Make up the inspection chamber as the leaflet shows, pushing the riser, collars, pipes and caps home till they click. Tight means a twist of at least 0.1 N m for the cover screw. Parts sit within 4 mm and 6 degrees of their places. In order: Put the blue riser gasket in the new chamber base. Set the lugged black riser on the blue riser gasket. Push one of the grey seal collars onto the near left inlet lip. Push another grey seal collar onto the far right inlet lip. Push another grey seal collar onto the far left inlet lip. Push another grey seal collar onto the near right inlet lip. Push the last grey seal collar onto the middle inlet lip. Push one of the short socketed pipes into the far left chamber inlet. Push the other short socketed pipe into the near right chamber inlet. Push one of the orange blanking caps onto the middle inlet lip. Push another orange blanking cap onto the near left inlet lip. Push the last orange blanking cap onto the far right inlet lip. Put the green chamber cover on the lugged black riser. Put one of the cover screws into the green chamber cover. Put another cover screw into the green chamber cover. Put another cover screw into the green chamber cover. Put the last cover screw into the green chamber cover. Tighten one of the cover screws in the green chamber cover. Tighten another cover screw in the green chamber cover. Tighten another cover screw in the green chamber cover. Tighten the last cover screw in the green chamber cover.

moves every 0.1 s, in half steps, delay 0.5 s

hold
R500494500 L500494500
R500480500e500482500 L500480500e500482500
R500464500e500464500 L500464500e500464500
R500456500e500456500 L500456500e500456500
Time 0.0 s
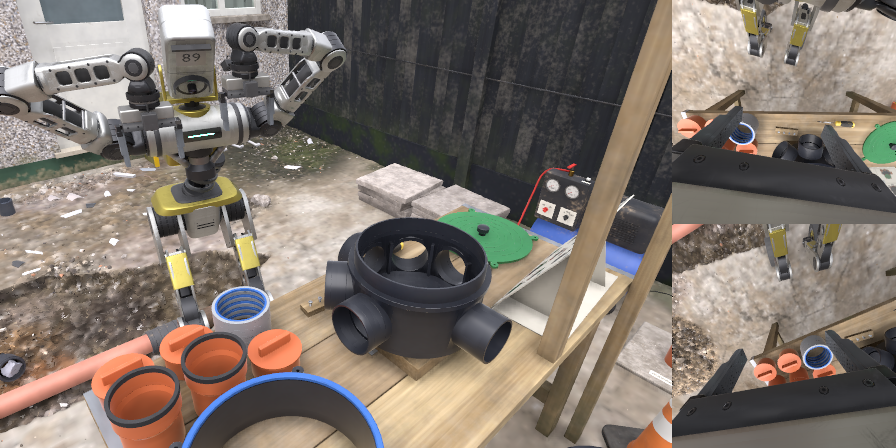C530 R395604501500600500588500548110e324563495 L445595540500600500587500548110e496554588

R500458500e500458500 L500458500e500458500
R500466500e499462498 L500466500e502460499
R500482500e499476498 L500482500e502476499
hold
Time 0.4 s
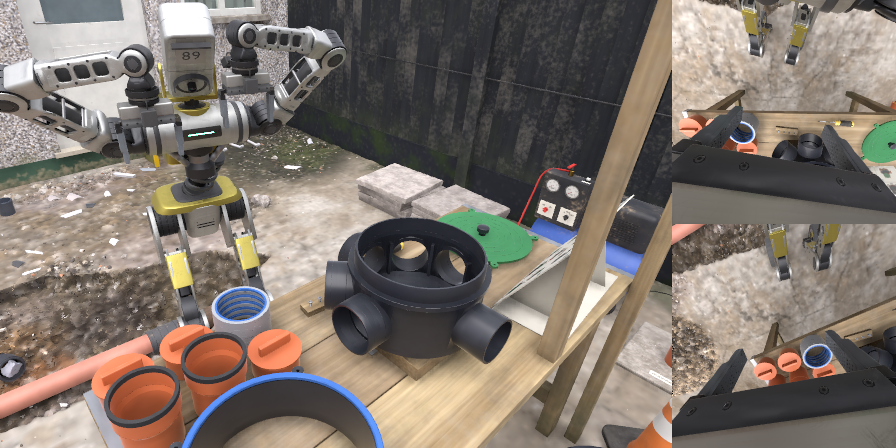C530 R395599501500600500588500548110e325559495 L445590540500600500587500548110e496550588

hold
hold
hold
hold
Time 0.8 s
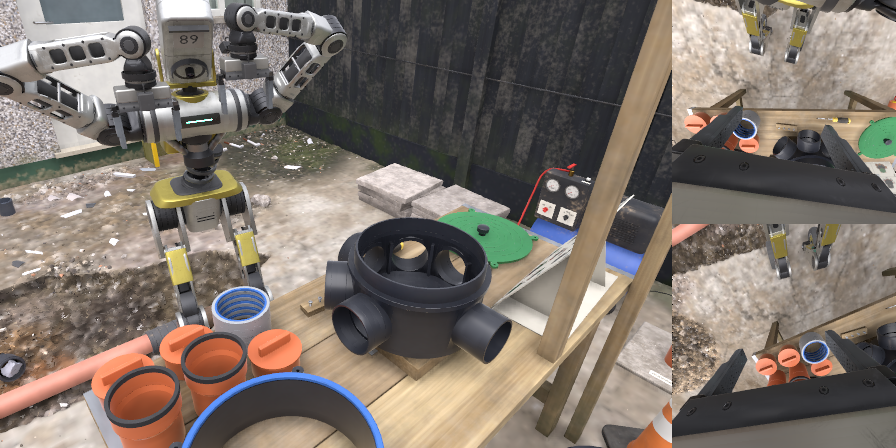C530 R395592501500600500588500548110e324552495 L445583540500600500588500548110e496543588

B500500506
B500500518
L501500502 B501500533
B501500547
R503500501 B501500559
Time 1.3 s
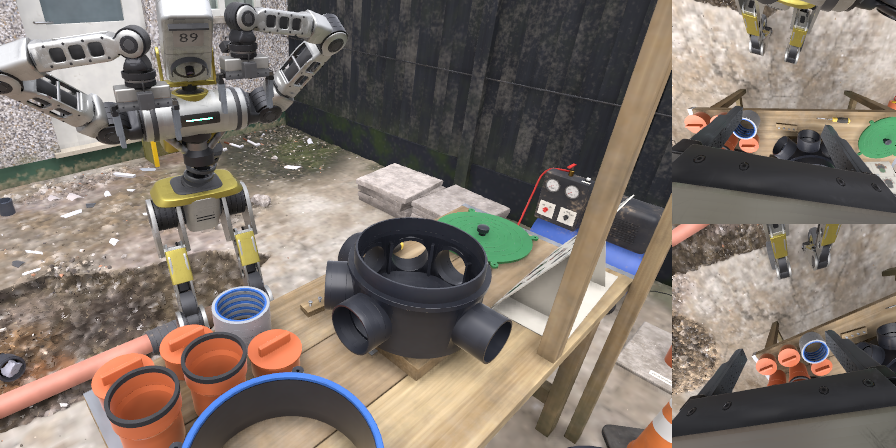C530 R395593501500600500588500548110e324552495 L445583540500600500587500548110e496543588

B501500567
L501500502 B501500572
B501500573
B501500571
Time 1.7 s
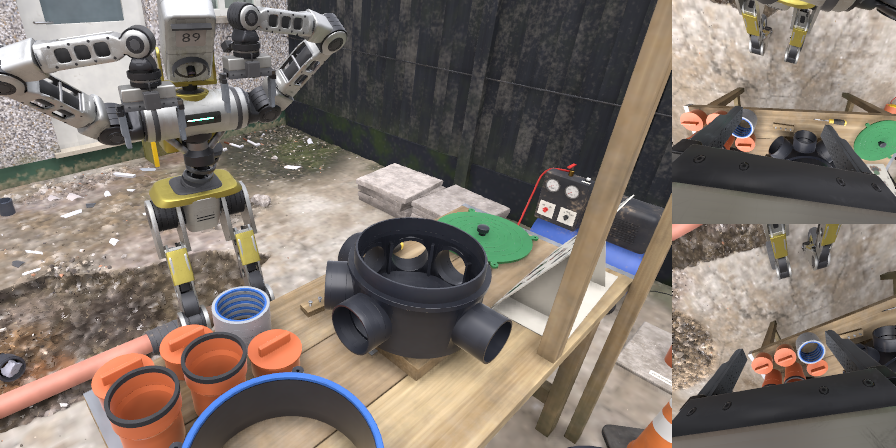C530 R399592501500600500585500552110e329552492 L447583542500600500585500553110e496543593

R500500500 B501500565
B501500556
B501500545
B500500531
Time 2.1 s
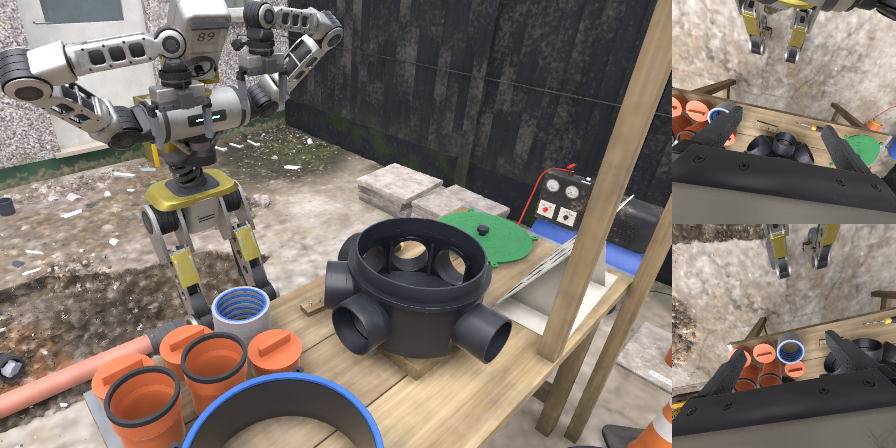C530 R418593504500600500572500570110e355552478 L456583555500600500571500570110e492543618

L499500498 B500500516
R497500499 B504500505
B514500500
B528500500
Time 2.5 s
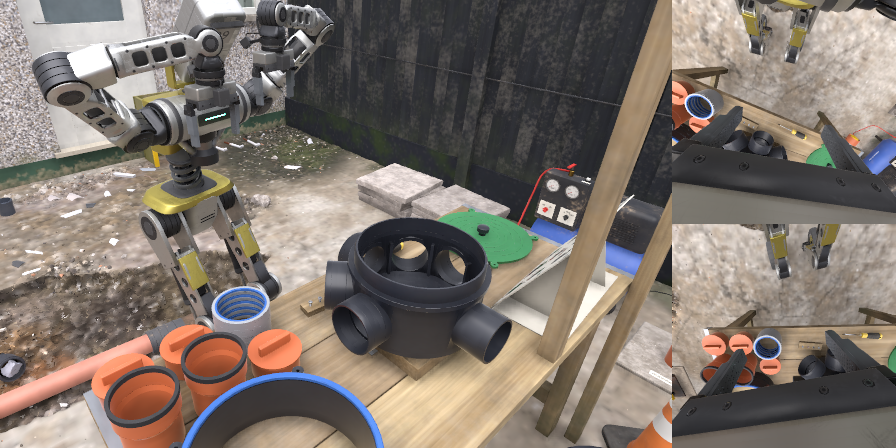C530 R432593509500600500559500581110e371552474 L461583566500600499558500581110e486543632

B542500501
B553500502
B559501503
B561501503
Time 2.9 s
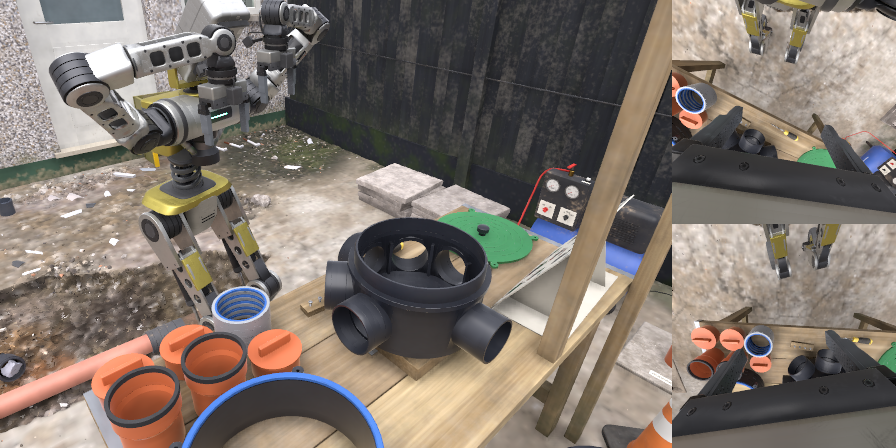C530 R437592512500600500554500584110e378552472 L462583570500600499553500585110e484543637

R500500500 B560500503
B556500502
B548500502
B536500501
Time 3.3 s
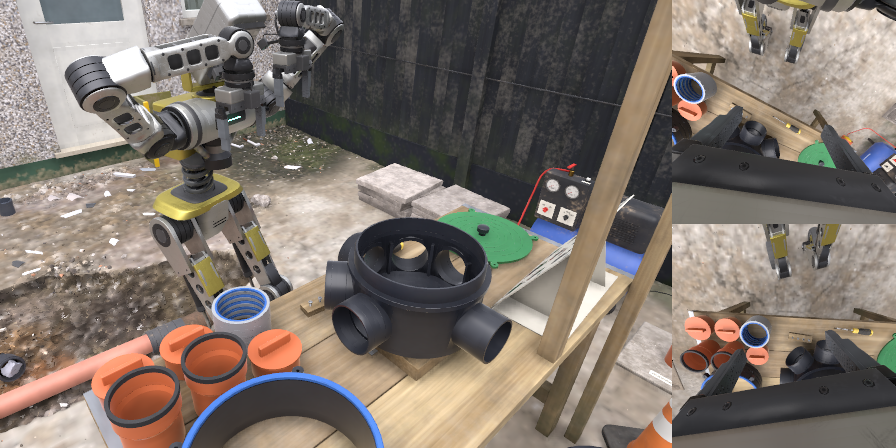C530 R451592503500600500554500584110e392552464 L475583561500600499553500585110e497543629

B523500501
B509500500
B502500492
B502500477
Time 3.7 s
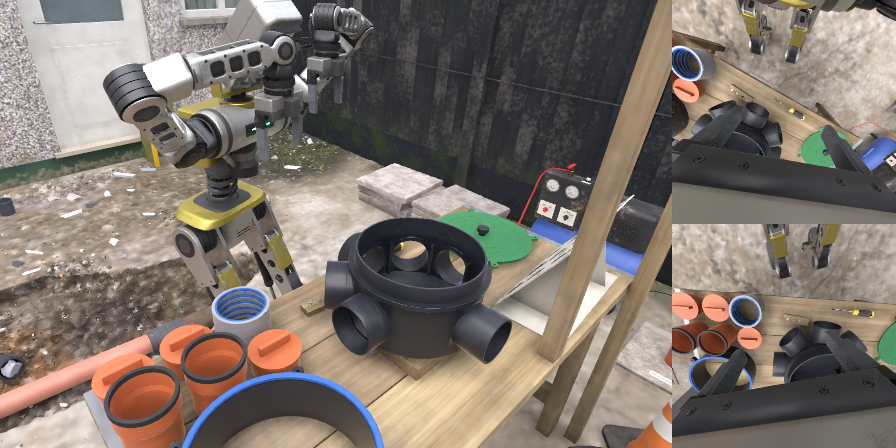C530 R476593488500600500553500585110e419552447 L500584547500600500552500585110e523543613

L499500498 B505500460
B508499446
R499500498 B510499437
L499498498 B511500431
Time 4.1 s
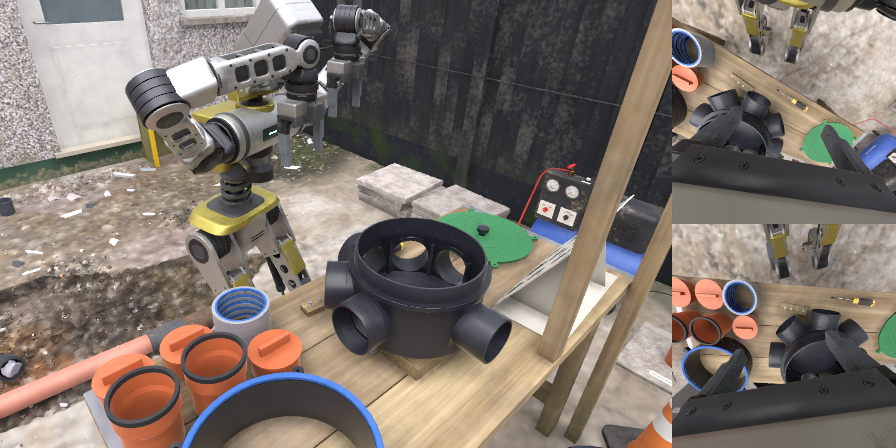C530 R483593484500600500553500585110e424552444 L508584542500600500552500585110e529543609

R499500498 L499500498 B511500430
B510499434
B509499442
B507500453
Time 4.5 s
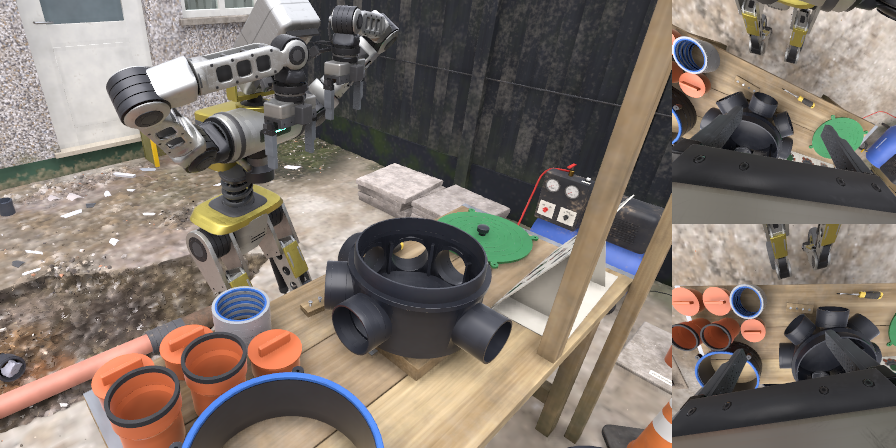C530 R477593479500600500561500579110e414552445 L507584534500600500561500579110e535543599

R501500502 B505500467
B502500483
R501500502 L501500502
hold
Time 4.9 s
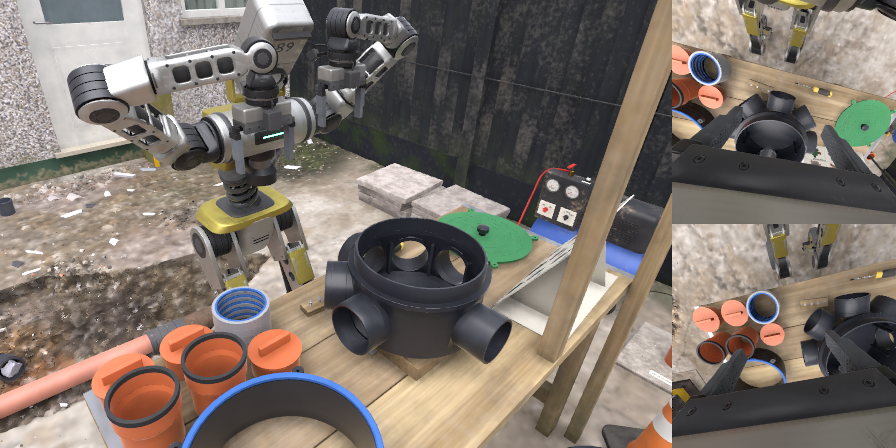C530 R461593469500600500578500563110e391552451 L504583516500600500577500563110e546543571

hold
hold
hold
hold
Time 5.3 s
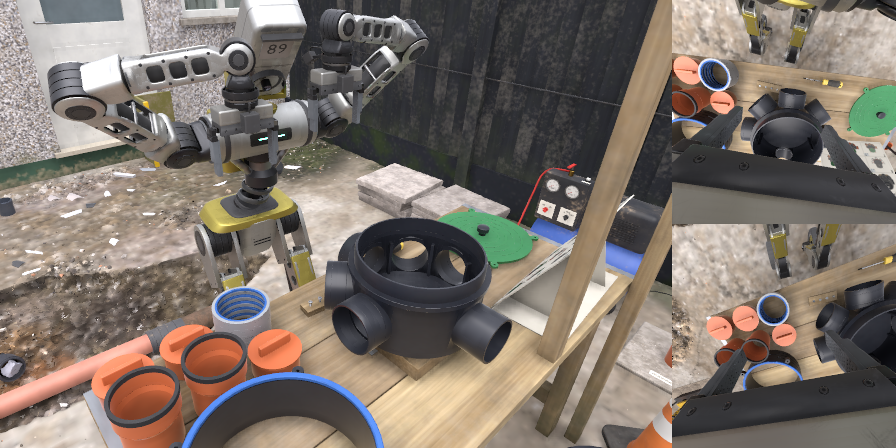C530 R455593466500600500583500556110e386552454 L501584510500600500582500557110e548543563

R506510494512510497500 L502508487500494512500
R514522487528522493500 L504516475501486525500
R521532481541532490500 L507524461502478538500
R525536479545536490500 L508528454501474546500
R525540479548540491500 L510530453502470547500
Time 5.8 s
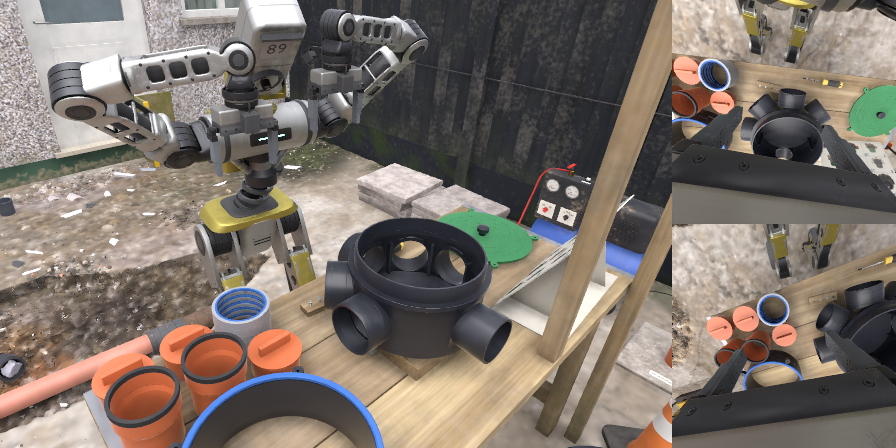C530 R456593466500600500583500556110e386552454 L502584510500600500582500557110e548543563

R524540477549542492500 L510528453504468546500e534548503
R523540475547542493500e480546486 L510526453504468546500e531546505
R522540474547544493500e480544489 L512524454503466545500e529546506
R522540474545544494500e478546490 L514522457506464543500
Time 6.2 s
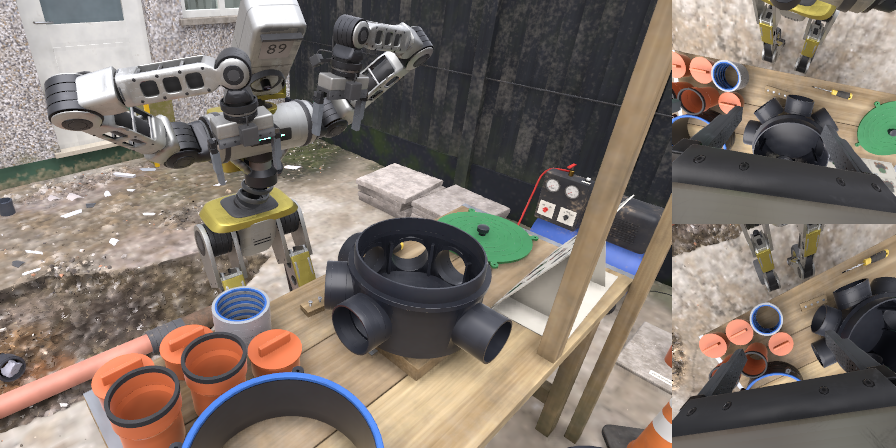C530 R459598464507597521591484539110e384560449 L502587504479598499573516566110e555551562

R521542472545544494500e477546492 L514522457506464543500
R518542471545546497500 L518520455506464543500
R518542471543546498500 L521516456508464542500
R518540471544546500500 L523514456510462541500
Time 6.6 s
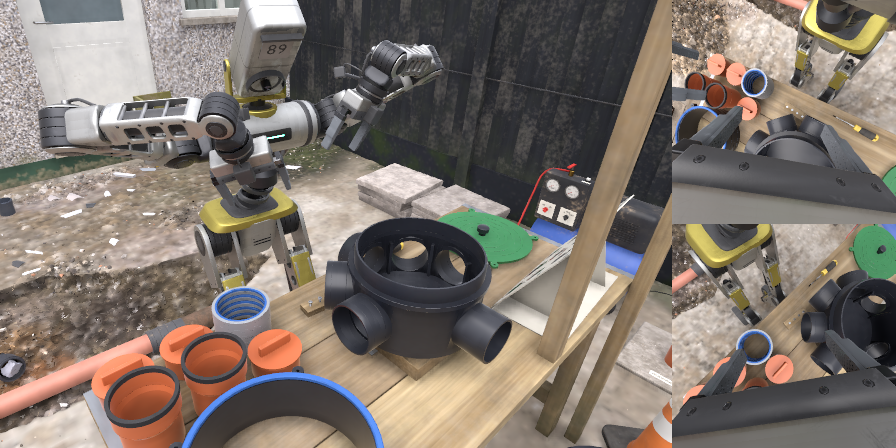C530 R463605459522586547596472507110e381568445 L504593495451587494550534580110e561559562

R516540468544546500500 L524514458511462540500
R514538469544546500500 L527512459511462540500
R514538469544546500500 L530510460511462540500
R513538467542548501500 L534510459513462539500
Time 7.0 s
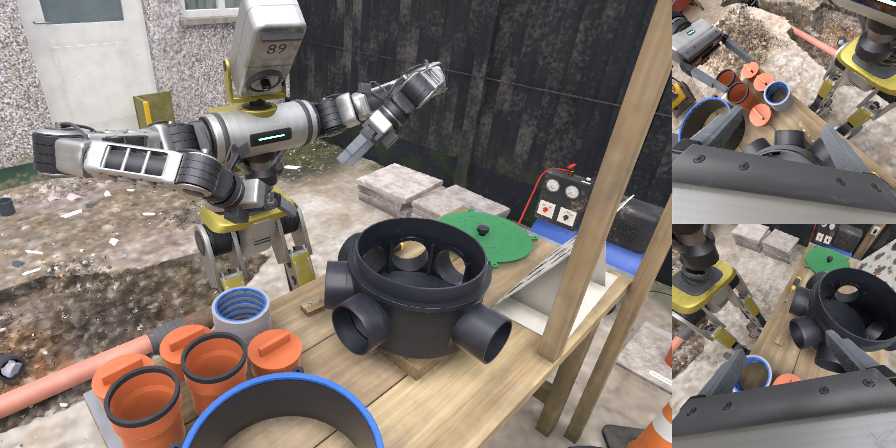C530 R468614453543565562590474465110e376578444 L508597485429568481515540590110e566569564

R514536464543548503460 L537508460513462539500e506524515
R511534463543548503460 L540506461515462538500
R511534463541548504460 L541506462516462539500
R512532461542548505465e487512510 L543506463516462539500
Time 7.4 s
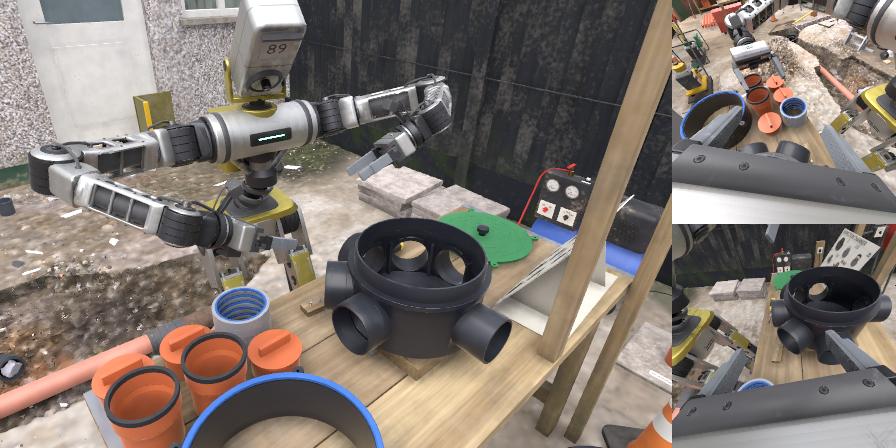C530 R472624446568542561569494427110e371589444 L514601475419544462473529592110e570580567

R512532461542546505500 L546506464516464539500
R512530461541546506500 L548504463516464539500
R512532461542548508500 L549506465516464539500
R512530461543546510500 L551504468516464539500
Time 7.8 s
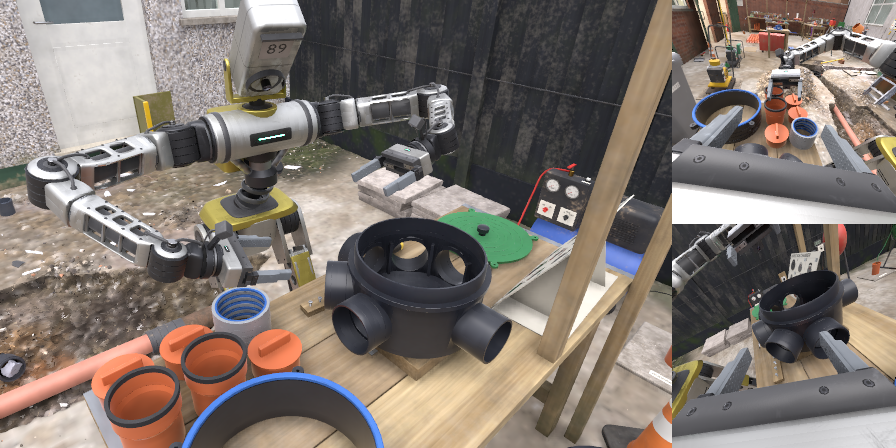C530 R474632438586526544539522410070e366595446 L522602466422526443443507582110e571585570

R510532462544546512500 L552504470517464541500
R511532463545544513500 L552504470517466541500
R509534464545544513500 L551506473515466542500
R509536464544544516500 L551506473515468542500
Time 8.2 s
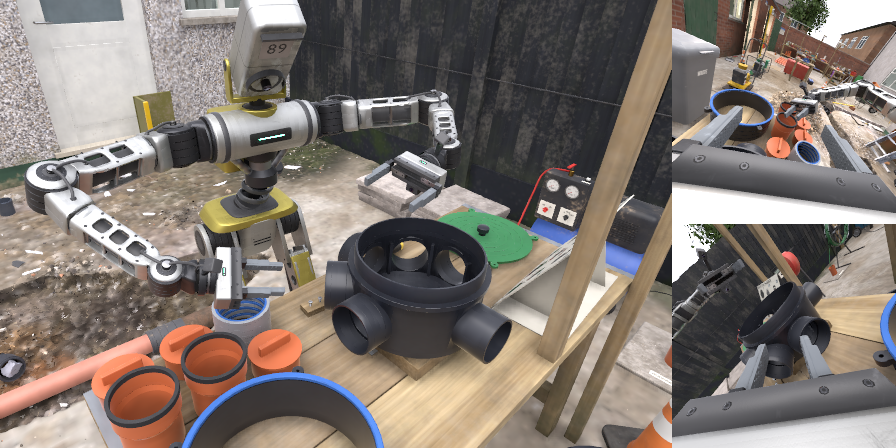C530 R477638430596520522510548413045e365597447 L531603459432514428426482565110e572589571

R508538465544542521500 L550506475516468544500
R505536469544540521500 L550506475516468544500
R504536470543540522500 L547508477516470544500
R499538470544540523500e529494483 L545508478517470546500
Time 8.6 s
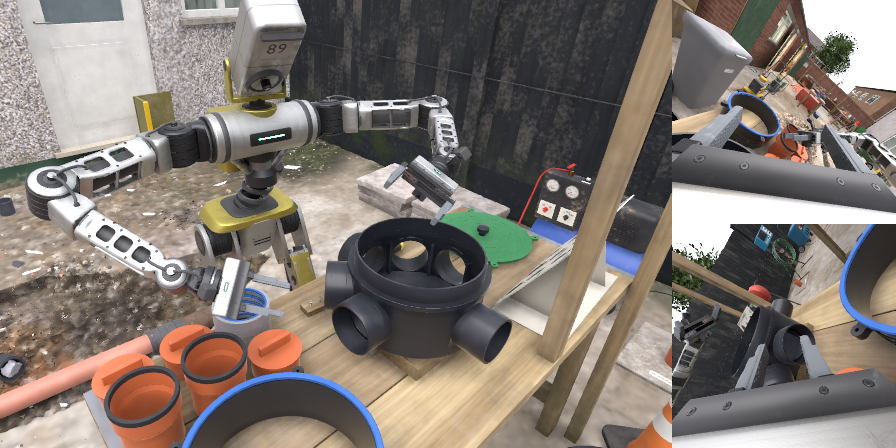C530 R479645421596526493475575439045e365601447 L543604452453506412423448538110e572593572

R496536470543540526500 L542506480517470546500
R493532472543540526500 L540506481516472544500
R491528473543542526500 L539506484516472544500
R487526473543542526500 L536508486515472547500e499502487
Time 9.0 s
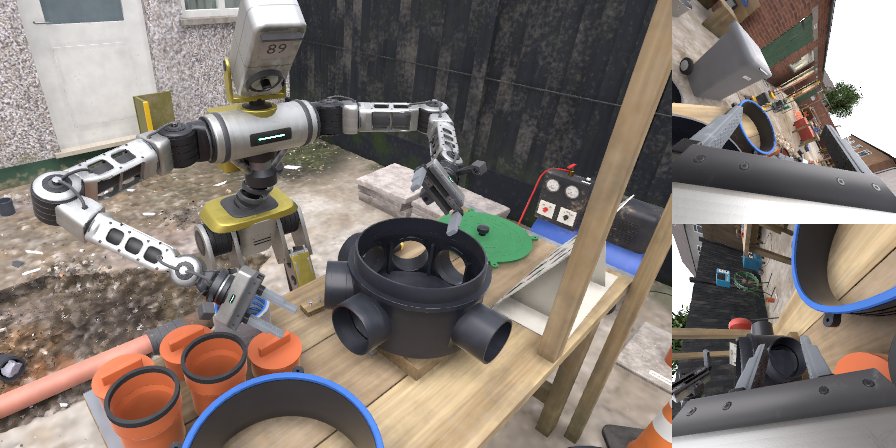C530 R481653414586545476451584479045e370601444 L554606447474505404439422513110e572596570

R485520474543542526500e528488488 L531508486515472547500e499502482
R482514478542542524500e545488486 L528510488517472546500e497498483
R480514482542542524500 L526508489517474546500
R478506483542542524500 L525508492517474546500
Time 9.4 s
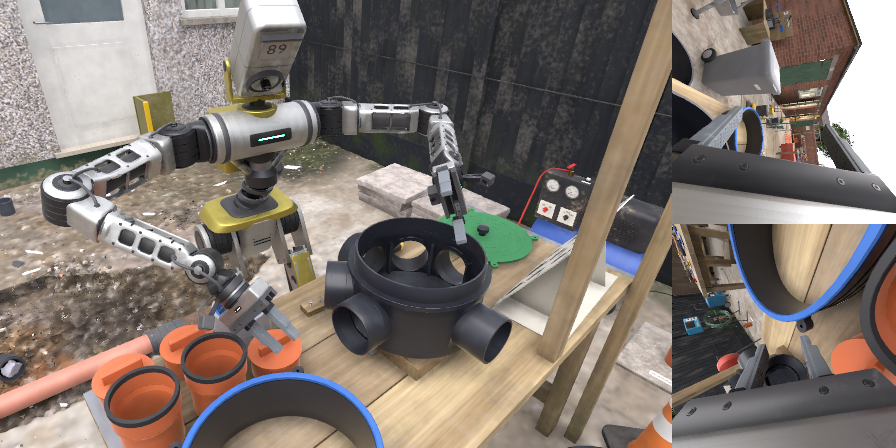C530 R480661408568568471436574522045e378599440 L563608442492512401468406492110e572595568

R476504486543542522500 L526508497517472546500
R476498491540542521500 L522508499515472542500
R478496494537538520500 L521508500515474538500
R485494497530530515500 L517508502513480530500
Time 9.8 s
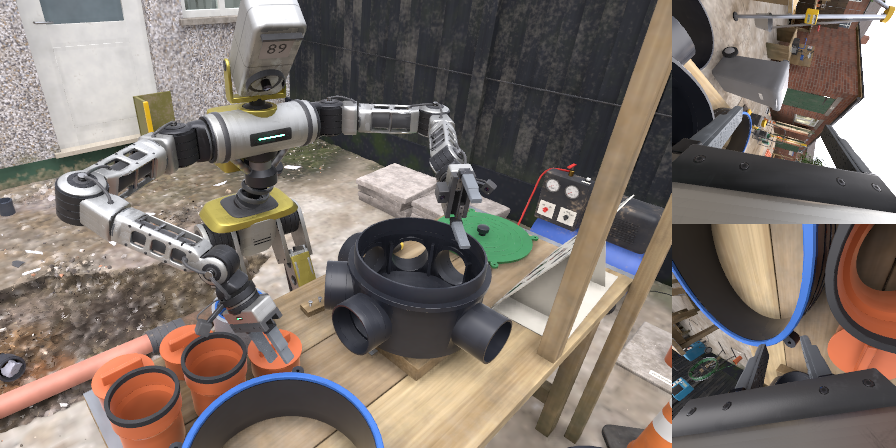C530 R477665403548585477437552558045e385597438 L569609440505522403501402478110e572595565

R488496500522522510500 L511506503509486520500
R491498501513512506500 L506504503
L501500502501498502500
hold
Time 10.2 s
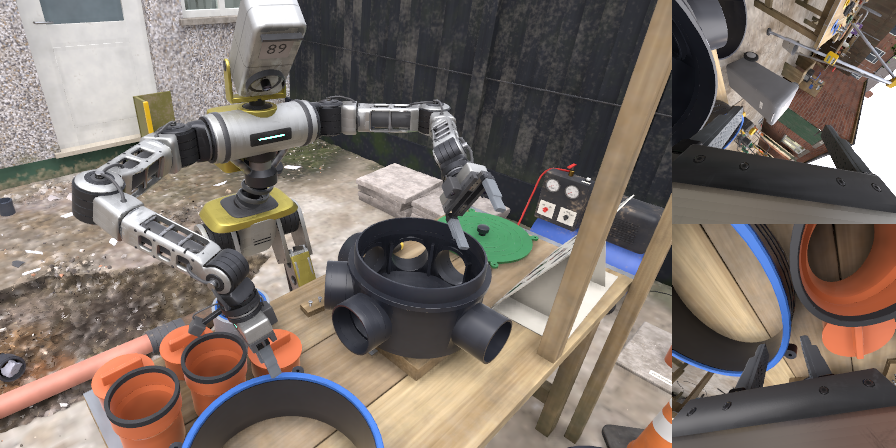C530 R471665400526596496457515589045e396595436 L575611439515539409542414470110e571592560

hold
hold
R501524497497498499500
R502546496
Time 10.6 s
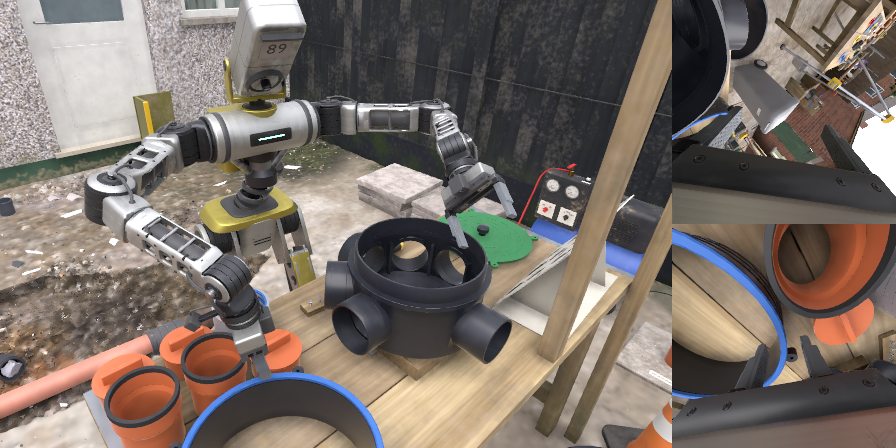C530 R469664400520598507470500595045e399596435 L577612439518546413555422470110e571592559

R503546498e511512498
R502530499500500500462e509506499 Le500502500
R500514500
R500504500
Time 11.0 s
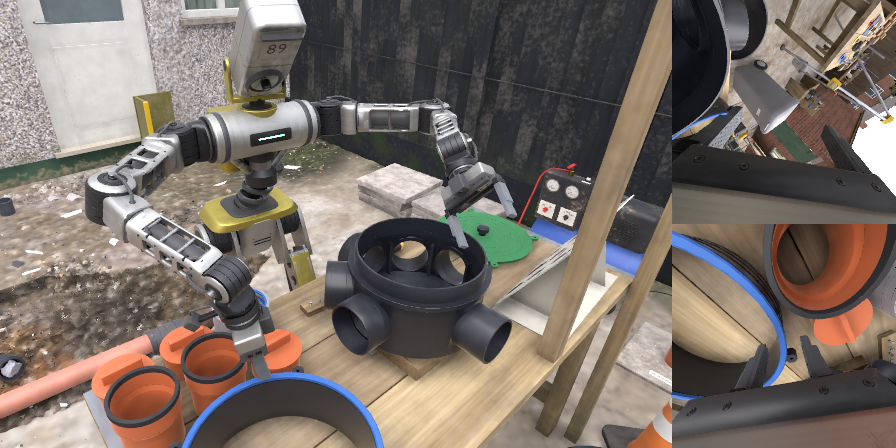C530 R469666400520598506469501595045e399596435 L577612439518546413555422470110e571592559

hold
hold
R501502502500500500497
hold
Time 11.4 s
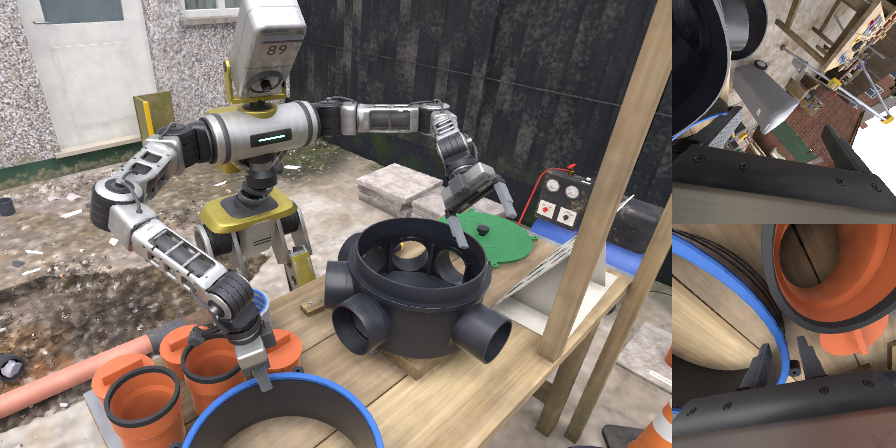C530 R469673400520598506469501595021e401599435 L577612439518546413555422470110e571592559

hold
R501464502500498500500
R506426506500494500500
R521390520500480500500
R539382540499462503500e520450502
R555384556499450503500e537446504
R563394568499444503500e550452506
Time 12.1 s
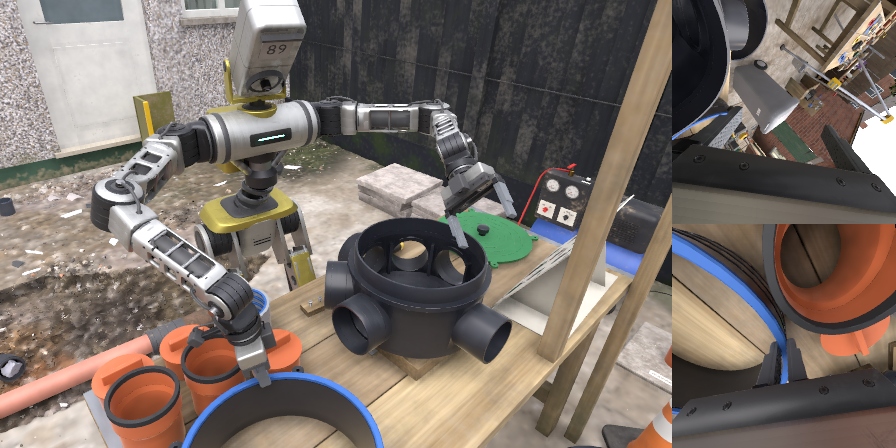C530 R469671400520598507468500595009e401598435 L577612439518546413555422470110e571592559

R567408579498440504500e559456510
R571418586498438504500e573458513
R573432594500438504500e580466518
R573448598502438503500e585476522
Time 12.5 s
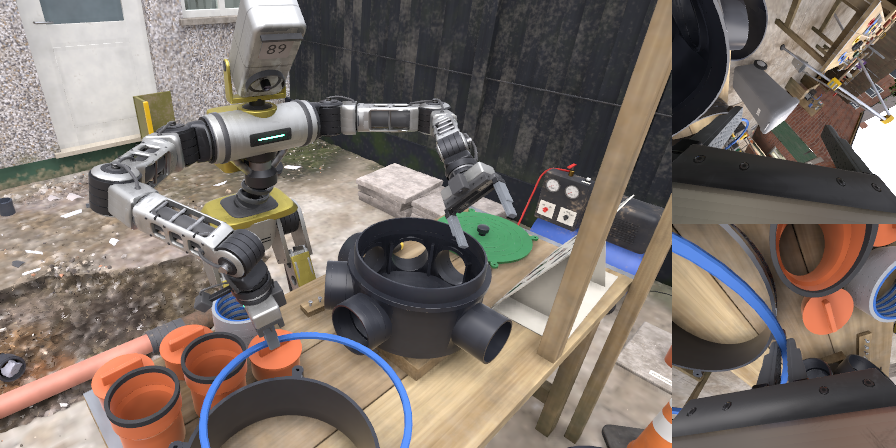C530 R475650406517598510450500587009e402591435 L577612439518546413554422470110e571592559

R573468606504436502500e583484528
R570484609504436502500e586492533
R564504611504440502500e583502535
R557522606504444502500e576512535
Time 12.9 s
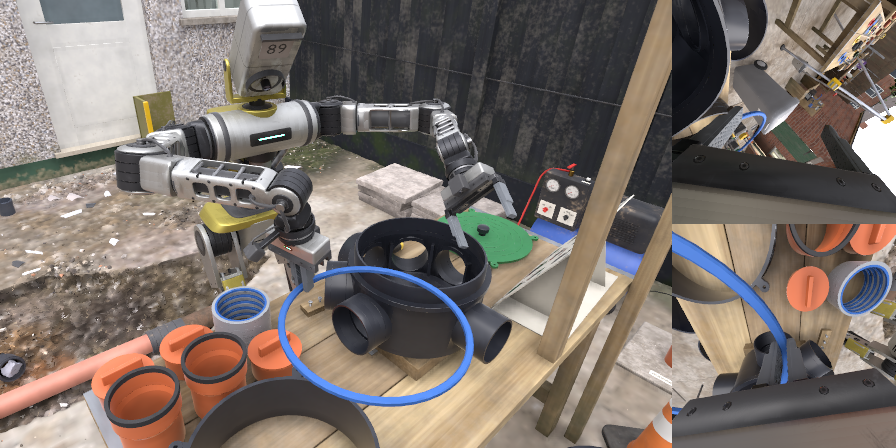C530 R490631423508598516417498556009e415581437 L577612439518546413555422470110e571592559

R541530583503456501500e557518527
R527530554502470499500e536514518
R511520523502486499500
R504506507
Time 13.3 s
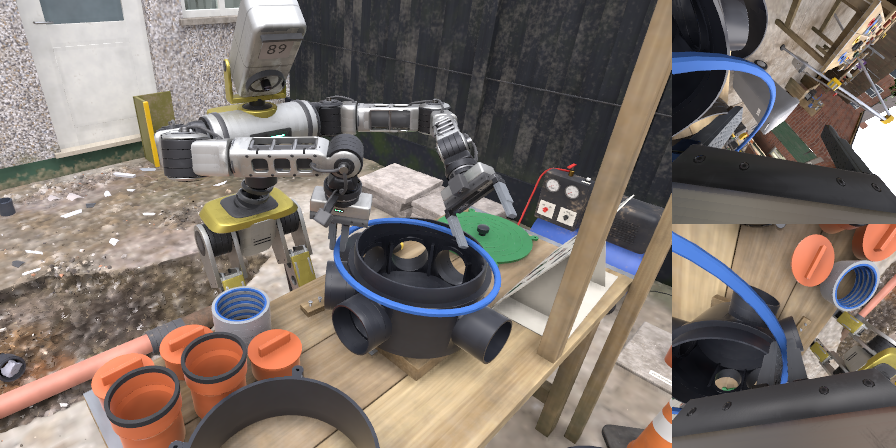C530 R507626449494598520400493506009e438578445 L577612439518546413555422470110e571592559

hold
hold
hold
R500514500501502497500
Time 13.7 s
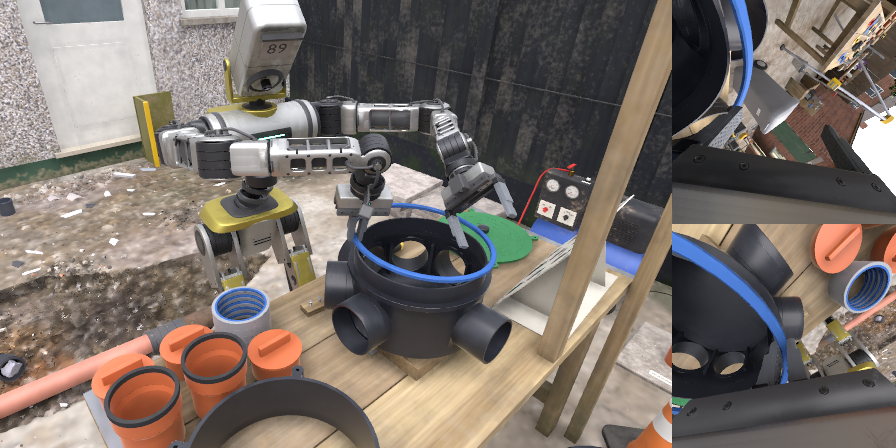C530 R513632462488597519402491481009e448580450 L577612439518546413555422470110e571592559

R500528500500502496500
R499536498
R500534500
R500530500
R500524500
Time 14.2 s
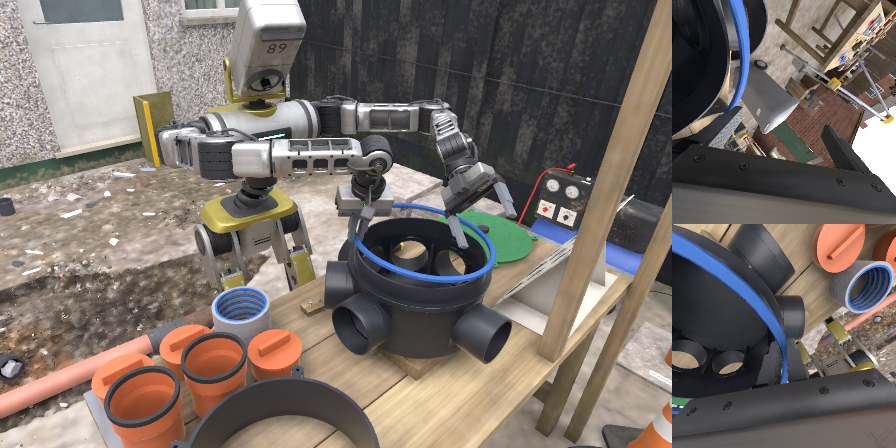C530 R513633462488597519402492481009e448581449 L577612439518546413555422470110e571592559

hold
R500504500
hold
hold
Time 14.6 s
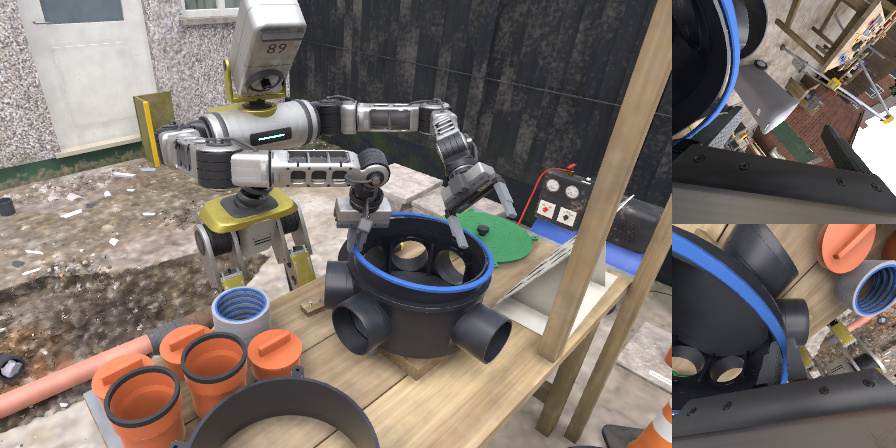C530 R513640462489598519402493482009e447585448 L577612439518546413555422470110e571592559

R500500500
hold
hold
hold
R500500500500500500516
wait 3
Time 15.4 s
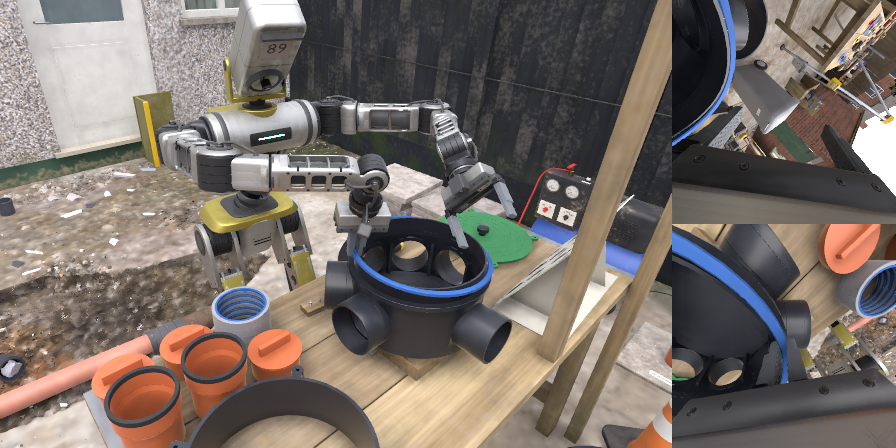C530 R513641462489598519402493482009e447586448 L577612439518546413555422470110e571592559

R500494500
R500474500
R495458484500504500500
R483458454499512498500 L500500500
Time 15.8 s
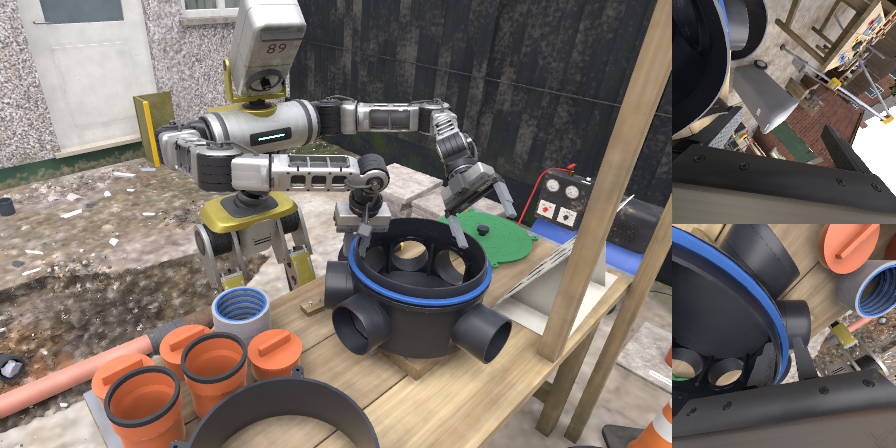C530 R513641462489598519402493482025e447586448 L577612439518546413554422470110e571592559

R466472422497516499500
R452486398496518500500e451488475
R445498386493518500500e445494474
R437508384493516500500e445502474
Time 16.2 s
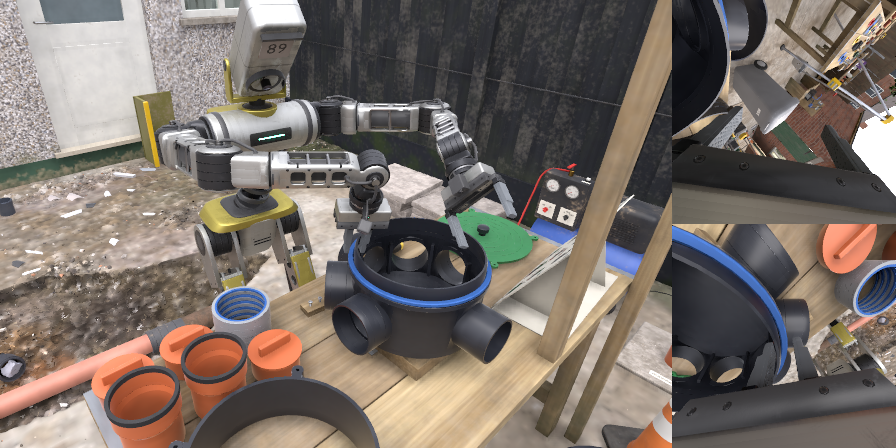C530 R513638462489598519402493482025e447585448 L577612439518546413555422470110e571592559

R432518387493516500514e444512475
R429524389495518499500e441512479
R425530395496520498500e447514480
R424536401496524498500
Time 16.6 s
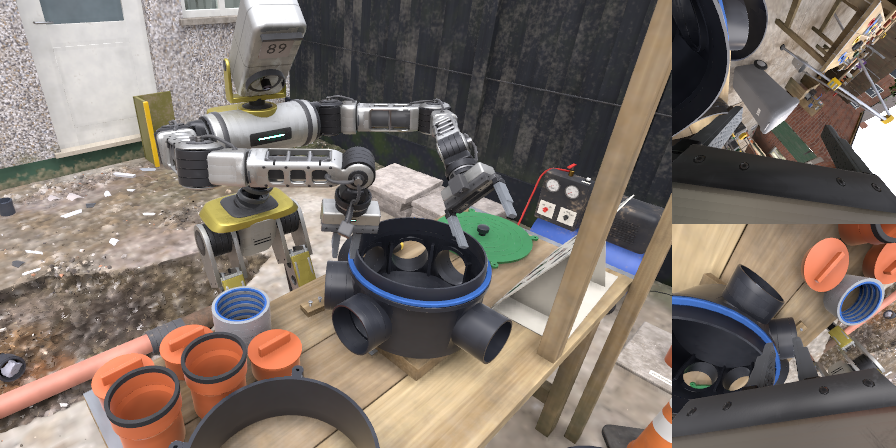C530 R504633441493598517400493496025e436582443 L577612439518546413555422470110e571592559

R421542407498528497500
R418546411501532495500
R417552416503536494500
R415558425505536493500e453528495
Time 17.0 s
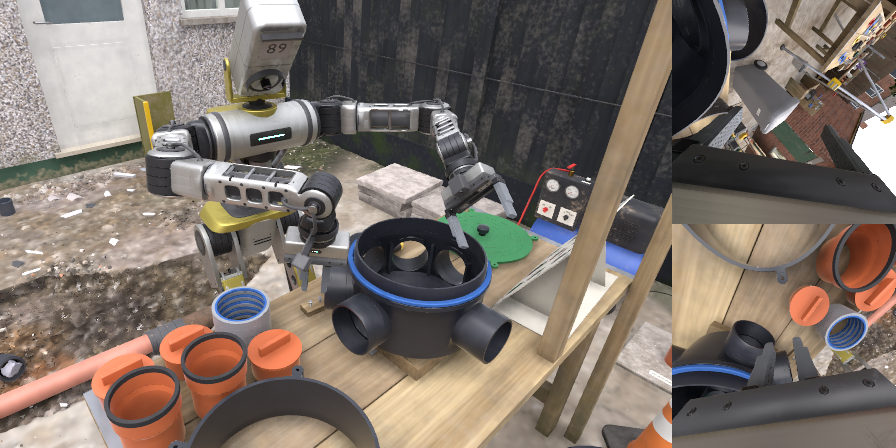C530 R488638417496599514401495510034e424584438 L577612439518546413555422470110e571592559

R413564435505536493500
R419568445503532494500
R432570459502528496500
R453560474501520497500
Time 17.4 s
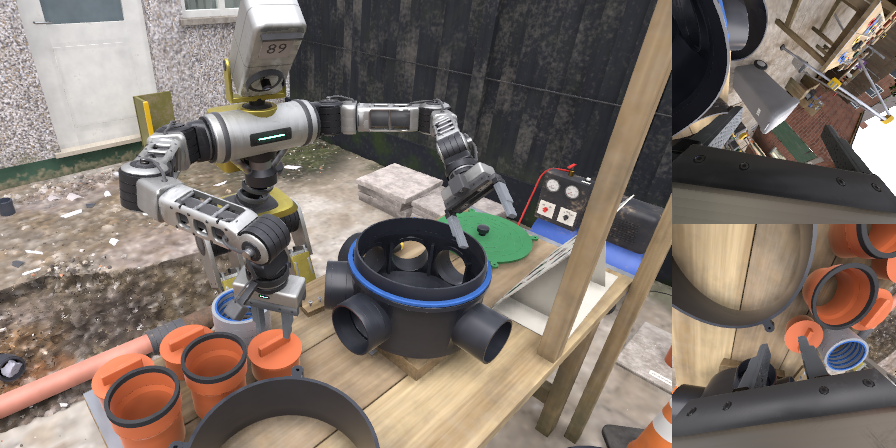C530 R470647398503599515405498533039e413591435 L577612439518546413554422470110e571592559

R474544487499512498500
R491522496
hold
hold
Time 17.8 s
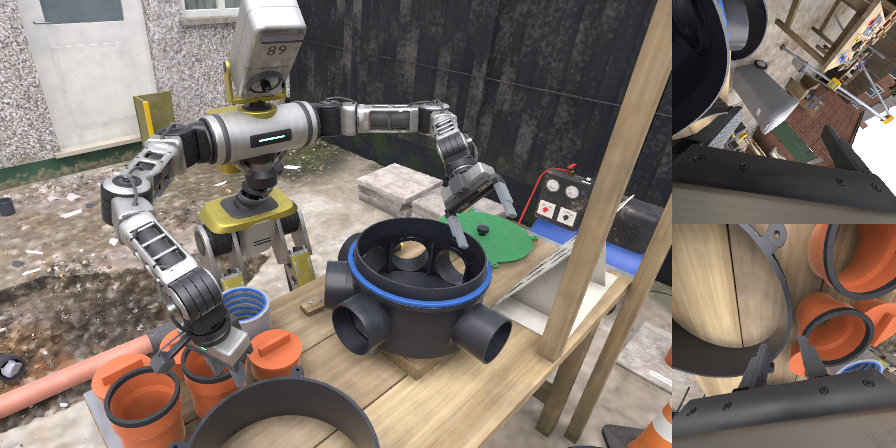C530 R455660387511598517415501552039e406597435 L577612439518546413554422470110e571592559

hold
hold
R499526503501500502500
R499554505502500503500
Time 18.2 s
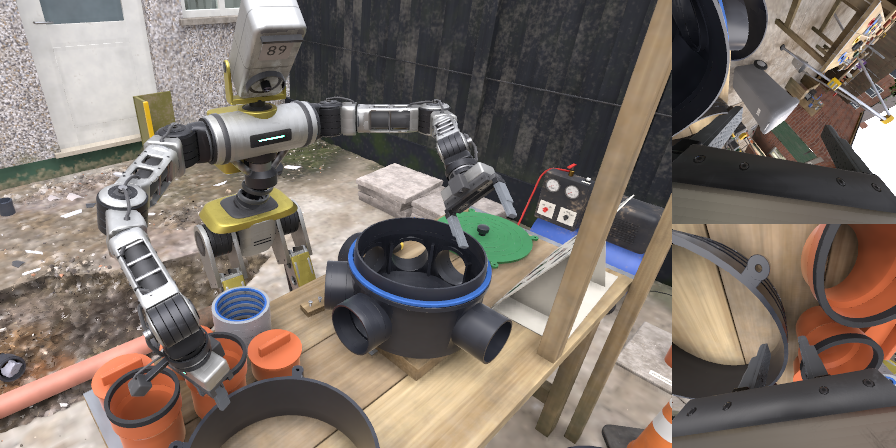C530 R449668384513598516419502559039e403602435 L577612439518546413554422470110e571592559

R500570504
R501568502e524530505
R501554502
R500536500500500500460
R500518500
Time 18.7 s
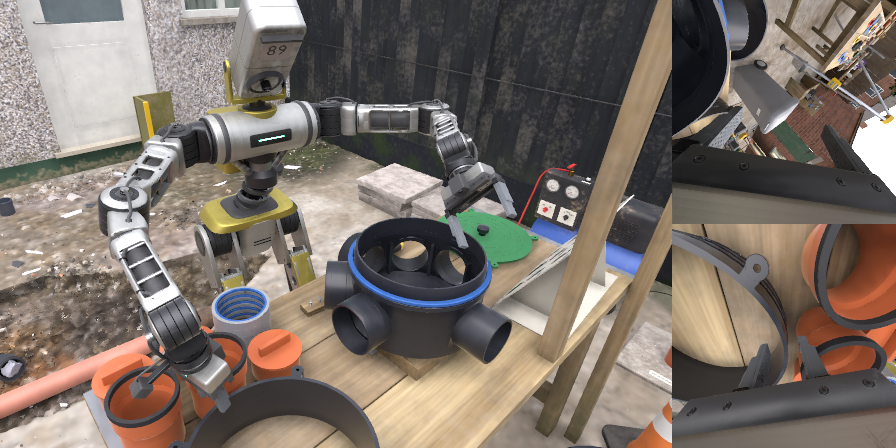C530 R449673385512598517419500559039e404605435 L577612439518546413555422470110e571592559

hold
hold
hold
hold
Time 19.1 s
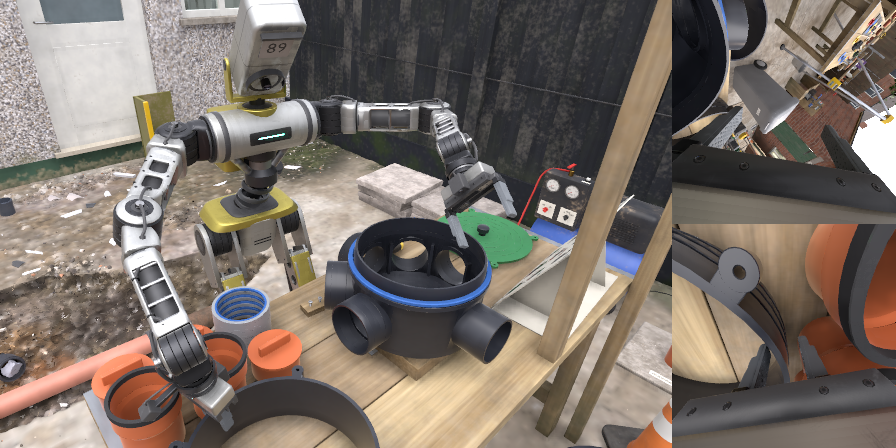C530 R449685385511598517419499559022e409610436 L577612439518546413555422470110e571592559

R500464500 L500486500499498503500
R504426502 L502472499501496506500
R521388509500498496500 L501458502504490511500
R540368521499494487500e460432495 L504456502506482515500
R555368535500492484500 L506462503506476518500
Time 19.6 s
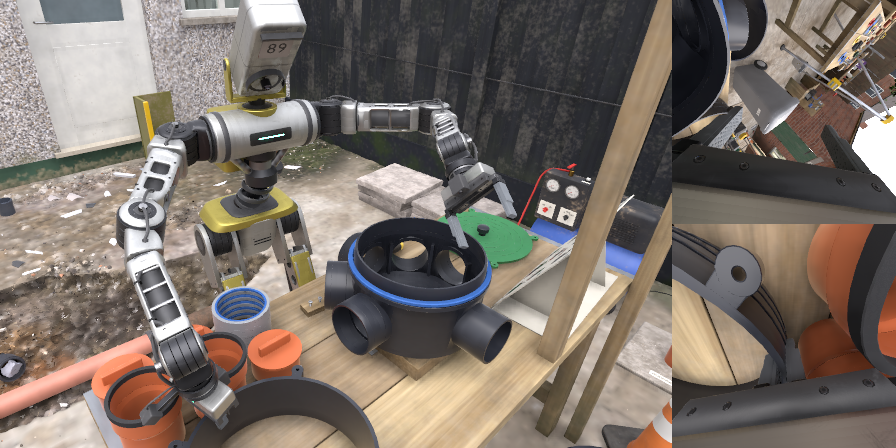C530 R450686385512598517419500558007e409611436 L577612439518546413555422470110e571592559

R561382550502492483500 L507470500506474518500
R572396564503490482500 L510480501506472518500
R575404574503490482500e488464503 L508484502506472518460
R577414585504492484500e495466503 L508488502506470518460
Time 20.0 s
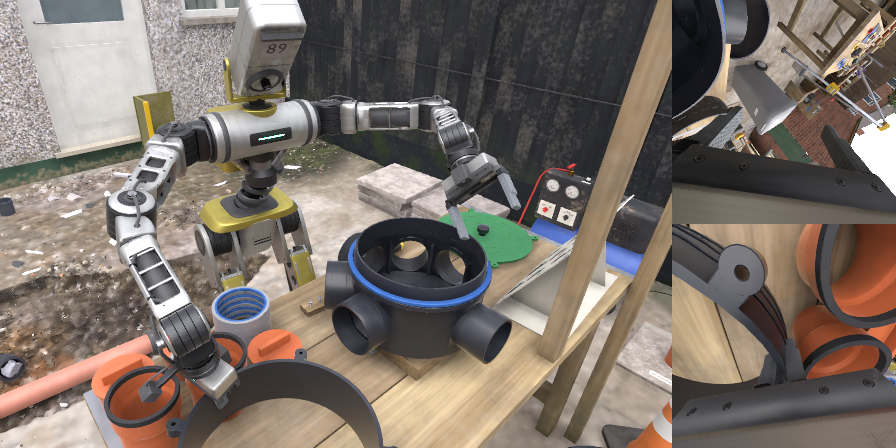C530 R453666388510597520418497557007e405600435 L577605439521550416563427472110e570588557

R578424591503492485500e504468502 L508490502504472519460
R578434594501494486500e506474503 L508496502505474520460
R578440598500496488500e514478504 L509498504503474521460
R575448605e523478503 L507500505502478524470
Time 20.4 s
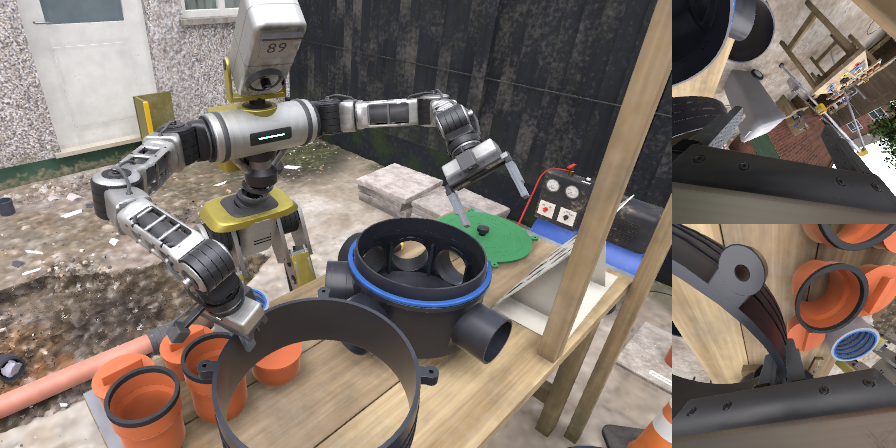C530 R467644402516595525415501552007e403591435 L579600439530557423576437484092e568584552

R572456608e531474505 L506502506504482528500
R571462611495500496500e540470509 L506504506505484529500
R568470613495502499500e549468513 L506506506505486529500
R565476612492504502500e557468518 L505508509506490531500
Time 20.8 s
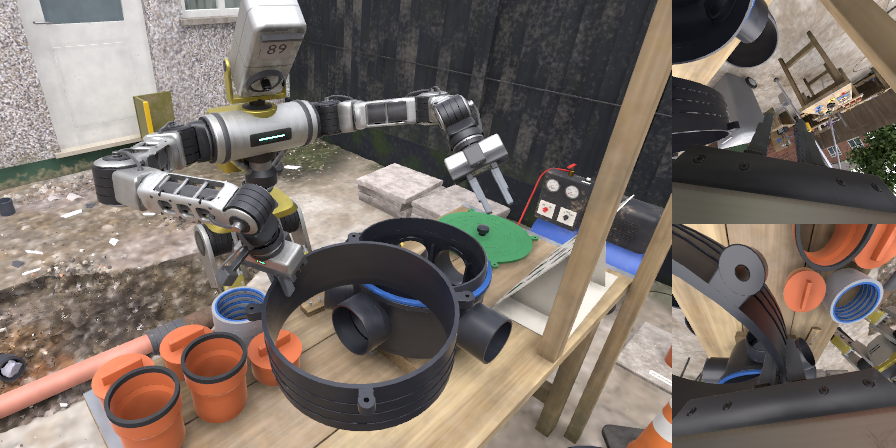C530 R484630422521594529413504549007e407585436 L581599440536564432587450499012e566581547

R562482614492506502500e564466523 L506508510506490531500
R559488618490506503500e571466531 L505508513508490530500
R557492617490506503500e576468539 L505506513508490525500
R553496615490506503500e577472545 L505504513506490522500
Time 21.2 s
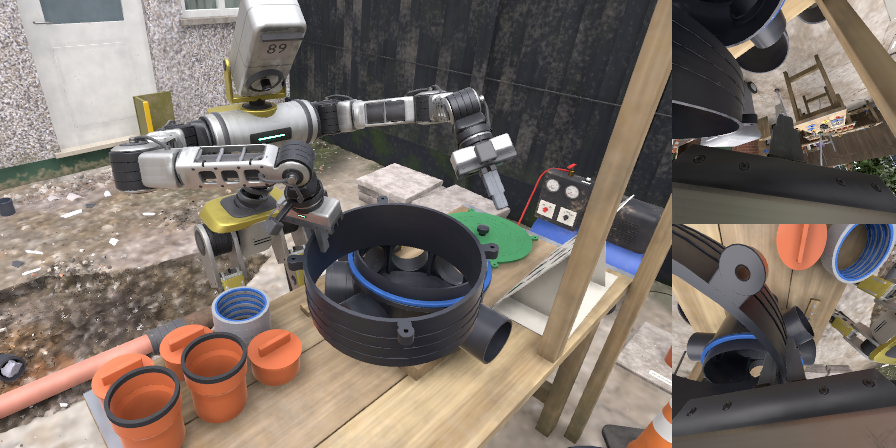C530 R497623443519594528413503550007e414580437 L582600441531572438594467508000e565580544

R547502609492506502500e569476548 L505502513506490518500
R536504586493504500500e555482542 L504502511505492513500
R522504559494502497500e536488530 L502500508502494508500
R512498528495502496500e514490515 L500500504502496503500
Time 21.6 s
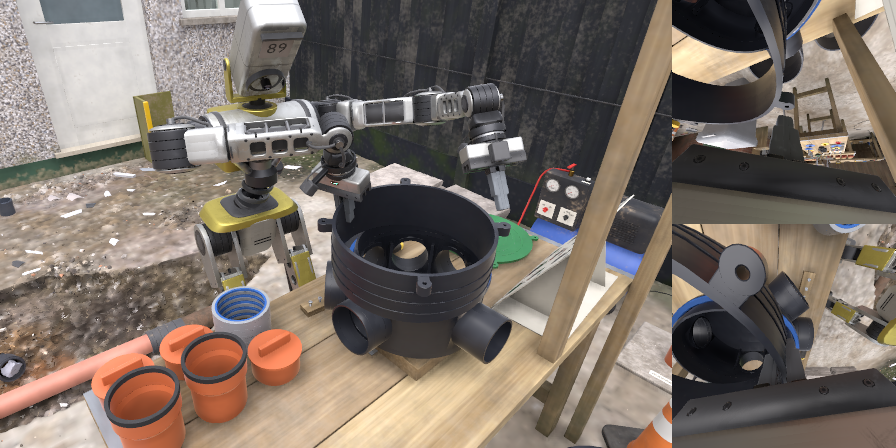C530 R510621469514596523416499554007e429573442 L584601443518581444598488514000e563580541

hold
L500500500500500500500
R502496496495500491500
R502496499492500491500
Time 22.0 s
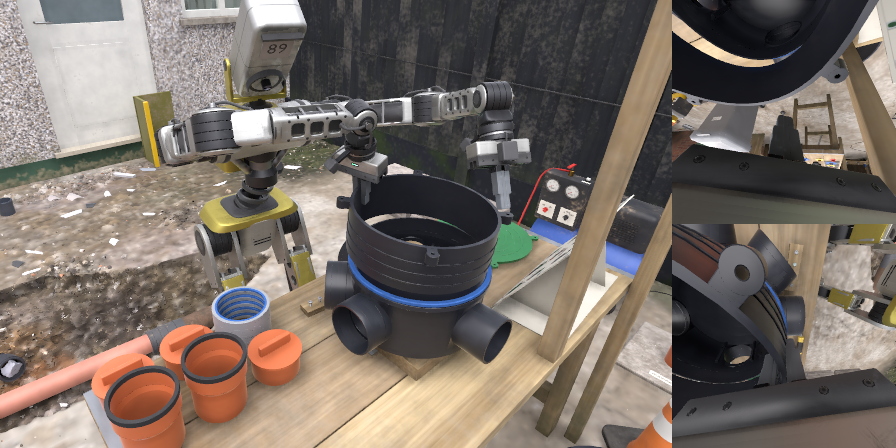C530 R519622491508598519418496557007e447569454 L585602445511585448598500520000e562580539

hold
hold
R501496497496500493500
hold
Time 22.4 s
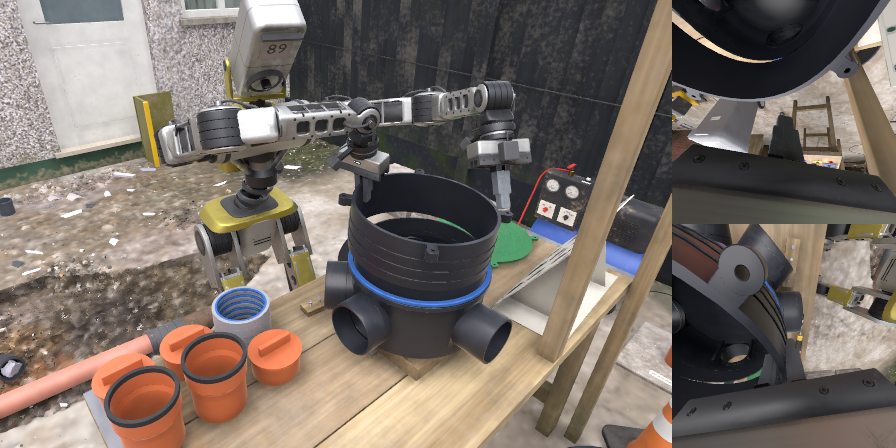C530 R520622492509598519419496558007e448568455 L585602446511585449598500521000e562580539

hold
hold
hold
hold
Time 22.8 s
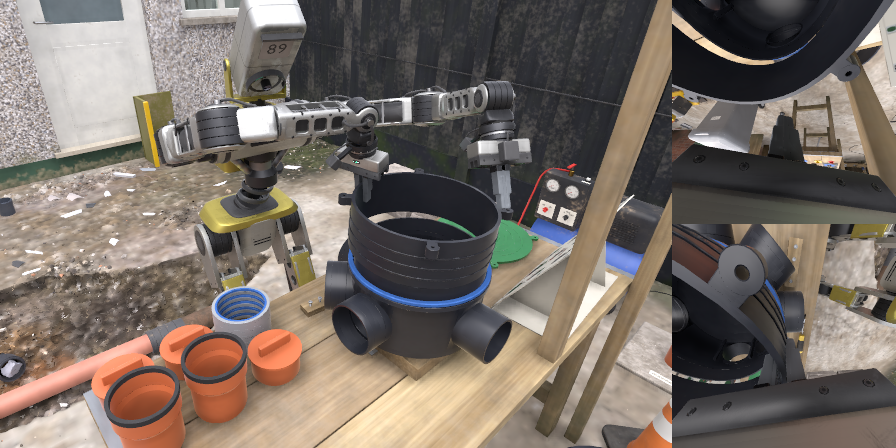C530 R520622492510598518419498558007e448568454 L585602446511585449598500521000e562580539

R503494498
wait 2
R502496499
hold
R503500501495498491500 L500508500
R506508503493496488500 L499526498500502500500
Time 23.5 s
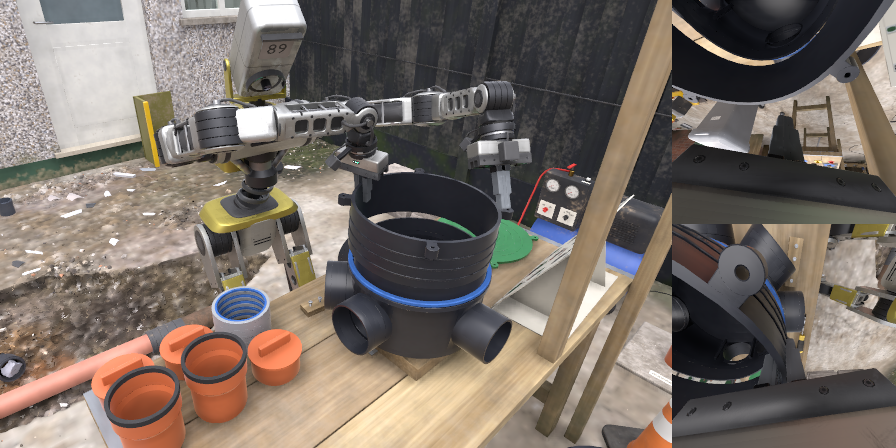C530 R520622492511598518419498558007e448568454 L585602446511585449598500521000e562580539

R508516502494496490500 L498538497
R505518501 L499538498
R502520499 L500538500
R502522499 L498540501
R501522497 L498542501e507514512
R502520499 L500540500
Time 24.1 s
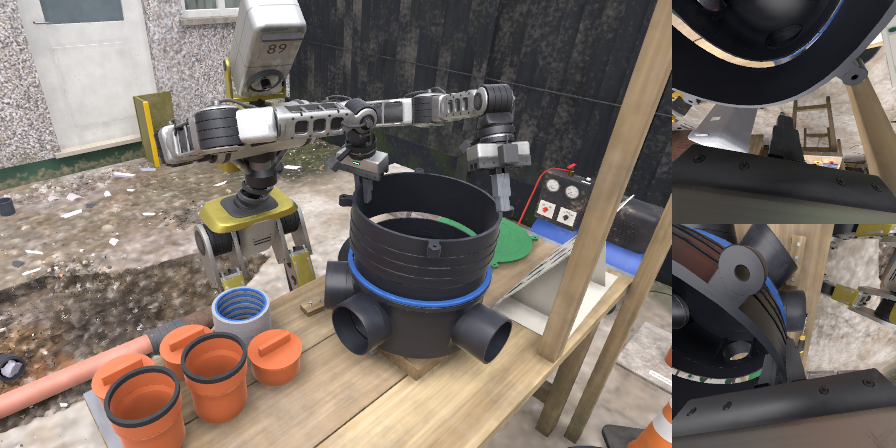C530 R521624493513598516417502556007e448569454 L585606445510585449598500520000e563583540

R502516499 L500532500
R502516499 L498526501
R502514499 L498520501
R501520497 L501528502502500499500
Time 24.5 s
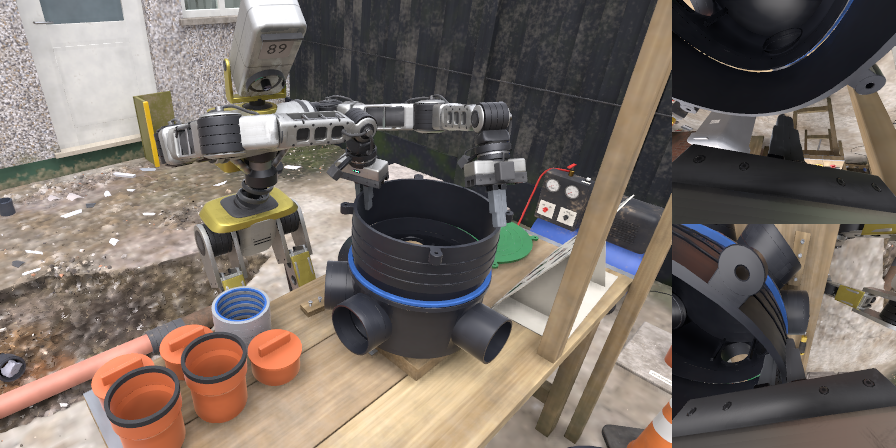C530 R521629493513598517417501556007e448572453 L585614445510585449598500520000e565586542

R501524497e502506499 L501532502
Re503504501 L501532502
R501524497
hold
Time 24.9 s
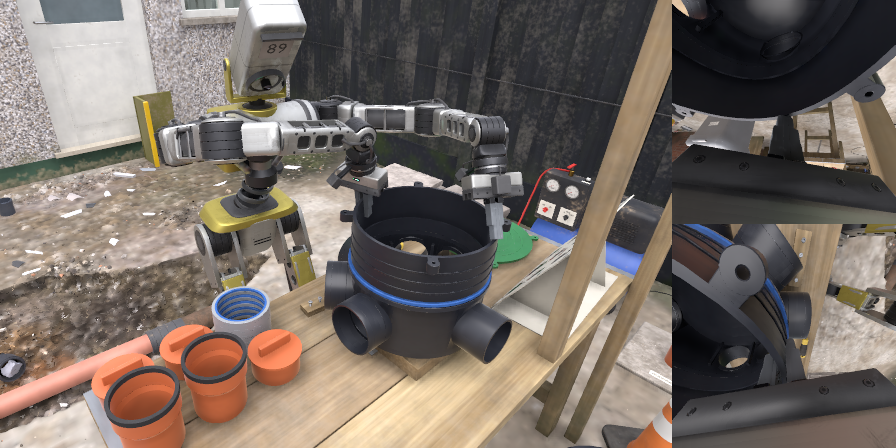C530 R521633493513598517418501557007e449573453 L585619445511584448598500520000e566588543

hold
R501516497 L501516502
R501508497e501496502 L501502502
R501502497e501494502 L500490500
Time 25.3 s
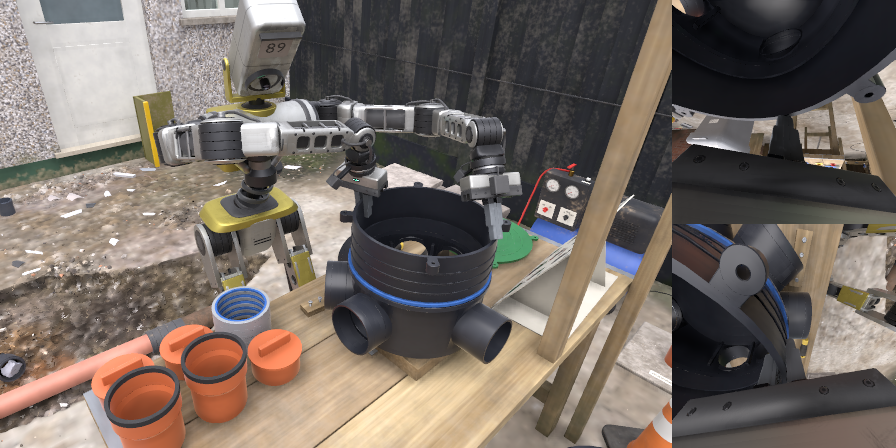C530 R521633493513598517417502556007e449574453 L585620445512583446598499520000e566589544

R501498497e501494502 L500482500
R501496497e502492503 L500482500
R501492497e502490503
Re502492503
hold
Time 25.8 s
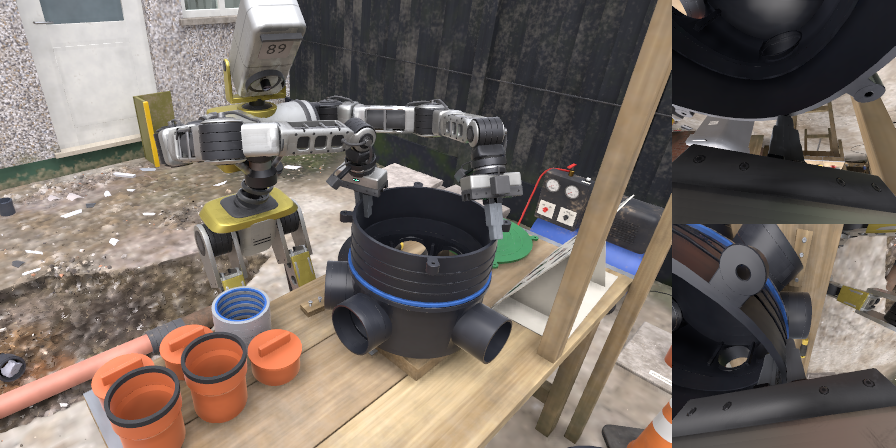C530 R521633493513598517417502556007e449573453 L585619445511585448598499520000e565588542

hold
R500496500
hold
hold
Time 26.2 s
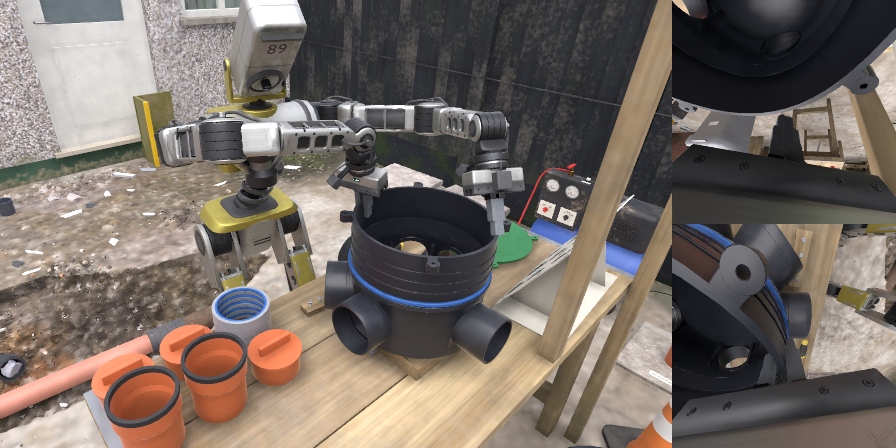C530 R521633493513598517417501556007e449573453 L585617445511585449598500520000e565587542

hold
R500500500500500500523
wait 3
R499500498 L500500500500502500500
R499478498 L492478502500508496500
R502450499 L480452502498516489500
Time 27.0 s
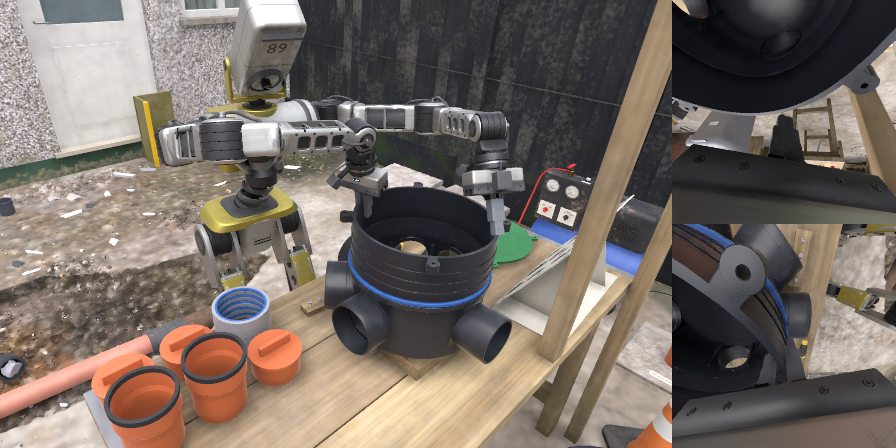C530 R521633493513598517418501557019e449573453 L585617445511585449598499520000e565587542

R500422500 L452438505494530478500
R497408499e490458515 L421444511494542469500
R483402494501506502500e476452510 L400452514496550465500
R462404487505514501500e460456498 L389462516498552464500
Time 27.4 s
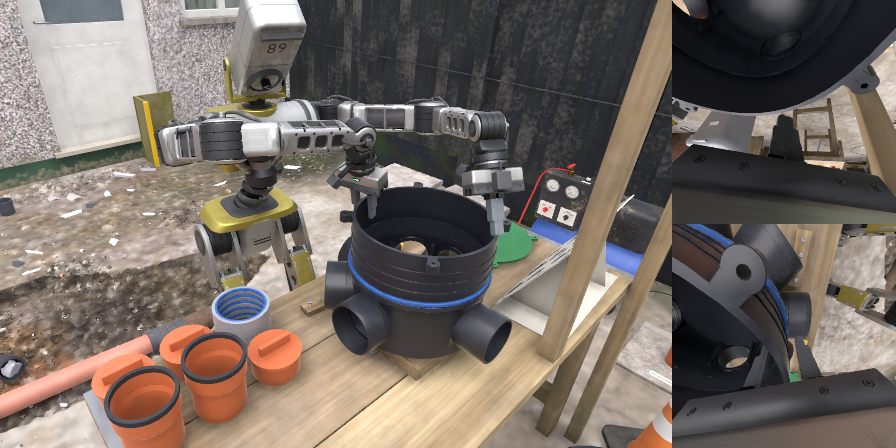C530 R521632493513598517417501556030e449573453 L585617445511585449598499519000e565586542

R445410477508526502500 L385474513498552464500
R433416472511534503500 L387484512499550466500
R425424470512540505500 L387492512500552468500e494484494
R421430467515544505500 L389496511501552467500e492480491
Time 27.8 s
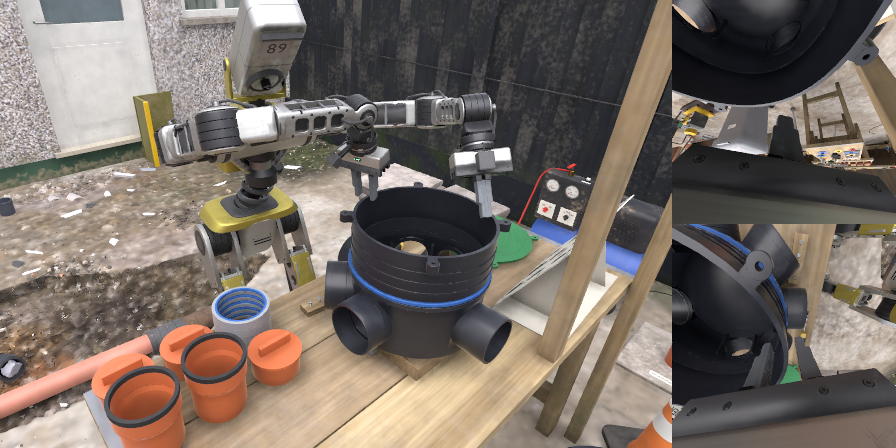C530 R521615492513598517418501557030e446564455 L572605447512581443598482495000e566582547

R424438468516548507500 L391502512501552467500e491486484
R427448471517550509500 L393508511501554469500e488488479
R432458470515548510500 L398512511501554469500
R435464471515548510500e427490498 L399516510501554469540
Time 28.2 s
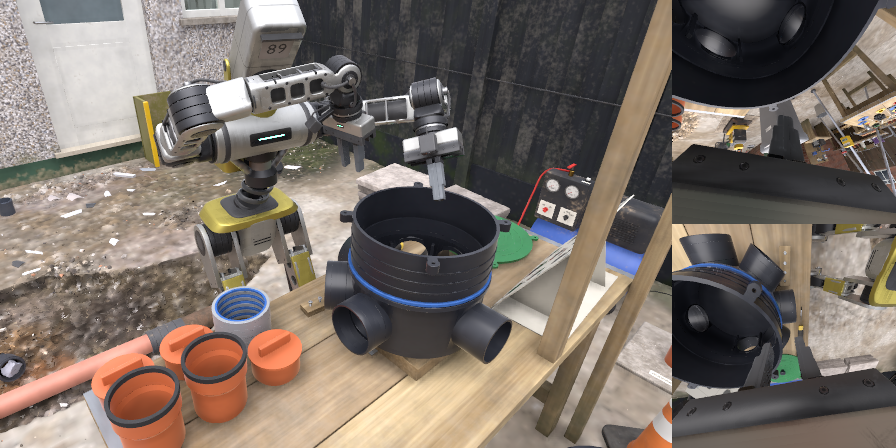C530 R510598488515597520428497570030e435559453 L551600450511578438584460464000e566580549

R438468473515550510500 L401522509500554472540
R441472474514550508500 L403526508500556472540
R443478473514550508500 L406532509498556473535
R443484473514550508500 L407536508497556474500
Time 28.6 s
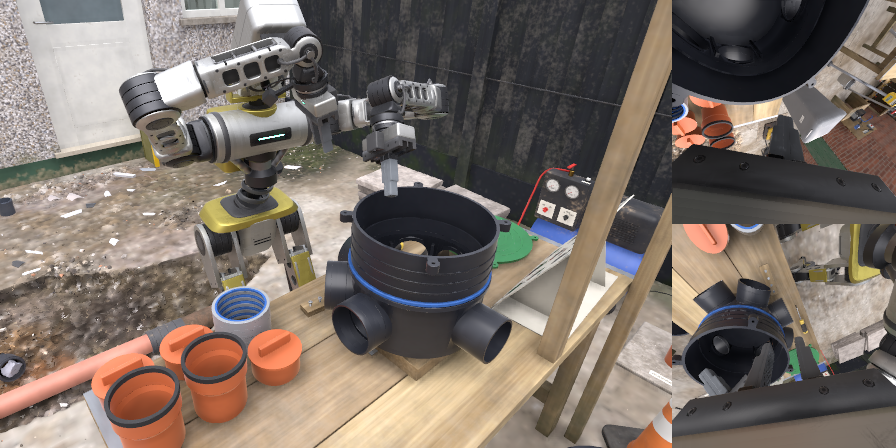C530 R492583481519595525462484591030e413554449 L525600453503576435547441434000e563576544

R445488474514550508500e436506509 L409538507497556474500
R448490475511550507500e437506511 L413542506494556473500
R448494475511550507500e439512510 L416546507492556475500
R448498475510550506500e439518510 L420548505490556476500
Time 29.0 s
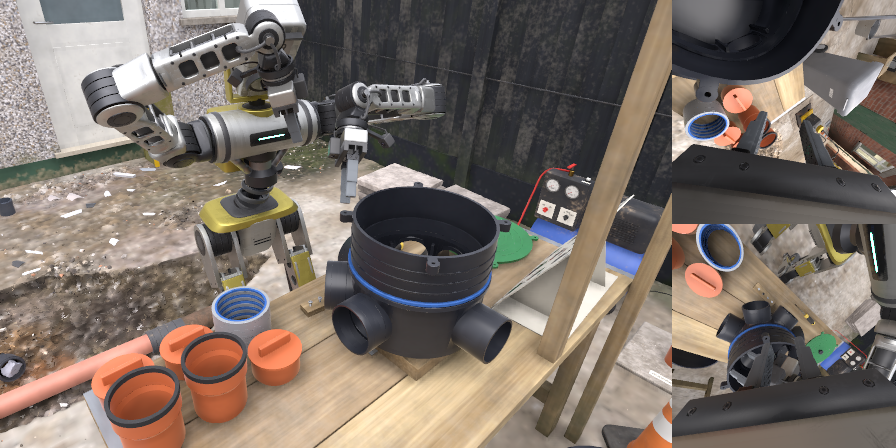C530 R478577475524593528498472596030e398554449 L503605455493576435503435424061e559576536

R449504472512550505500e438522513 L423552503489554477500
R451508471511552503500 L425558502486554476500
R452514473510552501500 L429560502485554474500
R454520473510550501500 L437562502485554474500e468516465
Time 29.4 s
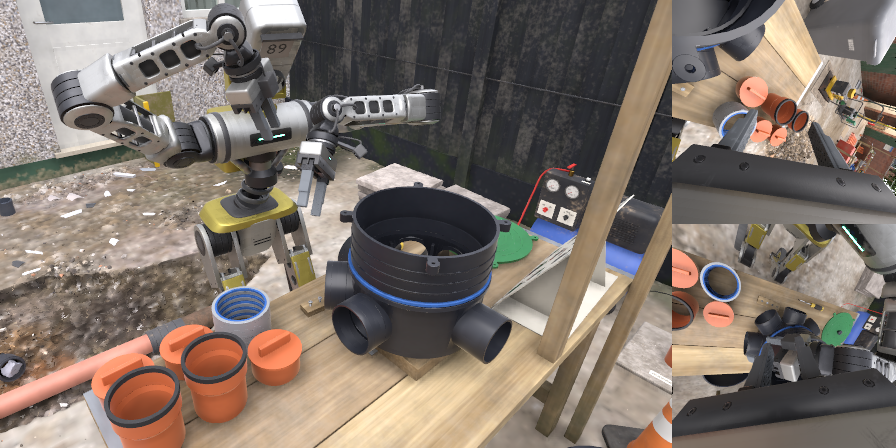C530 R466574470529592527535464587030e384556451 L484614456482576438459437434072e554578527

R456528472511550498500 L441566502485554474500e468514468
R459534473511552498500 L445570502482554473500
R460542475512552497500 L452572500482552473500
R464548477512550497500 L458572499483550471500
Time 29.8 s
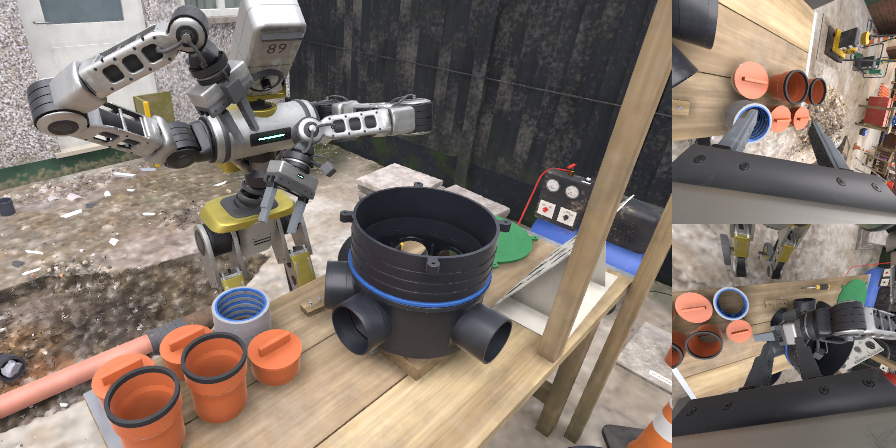C530 R456575464536590522565458564030e371562454 L467626457471575441426443464072e548582519

R468560477513550499500 L462576499485550470500
R471568478513550499500 L468576500485552470500
R476578482513546499500 L477574500486550469500
R483582487512540500500 L484570500488546468500
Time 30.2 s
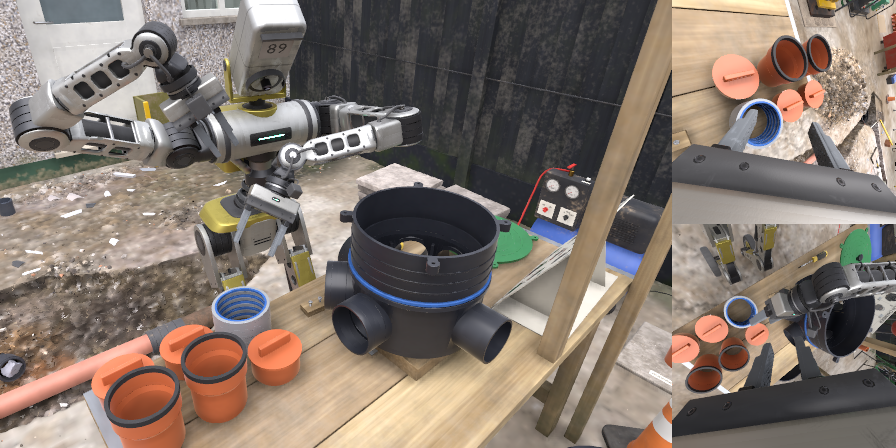C530 R446582458545588514583453531030e359573457 L455641457463575445409458504072e540586512

R491572492508528502500 L491556501492536475500
R495554496504514502500 L498540501494526482500
R499530498501506502500 L503520501497516490500
R500510500
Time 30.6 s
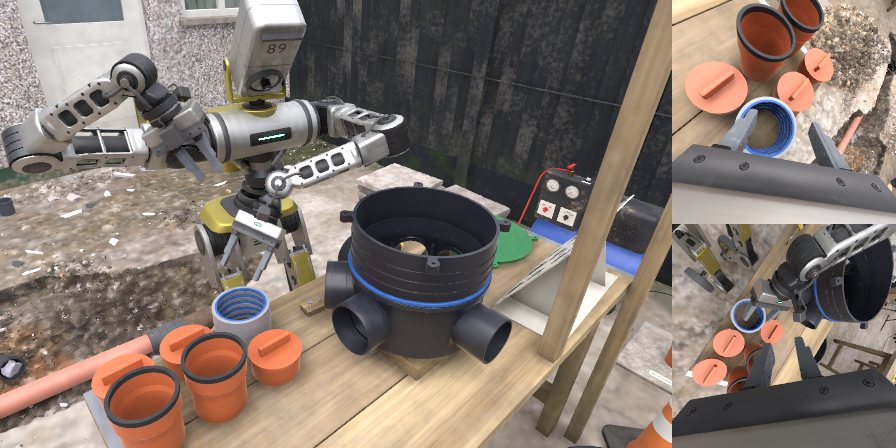C530 R439595453550587505587451494030e350587461 L447657457460578451411481542072e531588506

R500500500500500500500 L500500500
hold
hold
hold
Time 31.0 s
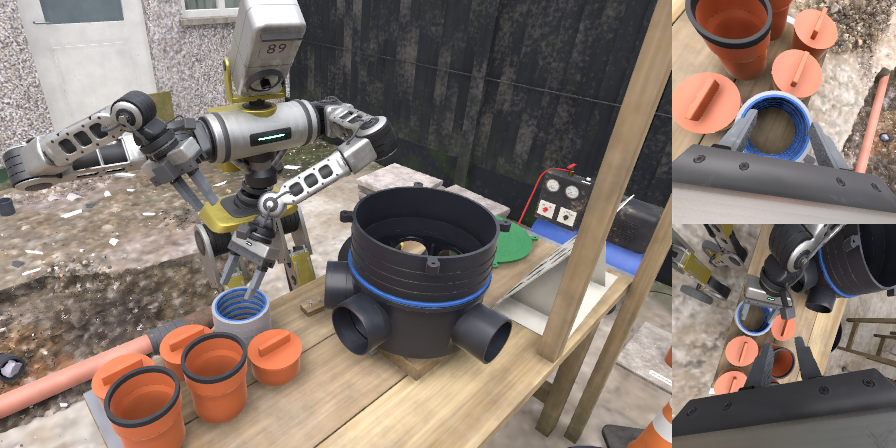C530 R437609452549587501585452476030e347594464 L446668457463582456423499564072e525588503

hold
hold
R498500501
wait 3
L505522497499498498500
L508544493
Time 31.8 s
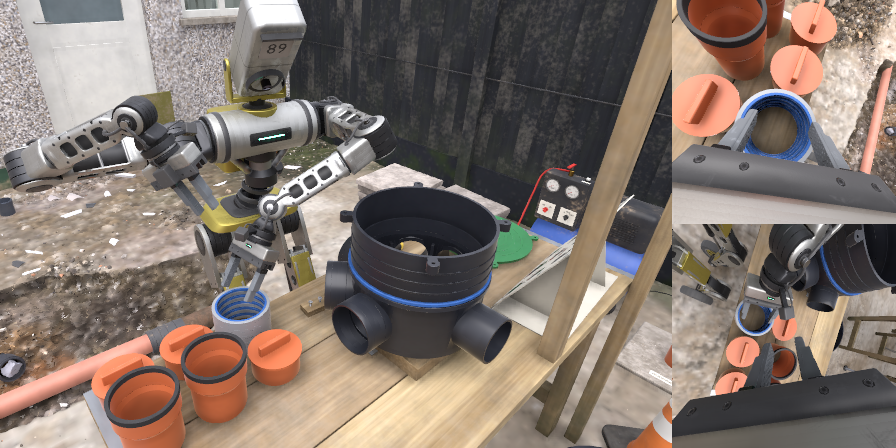C530 R437610452549587501584452476030e347594464 L446668457462582456424499564072e525588503

L504544495
L502532499
L500516500
L500506500499500498526
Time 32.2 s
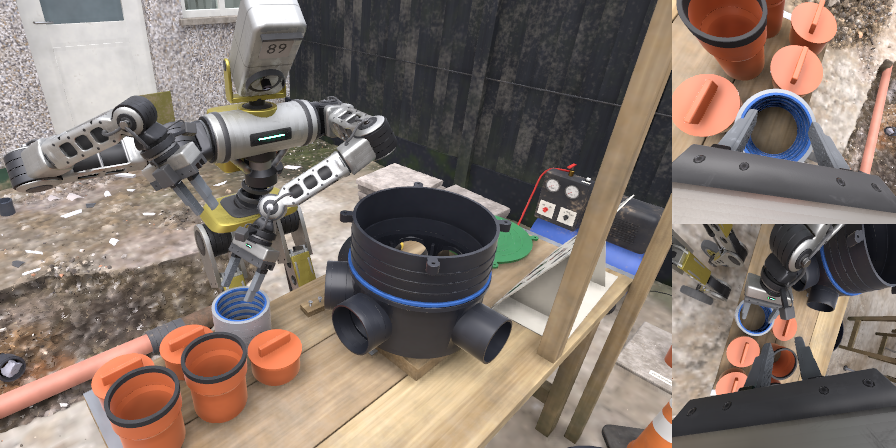C530 R437609452549587501585452476030e347594464 L446668457463582456423499564072e525588503

L500500500
L500500500500500500500
L500500500
hold
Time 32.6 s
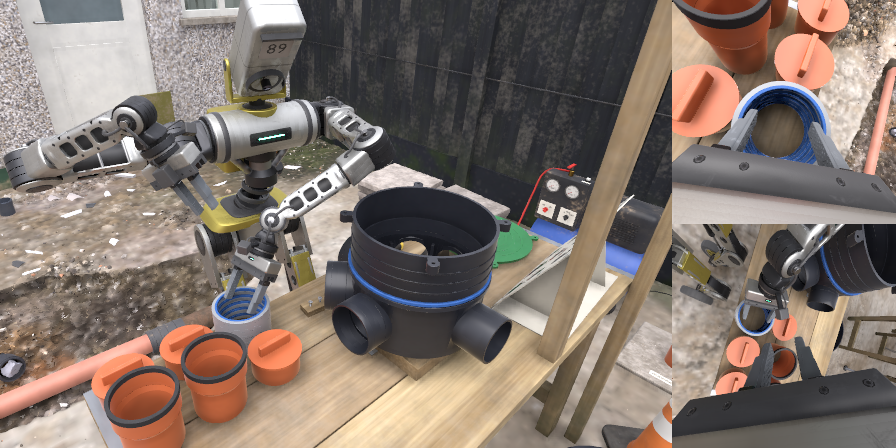C530 R437609452549587501585452476030e347594464 L447677456463582456423500564072e524595503

hold
R500494500501498502500 L500464500499496503500
R501488502502494503500 L505428504496494509500
R503496505501486506500 L517398520486490524500
R504514507503480510500 L532386539476488539500
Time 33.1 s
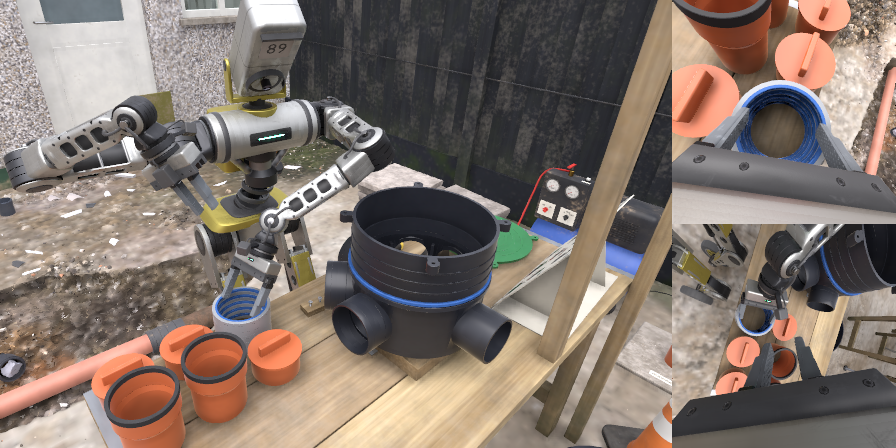C530 R437610452549587501585452476030e347594464 L447677456464582455423501564093e524595503

R507528508504474514500 L548388558471496549500e643556599
R505536509505472516500 L557400571470506552500
R505540509505470516500e520472483 L564414583471514554500
R502540508506470518500 L566424589473518553500
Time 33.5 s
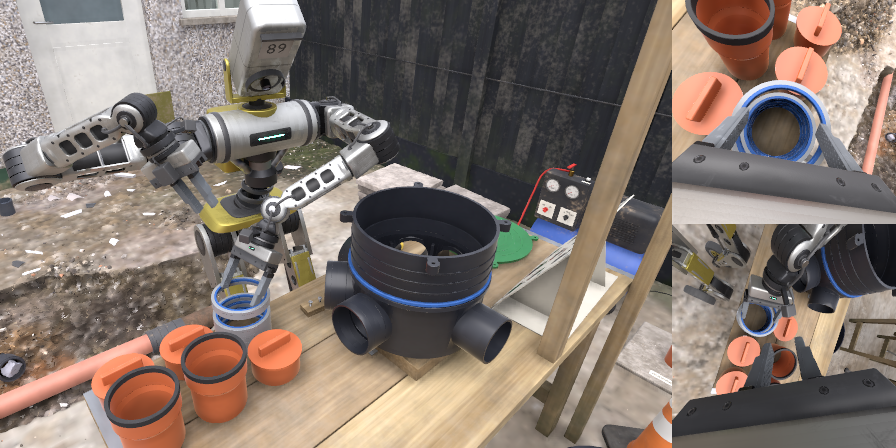C530 R437608452547588504587454480030e348592463 L448664458459577450420497560093e532590506

R502540508504470519500 L567440588475520549500
R502542508506470518500 L566452586480522546500
R503542505506470518500 L568464585487522545500
R503542505506470518540 L571470586491520544500
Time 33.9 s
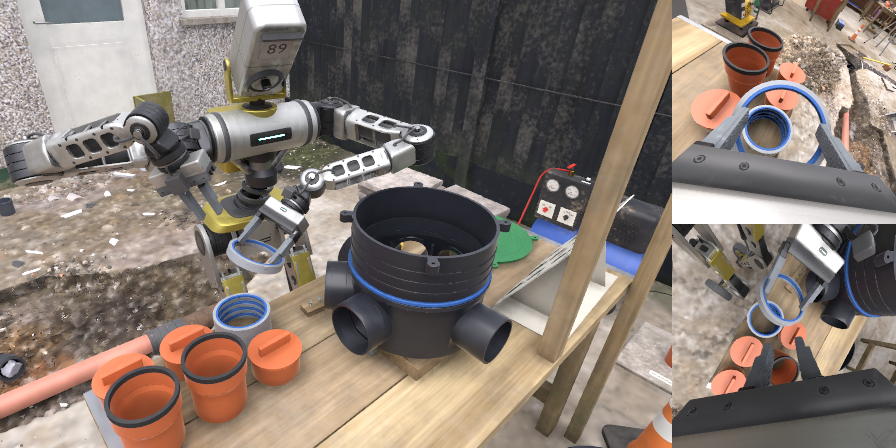C530 R439616454535592516594465497030e352587459 L460642472435545439426480564094e561602533

R504542507506472518540 L577480589497516546500e493494627
R504542507506472518540 L586488593502510547500e482484617
R503542505505470516500 L595498595508502546500
R505544504506470515500 L600510592514494545500
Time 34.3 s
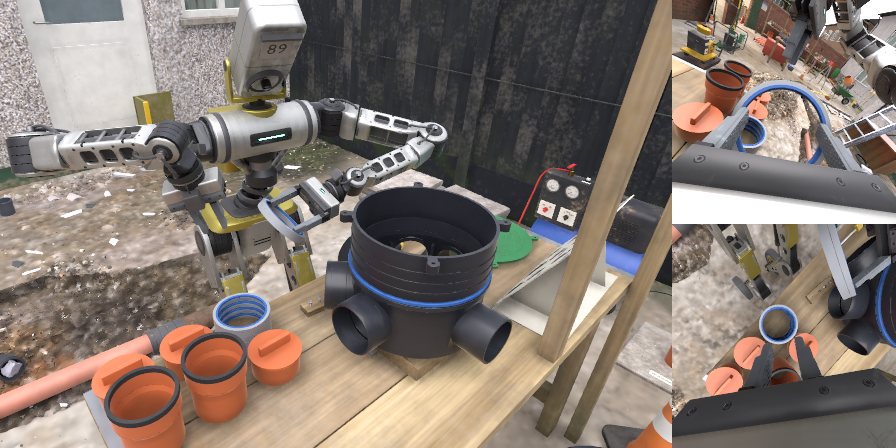C530 R439623455520595525596476515030e357583455 L472632489418514444443470576094e570609561

R505546504506470515500 L601522590521484544500
R505546504506468515500 L604532583526474541500
R505546504505468513500 L600544573529464534500
R506546503507470512500 L594552563530456531500
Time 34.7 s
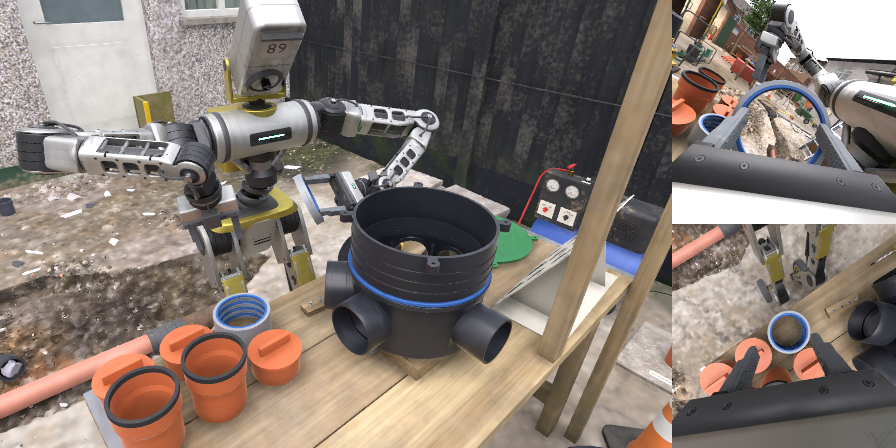C530 R440633457501595531593487535072e366578449 L490628508414486452462455581094e570608589

R506548503507468512500 L588556553529452530500
R506548503507468512500e563506482 L586558545527448526500e476482526
R508548502506468510500 L580562539525446523500e487490514
R507550500506468510500 L576562532524446521500e500498496
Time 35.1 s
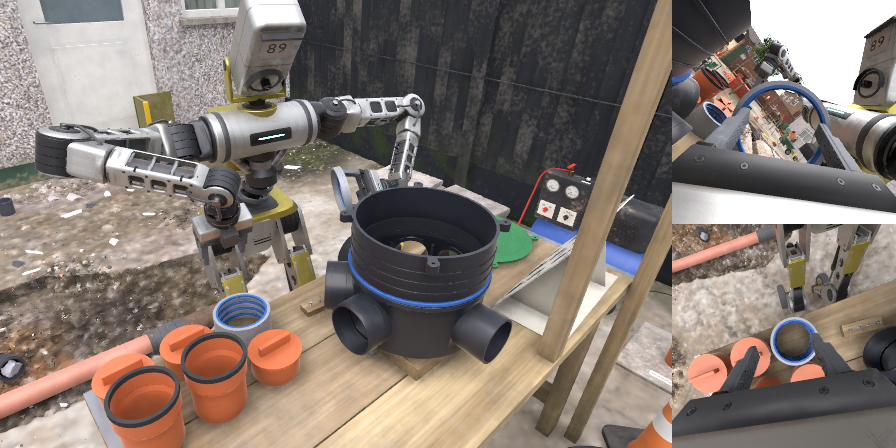C530 R441644458481592534581495558072e381577442 L514634528432471433467430563091e559599615

R507550500506468510500 L573566527522446522500e513508483
R507550500504468511500 L570568522518444522500e520524475
R508548502503470510500 L567570512515442521500
R507544500503472510500 L564570502511442523500
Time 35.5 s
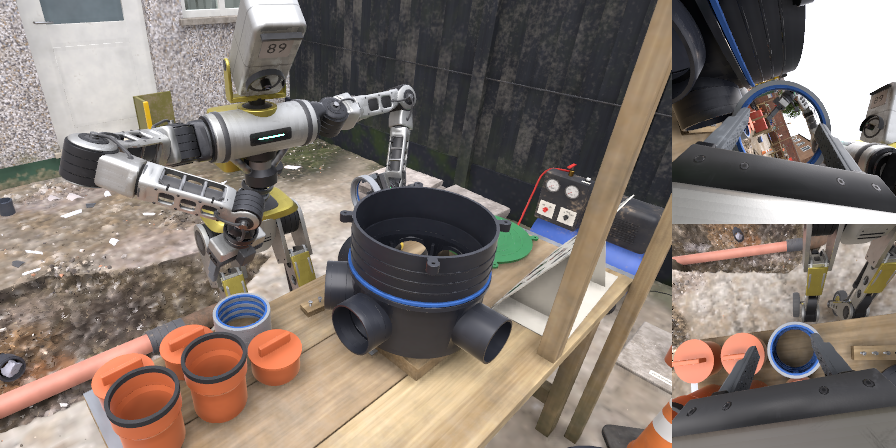C530 R443654458465588532566498575072e395579438 L532646537468477408465413534091e554595621

R506538499503476510500 L556566486507444524500e522564457
R505532501502480508500 L546558471501450525500e515570459
R503524501503484505500 L529538458498462524500e508560463
R502516499502488503500 L513520455495474519500
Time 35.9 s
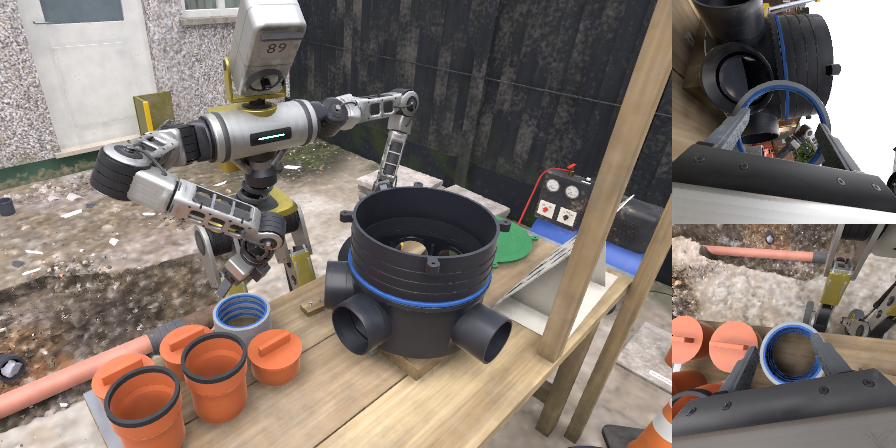C530 R444665459451583526546500589072e409584436 L547660542511488401471405508091e558600616

R502508499 L505506469
L501502490499496503500
R500500500500500500500
hold
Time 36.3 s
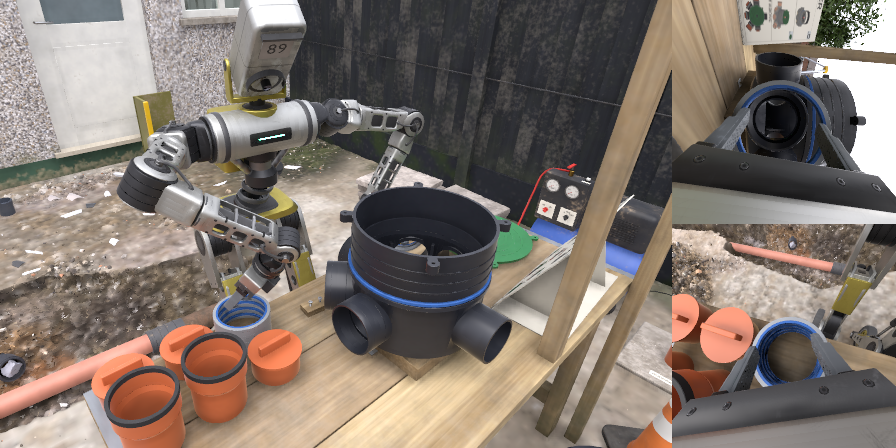C530 R445672459442579519532500595072e418589436 L557672537546496411488401498091e562613607

hold
hold
R500522500 L503496489496500500500
R500544500 L505496481493498500500
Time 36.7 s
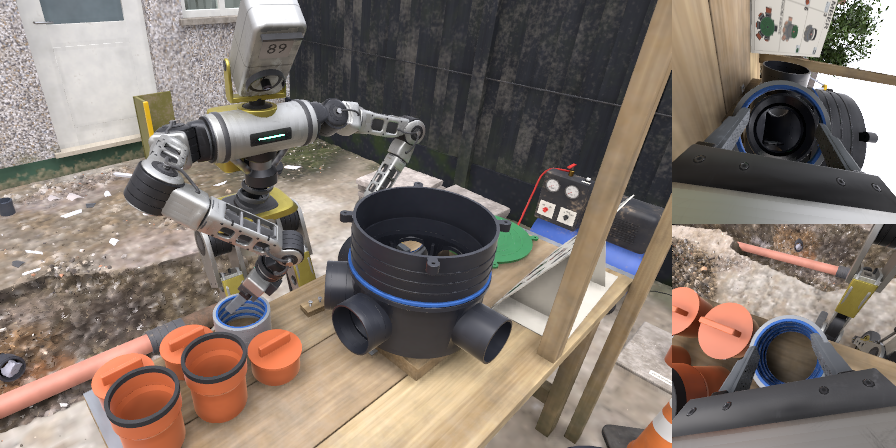C530 R446673458441579518529500596072e419590436 L558673533551497414492400499091e562616605

R500544500e503540498 L504498479
R501530502e499532498 L499498482498500501500
Re497516499 L498500480
R500504500 L499500478
R500500500 L499498475
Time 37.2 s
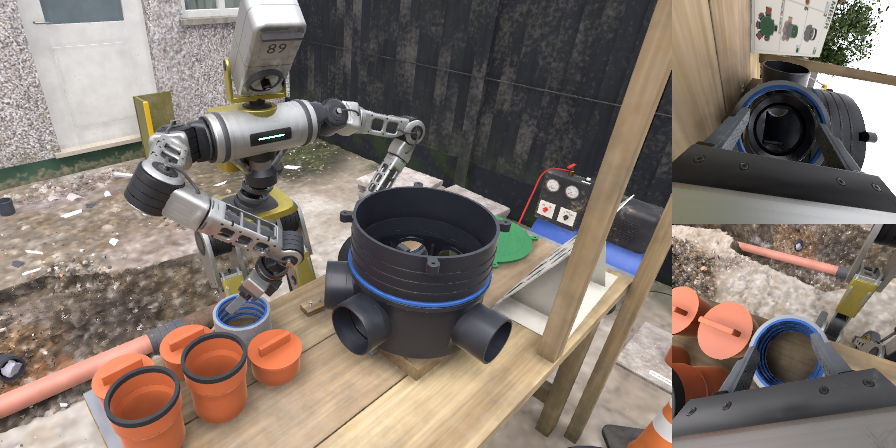C530 R445676458441579518529500596072e420593436 L558673532552495414492400501091e562617604

L498500476
L498502473
R502500499500500500525 L497502467
R501502497 L497502467
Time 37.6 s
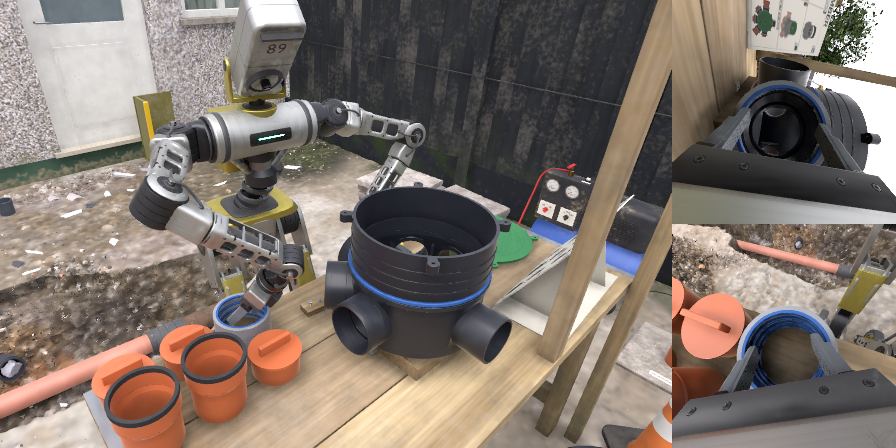C530 R446682459441579518529500596072e420598436 L558673527552494415492400502091e563619602

L497502467
hold
hold
hold
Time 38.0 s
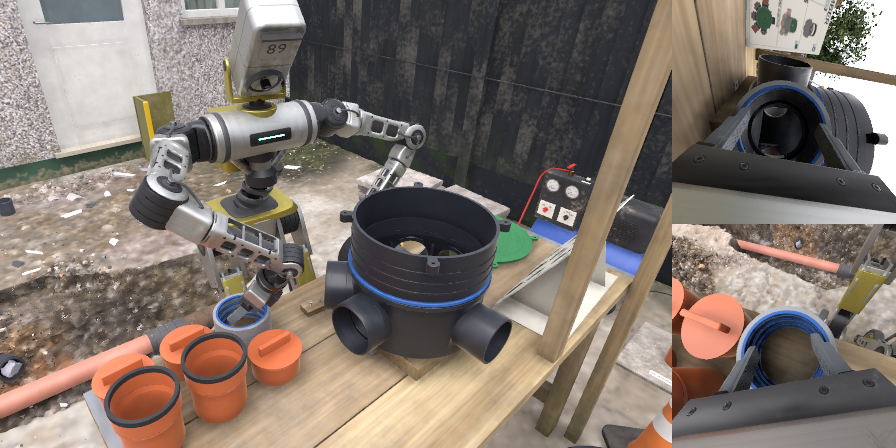C530 R446681459441579518529500596072e420598436 L558672525553495415492400501091e563619601

hold
hold
R501504495
R502506492
hold
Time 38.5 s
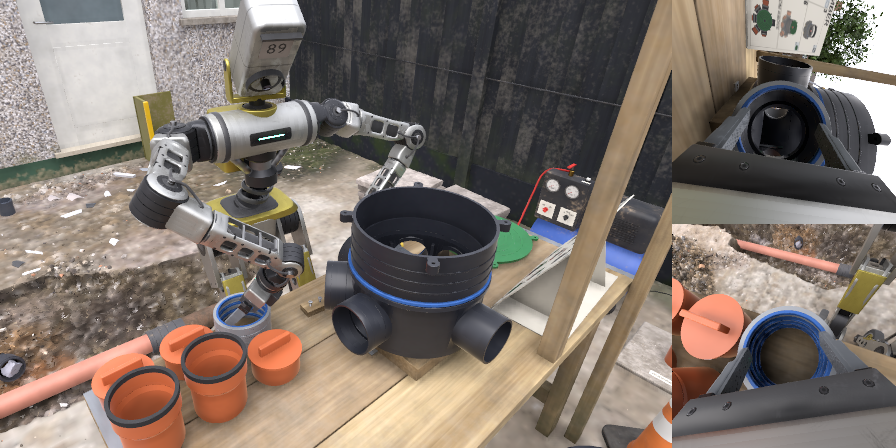C530 R445681459441579518529500596094e420598436 L558672525554495416492400500091e563620601

hold
L498504476
L498504485
L499504491
L500504496
L501504497
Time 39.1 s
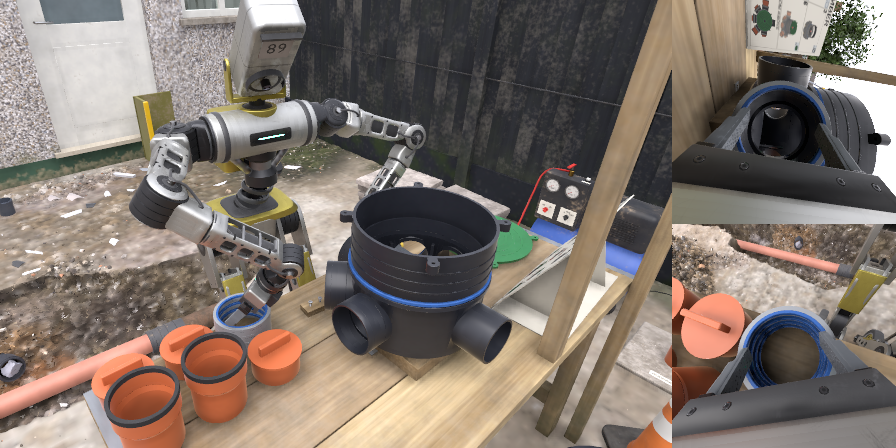C530 R446681459441579518529500596094e420598436 L558672525554495416492400500091e563620601

L501504502
hold
hold
L501504502496504500490
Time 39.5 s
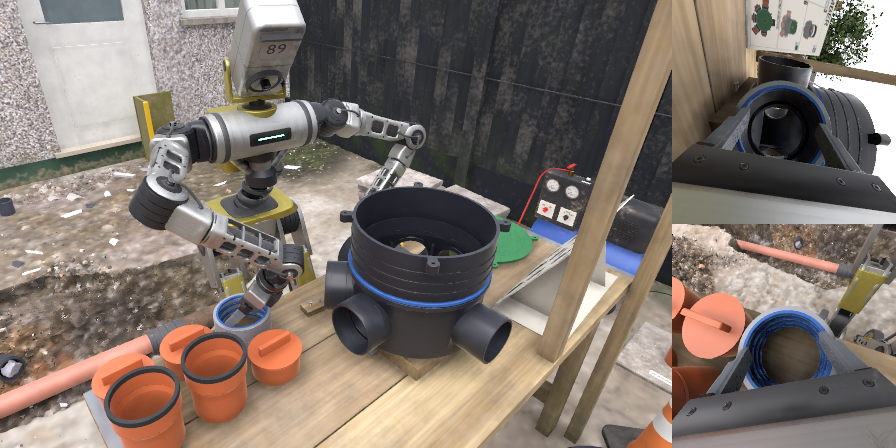C530 R446681458441579518529500596094e420598436 L558672525554495416492400500091e563619601

L501504502496504500490
L500502500494502501491
hold
hold
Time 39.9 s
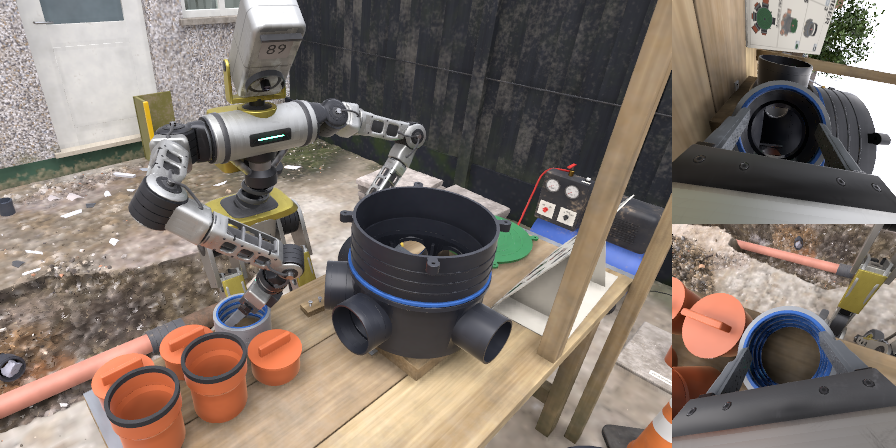C530 R446681458441579518529500596094e420598436 L558672525553495415492400500091e563619602

L500500500
R499496498 L500500516502502499500
R499480498 L501500546502504496500
R502464499 L495494556502516487500
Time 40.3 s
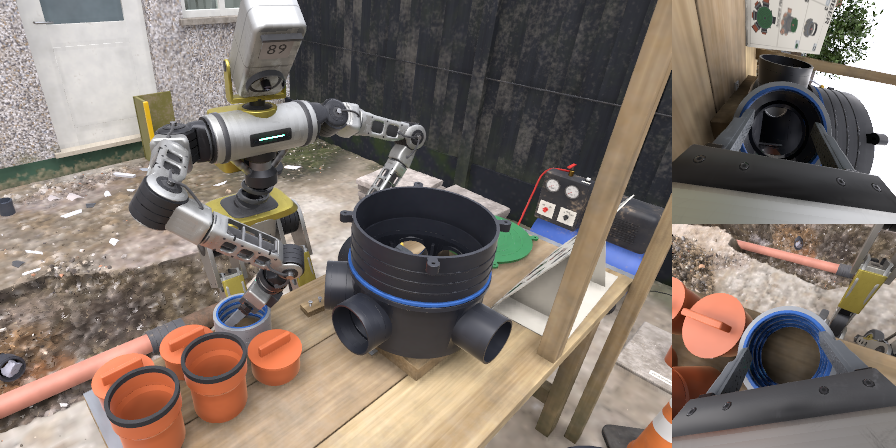C530 R446681458441579518529500596094e420598436 L558673525552494415492400502072e563620601

R505460497501498497500 L485484541506534474500
R515458486504496491500 L470474520507548468500
R529452474506492483500 L456462507505554469500
R541452462508488477500 L443454501500558472500
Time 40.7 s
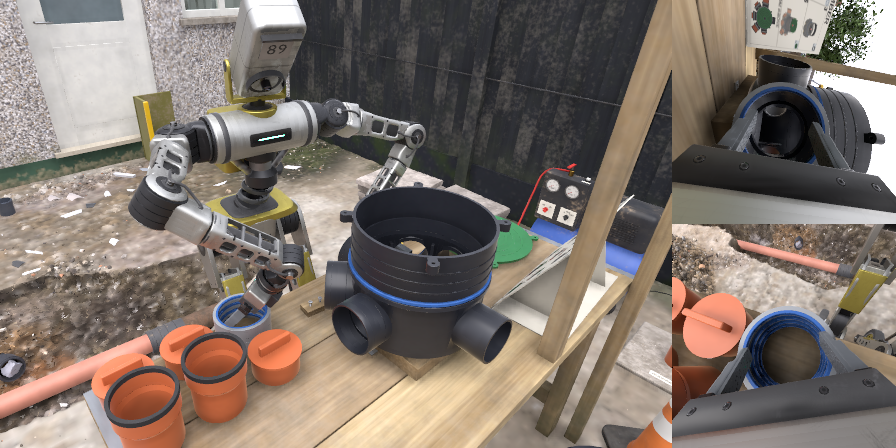C530 R445680458441579518529500596094e419597436 L558673530551494414491400502072e562618604

R552454454507484473500 L434448494498560473500
R558460452510482469500e487478501 L428446488497560474500
R558470452511482468500e491486501 L421444483493560476500
R556480456511482468500 L413442477491560477500
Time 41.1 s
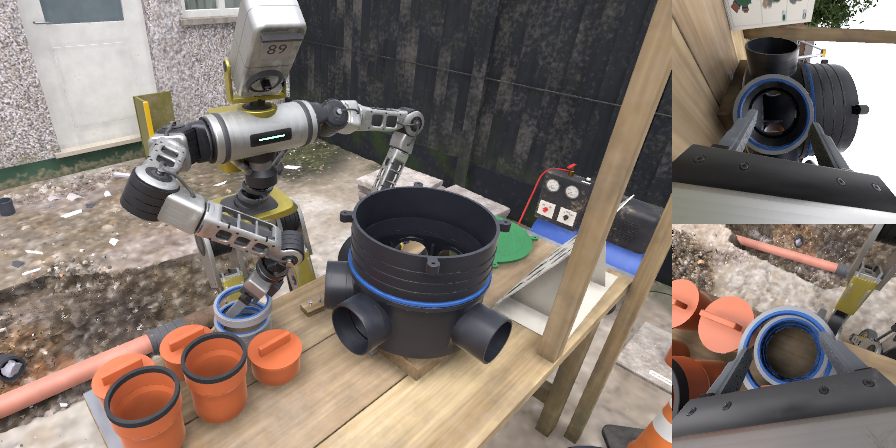C530 R449670455446582518526496597094e416591436 L552667535520490403472404504072e561607611

R554486462511480468500 L406442469489558474500
R553492464512480465500 L399442462487556470500
R552498465512480465500 L392446449485554470500
R549504469513482467500 L387450441485546467500
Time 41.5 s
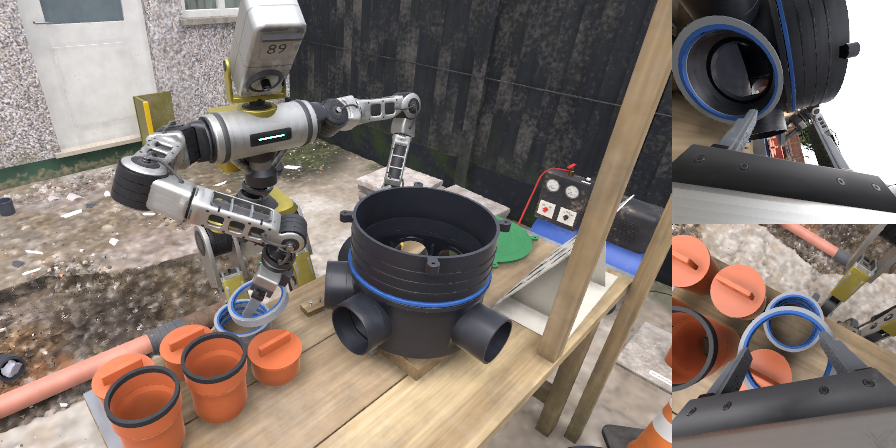C530 R461662445463591518511485598094e413587436 L537656533475488404460411522072e558598616

R548508472513482467500 L386458432483538463500
R548512475512482465500 L387470425484530461500
R548516475512484465500e502524499 L390482418487522461500e543558399
R545518478512486465500 L393496412490512459500e543550366
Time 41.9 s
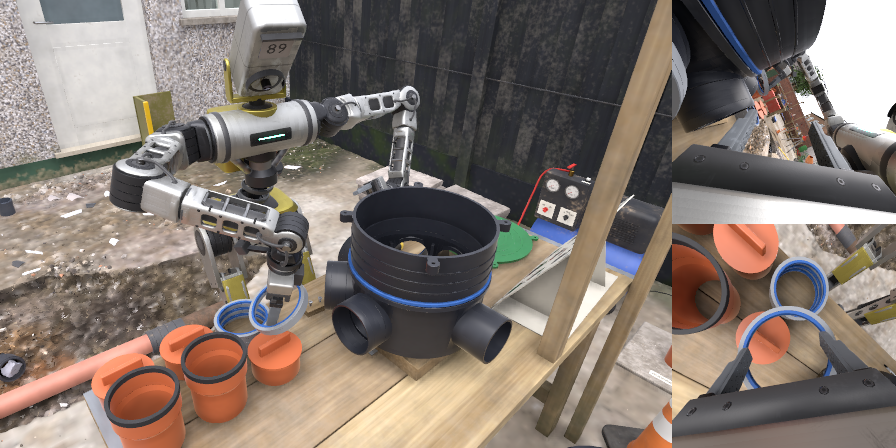C530 R472659437484596523492476597094e412590435 L515644525436490424456423547072e559597616

R545520481511488463500 L397508407491506457500e539524329
R543524482511490463500 L404518406494504457500
R539526484511490463500 L410530409498502457500
R538526490509490464500 L416542410500498456500
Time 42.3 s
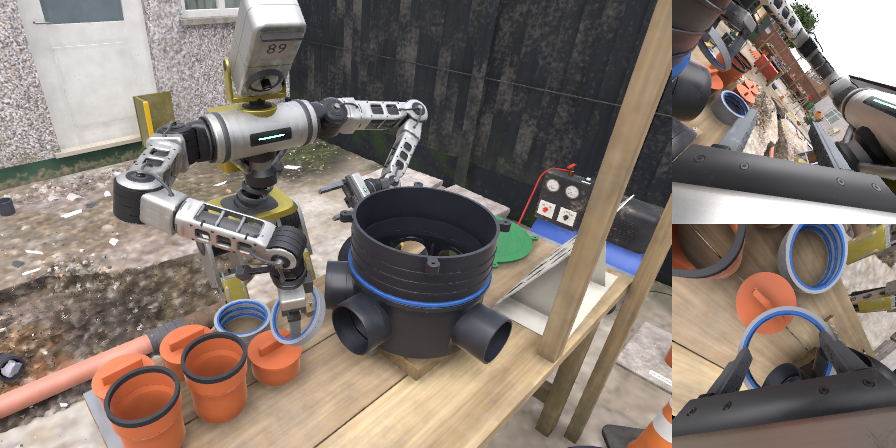C530 R481661432502595530475471592094e412595435 L494637511420501440451440564072e563605607

R537526492509490464500 L419558408502498455500e434444298
R537526492511490463500 L422572406504500456500e407446316
R534528494510490462500 L429584409507504457500
R528524500508490465500 L438594418507506457500
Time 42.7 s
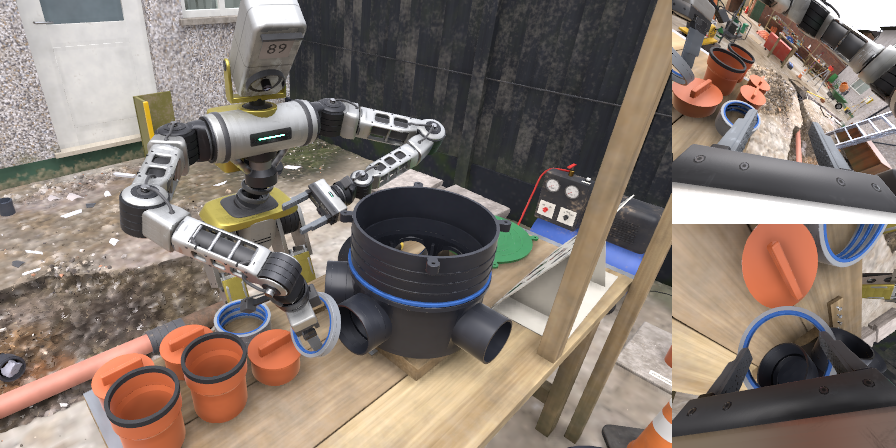C530 R490666428523589539459472587094e413602435 L473639492420522444440461570072e571610572

R523516503506490471500 L448604431508512458500
R519510505507490475500 L463604448508514463500
R512506505505492481500 L479588468508514470500
R507502505503496489500 L492562486507512480500
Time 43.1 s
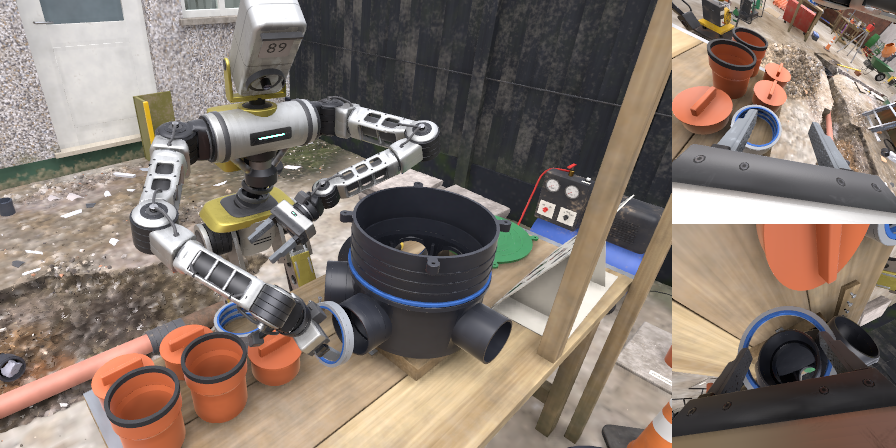C530 R498672426542577548446478581094e416611437 L456651472431546444431481570072e559598529

R504498502501498495500 L498530497
L500508500501502497500
hold
hold
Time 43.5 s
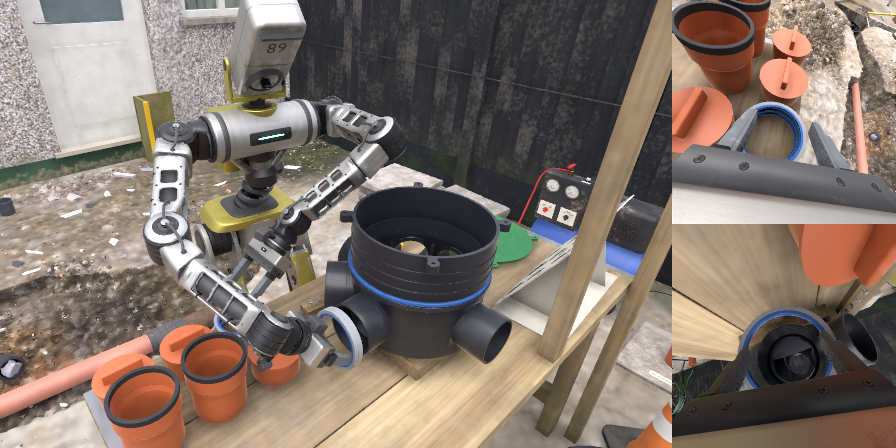C530 R503675426554563556436487576094e420621440 L446674458444568453435498576072e527589504

hold
hold
R500500500
R499498503
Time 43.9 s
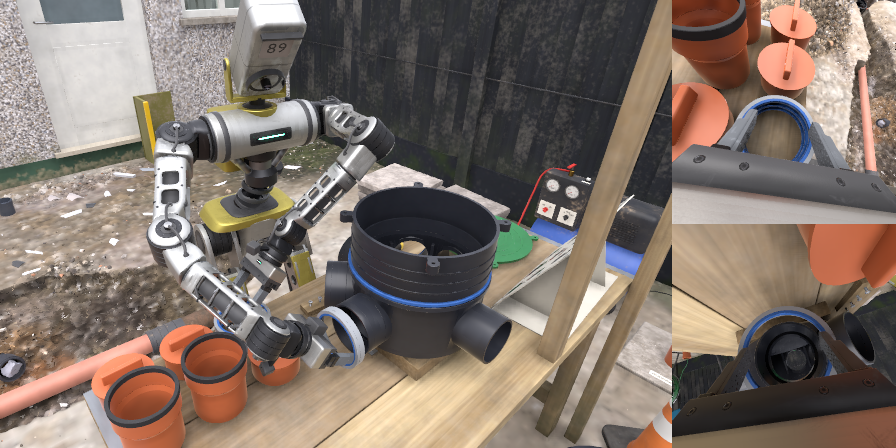C530 R503675426555561557435489575094e421622441 L446677457445571456437500578072e523588503

R500496504
R499498503
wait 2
R508500507498502501500 L502524496
R516498512498502504500 L504546495499498498500
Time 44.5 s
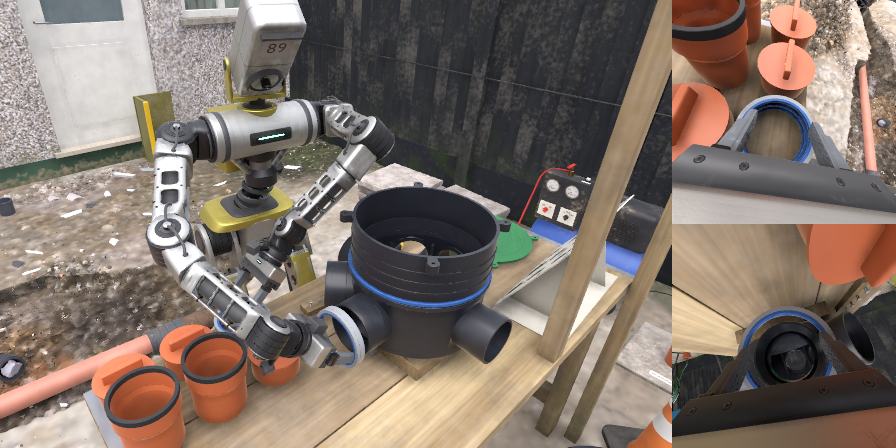C530 R503675427555561557435489575094e420622440 L446677457445571456437499578072e523588503

R516500512 L502546496
R513500511 L502530499
R513500514 L500516500
R515500514
R515500514
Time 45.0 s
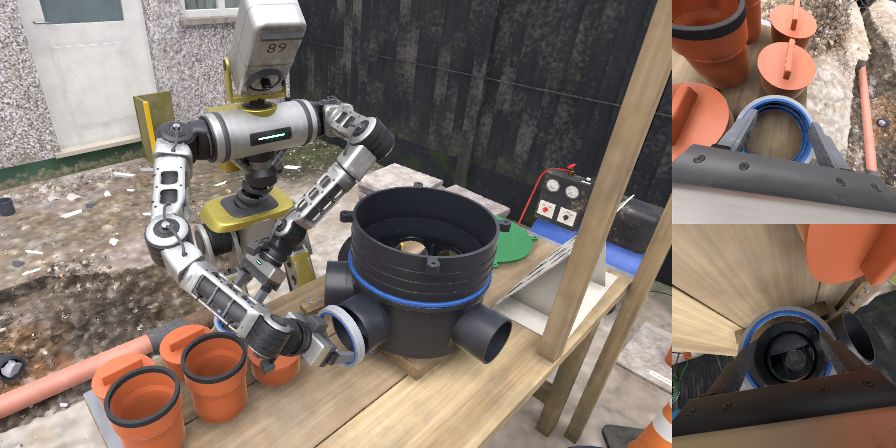C530 R505675428555562556436489576094e420621440 L446681457445571456437500578072e523593502

R515500514
R515500514
R520500518e510498501
R526500524e510496501
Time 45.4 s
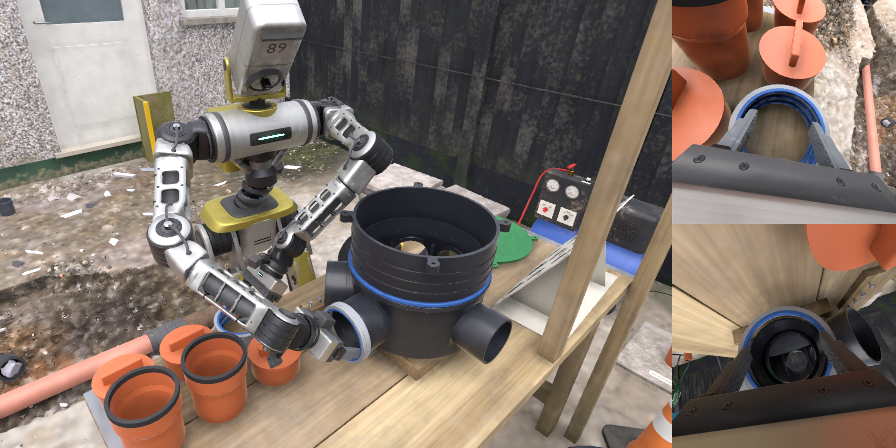C530 R508675431554563556436488576094e421622441 L446687456446571455436500577072e523597502

R530500529e514500504 L501498502500500500525
R529500530e512502505 L504498502
R529500530
hold
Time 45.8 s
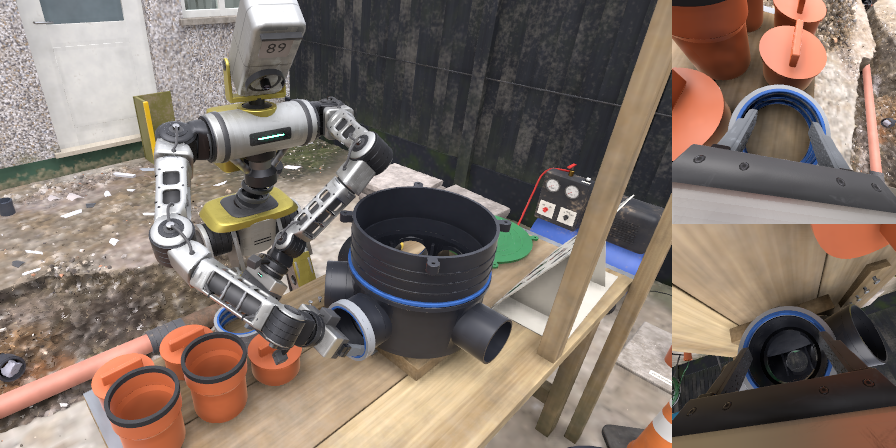C530 R509675432554563556436488576094e422621441 L446687456446572455436500577072e523597502

hold
hold
hold
R528500528 L500498500
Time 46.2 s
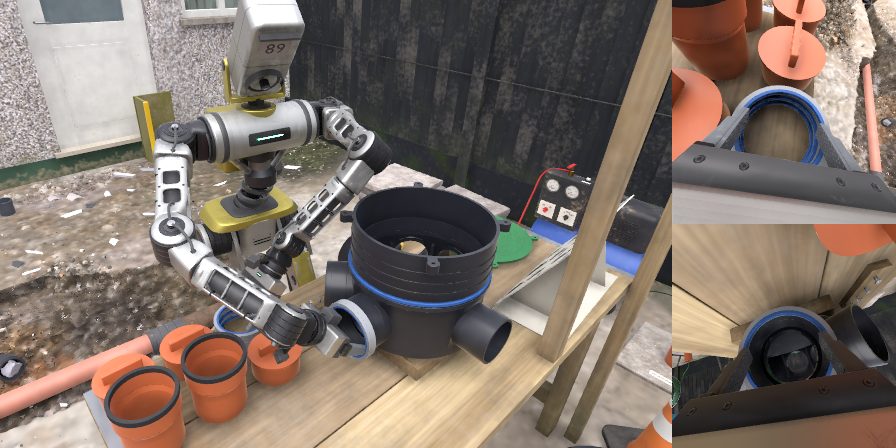C530 R510674432554564555436489576093e423620441 L446687456446572456437500577094e523597502

R527500526
R519500521
R511500512
R507500508 L503500501
R502500503
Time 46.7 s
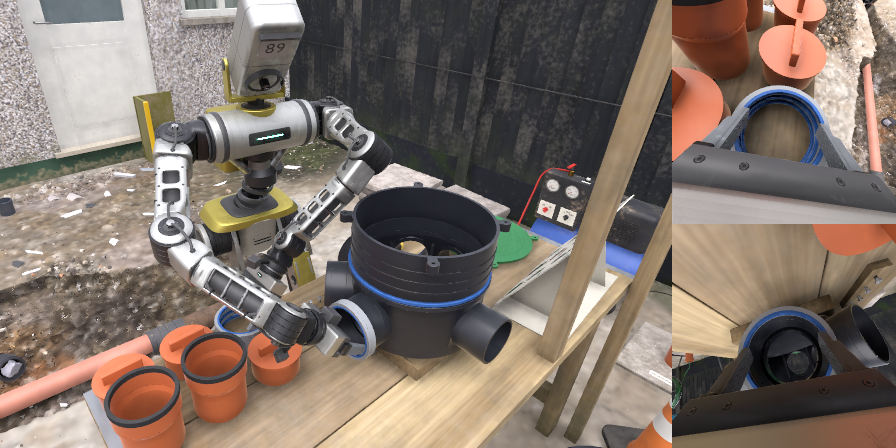C530 R510674432554564555436489576091e422620440 L446687456446572456436500577094e523597502

R498500501
R497500499
R495500499 L498500501
hold
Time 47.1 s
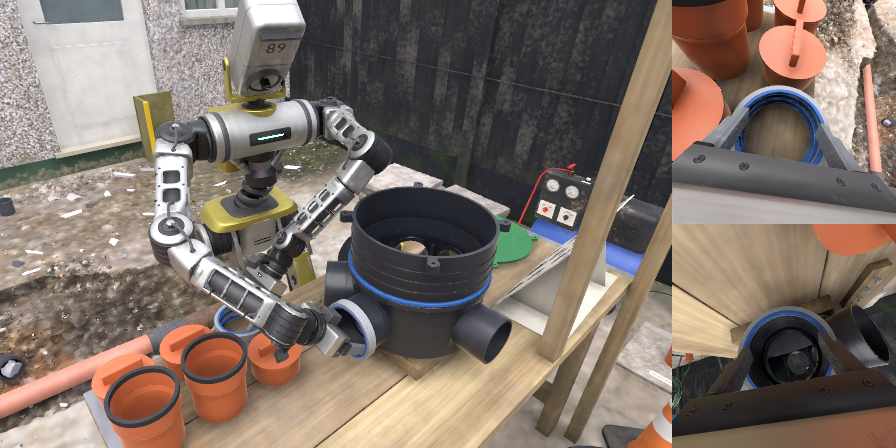C530 R510674432554564555436489576091e422621440 L446687456446572455436500577094e523597502

hold
hold
R496500498502498499490 L500500500
R496500498502498499490
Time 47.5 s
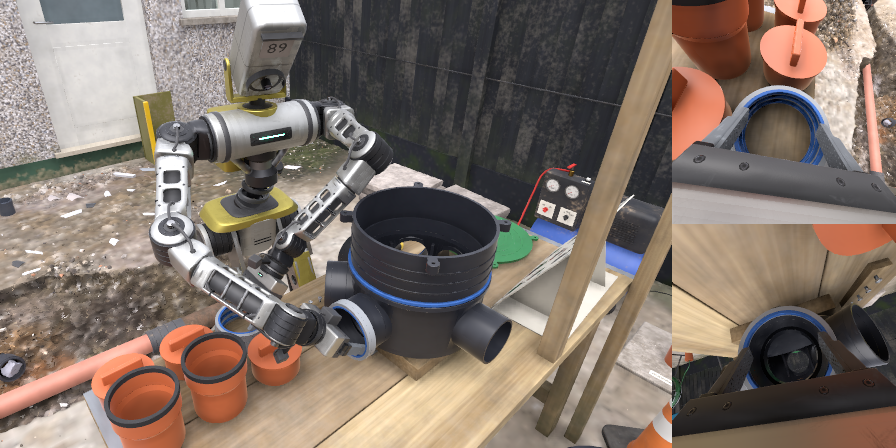C530 R510674432554563555436489576091e422621441 L447687456446572455436500577094e523597502

R496500498502498499490
R498500501500498500490
R501500502500500500500
R500500500
R495500496 L502480499
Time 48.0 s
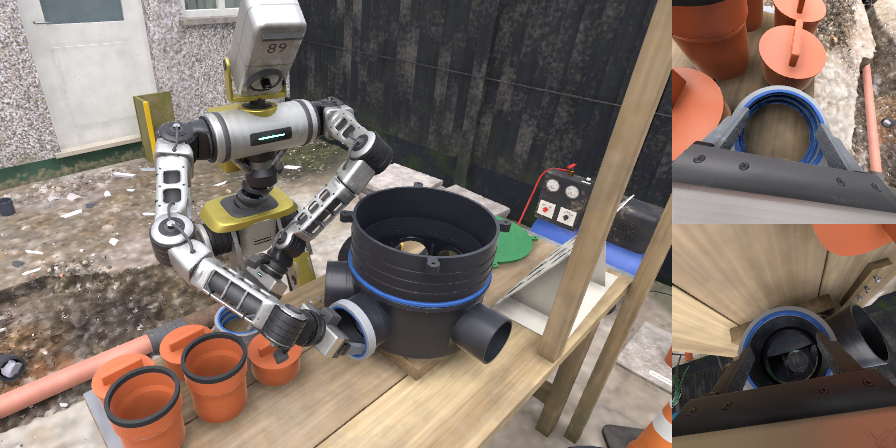C530 R509675432555563555436488576081e422621441 L446687457446572455436500577094e522597502

R487500489 L502446499
R480500482 L508408502496502500500
R473500477 L516382507491506501500
R473498477496496500500 L528368512485510502500
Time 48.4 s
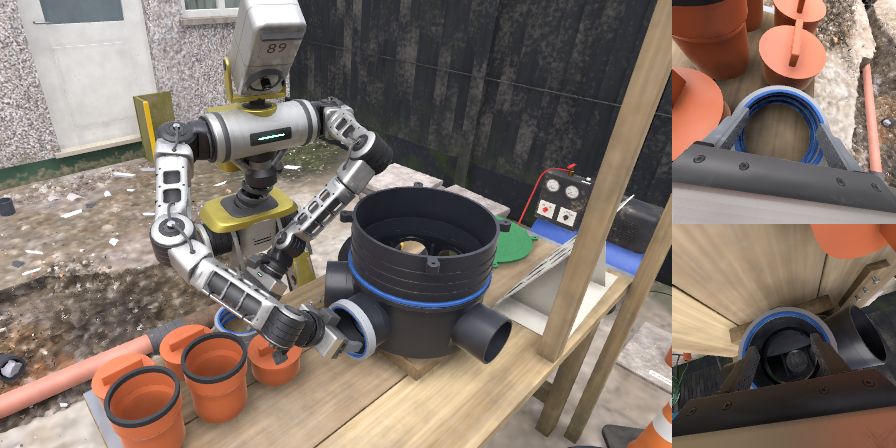C530 R509675432554563556436488576071e422621441 L446687457446572455436500577094e522597502

R476496482488488500500 L535368517483512503500
R481492488484482500500 L545370522484514505500
R485488495482478501500 L550372526482516506500
R487486498482478501500 L554376533479518508500
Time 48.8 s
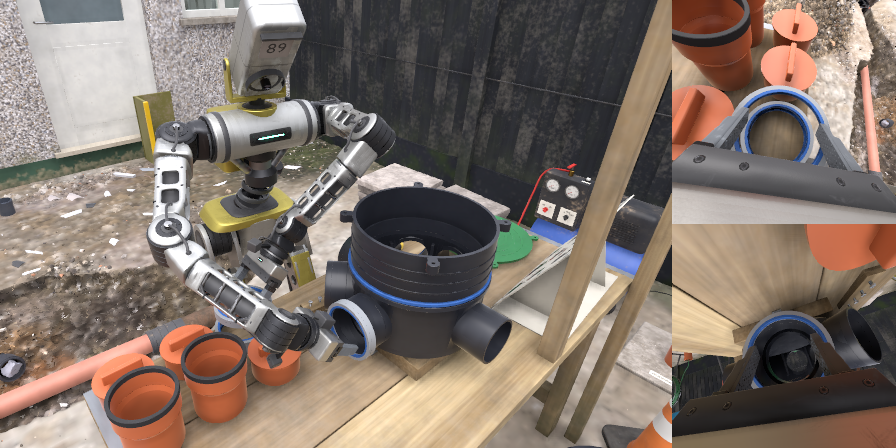C530 R506675429555563556436488576071e421621440 L447672457446570454437502578094e523587503

R488484500482480501500e497470490 L557380539477520509500
R490482499482480501500e496472493 L562382543477522509500
R491480501482480501500e494474494 L565386548476524510500
R492480502482480501500e494478494 L568390553474524511500e566510626
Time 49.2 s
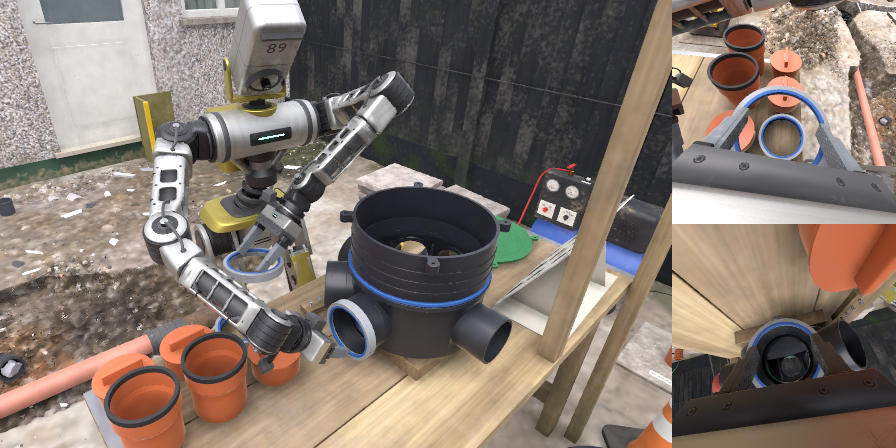C530 R501673425548568555427496569071e420619439 L457641462439562451446512583094e538562520

R489482502480480502500 L574396559474524511500e557524626
R490480503482480501500 L576400562472522512500e549540624
R490482503483480503500 L579406568469522511500e539552623
R492482502484478505500 L583414575467518510500e526560621
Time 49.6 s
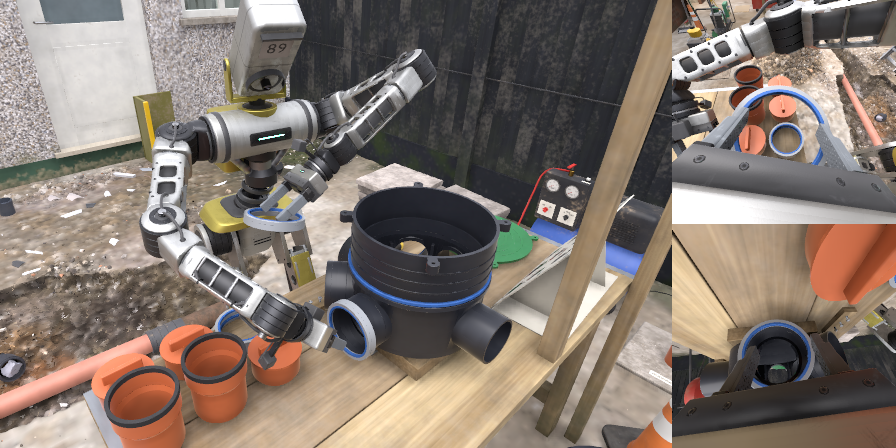C530 R498669426539576552418504557071e419613438 L470615471427549452458524588094e554557545

R492486502484480505500 L587420579465514507500
R495488503483482503500 L589432582462512502500
R494492501486482504500 L591444586457508497500
R496494500488484503500 L588460588453506495500
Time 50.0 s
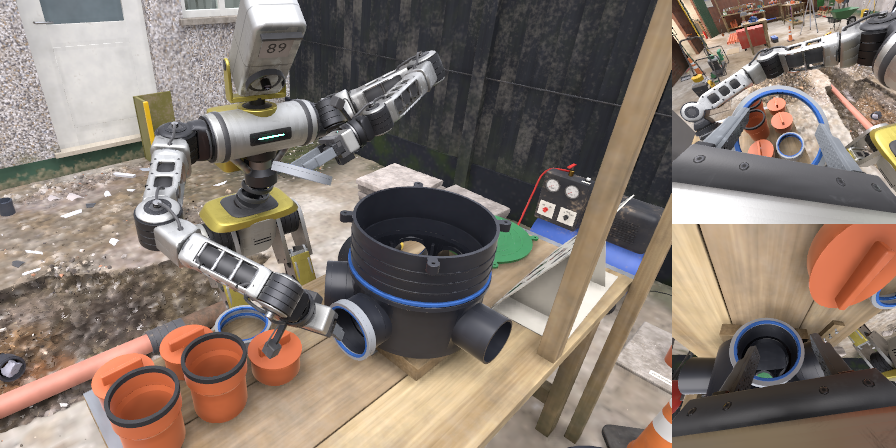C530 R496665426530583546410509543071e418608437 L486593485417534456470540587092e565564572

R498496501489488502500 L582480586449508492500
R497498499491492501500 L563498568454510492500
R499500498494492501500 L535510537466512497500
R499502498 L515514514479510500500
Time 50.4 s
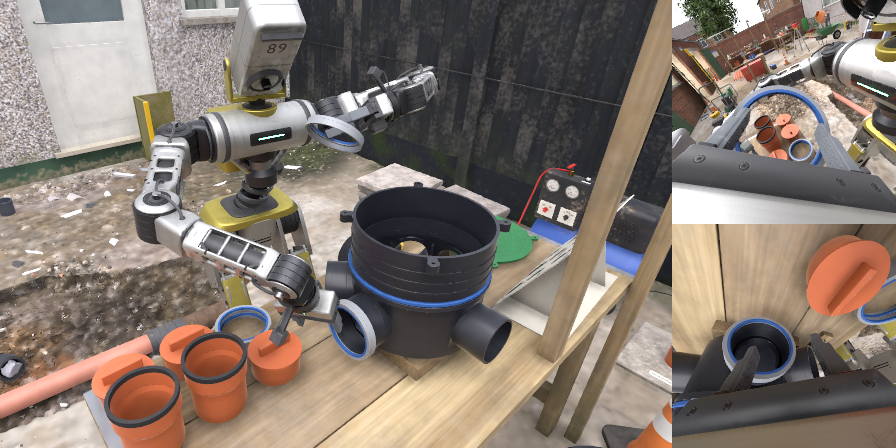C530 R495663426523589540405511530071e419605436 L502580500412521457476559577090e567575591

L506508503491504501500
R498500501500500500500
hold
hold
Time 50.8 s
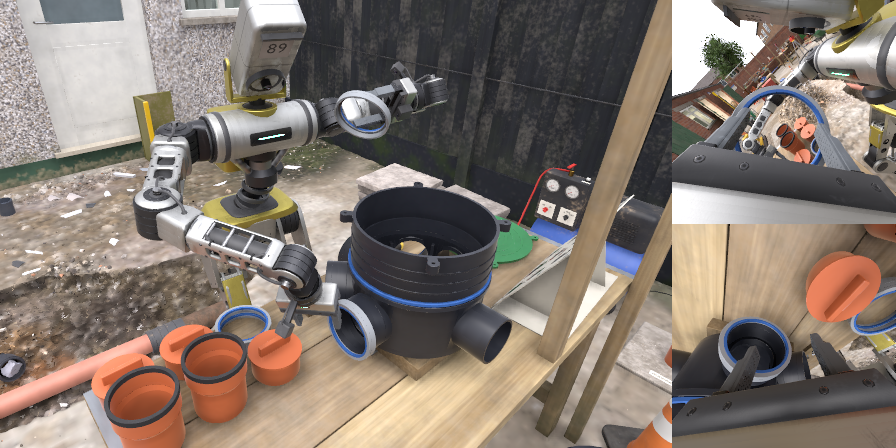C530 R494662427518592535403511521071e419603436 L516576517411510456484583553090e563592608

hold
hold
hold
hold
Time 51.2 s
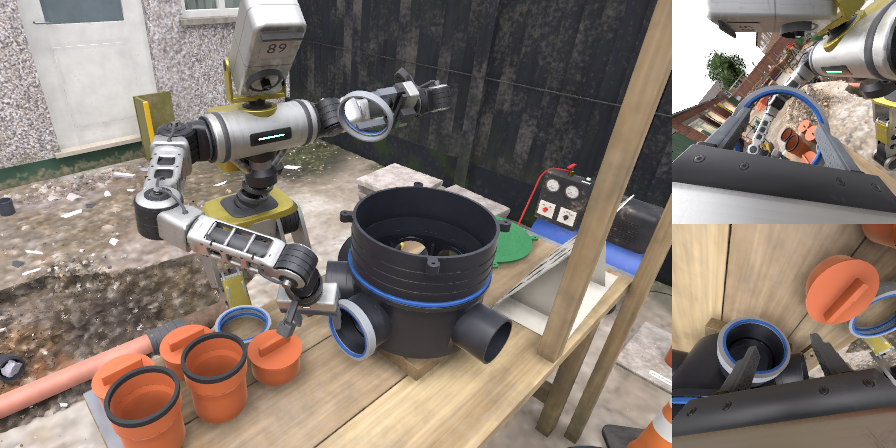C530 R494662427517592535402511519071e419603436 L517577518409507458485586548090e562594609

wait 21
R500476500
R500450500
R499432498
R500432500e499464498
R502446499
R500464500
R500484500
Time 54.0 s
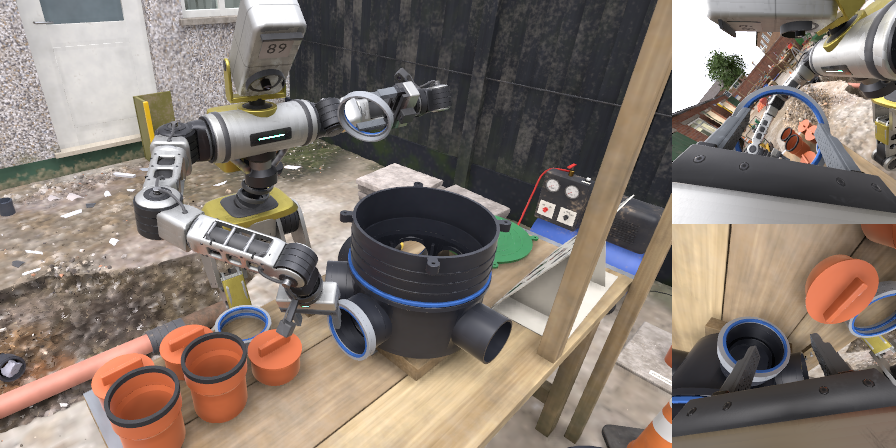C530 R494659426517592535403511519071e419601436 L517577517409507458485586548090e563594609

R500494500
hold
hold
hold
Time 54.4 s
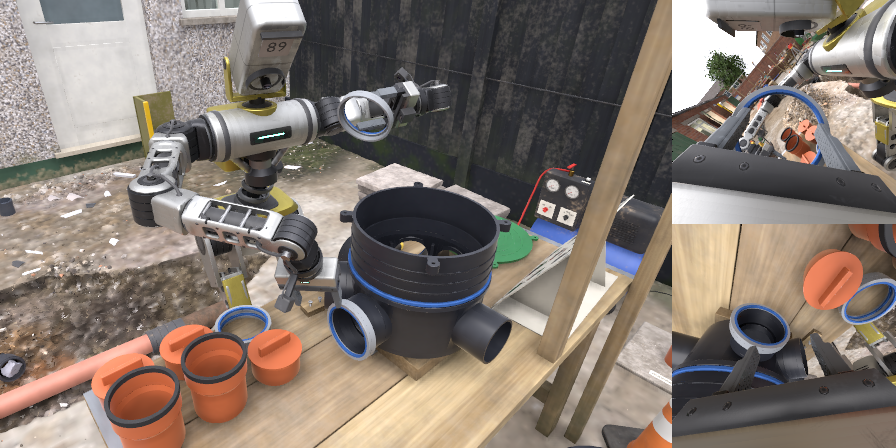C530 R494647426517592535403511519071e419596436 L517577518409507459485586548090e562593609

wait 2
B500500499
B500500497
B499500494
B499500492
B499500490
B499500488
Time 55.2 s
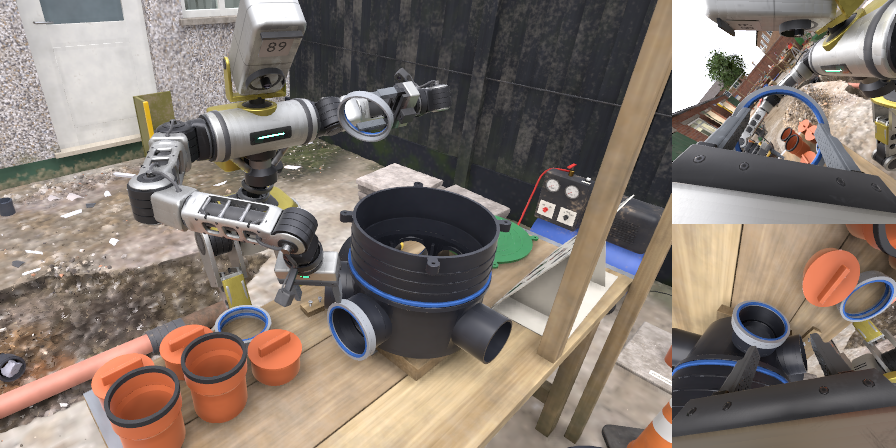C530 R494644426517592535402511519071e419595436 L517577518409507458485586548090e562593609

B498500486
B498500484
B498500483
B498500483
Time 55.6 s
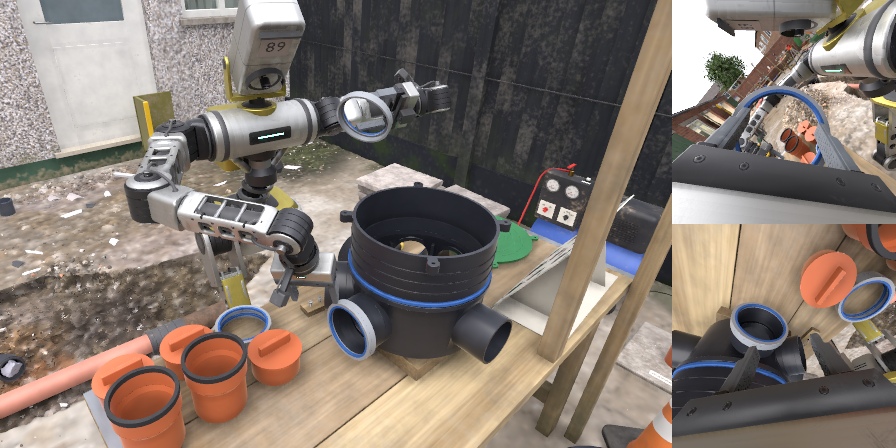C530 R492644426518592535403511521071e416595437 L517577516409507460486586548090e564593607

B498500483
B498500483
B498500484
B499500485
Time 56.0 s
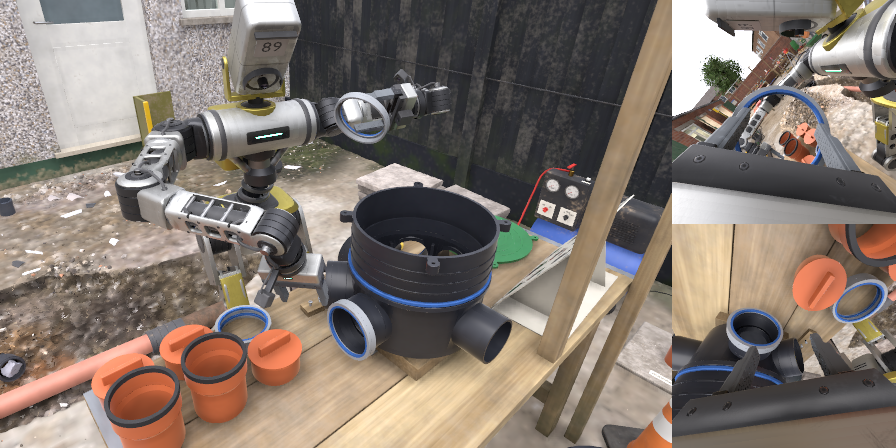C530 R487644425519592534404511525071e412595438 L515577514407507464488586549090e565593603

B499500486
B499500488
B499500490
B499500492
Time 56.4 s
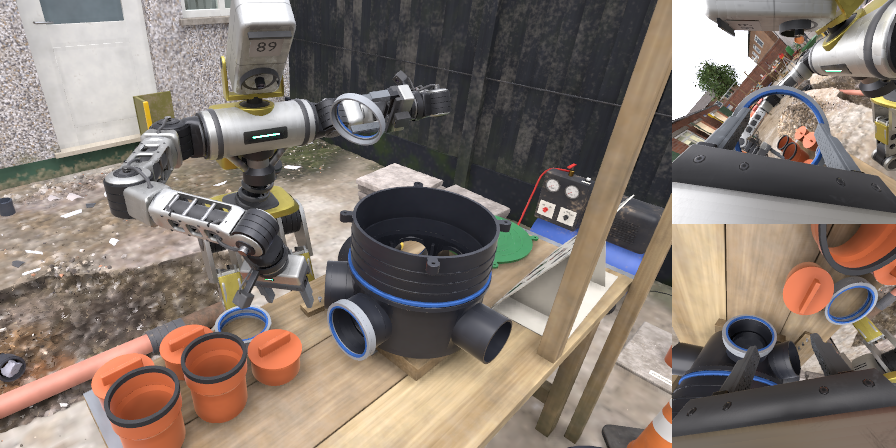C530 R479644423521592533405511530071e404595442 L512577511405507469490586550090e568593596

B499500494
B499500496
hold
B500500498
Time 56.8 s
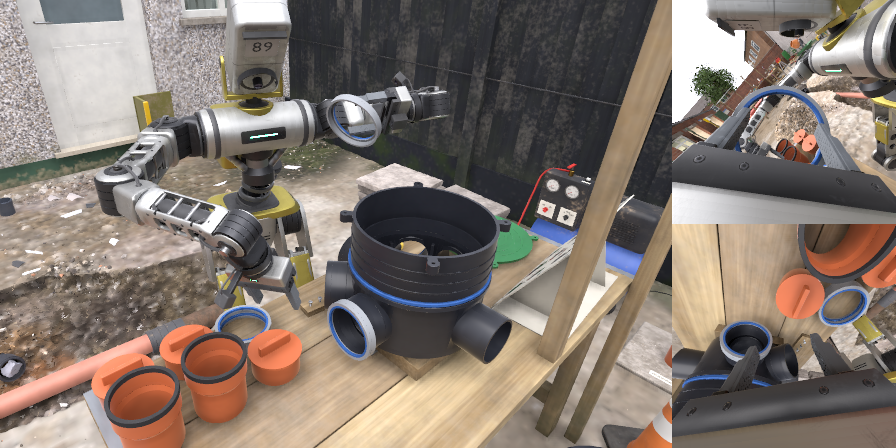C530 R473644422523592532407511534071e400595443 L510577509404507473492586550090e569593592

B500500494
B499500490
B498500488
B498500486
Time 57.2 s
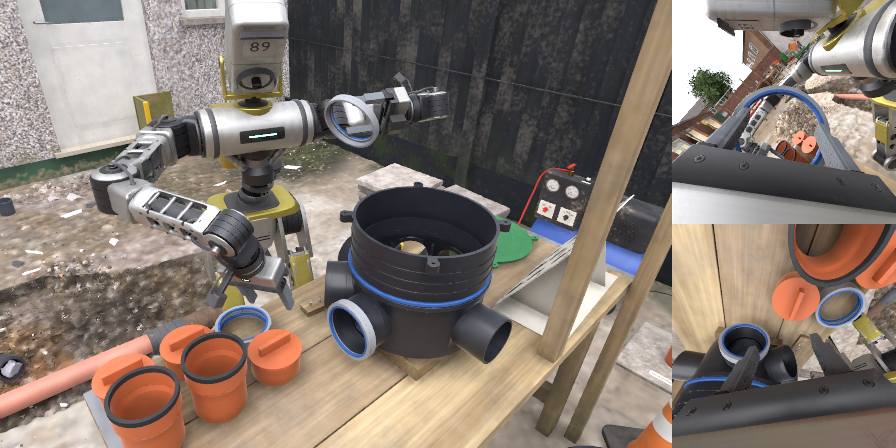C530 R471644422523592532407511535071e398595444 L509577508404507474493586550090e569593591

B498500484
B499500484
B499500485
B498500486
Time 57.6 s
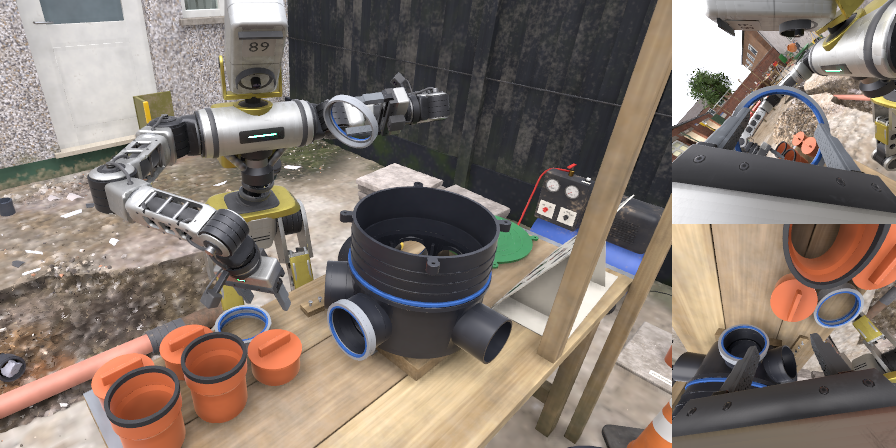C530 R468645422524592531408511537071e395595446 L508577507403507476494586550090e570593588

B498500487
B499500490
B500500493
hold
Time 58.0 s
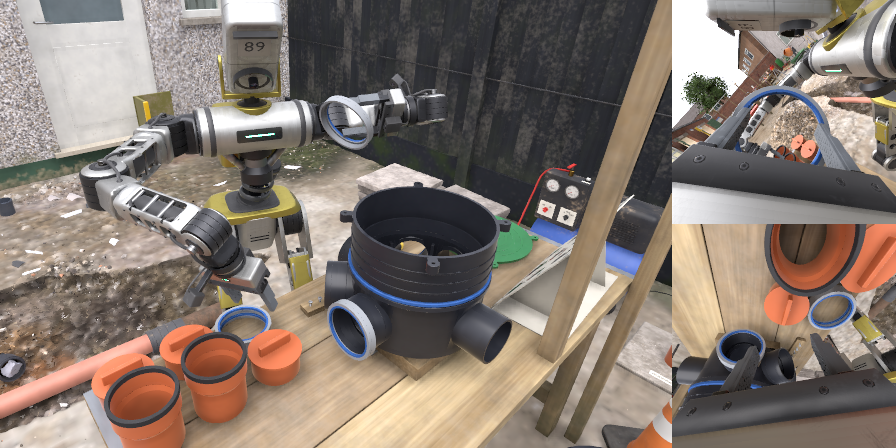C530 R463644422525592530409511541071e391595448 L506577505402507480496586550090e571593584

B499500499
B498500498
B497500497
B495500496
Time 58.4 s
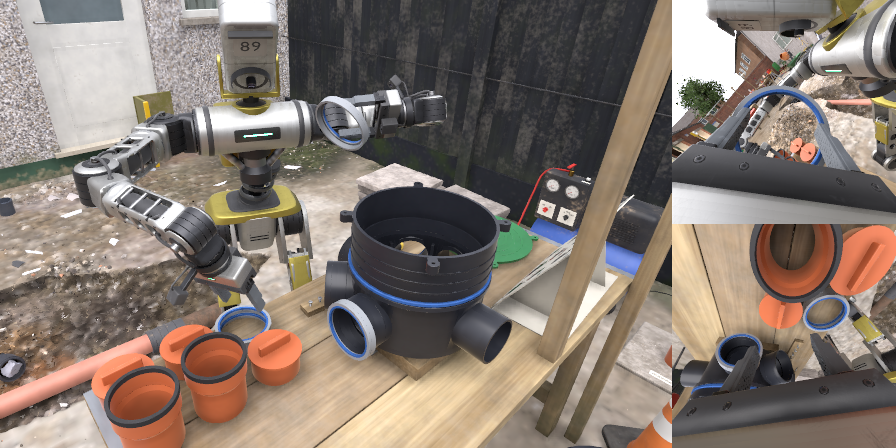C530 R457644422526592529411511544071e387595451 L504577503402507484498586550090e572593580

B494500495
B493500493
B492500492
B490500492
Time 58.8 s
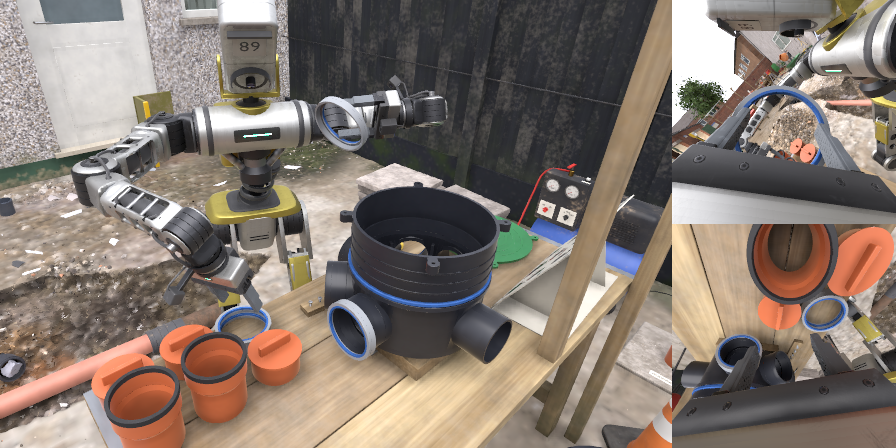C530 R456644422526592529411511545071e386595452 L503577503401507485499586550090e572593579

B490500492
B490500491
B490500491
B489500491
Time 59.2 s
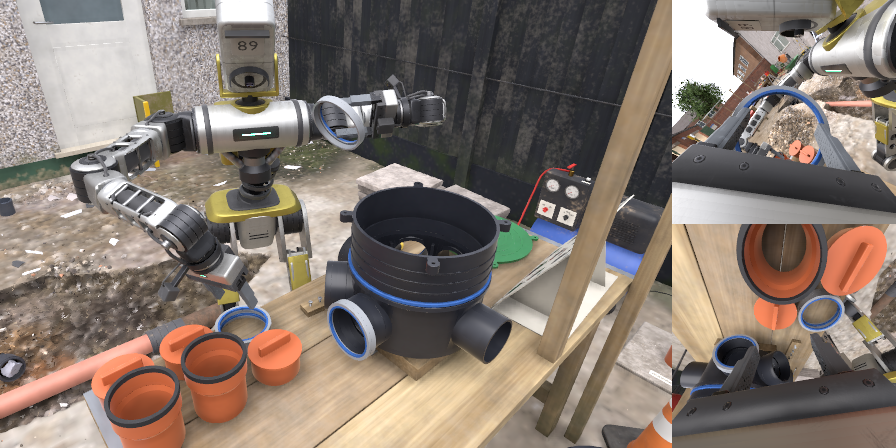C530 R453645424527592529412511547071e383595456 L502577505401507487500586550090e571593579

B490501491
B490501491
B491500492
B492500493
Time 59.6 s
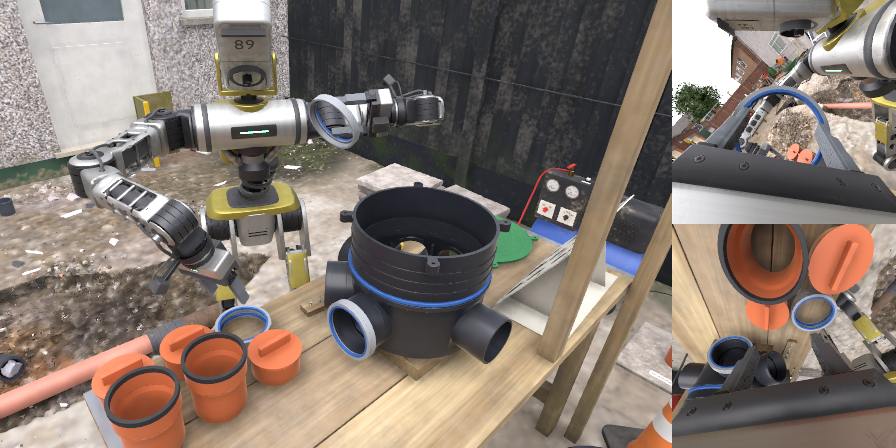C530 R449644428527592528413511549071e380595460 L499577507401507489501586550090e571593580

B494500494
B495500495
B496500497
B497500498
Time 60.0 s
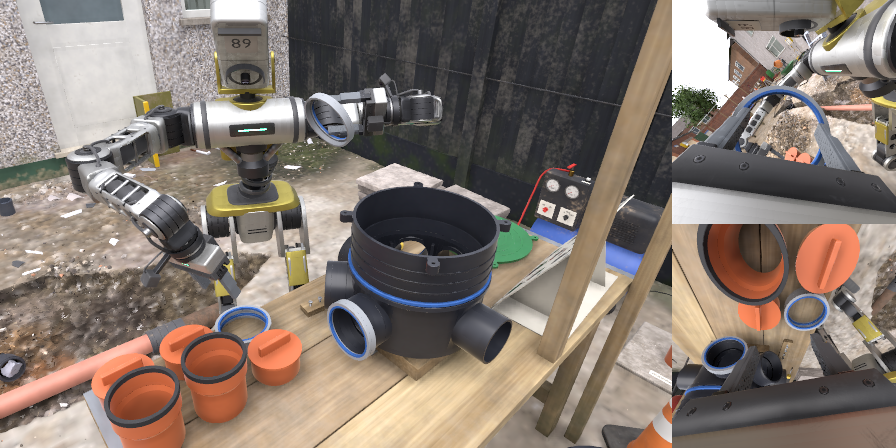C530 R444645432528592527415511551071e375595468 L497577510401507492502586550090e570593581

hold
B499500499
B498500498
B496500496
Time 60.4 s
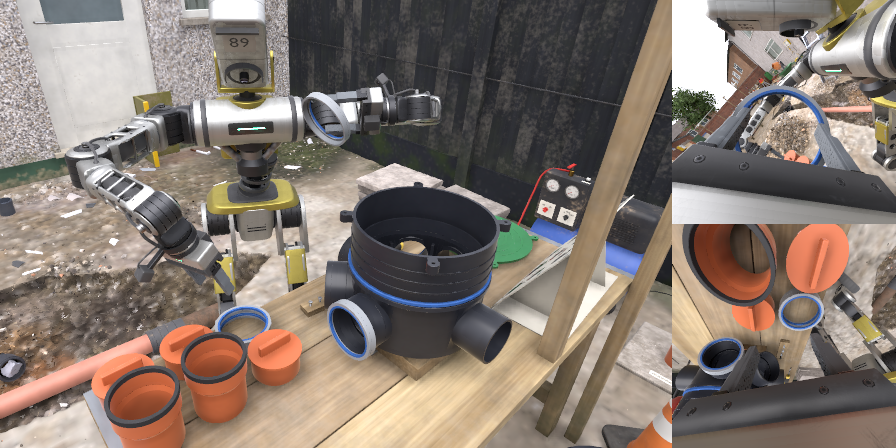C530 R441645435529592527416511553071e373595471 L495577512400507494503586550090e570593581

B494500495
B492500494
B491500492
B491500491
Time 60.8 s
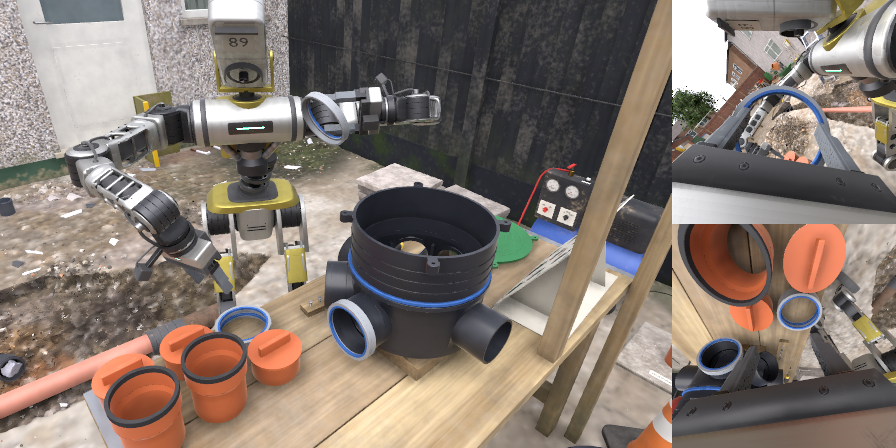C530 R440645435529592526416511553071e373595472 L494577512400507494503586550090e569593582

B490500491
B490500491
B490500491
B491500492
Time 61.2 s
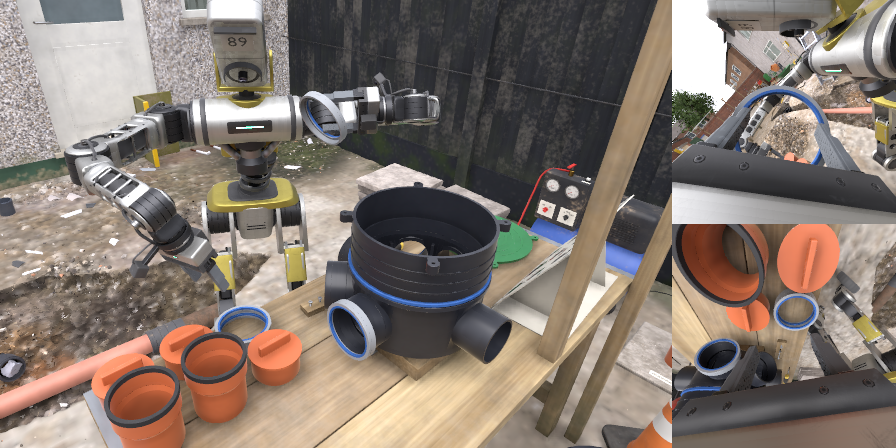C530 R437645438529592526417511554071e370595476 L493577514400507496504586550090e569593582

B491500493
B492500494
B494500494
B496500496
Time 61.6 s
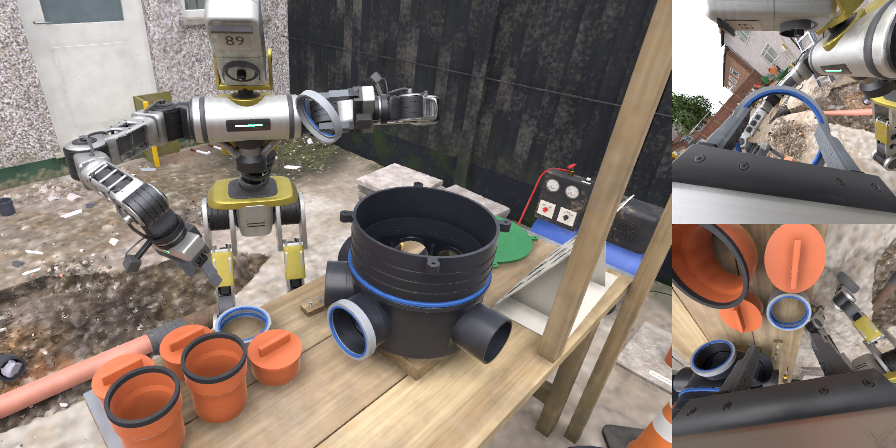C530 R433644442530592525418511557071e367595482 L490577517400507498505586550090e568593583

B497500497
hold
hold
hold
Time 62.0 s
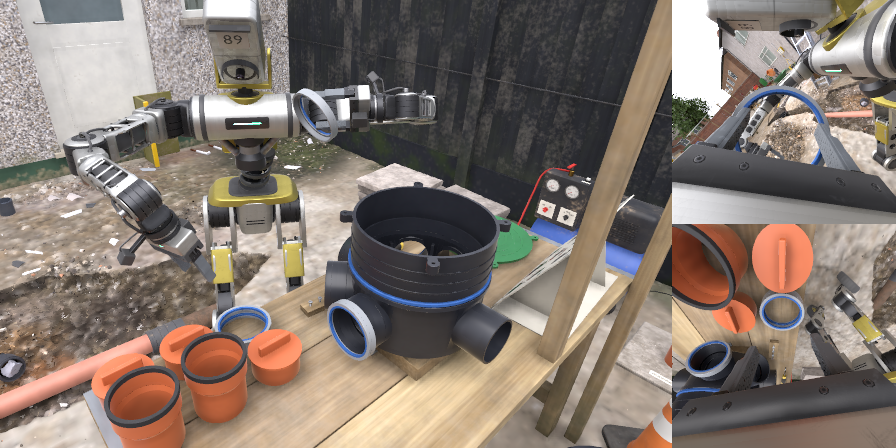C530 R429644446531592524420511558071e364595487 L488577519400507500506586550090e568593583

hold
hold
R500502500 L500502500
R500512500e500512500 L500512500e500512500
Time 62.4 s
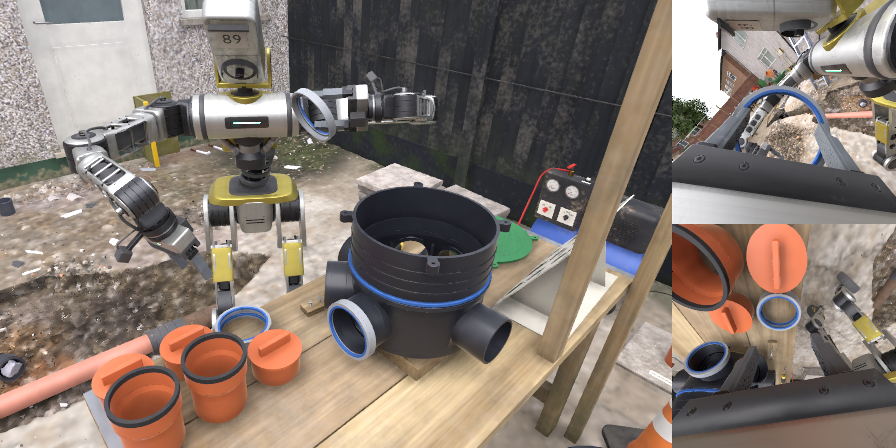C530 R428644447531592524420511559071e364595488 L488577520400507501507586550090e568593584

R500528500e500528500 L500528500e500528500
R500542500e500542500 L500542500e500540500
R500548500e500546500 L500548500e501544502
R500546500e500544500 L500546500e500544500
R500538500e500540500 L500536500e499540498
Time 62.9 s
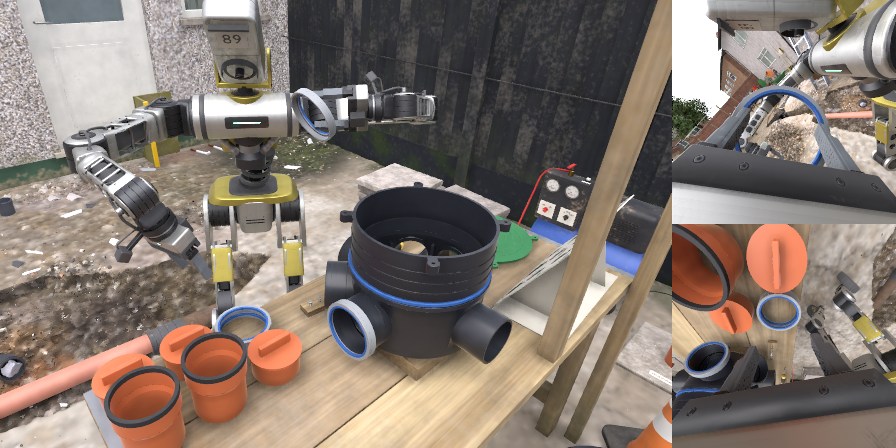C530 R428645447531592524420511559071e364596488 L488578520400507501507586550090e568594584

R500522500e500526500 L500520500e501528497
L500506500
R500498500
hold
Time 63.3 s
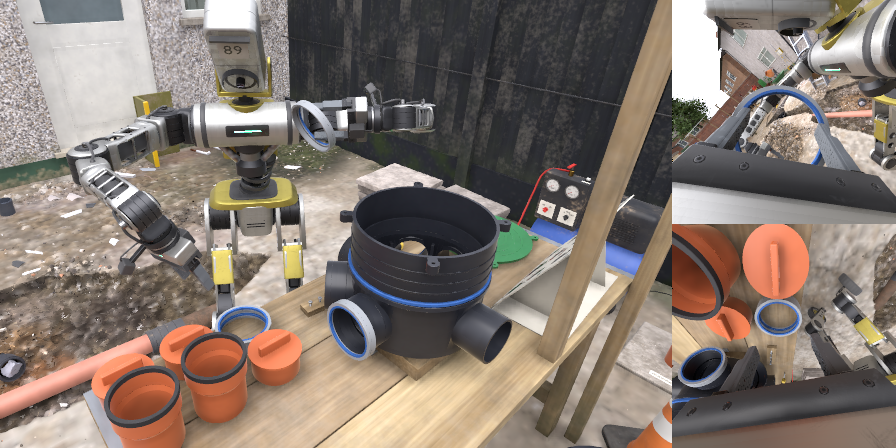C530 R428653447531592524420511559071e364603488 L488586520400507501507586550090e568601584

hold
hold
hold
hold
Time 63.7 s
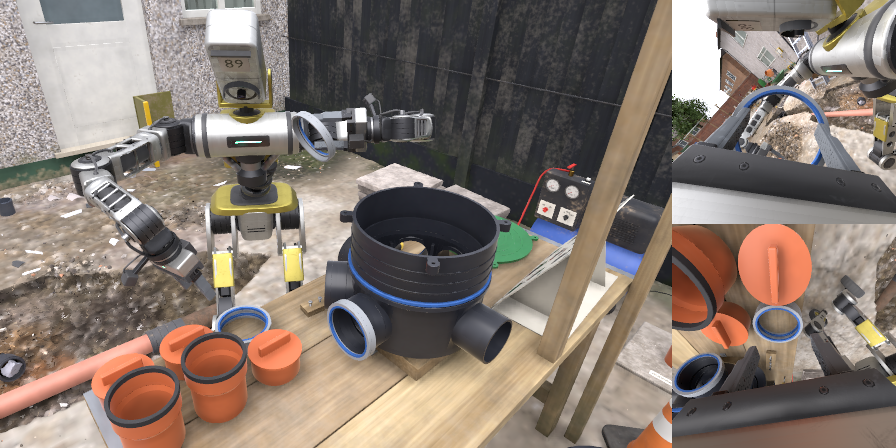C530 R428658447531592524420511559071e364608488 L488591520400507501507586550090e568607583

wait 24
R500496500498498501500 L510480501510498510500
R500492500497496502500 L525460504524494521500
R500492500495492503500 L551458508532490532500
R503494501493490504500 L574466512539490540500
R504498502491488505500 L593476513540490544500
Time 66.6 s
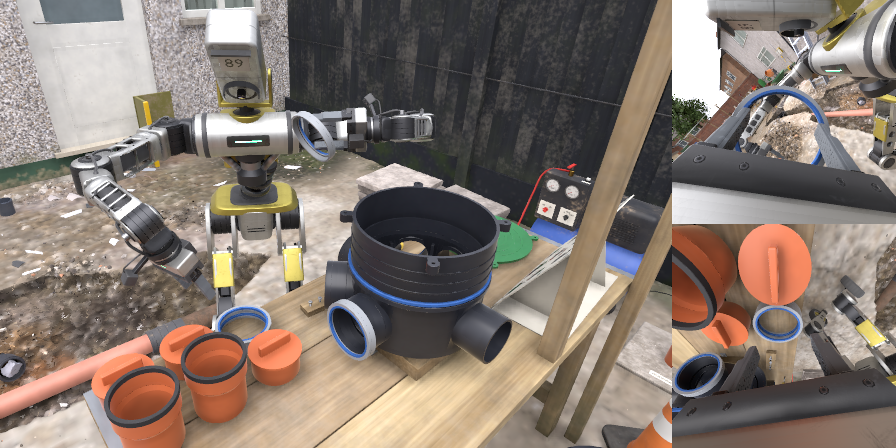C530 R428658447531592524420511559071e364608488 L488591520400507501507586550090e568607584

R506500503491486505500 L602488512541490546500e479556563
R509508504490484506500 L608502514539492547500e475554556
R512514505488482507500 L613512511539494547500e474544555
R516518507490482506500 L613522508539496547500e474532550
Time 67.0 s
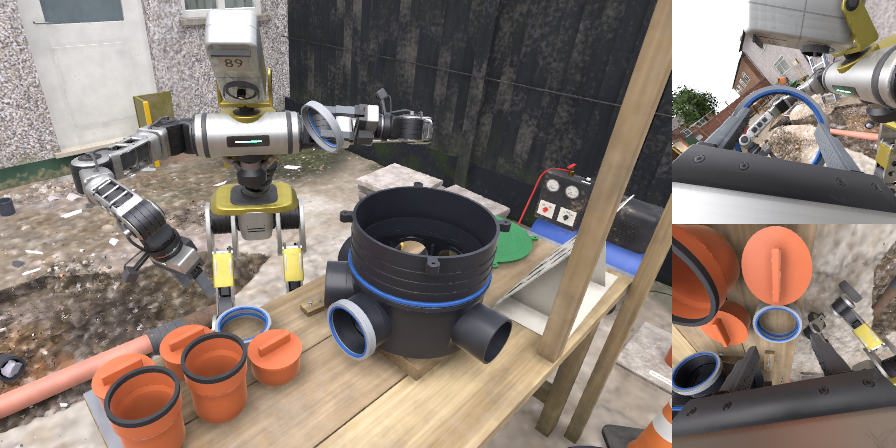C530 R428656447528593522417512554071e364607488 L498583521401486494486572568090e567613591

R519522510490482506500 L612530506539496547500
R520526511488482507500 L611538505541498546500
R519528512487484505500 L609546501542498545500
R520528511489484504500 L604552500546498543500
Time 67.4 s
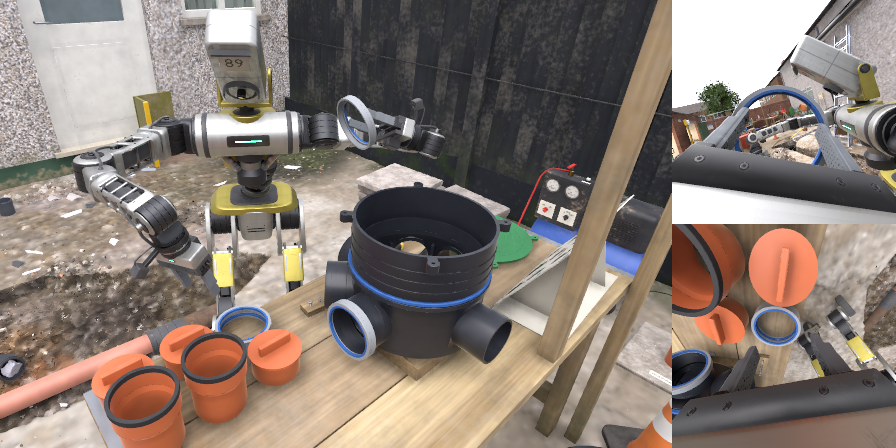C530 R430658448521596518411511543071e366606487 L521583524412457480462540583092e562624604

R520528511489482504500 L598558498546498540500e486498524
R519528512489482504500 L594564494547496537500e490492519
R519530512489482504500 L590568492549496536500e495486515
R520528514489482504500 L584574488551496535500
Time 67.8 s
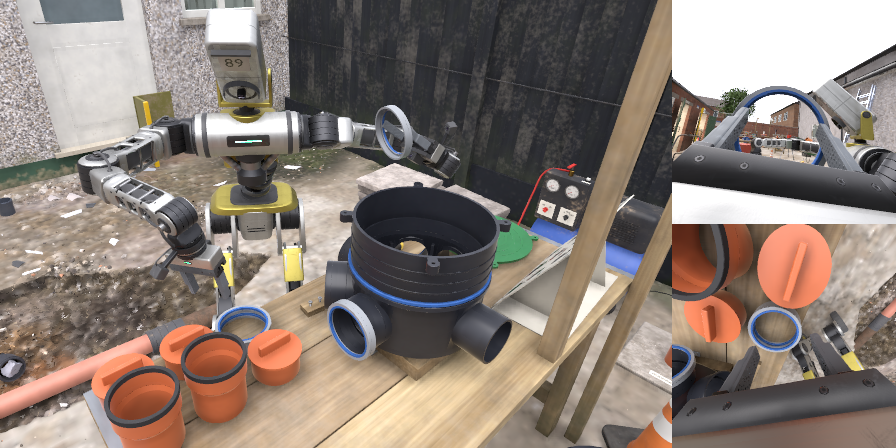C530 R434663450514598512405510530071e369607487 L545591525431439462453498588094e557627613

R520528511489482504500 L579578489551494535500
R519528512489482504500 L574582487551494533500
R519528512489482504500 L570586485551494533500
R518528511489484504500 L567592484551492533500
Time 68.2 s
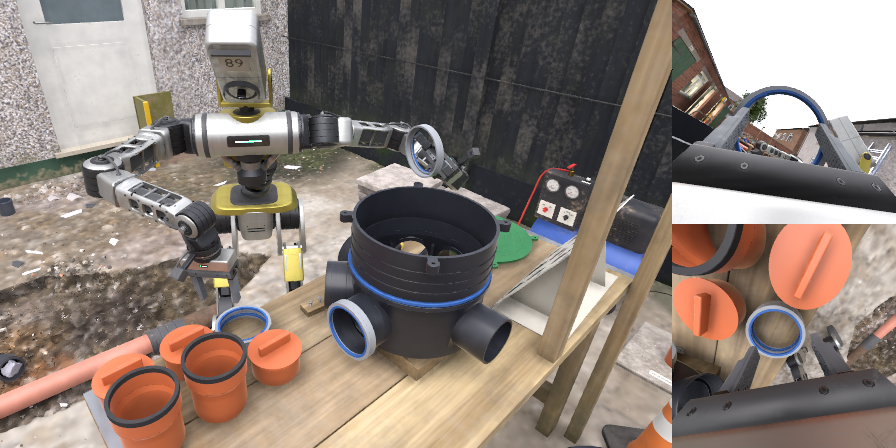C530 R438669452510599506402509518071e370608486 L564603524448438441457459581093e555626616

R515526510490484503500e511498498 L563596484551490533500
R515522510489484502500e509498499 L557600483551490533500
R514520508489486502500 L553604481551490533500
R509520508492488502500 L548608479551488533500
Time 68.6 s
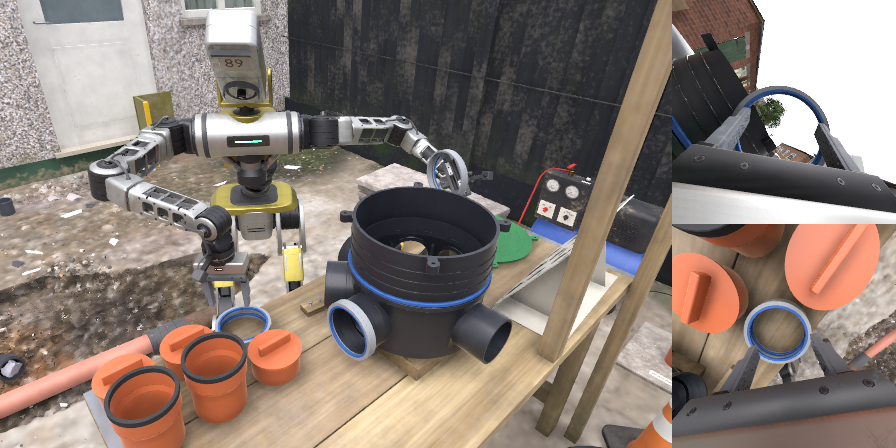C530 R443675455506600497400506502071e374611486 L582622521466457416472420552090e556620617

R507516505493488504500 L542614476551488533500
R506512503493490504500 L532612475549488532500
R503510501495492503500 L522604474543490530500e524488438
R500508500496494500500 L508576477533490525500e517490453
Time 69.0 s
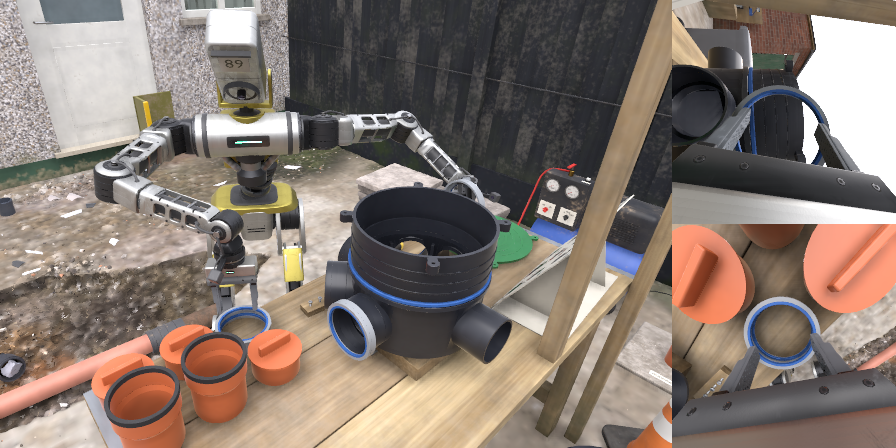C530 R446681457505599490401504490071e377611485 L595644518479486403492402516090e560615611

R500504500497496499500 L498546480524492518500
R500502500498498501500 L496520489512496509500
L498506497
hold
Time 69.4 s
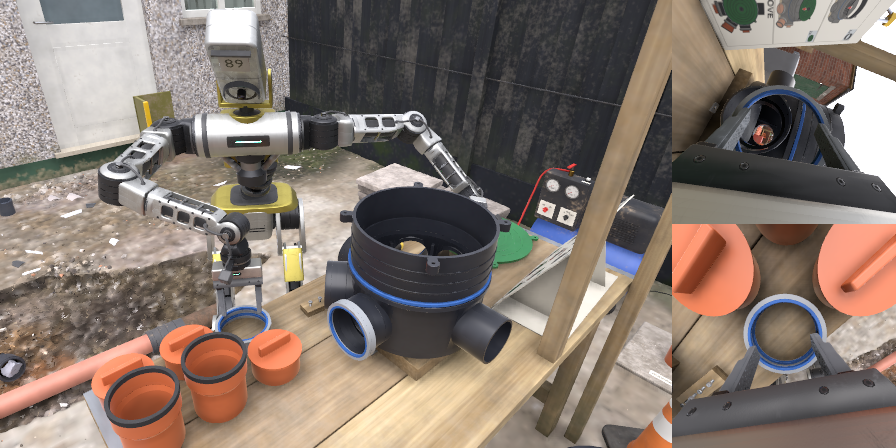C530 R447684458503599486401500483071e378612485 L602667512487517402516403481090e565612599

L500498500500500500500
hold
L500500500
hold
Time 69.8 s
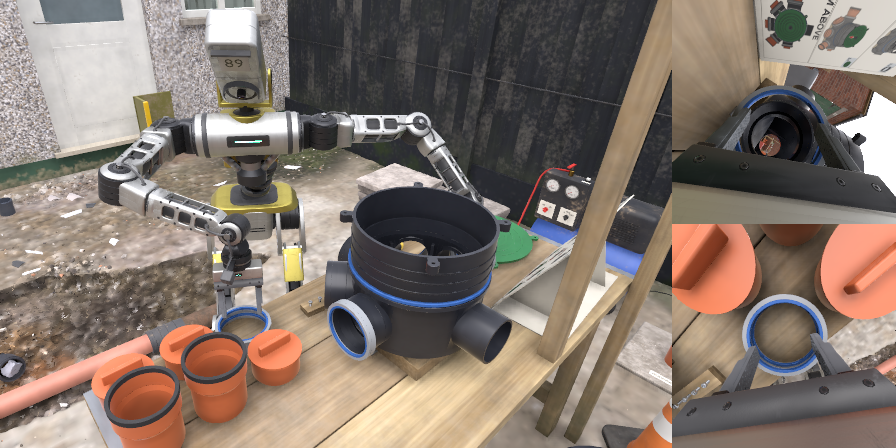C530 R447684458503599484402500481071e378612485 L602674510488527404525407471090e566612596

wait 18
R499522498 L495500496
R501542497 L491500492
R501544497500498500500 L488500491
R500530500 L487500489
R501516502 L487500489
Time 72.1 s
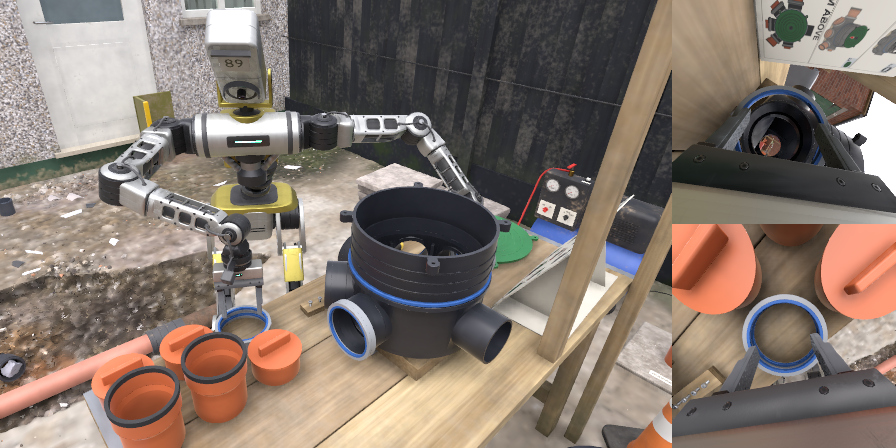C530 R447684458503599484402500481071e378612485 L602674510488527404525407471090e566612596

L486500487
L485500486
L485500486
L483500487
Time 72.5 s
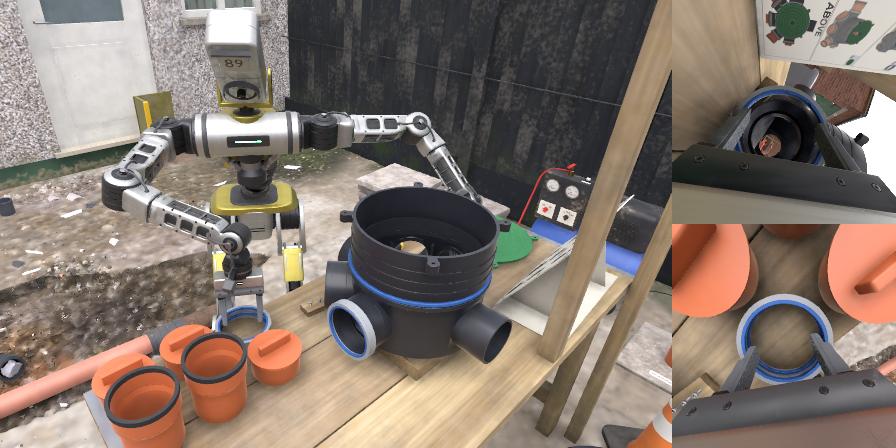C530 R447691457503599484402500480071e379616486 L600674508488527404525408471090e565612596

L483500487
L476500482
R499500498500500500526 L471500478
R496500498 L470500476
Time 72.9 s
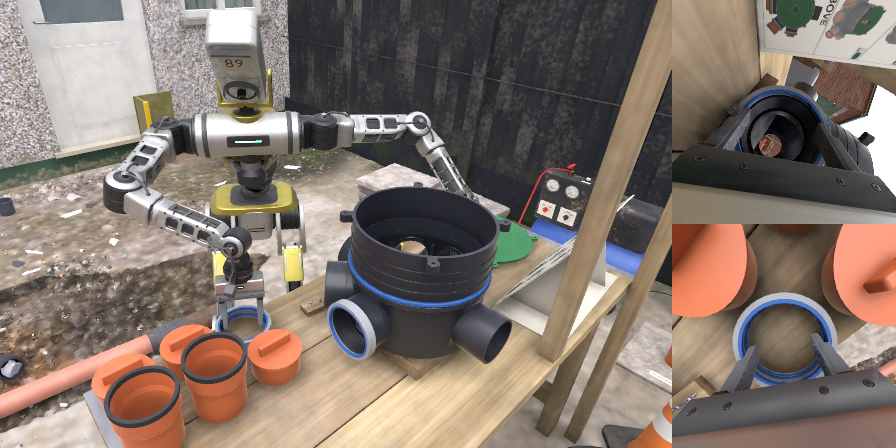C530 R447693458503599484402500480071e380617486 L597674505488526404525407471090e565611597

hold
L470502476
hold
hold
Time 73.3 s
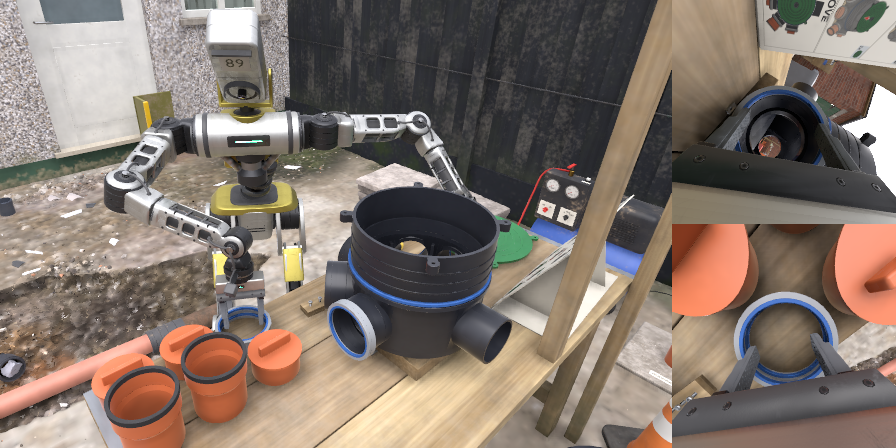C530 R448693458503599484402500480074e380617486 L596674505491527404525407472090e565611598

hold
hold
R502502499 L470502476
hold
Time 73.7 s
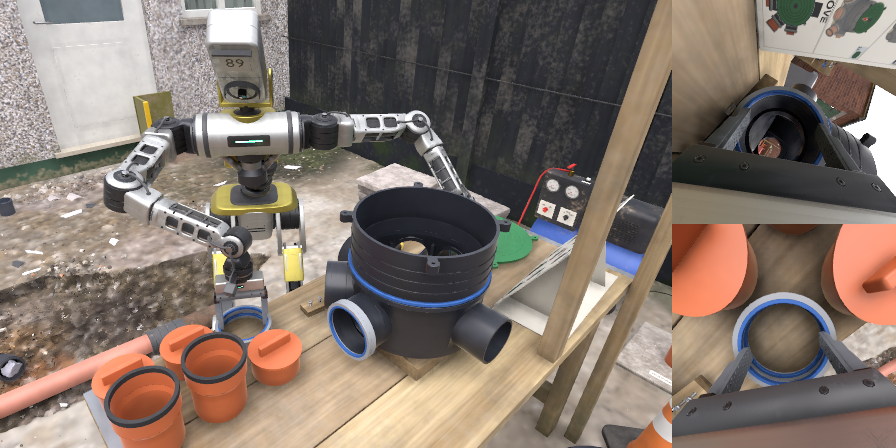C530 R447692458503599484402500480093e380617486 L596674505492527404525407472090e565611598

hold
hold
hold
hold
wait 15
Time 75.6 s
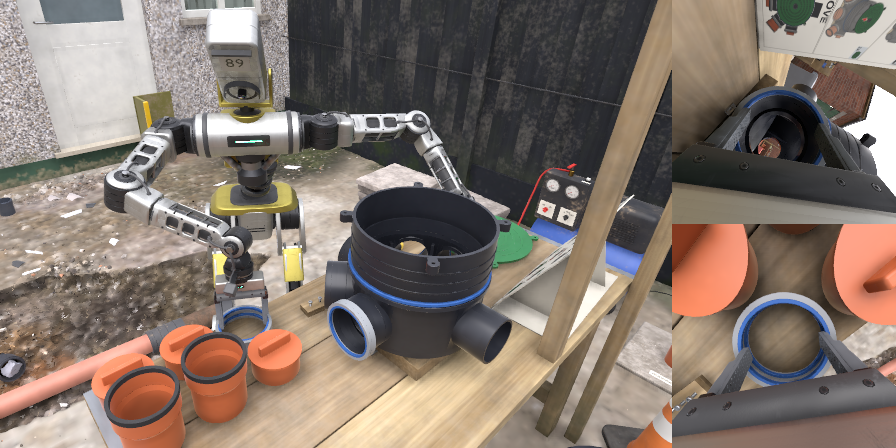C530 R448693458503599484402500480093e380617486 L596674505493527404525407472090e565611598

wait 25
R496502498
hold
R498504497
hold
hold
hold
hold
hold
L479502484
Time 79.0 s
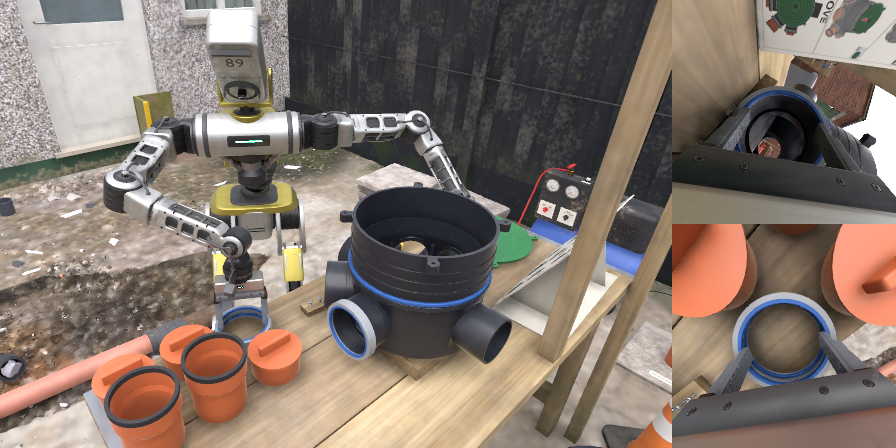C530 R447693458503599484402500480093e380617486 L596674505493527404525407472090e565611598

L486502492
L493502495
L496502498
L498502501
L501502502
hold
R500502500 L502502503
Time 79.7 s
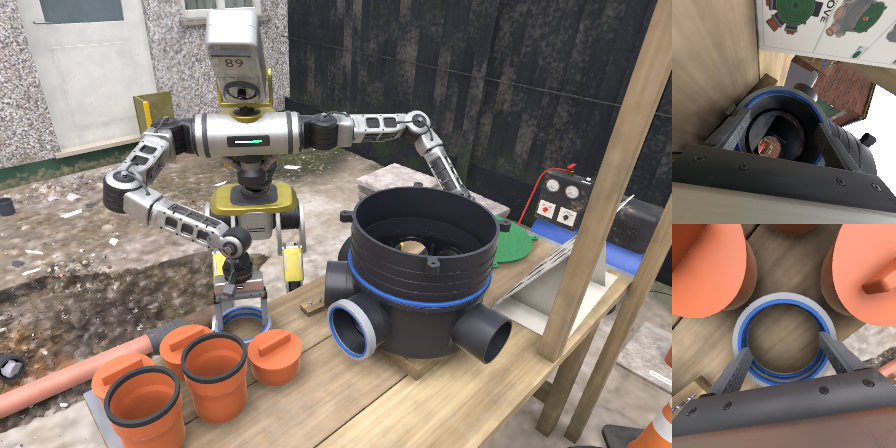C530 R447693457503599484402500480093e379617486 L596674505491527404525407472090e565611597

hold
R500502500 L502502503
hold
hold
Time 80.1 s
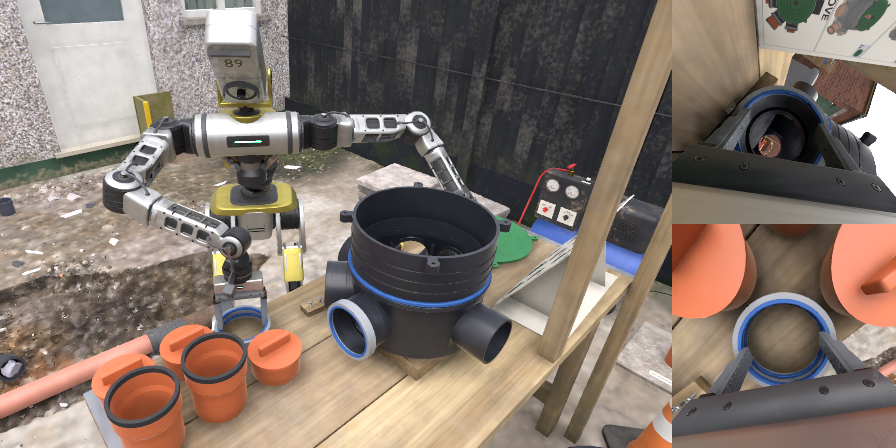C530 R447693457503599484402500480093e379617486 L596674505489527404525407472090e565611597

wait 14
L502502503502500499490
L502502503502500499490
L502500503500500500492
hold
L500500500
hold
R500492500 L508500507
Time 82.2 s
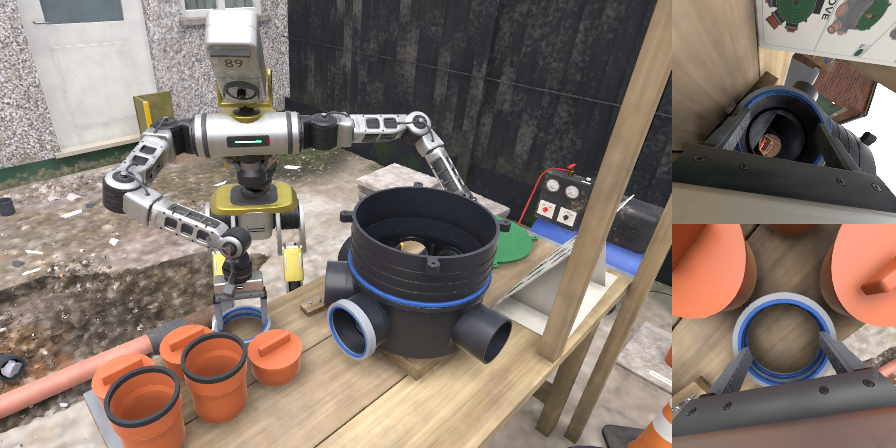C530 R447693457503599484402500480093e379617486 L596674505489527404525407471080e565611596

R500468500499500498500 L527500523
R504442500500502488500 L538492533498502497500
R513428502499502470500e445470504 L534470527493508488500
R522430506497502455500 L527438514486514476500
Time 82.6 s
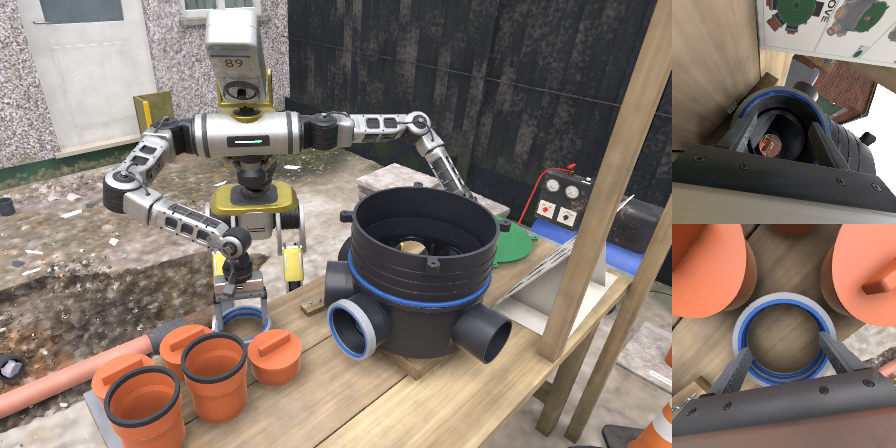C530 R447693457503599484402500480093e380617486 L597674505489527404525407471072e565611597

R531440510494504450500 L523400503478520462500
R539456515493504448500 L516374495472524456500
R543472519493504448500 L504366486469524455500
R547484521493502448500 L491368477468522454500
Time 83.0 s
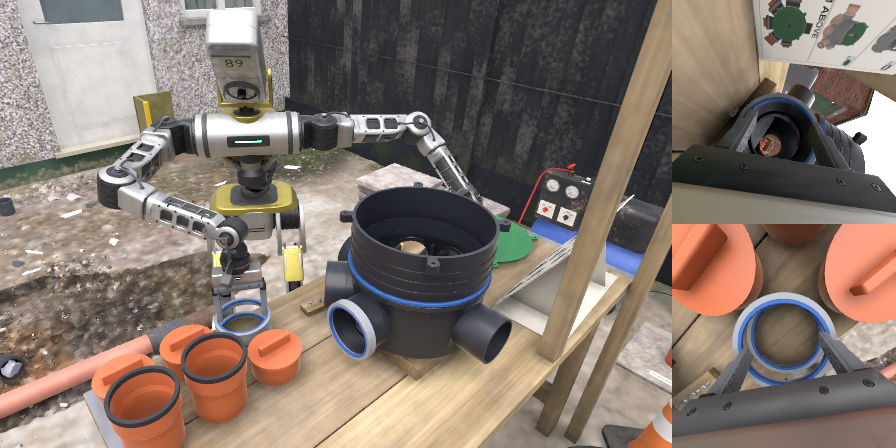C530 R448684458509598484402506481093e377614486 L602672510488526404523407472072e565611596

R553494523495500447500 L477372469470522453500
R553500523496500449500 L466380462474524451500
R554504524498500448500 L453392455477526449500
R556506525500498449500 L439406447482526448500
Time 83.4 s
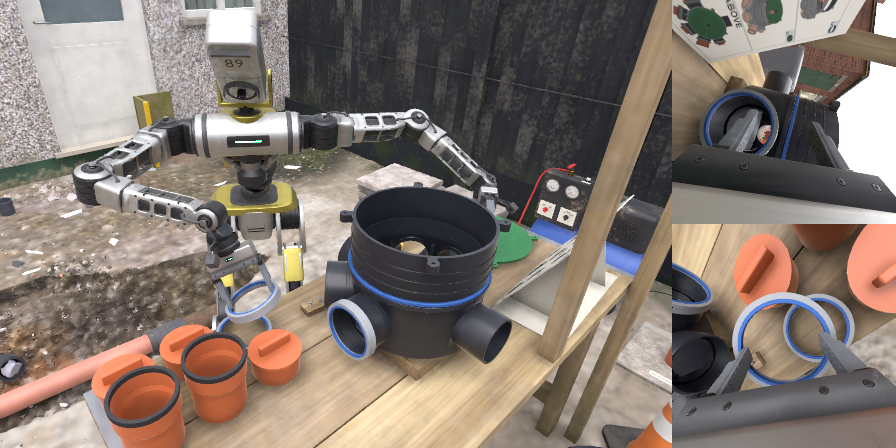C530 R456672460547585478412544482093e361615489 L606647510477512403488401490072e565610600

R556506525502498448500 L428418440484526449500
R555506523502498448500 L418432434485528451500
R555508523502498448500 L406448430485528453500
R553506520501498451500 L400464427487526457500
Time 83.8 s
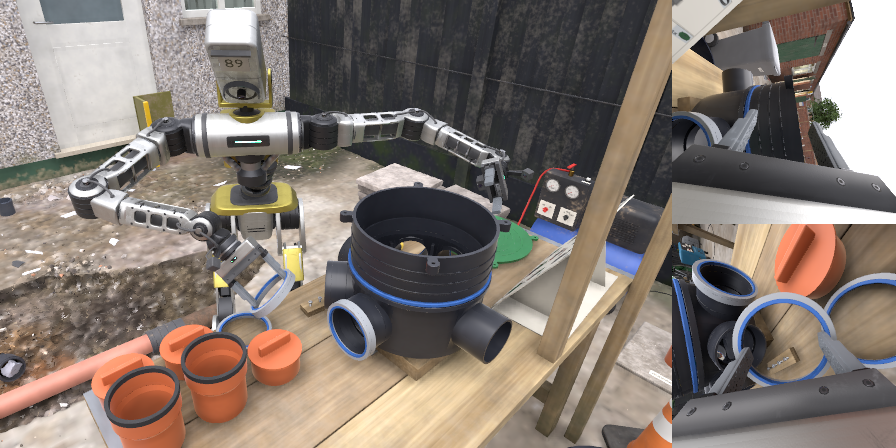C530 R468672465576560475435573480091e356628493 L599621502463505407453413515072e565609599

R547502517502500455500 L401480428487522461500
R538498510500500461500 L414492439487518470500
R528498505501500469500 L434500455491512480500
R519496501501502481500 L458504471496508489500
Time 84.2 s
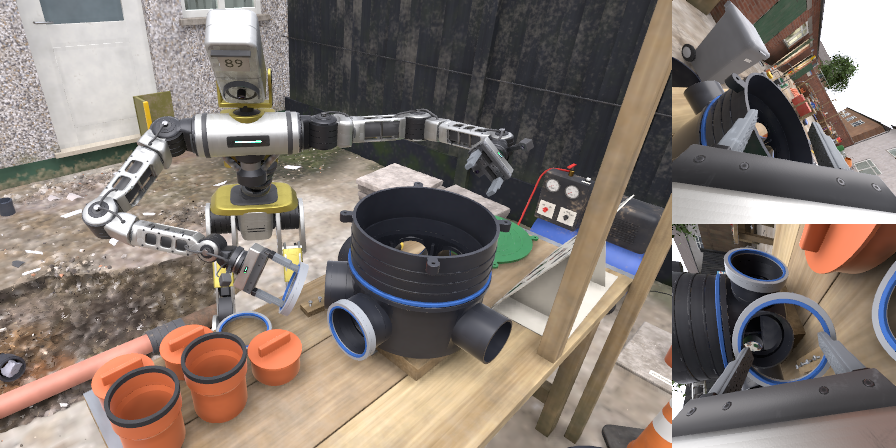C530 R480673470593528478468593480091e359647500 L582606488447511416430438536072e567609591

L481502488
R503500501499500498500
R500500500
L500500500500500500500
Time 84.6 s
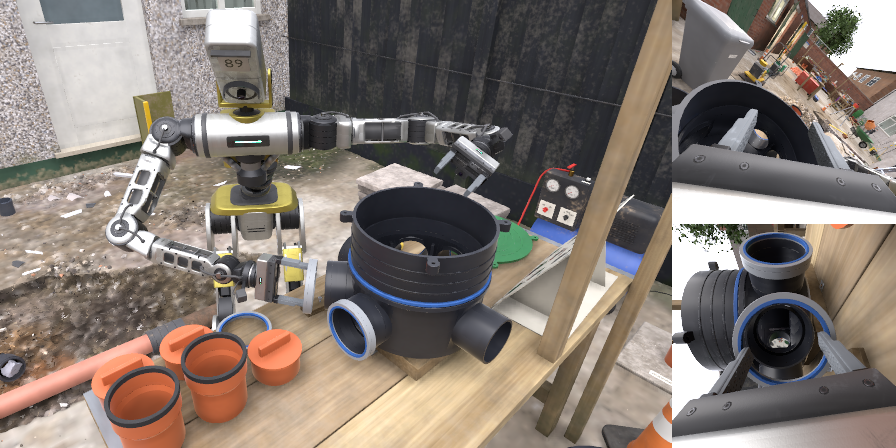C530 R487674473598502478493598481091e365658505 L565603476440517422424458549072e568609584

hold
hold
hold
hold
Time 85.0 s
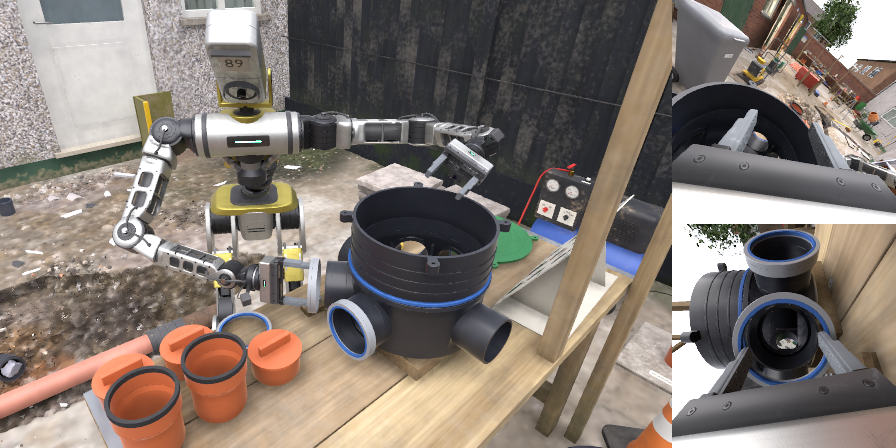C530 R489673473597497478499598481091e369660507 L561603474439518423424461551072e568609581

R501498502
hold
hold
hold
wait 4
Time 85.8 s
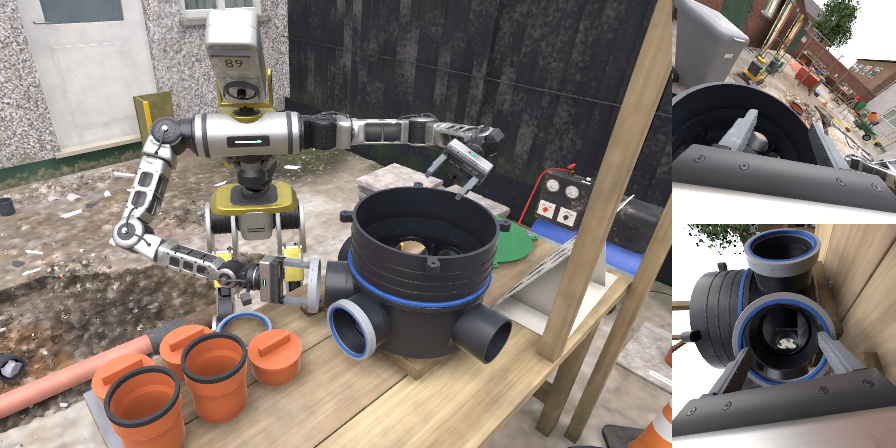C530 R489673473597497478499598481091e368660507 L561603474439518423424461551072e568609581

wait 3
R509500499
R516498500
R518496499
R517498497
R520500498
R523500500
R524500498
R524500498
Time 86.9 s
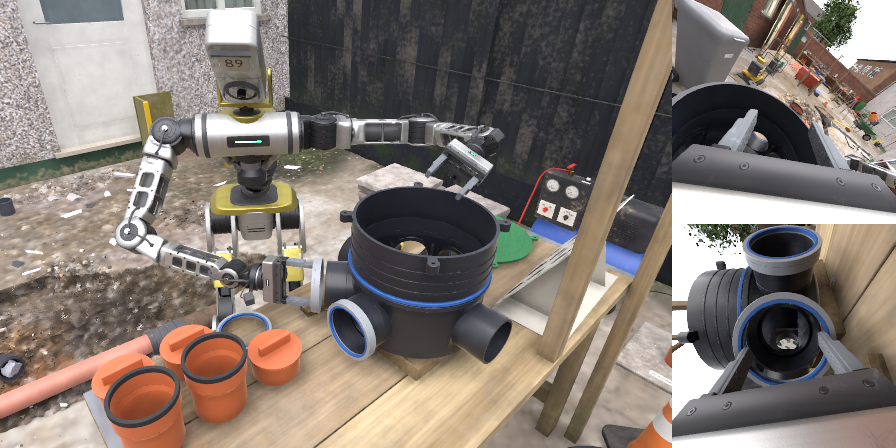C530 R492673473597497478499598481091e371661507 L561603474439518423424461551072e568609581

R525502499501500502500
R532502500
R532502500
hold
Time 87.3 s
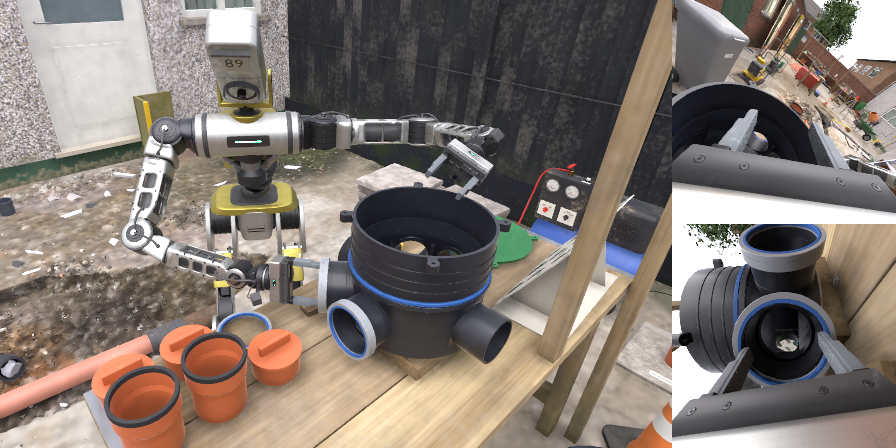C530 R497672473597496478499598481091e376661506 L561603474439518423424461551072e568609581

R532502500 L509506499
hold
L506504499
R532502500 L502504496
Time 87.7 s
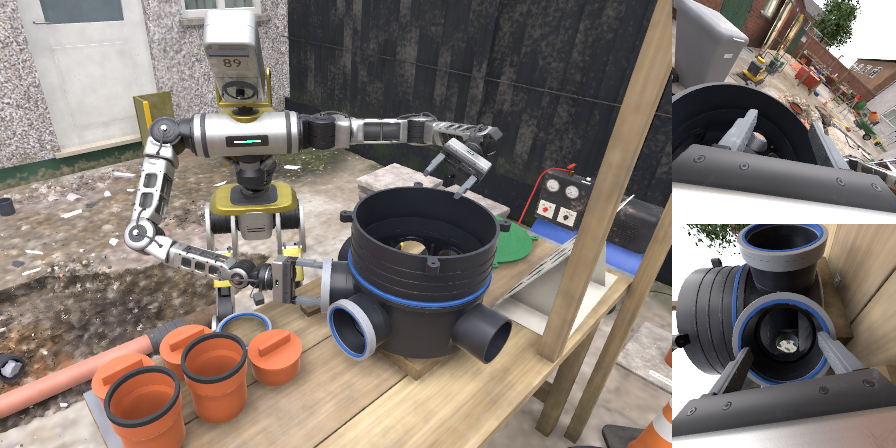C530 R497672473597497478498598481091e376661506 L560603474439518423424461552072e568609581

hold
R530502499
R521502500
R512502500
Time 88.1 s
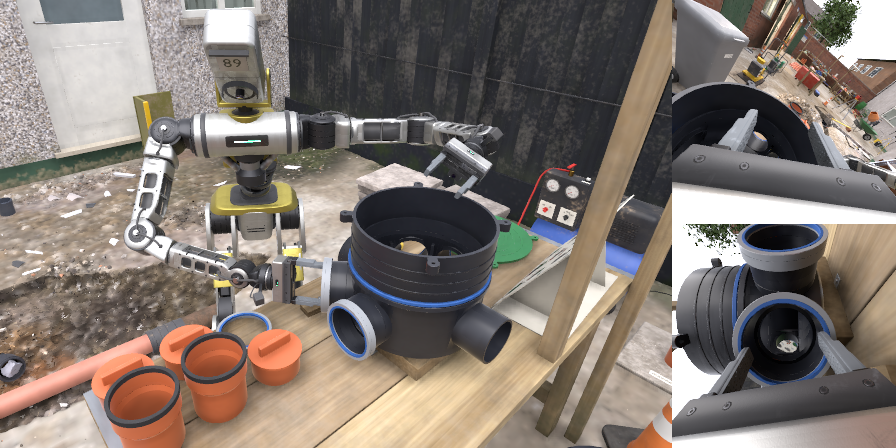C530 R497672473597497478498598481091e376661506 L560603474439518423423461552072e568609581

R507502500
R503502501
R501502502
R496502500
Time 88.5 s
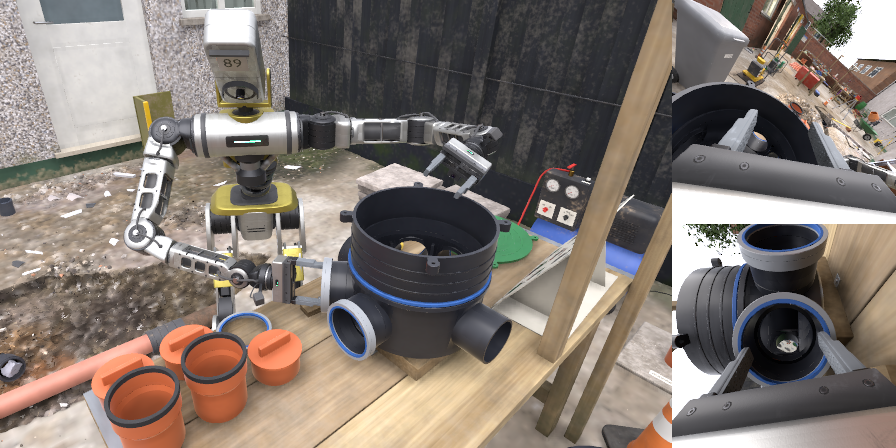C530 R497672473597497478498598481091e376661506 L560603474439518423423461551072e568609581

L499500498
hold
hold
hold
R497502502 L501500502
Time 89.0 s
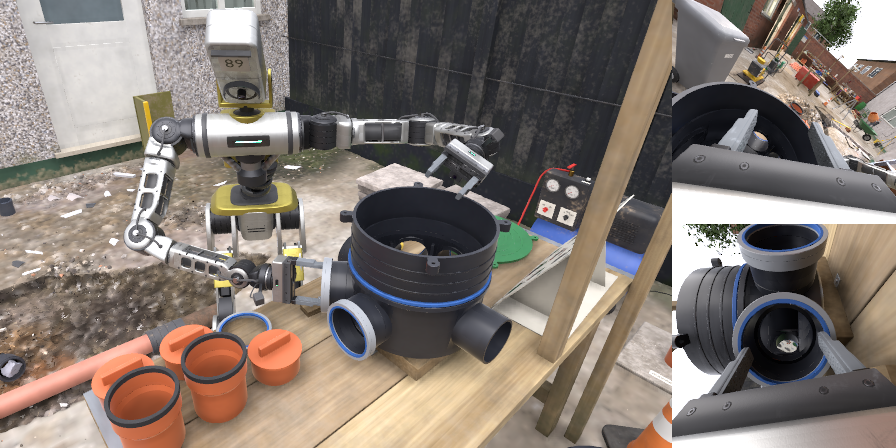C530 R497672473597497478498598481091e376661506 L561603474439518423424461551072e568609581

hold
hold
hold
hold
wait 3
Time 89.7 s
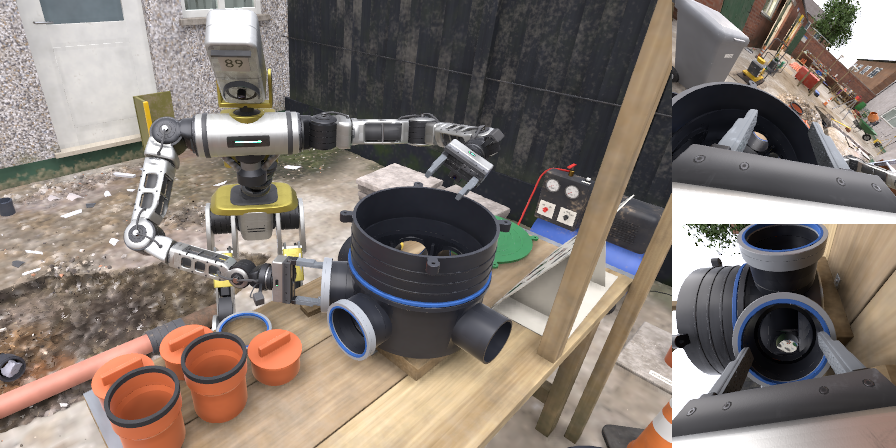C530 R497672473597497478498598481091e376661507 L561603474439518423424461551072e568609581

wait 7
R496502500500500500490
R496502500500500500490
R497500502500500500491
R498500501
hold
hold
R493500500
R464500502498500501500
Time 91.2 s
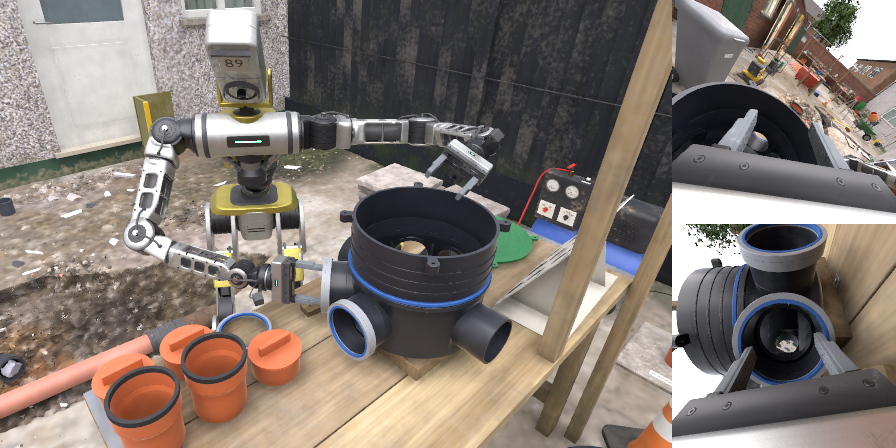C530 R497673473597497478498598480078e375661507 L561603474439518423424461551072e568609581

R435502503495500507500
R418508499481498523500
R416512495466498536500
R423514487460498542500
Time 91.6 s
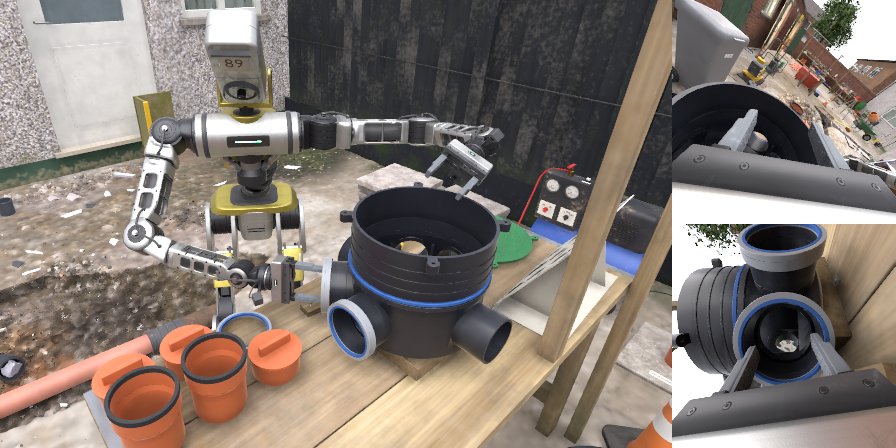C530 R496673473597497478498598481072e375661507 L561603474439518423424461551072e568609581

R431518480459498545500
R437520474459498545500
R440522472459498545500
R441526470462498545500e475444485
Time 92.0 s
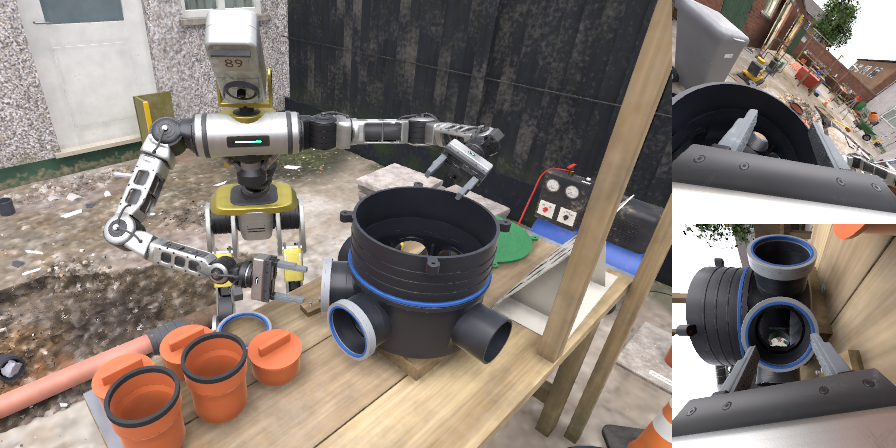C530 R480674473597509478484593467072e359655506 L561603474439518423424461552072e568609581

R443526466463498547500e482448485
R445528465463498547500
R450526466463498547500
R457524470466498545500
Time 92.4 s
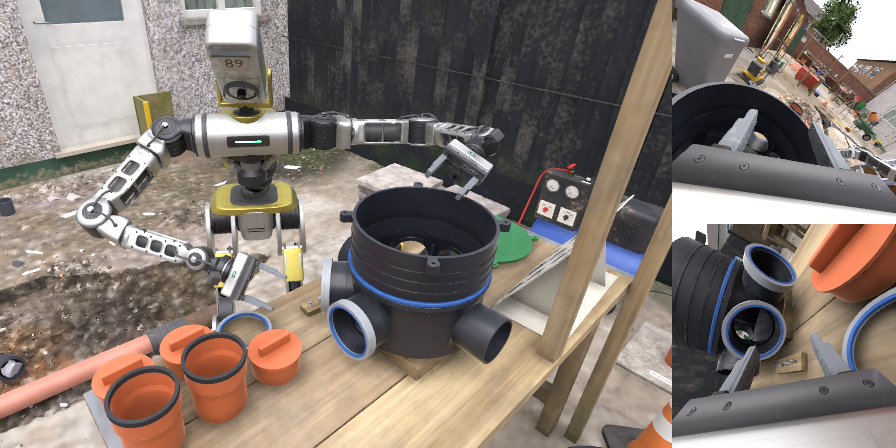C530 R466678468590533472457569442072e349642502 L561603474439518423424461551072e568609581

R467520475469498541500
R481514483475498533500
R491508492483498522500
hold
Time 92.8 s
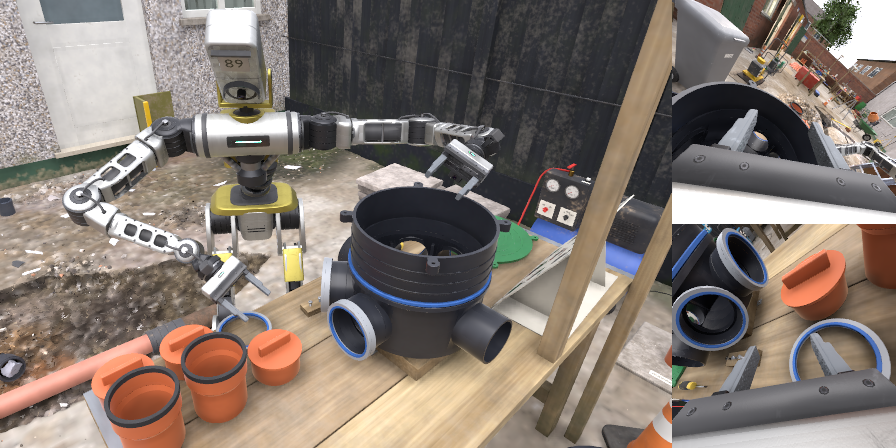C530 R455683461577551462441536428072e346634500 L561603474439518423424461551072e568609581

R499500498498500504500
hold
hold
hold
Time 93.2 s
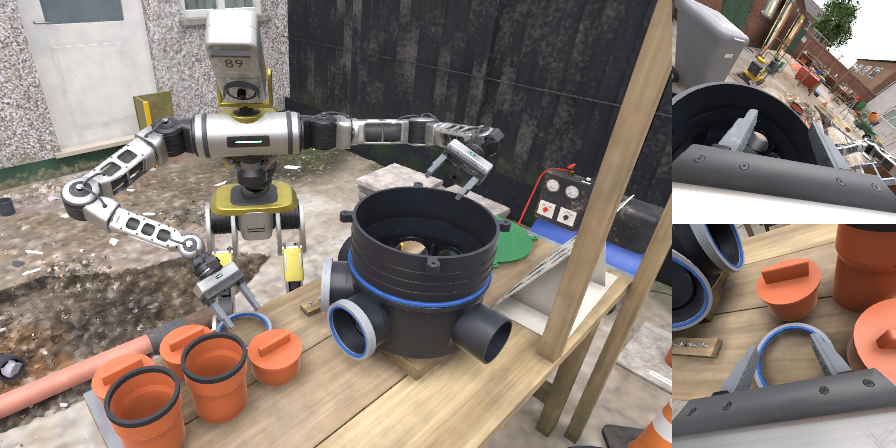C530 R449687457562562451437502423072e348628497 L561603474439518423424461551072e568609581

R502524499
R504546495
R503546498
R502530499
R500514500
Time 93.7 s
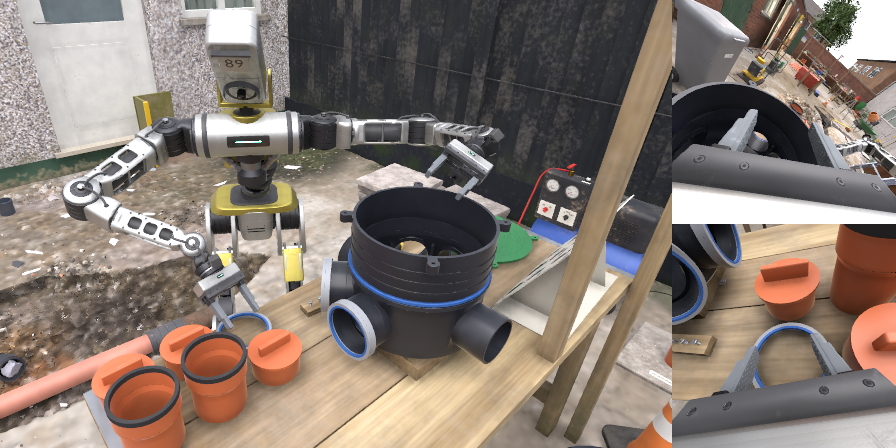C530 R449687457560562450437500423072e349628496 L561603474439518423424461551072e568609581

R500506500499502498526
hold
R498500501500500500500
hold
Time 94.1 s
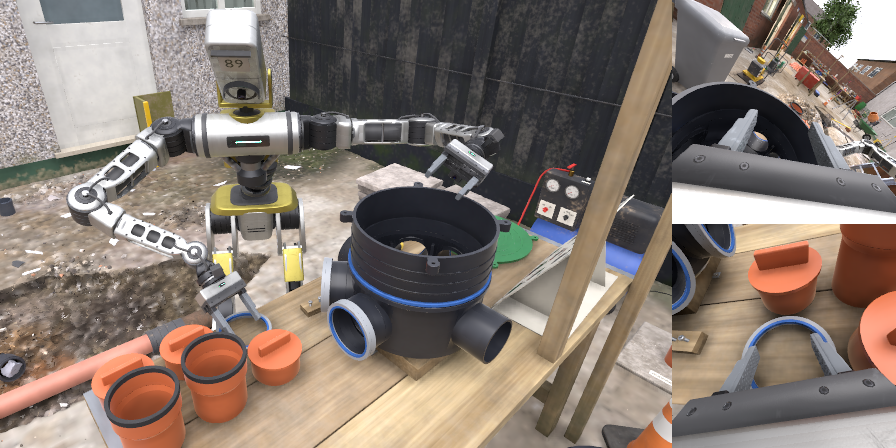C530 R449694456560562450437500423072e351633497 L561603474439518423424461551072e568609581

hold
hold
R500466500497498499500
R502432503491494501500
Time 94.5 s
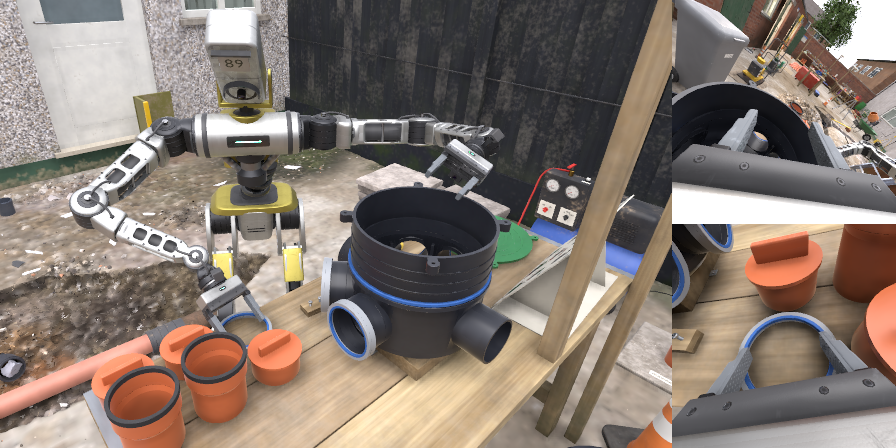C530 R449696456561562450436500423093e351635498 L561603474439518423424461551072e568609581

R508416525477480504500
R514420552465468507500
R522434577458462508500
R529452594457458509500
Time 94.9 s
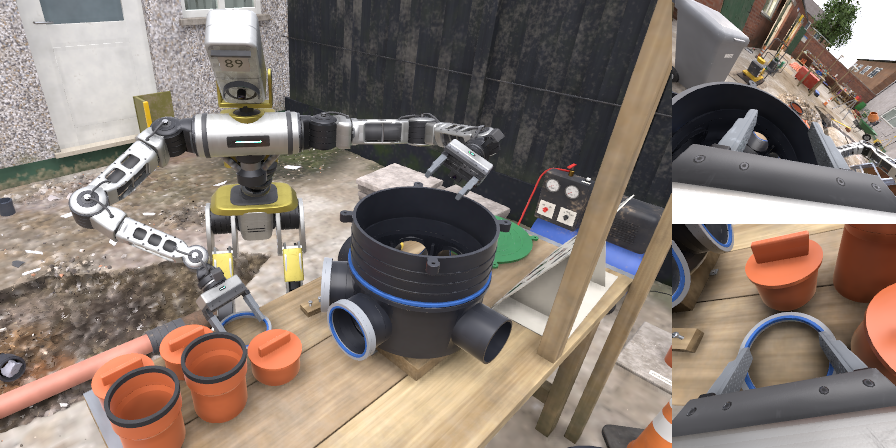C530 R449694456561561450437499422093e350633497 L561603474439518423424461551072e568609581

R541468603459456510500
R551478607461456509500
R560486606460456507500
R565494601458456504500
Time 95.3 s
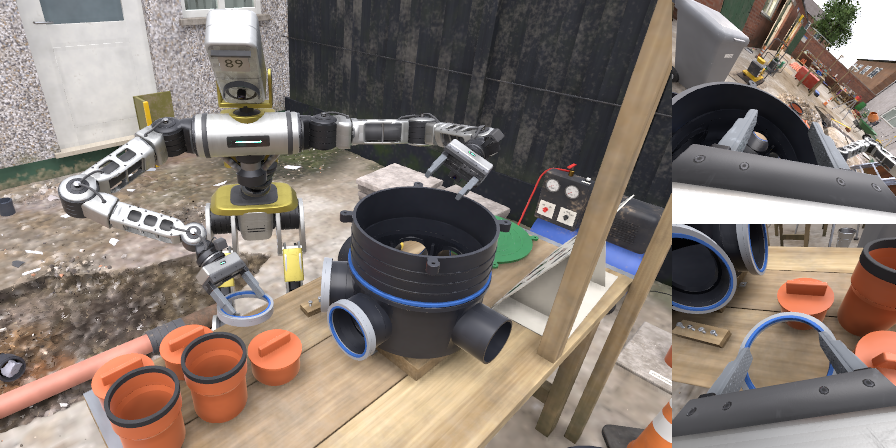C530 R452677466569553450454478414093e346626498 L561603474439518423424461552072e568609581

R572498592459458501500
R579500584457460497500
R583502575455462494500
R586502564454464492500
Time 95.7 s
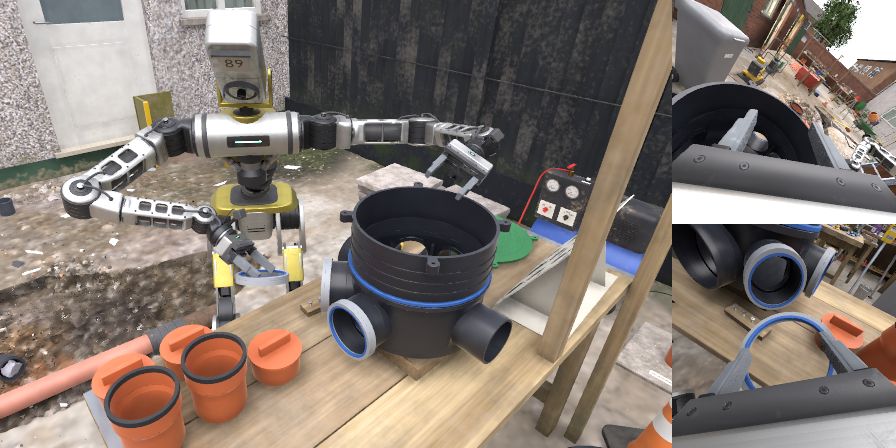C530 R462672489580544459485449415093e351628495 L561603474439518423424461551072e568609581

R587504554451466491500
R587504542450468490500
R584504532451468491500
R580504523449470492500
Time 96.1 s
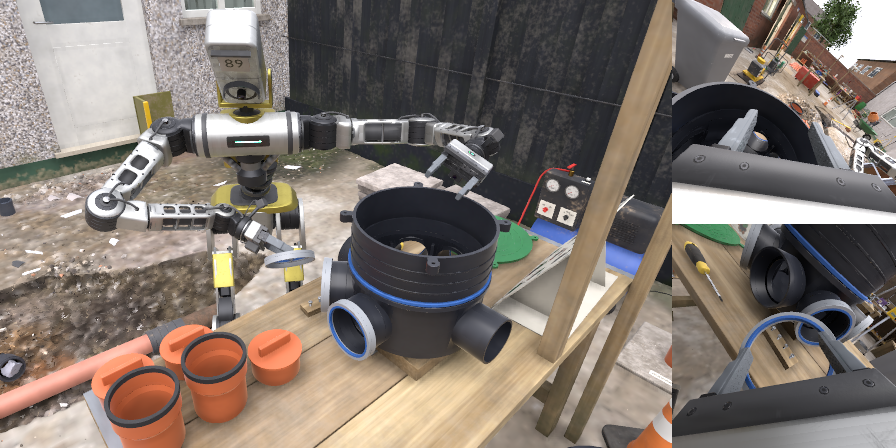C530 R479672507591531473507424436091e367635492 L561603474439518423424461551072e568609581

R570504513450472494500
R557504506457472497500
R537502499467478499500
R520500498477484500500
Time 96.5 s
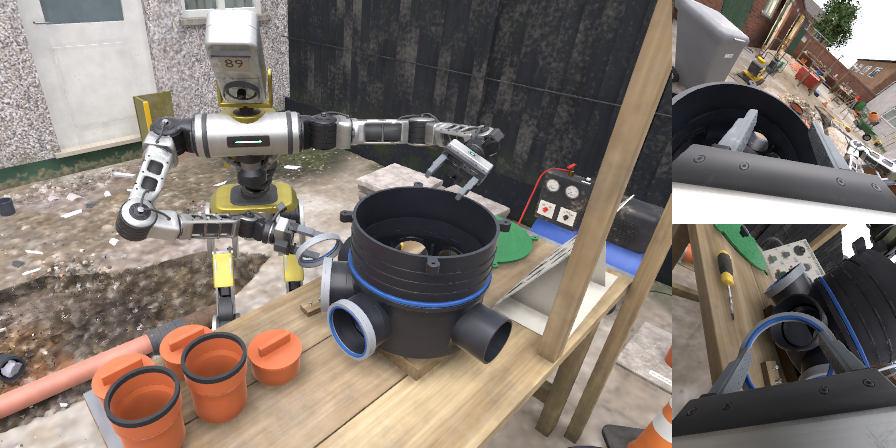C530 R498673517598518487513405471091e384640491 L561603474439518423424461551072e568609581

R506500499487492501500
hold
hold
hold
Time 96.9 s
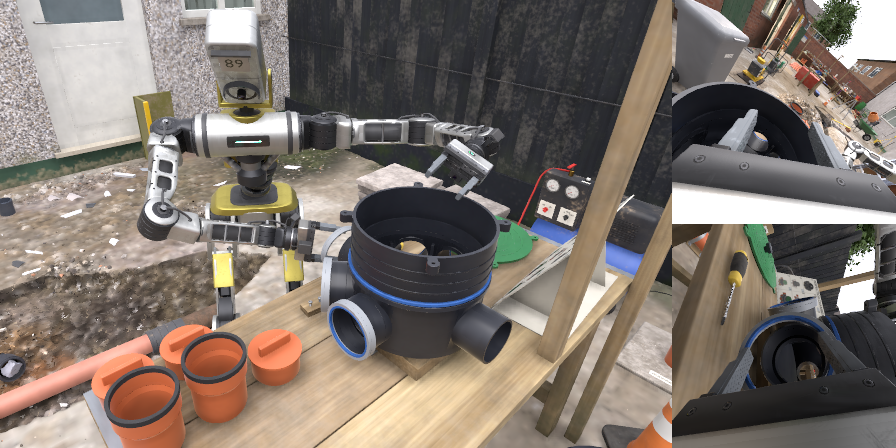C530 R511673519599513502513401505091e395639492 L561603474439518423424461551072e568609581

hold
R507498496
R513496490
R515496489
R512498489
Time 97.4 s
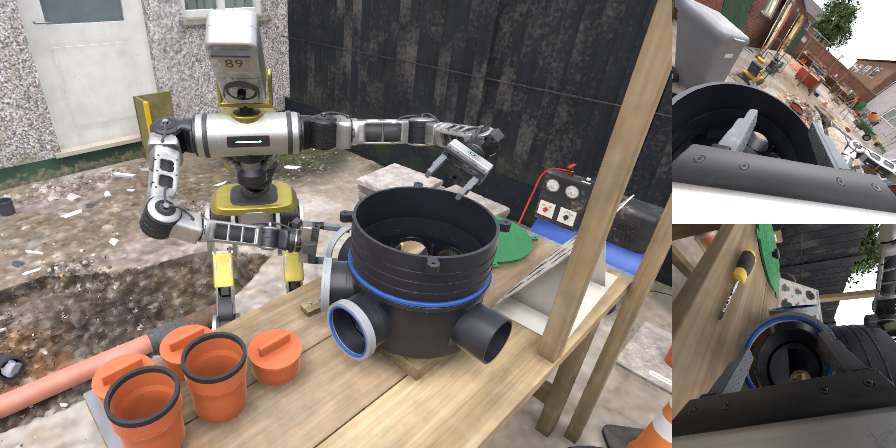C530 R511673518599514505513402512091e395637491 L561603474439518423424461551072e568609581

R513500486
R515500482
R517500481
R515500482
R515498482502498499500
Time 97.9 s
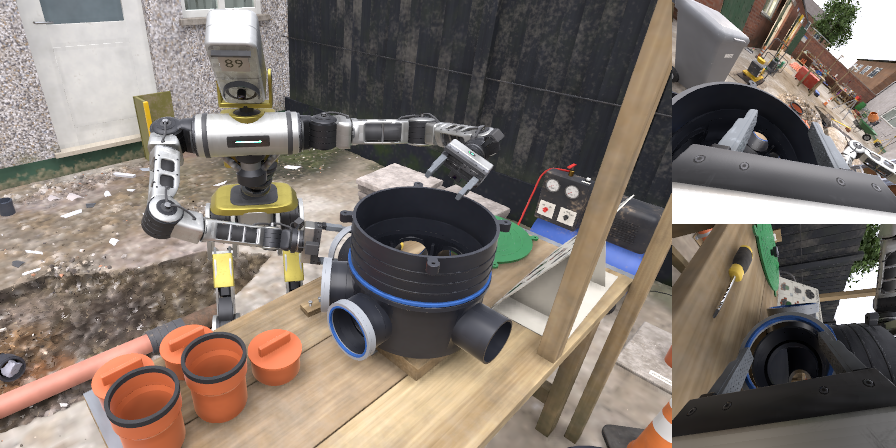C530 R513673517599514505513402511091e397637492 L561603474439518423424461551072e568609581

R520498475
R521498476
hold
R521498476499506498500
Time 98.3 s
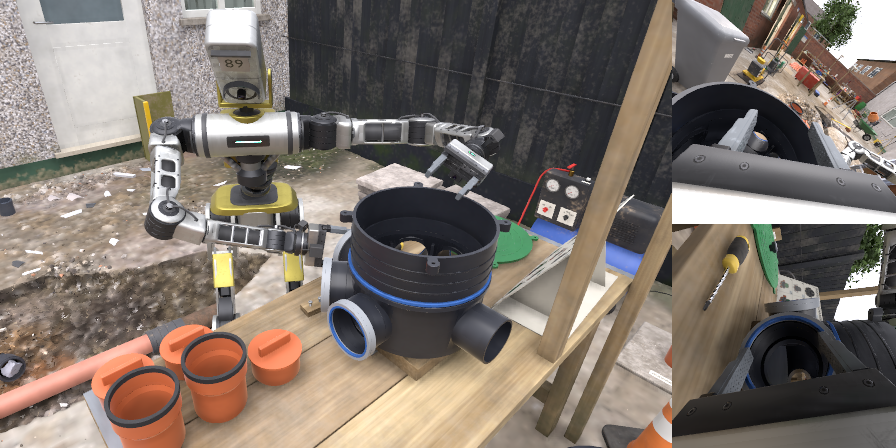C530 R517673513599514505513402511091e398638492 L561603474439518423424461551072e568609581

hold
hold
R515498482
R510498490
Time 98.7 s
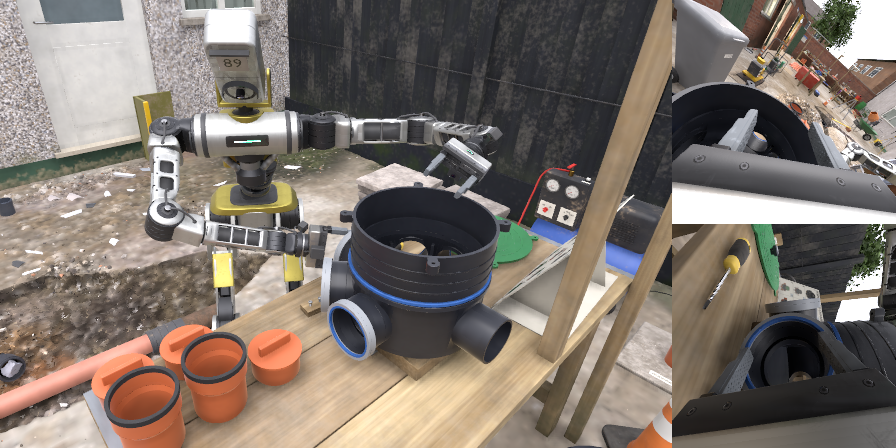C530 R517673513599514508513401511091e397640493 L560603474439518423424461552072e568609581

R506498494
R502500496
R500500500
R498500501
hold
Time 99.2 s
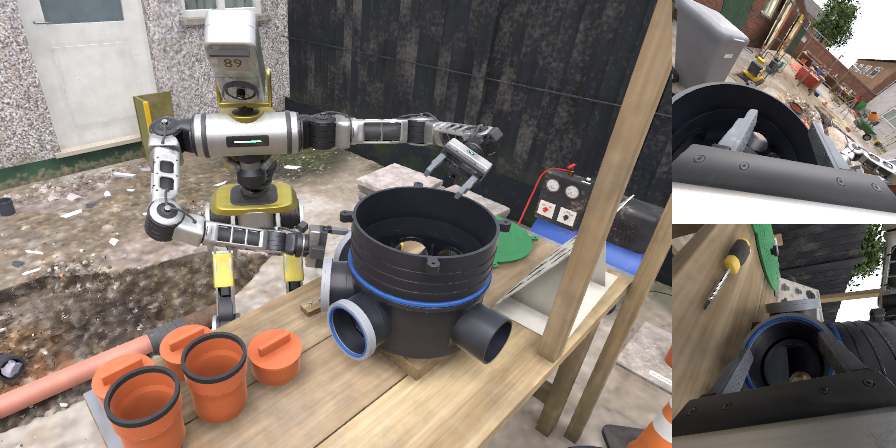C530 R517673513599514508513401511091e397640493 L561603474439518423424461551072e568609581

hold
R499500503500502500490
R498500504500502500490
R498500501500502500490
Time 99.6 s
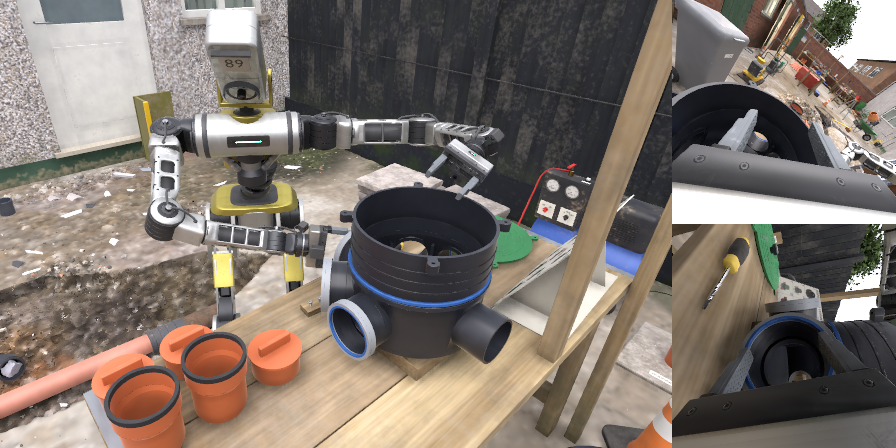C530 R517673513599514506513402511091e397639493 L561603474439518423424461551072e568609581

hold
hold
hold
R494500506 L497480502
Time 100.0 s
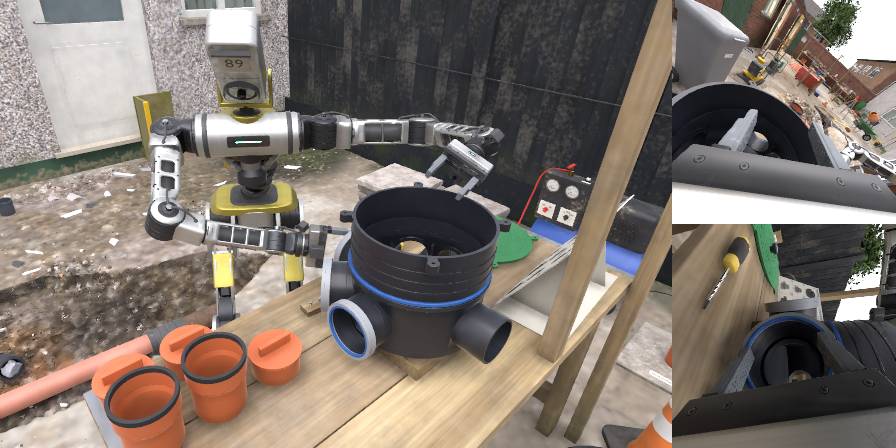C530 R517673513599514506513402511081e398639492 L561603474439518423424461551072e568609581

R484500516 L489446504501500497500
R476500526 L466416508502500496500
R474500527 L436402514504500495500
R472498519501504497500 L412402519508502493500
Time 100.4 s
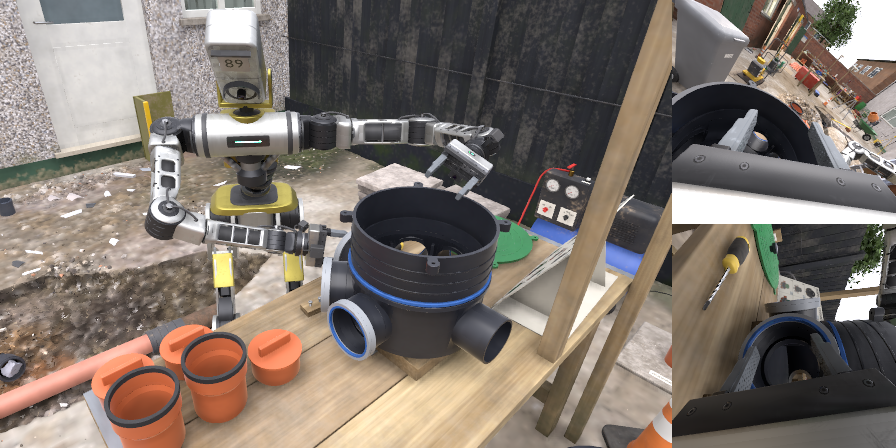C530 R516673513599514505513402511071e398638492 L561603474439518423424461551072e568609581

R465496504501508495500 L396412521511504491500
R454494485503514494500 L383428517516506491500
R441490467505522493500 L376440514519508489500
R433486456506528490500 L370452511523512489500e488452431
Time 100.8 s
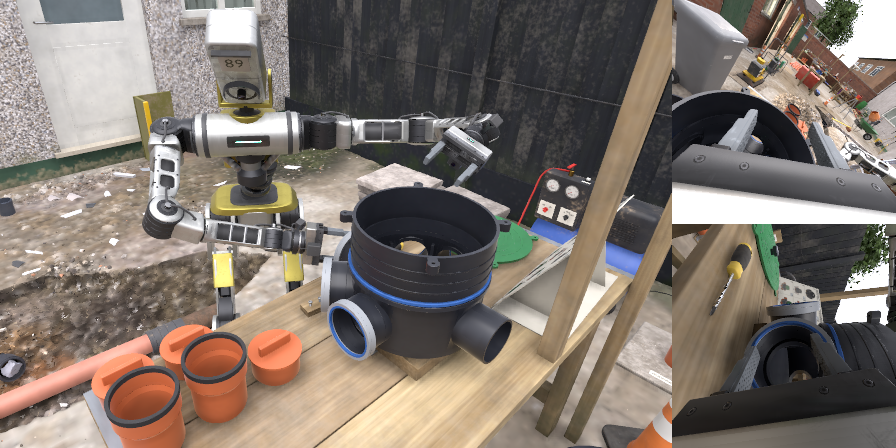C530 R513673517599514505513402511071e396637491 L556591475439520423423462551072e568607580

R431484450506530490500 L366464508530514487500
R432484447507530489500 L363478503533516485500
R435482443507530489500 L361490495533518485500
R435482443507530489500 L362504485532518484496
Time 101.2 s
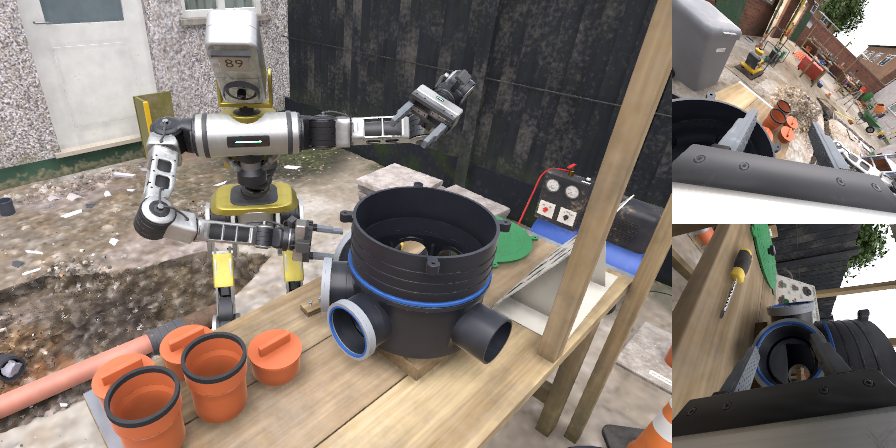C530 R504672517599510498510401509071e387638491 L533573479439531428422463550072e567602571

R435480443507530489500 L364516477529518483500e430438411
R435482443507530489500 L370528467523514484500
R434482441507530489500 L377540456514512485500
R434480441506530490500 L389554440504506486500
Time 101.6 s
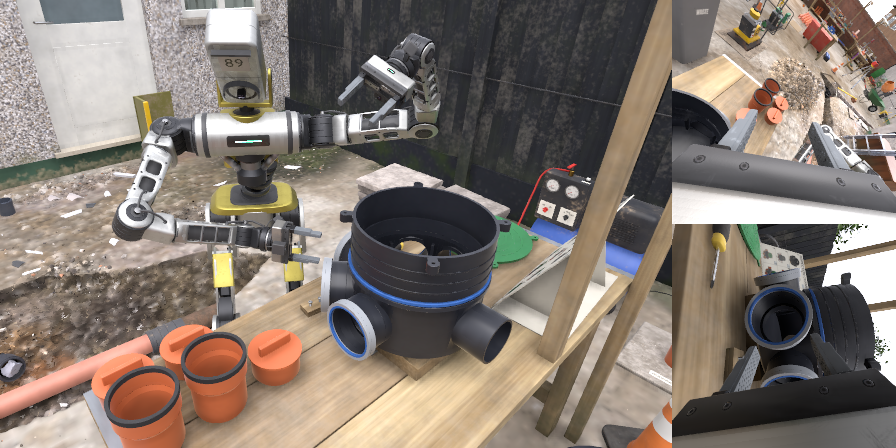C530 R489668506597503476504400502071e373641493 L504566480436552444423460550072e560589552

R435480443504530491500 L401566428495502487500
R435482443504528491500 L413574421487496489500
R435480443501528490500e462490515 L426582413478492490500
R435480443501528490500e466488513 L440590408473490490500
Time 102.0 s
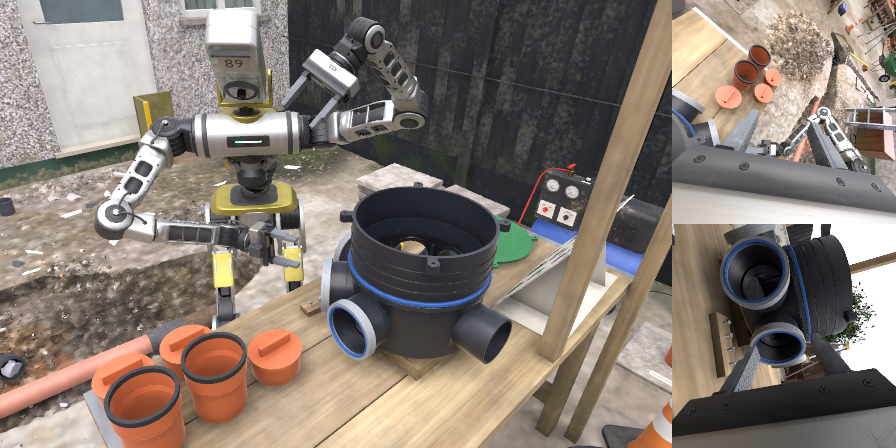C530 R475664494589498455496400497071e360642497 L475570475438570463424460551068e544578533

R435478443501528490500 L452594405473488493500
R434480441499526491500 L464598405473486493500
R435480443499526491500 L473602405474486494500
R435478443498526489500 L482606406478488494500
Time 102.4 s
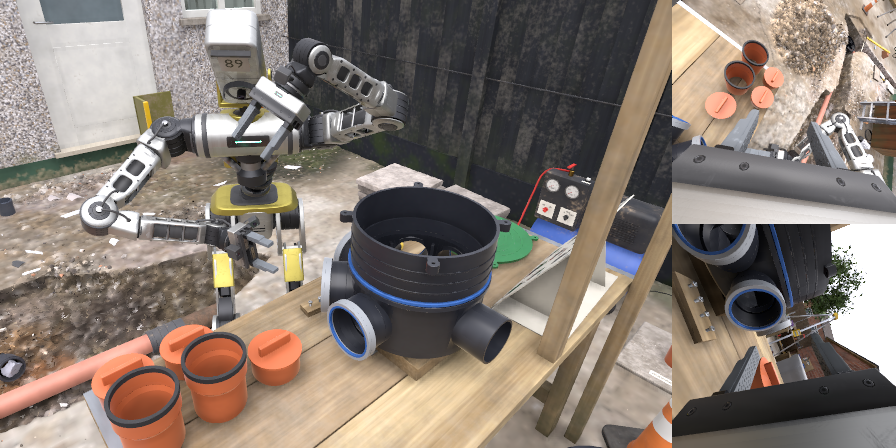C530 R460660481577494437488401495071e351640500 L454585459446574460420470552068e531579521

R435480443500526488500 L489610409482490492500
R435480443501526490500 L495612412484492493500e454550469
R438478446499524491500 L500616417488492495500
R443480450499522491500e484482505 L507618424493494495500
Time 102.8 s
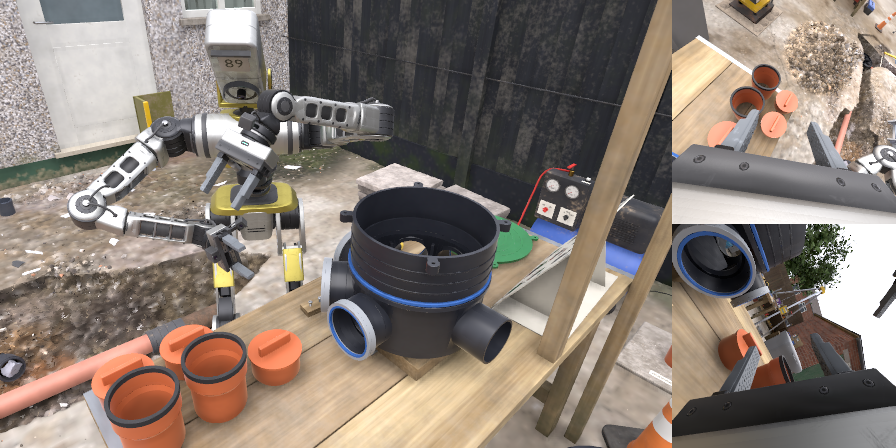C530 R446656469563489423480402498071e343638504 L444605439455568442414485549068e523586514

R450484457502518492500 L508620435496496493500
R462488467501514495500 L510604450
R472490475500512496500 L509584472
R482494485501508497500 L508554486499500498500
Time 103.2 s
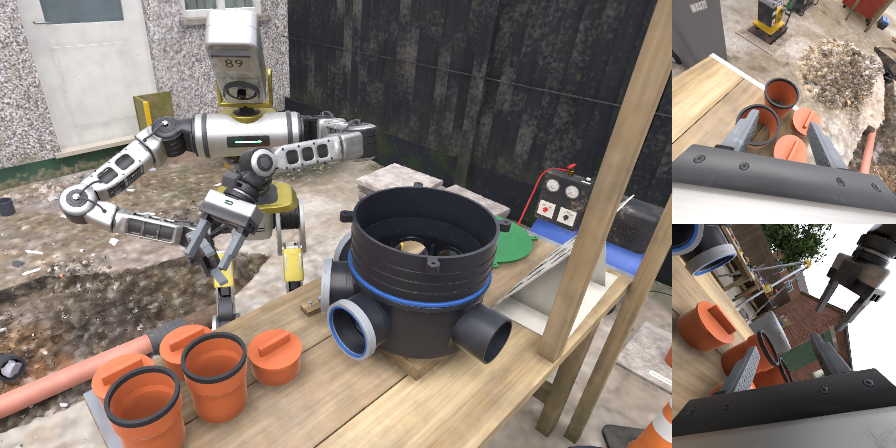C530 R432651457546485412473404503071e338636507 L441629420462562431411495545068e512597507

R493498495 L504524495
hold
hold
hold
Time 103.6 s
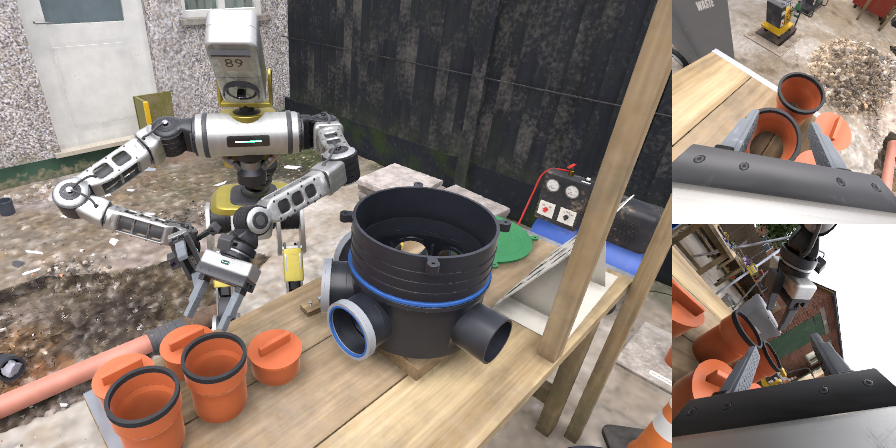C530 R423648449535483408468405505071e336633507 L442650409466562429410499543068e504608504

hold
hold
L502528496500498500500
L506556494
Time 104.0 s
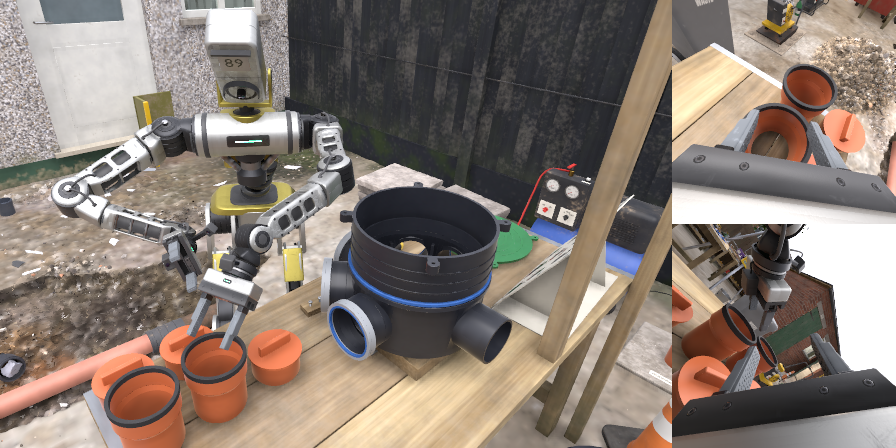C530 R420647447531483407467406506071e336633508 L442657407466562429410500543068e503612504

L502560496
L502540499
L500520500
L500506500500500500530
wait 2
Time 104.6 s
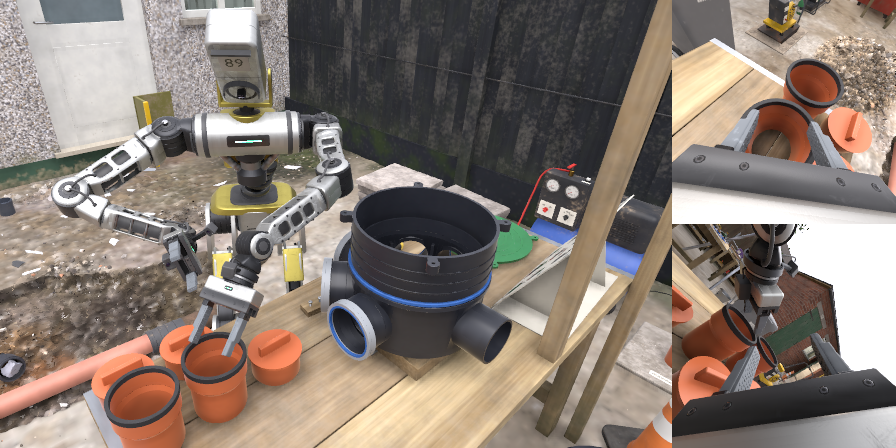C530 R421647447531483407467406506071e336633508 L443664406467562429409500542068e501617504

hold
hold
hold
hold
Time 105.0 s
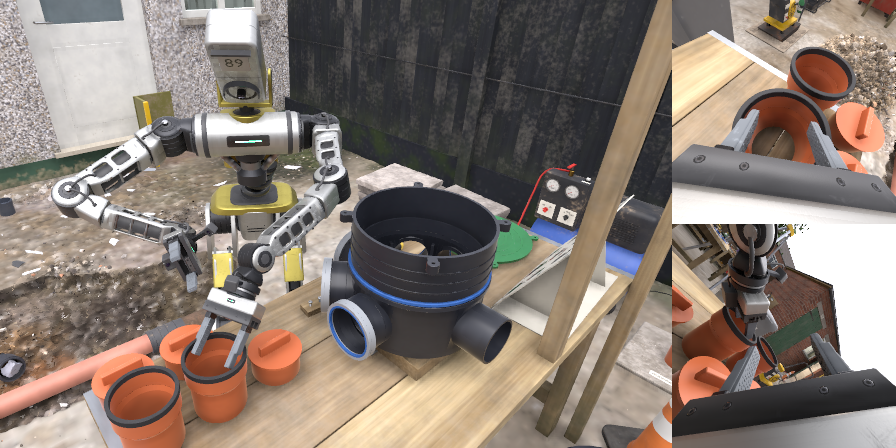C530 R421647447531483407467406506071e336633508 L443668406467562429409500542079e500619504

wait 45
R501496497501502497500 L500462500501498502500
R500494493502502496500 L502424508502496503500
R501492486505504493500 L507400535503494510500
R501494478507506492500 L513404566507490517500
R505498472509508488500 L522416594511488519500e595434528
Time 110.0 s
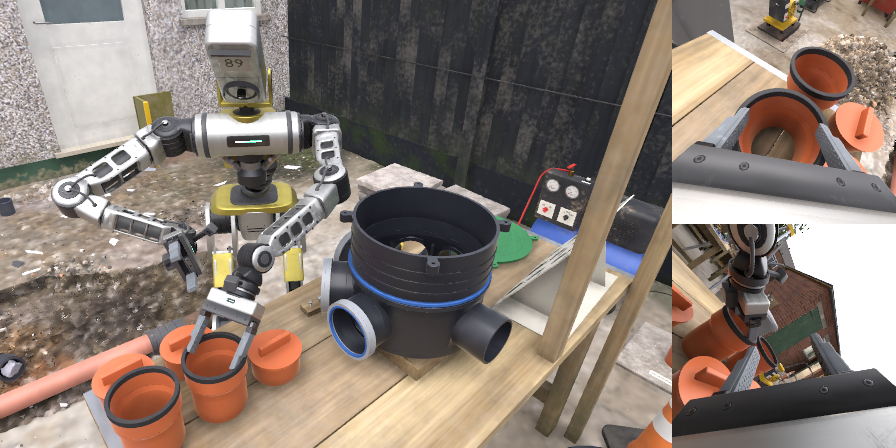C530 R421647447531483407467406506071e336633508 L443668406467562429409500542093e500619504

R504500467512510484500 L529432613516490516500
R502498464511512482500 L534452626521492516500
R503498461511512482500 L540462632523494516500
R502502460512512484500 L545474633527494514500e589474562
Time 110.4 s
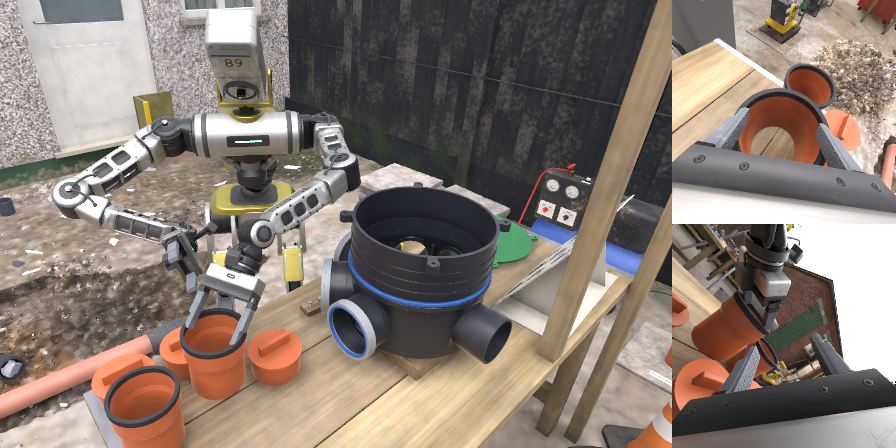C530 R421646444528485405463407504071e337633506 L444650414466562429408493538093e511607505

R501502462512512484500 L551482635529494511500e579476565
R499502463512512481500 L555490635533496509500e575486570
R499500463512512481500 L558494633534496510500e575496577
R501502462511512482500 L565498631536494509500e569502583
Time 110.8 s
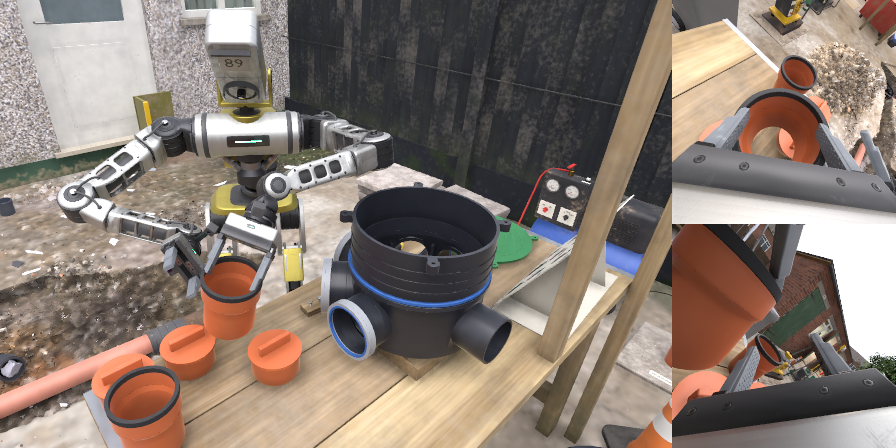C530 R421646436519489402452412501071e342635503 L452639439463567436407477530093e532598515

R501502462511512482500 L569500631536494507500e564506590
R499504463511512482500 L574504628537494504500e562514598
R498502464511512482496 L580508625539494503500e553518603
R499504466511512482500 L584512620539492503500
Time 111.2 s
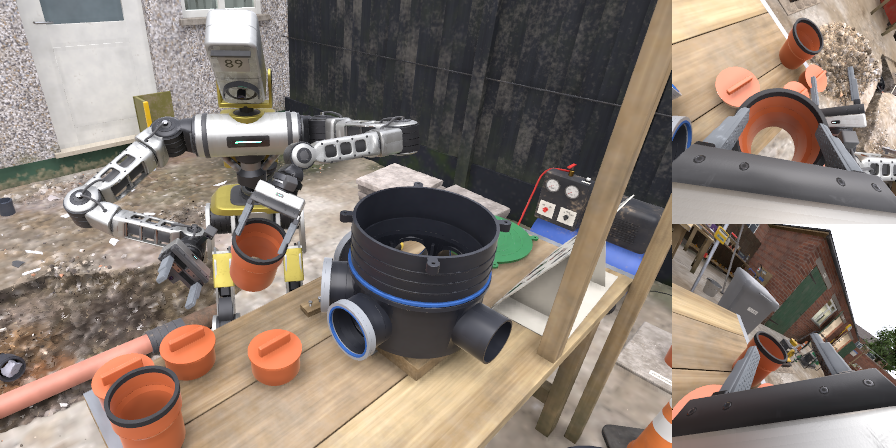C530 R422646429510495401442419498071e346636501 L462636464460576449408466521093e544595525

R499504466511512482500 L587514618536492502500
R499506466511510480500 L593516612535490500500
R499506466511510480500 L597518608532486500500
R497506467512510481500 L603522602530484499500
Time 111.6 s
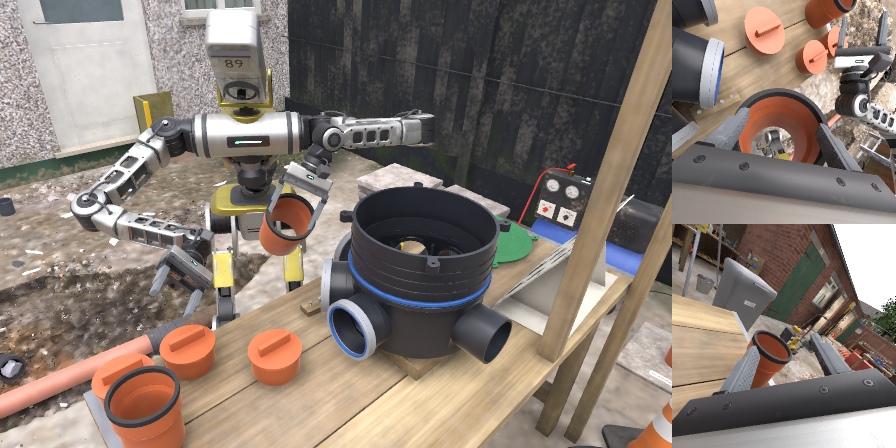C530 R422647421501502400431427498070e352637498 L477636492459585468409459506089e559596545

R499504466512510481500 L607524597527482498500
R497506467512508481500 L611526588522480499500
R498508469512508481500 L615528579518476499500e461548620
R498506469512508481500 L620530571511472498500
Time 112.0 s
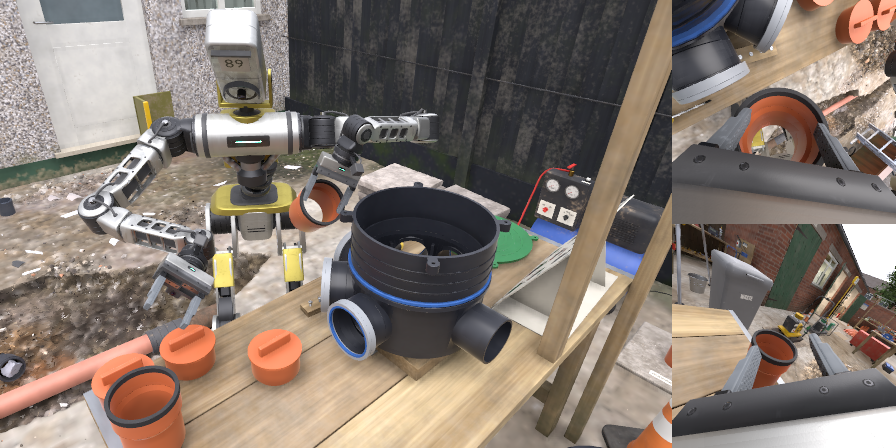C530 R421648412493512401420440499067e359637495 L499640519460591489410459487088e568605577

R498506469512508481500 L622532563504470500500
R496506470512508481500 L626534554499466503500e445508585
R497508471515508482500 L630534545493462504500e451502568
R497508471515506482500 L634536536487458505500e462510545
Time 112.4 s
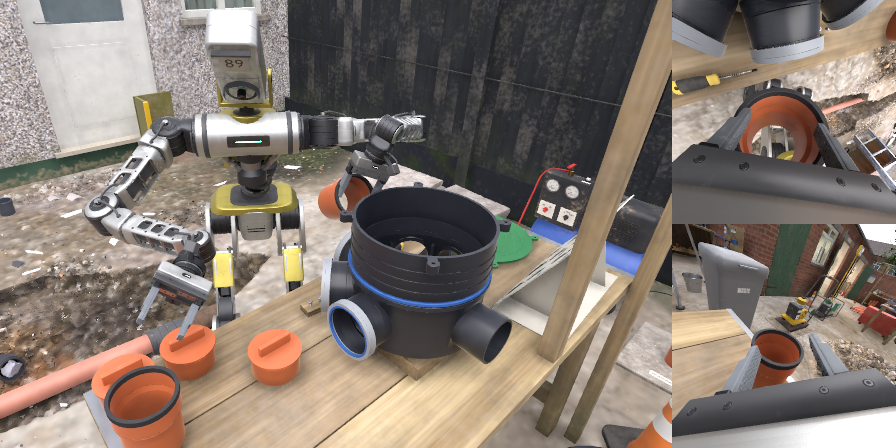C530 R420649405488523403412452499067e364637493 L522645537462593497413463468088e562615605

R496510472513508483500 L637538525482454506500e474518527
R497508471512508481500 L637538513477450509500e485522511
R497508471514508480500 L636538504472448512500e496526498
R496508472514508480500 L635534493468448516500e507526484
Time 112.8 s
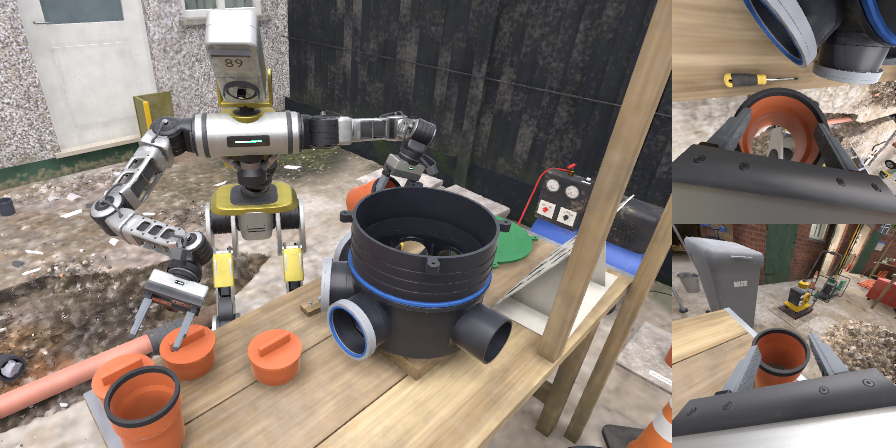C530 R420651399487534407407464501067e369635492 L549652548463592486424461448088e551619624

R495510475513508483500 L631534486466448517500e518526471
R496508477513506483500 L626532478465448520500e524532458
R496506477512506484500 L622530471466450522500e531532445
R495508480511508487500 L617528462467450526500e536532431
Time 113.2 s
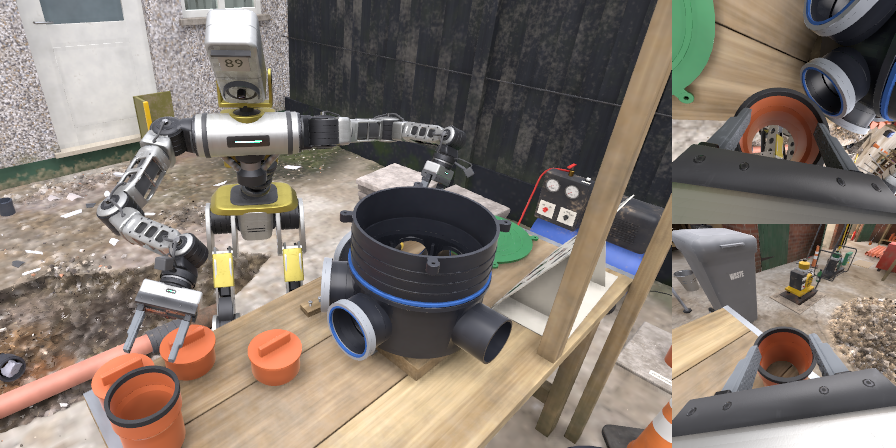C530 R419653392487545412403478503067e374634490 L577660551467584458448446433088e548624627

R497508483509506488500 L610528455469450530500e539526420
R496504486507506489500 L593526446474452531500e535524417
R497506490507504492500 L573522439480456533500
R496504493505504493500 L541514446487466529500
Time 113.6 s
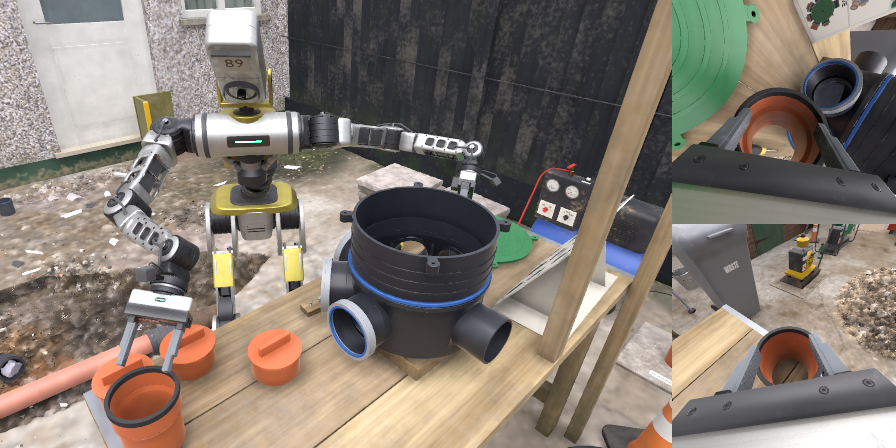C530 R418655387489555417401490507067e379631488 L604667546477565428483424437088e552631618

R498502497 L510506462494476522500
R499500498501502497500 L498502480499488514500
hold
hold
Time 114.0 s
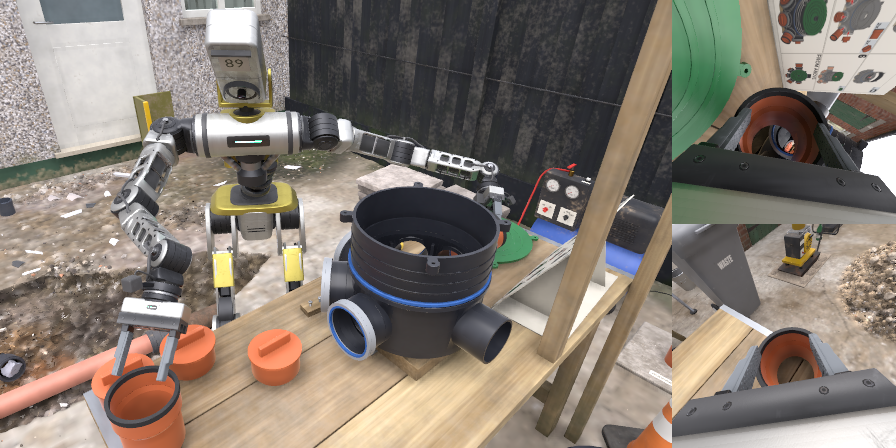C530 R418656384490561421401498511067e384628488 L623673534491545411522414454088e559637601

hold
hold
hold
hold
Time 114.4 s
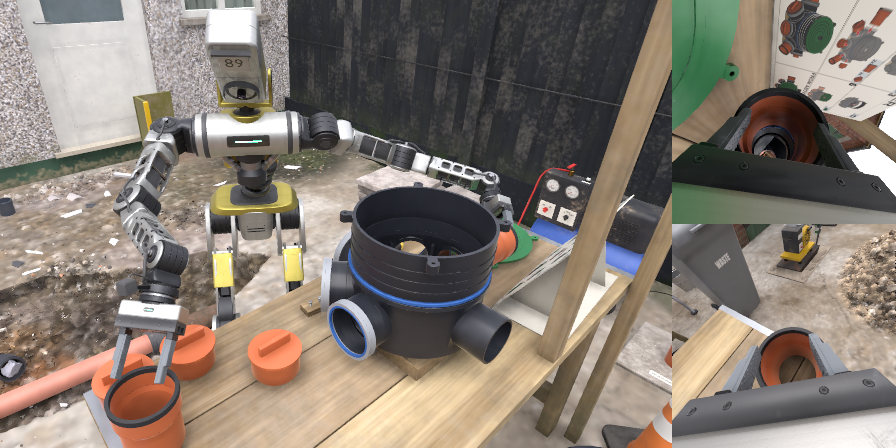C530 R417656383490562422401500513067e385628487 L624674529496543410536416459088e558638600

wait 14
R496530498 L494498497496502500500
R495556499 L490498494496504500500
R495560499 L486498492
R498540501 L487496489498502501500
R501520502 L488498491
L488498491
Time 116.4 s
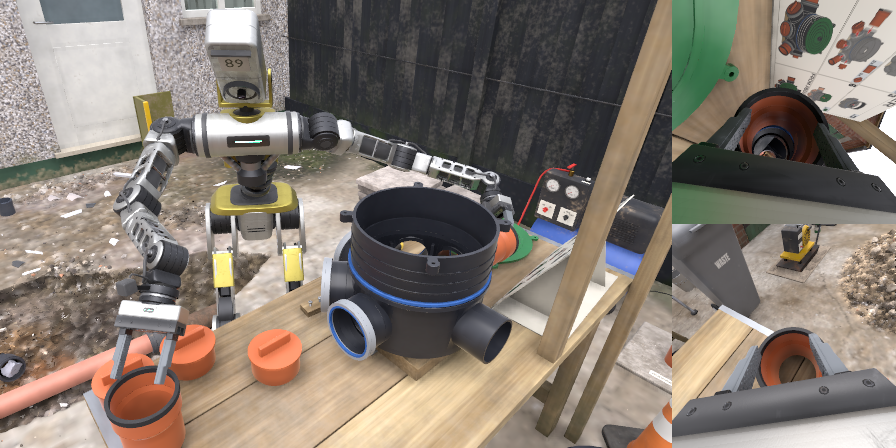C530 R417657383490562422401500512067e385628487 L624674529496543410535416459088e559638600

R500500500 L489500493
R498500501502500499530 L491498492
hold
R499500498500500500500 L497498499
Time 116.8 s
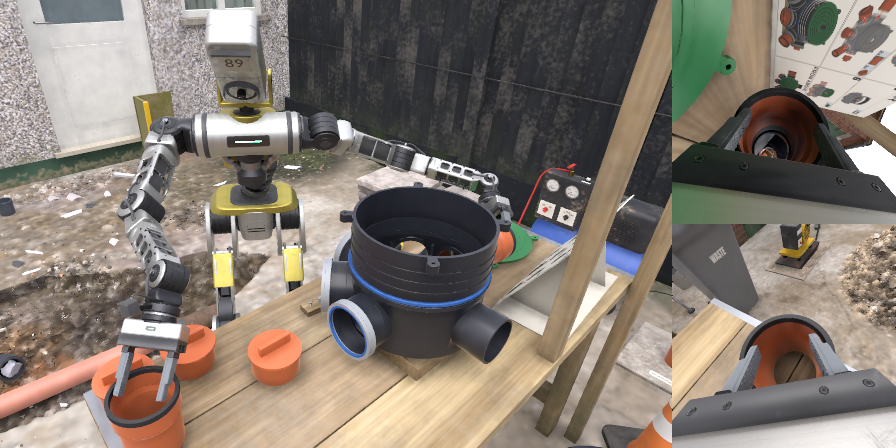C530 R417668383490562422401500513067e386632489 L621674527495542409534415459088e558639601

hold
hold
hold
hold
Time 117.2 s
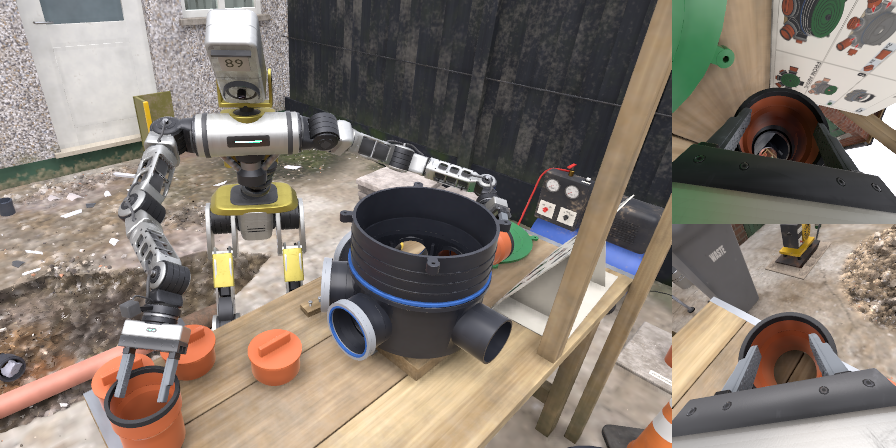C530 R417668383490563423401500512067e386632489 L619674525495542409534415459088e557640603

hold
hold
hold
hold
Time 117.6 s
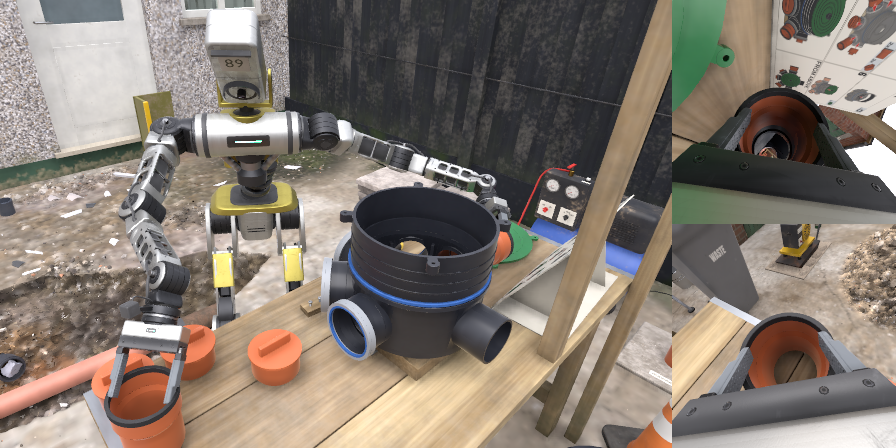C530 R417668383490562422401500512092e386632489 L619674525494542409534415459088e557640603

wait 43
L491498492
L478498483
L474498478
L473498477
L475498477
L477498481
L480500486
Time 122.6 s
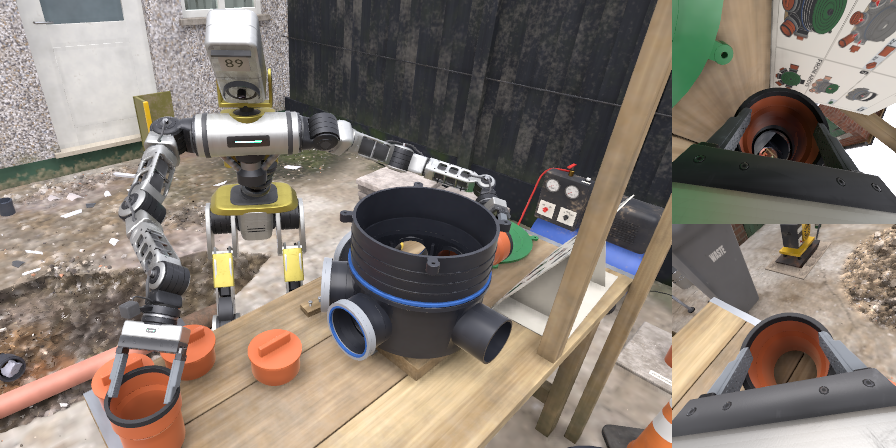C530 R417668383490562422401500512093e386632489 L617674523494542409534415459088e556640604

L483498487
L484498488
L484498488
L478498483
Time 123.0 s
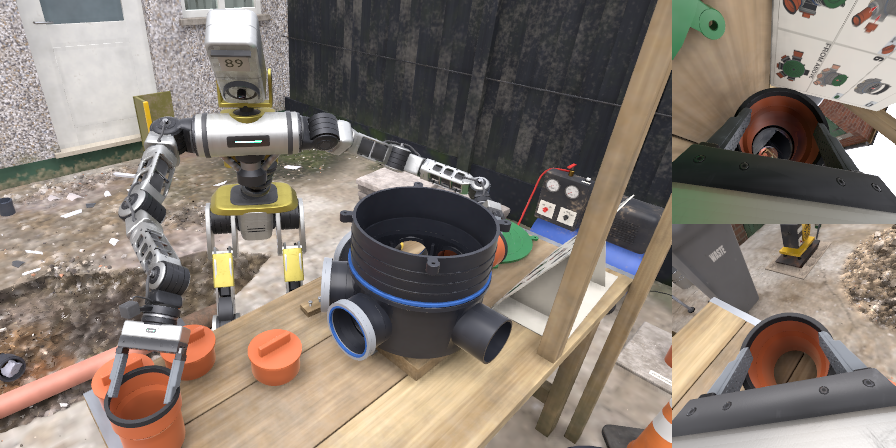C530 R417668383490562422401500512093e386632489 L612674519495542409534415459088e554641607

L475498477
R496498500 L475496480
hold
R495502499
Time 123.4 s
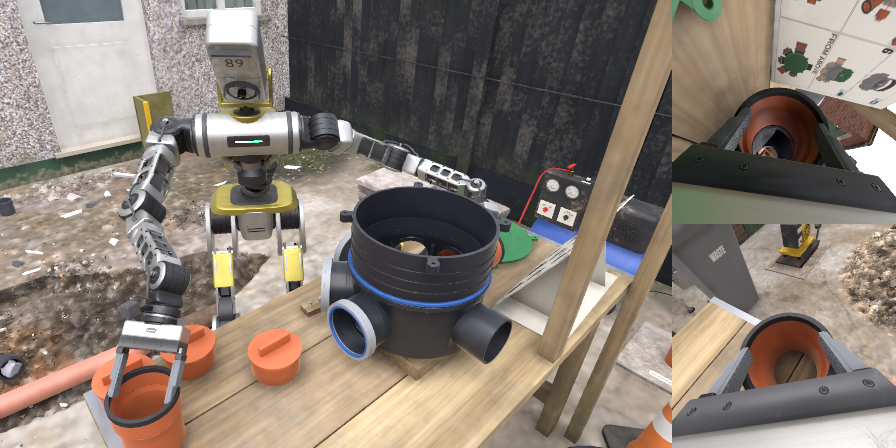C530 R417668383490562422401500512093e386632489 L610674517496541409535415460088e554641608

L475496480
hold
R499500498
hold
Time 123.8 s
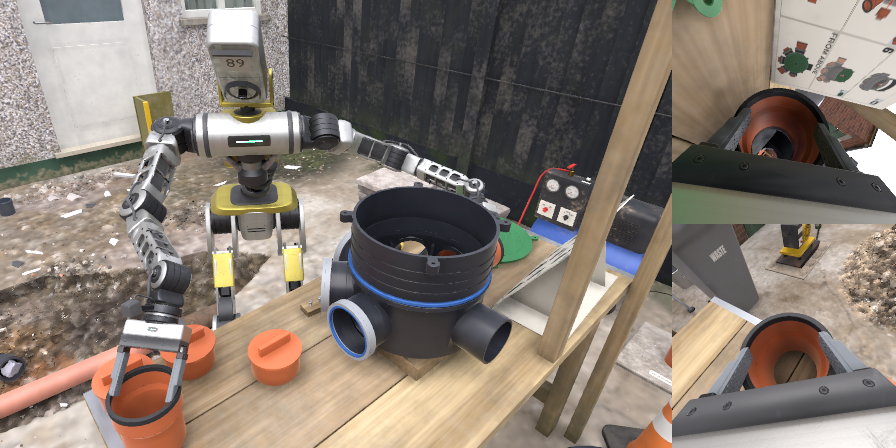C530 R417668383490562422401500512093e386632489 L610674517497542409535415460088e553641609

hold
R499502498 L483496487
L489496493e501508490
R499500498 L493496495
L496496498
L500496500
L502496503
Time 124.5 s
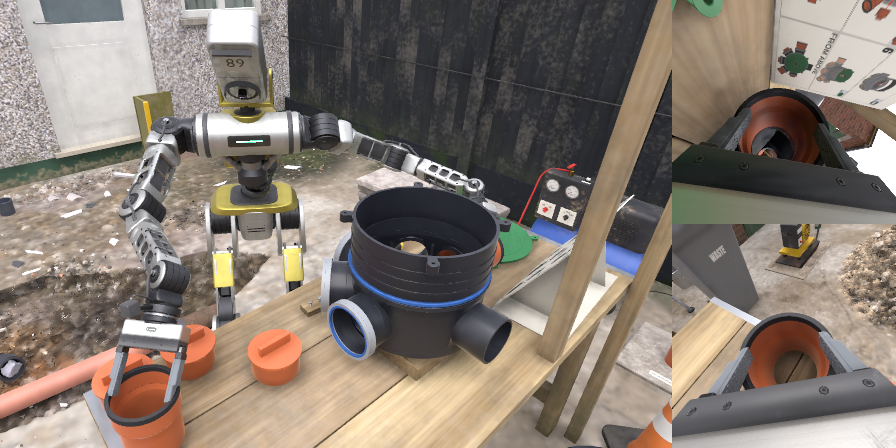C530 R417668383490562422401500512093e386632489 L610674517497542409535415460088e553641609

R503498501 L503496505
hold
hold
hold
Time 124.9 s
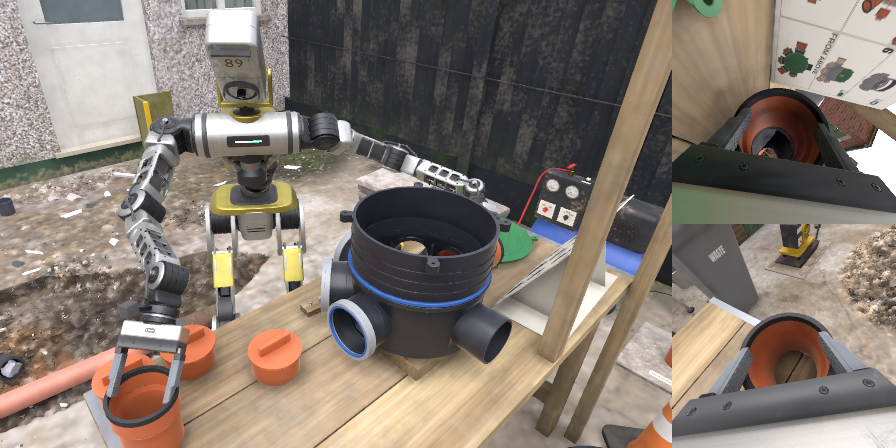C530 R416668383490562422401500512093e386632489 L610674517497542409535415460087e553642608

R497498502 L502496503
hold
hold
hold
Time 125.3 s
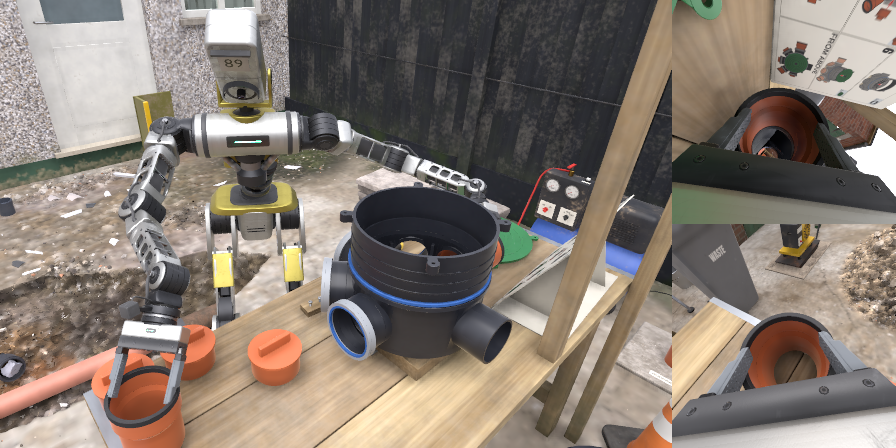C530 R417668383490562423401500512093e387632489 L610674517496541409535415460087e553642607

hold
hold
hold
hold
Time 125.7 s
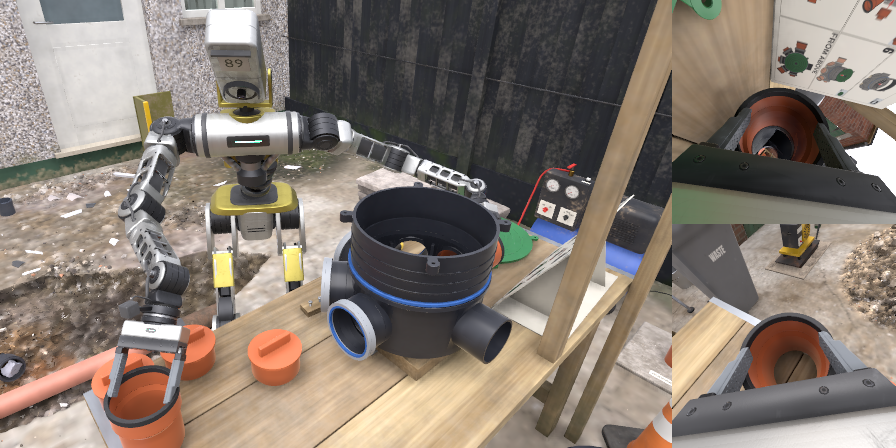C530 R416668383490562422401500512093e386632489 L610674517495541409535415460088e554642607

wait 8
L502496503500502500490
L502496503500502500490
L500500504500502500490
hold
hold
hold
R500494500 L501500502
R500468500501500497500 L510500510
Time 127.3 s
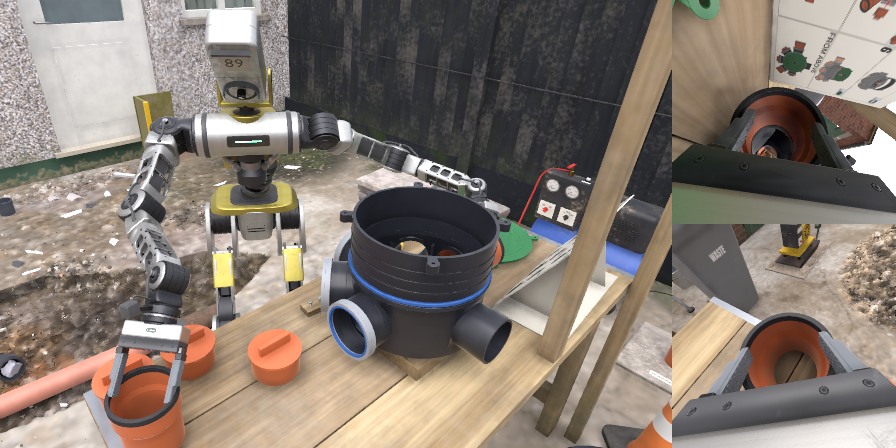C530 R417668383490562422401500512093e386632489 L610674517495541409535415460078e554642607

R501434502503504494500 L522500517
R505406520509512479500 L532498528
R512396541515518461500 L535500533501500502500
R518412566519522450500 L527496535501502506500
R527438586522524446500 L513494534503506510500
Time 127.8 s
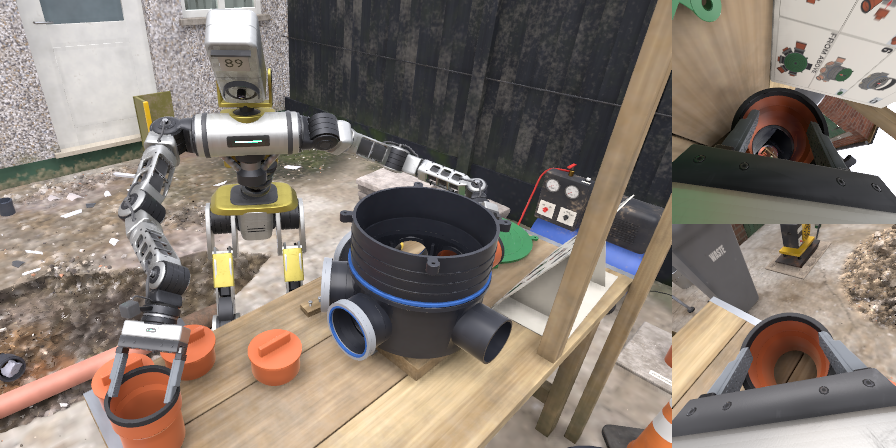C530 R417668383490563423401500512093e386631488 L610674518494541409535415460067e554642607

R534470603523526447500 L495488540506508518500
R540490613523526447500e465542516 L481478543508510525500
R546512619522526446500 L468466544511512531500
R550526621522526446500 L457458541511514531500
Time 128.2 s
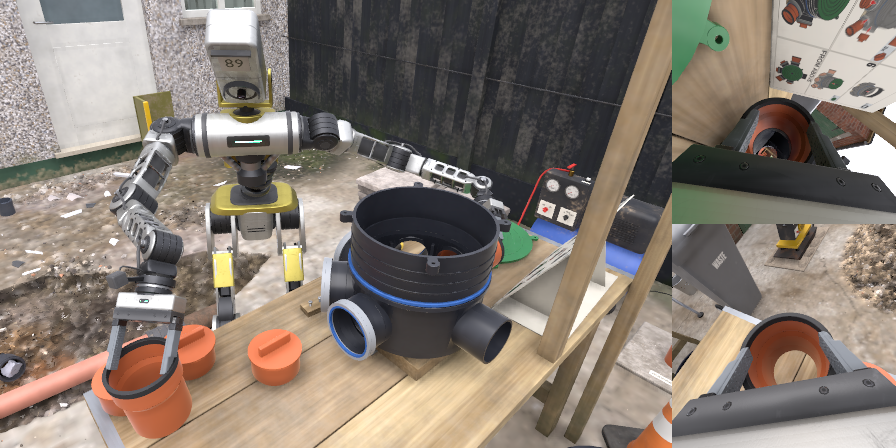C530 R418648389497570428404519522093e380626487 L617674524494541409535416459067e557639604

R554540621523526447500 L448452535509514527500e495482528
R555546618521524448500 L447448528507516524500e491492524
R557556617519522450500 L444446523507518519500e492488523
R557560615519522452500 L444444519506520515500e493486520
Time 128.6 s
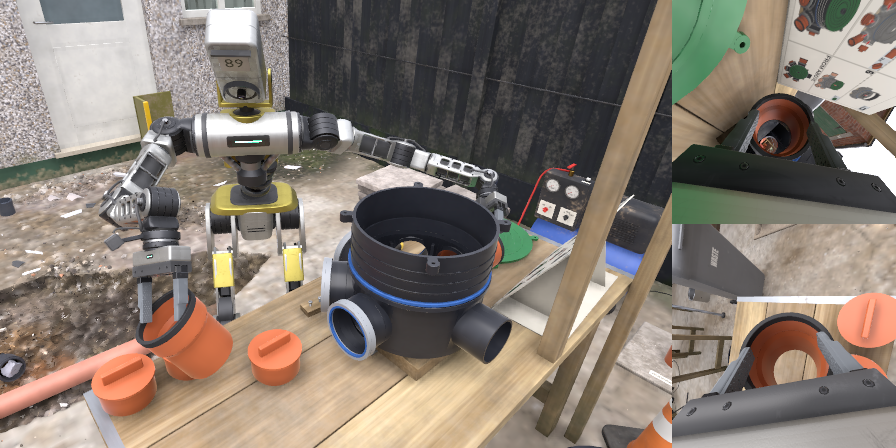C530 R425642408512578438421545541088e374632489 L616671531484543411543422454067e558636604

R558564612520520454500 L446444515505520513500
R555564607517518458500 L450448510504518511500
R554566601515516461500 L456456507503514510500
R553562592515514466500 L462462506505510509500
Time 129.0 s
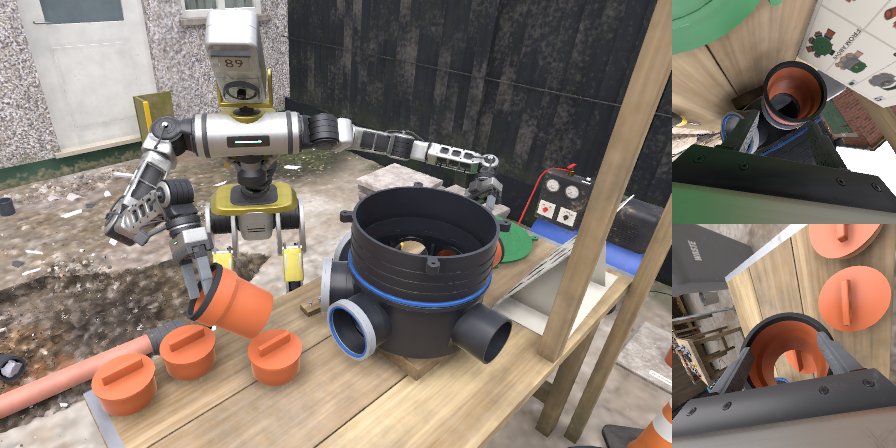C530 R438651437535577446456564563088e370653501 L605660540464544418552437443067e557631610

R546550571512512472500 L471472503504508507500
R534534547509508479500 L479480500501508506500
R520518526505504488500 L491488501500504504500
L497496499
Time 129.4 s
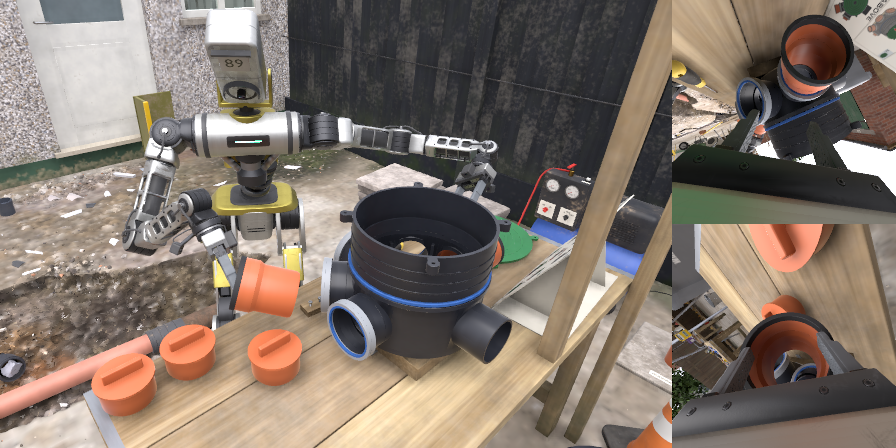C530 R450665460551569449487565575088e372671520 L594648543450544426549444434067e556628614

hold
hold
hold
hold
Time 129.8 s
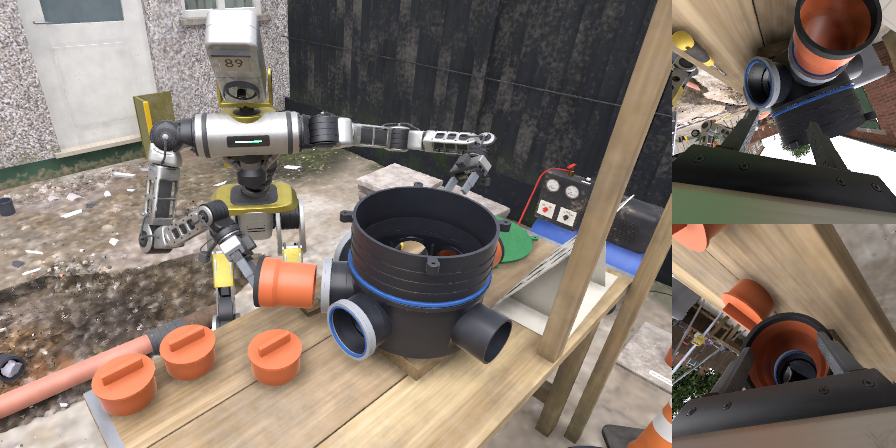C530 R458674472558563449504560580088e373678531 L588643543444543429548448430067e556627615

hold
hold
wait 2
R504498500500498496500
R511500498
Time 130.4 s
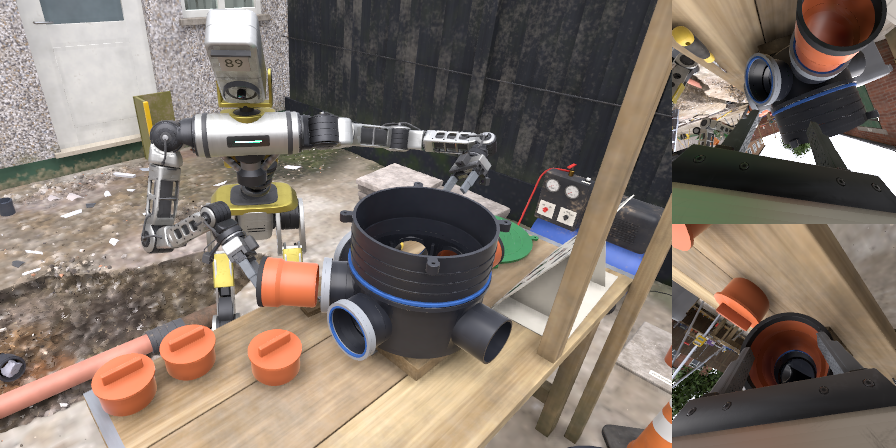C530 R459675473559563449505559580088e374678533 L588642543443543430548448430067e556627615

R513500499500498496500
R516498500
R516498500
R516498500e520504502
R514498501
R512498500
R507498500
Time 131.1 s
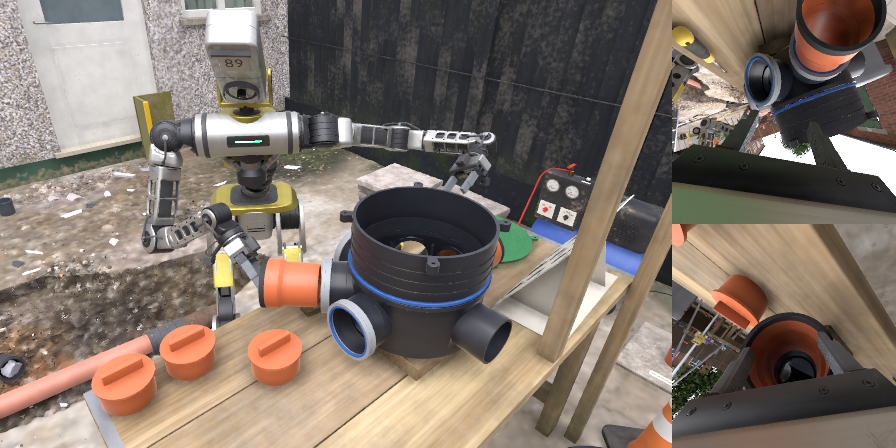C530 R461675473561562450505559580088e375678532 L588642543443543430548448430067e556627615

hold
hold
R500498500
hold
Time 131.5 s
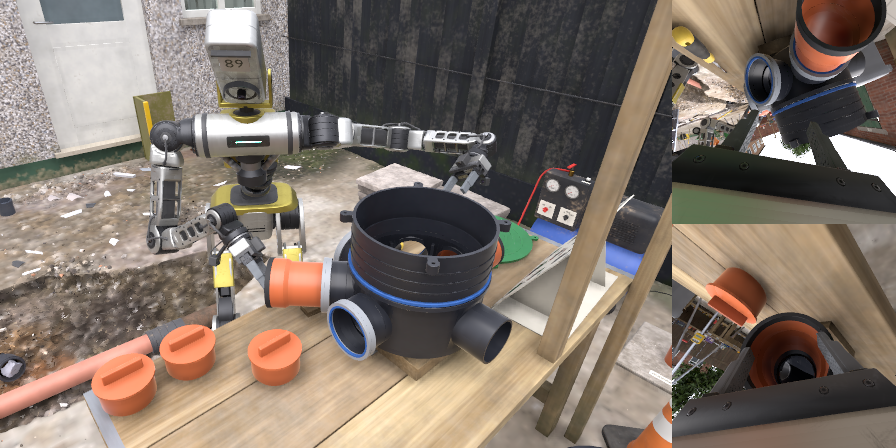C530 R464675473561562450505559580088e378679532 L588642543443543430548448430067e556627615

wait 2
R513498499
R527498498
R536498498
R537498499
R534496499
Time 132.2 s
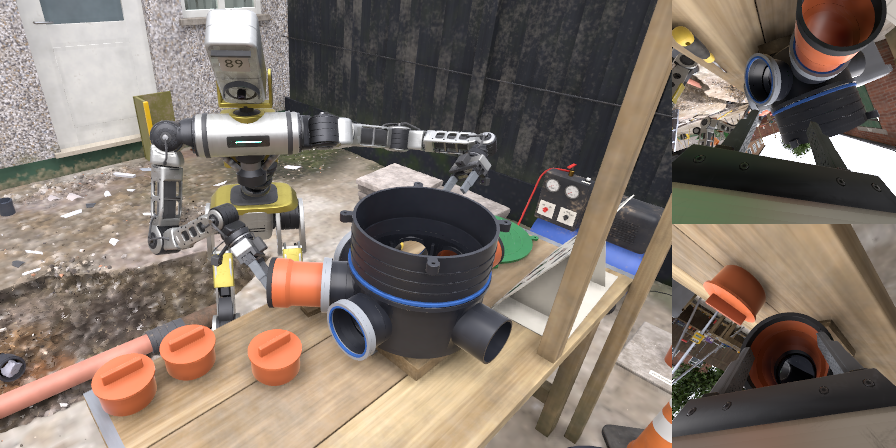C530 R465675473561562450505559580088e379679532 L588642543443543430548448430067e556627615

R528498500
R522498499
R518498499
R518498499
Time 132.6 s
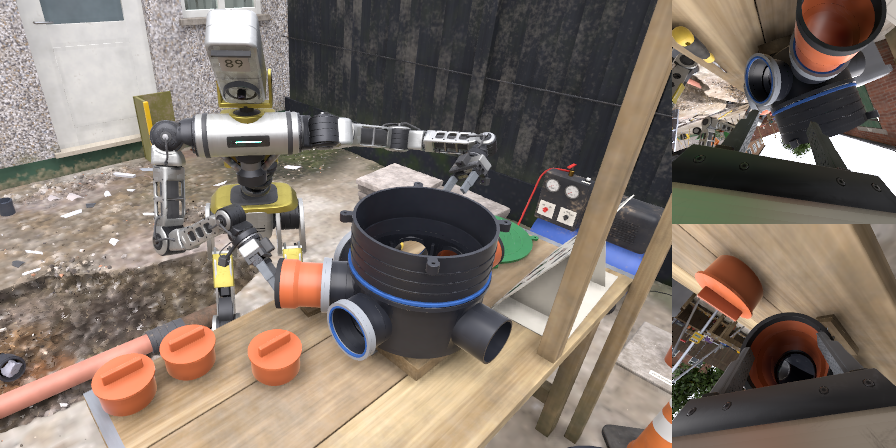C530 R472675472561562450506559580088e384678531 L588642543443543430548448430067e556627615

R521500500
R527500498
R532500500
R532500500
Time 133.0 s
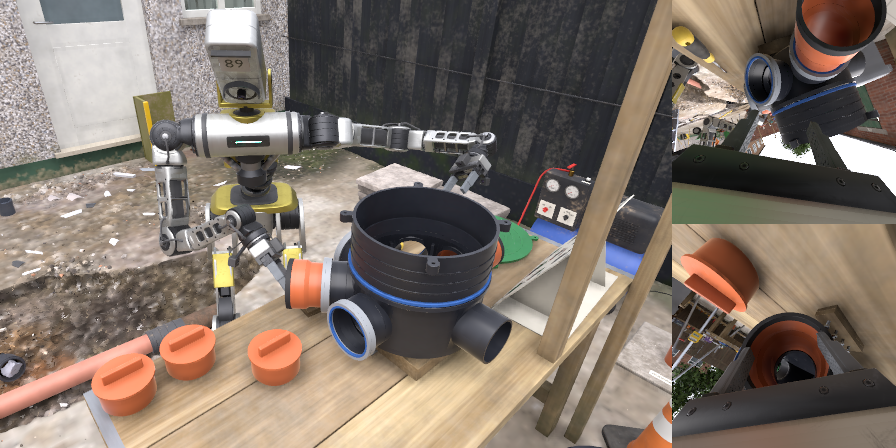C530 R476675472561562450506560580088e389678529 L588642543443543430548448430067e556627615

hold
R528498500
hold
hold
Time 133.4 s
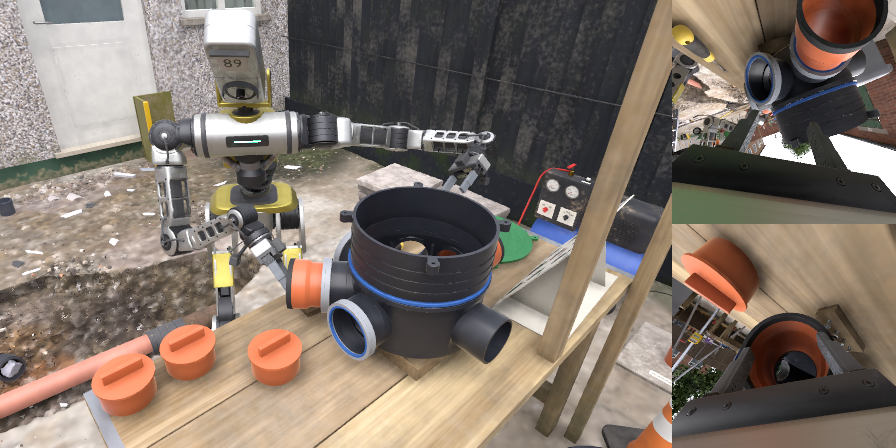C530 R477675472559563450505560580087e390677529 L587642543443543430548448430067e556627615

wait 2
R522498501
R514498501
R508498502
R505498501
R501498502
R497500502
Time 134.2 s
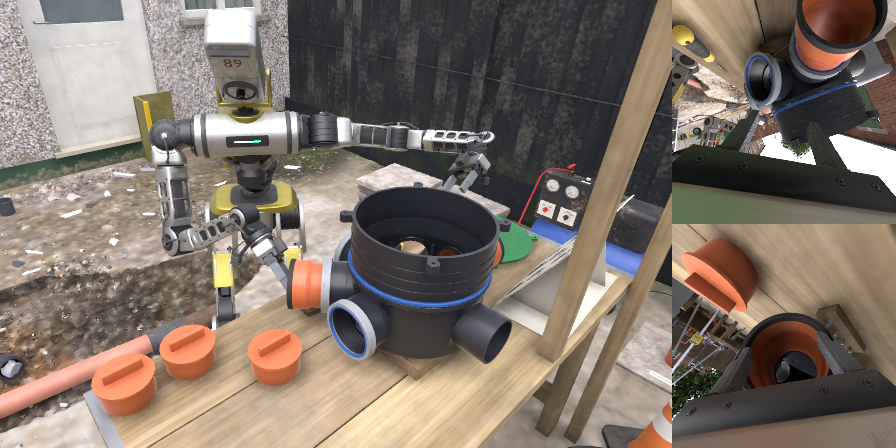C530 R477675472559563449505560580087e390677529 L587642543443543430548448430067e556627615

R496500500 L499500498
hold
hold
hold
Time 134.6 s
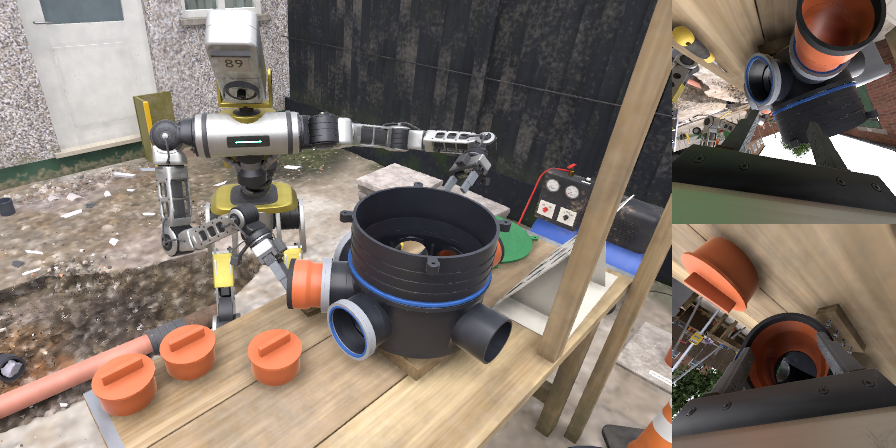C530 R477675472559563449505560580088e389677529 L588642544443543429548448430067e556627615

L501500502
hold
hold
hold
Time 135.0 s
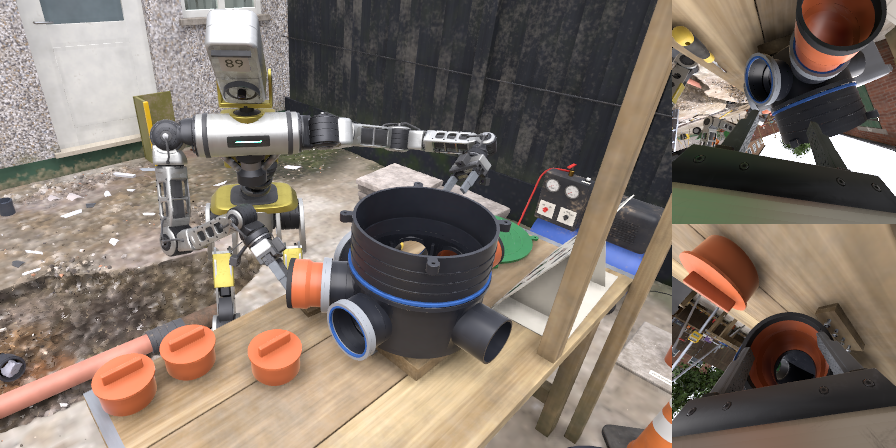C530 R477675472561562450505560580088e389678529 L588642543443543430548448430067e556627615

hold
hold
hold
hold
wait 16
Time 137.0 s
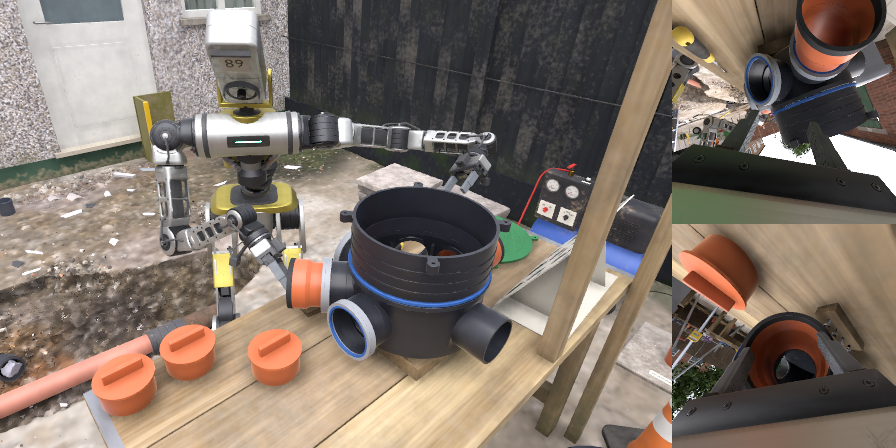C530 R477675472561561450505560580088e388678529 L588642543443543430548448430067e556627615

R496502500502500499490
R496502500502500499490
R496502500500500500485
R500500500500500500500
hold
R500500500
hold
R475502501
R444502503
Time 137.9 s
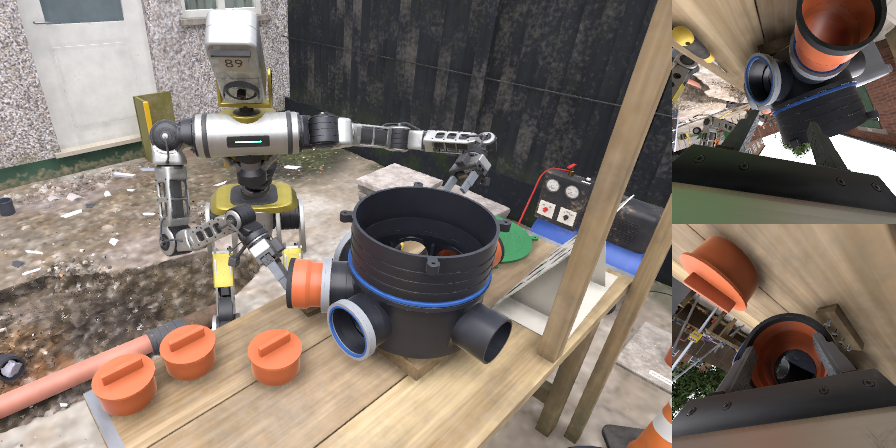C530 R476675472561561450506559580072e388678529 L588642543443543430548448430067e556627615

R411502494499500510500
R390506478500498523500e430486483
R384510452499496538500e437472460
R385510430499494549472e450458439
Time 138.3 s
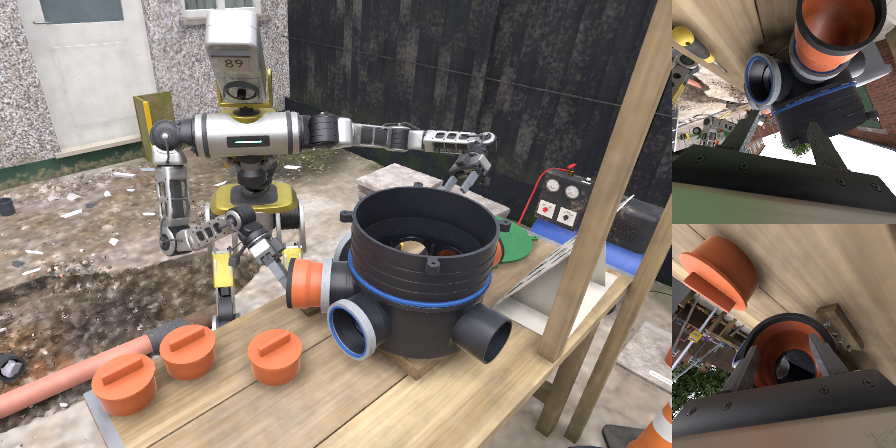C530 R474675472561561450506559580067e386678530 L588642543443543430548448430067e556627615

R390508414498494557500
R395504406497494559500
R401500405496496560500
R404496403496496560500
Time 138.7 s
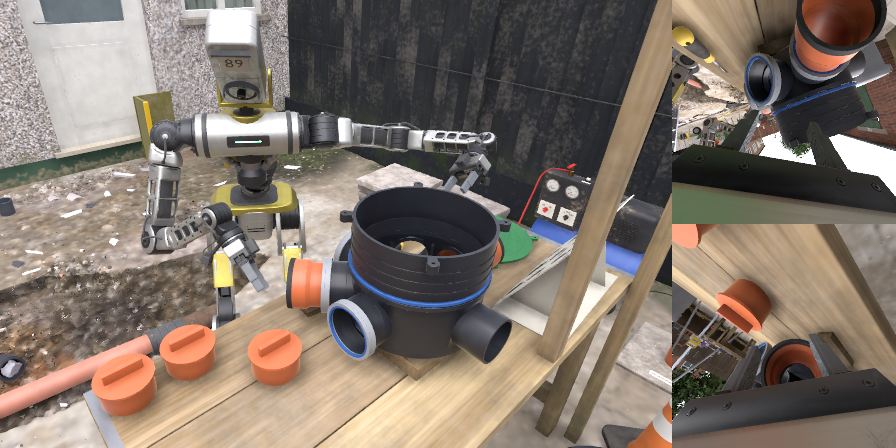C530 R453676468552570451495560580067e372676527 L588642543443543430548448430067e556627615

R407494404498496561500
R407492404500496560500
R410490404503496561500
R415486406503498561500
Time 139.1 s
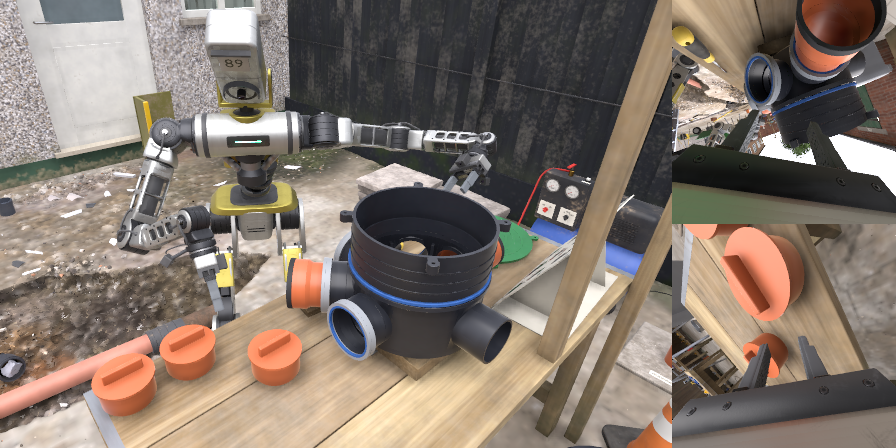C530 R432677451525584451470554578039e366667515 L588642543443543430548448430067e556627615

R427486415502496559500
R437488428502496555500
R454492448501496546500
R476496470500496532500
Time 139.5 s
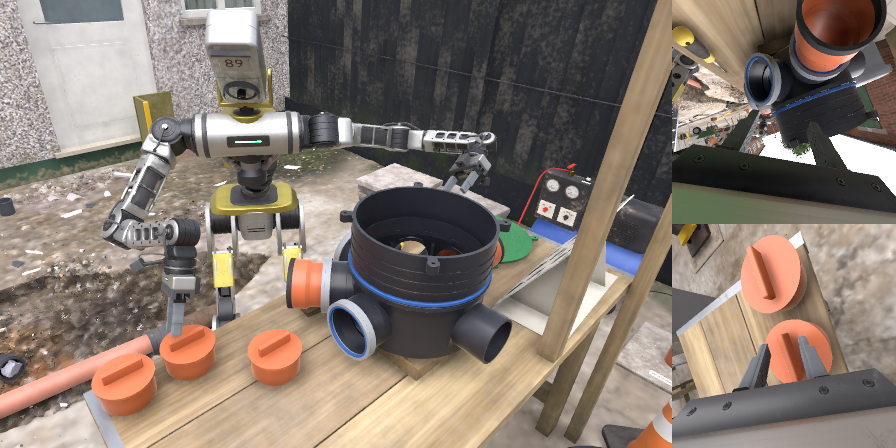C530 R410676428482586452445532577039e367649499 L588642543443543430548448430067e556627615

R493500488499496519500
R500500496
hold
hold
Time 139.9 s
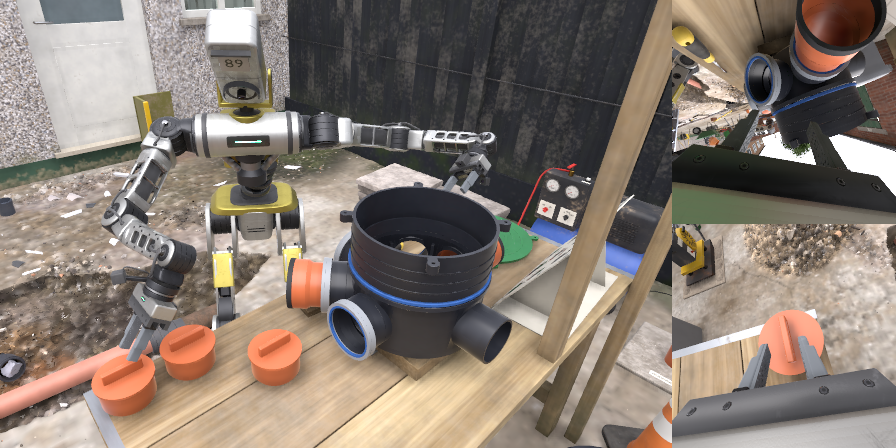C530 R395673412451574453436506576039e374639492 L588642543443543430548448430067e556627615

hold
hold
hold
R501502502
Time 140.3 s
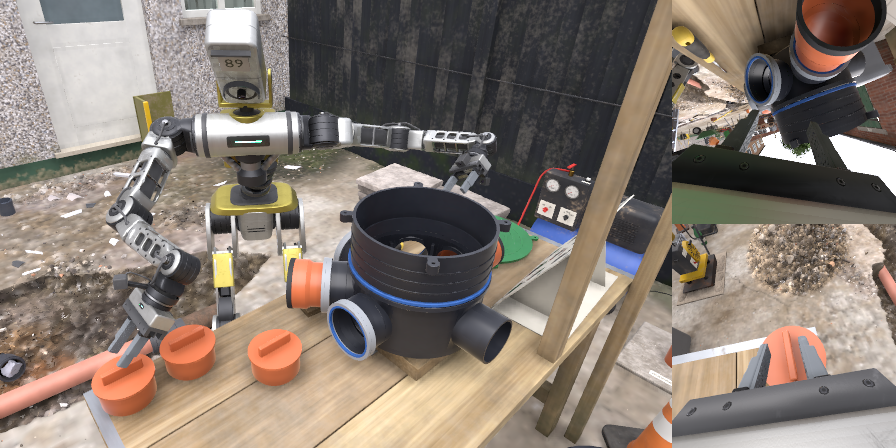C530 R394672411446569452434500575039e376638491 L588642543443543430548448430067e556627615

hold
R500502500
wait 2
R498526501499500503500
R494552501
R496554500
R498534501500500500460
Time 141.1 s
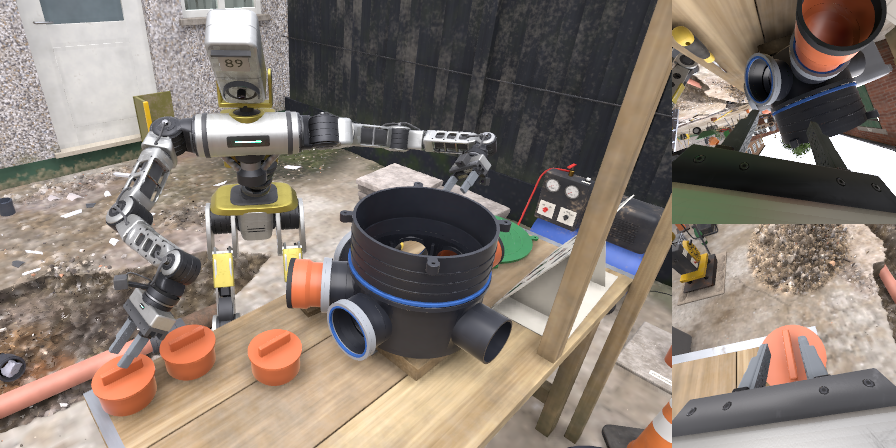C530 R394673411446569452434500575039e376638491 L588642543443543430548448430067e556627615

R501516502
R500506500
hold
hold
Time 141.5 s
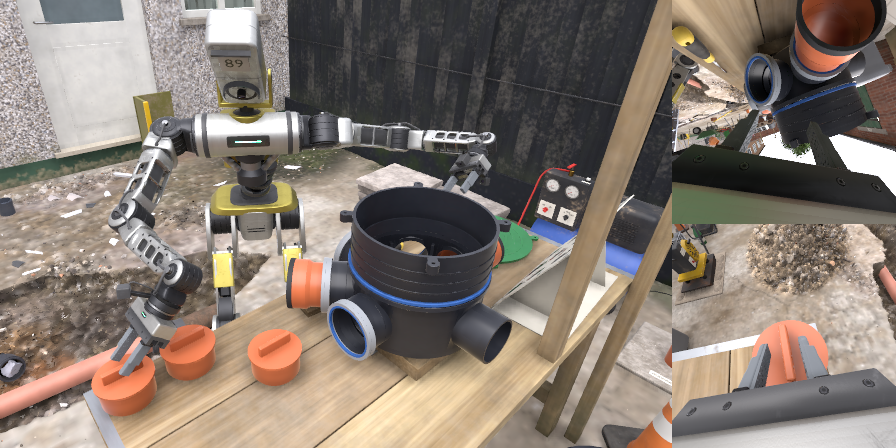C530 R393680411445569452434500575039e377640492 L588642543443543430548448430067e556627615

hold
R500474500497496502500
R500446500492490507500
R499428503485478518500
R503432512479464531500
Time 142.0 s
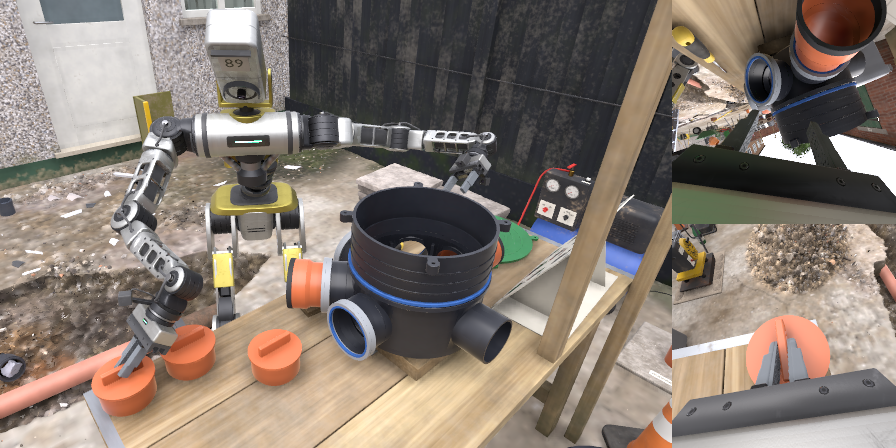C530 R393683411445568452434500575011e378642493 L588642543443543430548448430067e556627615

R508440530475458537500
R514446548474458538500
R522454566476458539500
R529462578477458541500
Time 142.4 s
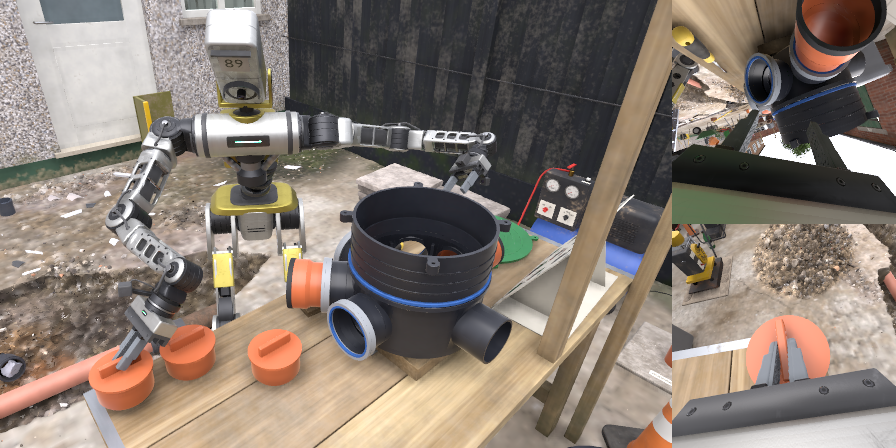C530 R394676411445565447430500572011e375641493 L588642543443543430548448430067e556627615

R540468588479458540500
R549474596479456540500
R559480605481456539500
R566486610480454537500
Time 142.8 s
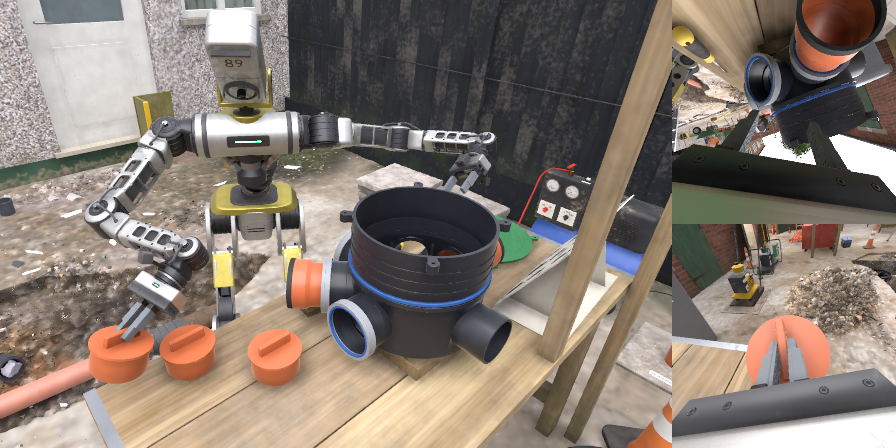C530 R396663419452538421413489548011e361641496 L588642543443543430548448430067e556627615

R574492612479452535500
R579498612478452534500
R586502612477450532500
R593506612476450530500
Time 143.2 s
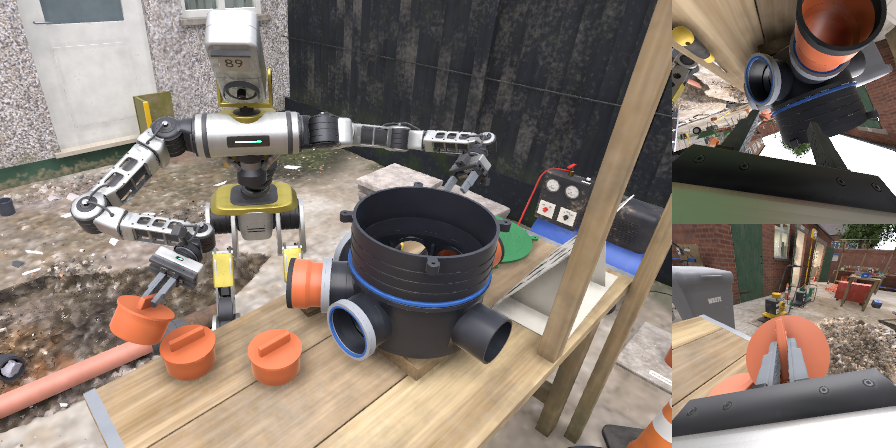C530 R407656441477511403408464518011e349640501 L588642543443543430548448430067e556627615

R599510611475450528500e530534504
R603512609474448527500
R604516608473448525500
R607518604471448526500
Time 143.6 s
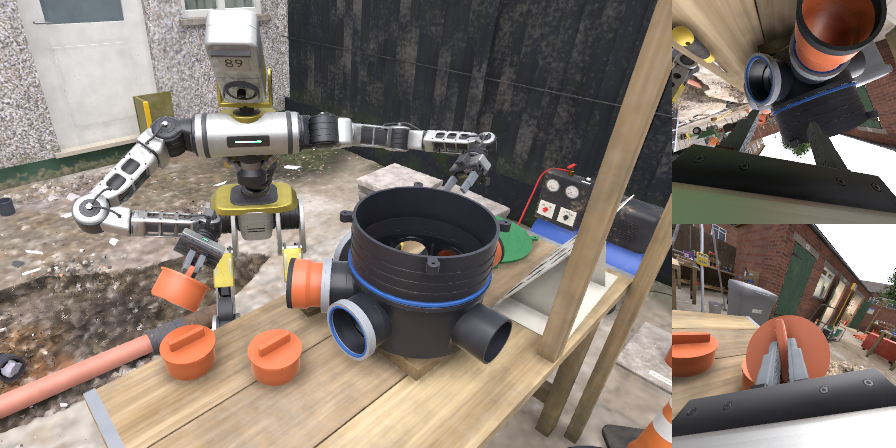C530 R421656463507496400416446497011e348642503 L588642543443543430548448430067e556627615

R610522602471448526500e570510480
R614524600468450525500e579504477
R616526597468450525500e585500479
R617528594469450527500e587490479
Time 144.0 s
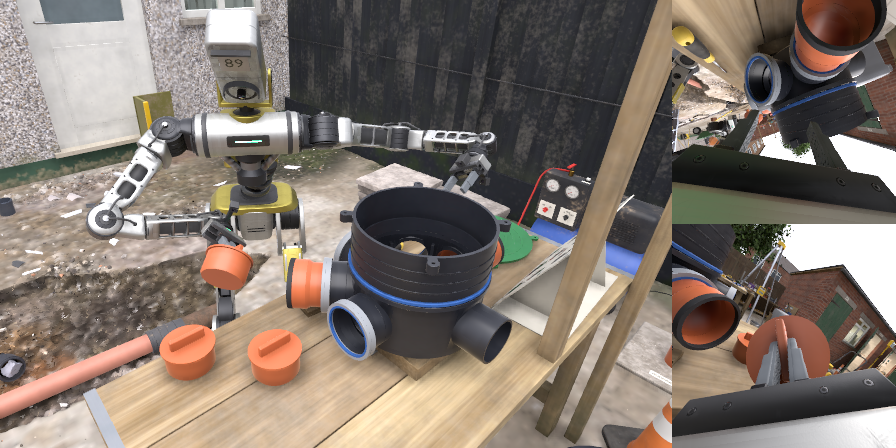C530 R444658489549483414436426479011e356649503 L588642543443543430548448430067e556627615

R616530585468450528500e592480479
R616530576468452528500e593470481
R607530561470454529500e586458480
R592526544472458528500e575448482
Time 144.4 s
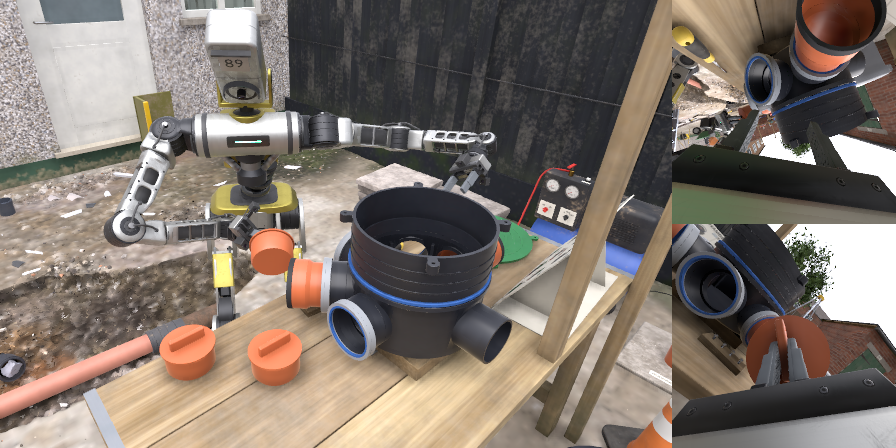C530 R468663510579479443460411477011e372651499 L588642543443543430548448430067e556627615

R565518520478468522500e553446483
R539510503484478516500
R519504496491488508500
hold
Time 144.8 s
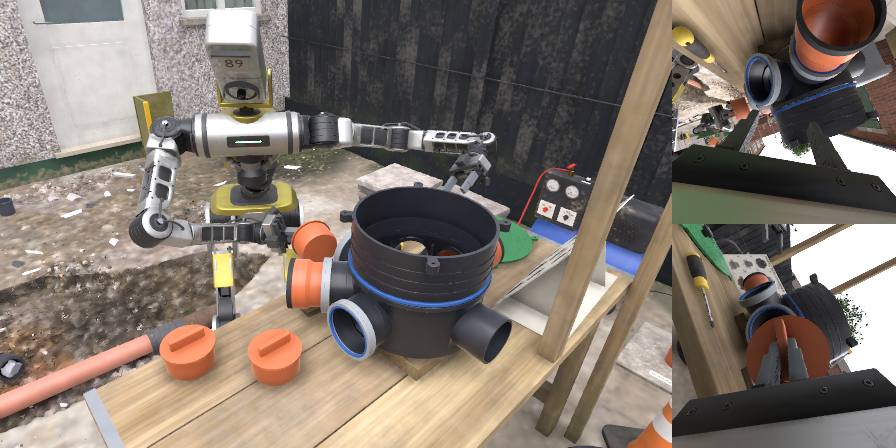C530 R489669525596487474483402487011e386647495 L588642543443543430548448430067e556627615

hold
hold
hold
hold
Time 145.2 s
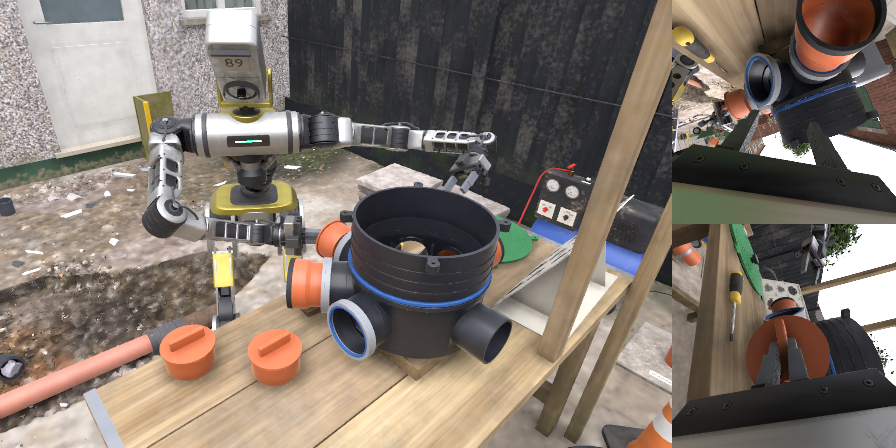C530 R501673529600499496499400499011e398636492 L588642543443543430548448430067e556627615

hold
hold
R500498500
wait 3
R505500497497500502500
R510500497495502503500
R510498494
R510498490497502499500
R511500487
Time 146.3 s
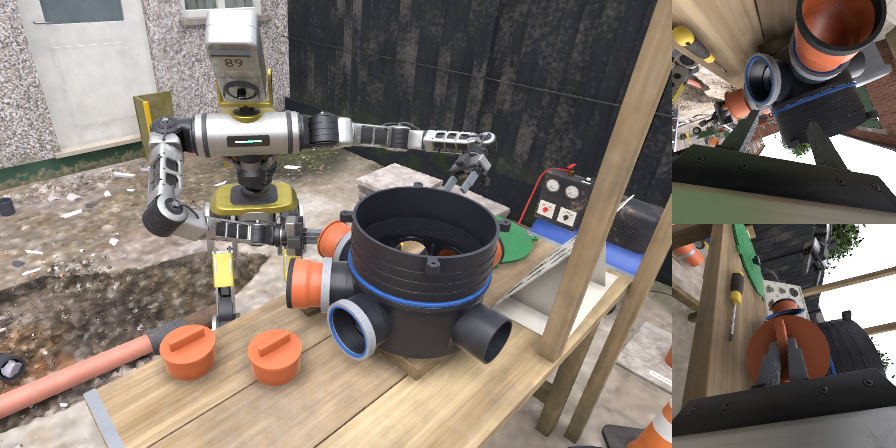C530 R501672529600499496499400500011e398636492 L588642543443543430548448430067e556627615

R512500489
R510498490
R507498492
hold
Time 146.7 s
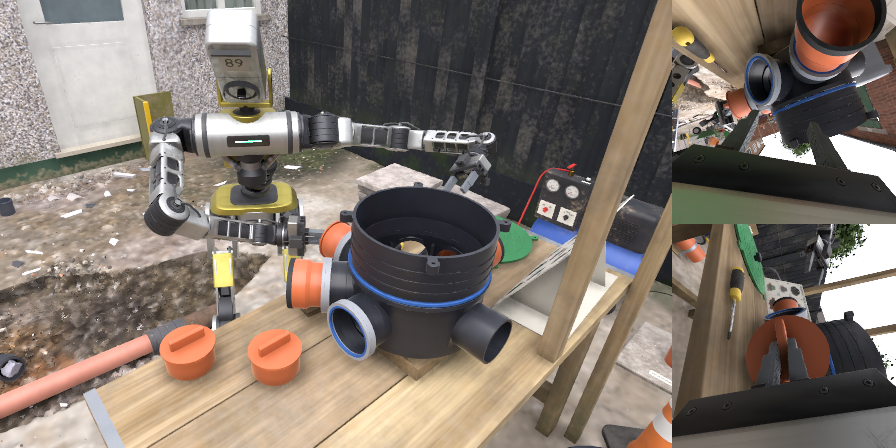C530 R503672527600501495501400502011e400635492 L588642543443543430548448430067e556627615

R501500497
hold
hold
R508500491
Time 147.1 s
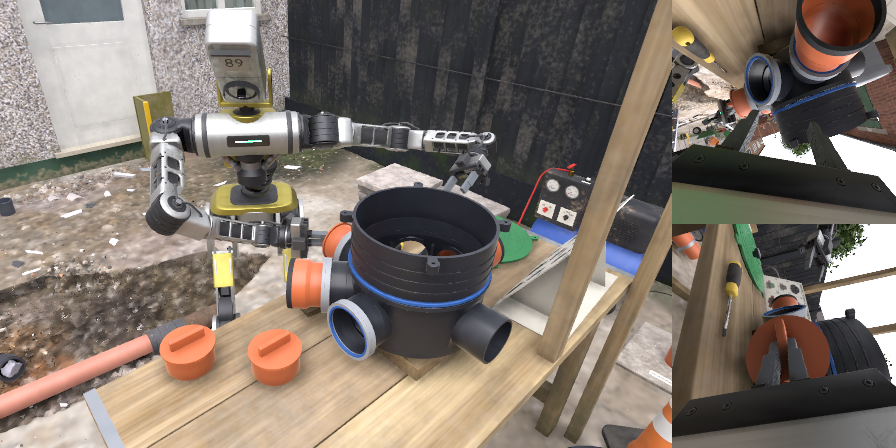C530 R505672525600501495501400502011e400635492 L588642543443543430548448430067e556627615

R518500480
R524498474
R524498474
R521498476
R517500478
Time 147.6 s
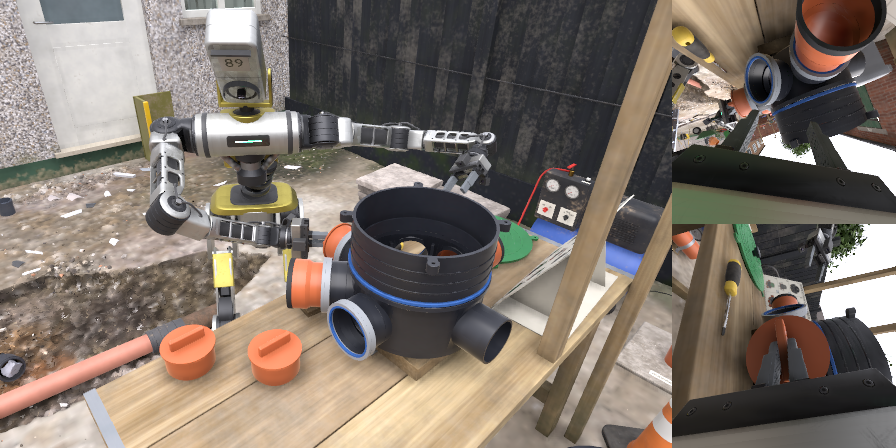C530 R505673525600501495501400502011e401635492 L588642543443543430548448430067e556627615

R515500482
R513500486
R511498487
R514498487
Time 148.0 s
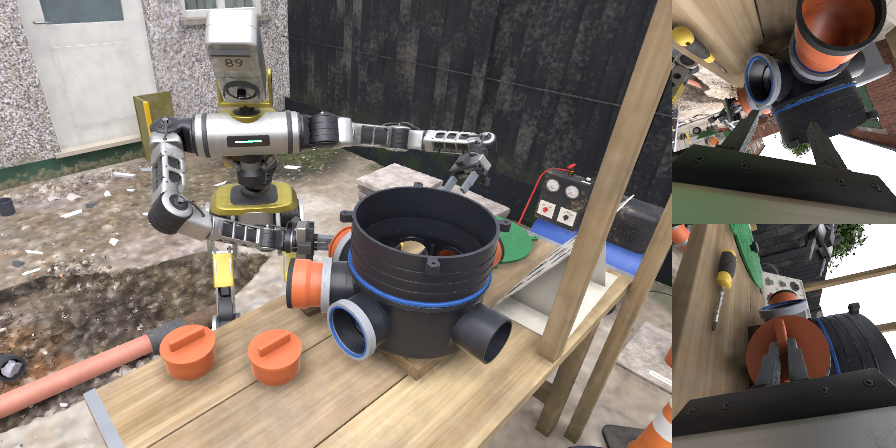C530 R510672520600501495501400503011e402634492 L588642543443543430548448430067e556627615

R518498483
R520498479
R522498478
hold
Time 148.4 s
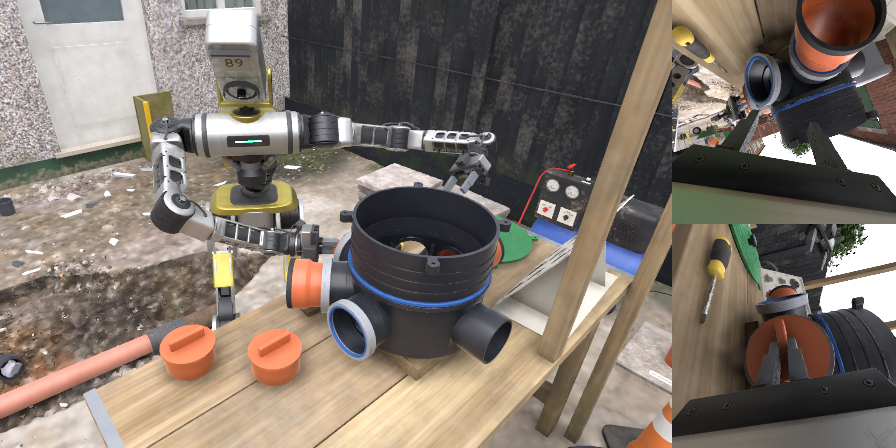C530 R513673516600501495501400503011e403633492 L588642543443543430548448430067e556627615

hold
R515498486
R509498492
R507498496
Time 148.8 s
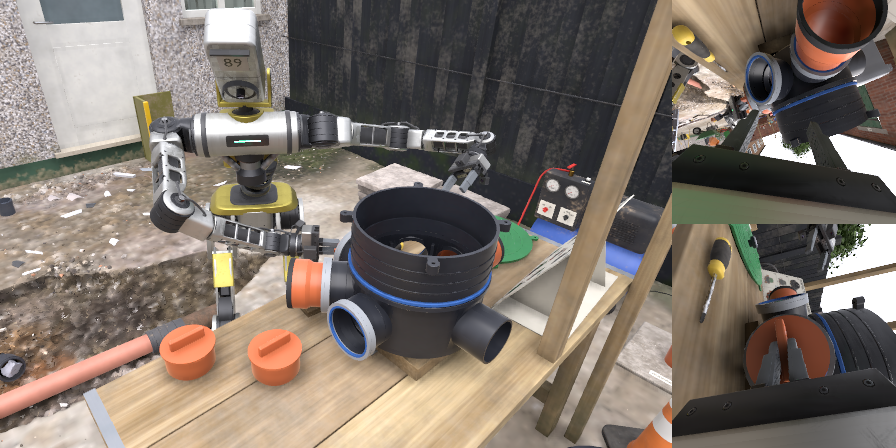C530 R513673515600501496501400502011e403633492 L587642544443543430548448430067e556627615

R504498500
R503498501e507496500
R500498504
hold
hold
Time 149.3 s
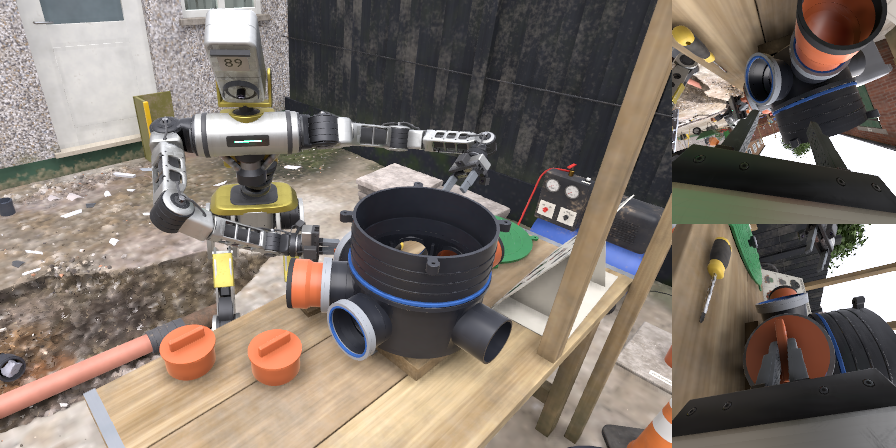C530 R513673515600501496501400502011e403633492 L588642543443543430548448430067e556627615

R500500500500500500500
hold
hold
hold
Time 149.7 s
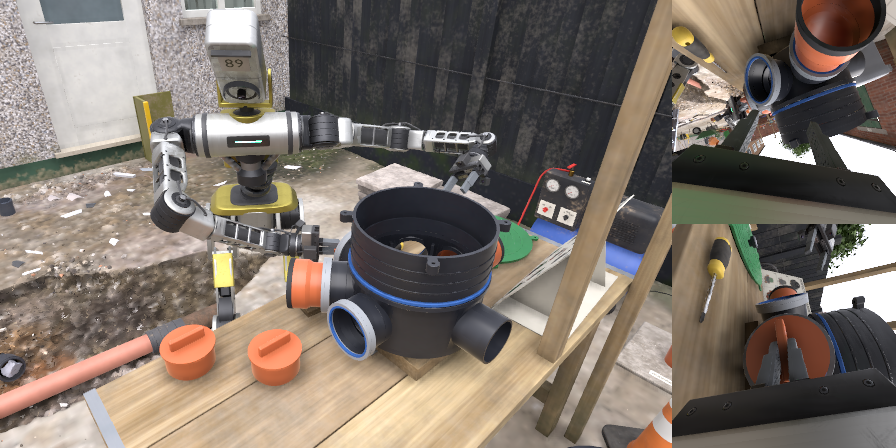C530 R513673515600501496501400502011e404632492 L588642543443543430548448430067e556627615

R498500501500500500521
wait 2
R500500500
L500498500
R491500512500502500500 L489474502
R478500529 L472442500503500501500
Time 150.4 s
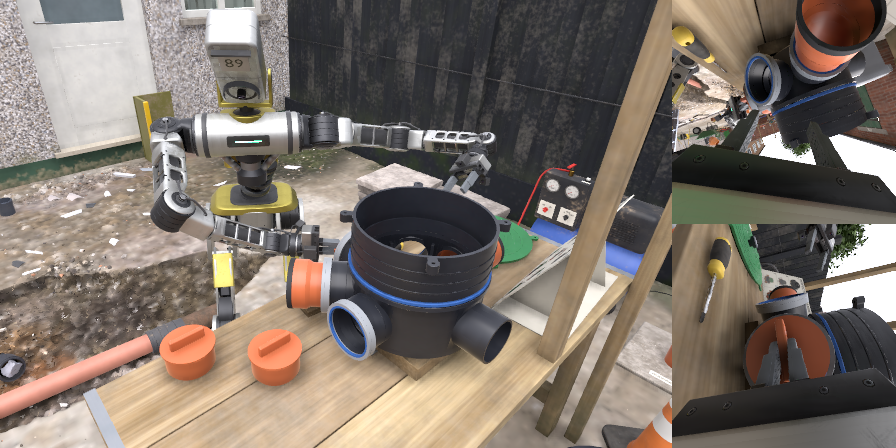C530 R513672515600501496501400502013e404632492 L588642543443543430548448430067e556627615

R470500536 L436430498504502502500e480500530
R469500534 L401436493506504503500e469512539
R469502523505502504500 L376454486508506502500e466512541
R470502508514504508500 L366470476508510502500e471508533
R464504491523504512500 L364486468509516504500e484506516
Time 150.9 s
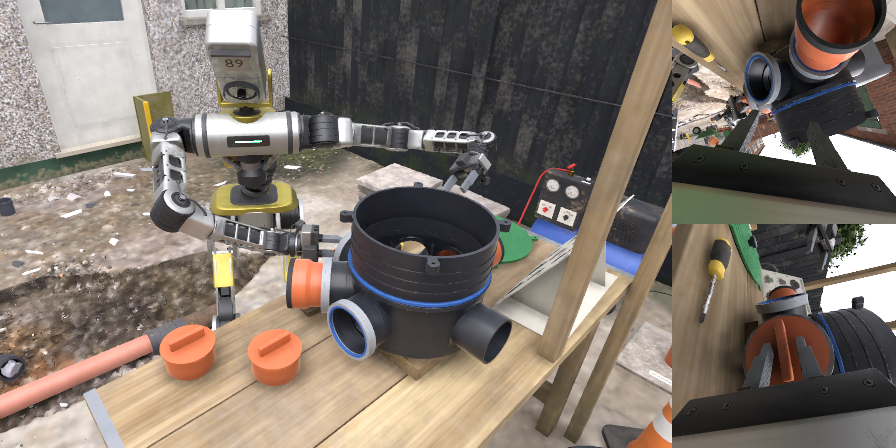C530 R512672517600501495501400502032e403633492 L586639543443543430549448429067e555626617

R453506479531504517500 L363496464510522506500e500498500
R441506470533504520500 L364504457512526505500e515490486
R436506465534502522500 L366510453512528505500e528484472
R431506461535502521500 L369514449512532505500e544474452
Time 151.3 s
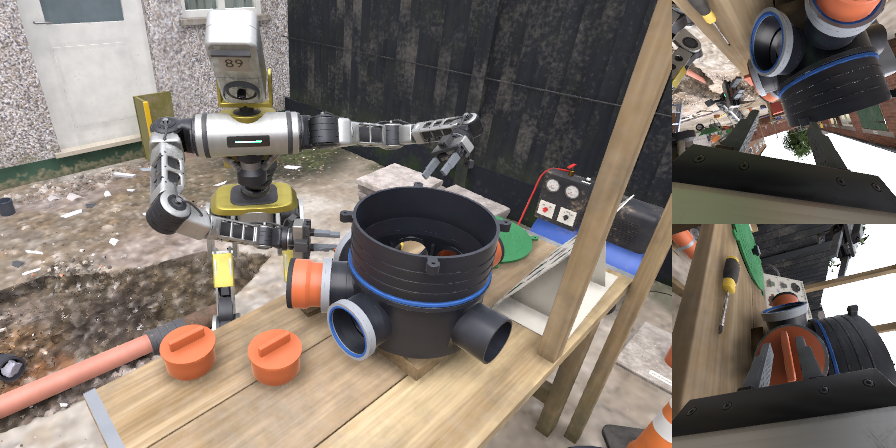C530 R506672523600502495502400501032e400634491 L568627542441545433547452426067e550627623

R428504459535502521500 L371516445514534504473e557462430
R424504456533502520500 L374520439515532503500e563456406
R423504455528504521500 L378524437513530502500
R421504456524504518500 L382528432512528500500
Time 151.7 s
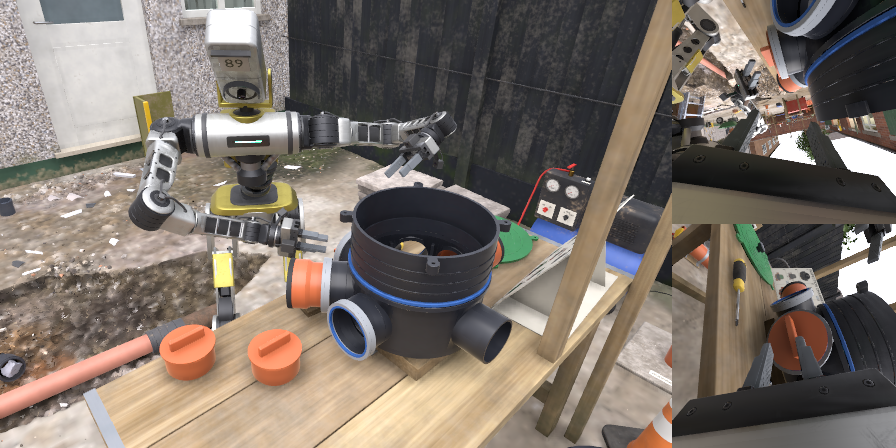C530 R496674520599515493514403480032e391629488 L539626534431549446537459416067e549627624

R423502455523506516500 L384530428513524499500
R422502453521506516500 L389532424512516497500
R422502453518506515500 L391534420511510498500
R423500455517508513500 L392536414510500497500e475458341
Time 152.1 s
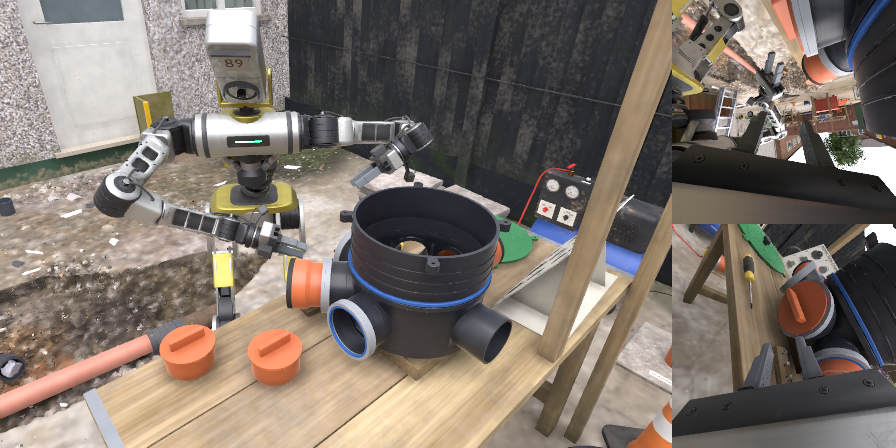C530 R478675510594533498529416453032e368616487 L508629521419552472514470406040e563616603

R425500454516508512500 L397538410509492495500
R423500455515508510500 L401538405508482493500
R422500453513508511500 L402540402508474493500
R423500455513508511500 L404544398508468493500
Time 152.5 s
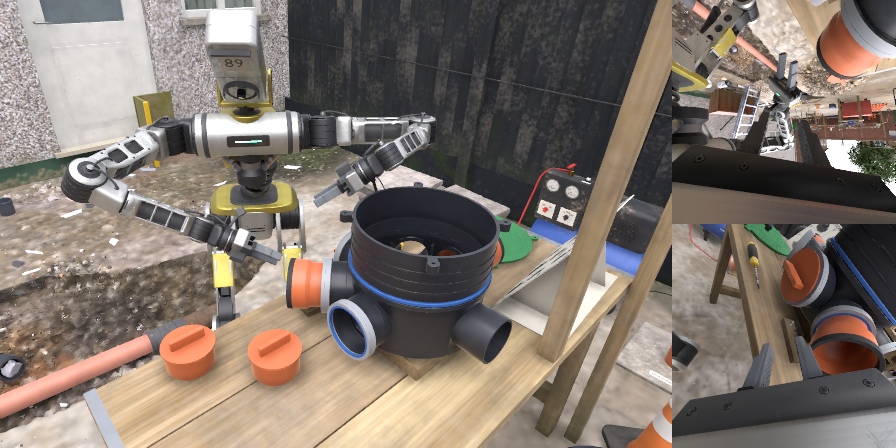C530 R461675500589545501536429439032e349611494 L484636506417554490499479402040e567605569

R423498455513508511500 L409546395506462494500
R421498456513508511500e464490537 L413546393506456494500
R422498457512508509500e471488533 L416548391506452494500
R422498457514506508500e478492526 L420550389506452494500
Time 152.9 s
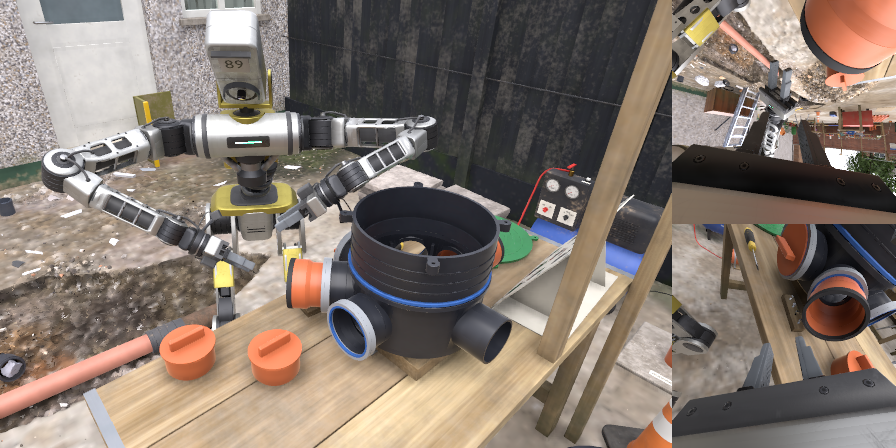C530 R444675490585552501537440429032e334611504 L462644487419558488505487401040e556598539

R423500459515506510500e480490525 L426552388507454496500
R431498464512506509500 L431554392505460497500
R441498470511504507500 L436556398506466499500
R454498476507502505500 L449552421506476499500e398550476
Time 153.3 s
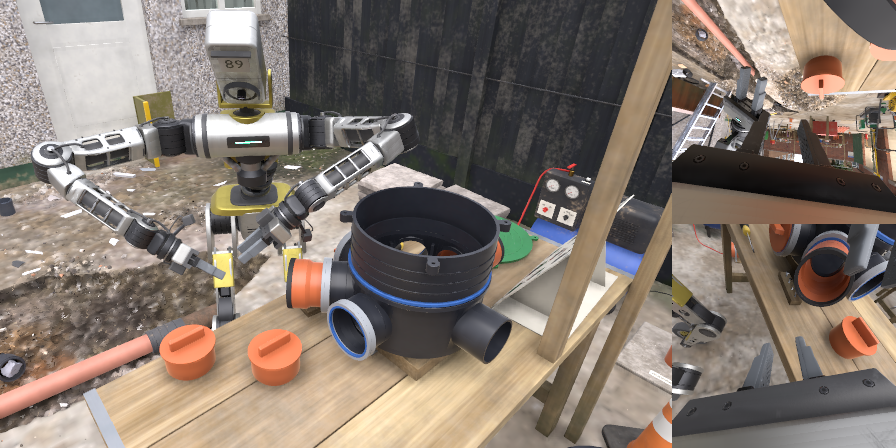C530 R429675482581558501537449422032e327610511 L444652469426562473528492404040e539590522

R467500482505502504500 L467544447504486500500e435548484
R482500492 L484526472503494501500e467534491
R494500497501500502500 L497510488
hold
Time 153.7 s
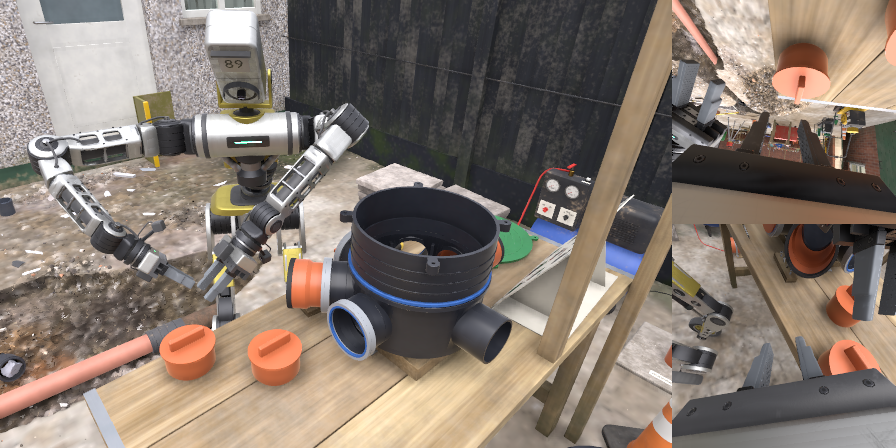C530 R411674473578563504536461415032e323608517 L426665444441566454559497419040e498587507

R503500501 L501498497
hold
hold
hold
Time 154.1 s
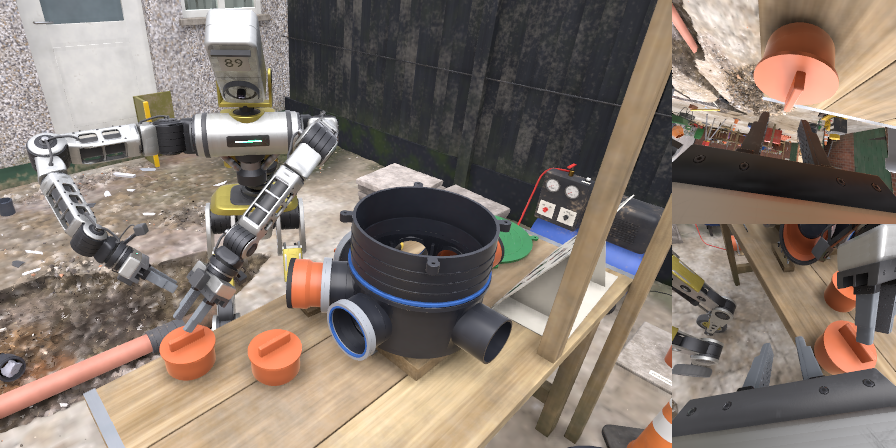C530 R405674470576565505536465414032e322608518 L420673435444568452566501425040e490594505

R500500500
L502502499
L503522498
L507548496
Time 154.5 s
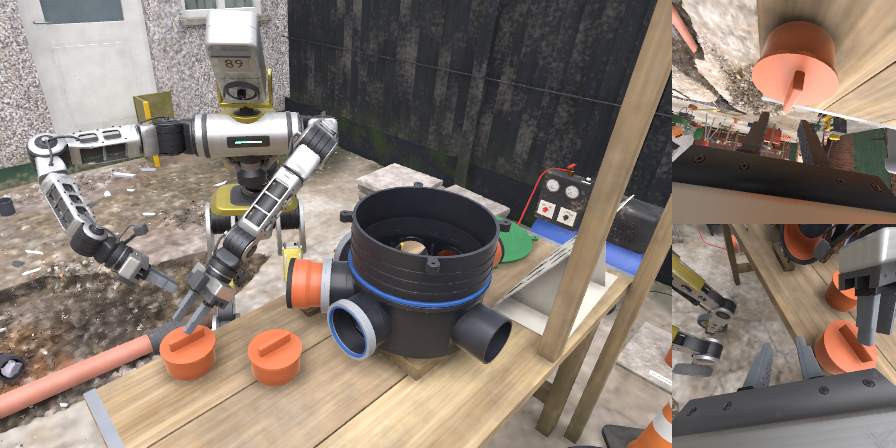C530 R405674470576565505536465414032e322608518 L420673434445568452566500425040e489594505

L506554499
L503542498499500498460
L500522500
hold
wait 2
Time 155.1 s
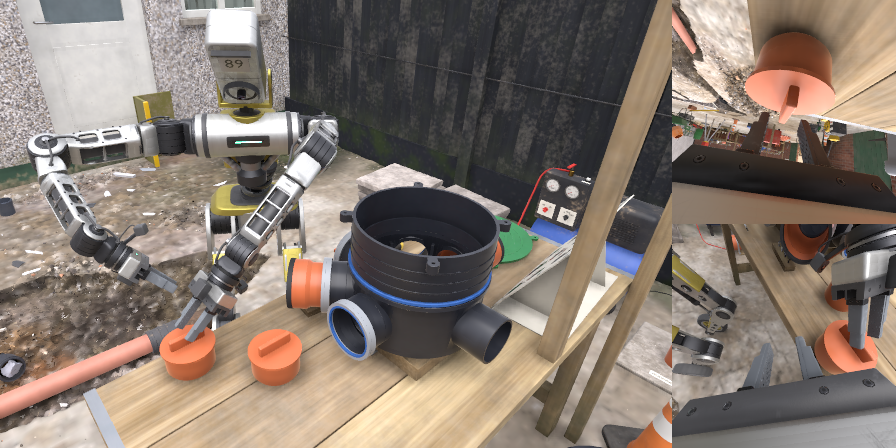C530 R405674470576565505536465414032e322608518 L421679434445568452566500425040e490599504

hold
L501470502
L503432505498504501500
L508392514489516502500
L519378533483532503500
L533378553478544501500
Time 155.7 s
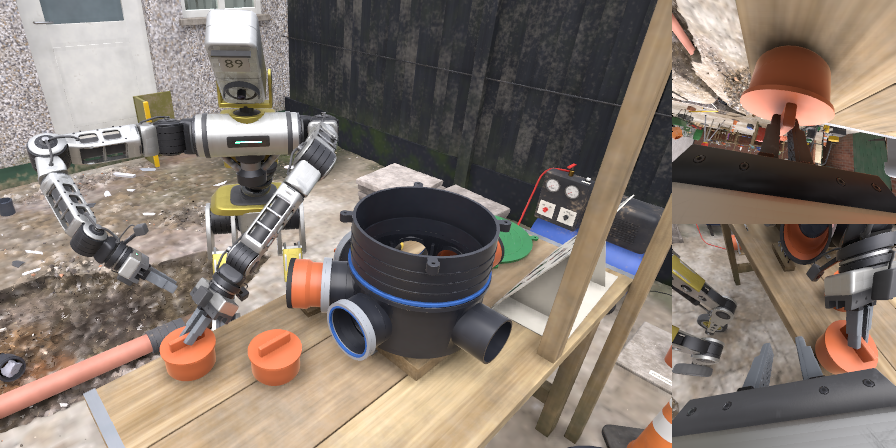C530 R405674470576565505536465414032e322608518 L421683434445568451566499425011e489603504

L541388571476550502500
L550402586474552503500e642508542
L558416596475554505500e641530552
L565428603473554506500
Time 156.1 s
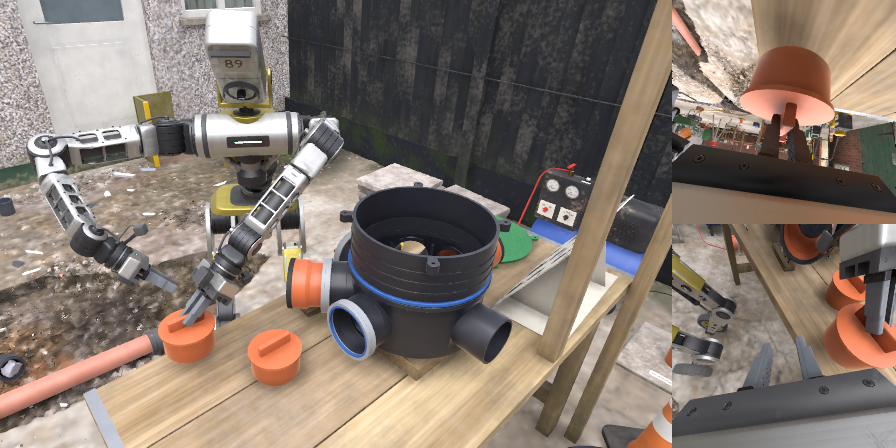C530 R405674470576565506536465414032e322608518 L423664437439565454557495418011e499590506

L565438608472554507500
L568446613469554506500
L570454617467554507500
L571462618466552508500
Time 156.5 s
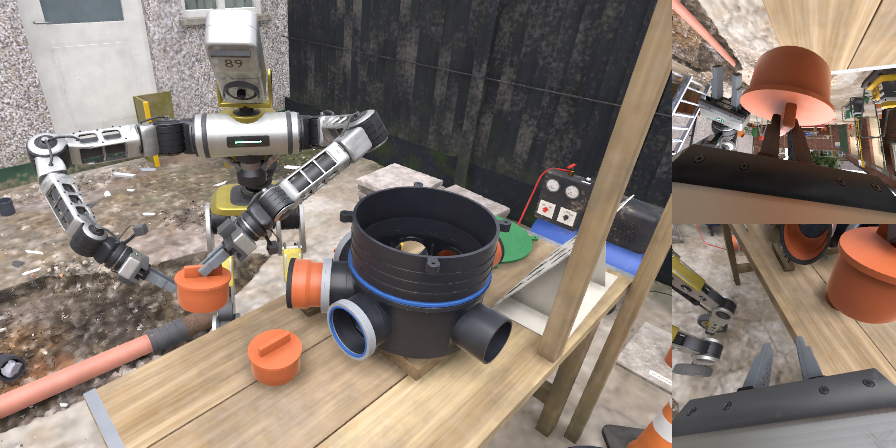C530 R405674470576565505536465414032e322608518 L432645452425557466528481406011e521587512

L571468618466550508500
L572474620467548507500
L573480622467548507500
L571488618470544508500
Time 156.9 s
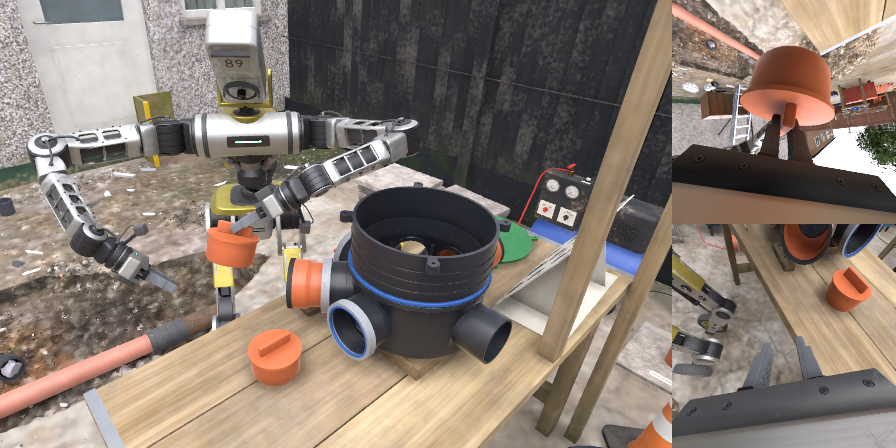C530 R405674470576565506536465414032e322608518 L446632475414549487492461408011e546596526

L567492611473540506500
L552496590481532504500
L536500562488522503500
L519502533494512501500
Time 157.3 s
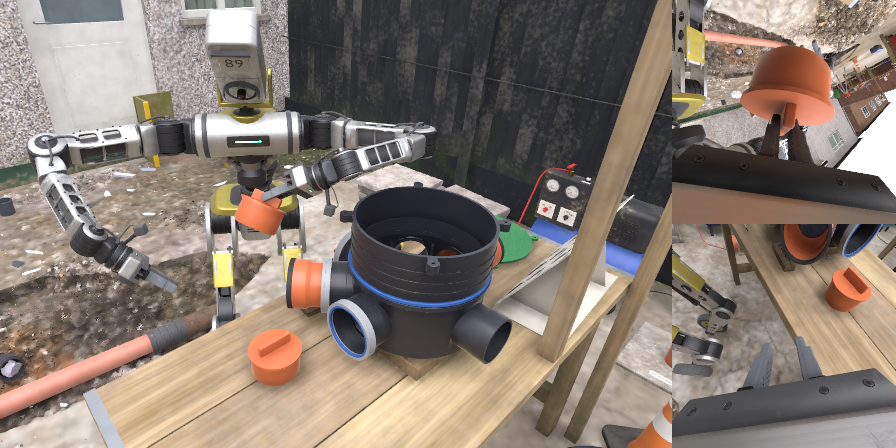C530 R405674470576565505536465414032e322608518 L463625504410543509463437432011e562606550

hold
hold
hold
hold
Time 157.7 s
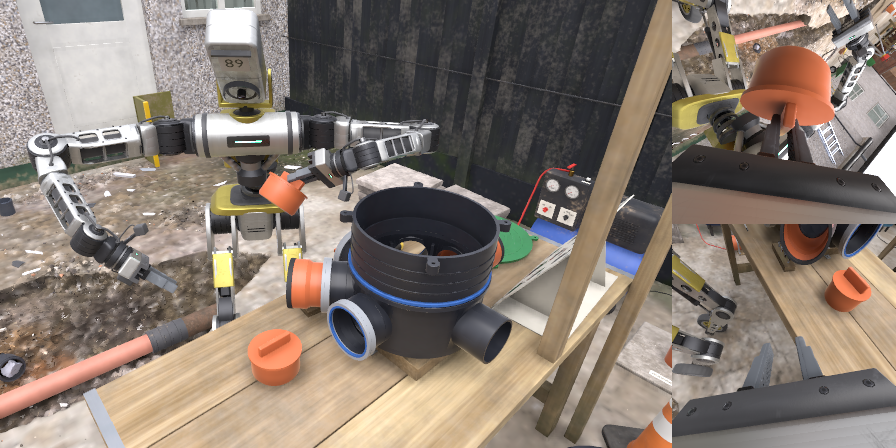C530 R405674470576565505536465414032e322608518 L474624521412543522452428450011e566608564

hold
R500492500e500492500 L500492500e501488502
R500478500e500478500 L500478500e501474502
R500464500e500462500 L500462500e501460502
R500454500e500452500 L500452500e500452500
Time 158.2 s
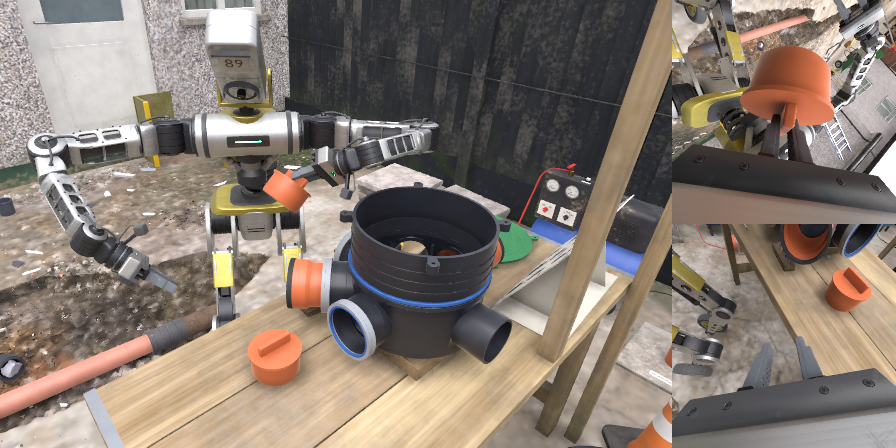C530 R405674470576565505536465414032e322608518 L475624524413543524450427453011e567608567

R500444500e499448503 L500444500e500448500
R500442500e498450504 L500444500e500452500
R498450501e499456503 L500448500e500456500
R500462500e500462500 L500458500e500462500
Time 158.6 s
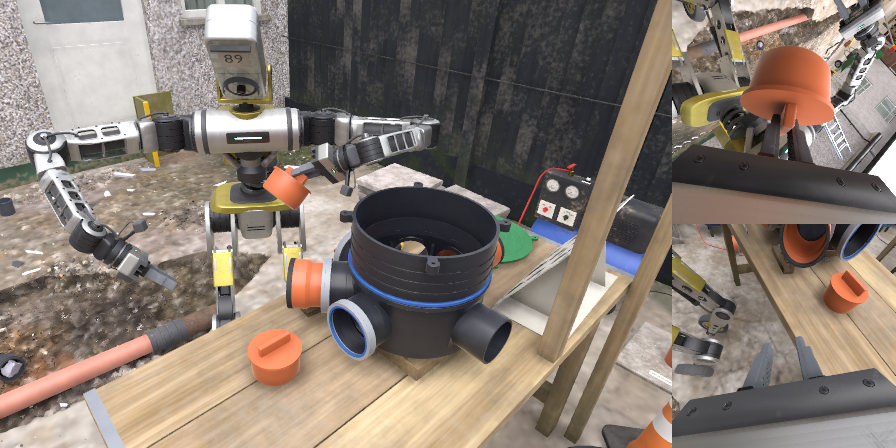C530 R405669470576565505536465414032e322603518 L475620524413543524451427453011e567603567

R500468500e500466500 L500468500e500466500
R500464500e500464500 L500466500e500466500
R500464500e500464500 L500464500e500464500
R500464500e502464499 L500464500e501464502
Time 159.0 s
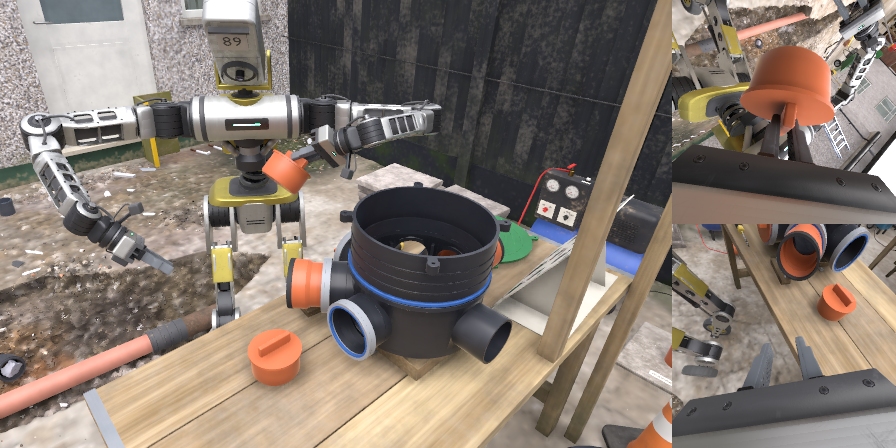C530 R405659470576565505536465414032e322595518 L475609524413543524451427453011e567595567

R500470500e502468499 L500470500e501466502
R500480500e502472496 L500478500e501472502
Le501484502
hold
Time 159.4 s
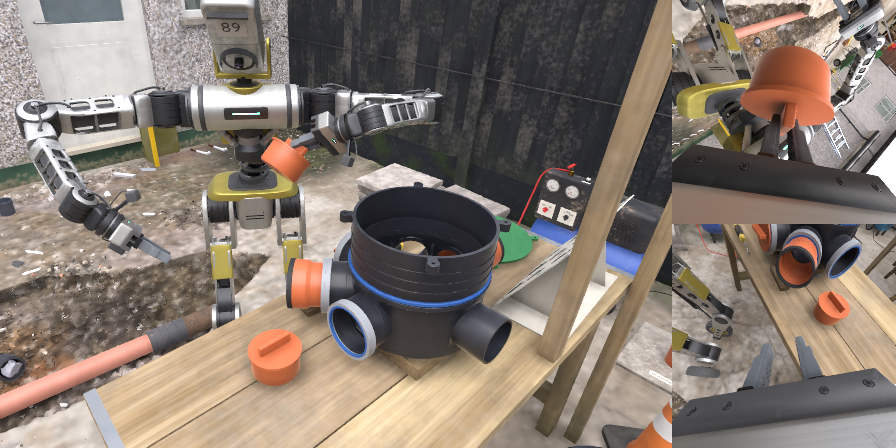C530 R405651470576565505536465414032e322587518 L475601524413543524451427453011e567587567

hold
hold
R500498500
B498500504
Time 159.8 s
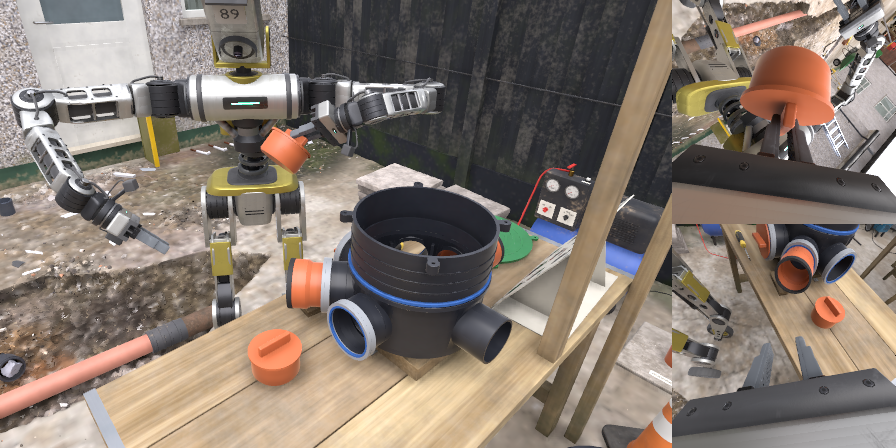C530 R405646470576565505536465414032e322580518 L475596524413543524451427453011e567580567

B489500516
B477500534
R502496503 L501498506 B466499550
B460498560
R503500501 B459497561
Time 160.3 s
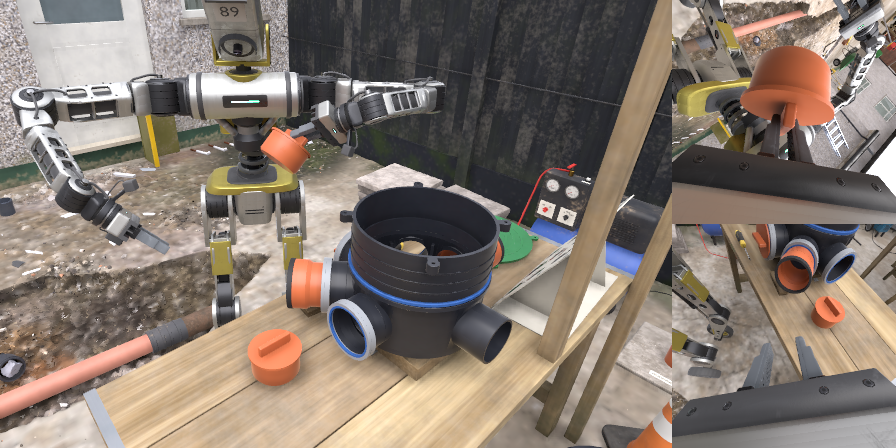C530 R405646470576565506536465414032e322579517 L475596524413543524451427453011e567579568

R500500500 B464498555
B472499543
B484499525
B496500511
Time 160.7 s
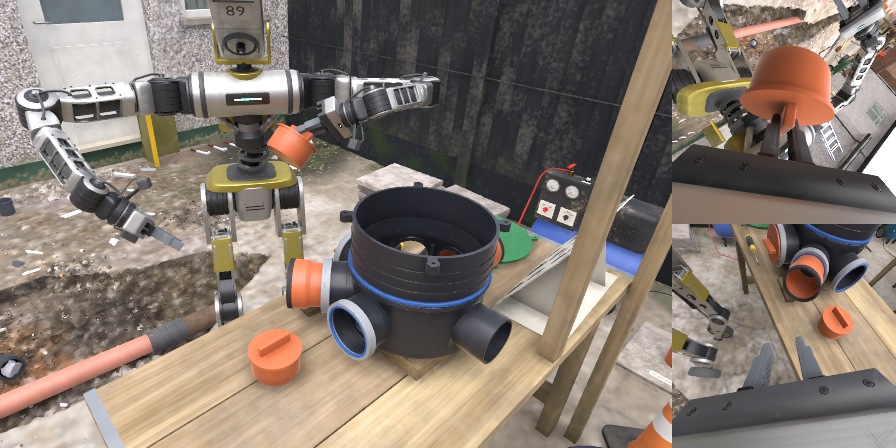C530 R416646477575565514546465418032e329579515 L480596539411543514456427448011e565579598

R497502495 L499500494 B507500514
R499502498 B514500531
R503500501 L504500500 B519501548
R503500501 B523501560
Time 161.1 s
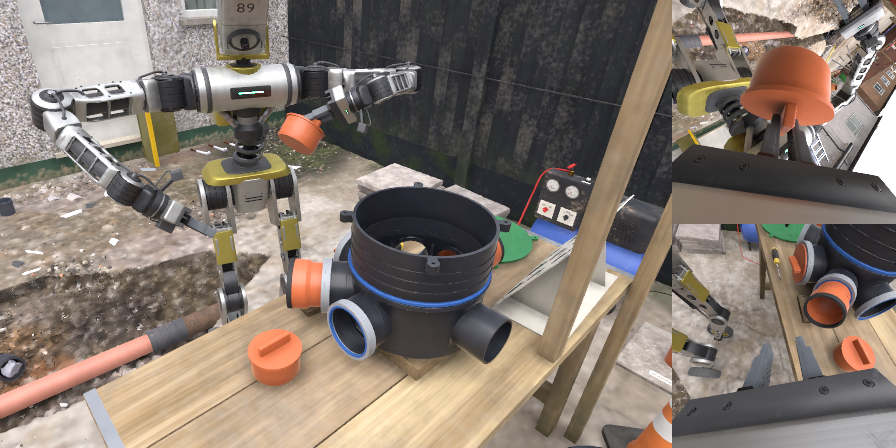C530 R428645490572565525557465426032e336579514 L482596561410543501464427442011e559579627

B525502566
R502500499 B525502566
B523501561
B519501550
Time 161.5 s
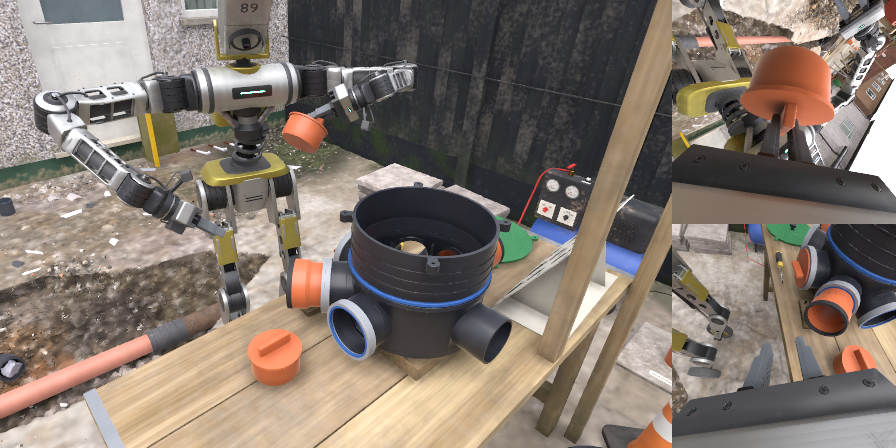C530 R434646487571565528561465429032e341579507 L484596561410543496467427440011e559579630

B513501535
B506500517
R496500500 B506500503
L496498498 B516500496
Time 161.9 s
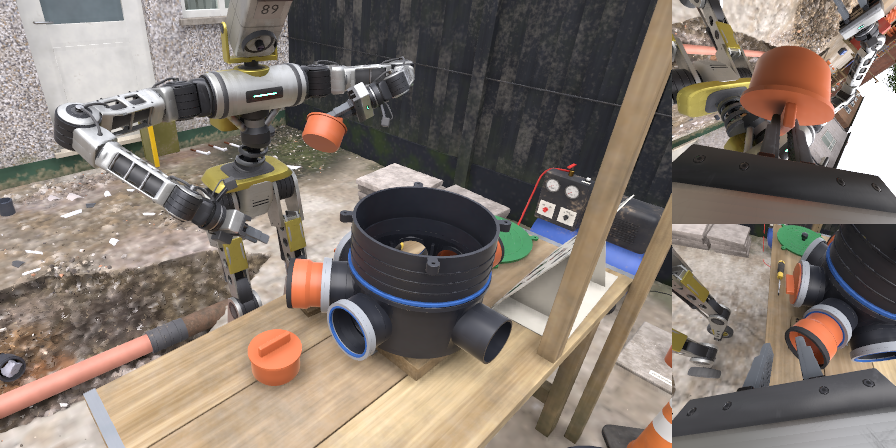C530 R465646481563565543575465443032e373579479 L499596563413543478481427435011e556579648

B532500493
B547499490
B556499489
B559500488
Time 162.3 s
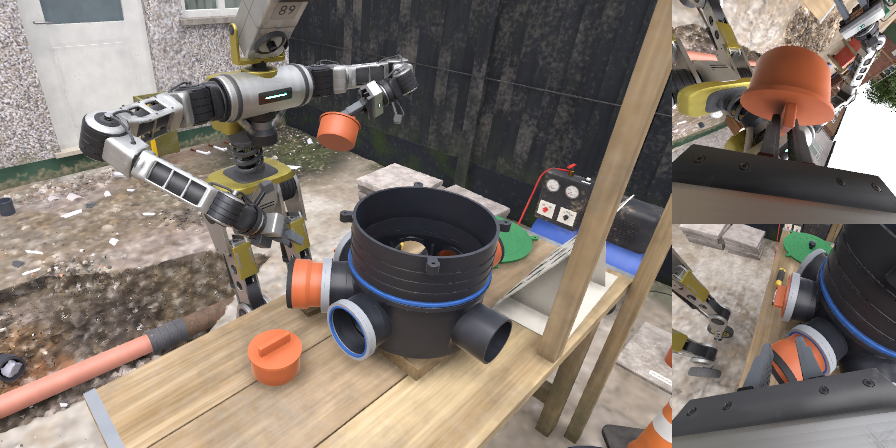C530 R479646480559565548579465450032e383579472 L505596566415543470487427433011e555579653

B556500489
B549500490
B539499492
B525499495
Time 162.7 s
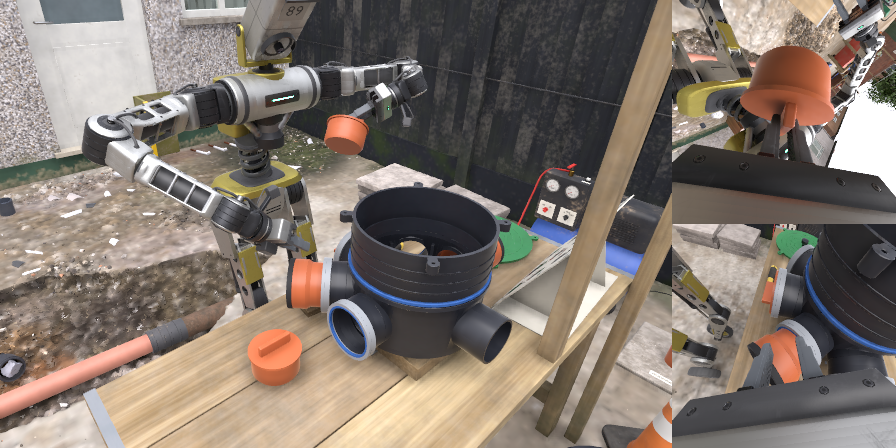C530 R486646469560565547578465448032e392579460 L514596553414543472485427434011e569579637

L498498504
hold
hold
hold
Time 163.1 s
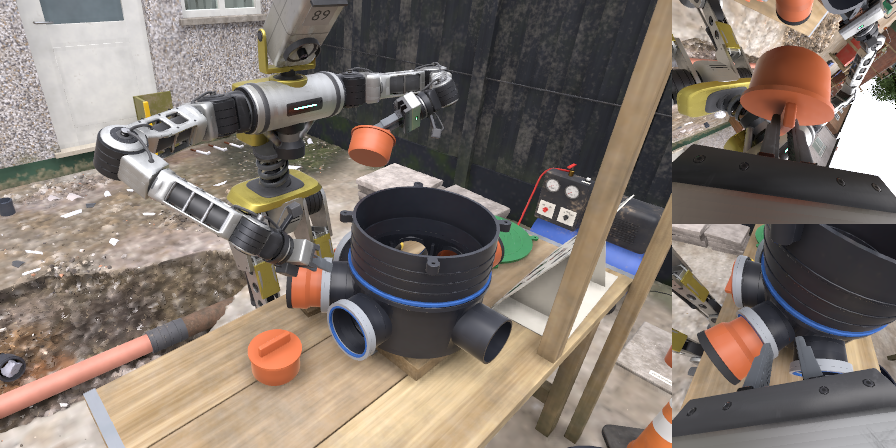C530 R498646450561565545576465446032e403579446 L529596533413543475483427434011e586579617

hold
hold
hold
hold
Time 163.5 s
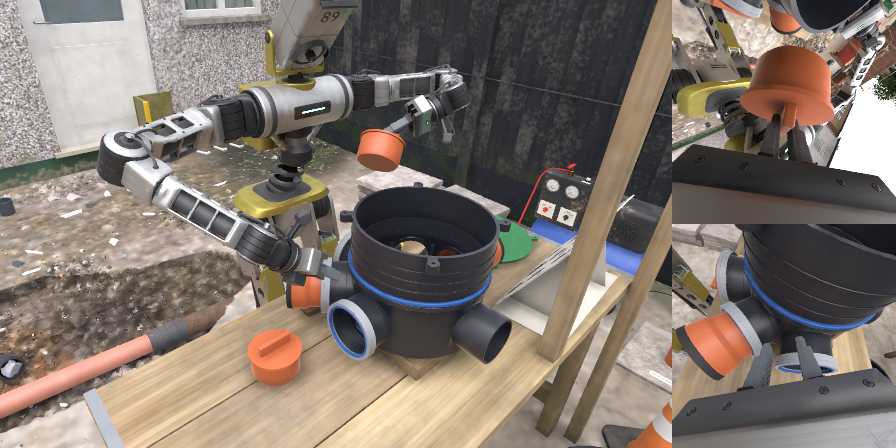C530 R500646447562565545576465445032e405579444 L532596530413543475482427434011e587579615

L503500501498500501500
R496500498504502502500 L509502508489500504500
R491502496506504506500 L521508520478498506500
R481512490509508508500 L535534537472502512500
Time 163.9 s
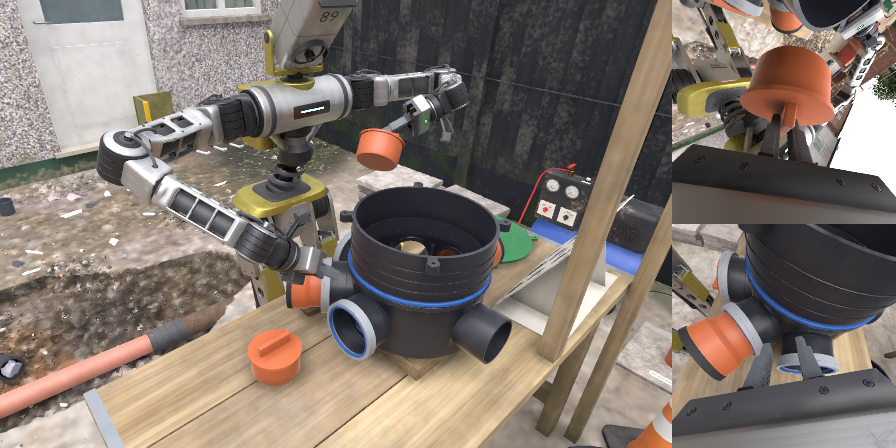C530 R500646447562565544576465445032e404579445 L531596531413543475482427434011e587579615

R471524482511512512500 L548562551471506514500
R461538476514514513500e485518506 L554586554473504513500e482510529
R454544476514514513508 L553598552474500511500e479508531
R449546476513512514500 L548606546472492507500
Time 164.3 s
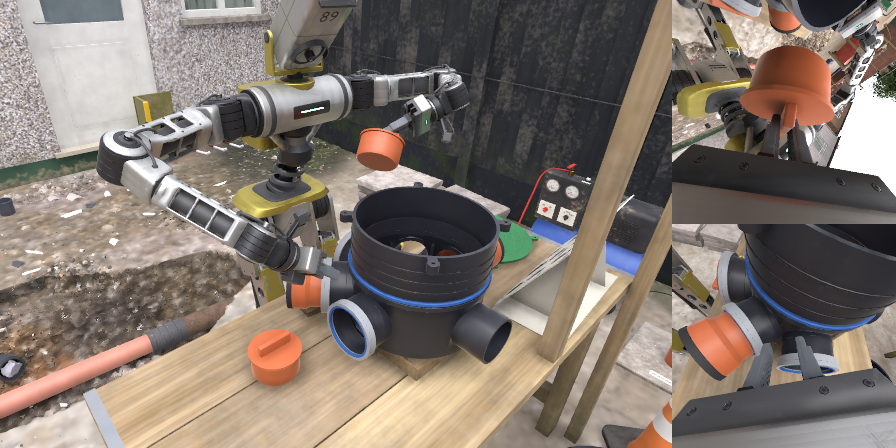C530 R499646447562565545576466445032e404579445 L532596531413541474483424437011e586580617

R452544477511510512500 L544612539472488504500
R453544474509508508500 L539618531471484503500
R451546475508506507500 L534620522472480500500
R455544478508504507500 L527624514473480497500
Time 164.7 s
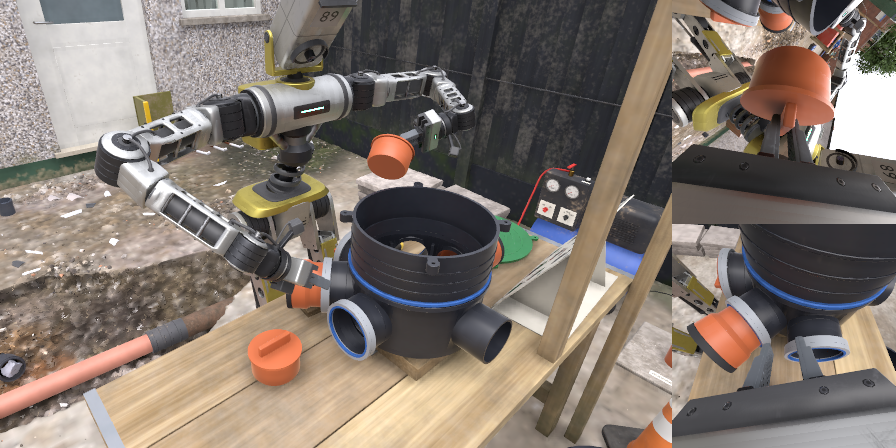C530 R492652443560566546573478435032e402582446 L543611542409525468491411456011e579583629

R458540480508504507500 L521624509473480497500
R465534483506504506500 L513622499476482498500
R471528487505504504500 L507612492477486497500
R479522491505504504500 L500586484480490498500
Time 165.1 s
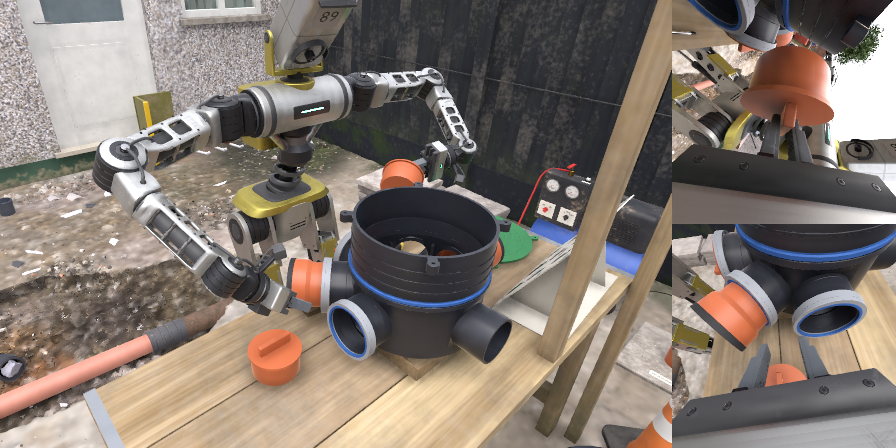C530 R482662438558566547569490429040e400586447 L553636550412513454499403474011e580587628

R485518495503504505500 L496558481486494499500e501552453
R494510497502502503500 L496528486
hold
R500500500 L500500500
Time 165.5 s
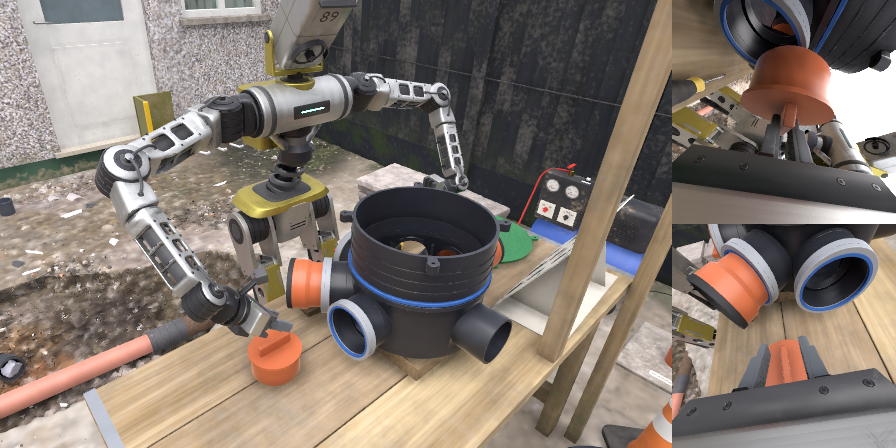C530 R474669434557566549568496426040e401588446 L557659551419505442500400490011e584596619

L501498502498500501500
hold
hold
R500528500 L501498497499498498500
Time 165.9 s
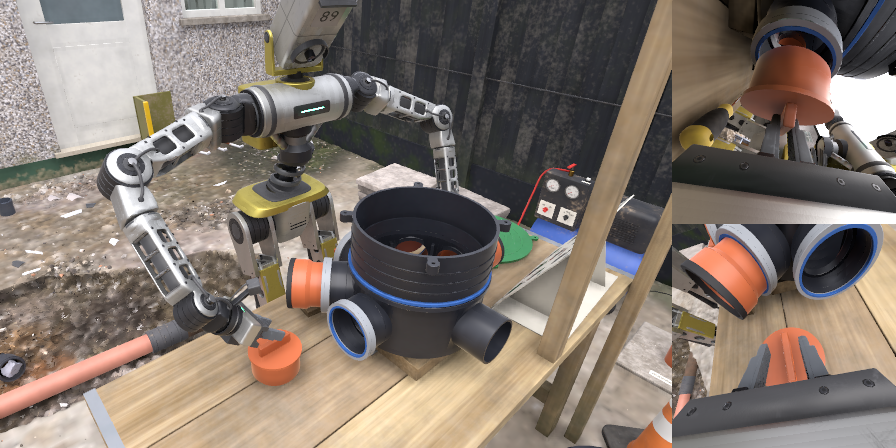C530 R471673433556566549566500425040e402589446 L556673548422500438500400500011e584608609

R500552500500498500500 L503496494501498497500
R500554500e532524491 L503498489
R500536500 L500498484
R500518500 L497498483
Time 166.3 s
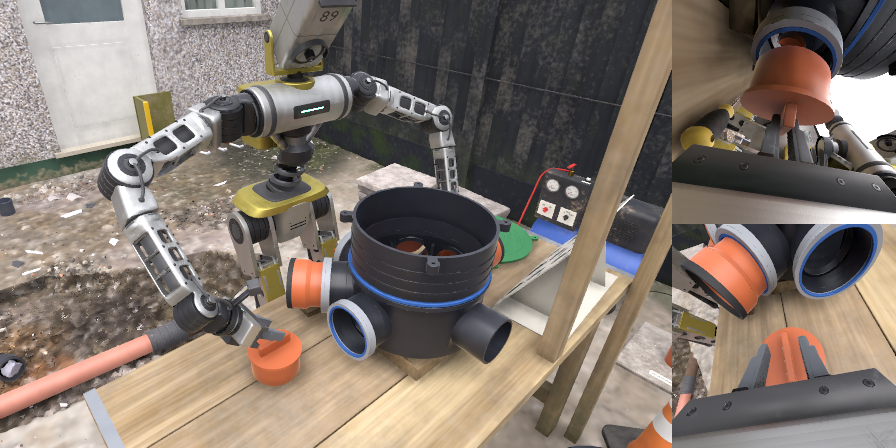C530 R471673433556566549566500425040e402589446 L556673548422499438500400501011e584608609

L498498485
L499500487
R500500500500500500460 L500500488
L500500493
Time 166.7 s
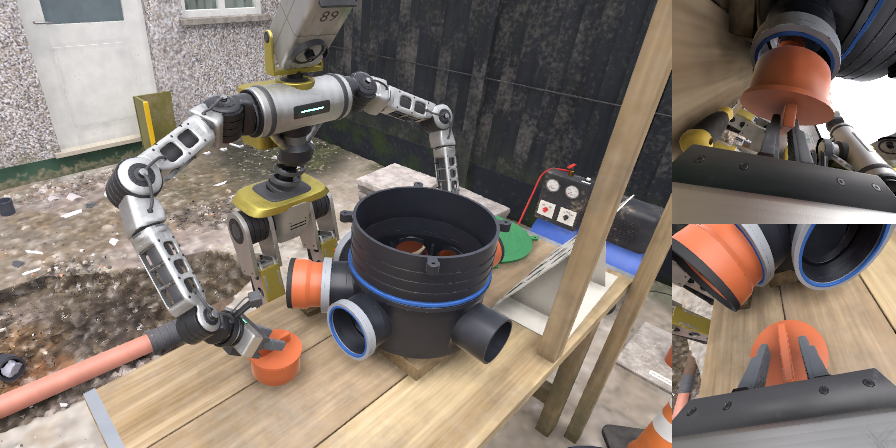C530 R471681433556566550567500425040e407593444 L557672547422501437499400500011e584607609

hold
hold
hold
hold
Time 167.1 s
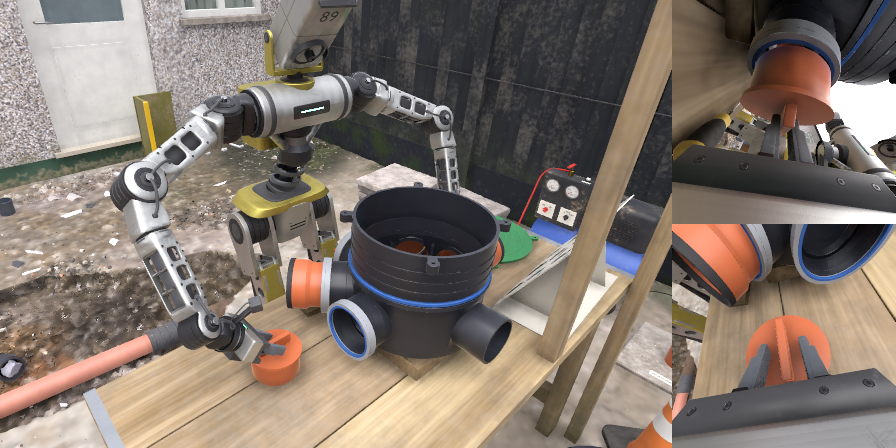C530 R471683433556566550566500425035e408595444 L557672543422501437499400500011e585608608

L498500485
L499500470
L499498463
L498498464
L499498466
L499500470
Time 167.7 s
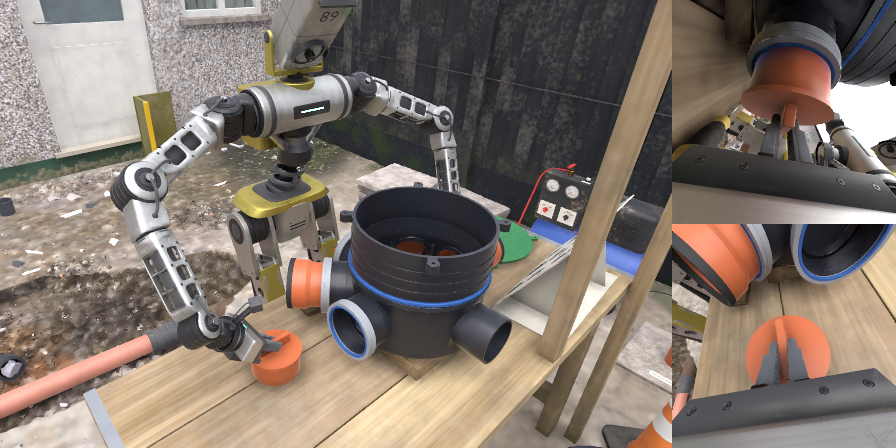C530 R471683433556566550566500425011e408595444 L556672543422501437499400500011e585609607

L499500478
L499500482
L500500484
L501498481
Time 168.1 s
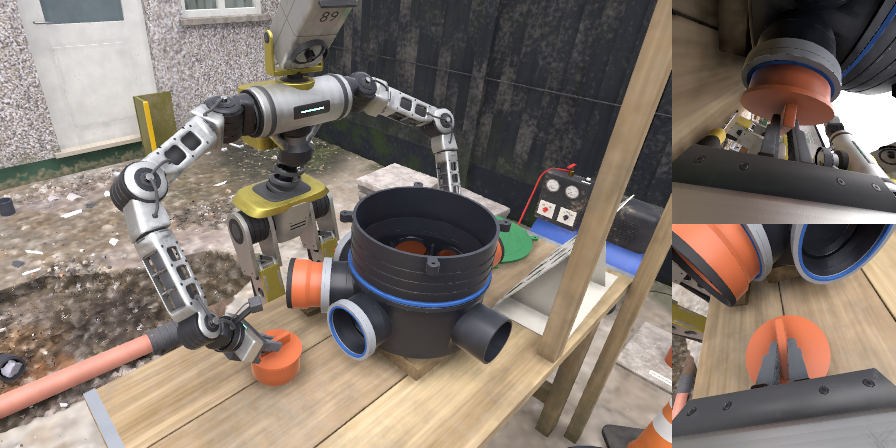C530 R471683433556566550566500425011e408595444 L556672535422501437499400500011e585610603

L500498477
L500498472
L500498472
hold
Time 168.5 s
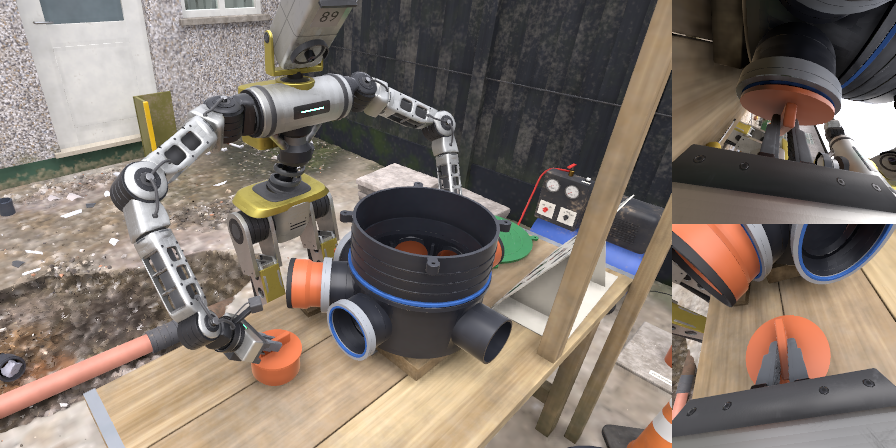C530 R471683433556566550566500425011e408595444 L555672531422501437499400500011e585611601

hold
L502498480
L503498489
L503498494
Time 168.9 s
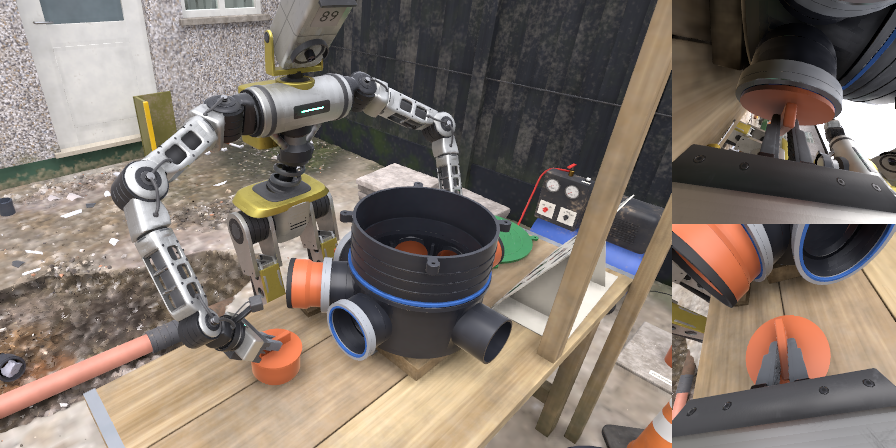C530 R471683433556567550567500425011e409595444 L555673530422501438499400500011e585612600

L503498498
L503498501
L504498502
hold
hold
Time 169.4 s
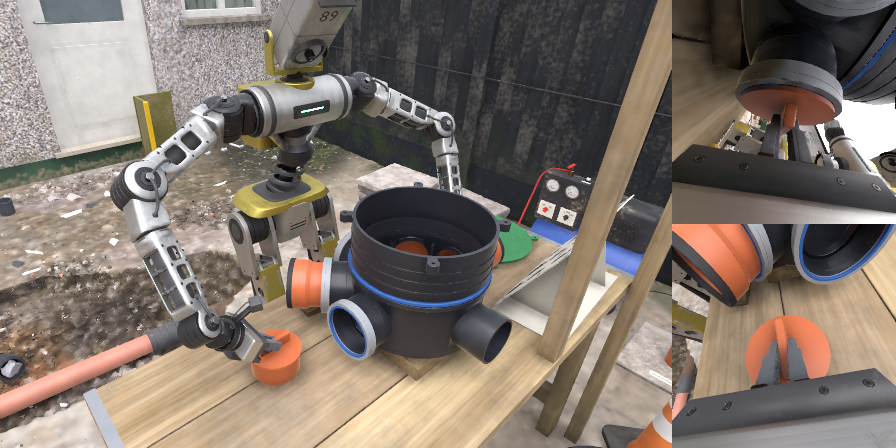C530 R471683433556566550566500425011e408595444 L555673530422501437499400500011e585612601

L500500500
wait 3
L501500502500500500521
hold
hold
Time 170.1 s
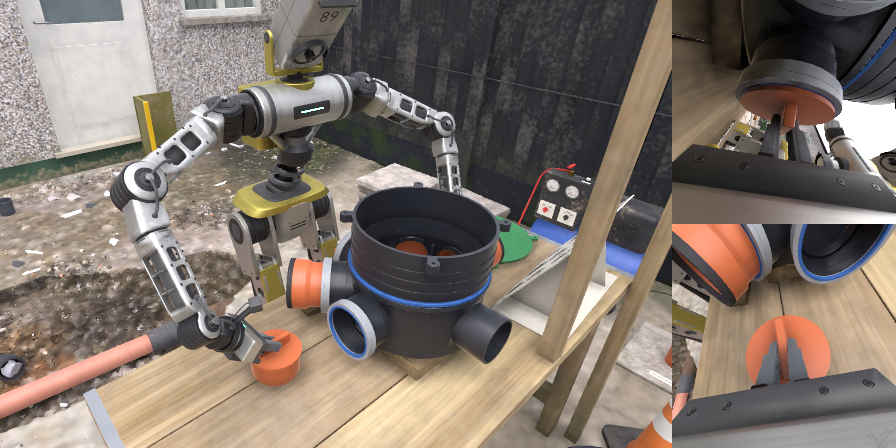C530 R471683433556566550566500425011e408595444 L555673530422501437499400500011e585612601

hold
R501488502 L500500512
R501460502504502500500 L502500536
R501432502513510499500 L509500564501500497500
R504418500530522499500 L518502587501502490500
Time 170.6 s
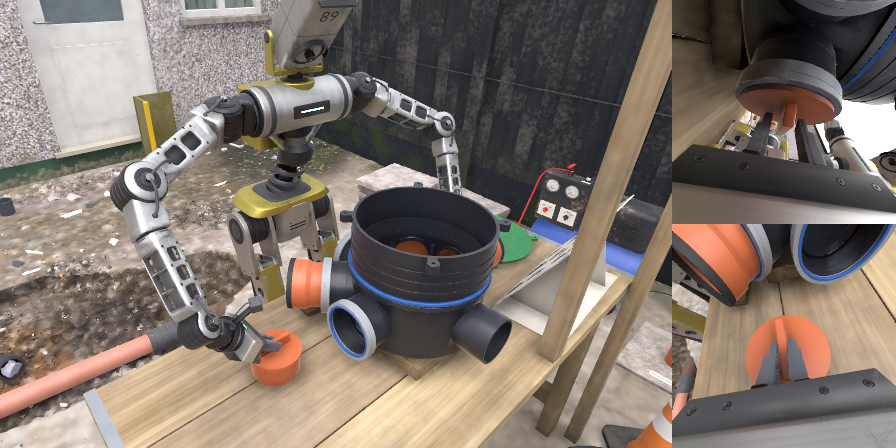C530 R471683433556566550566500425011e408595444 L555672530422501437499400500032e585612601

R507422496543530498500 L531504593502506480500
R510440490547534498500 L546508584506510466500
R514460485548536500500 L562510571507512457500
R517478481547538501500 L570512557507514452500
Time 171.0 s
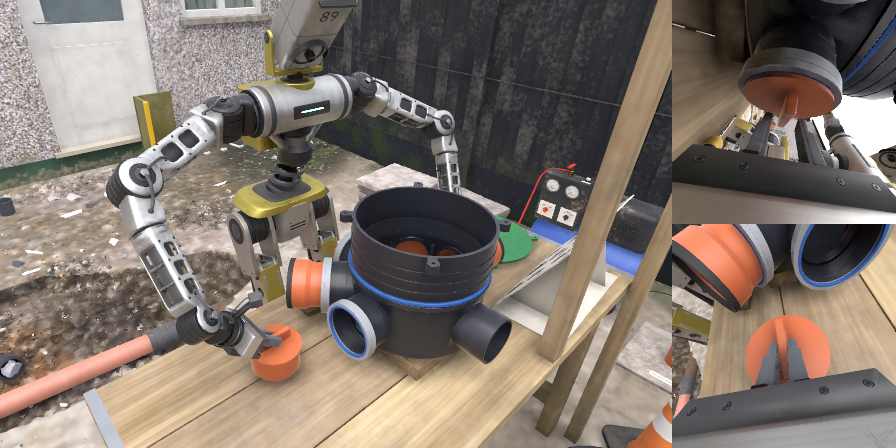C530 R471676433557564551564503423011e405591445 L556672538422501437498400500032e585610605

R520492479547536501500 L574514547508514449533
R522502478547536498500e522522494 L574514540509514451500
R524510477547536498500 L575512537509514451500
R523514475546538499500 L577512534509512451500
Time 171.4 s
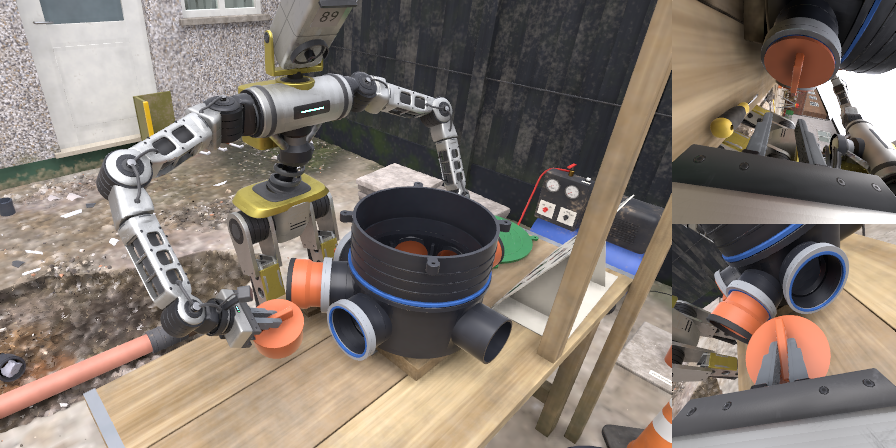C530 R473662431571546553544530415011e402590446 L566674556421521442476403497032e584601615

R524516477546536496500 L578512531509512451500
R525518476548536495500 L581512527509512451500
R528520477548536495500 L582512526509512451500
R529520478547536493500 L583512523510512453500
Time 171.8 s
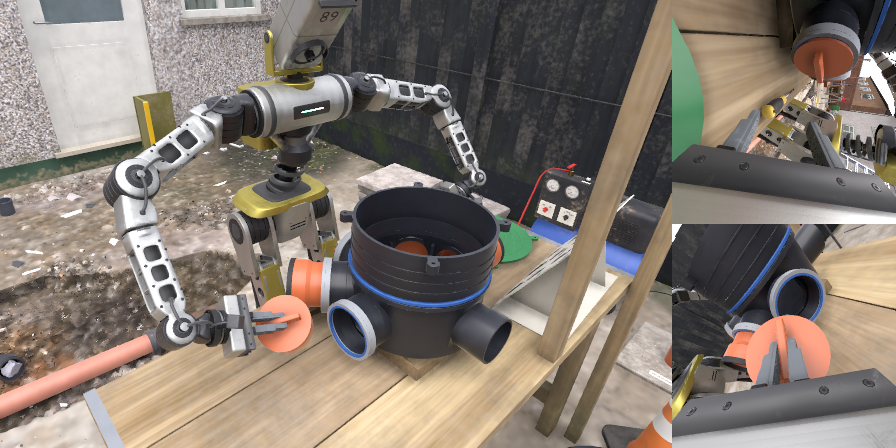C530 R477662426585528545522559422011e406596445 L582677565429552453442419497065e583594620

R528520481547534493500 L585512522511512452500
R528520481548534495500 L586512521511512452500
R529520486546534496500 L584510518510510453500
R529518490544532495500 L580510514509510456500e502492499
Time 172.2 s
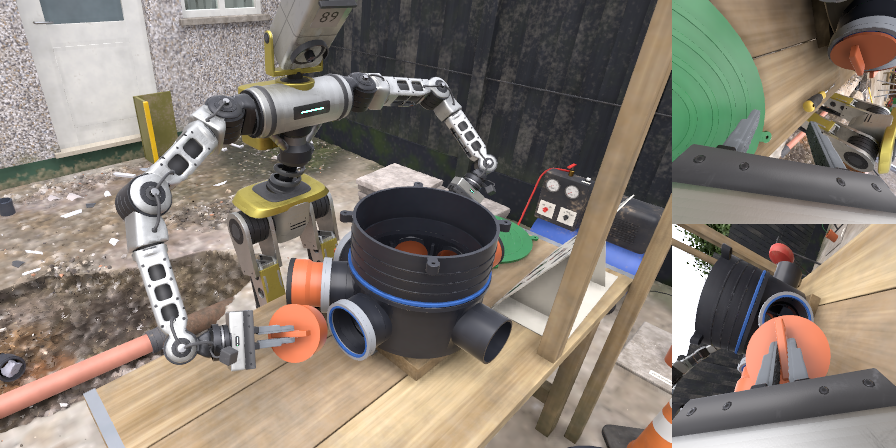C530 R482666422594513530508580441011e409602446 L597679570447575461419441498065e582591623

R528514496539528496500 L569508511508510463500e502490496
R522508501531522498500 L552504507506508471500
R512502505521514500500 L534504506503504482500
R505498504509506499500 L515502503502500492500
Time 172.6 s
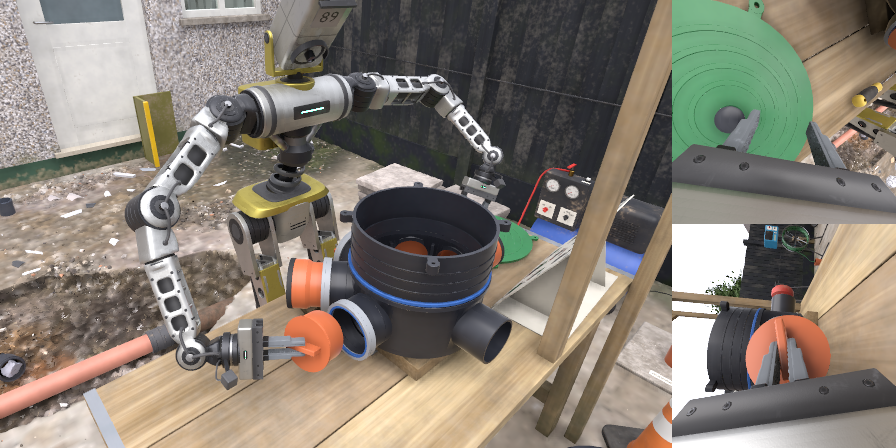C530 R489671417600502505499597476011e411610448 L618682575477593472403477504065e582588624

Re505496497 L505500501501500497500
hold
hold
hold
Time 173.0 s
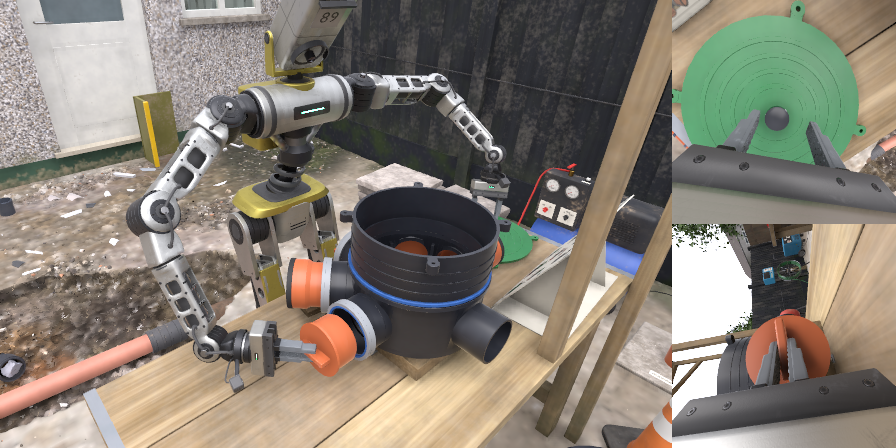C530 R494673417599501488499600499011e410612449 L629683577497597476400499509065e583588623

R501498502498500497500 L497522499
R505498504 L496544498503498501500
R508498507499502498500 L498552497
R512498509 L499548498500500500500
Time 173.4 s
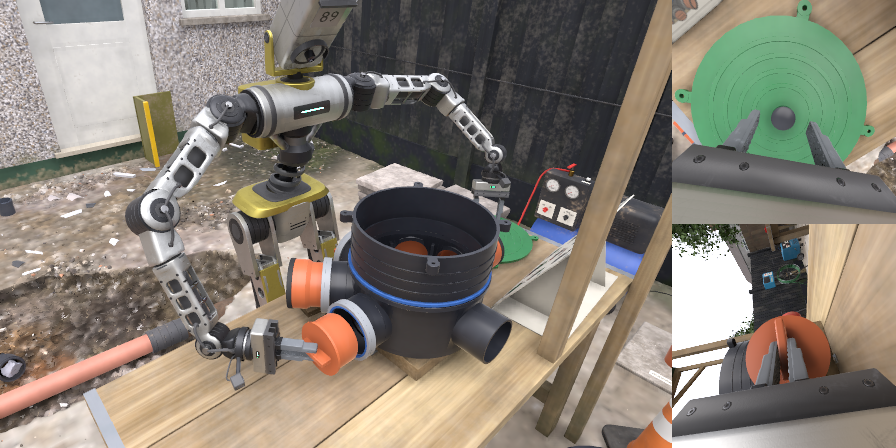C530 R494673417599501487499600500011e410611449 L630683577498597477400500509065e583587623

R511498512499500498500 L501538502
R511500512 L500524500
R509500508 L500510500
R508500507 L500504500500500500460
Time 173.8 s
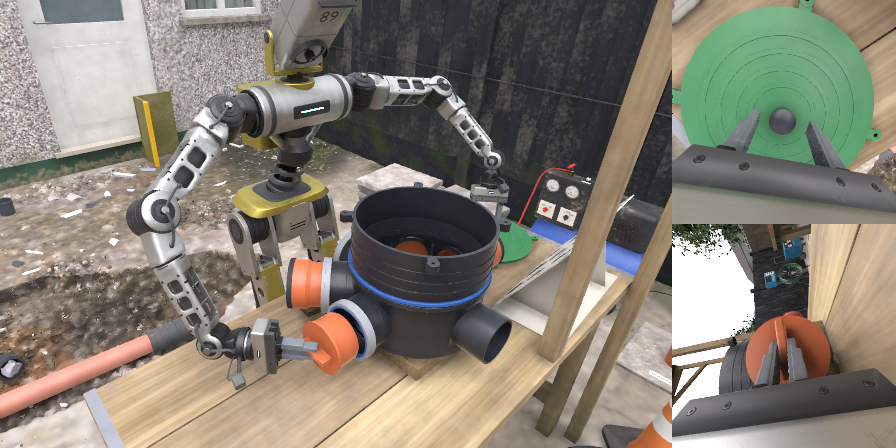C530 R494673418599499487501600499011e411612449 L630689577498597478400500508065e584589621

R505498504 L500500500500500500460
R502500503 L500500500500500500460
L500498500500500500461
hold
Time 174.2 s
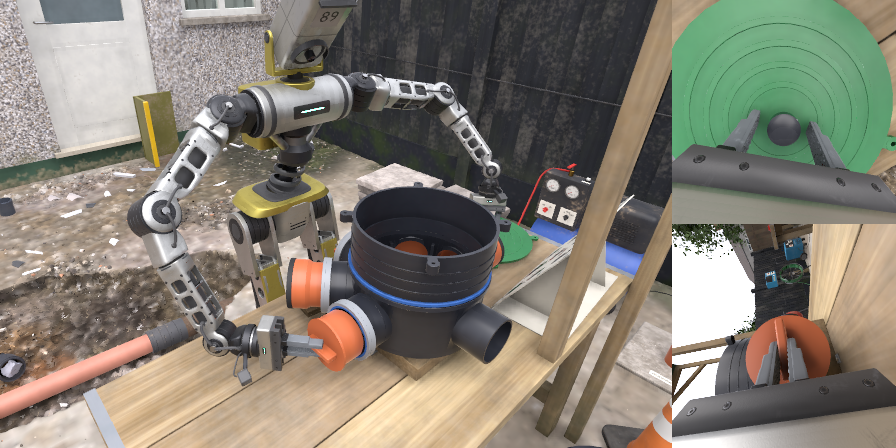C530 R497673420599499487501600499011e411612449 L630696577498597478400500508065e585593616

hold
hold
hold
hold
hold
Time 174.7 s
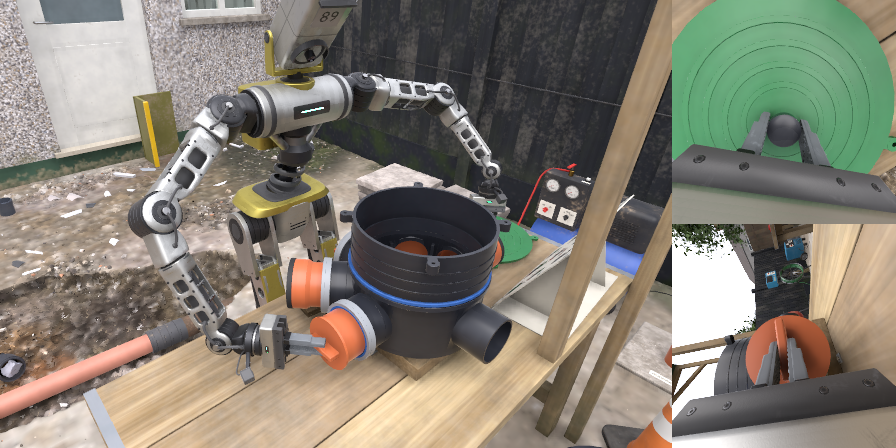C530 R498672421599498486501600499011e411612449 L630696577498597478400500508039e586593616

hold
L499496498
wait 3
R509500508
R520500518
R526500524
R526500524
R525500523
R522500522
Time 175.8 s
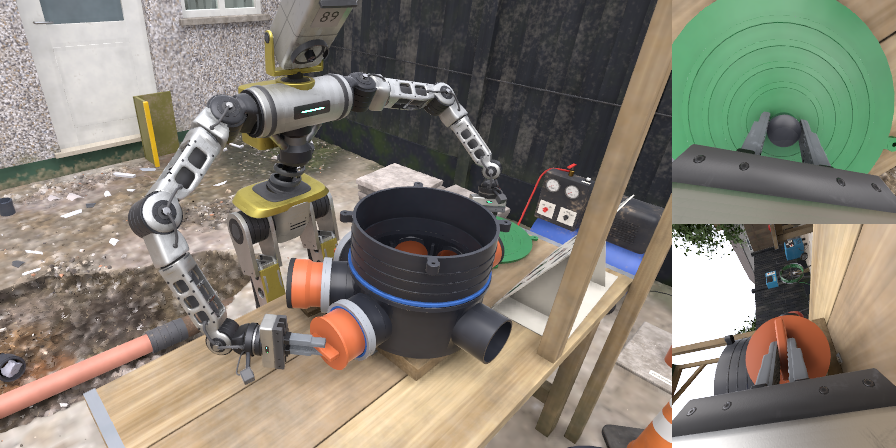C530 R499672421599499486501600499011e411612449 L630696577498597478400500508039e586593616

R517500518
R515500514
R514500515
R515500517
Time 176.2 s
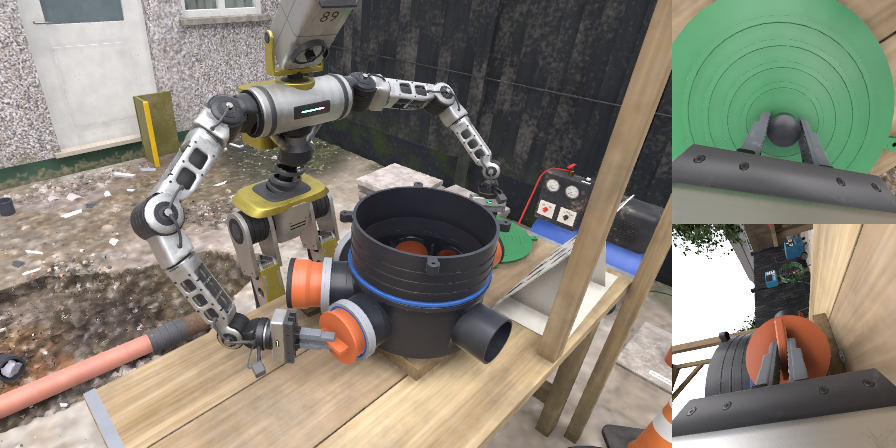C530 R504672425599499486501600499011e412613449 L630696577498597478400500508039e586593616

R520500523e512502497
R525500527
R528500528
hold
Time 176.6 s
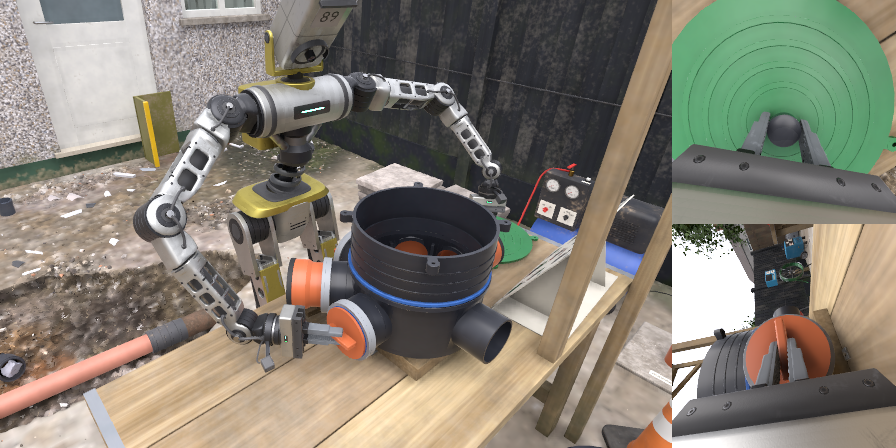C530 R507672428599498486501600498011e413614449 L629696576498597478400500508039e586593616

R525502527
hold
R524502525
R518502519
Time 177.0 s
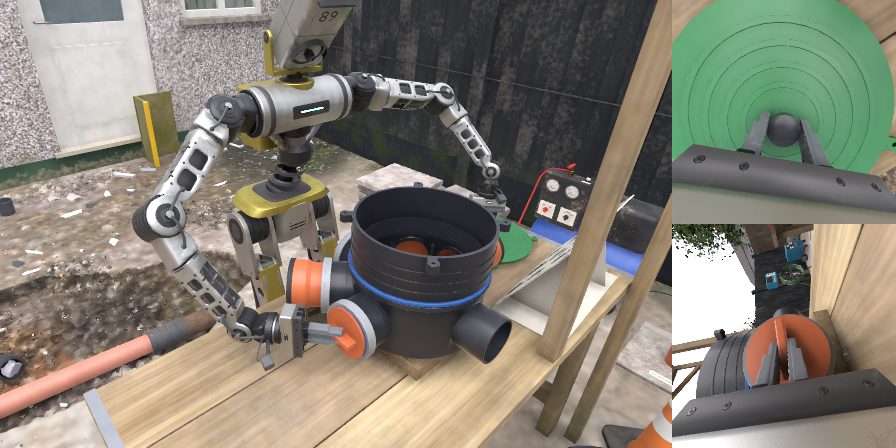C530 R507672428599499485501600498011e413614449 L629696576498597478400500508039e586593616

R510502513
R505502509
R501502506
R497502502 L500496500
R494502501
R493502500
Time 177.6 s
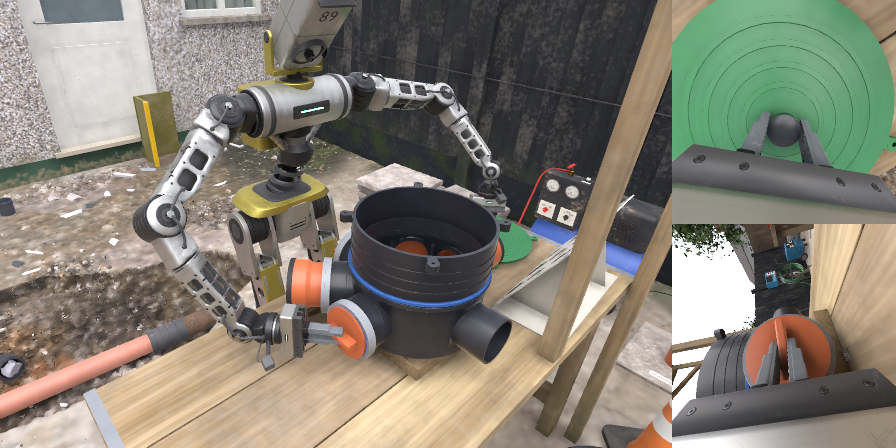C530 R507672428599499486501600498011e413614449 L629696576498597478400500508039e586593616

L499496498
hold
hold
R497500499
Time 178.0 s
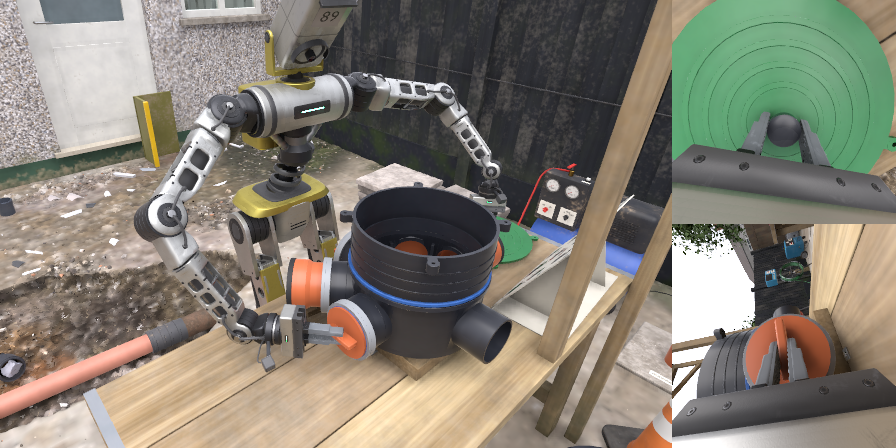C530 R507672428599498486501600498011e413614449 L630696577498597478400500508039e586593616

hold
R497500499
hold
R500500500
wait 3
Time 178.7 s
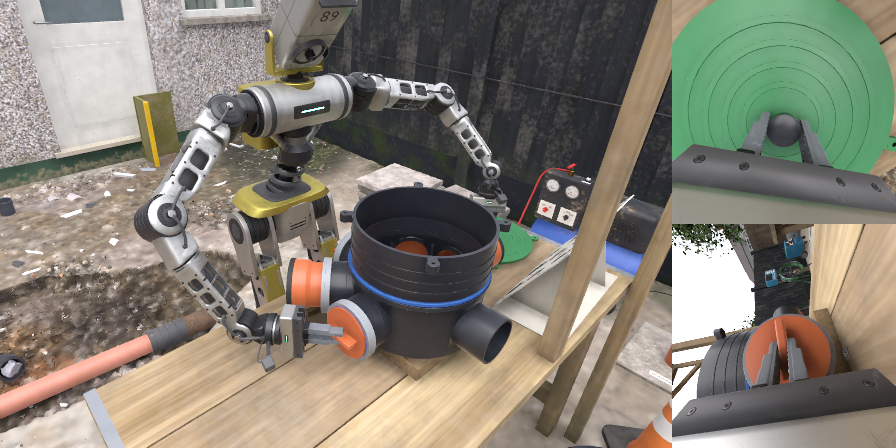C530 R507672428599499486501600498011e413614449 L630696576498597478400500508039e586593616

R500500500500500500521
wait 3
R495500496 L500488500
R481500488 L501460502
R467502475 L502422499
R459500469 L499388487496498500500
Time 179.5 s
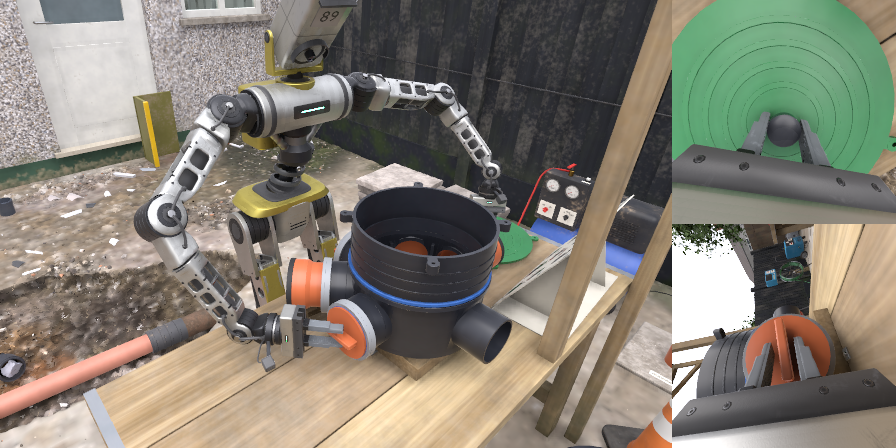C530 R507672428599499486501600498032e413614449 L630696576498597478400500508039e586593616

R460498468500498500500 L495366475490498503500
R462486471 L490362462490498506500
R465470476501496497500 L485368451488498507500
R466448485501492495500 L478376439487498505500
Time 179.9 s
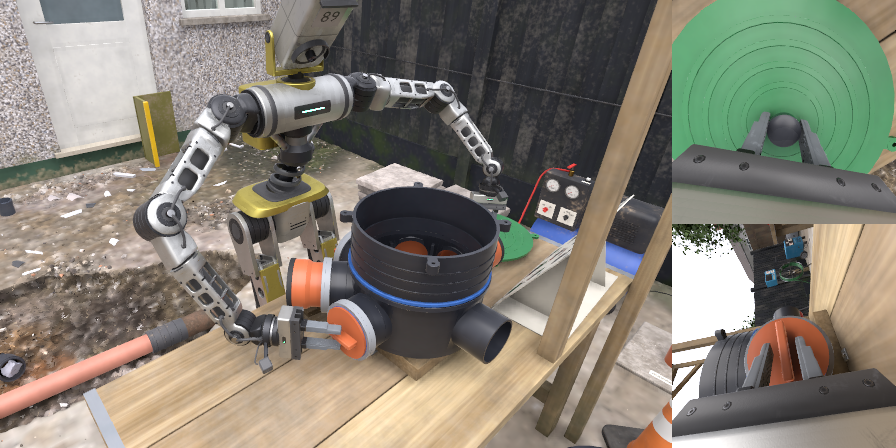C530 R504672426599499486501600498032e412614449 L630689576498598478400499508039e584590620

R470430492503488494500 L472380433487498505500
R474420499505488493500e466448497 L466386425490498506500
R480416505506488490500 L462392418491498505500
R484414509507488489500 L456400412492500502500
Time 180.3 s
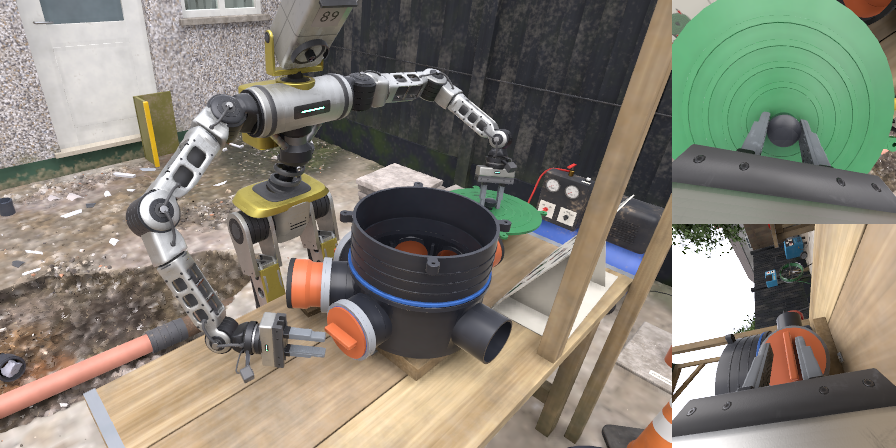C530 R497670420599499487501600498032e410612449 L628665571495596473400497507039e580584627

R487414514507488489500 L449408412
R492414518506488490500 L442418409498502501500
R497414523506488490500 L440424405500502500500e528482444
R501416525503488489500 L437432403502502499500e530476436
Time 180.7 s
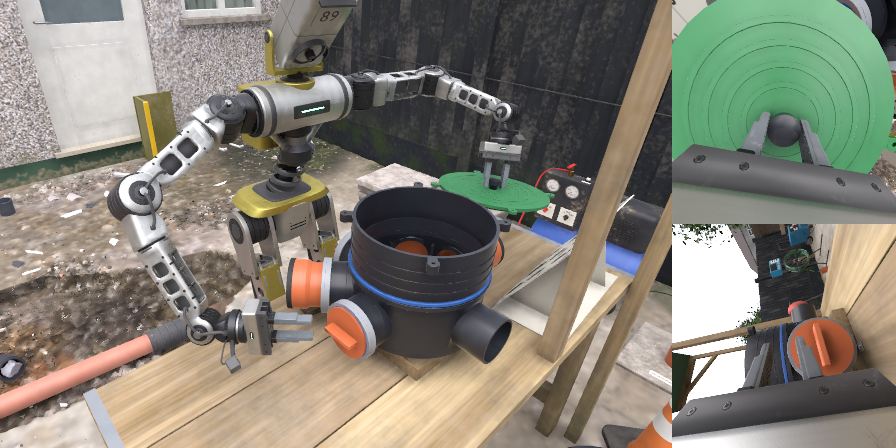C530 R490653419600493496507600502032e401600449 L621638554491593465400492505039e580582628

R503418529499486491500 L430440404502504496500e529474427
R505420532498486492500 L425450403504504495500e528476417
R508420534496486493500 L425458403505504497500e524472405
R512422537494486494500 L420466403505504497500e517470398
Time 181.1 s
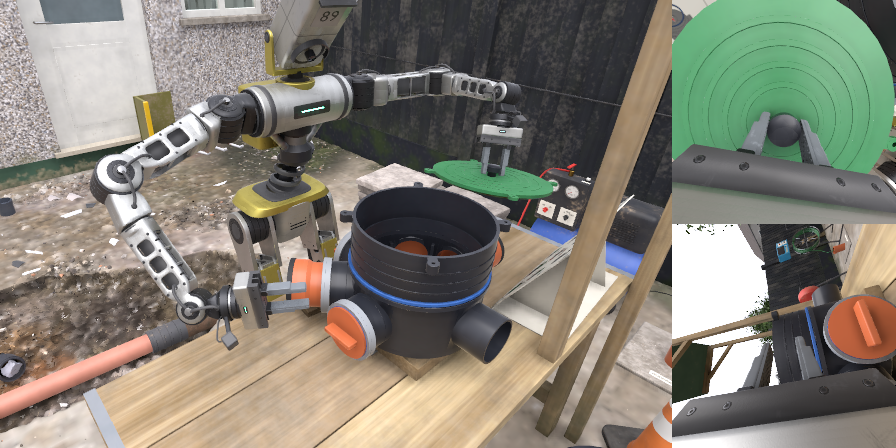C530 R489635423599486505514599508032e393592452 L609622534491593465400492505039e585579619

R514424540494486497500 L419472404507504496500e508464394
R516426544491488496500 L416480403506504494500
R520430546491488496500 L414486404504502495500
R524434549494486497500 L411494406505502497500
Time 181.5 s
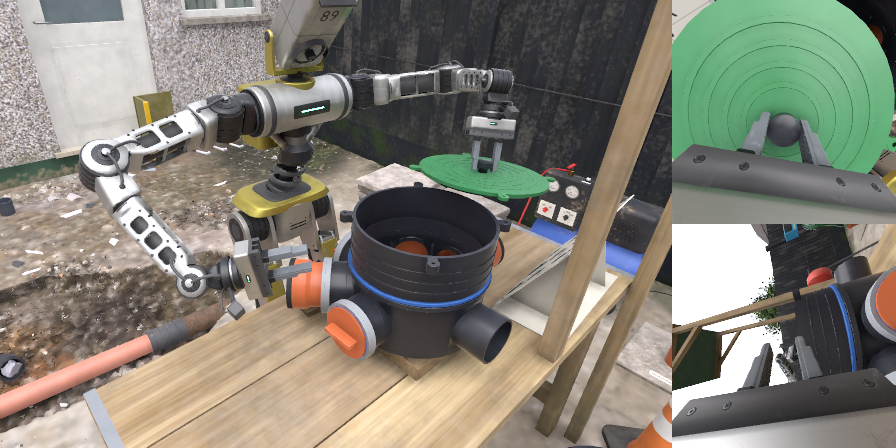C530 R490617430597480515519598508032e388587455 L594612513493595469400494506039e591574600

R524438546495486496500 L412500408503504498500
R522448543495490496500 L415506413503504498500
R519460537496492498500 L421510423503502498500
R515470530498492497500 L436510442
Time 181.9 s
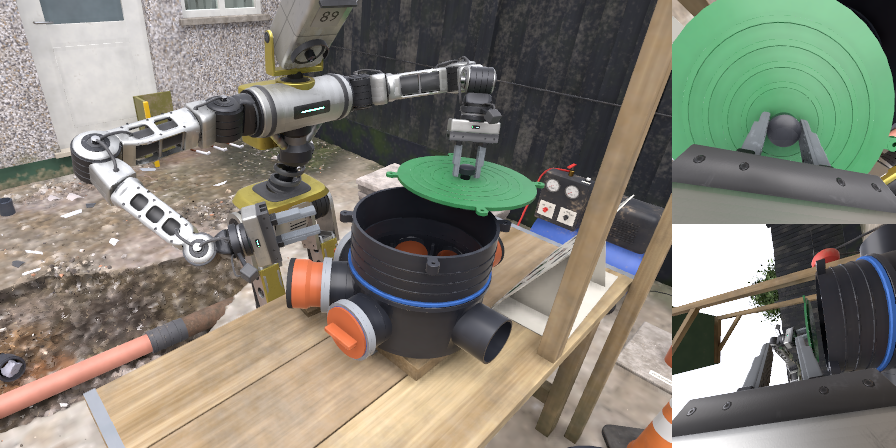C530 R494603438595479523520598505032e385585457 L578609495496596474400498508039e592568582

R512480521 L458506460e474496455
R506490510 L483500482e487492482
R502496503 L498496497
L501494502
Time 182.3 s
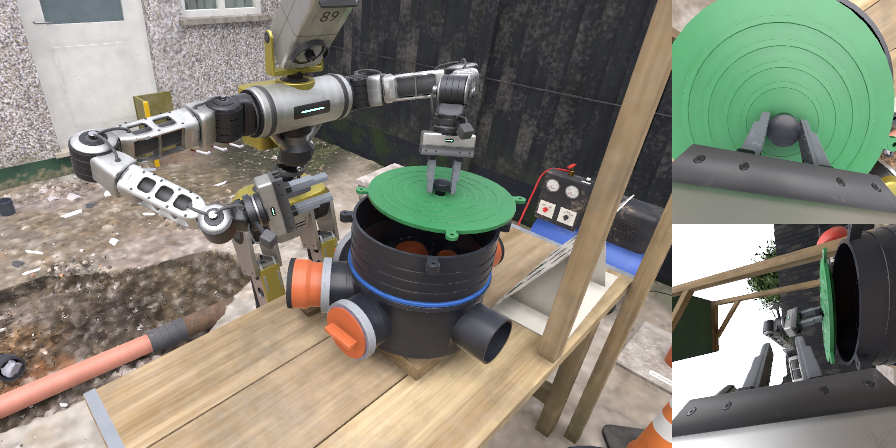C530 R499590448592478533522597503032e385584457 L557611473497598478400499509039e583565553

hold
R498500501
hold
hold
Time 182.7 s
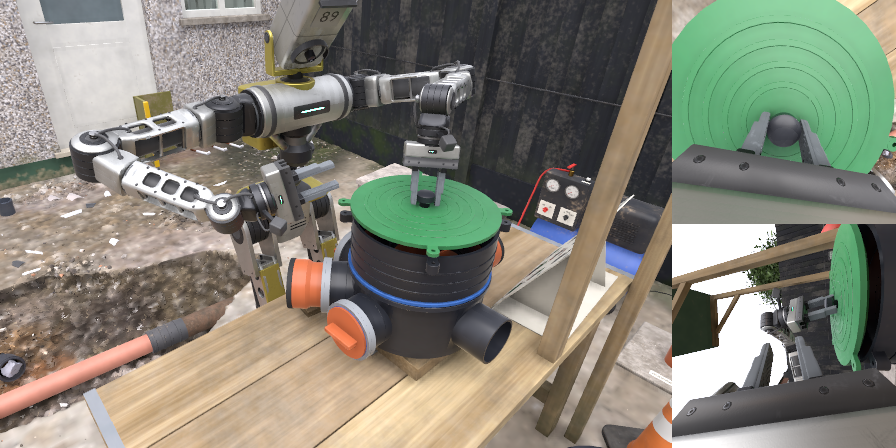C530 R501587451591477535523597503032e386584457 L551612468497597478400499510039e580564546

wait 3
L499494503
hold
L499494503
hold
hold
L501498502499502498500
L504504502
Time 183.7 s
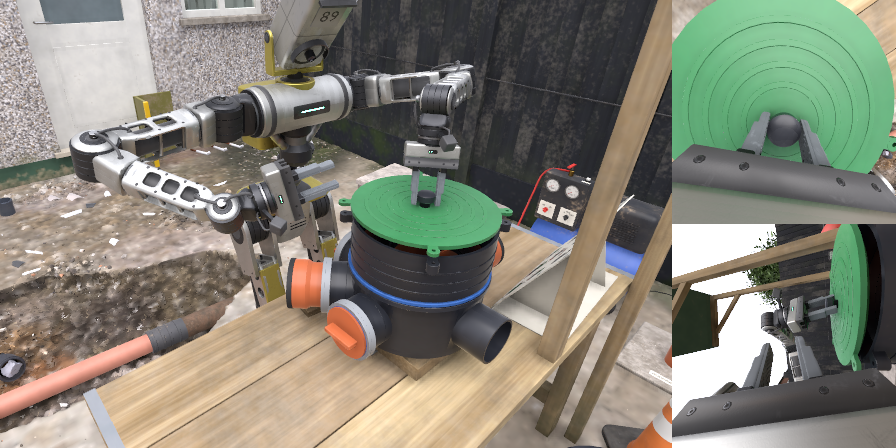C530 R501587451591477535523597503032e386584457 L551613468497597478400499510039e580565547

L504508502
L501508502
L498508501
L498508501
L501506502
L501504502
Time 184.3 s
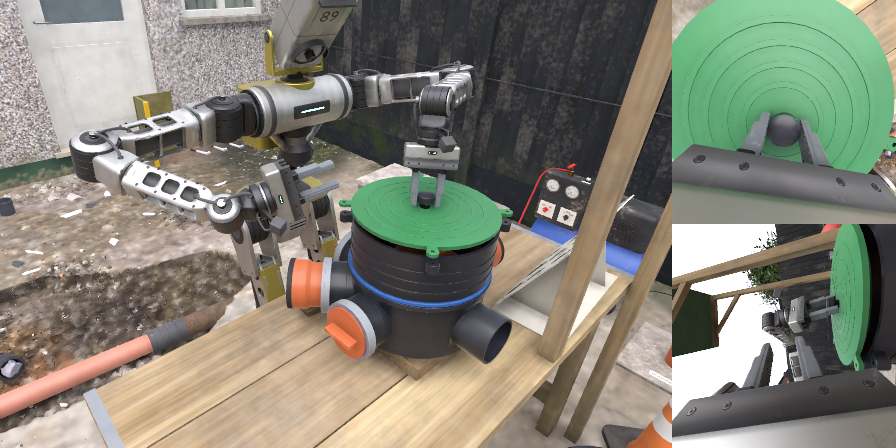C530 R501587451591477535523597503032e386584457 L552614468498597477401500511039e580565547

hold
hold
hold
L498492501
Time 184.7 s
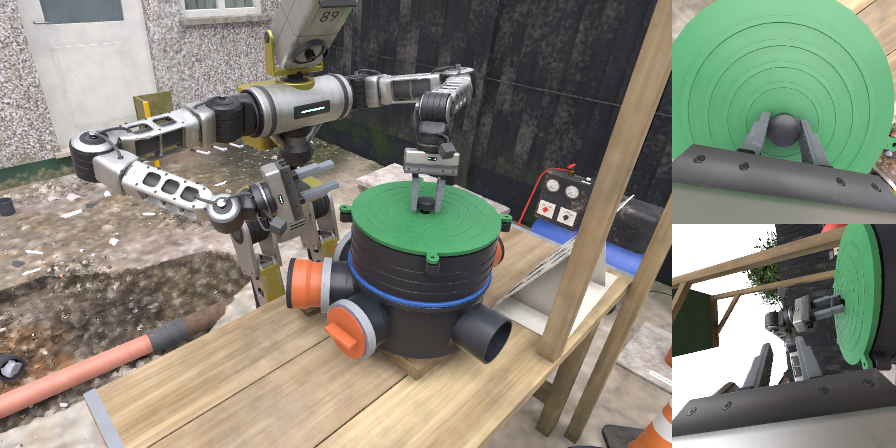C530 R501587451591477535523597503032e386584457 L552617468498597478401500510039e581567547

L497488499
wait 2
L500496500
L500500500
hold
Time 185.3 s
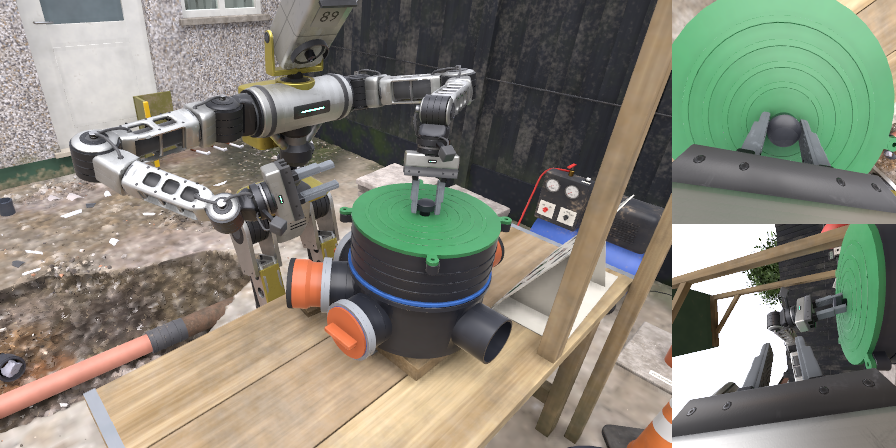C530 R501587451591477535523597503032e386584457 L552618468497597478401500510039e581567547

L499496503
hold
hold
L501492502
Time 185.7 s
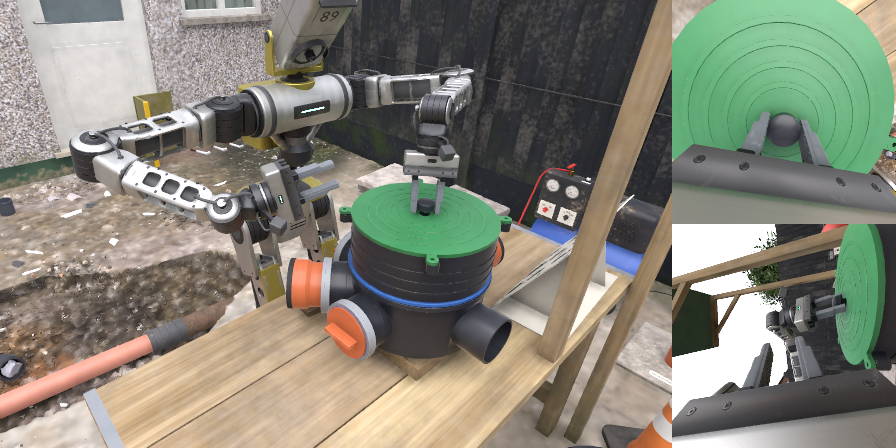C530 R501587451591477535523597503032e386584457 L552618468498597478401500510039e581567547

L502488503500498500500
hold
hold
L498496501
L498500501
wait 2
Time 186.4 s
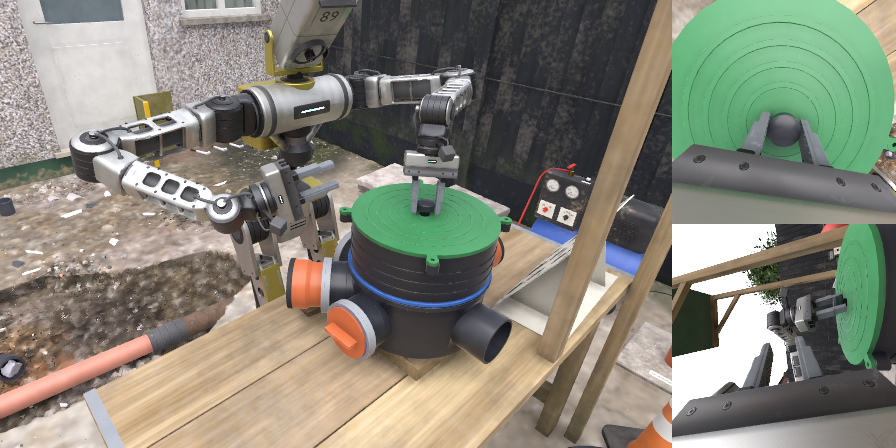C530 R501587451591477535523597503032e386584457 L552618468497597478400500510039e581567547

hold
L500492500
L499488498500502500500
hold
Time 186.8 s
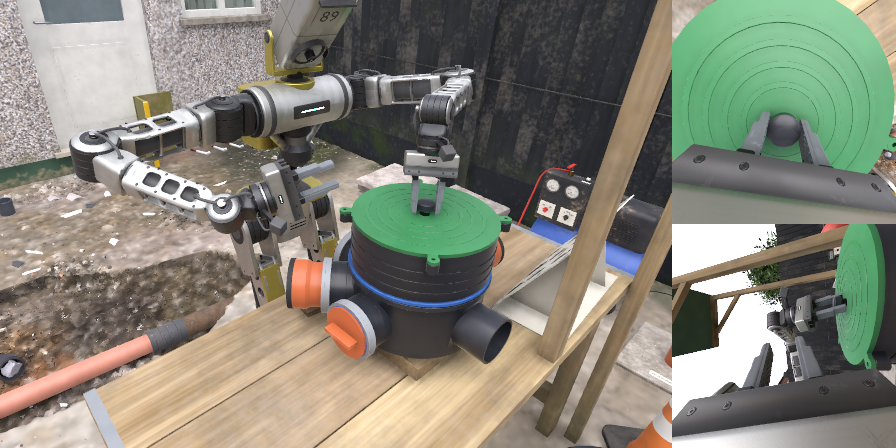C530 R501587451591477535523597503032e386583457 L552618468498597477400500510039e581567547

hold
L498496501
L498500501
L499500503
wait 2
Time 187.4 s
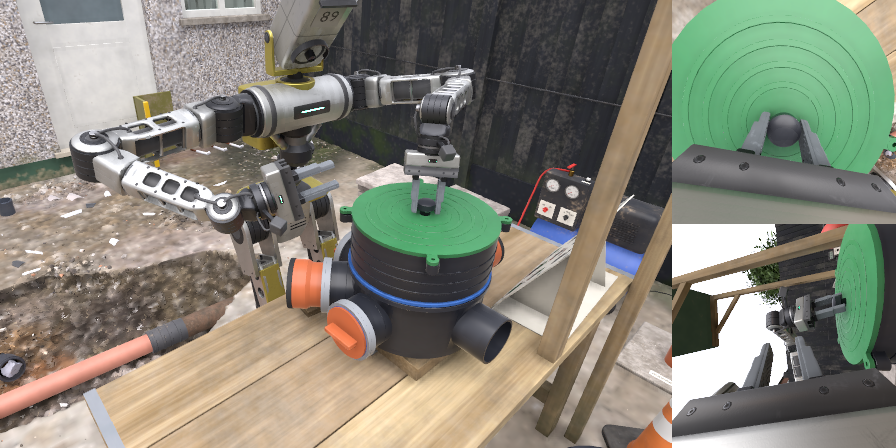C530 R501587451591477535523597503032e386584457 L552617468497597478401500511039e581567547

L500502500500500500521
hold
hold
hold
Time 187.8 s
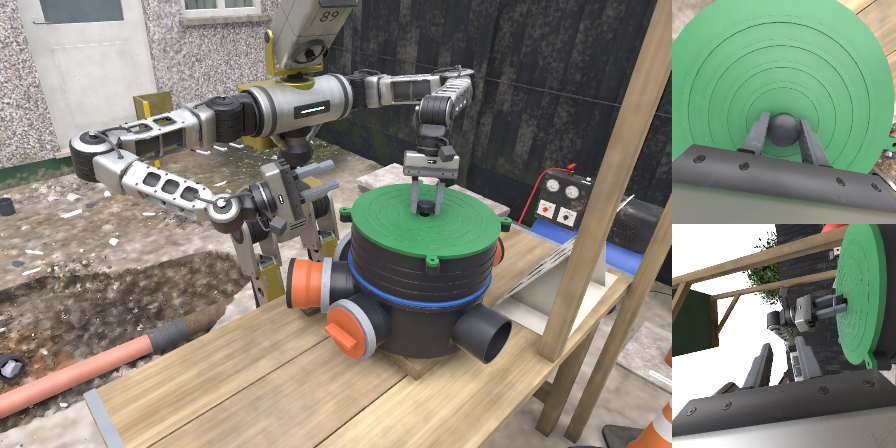C530 R501587451591477535523597503032e386583457 L552618468497597477401500510039e581567547

R488492495501500502500 L501490502
R465478488500504504500 L501466502
R430476476502510511500 L501444502500498500500
R395490462506518518500e423488586 L502436503500496500500
R375510452506526522500e422490608 L518438511504486502500
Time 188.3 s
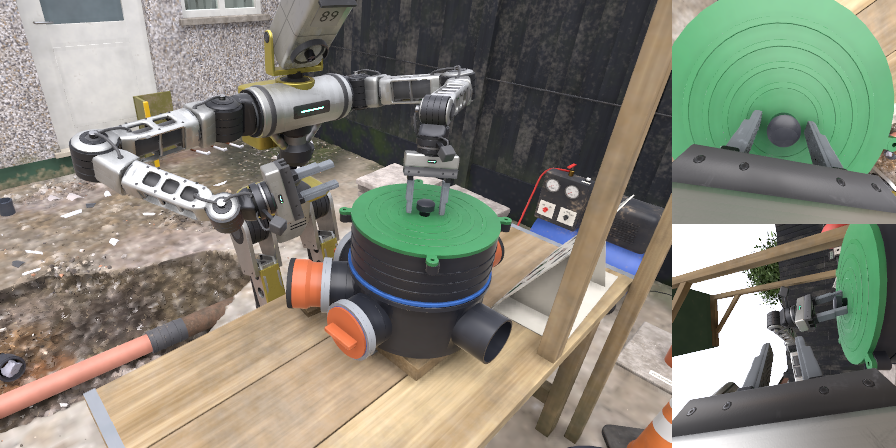C530 R501587451591477535523597503032e386583457 L552618468497597477401500510060e581567547

R371528453506530527500e435486612 L539442524508470507500
R373540453505532529500e449476608 L554454533511458507500
R373548453505536532500e465468599 L561468537511454507500
R372556452506540534500e475466593 L560482539512452509500
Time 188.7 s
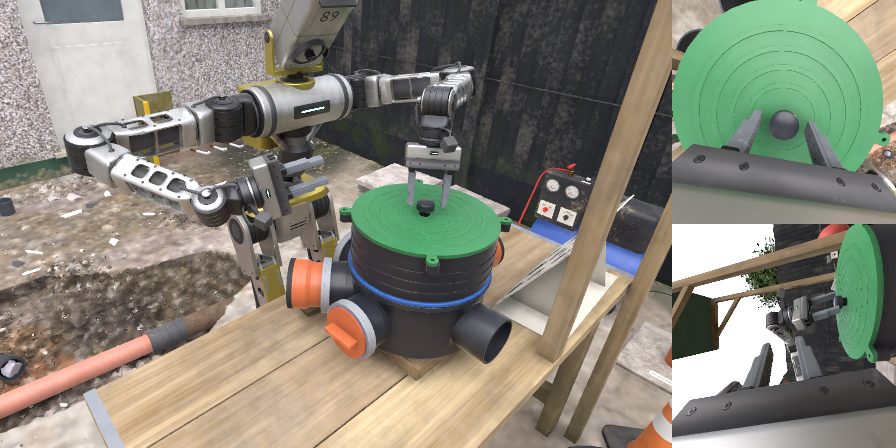C530 R490584447594482530518598503032e375581468 L552610468497597477400500509060e580563547

R372562452506540534500 L560492539512452509500
R376570454507540533500 L560502539511454507500
R377574456510540533500 L558510540514454508500
R378578457513540534500 L556518541514452508500
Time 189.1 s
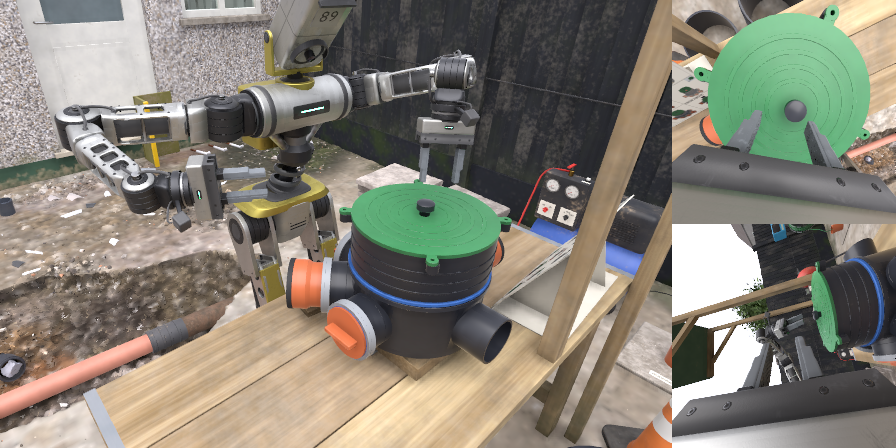C530 R466589438599498510502600505032e365578486 L559599473498598482401496490060e580559550

R379584459513538534500 L556526541513454506500
R381588463516534535500 L556532541513454506500
R381592467518532536500 L556536541514454508500
R384594468519532537500 L555544542514454508500
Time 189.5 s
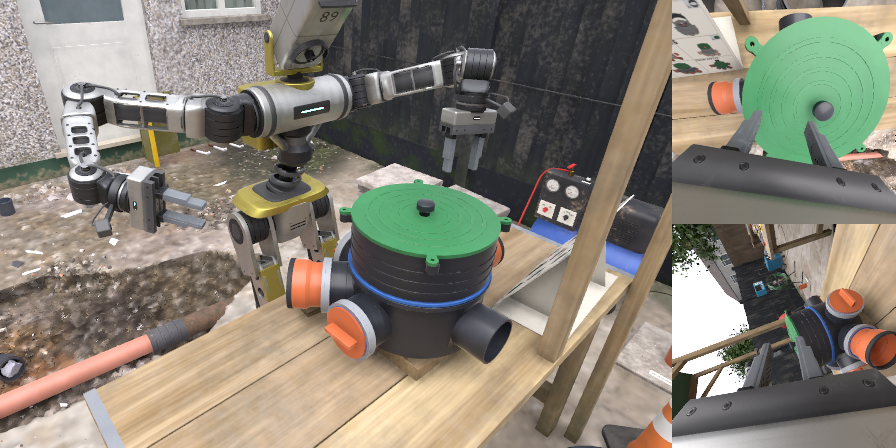C530 R435604427594525478478596515032e362569506 L574597482496599490413492452060e584559558

R386598471519532537500 L554552545513454506500
R392598473519532537500 L552556542512456505500
R395598475517530537500 L545556538510460506500e510518522
R412588480514528531500 L537550532509466504500
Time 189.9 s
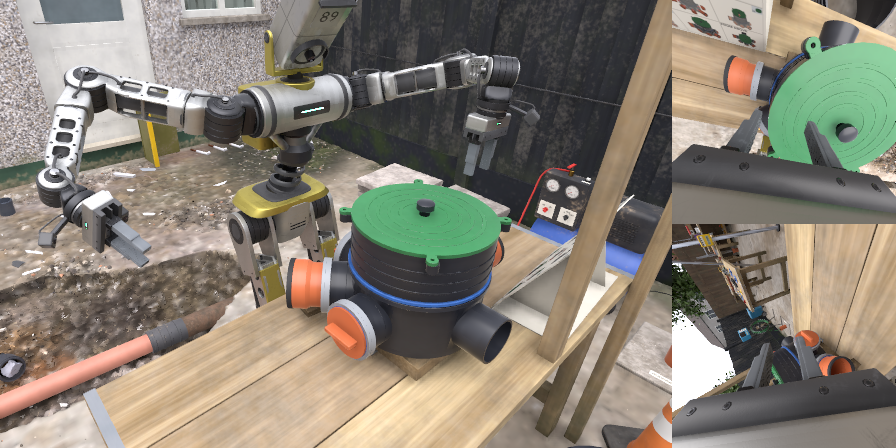C530 R412620420578548460463587531032e363564507 L584602490493600497432493427060e586561562

R435568484510522524500 L526540522506474503500
R463542492505514516500 L517526513504486502500
R485518497502506508500
L501502502
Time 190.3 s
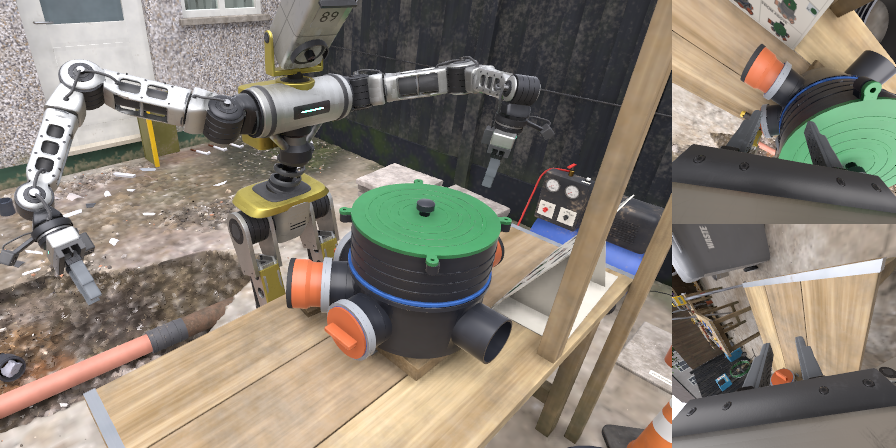C530 R385643413548574453450567555032e365560495 L597614500487599504464499407060e590567569

L500500500500500500500
R502500499 L500500500
B496500500
B483500500
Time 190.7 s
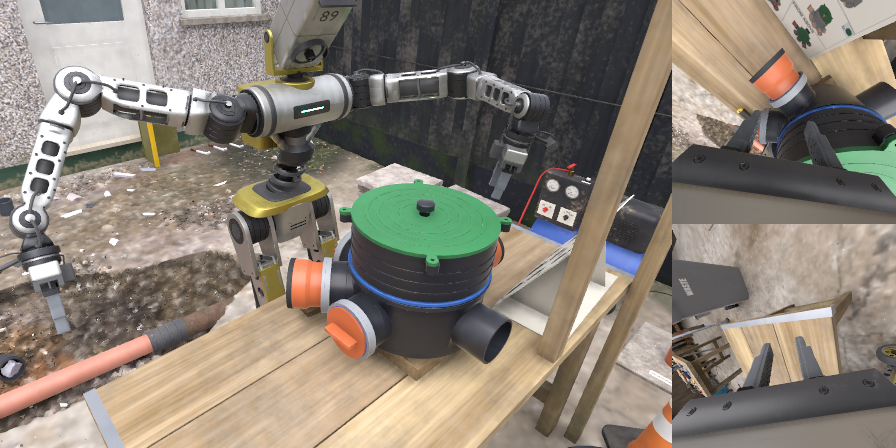C530 R372656410529583453449556566032e367561489 L603622504483598506480502402060e591569570

B467500500
B455500500
B450500500
B454500500
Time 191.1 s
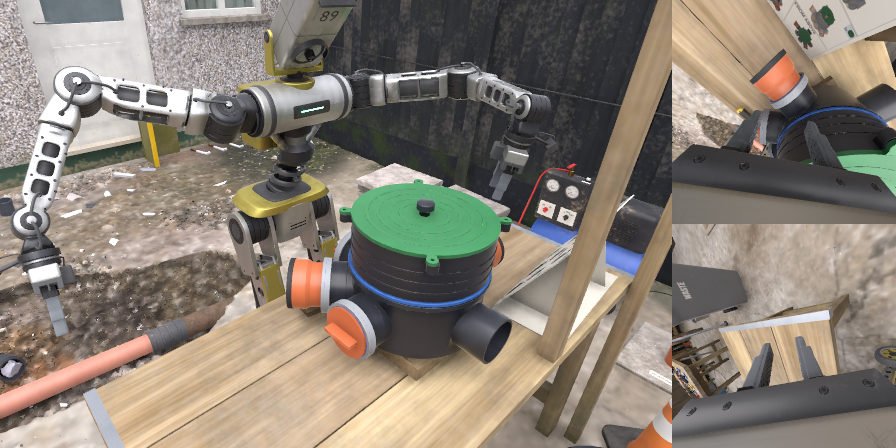C530 R372656410529583453449555566032e367561489 L603622505483598506480502402060e590569570

B466500500
B483500500
hold
hold
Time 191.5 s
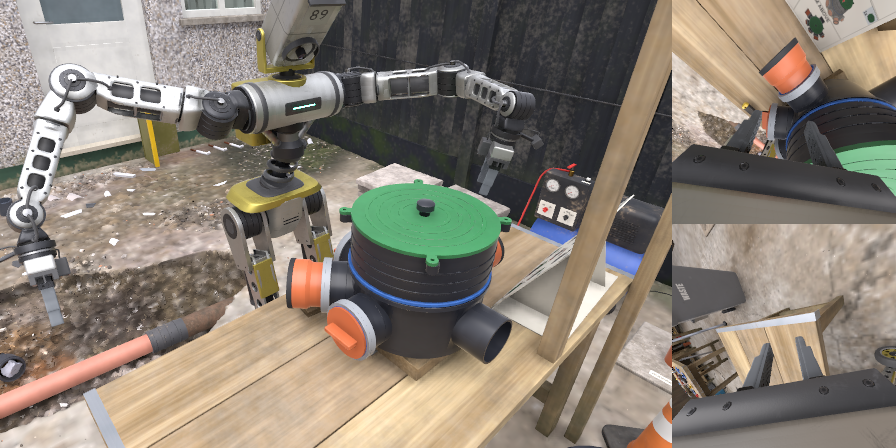C530 R365656419529583453449555566032e359561497 L595622514483598506480502402060e583569579

hold
hold
hold
hold
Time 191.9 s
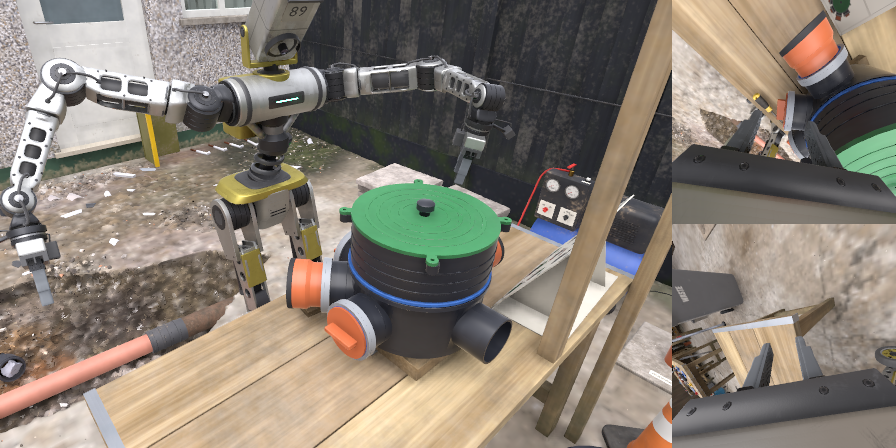C530 R354656431529583453449555566032e349561509 L584622526484598505480502402060e573569591

R502480499493494511500
R508462498484488523500
R528468505480480537500
R552490514480476546500
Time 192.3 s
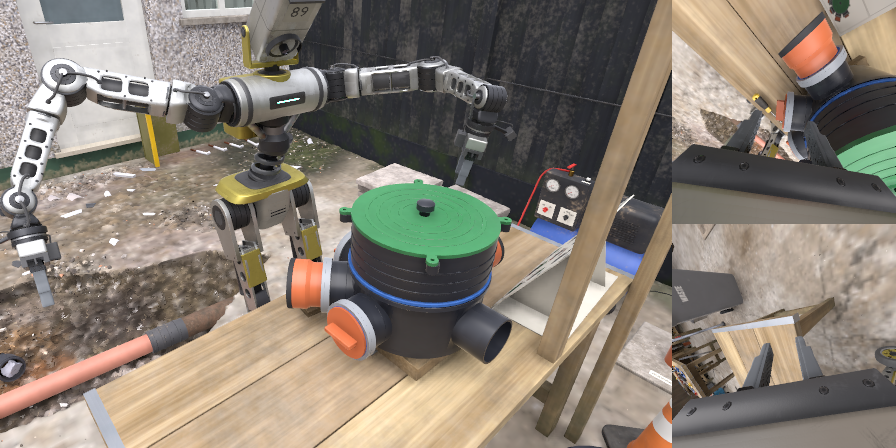C530 R355656430529583453449555566032e350561508 L585622525483598506480502402060e573569590

R573510527483474547500
R589524538485476541500
R602532547485478534500
R607536553487480529500
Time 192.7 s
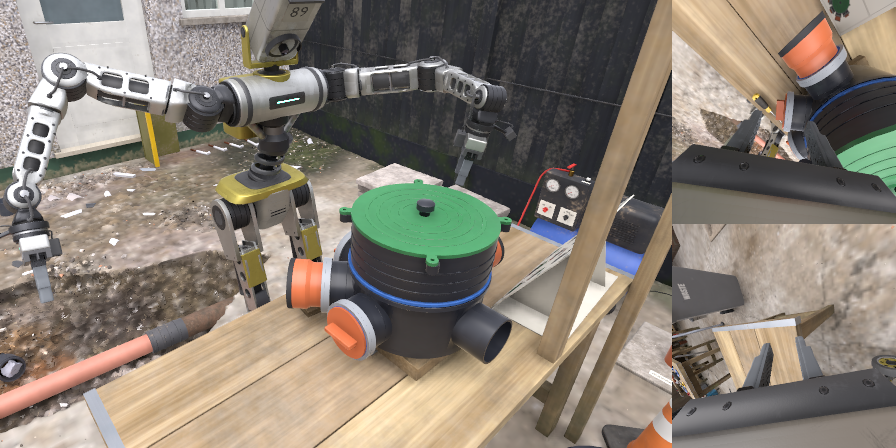C530 R356651430522583448439553559032e351555511 L585622525483598506480502402060e573569590

R609534557485482522500
R610534559483482519490
R609532560481484516500
R609530560481486511500
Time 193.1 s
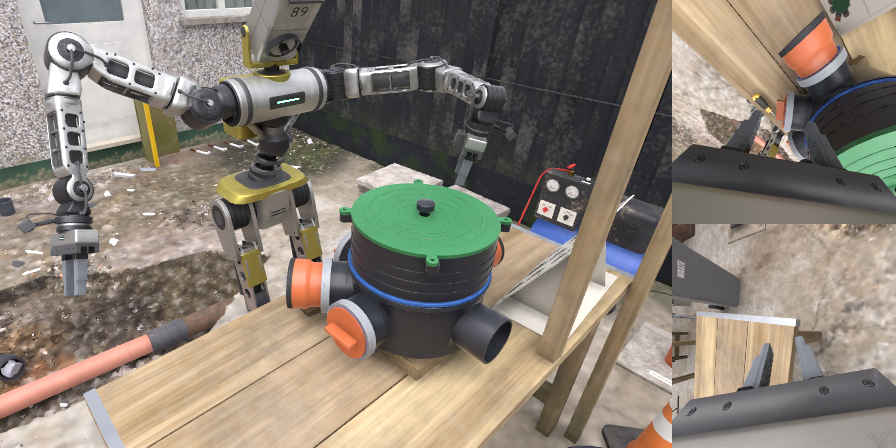C530 R373654437506580441415535539032e362545498 L585622525483598506480502402060e573569590

R610528559480488509500
R613528559480488509500
R613530559479490508500
R611530560479490508500
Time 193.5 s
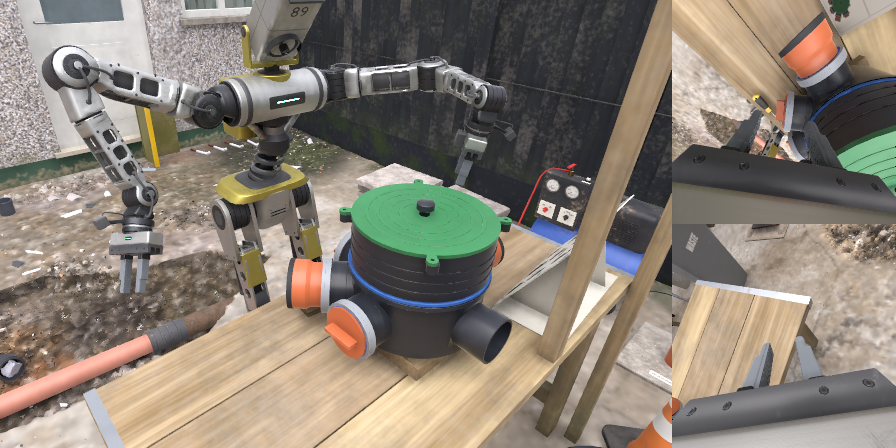C530 R397661449502574433406523523022e364560486 L585622525483598506480502402060e573569590

R612530562481490507500e571678535
R615530563481490507500
R619530561480490505500
R619530561482490506500e593620580
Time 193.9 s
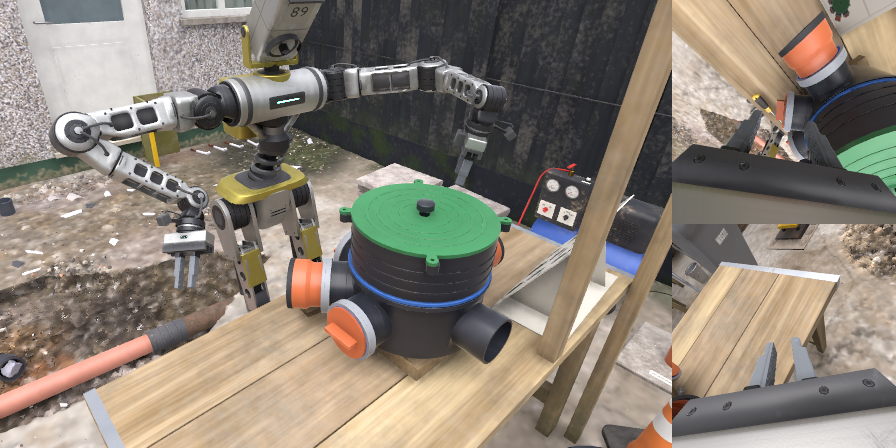C530 R421667462503564423402519511022e364599484 L585622525483598506480502402060e573569590

R618530559482492506500e586604605
R614536556483492507500
R613538548483490510500
R605540534483490510500e598536549
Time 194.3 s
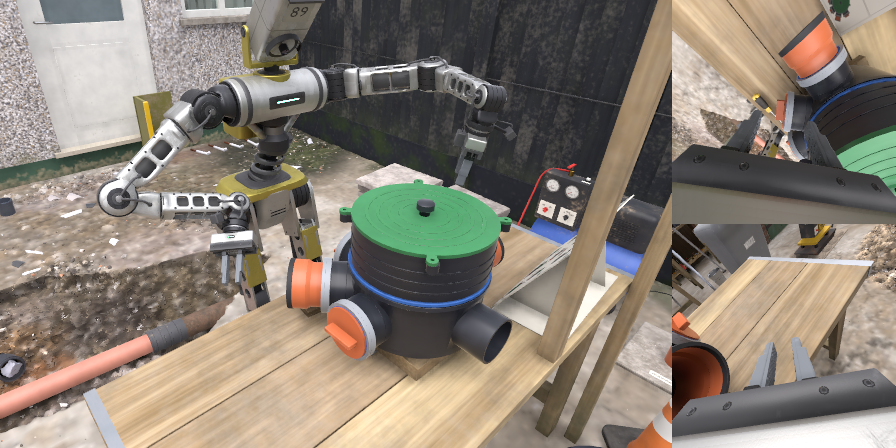C530 R446674475506552415401515502022e382633492 L585622525483598506480502402060e573569590

R592546518490486510500e569522543
R506502499501500502500 B500500500
R508502498
R512502497502494499496
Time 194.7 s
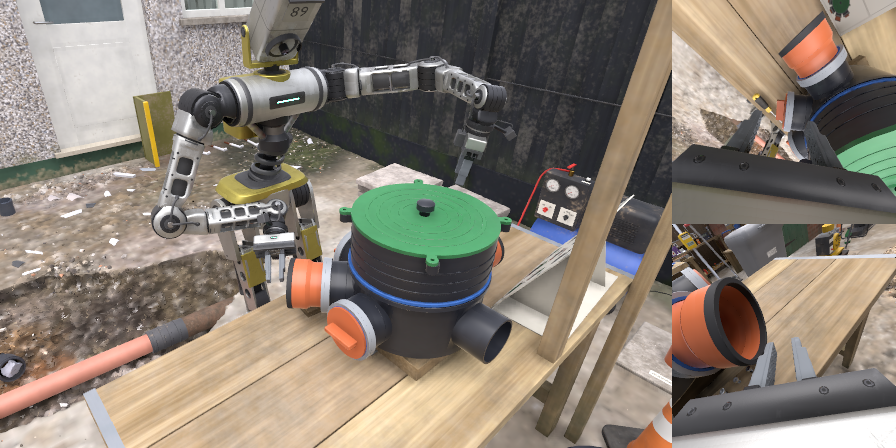C530 R470681487508540409400509495022e403651510 L585622525483598506480502402060e573569590

hold
hold
hold
R508502498
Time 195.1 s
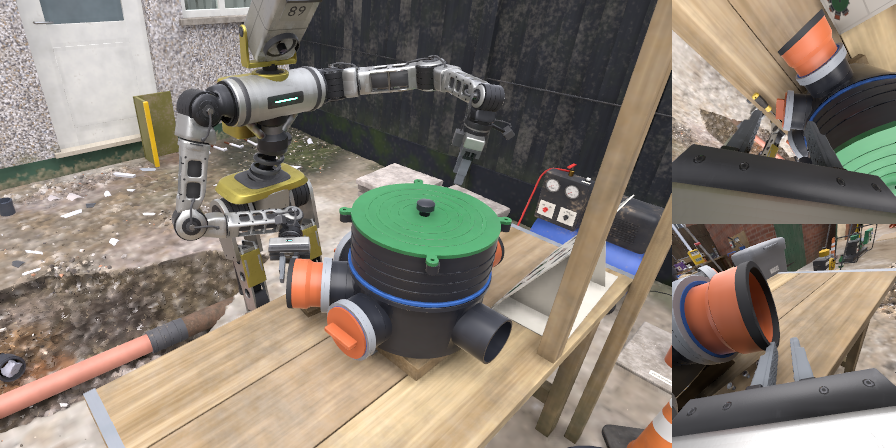C530 R471681487499530405400504502020e406652513 L584622524483598506479502402060e573569590

hold
R506502499
R503502498
R502500499
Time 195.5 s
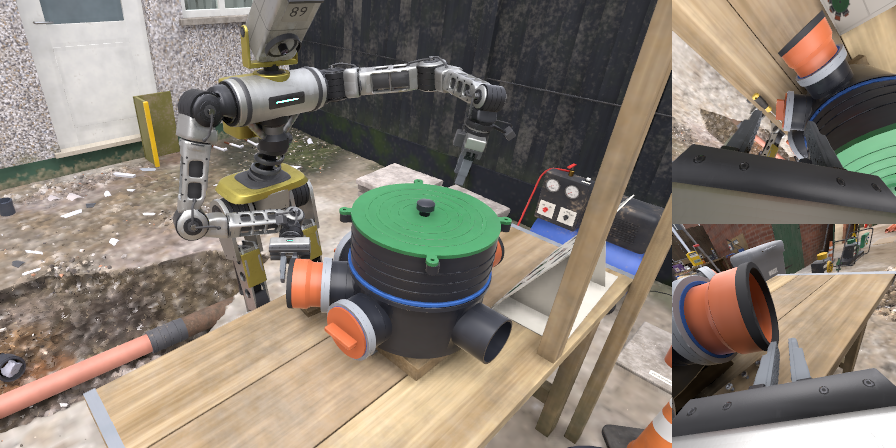C530 R472681487500530405400504501014e406652513 L585622525483598506480502402060e573569590

R500500500
R499500498
hold
Re505492481
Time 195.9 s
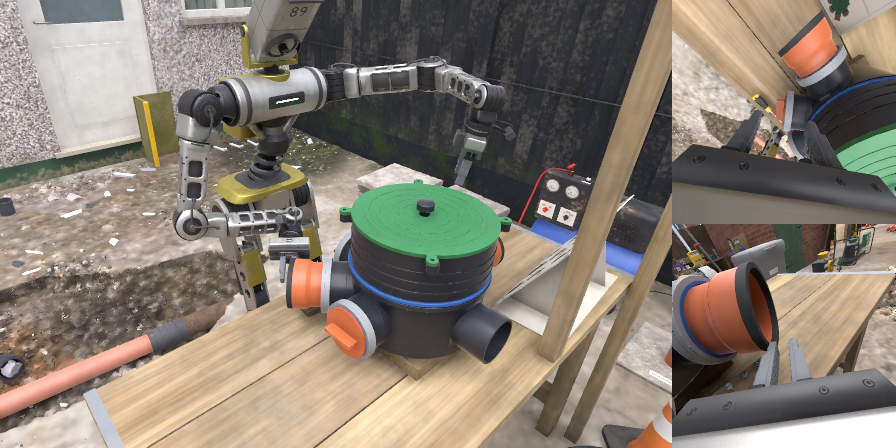C530 R472681487501530405400504500015e406652512 L585622524483598506480502402060e573569590

R500500500e514490469
R498500501e512492470
R495500503e503496485
R492500507
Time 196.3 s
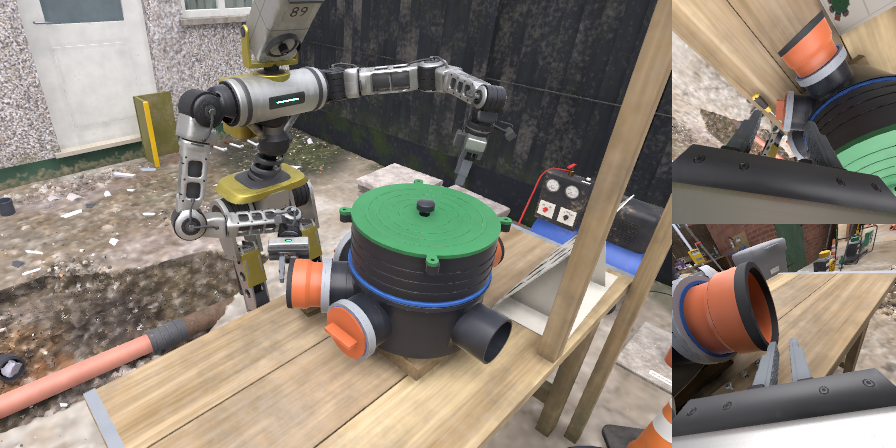C530 R472681487502531405400504499016e405652512 L585622524483598506480502402060e573569590

R492502509
R495506512
R504508514500498500500e507500500
R511510515501494502500e511500496
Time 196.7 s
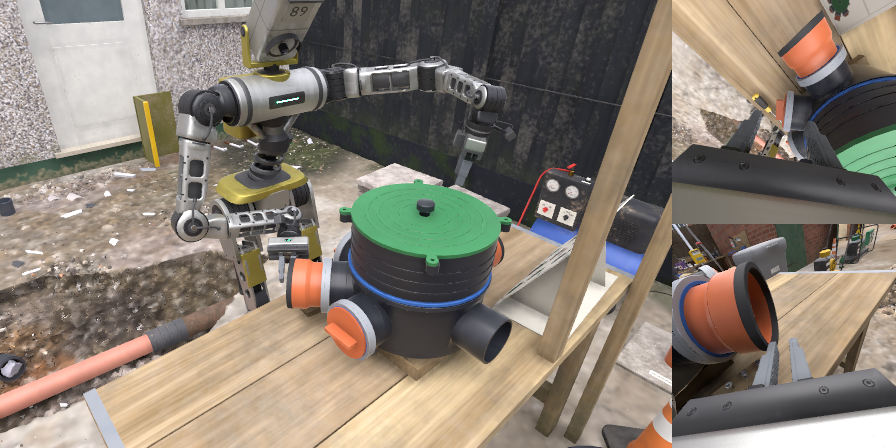C530 R471681487503531405400505499016e407650507 L585622524483598506480502402060e573569590

R518512511501490502500e511500496
R525512507501486502500
R530512504500482500500
R530512504500480500500e497500499
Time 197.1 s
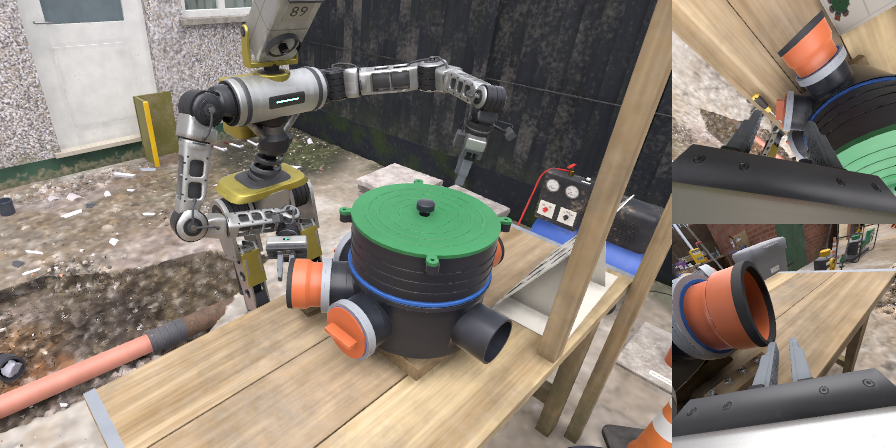C530 R471682490503531405400505498016e407650508 L585622524483598506480502402060e573569590

R531508501499478503500e492498498
R530508499499478503506e489498497
R529508497501478502500
R526508497501478502500
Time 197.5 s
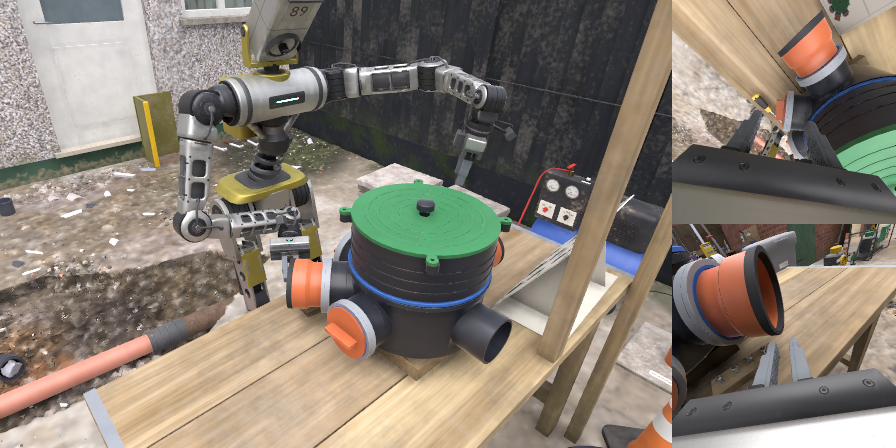C530 R476684492512532406401504488016e409650507 L585622524483598506480502402060e573569590

R526506497500478500500
R524506498500478500500
R523506496499478503500
R522506494499478503500
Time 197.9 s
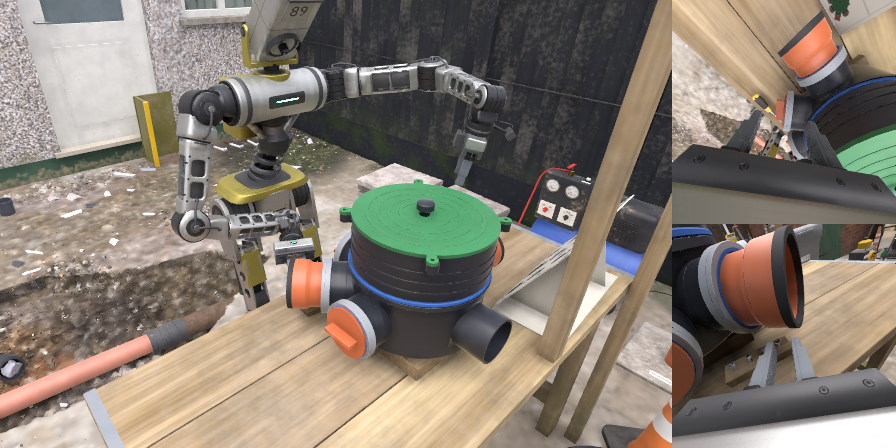C530 R481686492525532408403502475022e408650506 L585622524483598506480502402060e573569590

R523506491501480502500
R518508492501484502500
R509504495500490500500
hold
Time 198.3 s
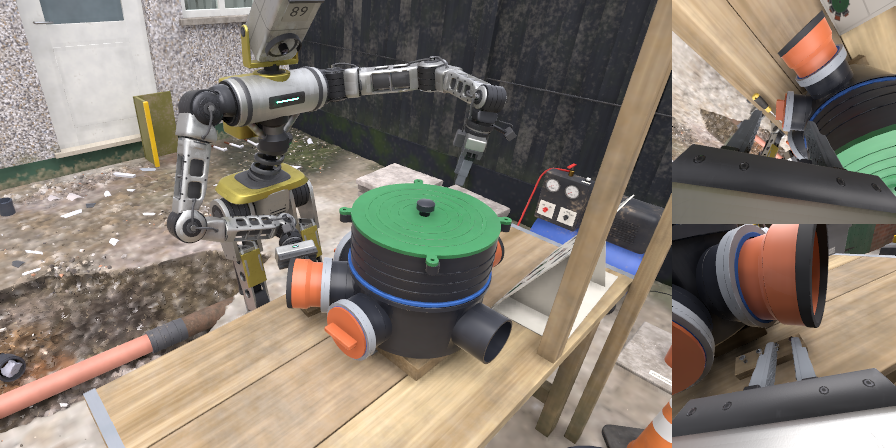C530 R487688491541532415410501457022e406648502 L585622524483598506480502402060e573569590

hold
hold
hold
R511510487498504501500
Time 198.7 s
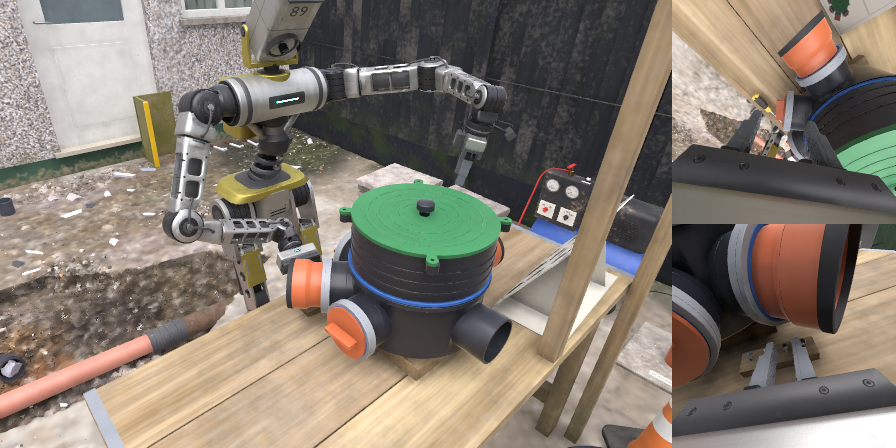C530 R491689489550533420415500447022e406646498 L585622524483598506480502402060e573569590

R520520475497504499500
R520522475
R512516481
R507508492
R501502497500502500478
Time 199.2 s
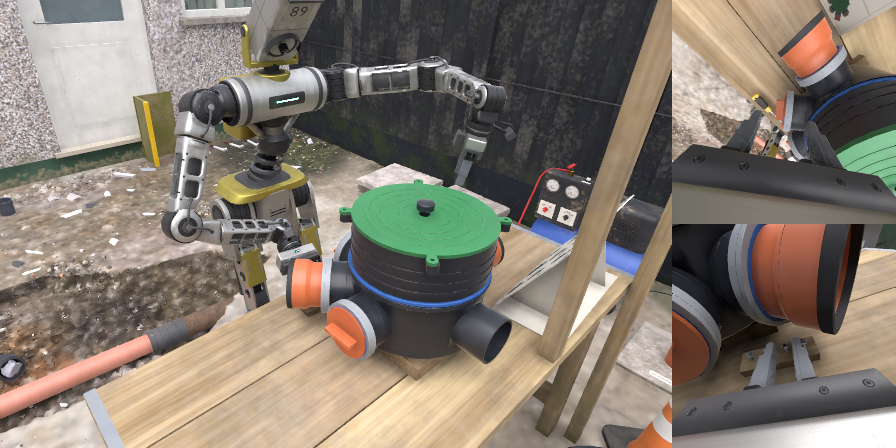C530 R491689489550532420415500447022e405646498 L585622524483598506480502402060e573569590

R500500500
hold
hold
hold
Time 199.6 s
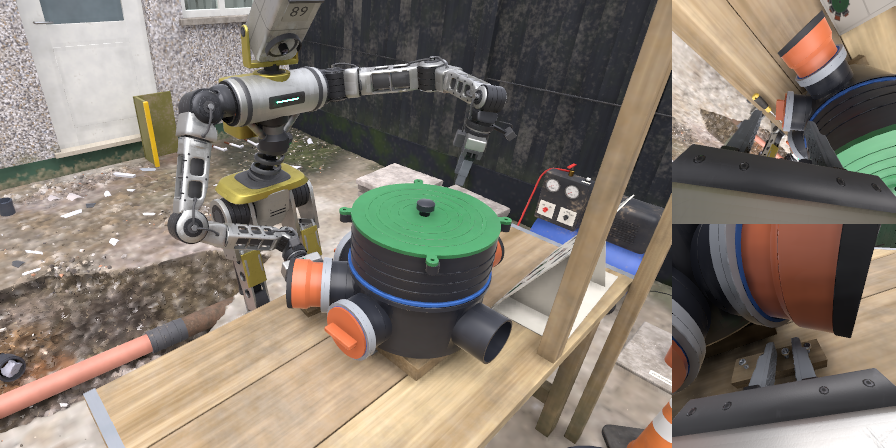C530 R495693484549531419414500448022e409647498 L585622524483598506480502402060e573569590

hold
R491500508
R481500518
R476500523
R476500523
R478500522
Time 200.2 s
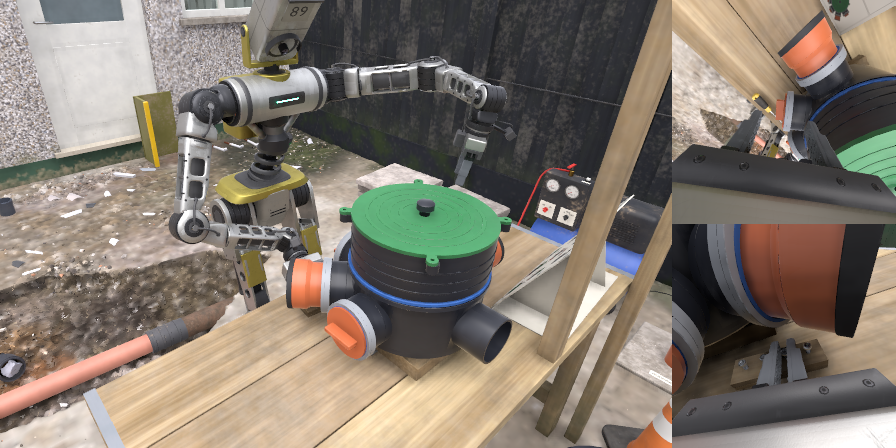C530 R495693484549531418414500449009e409647498 L585622524483598506480502402060e573569590

R481500518
R487500510
hold
hold
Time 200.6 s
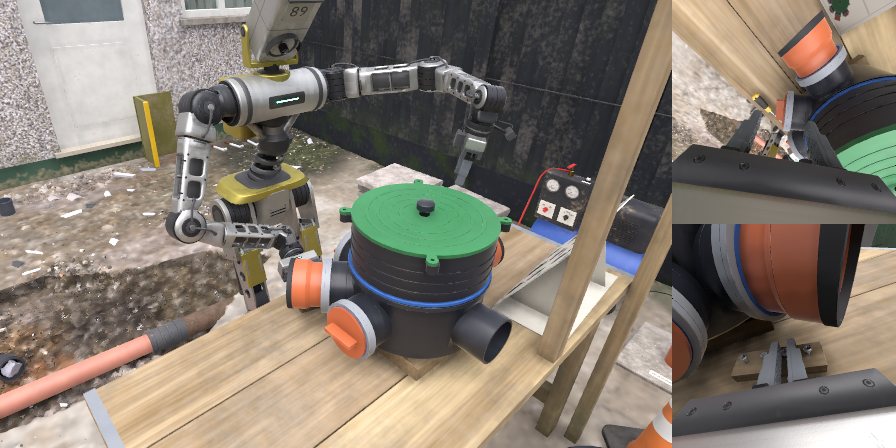C530 R490693488549531418414500449009e406647500 L585622524483598506480502402060e573569590

hold
hold
R500488500 L500496500502498499500
R500478500500496500500 L501494502502496499500
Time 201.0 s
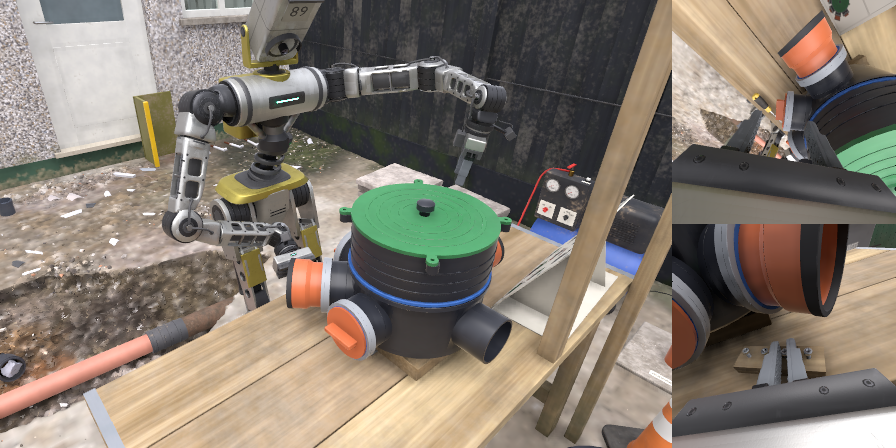C530 R487693491549531418414500449009e405647501 L585622524483598506480502402060e573569590

R504482502503486501500 L501494502503494498500
R507488508508474498500 L500496504506492499500
R506480515519462493500e462456446 L499500505510490497500
R507466524529454490500e449438432 L500502507510488497500
R508450530537452488500 L501506509510486497500
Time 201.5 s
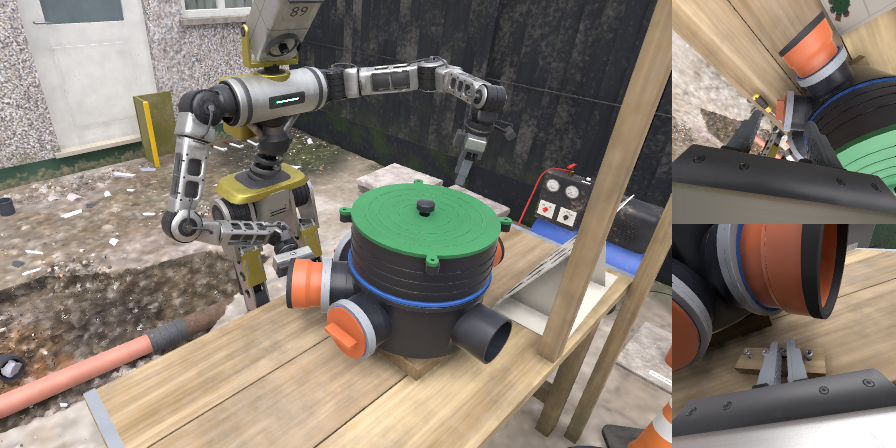C530 R487691491549531419415500448009e404647500 L585621525484598506481503402060e573569590

R507434533541454483500 L501508513510484497500
R510412529541454479500 L500512516512484497500
R512394525536454474500 L500512516512486497500
R517376518524452474500 L501516518511486496500
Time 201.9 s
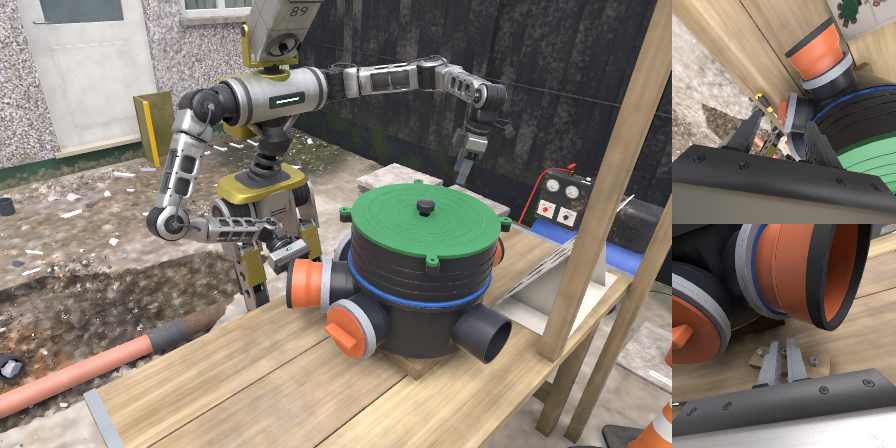C530 R489686494569538439431511429009e396638489 L585621526485598511488509401060e572568589

R522364506508450474500 L500518521513486495500
R527360491491452477500 L500520521514486496500
R530366476477454481500 L499520519511488496500
R534376459467454487500 L500520521511490496500
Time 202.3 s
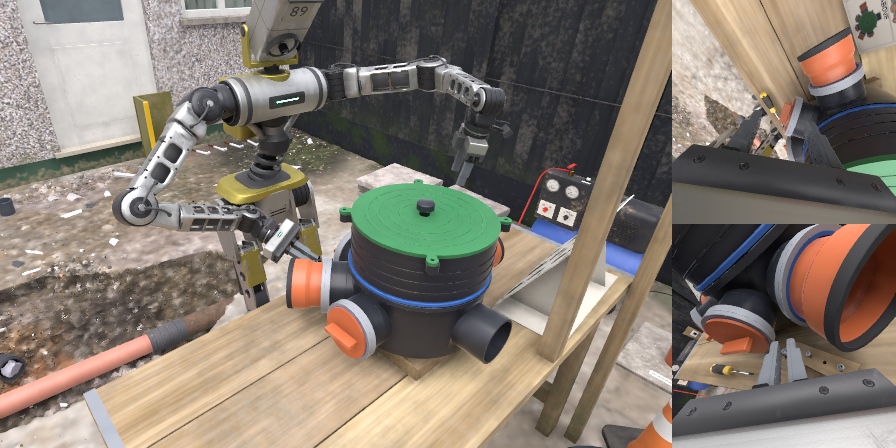C530 R491668500590538478462542418009e384620478 L585623529486597517500517402060e572568588

R539386447462454490500 L500518521510490497500
R543400435459454494500e529484478 L499518519508490498500
R543416427460454495500e548504475 L501518518508492498500
R539436424467456499500 L499516514506494499500
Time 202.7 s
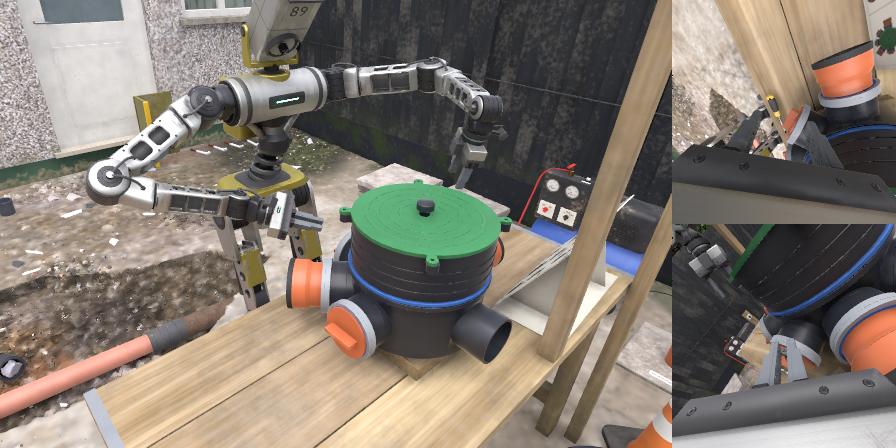C530 R496639498597524510499542409009e377603473 L585627533487596525510526404060e573569588

R534452432476460498500 L500514512506494499500
R521478453486466499500 L501510509
R511496475494474501500 L500508507503498498500
R504502491498486501500 L499504505502498499500
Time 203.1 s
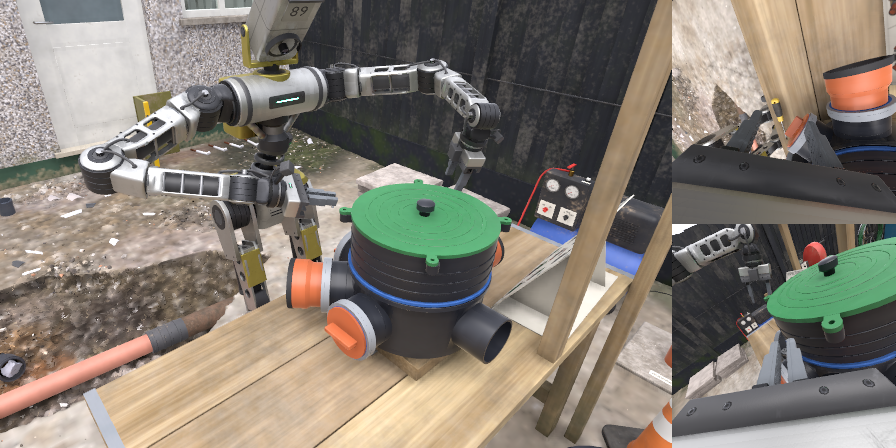C530 R503619487591525532529517406009e380596470 L585631537487595530517531407060e573570589

hold
R498502501
hold
hold
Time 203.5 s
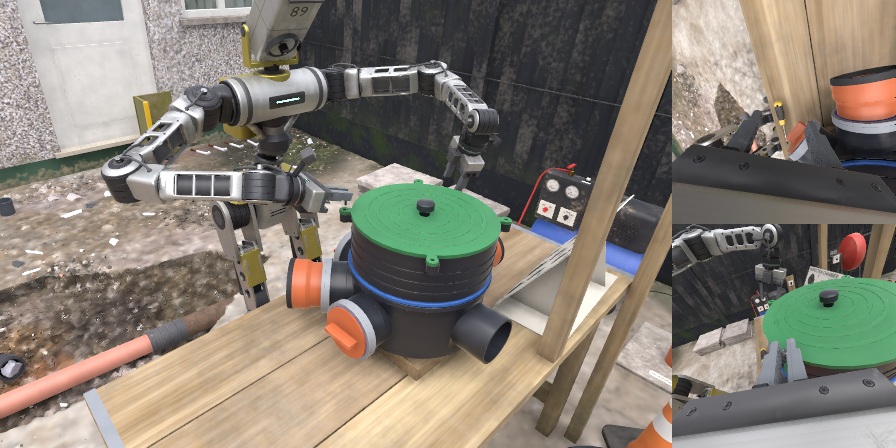C530 R509611474580530552554503416009e395599464 L585633539487594533521535409060e573572590

hold
hold
hold
R501502497
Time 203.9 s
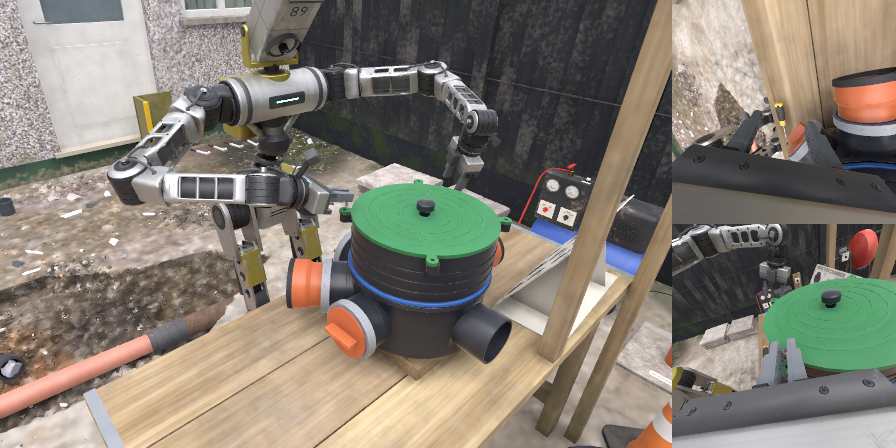C530 R510611473578531555557502418009e398599463 L585634540487593533521535409060e573572590

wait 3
R497504502498500501500
R495508503
R494510501
R498510501
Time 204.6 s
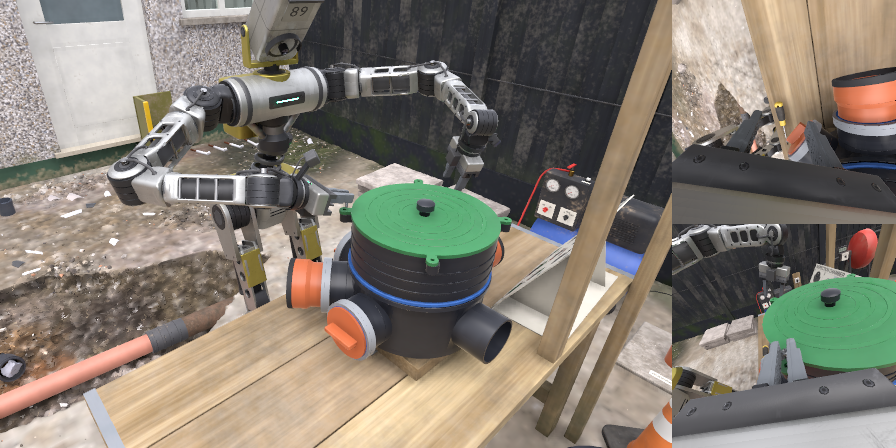C530 R510611473578531555557502418009e398599463 L585634540487593533521535409060e573572590

R500510500
R500510500
hold
hold
R500504500
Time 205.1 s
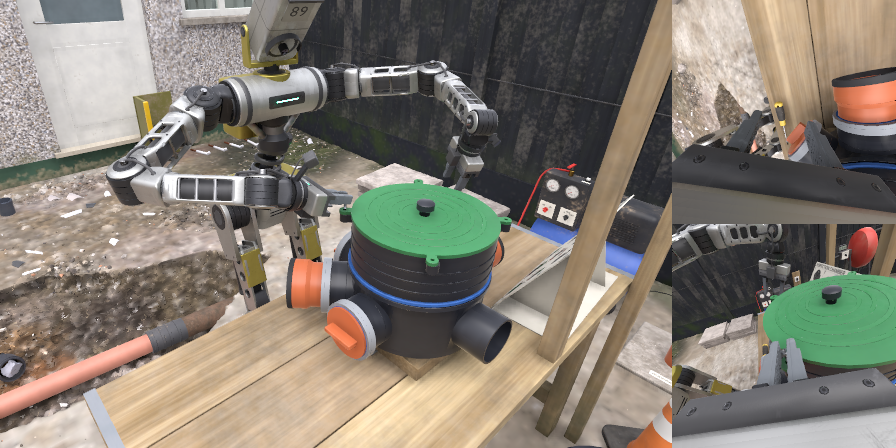C530 R509613473577532555557502418009e397600463 L585634540487593533521535409060e573572590

R500498500
R502496499
R502496496
R501504497
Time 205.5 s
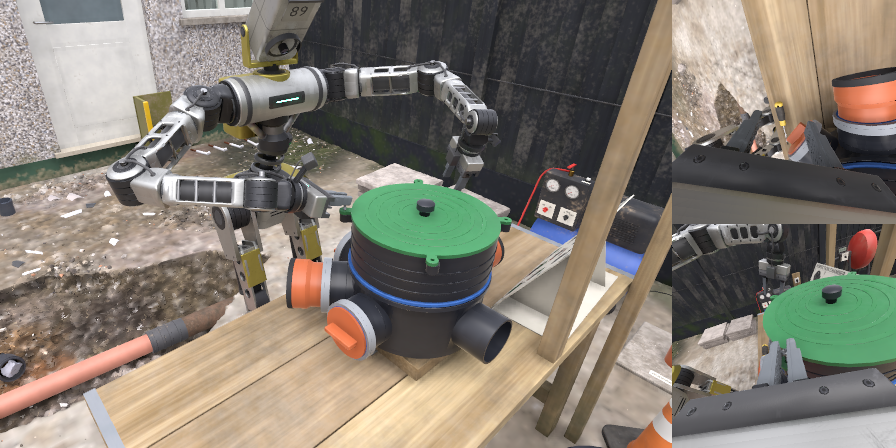C530 R509613473578531555557502418009e397600464 L585634540487593533521535409060e573572590

R500508500
R500506500
hold
hold
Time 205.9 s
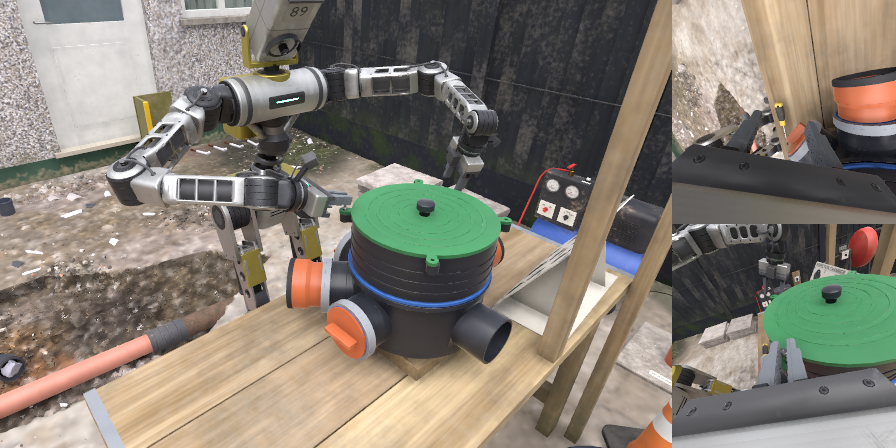C530 R509612473577532555557502418009e397600463 L585634540487593533521535409060e573572590

R500502500
R500498500
R498496504
R497498506
R498502504 L500500500
R498508501
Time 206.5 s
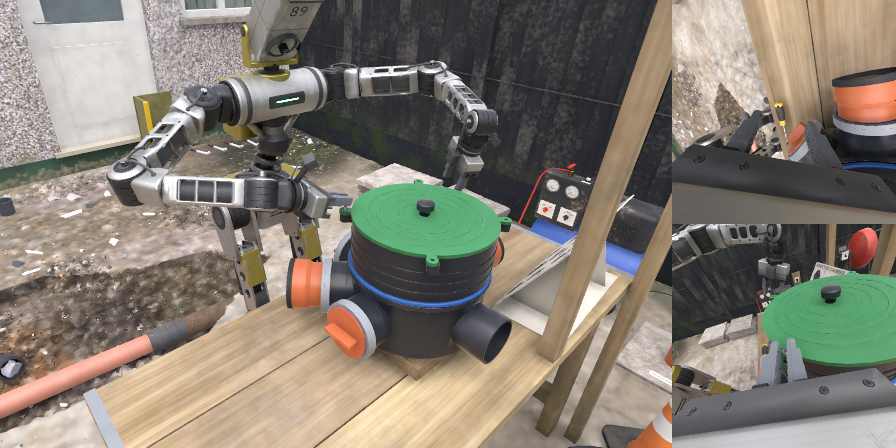C530 R509613473578531555557502418009e397600463 L585634540487593533521535409060e573572590

hold
R500504500
hold
hold
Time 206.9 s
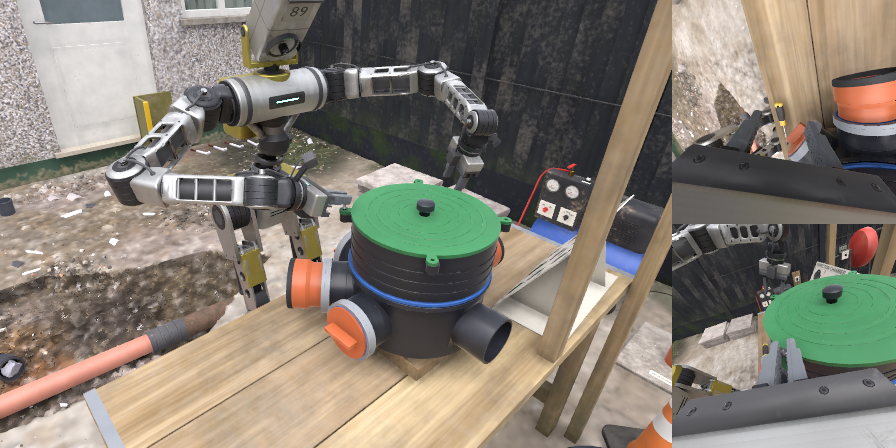C530 R509613474577532555557502418009e397600464 L585634540487593533521535409060e573572590

R502502499505500504500
R506504499509500508500
R504508500
R502508499
R499508498
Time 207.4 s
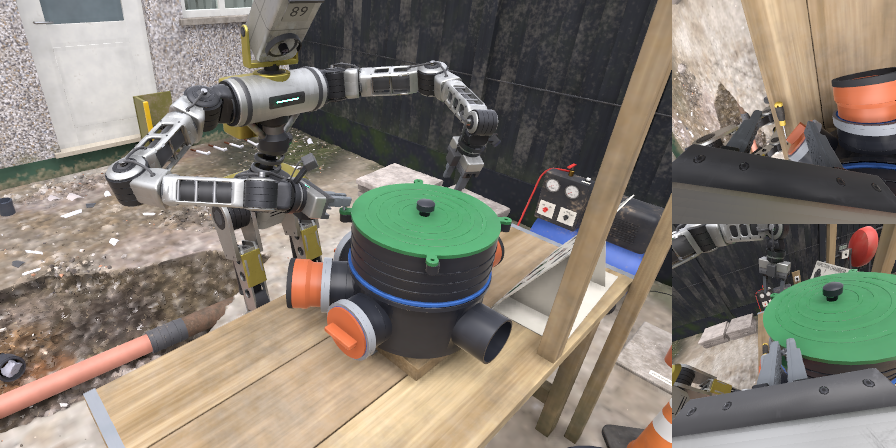C530 R508614474577532555557502418009e397600464 L585634540487593533521535409060e573572590

R500506500
R500504500
R500502500
hold
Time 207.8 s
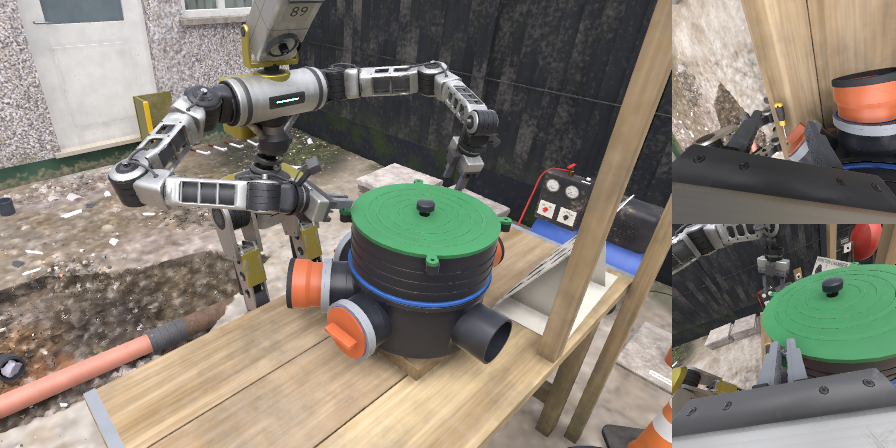C530 R509615474576532556557508418009e398600463 L585634540487593533521535409060e573572590

hold
R500504500
R500506500
hold
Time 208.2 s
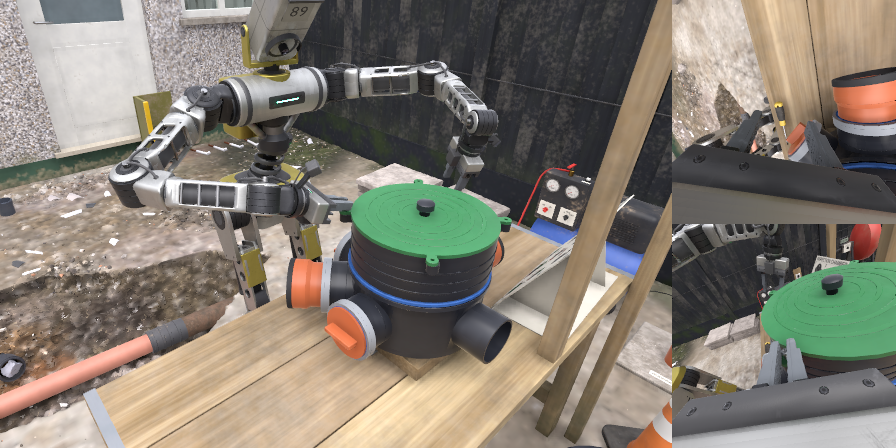C530 R509616474576532556557508418009e398601463 L585634540487593533521535409060e573572590

hold
R500502500501500502513
hold
hold
hold
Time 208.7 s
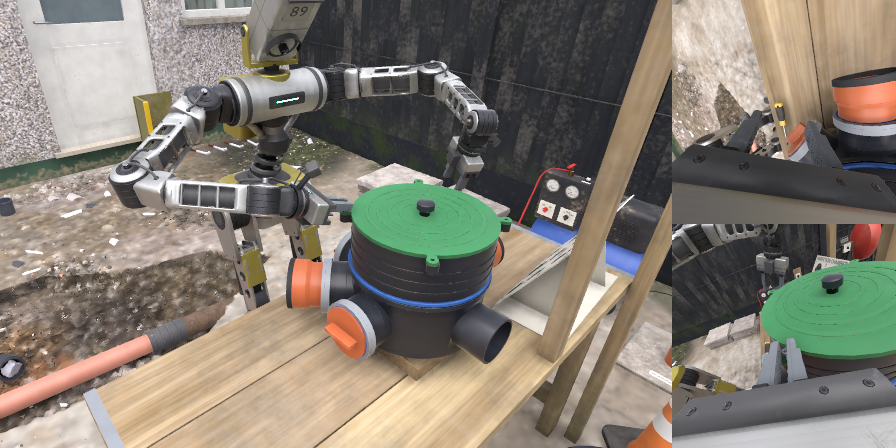C530 R509617474576532556557507418009e398601464 L585634540487593533521535409060e573572590

R500498500
R500486500
R499478503500502500500
R499476510500510500500
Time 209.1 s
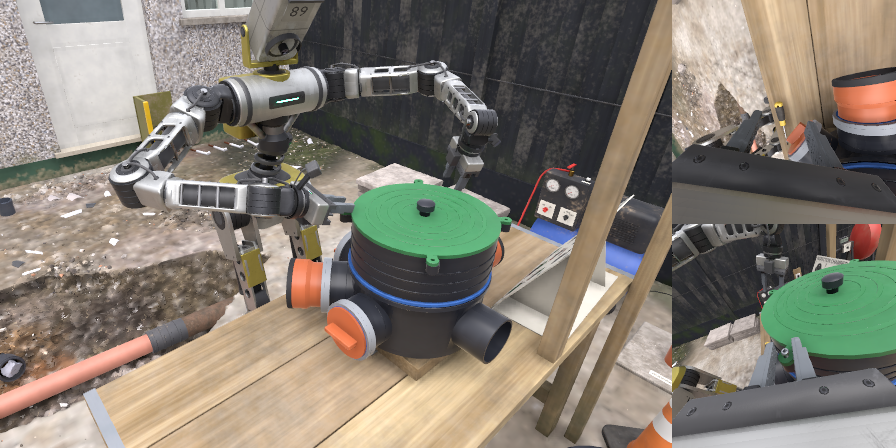C530 R509617474576532556557508418022e398601464 L585634540487593533521535409060e573572590

R500482523502520496500
R502490543506530490500
R502500555512538484500
R500508556517540478500
R497518550521540476500
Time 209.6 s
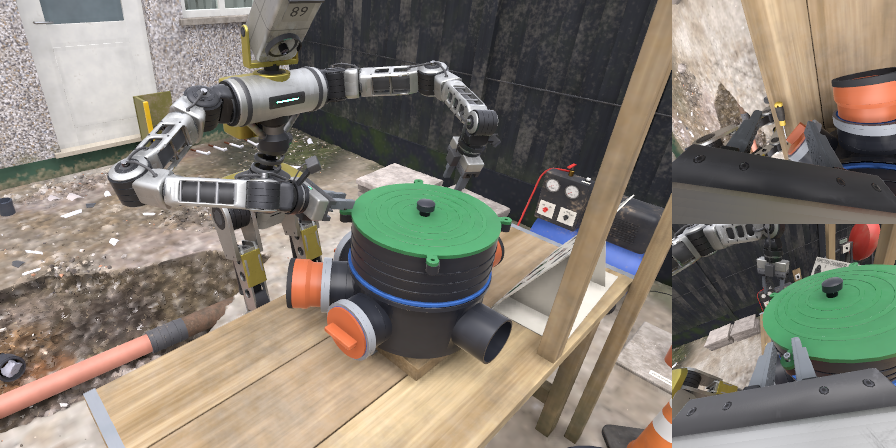C530 R509613475578532554554508416022e397599464 L585634540487593533521535409060e573572590

R495530547524542477500
R488546546522544482500e488546523
R479568547521544492500e498556524
R470594540512544509500
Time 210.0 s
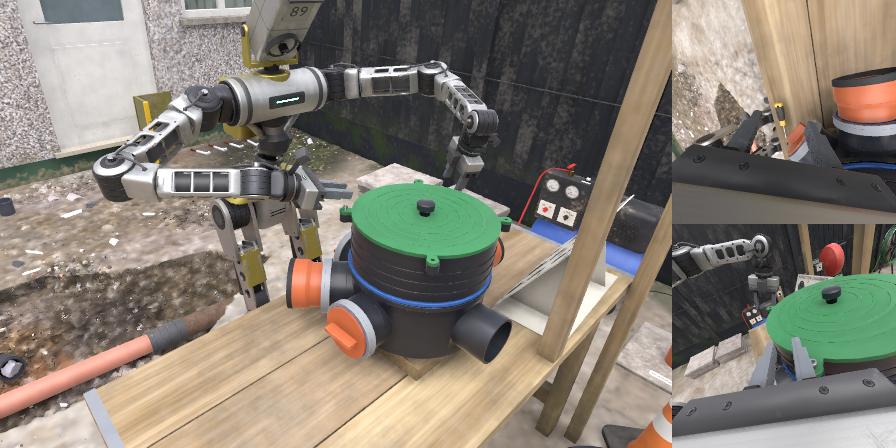C530 R509613485592520534532511406022e387600467 L585634540487593533521535409060e573572590

R465614534501538525500
R458628524492532537500
R455634514486526540500
R456636505484524540500
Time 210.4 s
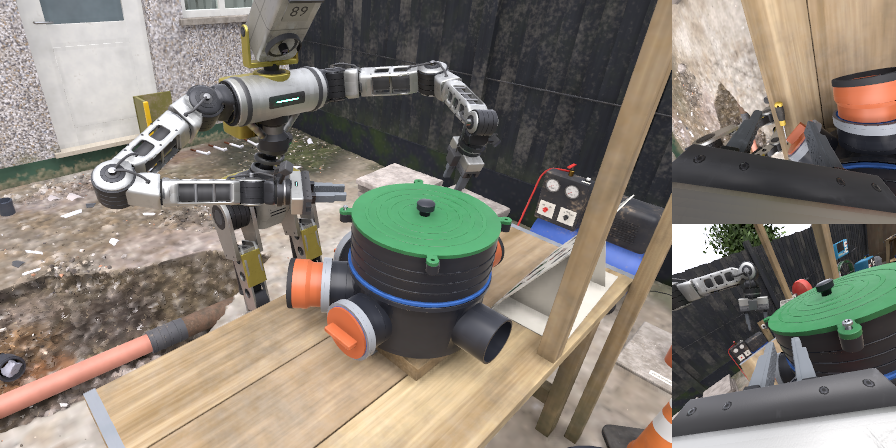C530 R507620494599505509508522403022e384606471 L585634540487593533521535409060e573572590

R458634495485522534500
R462630487487520526500
R470624480491520517500e516540528
R482604478494518510500
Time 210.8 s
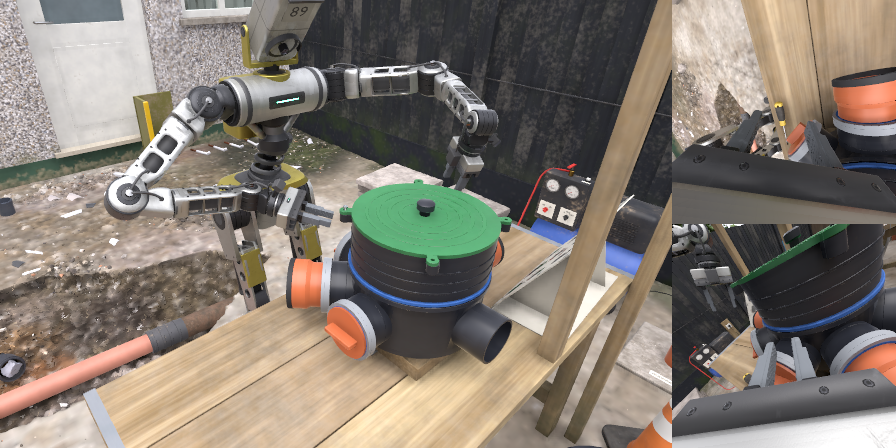C530 R499645501596524482478520405022e386616475 L585634540487593533521535409060e573572590

R498574480497512506500
R505544485499506503500
R505518493
hold
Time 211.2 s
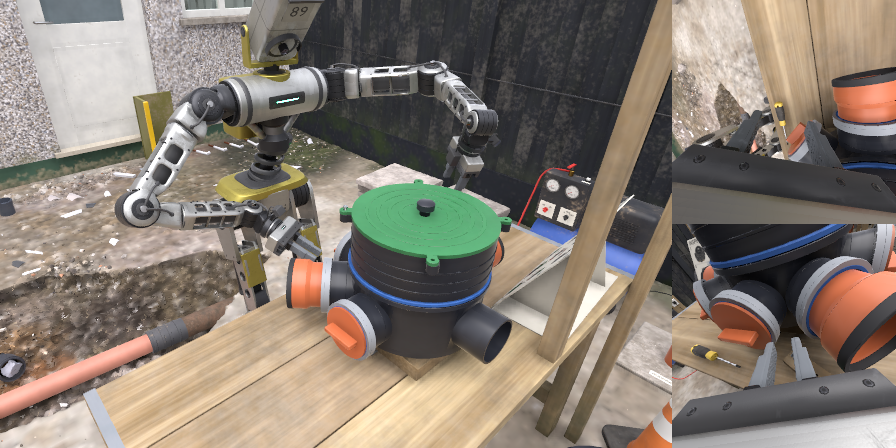C530 R490677499583542463458502409022e389628482 L585634540487593533521535409060e573572590

hold
hold
hold
R514514492500502500500
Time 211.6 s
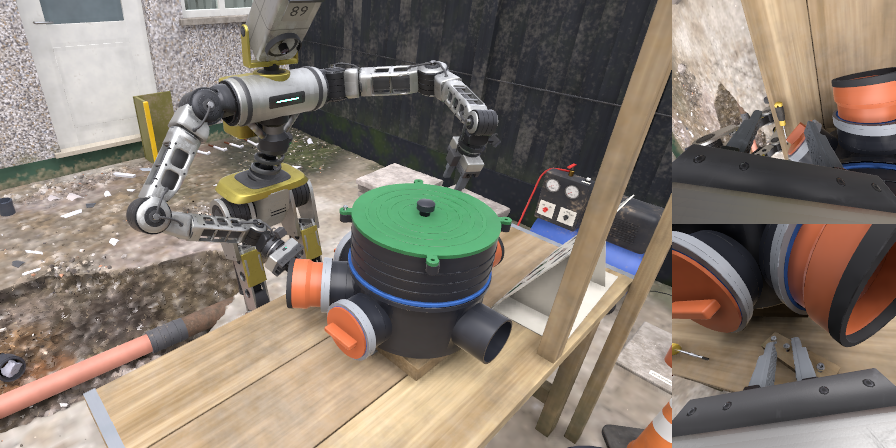C530 R490688496580543458453500412022e392632485 L585634540487593533521535409060e573572590

R526526485
R526524485
R517516490
R508508498
R502502499500500500478
hold
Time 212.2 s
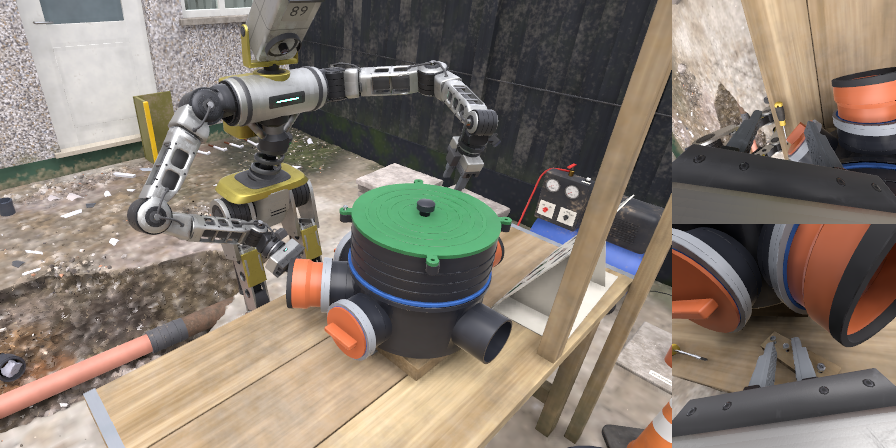C530 R492690495579543457452500412022e394634486 L585634540487593533521535409060e573572590

hold
R500500500
hold
hold
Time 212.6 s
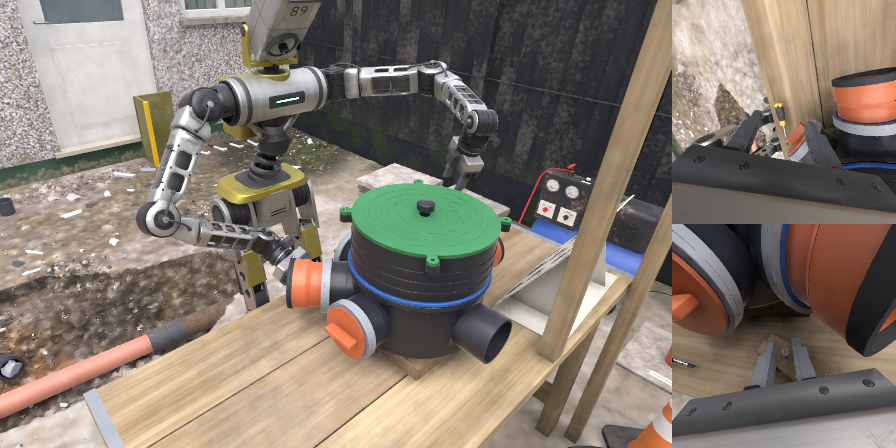C530 R495693493579543457452500412022e396635486 L585634540487593533521535409060e573572590

R500490500
R498476501
R489460509
R480444521
R484414532500498496500
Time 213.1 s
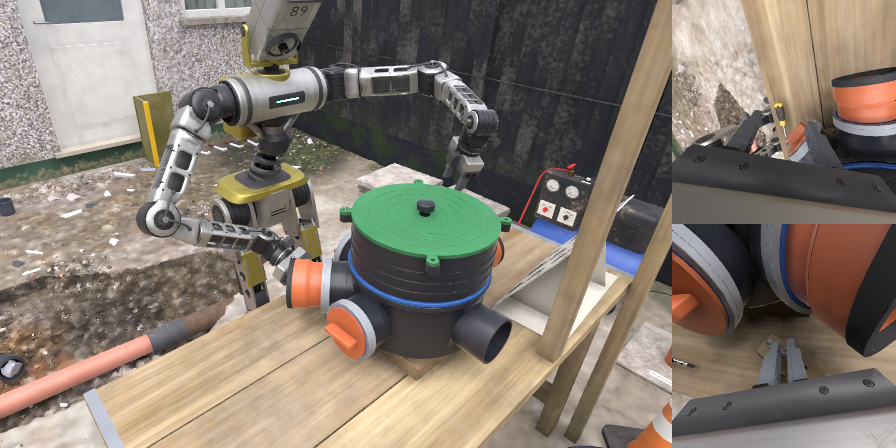C530 R495693493579543457452500412009e396635486 L585634540487593533521535409060e573572590

R498388540499496491500
R519374540502496487500e505488485
R536372534503494485500e525496483
R553372527502492480500e542504485
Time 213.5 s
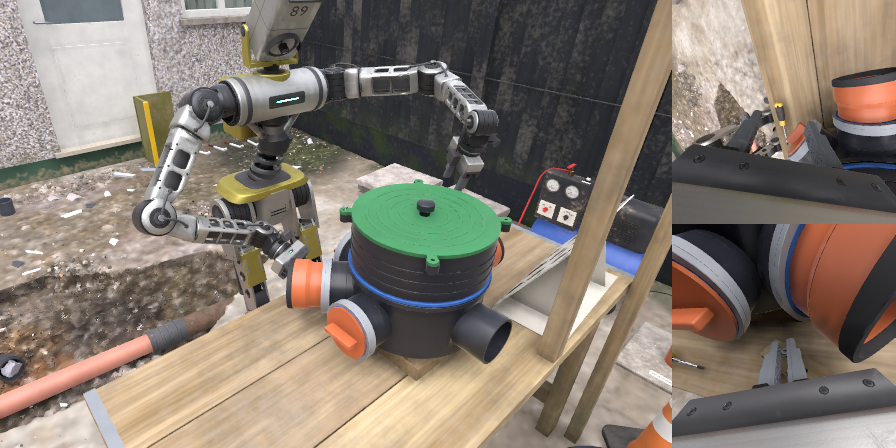C530 R494687495579543457452500412009e395633485 L585634540487593533521535409060e573572590

R563376521503492477500e555510487
R574380515504494475500e569510488
R580386511504494475500e583506487
R589392502502492476500
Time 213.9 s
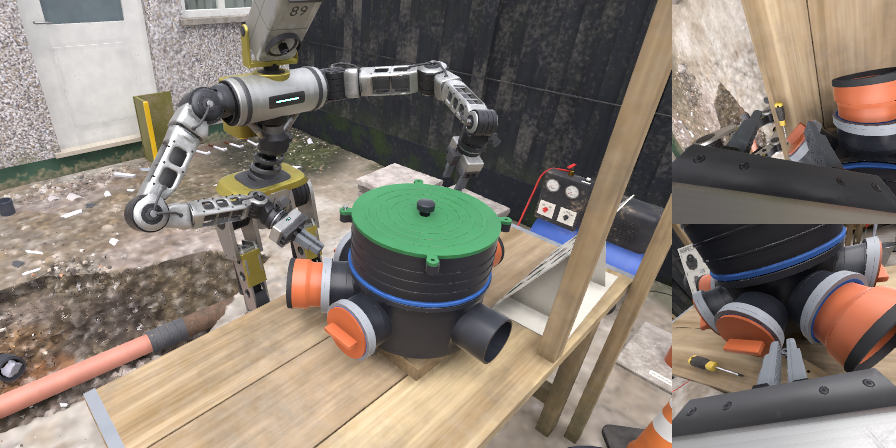C530 R496659504584537460456505410009e393630482 L585634540487593533521535409060e573572590

R594398494501492478500
R599406487503494485500
R604414479501496490500
R609426469499498498500
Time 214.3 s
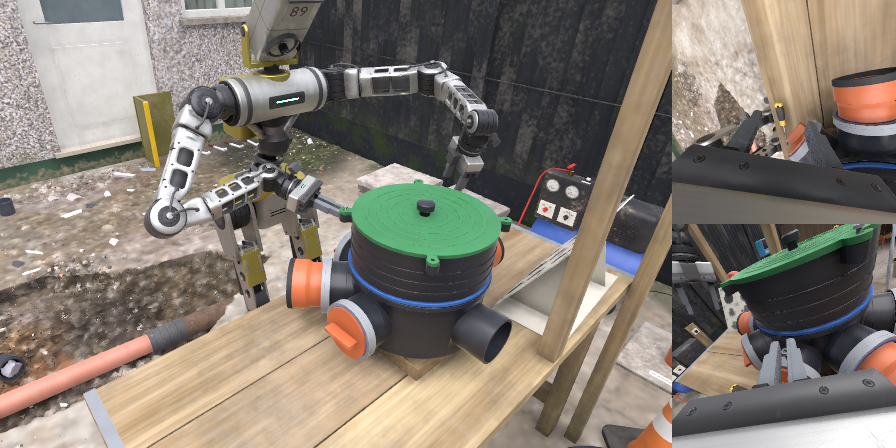C530 R511633507591522465462514409009e408632479 L585634540487593533521535409060e573572590

R612438462497498506500
R614452453495500515500
R614464445493500520500
R614476438493502525500
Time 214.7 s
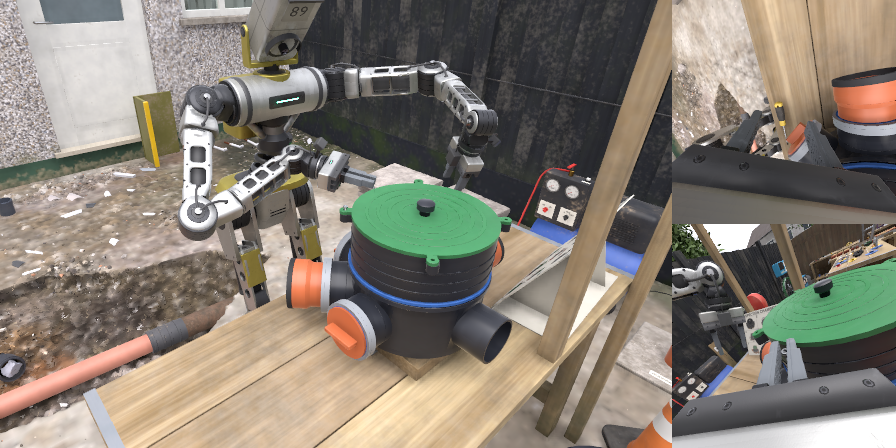C530 R533613504595512470468519407009e429627475 L585634540487593533521535409060e573572590

R613488432493502527500
R608502428493502527500
R600512426494502526500
R588520428496502521500
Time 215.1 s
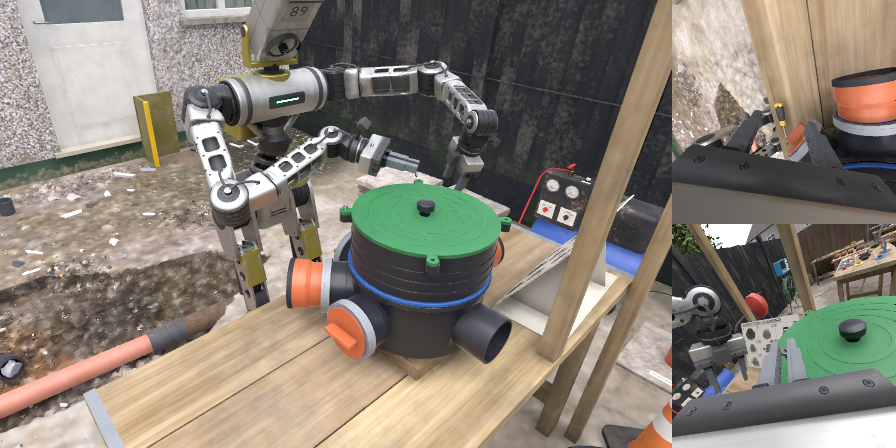C530 R557601495593519470467513407009e448613473 L585634540487593533521535409060e573572590

R577526434496502516500
R565534441495502512500
R553536448497500506500
R538536457498500504500
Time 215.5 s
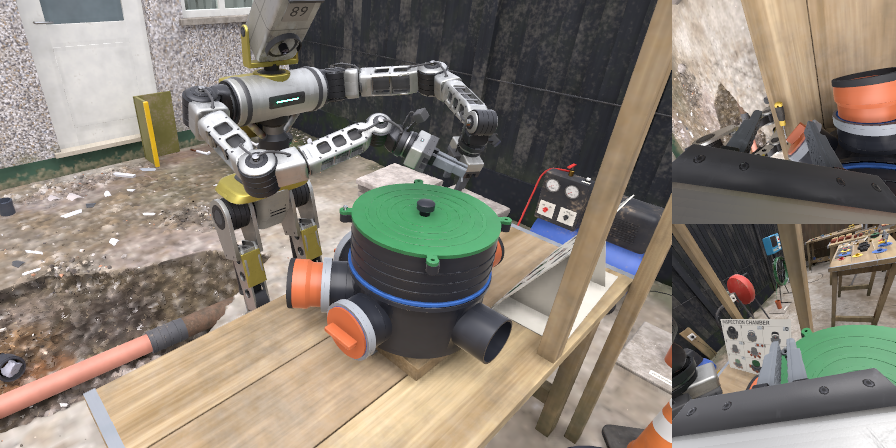C530 R580600480588535467464503407009e465596478 L585634540487593533521535409060e573572590

R523534468
R511526482
R502514492
hold
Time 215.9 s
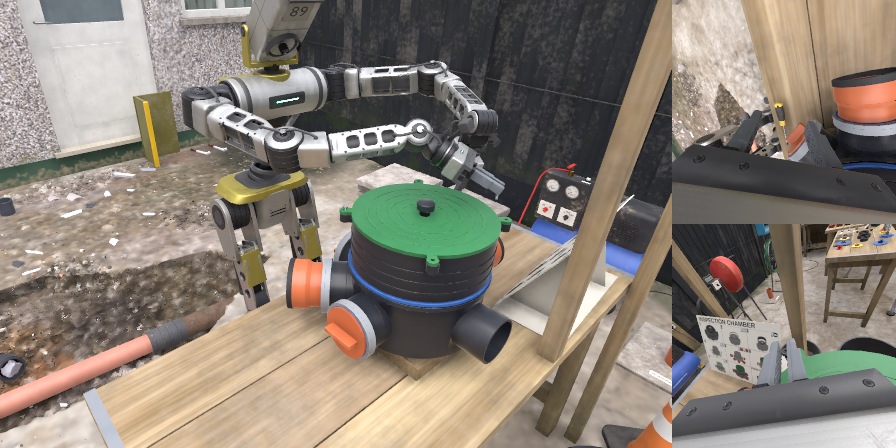C530 R595606469584542467464498407009e477589490 L585634540487593533521535409060e573572590

hold
hold
R498508497501498502500
R494514494
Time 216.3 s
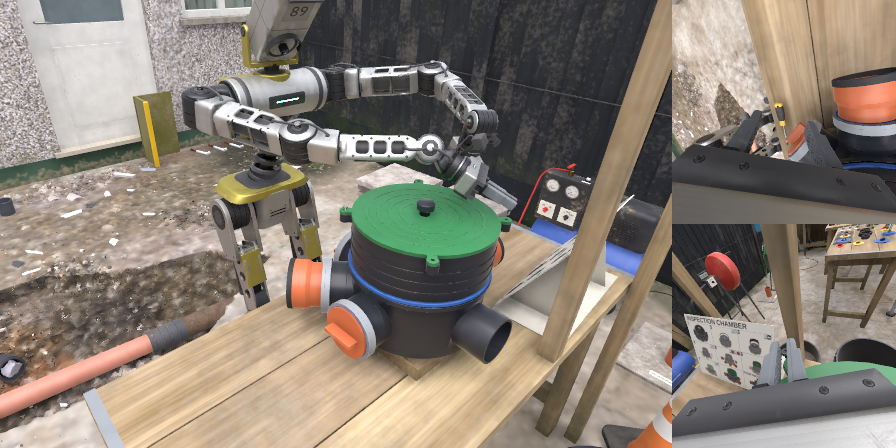C530 R599610465584543466464497407009e481589496 L585634540487593533521535409060e573572590

R495514496501498502500
R499510498
R500508500
R500512500
hold
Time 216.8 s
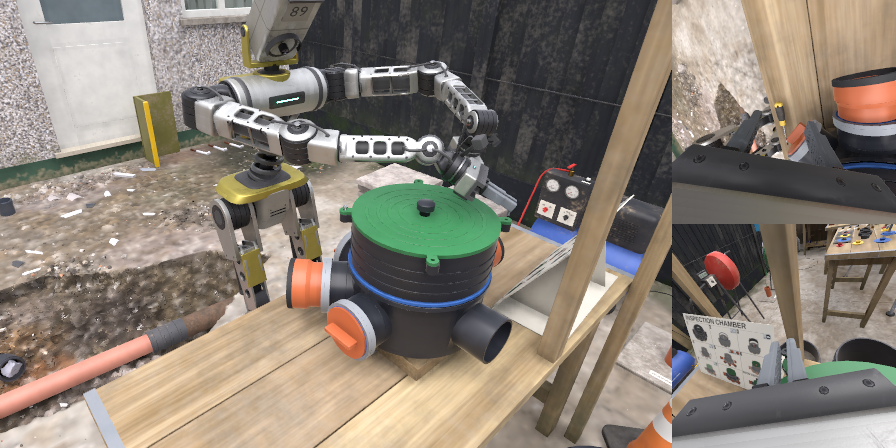C530 R598611464584543467464497407009e481589496 L585634540487593533521535409060e573572590

hold
R500506500
R500500500
R501498502
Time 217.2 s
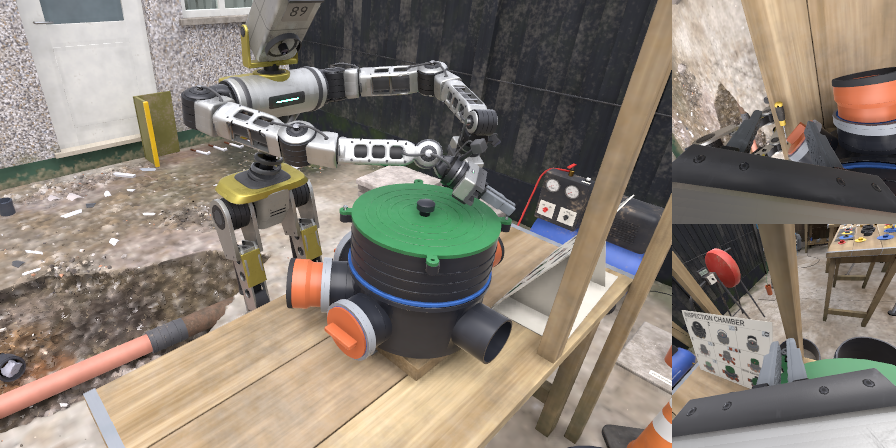C530 R598613464584543467465497406009e481590496 L585634540487593533521535409060e573572590

hold
R501502502
R500508500
hold
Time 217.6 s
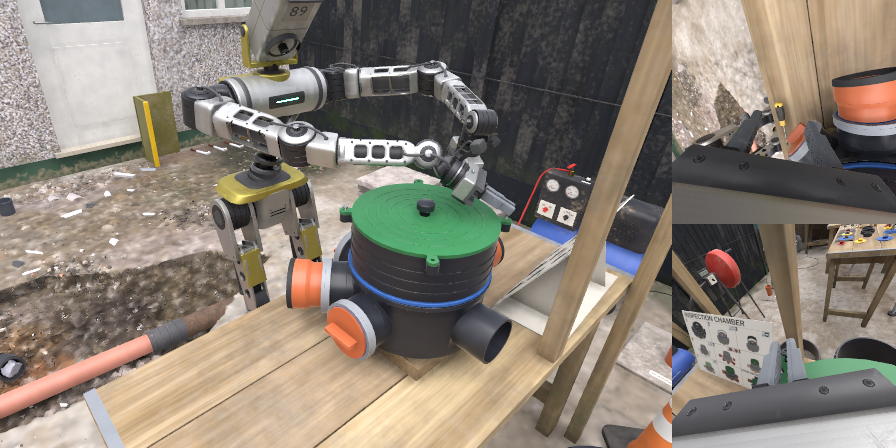C530 R598613464584544467465497406009e481590496 L585634540487593533521535409060e573572590

hold
hold
R501504502505500497500
R504506502510500497500
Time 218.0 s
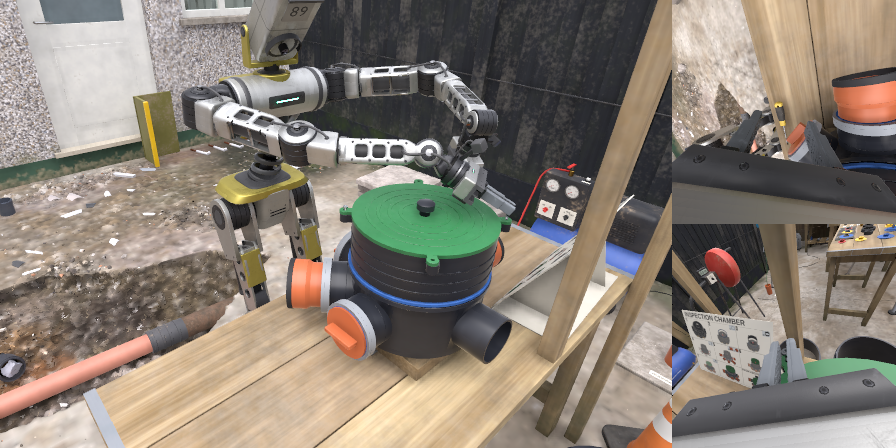C530 R598613464584544467465497406009e481590496 L585634540487593533521535409060e573572590

R503508501
R501508502
R499510503
R501510502
hold
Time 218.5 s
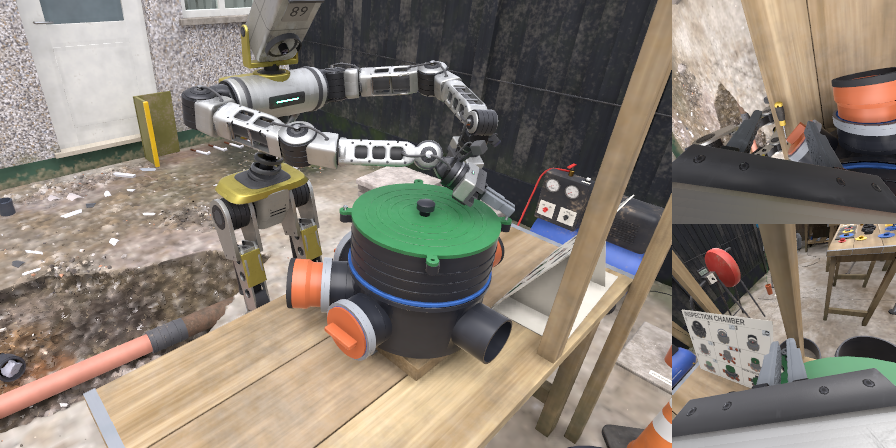C530 R598614464584544468465498406009e481590496 L585634540487593533521535409060e573572590

hold
R500500500
hold
hold
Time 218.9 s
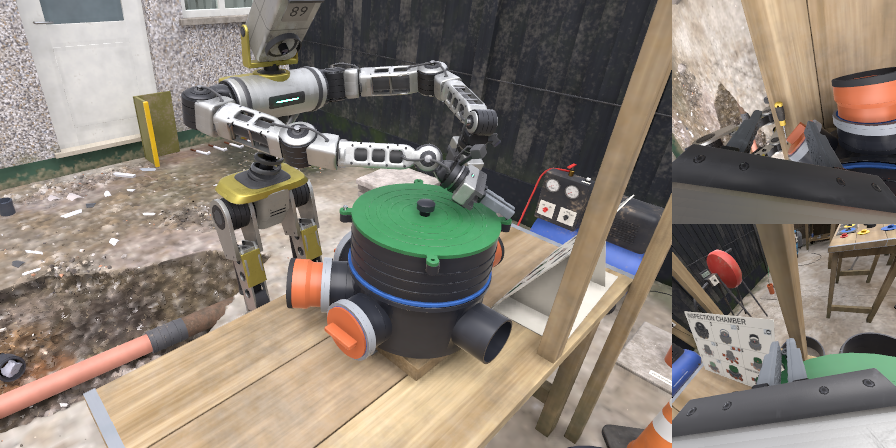C530 R598616464584544469465501406009e481591497 L585634540487593533521535409060e573572590

R500502500
R500506500
hold
hold
R500504500500500500513
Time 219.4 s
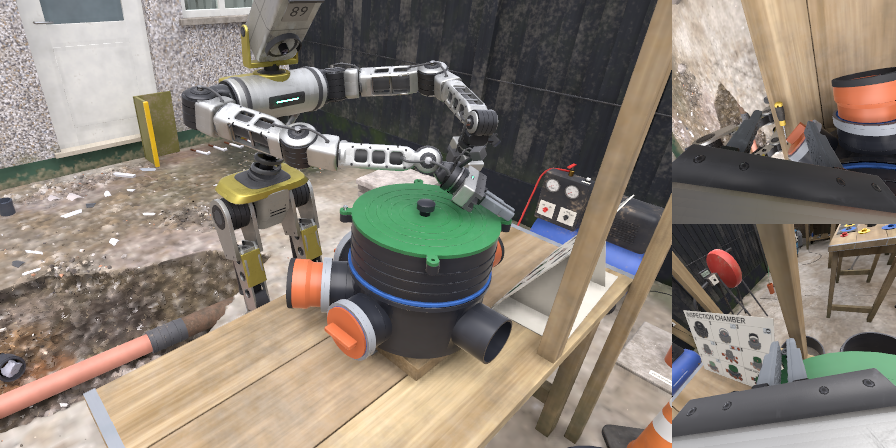C530 R598616464584544469465501406009e481591497 L585634540487593533521535409060e573572590

hold
hold
hold
R500498500
R500488500
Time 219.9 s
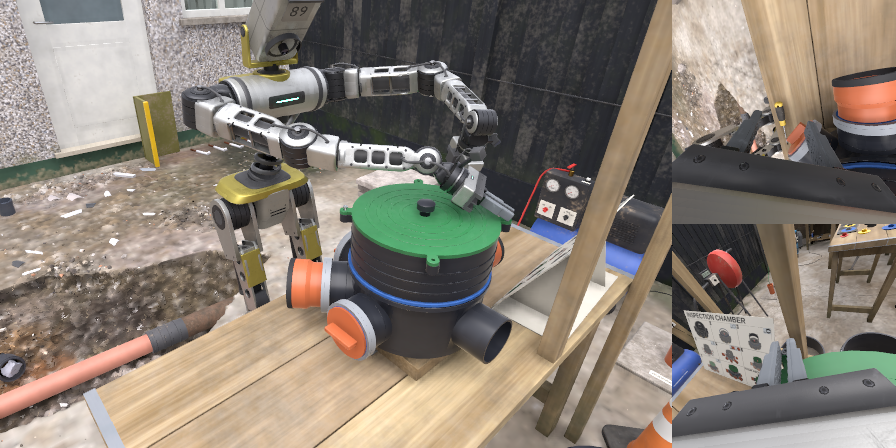C530 R598616464585544469465501406009e481591497 L585634540487593533521535409060e573572590

R498476501
R492474502500502500500
R479470508500504500500
R463462517500504500500
R450452525497504499500
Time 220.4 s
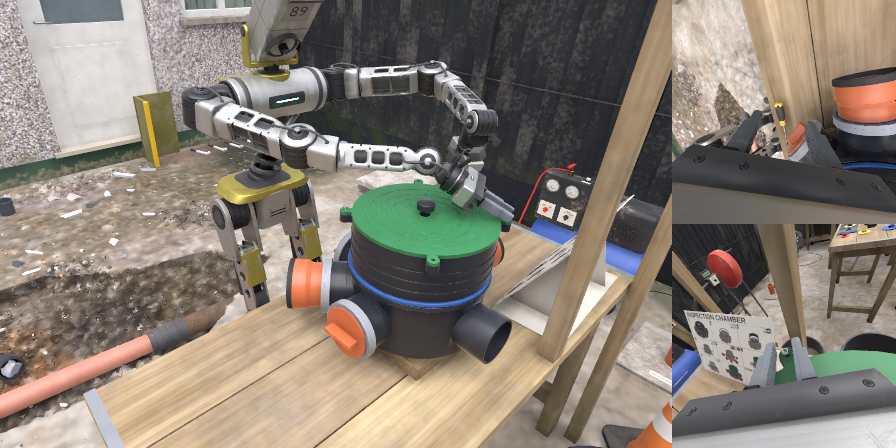C530 R598617465584544469465501406022e481591497 L585634540487593533521535409060e573572590

R435444535493502495500
R424440544488500491500
R415446549483494487500
R409454555477486481500
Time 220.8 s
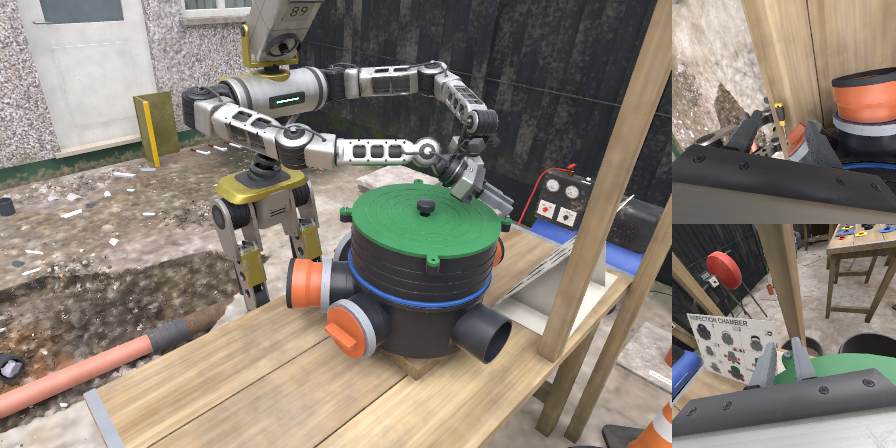C530 R595610466584544468464501407022e476591489 L585634540487593533521535409060e573572590

R401470560472478475500
R391488563469474470500e400560459
R387508561470474469500
R388526558476480470500
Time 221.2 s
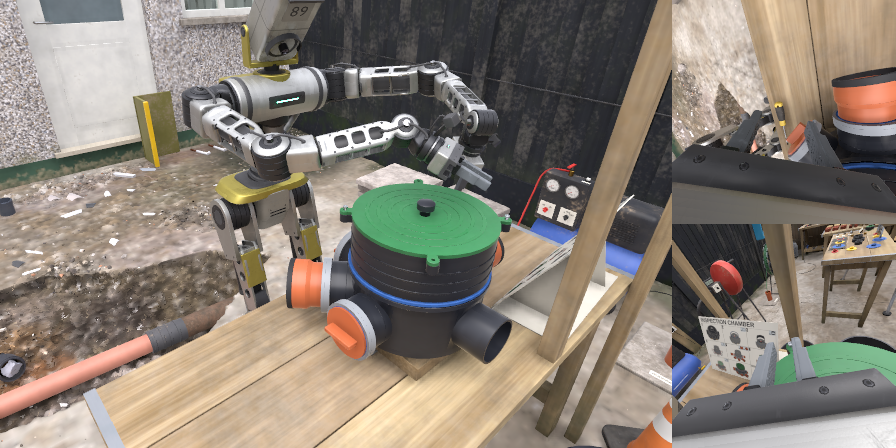C530 R581598474586537464463497407022e463592475 L585634540487593533521535409060e573572590

R391546552484488477500
R393560543493498483500
R397574534504510491500
R400586528512520497500
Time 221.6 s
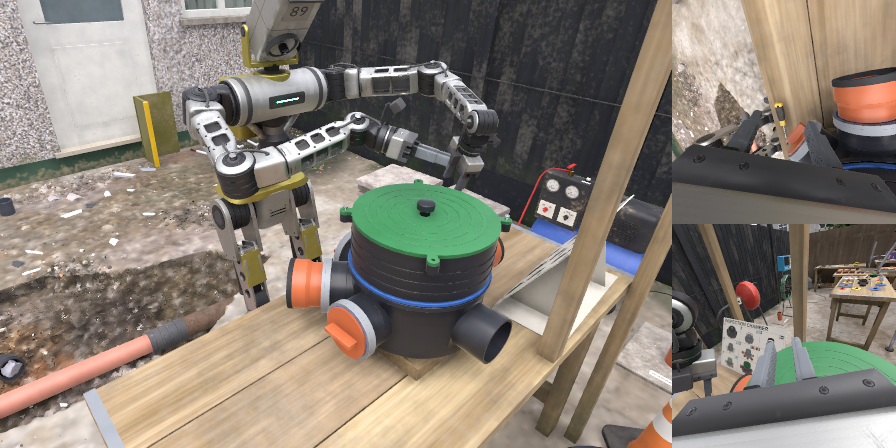C530 R558593487595513473475483405022e442603466 L585634540487593533521535409060e573572590

R404594519521530504500
R408602512527540510500
R413606506530546515500
R419608503533548518500
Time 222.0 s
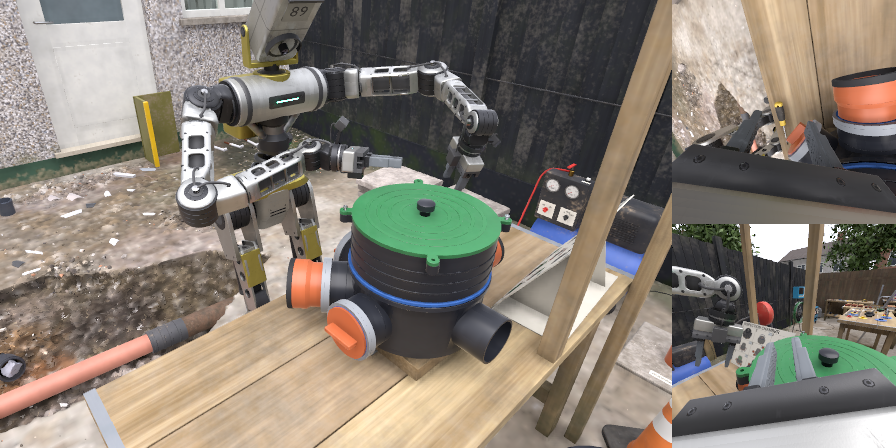C530 R535603497597496478478477405022e421620470 L585634540487593533521535409060e573572590

R422610501534548519500
R426612499533550520500
R429612497531550521500
R430614495531550521500e491526552
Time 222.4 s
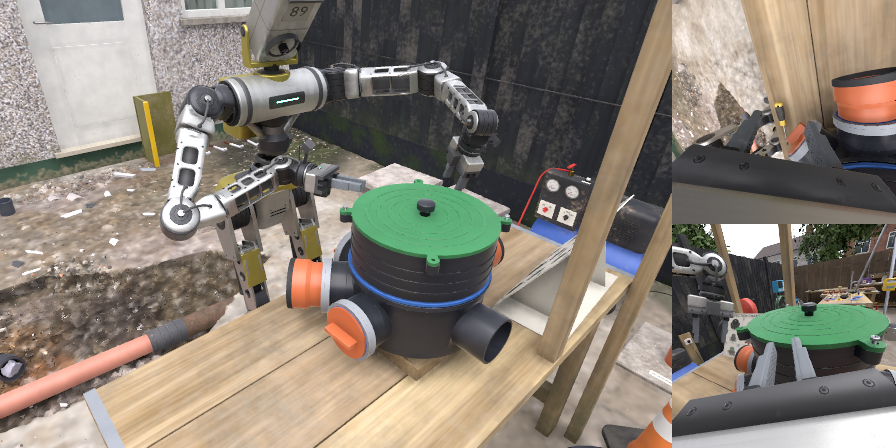C530 R517620501591503459459490409022e412632479 L585634540487593533521535409060e573572590

R429620490531550521500e497516532
R435624487528548521500e499510522
R444620479522542517500e495508519
R457608474517534513500
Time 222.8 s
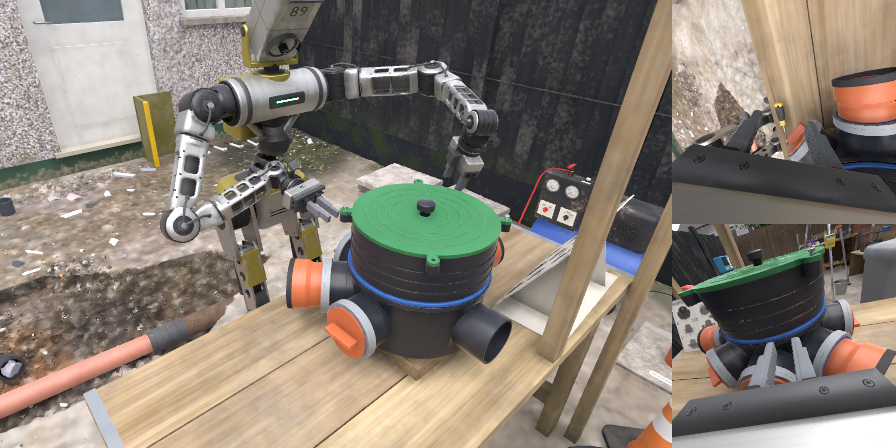C530 R500643501570527434431503428022e406644494 L585634540487593533521535409060e573572590

R472584472512524509500
R489556477507516505500
R496528486
hold
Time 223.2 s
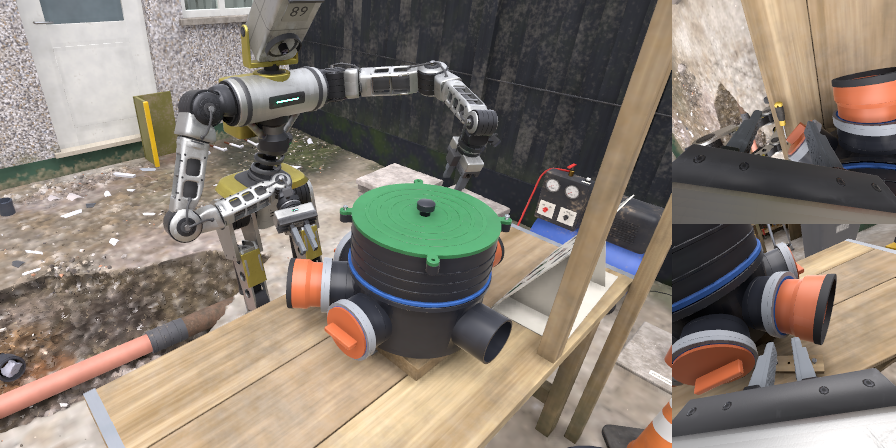C530 R484672498533553422407503462022e404648504 L585634540487593533521535409060e573572590

hold
hold
hold
hold
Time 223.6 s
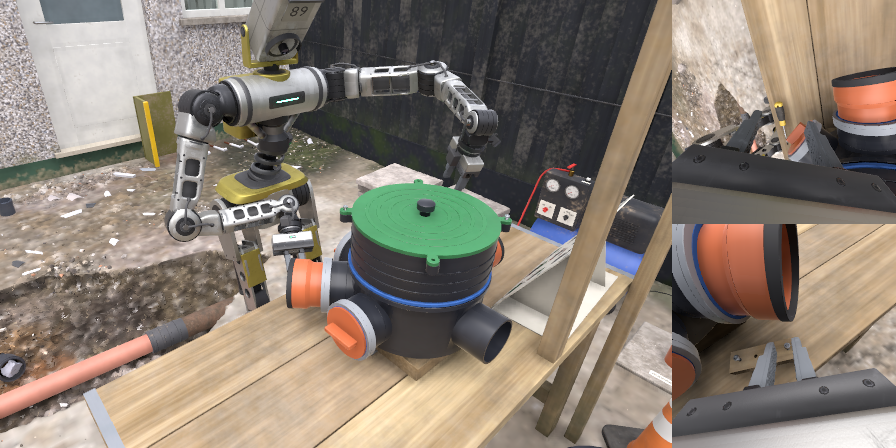C530 R479688493517560422402500478022e404649506 L585634540487593533521535409060e573572590

hold
hold
R503498501
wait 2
R499502498
R502516487
R504528479
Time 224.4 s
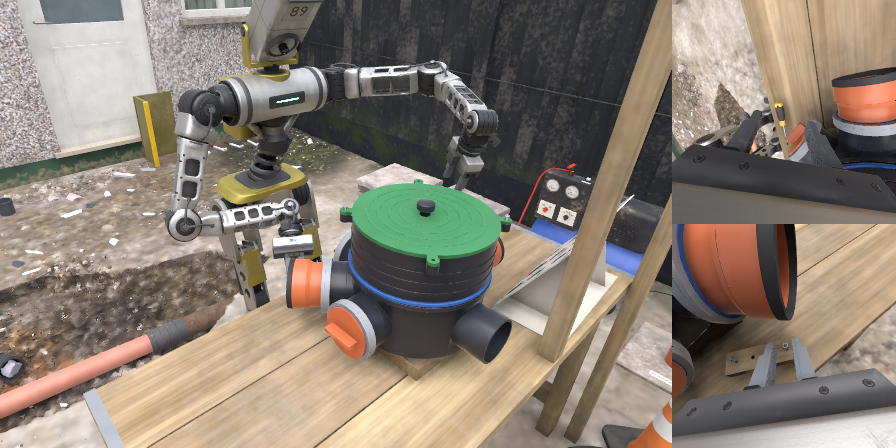C530 R478688493517560422402500478022e404649506 L585634540487593533521535409060e573572590

R506528478499500498500
R503520485
R502510492
R501502497500500500478
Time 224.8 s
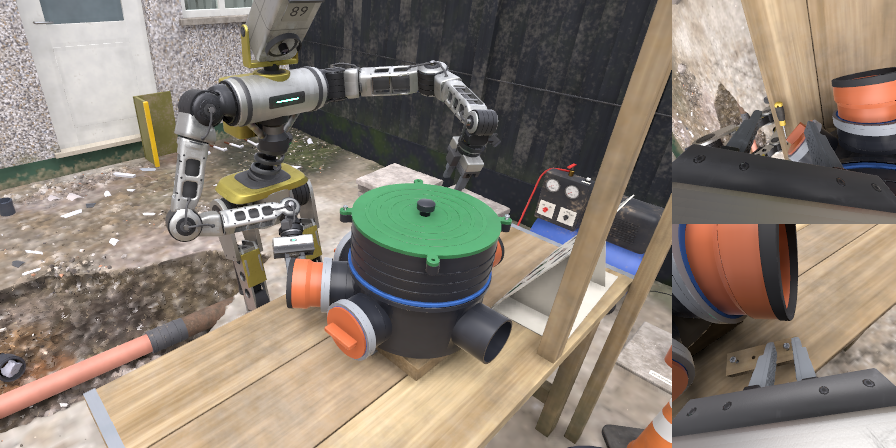C530 R479689492517560422402500478022e404649505 L585634540487593533521535409060e573572590

R500500500
hold
hold
hold
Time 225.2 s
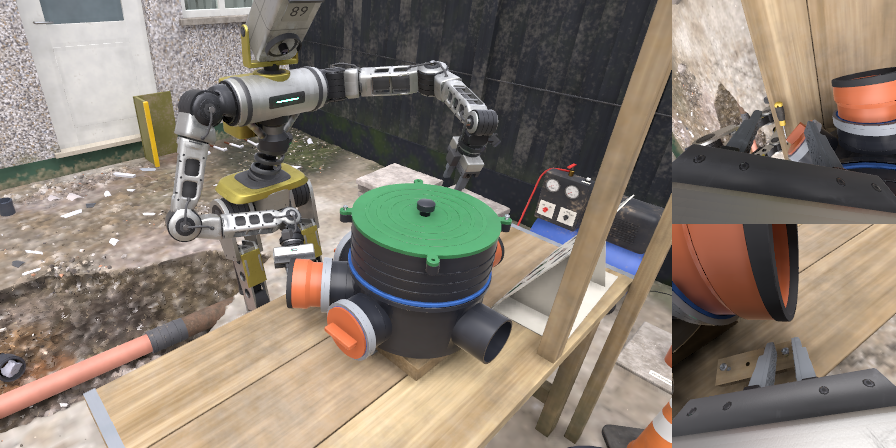C530 R480693488518560422402500478022e404649505 L585634540487593533521535409060e573572590

hold
R500488500
R501476502501498502500
R505466516507488500500
R512460532515478498500
R525448550529468497500
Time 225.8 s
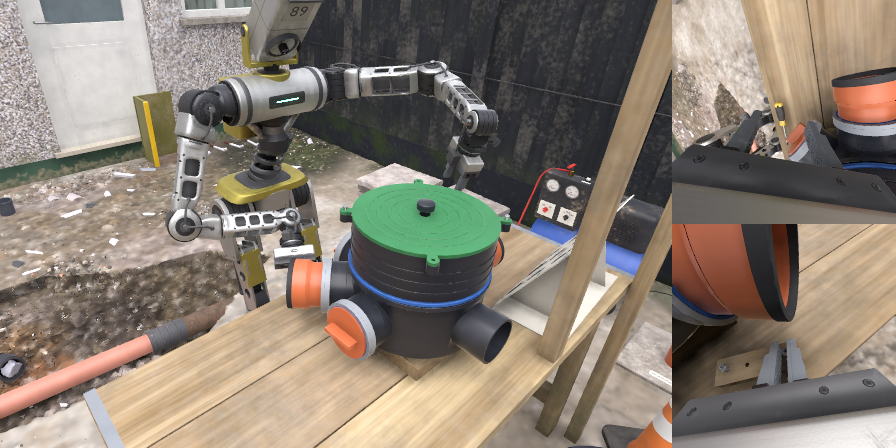C530 R480693488518560422402501478009e404649505 L585634540487593533521535409060e573572590

R537434564542460496500
R544424572548458495500
R550418575549458492500
R557412574549460492500
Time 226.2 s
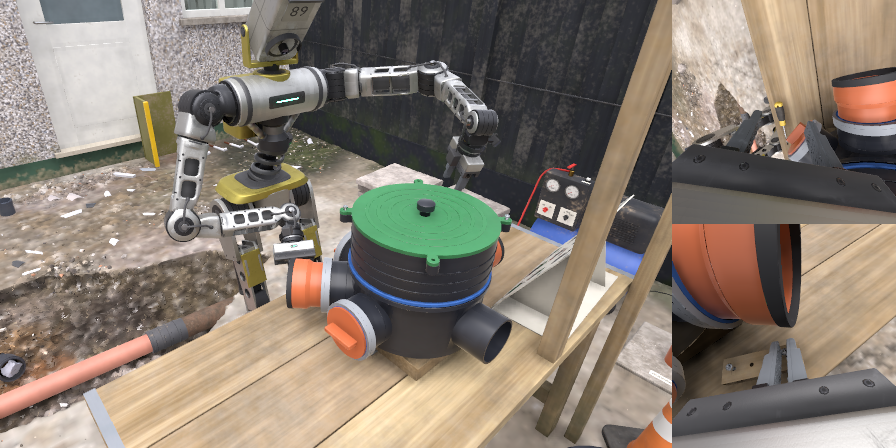C530 R480689490520561424403501475009e403648503 L585634540487593533521535409060e573572590

R560404572549460492500
R566396566548462491500
R571390558542464489500
R574388545535470489500
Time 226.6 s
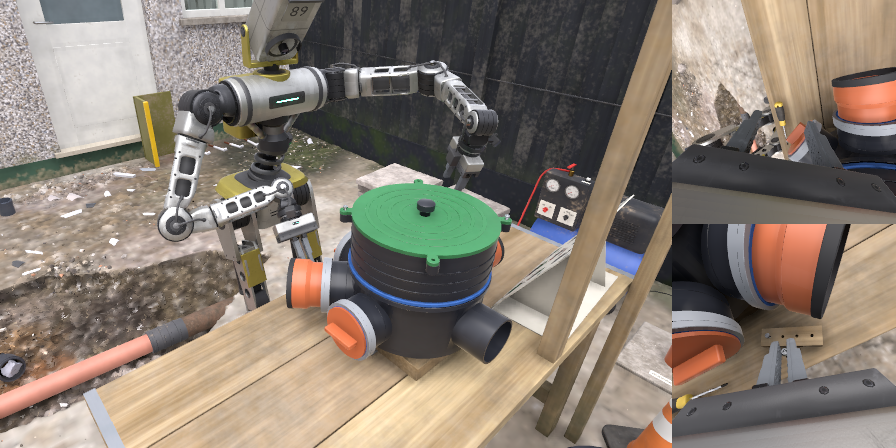C530 R488673504542580457416517449009e403645497 L585634540487593533521535409060e573572590

R577386529526476489500
R578386508515482489500e616460488
R581388488501490490500e609442481
R581396460487498489500e588412456
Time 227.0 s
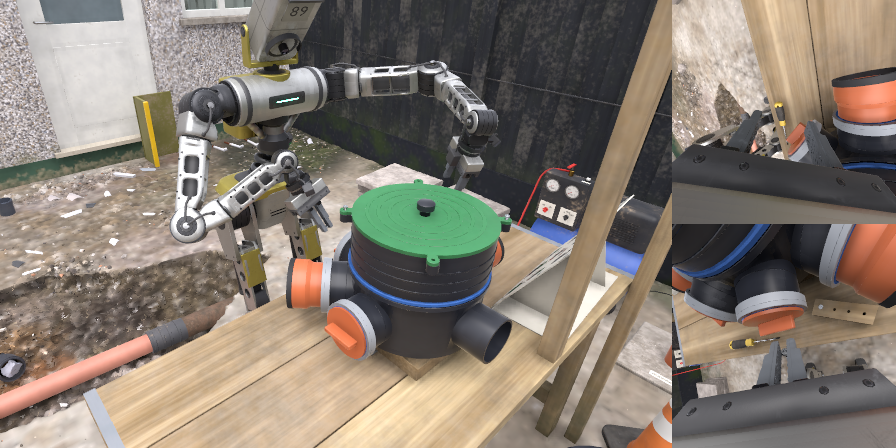C530 R502652519554584499434542437009e420643492 L585634540487593533521535409060e573572590

R579404433475502489500
R573418407467508491500
R566432390461512493500
R557448375457512493500
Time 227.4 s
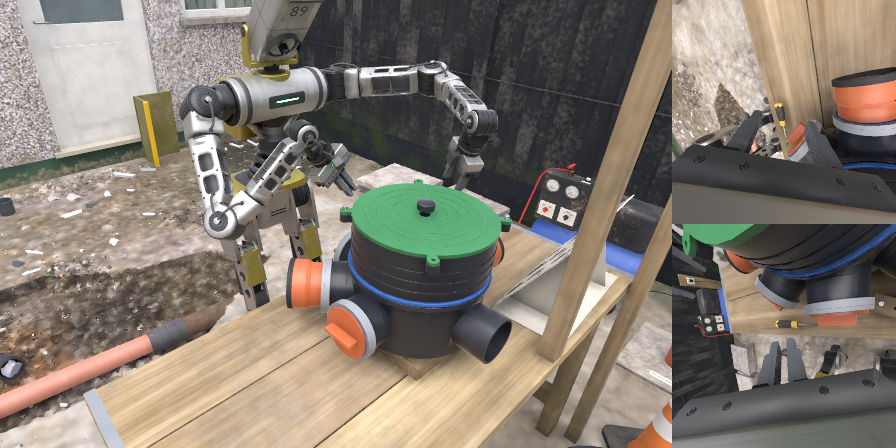C530 R519627523559578521449556435009e444634488 L585634540487593533521535409060e573572590

R548460363458512495500
R538472355459512496500e489458474
R533484354461512497500
R527496352464510498500
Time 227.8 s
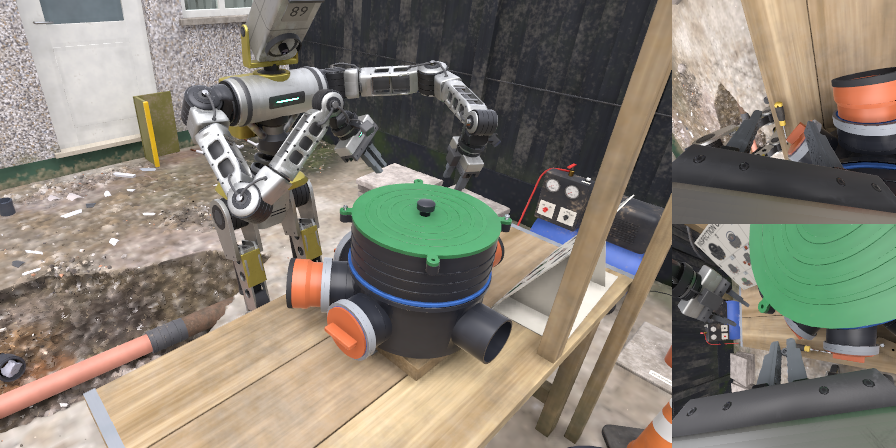C530 R535608507564577505450546426009e456614478 L585634540487593533521535409060e573572590

R520504352467508499500
R516514352471506498500
R513524356474502499500
R509536365479500500500
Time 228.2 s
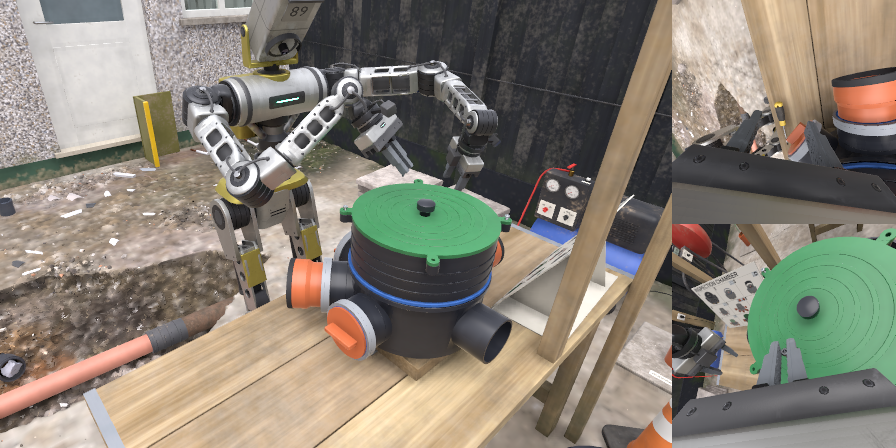C530 R545599478565572477445524420009e454603472 L585634540487593533521535409060e573572590

R505544377484498500500
R502550411488496500500
R498548445493496500500
R499532475
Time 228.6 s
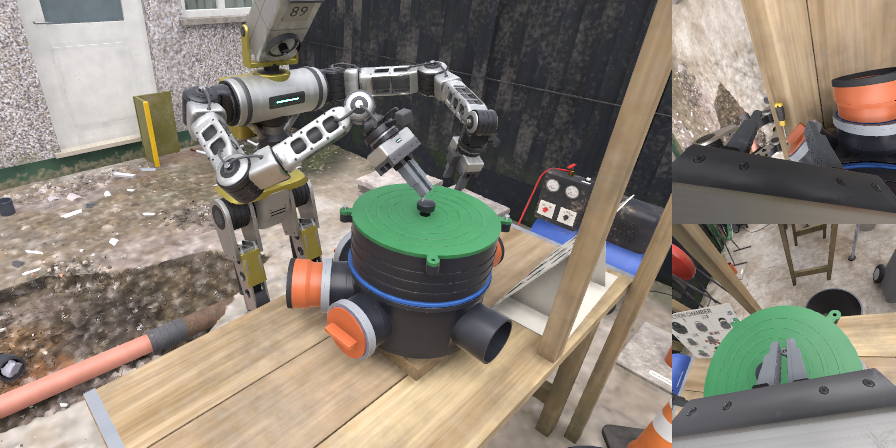C530 R549600448564565458441507420009e451599469 L585634540487593533521535409060e573572590

hold
hold
R498502501
hold
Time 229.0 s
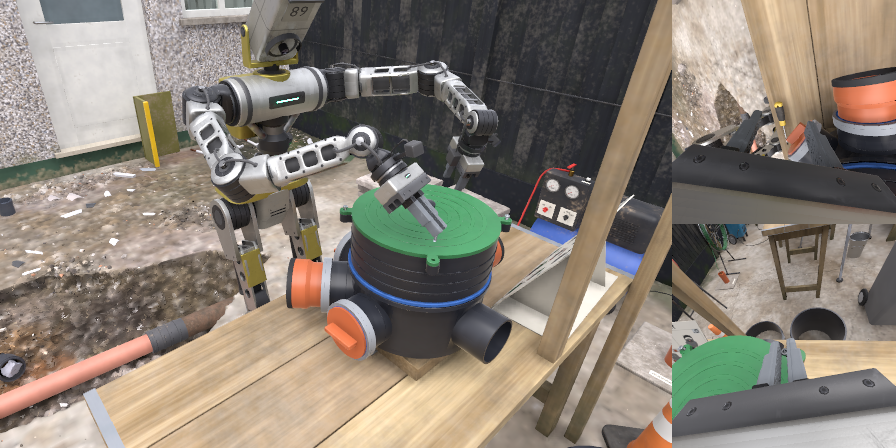C530 R550607426565560454442499418009e449599468 L585634540487593533521535409060e573572590

hold
hold
R497506499
R495512499
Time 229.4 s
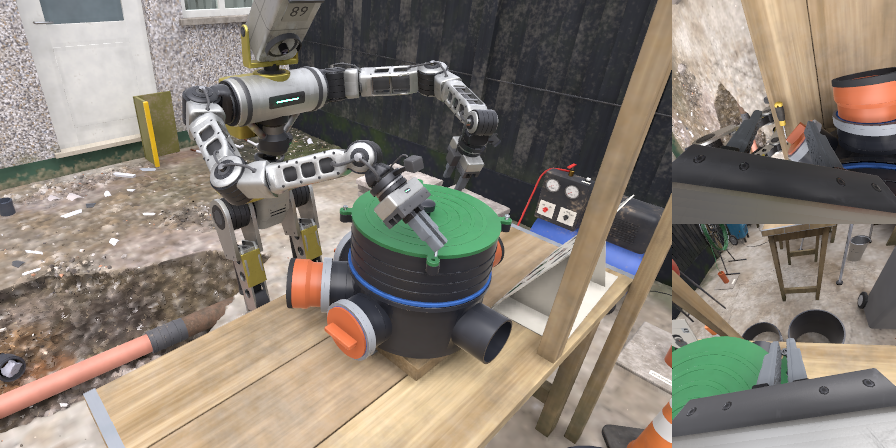C530 R550611423565560453443498418009e449601468 L585634540487593533521535409060e573572590

R495514499500498500500
R497510499
R500510500
R500512500
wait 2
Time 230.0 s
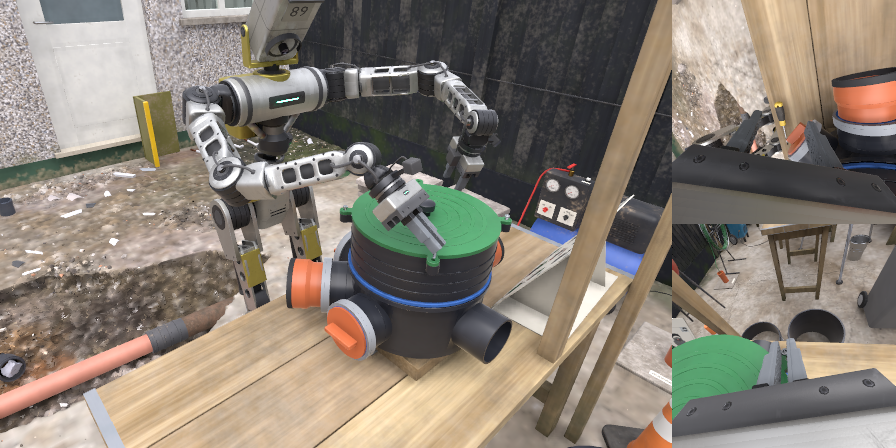C530 R550613423565560453443498418009e447602468 L585634540487593533521535409060e573572590

R500506500
R500500500
R501498502
R502498503
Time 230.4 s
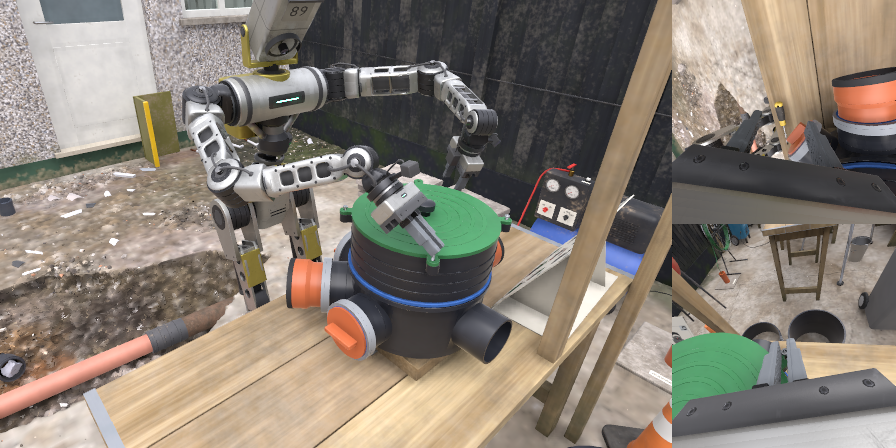C530 R549613423566559453444498417009e447602468 L585634540487593533521535409060e573572590

R502502503
R501506502
hold
R500502500
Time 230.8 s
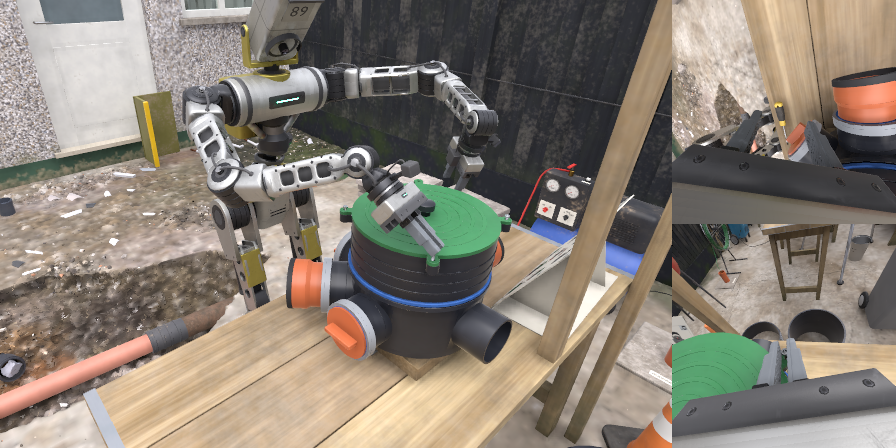C530 R549613423566560454444498417009e447602468 L585634540487593533521535409060e573572590

hold
hold
R502504499503500498500
R504508500508500493500
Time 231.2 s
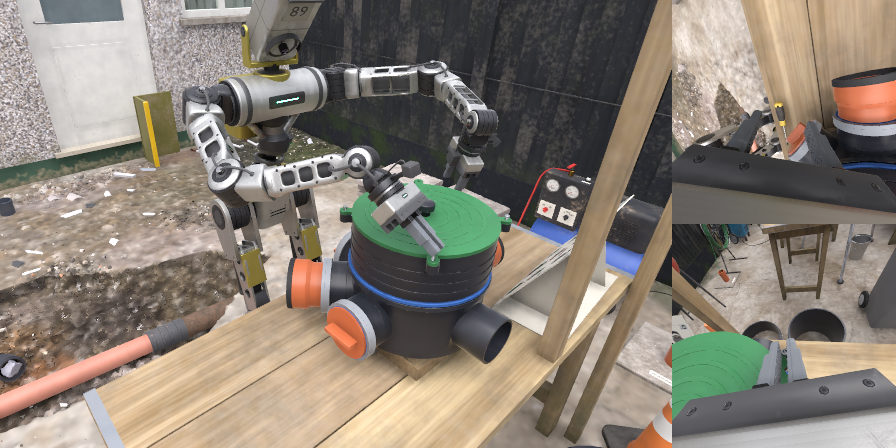C530 R550614424566560454444498417009e447602468 L585634540487593533521535409060e573572590

R504510500
R502508499
R503508501
R501508502
hold
R501502502
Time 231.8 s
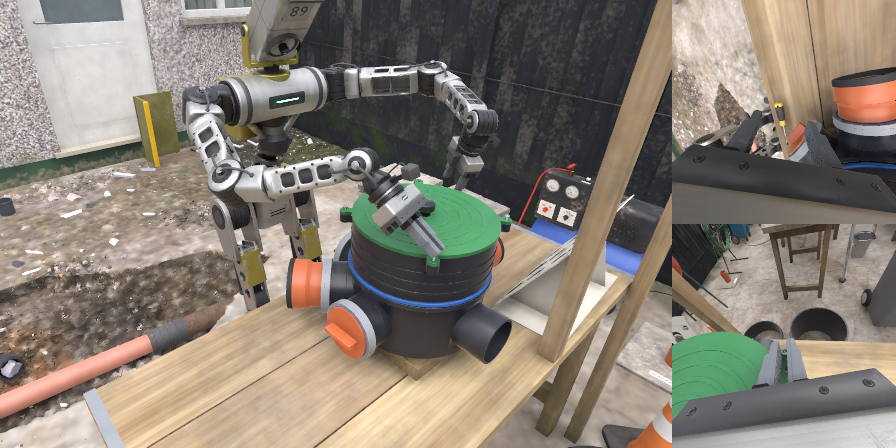C530 R550615423567559456444502417009e447603469 L585634540487593533521535409060e573572590

hold
hold
R501502502
R501504502
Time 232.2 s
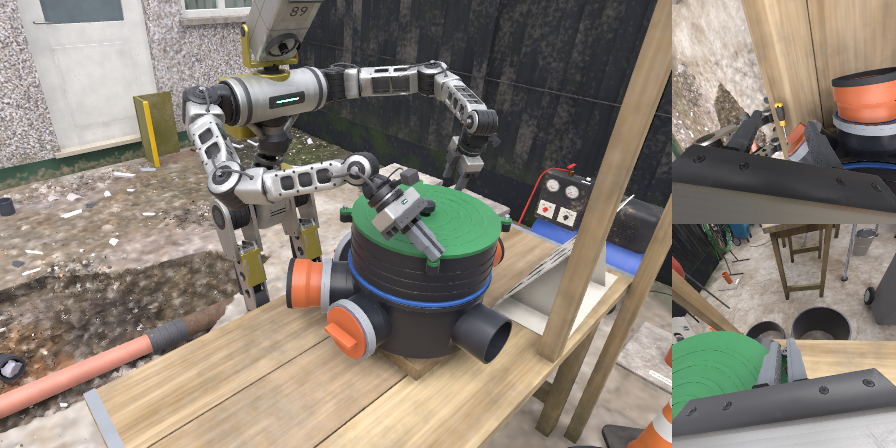C530 R550616423567559456444502417010e447604469 L585634540487593533521535409060e573572590

hold
R501506502
hold
hold
R500500500500500500500
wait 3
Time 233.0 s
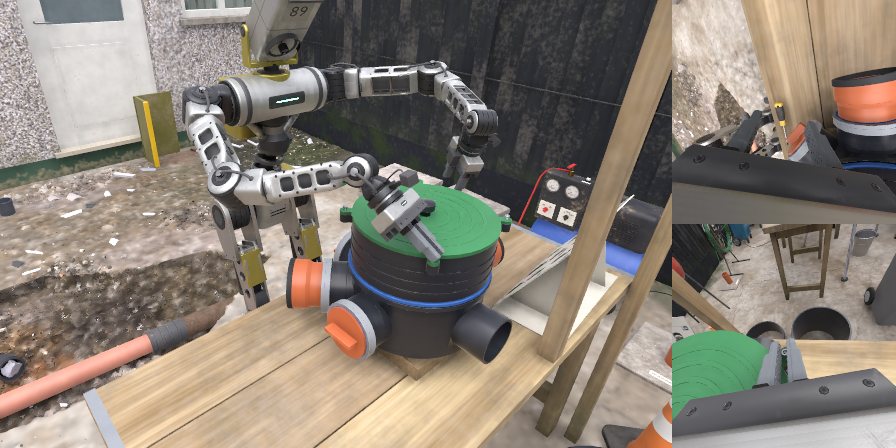C530 R550617423567559455444502417009e447604469 L585634540487593533521535409060e573572590

R500500500500500500512
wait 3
R500498500
R500488500
R498476504
R485464511500502500500
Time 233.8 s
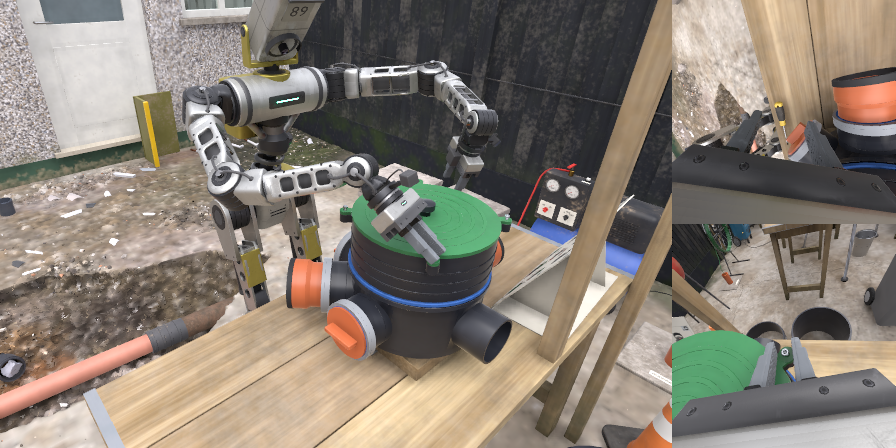C530 R550617423567559456444502417021e447604469 L585634540487593533521535409060e573572590

R466454522495506496500
R440442537489512488500
R422442552483518482500
R409448562474524476500
R406458569470528471500e431550505
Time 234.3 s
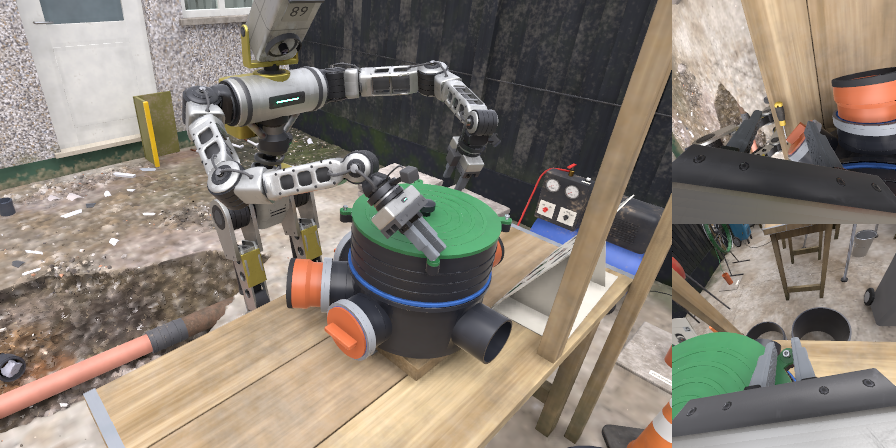C530 R550614424567559456444502417021e446603468 L585634540487593533521535409060e573572590

R405474571468530468500e443558517
R408486572467530466500
R413500574468530468500
R416512574471528470500
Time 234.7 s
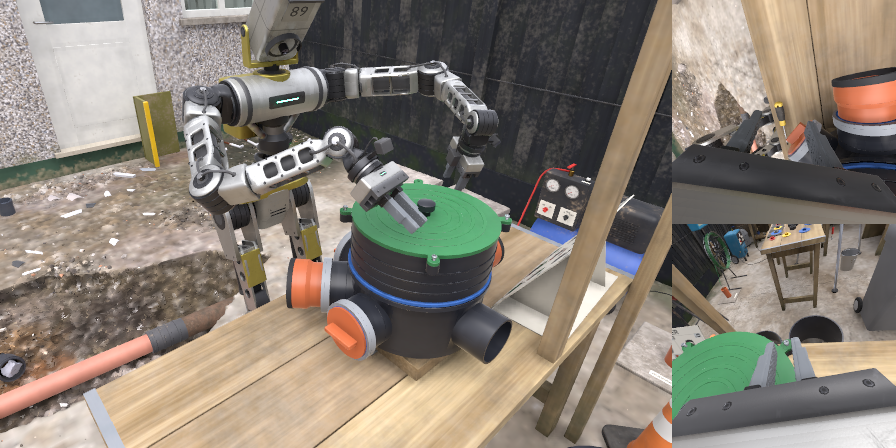C530 R539603431568550446437500422021e436606465 L585634540487593533521535409060e573572590

R417528580473524474500
R420546586478520478500
R427566589487514486500
R436582588497506495500
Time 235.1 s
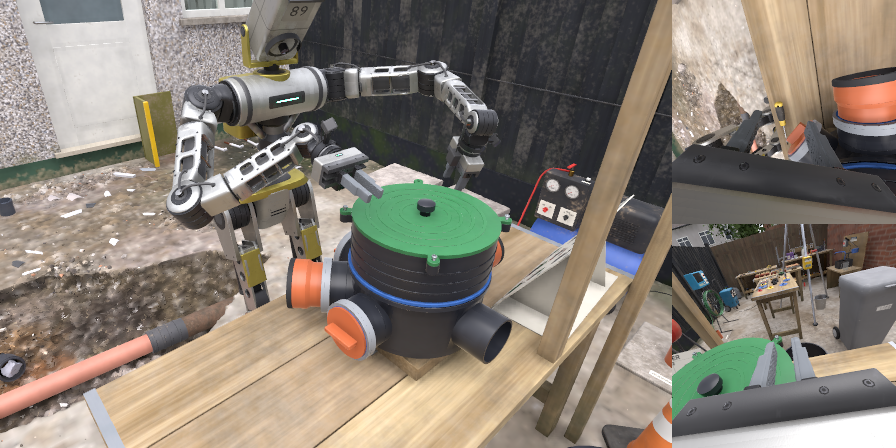C530 R516596449560515422421500439021e421620469 L585634540487593533521535409060e573572590

R447598584506498506500e450550557
R460614579514490513500e441546562
R476626574523484519500e442530552
R486632568527480526500e451514535
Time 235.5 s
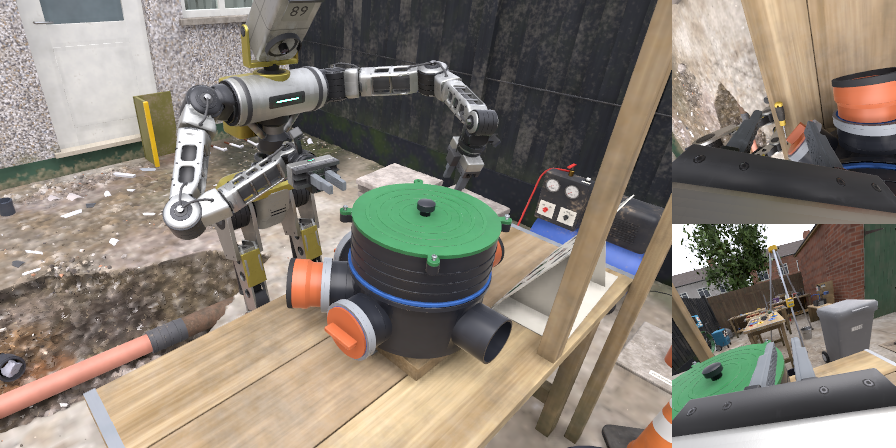C530 R501602464549493413413504451021e416629476 L585634540487593533521535409060e573572590

R496638560529476530500e461504520
R505642553531476530500e476500510
R516642544530476529500
R525640534527478526500
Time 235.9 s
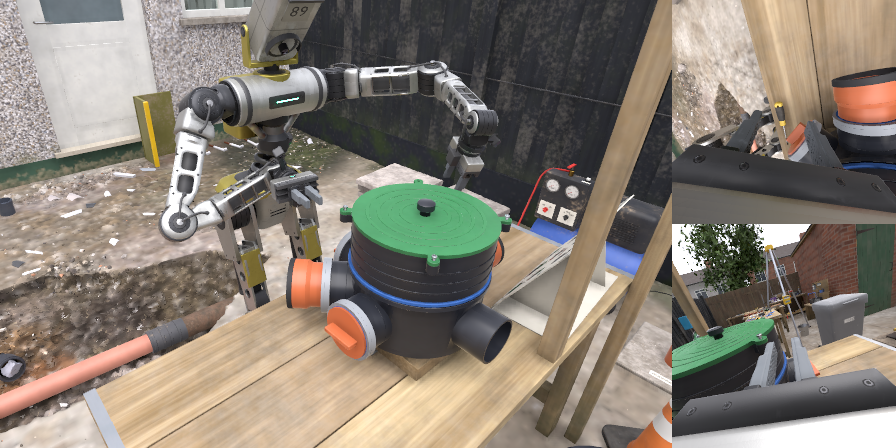C530 R489626484551500414414504449021e403641490 L585634540487593533521535409060e573572590

R531636521522484522500
R536620509518488515500
R533590497510492510500
R526558489
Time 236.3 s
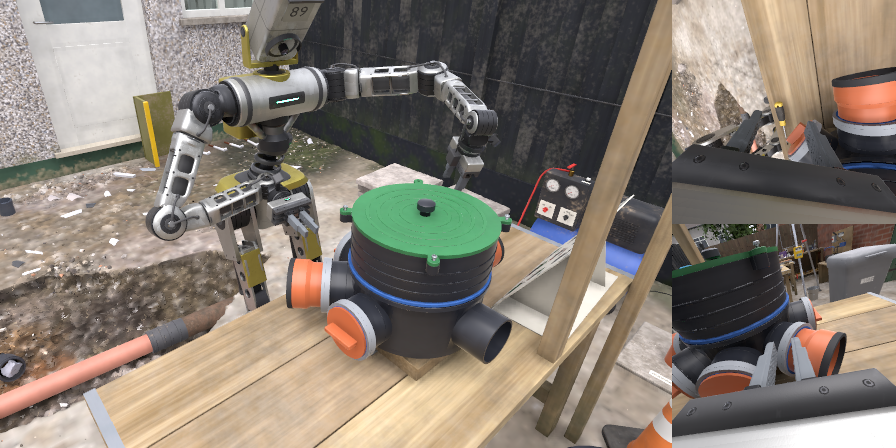C530 R488652495561525425422500437021e397641493 L585634540487593533521535409060e573572590

R514528492
hold
hold
hold
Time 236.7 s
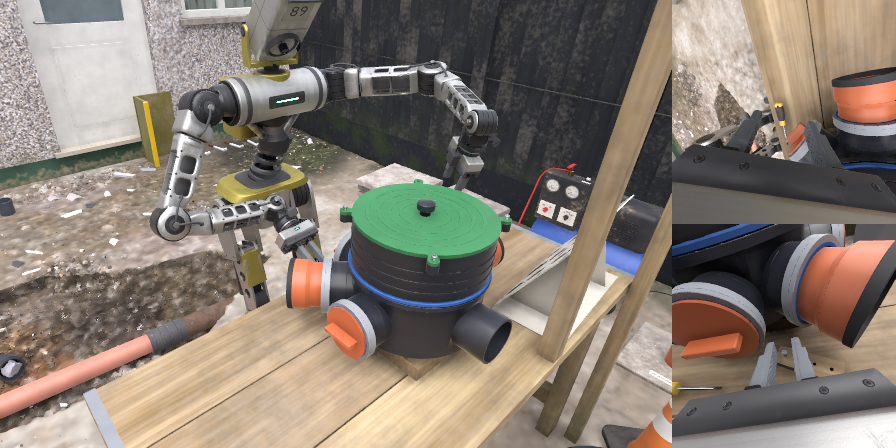C530 R495680500564546438431500428021e400643495 L585634540487593533521535409060e573572590

hold
R510512490502500499500
R521526481502502499500
R521526481
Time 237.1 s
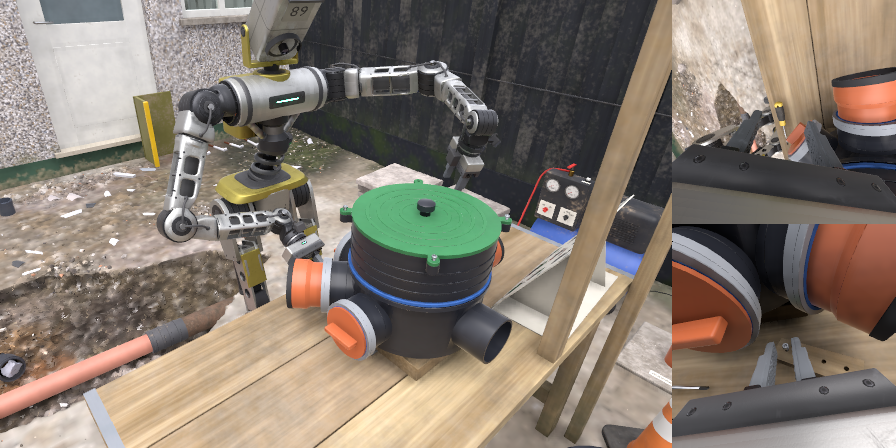C530 R498688499564549440432499427021e403644496 L585634540487593533521535409060e573572590

R515516489
R506508494
R502502499500500500478
R500500500
hold
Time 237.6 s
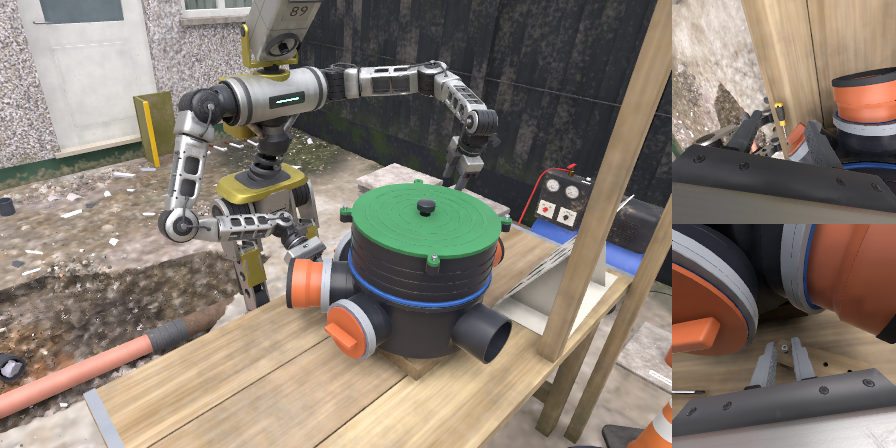C530 R501692496563549440431500427021e406645496 L585634540487593533521535409060e573572590

hold
hold
hold
R500488500
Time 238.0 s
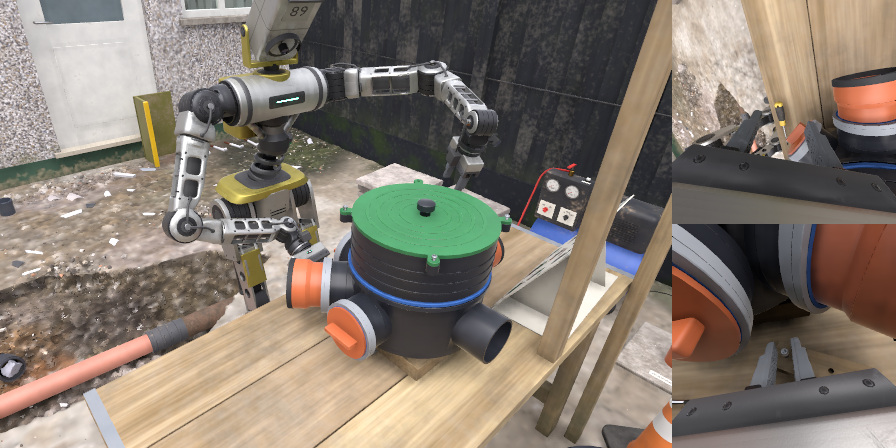C530 R502693495563549440431500428010e406645496 L585634540487593533521535409060e573572590

R498478504500498500500
R485470514503494501500
R468466528504486500500
R455454547512472497500
R452440560522458494500
R470430559528450493500e439422438
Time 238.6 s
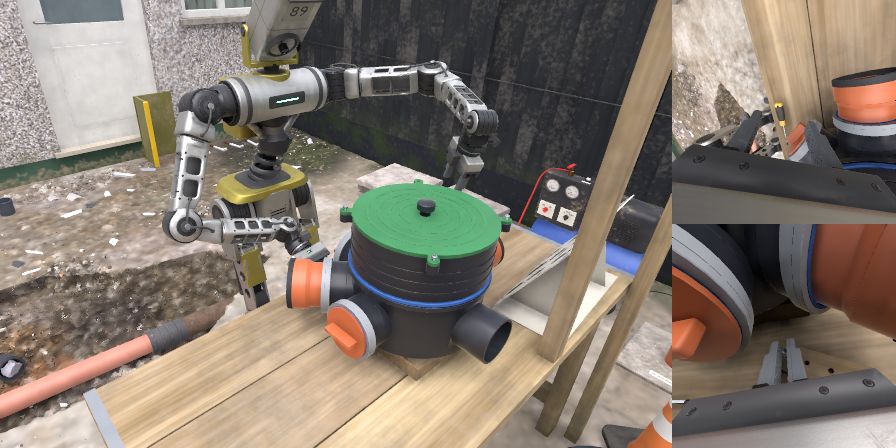C530 R502692495563549440431500428009e406645496 L585634540487593533521535409060e573572590

R493424552532448491500e462418434
R517414546533448490500
R536402542531450489500
R551392533524456490500
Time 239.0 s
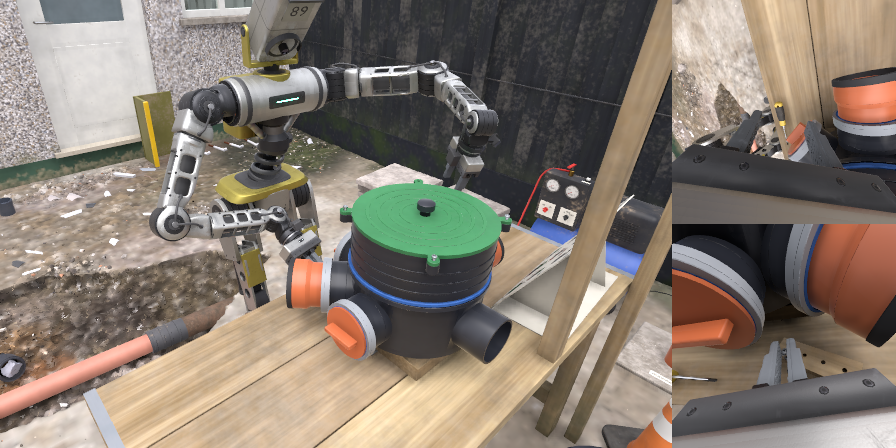C530 R496684501570551450440504420009e398640492 L585634540487593533521535409060e573572590

R565390525517464490500
R576392516508474491500
R581396508500484493500
R586400501491494496500
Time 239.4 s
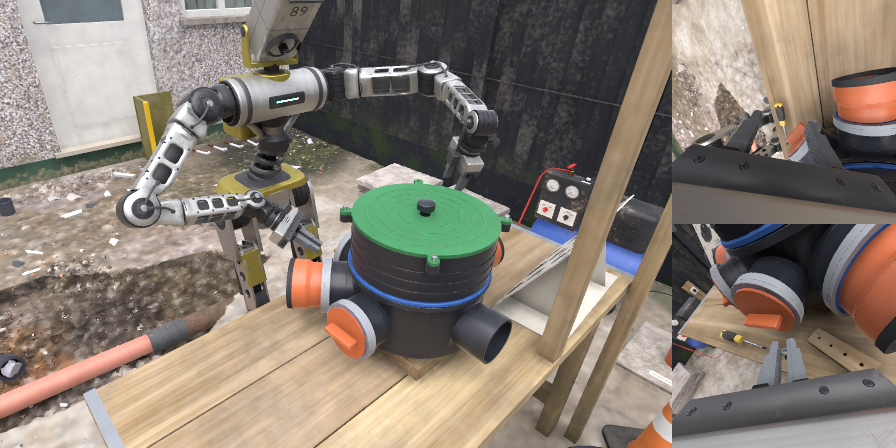C530 R494665514585552496478529407009e389620476 L585634540487593533521535409060e573572590

R593404497484502496500
R597410492477506497500
R600414488472510500500
R602420485470512501500
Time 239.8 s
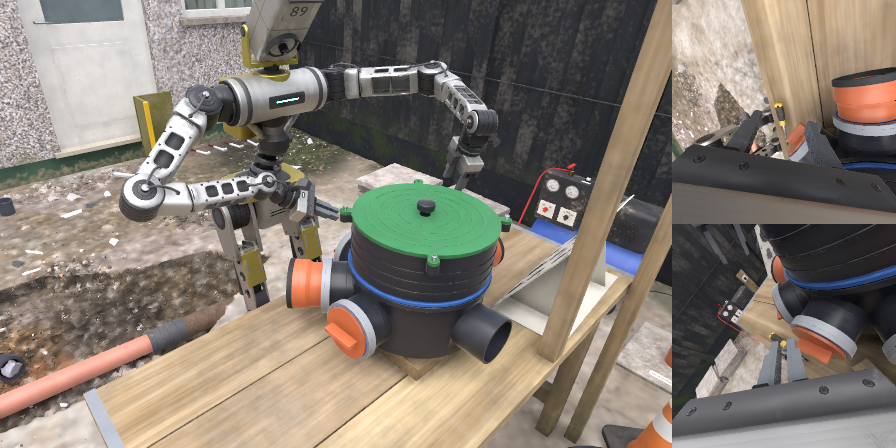C530 R507645518586546521501539408009e400611467 L585634540487593533521535409060e573572590

R607426484469512502500
R602444485470510501500
R591466486475506501500
R563500489484500500500
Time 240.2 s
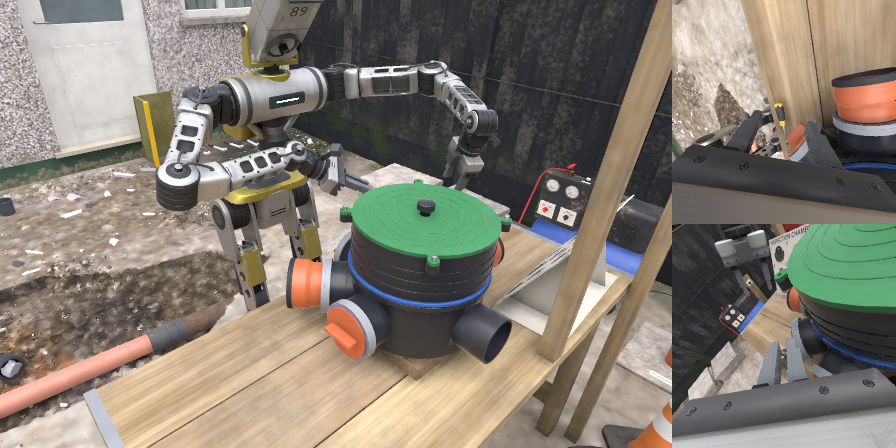C530 R529622517588546515502527404009e431595461 L585634540487593533521535409060e573572590

R535524493491494501500
R514524496
R503510498
hold
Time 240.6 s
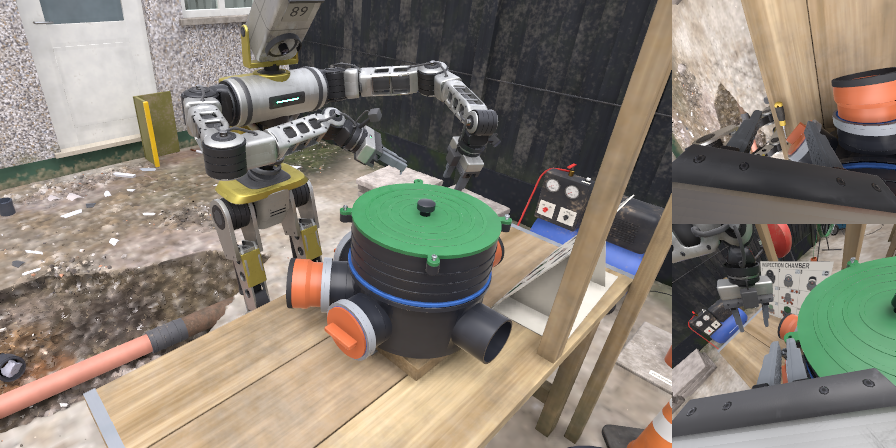C530 R549609514587549499495507400009e448584465 L585634540487593533521535409060e573572590

hold
hold
hold
R498504501
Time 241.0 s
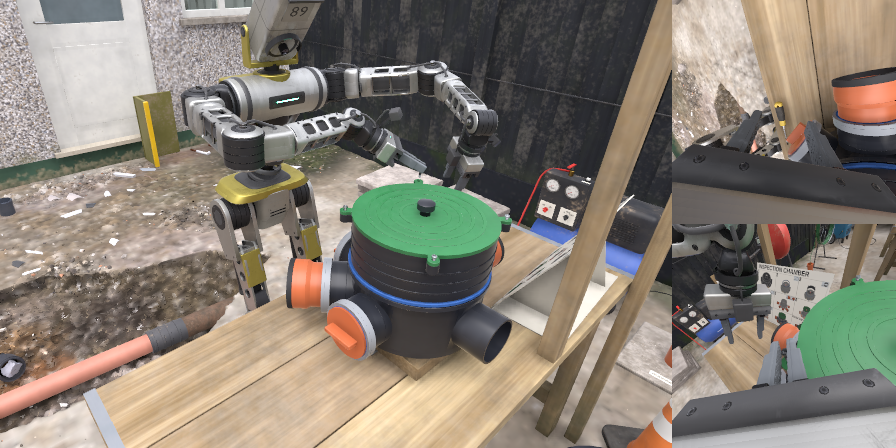C530 R558611513587549497497499400009e455583469 L585634540487593533521535409060e573572590

R498510501499500498500
R498512501
R500510500
R500510500
R500510500
hold
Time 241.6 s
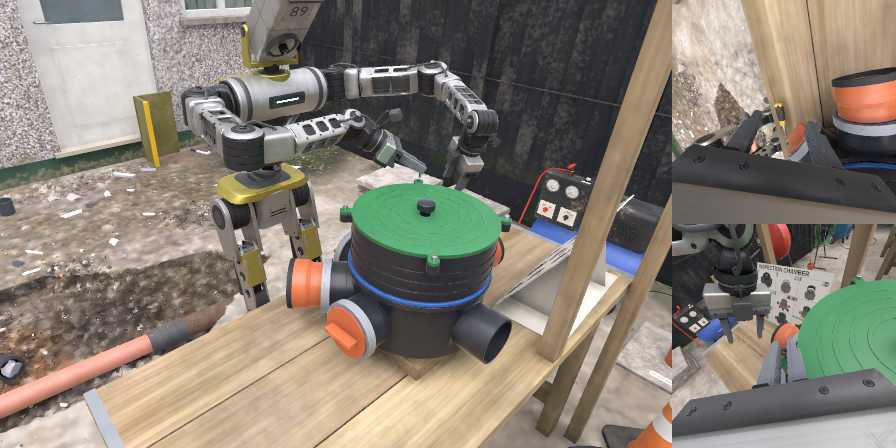C530 R558611513587549497497499400009e455584469 L585634540487593533521535409060e573572590

hold
hold
hold
R503502501
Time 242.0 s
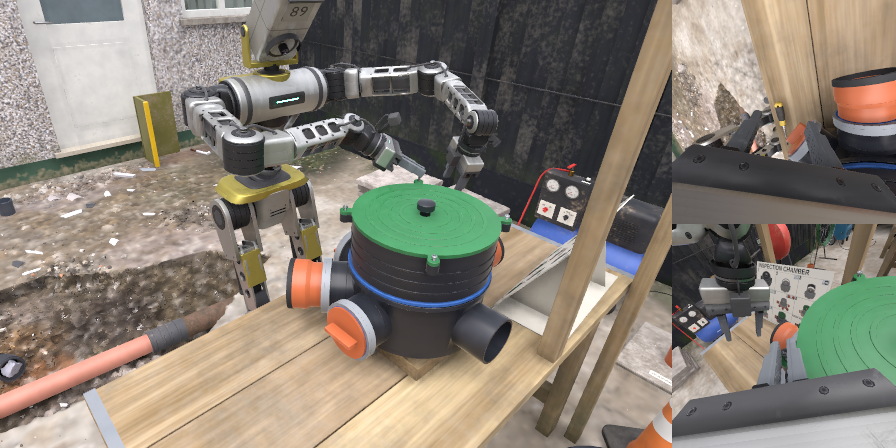C530 R558614513587548496497498400009e454585469 L585634540487593533521535409060e573572590

R503504501
R500508500
R500510500
R500508500
R500504500
hold
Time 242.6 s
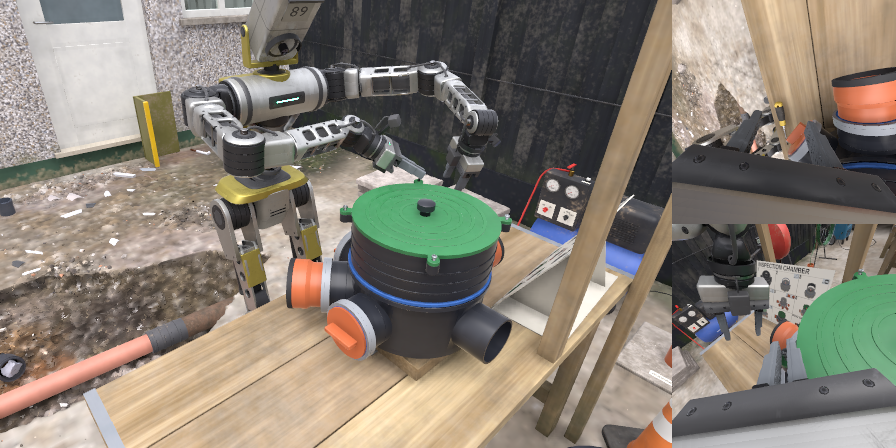C530 R558614513587548496497498400009e455586469 L585634540487593533521535409060e573572590

hold
hold
R499502498
R500506500
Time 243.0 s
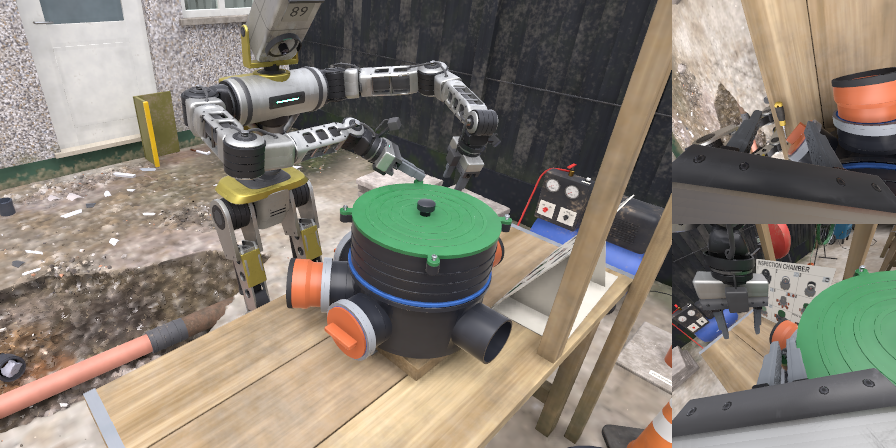C530 R558616513587548496497498400009e455587469 L585634540487593533521535409060e573572590

hold
hold
R499502498498502501513
hold
hold
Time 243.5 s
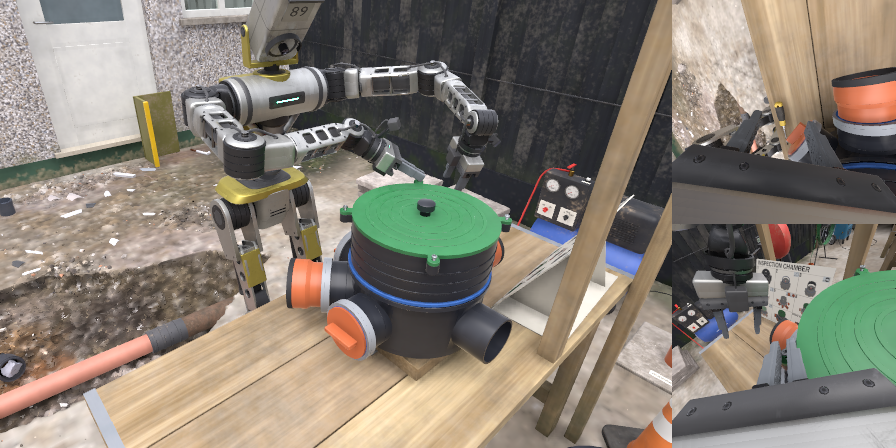C530 R558617513588548497497498400009e455587469 L585634540487593533521535409060e573572590

hold
hold
R502492499
R500480500
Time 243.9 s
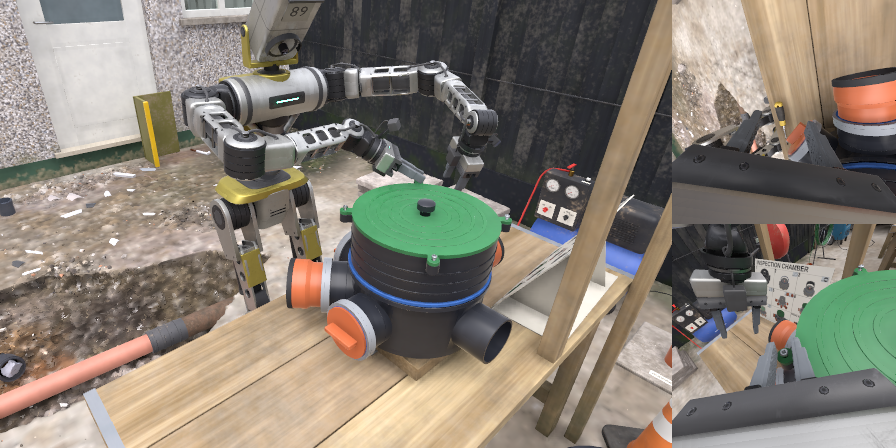C530 R558617513587548495496498400022e455587469 L585634540487593533521535409060e573572590

R489468502501500502500
R471466498500500504500
R437458491498502513500
R406458481497504523500
R385474470495504531500
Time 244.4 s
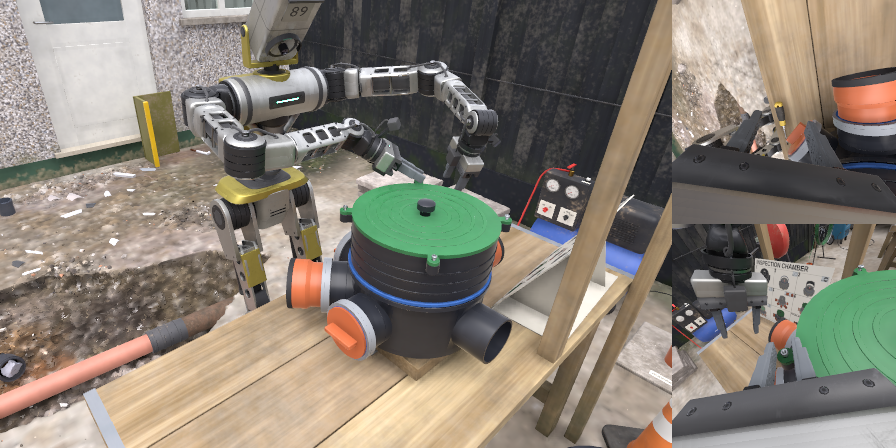C530 R558615513587549495496498400022e455586469 L585634540487593533521535409060e573572590

R375496457495506535500
R372512447495510540500
R373520444497512543500
R377522447498514545500
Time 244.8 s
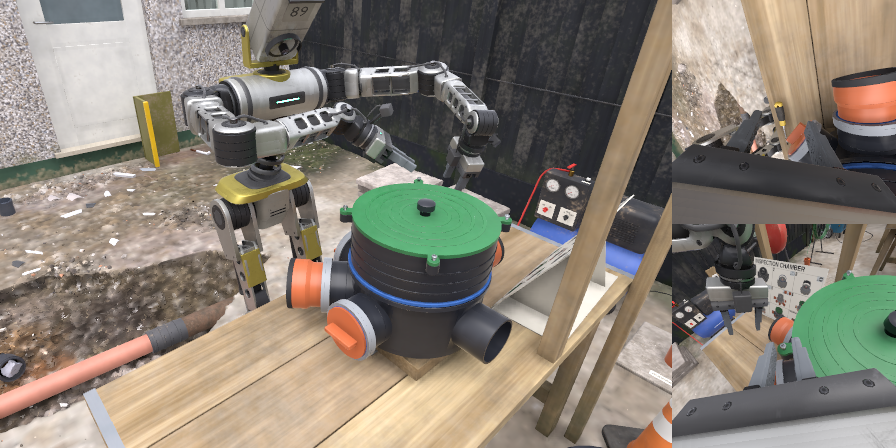C530 R545607511582556494495497400022e448576465 L585634540487593533521535409060e573572590

R386520451498512540500
R411516462500510532500
R437512472501506522500
R468506484500504512500
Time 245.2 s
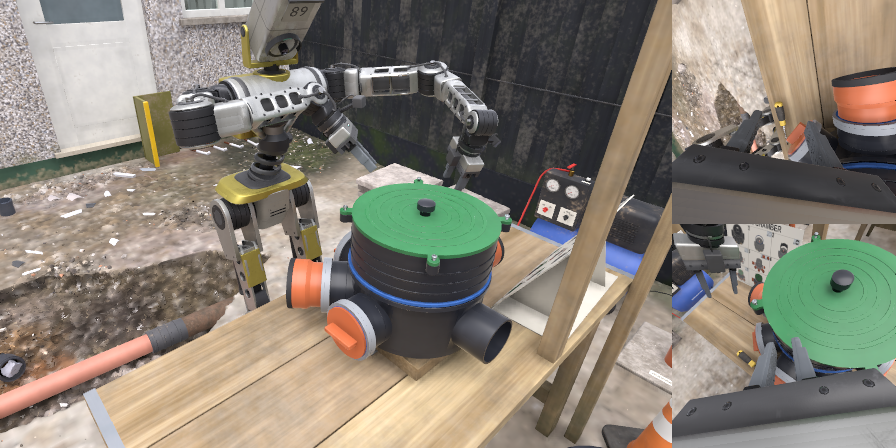C530 R519608501563576487490492401022e429567461 L585634540487593533521535409060e573572590

hold
R500502500499500503500
hold
hold
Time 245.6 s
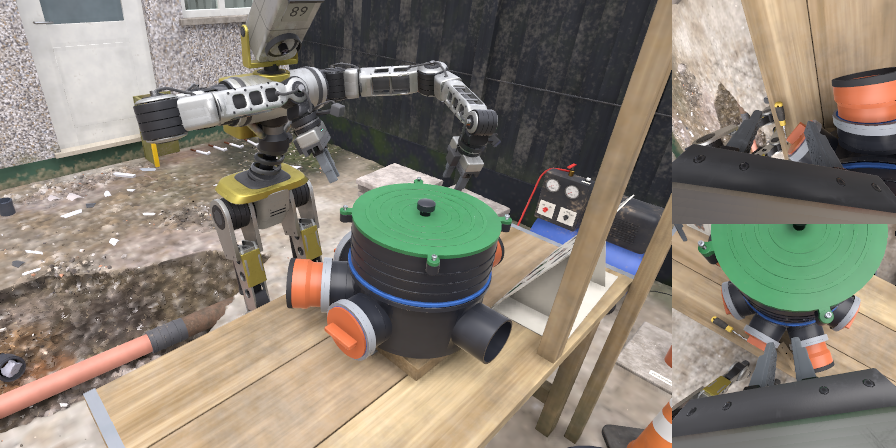C530 R499611493543589484485489402022e417566460 L585634540487593533521535409060e573572590

B501500500
B510500503
B524500508
B537500512
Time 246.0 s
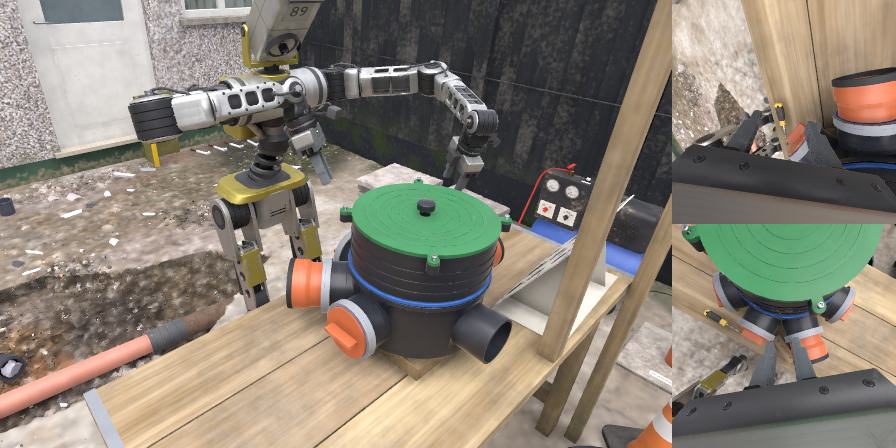C530 R498611492541590483485488402022e416565460 L585634540487593533521535409060e573572590

B542501514
B535501511
B519500506
B510500498
B515500490
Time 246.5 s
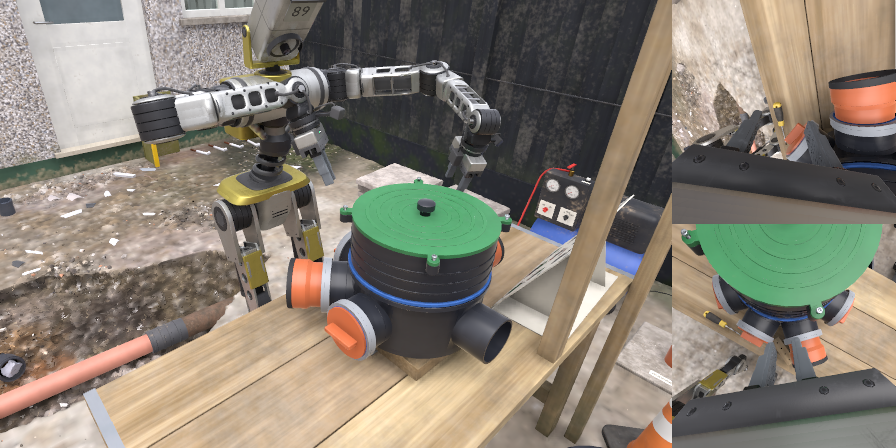C530 R501611490542589483486488402022e421565456 L588633538487594533522535409060e576572588

B523500484
B523499486
B512500493
hold
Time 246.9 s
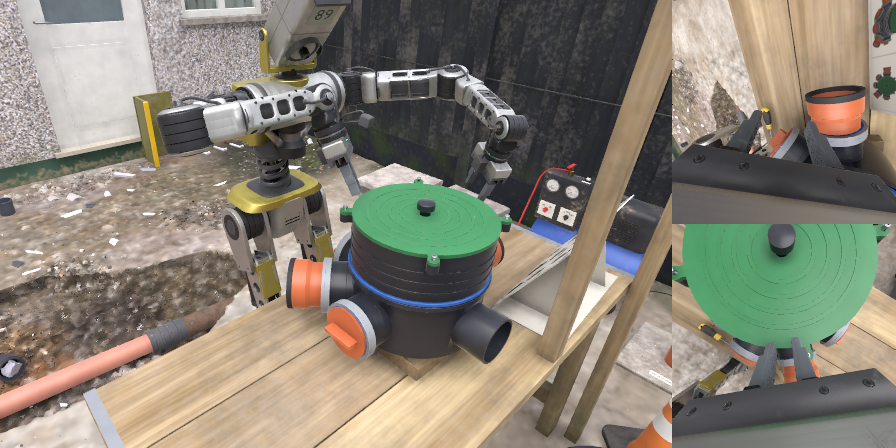C530 R515612480541590485489488401022e434565444 L599634531485593533525536410060e586572580

hold
hold
hold
hold
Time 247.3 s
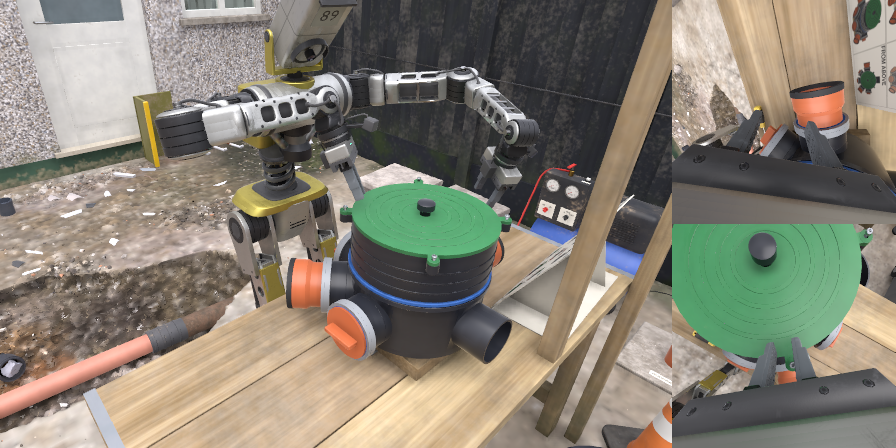C530 R517612472541590483486488402022e435565440 L603634520486593533522536409060e591572571

hold
hold
L501494497
R498496501502500503500 L499466487500498500500
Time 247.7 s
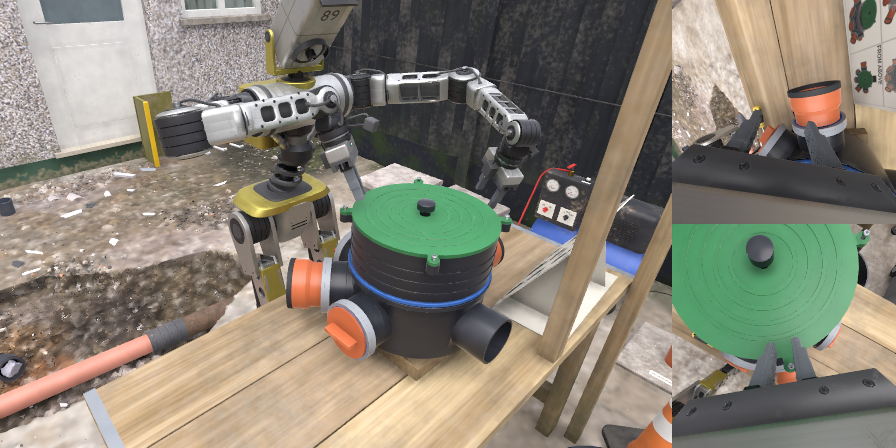C530 R517611473541590483486488402022e435565440 L603634520487593533522535409060e591572570

R497494502502498508500 L495434468499494498500
R491496501504496514500 L492420431497482495500
R488502500506496518496 L490422399495468491460
R484504500508494521500 L487442385494454485460
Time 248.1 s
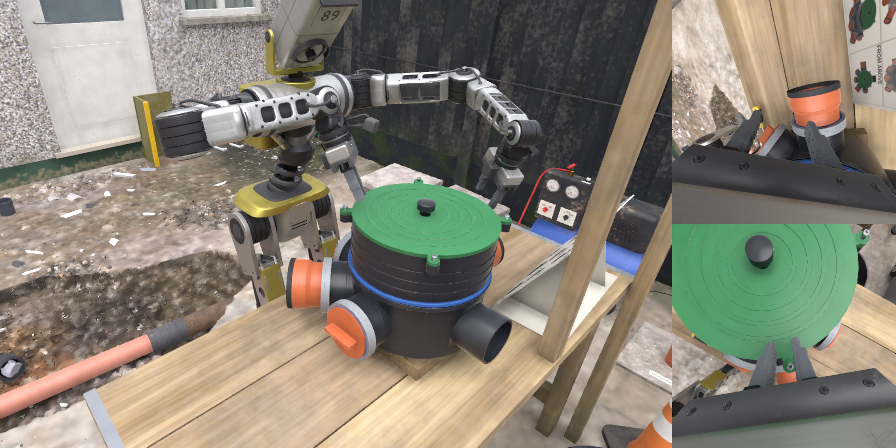C530 R517611472541590483486488402022e435565440 L603634520487593533522535409060e591572570

R481504499507494524500 L486462388493444481472
R480504502508494525500 L486478400491440480500
R482506501510492524500 L489488409488438479500
R484506500509494523500 L491494417486438480500
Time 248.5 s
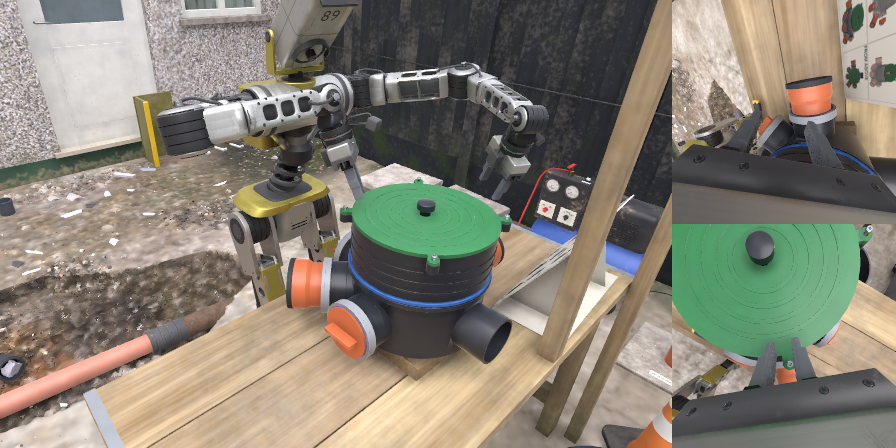C530 R515611473535593486488489401019e437564440 L602620509486594530531533411059e587566558

R487504501507494519500 L491498424485438483500
R489502502505494516500 L490502432486440485500
R494502501504496514500 L494504441487444486500
R496500500504498511500 L495504456489454488500
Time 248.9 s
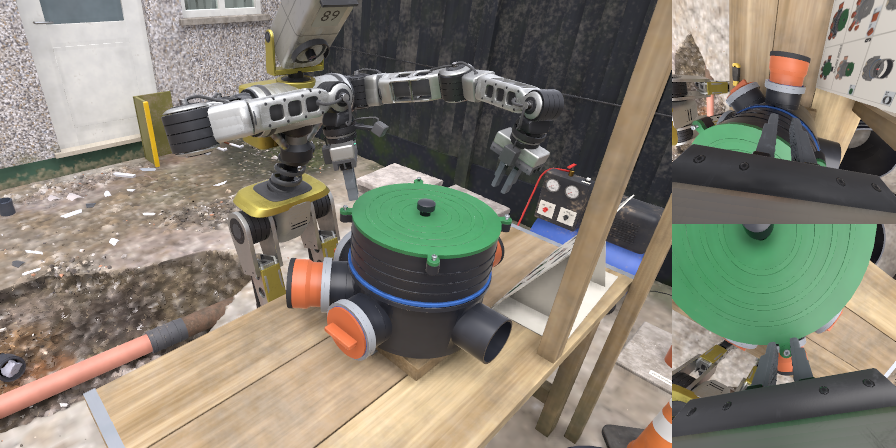C530 R512611473521598492493493400018e439564440 L599612489488597521564524427018e579565544

R497500499502498508500 L497504471491468492500
R500500500500498504500 L500502488495484496500
hold
L500500500
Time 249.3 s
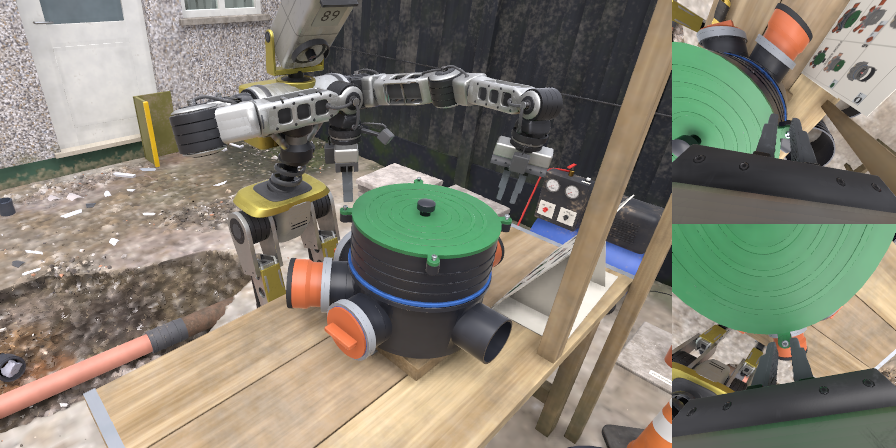C530 R509612473506600498499498400018e442564440 L597612472494600507592508462018e570565533

L500500500500500500500
hold
hold
R499508498500494500500 L503508501500494500500
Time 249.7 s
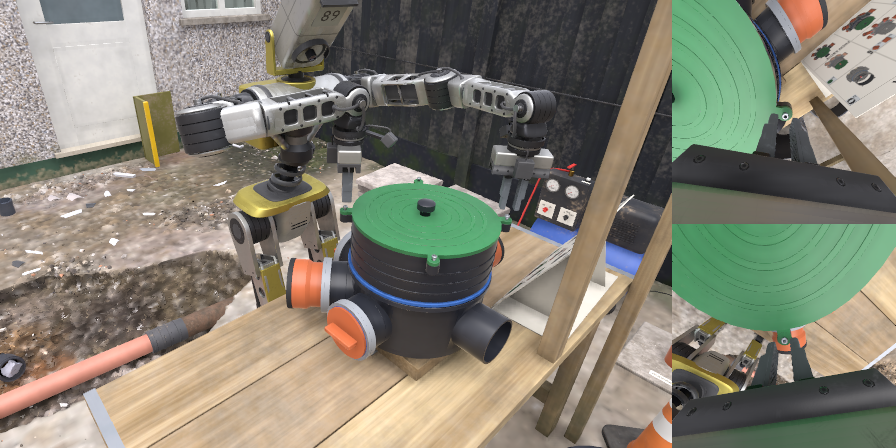C530 R508612473500600500501500400018e444564441 L597612466500600500599500486018e568566531

R499516498500488500500 L504518500502488499500
R499522498502484499500 L503524501502486499500
R500522500502484499500 L500522500500486500500
R498520501500484500500 L501518502500486500500
R500516500500484500500e500502500 L500516500500488500500
R500512500500484500500 L500512500500488500500
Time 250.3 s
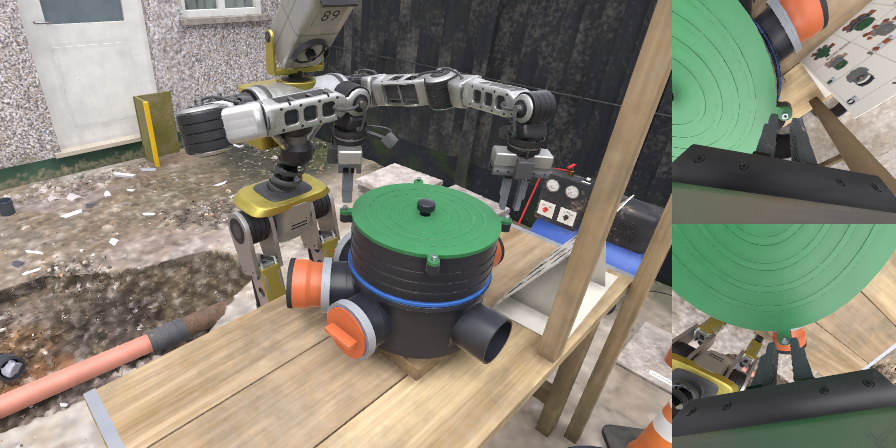C530 R508614473500600500504500400018e444565440 L597614466500600500599500489018e568567531

R500508500500484500500 L500510500500488500500
R500506500 L500506500500492500500
R500504500500496500500
hold
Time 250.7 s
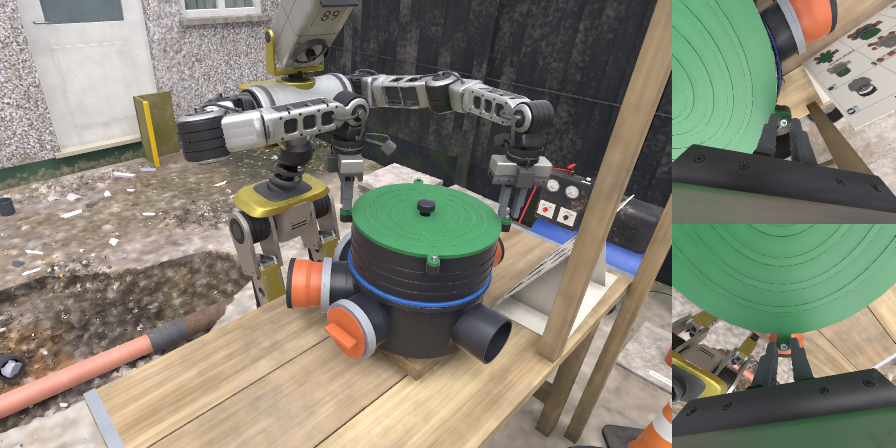C530 R508618473500600500516500401018e444567440 L597618466500600500600500499018e569568532

hold
R500502500500550500482 L502502499500548500482
R500498500500598500500 L502500499500598500500
R502498499500618500500e498480504 L503500501500618500500
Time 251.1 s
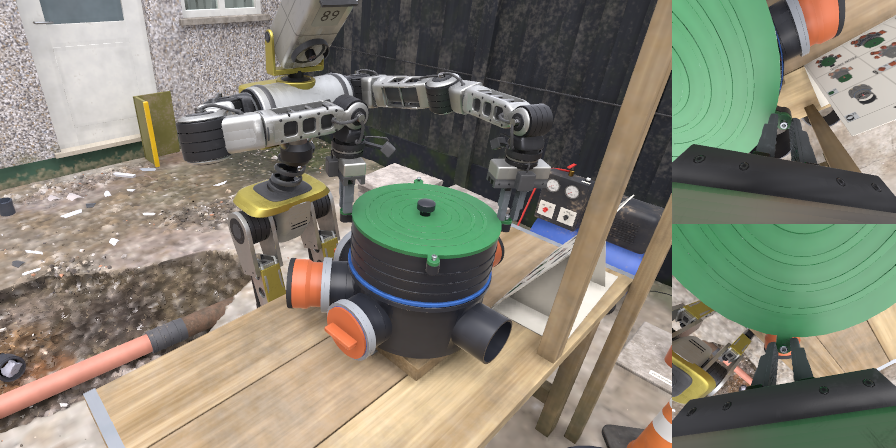C530 R508619473500600500524500403018e444567440 L597619466500600500600500506018e569568532

R502498499500620500500 L503500501500620500500
R500498500500620500500 L503500501500620500500
R500500500500618500500e500484504 L503500501500618500500
R500500500500618500500 L503500501500618500500
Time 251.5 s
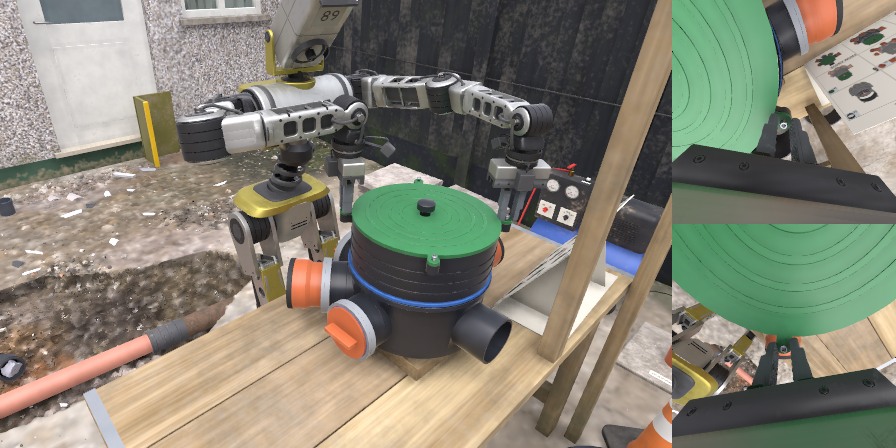C530 R508619473500600500512500401010e444567440 L597619466500600500600500493010e569568532

R501500502500618500500 L501500502500620500500
R500500500500620500500e500484504 L500500500500620500500
R502500499500620500500 L501500502500620500500
R503498501500620500500e501480506 L501500502498620501500
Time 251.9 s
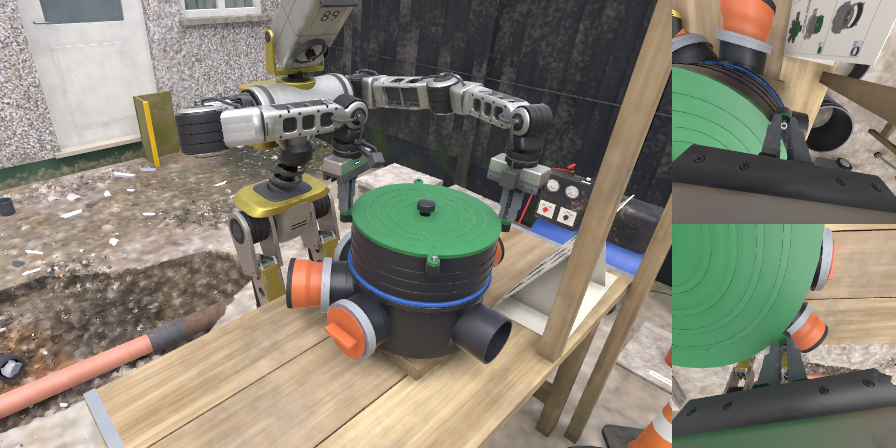C530 R508619473500600500431500428009e443564441 L597619466500600500558500419009e570569532

R503498501500618500500 L501500502500618500500
R503498501500618500500 L501500502500618500500
R502498499500620500500e501478509 L501500502500620500500
R502498499500620500500 L501500502500620500500
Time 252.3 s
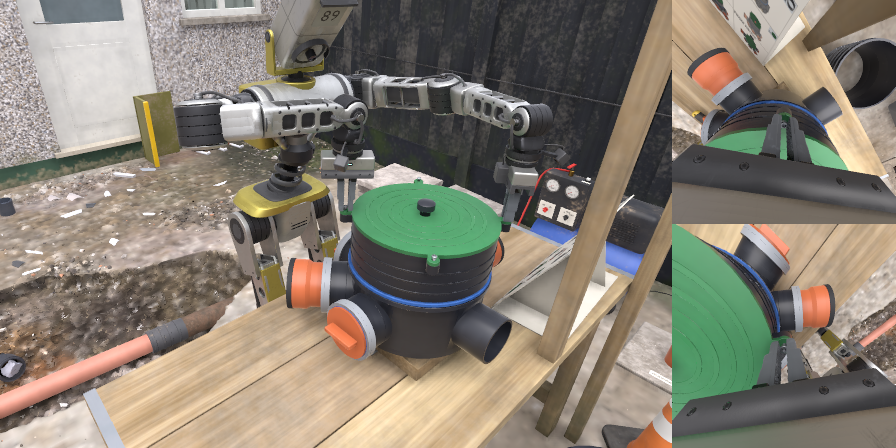C530 R508619473500600500402500518009e443560441 L597619466500600500465500406009e570569533

R502498499498620501500 L501500502501620502500
R502498499500620500500e503478510 L501500502501620502500
R502498499500620500500 L501500502498618501500
R502498499500620500500 L501500502498618501500
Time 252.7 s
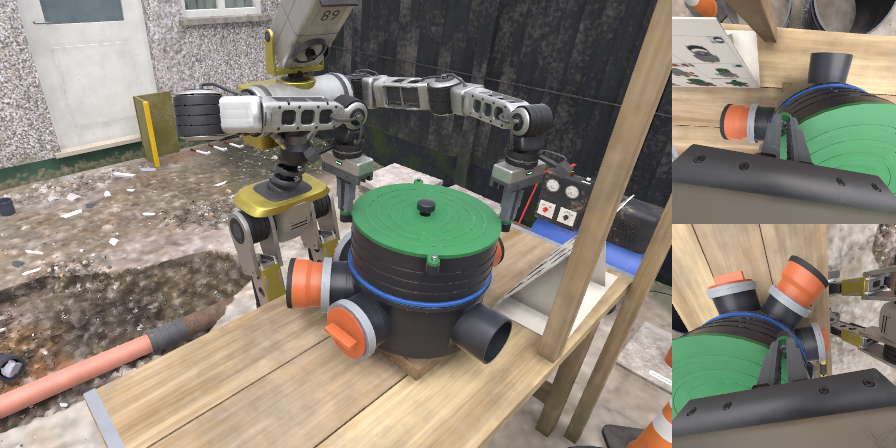C530 R508619473500600500441500581009e443558442 L597619466500600500410500457009e570570533

R502498499500620500500e500476512 L501500502501620502500
R502498499498618501500 L501500502500620500500
R502498499498618501500 L503500501500620500500
R502498499498620501500e502472515 L503500501500618500500
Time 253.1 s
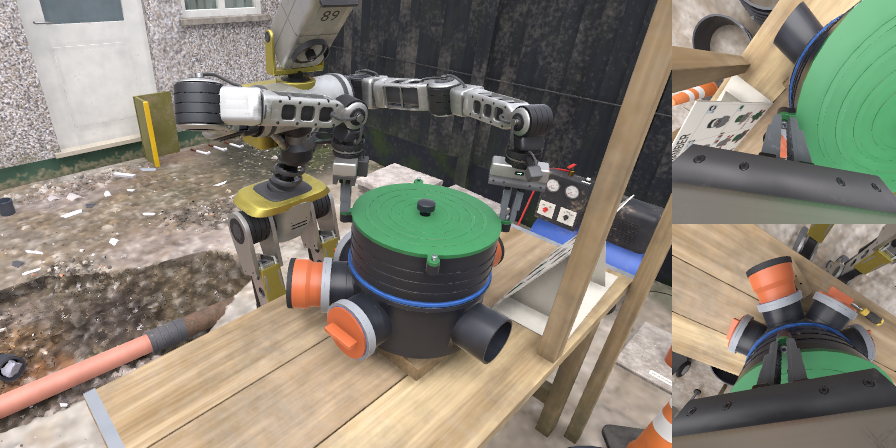C530 R508619473500600500536500593009e443552444 L597619466500600500415500553009e570570533

R502498499500620500500 L503500501500618500500
R502498499500620500500 L503500501500620500500
R502498499498612501500e506470518 L503500501500612500500
R502498499498570501500 L503500501500570500500
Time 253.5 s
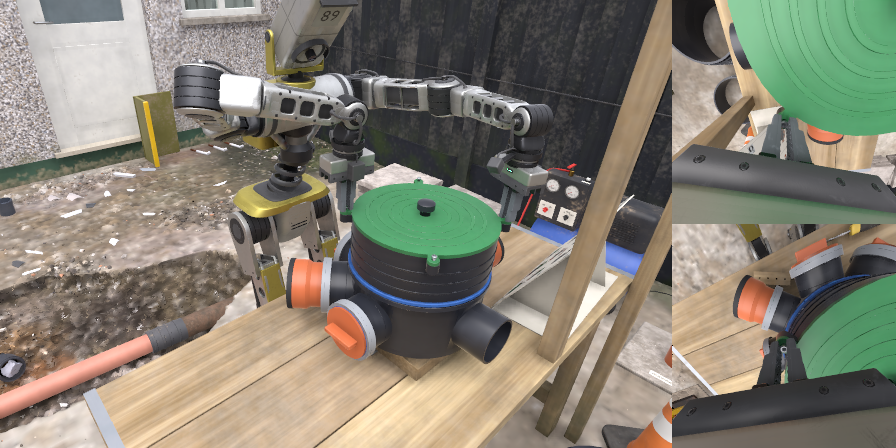C530 R508619473500600500591500542009e443548446 L597619466500600500475500597009e570571532

R502498499500526500500 L503500501500526500500
hold
hold
R502498499500452500510 L503500501500450500510
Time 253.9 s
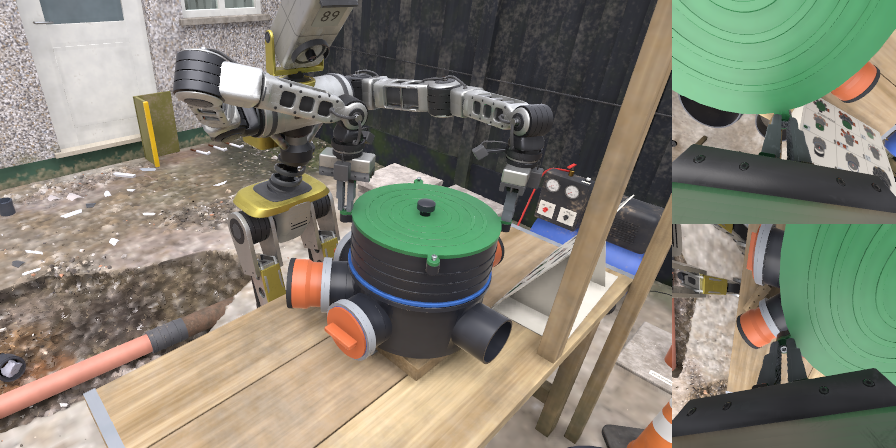C530 R508619473500600500590500457009e443543449 L597619466500600500559500581009e570571532

R502498499500402500509 L503500501500400500509
R502498499500380500500e498524485 L500500500501380502500
R498500501501380502500 L497500499501382502500
R498500501501382502500 L497500499502382499500
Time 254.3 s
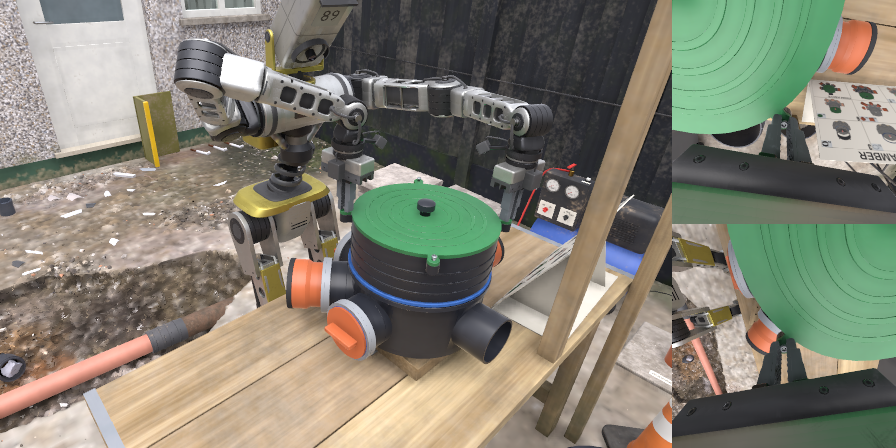C530 R508619473500600500572500431009e444541451 L597619466500600500581500558009e570571532

R500502500500382500500e497524488 L500500500502382499500
R500502500500380500500 L500500500500380500500
R500500500500380500500 L500500500500380500500
R500500500500382500500e499520491 L500500500500382500500
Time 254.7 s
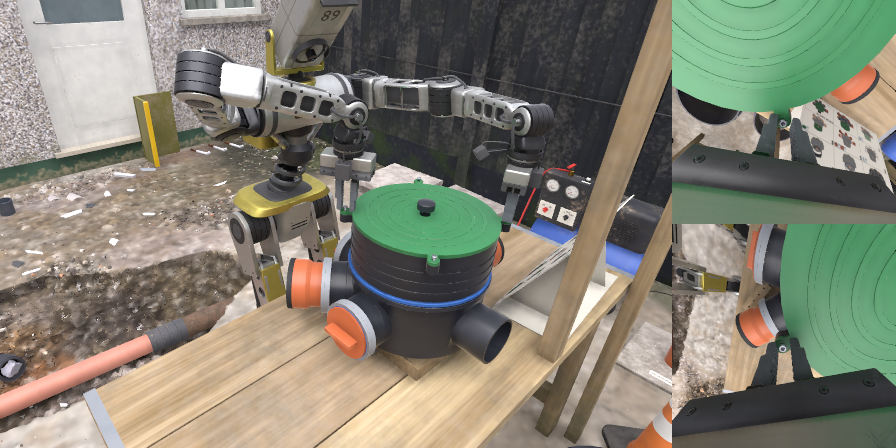C530 R508619473500600500598500481018e443544448 L598619466500600500537500593018e570571532

R499500498500382500500 L499500498500382500500
R500500500501380502500e500518493 L500500500500380500500
R500500500501380502500 L500500500500380500500e501490502
R501500502500380500500 L500500500502382499500
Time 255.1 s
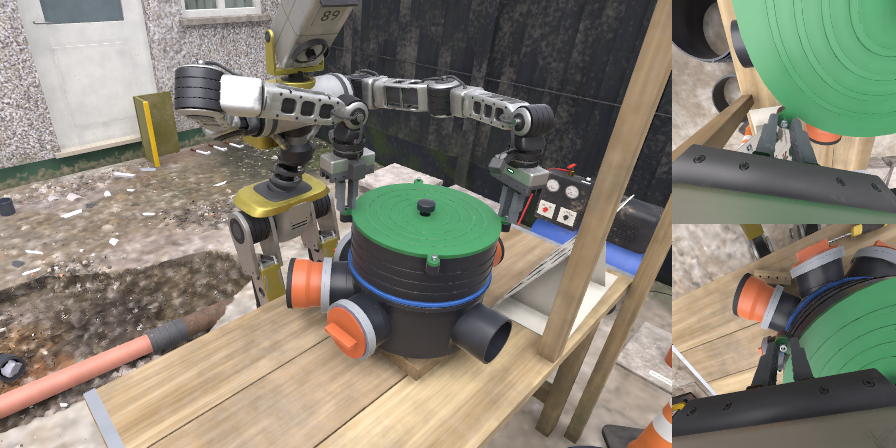C530 R508619473500600500570500572018e443552445 L597619466500600500442500582018e570571532

R500500500500382500500 L501500502502382499500
R500500500500382500500e499516494 L500500500500380500500
R500500500500382500500 L502500499500380500500
R500500500500380500500e500514496 L500500500500382500500
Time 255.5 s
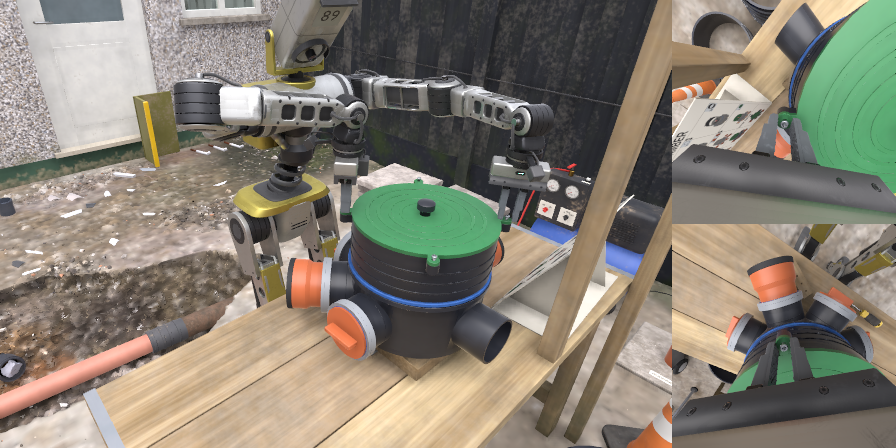C530 R508619473500600500500500600018e443554443 L597619466500600500402500519018e570571532

R500500500500380500500 L500500500500382500500
R500500500500382500500 L500500500500380500500
R500500500501382502500e502514496 L500500500500380500500
R500500500501380502500 L500500500502382499500
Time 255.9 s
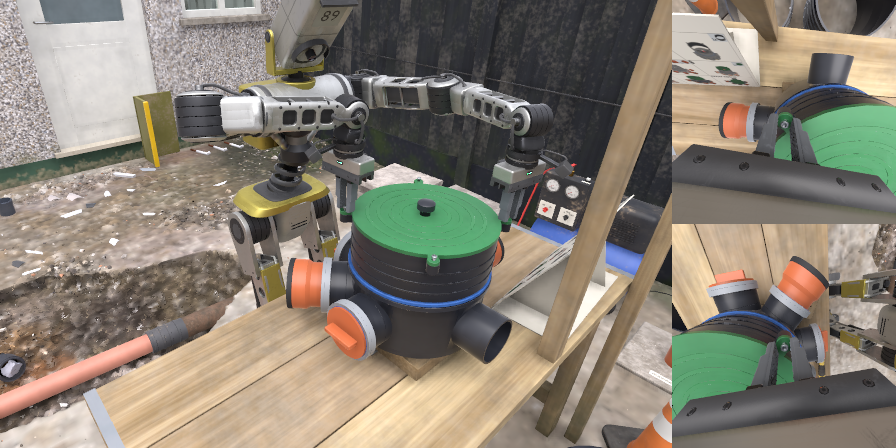C530 R508619473500600500417500555018e443559442 L597619466500600500430500428018e570569532

R501500502502380499500e501512497 L500500500502382499500
R500500500502382499500 L500500500500380500500
R500500500500382500500 L500500500500380500500
R500500500500380500500e501512497 L500500500500380500500
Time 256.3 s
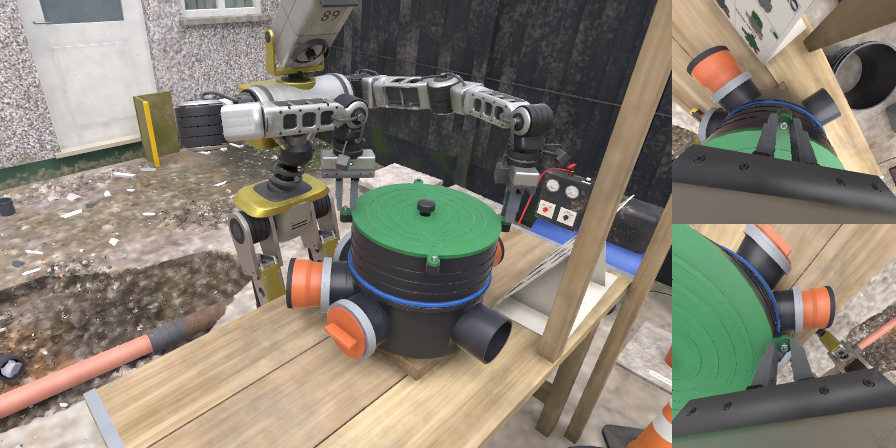C530 R508619473500600500404500471018e444563441 L597619466500600499511499401018e570569533

R500500500500396500482 L498500501500398500482
R500500500500478500500 L498500501500480500500
R500500500500566500500e499488503 L500500500500566500500
R500500500500610500500 L503500501500610500500
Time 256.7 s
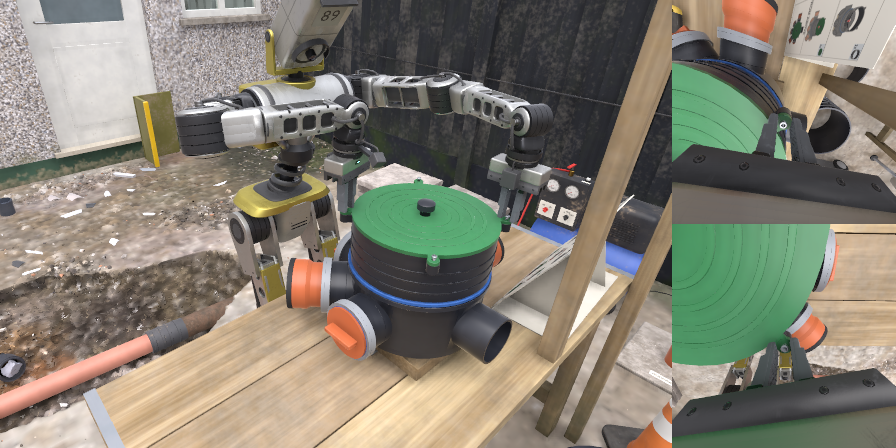C530 R508619473500600500461500408018e444566440 L597619466501600500584499445018e570568532

R500500500500620500500 L503500501500618500500
R500500500500620500500e498484504 L503500501500618500500
R500500500498620501500 L502500499500620500500
R500500500498618501500 L502500499500620500500
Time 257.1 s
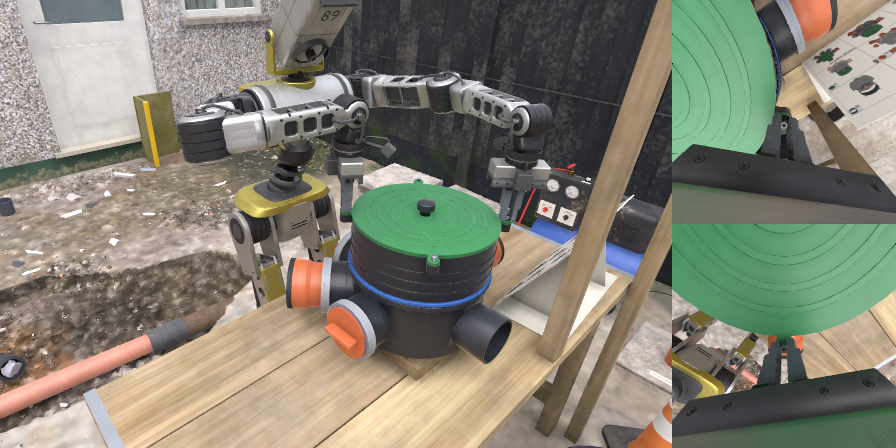C530 R508619473500600500501500400009e444566440 L597619466500600500598500482009e570568532

R501500502500618500500e500484504 L500500500500618500500
R501500502500620500500 L501500502500618500500
R501500502500620500500 L501500502500620500500
R503500501500618500500e501482506 L501500502500620500500
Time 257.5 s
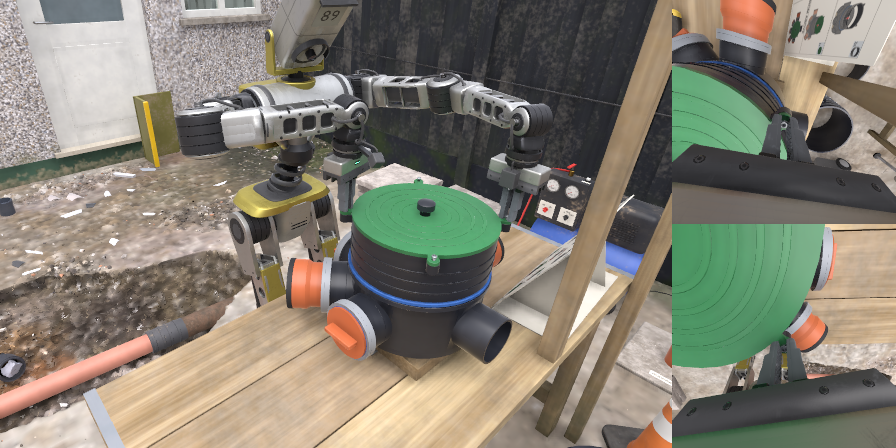C530 R508619473500600500424500435009e443563441 L597619466500600500550500413009e570569532

R503500501500618500500 L501500502500620500500
R503500501498620501500 L501500502500620500500
R503500501498620501500e501480506 L501500502500620500500
R503500501499620498500 L501500502500618500500
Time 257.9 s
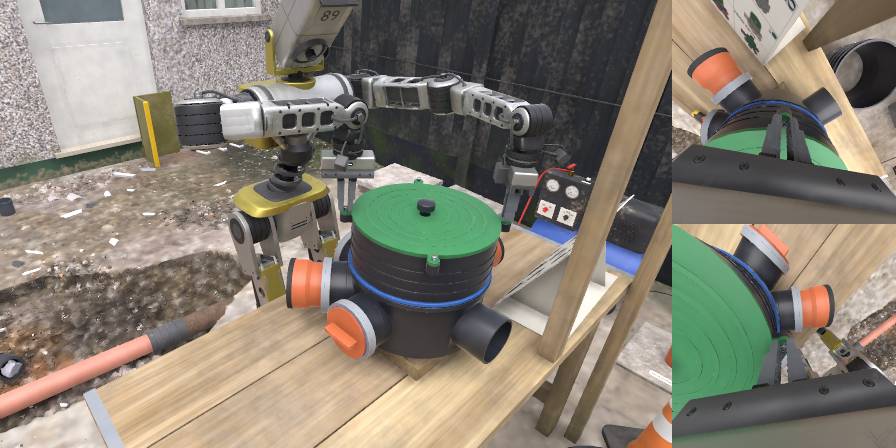C530 R508619473500600500400500507009e443561441 L597619466500600500475500403009e570569532

R503500501499618498500e498478508 L501500502501618502500
R504500500499618498500 L501500502501620502500
R504500500498620501500 L501500502498620501500
R504500500498620501500e501476509 L501500502500620500500
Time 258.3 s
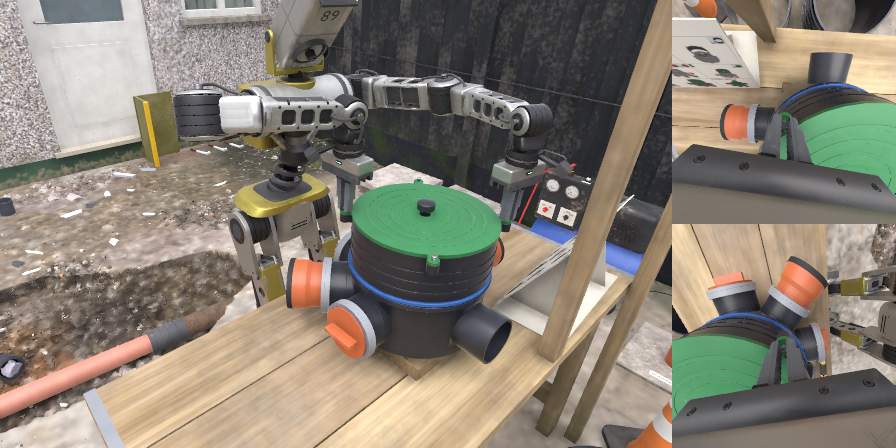C530 R508619473499600500451500587009e443556443 L597619466500600500405500468009e570570533

R503500498497618499500 L501500502501620502500
R503500498497618499500 L501500502501618502500
R503500498497620499500e501474513 L501500502500618500500
R503500498497620499500 L503500501500620500500
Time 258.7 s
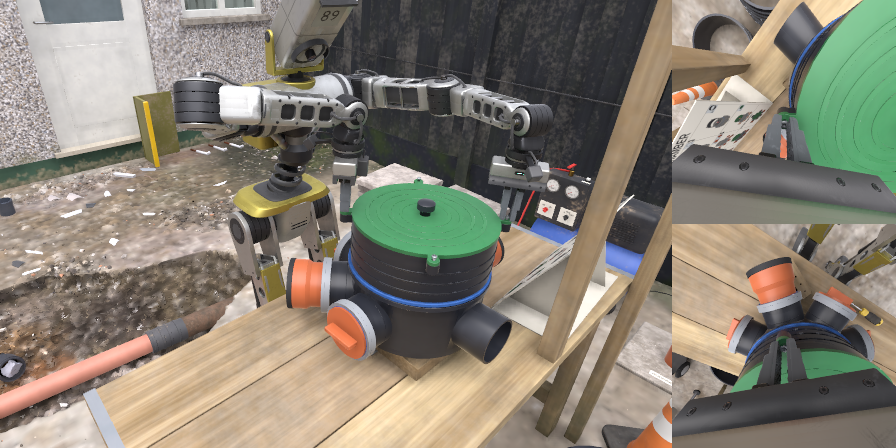C530 R508619473500600500536500593009e443553444 L597619466500600500415500552009e570570532

R502500499497620499500e502472515 L503500501501620502500
R502500499499618498500 L503500501501618502500
R501500497500610500500e501472518 L503500501500612500500
R501500497500570500500 L503500501500570500500
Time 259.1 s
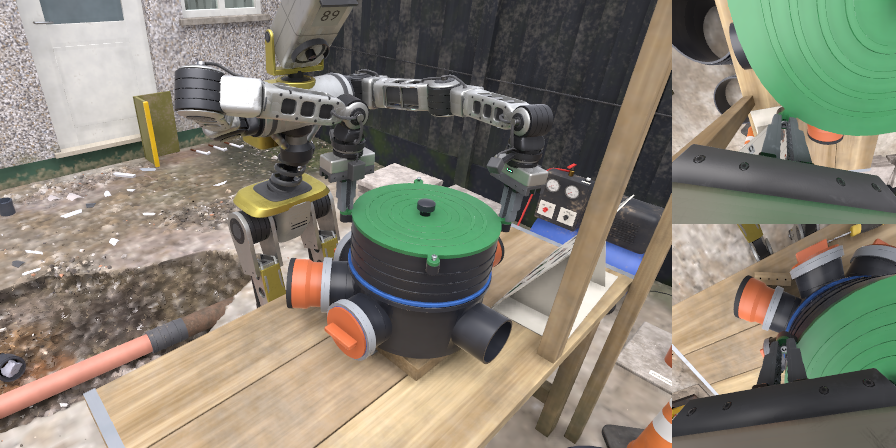C530 R508619473499600501595500532009e443547447 L597619466500600500486500599009e570571532

R501500497498526501500 L503500501500526500500
hold
hold
R501500497500452500510 L503500501500450500510
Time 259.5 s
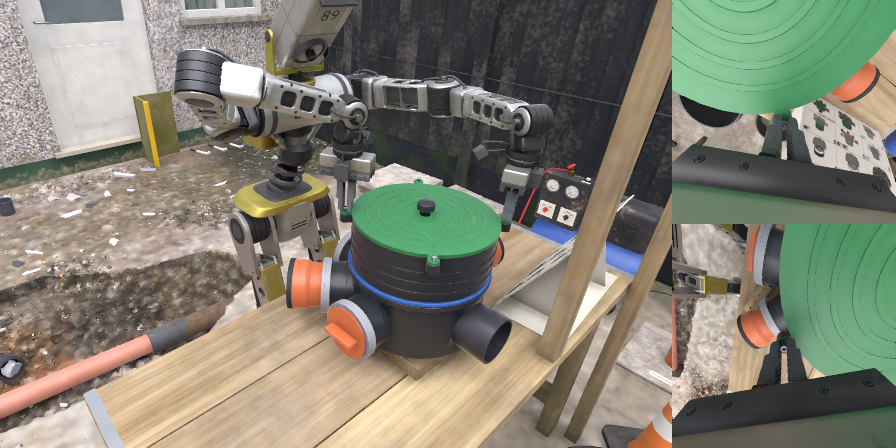C530 R508619473500600500590500457009e443543449 L597619466500600500559500581009e570571532

R501500497500402500509 L503500501500400500509
R500500500500382500500e497526483 L500500500500382500500
R498500501500380500500 L497500499502382499500
R500500500500380500500 L498500501500380500500
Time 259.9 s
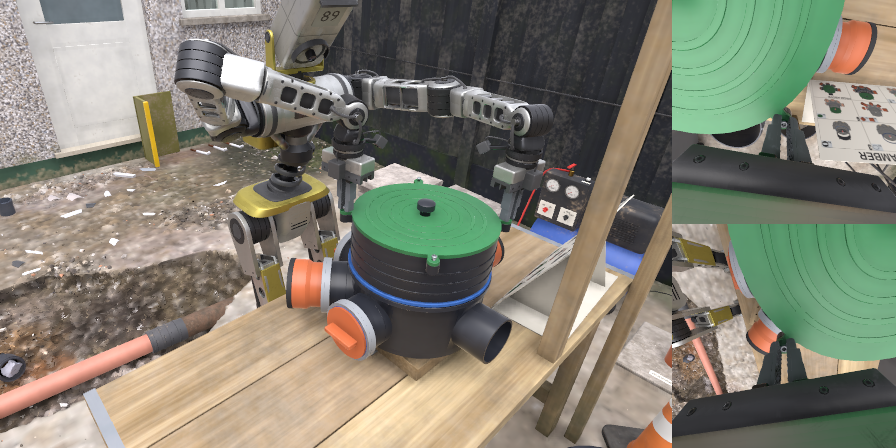C530 R508619473500600500573500431009e444541451 L597619466500600500581500558009e570571532

R502500499500382500500e500522488 L499500498500380500500
R500500500500382500500 L500500500500382500500
R500500500500380500500e499520491 L500500500500382500500
R500500500501380502500 L500500500500380500500
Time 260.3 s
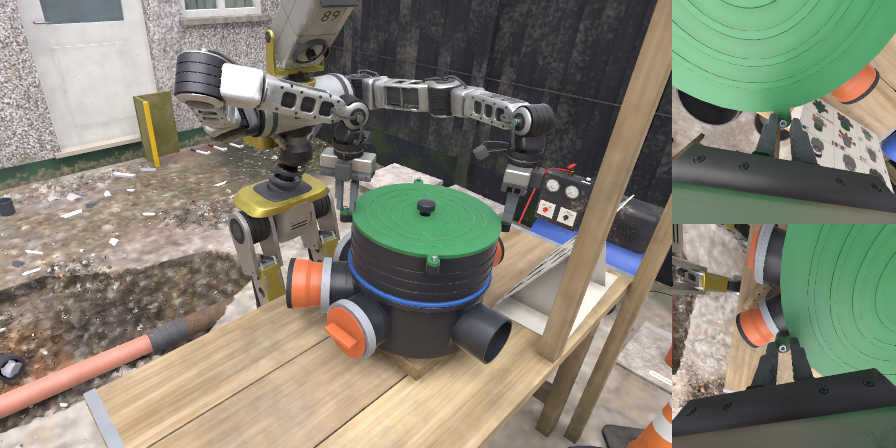C530 R508619473500600500600500491018e443546447 L597619466500600500527500596018e570571532

R500500500500382500500 L499500498500380500500
R500500500502382499500e500520493 L500500500500382500500
R500500500500380500500 L500500500500382500500
R500500500500380500500e502514496 L503500501500380500500
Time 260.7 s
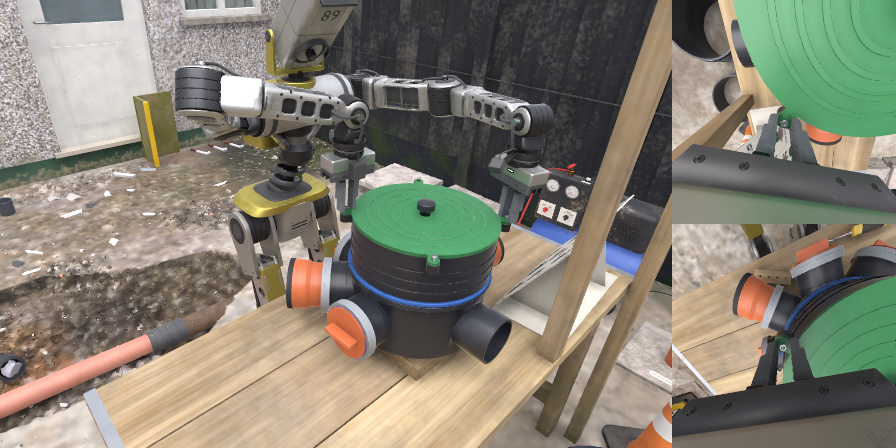C530 R508619473500600500570500571018e443551445 L597619466500600500443500582018e570571532

R500500500501382502500 L500500500500380500500e500492500
R500500500500382500500 L499500498500382500500
R500500500500380500500 L500500500500382500500
R500500500500380500500e501516495 L500500500500380500500
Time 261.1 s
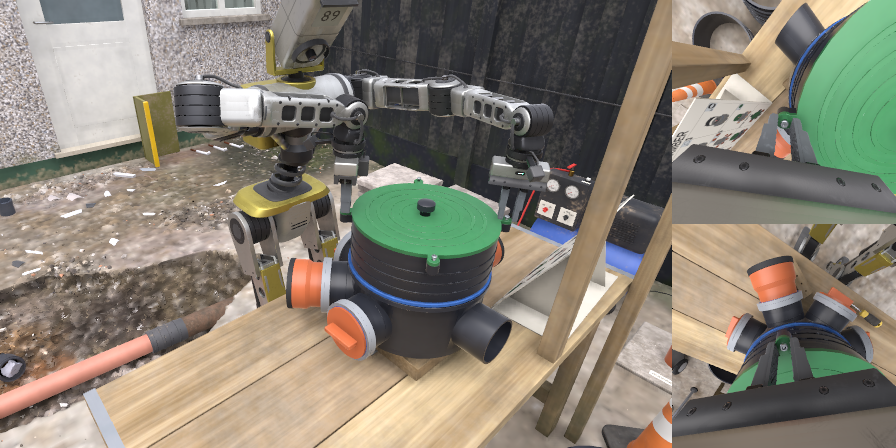C530 R508619473500600500489500599018e443556443 L597619466500600500400500508018e570570533

R500500500500382500500 L500500500500380500500
R501500502500382500500 L500500500501382502500
R500502500500382500500e501512497 L500500500501382502500
R500500500500380500500 L500500500502380499500
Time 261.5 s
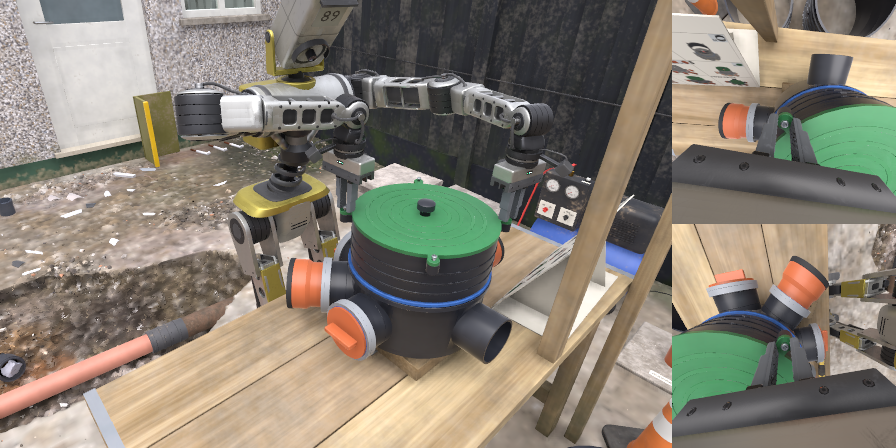C530 R508619473500600500423500564018e443559442 L597619466500600499423500436018e570569533

R500500500500380500500 L498500501502380499500
R500500500500382500500e501512497 L498500501500382500500
R500500500500382500500 L500500500500382500500
R500500500500380500500 L503500501500380500500
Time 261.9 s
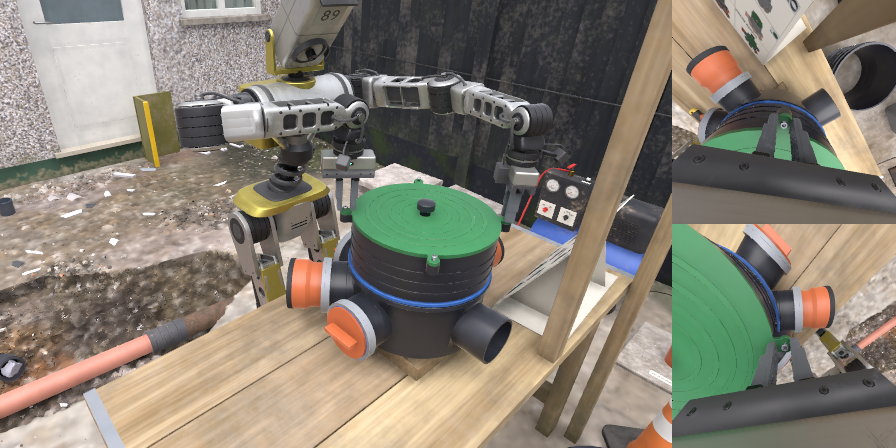C530 R508619473500600500404500471018e444563441 L597619466500600499511500401018e570569532

R500502500501396502482e501510497 L500500500500396500482
R500500500501478502500 L500500500500478500500
R500500500500566500500 L503500501500566500500
R500500500500610500500 L502500499500610500500
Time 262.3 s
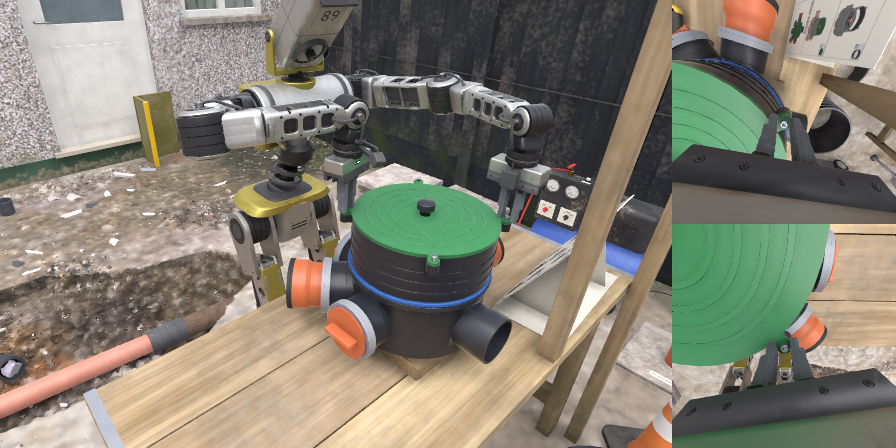C530 R508619473500600500461500408018e444566440 L597619466500600500583500445018e570569532

R500500500500620500500e498482504 L502500499500620500500
R500500500500620500500 L502500499500620500500
R500498500500620500500 L502500499500620500500
R501498502498618501500e502486503 L500500500500620500500
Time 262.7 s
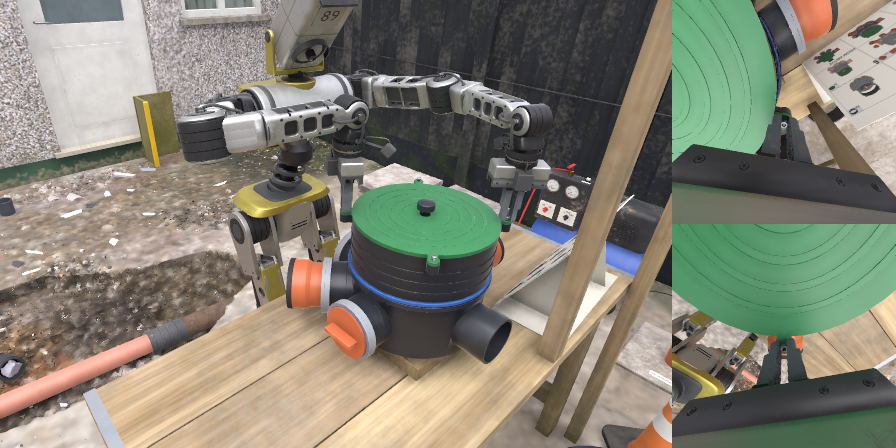C530 R508619473500600500501500400009e444567440 L597619466500600500598500482009e570569532

R501498502498618501500 L500500500500620500500
R501498502500620500500e499480505 L500500500500620500500
R501498502500620500500 L500500500500618500500
R503498501500618500500 L501500502500618500500
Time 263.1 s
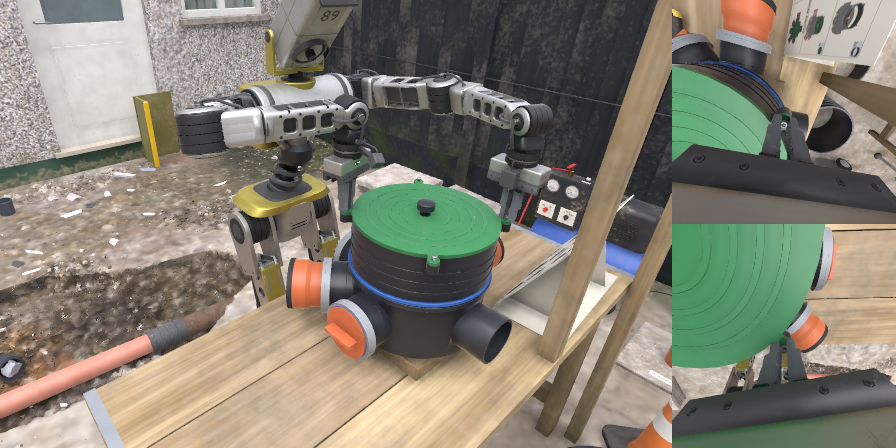C530 R508619473500600500424500435009e443564441 L597619466500600500550500413009e570569532

R503498501499618498500e499480505 L501500502498620501500
R503498501499620498500 L501500502500620500500
R503498501500620500500e500478507 L501500502500620500500
R503498501500620500500 L501500502501620502500
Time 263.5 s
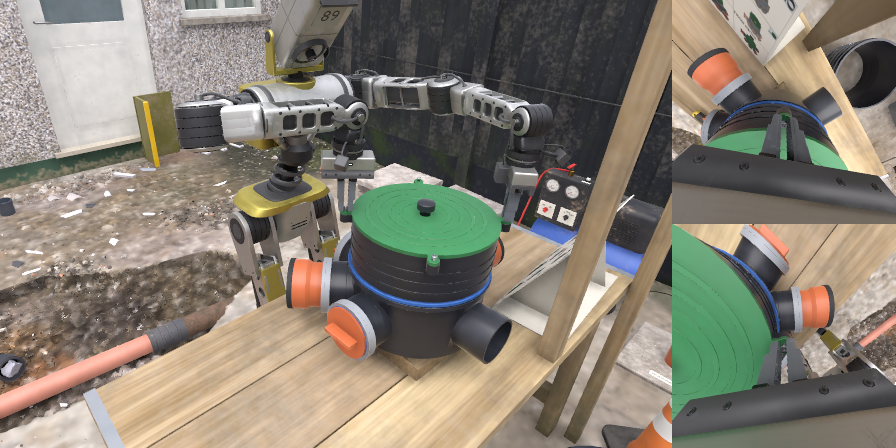C530 R508619473500600500402500518009e443560441 L597619466500600500464500407009e570570532

R503498501497620499500 L501500502500620500500
R504498500497618499500e501478509 L501500502498620501500
R504498500500618500500 L501500502501618502500
R504498500499620498500e499476510 L501500502501618502500
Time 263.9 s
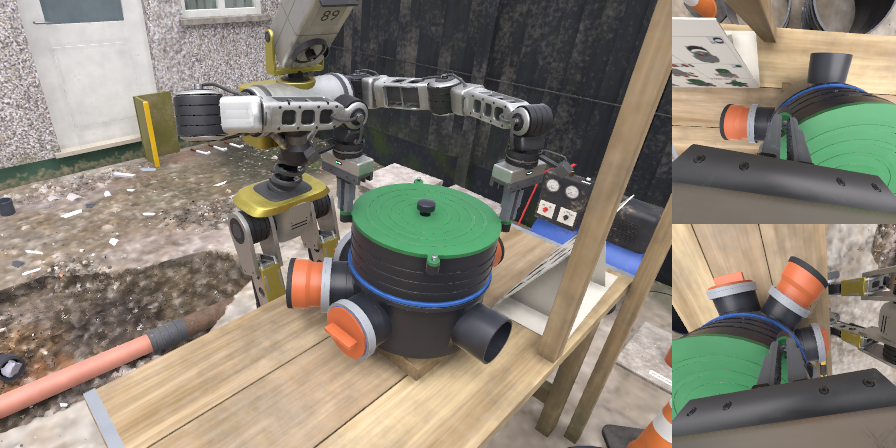C530 R508619473500600500451500587009e443557443 L597619466500600500405500467009e570570532

R503498498497620499500 L501500502500620500500
R503498498497618499500 L503500501500620500500
R503498498499618498500e501474513 L503500501501618502500
R503498498499620498500 L503500501501618502500
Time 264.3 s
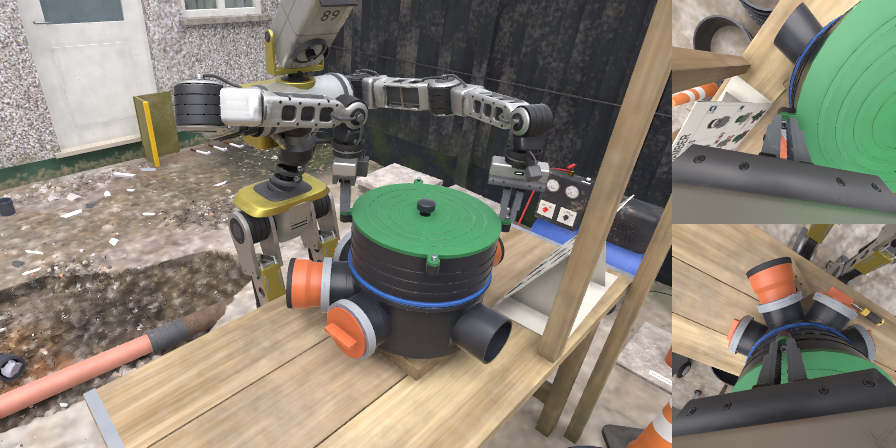C530 R508619473499600500525500597009e443554444 L597619466500600500410500543009e570570533

R502498499498620501500 L503500501500620500500
R502498499498620501500e500472516 L503500501500620500500
R501498497500610500500 L503500501500612500500
R501498497500570500500 L503500501500570500500
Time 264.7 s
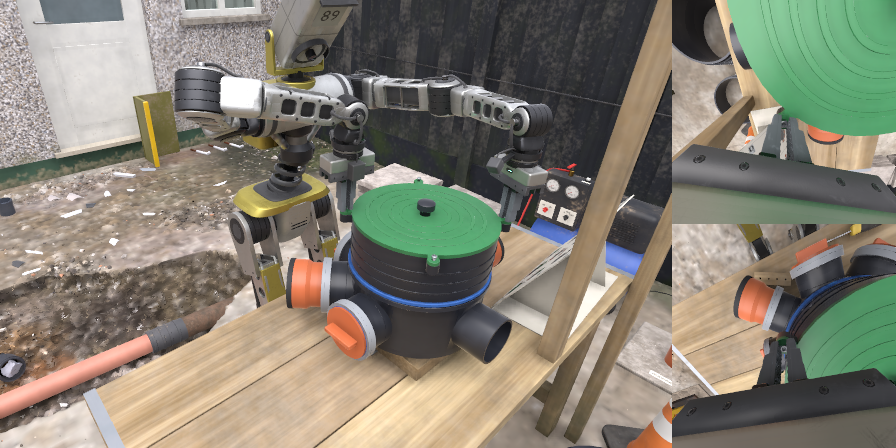C530 R508619473500600500595500532009e443548446 L597619466500600500486500599009e570571532

L503500501500526500500
R501498497498506501500
hold
hold
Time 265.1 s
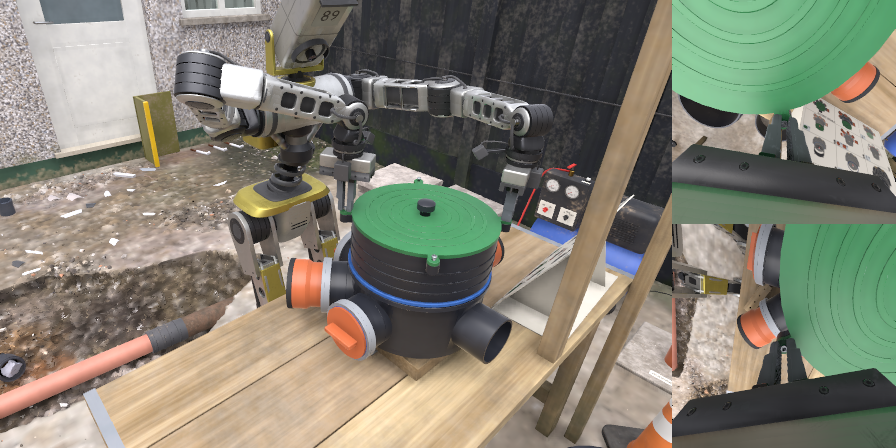C530 R508619473500600500585500448009e443543449 L597619466500600500567500574009e570571532

R501498497500450500510e499508494 L503500501500450500510
R501498497500400500509 L503500501500402500509
R502502499500380500500 L502502499502382499500
R498500501500380500500e499524487 L497500499502380499500
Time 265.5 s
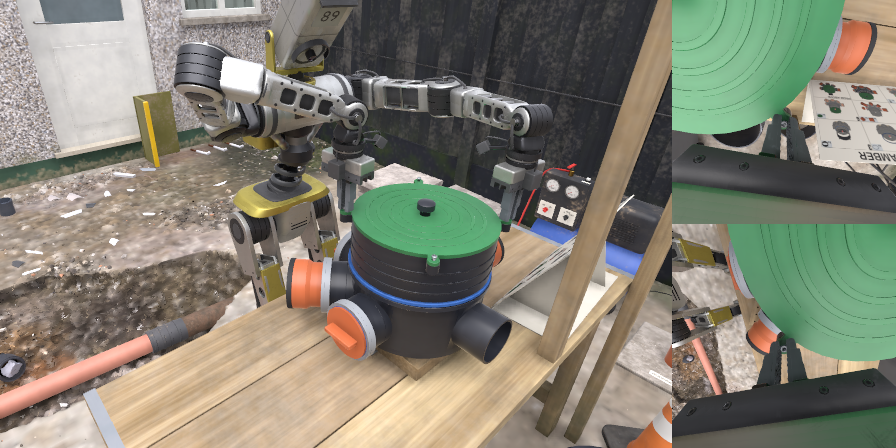C530 R508619473500600500572500431009e443542450 L597619466500600500581500558009e570571532

R498500501500382500500 L497500499500380500500
R500500500500382500500 L500500500500380500500
R500500500500380500500e501522490 L502500499500382500500
R500500500500380500500 L500500500500382500500
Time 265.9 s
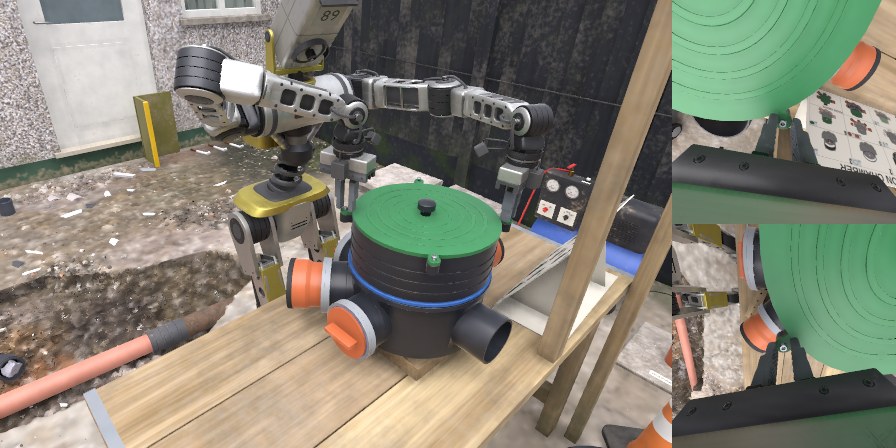C530 R508619473500600500591500460018e443544449 L597619466500600500557500582018e570571532

R500500500501382502500 L500500500500380500500
R500500500501382502500e500518493 L500500500500380500500
R500500500500380500500 L499500498500382500500
R500500500500380500500 L500500500500382500500
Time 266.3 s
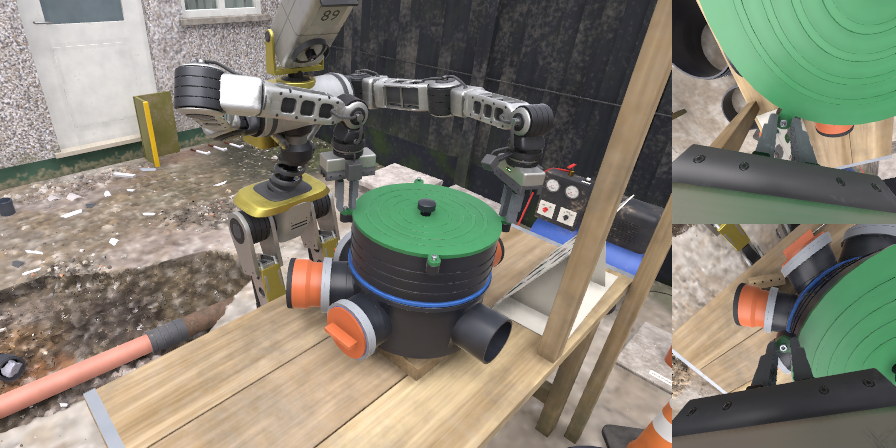C530 R508619473500600500584500554018e443551445 L597619466500600500462500592018e570571532

R500500500500382500500e501516495 L500500500500380500500e500490500
R500500500500382500500 L500500500500380500500
R500500500500380500500 L500500500502382499500
R500500500500380500500e501518495 L500500500500382500500
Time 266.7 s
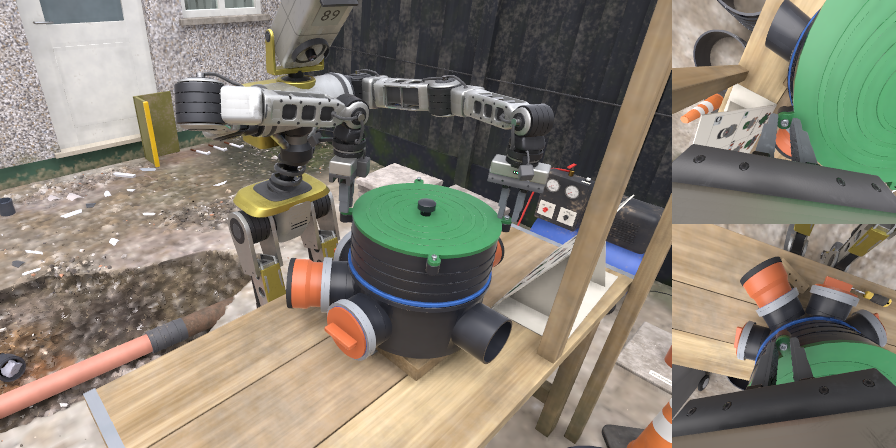C530 R508619473500600500523500597018e443554444 L597619466500600500408500540018e570571532

R500500500500382500500 L500500500500380500500
R500500500500382500500e501512497 L501500502500380500500
R500502500500380500500 L500500500500382500500
R500500500500380500500e501512497 L500500500500382500500
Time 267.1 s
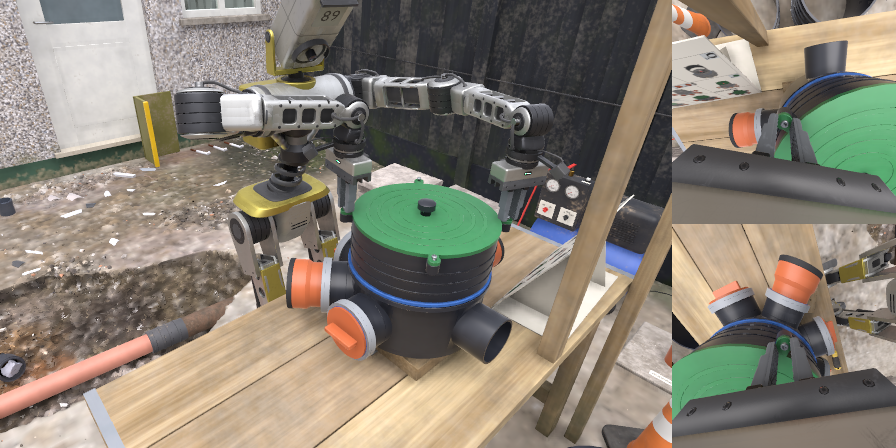C530 R508619473500600500431500572018e443559442 L597619466500600499416500445018e570569532

R500500500501382502500 L500500500501380502500
R500500500501382502500 L500500500501380502500
R500500500502380499500e501512497 L500500500502380499500
R500500500502380499500 L500500500502382499500
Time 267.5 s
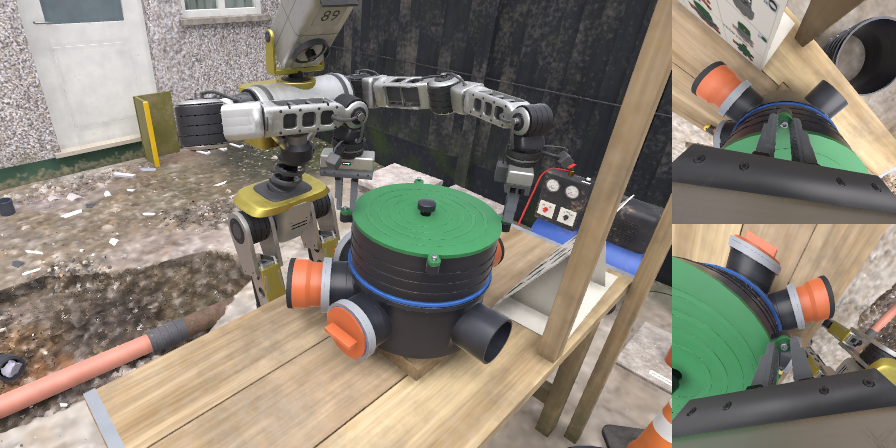C530 R508619473500600500400500493018e443563441 L597619466500600499489500401018e570569533

R500500500500382500500 L498500501500382500500
R500502500500398500482 L500500500500396500482
R500500500500478500500e501496502 L500500500500478500500
R500500500500566500500 L500500500500566500500
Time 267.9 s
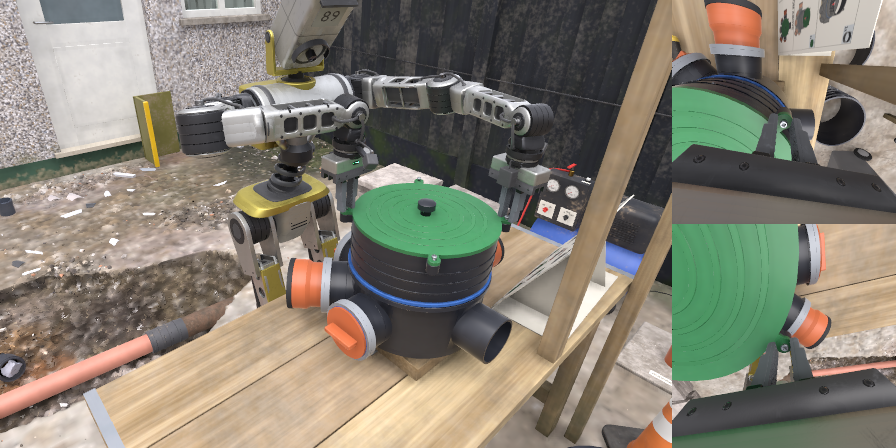C530 R508619473500600500442500418018e444566440 L597619466500600500570500428018e570568532

R500498500500610500500 L502500499500610500500
R500498500500620500500e498482504 L502500499500620500500
R500498500498620501500 L502500499498620501500
R500498500498620501500 L502500499498620501500
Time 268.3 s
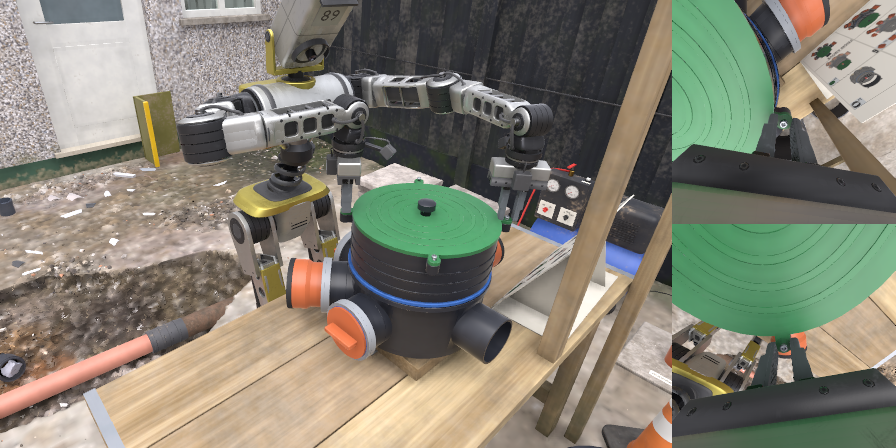C530 R508619473500600500514500401009e444568440 L597619466500600500600500495009e569568532

R501498502500618500500 L500500500500620500500
R501498502500618500500e500484504 L500500500499620498500
R501498502500620500500 L500500500498618501500
R501498502498620501500e499478505 L500500500498618501500
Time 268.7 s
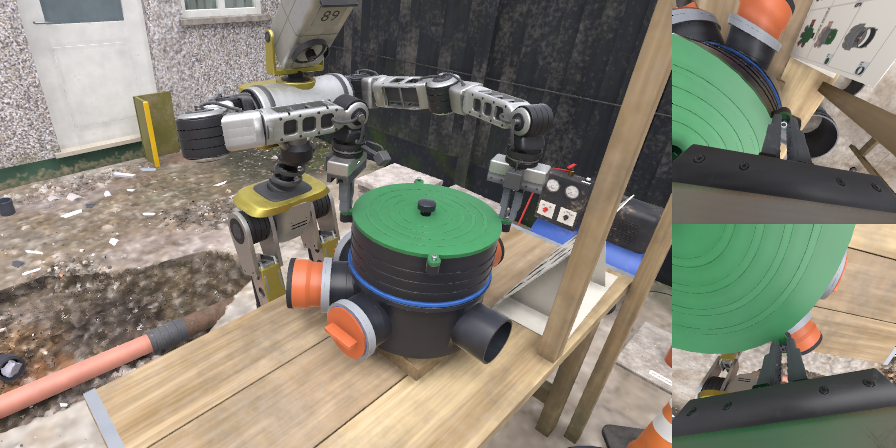C530 R508619473500600500440500420009e444564440 L597619466500600500567500426009e569569532

R501498502498618501500 L500500500498620501500
R503498501500618500500 L501500502498620501500
R503498501499620498500e499480505 L501500502500618500500
R503498501499620498500 L501500502500618500500
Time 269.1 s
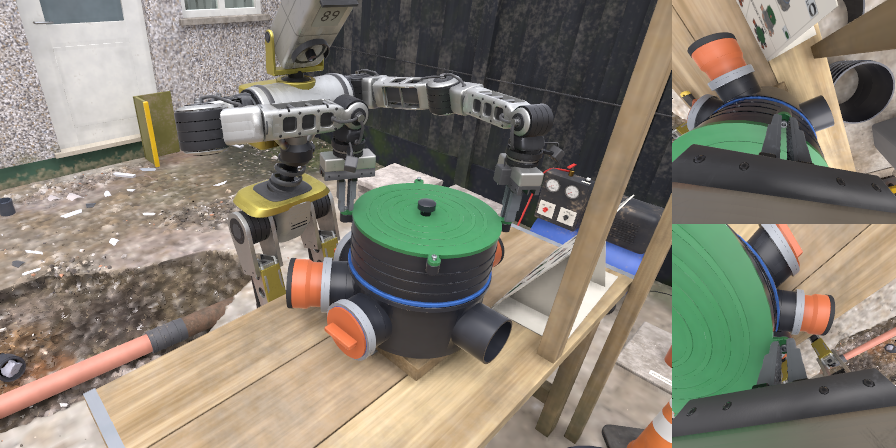C530 R508619473500600500400500496009e443562441 L597619466501600500486500401009e570569532

R503498501499620498500e500478507 L501500502500620500500
R503498501499620498500 L501500502500620500500
R504498500499618498500e501478509 L501500502500618500500
R504498500500618500500 L501500502500618500500
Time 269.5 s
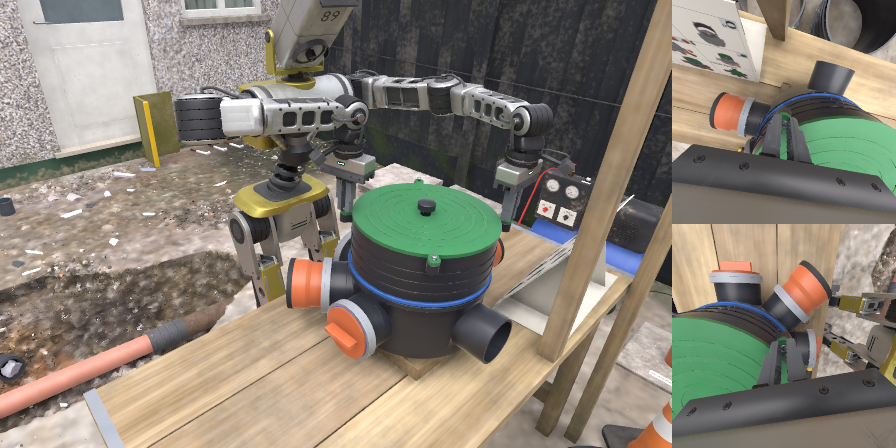C530 R508619473499600500425500566009e443559442 L597619466500600500421500439009e570570532

R504498500500620500500 L501500502501620502500
R503498498497620499500e500476512 L501500502501620502500
R503498498497618499500 L503500501500620500500
R503498498497618499500e501472513 L503500501498620501500
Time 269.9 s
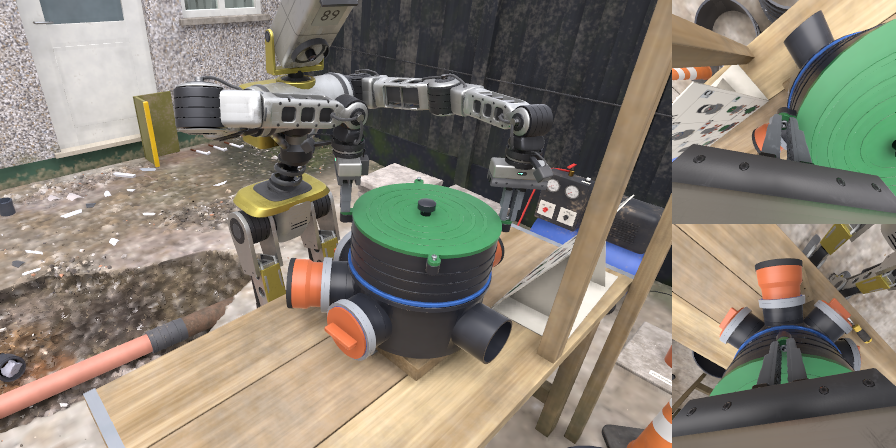C530 R508619473500600500515500599009e443554444 L597619466500600500405500533009e570570532

R503498498498620501500 L503500501500618500500
R502498499498620501500 L503500501500618500500
R501498497500620500500e500472516 L503500501500620500500
R501498497500612500500 L503500501500612500500
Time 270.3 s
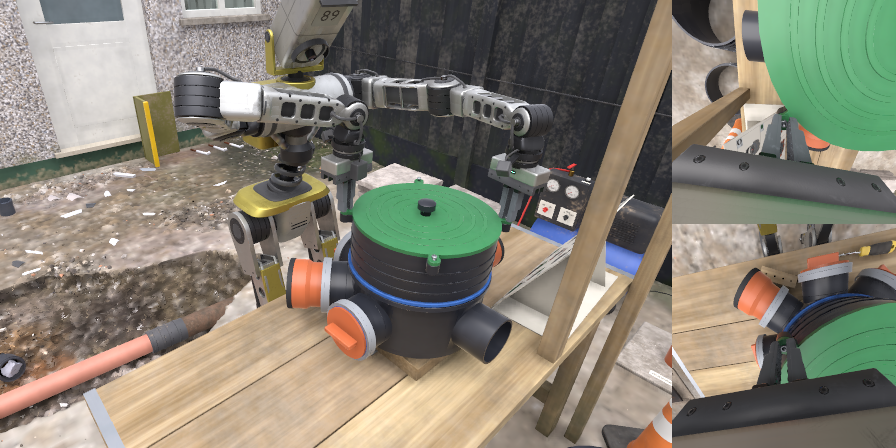C530 R508619473500600500585500552009e443550446 L597619466500600500465500594009e570571532

R501498497498570501500 L503500501500570500500
R501498497498526501500 L503500501500526500500
hold
hold
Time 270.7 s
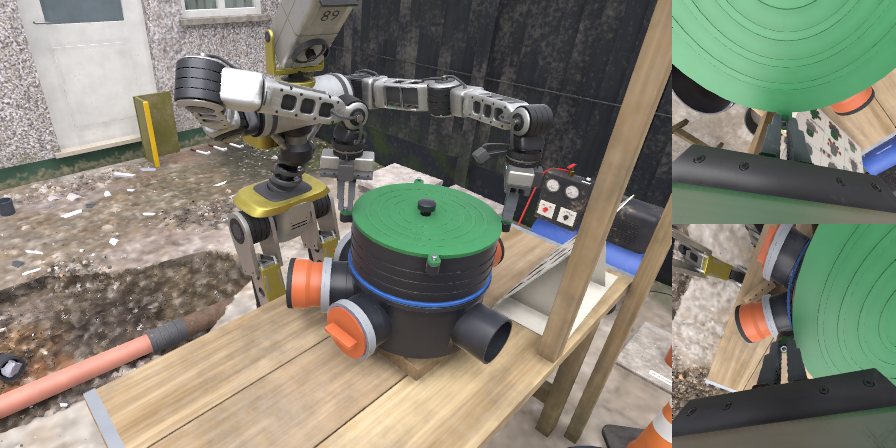C530 R508619473500600500595500467009e443544448 L597619466500600500550500587009e570571532

R501498497500450500510 L503500501500450500510
R501498497500402500509e497520488 L503500501500400500509
R500500500500382500500 L502500499500380500500
R498500501500380500500 L500500500500380500500
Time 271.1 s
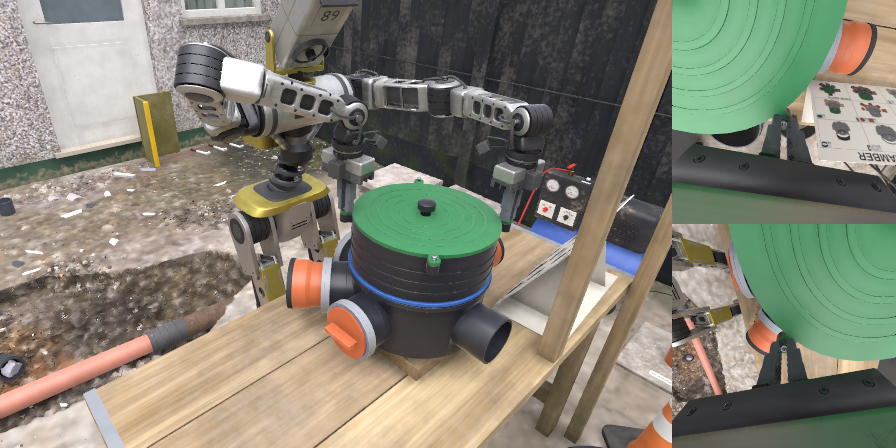C530 R508619473500600501572500431009e443542450 L597619466500600500581500558009e570571532

R498500501500380500500e500524488 L497500499500382500500
R500500500500382500500 L499500498500382500500
R500500500500382500500 L500500500500380500500
R500502500500380500500e502520492 L500500500500380500500
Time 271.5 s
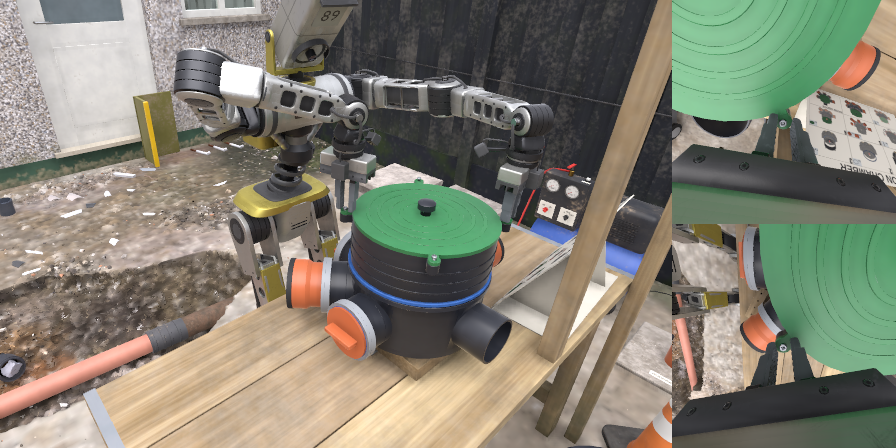C530 R508619473500600500595500470018e443546448 L597619466500600500547500588018e570571532

R500502500500380500500 L500500500500382500500
R500500500500382500500 L500500500500382500500
R500500500500382500500e500518493 L500500500500380500500
R500500500500380500500 L500500500500380500500
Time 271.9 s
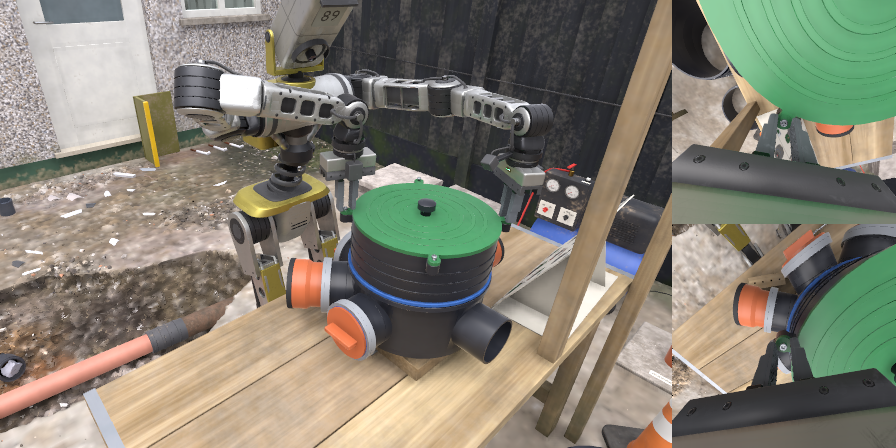C530 R508619473500600500584500554018e443551445 L597619466500600500462500592018e570571532

R500500500500380500500 L500500500500382500500
R500500500500382500500e502514496 L500500500500382500500
R500500500500382500500 L500500500500380500500
R500500500500380500500 L500500500501380502500e494492497
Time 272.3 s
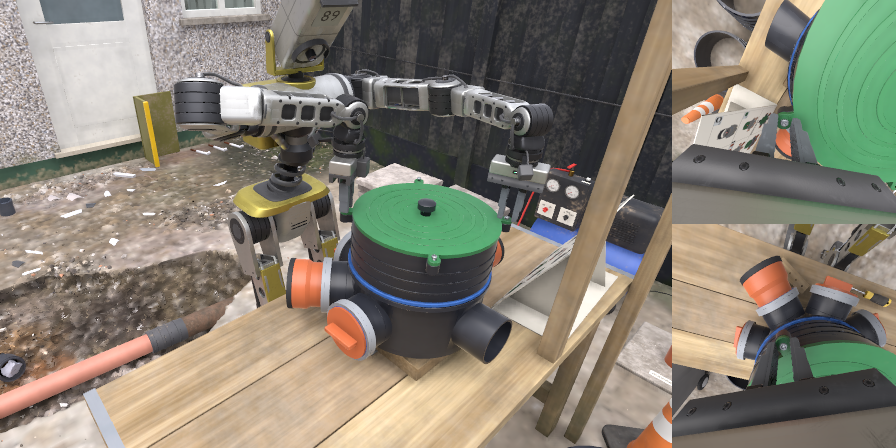C530 R508619473500600500522500597018e443555443 L597619466500600500408500540018e570571532

R500500500500380500500 L500500500501382502500
R499500498500382500500e501510497 L499500498502382499500
R500500500500382500500 L500500500502380499500
R500500500500382500500 L500500500500380500500
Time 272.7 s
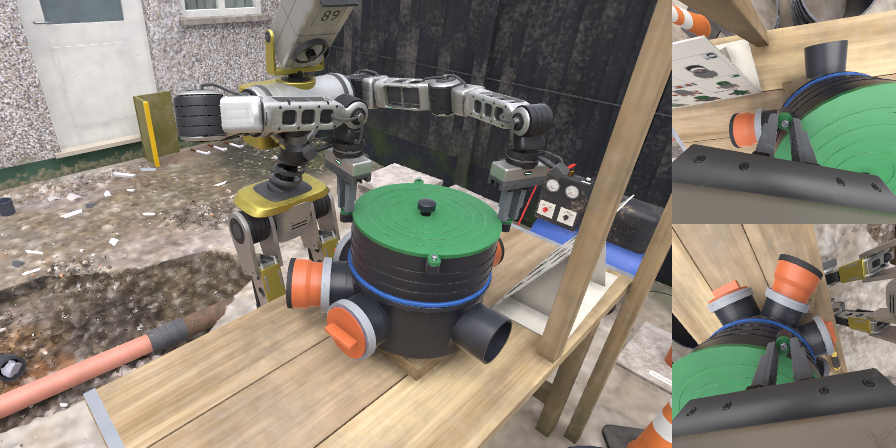C530 R508619473500600500439500579018e443558442 L597619466500600499411500455018e571570533

R500500500500380500500 L500500500500382500500
R500500500500380500500e503512498 L500500500500382500500
R500500500500382500500 L500500500500380500500
R501500502500382500500 L501500502500380500500
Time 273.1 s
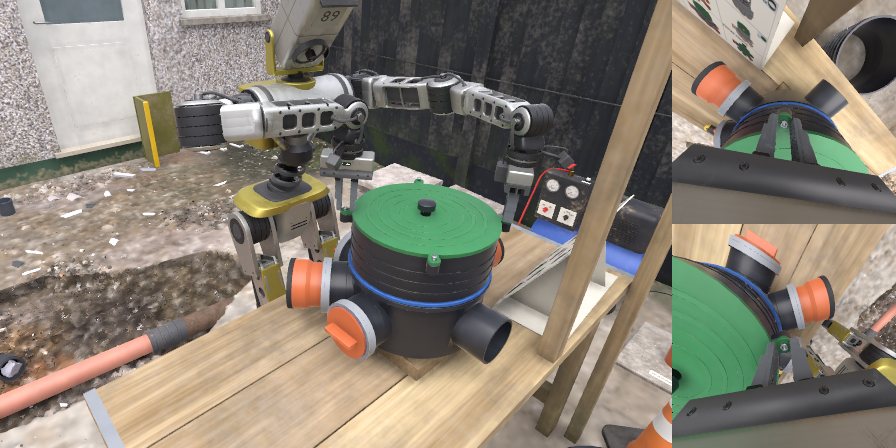C530 R508619473500600500400500493018e443562441 L597619466500600500489500401018e570569532

R500500500500380500500e502510499 L501500502500380500500
R500500500500396500482 L500500500500398500482
R500500500500478500500 L500500500501480502500
R500500500500566500500 L502500499500566500500
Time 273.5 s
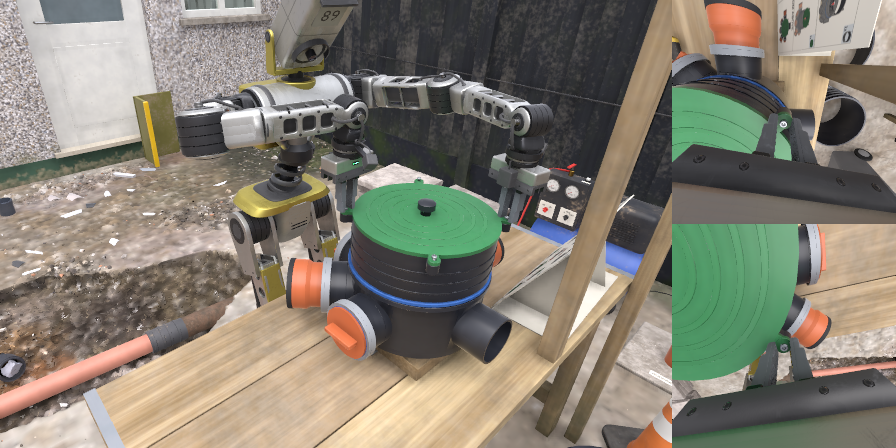C530 R508619473500600500442500418018e444566440 L597619466500600500569500428018e570568532

R500500500500610500500e499484503 L502500499500610500500
R500500500500620500500 L502500499499620498500
R500500500500620500500 L502500499500622500500
R500500500500620500500e498484504 L500500500500620500500
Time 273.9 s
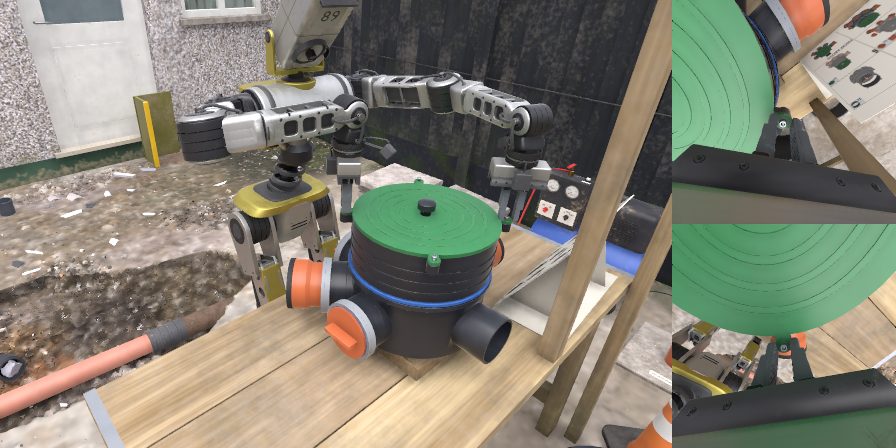C530 R508619473500600500514500401009e444568440 L597619466500600500600500495009e569568532

R500500500500620500500 L500500500500620500500
R501500502500618500500 L500500500498620501500
R501500502500618500500e500482504 L500500500498618501500
R503500501500620500500 L500500500500618500500
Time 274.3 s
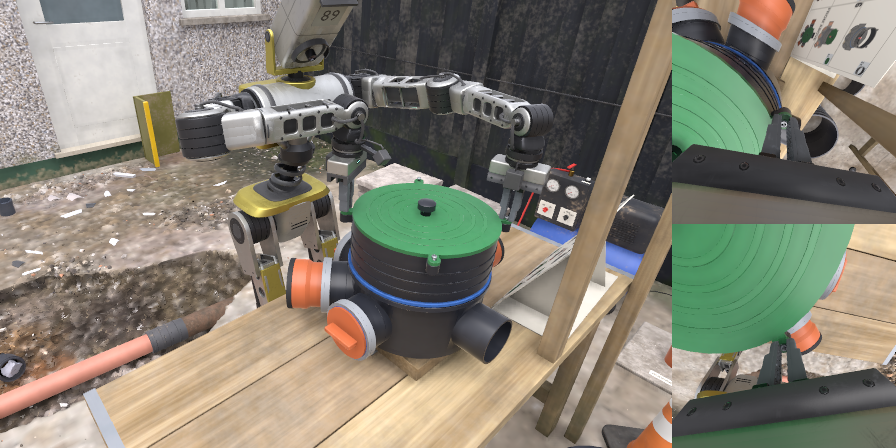C530 R508619473500600500449500414009e444566440 L597619466500600500575500434009e570568532

R503500501500620500500 L500500500500620500500
R503500501500618500500e499482505 L500500500498620501500
R503500501500618500500 L501500502498620501500
R503500501500620500500 L501500502500618500500
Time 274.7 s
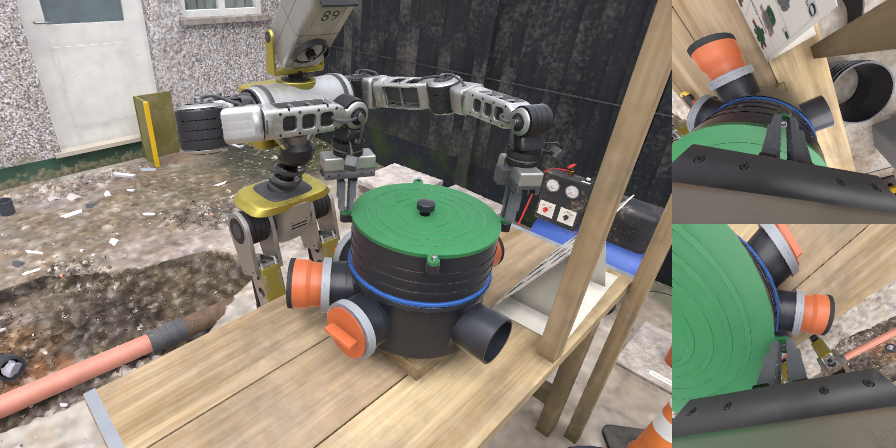C530 R508619473500600500401500485009e443563441 L597619466500600500497500400009e570569532

R503500501497620499500e501482506 L501500502500618500500
R503500501497618499500e501476509 L501500502500620500500
R503500501499618498500 L501500502500620500500
R503500501499620498500e501478509 L501500502500618500500
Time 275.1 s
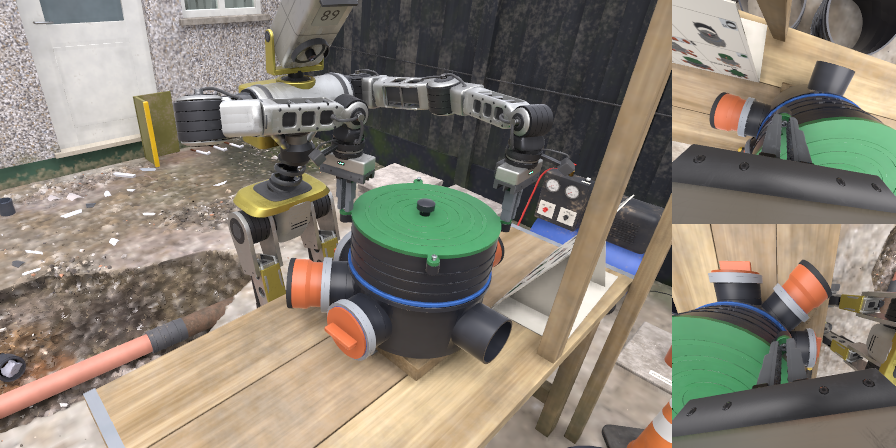C530 R508619473500600500433500574009e443558442 L597619466500600500415500448009e570570532

R503500498500620500500 L501500502500618500500
R503500498500618500500e502476511 L503500501500620500500
R503500498497618499500 L503500501500620500500
R502500499497620499500 L503500501500618500500
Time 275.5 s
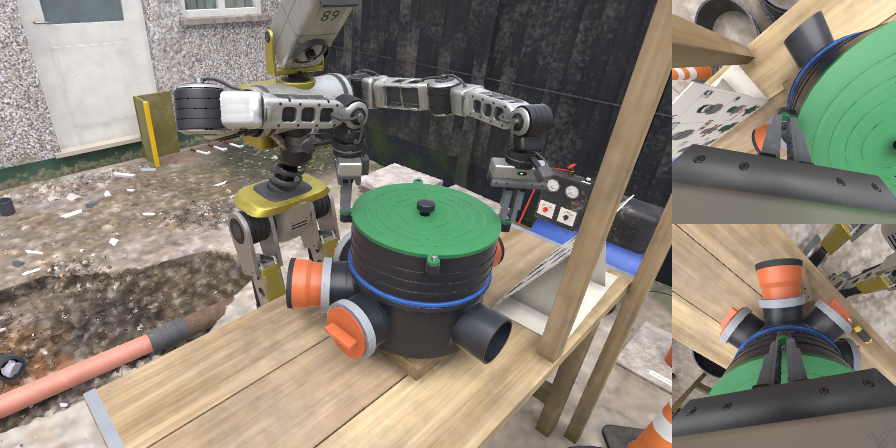C530 R508619473500600500514500599009e443554444 L597619465500600500406500533009e570570532

R502500499498620501500e503476512 L503500501500618500500
R502500499500620500500 L503500501500620500500
R502500499500618500500e500472516 L503500501500620500500
R502500499498610501500 L503500501500610500500
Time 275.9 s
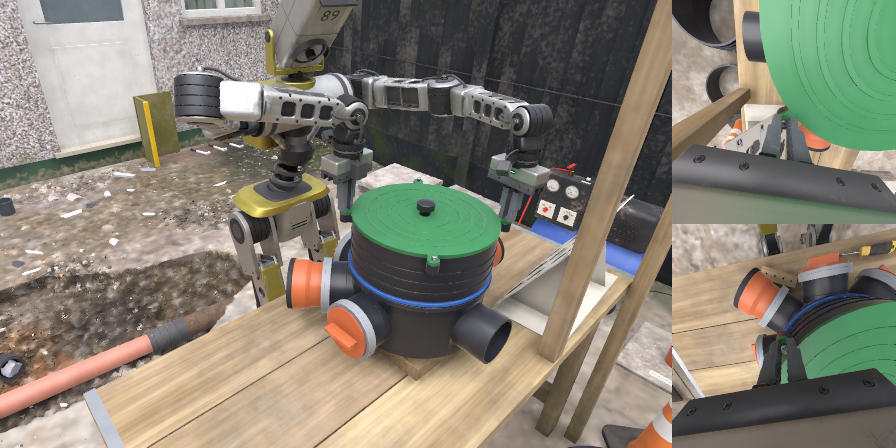C530 R508619473500600501579500561009e443551445 L597619466500600500455500589009e570570532

R502498499498570501500 L503500501500570500500
R502498499500526500500 L503500501500526500500
hold
hold
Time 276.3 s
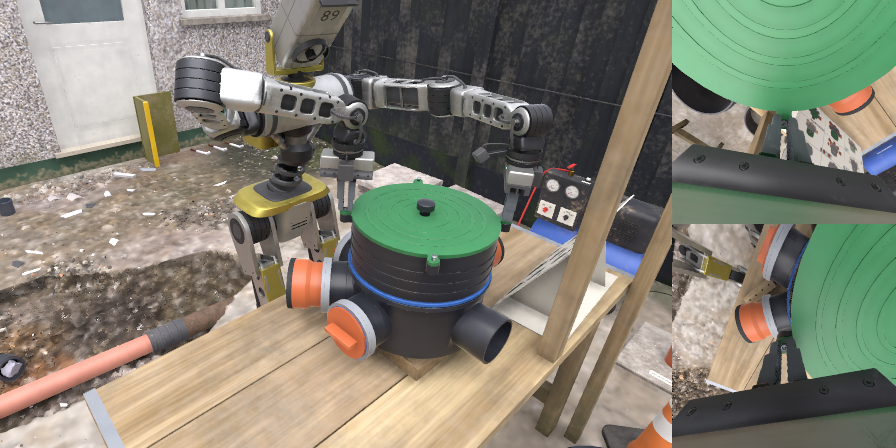C530 R508619473500600501594500467009e443544448 L597619466500600500550500587009e570571532

R502498499500452500510 L503500501500450500510
R502498499500402500509e497520488 L503500501500402500509
R499500498500382500500 L503500501500380500500
R498502501500382500500 L499500498500380500500
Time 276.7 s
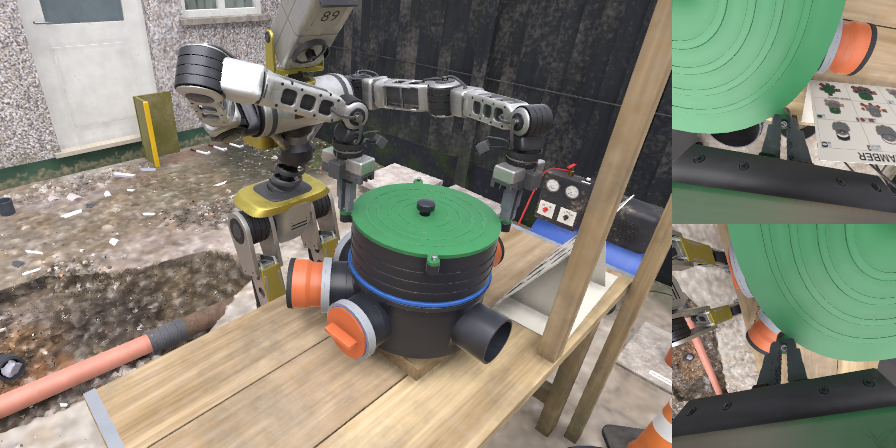C530 R508619473500600501573501431009e444542450 L597619466500600500581500558009e570571532

R498502501500382500500e499524487 L499500498500382500500
R500500500500380500500 L499500498500382500500
R500500500500380500500e499520491 L500500500500380500500
R500500500501382502500 L500500500500380500500
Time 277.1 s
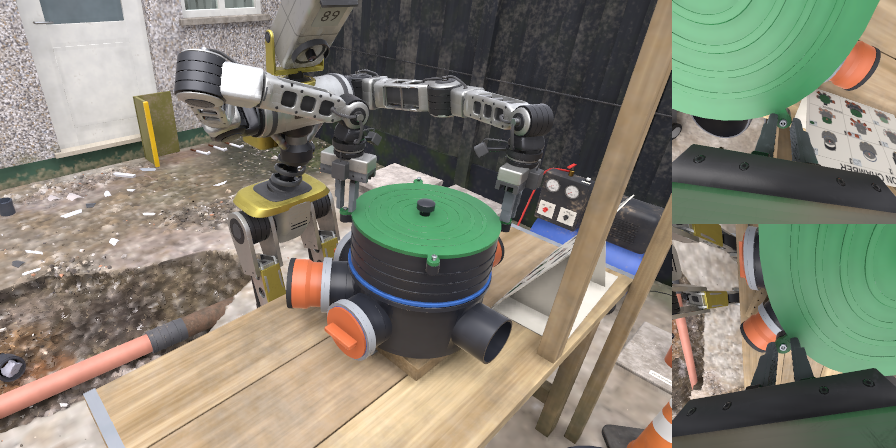C530 R508618473500600500595500470018e443546447 L597619466500600500547500588018e570571532

R500500500501382502500e499518491 L500500500500382500500
R500502500502380499500 L500500500500382500500
R500500500500380500500 L500500500500380500500
R500500500500382500500e501516495 L500500500500380500500
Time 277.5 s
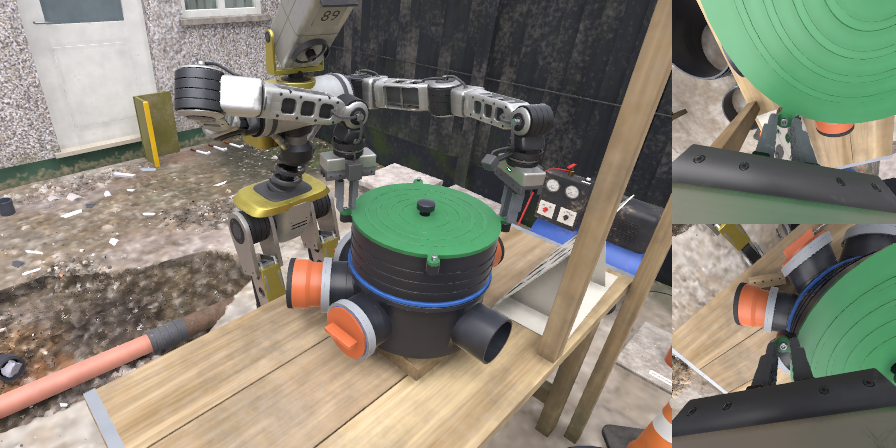C530 R508619473500600500589500545018e443550445 L597619466500600500472500596018e570571532

R500500500500382500500 L500500500500382500500
R500500500500380500500 L500500500501382502500
R500500500500380500500e502514496 L499500498501380502500
R500500500500382500500 L500500500502380499500
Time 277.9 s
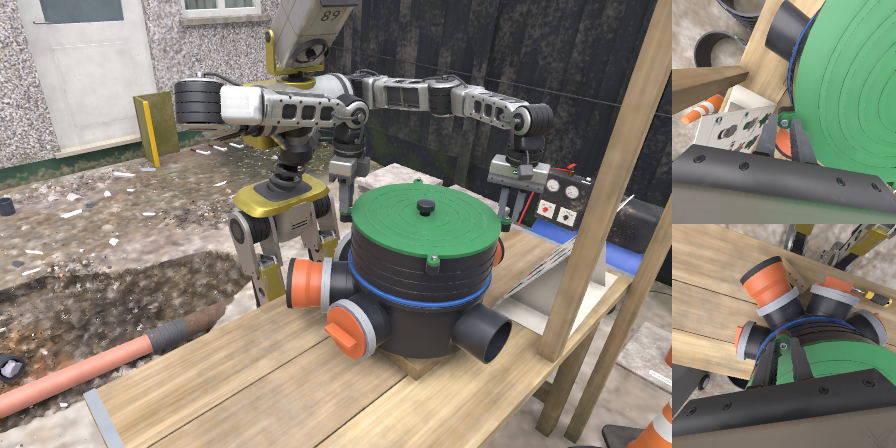C530 R508619473500600500511500599018e443556443 L597619466500600500405500530018e571570533

R500500500500382500500 L500500500502382499500e497490502
R500500500500380500500 L500500500500382500500
R500500500500380500500e503512498 L500500500500380500500
R500500500500382500500 L501500502500380500500
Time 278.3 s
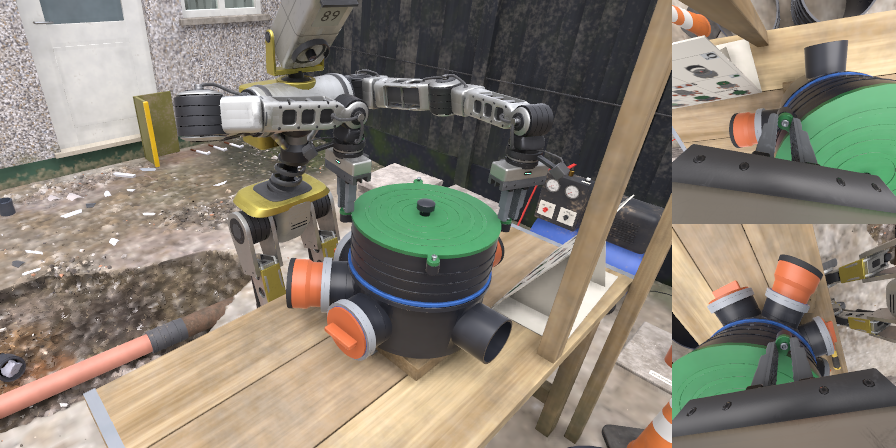C530 R508619473500600500430500572018e443559442 L597619466500600499416499445018e570570532

R500500500500382500500 L500500500500382500500
R500500500500380500500e501512497 L500500500500382500500
R500502500500380500500 L500500500502380499500
R501500502500382500500 L500500500502380499500
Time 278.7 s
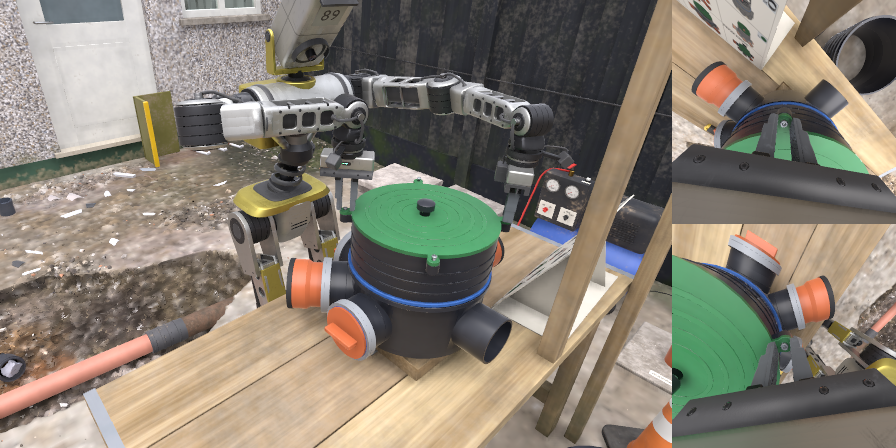C530 R508619473500600500400500503018e443562441 L597619466500600500478500402018e570569532

R500500500501382502500e503512498 L500500500500382500500
R500500500500396500482 L500500500500398500482
R500500500500478500500 L500500500500478500500
R500500500500566500500 L497500499500566500500
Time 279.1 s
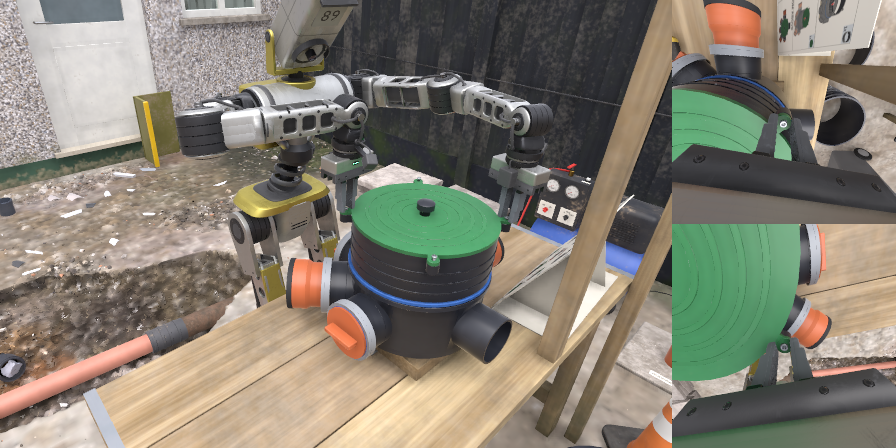C530 R508619473500600500442500418018e444566440 L597619466500600500569499428018e570569532

R500500500500612500500e497484502 L502500499498610501500
R500500500500620500500 L502500499498620501500
R500500500500620500500 L502500499500620500500
R500500500500618500500e500484504 L502500499500620500500
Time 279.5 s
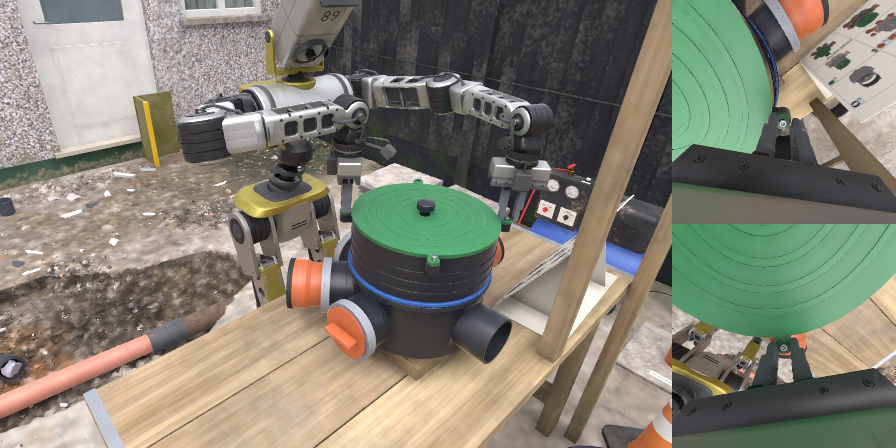C530 R508619473500600500514500401009e444568440 L597619466500600500600500495009e569568532

R501500502500618500500 L500500500500618500500
R501500502500620500500 L500500500498618501500
R501500502500620500500e500482504 L500500500498620501500
R501500502500618500500 L500500500500620500500
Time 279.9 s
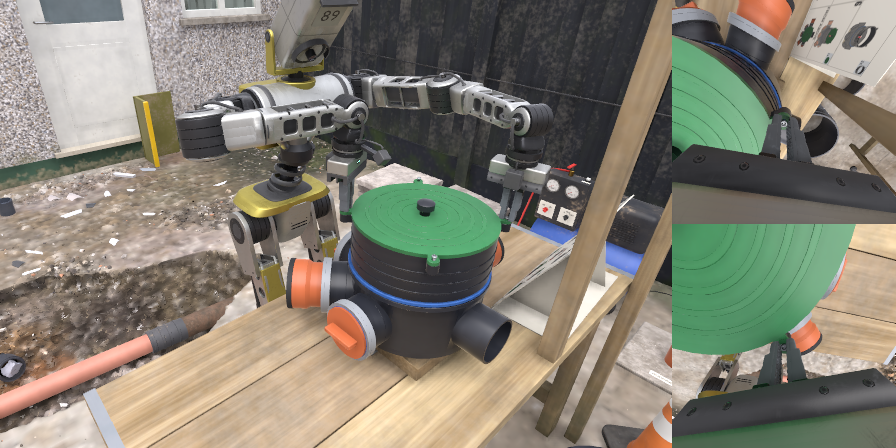C530 R508619473500600500449500414009e444566440 L597619466500600500575500434009e570569532

R501500502500618500500 L500500500500620500500
R503500501500618500500e501482506 L500500500498620501500
R503500501500620500500 L501500502498618501500
R503500501500620500500 L501500502500618500500
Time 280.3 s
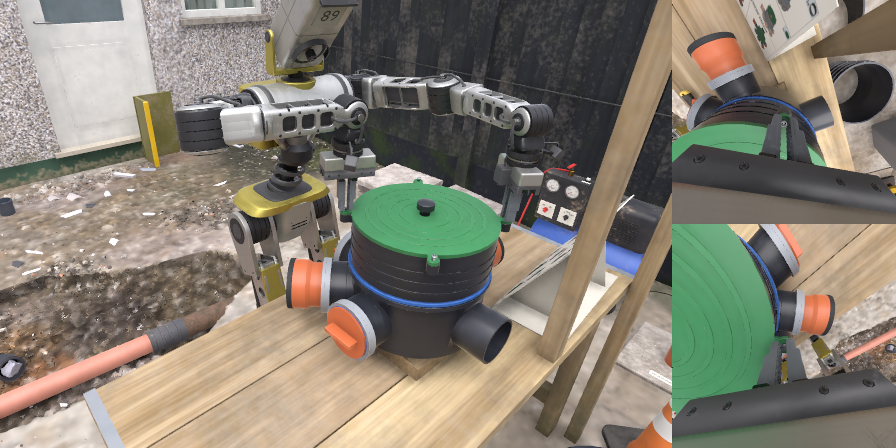C530 R508619473500600500401500485009e443563441 L597619466500600500497500400009e570569532

R503500501500618500500e502480508 L501500502500620500500
R503500501500618500500 L501500502500620500500
R504500500497620499500 L501500502500618500500
R504500500497620499500e501478509 L501500502501618502500
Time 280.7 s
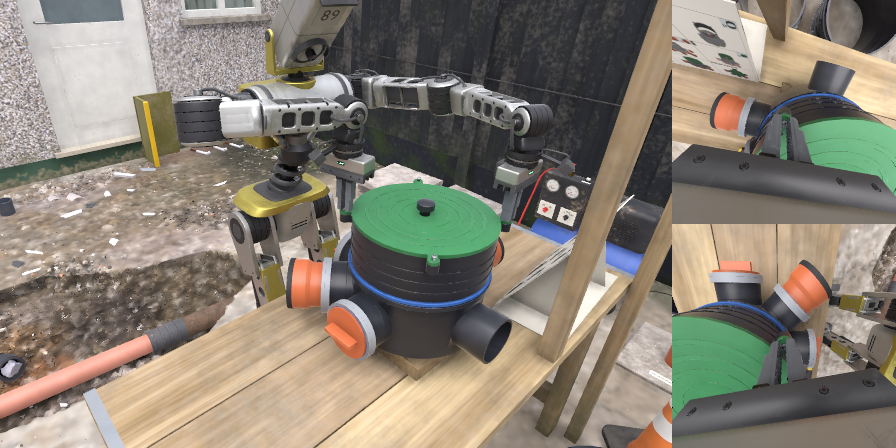C530 R508619473500600500425500566009e443559442 L597619466500600500421500439009e570570532

R504500500499620498500 L501500502501620502500
R503500498499620498500e499476510 L501500502500620500500
R503500498499618498500 L503500501500618500500
R503500498497618499500 L503500501500620500500
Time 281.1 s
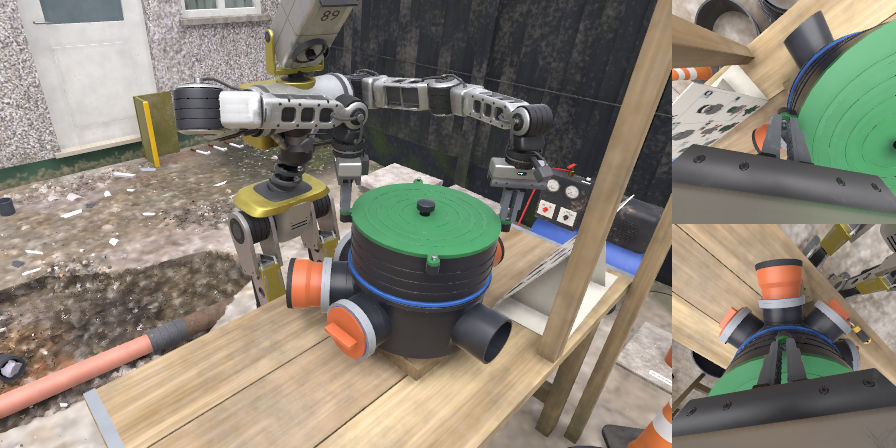C530 R508619473500600501503499600009e443555443 L597619465500600500403500522009e570570532

R503500498498620501500e503474512 L501500502500620500500
R503500498500620500500 L500500500500620500500
R501500497497618499500e500472516 L501500502500620500500
R501500497497610499500 L499500503501614502500
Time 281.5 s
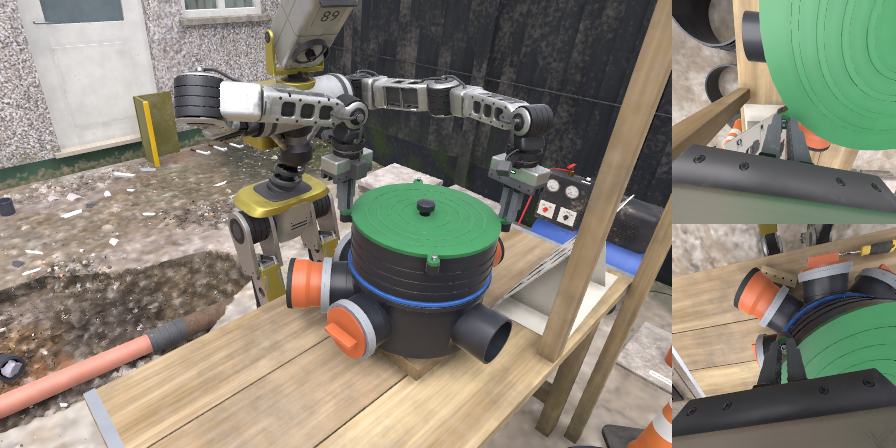C530 R508619473500600500586500552009e443550445 L597619466500600500464500593009e570571532

R501500497498570501500 L501500502500572500500
R501500497500528500500 L501500502502528499500
hold
hold
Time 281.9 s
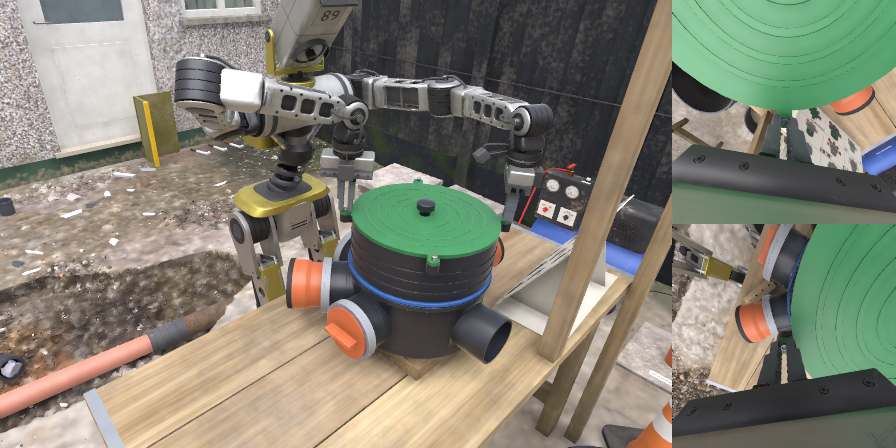C530 R508619473500600501597500477009e443546447 L597619466500600500539500592009e570571532

R501500497498450501510 L501500502500450500510
R501500497500402500509e498518489 L501500502502402499509
R501500497500382500500 L503500501502382499500
R500500500500380500500 L499500498500382500500
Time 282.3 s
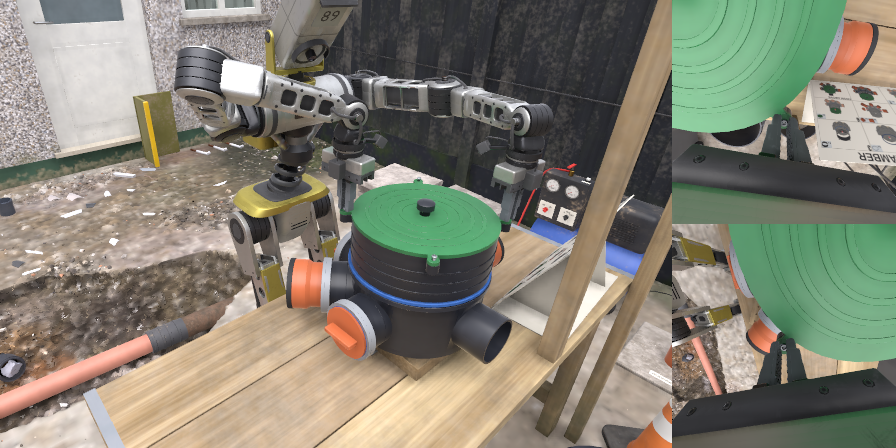C530 R508619473500600501572500431009e443543449 L597619466500600500581500558009e570571532

R498500501500380500500e500522488 L500500500500380500500
R500500500500380500500 L500500500500380500500
R500500500500382500500 L499500498500380500500
R500500500503382501500e499520491 L499500498500382500500
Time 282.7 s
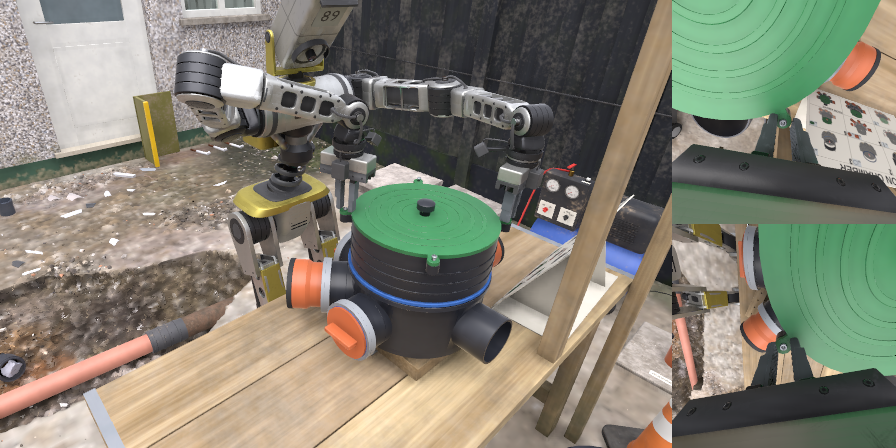C530 R508619473500600500591500460017e443545448 L597619466500600500556500583019e570571532

R500500500500382500500 L500500500500382500500
R501500502500380500500 L500500500500380500500
R500500500500380500500e500520493 L500500500500380500500
R502500499500382500500 L500500500500382500500
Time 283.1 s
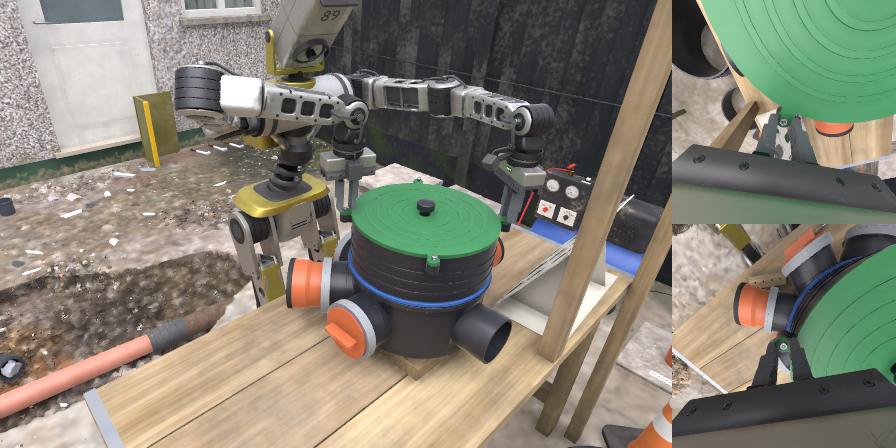C530 R508619473500600500584500555018e443552445 L597619466500600500462500592018e570571532

R500500500500382500500 L500500500502382499500
R500500500501396502482e500512496 L500500500502396499482
R499500498500478500500 L500500500500478500500e499492498
R502500499500566500500 L500500500498566501500
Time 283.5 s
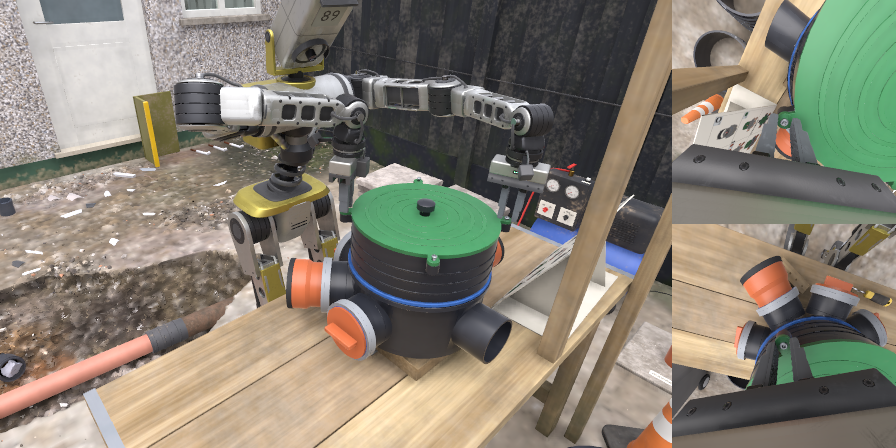C530 R508619473500600500522500598018e443555443 L597619466500600500408500540018e570571532

R500500500500612500500 L503500501500610500500
R500500500498620501500e500480507 L501500502500620500500
R500500500498620501500 L501500502500620500500
R500500500500620500500e501478509 L501500502500620500500
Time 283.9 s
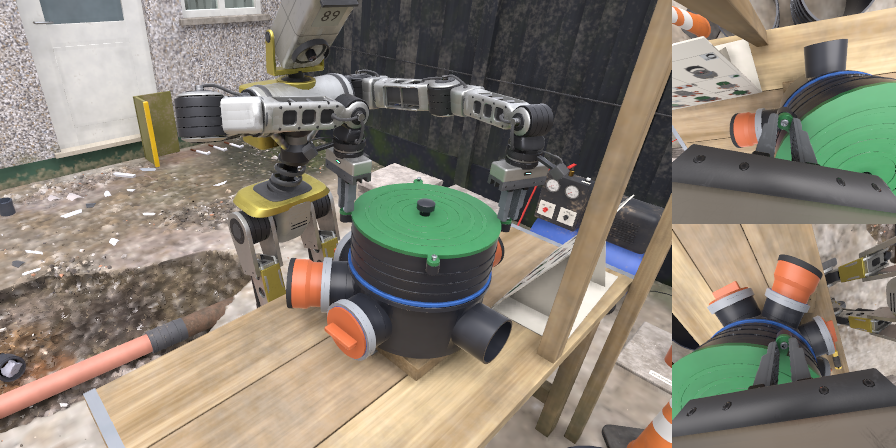C530 R508619473500600500442500582009e443559442 L597619466500600500409500459016e570570532

R500500500500620500500 L502500499500620500500
R500500500500620500500 L500500500500622500500
R501500502498620501500e502476511 L500500500500622500500
R501500502498620501500 L500500500498620501500
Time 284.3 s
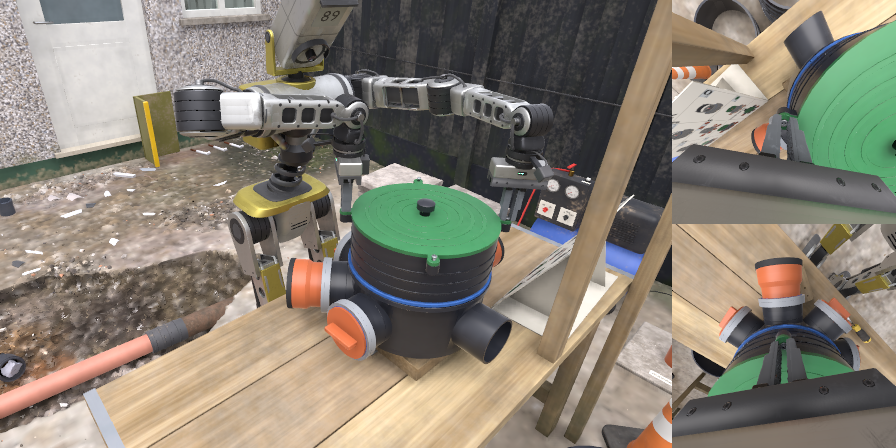C530 R508619473500600500514500599009e443555443 L597619466500600500405500532009e570570532

R501500502499620498500e498474513 L498500501498620501500
R503500501499620498500 L500500500500620500500
R501500502500620500500 L501500502502620499500
R502500499500612500500e502474515 L501500502500612500500
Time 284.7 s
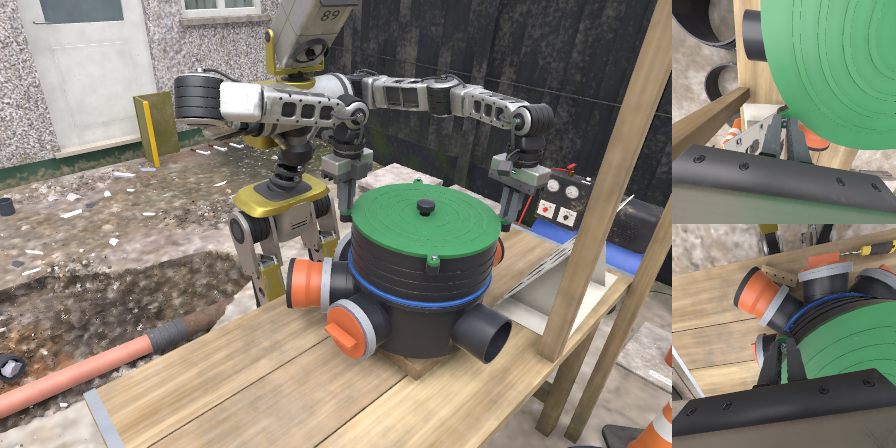C530 R508619473500600500585500552009e443550445 L597619466500600500464500593009e570570532

R502500499499572498500 L501500502500572500500
R502500499500528500500 L501500502500528500500
R502500499500506500500
hold
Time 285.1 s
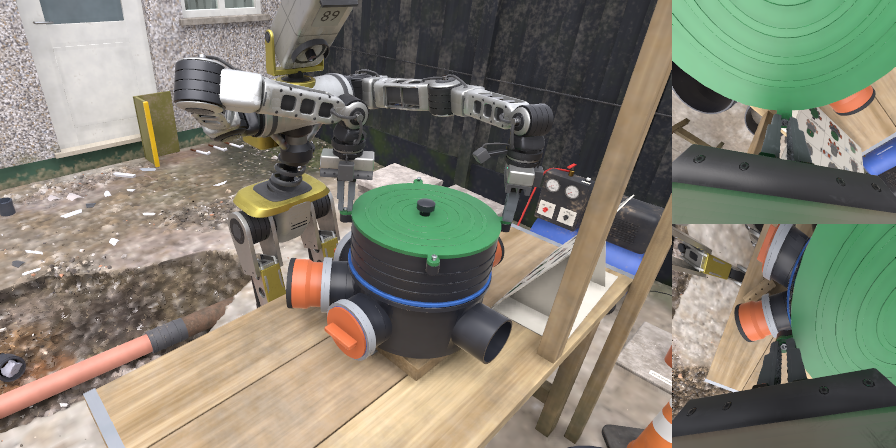C530 R508619473500600500595500468009e443545448 L597619466500600500549500587010e570571532

hold
R502500499500450500510
R502500499500400500500
R500500500500380500500e499524487
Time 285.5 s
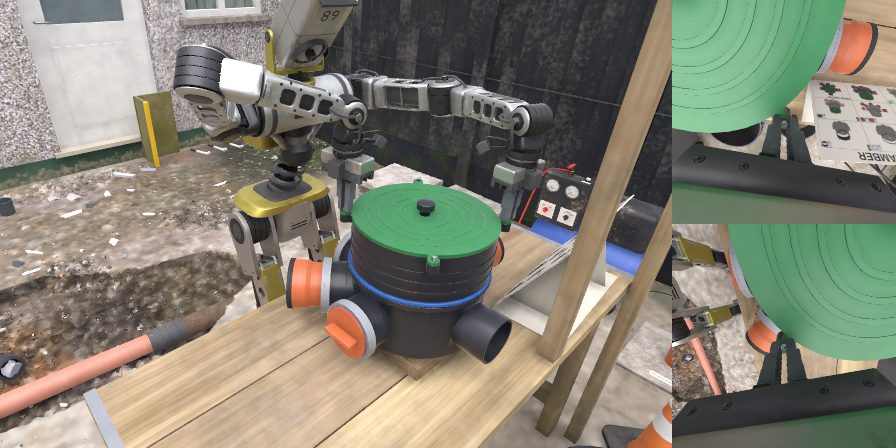C530 R508619473500600501572500431008e443543449 L597619466500600500581500558009e570571532

R500500500500380500500
R500500500500380500500
R500500500500382500500e501522490
R500500500500382500500
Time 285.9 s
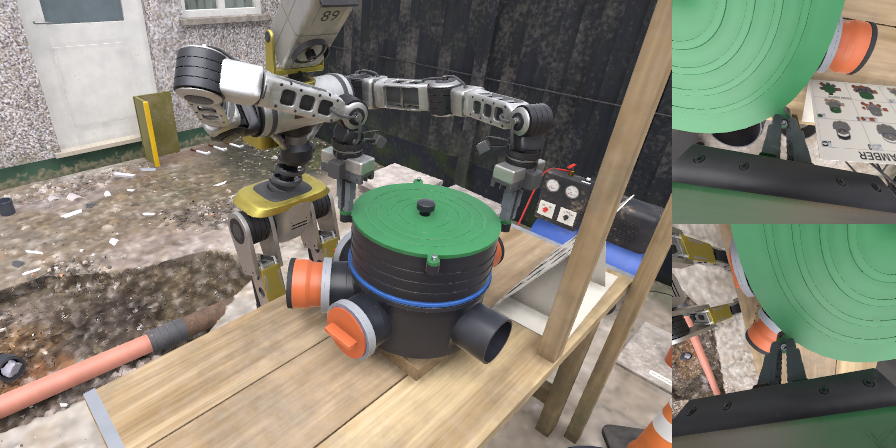C530 R508619473500600500586500450018e443545448 L597619466500600500581500558009e570571532

R501500502500380500500
R500500500500380500500e500518493
R500500500501382502500
R500500500501382502500
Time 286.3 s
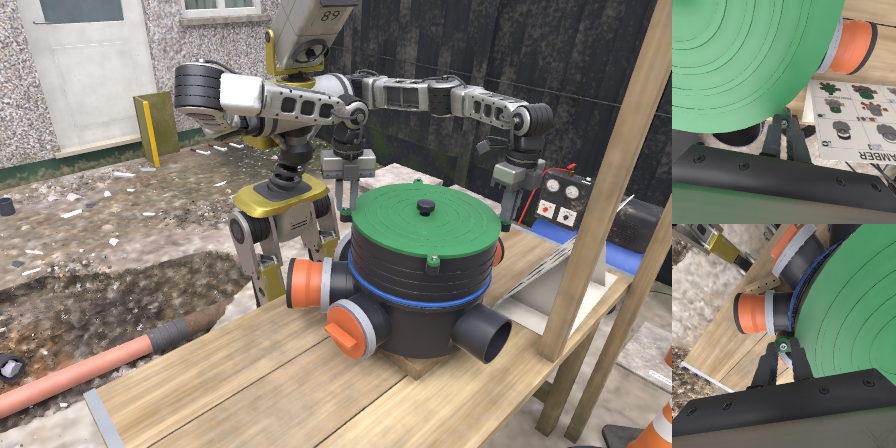C530 R508619473500600500594500535018e443550445 L597619466500600500581500558009e570571532

R500500500500396500481e501516495
R500500500500478500500
R501500502500566500500
R501500502500610500500e500480507
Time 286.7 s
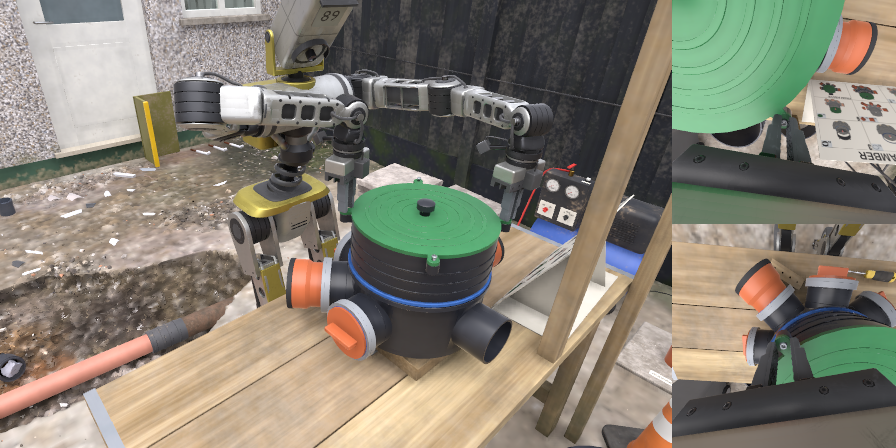C530 R508619473500600500533500595018e443555443 L597619466500600500581500558009e570571532

R501500502500618500500
R500500500500620500500
R500500500500620500500e499476510
R500500500498620501500
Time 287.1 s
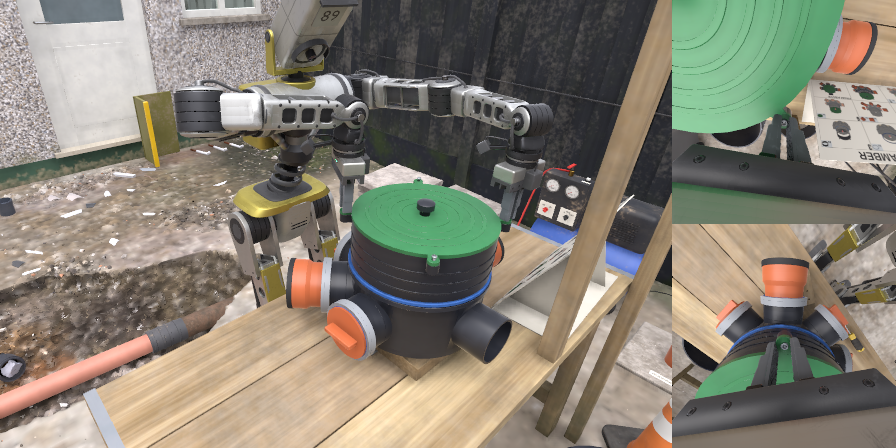C530 R508619473500600500494500600018e443556443 L597619466500600500581500558009e570571532

R501500502498620501500
R501500502500620500500e500476512
R503500501499620498500
R502500499500620500500
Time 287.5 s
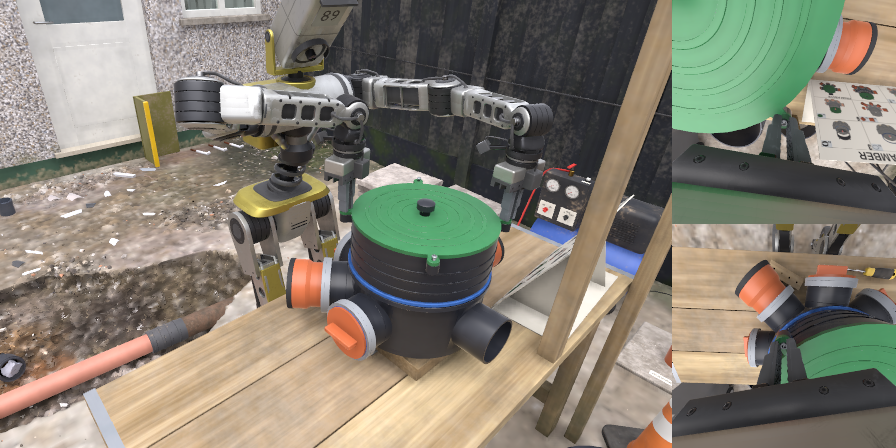C530 R508619473500600501572500569009e443551445 L597619466500600500581500558009e570571532

R502500499500612500500e502476515
R502500499500572500500
hold
R502500499500504500500
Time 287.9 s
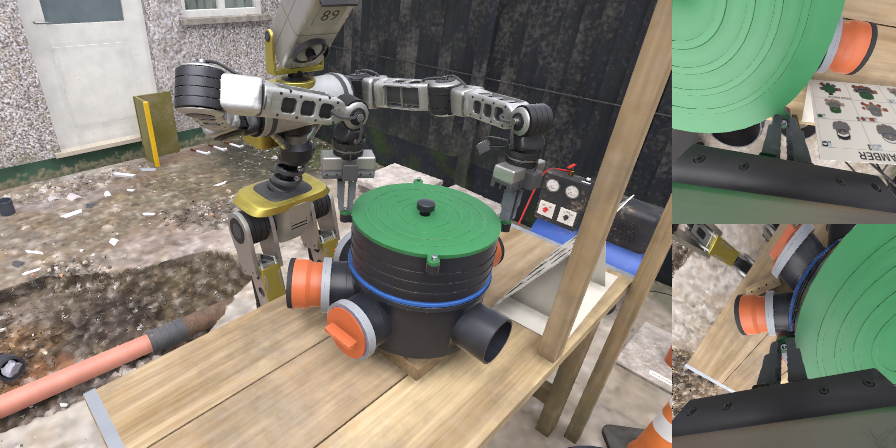C530 R508619473500600500599500489009e443546447 L597619466500600500581500558009e570571532

hold
R502500499498500501516 L501500502502500499515
hold
hold
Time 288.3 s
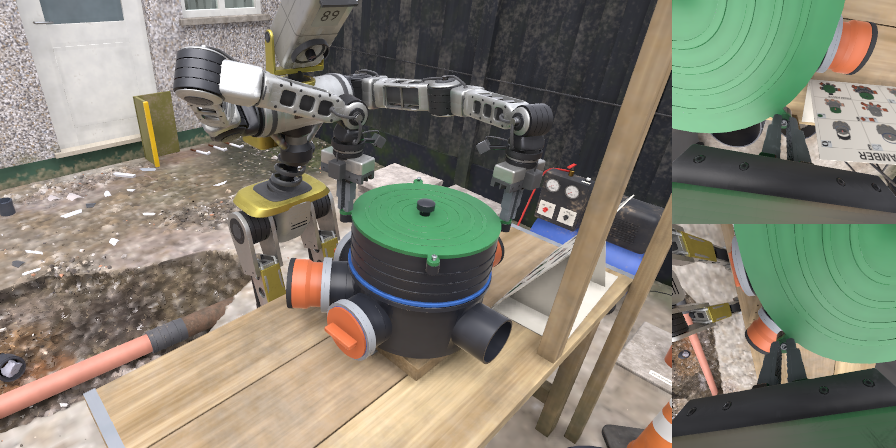C530 R508619473500600501574500433009e443543449 L597619466500600500581500558009e570571532

hold
R500498500 L499498498
R500488500 L499488498
R500478500500498500500 L500478500500498500500
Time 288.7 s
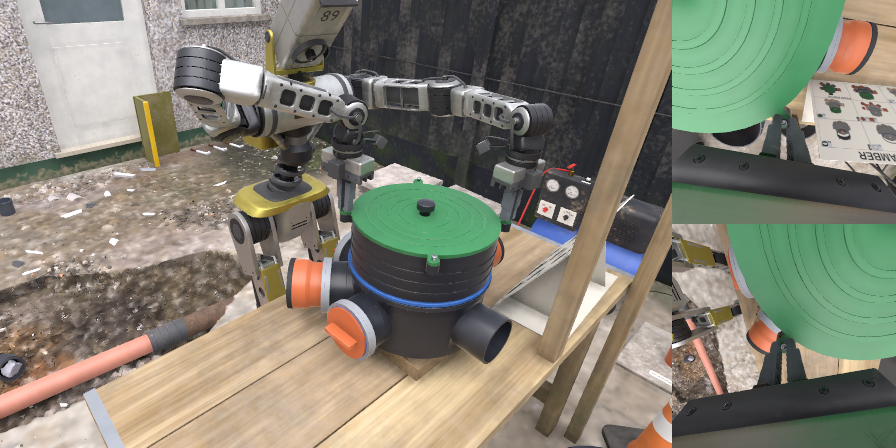C530 R508619473500600500572500431013e443543449 L597619466500600500581500558010e570571532

R500480500502488499500 L498480501498488501500
R500486500500476500500 L497488499500476500500
R502488499500460500500 L500490500500460500500
R502488496499446498500 L498490501500446500500
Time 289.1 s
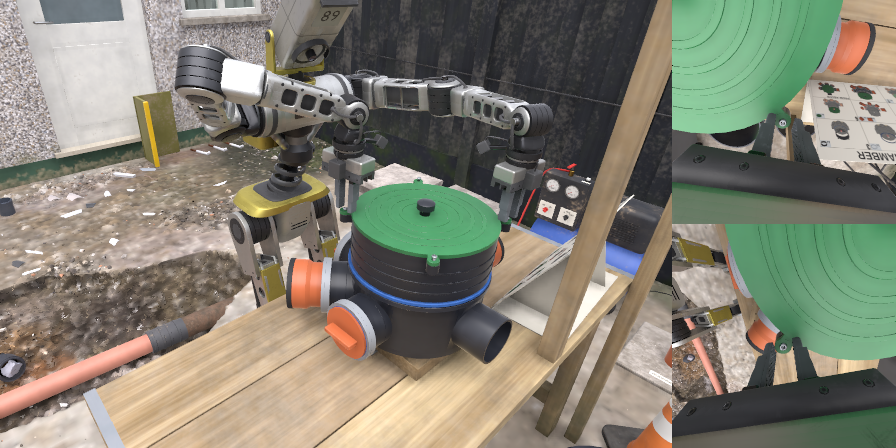C530 R508619473500600500572500431024e444543449 L597619466501600500581499559024e570571532

R501486495499438498500 L497490506500440500500
R503486494499436498500e498506497 L493490508500438500500
R506486490497436499500 L493490511499436498500
R509486488497436499500 L491492512499434498500
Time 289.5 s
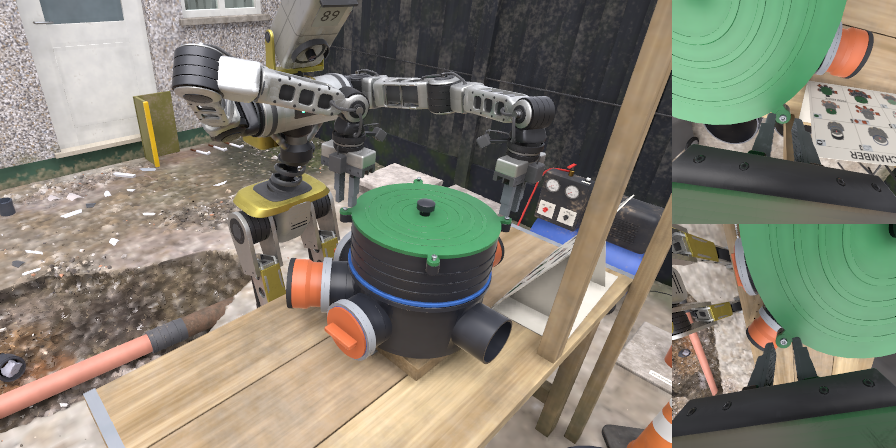C530 R508615473500600500578500438024e442542449 L597615466500600500576500566024e569569532

R512486484497434499500 L490492515499434498500
R512488481496434498500 L490492515499434498500
R513490479495436499500e502508496 L487492517499434498500
R515490475496436500500e505506497 L485492518497434499500
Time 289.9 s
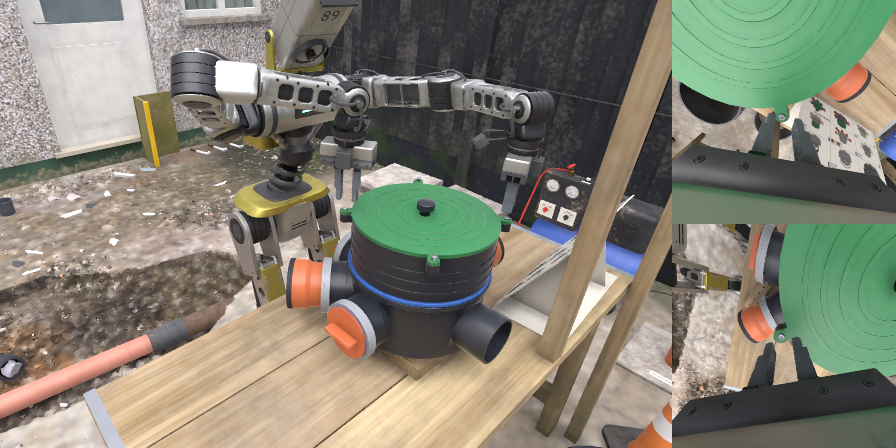C530 R509611471501600499598499482024e441545448 L596613467500600500536500593024e572567535

R519490473496434500500e510510497 L484494521497436499500
R521492472496434500494e509512495 L484494523498436501494
R521494469496436500500e511512496 L482494524500434500500
R523496468497436502500e514512496 L480494525499434498500e512482528
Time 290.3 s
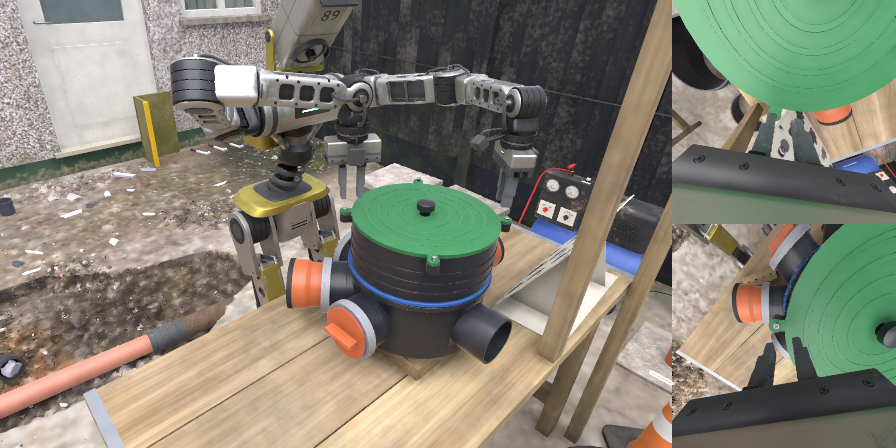C530 R511609468503600498597498524024e441547447 L594611470502600500494500600024e575565539

R525498467495434503500 L478496526499434498500
R527498466495434503500 L479494528497434499500
R527498466497436502500 L478496529497436499500
R528500465498436504500 L474496531497436499500
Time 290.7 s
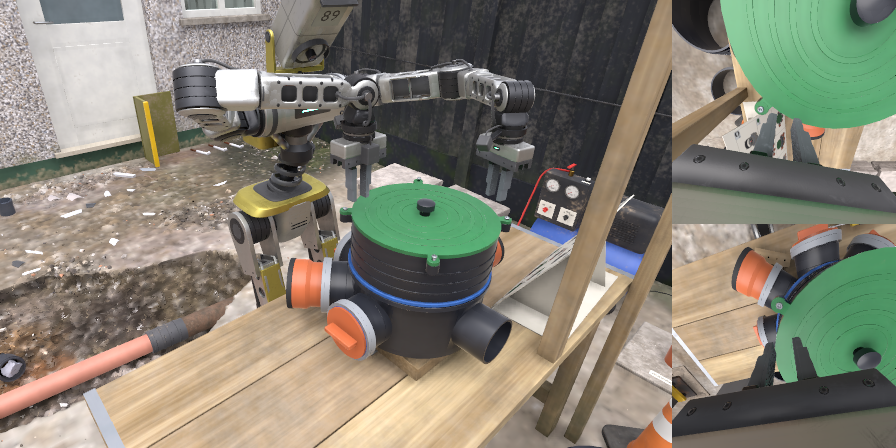C530 R515607462504600496570500571018e443550445 L590609475503600499444502583018e580563547

R530502464498434504500e526510501 L473496534497434499500
R528504465498434504500 L473496537496434500500
R529504467498434504500 L469498539497434502500
R531504466499436503500 L466498541498434501500
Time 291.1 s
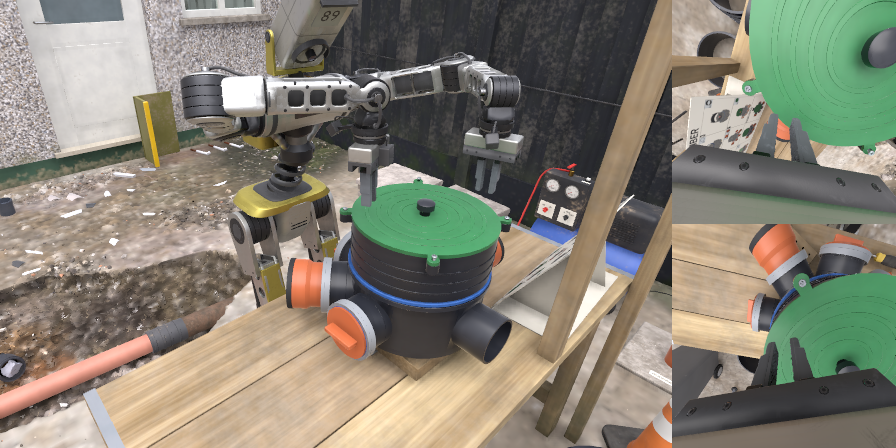C530 R521606455505600495530503595018e448553445 L586608481504600499412504547018e583559554

R533504465499436503500 L464498542498436501500e504482535
R533506465500434504500 L463500544497436502500
R533508465500434504500 L460500546498434504500
R534508467499434503500e540508514 L456502548498434504500
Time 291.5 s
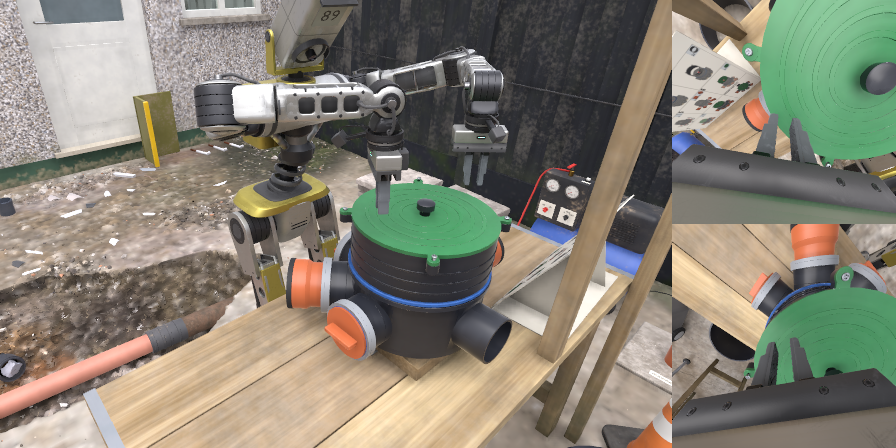C530 R527606447504600496482505598018e453556445 L580608488505600498400505500018e585557561

R532510468499434503500 L456504548499434503500
R532508468499434503500 L458506547500434504500
R533510469501434502500 L461508541500434504500
R533510469501436502500 L467510535500436504500
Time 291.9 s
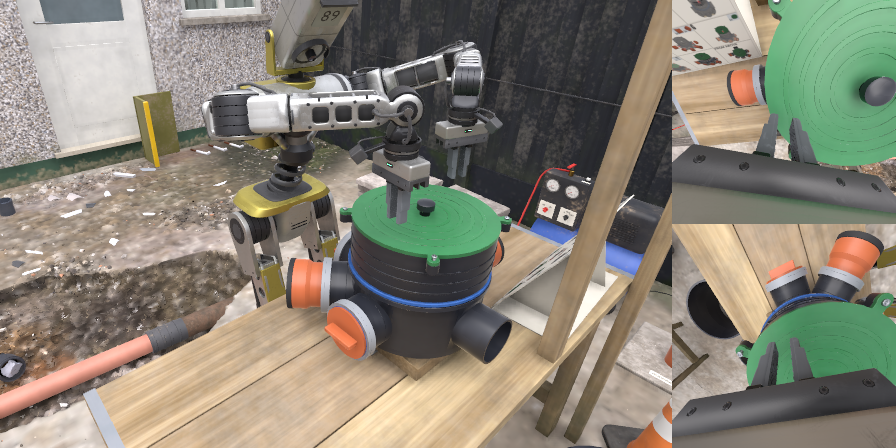C530 R534608439503600498438503578018e462560446 L572608498505600498411503454018e587554569

R530510471500436500500 L474510527499436503500e497486518
R528508477500434500500 L479510519499434503500
R523508480500436500500 L485510511501436502500
R519508484500442500500 L492512507501442502500
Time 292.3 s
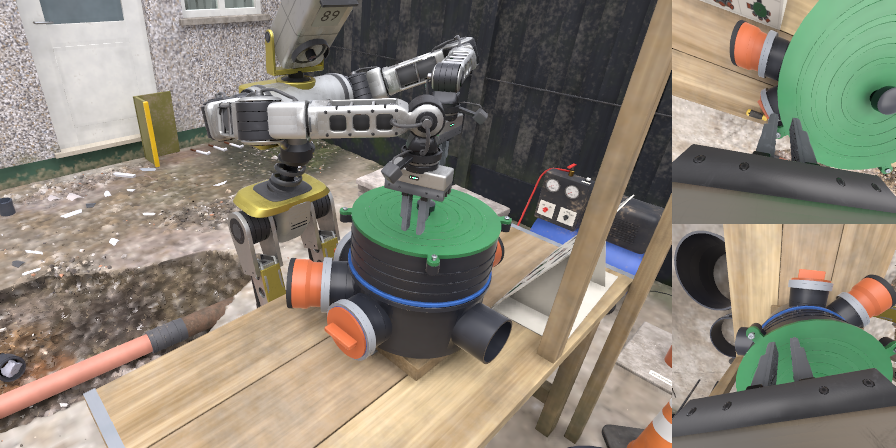C530 R540610432501600499409501541018e472563450 L563609508503600499443501418018e587552576

R512504489500454500500 L497508502501454502500
R506502494498466501500 L498506501500466500500
R503500498498482501500 L500504500500482500500
R502500499500494500500
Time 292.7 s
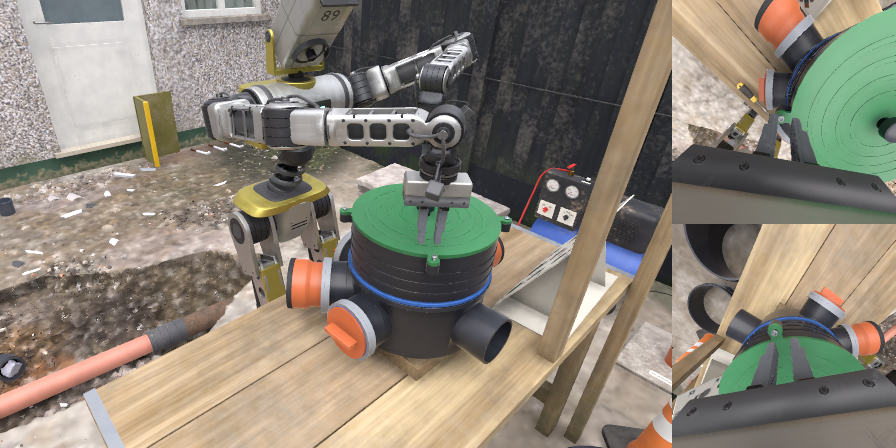C530 R546611427501600500400501500018e480566455 L558610513501600499482499402018e587550579

hold
hold
hold
hold
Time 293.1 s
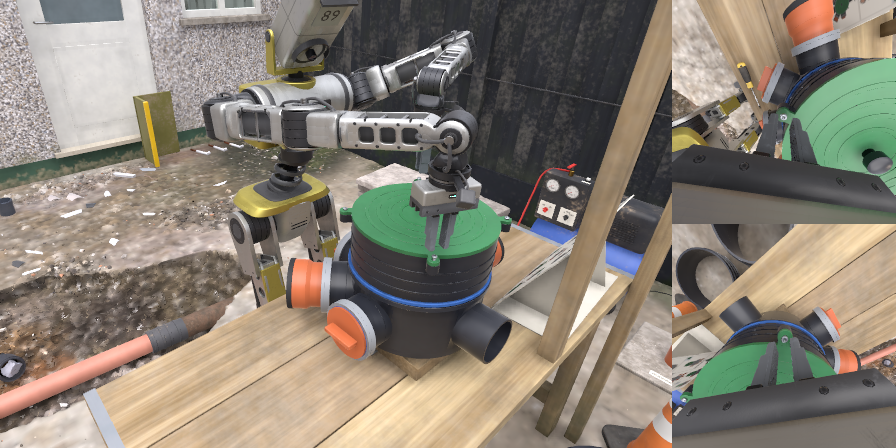C530 R549612425500600500407500464018e488568461 L557613514500600500519500402018e586549579

R498508501500488500500 L497508499500484500500
R496518500499476498500 L495516499500466500500
R497524499499470498500 L496520500500460500500
R499522498500470500500 L500520500500460500500
R501518502500472500500 L502520499500460500500e496494498
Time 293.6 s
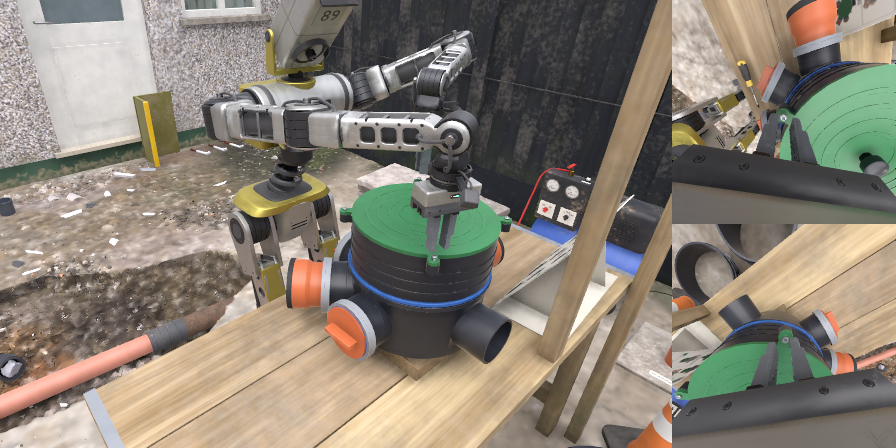C530 R549612425500600500407500463018e488568461 L557613514500600500519500402018e586550579

R501516502500472500500e498500497 L500516500500460500500
R499512498500470500500 L498510501500460500500
R500508500500472500500 L500508500499462498500
R501506502500484500500 L502506499499476498500
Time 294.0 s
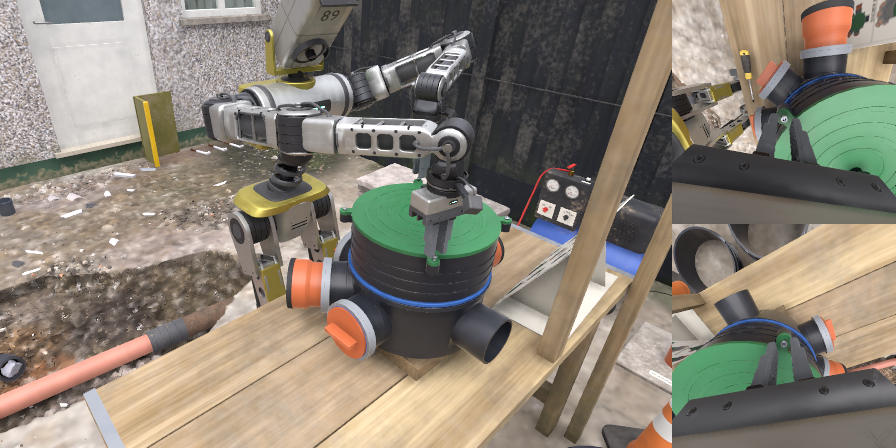C530 R548617425500600500416500445018e485570458 L556616514500600500545500411018e586550578

L500502500500492500500
hold
hold
R500502500501548502482 L500500500500550500482
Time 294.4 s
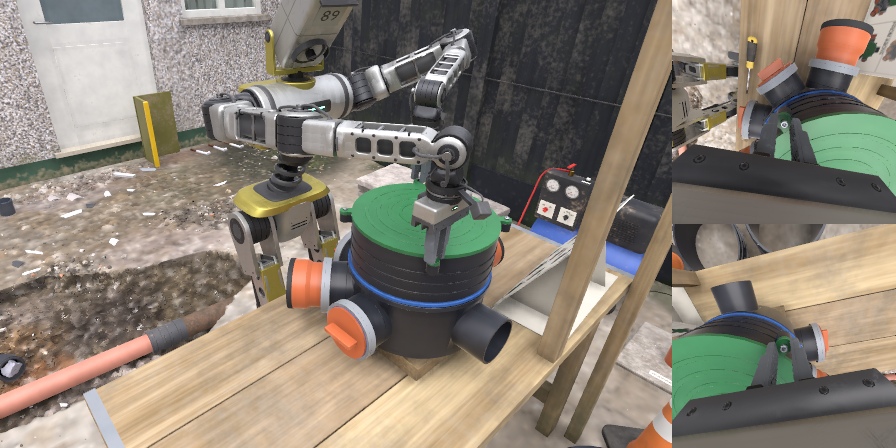C530 R548619425501600500430500429018e484570457 L556619514500600500569500428018e586548577

R500498500501598502500 L499498498500600500500
R500498500500618500500 L502496499501618502500
R500498500498620501500 L502498499500618500500e507516500
R500498500498620501500 L500500500500618500500
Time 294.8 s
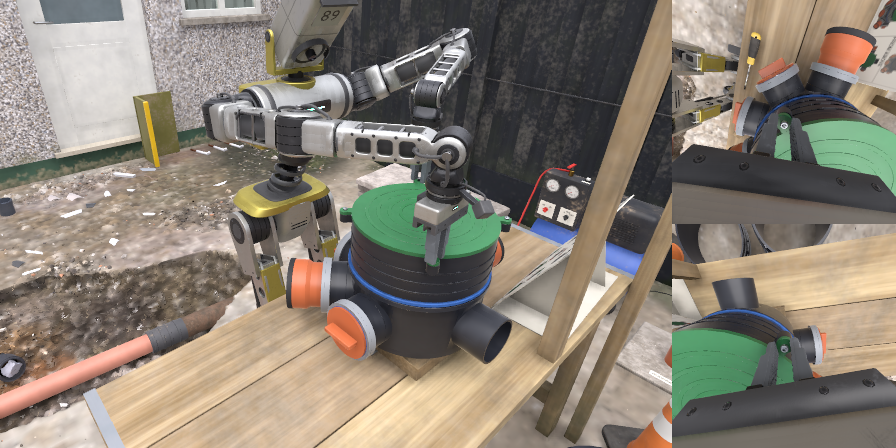C530 R548619425501600500431500427018e484570457 L556619514500600500572499430018e585548577

R500498500500620500500e504494502 L498500501500620500500
R500498500500620500500 L500500500500620500500
R500498500498620501500 L500500500500620500500
R500498500498620501500 L500500500501618502500e505512501
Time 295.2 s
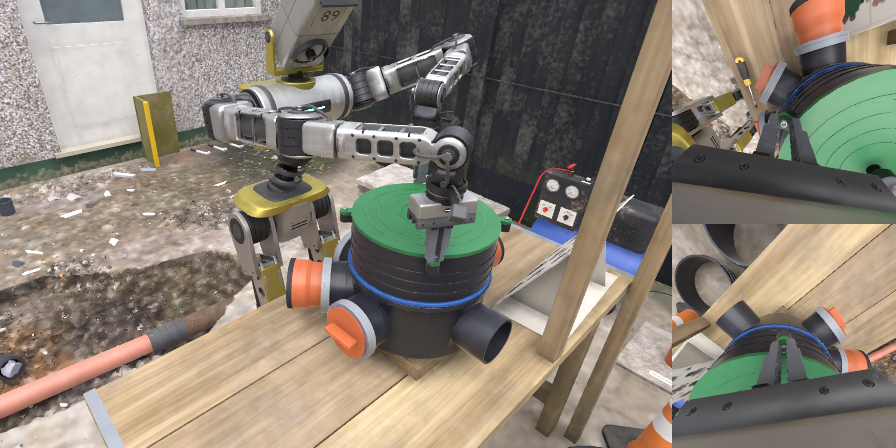C530 R548619425500600500401500485009e484571457 L556619514500600500512500401018e587552577

R500498500500620500500 L500500500501618502500
R500498500500618500500 L500500500500620500500
R500498500500618500500e504494502 L500500500498620501500
R500498500500620500500 L500500500500618500500
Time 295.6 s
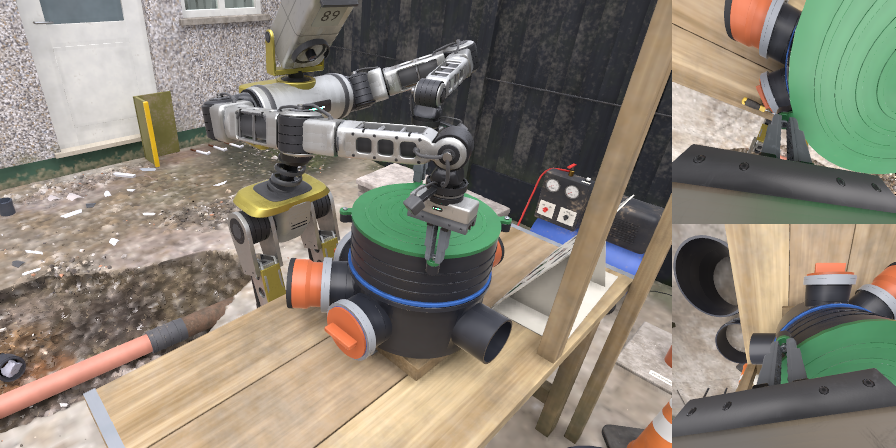C530 R548619425500600500426500567009e485570458 L556619514500600500431500428009e589555577

R500498500500620500500 L500500500500618500500e503510498
R500498500501620502500 L500500500501620502500
R500498500501620502500 L500500500501620502500
R500498500500620500500 L500500500501618502500e503508501
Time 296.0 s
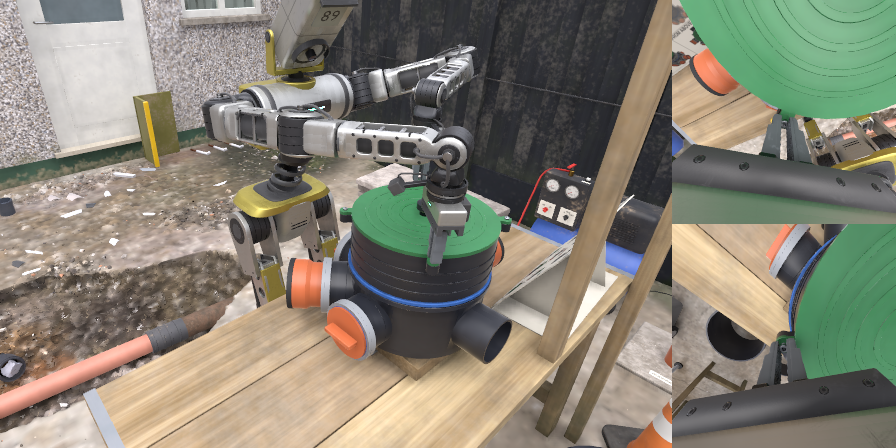C530 R548619425500600500515500599009e485570458 L556619514500600500402500518009e590560577

R501498502500618500500 L500500500500618500500
R501498502500618500500e498492501 L500500500500620500500
R501498502498620501500 L500500500501620502500
R501498502500620500500 L500500500501618502500
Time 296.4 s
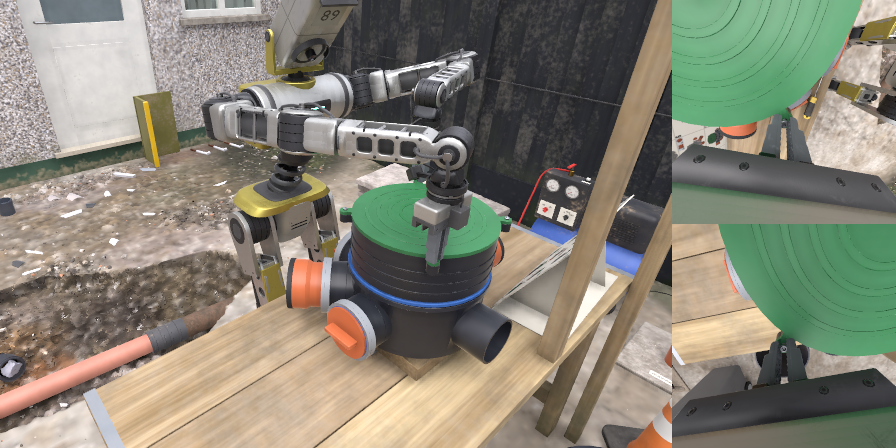C530 R548619425500600501586500551009e485570459 L556619514500600500451500587009e591563576

R501498502500620500500 L500500500500618500500e503508501
R501498502500618500500 L500500500500620500500
R501498502500618500500 L500500500500620500500
R501498502500620500500e501494502 L500500500501618502500
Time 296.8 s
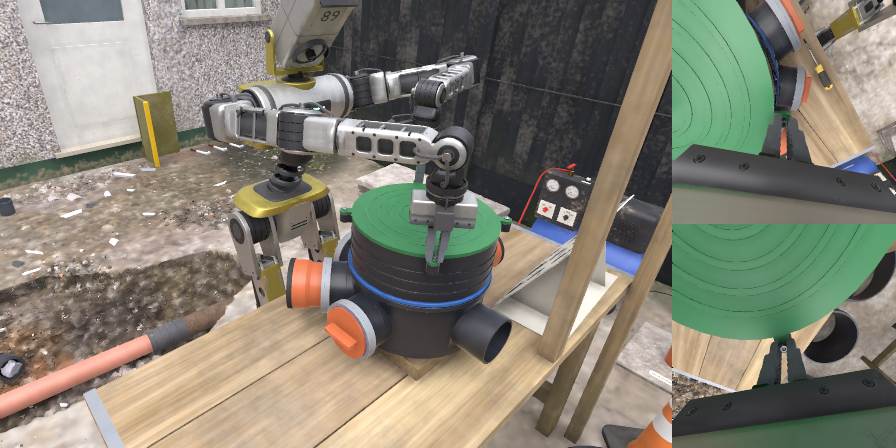C530 R548619425500600500597500477009e485569458 L556619514501600500526499597009e591564576

R501498502500612500500 L500500500501610502500
R500498500500570500500 L500500500500570500500
R500498500500526500500 L500498500498526501500e499496503
hold
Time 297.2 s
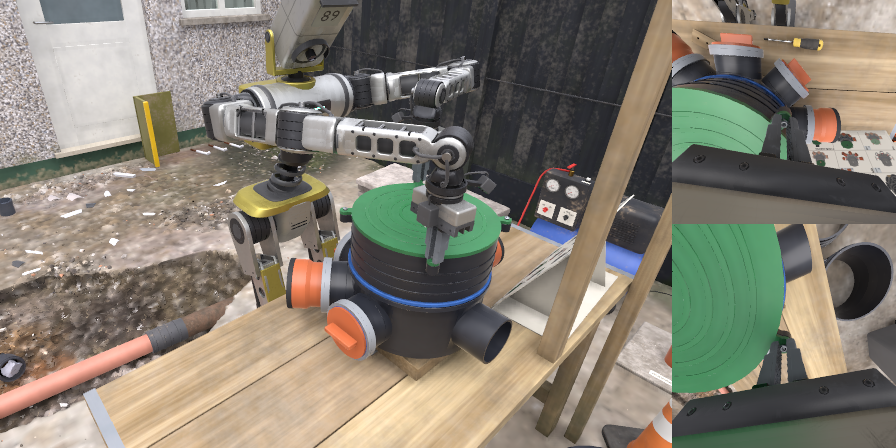C530 R548619425500600500544500410009e484569458 L556619514501600500591499542009e592567576

L500498500500500500500
R500498500500492500510 L500498500500492500510
R500498500500452500509 L500498500500452500509
R500500500500408500500 L500500500500408500500
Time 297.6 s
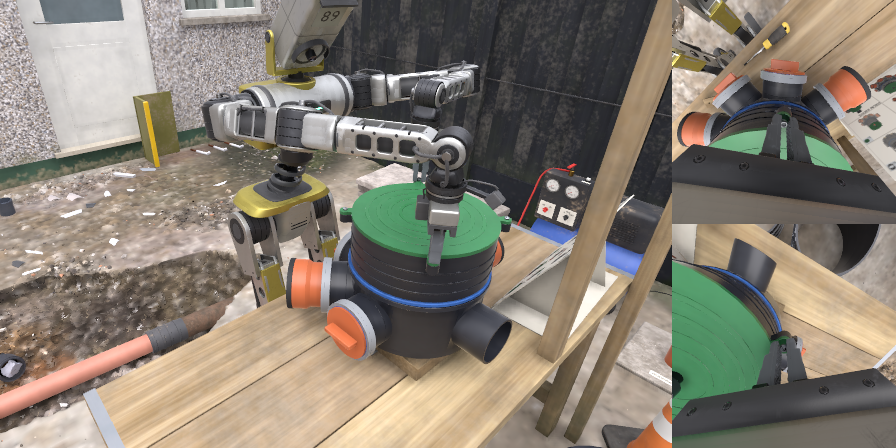C530 R548619425500600500482500402009e484568458 L556619514501600500598499480009e592570575

R500502500500384500500 L500502500500386500500e498488501
R500502500500380500500 L500500500500380500500
R500500500500382500500 L498500501500380500500
R500500500501382502500e506500506 L498500501500382500500e495488503
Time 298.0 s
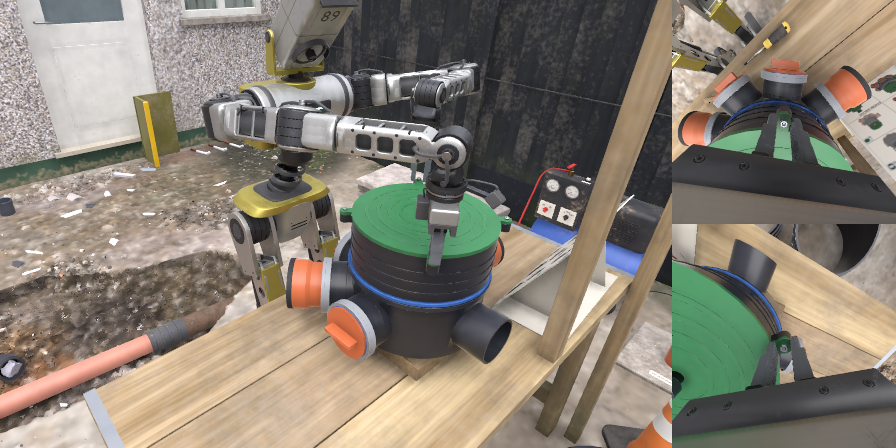C530 R548618425501600500495500400018e484568458 L556619514500600500600500493018e592568576

R500500500501380502500 L500500500500382500500
R500498500500380500500 L500500500500380500500
R500500500502382499500 L500500500500380500500e497486502
R500500500500382500500 L500500500500382500500
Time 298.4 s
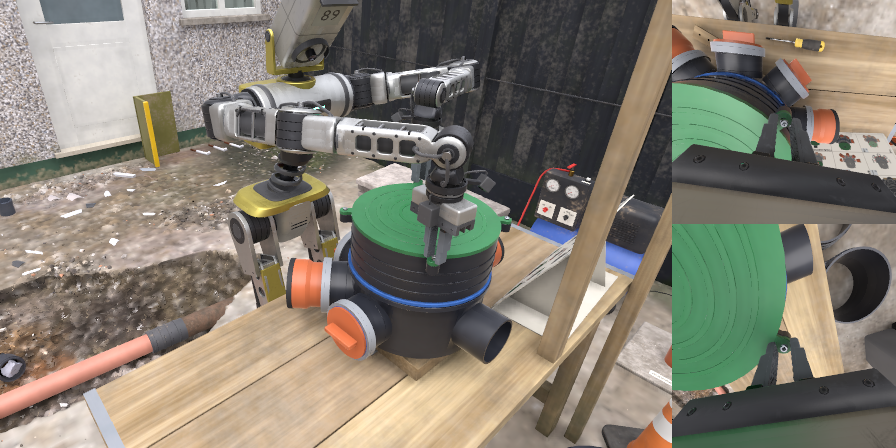C530 R548619425501600500573499431018e484569458 L556619514500600500570500572018e592566576

R500500500500380500500 L500500500500382500500
R500500500500380500500e500496500 L500500500500380500500e497486502
R500502500500382500500 L500500500500380500500
R500500500500382500500 L500500500500382500500
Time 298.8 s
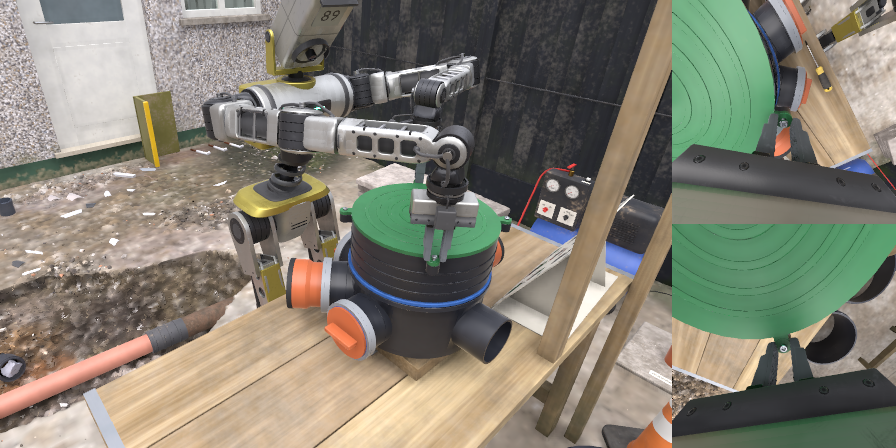C530 R548619425500600500600500501018e485569458 L556619514500600500500500600018e591565576

R498500501500380500500 L500500500500382500500e494484501
R500500500500380500500 L500500500500380500500
R499500498500382500500 L500498500500380500500
R500500500501382502500e503496505 L500500500500382500500
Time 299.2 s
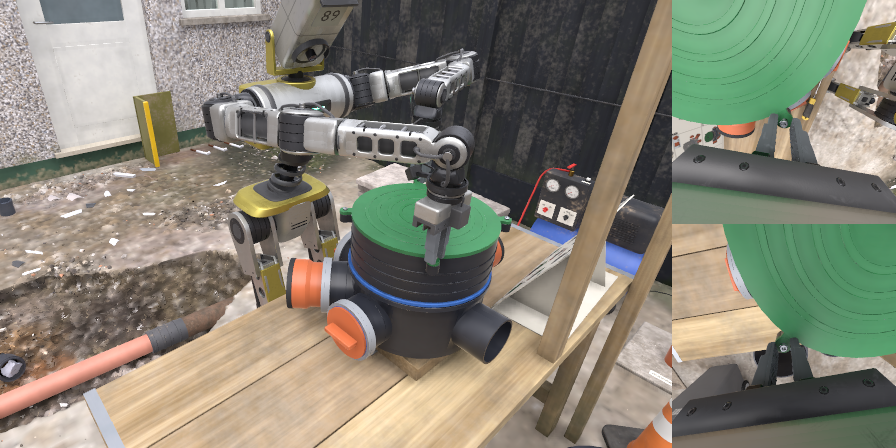C530 R548619425500600500563500578018e485570458 L556619514500600500423500564018e591562577

R500500500500380500500 L500500500502382499500
R500498500500380500500 L500500500502382499500e492478498
R500500500500382500500 L500500500500380500500
R501500502500382500500 L500500500499380498500
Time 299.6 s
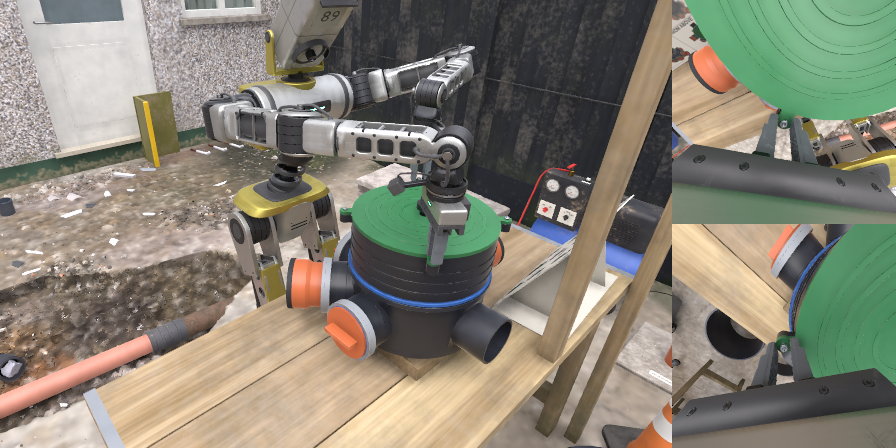C530 R548619425500600500469500595018e485570458 L556619514499600500404499471018e589558577

R501500502500380500500 L500500500500380500500
R499500498500380500500 L500500500500382500500e490478499
R499500498500380500500 L500500500500382500500
R500500500500398500482e503496501 L500500500500398500482
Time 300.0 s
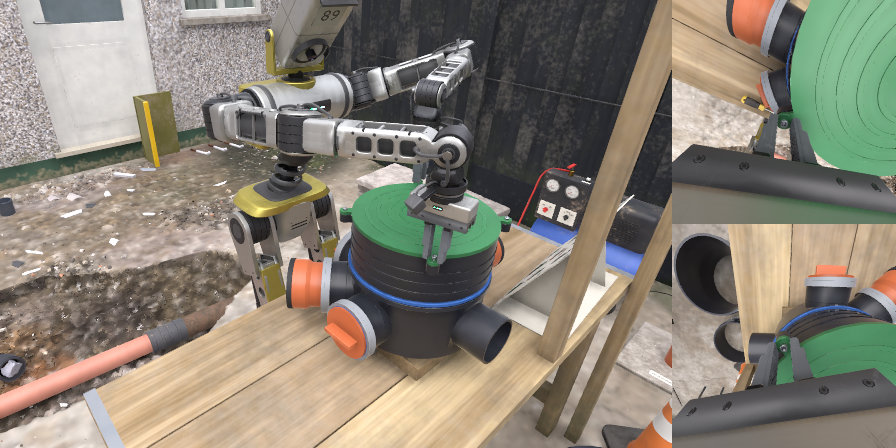C530 R548619425500600499407500537018e485570458 L556619514500600500461500408018e588554577

R503500501500480500500 L500500500500478500500
R502500499500566500500 L500500500500566500500
R502500499500610500500 L500500500500610500500e507512500
R502500499500620500500 L500500500500618500500
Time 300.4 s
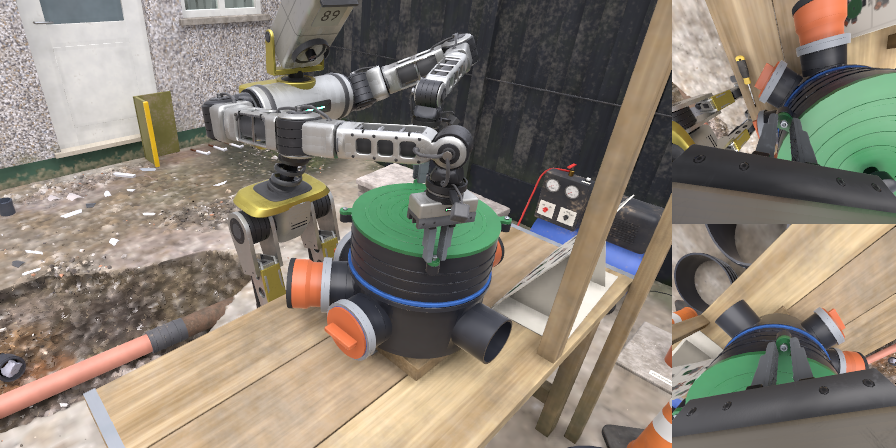C530 R548619425500600499412500452018e484571457 L556619514500600500546500411018e586550577

R500500500500622500500 L500500500500620500500
R500500500498622501500 L500500500500620500500
R500500500498620501500e499494503 L500498500500618500500
R500500500500618500500 L500498500500618500500
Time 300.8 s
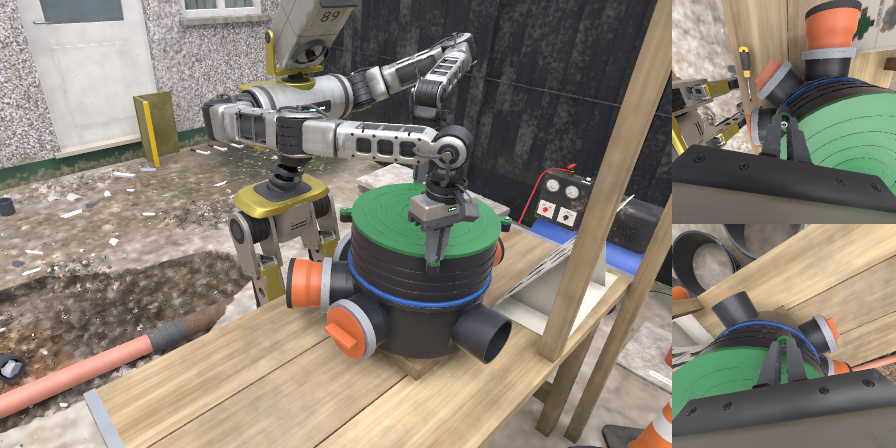C530 R548619425500600500403500474009e485570458 L556619514500600499523499403009e587551577

R500500500500620500500 L500498500500620500500e503512498
R500500500500620500500 L500498500500620500500
R500498500500618500500 L500498500500618500500
R500498500500618500500 L500498500500618500500
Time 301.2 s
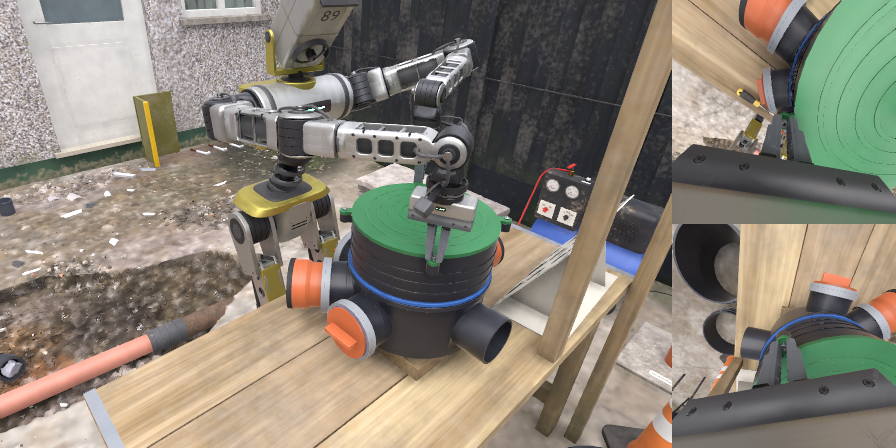C530 R548619425500600500419500559009e485570458 L556619514500600500440500420009e589556577

R498498501498620501500e501494502 L500498500500620500500e502510496
R498498501498620501500 L500498500500620500500
R498498501500618500500 L500498500500620500500
R498498501500618500500 L500498500500618500500e502510496
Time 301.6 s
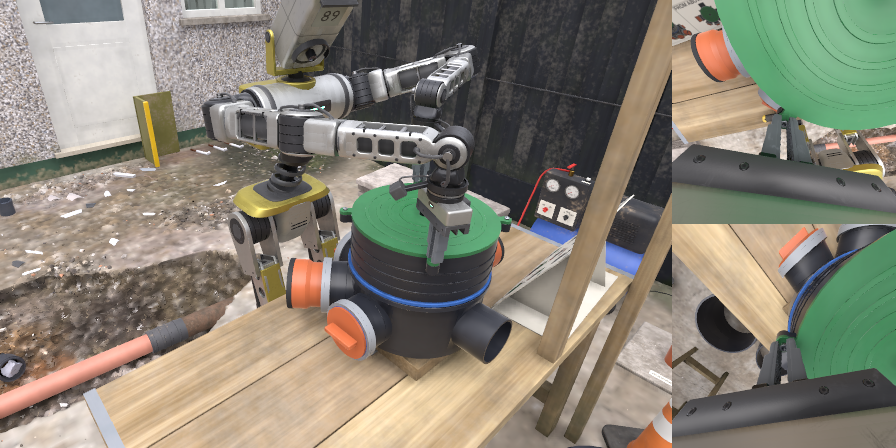C530 R549619425500600500483500599009e485570458 L556619514500600500401500485009e590558577

R499498503500620500500 L500498500500618500500
R501498502500620500500 L500498500500620500500
R501498502500618500500e502494503 L500498500500620500500
R501498502500618500500 L500498500500618500500
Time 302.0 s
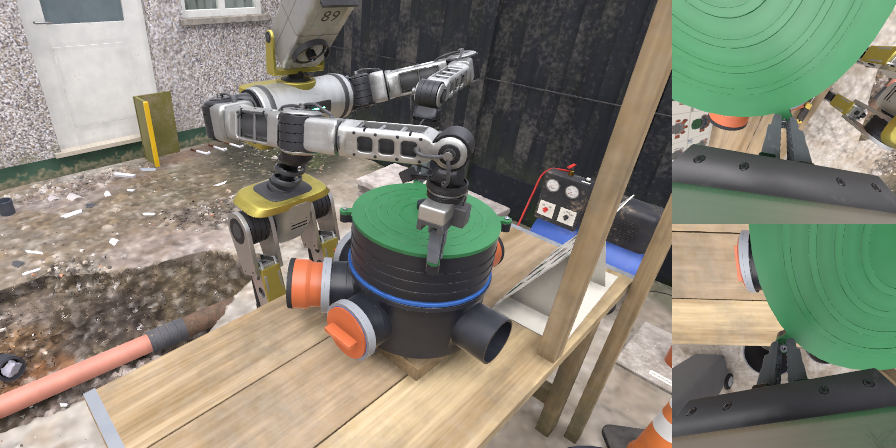C530 R548619425500600500565500576009e485570458 L556619514500600500426500567009e590561577

R501498502500620500500 L500498500500618500500e500508496
R501498502500620500500 L500498500500620500500
R501498502500618500500 L500498500500620500500
R501498502500618500500e497492499 L500498500500618500500e499504498
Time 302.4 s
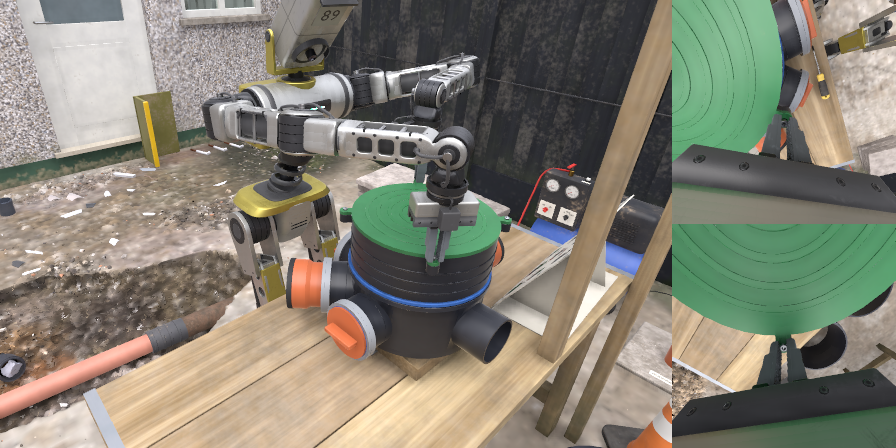C530 R548619424500600500599500487009e485569458 L556619514500600500515500599009e591565576

R501498502498620501500 L500498500500618500500
R501498502498612501500 L500498500500612500500
R503498501500570500500 L500498500500570500500
R503498501499526498500 L500498500500526500500
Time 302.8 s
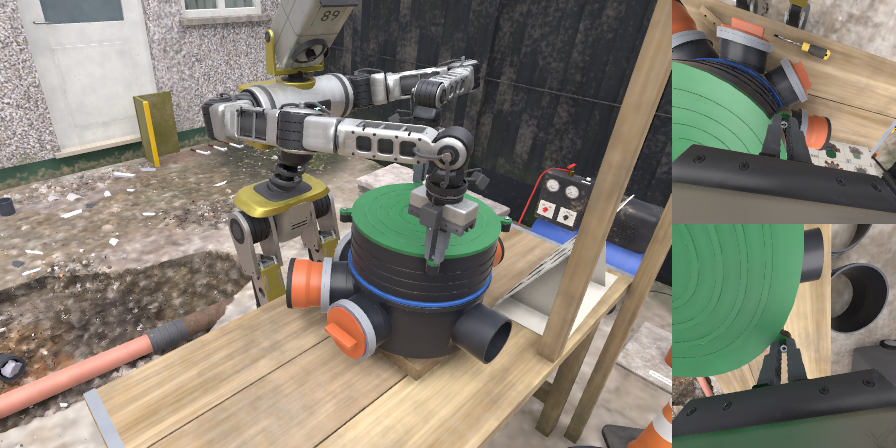C530 R548619425500600501553500415009e485569458 L556619514500600500586500551009e592568576

hold
hold
R503498501500450500510 L500498500500452500510
R503498501500400500509 L500498500500402500509e497486499
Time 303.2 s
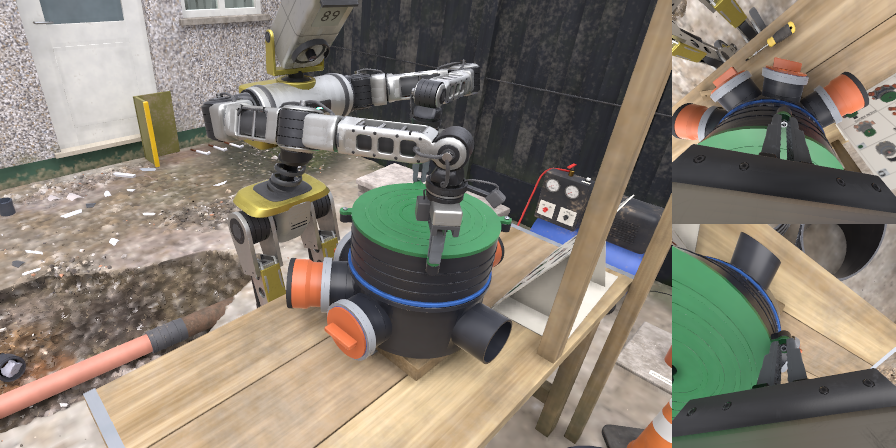C530 R548619425500600500483500401009e485569458 L556619514500600500598500481009e592569576

R500500500500380500500 L500498500500382500500
R497500499502380499500 L498500501500382500500
R499500498502382499500 L498500501500380500500e497486502
R499500498500382500500e499496503 L501500502500380500500
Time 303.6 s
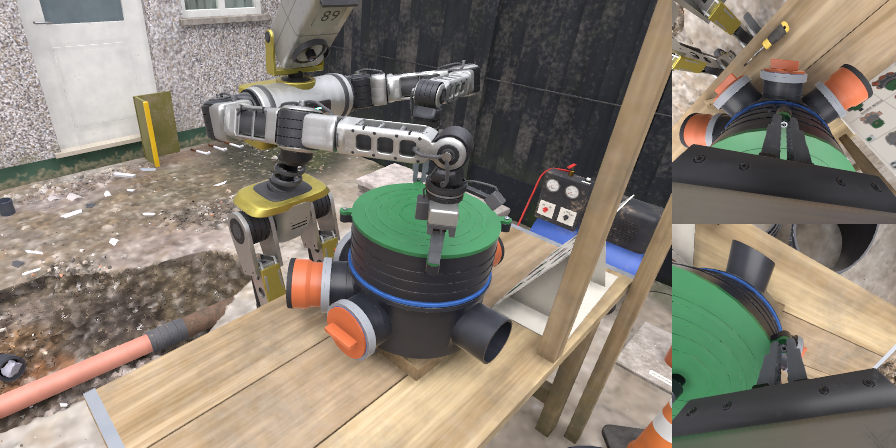C530 R548619425500600500484500401009e484568458 L556619514500600500598500483009e592569576

R500500500500380500500 L500500500500382500500
R500498500500380500500 L500500500500382500500
R500502500500382500500 L500500500501380502500
R500500500500382500500 L500500500500380500500e498486504
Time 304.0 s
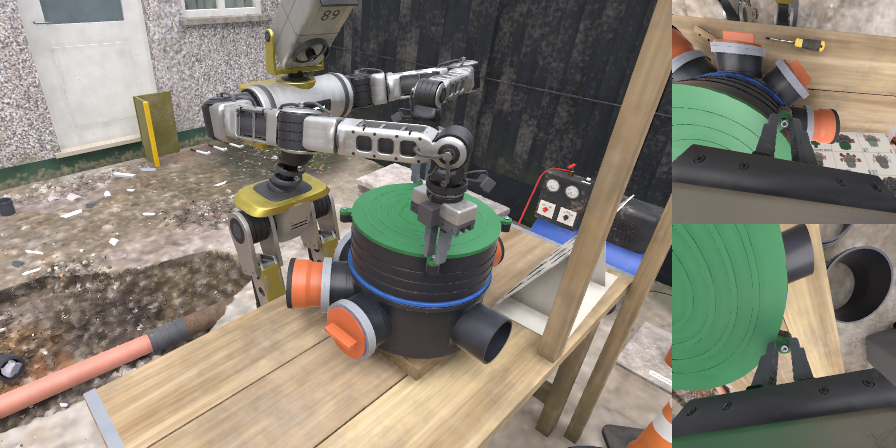C530 R548619425500600501573500431018e485569458 L556619514501600500570500571018e592566576

R500500500500380500500 L500500500500382500500
R500500500500380500500 L500500500500382500500
R500500500500382500500e501498502 L500500500500380500500e497484502
R500500500501382502500 L500500500500380500500
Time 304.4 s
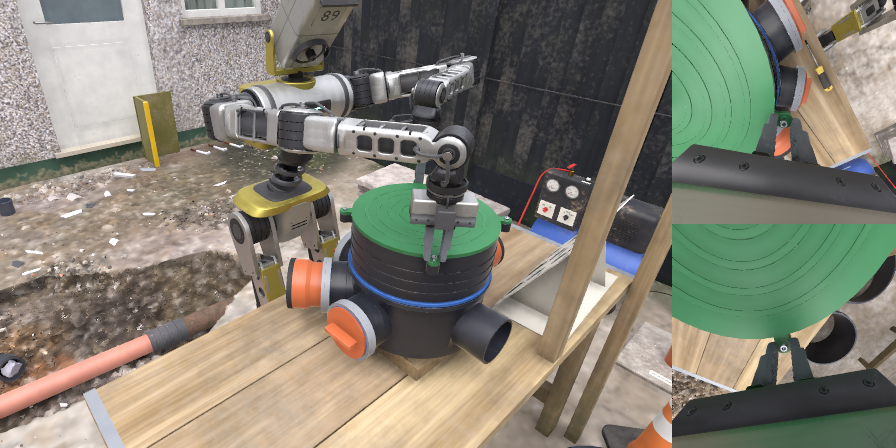C530 R548619425500600500600500502018e485569458 L556619514500600500501500600018e591564576

R500500500500380500500 L500500500500382500500
R500500500500380500500 L500500500500382500500
R500500500500382500500 L500500500500380500500e494480501
R500500500500382500500 L500500500502380499500
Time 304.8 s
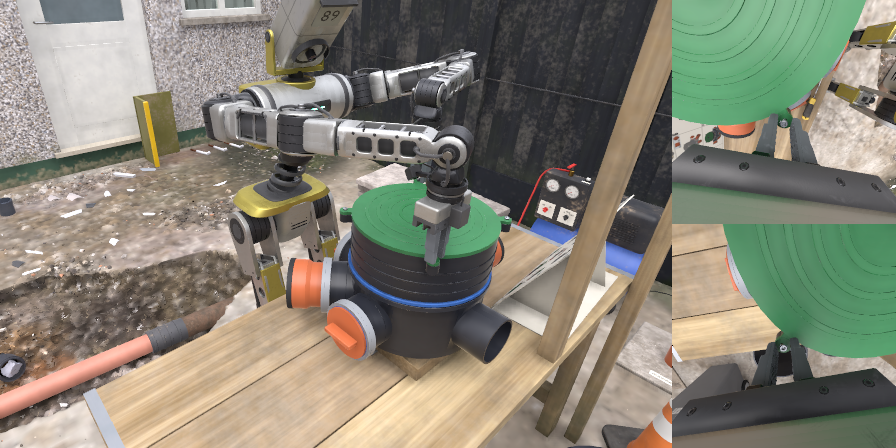C530 R548619425500600500554500584018e485570458 L556619514500600500417499555018e590561577

R500500500500380500500 L500500500502382499500
R500500500501380502500e500496504 L500500500500382500500
R500500500501382502500 L500500500499380498500
R500498500500382500500 L500500500499380498500e491480501
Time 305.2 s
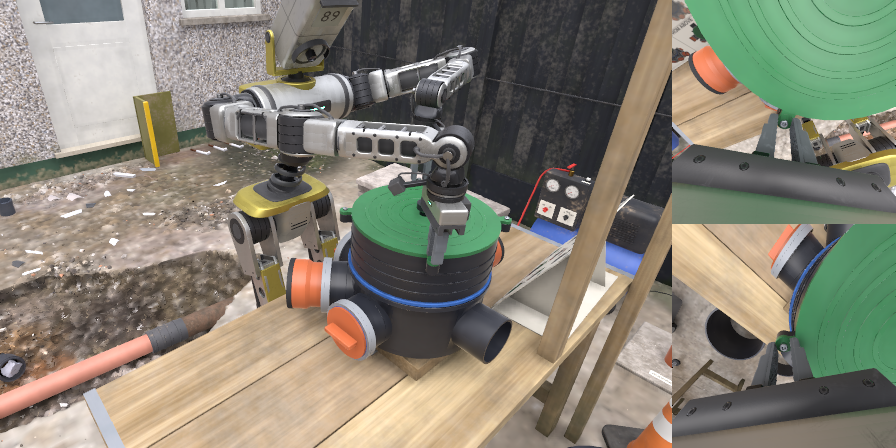C530 R548619425500600500480500598018e485570458 L556619514499600500402499482018e590559577

R500502500502380499500 L500500500500382500500
R499500498502380499500 L500498500500382500500
R500500500500382500500 L500498500500380500500e490478499
R500500500500398500482 L500500500500396500482
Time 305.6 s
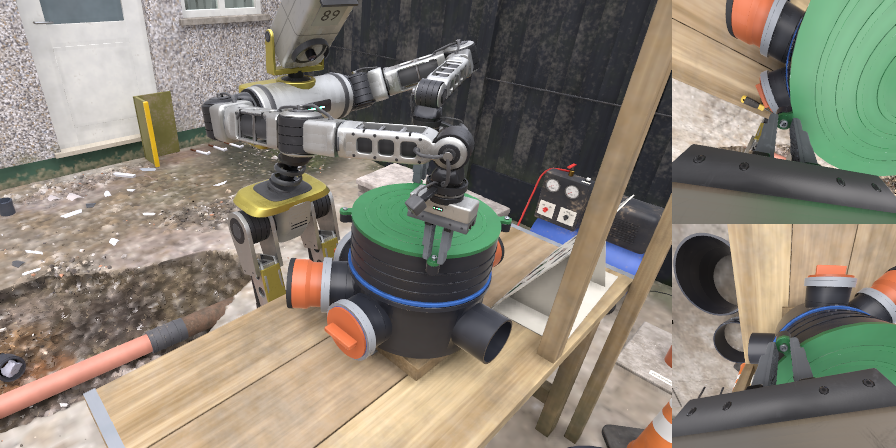C530 R548619425499600499407500537018e485570458 L556619514500600500461499408018e588555577

R500500500500478500500e501494502 L500500500500478500500
R503500501500566500500 L500500500500568500500
R500500500500610500500 L500500500500612500500
R500500500500618500500 L500500500500618500500e506516499
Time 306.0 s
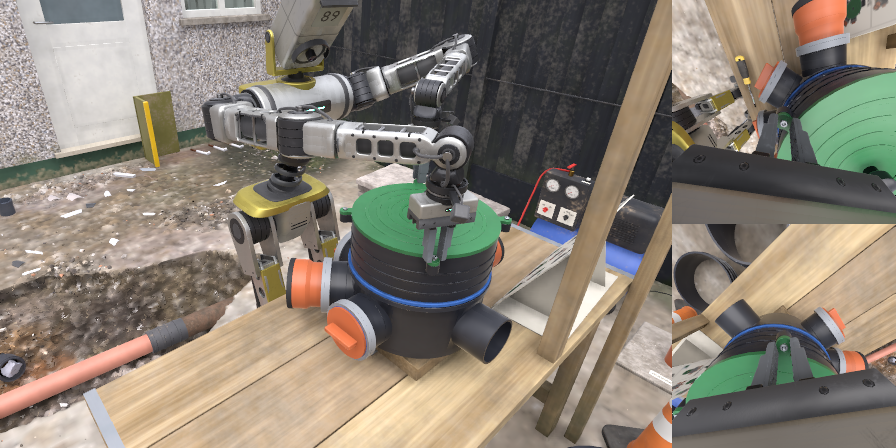C530 R548619425500600500408500462018e485571458 L556619514500600499536499407018e587552578

R500500500498620501500 L500500500500618500500
R500500500498620501500 L500500500500620500500
R500500500498620501500e499494503 L500500500500620500500
R500500500500620500500 L500500500500618500500
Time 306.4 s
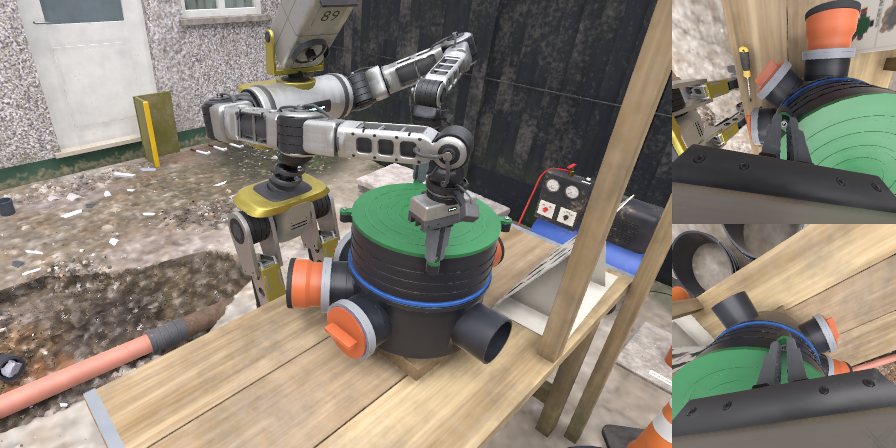C530 R548619425500600500407500464009e485570458 L556619514500600499533499406009e587551578

R500500500500618500500 L500500500500618500500e503512498
R500500500500618500500 L500500500500620500500
R500500500500620500500 L500500500500620500500
R500500500500620500500 L500500500500618500500
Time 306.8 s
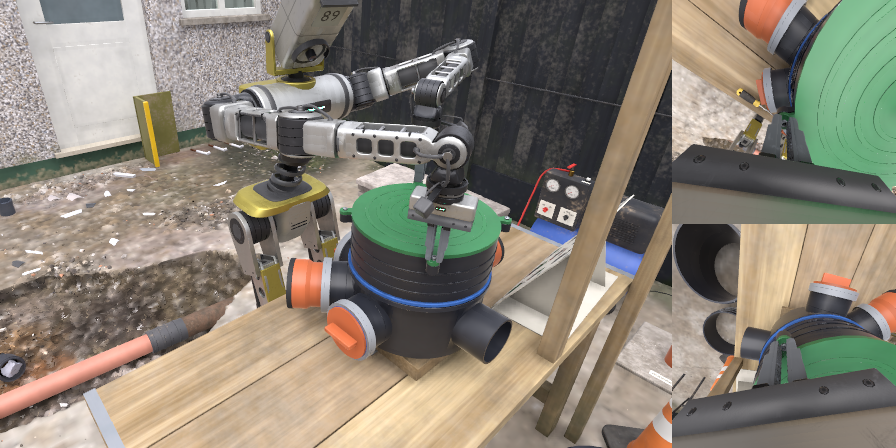C530 R548619425500600500419500559009e485570458 L556619514500600499439499421009e589556577

R500498500500618500500e501494502 L500500500500618500500e502510496
R500498500500618500500 L500500500500620500500
R500498500498620501500 L500500500500620500500
R500498500500620500500 L500500500500618500500
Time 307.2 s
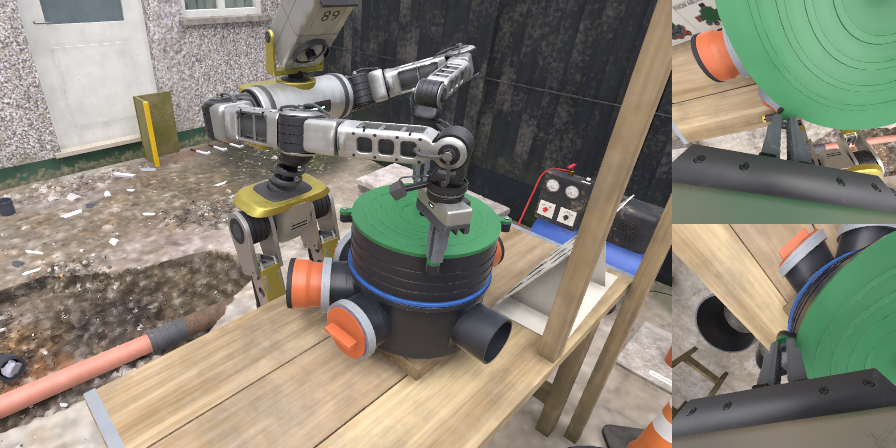C530 R548619425500600500494500600009e485570458 L556619514500600500400500496009e590559577

R500498500500620500500 L500500500500618500500e501506497
R501498502500618500500 L500500500500620500500
R501498502500618500500e498492501 L500500500500620500500
R501498502500620500500 L500500500500620500500
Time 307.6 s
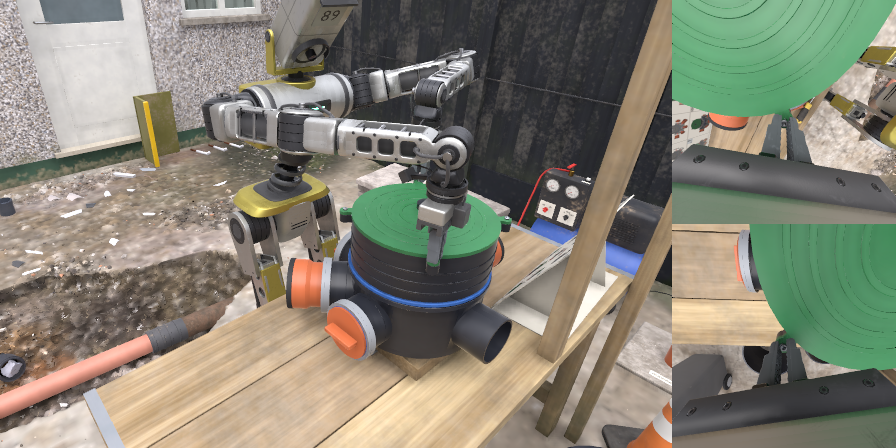C530 R548619425500600500573500568009e485570458 L556619514500600500433500574009e591562577

R501498502500620500500 L500500500500618500500
R501498502500618500500 L500500500500618500500
R501498502500618500500 L500500500500620500500e501508497
R501498502500620500500 L500500500500620500500
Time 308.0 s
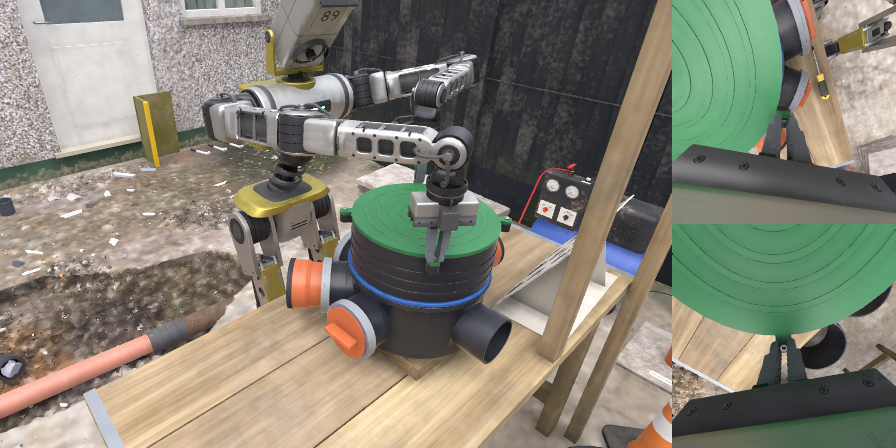C530 R548619425500600501599500487009e485569458 L556619514500600500515500599009e591564576

R501498502500620500500e503492501 L500500500500618500500
R501498502500610500500 L500498500500610500500
R501498502498570501500 L500498500500570500500
R500498500500526500500 L500498500500528500500
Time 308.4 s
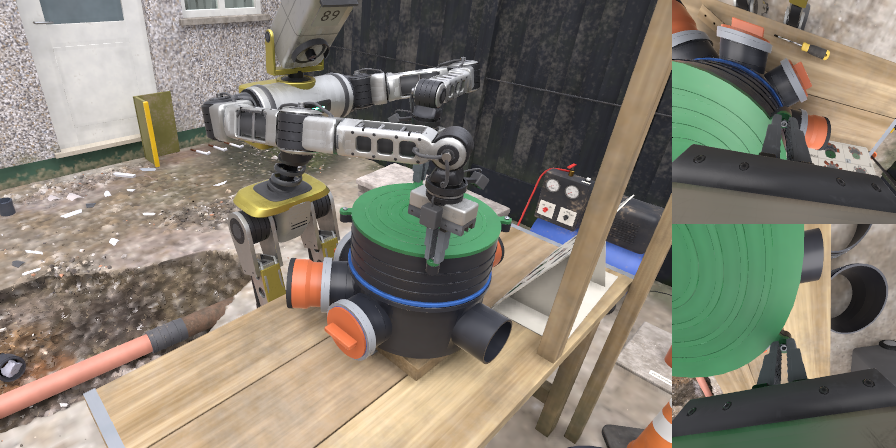C530 R548619425500600500553500415009e484569458 L556619514500600500586500552009e592567576

R500498500500504500500
hold
R500498500500492500510 L500498500500490500510
R501498502500450500509 L500498500500450500509e498490501
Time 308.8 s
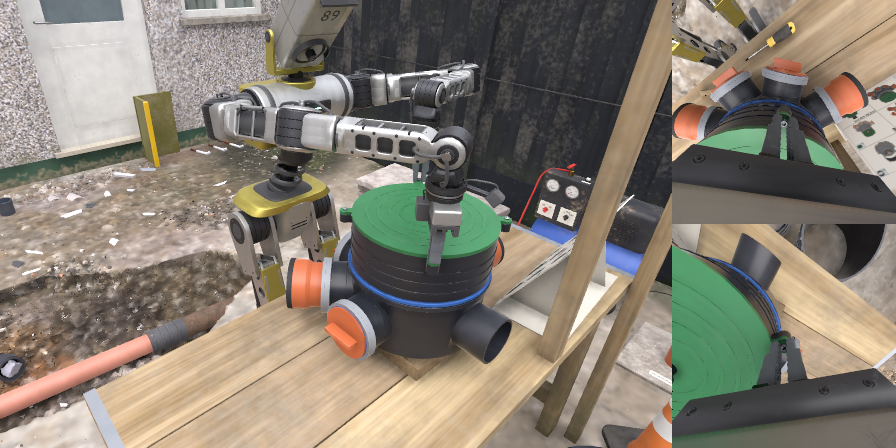C530 R548619425500600500483500402009e484568458 L556619514501600500598499481009e592570576

R501498502500406500500 L500500500500406500500
R500500500500386500500 L500500500500386500500
R499502498500382500500 L500500500500382500500e497488499
R499502498502380499500 L500500500500380500500
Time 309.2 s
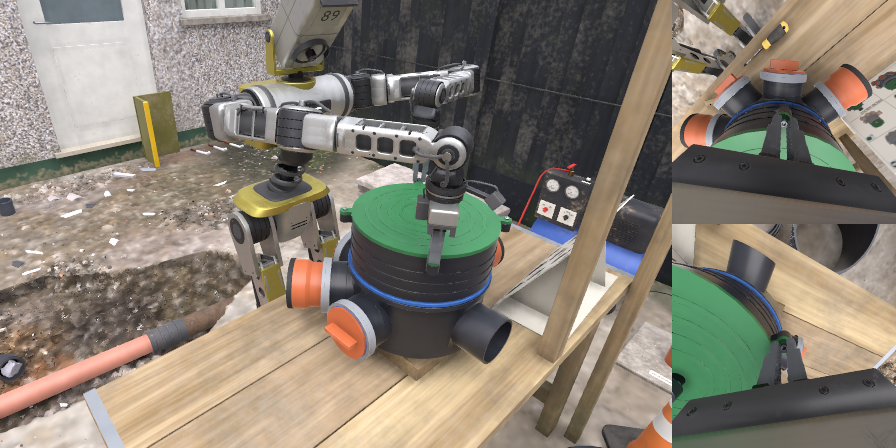C530 R548619425500600500483500401011e484568458 L556619514501600500598499481018e592570576

R500500500500380500500e504498502 L498500501500380500500
R500500500500382500500 L498500501500382500500e497484502
R500498500500382500500 L500500500500382500500
R498500501500382500500 L500500500500380500500
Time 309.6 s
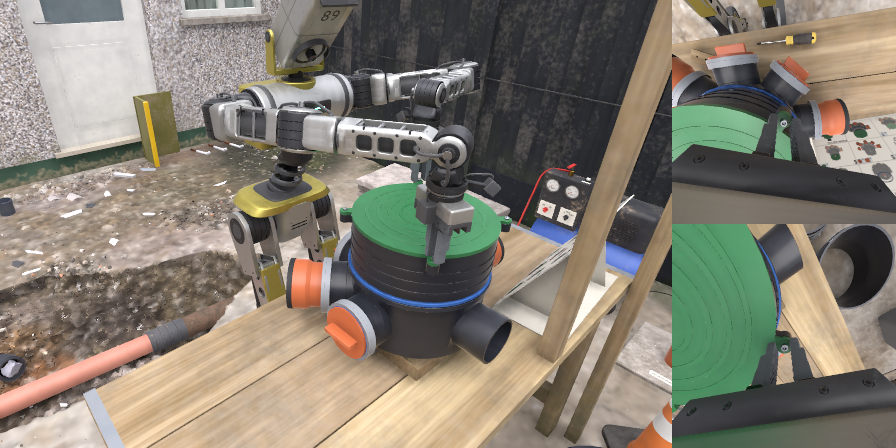C530 R549619425500600500546500411018e484569458 L556619514501600500589500545018e592568576

R500502500500380500500 L500500500500380500500
R500500500501380502500 L500500500500382500500e497486502
R500500500501382502500 L500500500500382500500
R500500500500382500500 L500500500500380500500
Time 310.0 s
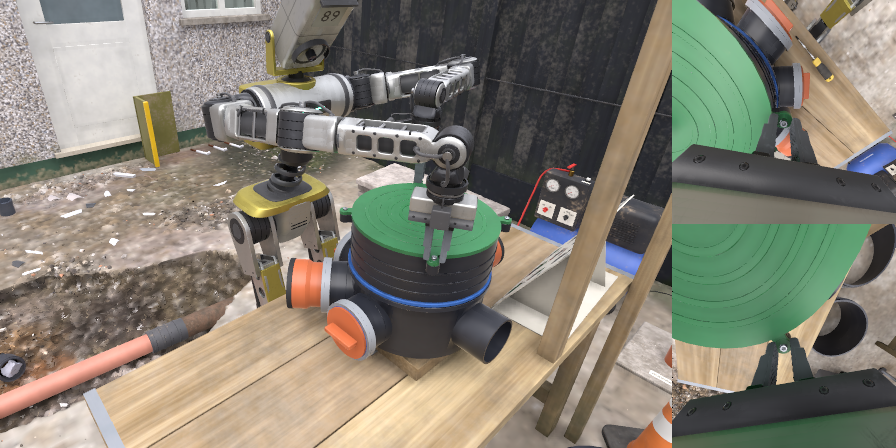C530 R548619425500600500600500490018e485569458 L556619514500600500512500599018e591564576

R500500500500380500500e497496499 L500500500500380500500e495484503
R500500500500380500500 L500500500500382500500
R500498500500380500500 L500500500499382498500
R500500500502382499500 L500500500499382498500e495482503
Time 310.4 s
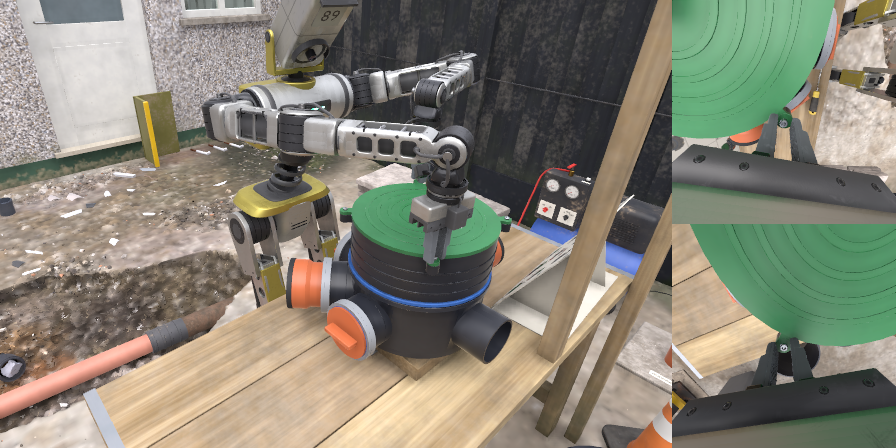C530 R548619425500600500571500570018e485570458 L556619514500600500431499572018e591562576

R499502498500382500500 L500500500500380500500
R499500498500382500500 L500500500500380500500
R500500500500380500500e503496501 L500500500500382500500
R501500502500380500500 L500500500500382500500e493480500
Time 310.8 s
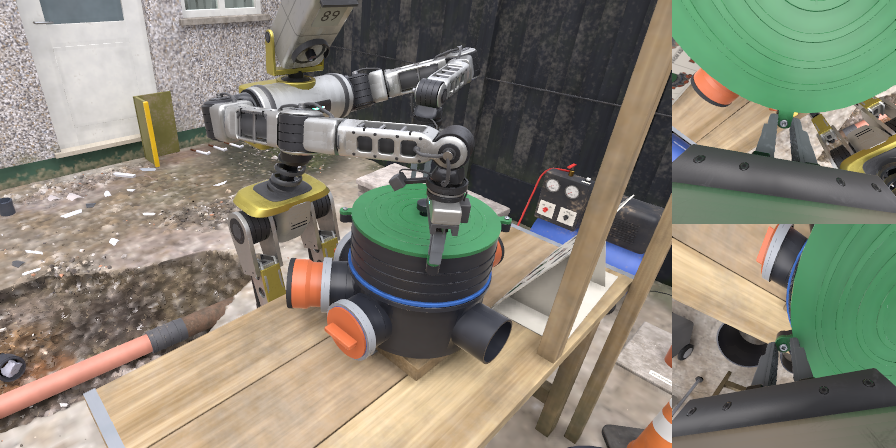C530 R548619425500600500502500600018e485570458 L556619514499600500400499504018e590560577

R500498500500380500500 L500500500500380500500
R500500500500382500500 L500500500500380500500
R502502499500382500500 L500500500500382500500e490480499
R502500499500380500500 L500498500500382500500
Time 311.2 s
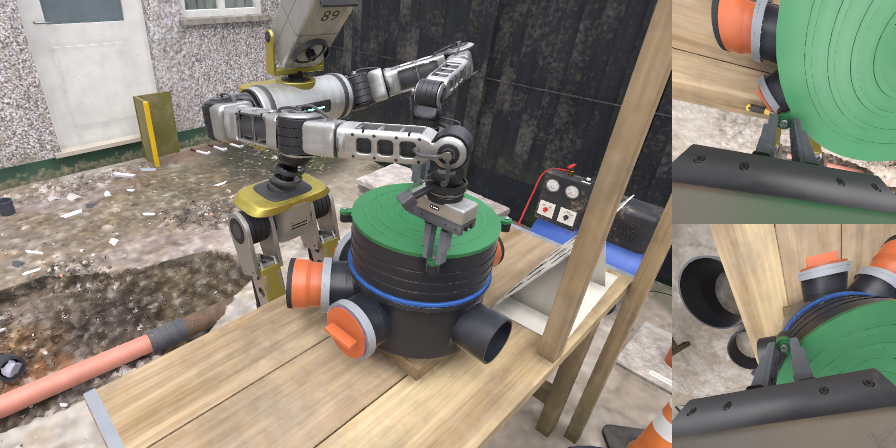C530 R548619425500600500417500556018e485570458 L556619514500600499442499419018e589556577

R500500500500396500482 L500500500500396500482
R500500500500478500500 L500500500500478500500
R500500500500568500500 L500500500500568500500
R500500500500612500500e501494502 L500500500500610500500e507516500
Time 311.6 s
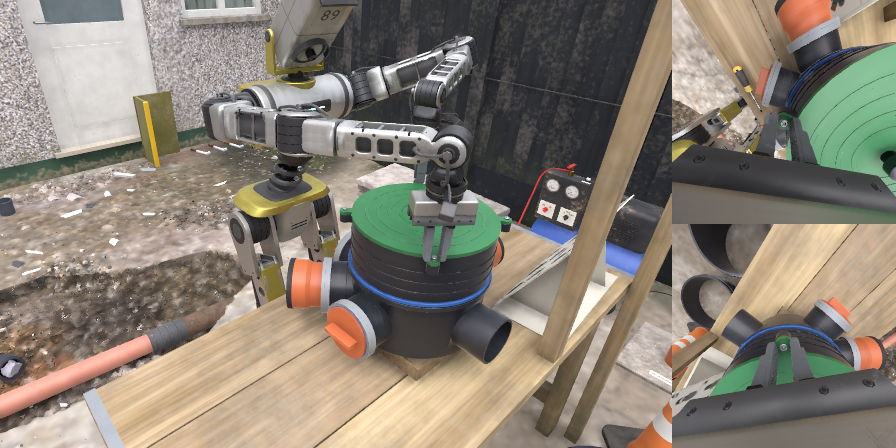C530 R548619425500600500401500483018e484570457 L556619514500600499515499401018e588553577

R500500500500618500500 L500500500500618500500
R500500500500618500500 L500500500500620500500
R500500500500620500500 L500500500500620500500
R500500500500620500500 L500500500500618500500e504512500
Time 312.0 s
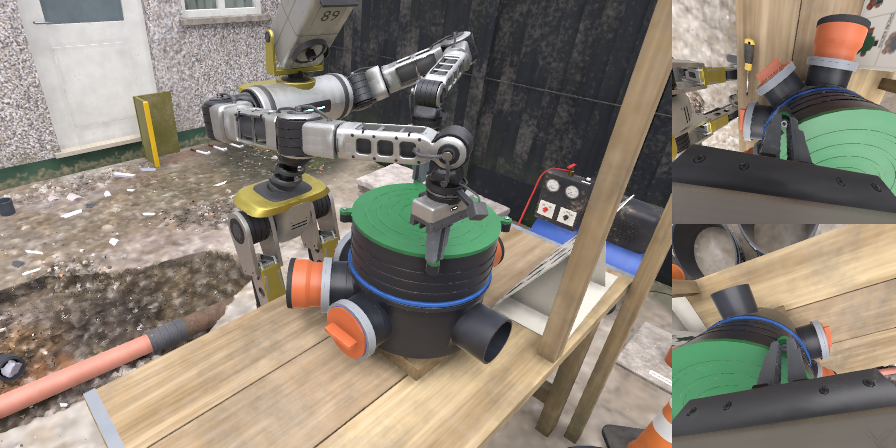C530 R548619425500600500416500446009e484571457 L556619514500600499552499415009e586550577

R500500500500618500500 L500498500500618500500
R500500500500618500500e504494502 L500498500500620500500
R500500500498620501500 L500498500500620500500
R500498500498620501500 L500498500500618500500
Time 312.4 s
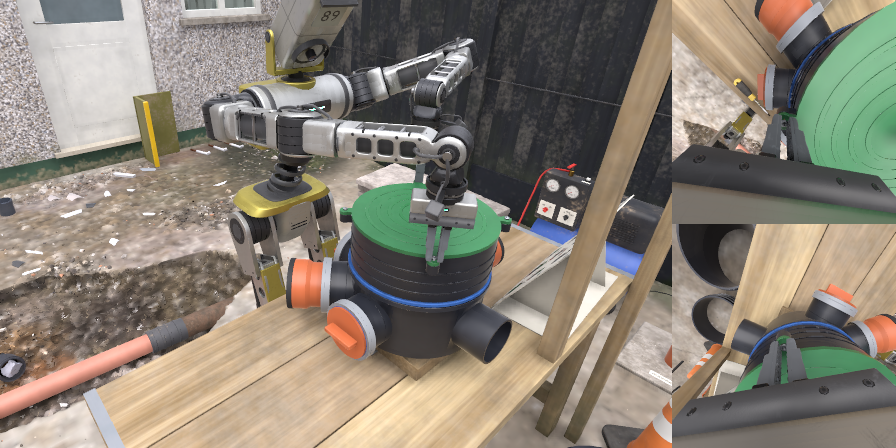C530 R548619425500600500408500540009e485571458 L556619514500600499458499409009e589555578

R500498500500620500500 L500498500500618500500e502510496
R500498500500618500500 L500498500500620500500
R500498500500618500500 L500498500500620500500
R500498500500620500500e497494499 L500498500500618500500e501510497
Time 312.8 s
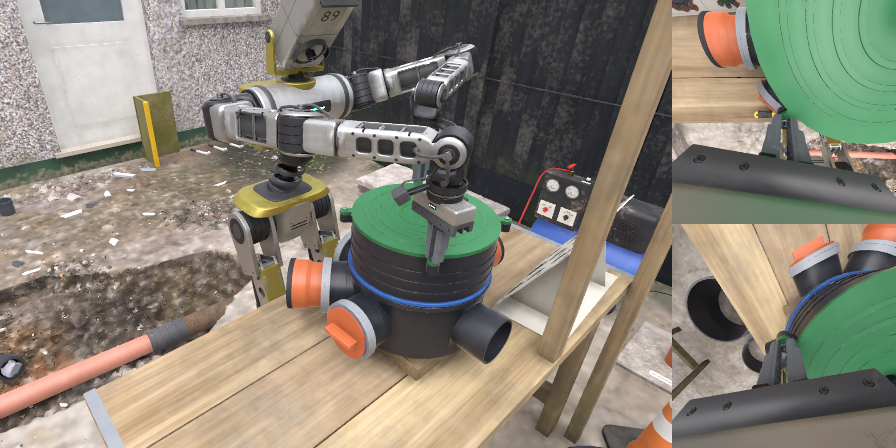C530 R548619425500600500472500596009e485570458 L556619514500600500403500474009e590559577

R500498500500620500500 L500498500500618500500
R500498500498618501500 L500498500500620500500
R500498500498618501500 L500498500500620500500
R500498500498620501500 L500498500500620500500e501506497
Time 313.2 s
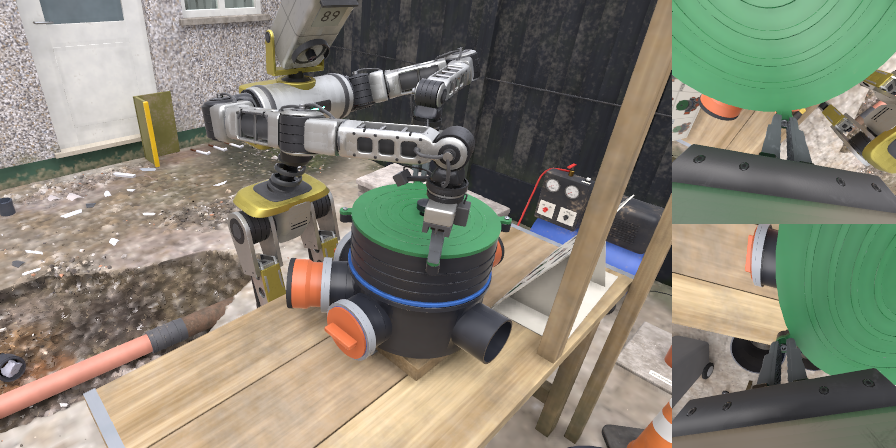C530 R548619425499600500556500583009e485570458 L556619514500600500419500558009e591562577

R500498500500620500500 L500498500500618500500
R500498500499618498500e497490495 L500498500500618500500
R500498500498618501500 L500498500500620500500
R500498500498620501500 L500498500500620500500
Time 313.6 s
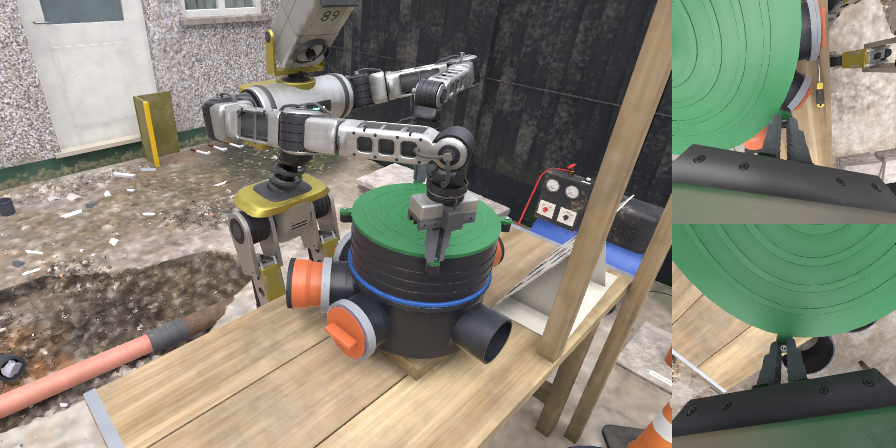C530 R548619425500600501598500520009e485570459 L556619514500600500482500598009e591564576

R500498500500620500500 L500498500500618500500e501506497
R500498500499620498500 L500498500500618500500
R500498500498612501500 L500498500500612500500
R500498500498570501500 L500498500500570500500
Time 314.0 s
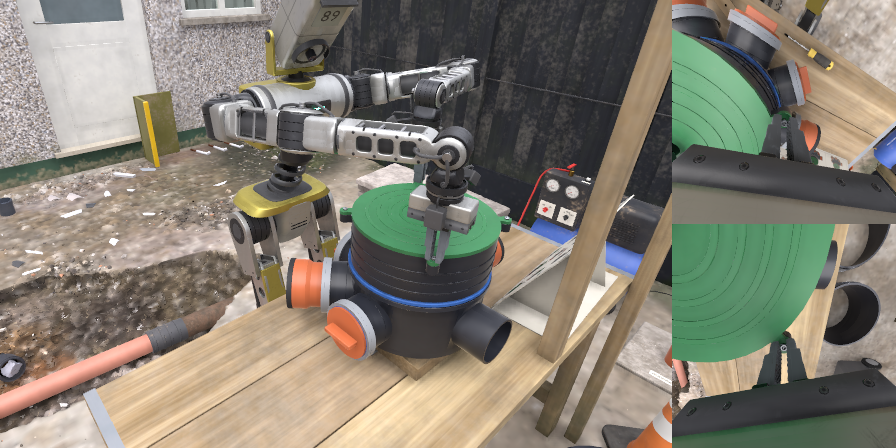C530 R548619425500600501571500429009e485569458 L556619514500600500572500569009e592567576

R500498500500526500500 L500498500500526500500
hold
hold
hold
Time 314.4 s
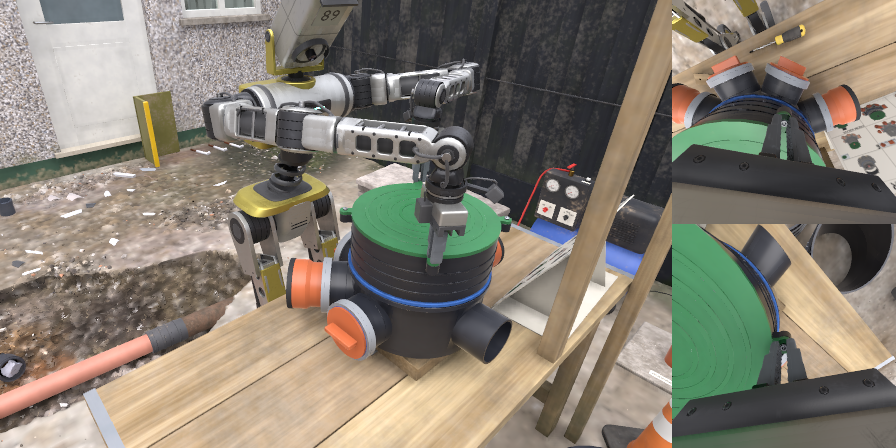C530 R548619425500600500492500400009e485569458 L556619514500600500600500490009e592569576

hold
hold
R498496501
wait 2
R498496501500450500510 L500498500500452500510
R498496501500402500509e501494502 L500498500500402500509e498486501
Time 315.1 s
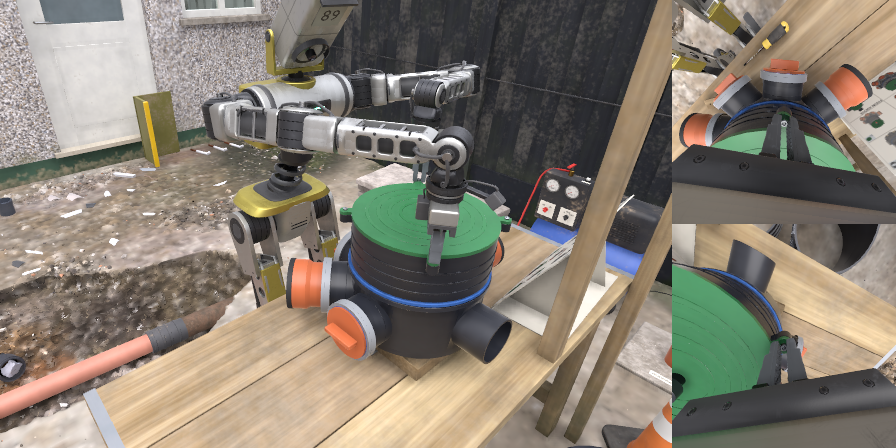C530 R548619425500600500481500402009e485569458 L556619514500600500598500479009e592570575

R500498500500384500500 L500498500500382500500
R501502502500382500500 L500500500500382500500
R501504502502380499500 L500500500500382500500e497490499
R499500498500380500500 L498500501500380500500
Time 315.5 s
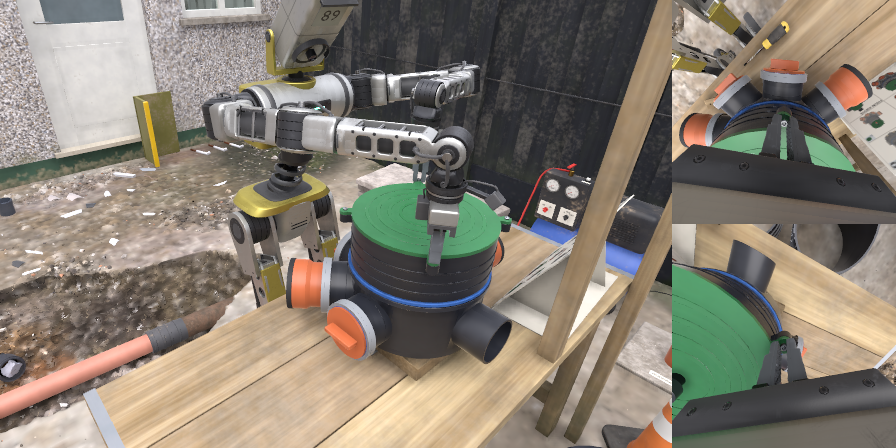C530 R548619425500600500494500400018e484569458 L556619514500600500600500492014e592570575

R499498498500382500500 L498500501500380500500e497484502
R500500500500382500500 L501500502500382500500
R501502502500380500500 L500500500500382500500
R500500500500380500500e502496503 L500500500500380500500e498488501
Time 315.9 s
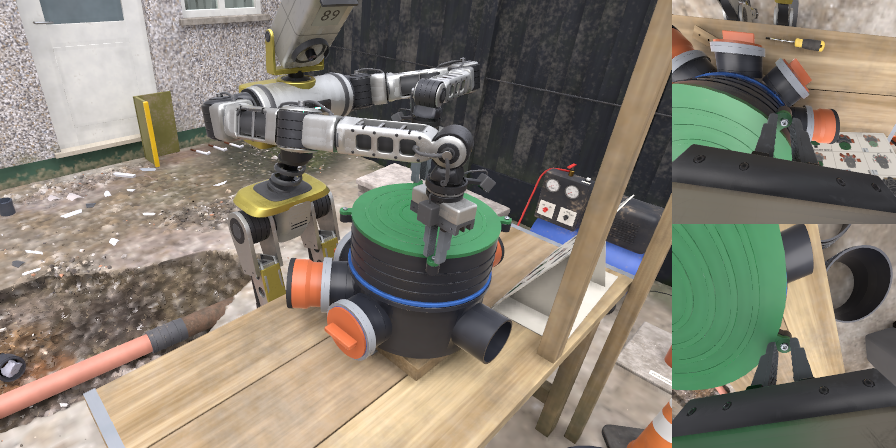C530 R548619425500600500565500424018e484568458 L556619514500600500578500563019e592567576

R500500500501380502500 L500500500500380500500
R500498500500382500500 L500500500500382500500
R500500500500382500500 L500500500500382500500e497486502
R499500498500380500500 L500500500500380500500
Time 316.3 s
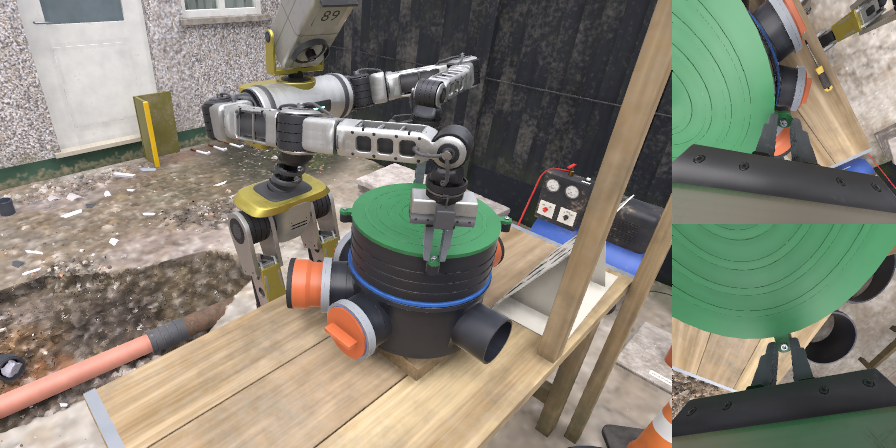C530 R548618425500600500599500512018e484570458 L556619514500600500490500599018e591564576

R500500500500380500500 L500500500500380500500e495482503
R500502500500382500500 L500500500500382500500
R500500500500382500500 L500498500499382498500
R500500500501380502500e500496504 L500500500500380500500
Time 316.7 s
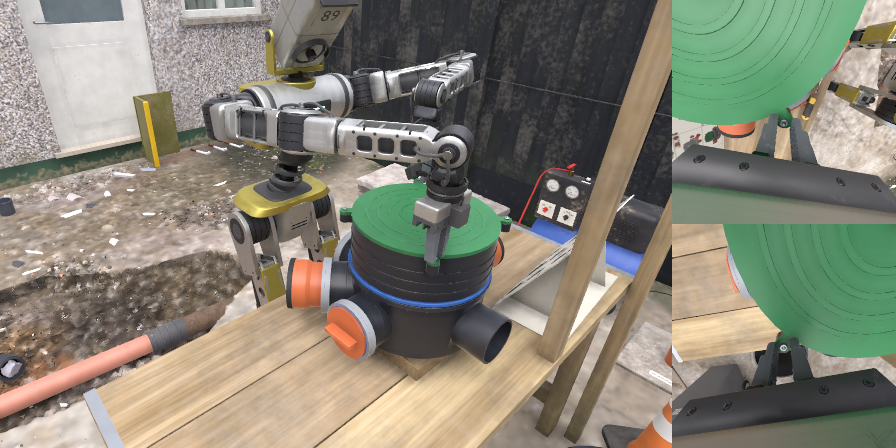C530 R548618425500600500554500584018e485570458 L556619514500600500417499556018e591562576

R500500500501380502500 L500500500500380500500
R501500502500382500500 L500500500500382500500e492482498
R500502500502382499500 L500500500500382500500
R499498498502380499500 L500500500500380500500
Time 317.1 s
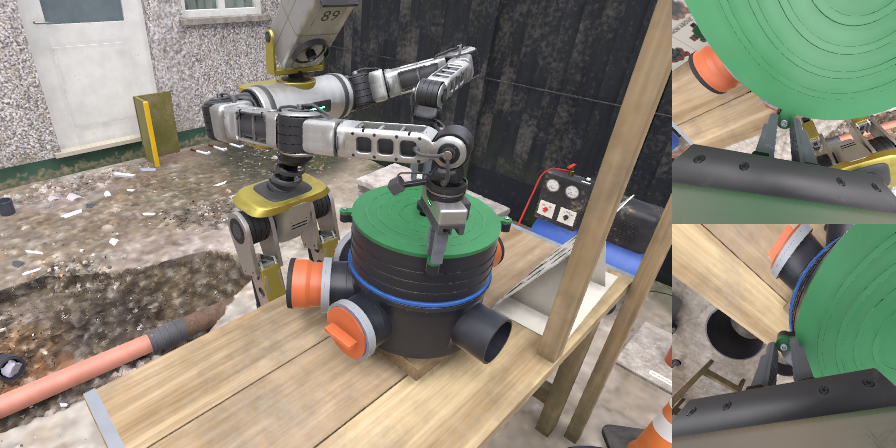C530 R548619425500600500469500595018e484570457 L556619514500600500404500471018e590558577

R500498500500380500500 L500500500502380499500e492478498
R500500500500382500500 L500500500502382499500
R500500500500382500500e496496500 L500498500500382500500
R500500500500396500482 L500500500500396500482
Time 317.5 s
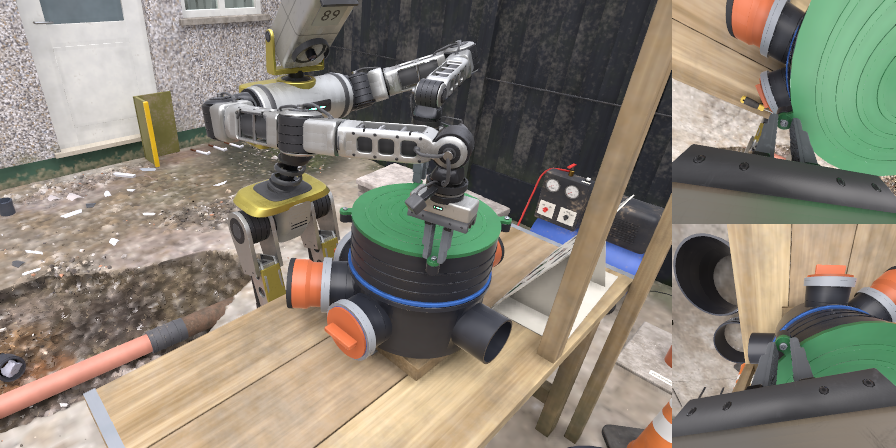C530 R548619425500600500407500537018e484570458 L556619514500600499461499408018e589555578

R500498500500478500500 L500500500500478500500
R500500500500566500500 L500500500500568500500e503508501
R500502500500610500500 L500500500500610500500
R500500500500620500500 L500500500500618500500
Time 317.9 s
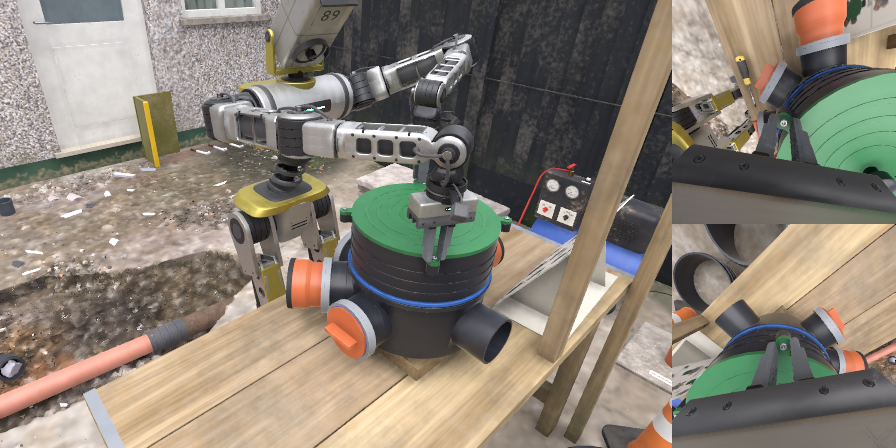C530 R548619425500600500412500452018e484571457 L556619514500600500546500411018e587551577

R499500498500620500500e498494501 L500500500500620500500
R499500498498620501500 L500500500500620500500
R499500498498620501500 L500500500500618500500e505516497
R497500499498618501500 L500500500501618502500
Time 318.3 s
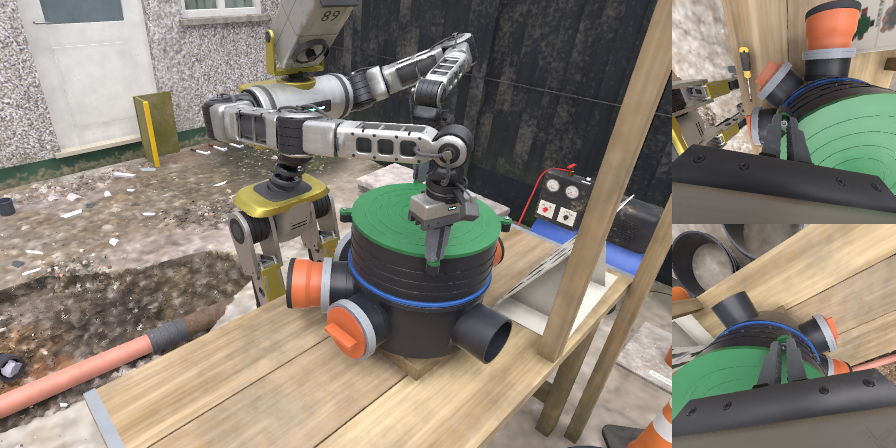C530 R548618425500600500403500475009e484571458 L556619514500600500523500403009e587552577

R497500499500618500500 L500500500501620502500
R497500499500620500500 L500500500500620500500e504512500
R497500499500620500500 L500500500498618501500
R497500499501620502500 L500500500498618501500
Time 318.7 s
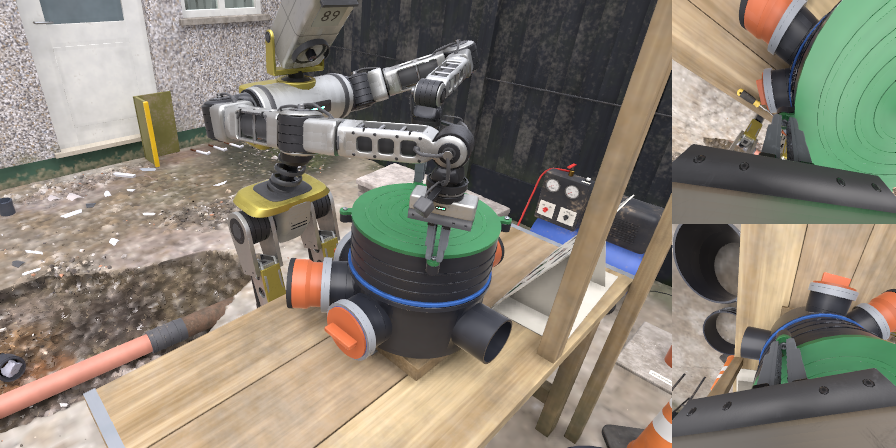C530 R548618425500600500419500559009e485570458 L556619514500600500440500420009e589556577

R498500501501618502500e502494503 L500500500500620500500e502510499
R497500502499618503500 L500500500500620500500
R497500502501620502500 L500500500500618500500
R497500502500620500500 L500500500500618500500
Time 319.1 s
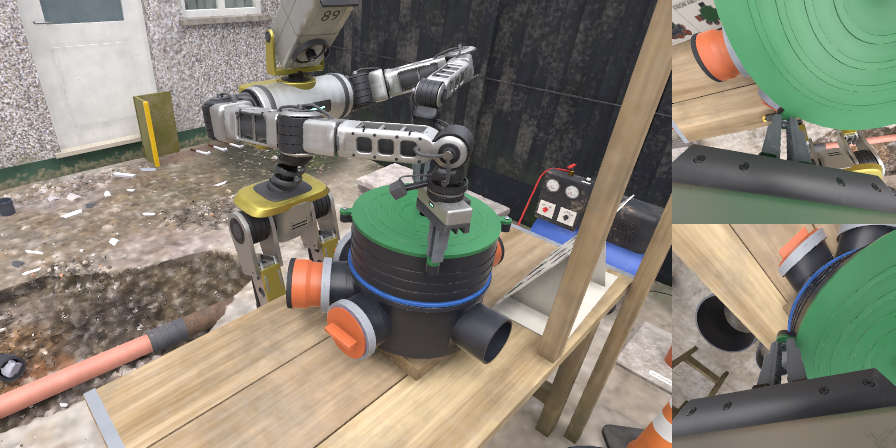C530 R549618425500600500494500600009e485570458 L556619514500600500400500496009e590559577

R497500502500618500500 L500500500500620500500e503508501
R499500503501618502500 L500498500500620500500
R499500503501620502500e501494506 L500498500500618500500
R499500503500620500500 L500498500501618502500
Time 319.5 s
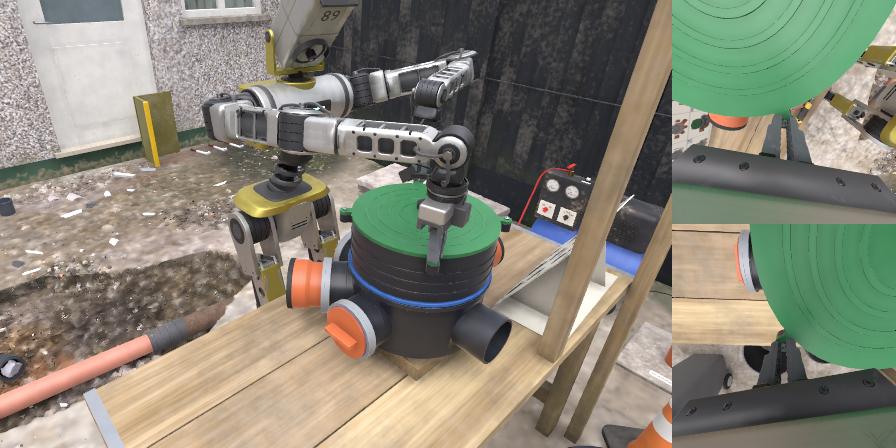C530 R549618424500600500573500568009e485570458 L556619514500600500433500574009e591562576

R499500503500618500500 L500498500501620502500
R499500503500618500500 L500498500500620500500
R499500503500618500500 L500498500498618501500e500504500
R499500503500620500500 L500498500498618501500
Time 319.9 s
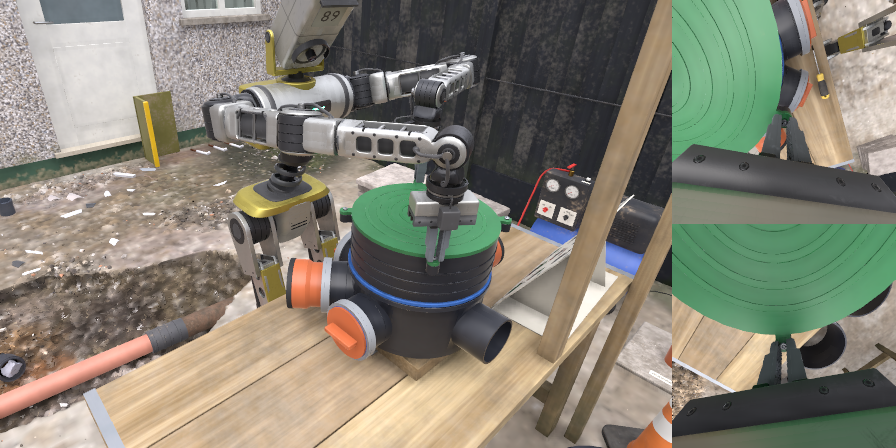C530 R548619424500600500599500487009e485569458 L556619514500600500515500599009e591565576

R501500502500620500500e502494503 L500498500500620500500
R501500502500610500500 L500498500500612500500
R501500502500570500500 L500498500500570500500
R500500500500526500500 L500498500500526500500
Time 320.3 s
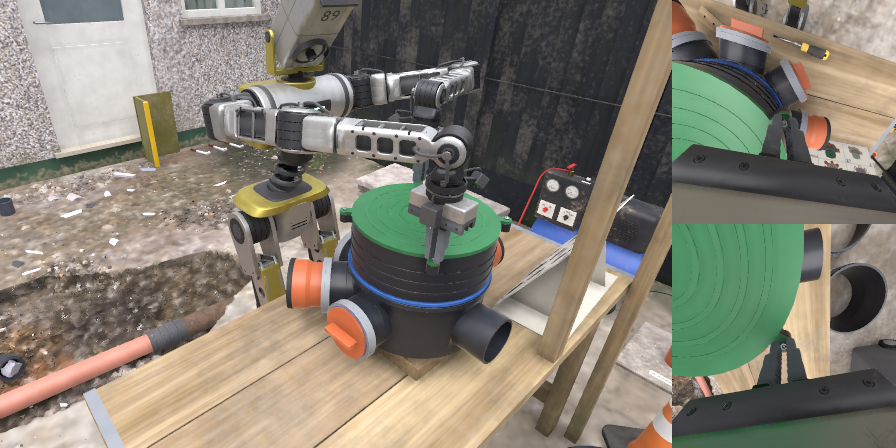C530 R548619424500600500553500416009e484569458 L556619514500600500586500552009e592567576

hold
hold
hold
hold
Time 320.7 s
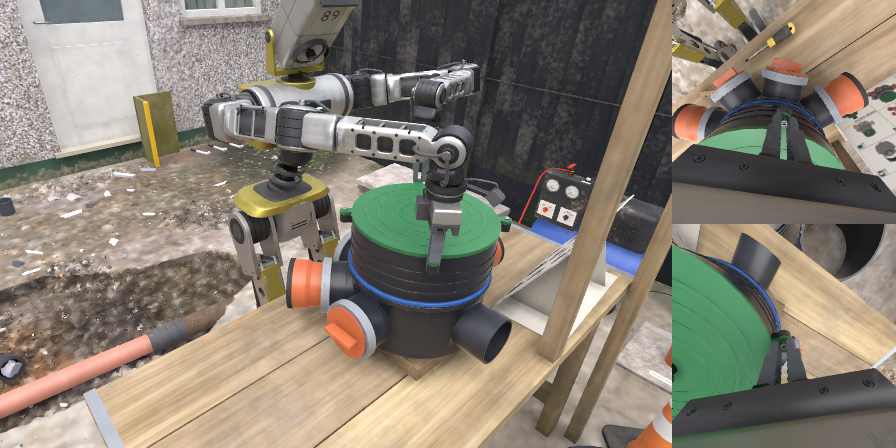C530 R548619425500600500483500401009e484568458 L556619514500600500598500481009e592569575

hold
R500502500
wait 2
R500502500500452500510 L500498500500452500510
R500502500500402500509 L500498500500402500509e498488501
R500502500500382500500 L500500500500382500500
R500498500500382500500 L500500500500382500500
R501498502502382499500 L498500501500382500500e498486504
R500500500502382499500e501498502 L500500500500380500500
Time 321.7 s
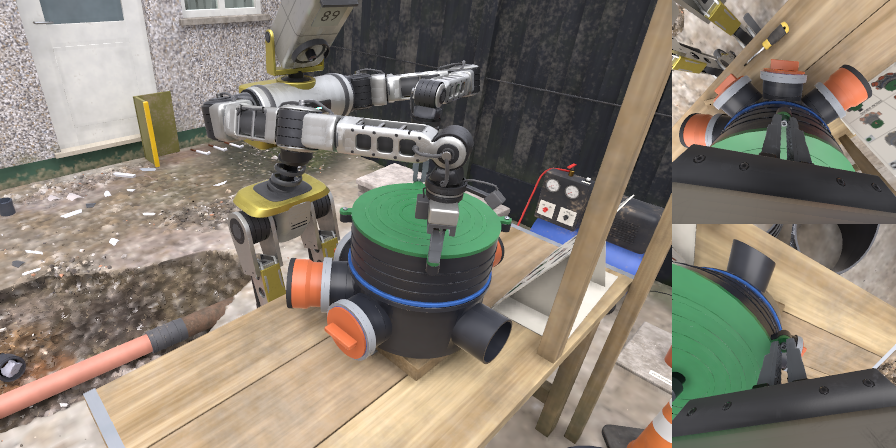C530 R548619425500600500485500401010e484568458 L556619514500600500598500483010e592569575

R500500500500380500500 L500500500500380500500
R500498500500380500500 L500500500500382500500
R500500500500380500500 L500502500500382500500
R500500500500382500500 L500500500500380500500e497486502
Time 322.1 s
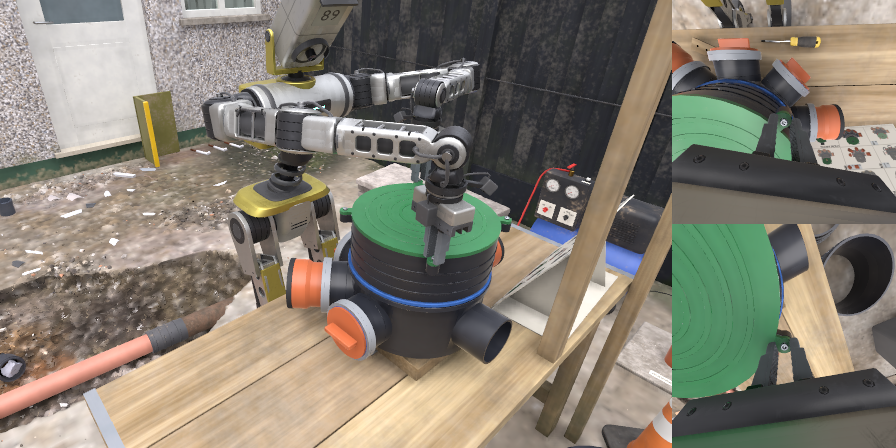C530 R548619425500600500565500424018e484569458 L556619514500600500578500563018e592567576

R500500500500382500500 L500500500500380500500
R500500500500380500500 L500500500500382500500
R500502500500380500500e504498502 L500500500500382500500e498486501
R500502500501382502500 L500500500500380500500
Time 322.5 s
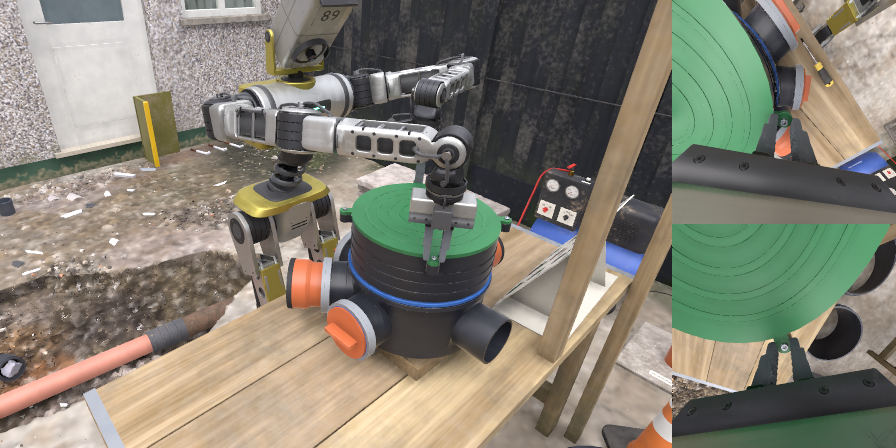C530 R548619425500600500600500490018e484569458 L556619514500600500512500599018e591565576

R500498500500382500500 L500500500500380500500
R500500500502380499500 L500500500500382500500e494482501
R499500498500380500500 L500500500502382499500
R500500500500382500500 L500498500500380500500
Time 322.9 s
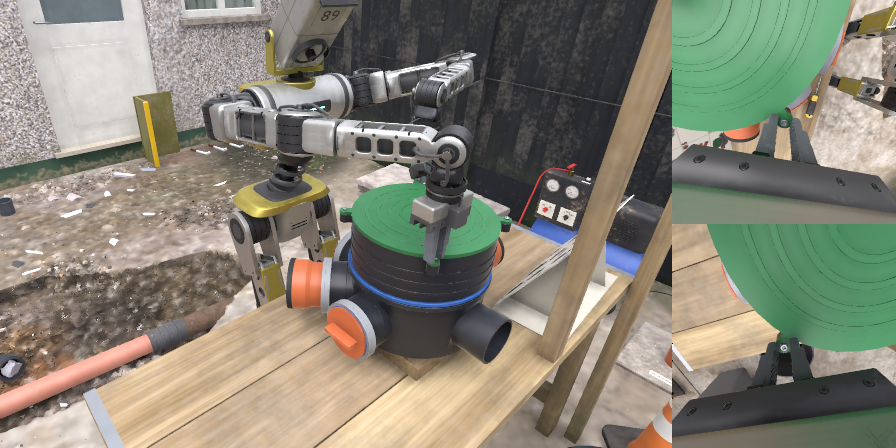C530 R548619425500600500562500578018e484570458 L556619514499600500424499564018e591562577

R500500500500382500500e500496500 L500500500500380500500
R500500500500380500500 L500500500500382500500
R500498500500380500500 L499500498502382499500e493478500
R500500500500382500500 L500500500502380499500
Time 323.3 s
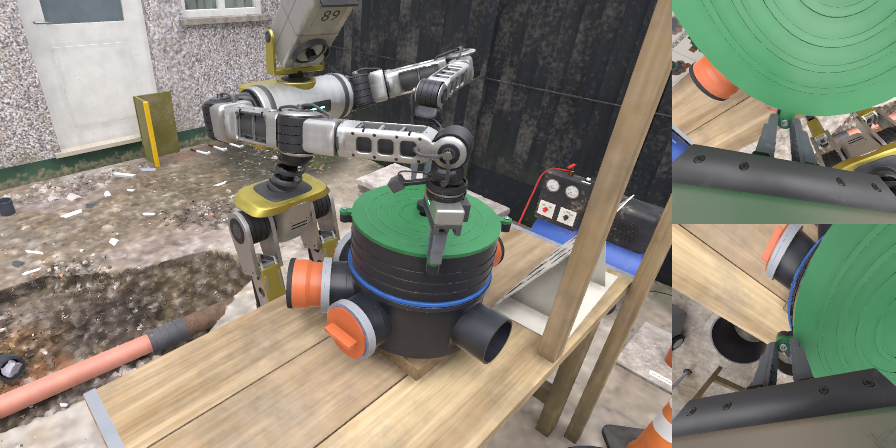C530 R548619425500600500491500600018e484570458 L556619514499600500400499493018e590559577

R500500500500382500500 L500500500499380498500
R500500500500380500500 L500500500500382500500
R500500500500380500500e500496500 L500500500500382500500e493480500
R502500499500398500482 L500500500500396500482
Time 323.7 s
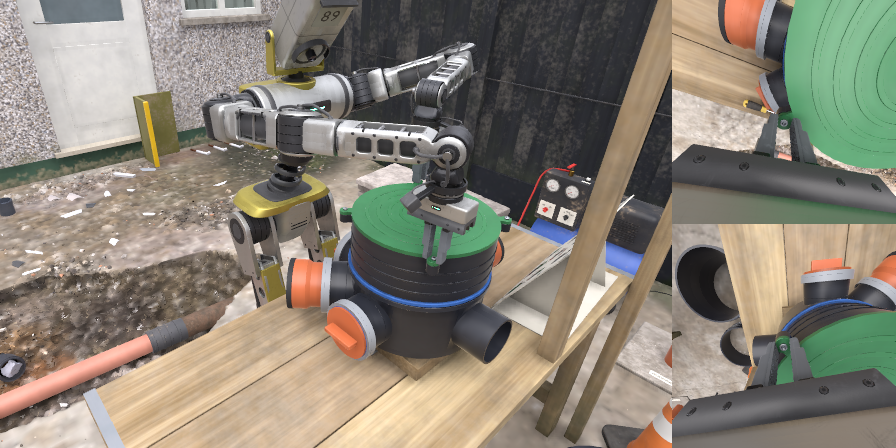C530 R548619425500600500412500547018e484570457 L556619514499600500451499413018e588555577

R502500499500478500500 L500498500500478500500
R500502500500566500500 L500500500500568500500
R500502500500610500500 L500500500500610500500e507514500
R500502500500620500500 L500500500500618500500
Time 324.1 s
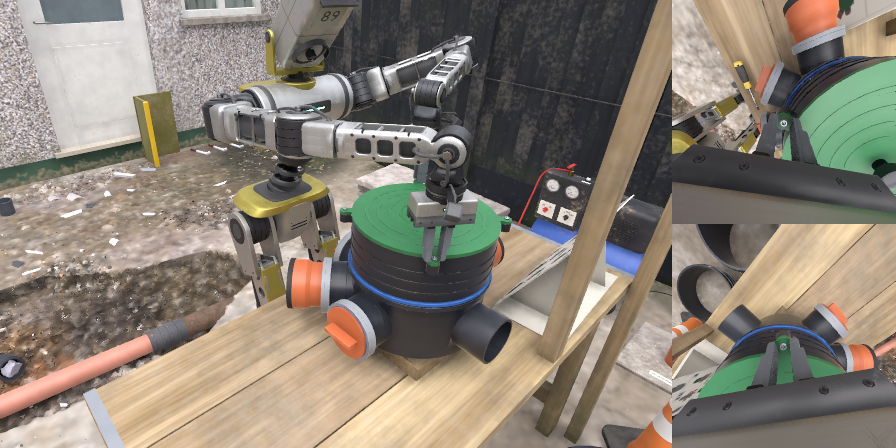C530 R548619425500600500408500462018e484571457 L556619514500600500536500407018e587551577

R500502500500620500500 L500500500500620500500
R500502500500620500500e501496502 L500500500500620500500
R500502500500620500500 L500500500500618500500
R498502501500618500500 L500500500500618500500e504514500
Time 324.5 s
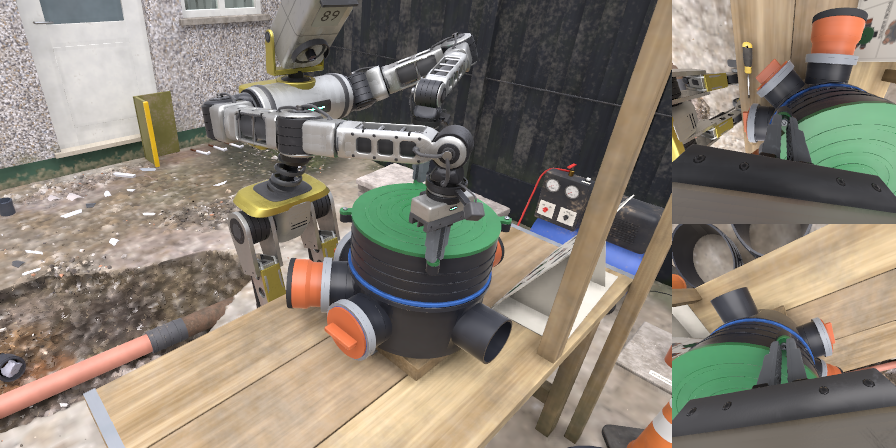C530 R548619425500600499411500454009e484571457 L556619514500600500543500410009e587552577

R498500501500618500500 L500500500500620500500
R498500501500620500500 L500500500500620500500
R498500501501620502500 L500500500501620502500e503512498
R498500501501618502500 L500500500501618502500
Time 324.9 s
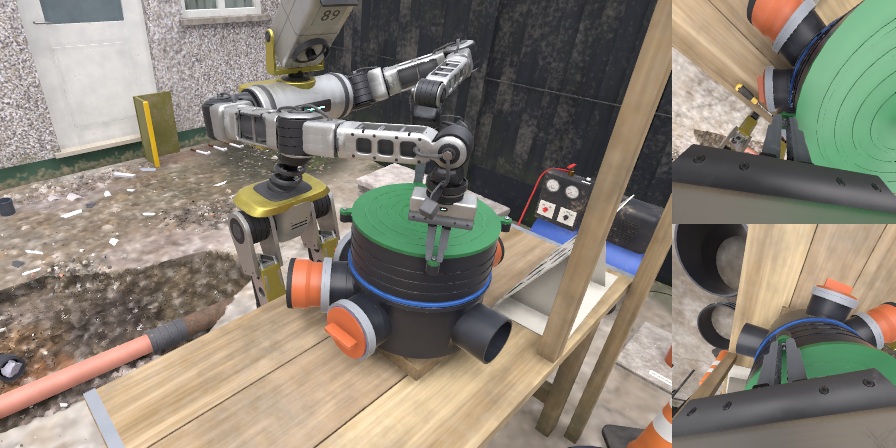C530 R548619425500600500413500550009e485570458 L556619514500600500449500414009e589556577

R498500501500618500500e502494499 L500500500500618500500
R498500501500620500500 L500498500498620501500
R498500501500620500500 L499498498498620501500
R498500501501618502500 L500498500500618500500e501510495
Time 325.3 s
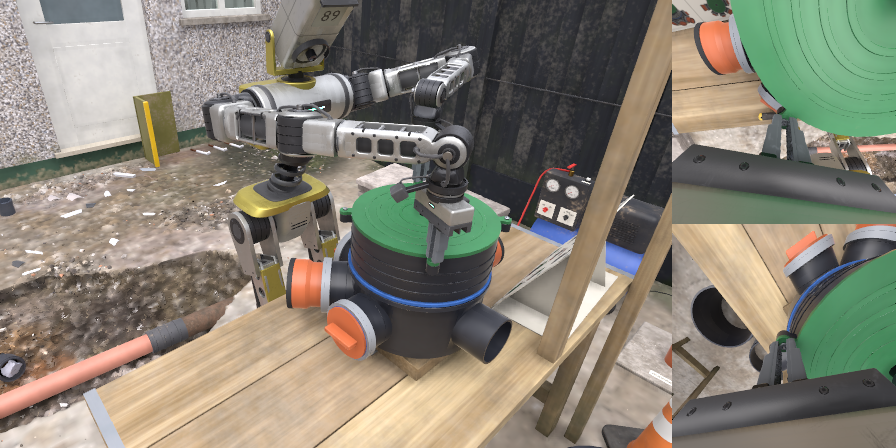C530 R548619425500600500472500596009e484570457 L556619514500600500403500474009e590559577

R498500501501618502500 L500498500500618500500
R498500501500620500500 L500498500500620500500
R498500501498620501500e496492498 L500498500500620500500e502508499
R498500501500618500500 L500498500500618500500
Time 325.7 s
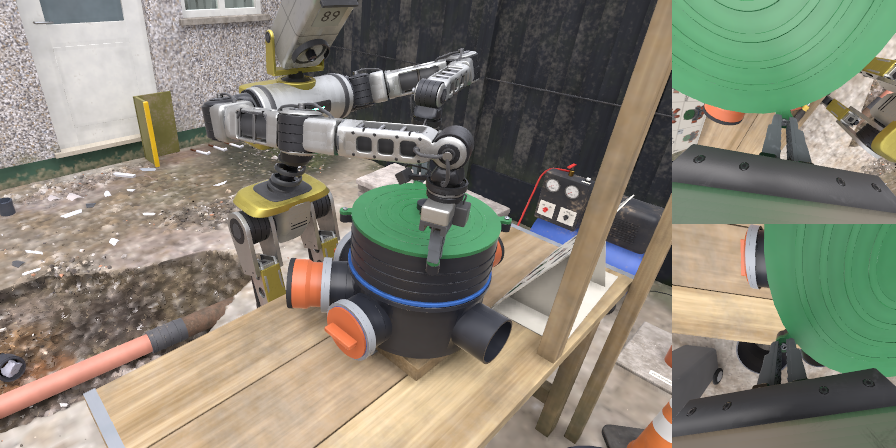C530 R548619425500600500565500576009e484570458 L556619514500600500426500567009e591563577

R500500500500620500500 L500498500500618500500
R500500500500620500500 L500498500500620500500e501510497
R498500501498620501500 L500498500500620500500
R497500499500620500500e499494498 L500498500500618500500
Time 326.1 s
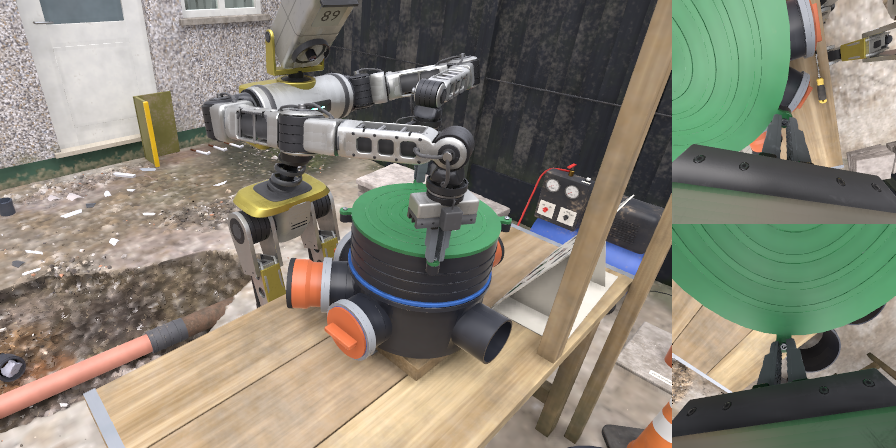C530 R548619425500600500600500498009e484569458 L556619514500600500504500600009e591565576

R498500501500620500500 L500498500500618500500e502510499
R500500500500612500500 L500498500500612500500
R500500500500572500500 L500498500500572500500
R500500500500528500500 L498498501500528500500
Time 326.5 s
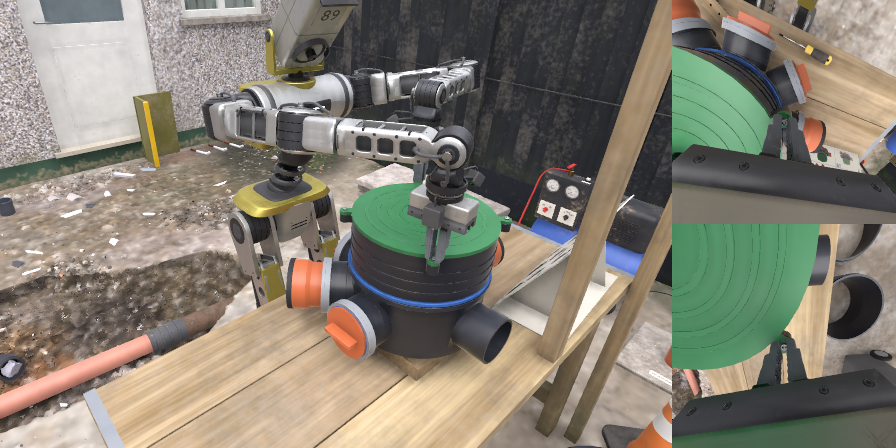C530 R549619425501600500563500422009e484569458 L556619514500600500580500561009e592568576

hold
hold
R500500500500452500510 L500498500502452499510e499486503
R500500500500402500500 L500498500502404499500
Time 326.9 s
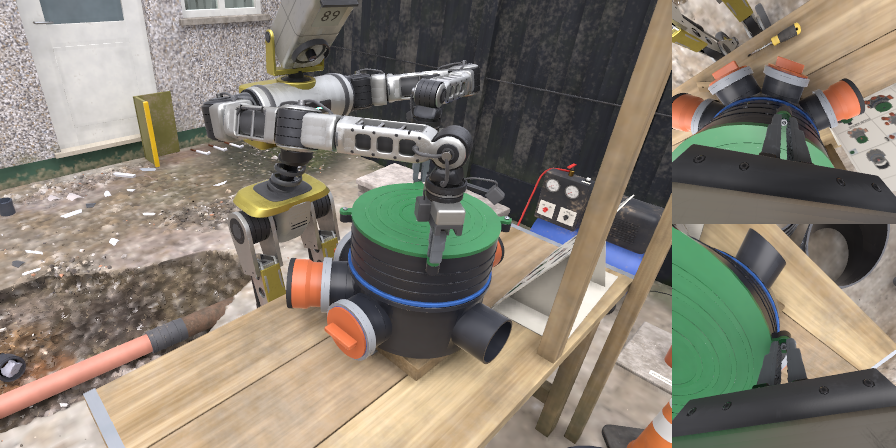C530 R548619425501600500487500401009e484568458 L556619514500600500599500484009e592570576

R500500500500382500500 L500500500500382500500
R500500500500382500500 L498502501500380500500
R500500500502382499500e501498502 L500500500500380500500e498488501
R500500500502380499500 L500500500500382500500
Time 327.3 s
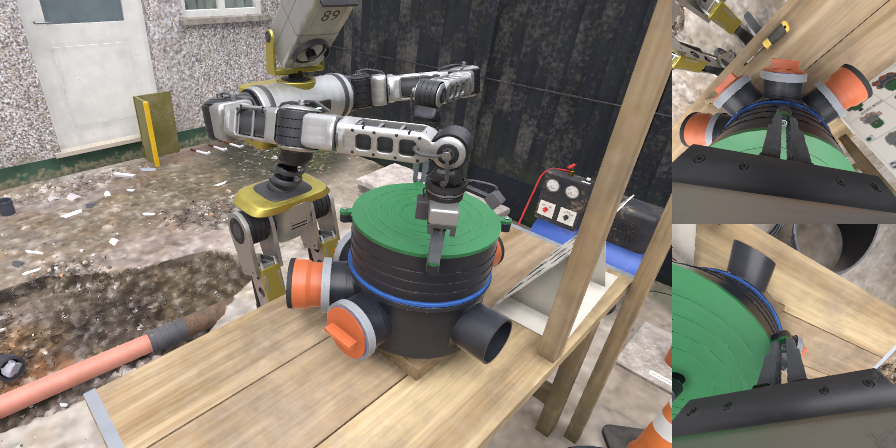C530 R548619425500600500481500402008e484568458 L556619514500600499598500479008e592570576

R500498500500380500500 L500500500500382500500
R501500502500380500500 L501500502500380500500e497486502
R500500500500382500500 L500500500500380500500
R498500501500382500500 L500500500500382500500
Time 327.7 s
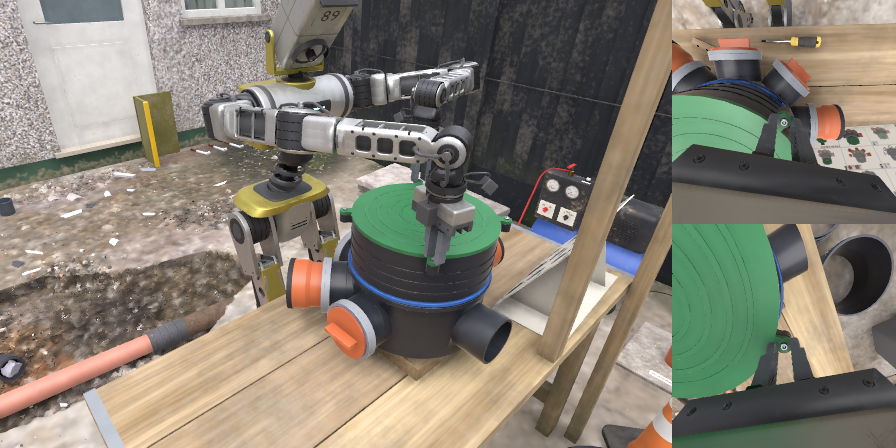C530 R548619425500600500556500417018e484569458 L556619514500600500584500555019e592568576

R500500500500380500500 L500500500500382500500e497486502
R500500500500380500500 L500500500500380500500
R500502500500382500500 L500500500500380500500
R499502498500398500481e501496502 L500500500500398500481
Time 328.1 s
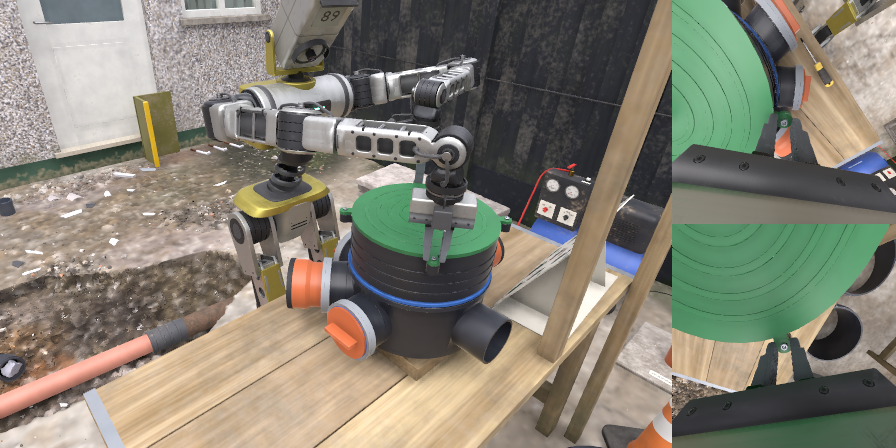C530 R548619425500600501600500502018e485569458 L556619514500600500500500600019e591564576

R500500500500478500500 L500500500500480500500
R500498500500566500500 L500500500500566500500e501504497
R500498500500610500500 L500500500500610500500
R500498500500620500500 L500500500500620500500
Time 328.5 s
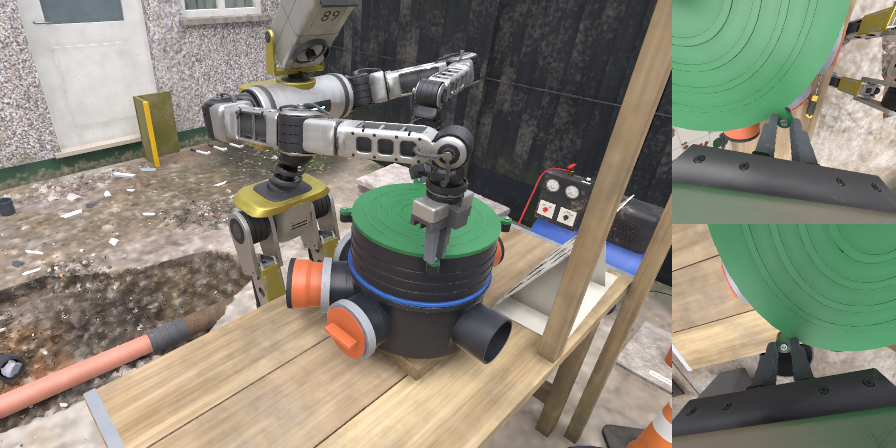C530 R548619425500600500571500571018e485570458 L556619514500600500431500572019e591562577

R500498500500620500500 L500500500500620500500e503508501
R500498500500620500500 L500500500500620500500
R500500500498620501500 L500500500500620500500
R500500500498622501500e503494501 L500500500500620500500
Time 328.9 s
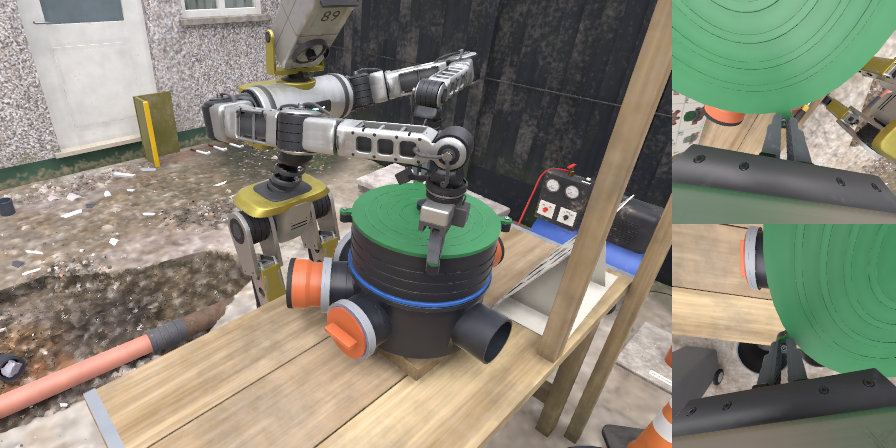C530 R548619425500600500565500576009e484569458 L556619514499600500425499566009e591563577

R500500500500622500500 L500500500500620500500
R500500500500620500500 L500500500500620500500e501508497
R499500498500620500500 L500500500500620500500
R498500501500620500500 L500500500500620500500
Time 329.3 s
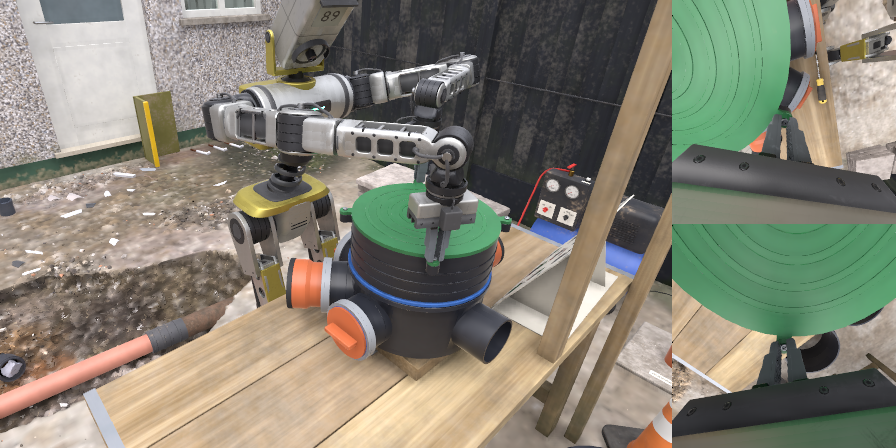C530 R548619425500600500599500510009e484570458 L556619514500600500492500600009e591564576

R498500501500620500500e499494498 L498500501500620500500
R500500500500612500500 L500500500500612500500
R501500502500572500500 L500500500500572500500
R500500500500528500500 L500500500500528500500
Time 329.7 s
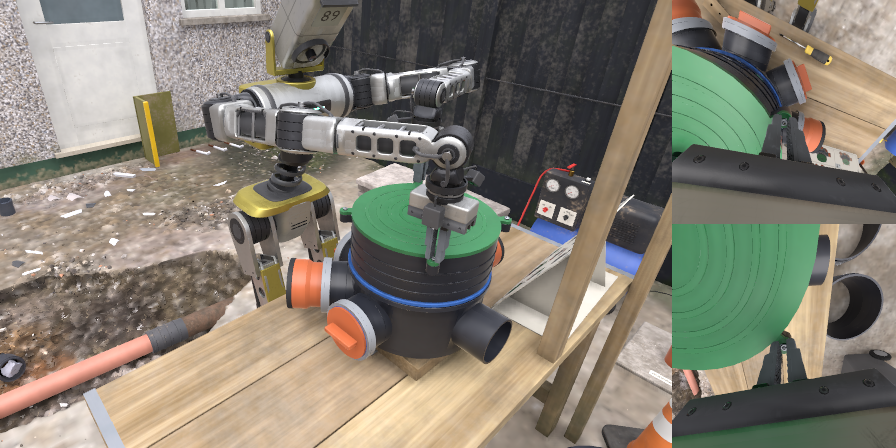C530 R548619425500600500563500422009e484569458 L556619514500600500579500561009e592568576

hold
hold
R500500500500452500510
R500500500500402500500
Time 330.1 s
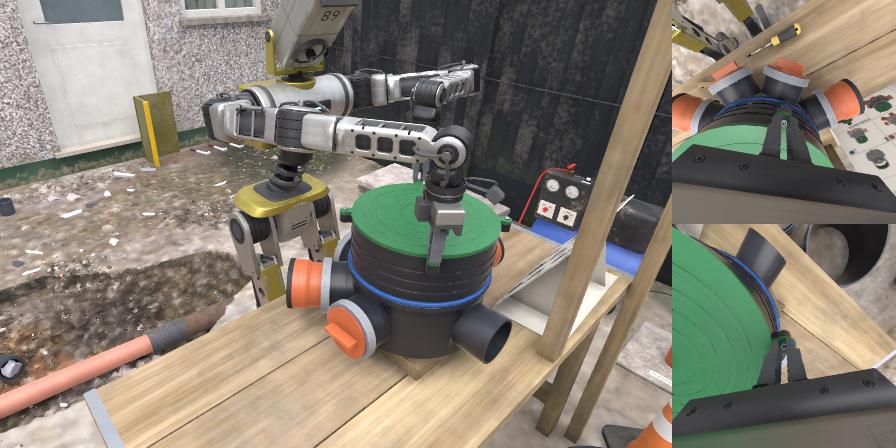C530 R548619425500600500493500400009e484568458 L556619514500600500600500491009e592570576

R500500500500382500500e501498502
R500500500500382500500 Le497490499
R501498502500380500500
R499500503502380499500
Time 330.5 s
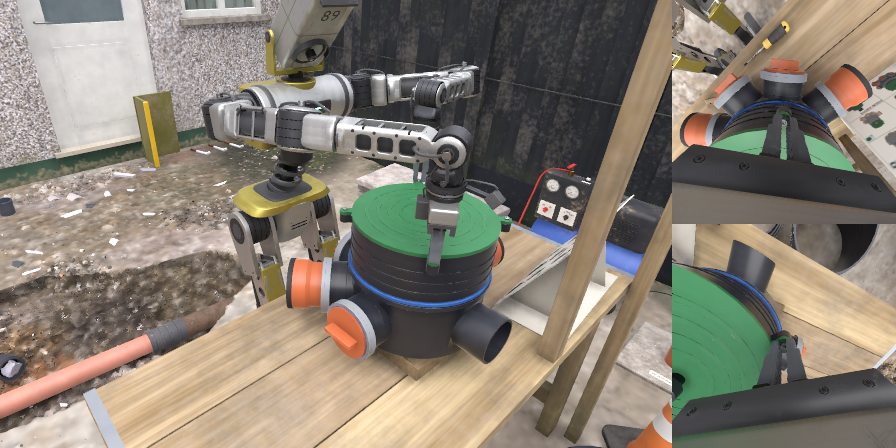C530 R548619425500600500485500401008e484569458 L556619514500600500598500479008e592570576

R500500500500382500500
R499500498500382500500
R500500500500380500500e504496502
R500500500500380500500
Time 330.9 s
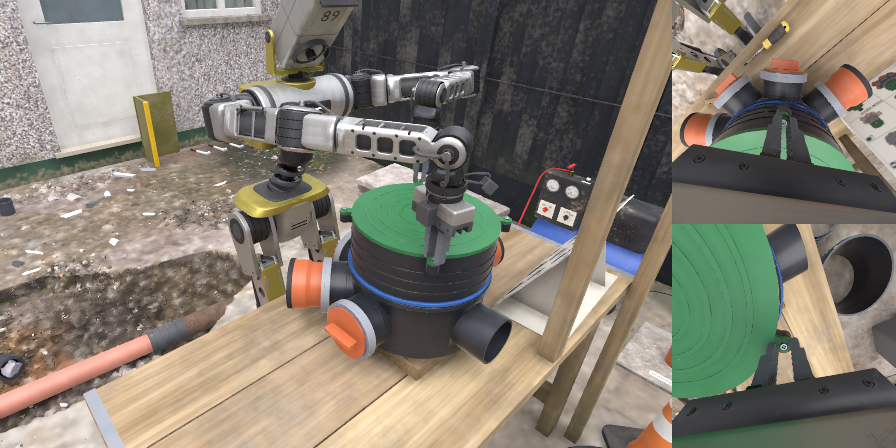C530 R548619425500600500565500424018e484569458 L556619514500600500598500479008e592569576

R500498500500380500500
R498500501501398502481
R500500500500480500500
R500500500500566500500
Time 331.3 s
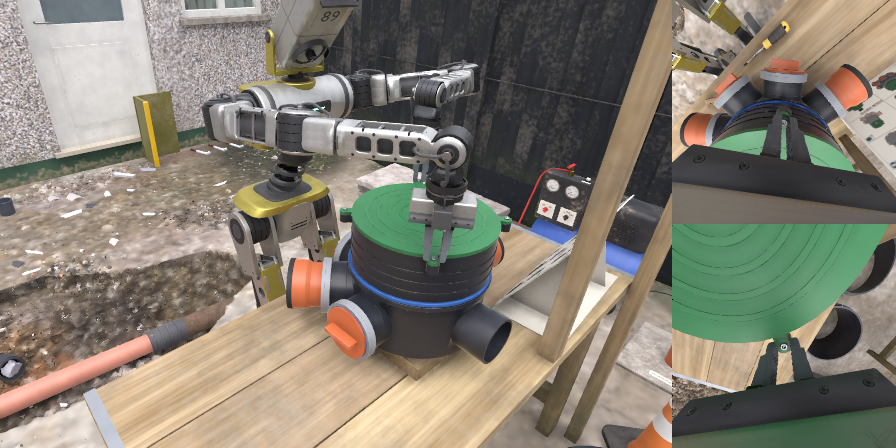C530 R548619425500600500600500501018e484569458 L556619514500600500598500479008e592569576

R500500500500610500500
R500500500498620501500e498494501
R500500500500620500500
R500500500500620500500
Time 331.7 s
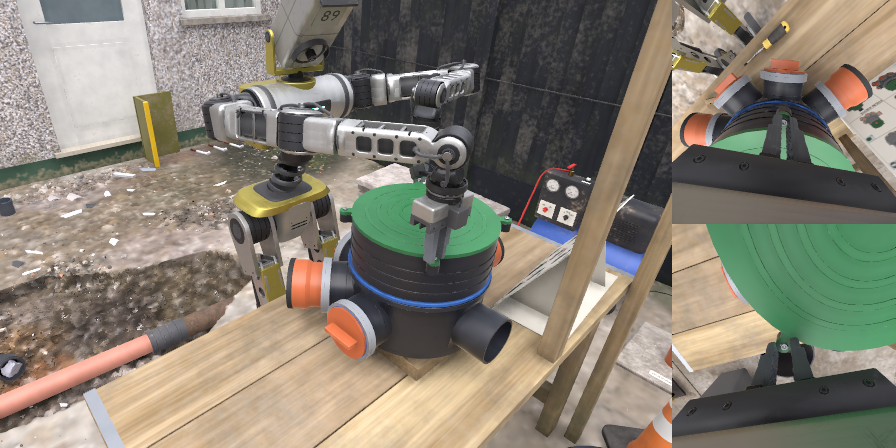C530 R548619425500600500572500569009e485570458 L556619514500600500598500479008e592569576

R500500500500620500500
R500500500498620501500e498494501
R500500500500620500500
R498500501500620500500
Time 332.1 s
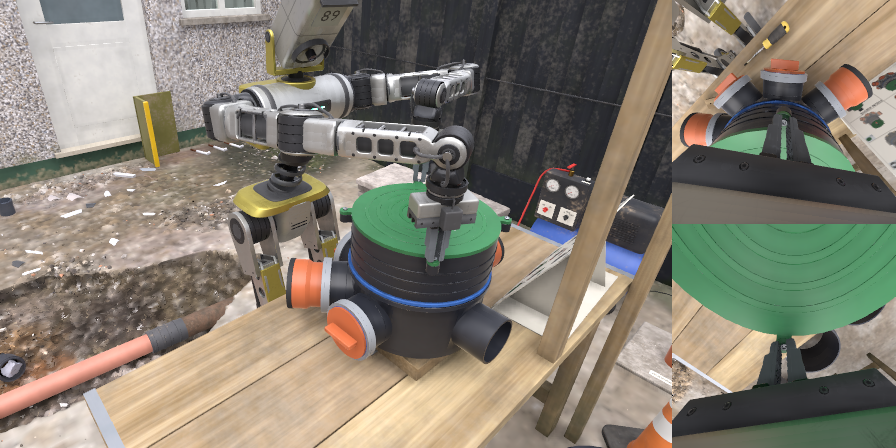C530 R548619425500600500600500499009e485569458 L556619514500600500598500479008e592569576

R498500501500620500500
R500500500500612500500
R500500500500572500500
R500500500500528500500e502492503
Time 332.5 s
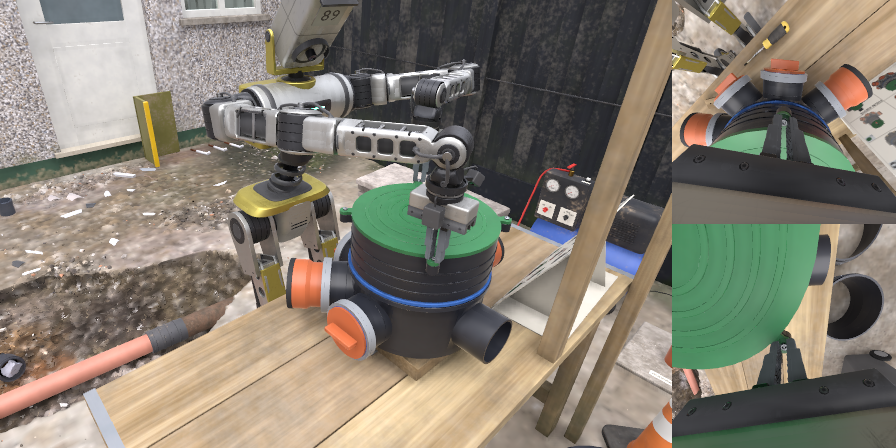C530 R548619425500600500563500422009e484569458 L556619514500600500598500479008e592569576

R500500500500506500500
hold
hold
R500500500500500500515 L500500500502500499515
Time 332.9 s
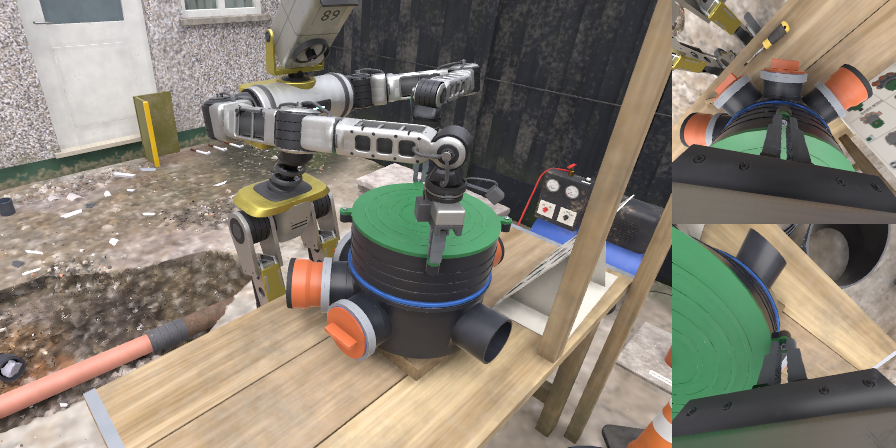C530 R548619425501600500494500400009e484569457 L556619514500600500598500479008e592569576

hold
hold
hold
L500498500
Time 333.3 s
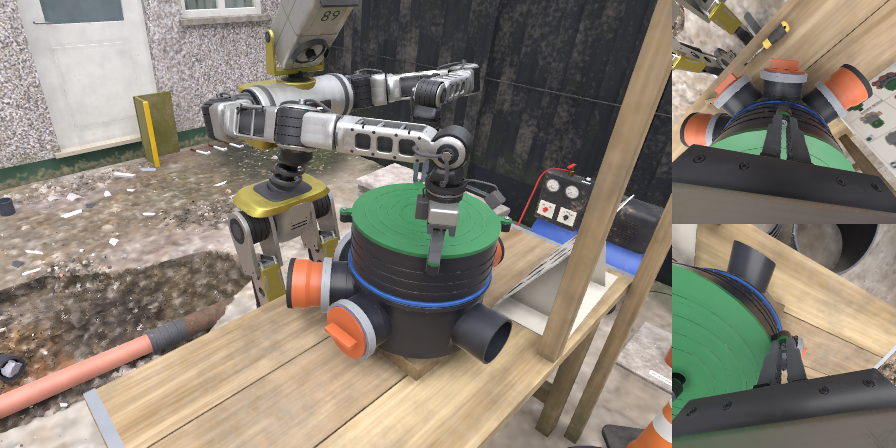C530 R548619425501600500481500402008e484568458 L556619514500600500598500479008e592569576

R500490500 L500490500
R500478500 L500482500
R500468500501498497500 L498476501
R497460499505496493540 L496470500498502501540
R482438492512490484540 L484452496498504501540
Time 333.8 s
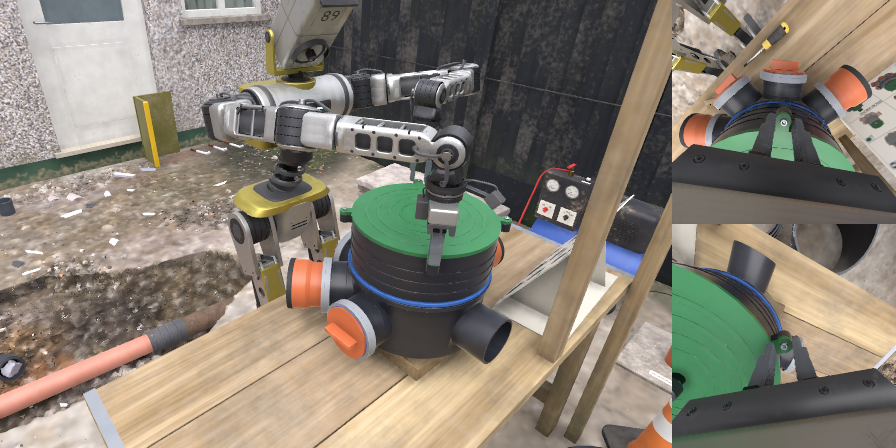C530 R548619425501600500481500402023e484568458 L556619514500600500598500479023e592569575

R465416483515484478540 L466434494501506502535
R441410474518486476510 L440428493499510503500
R425420470519490477500 L423430494498514504500
R416436468518496480500 L421440495497516502500
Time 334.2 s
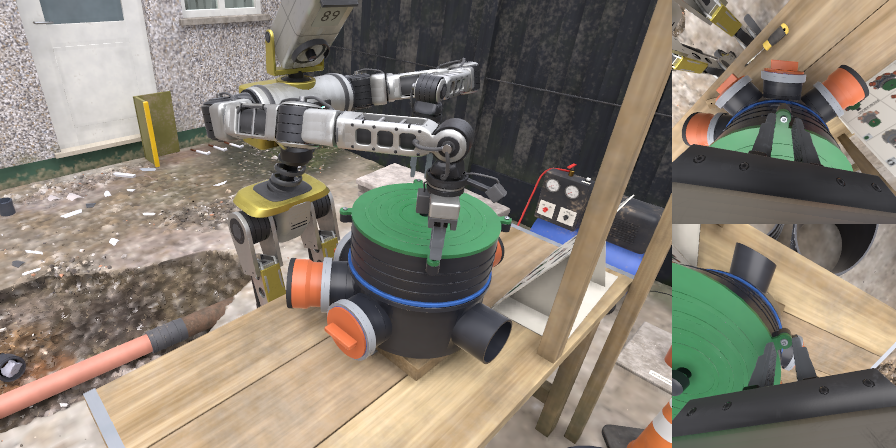C530 R548615425501600500482500402023e484566458 L556616514500600500598500479023e592568575

R416452470516502484500e412486468 L427448498496516500500
R433466476514502487500 L443462501496514500500
R453480486509500492500 L462474502497510502500
R478492494504498495500 L481488499
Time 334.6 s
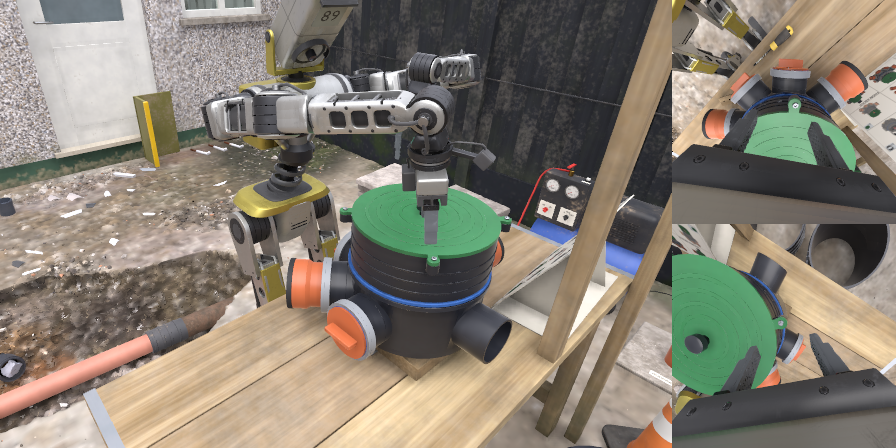C530 R539597421517598513492514401069e467559449 L547601513499600499596501473070e588559569

R495498499 L495496499499502503500e497492502
L500500500
hold
hold
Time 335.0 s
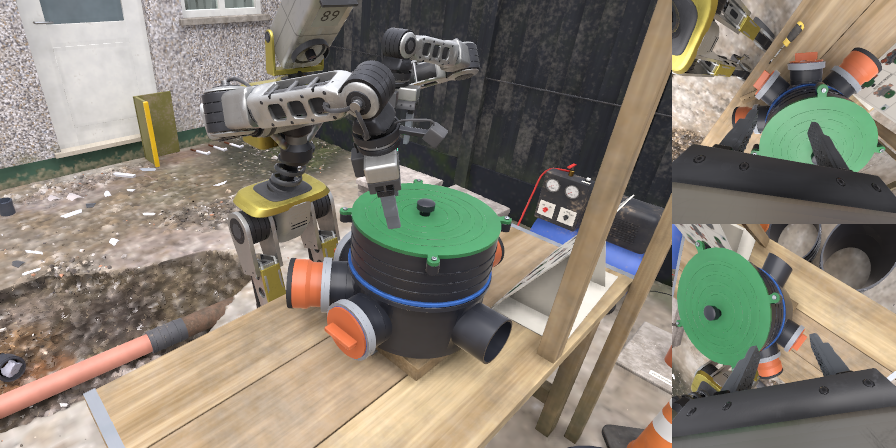C530 R523587415529593523495525403069e452557444 L532591512499600496593500463070e584553562

hold
hold
L500502500
hold
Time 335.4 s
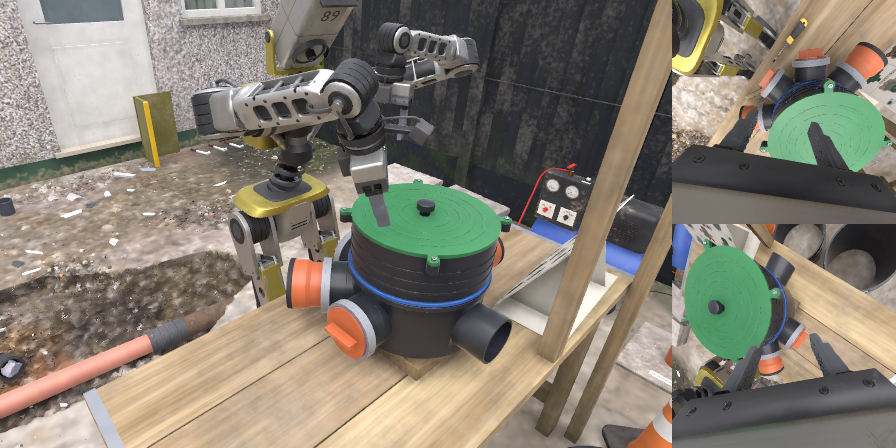C530 R521586415530592524496526404069e451557444 L531590512497600495592501461070e584552562

hold
hold
hold
hold
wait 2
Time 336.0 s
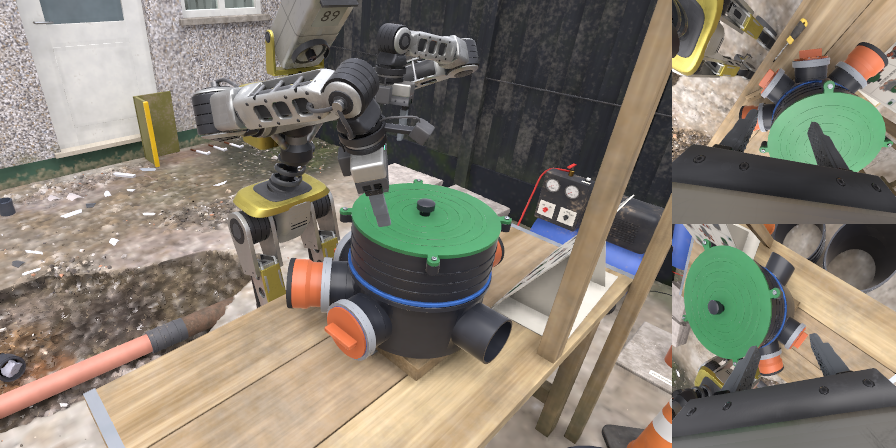C530 R521586415530592524496526404069e451557444 L531590512497600496592501461070e584552562

hold
hold
hold
hold
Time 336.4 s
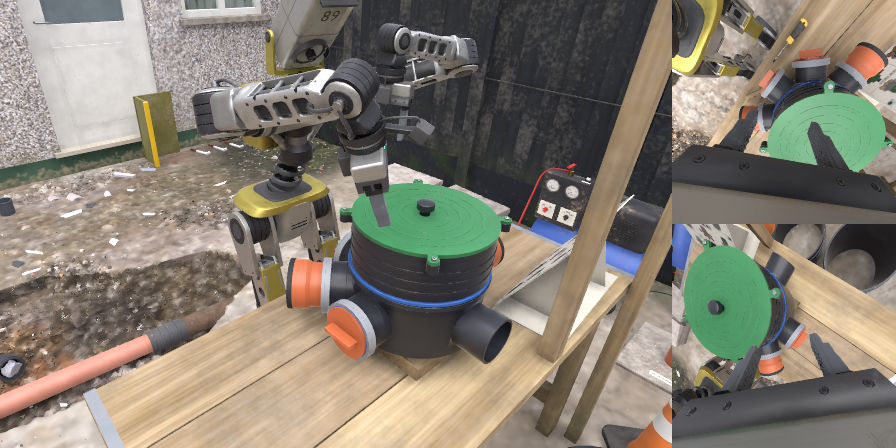C530 R521586415530592524496526404069e451557444 L531590512497600496592501461070e584552562

hold
hold
hold
hold
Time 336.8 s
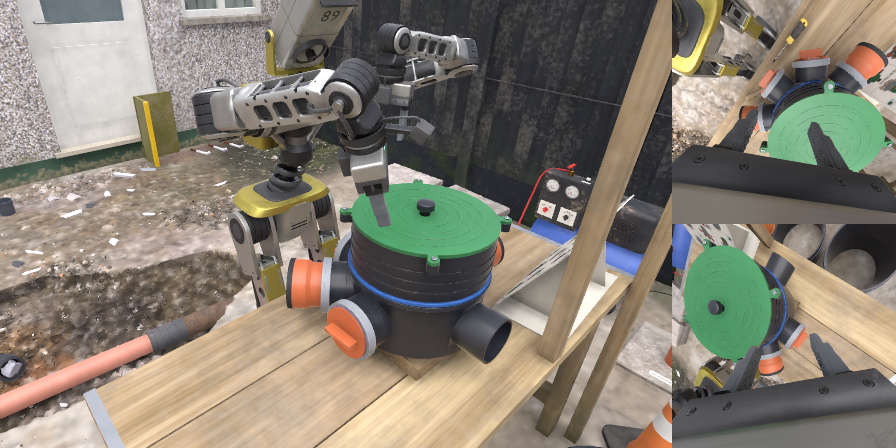C530 R521586415530592524496526404069e451557444 L531590512497600496592501461070e584552562

done
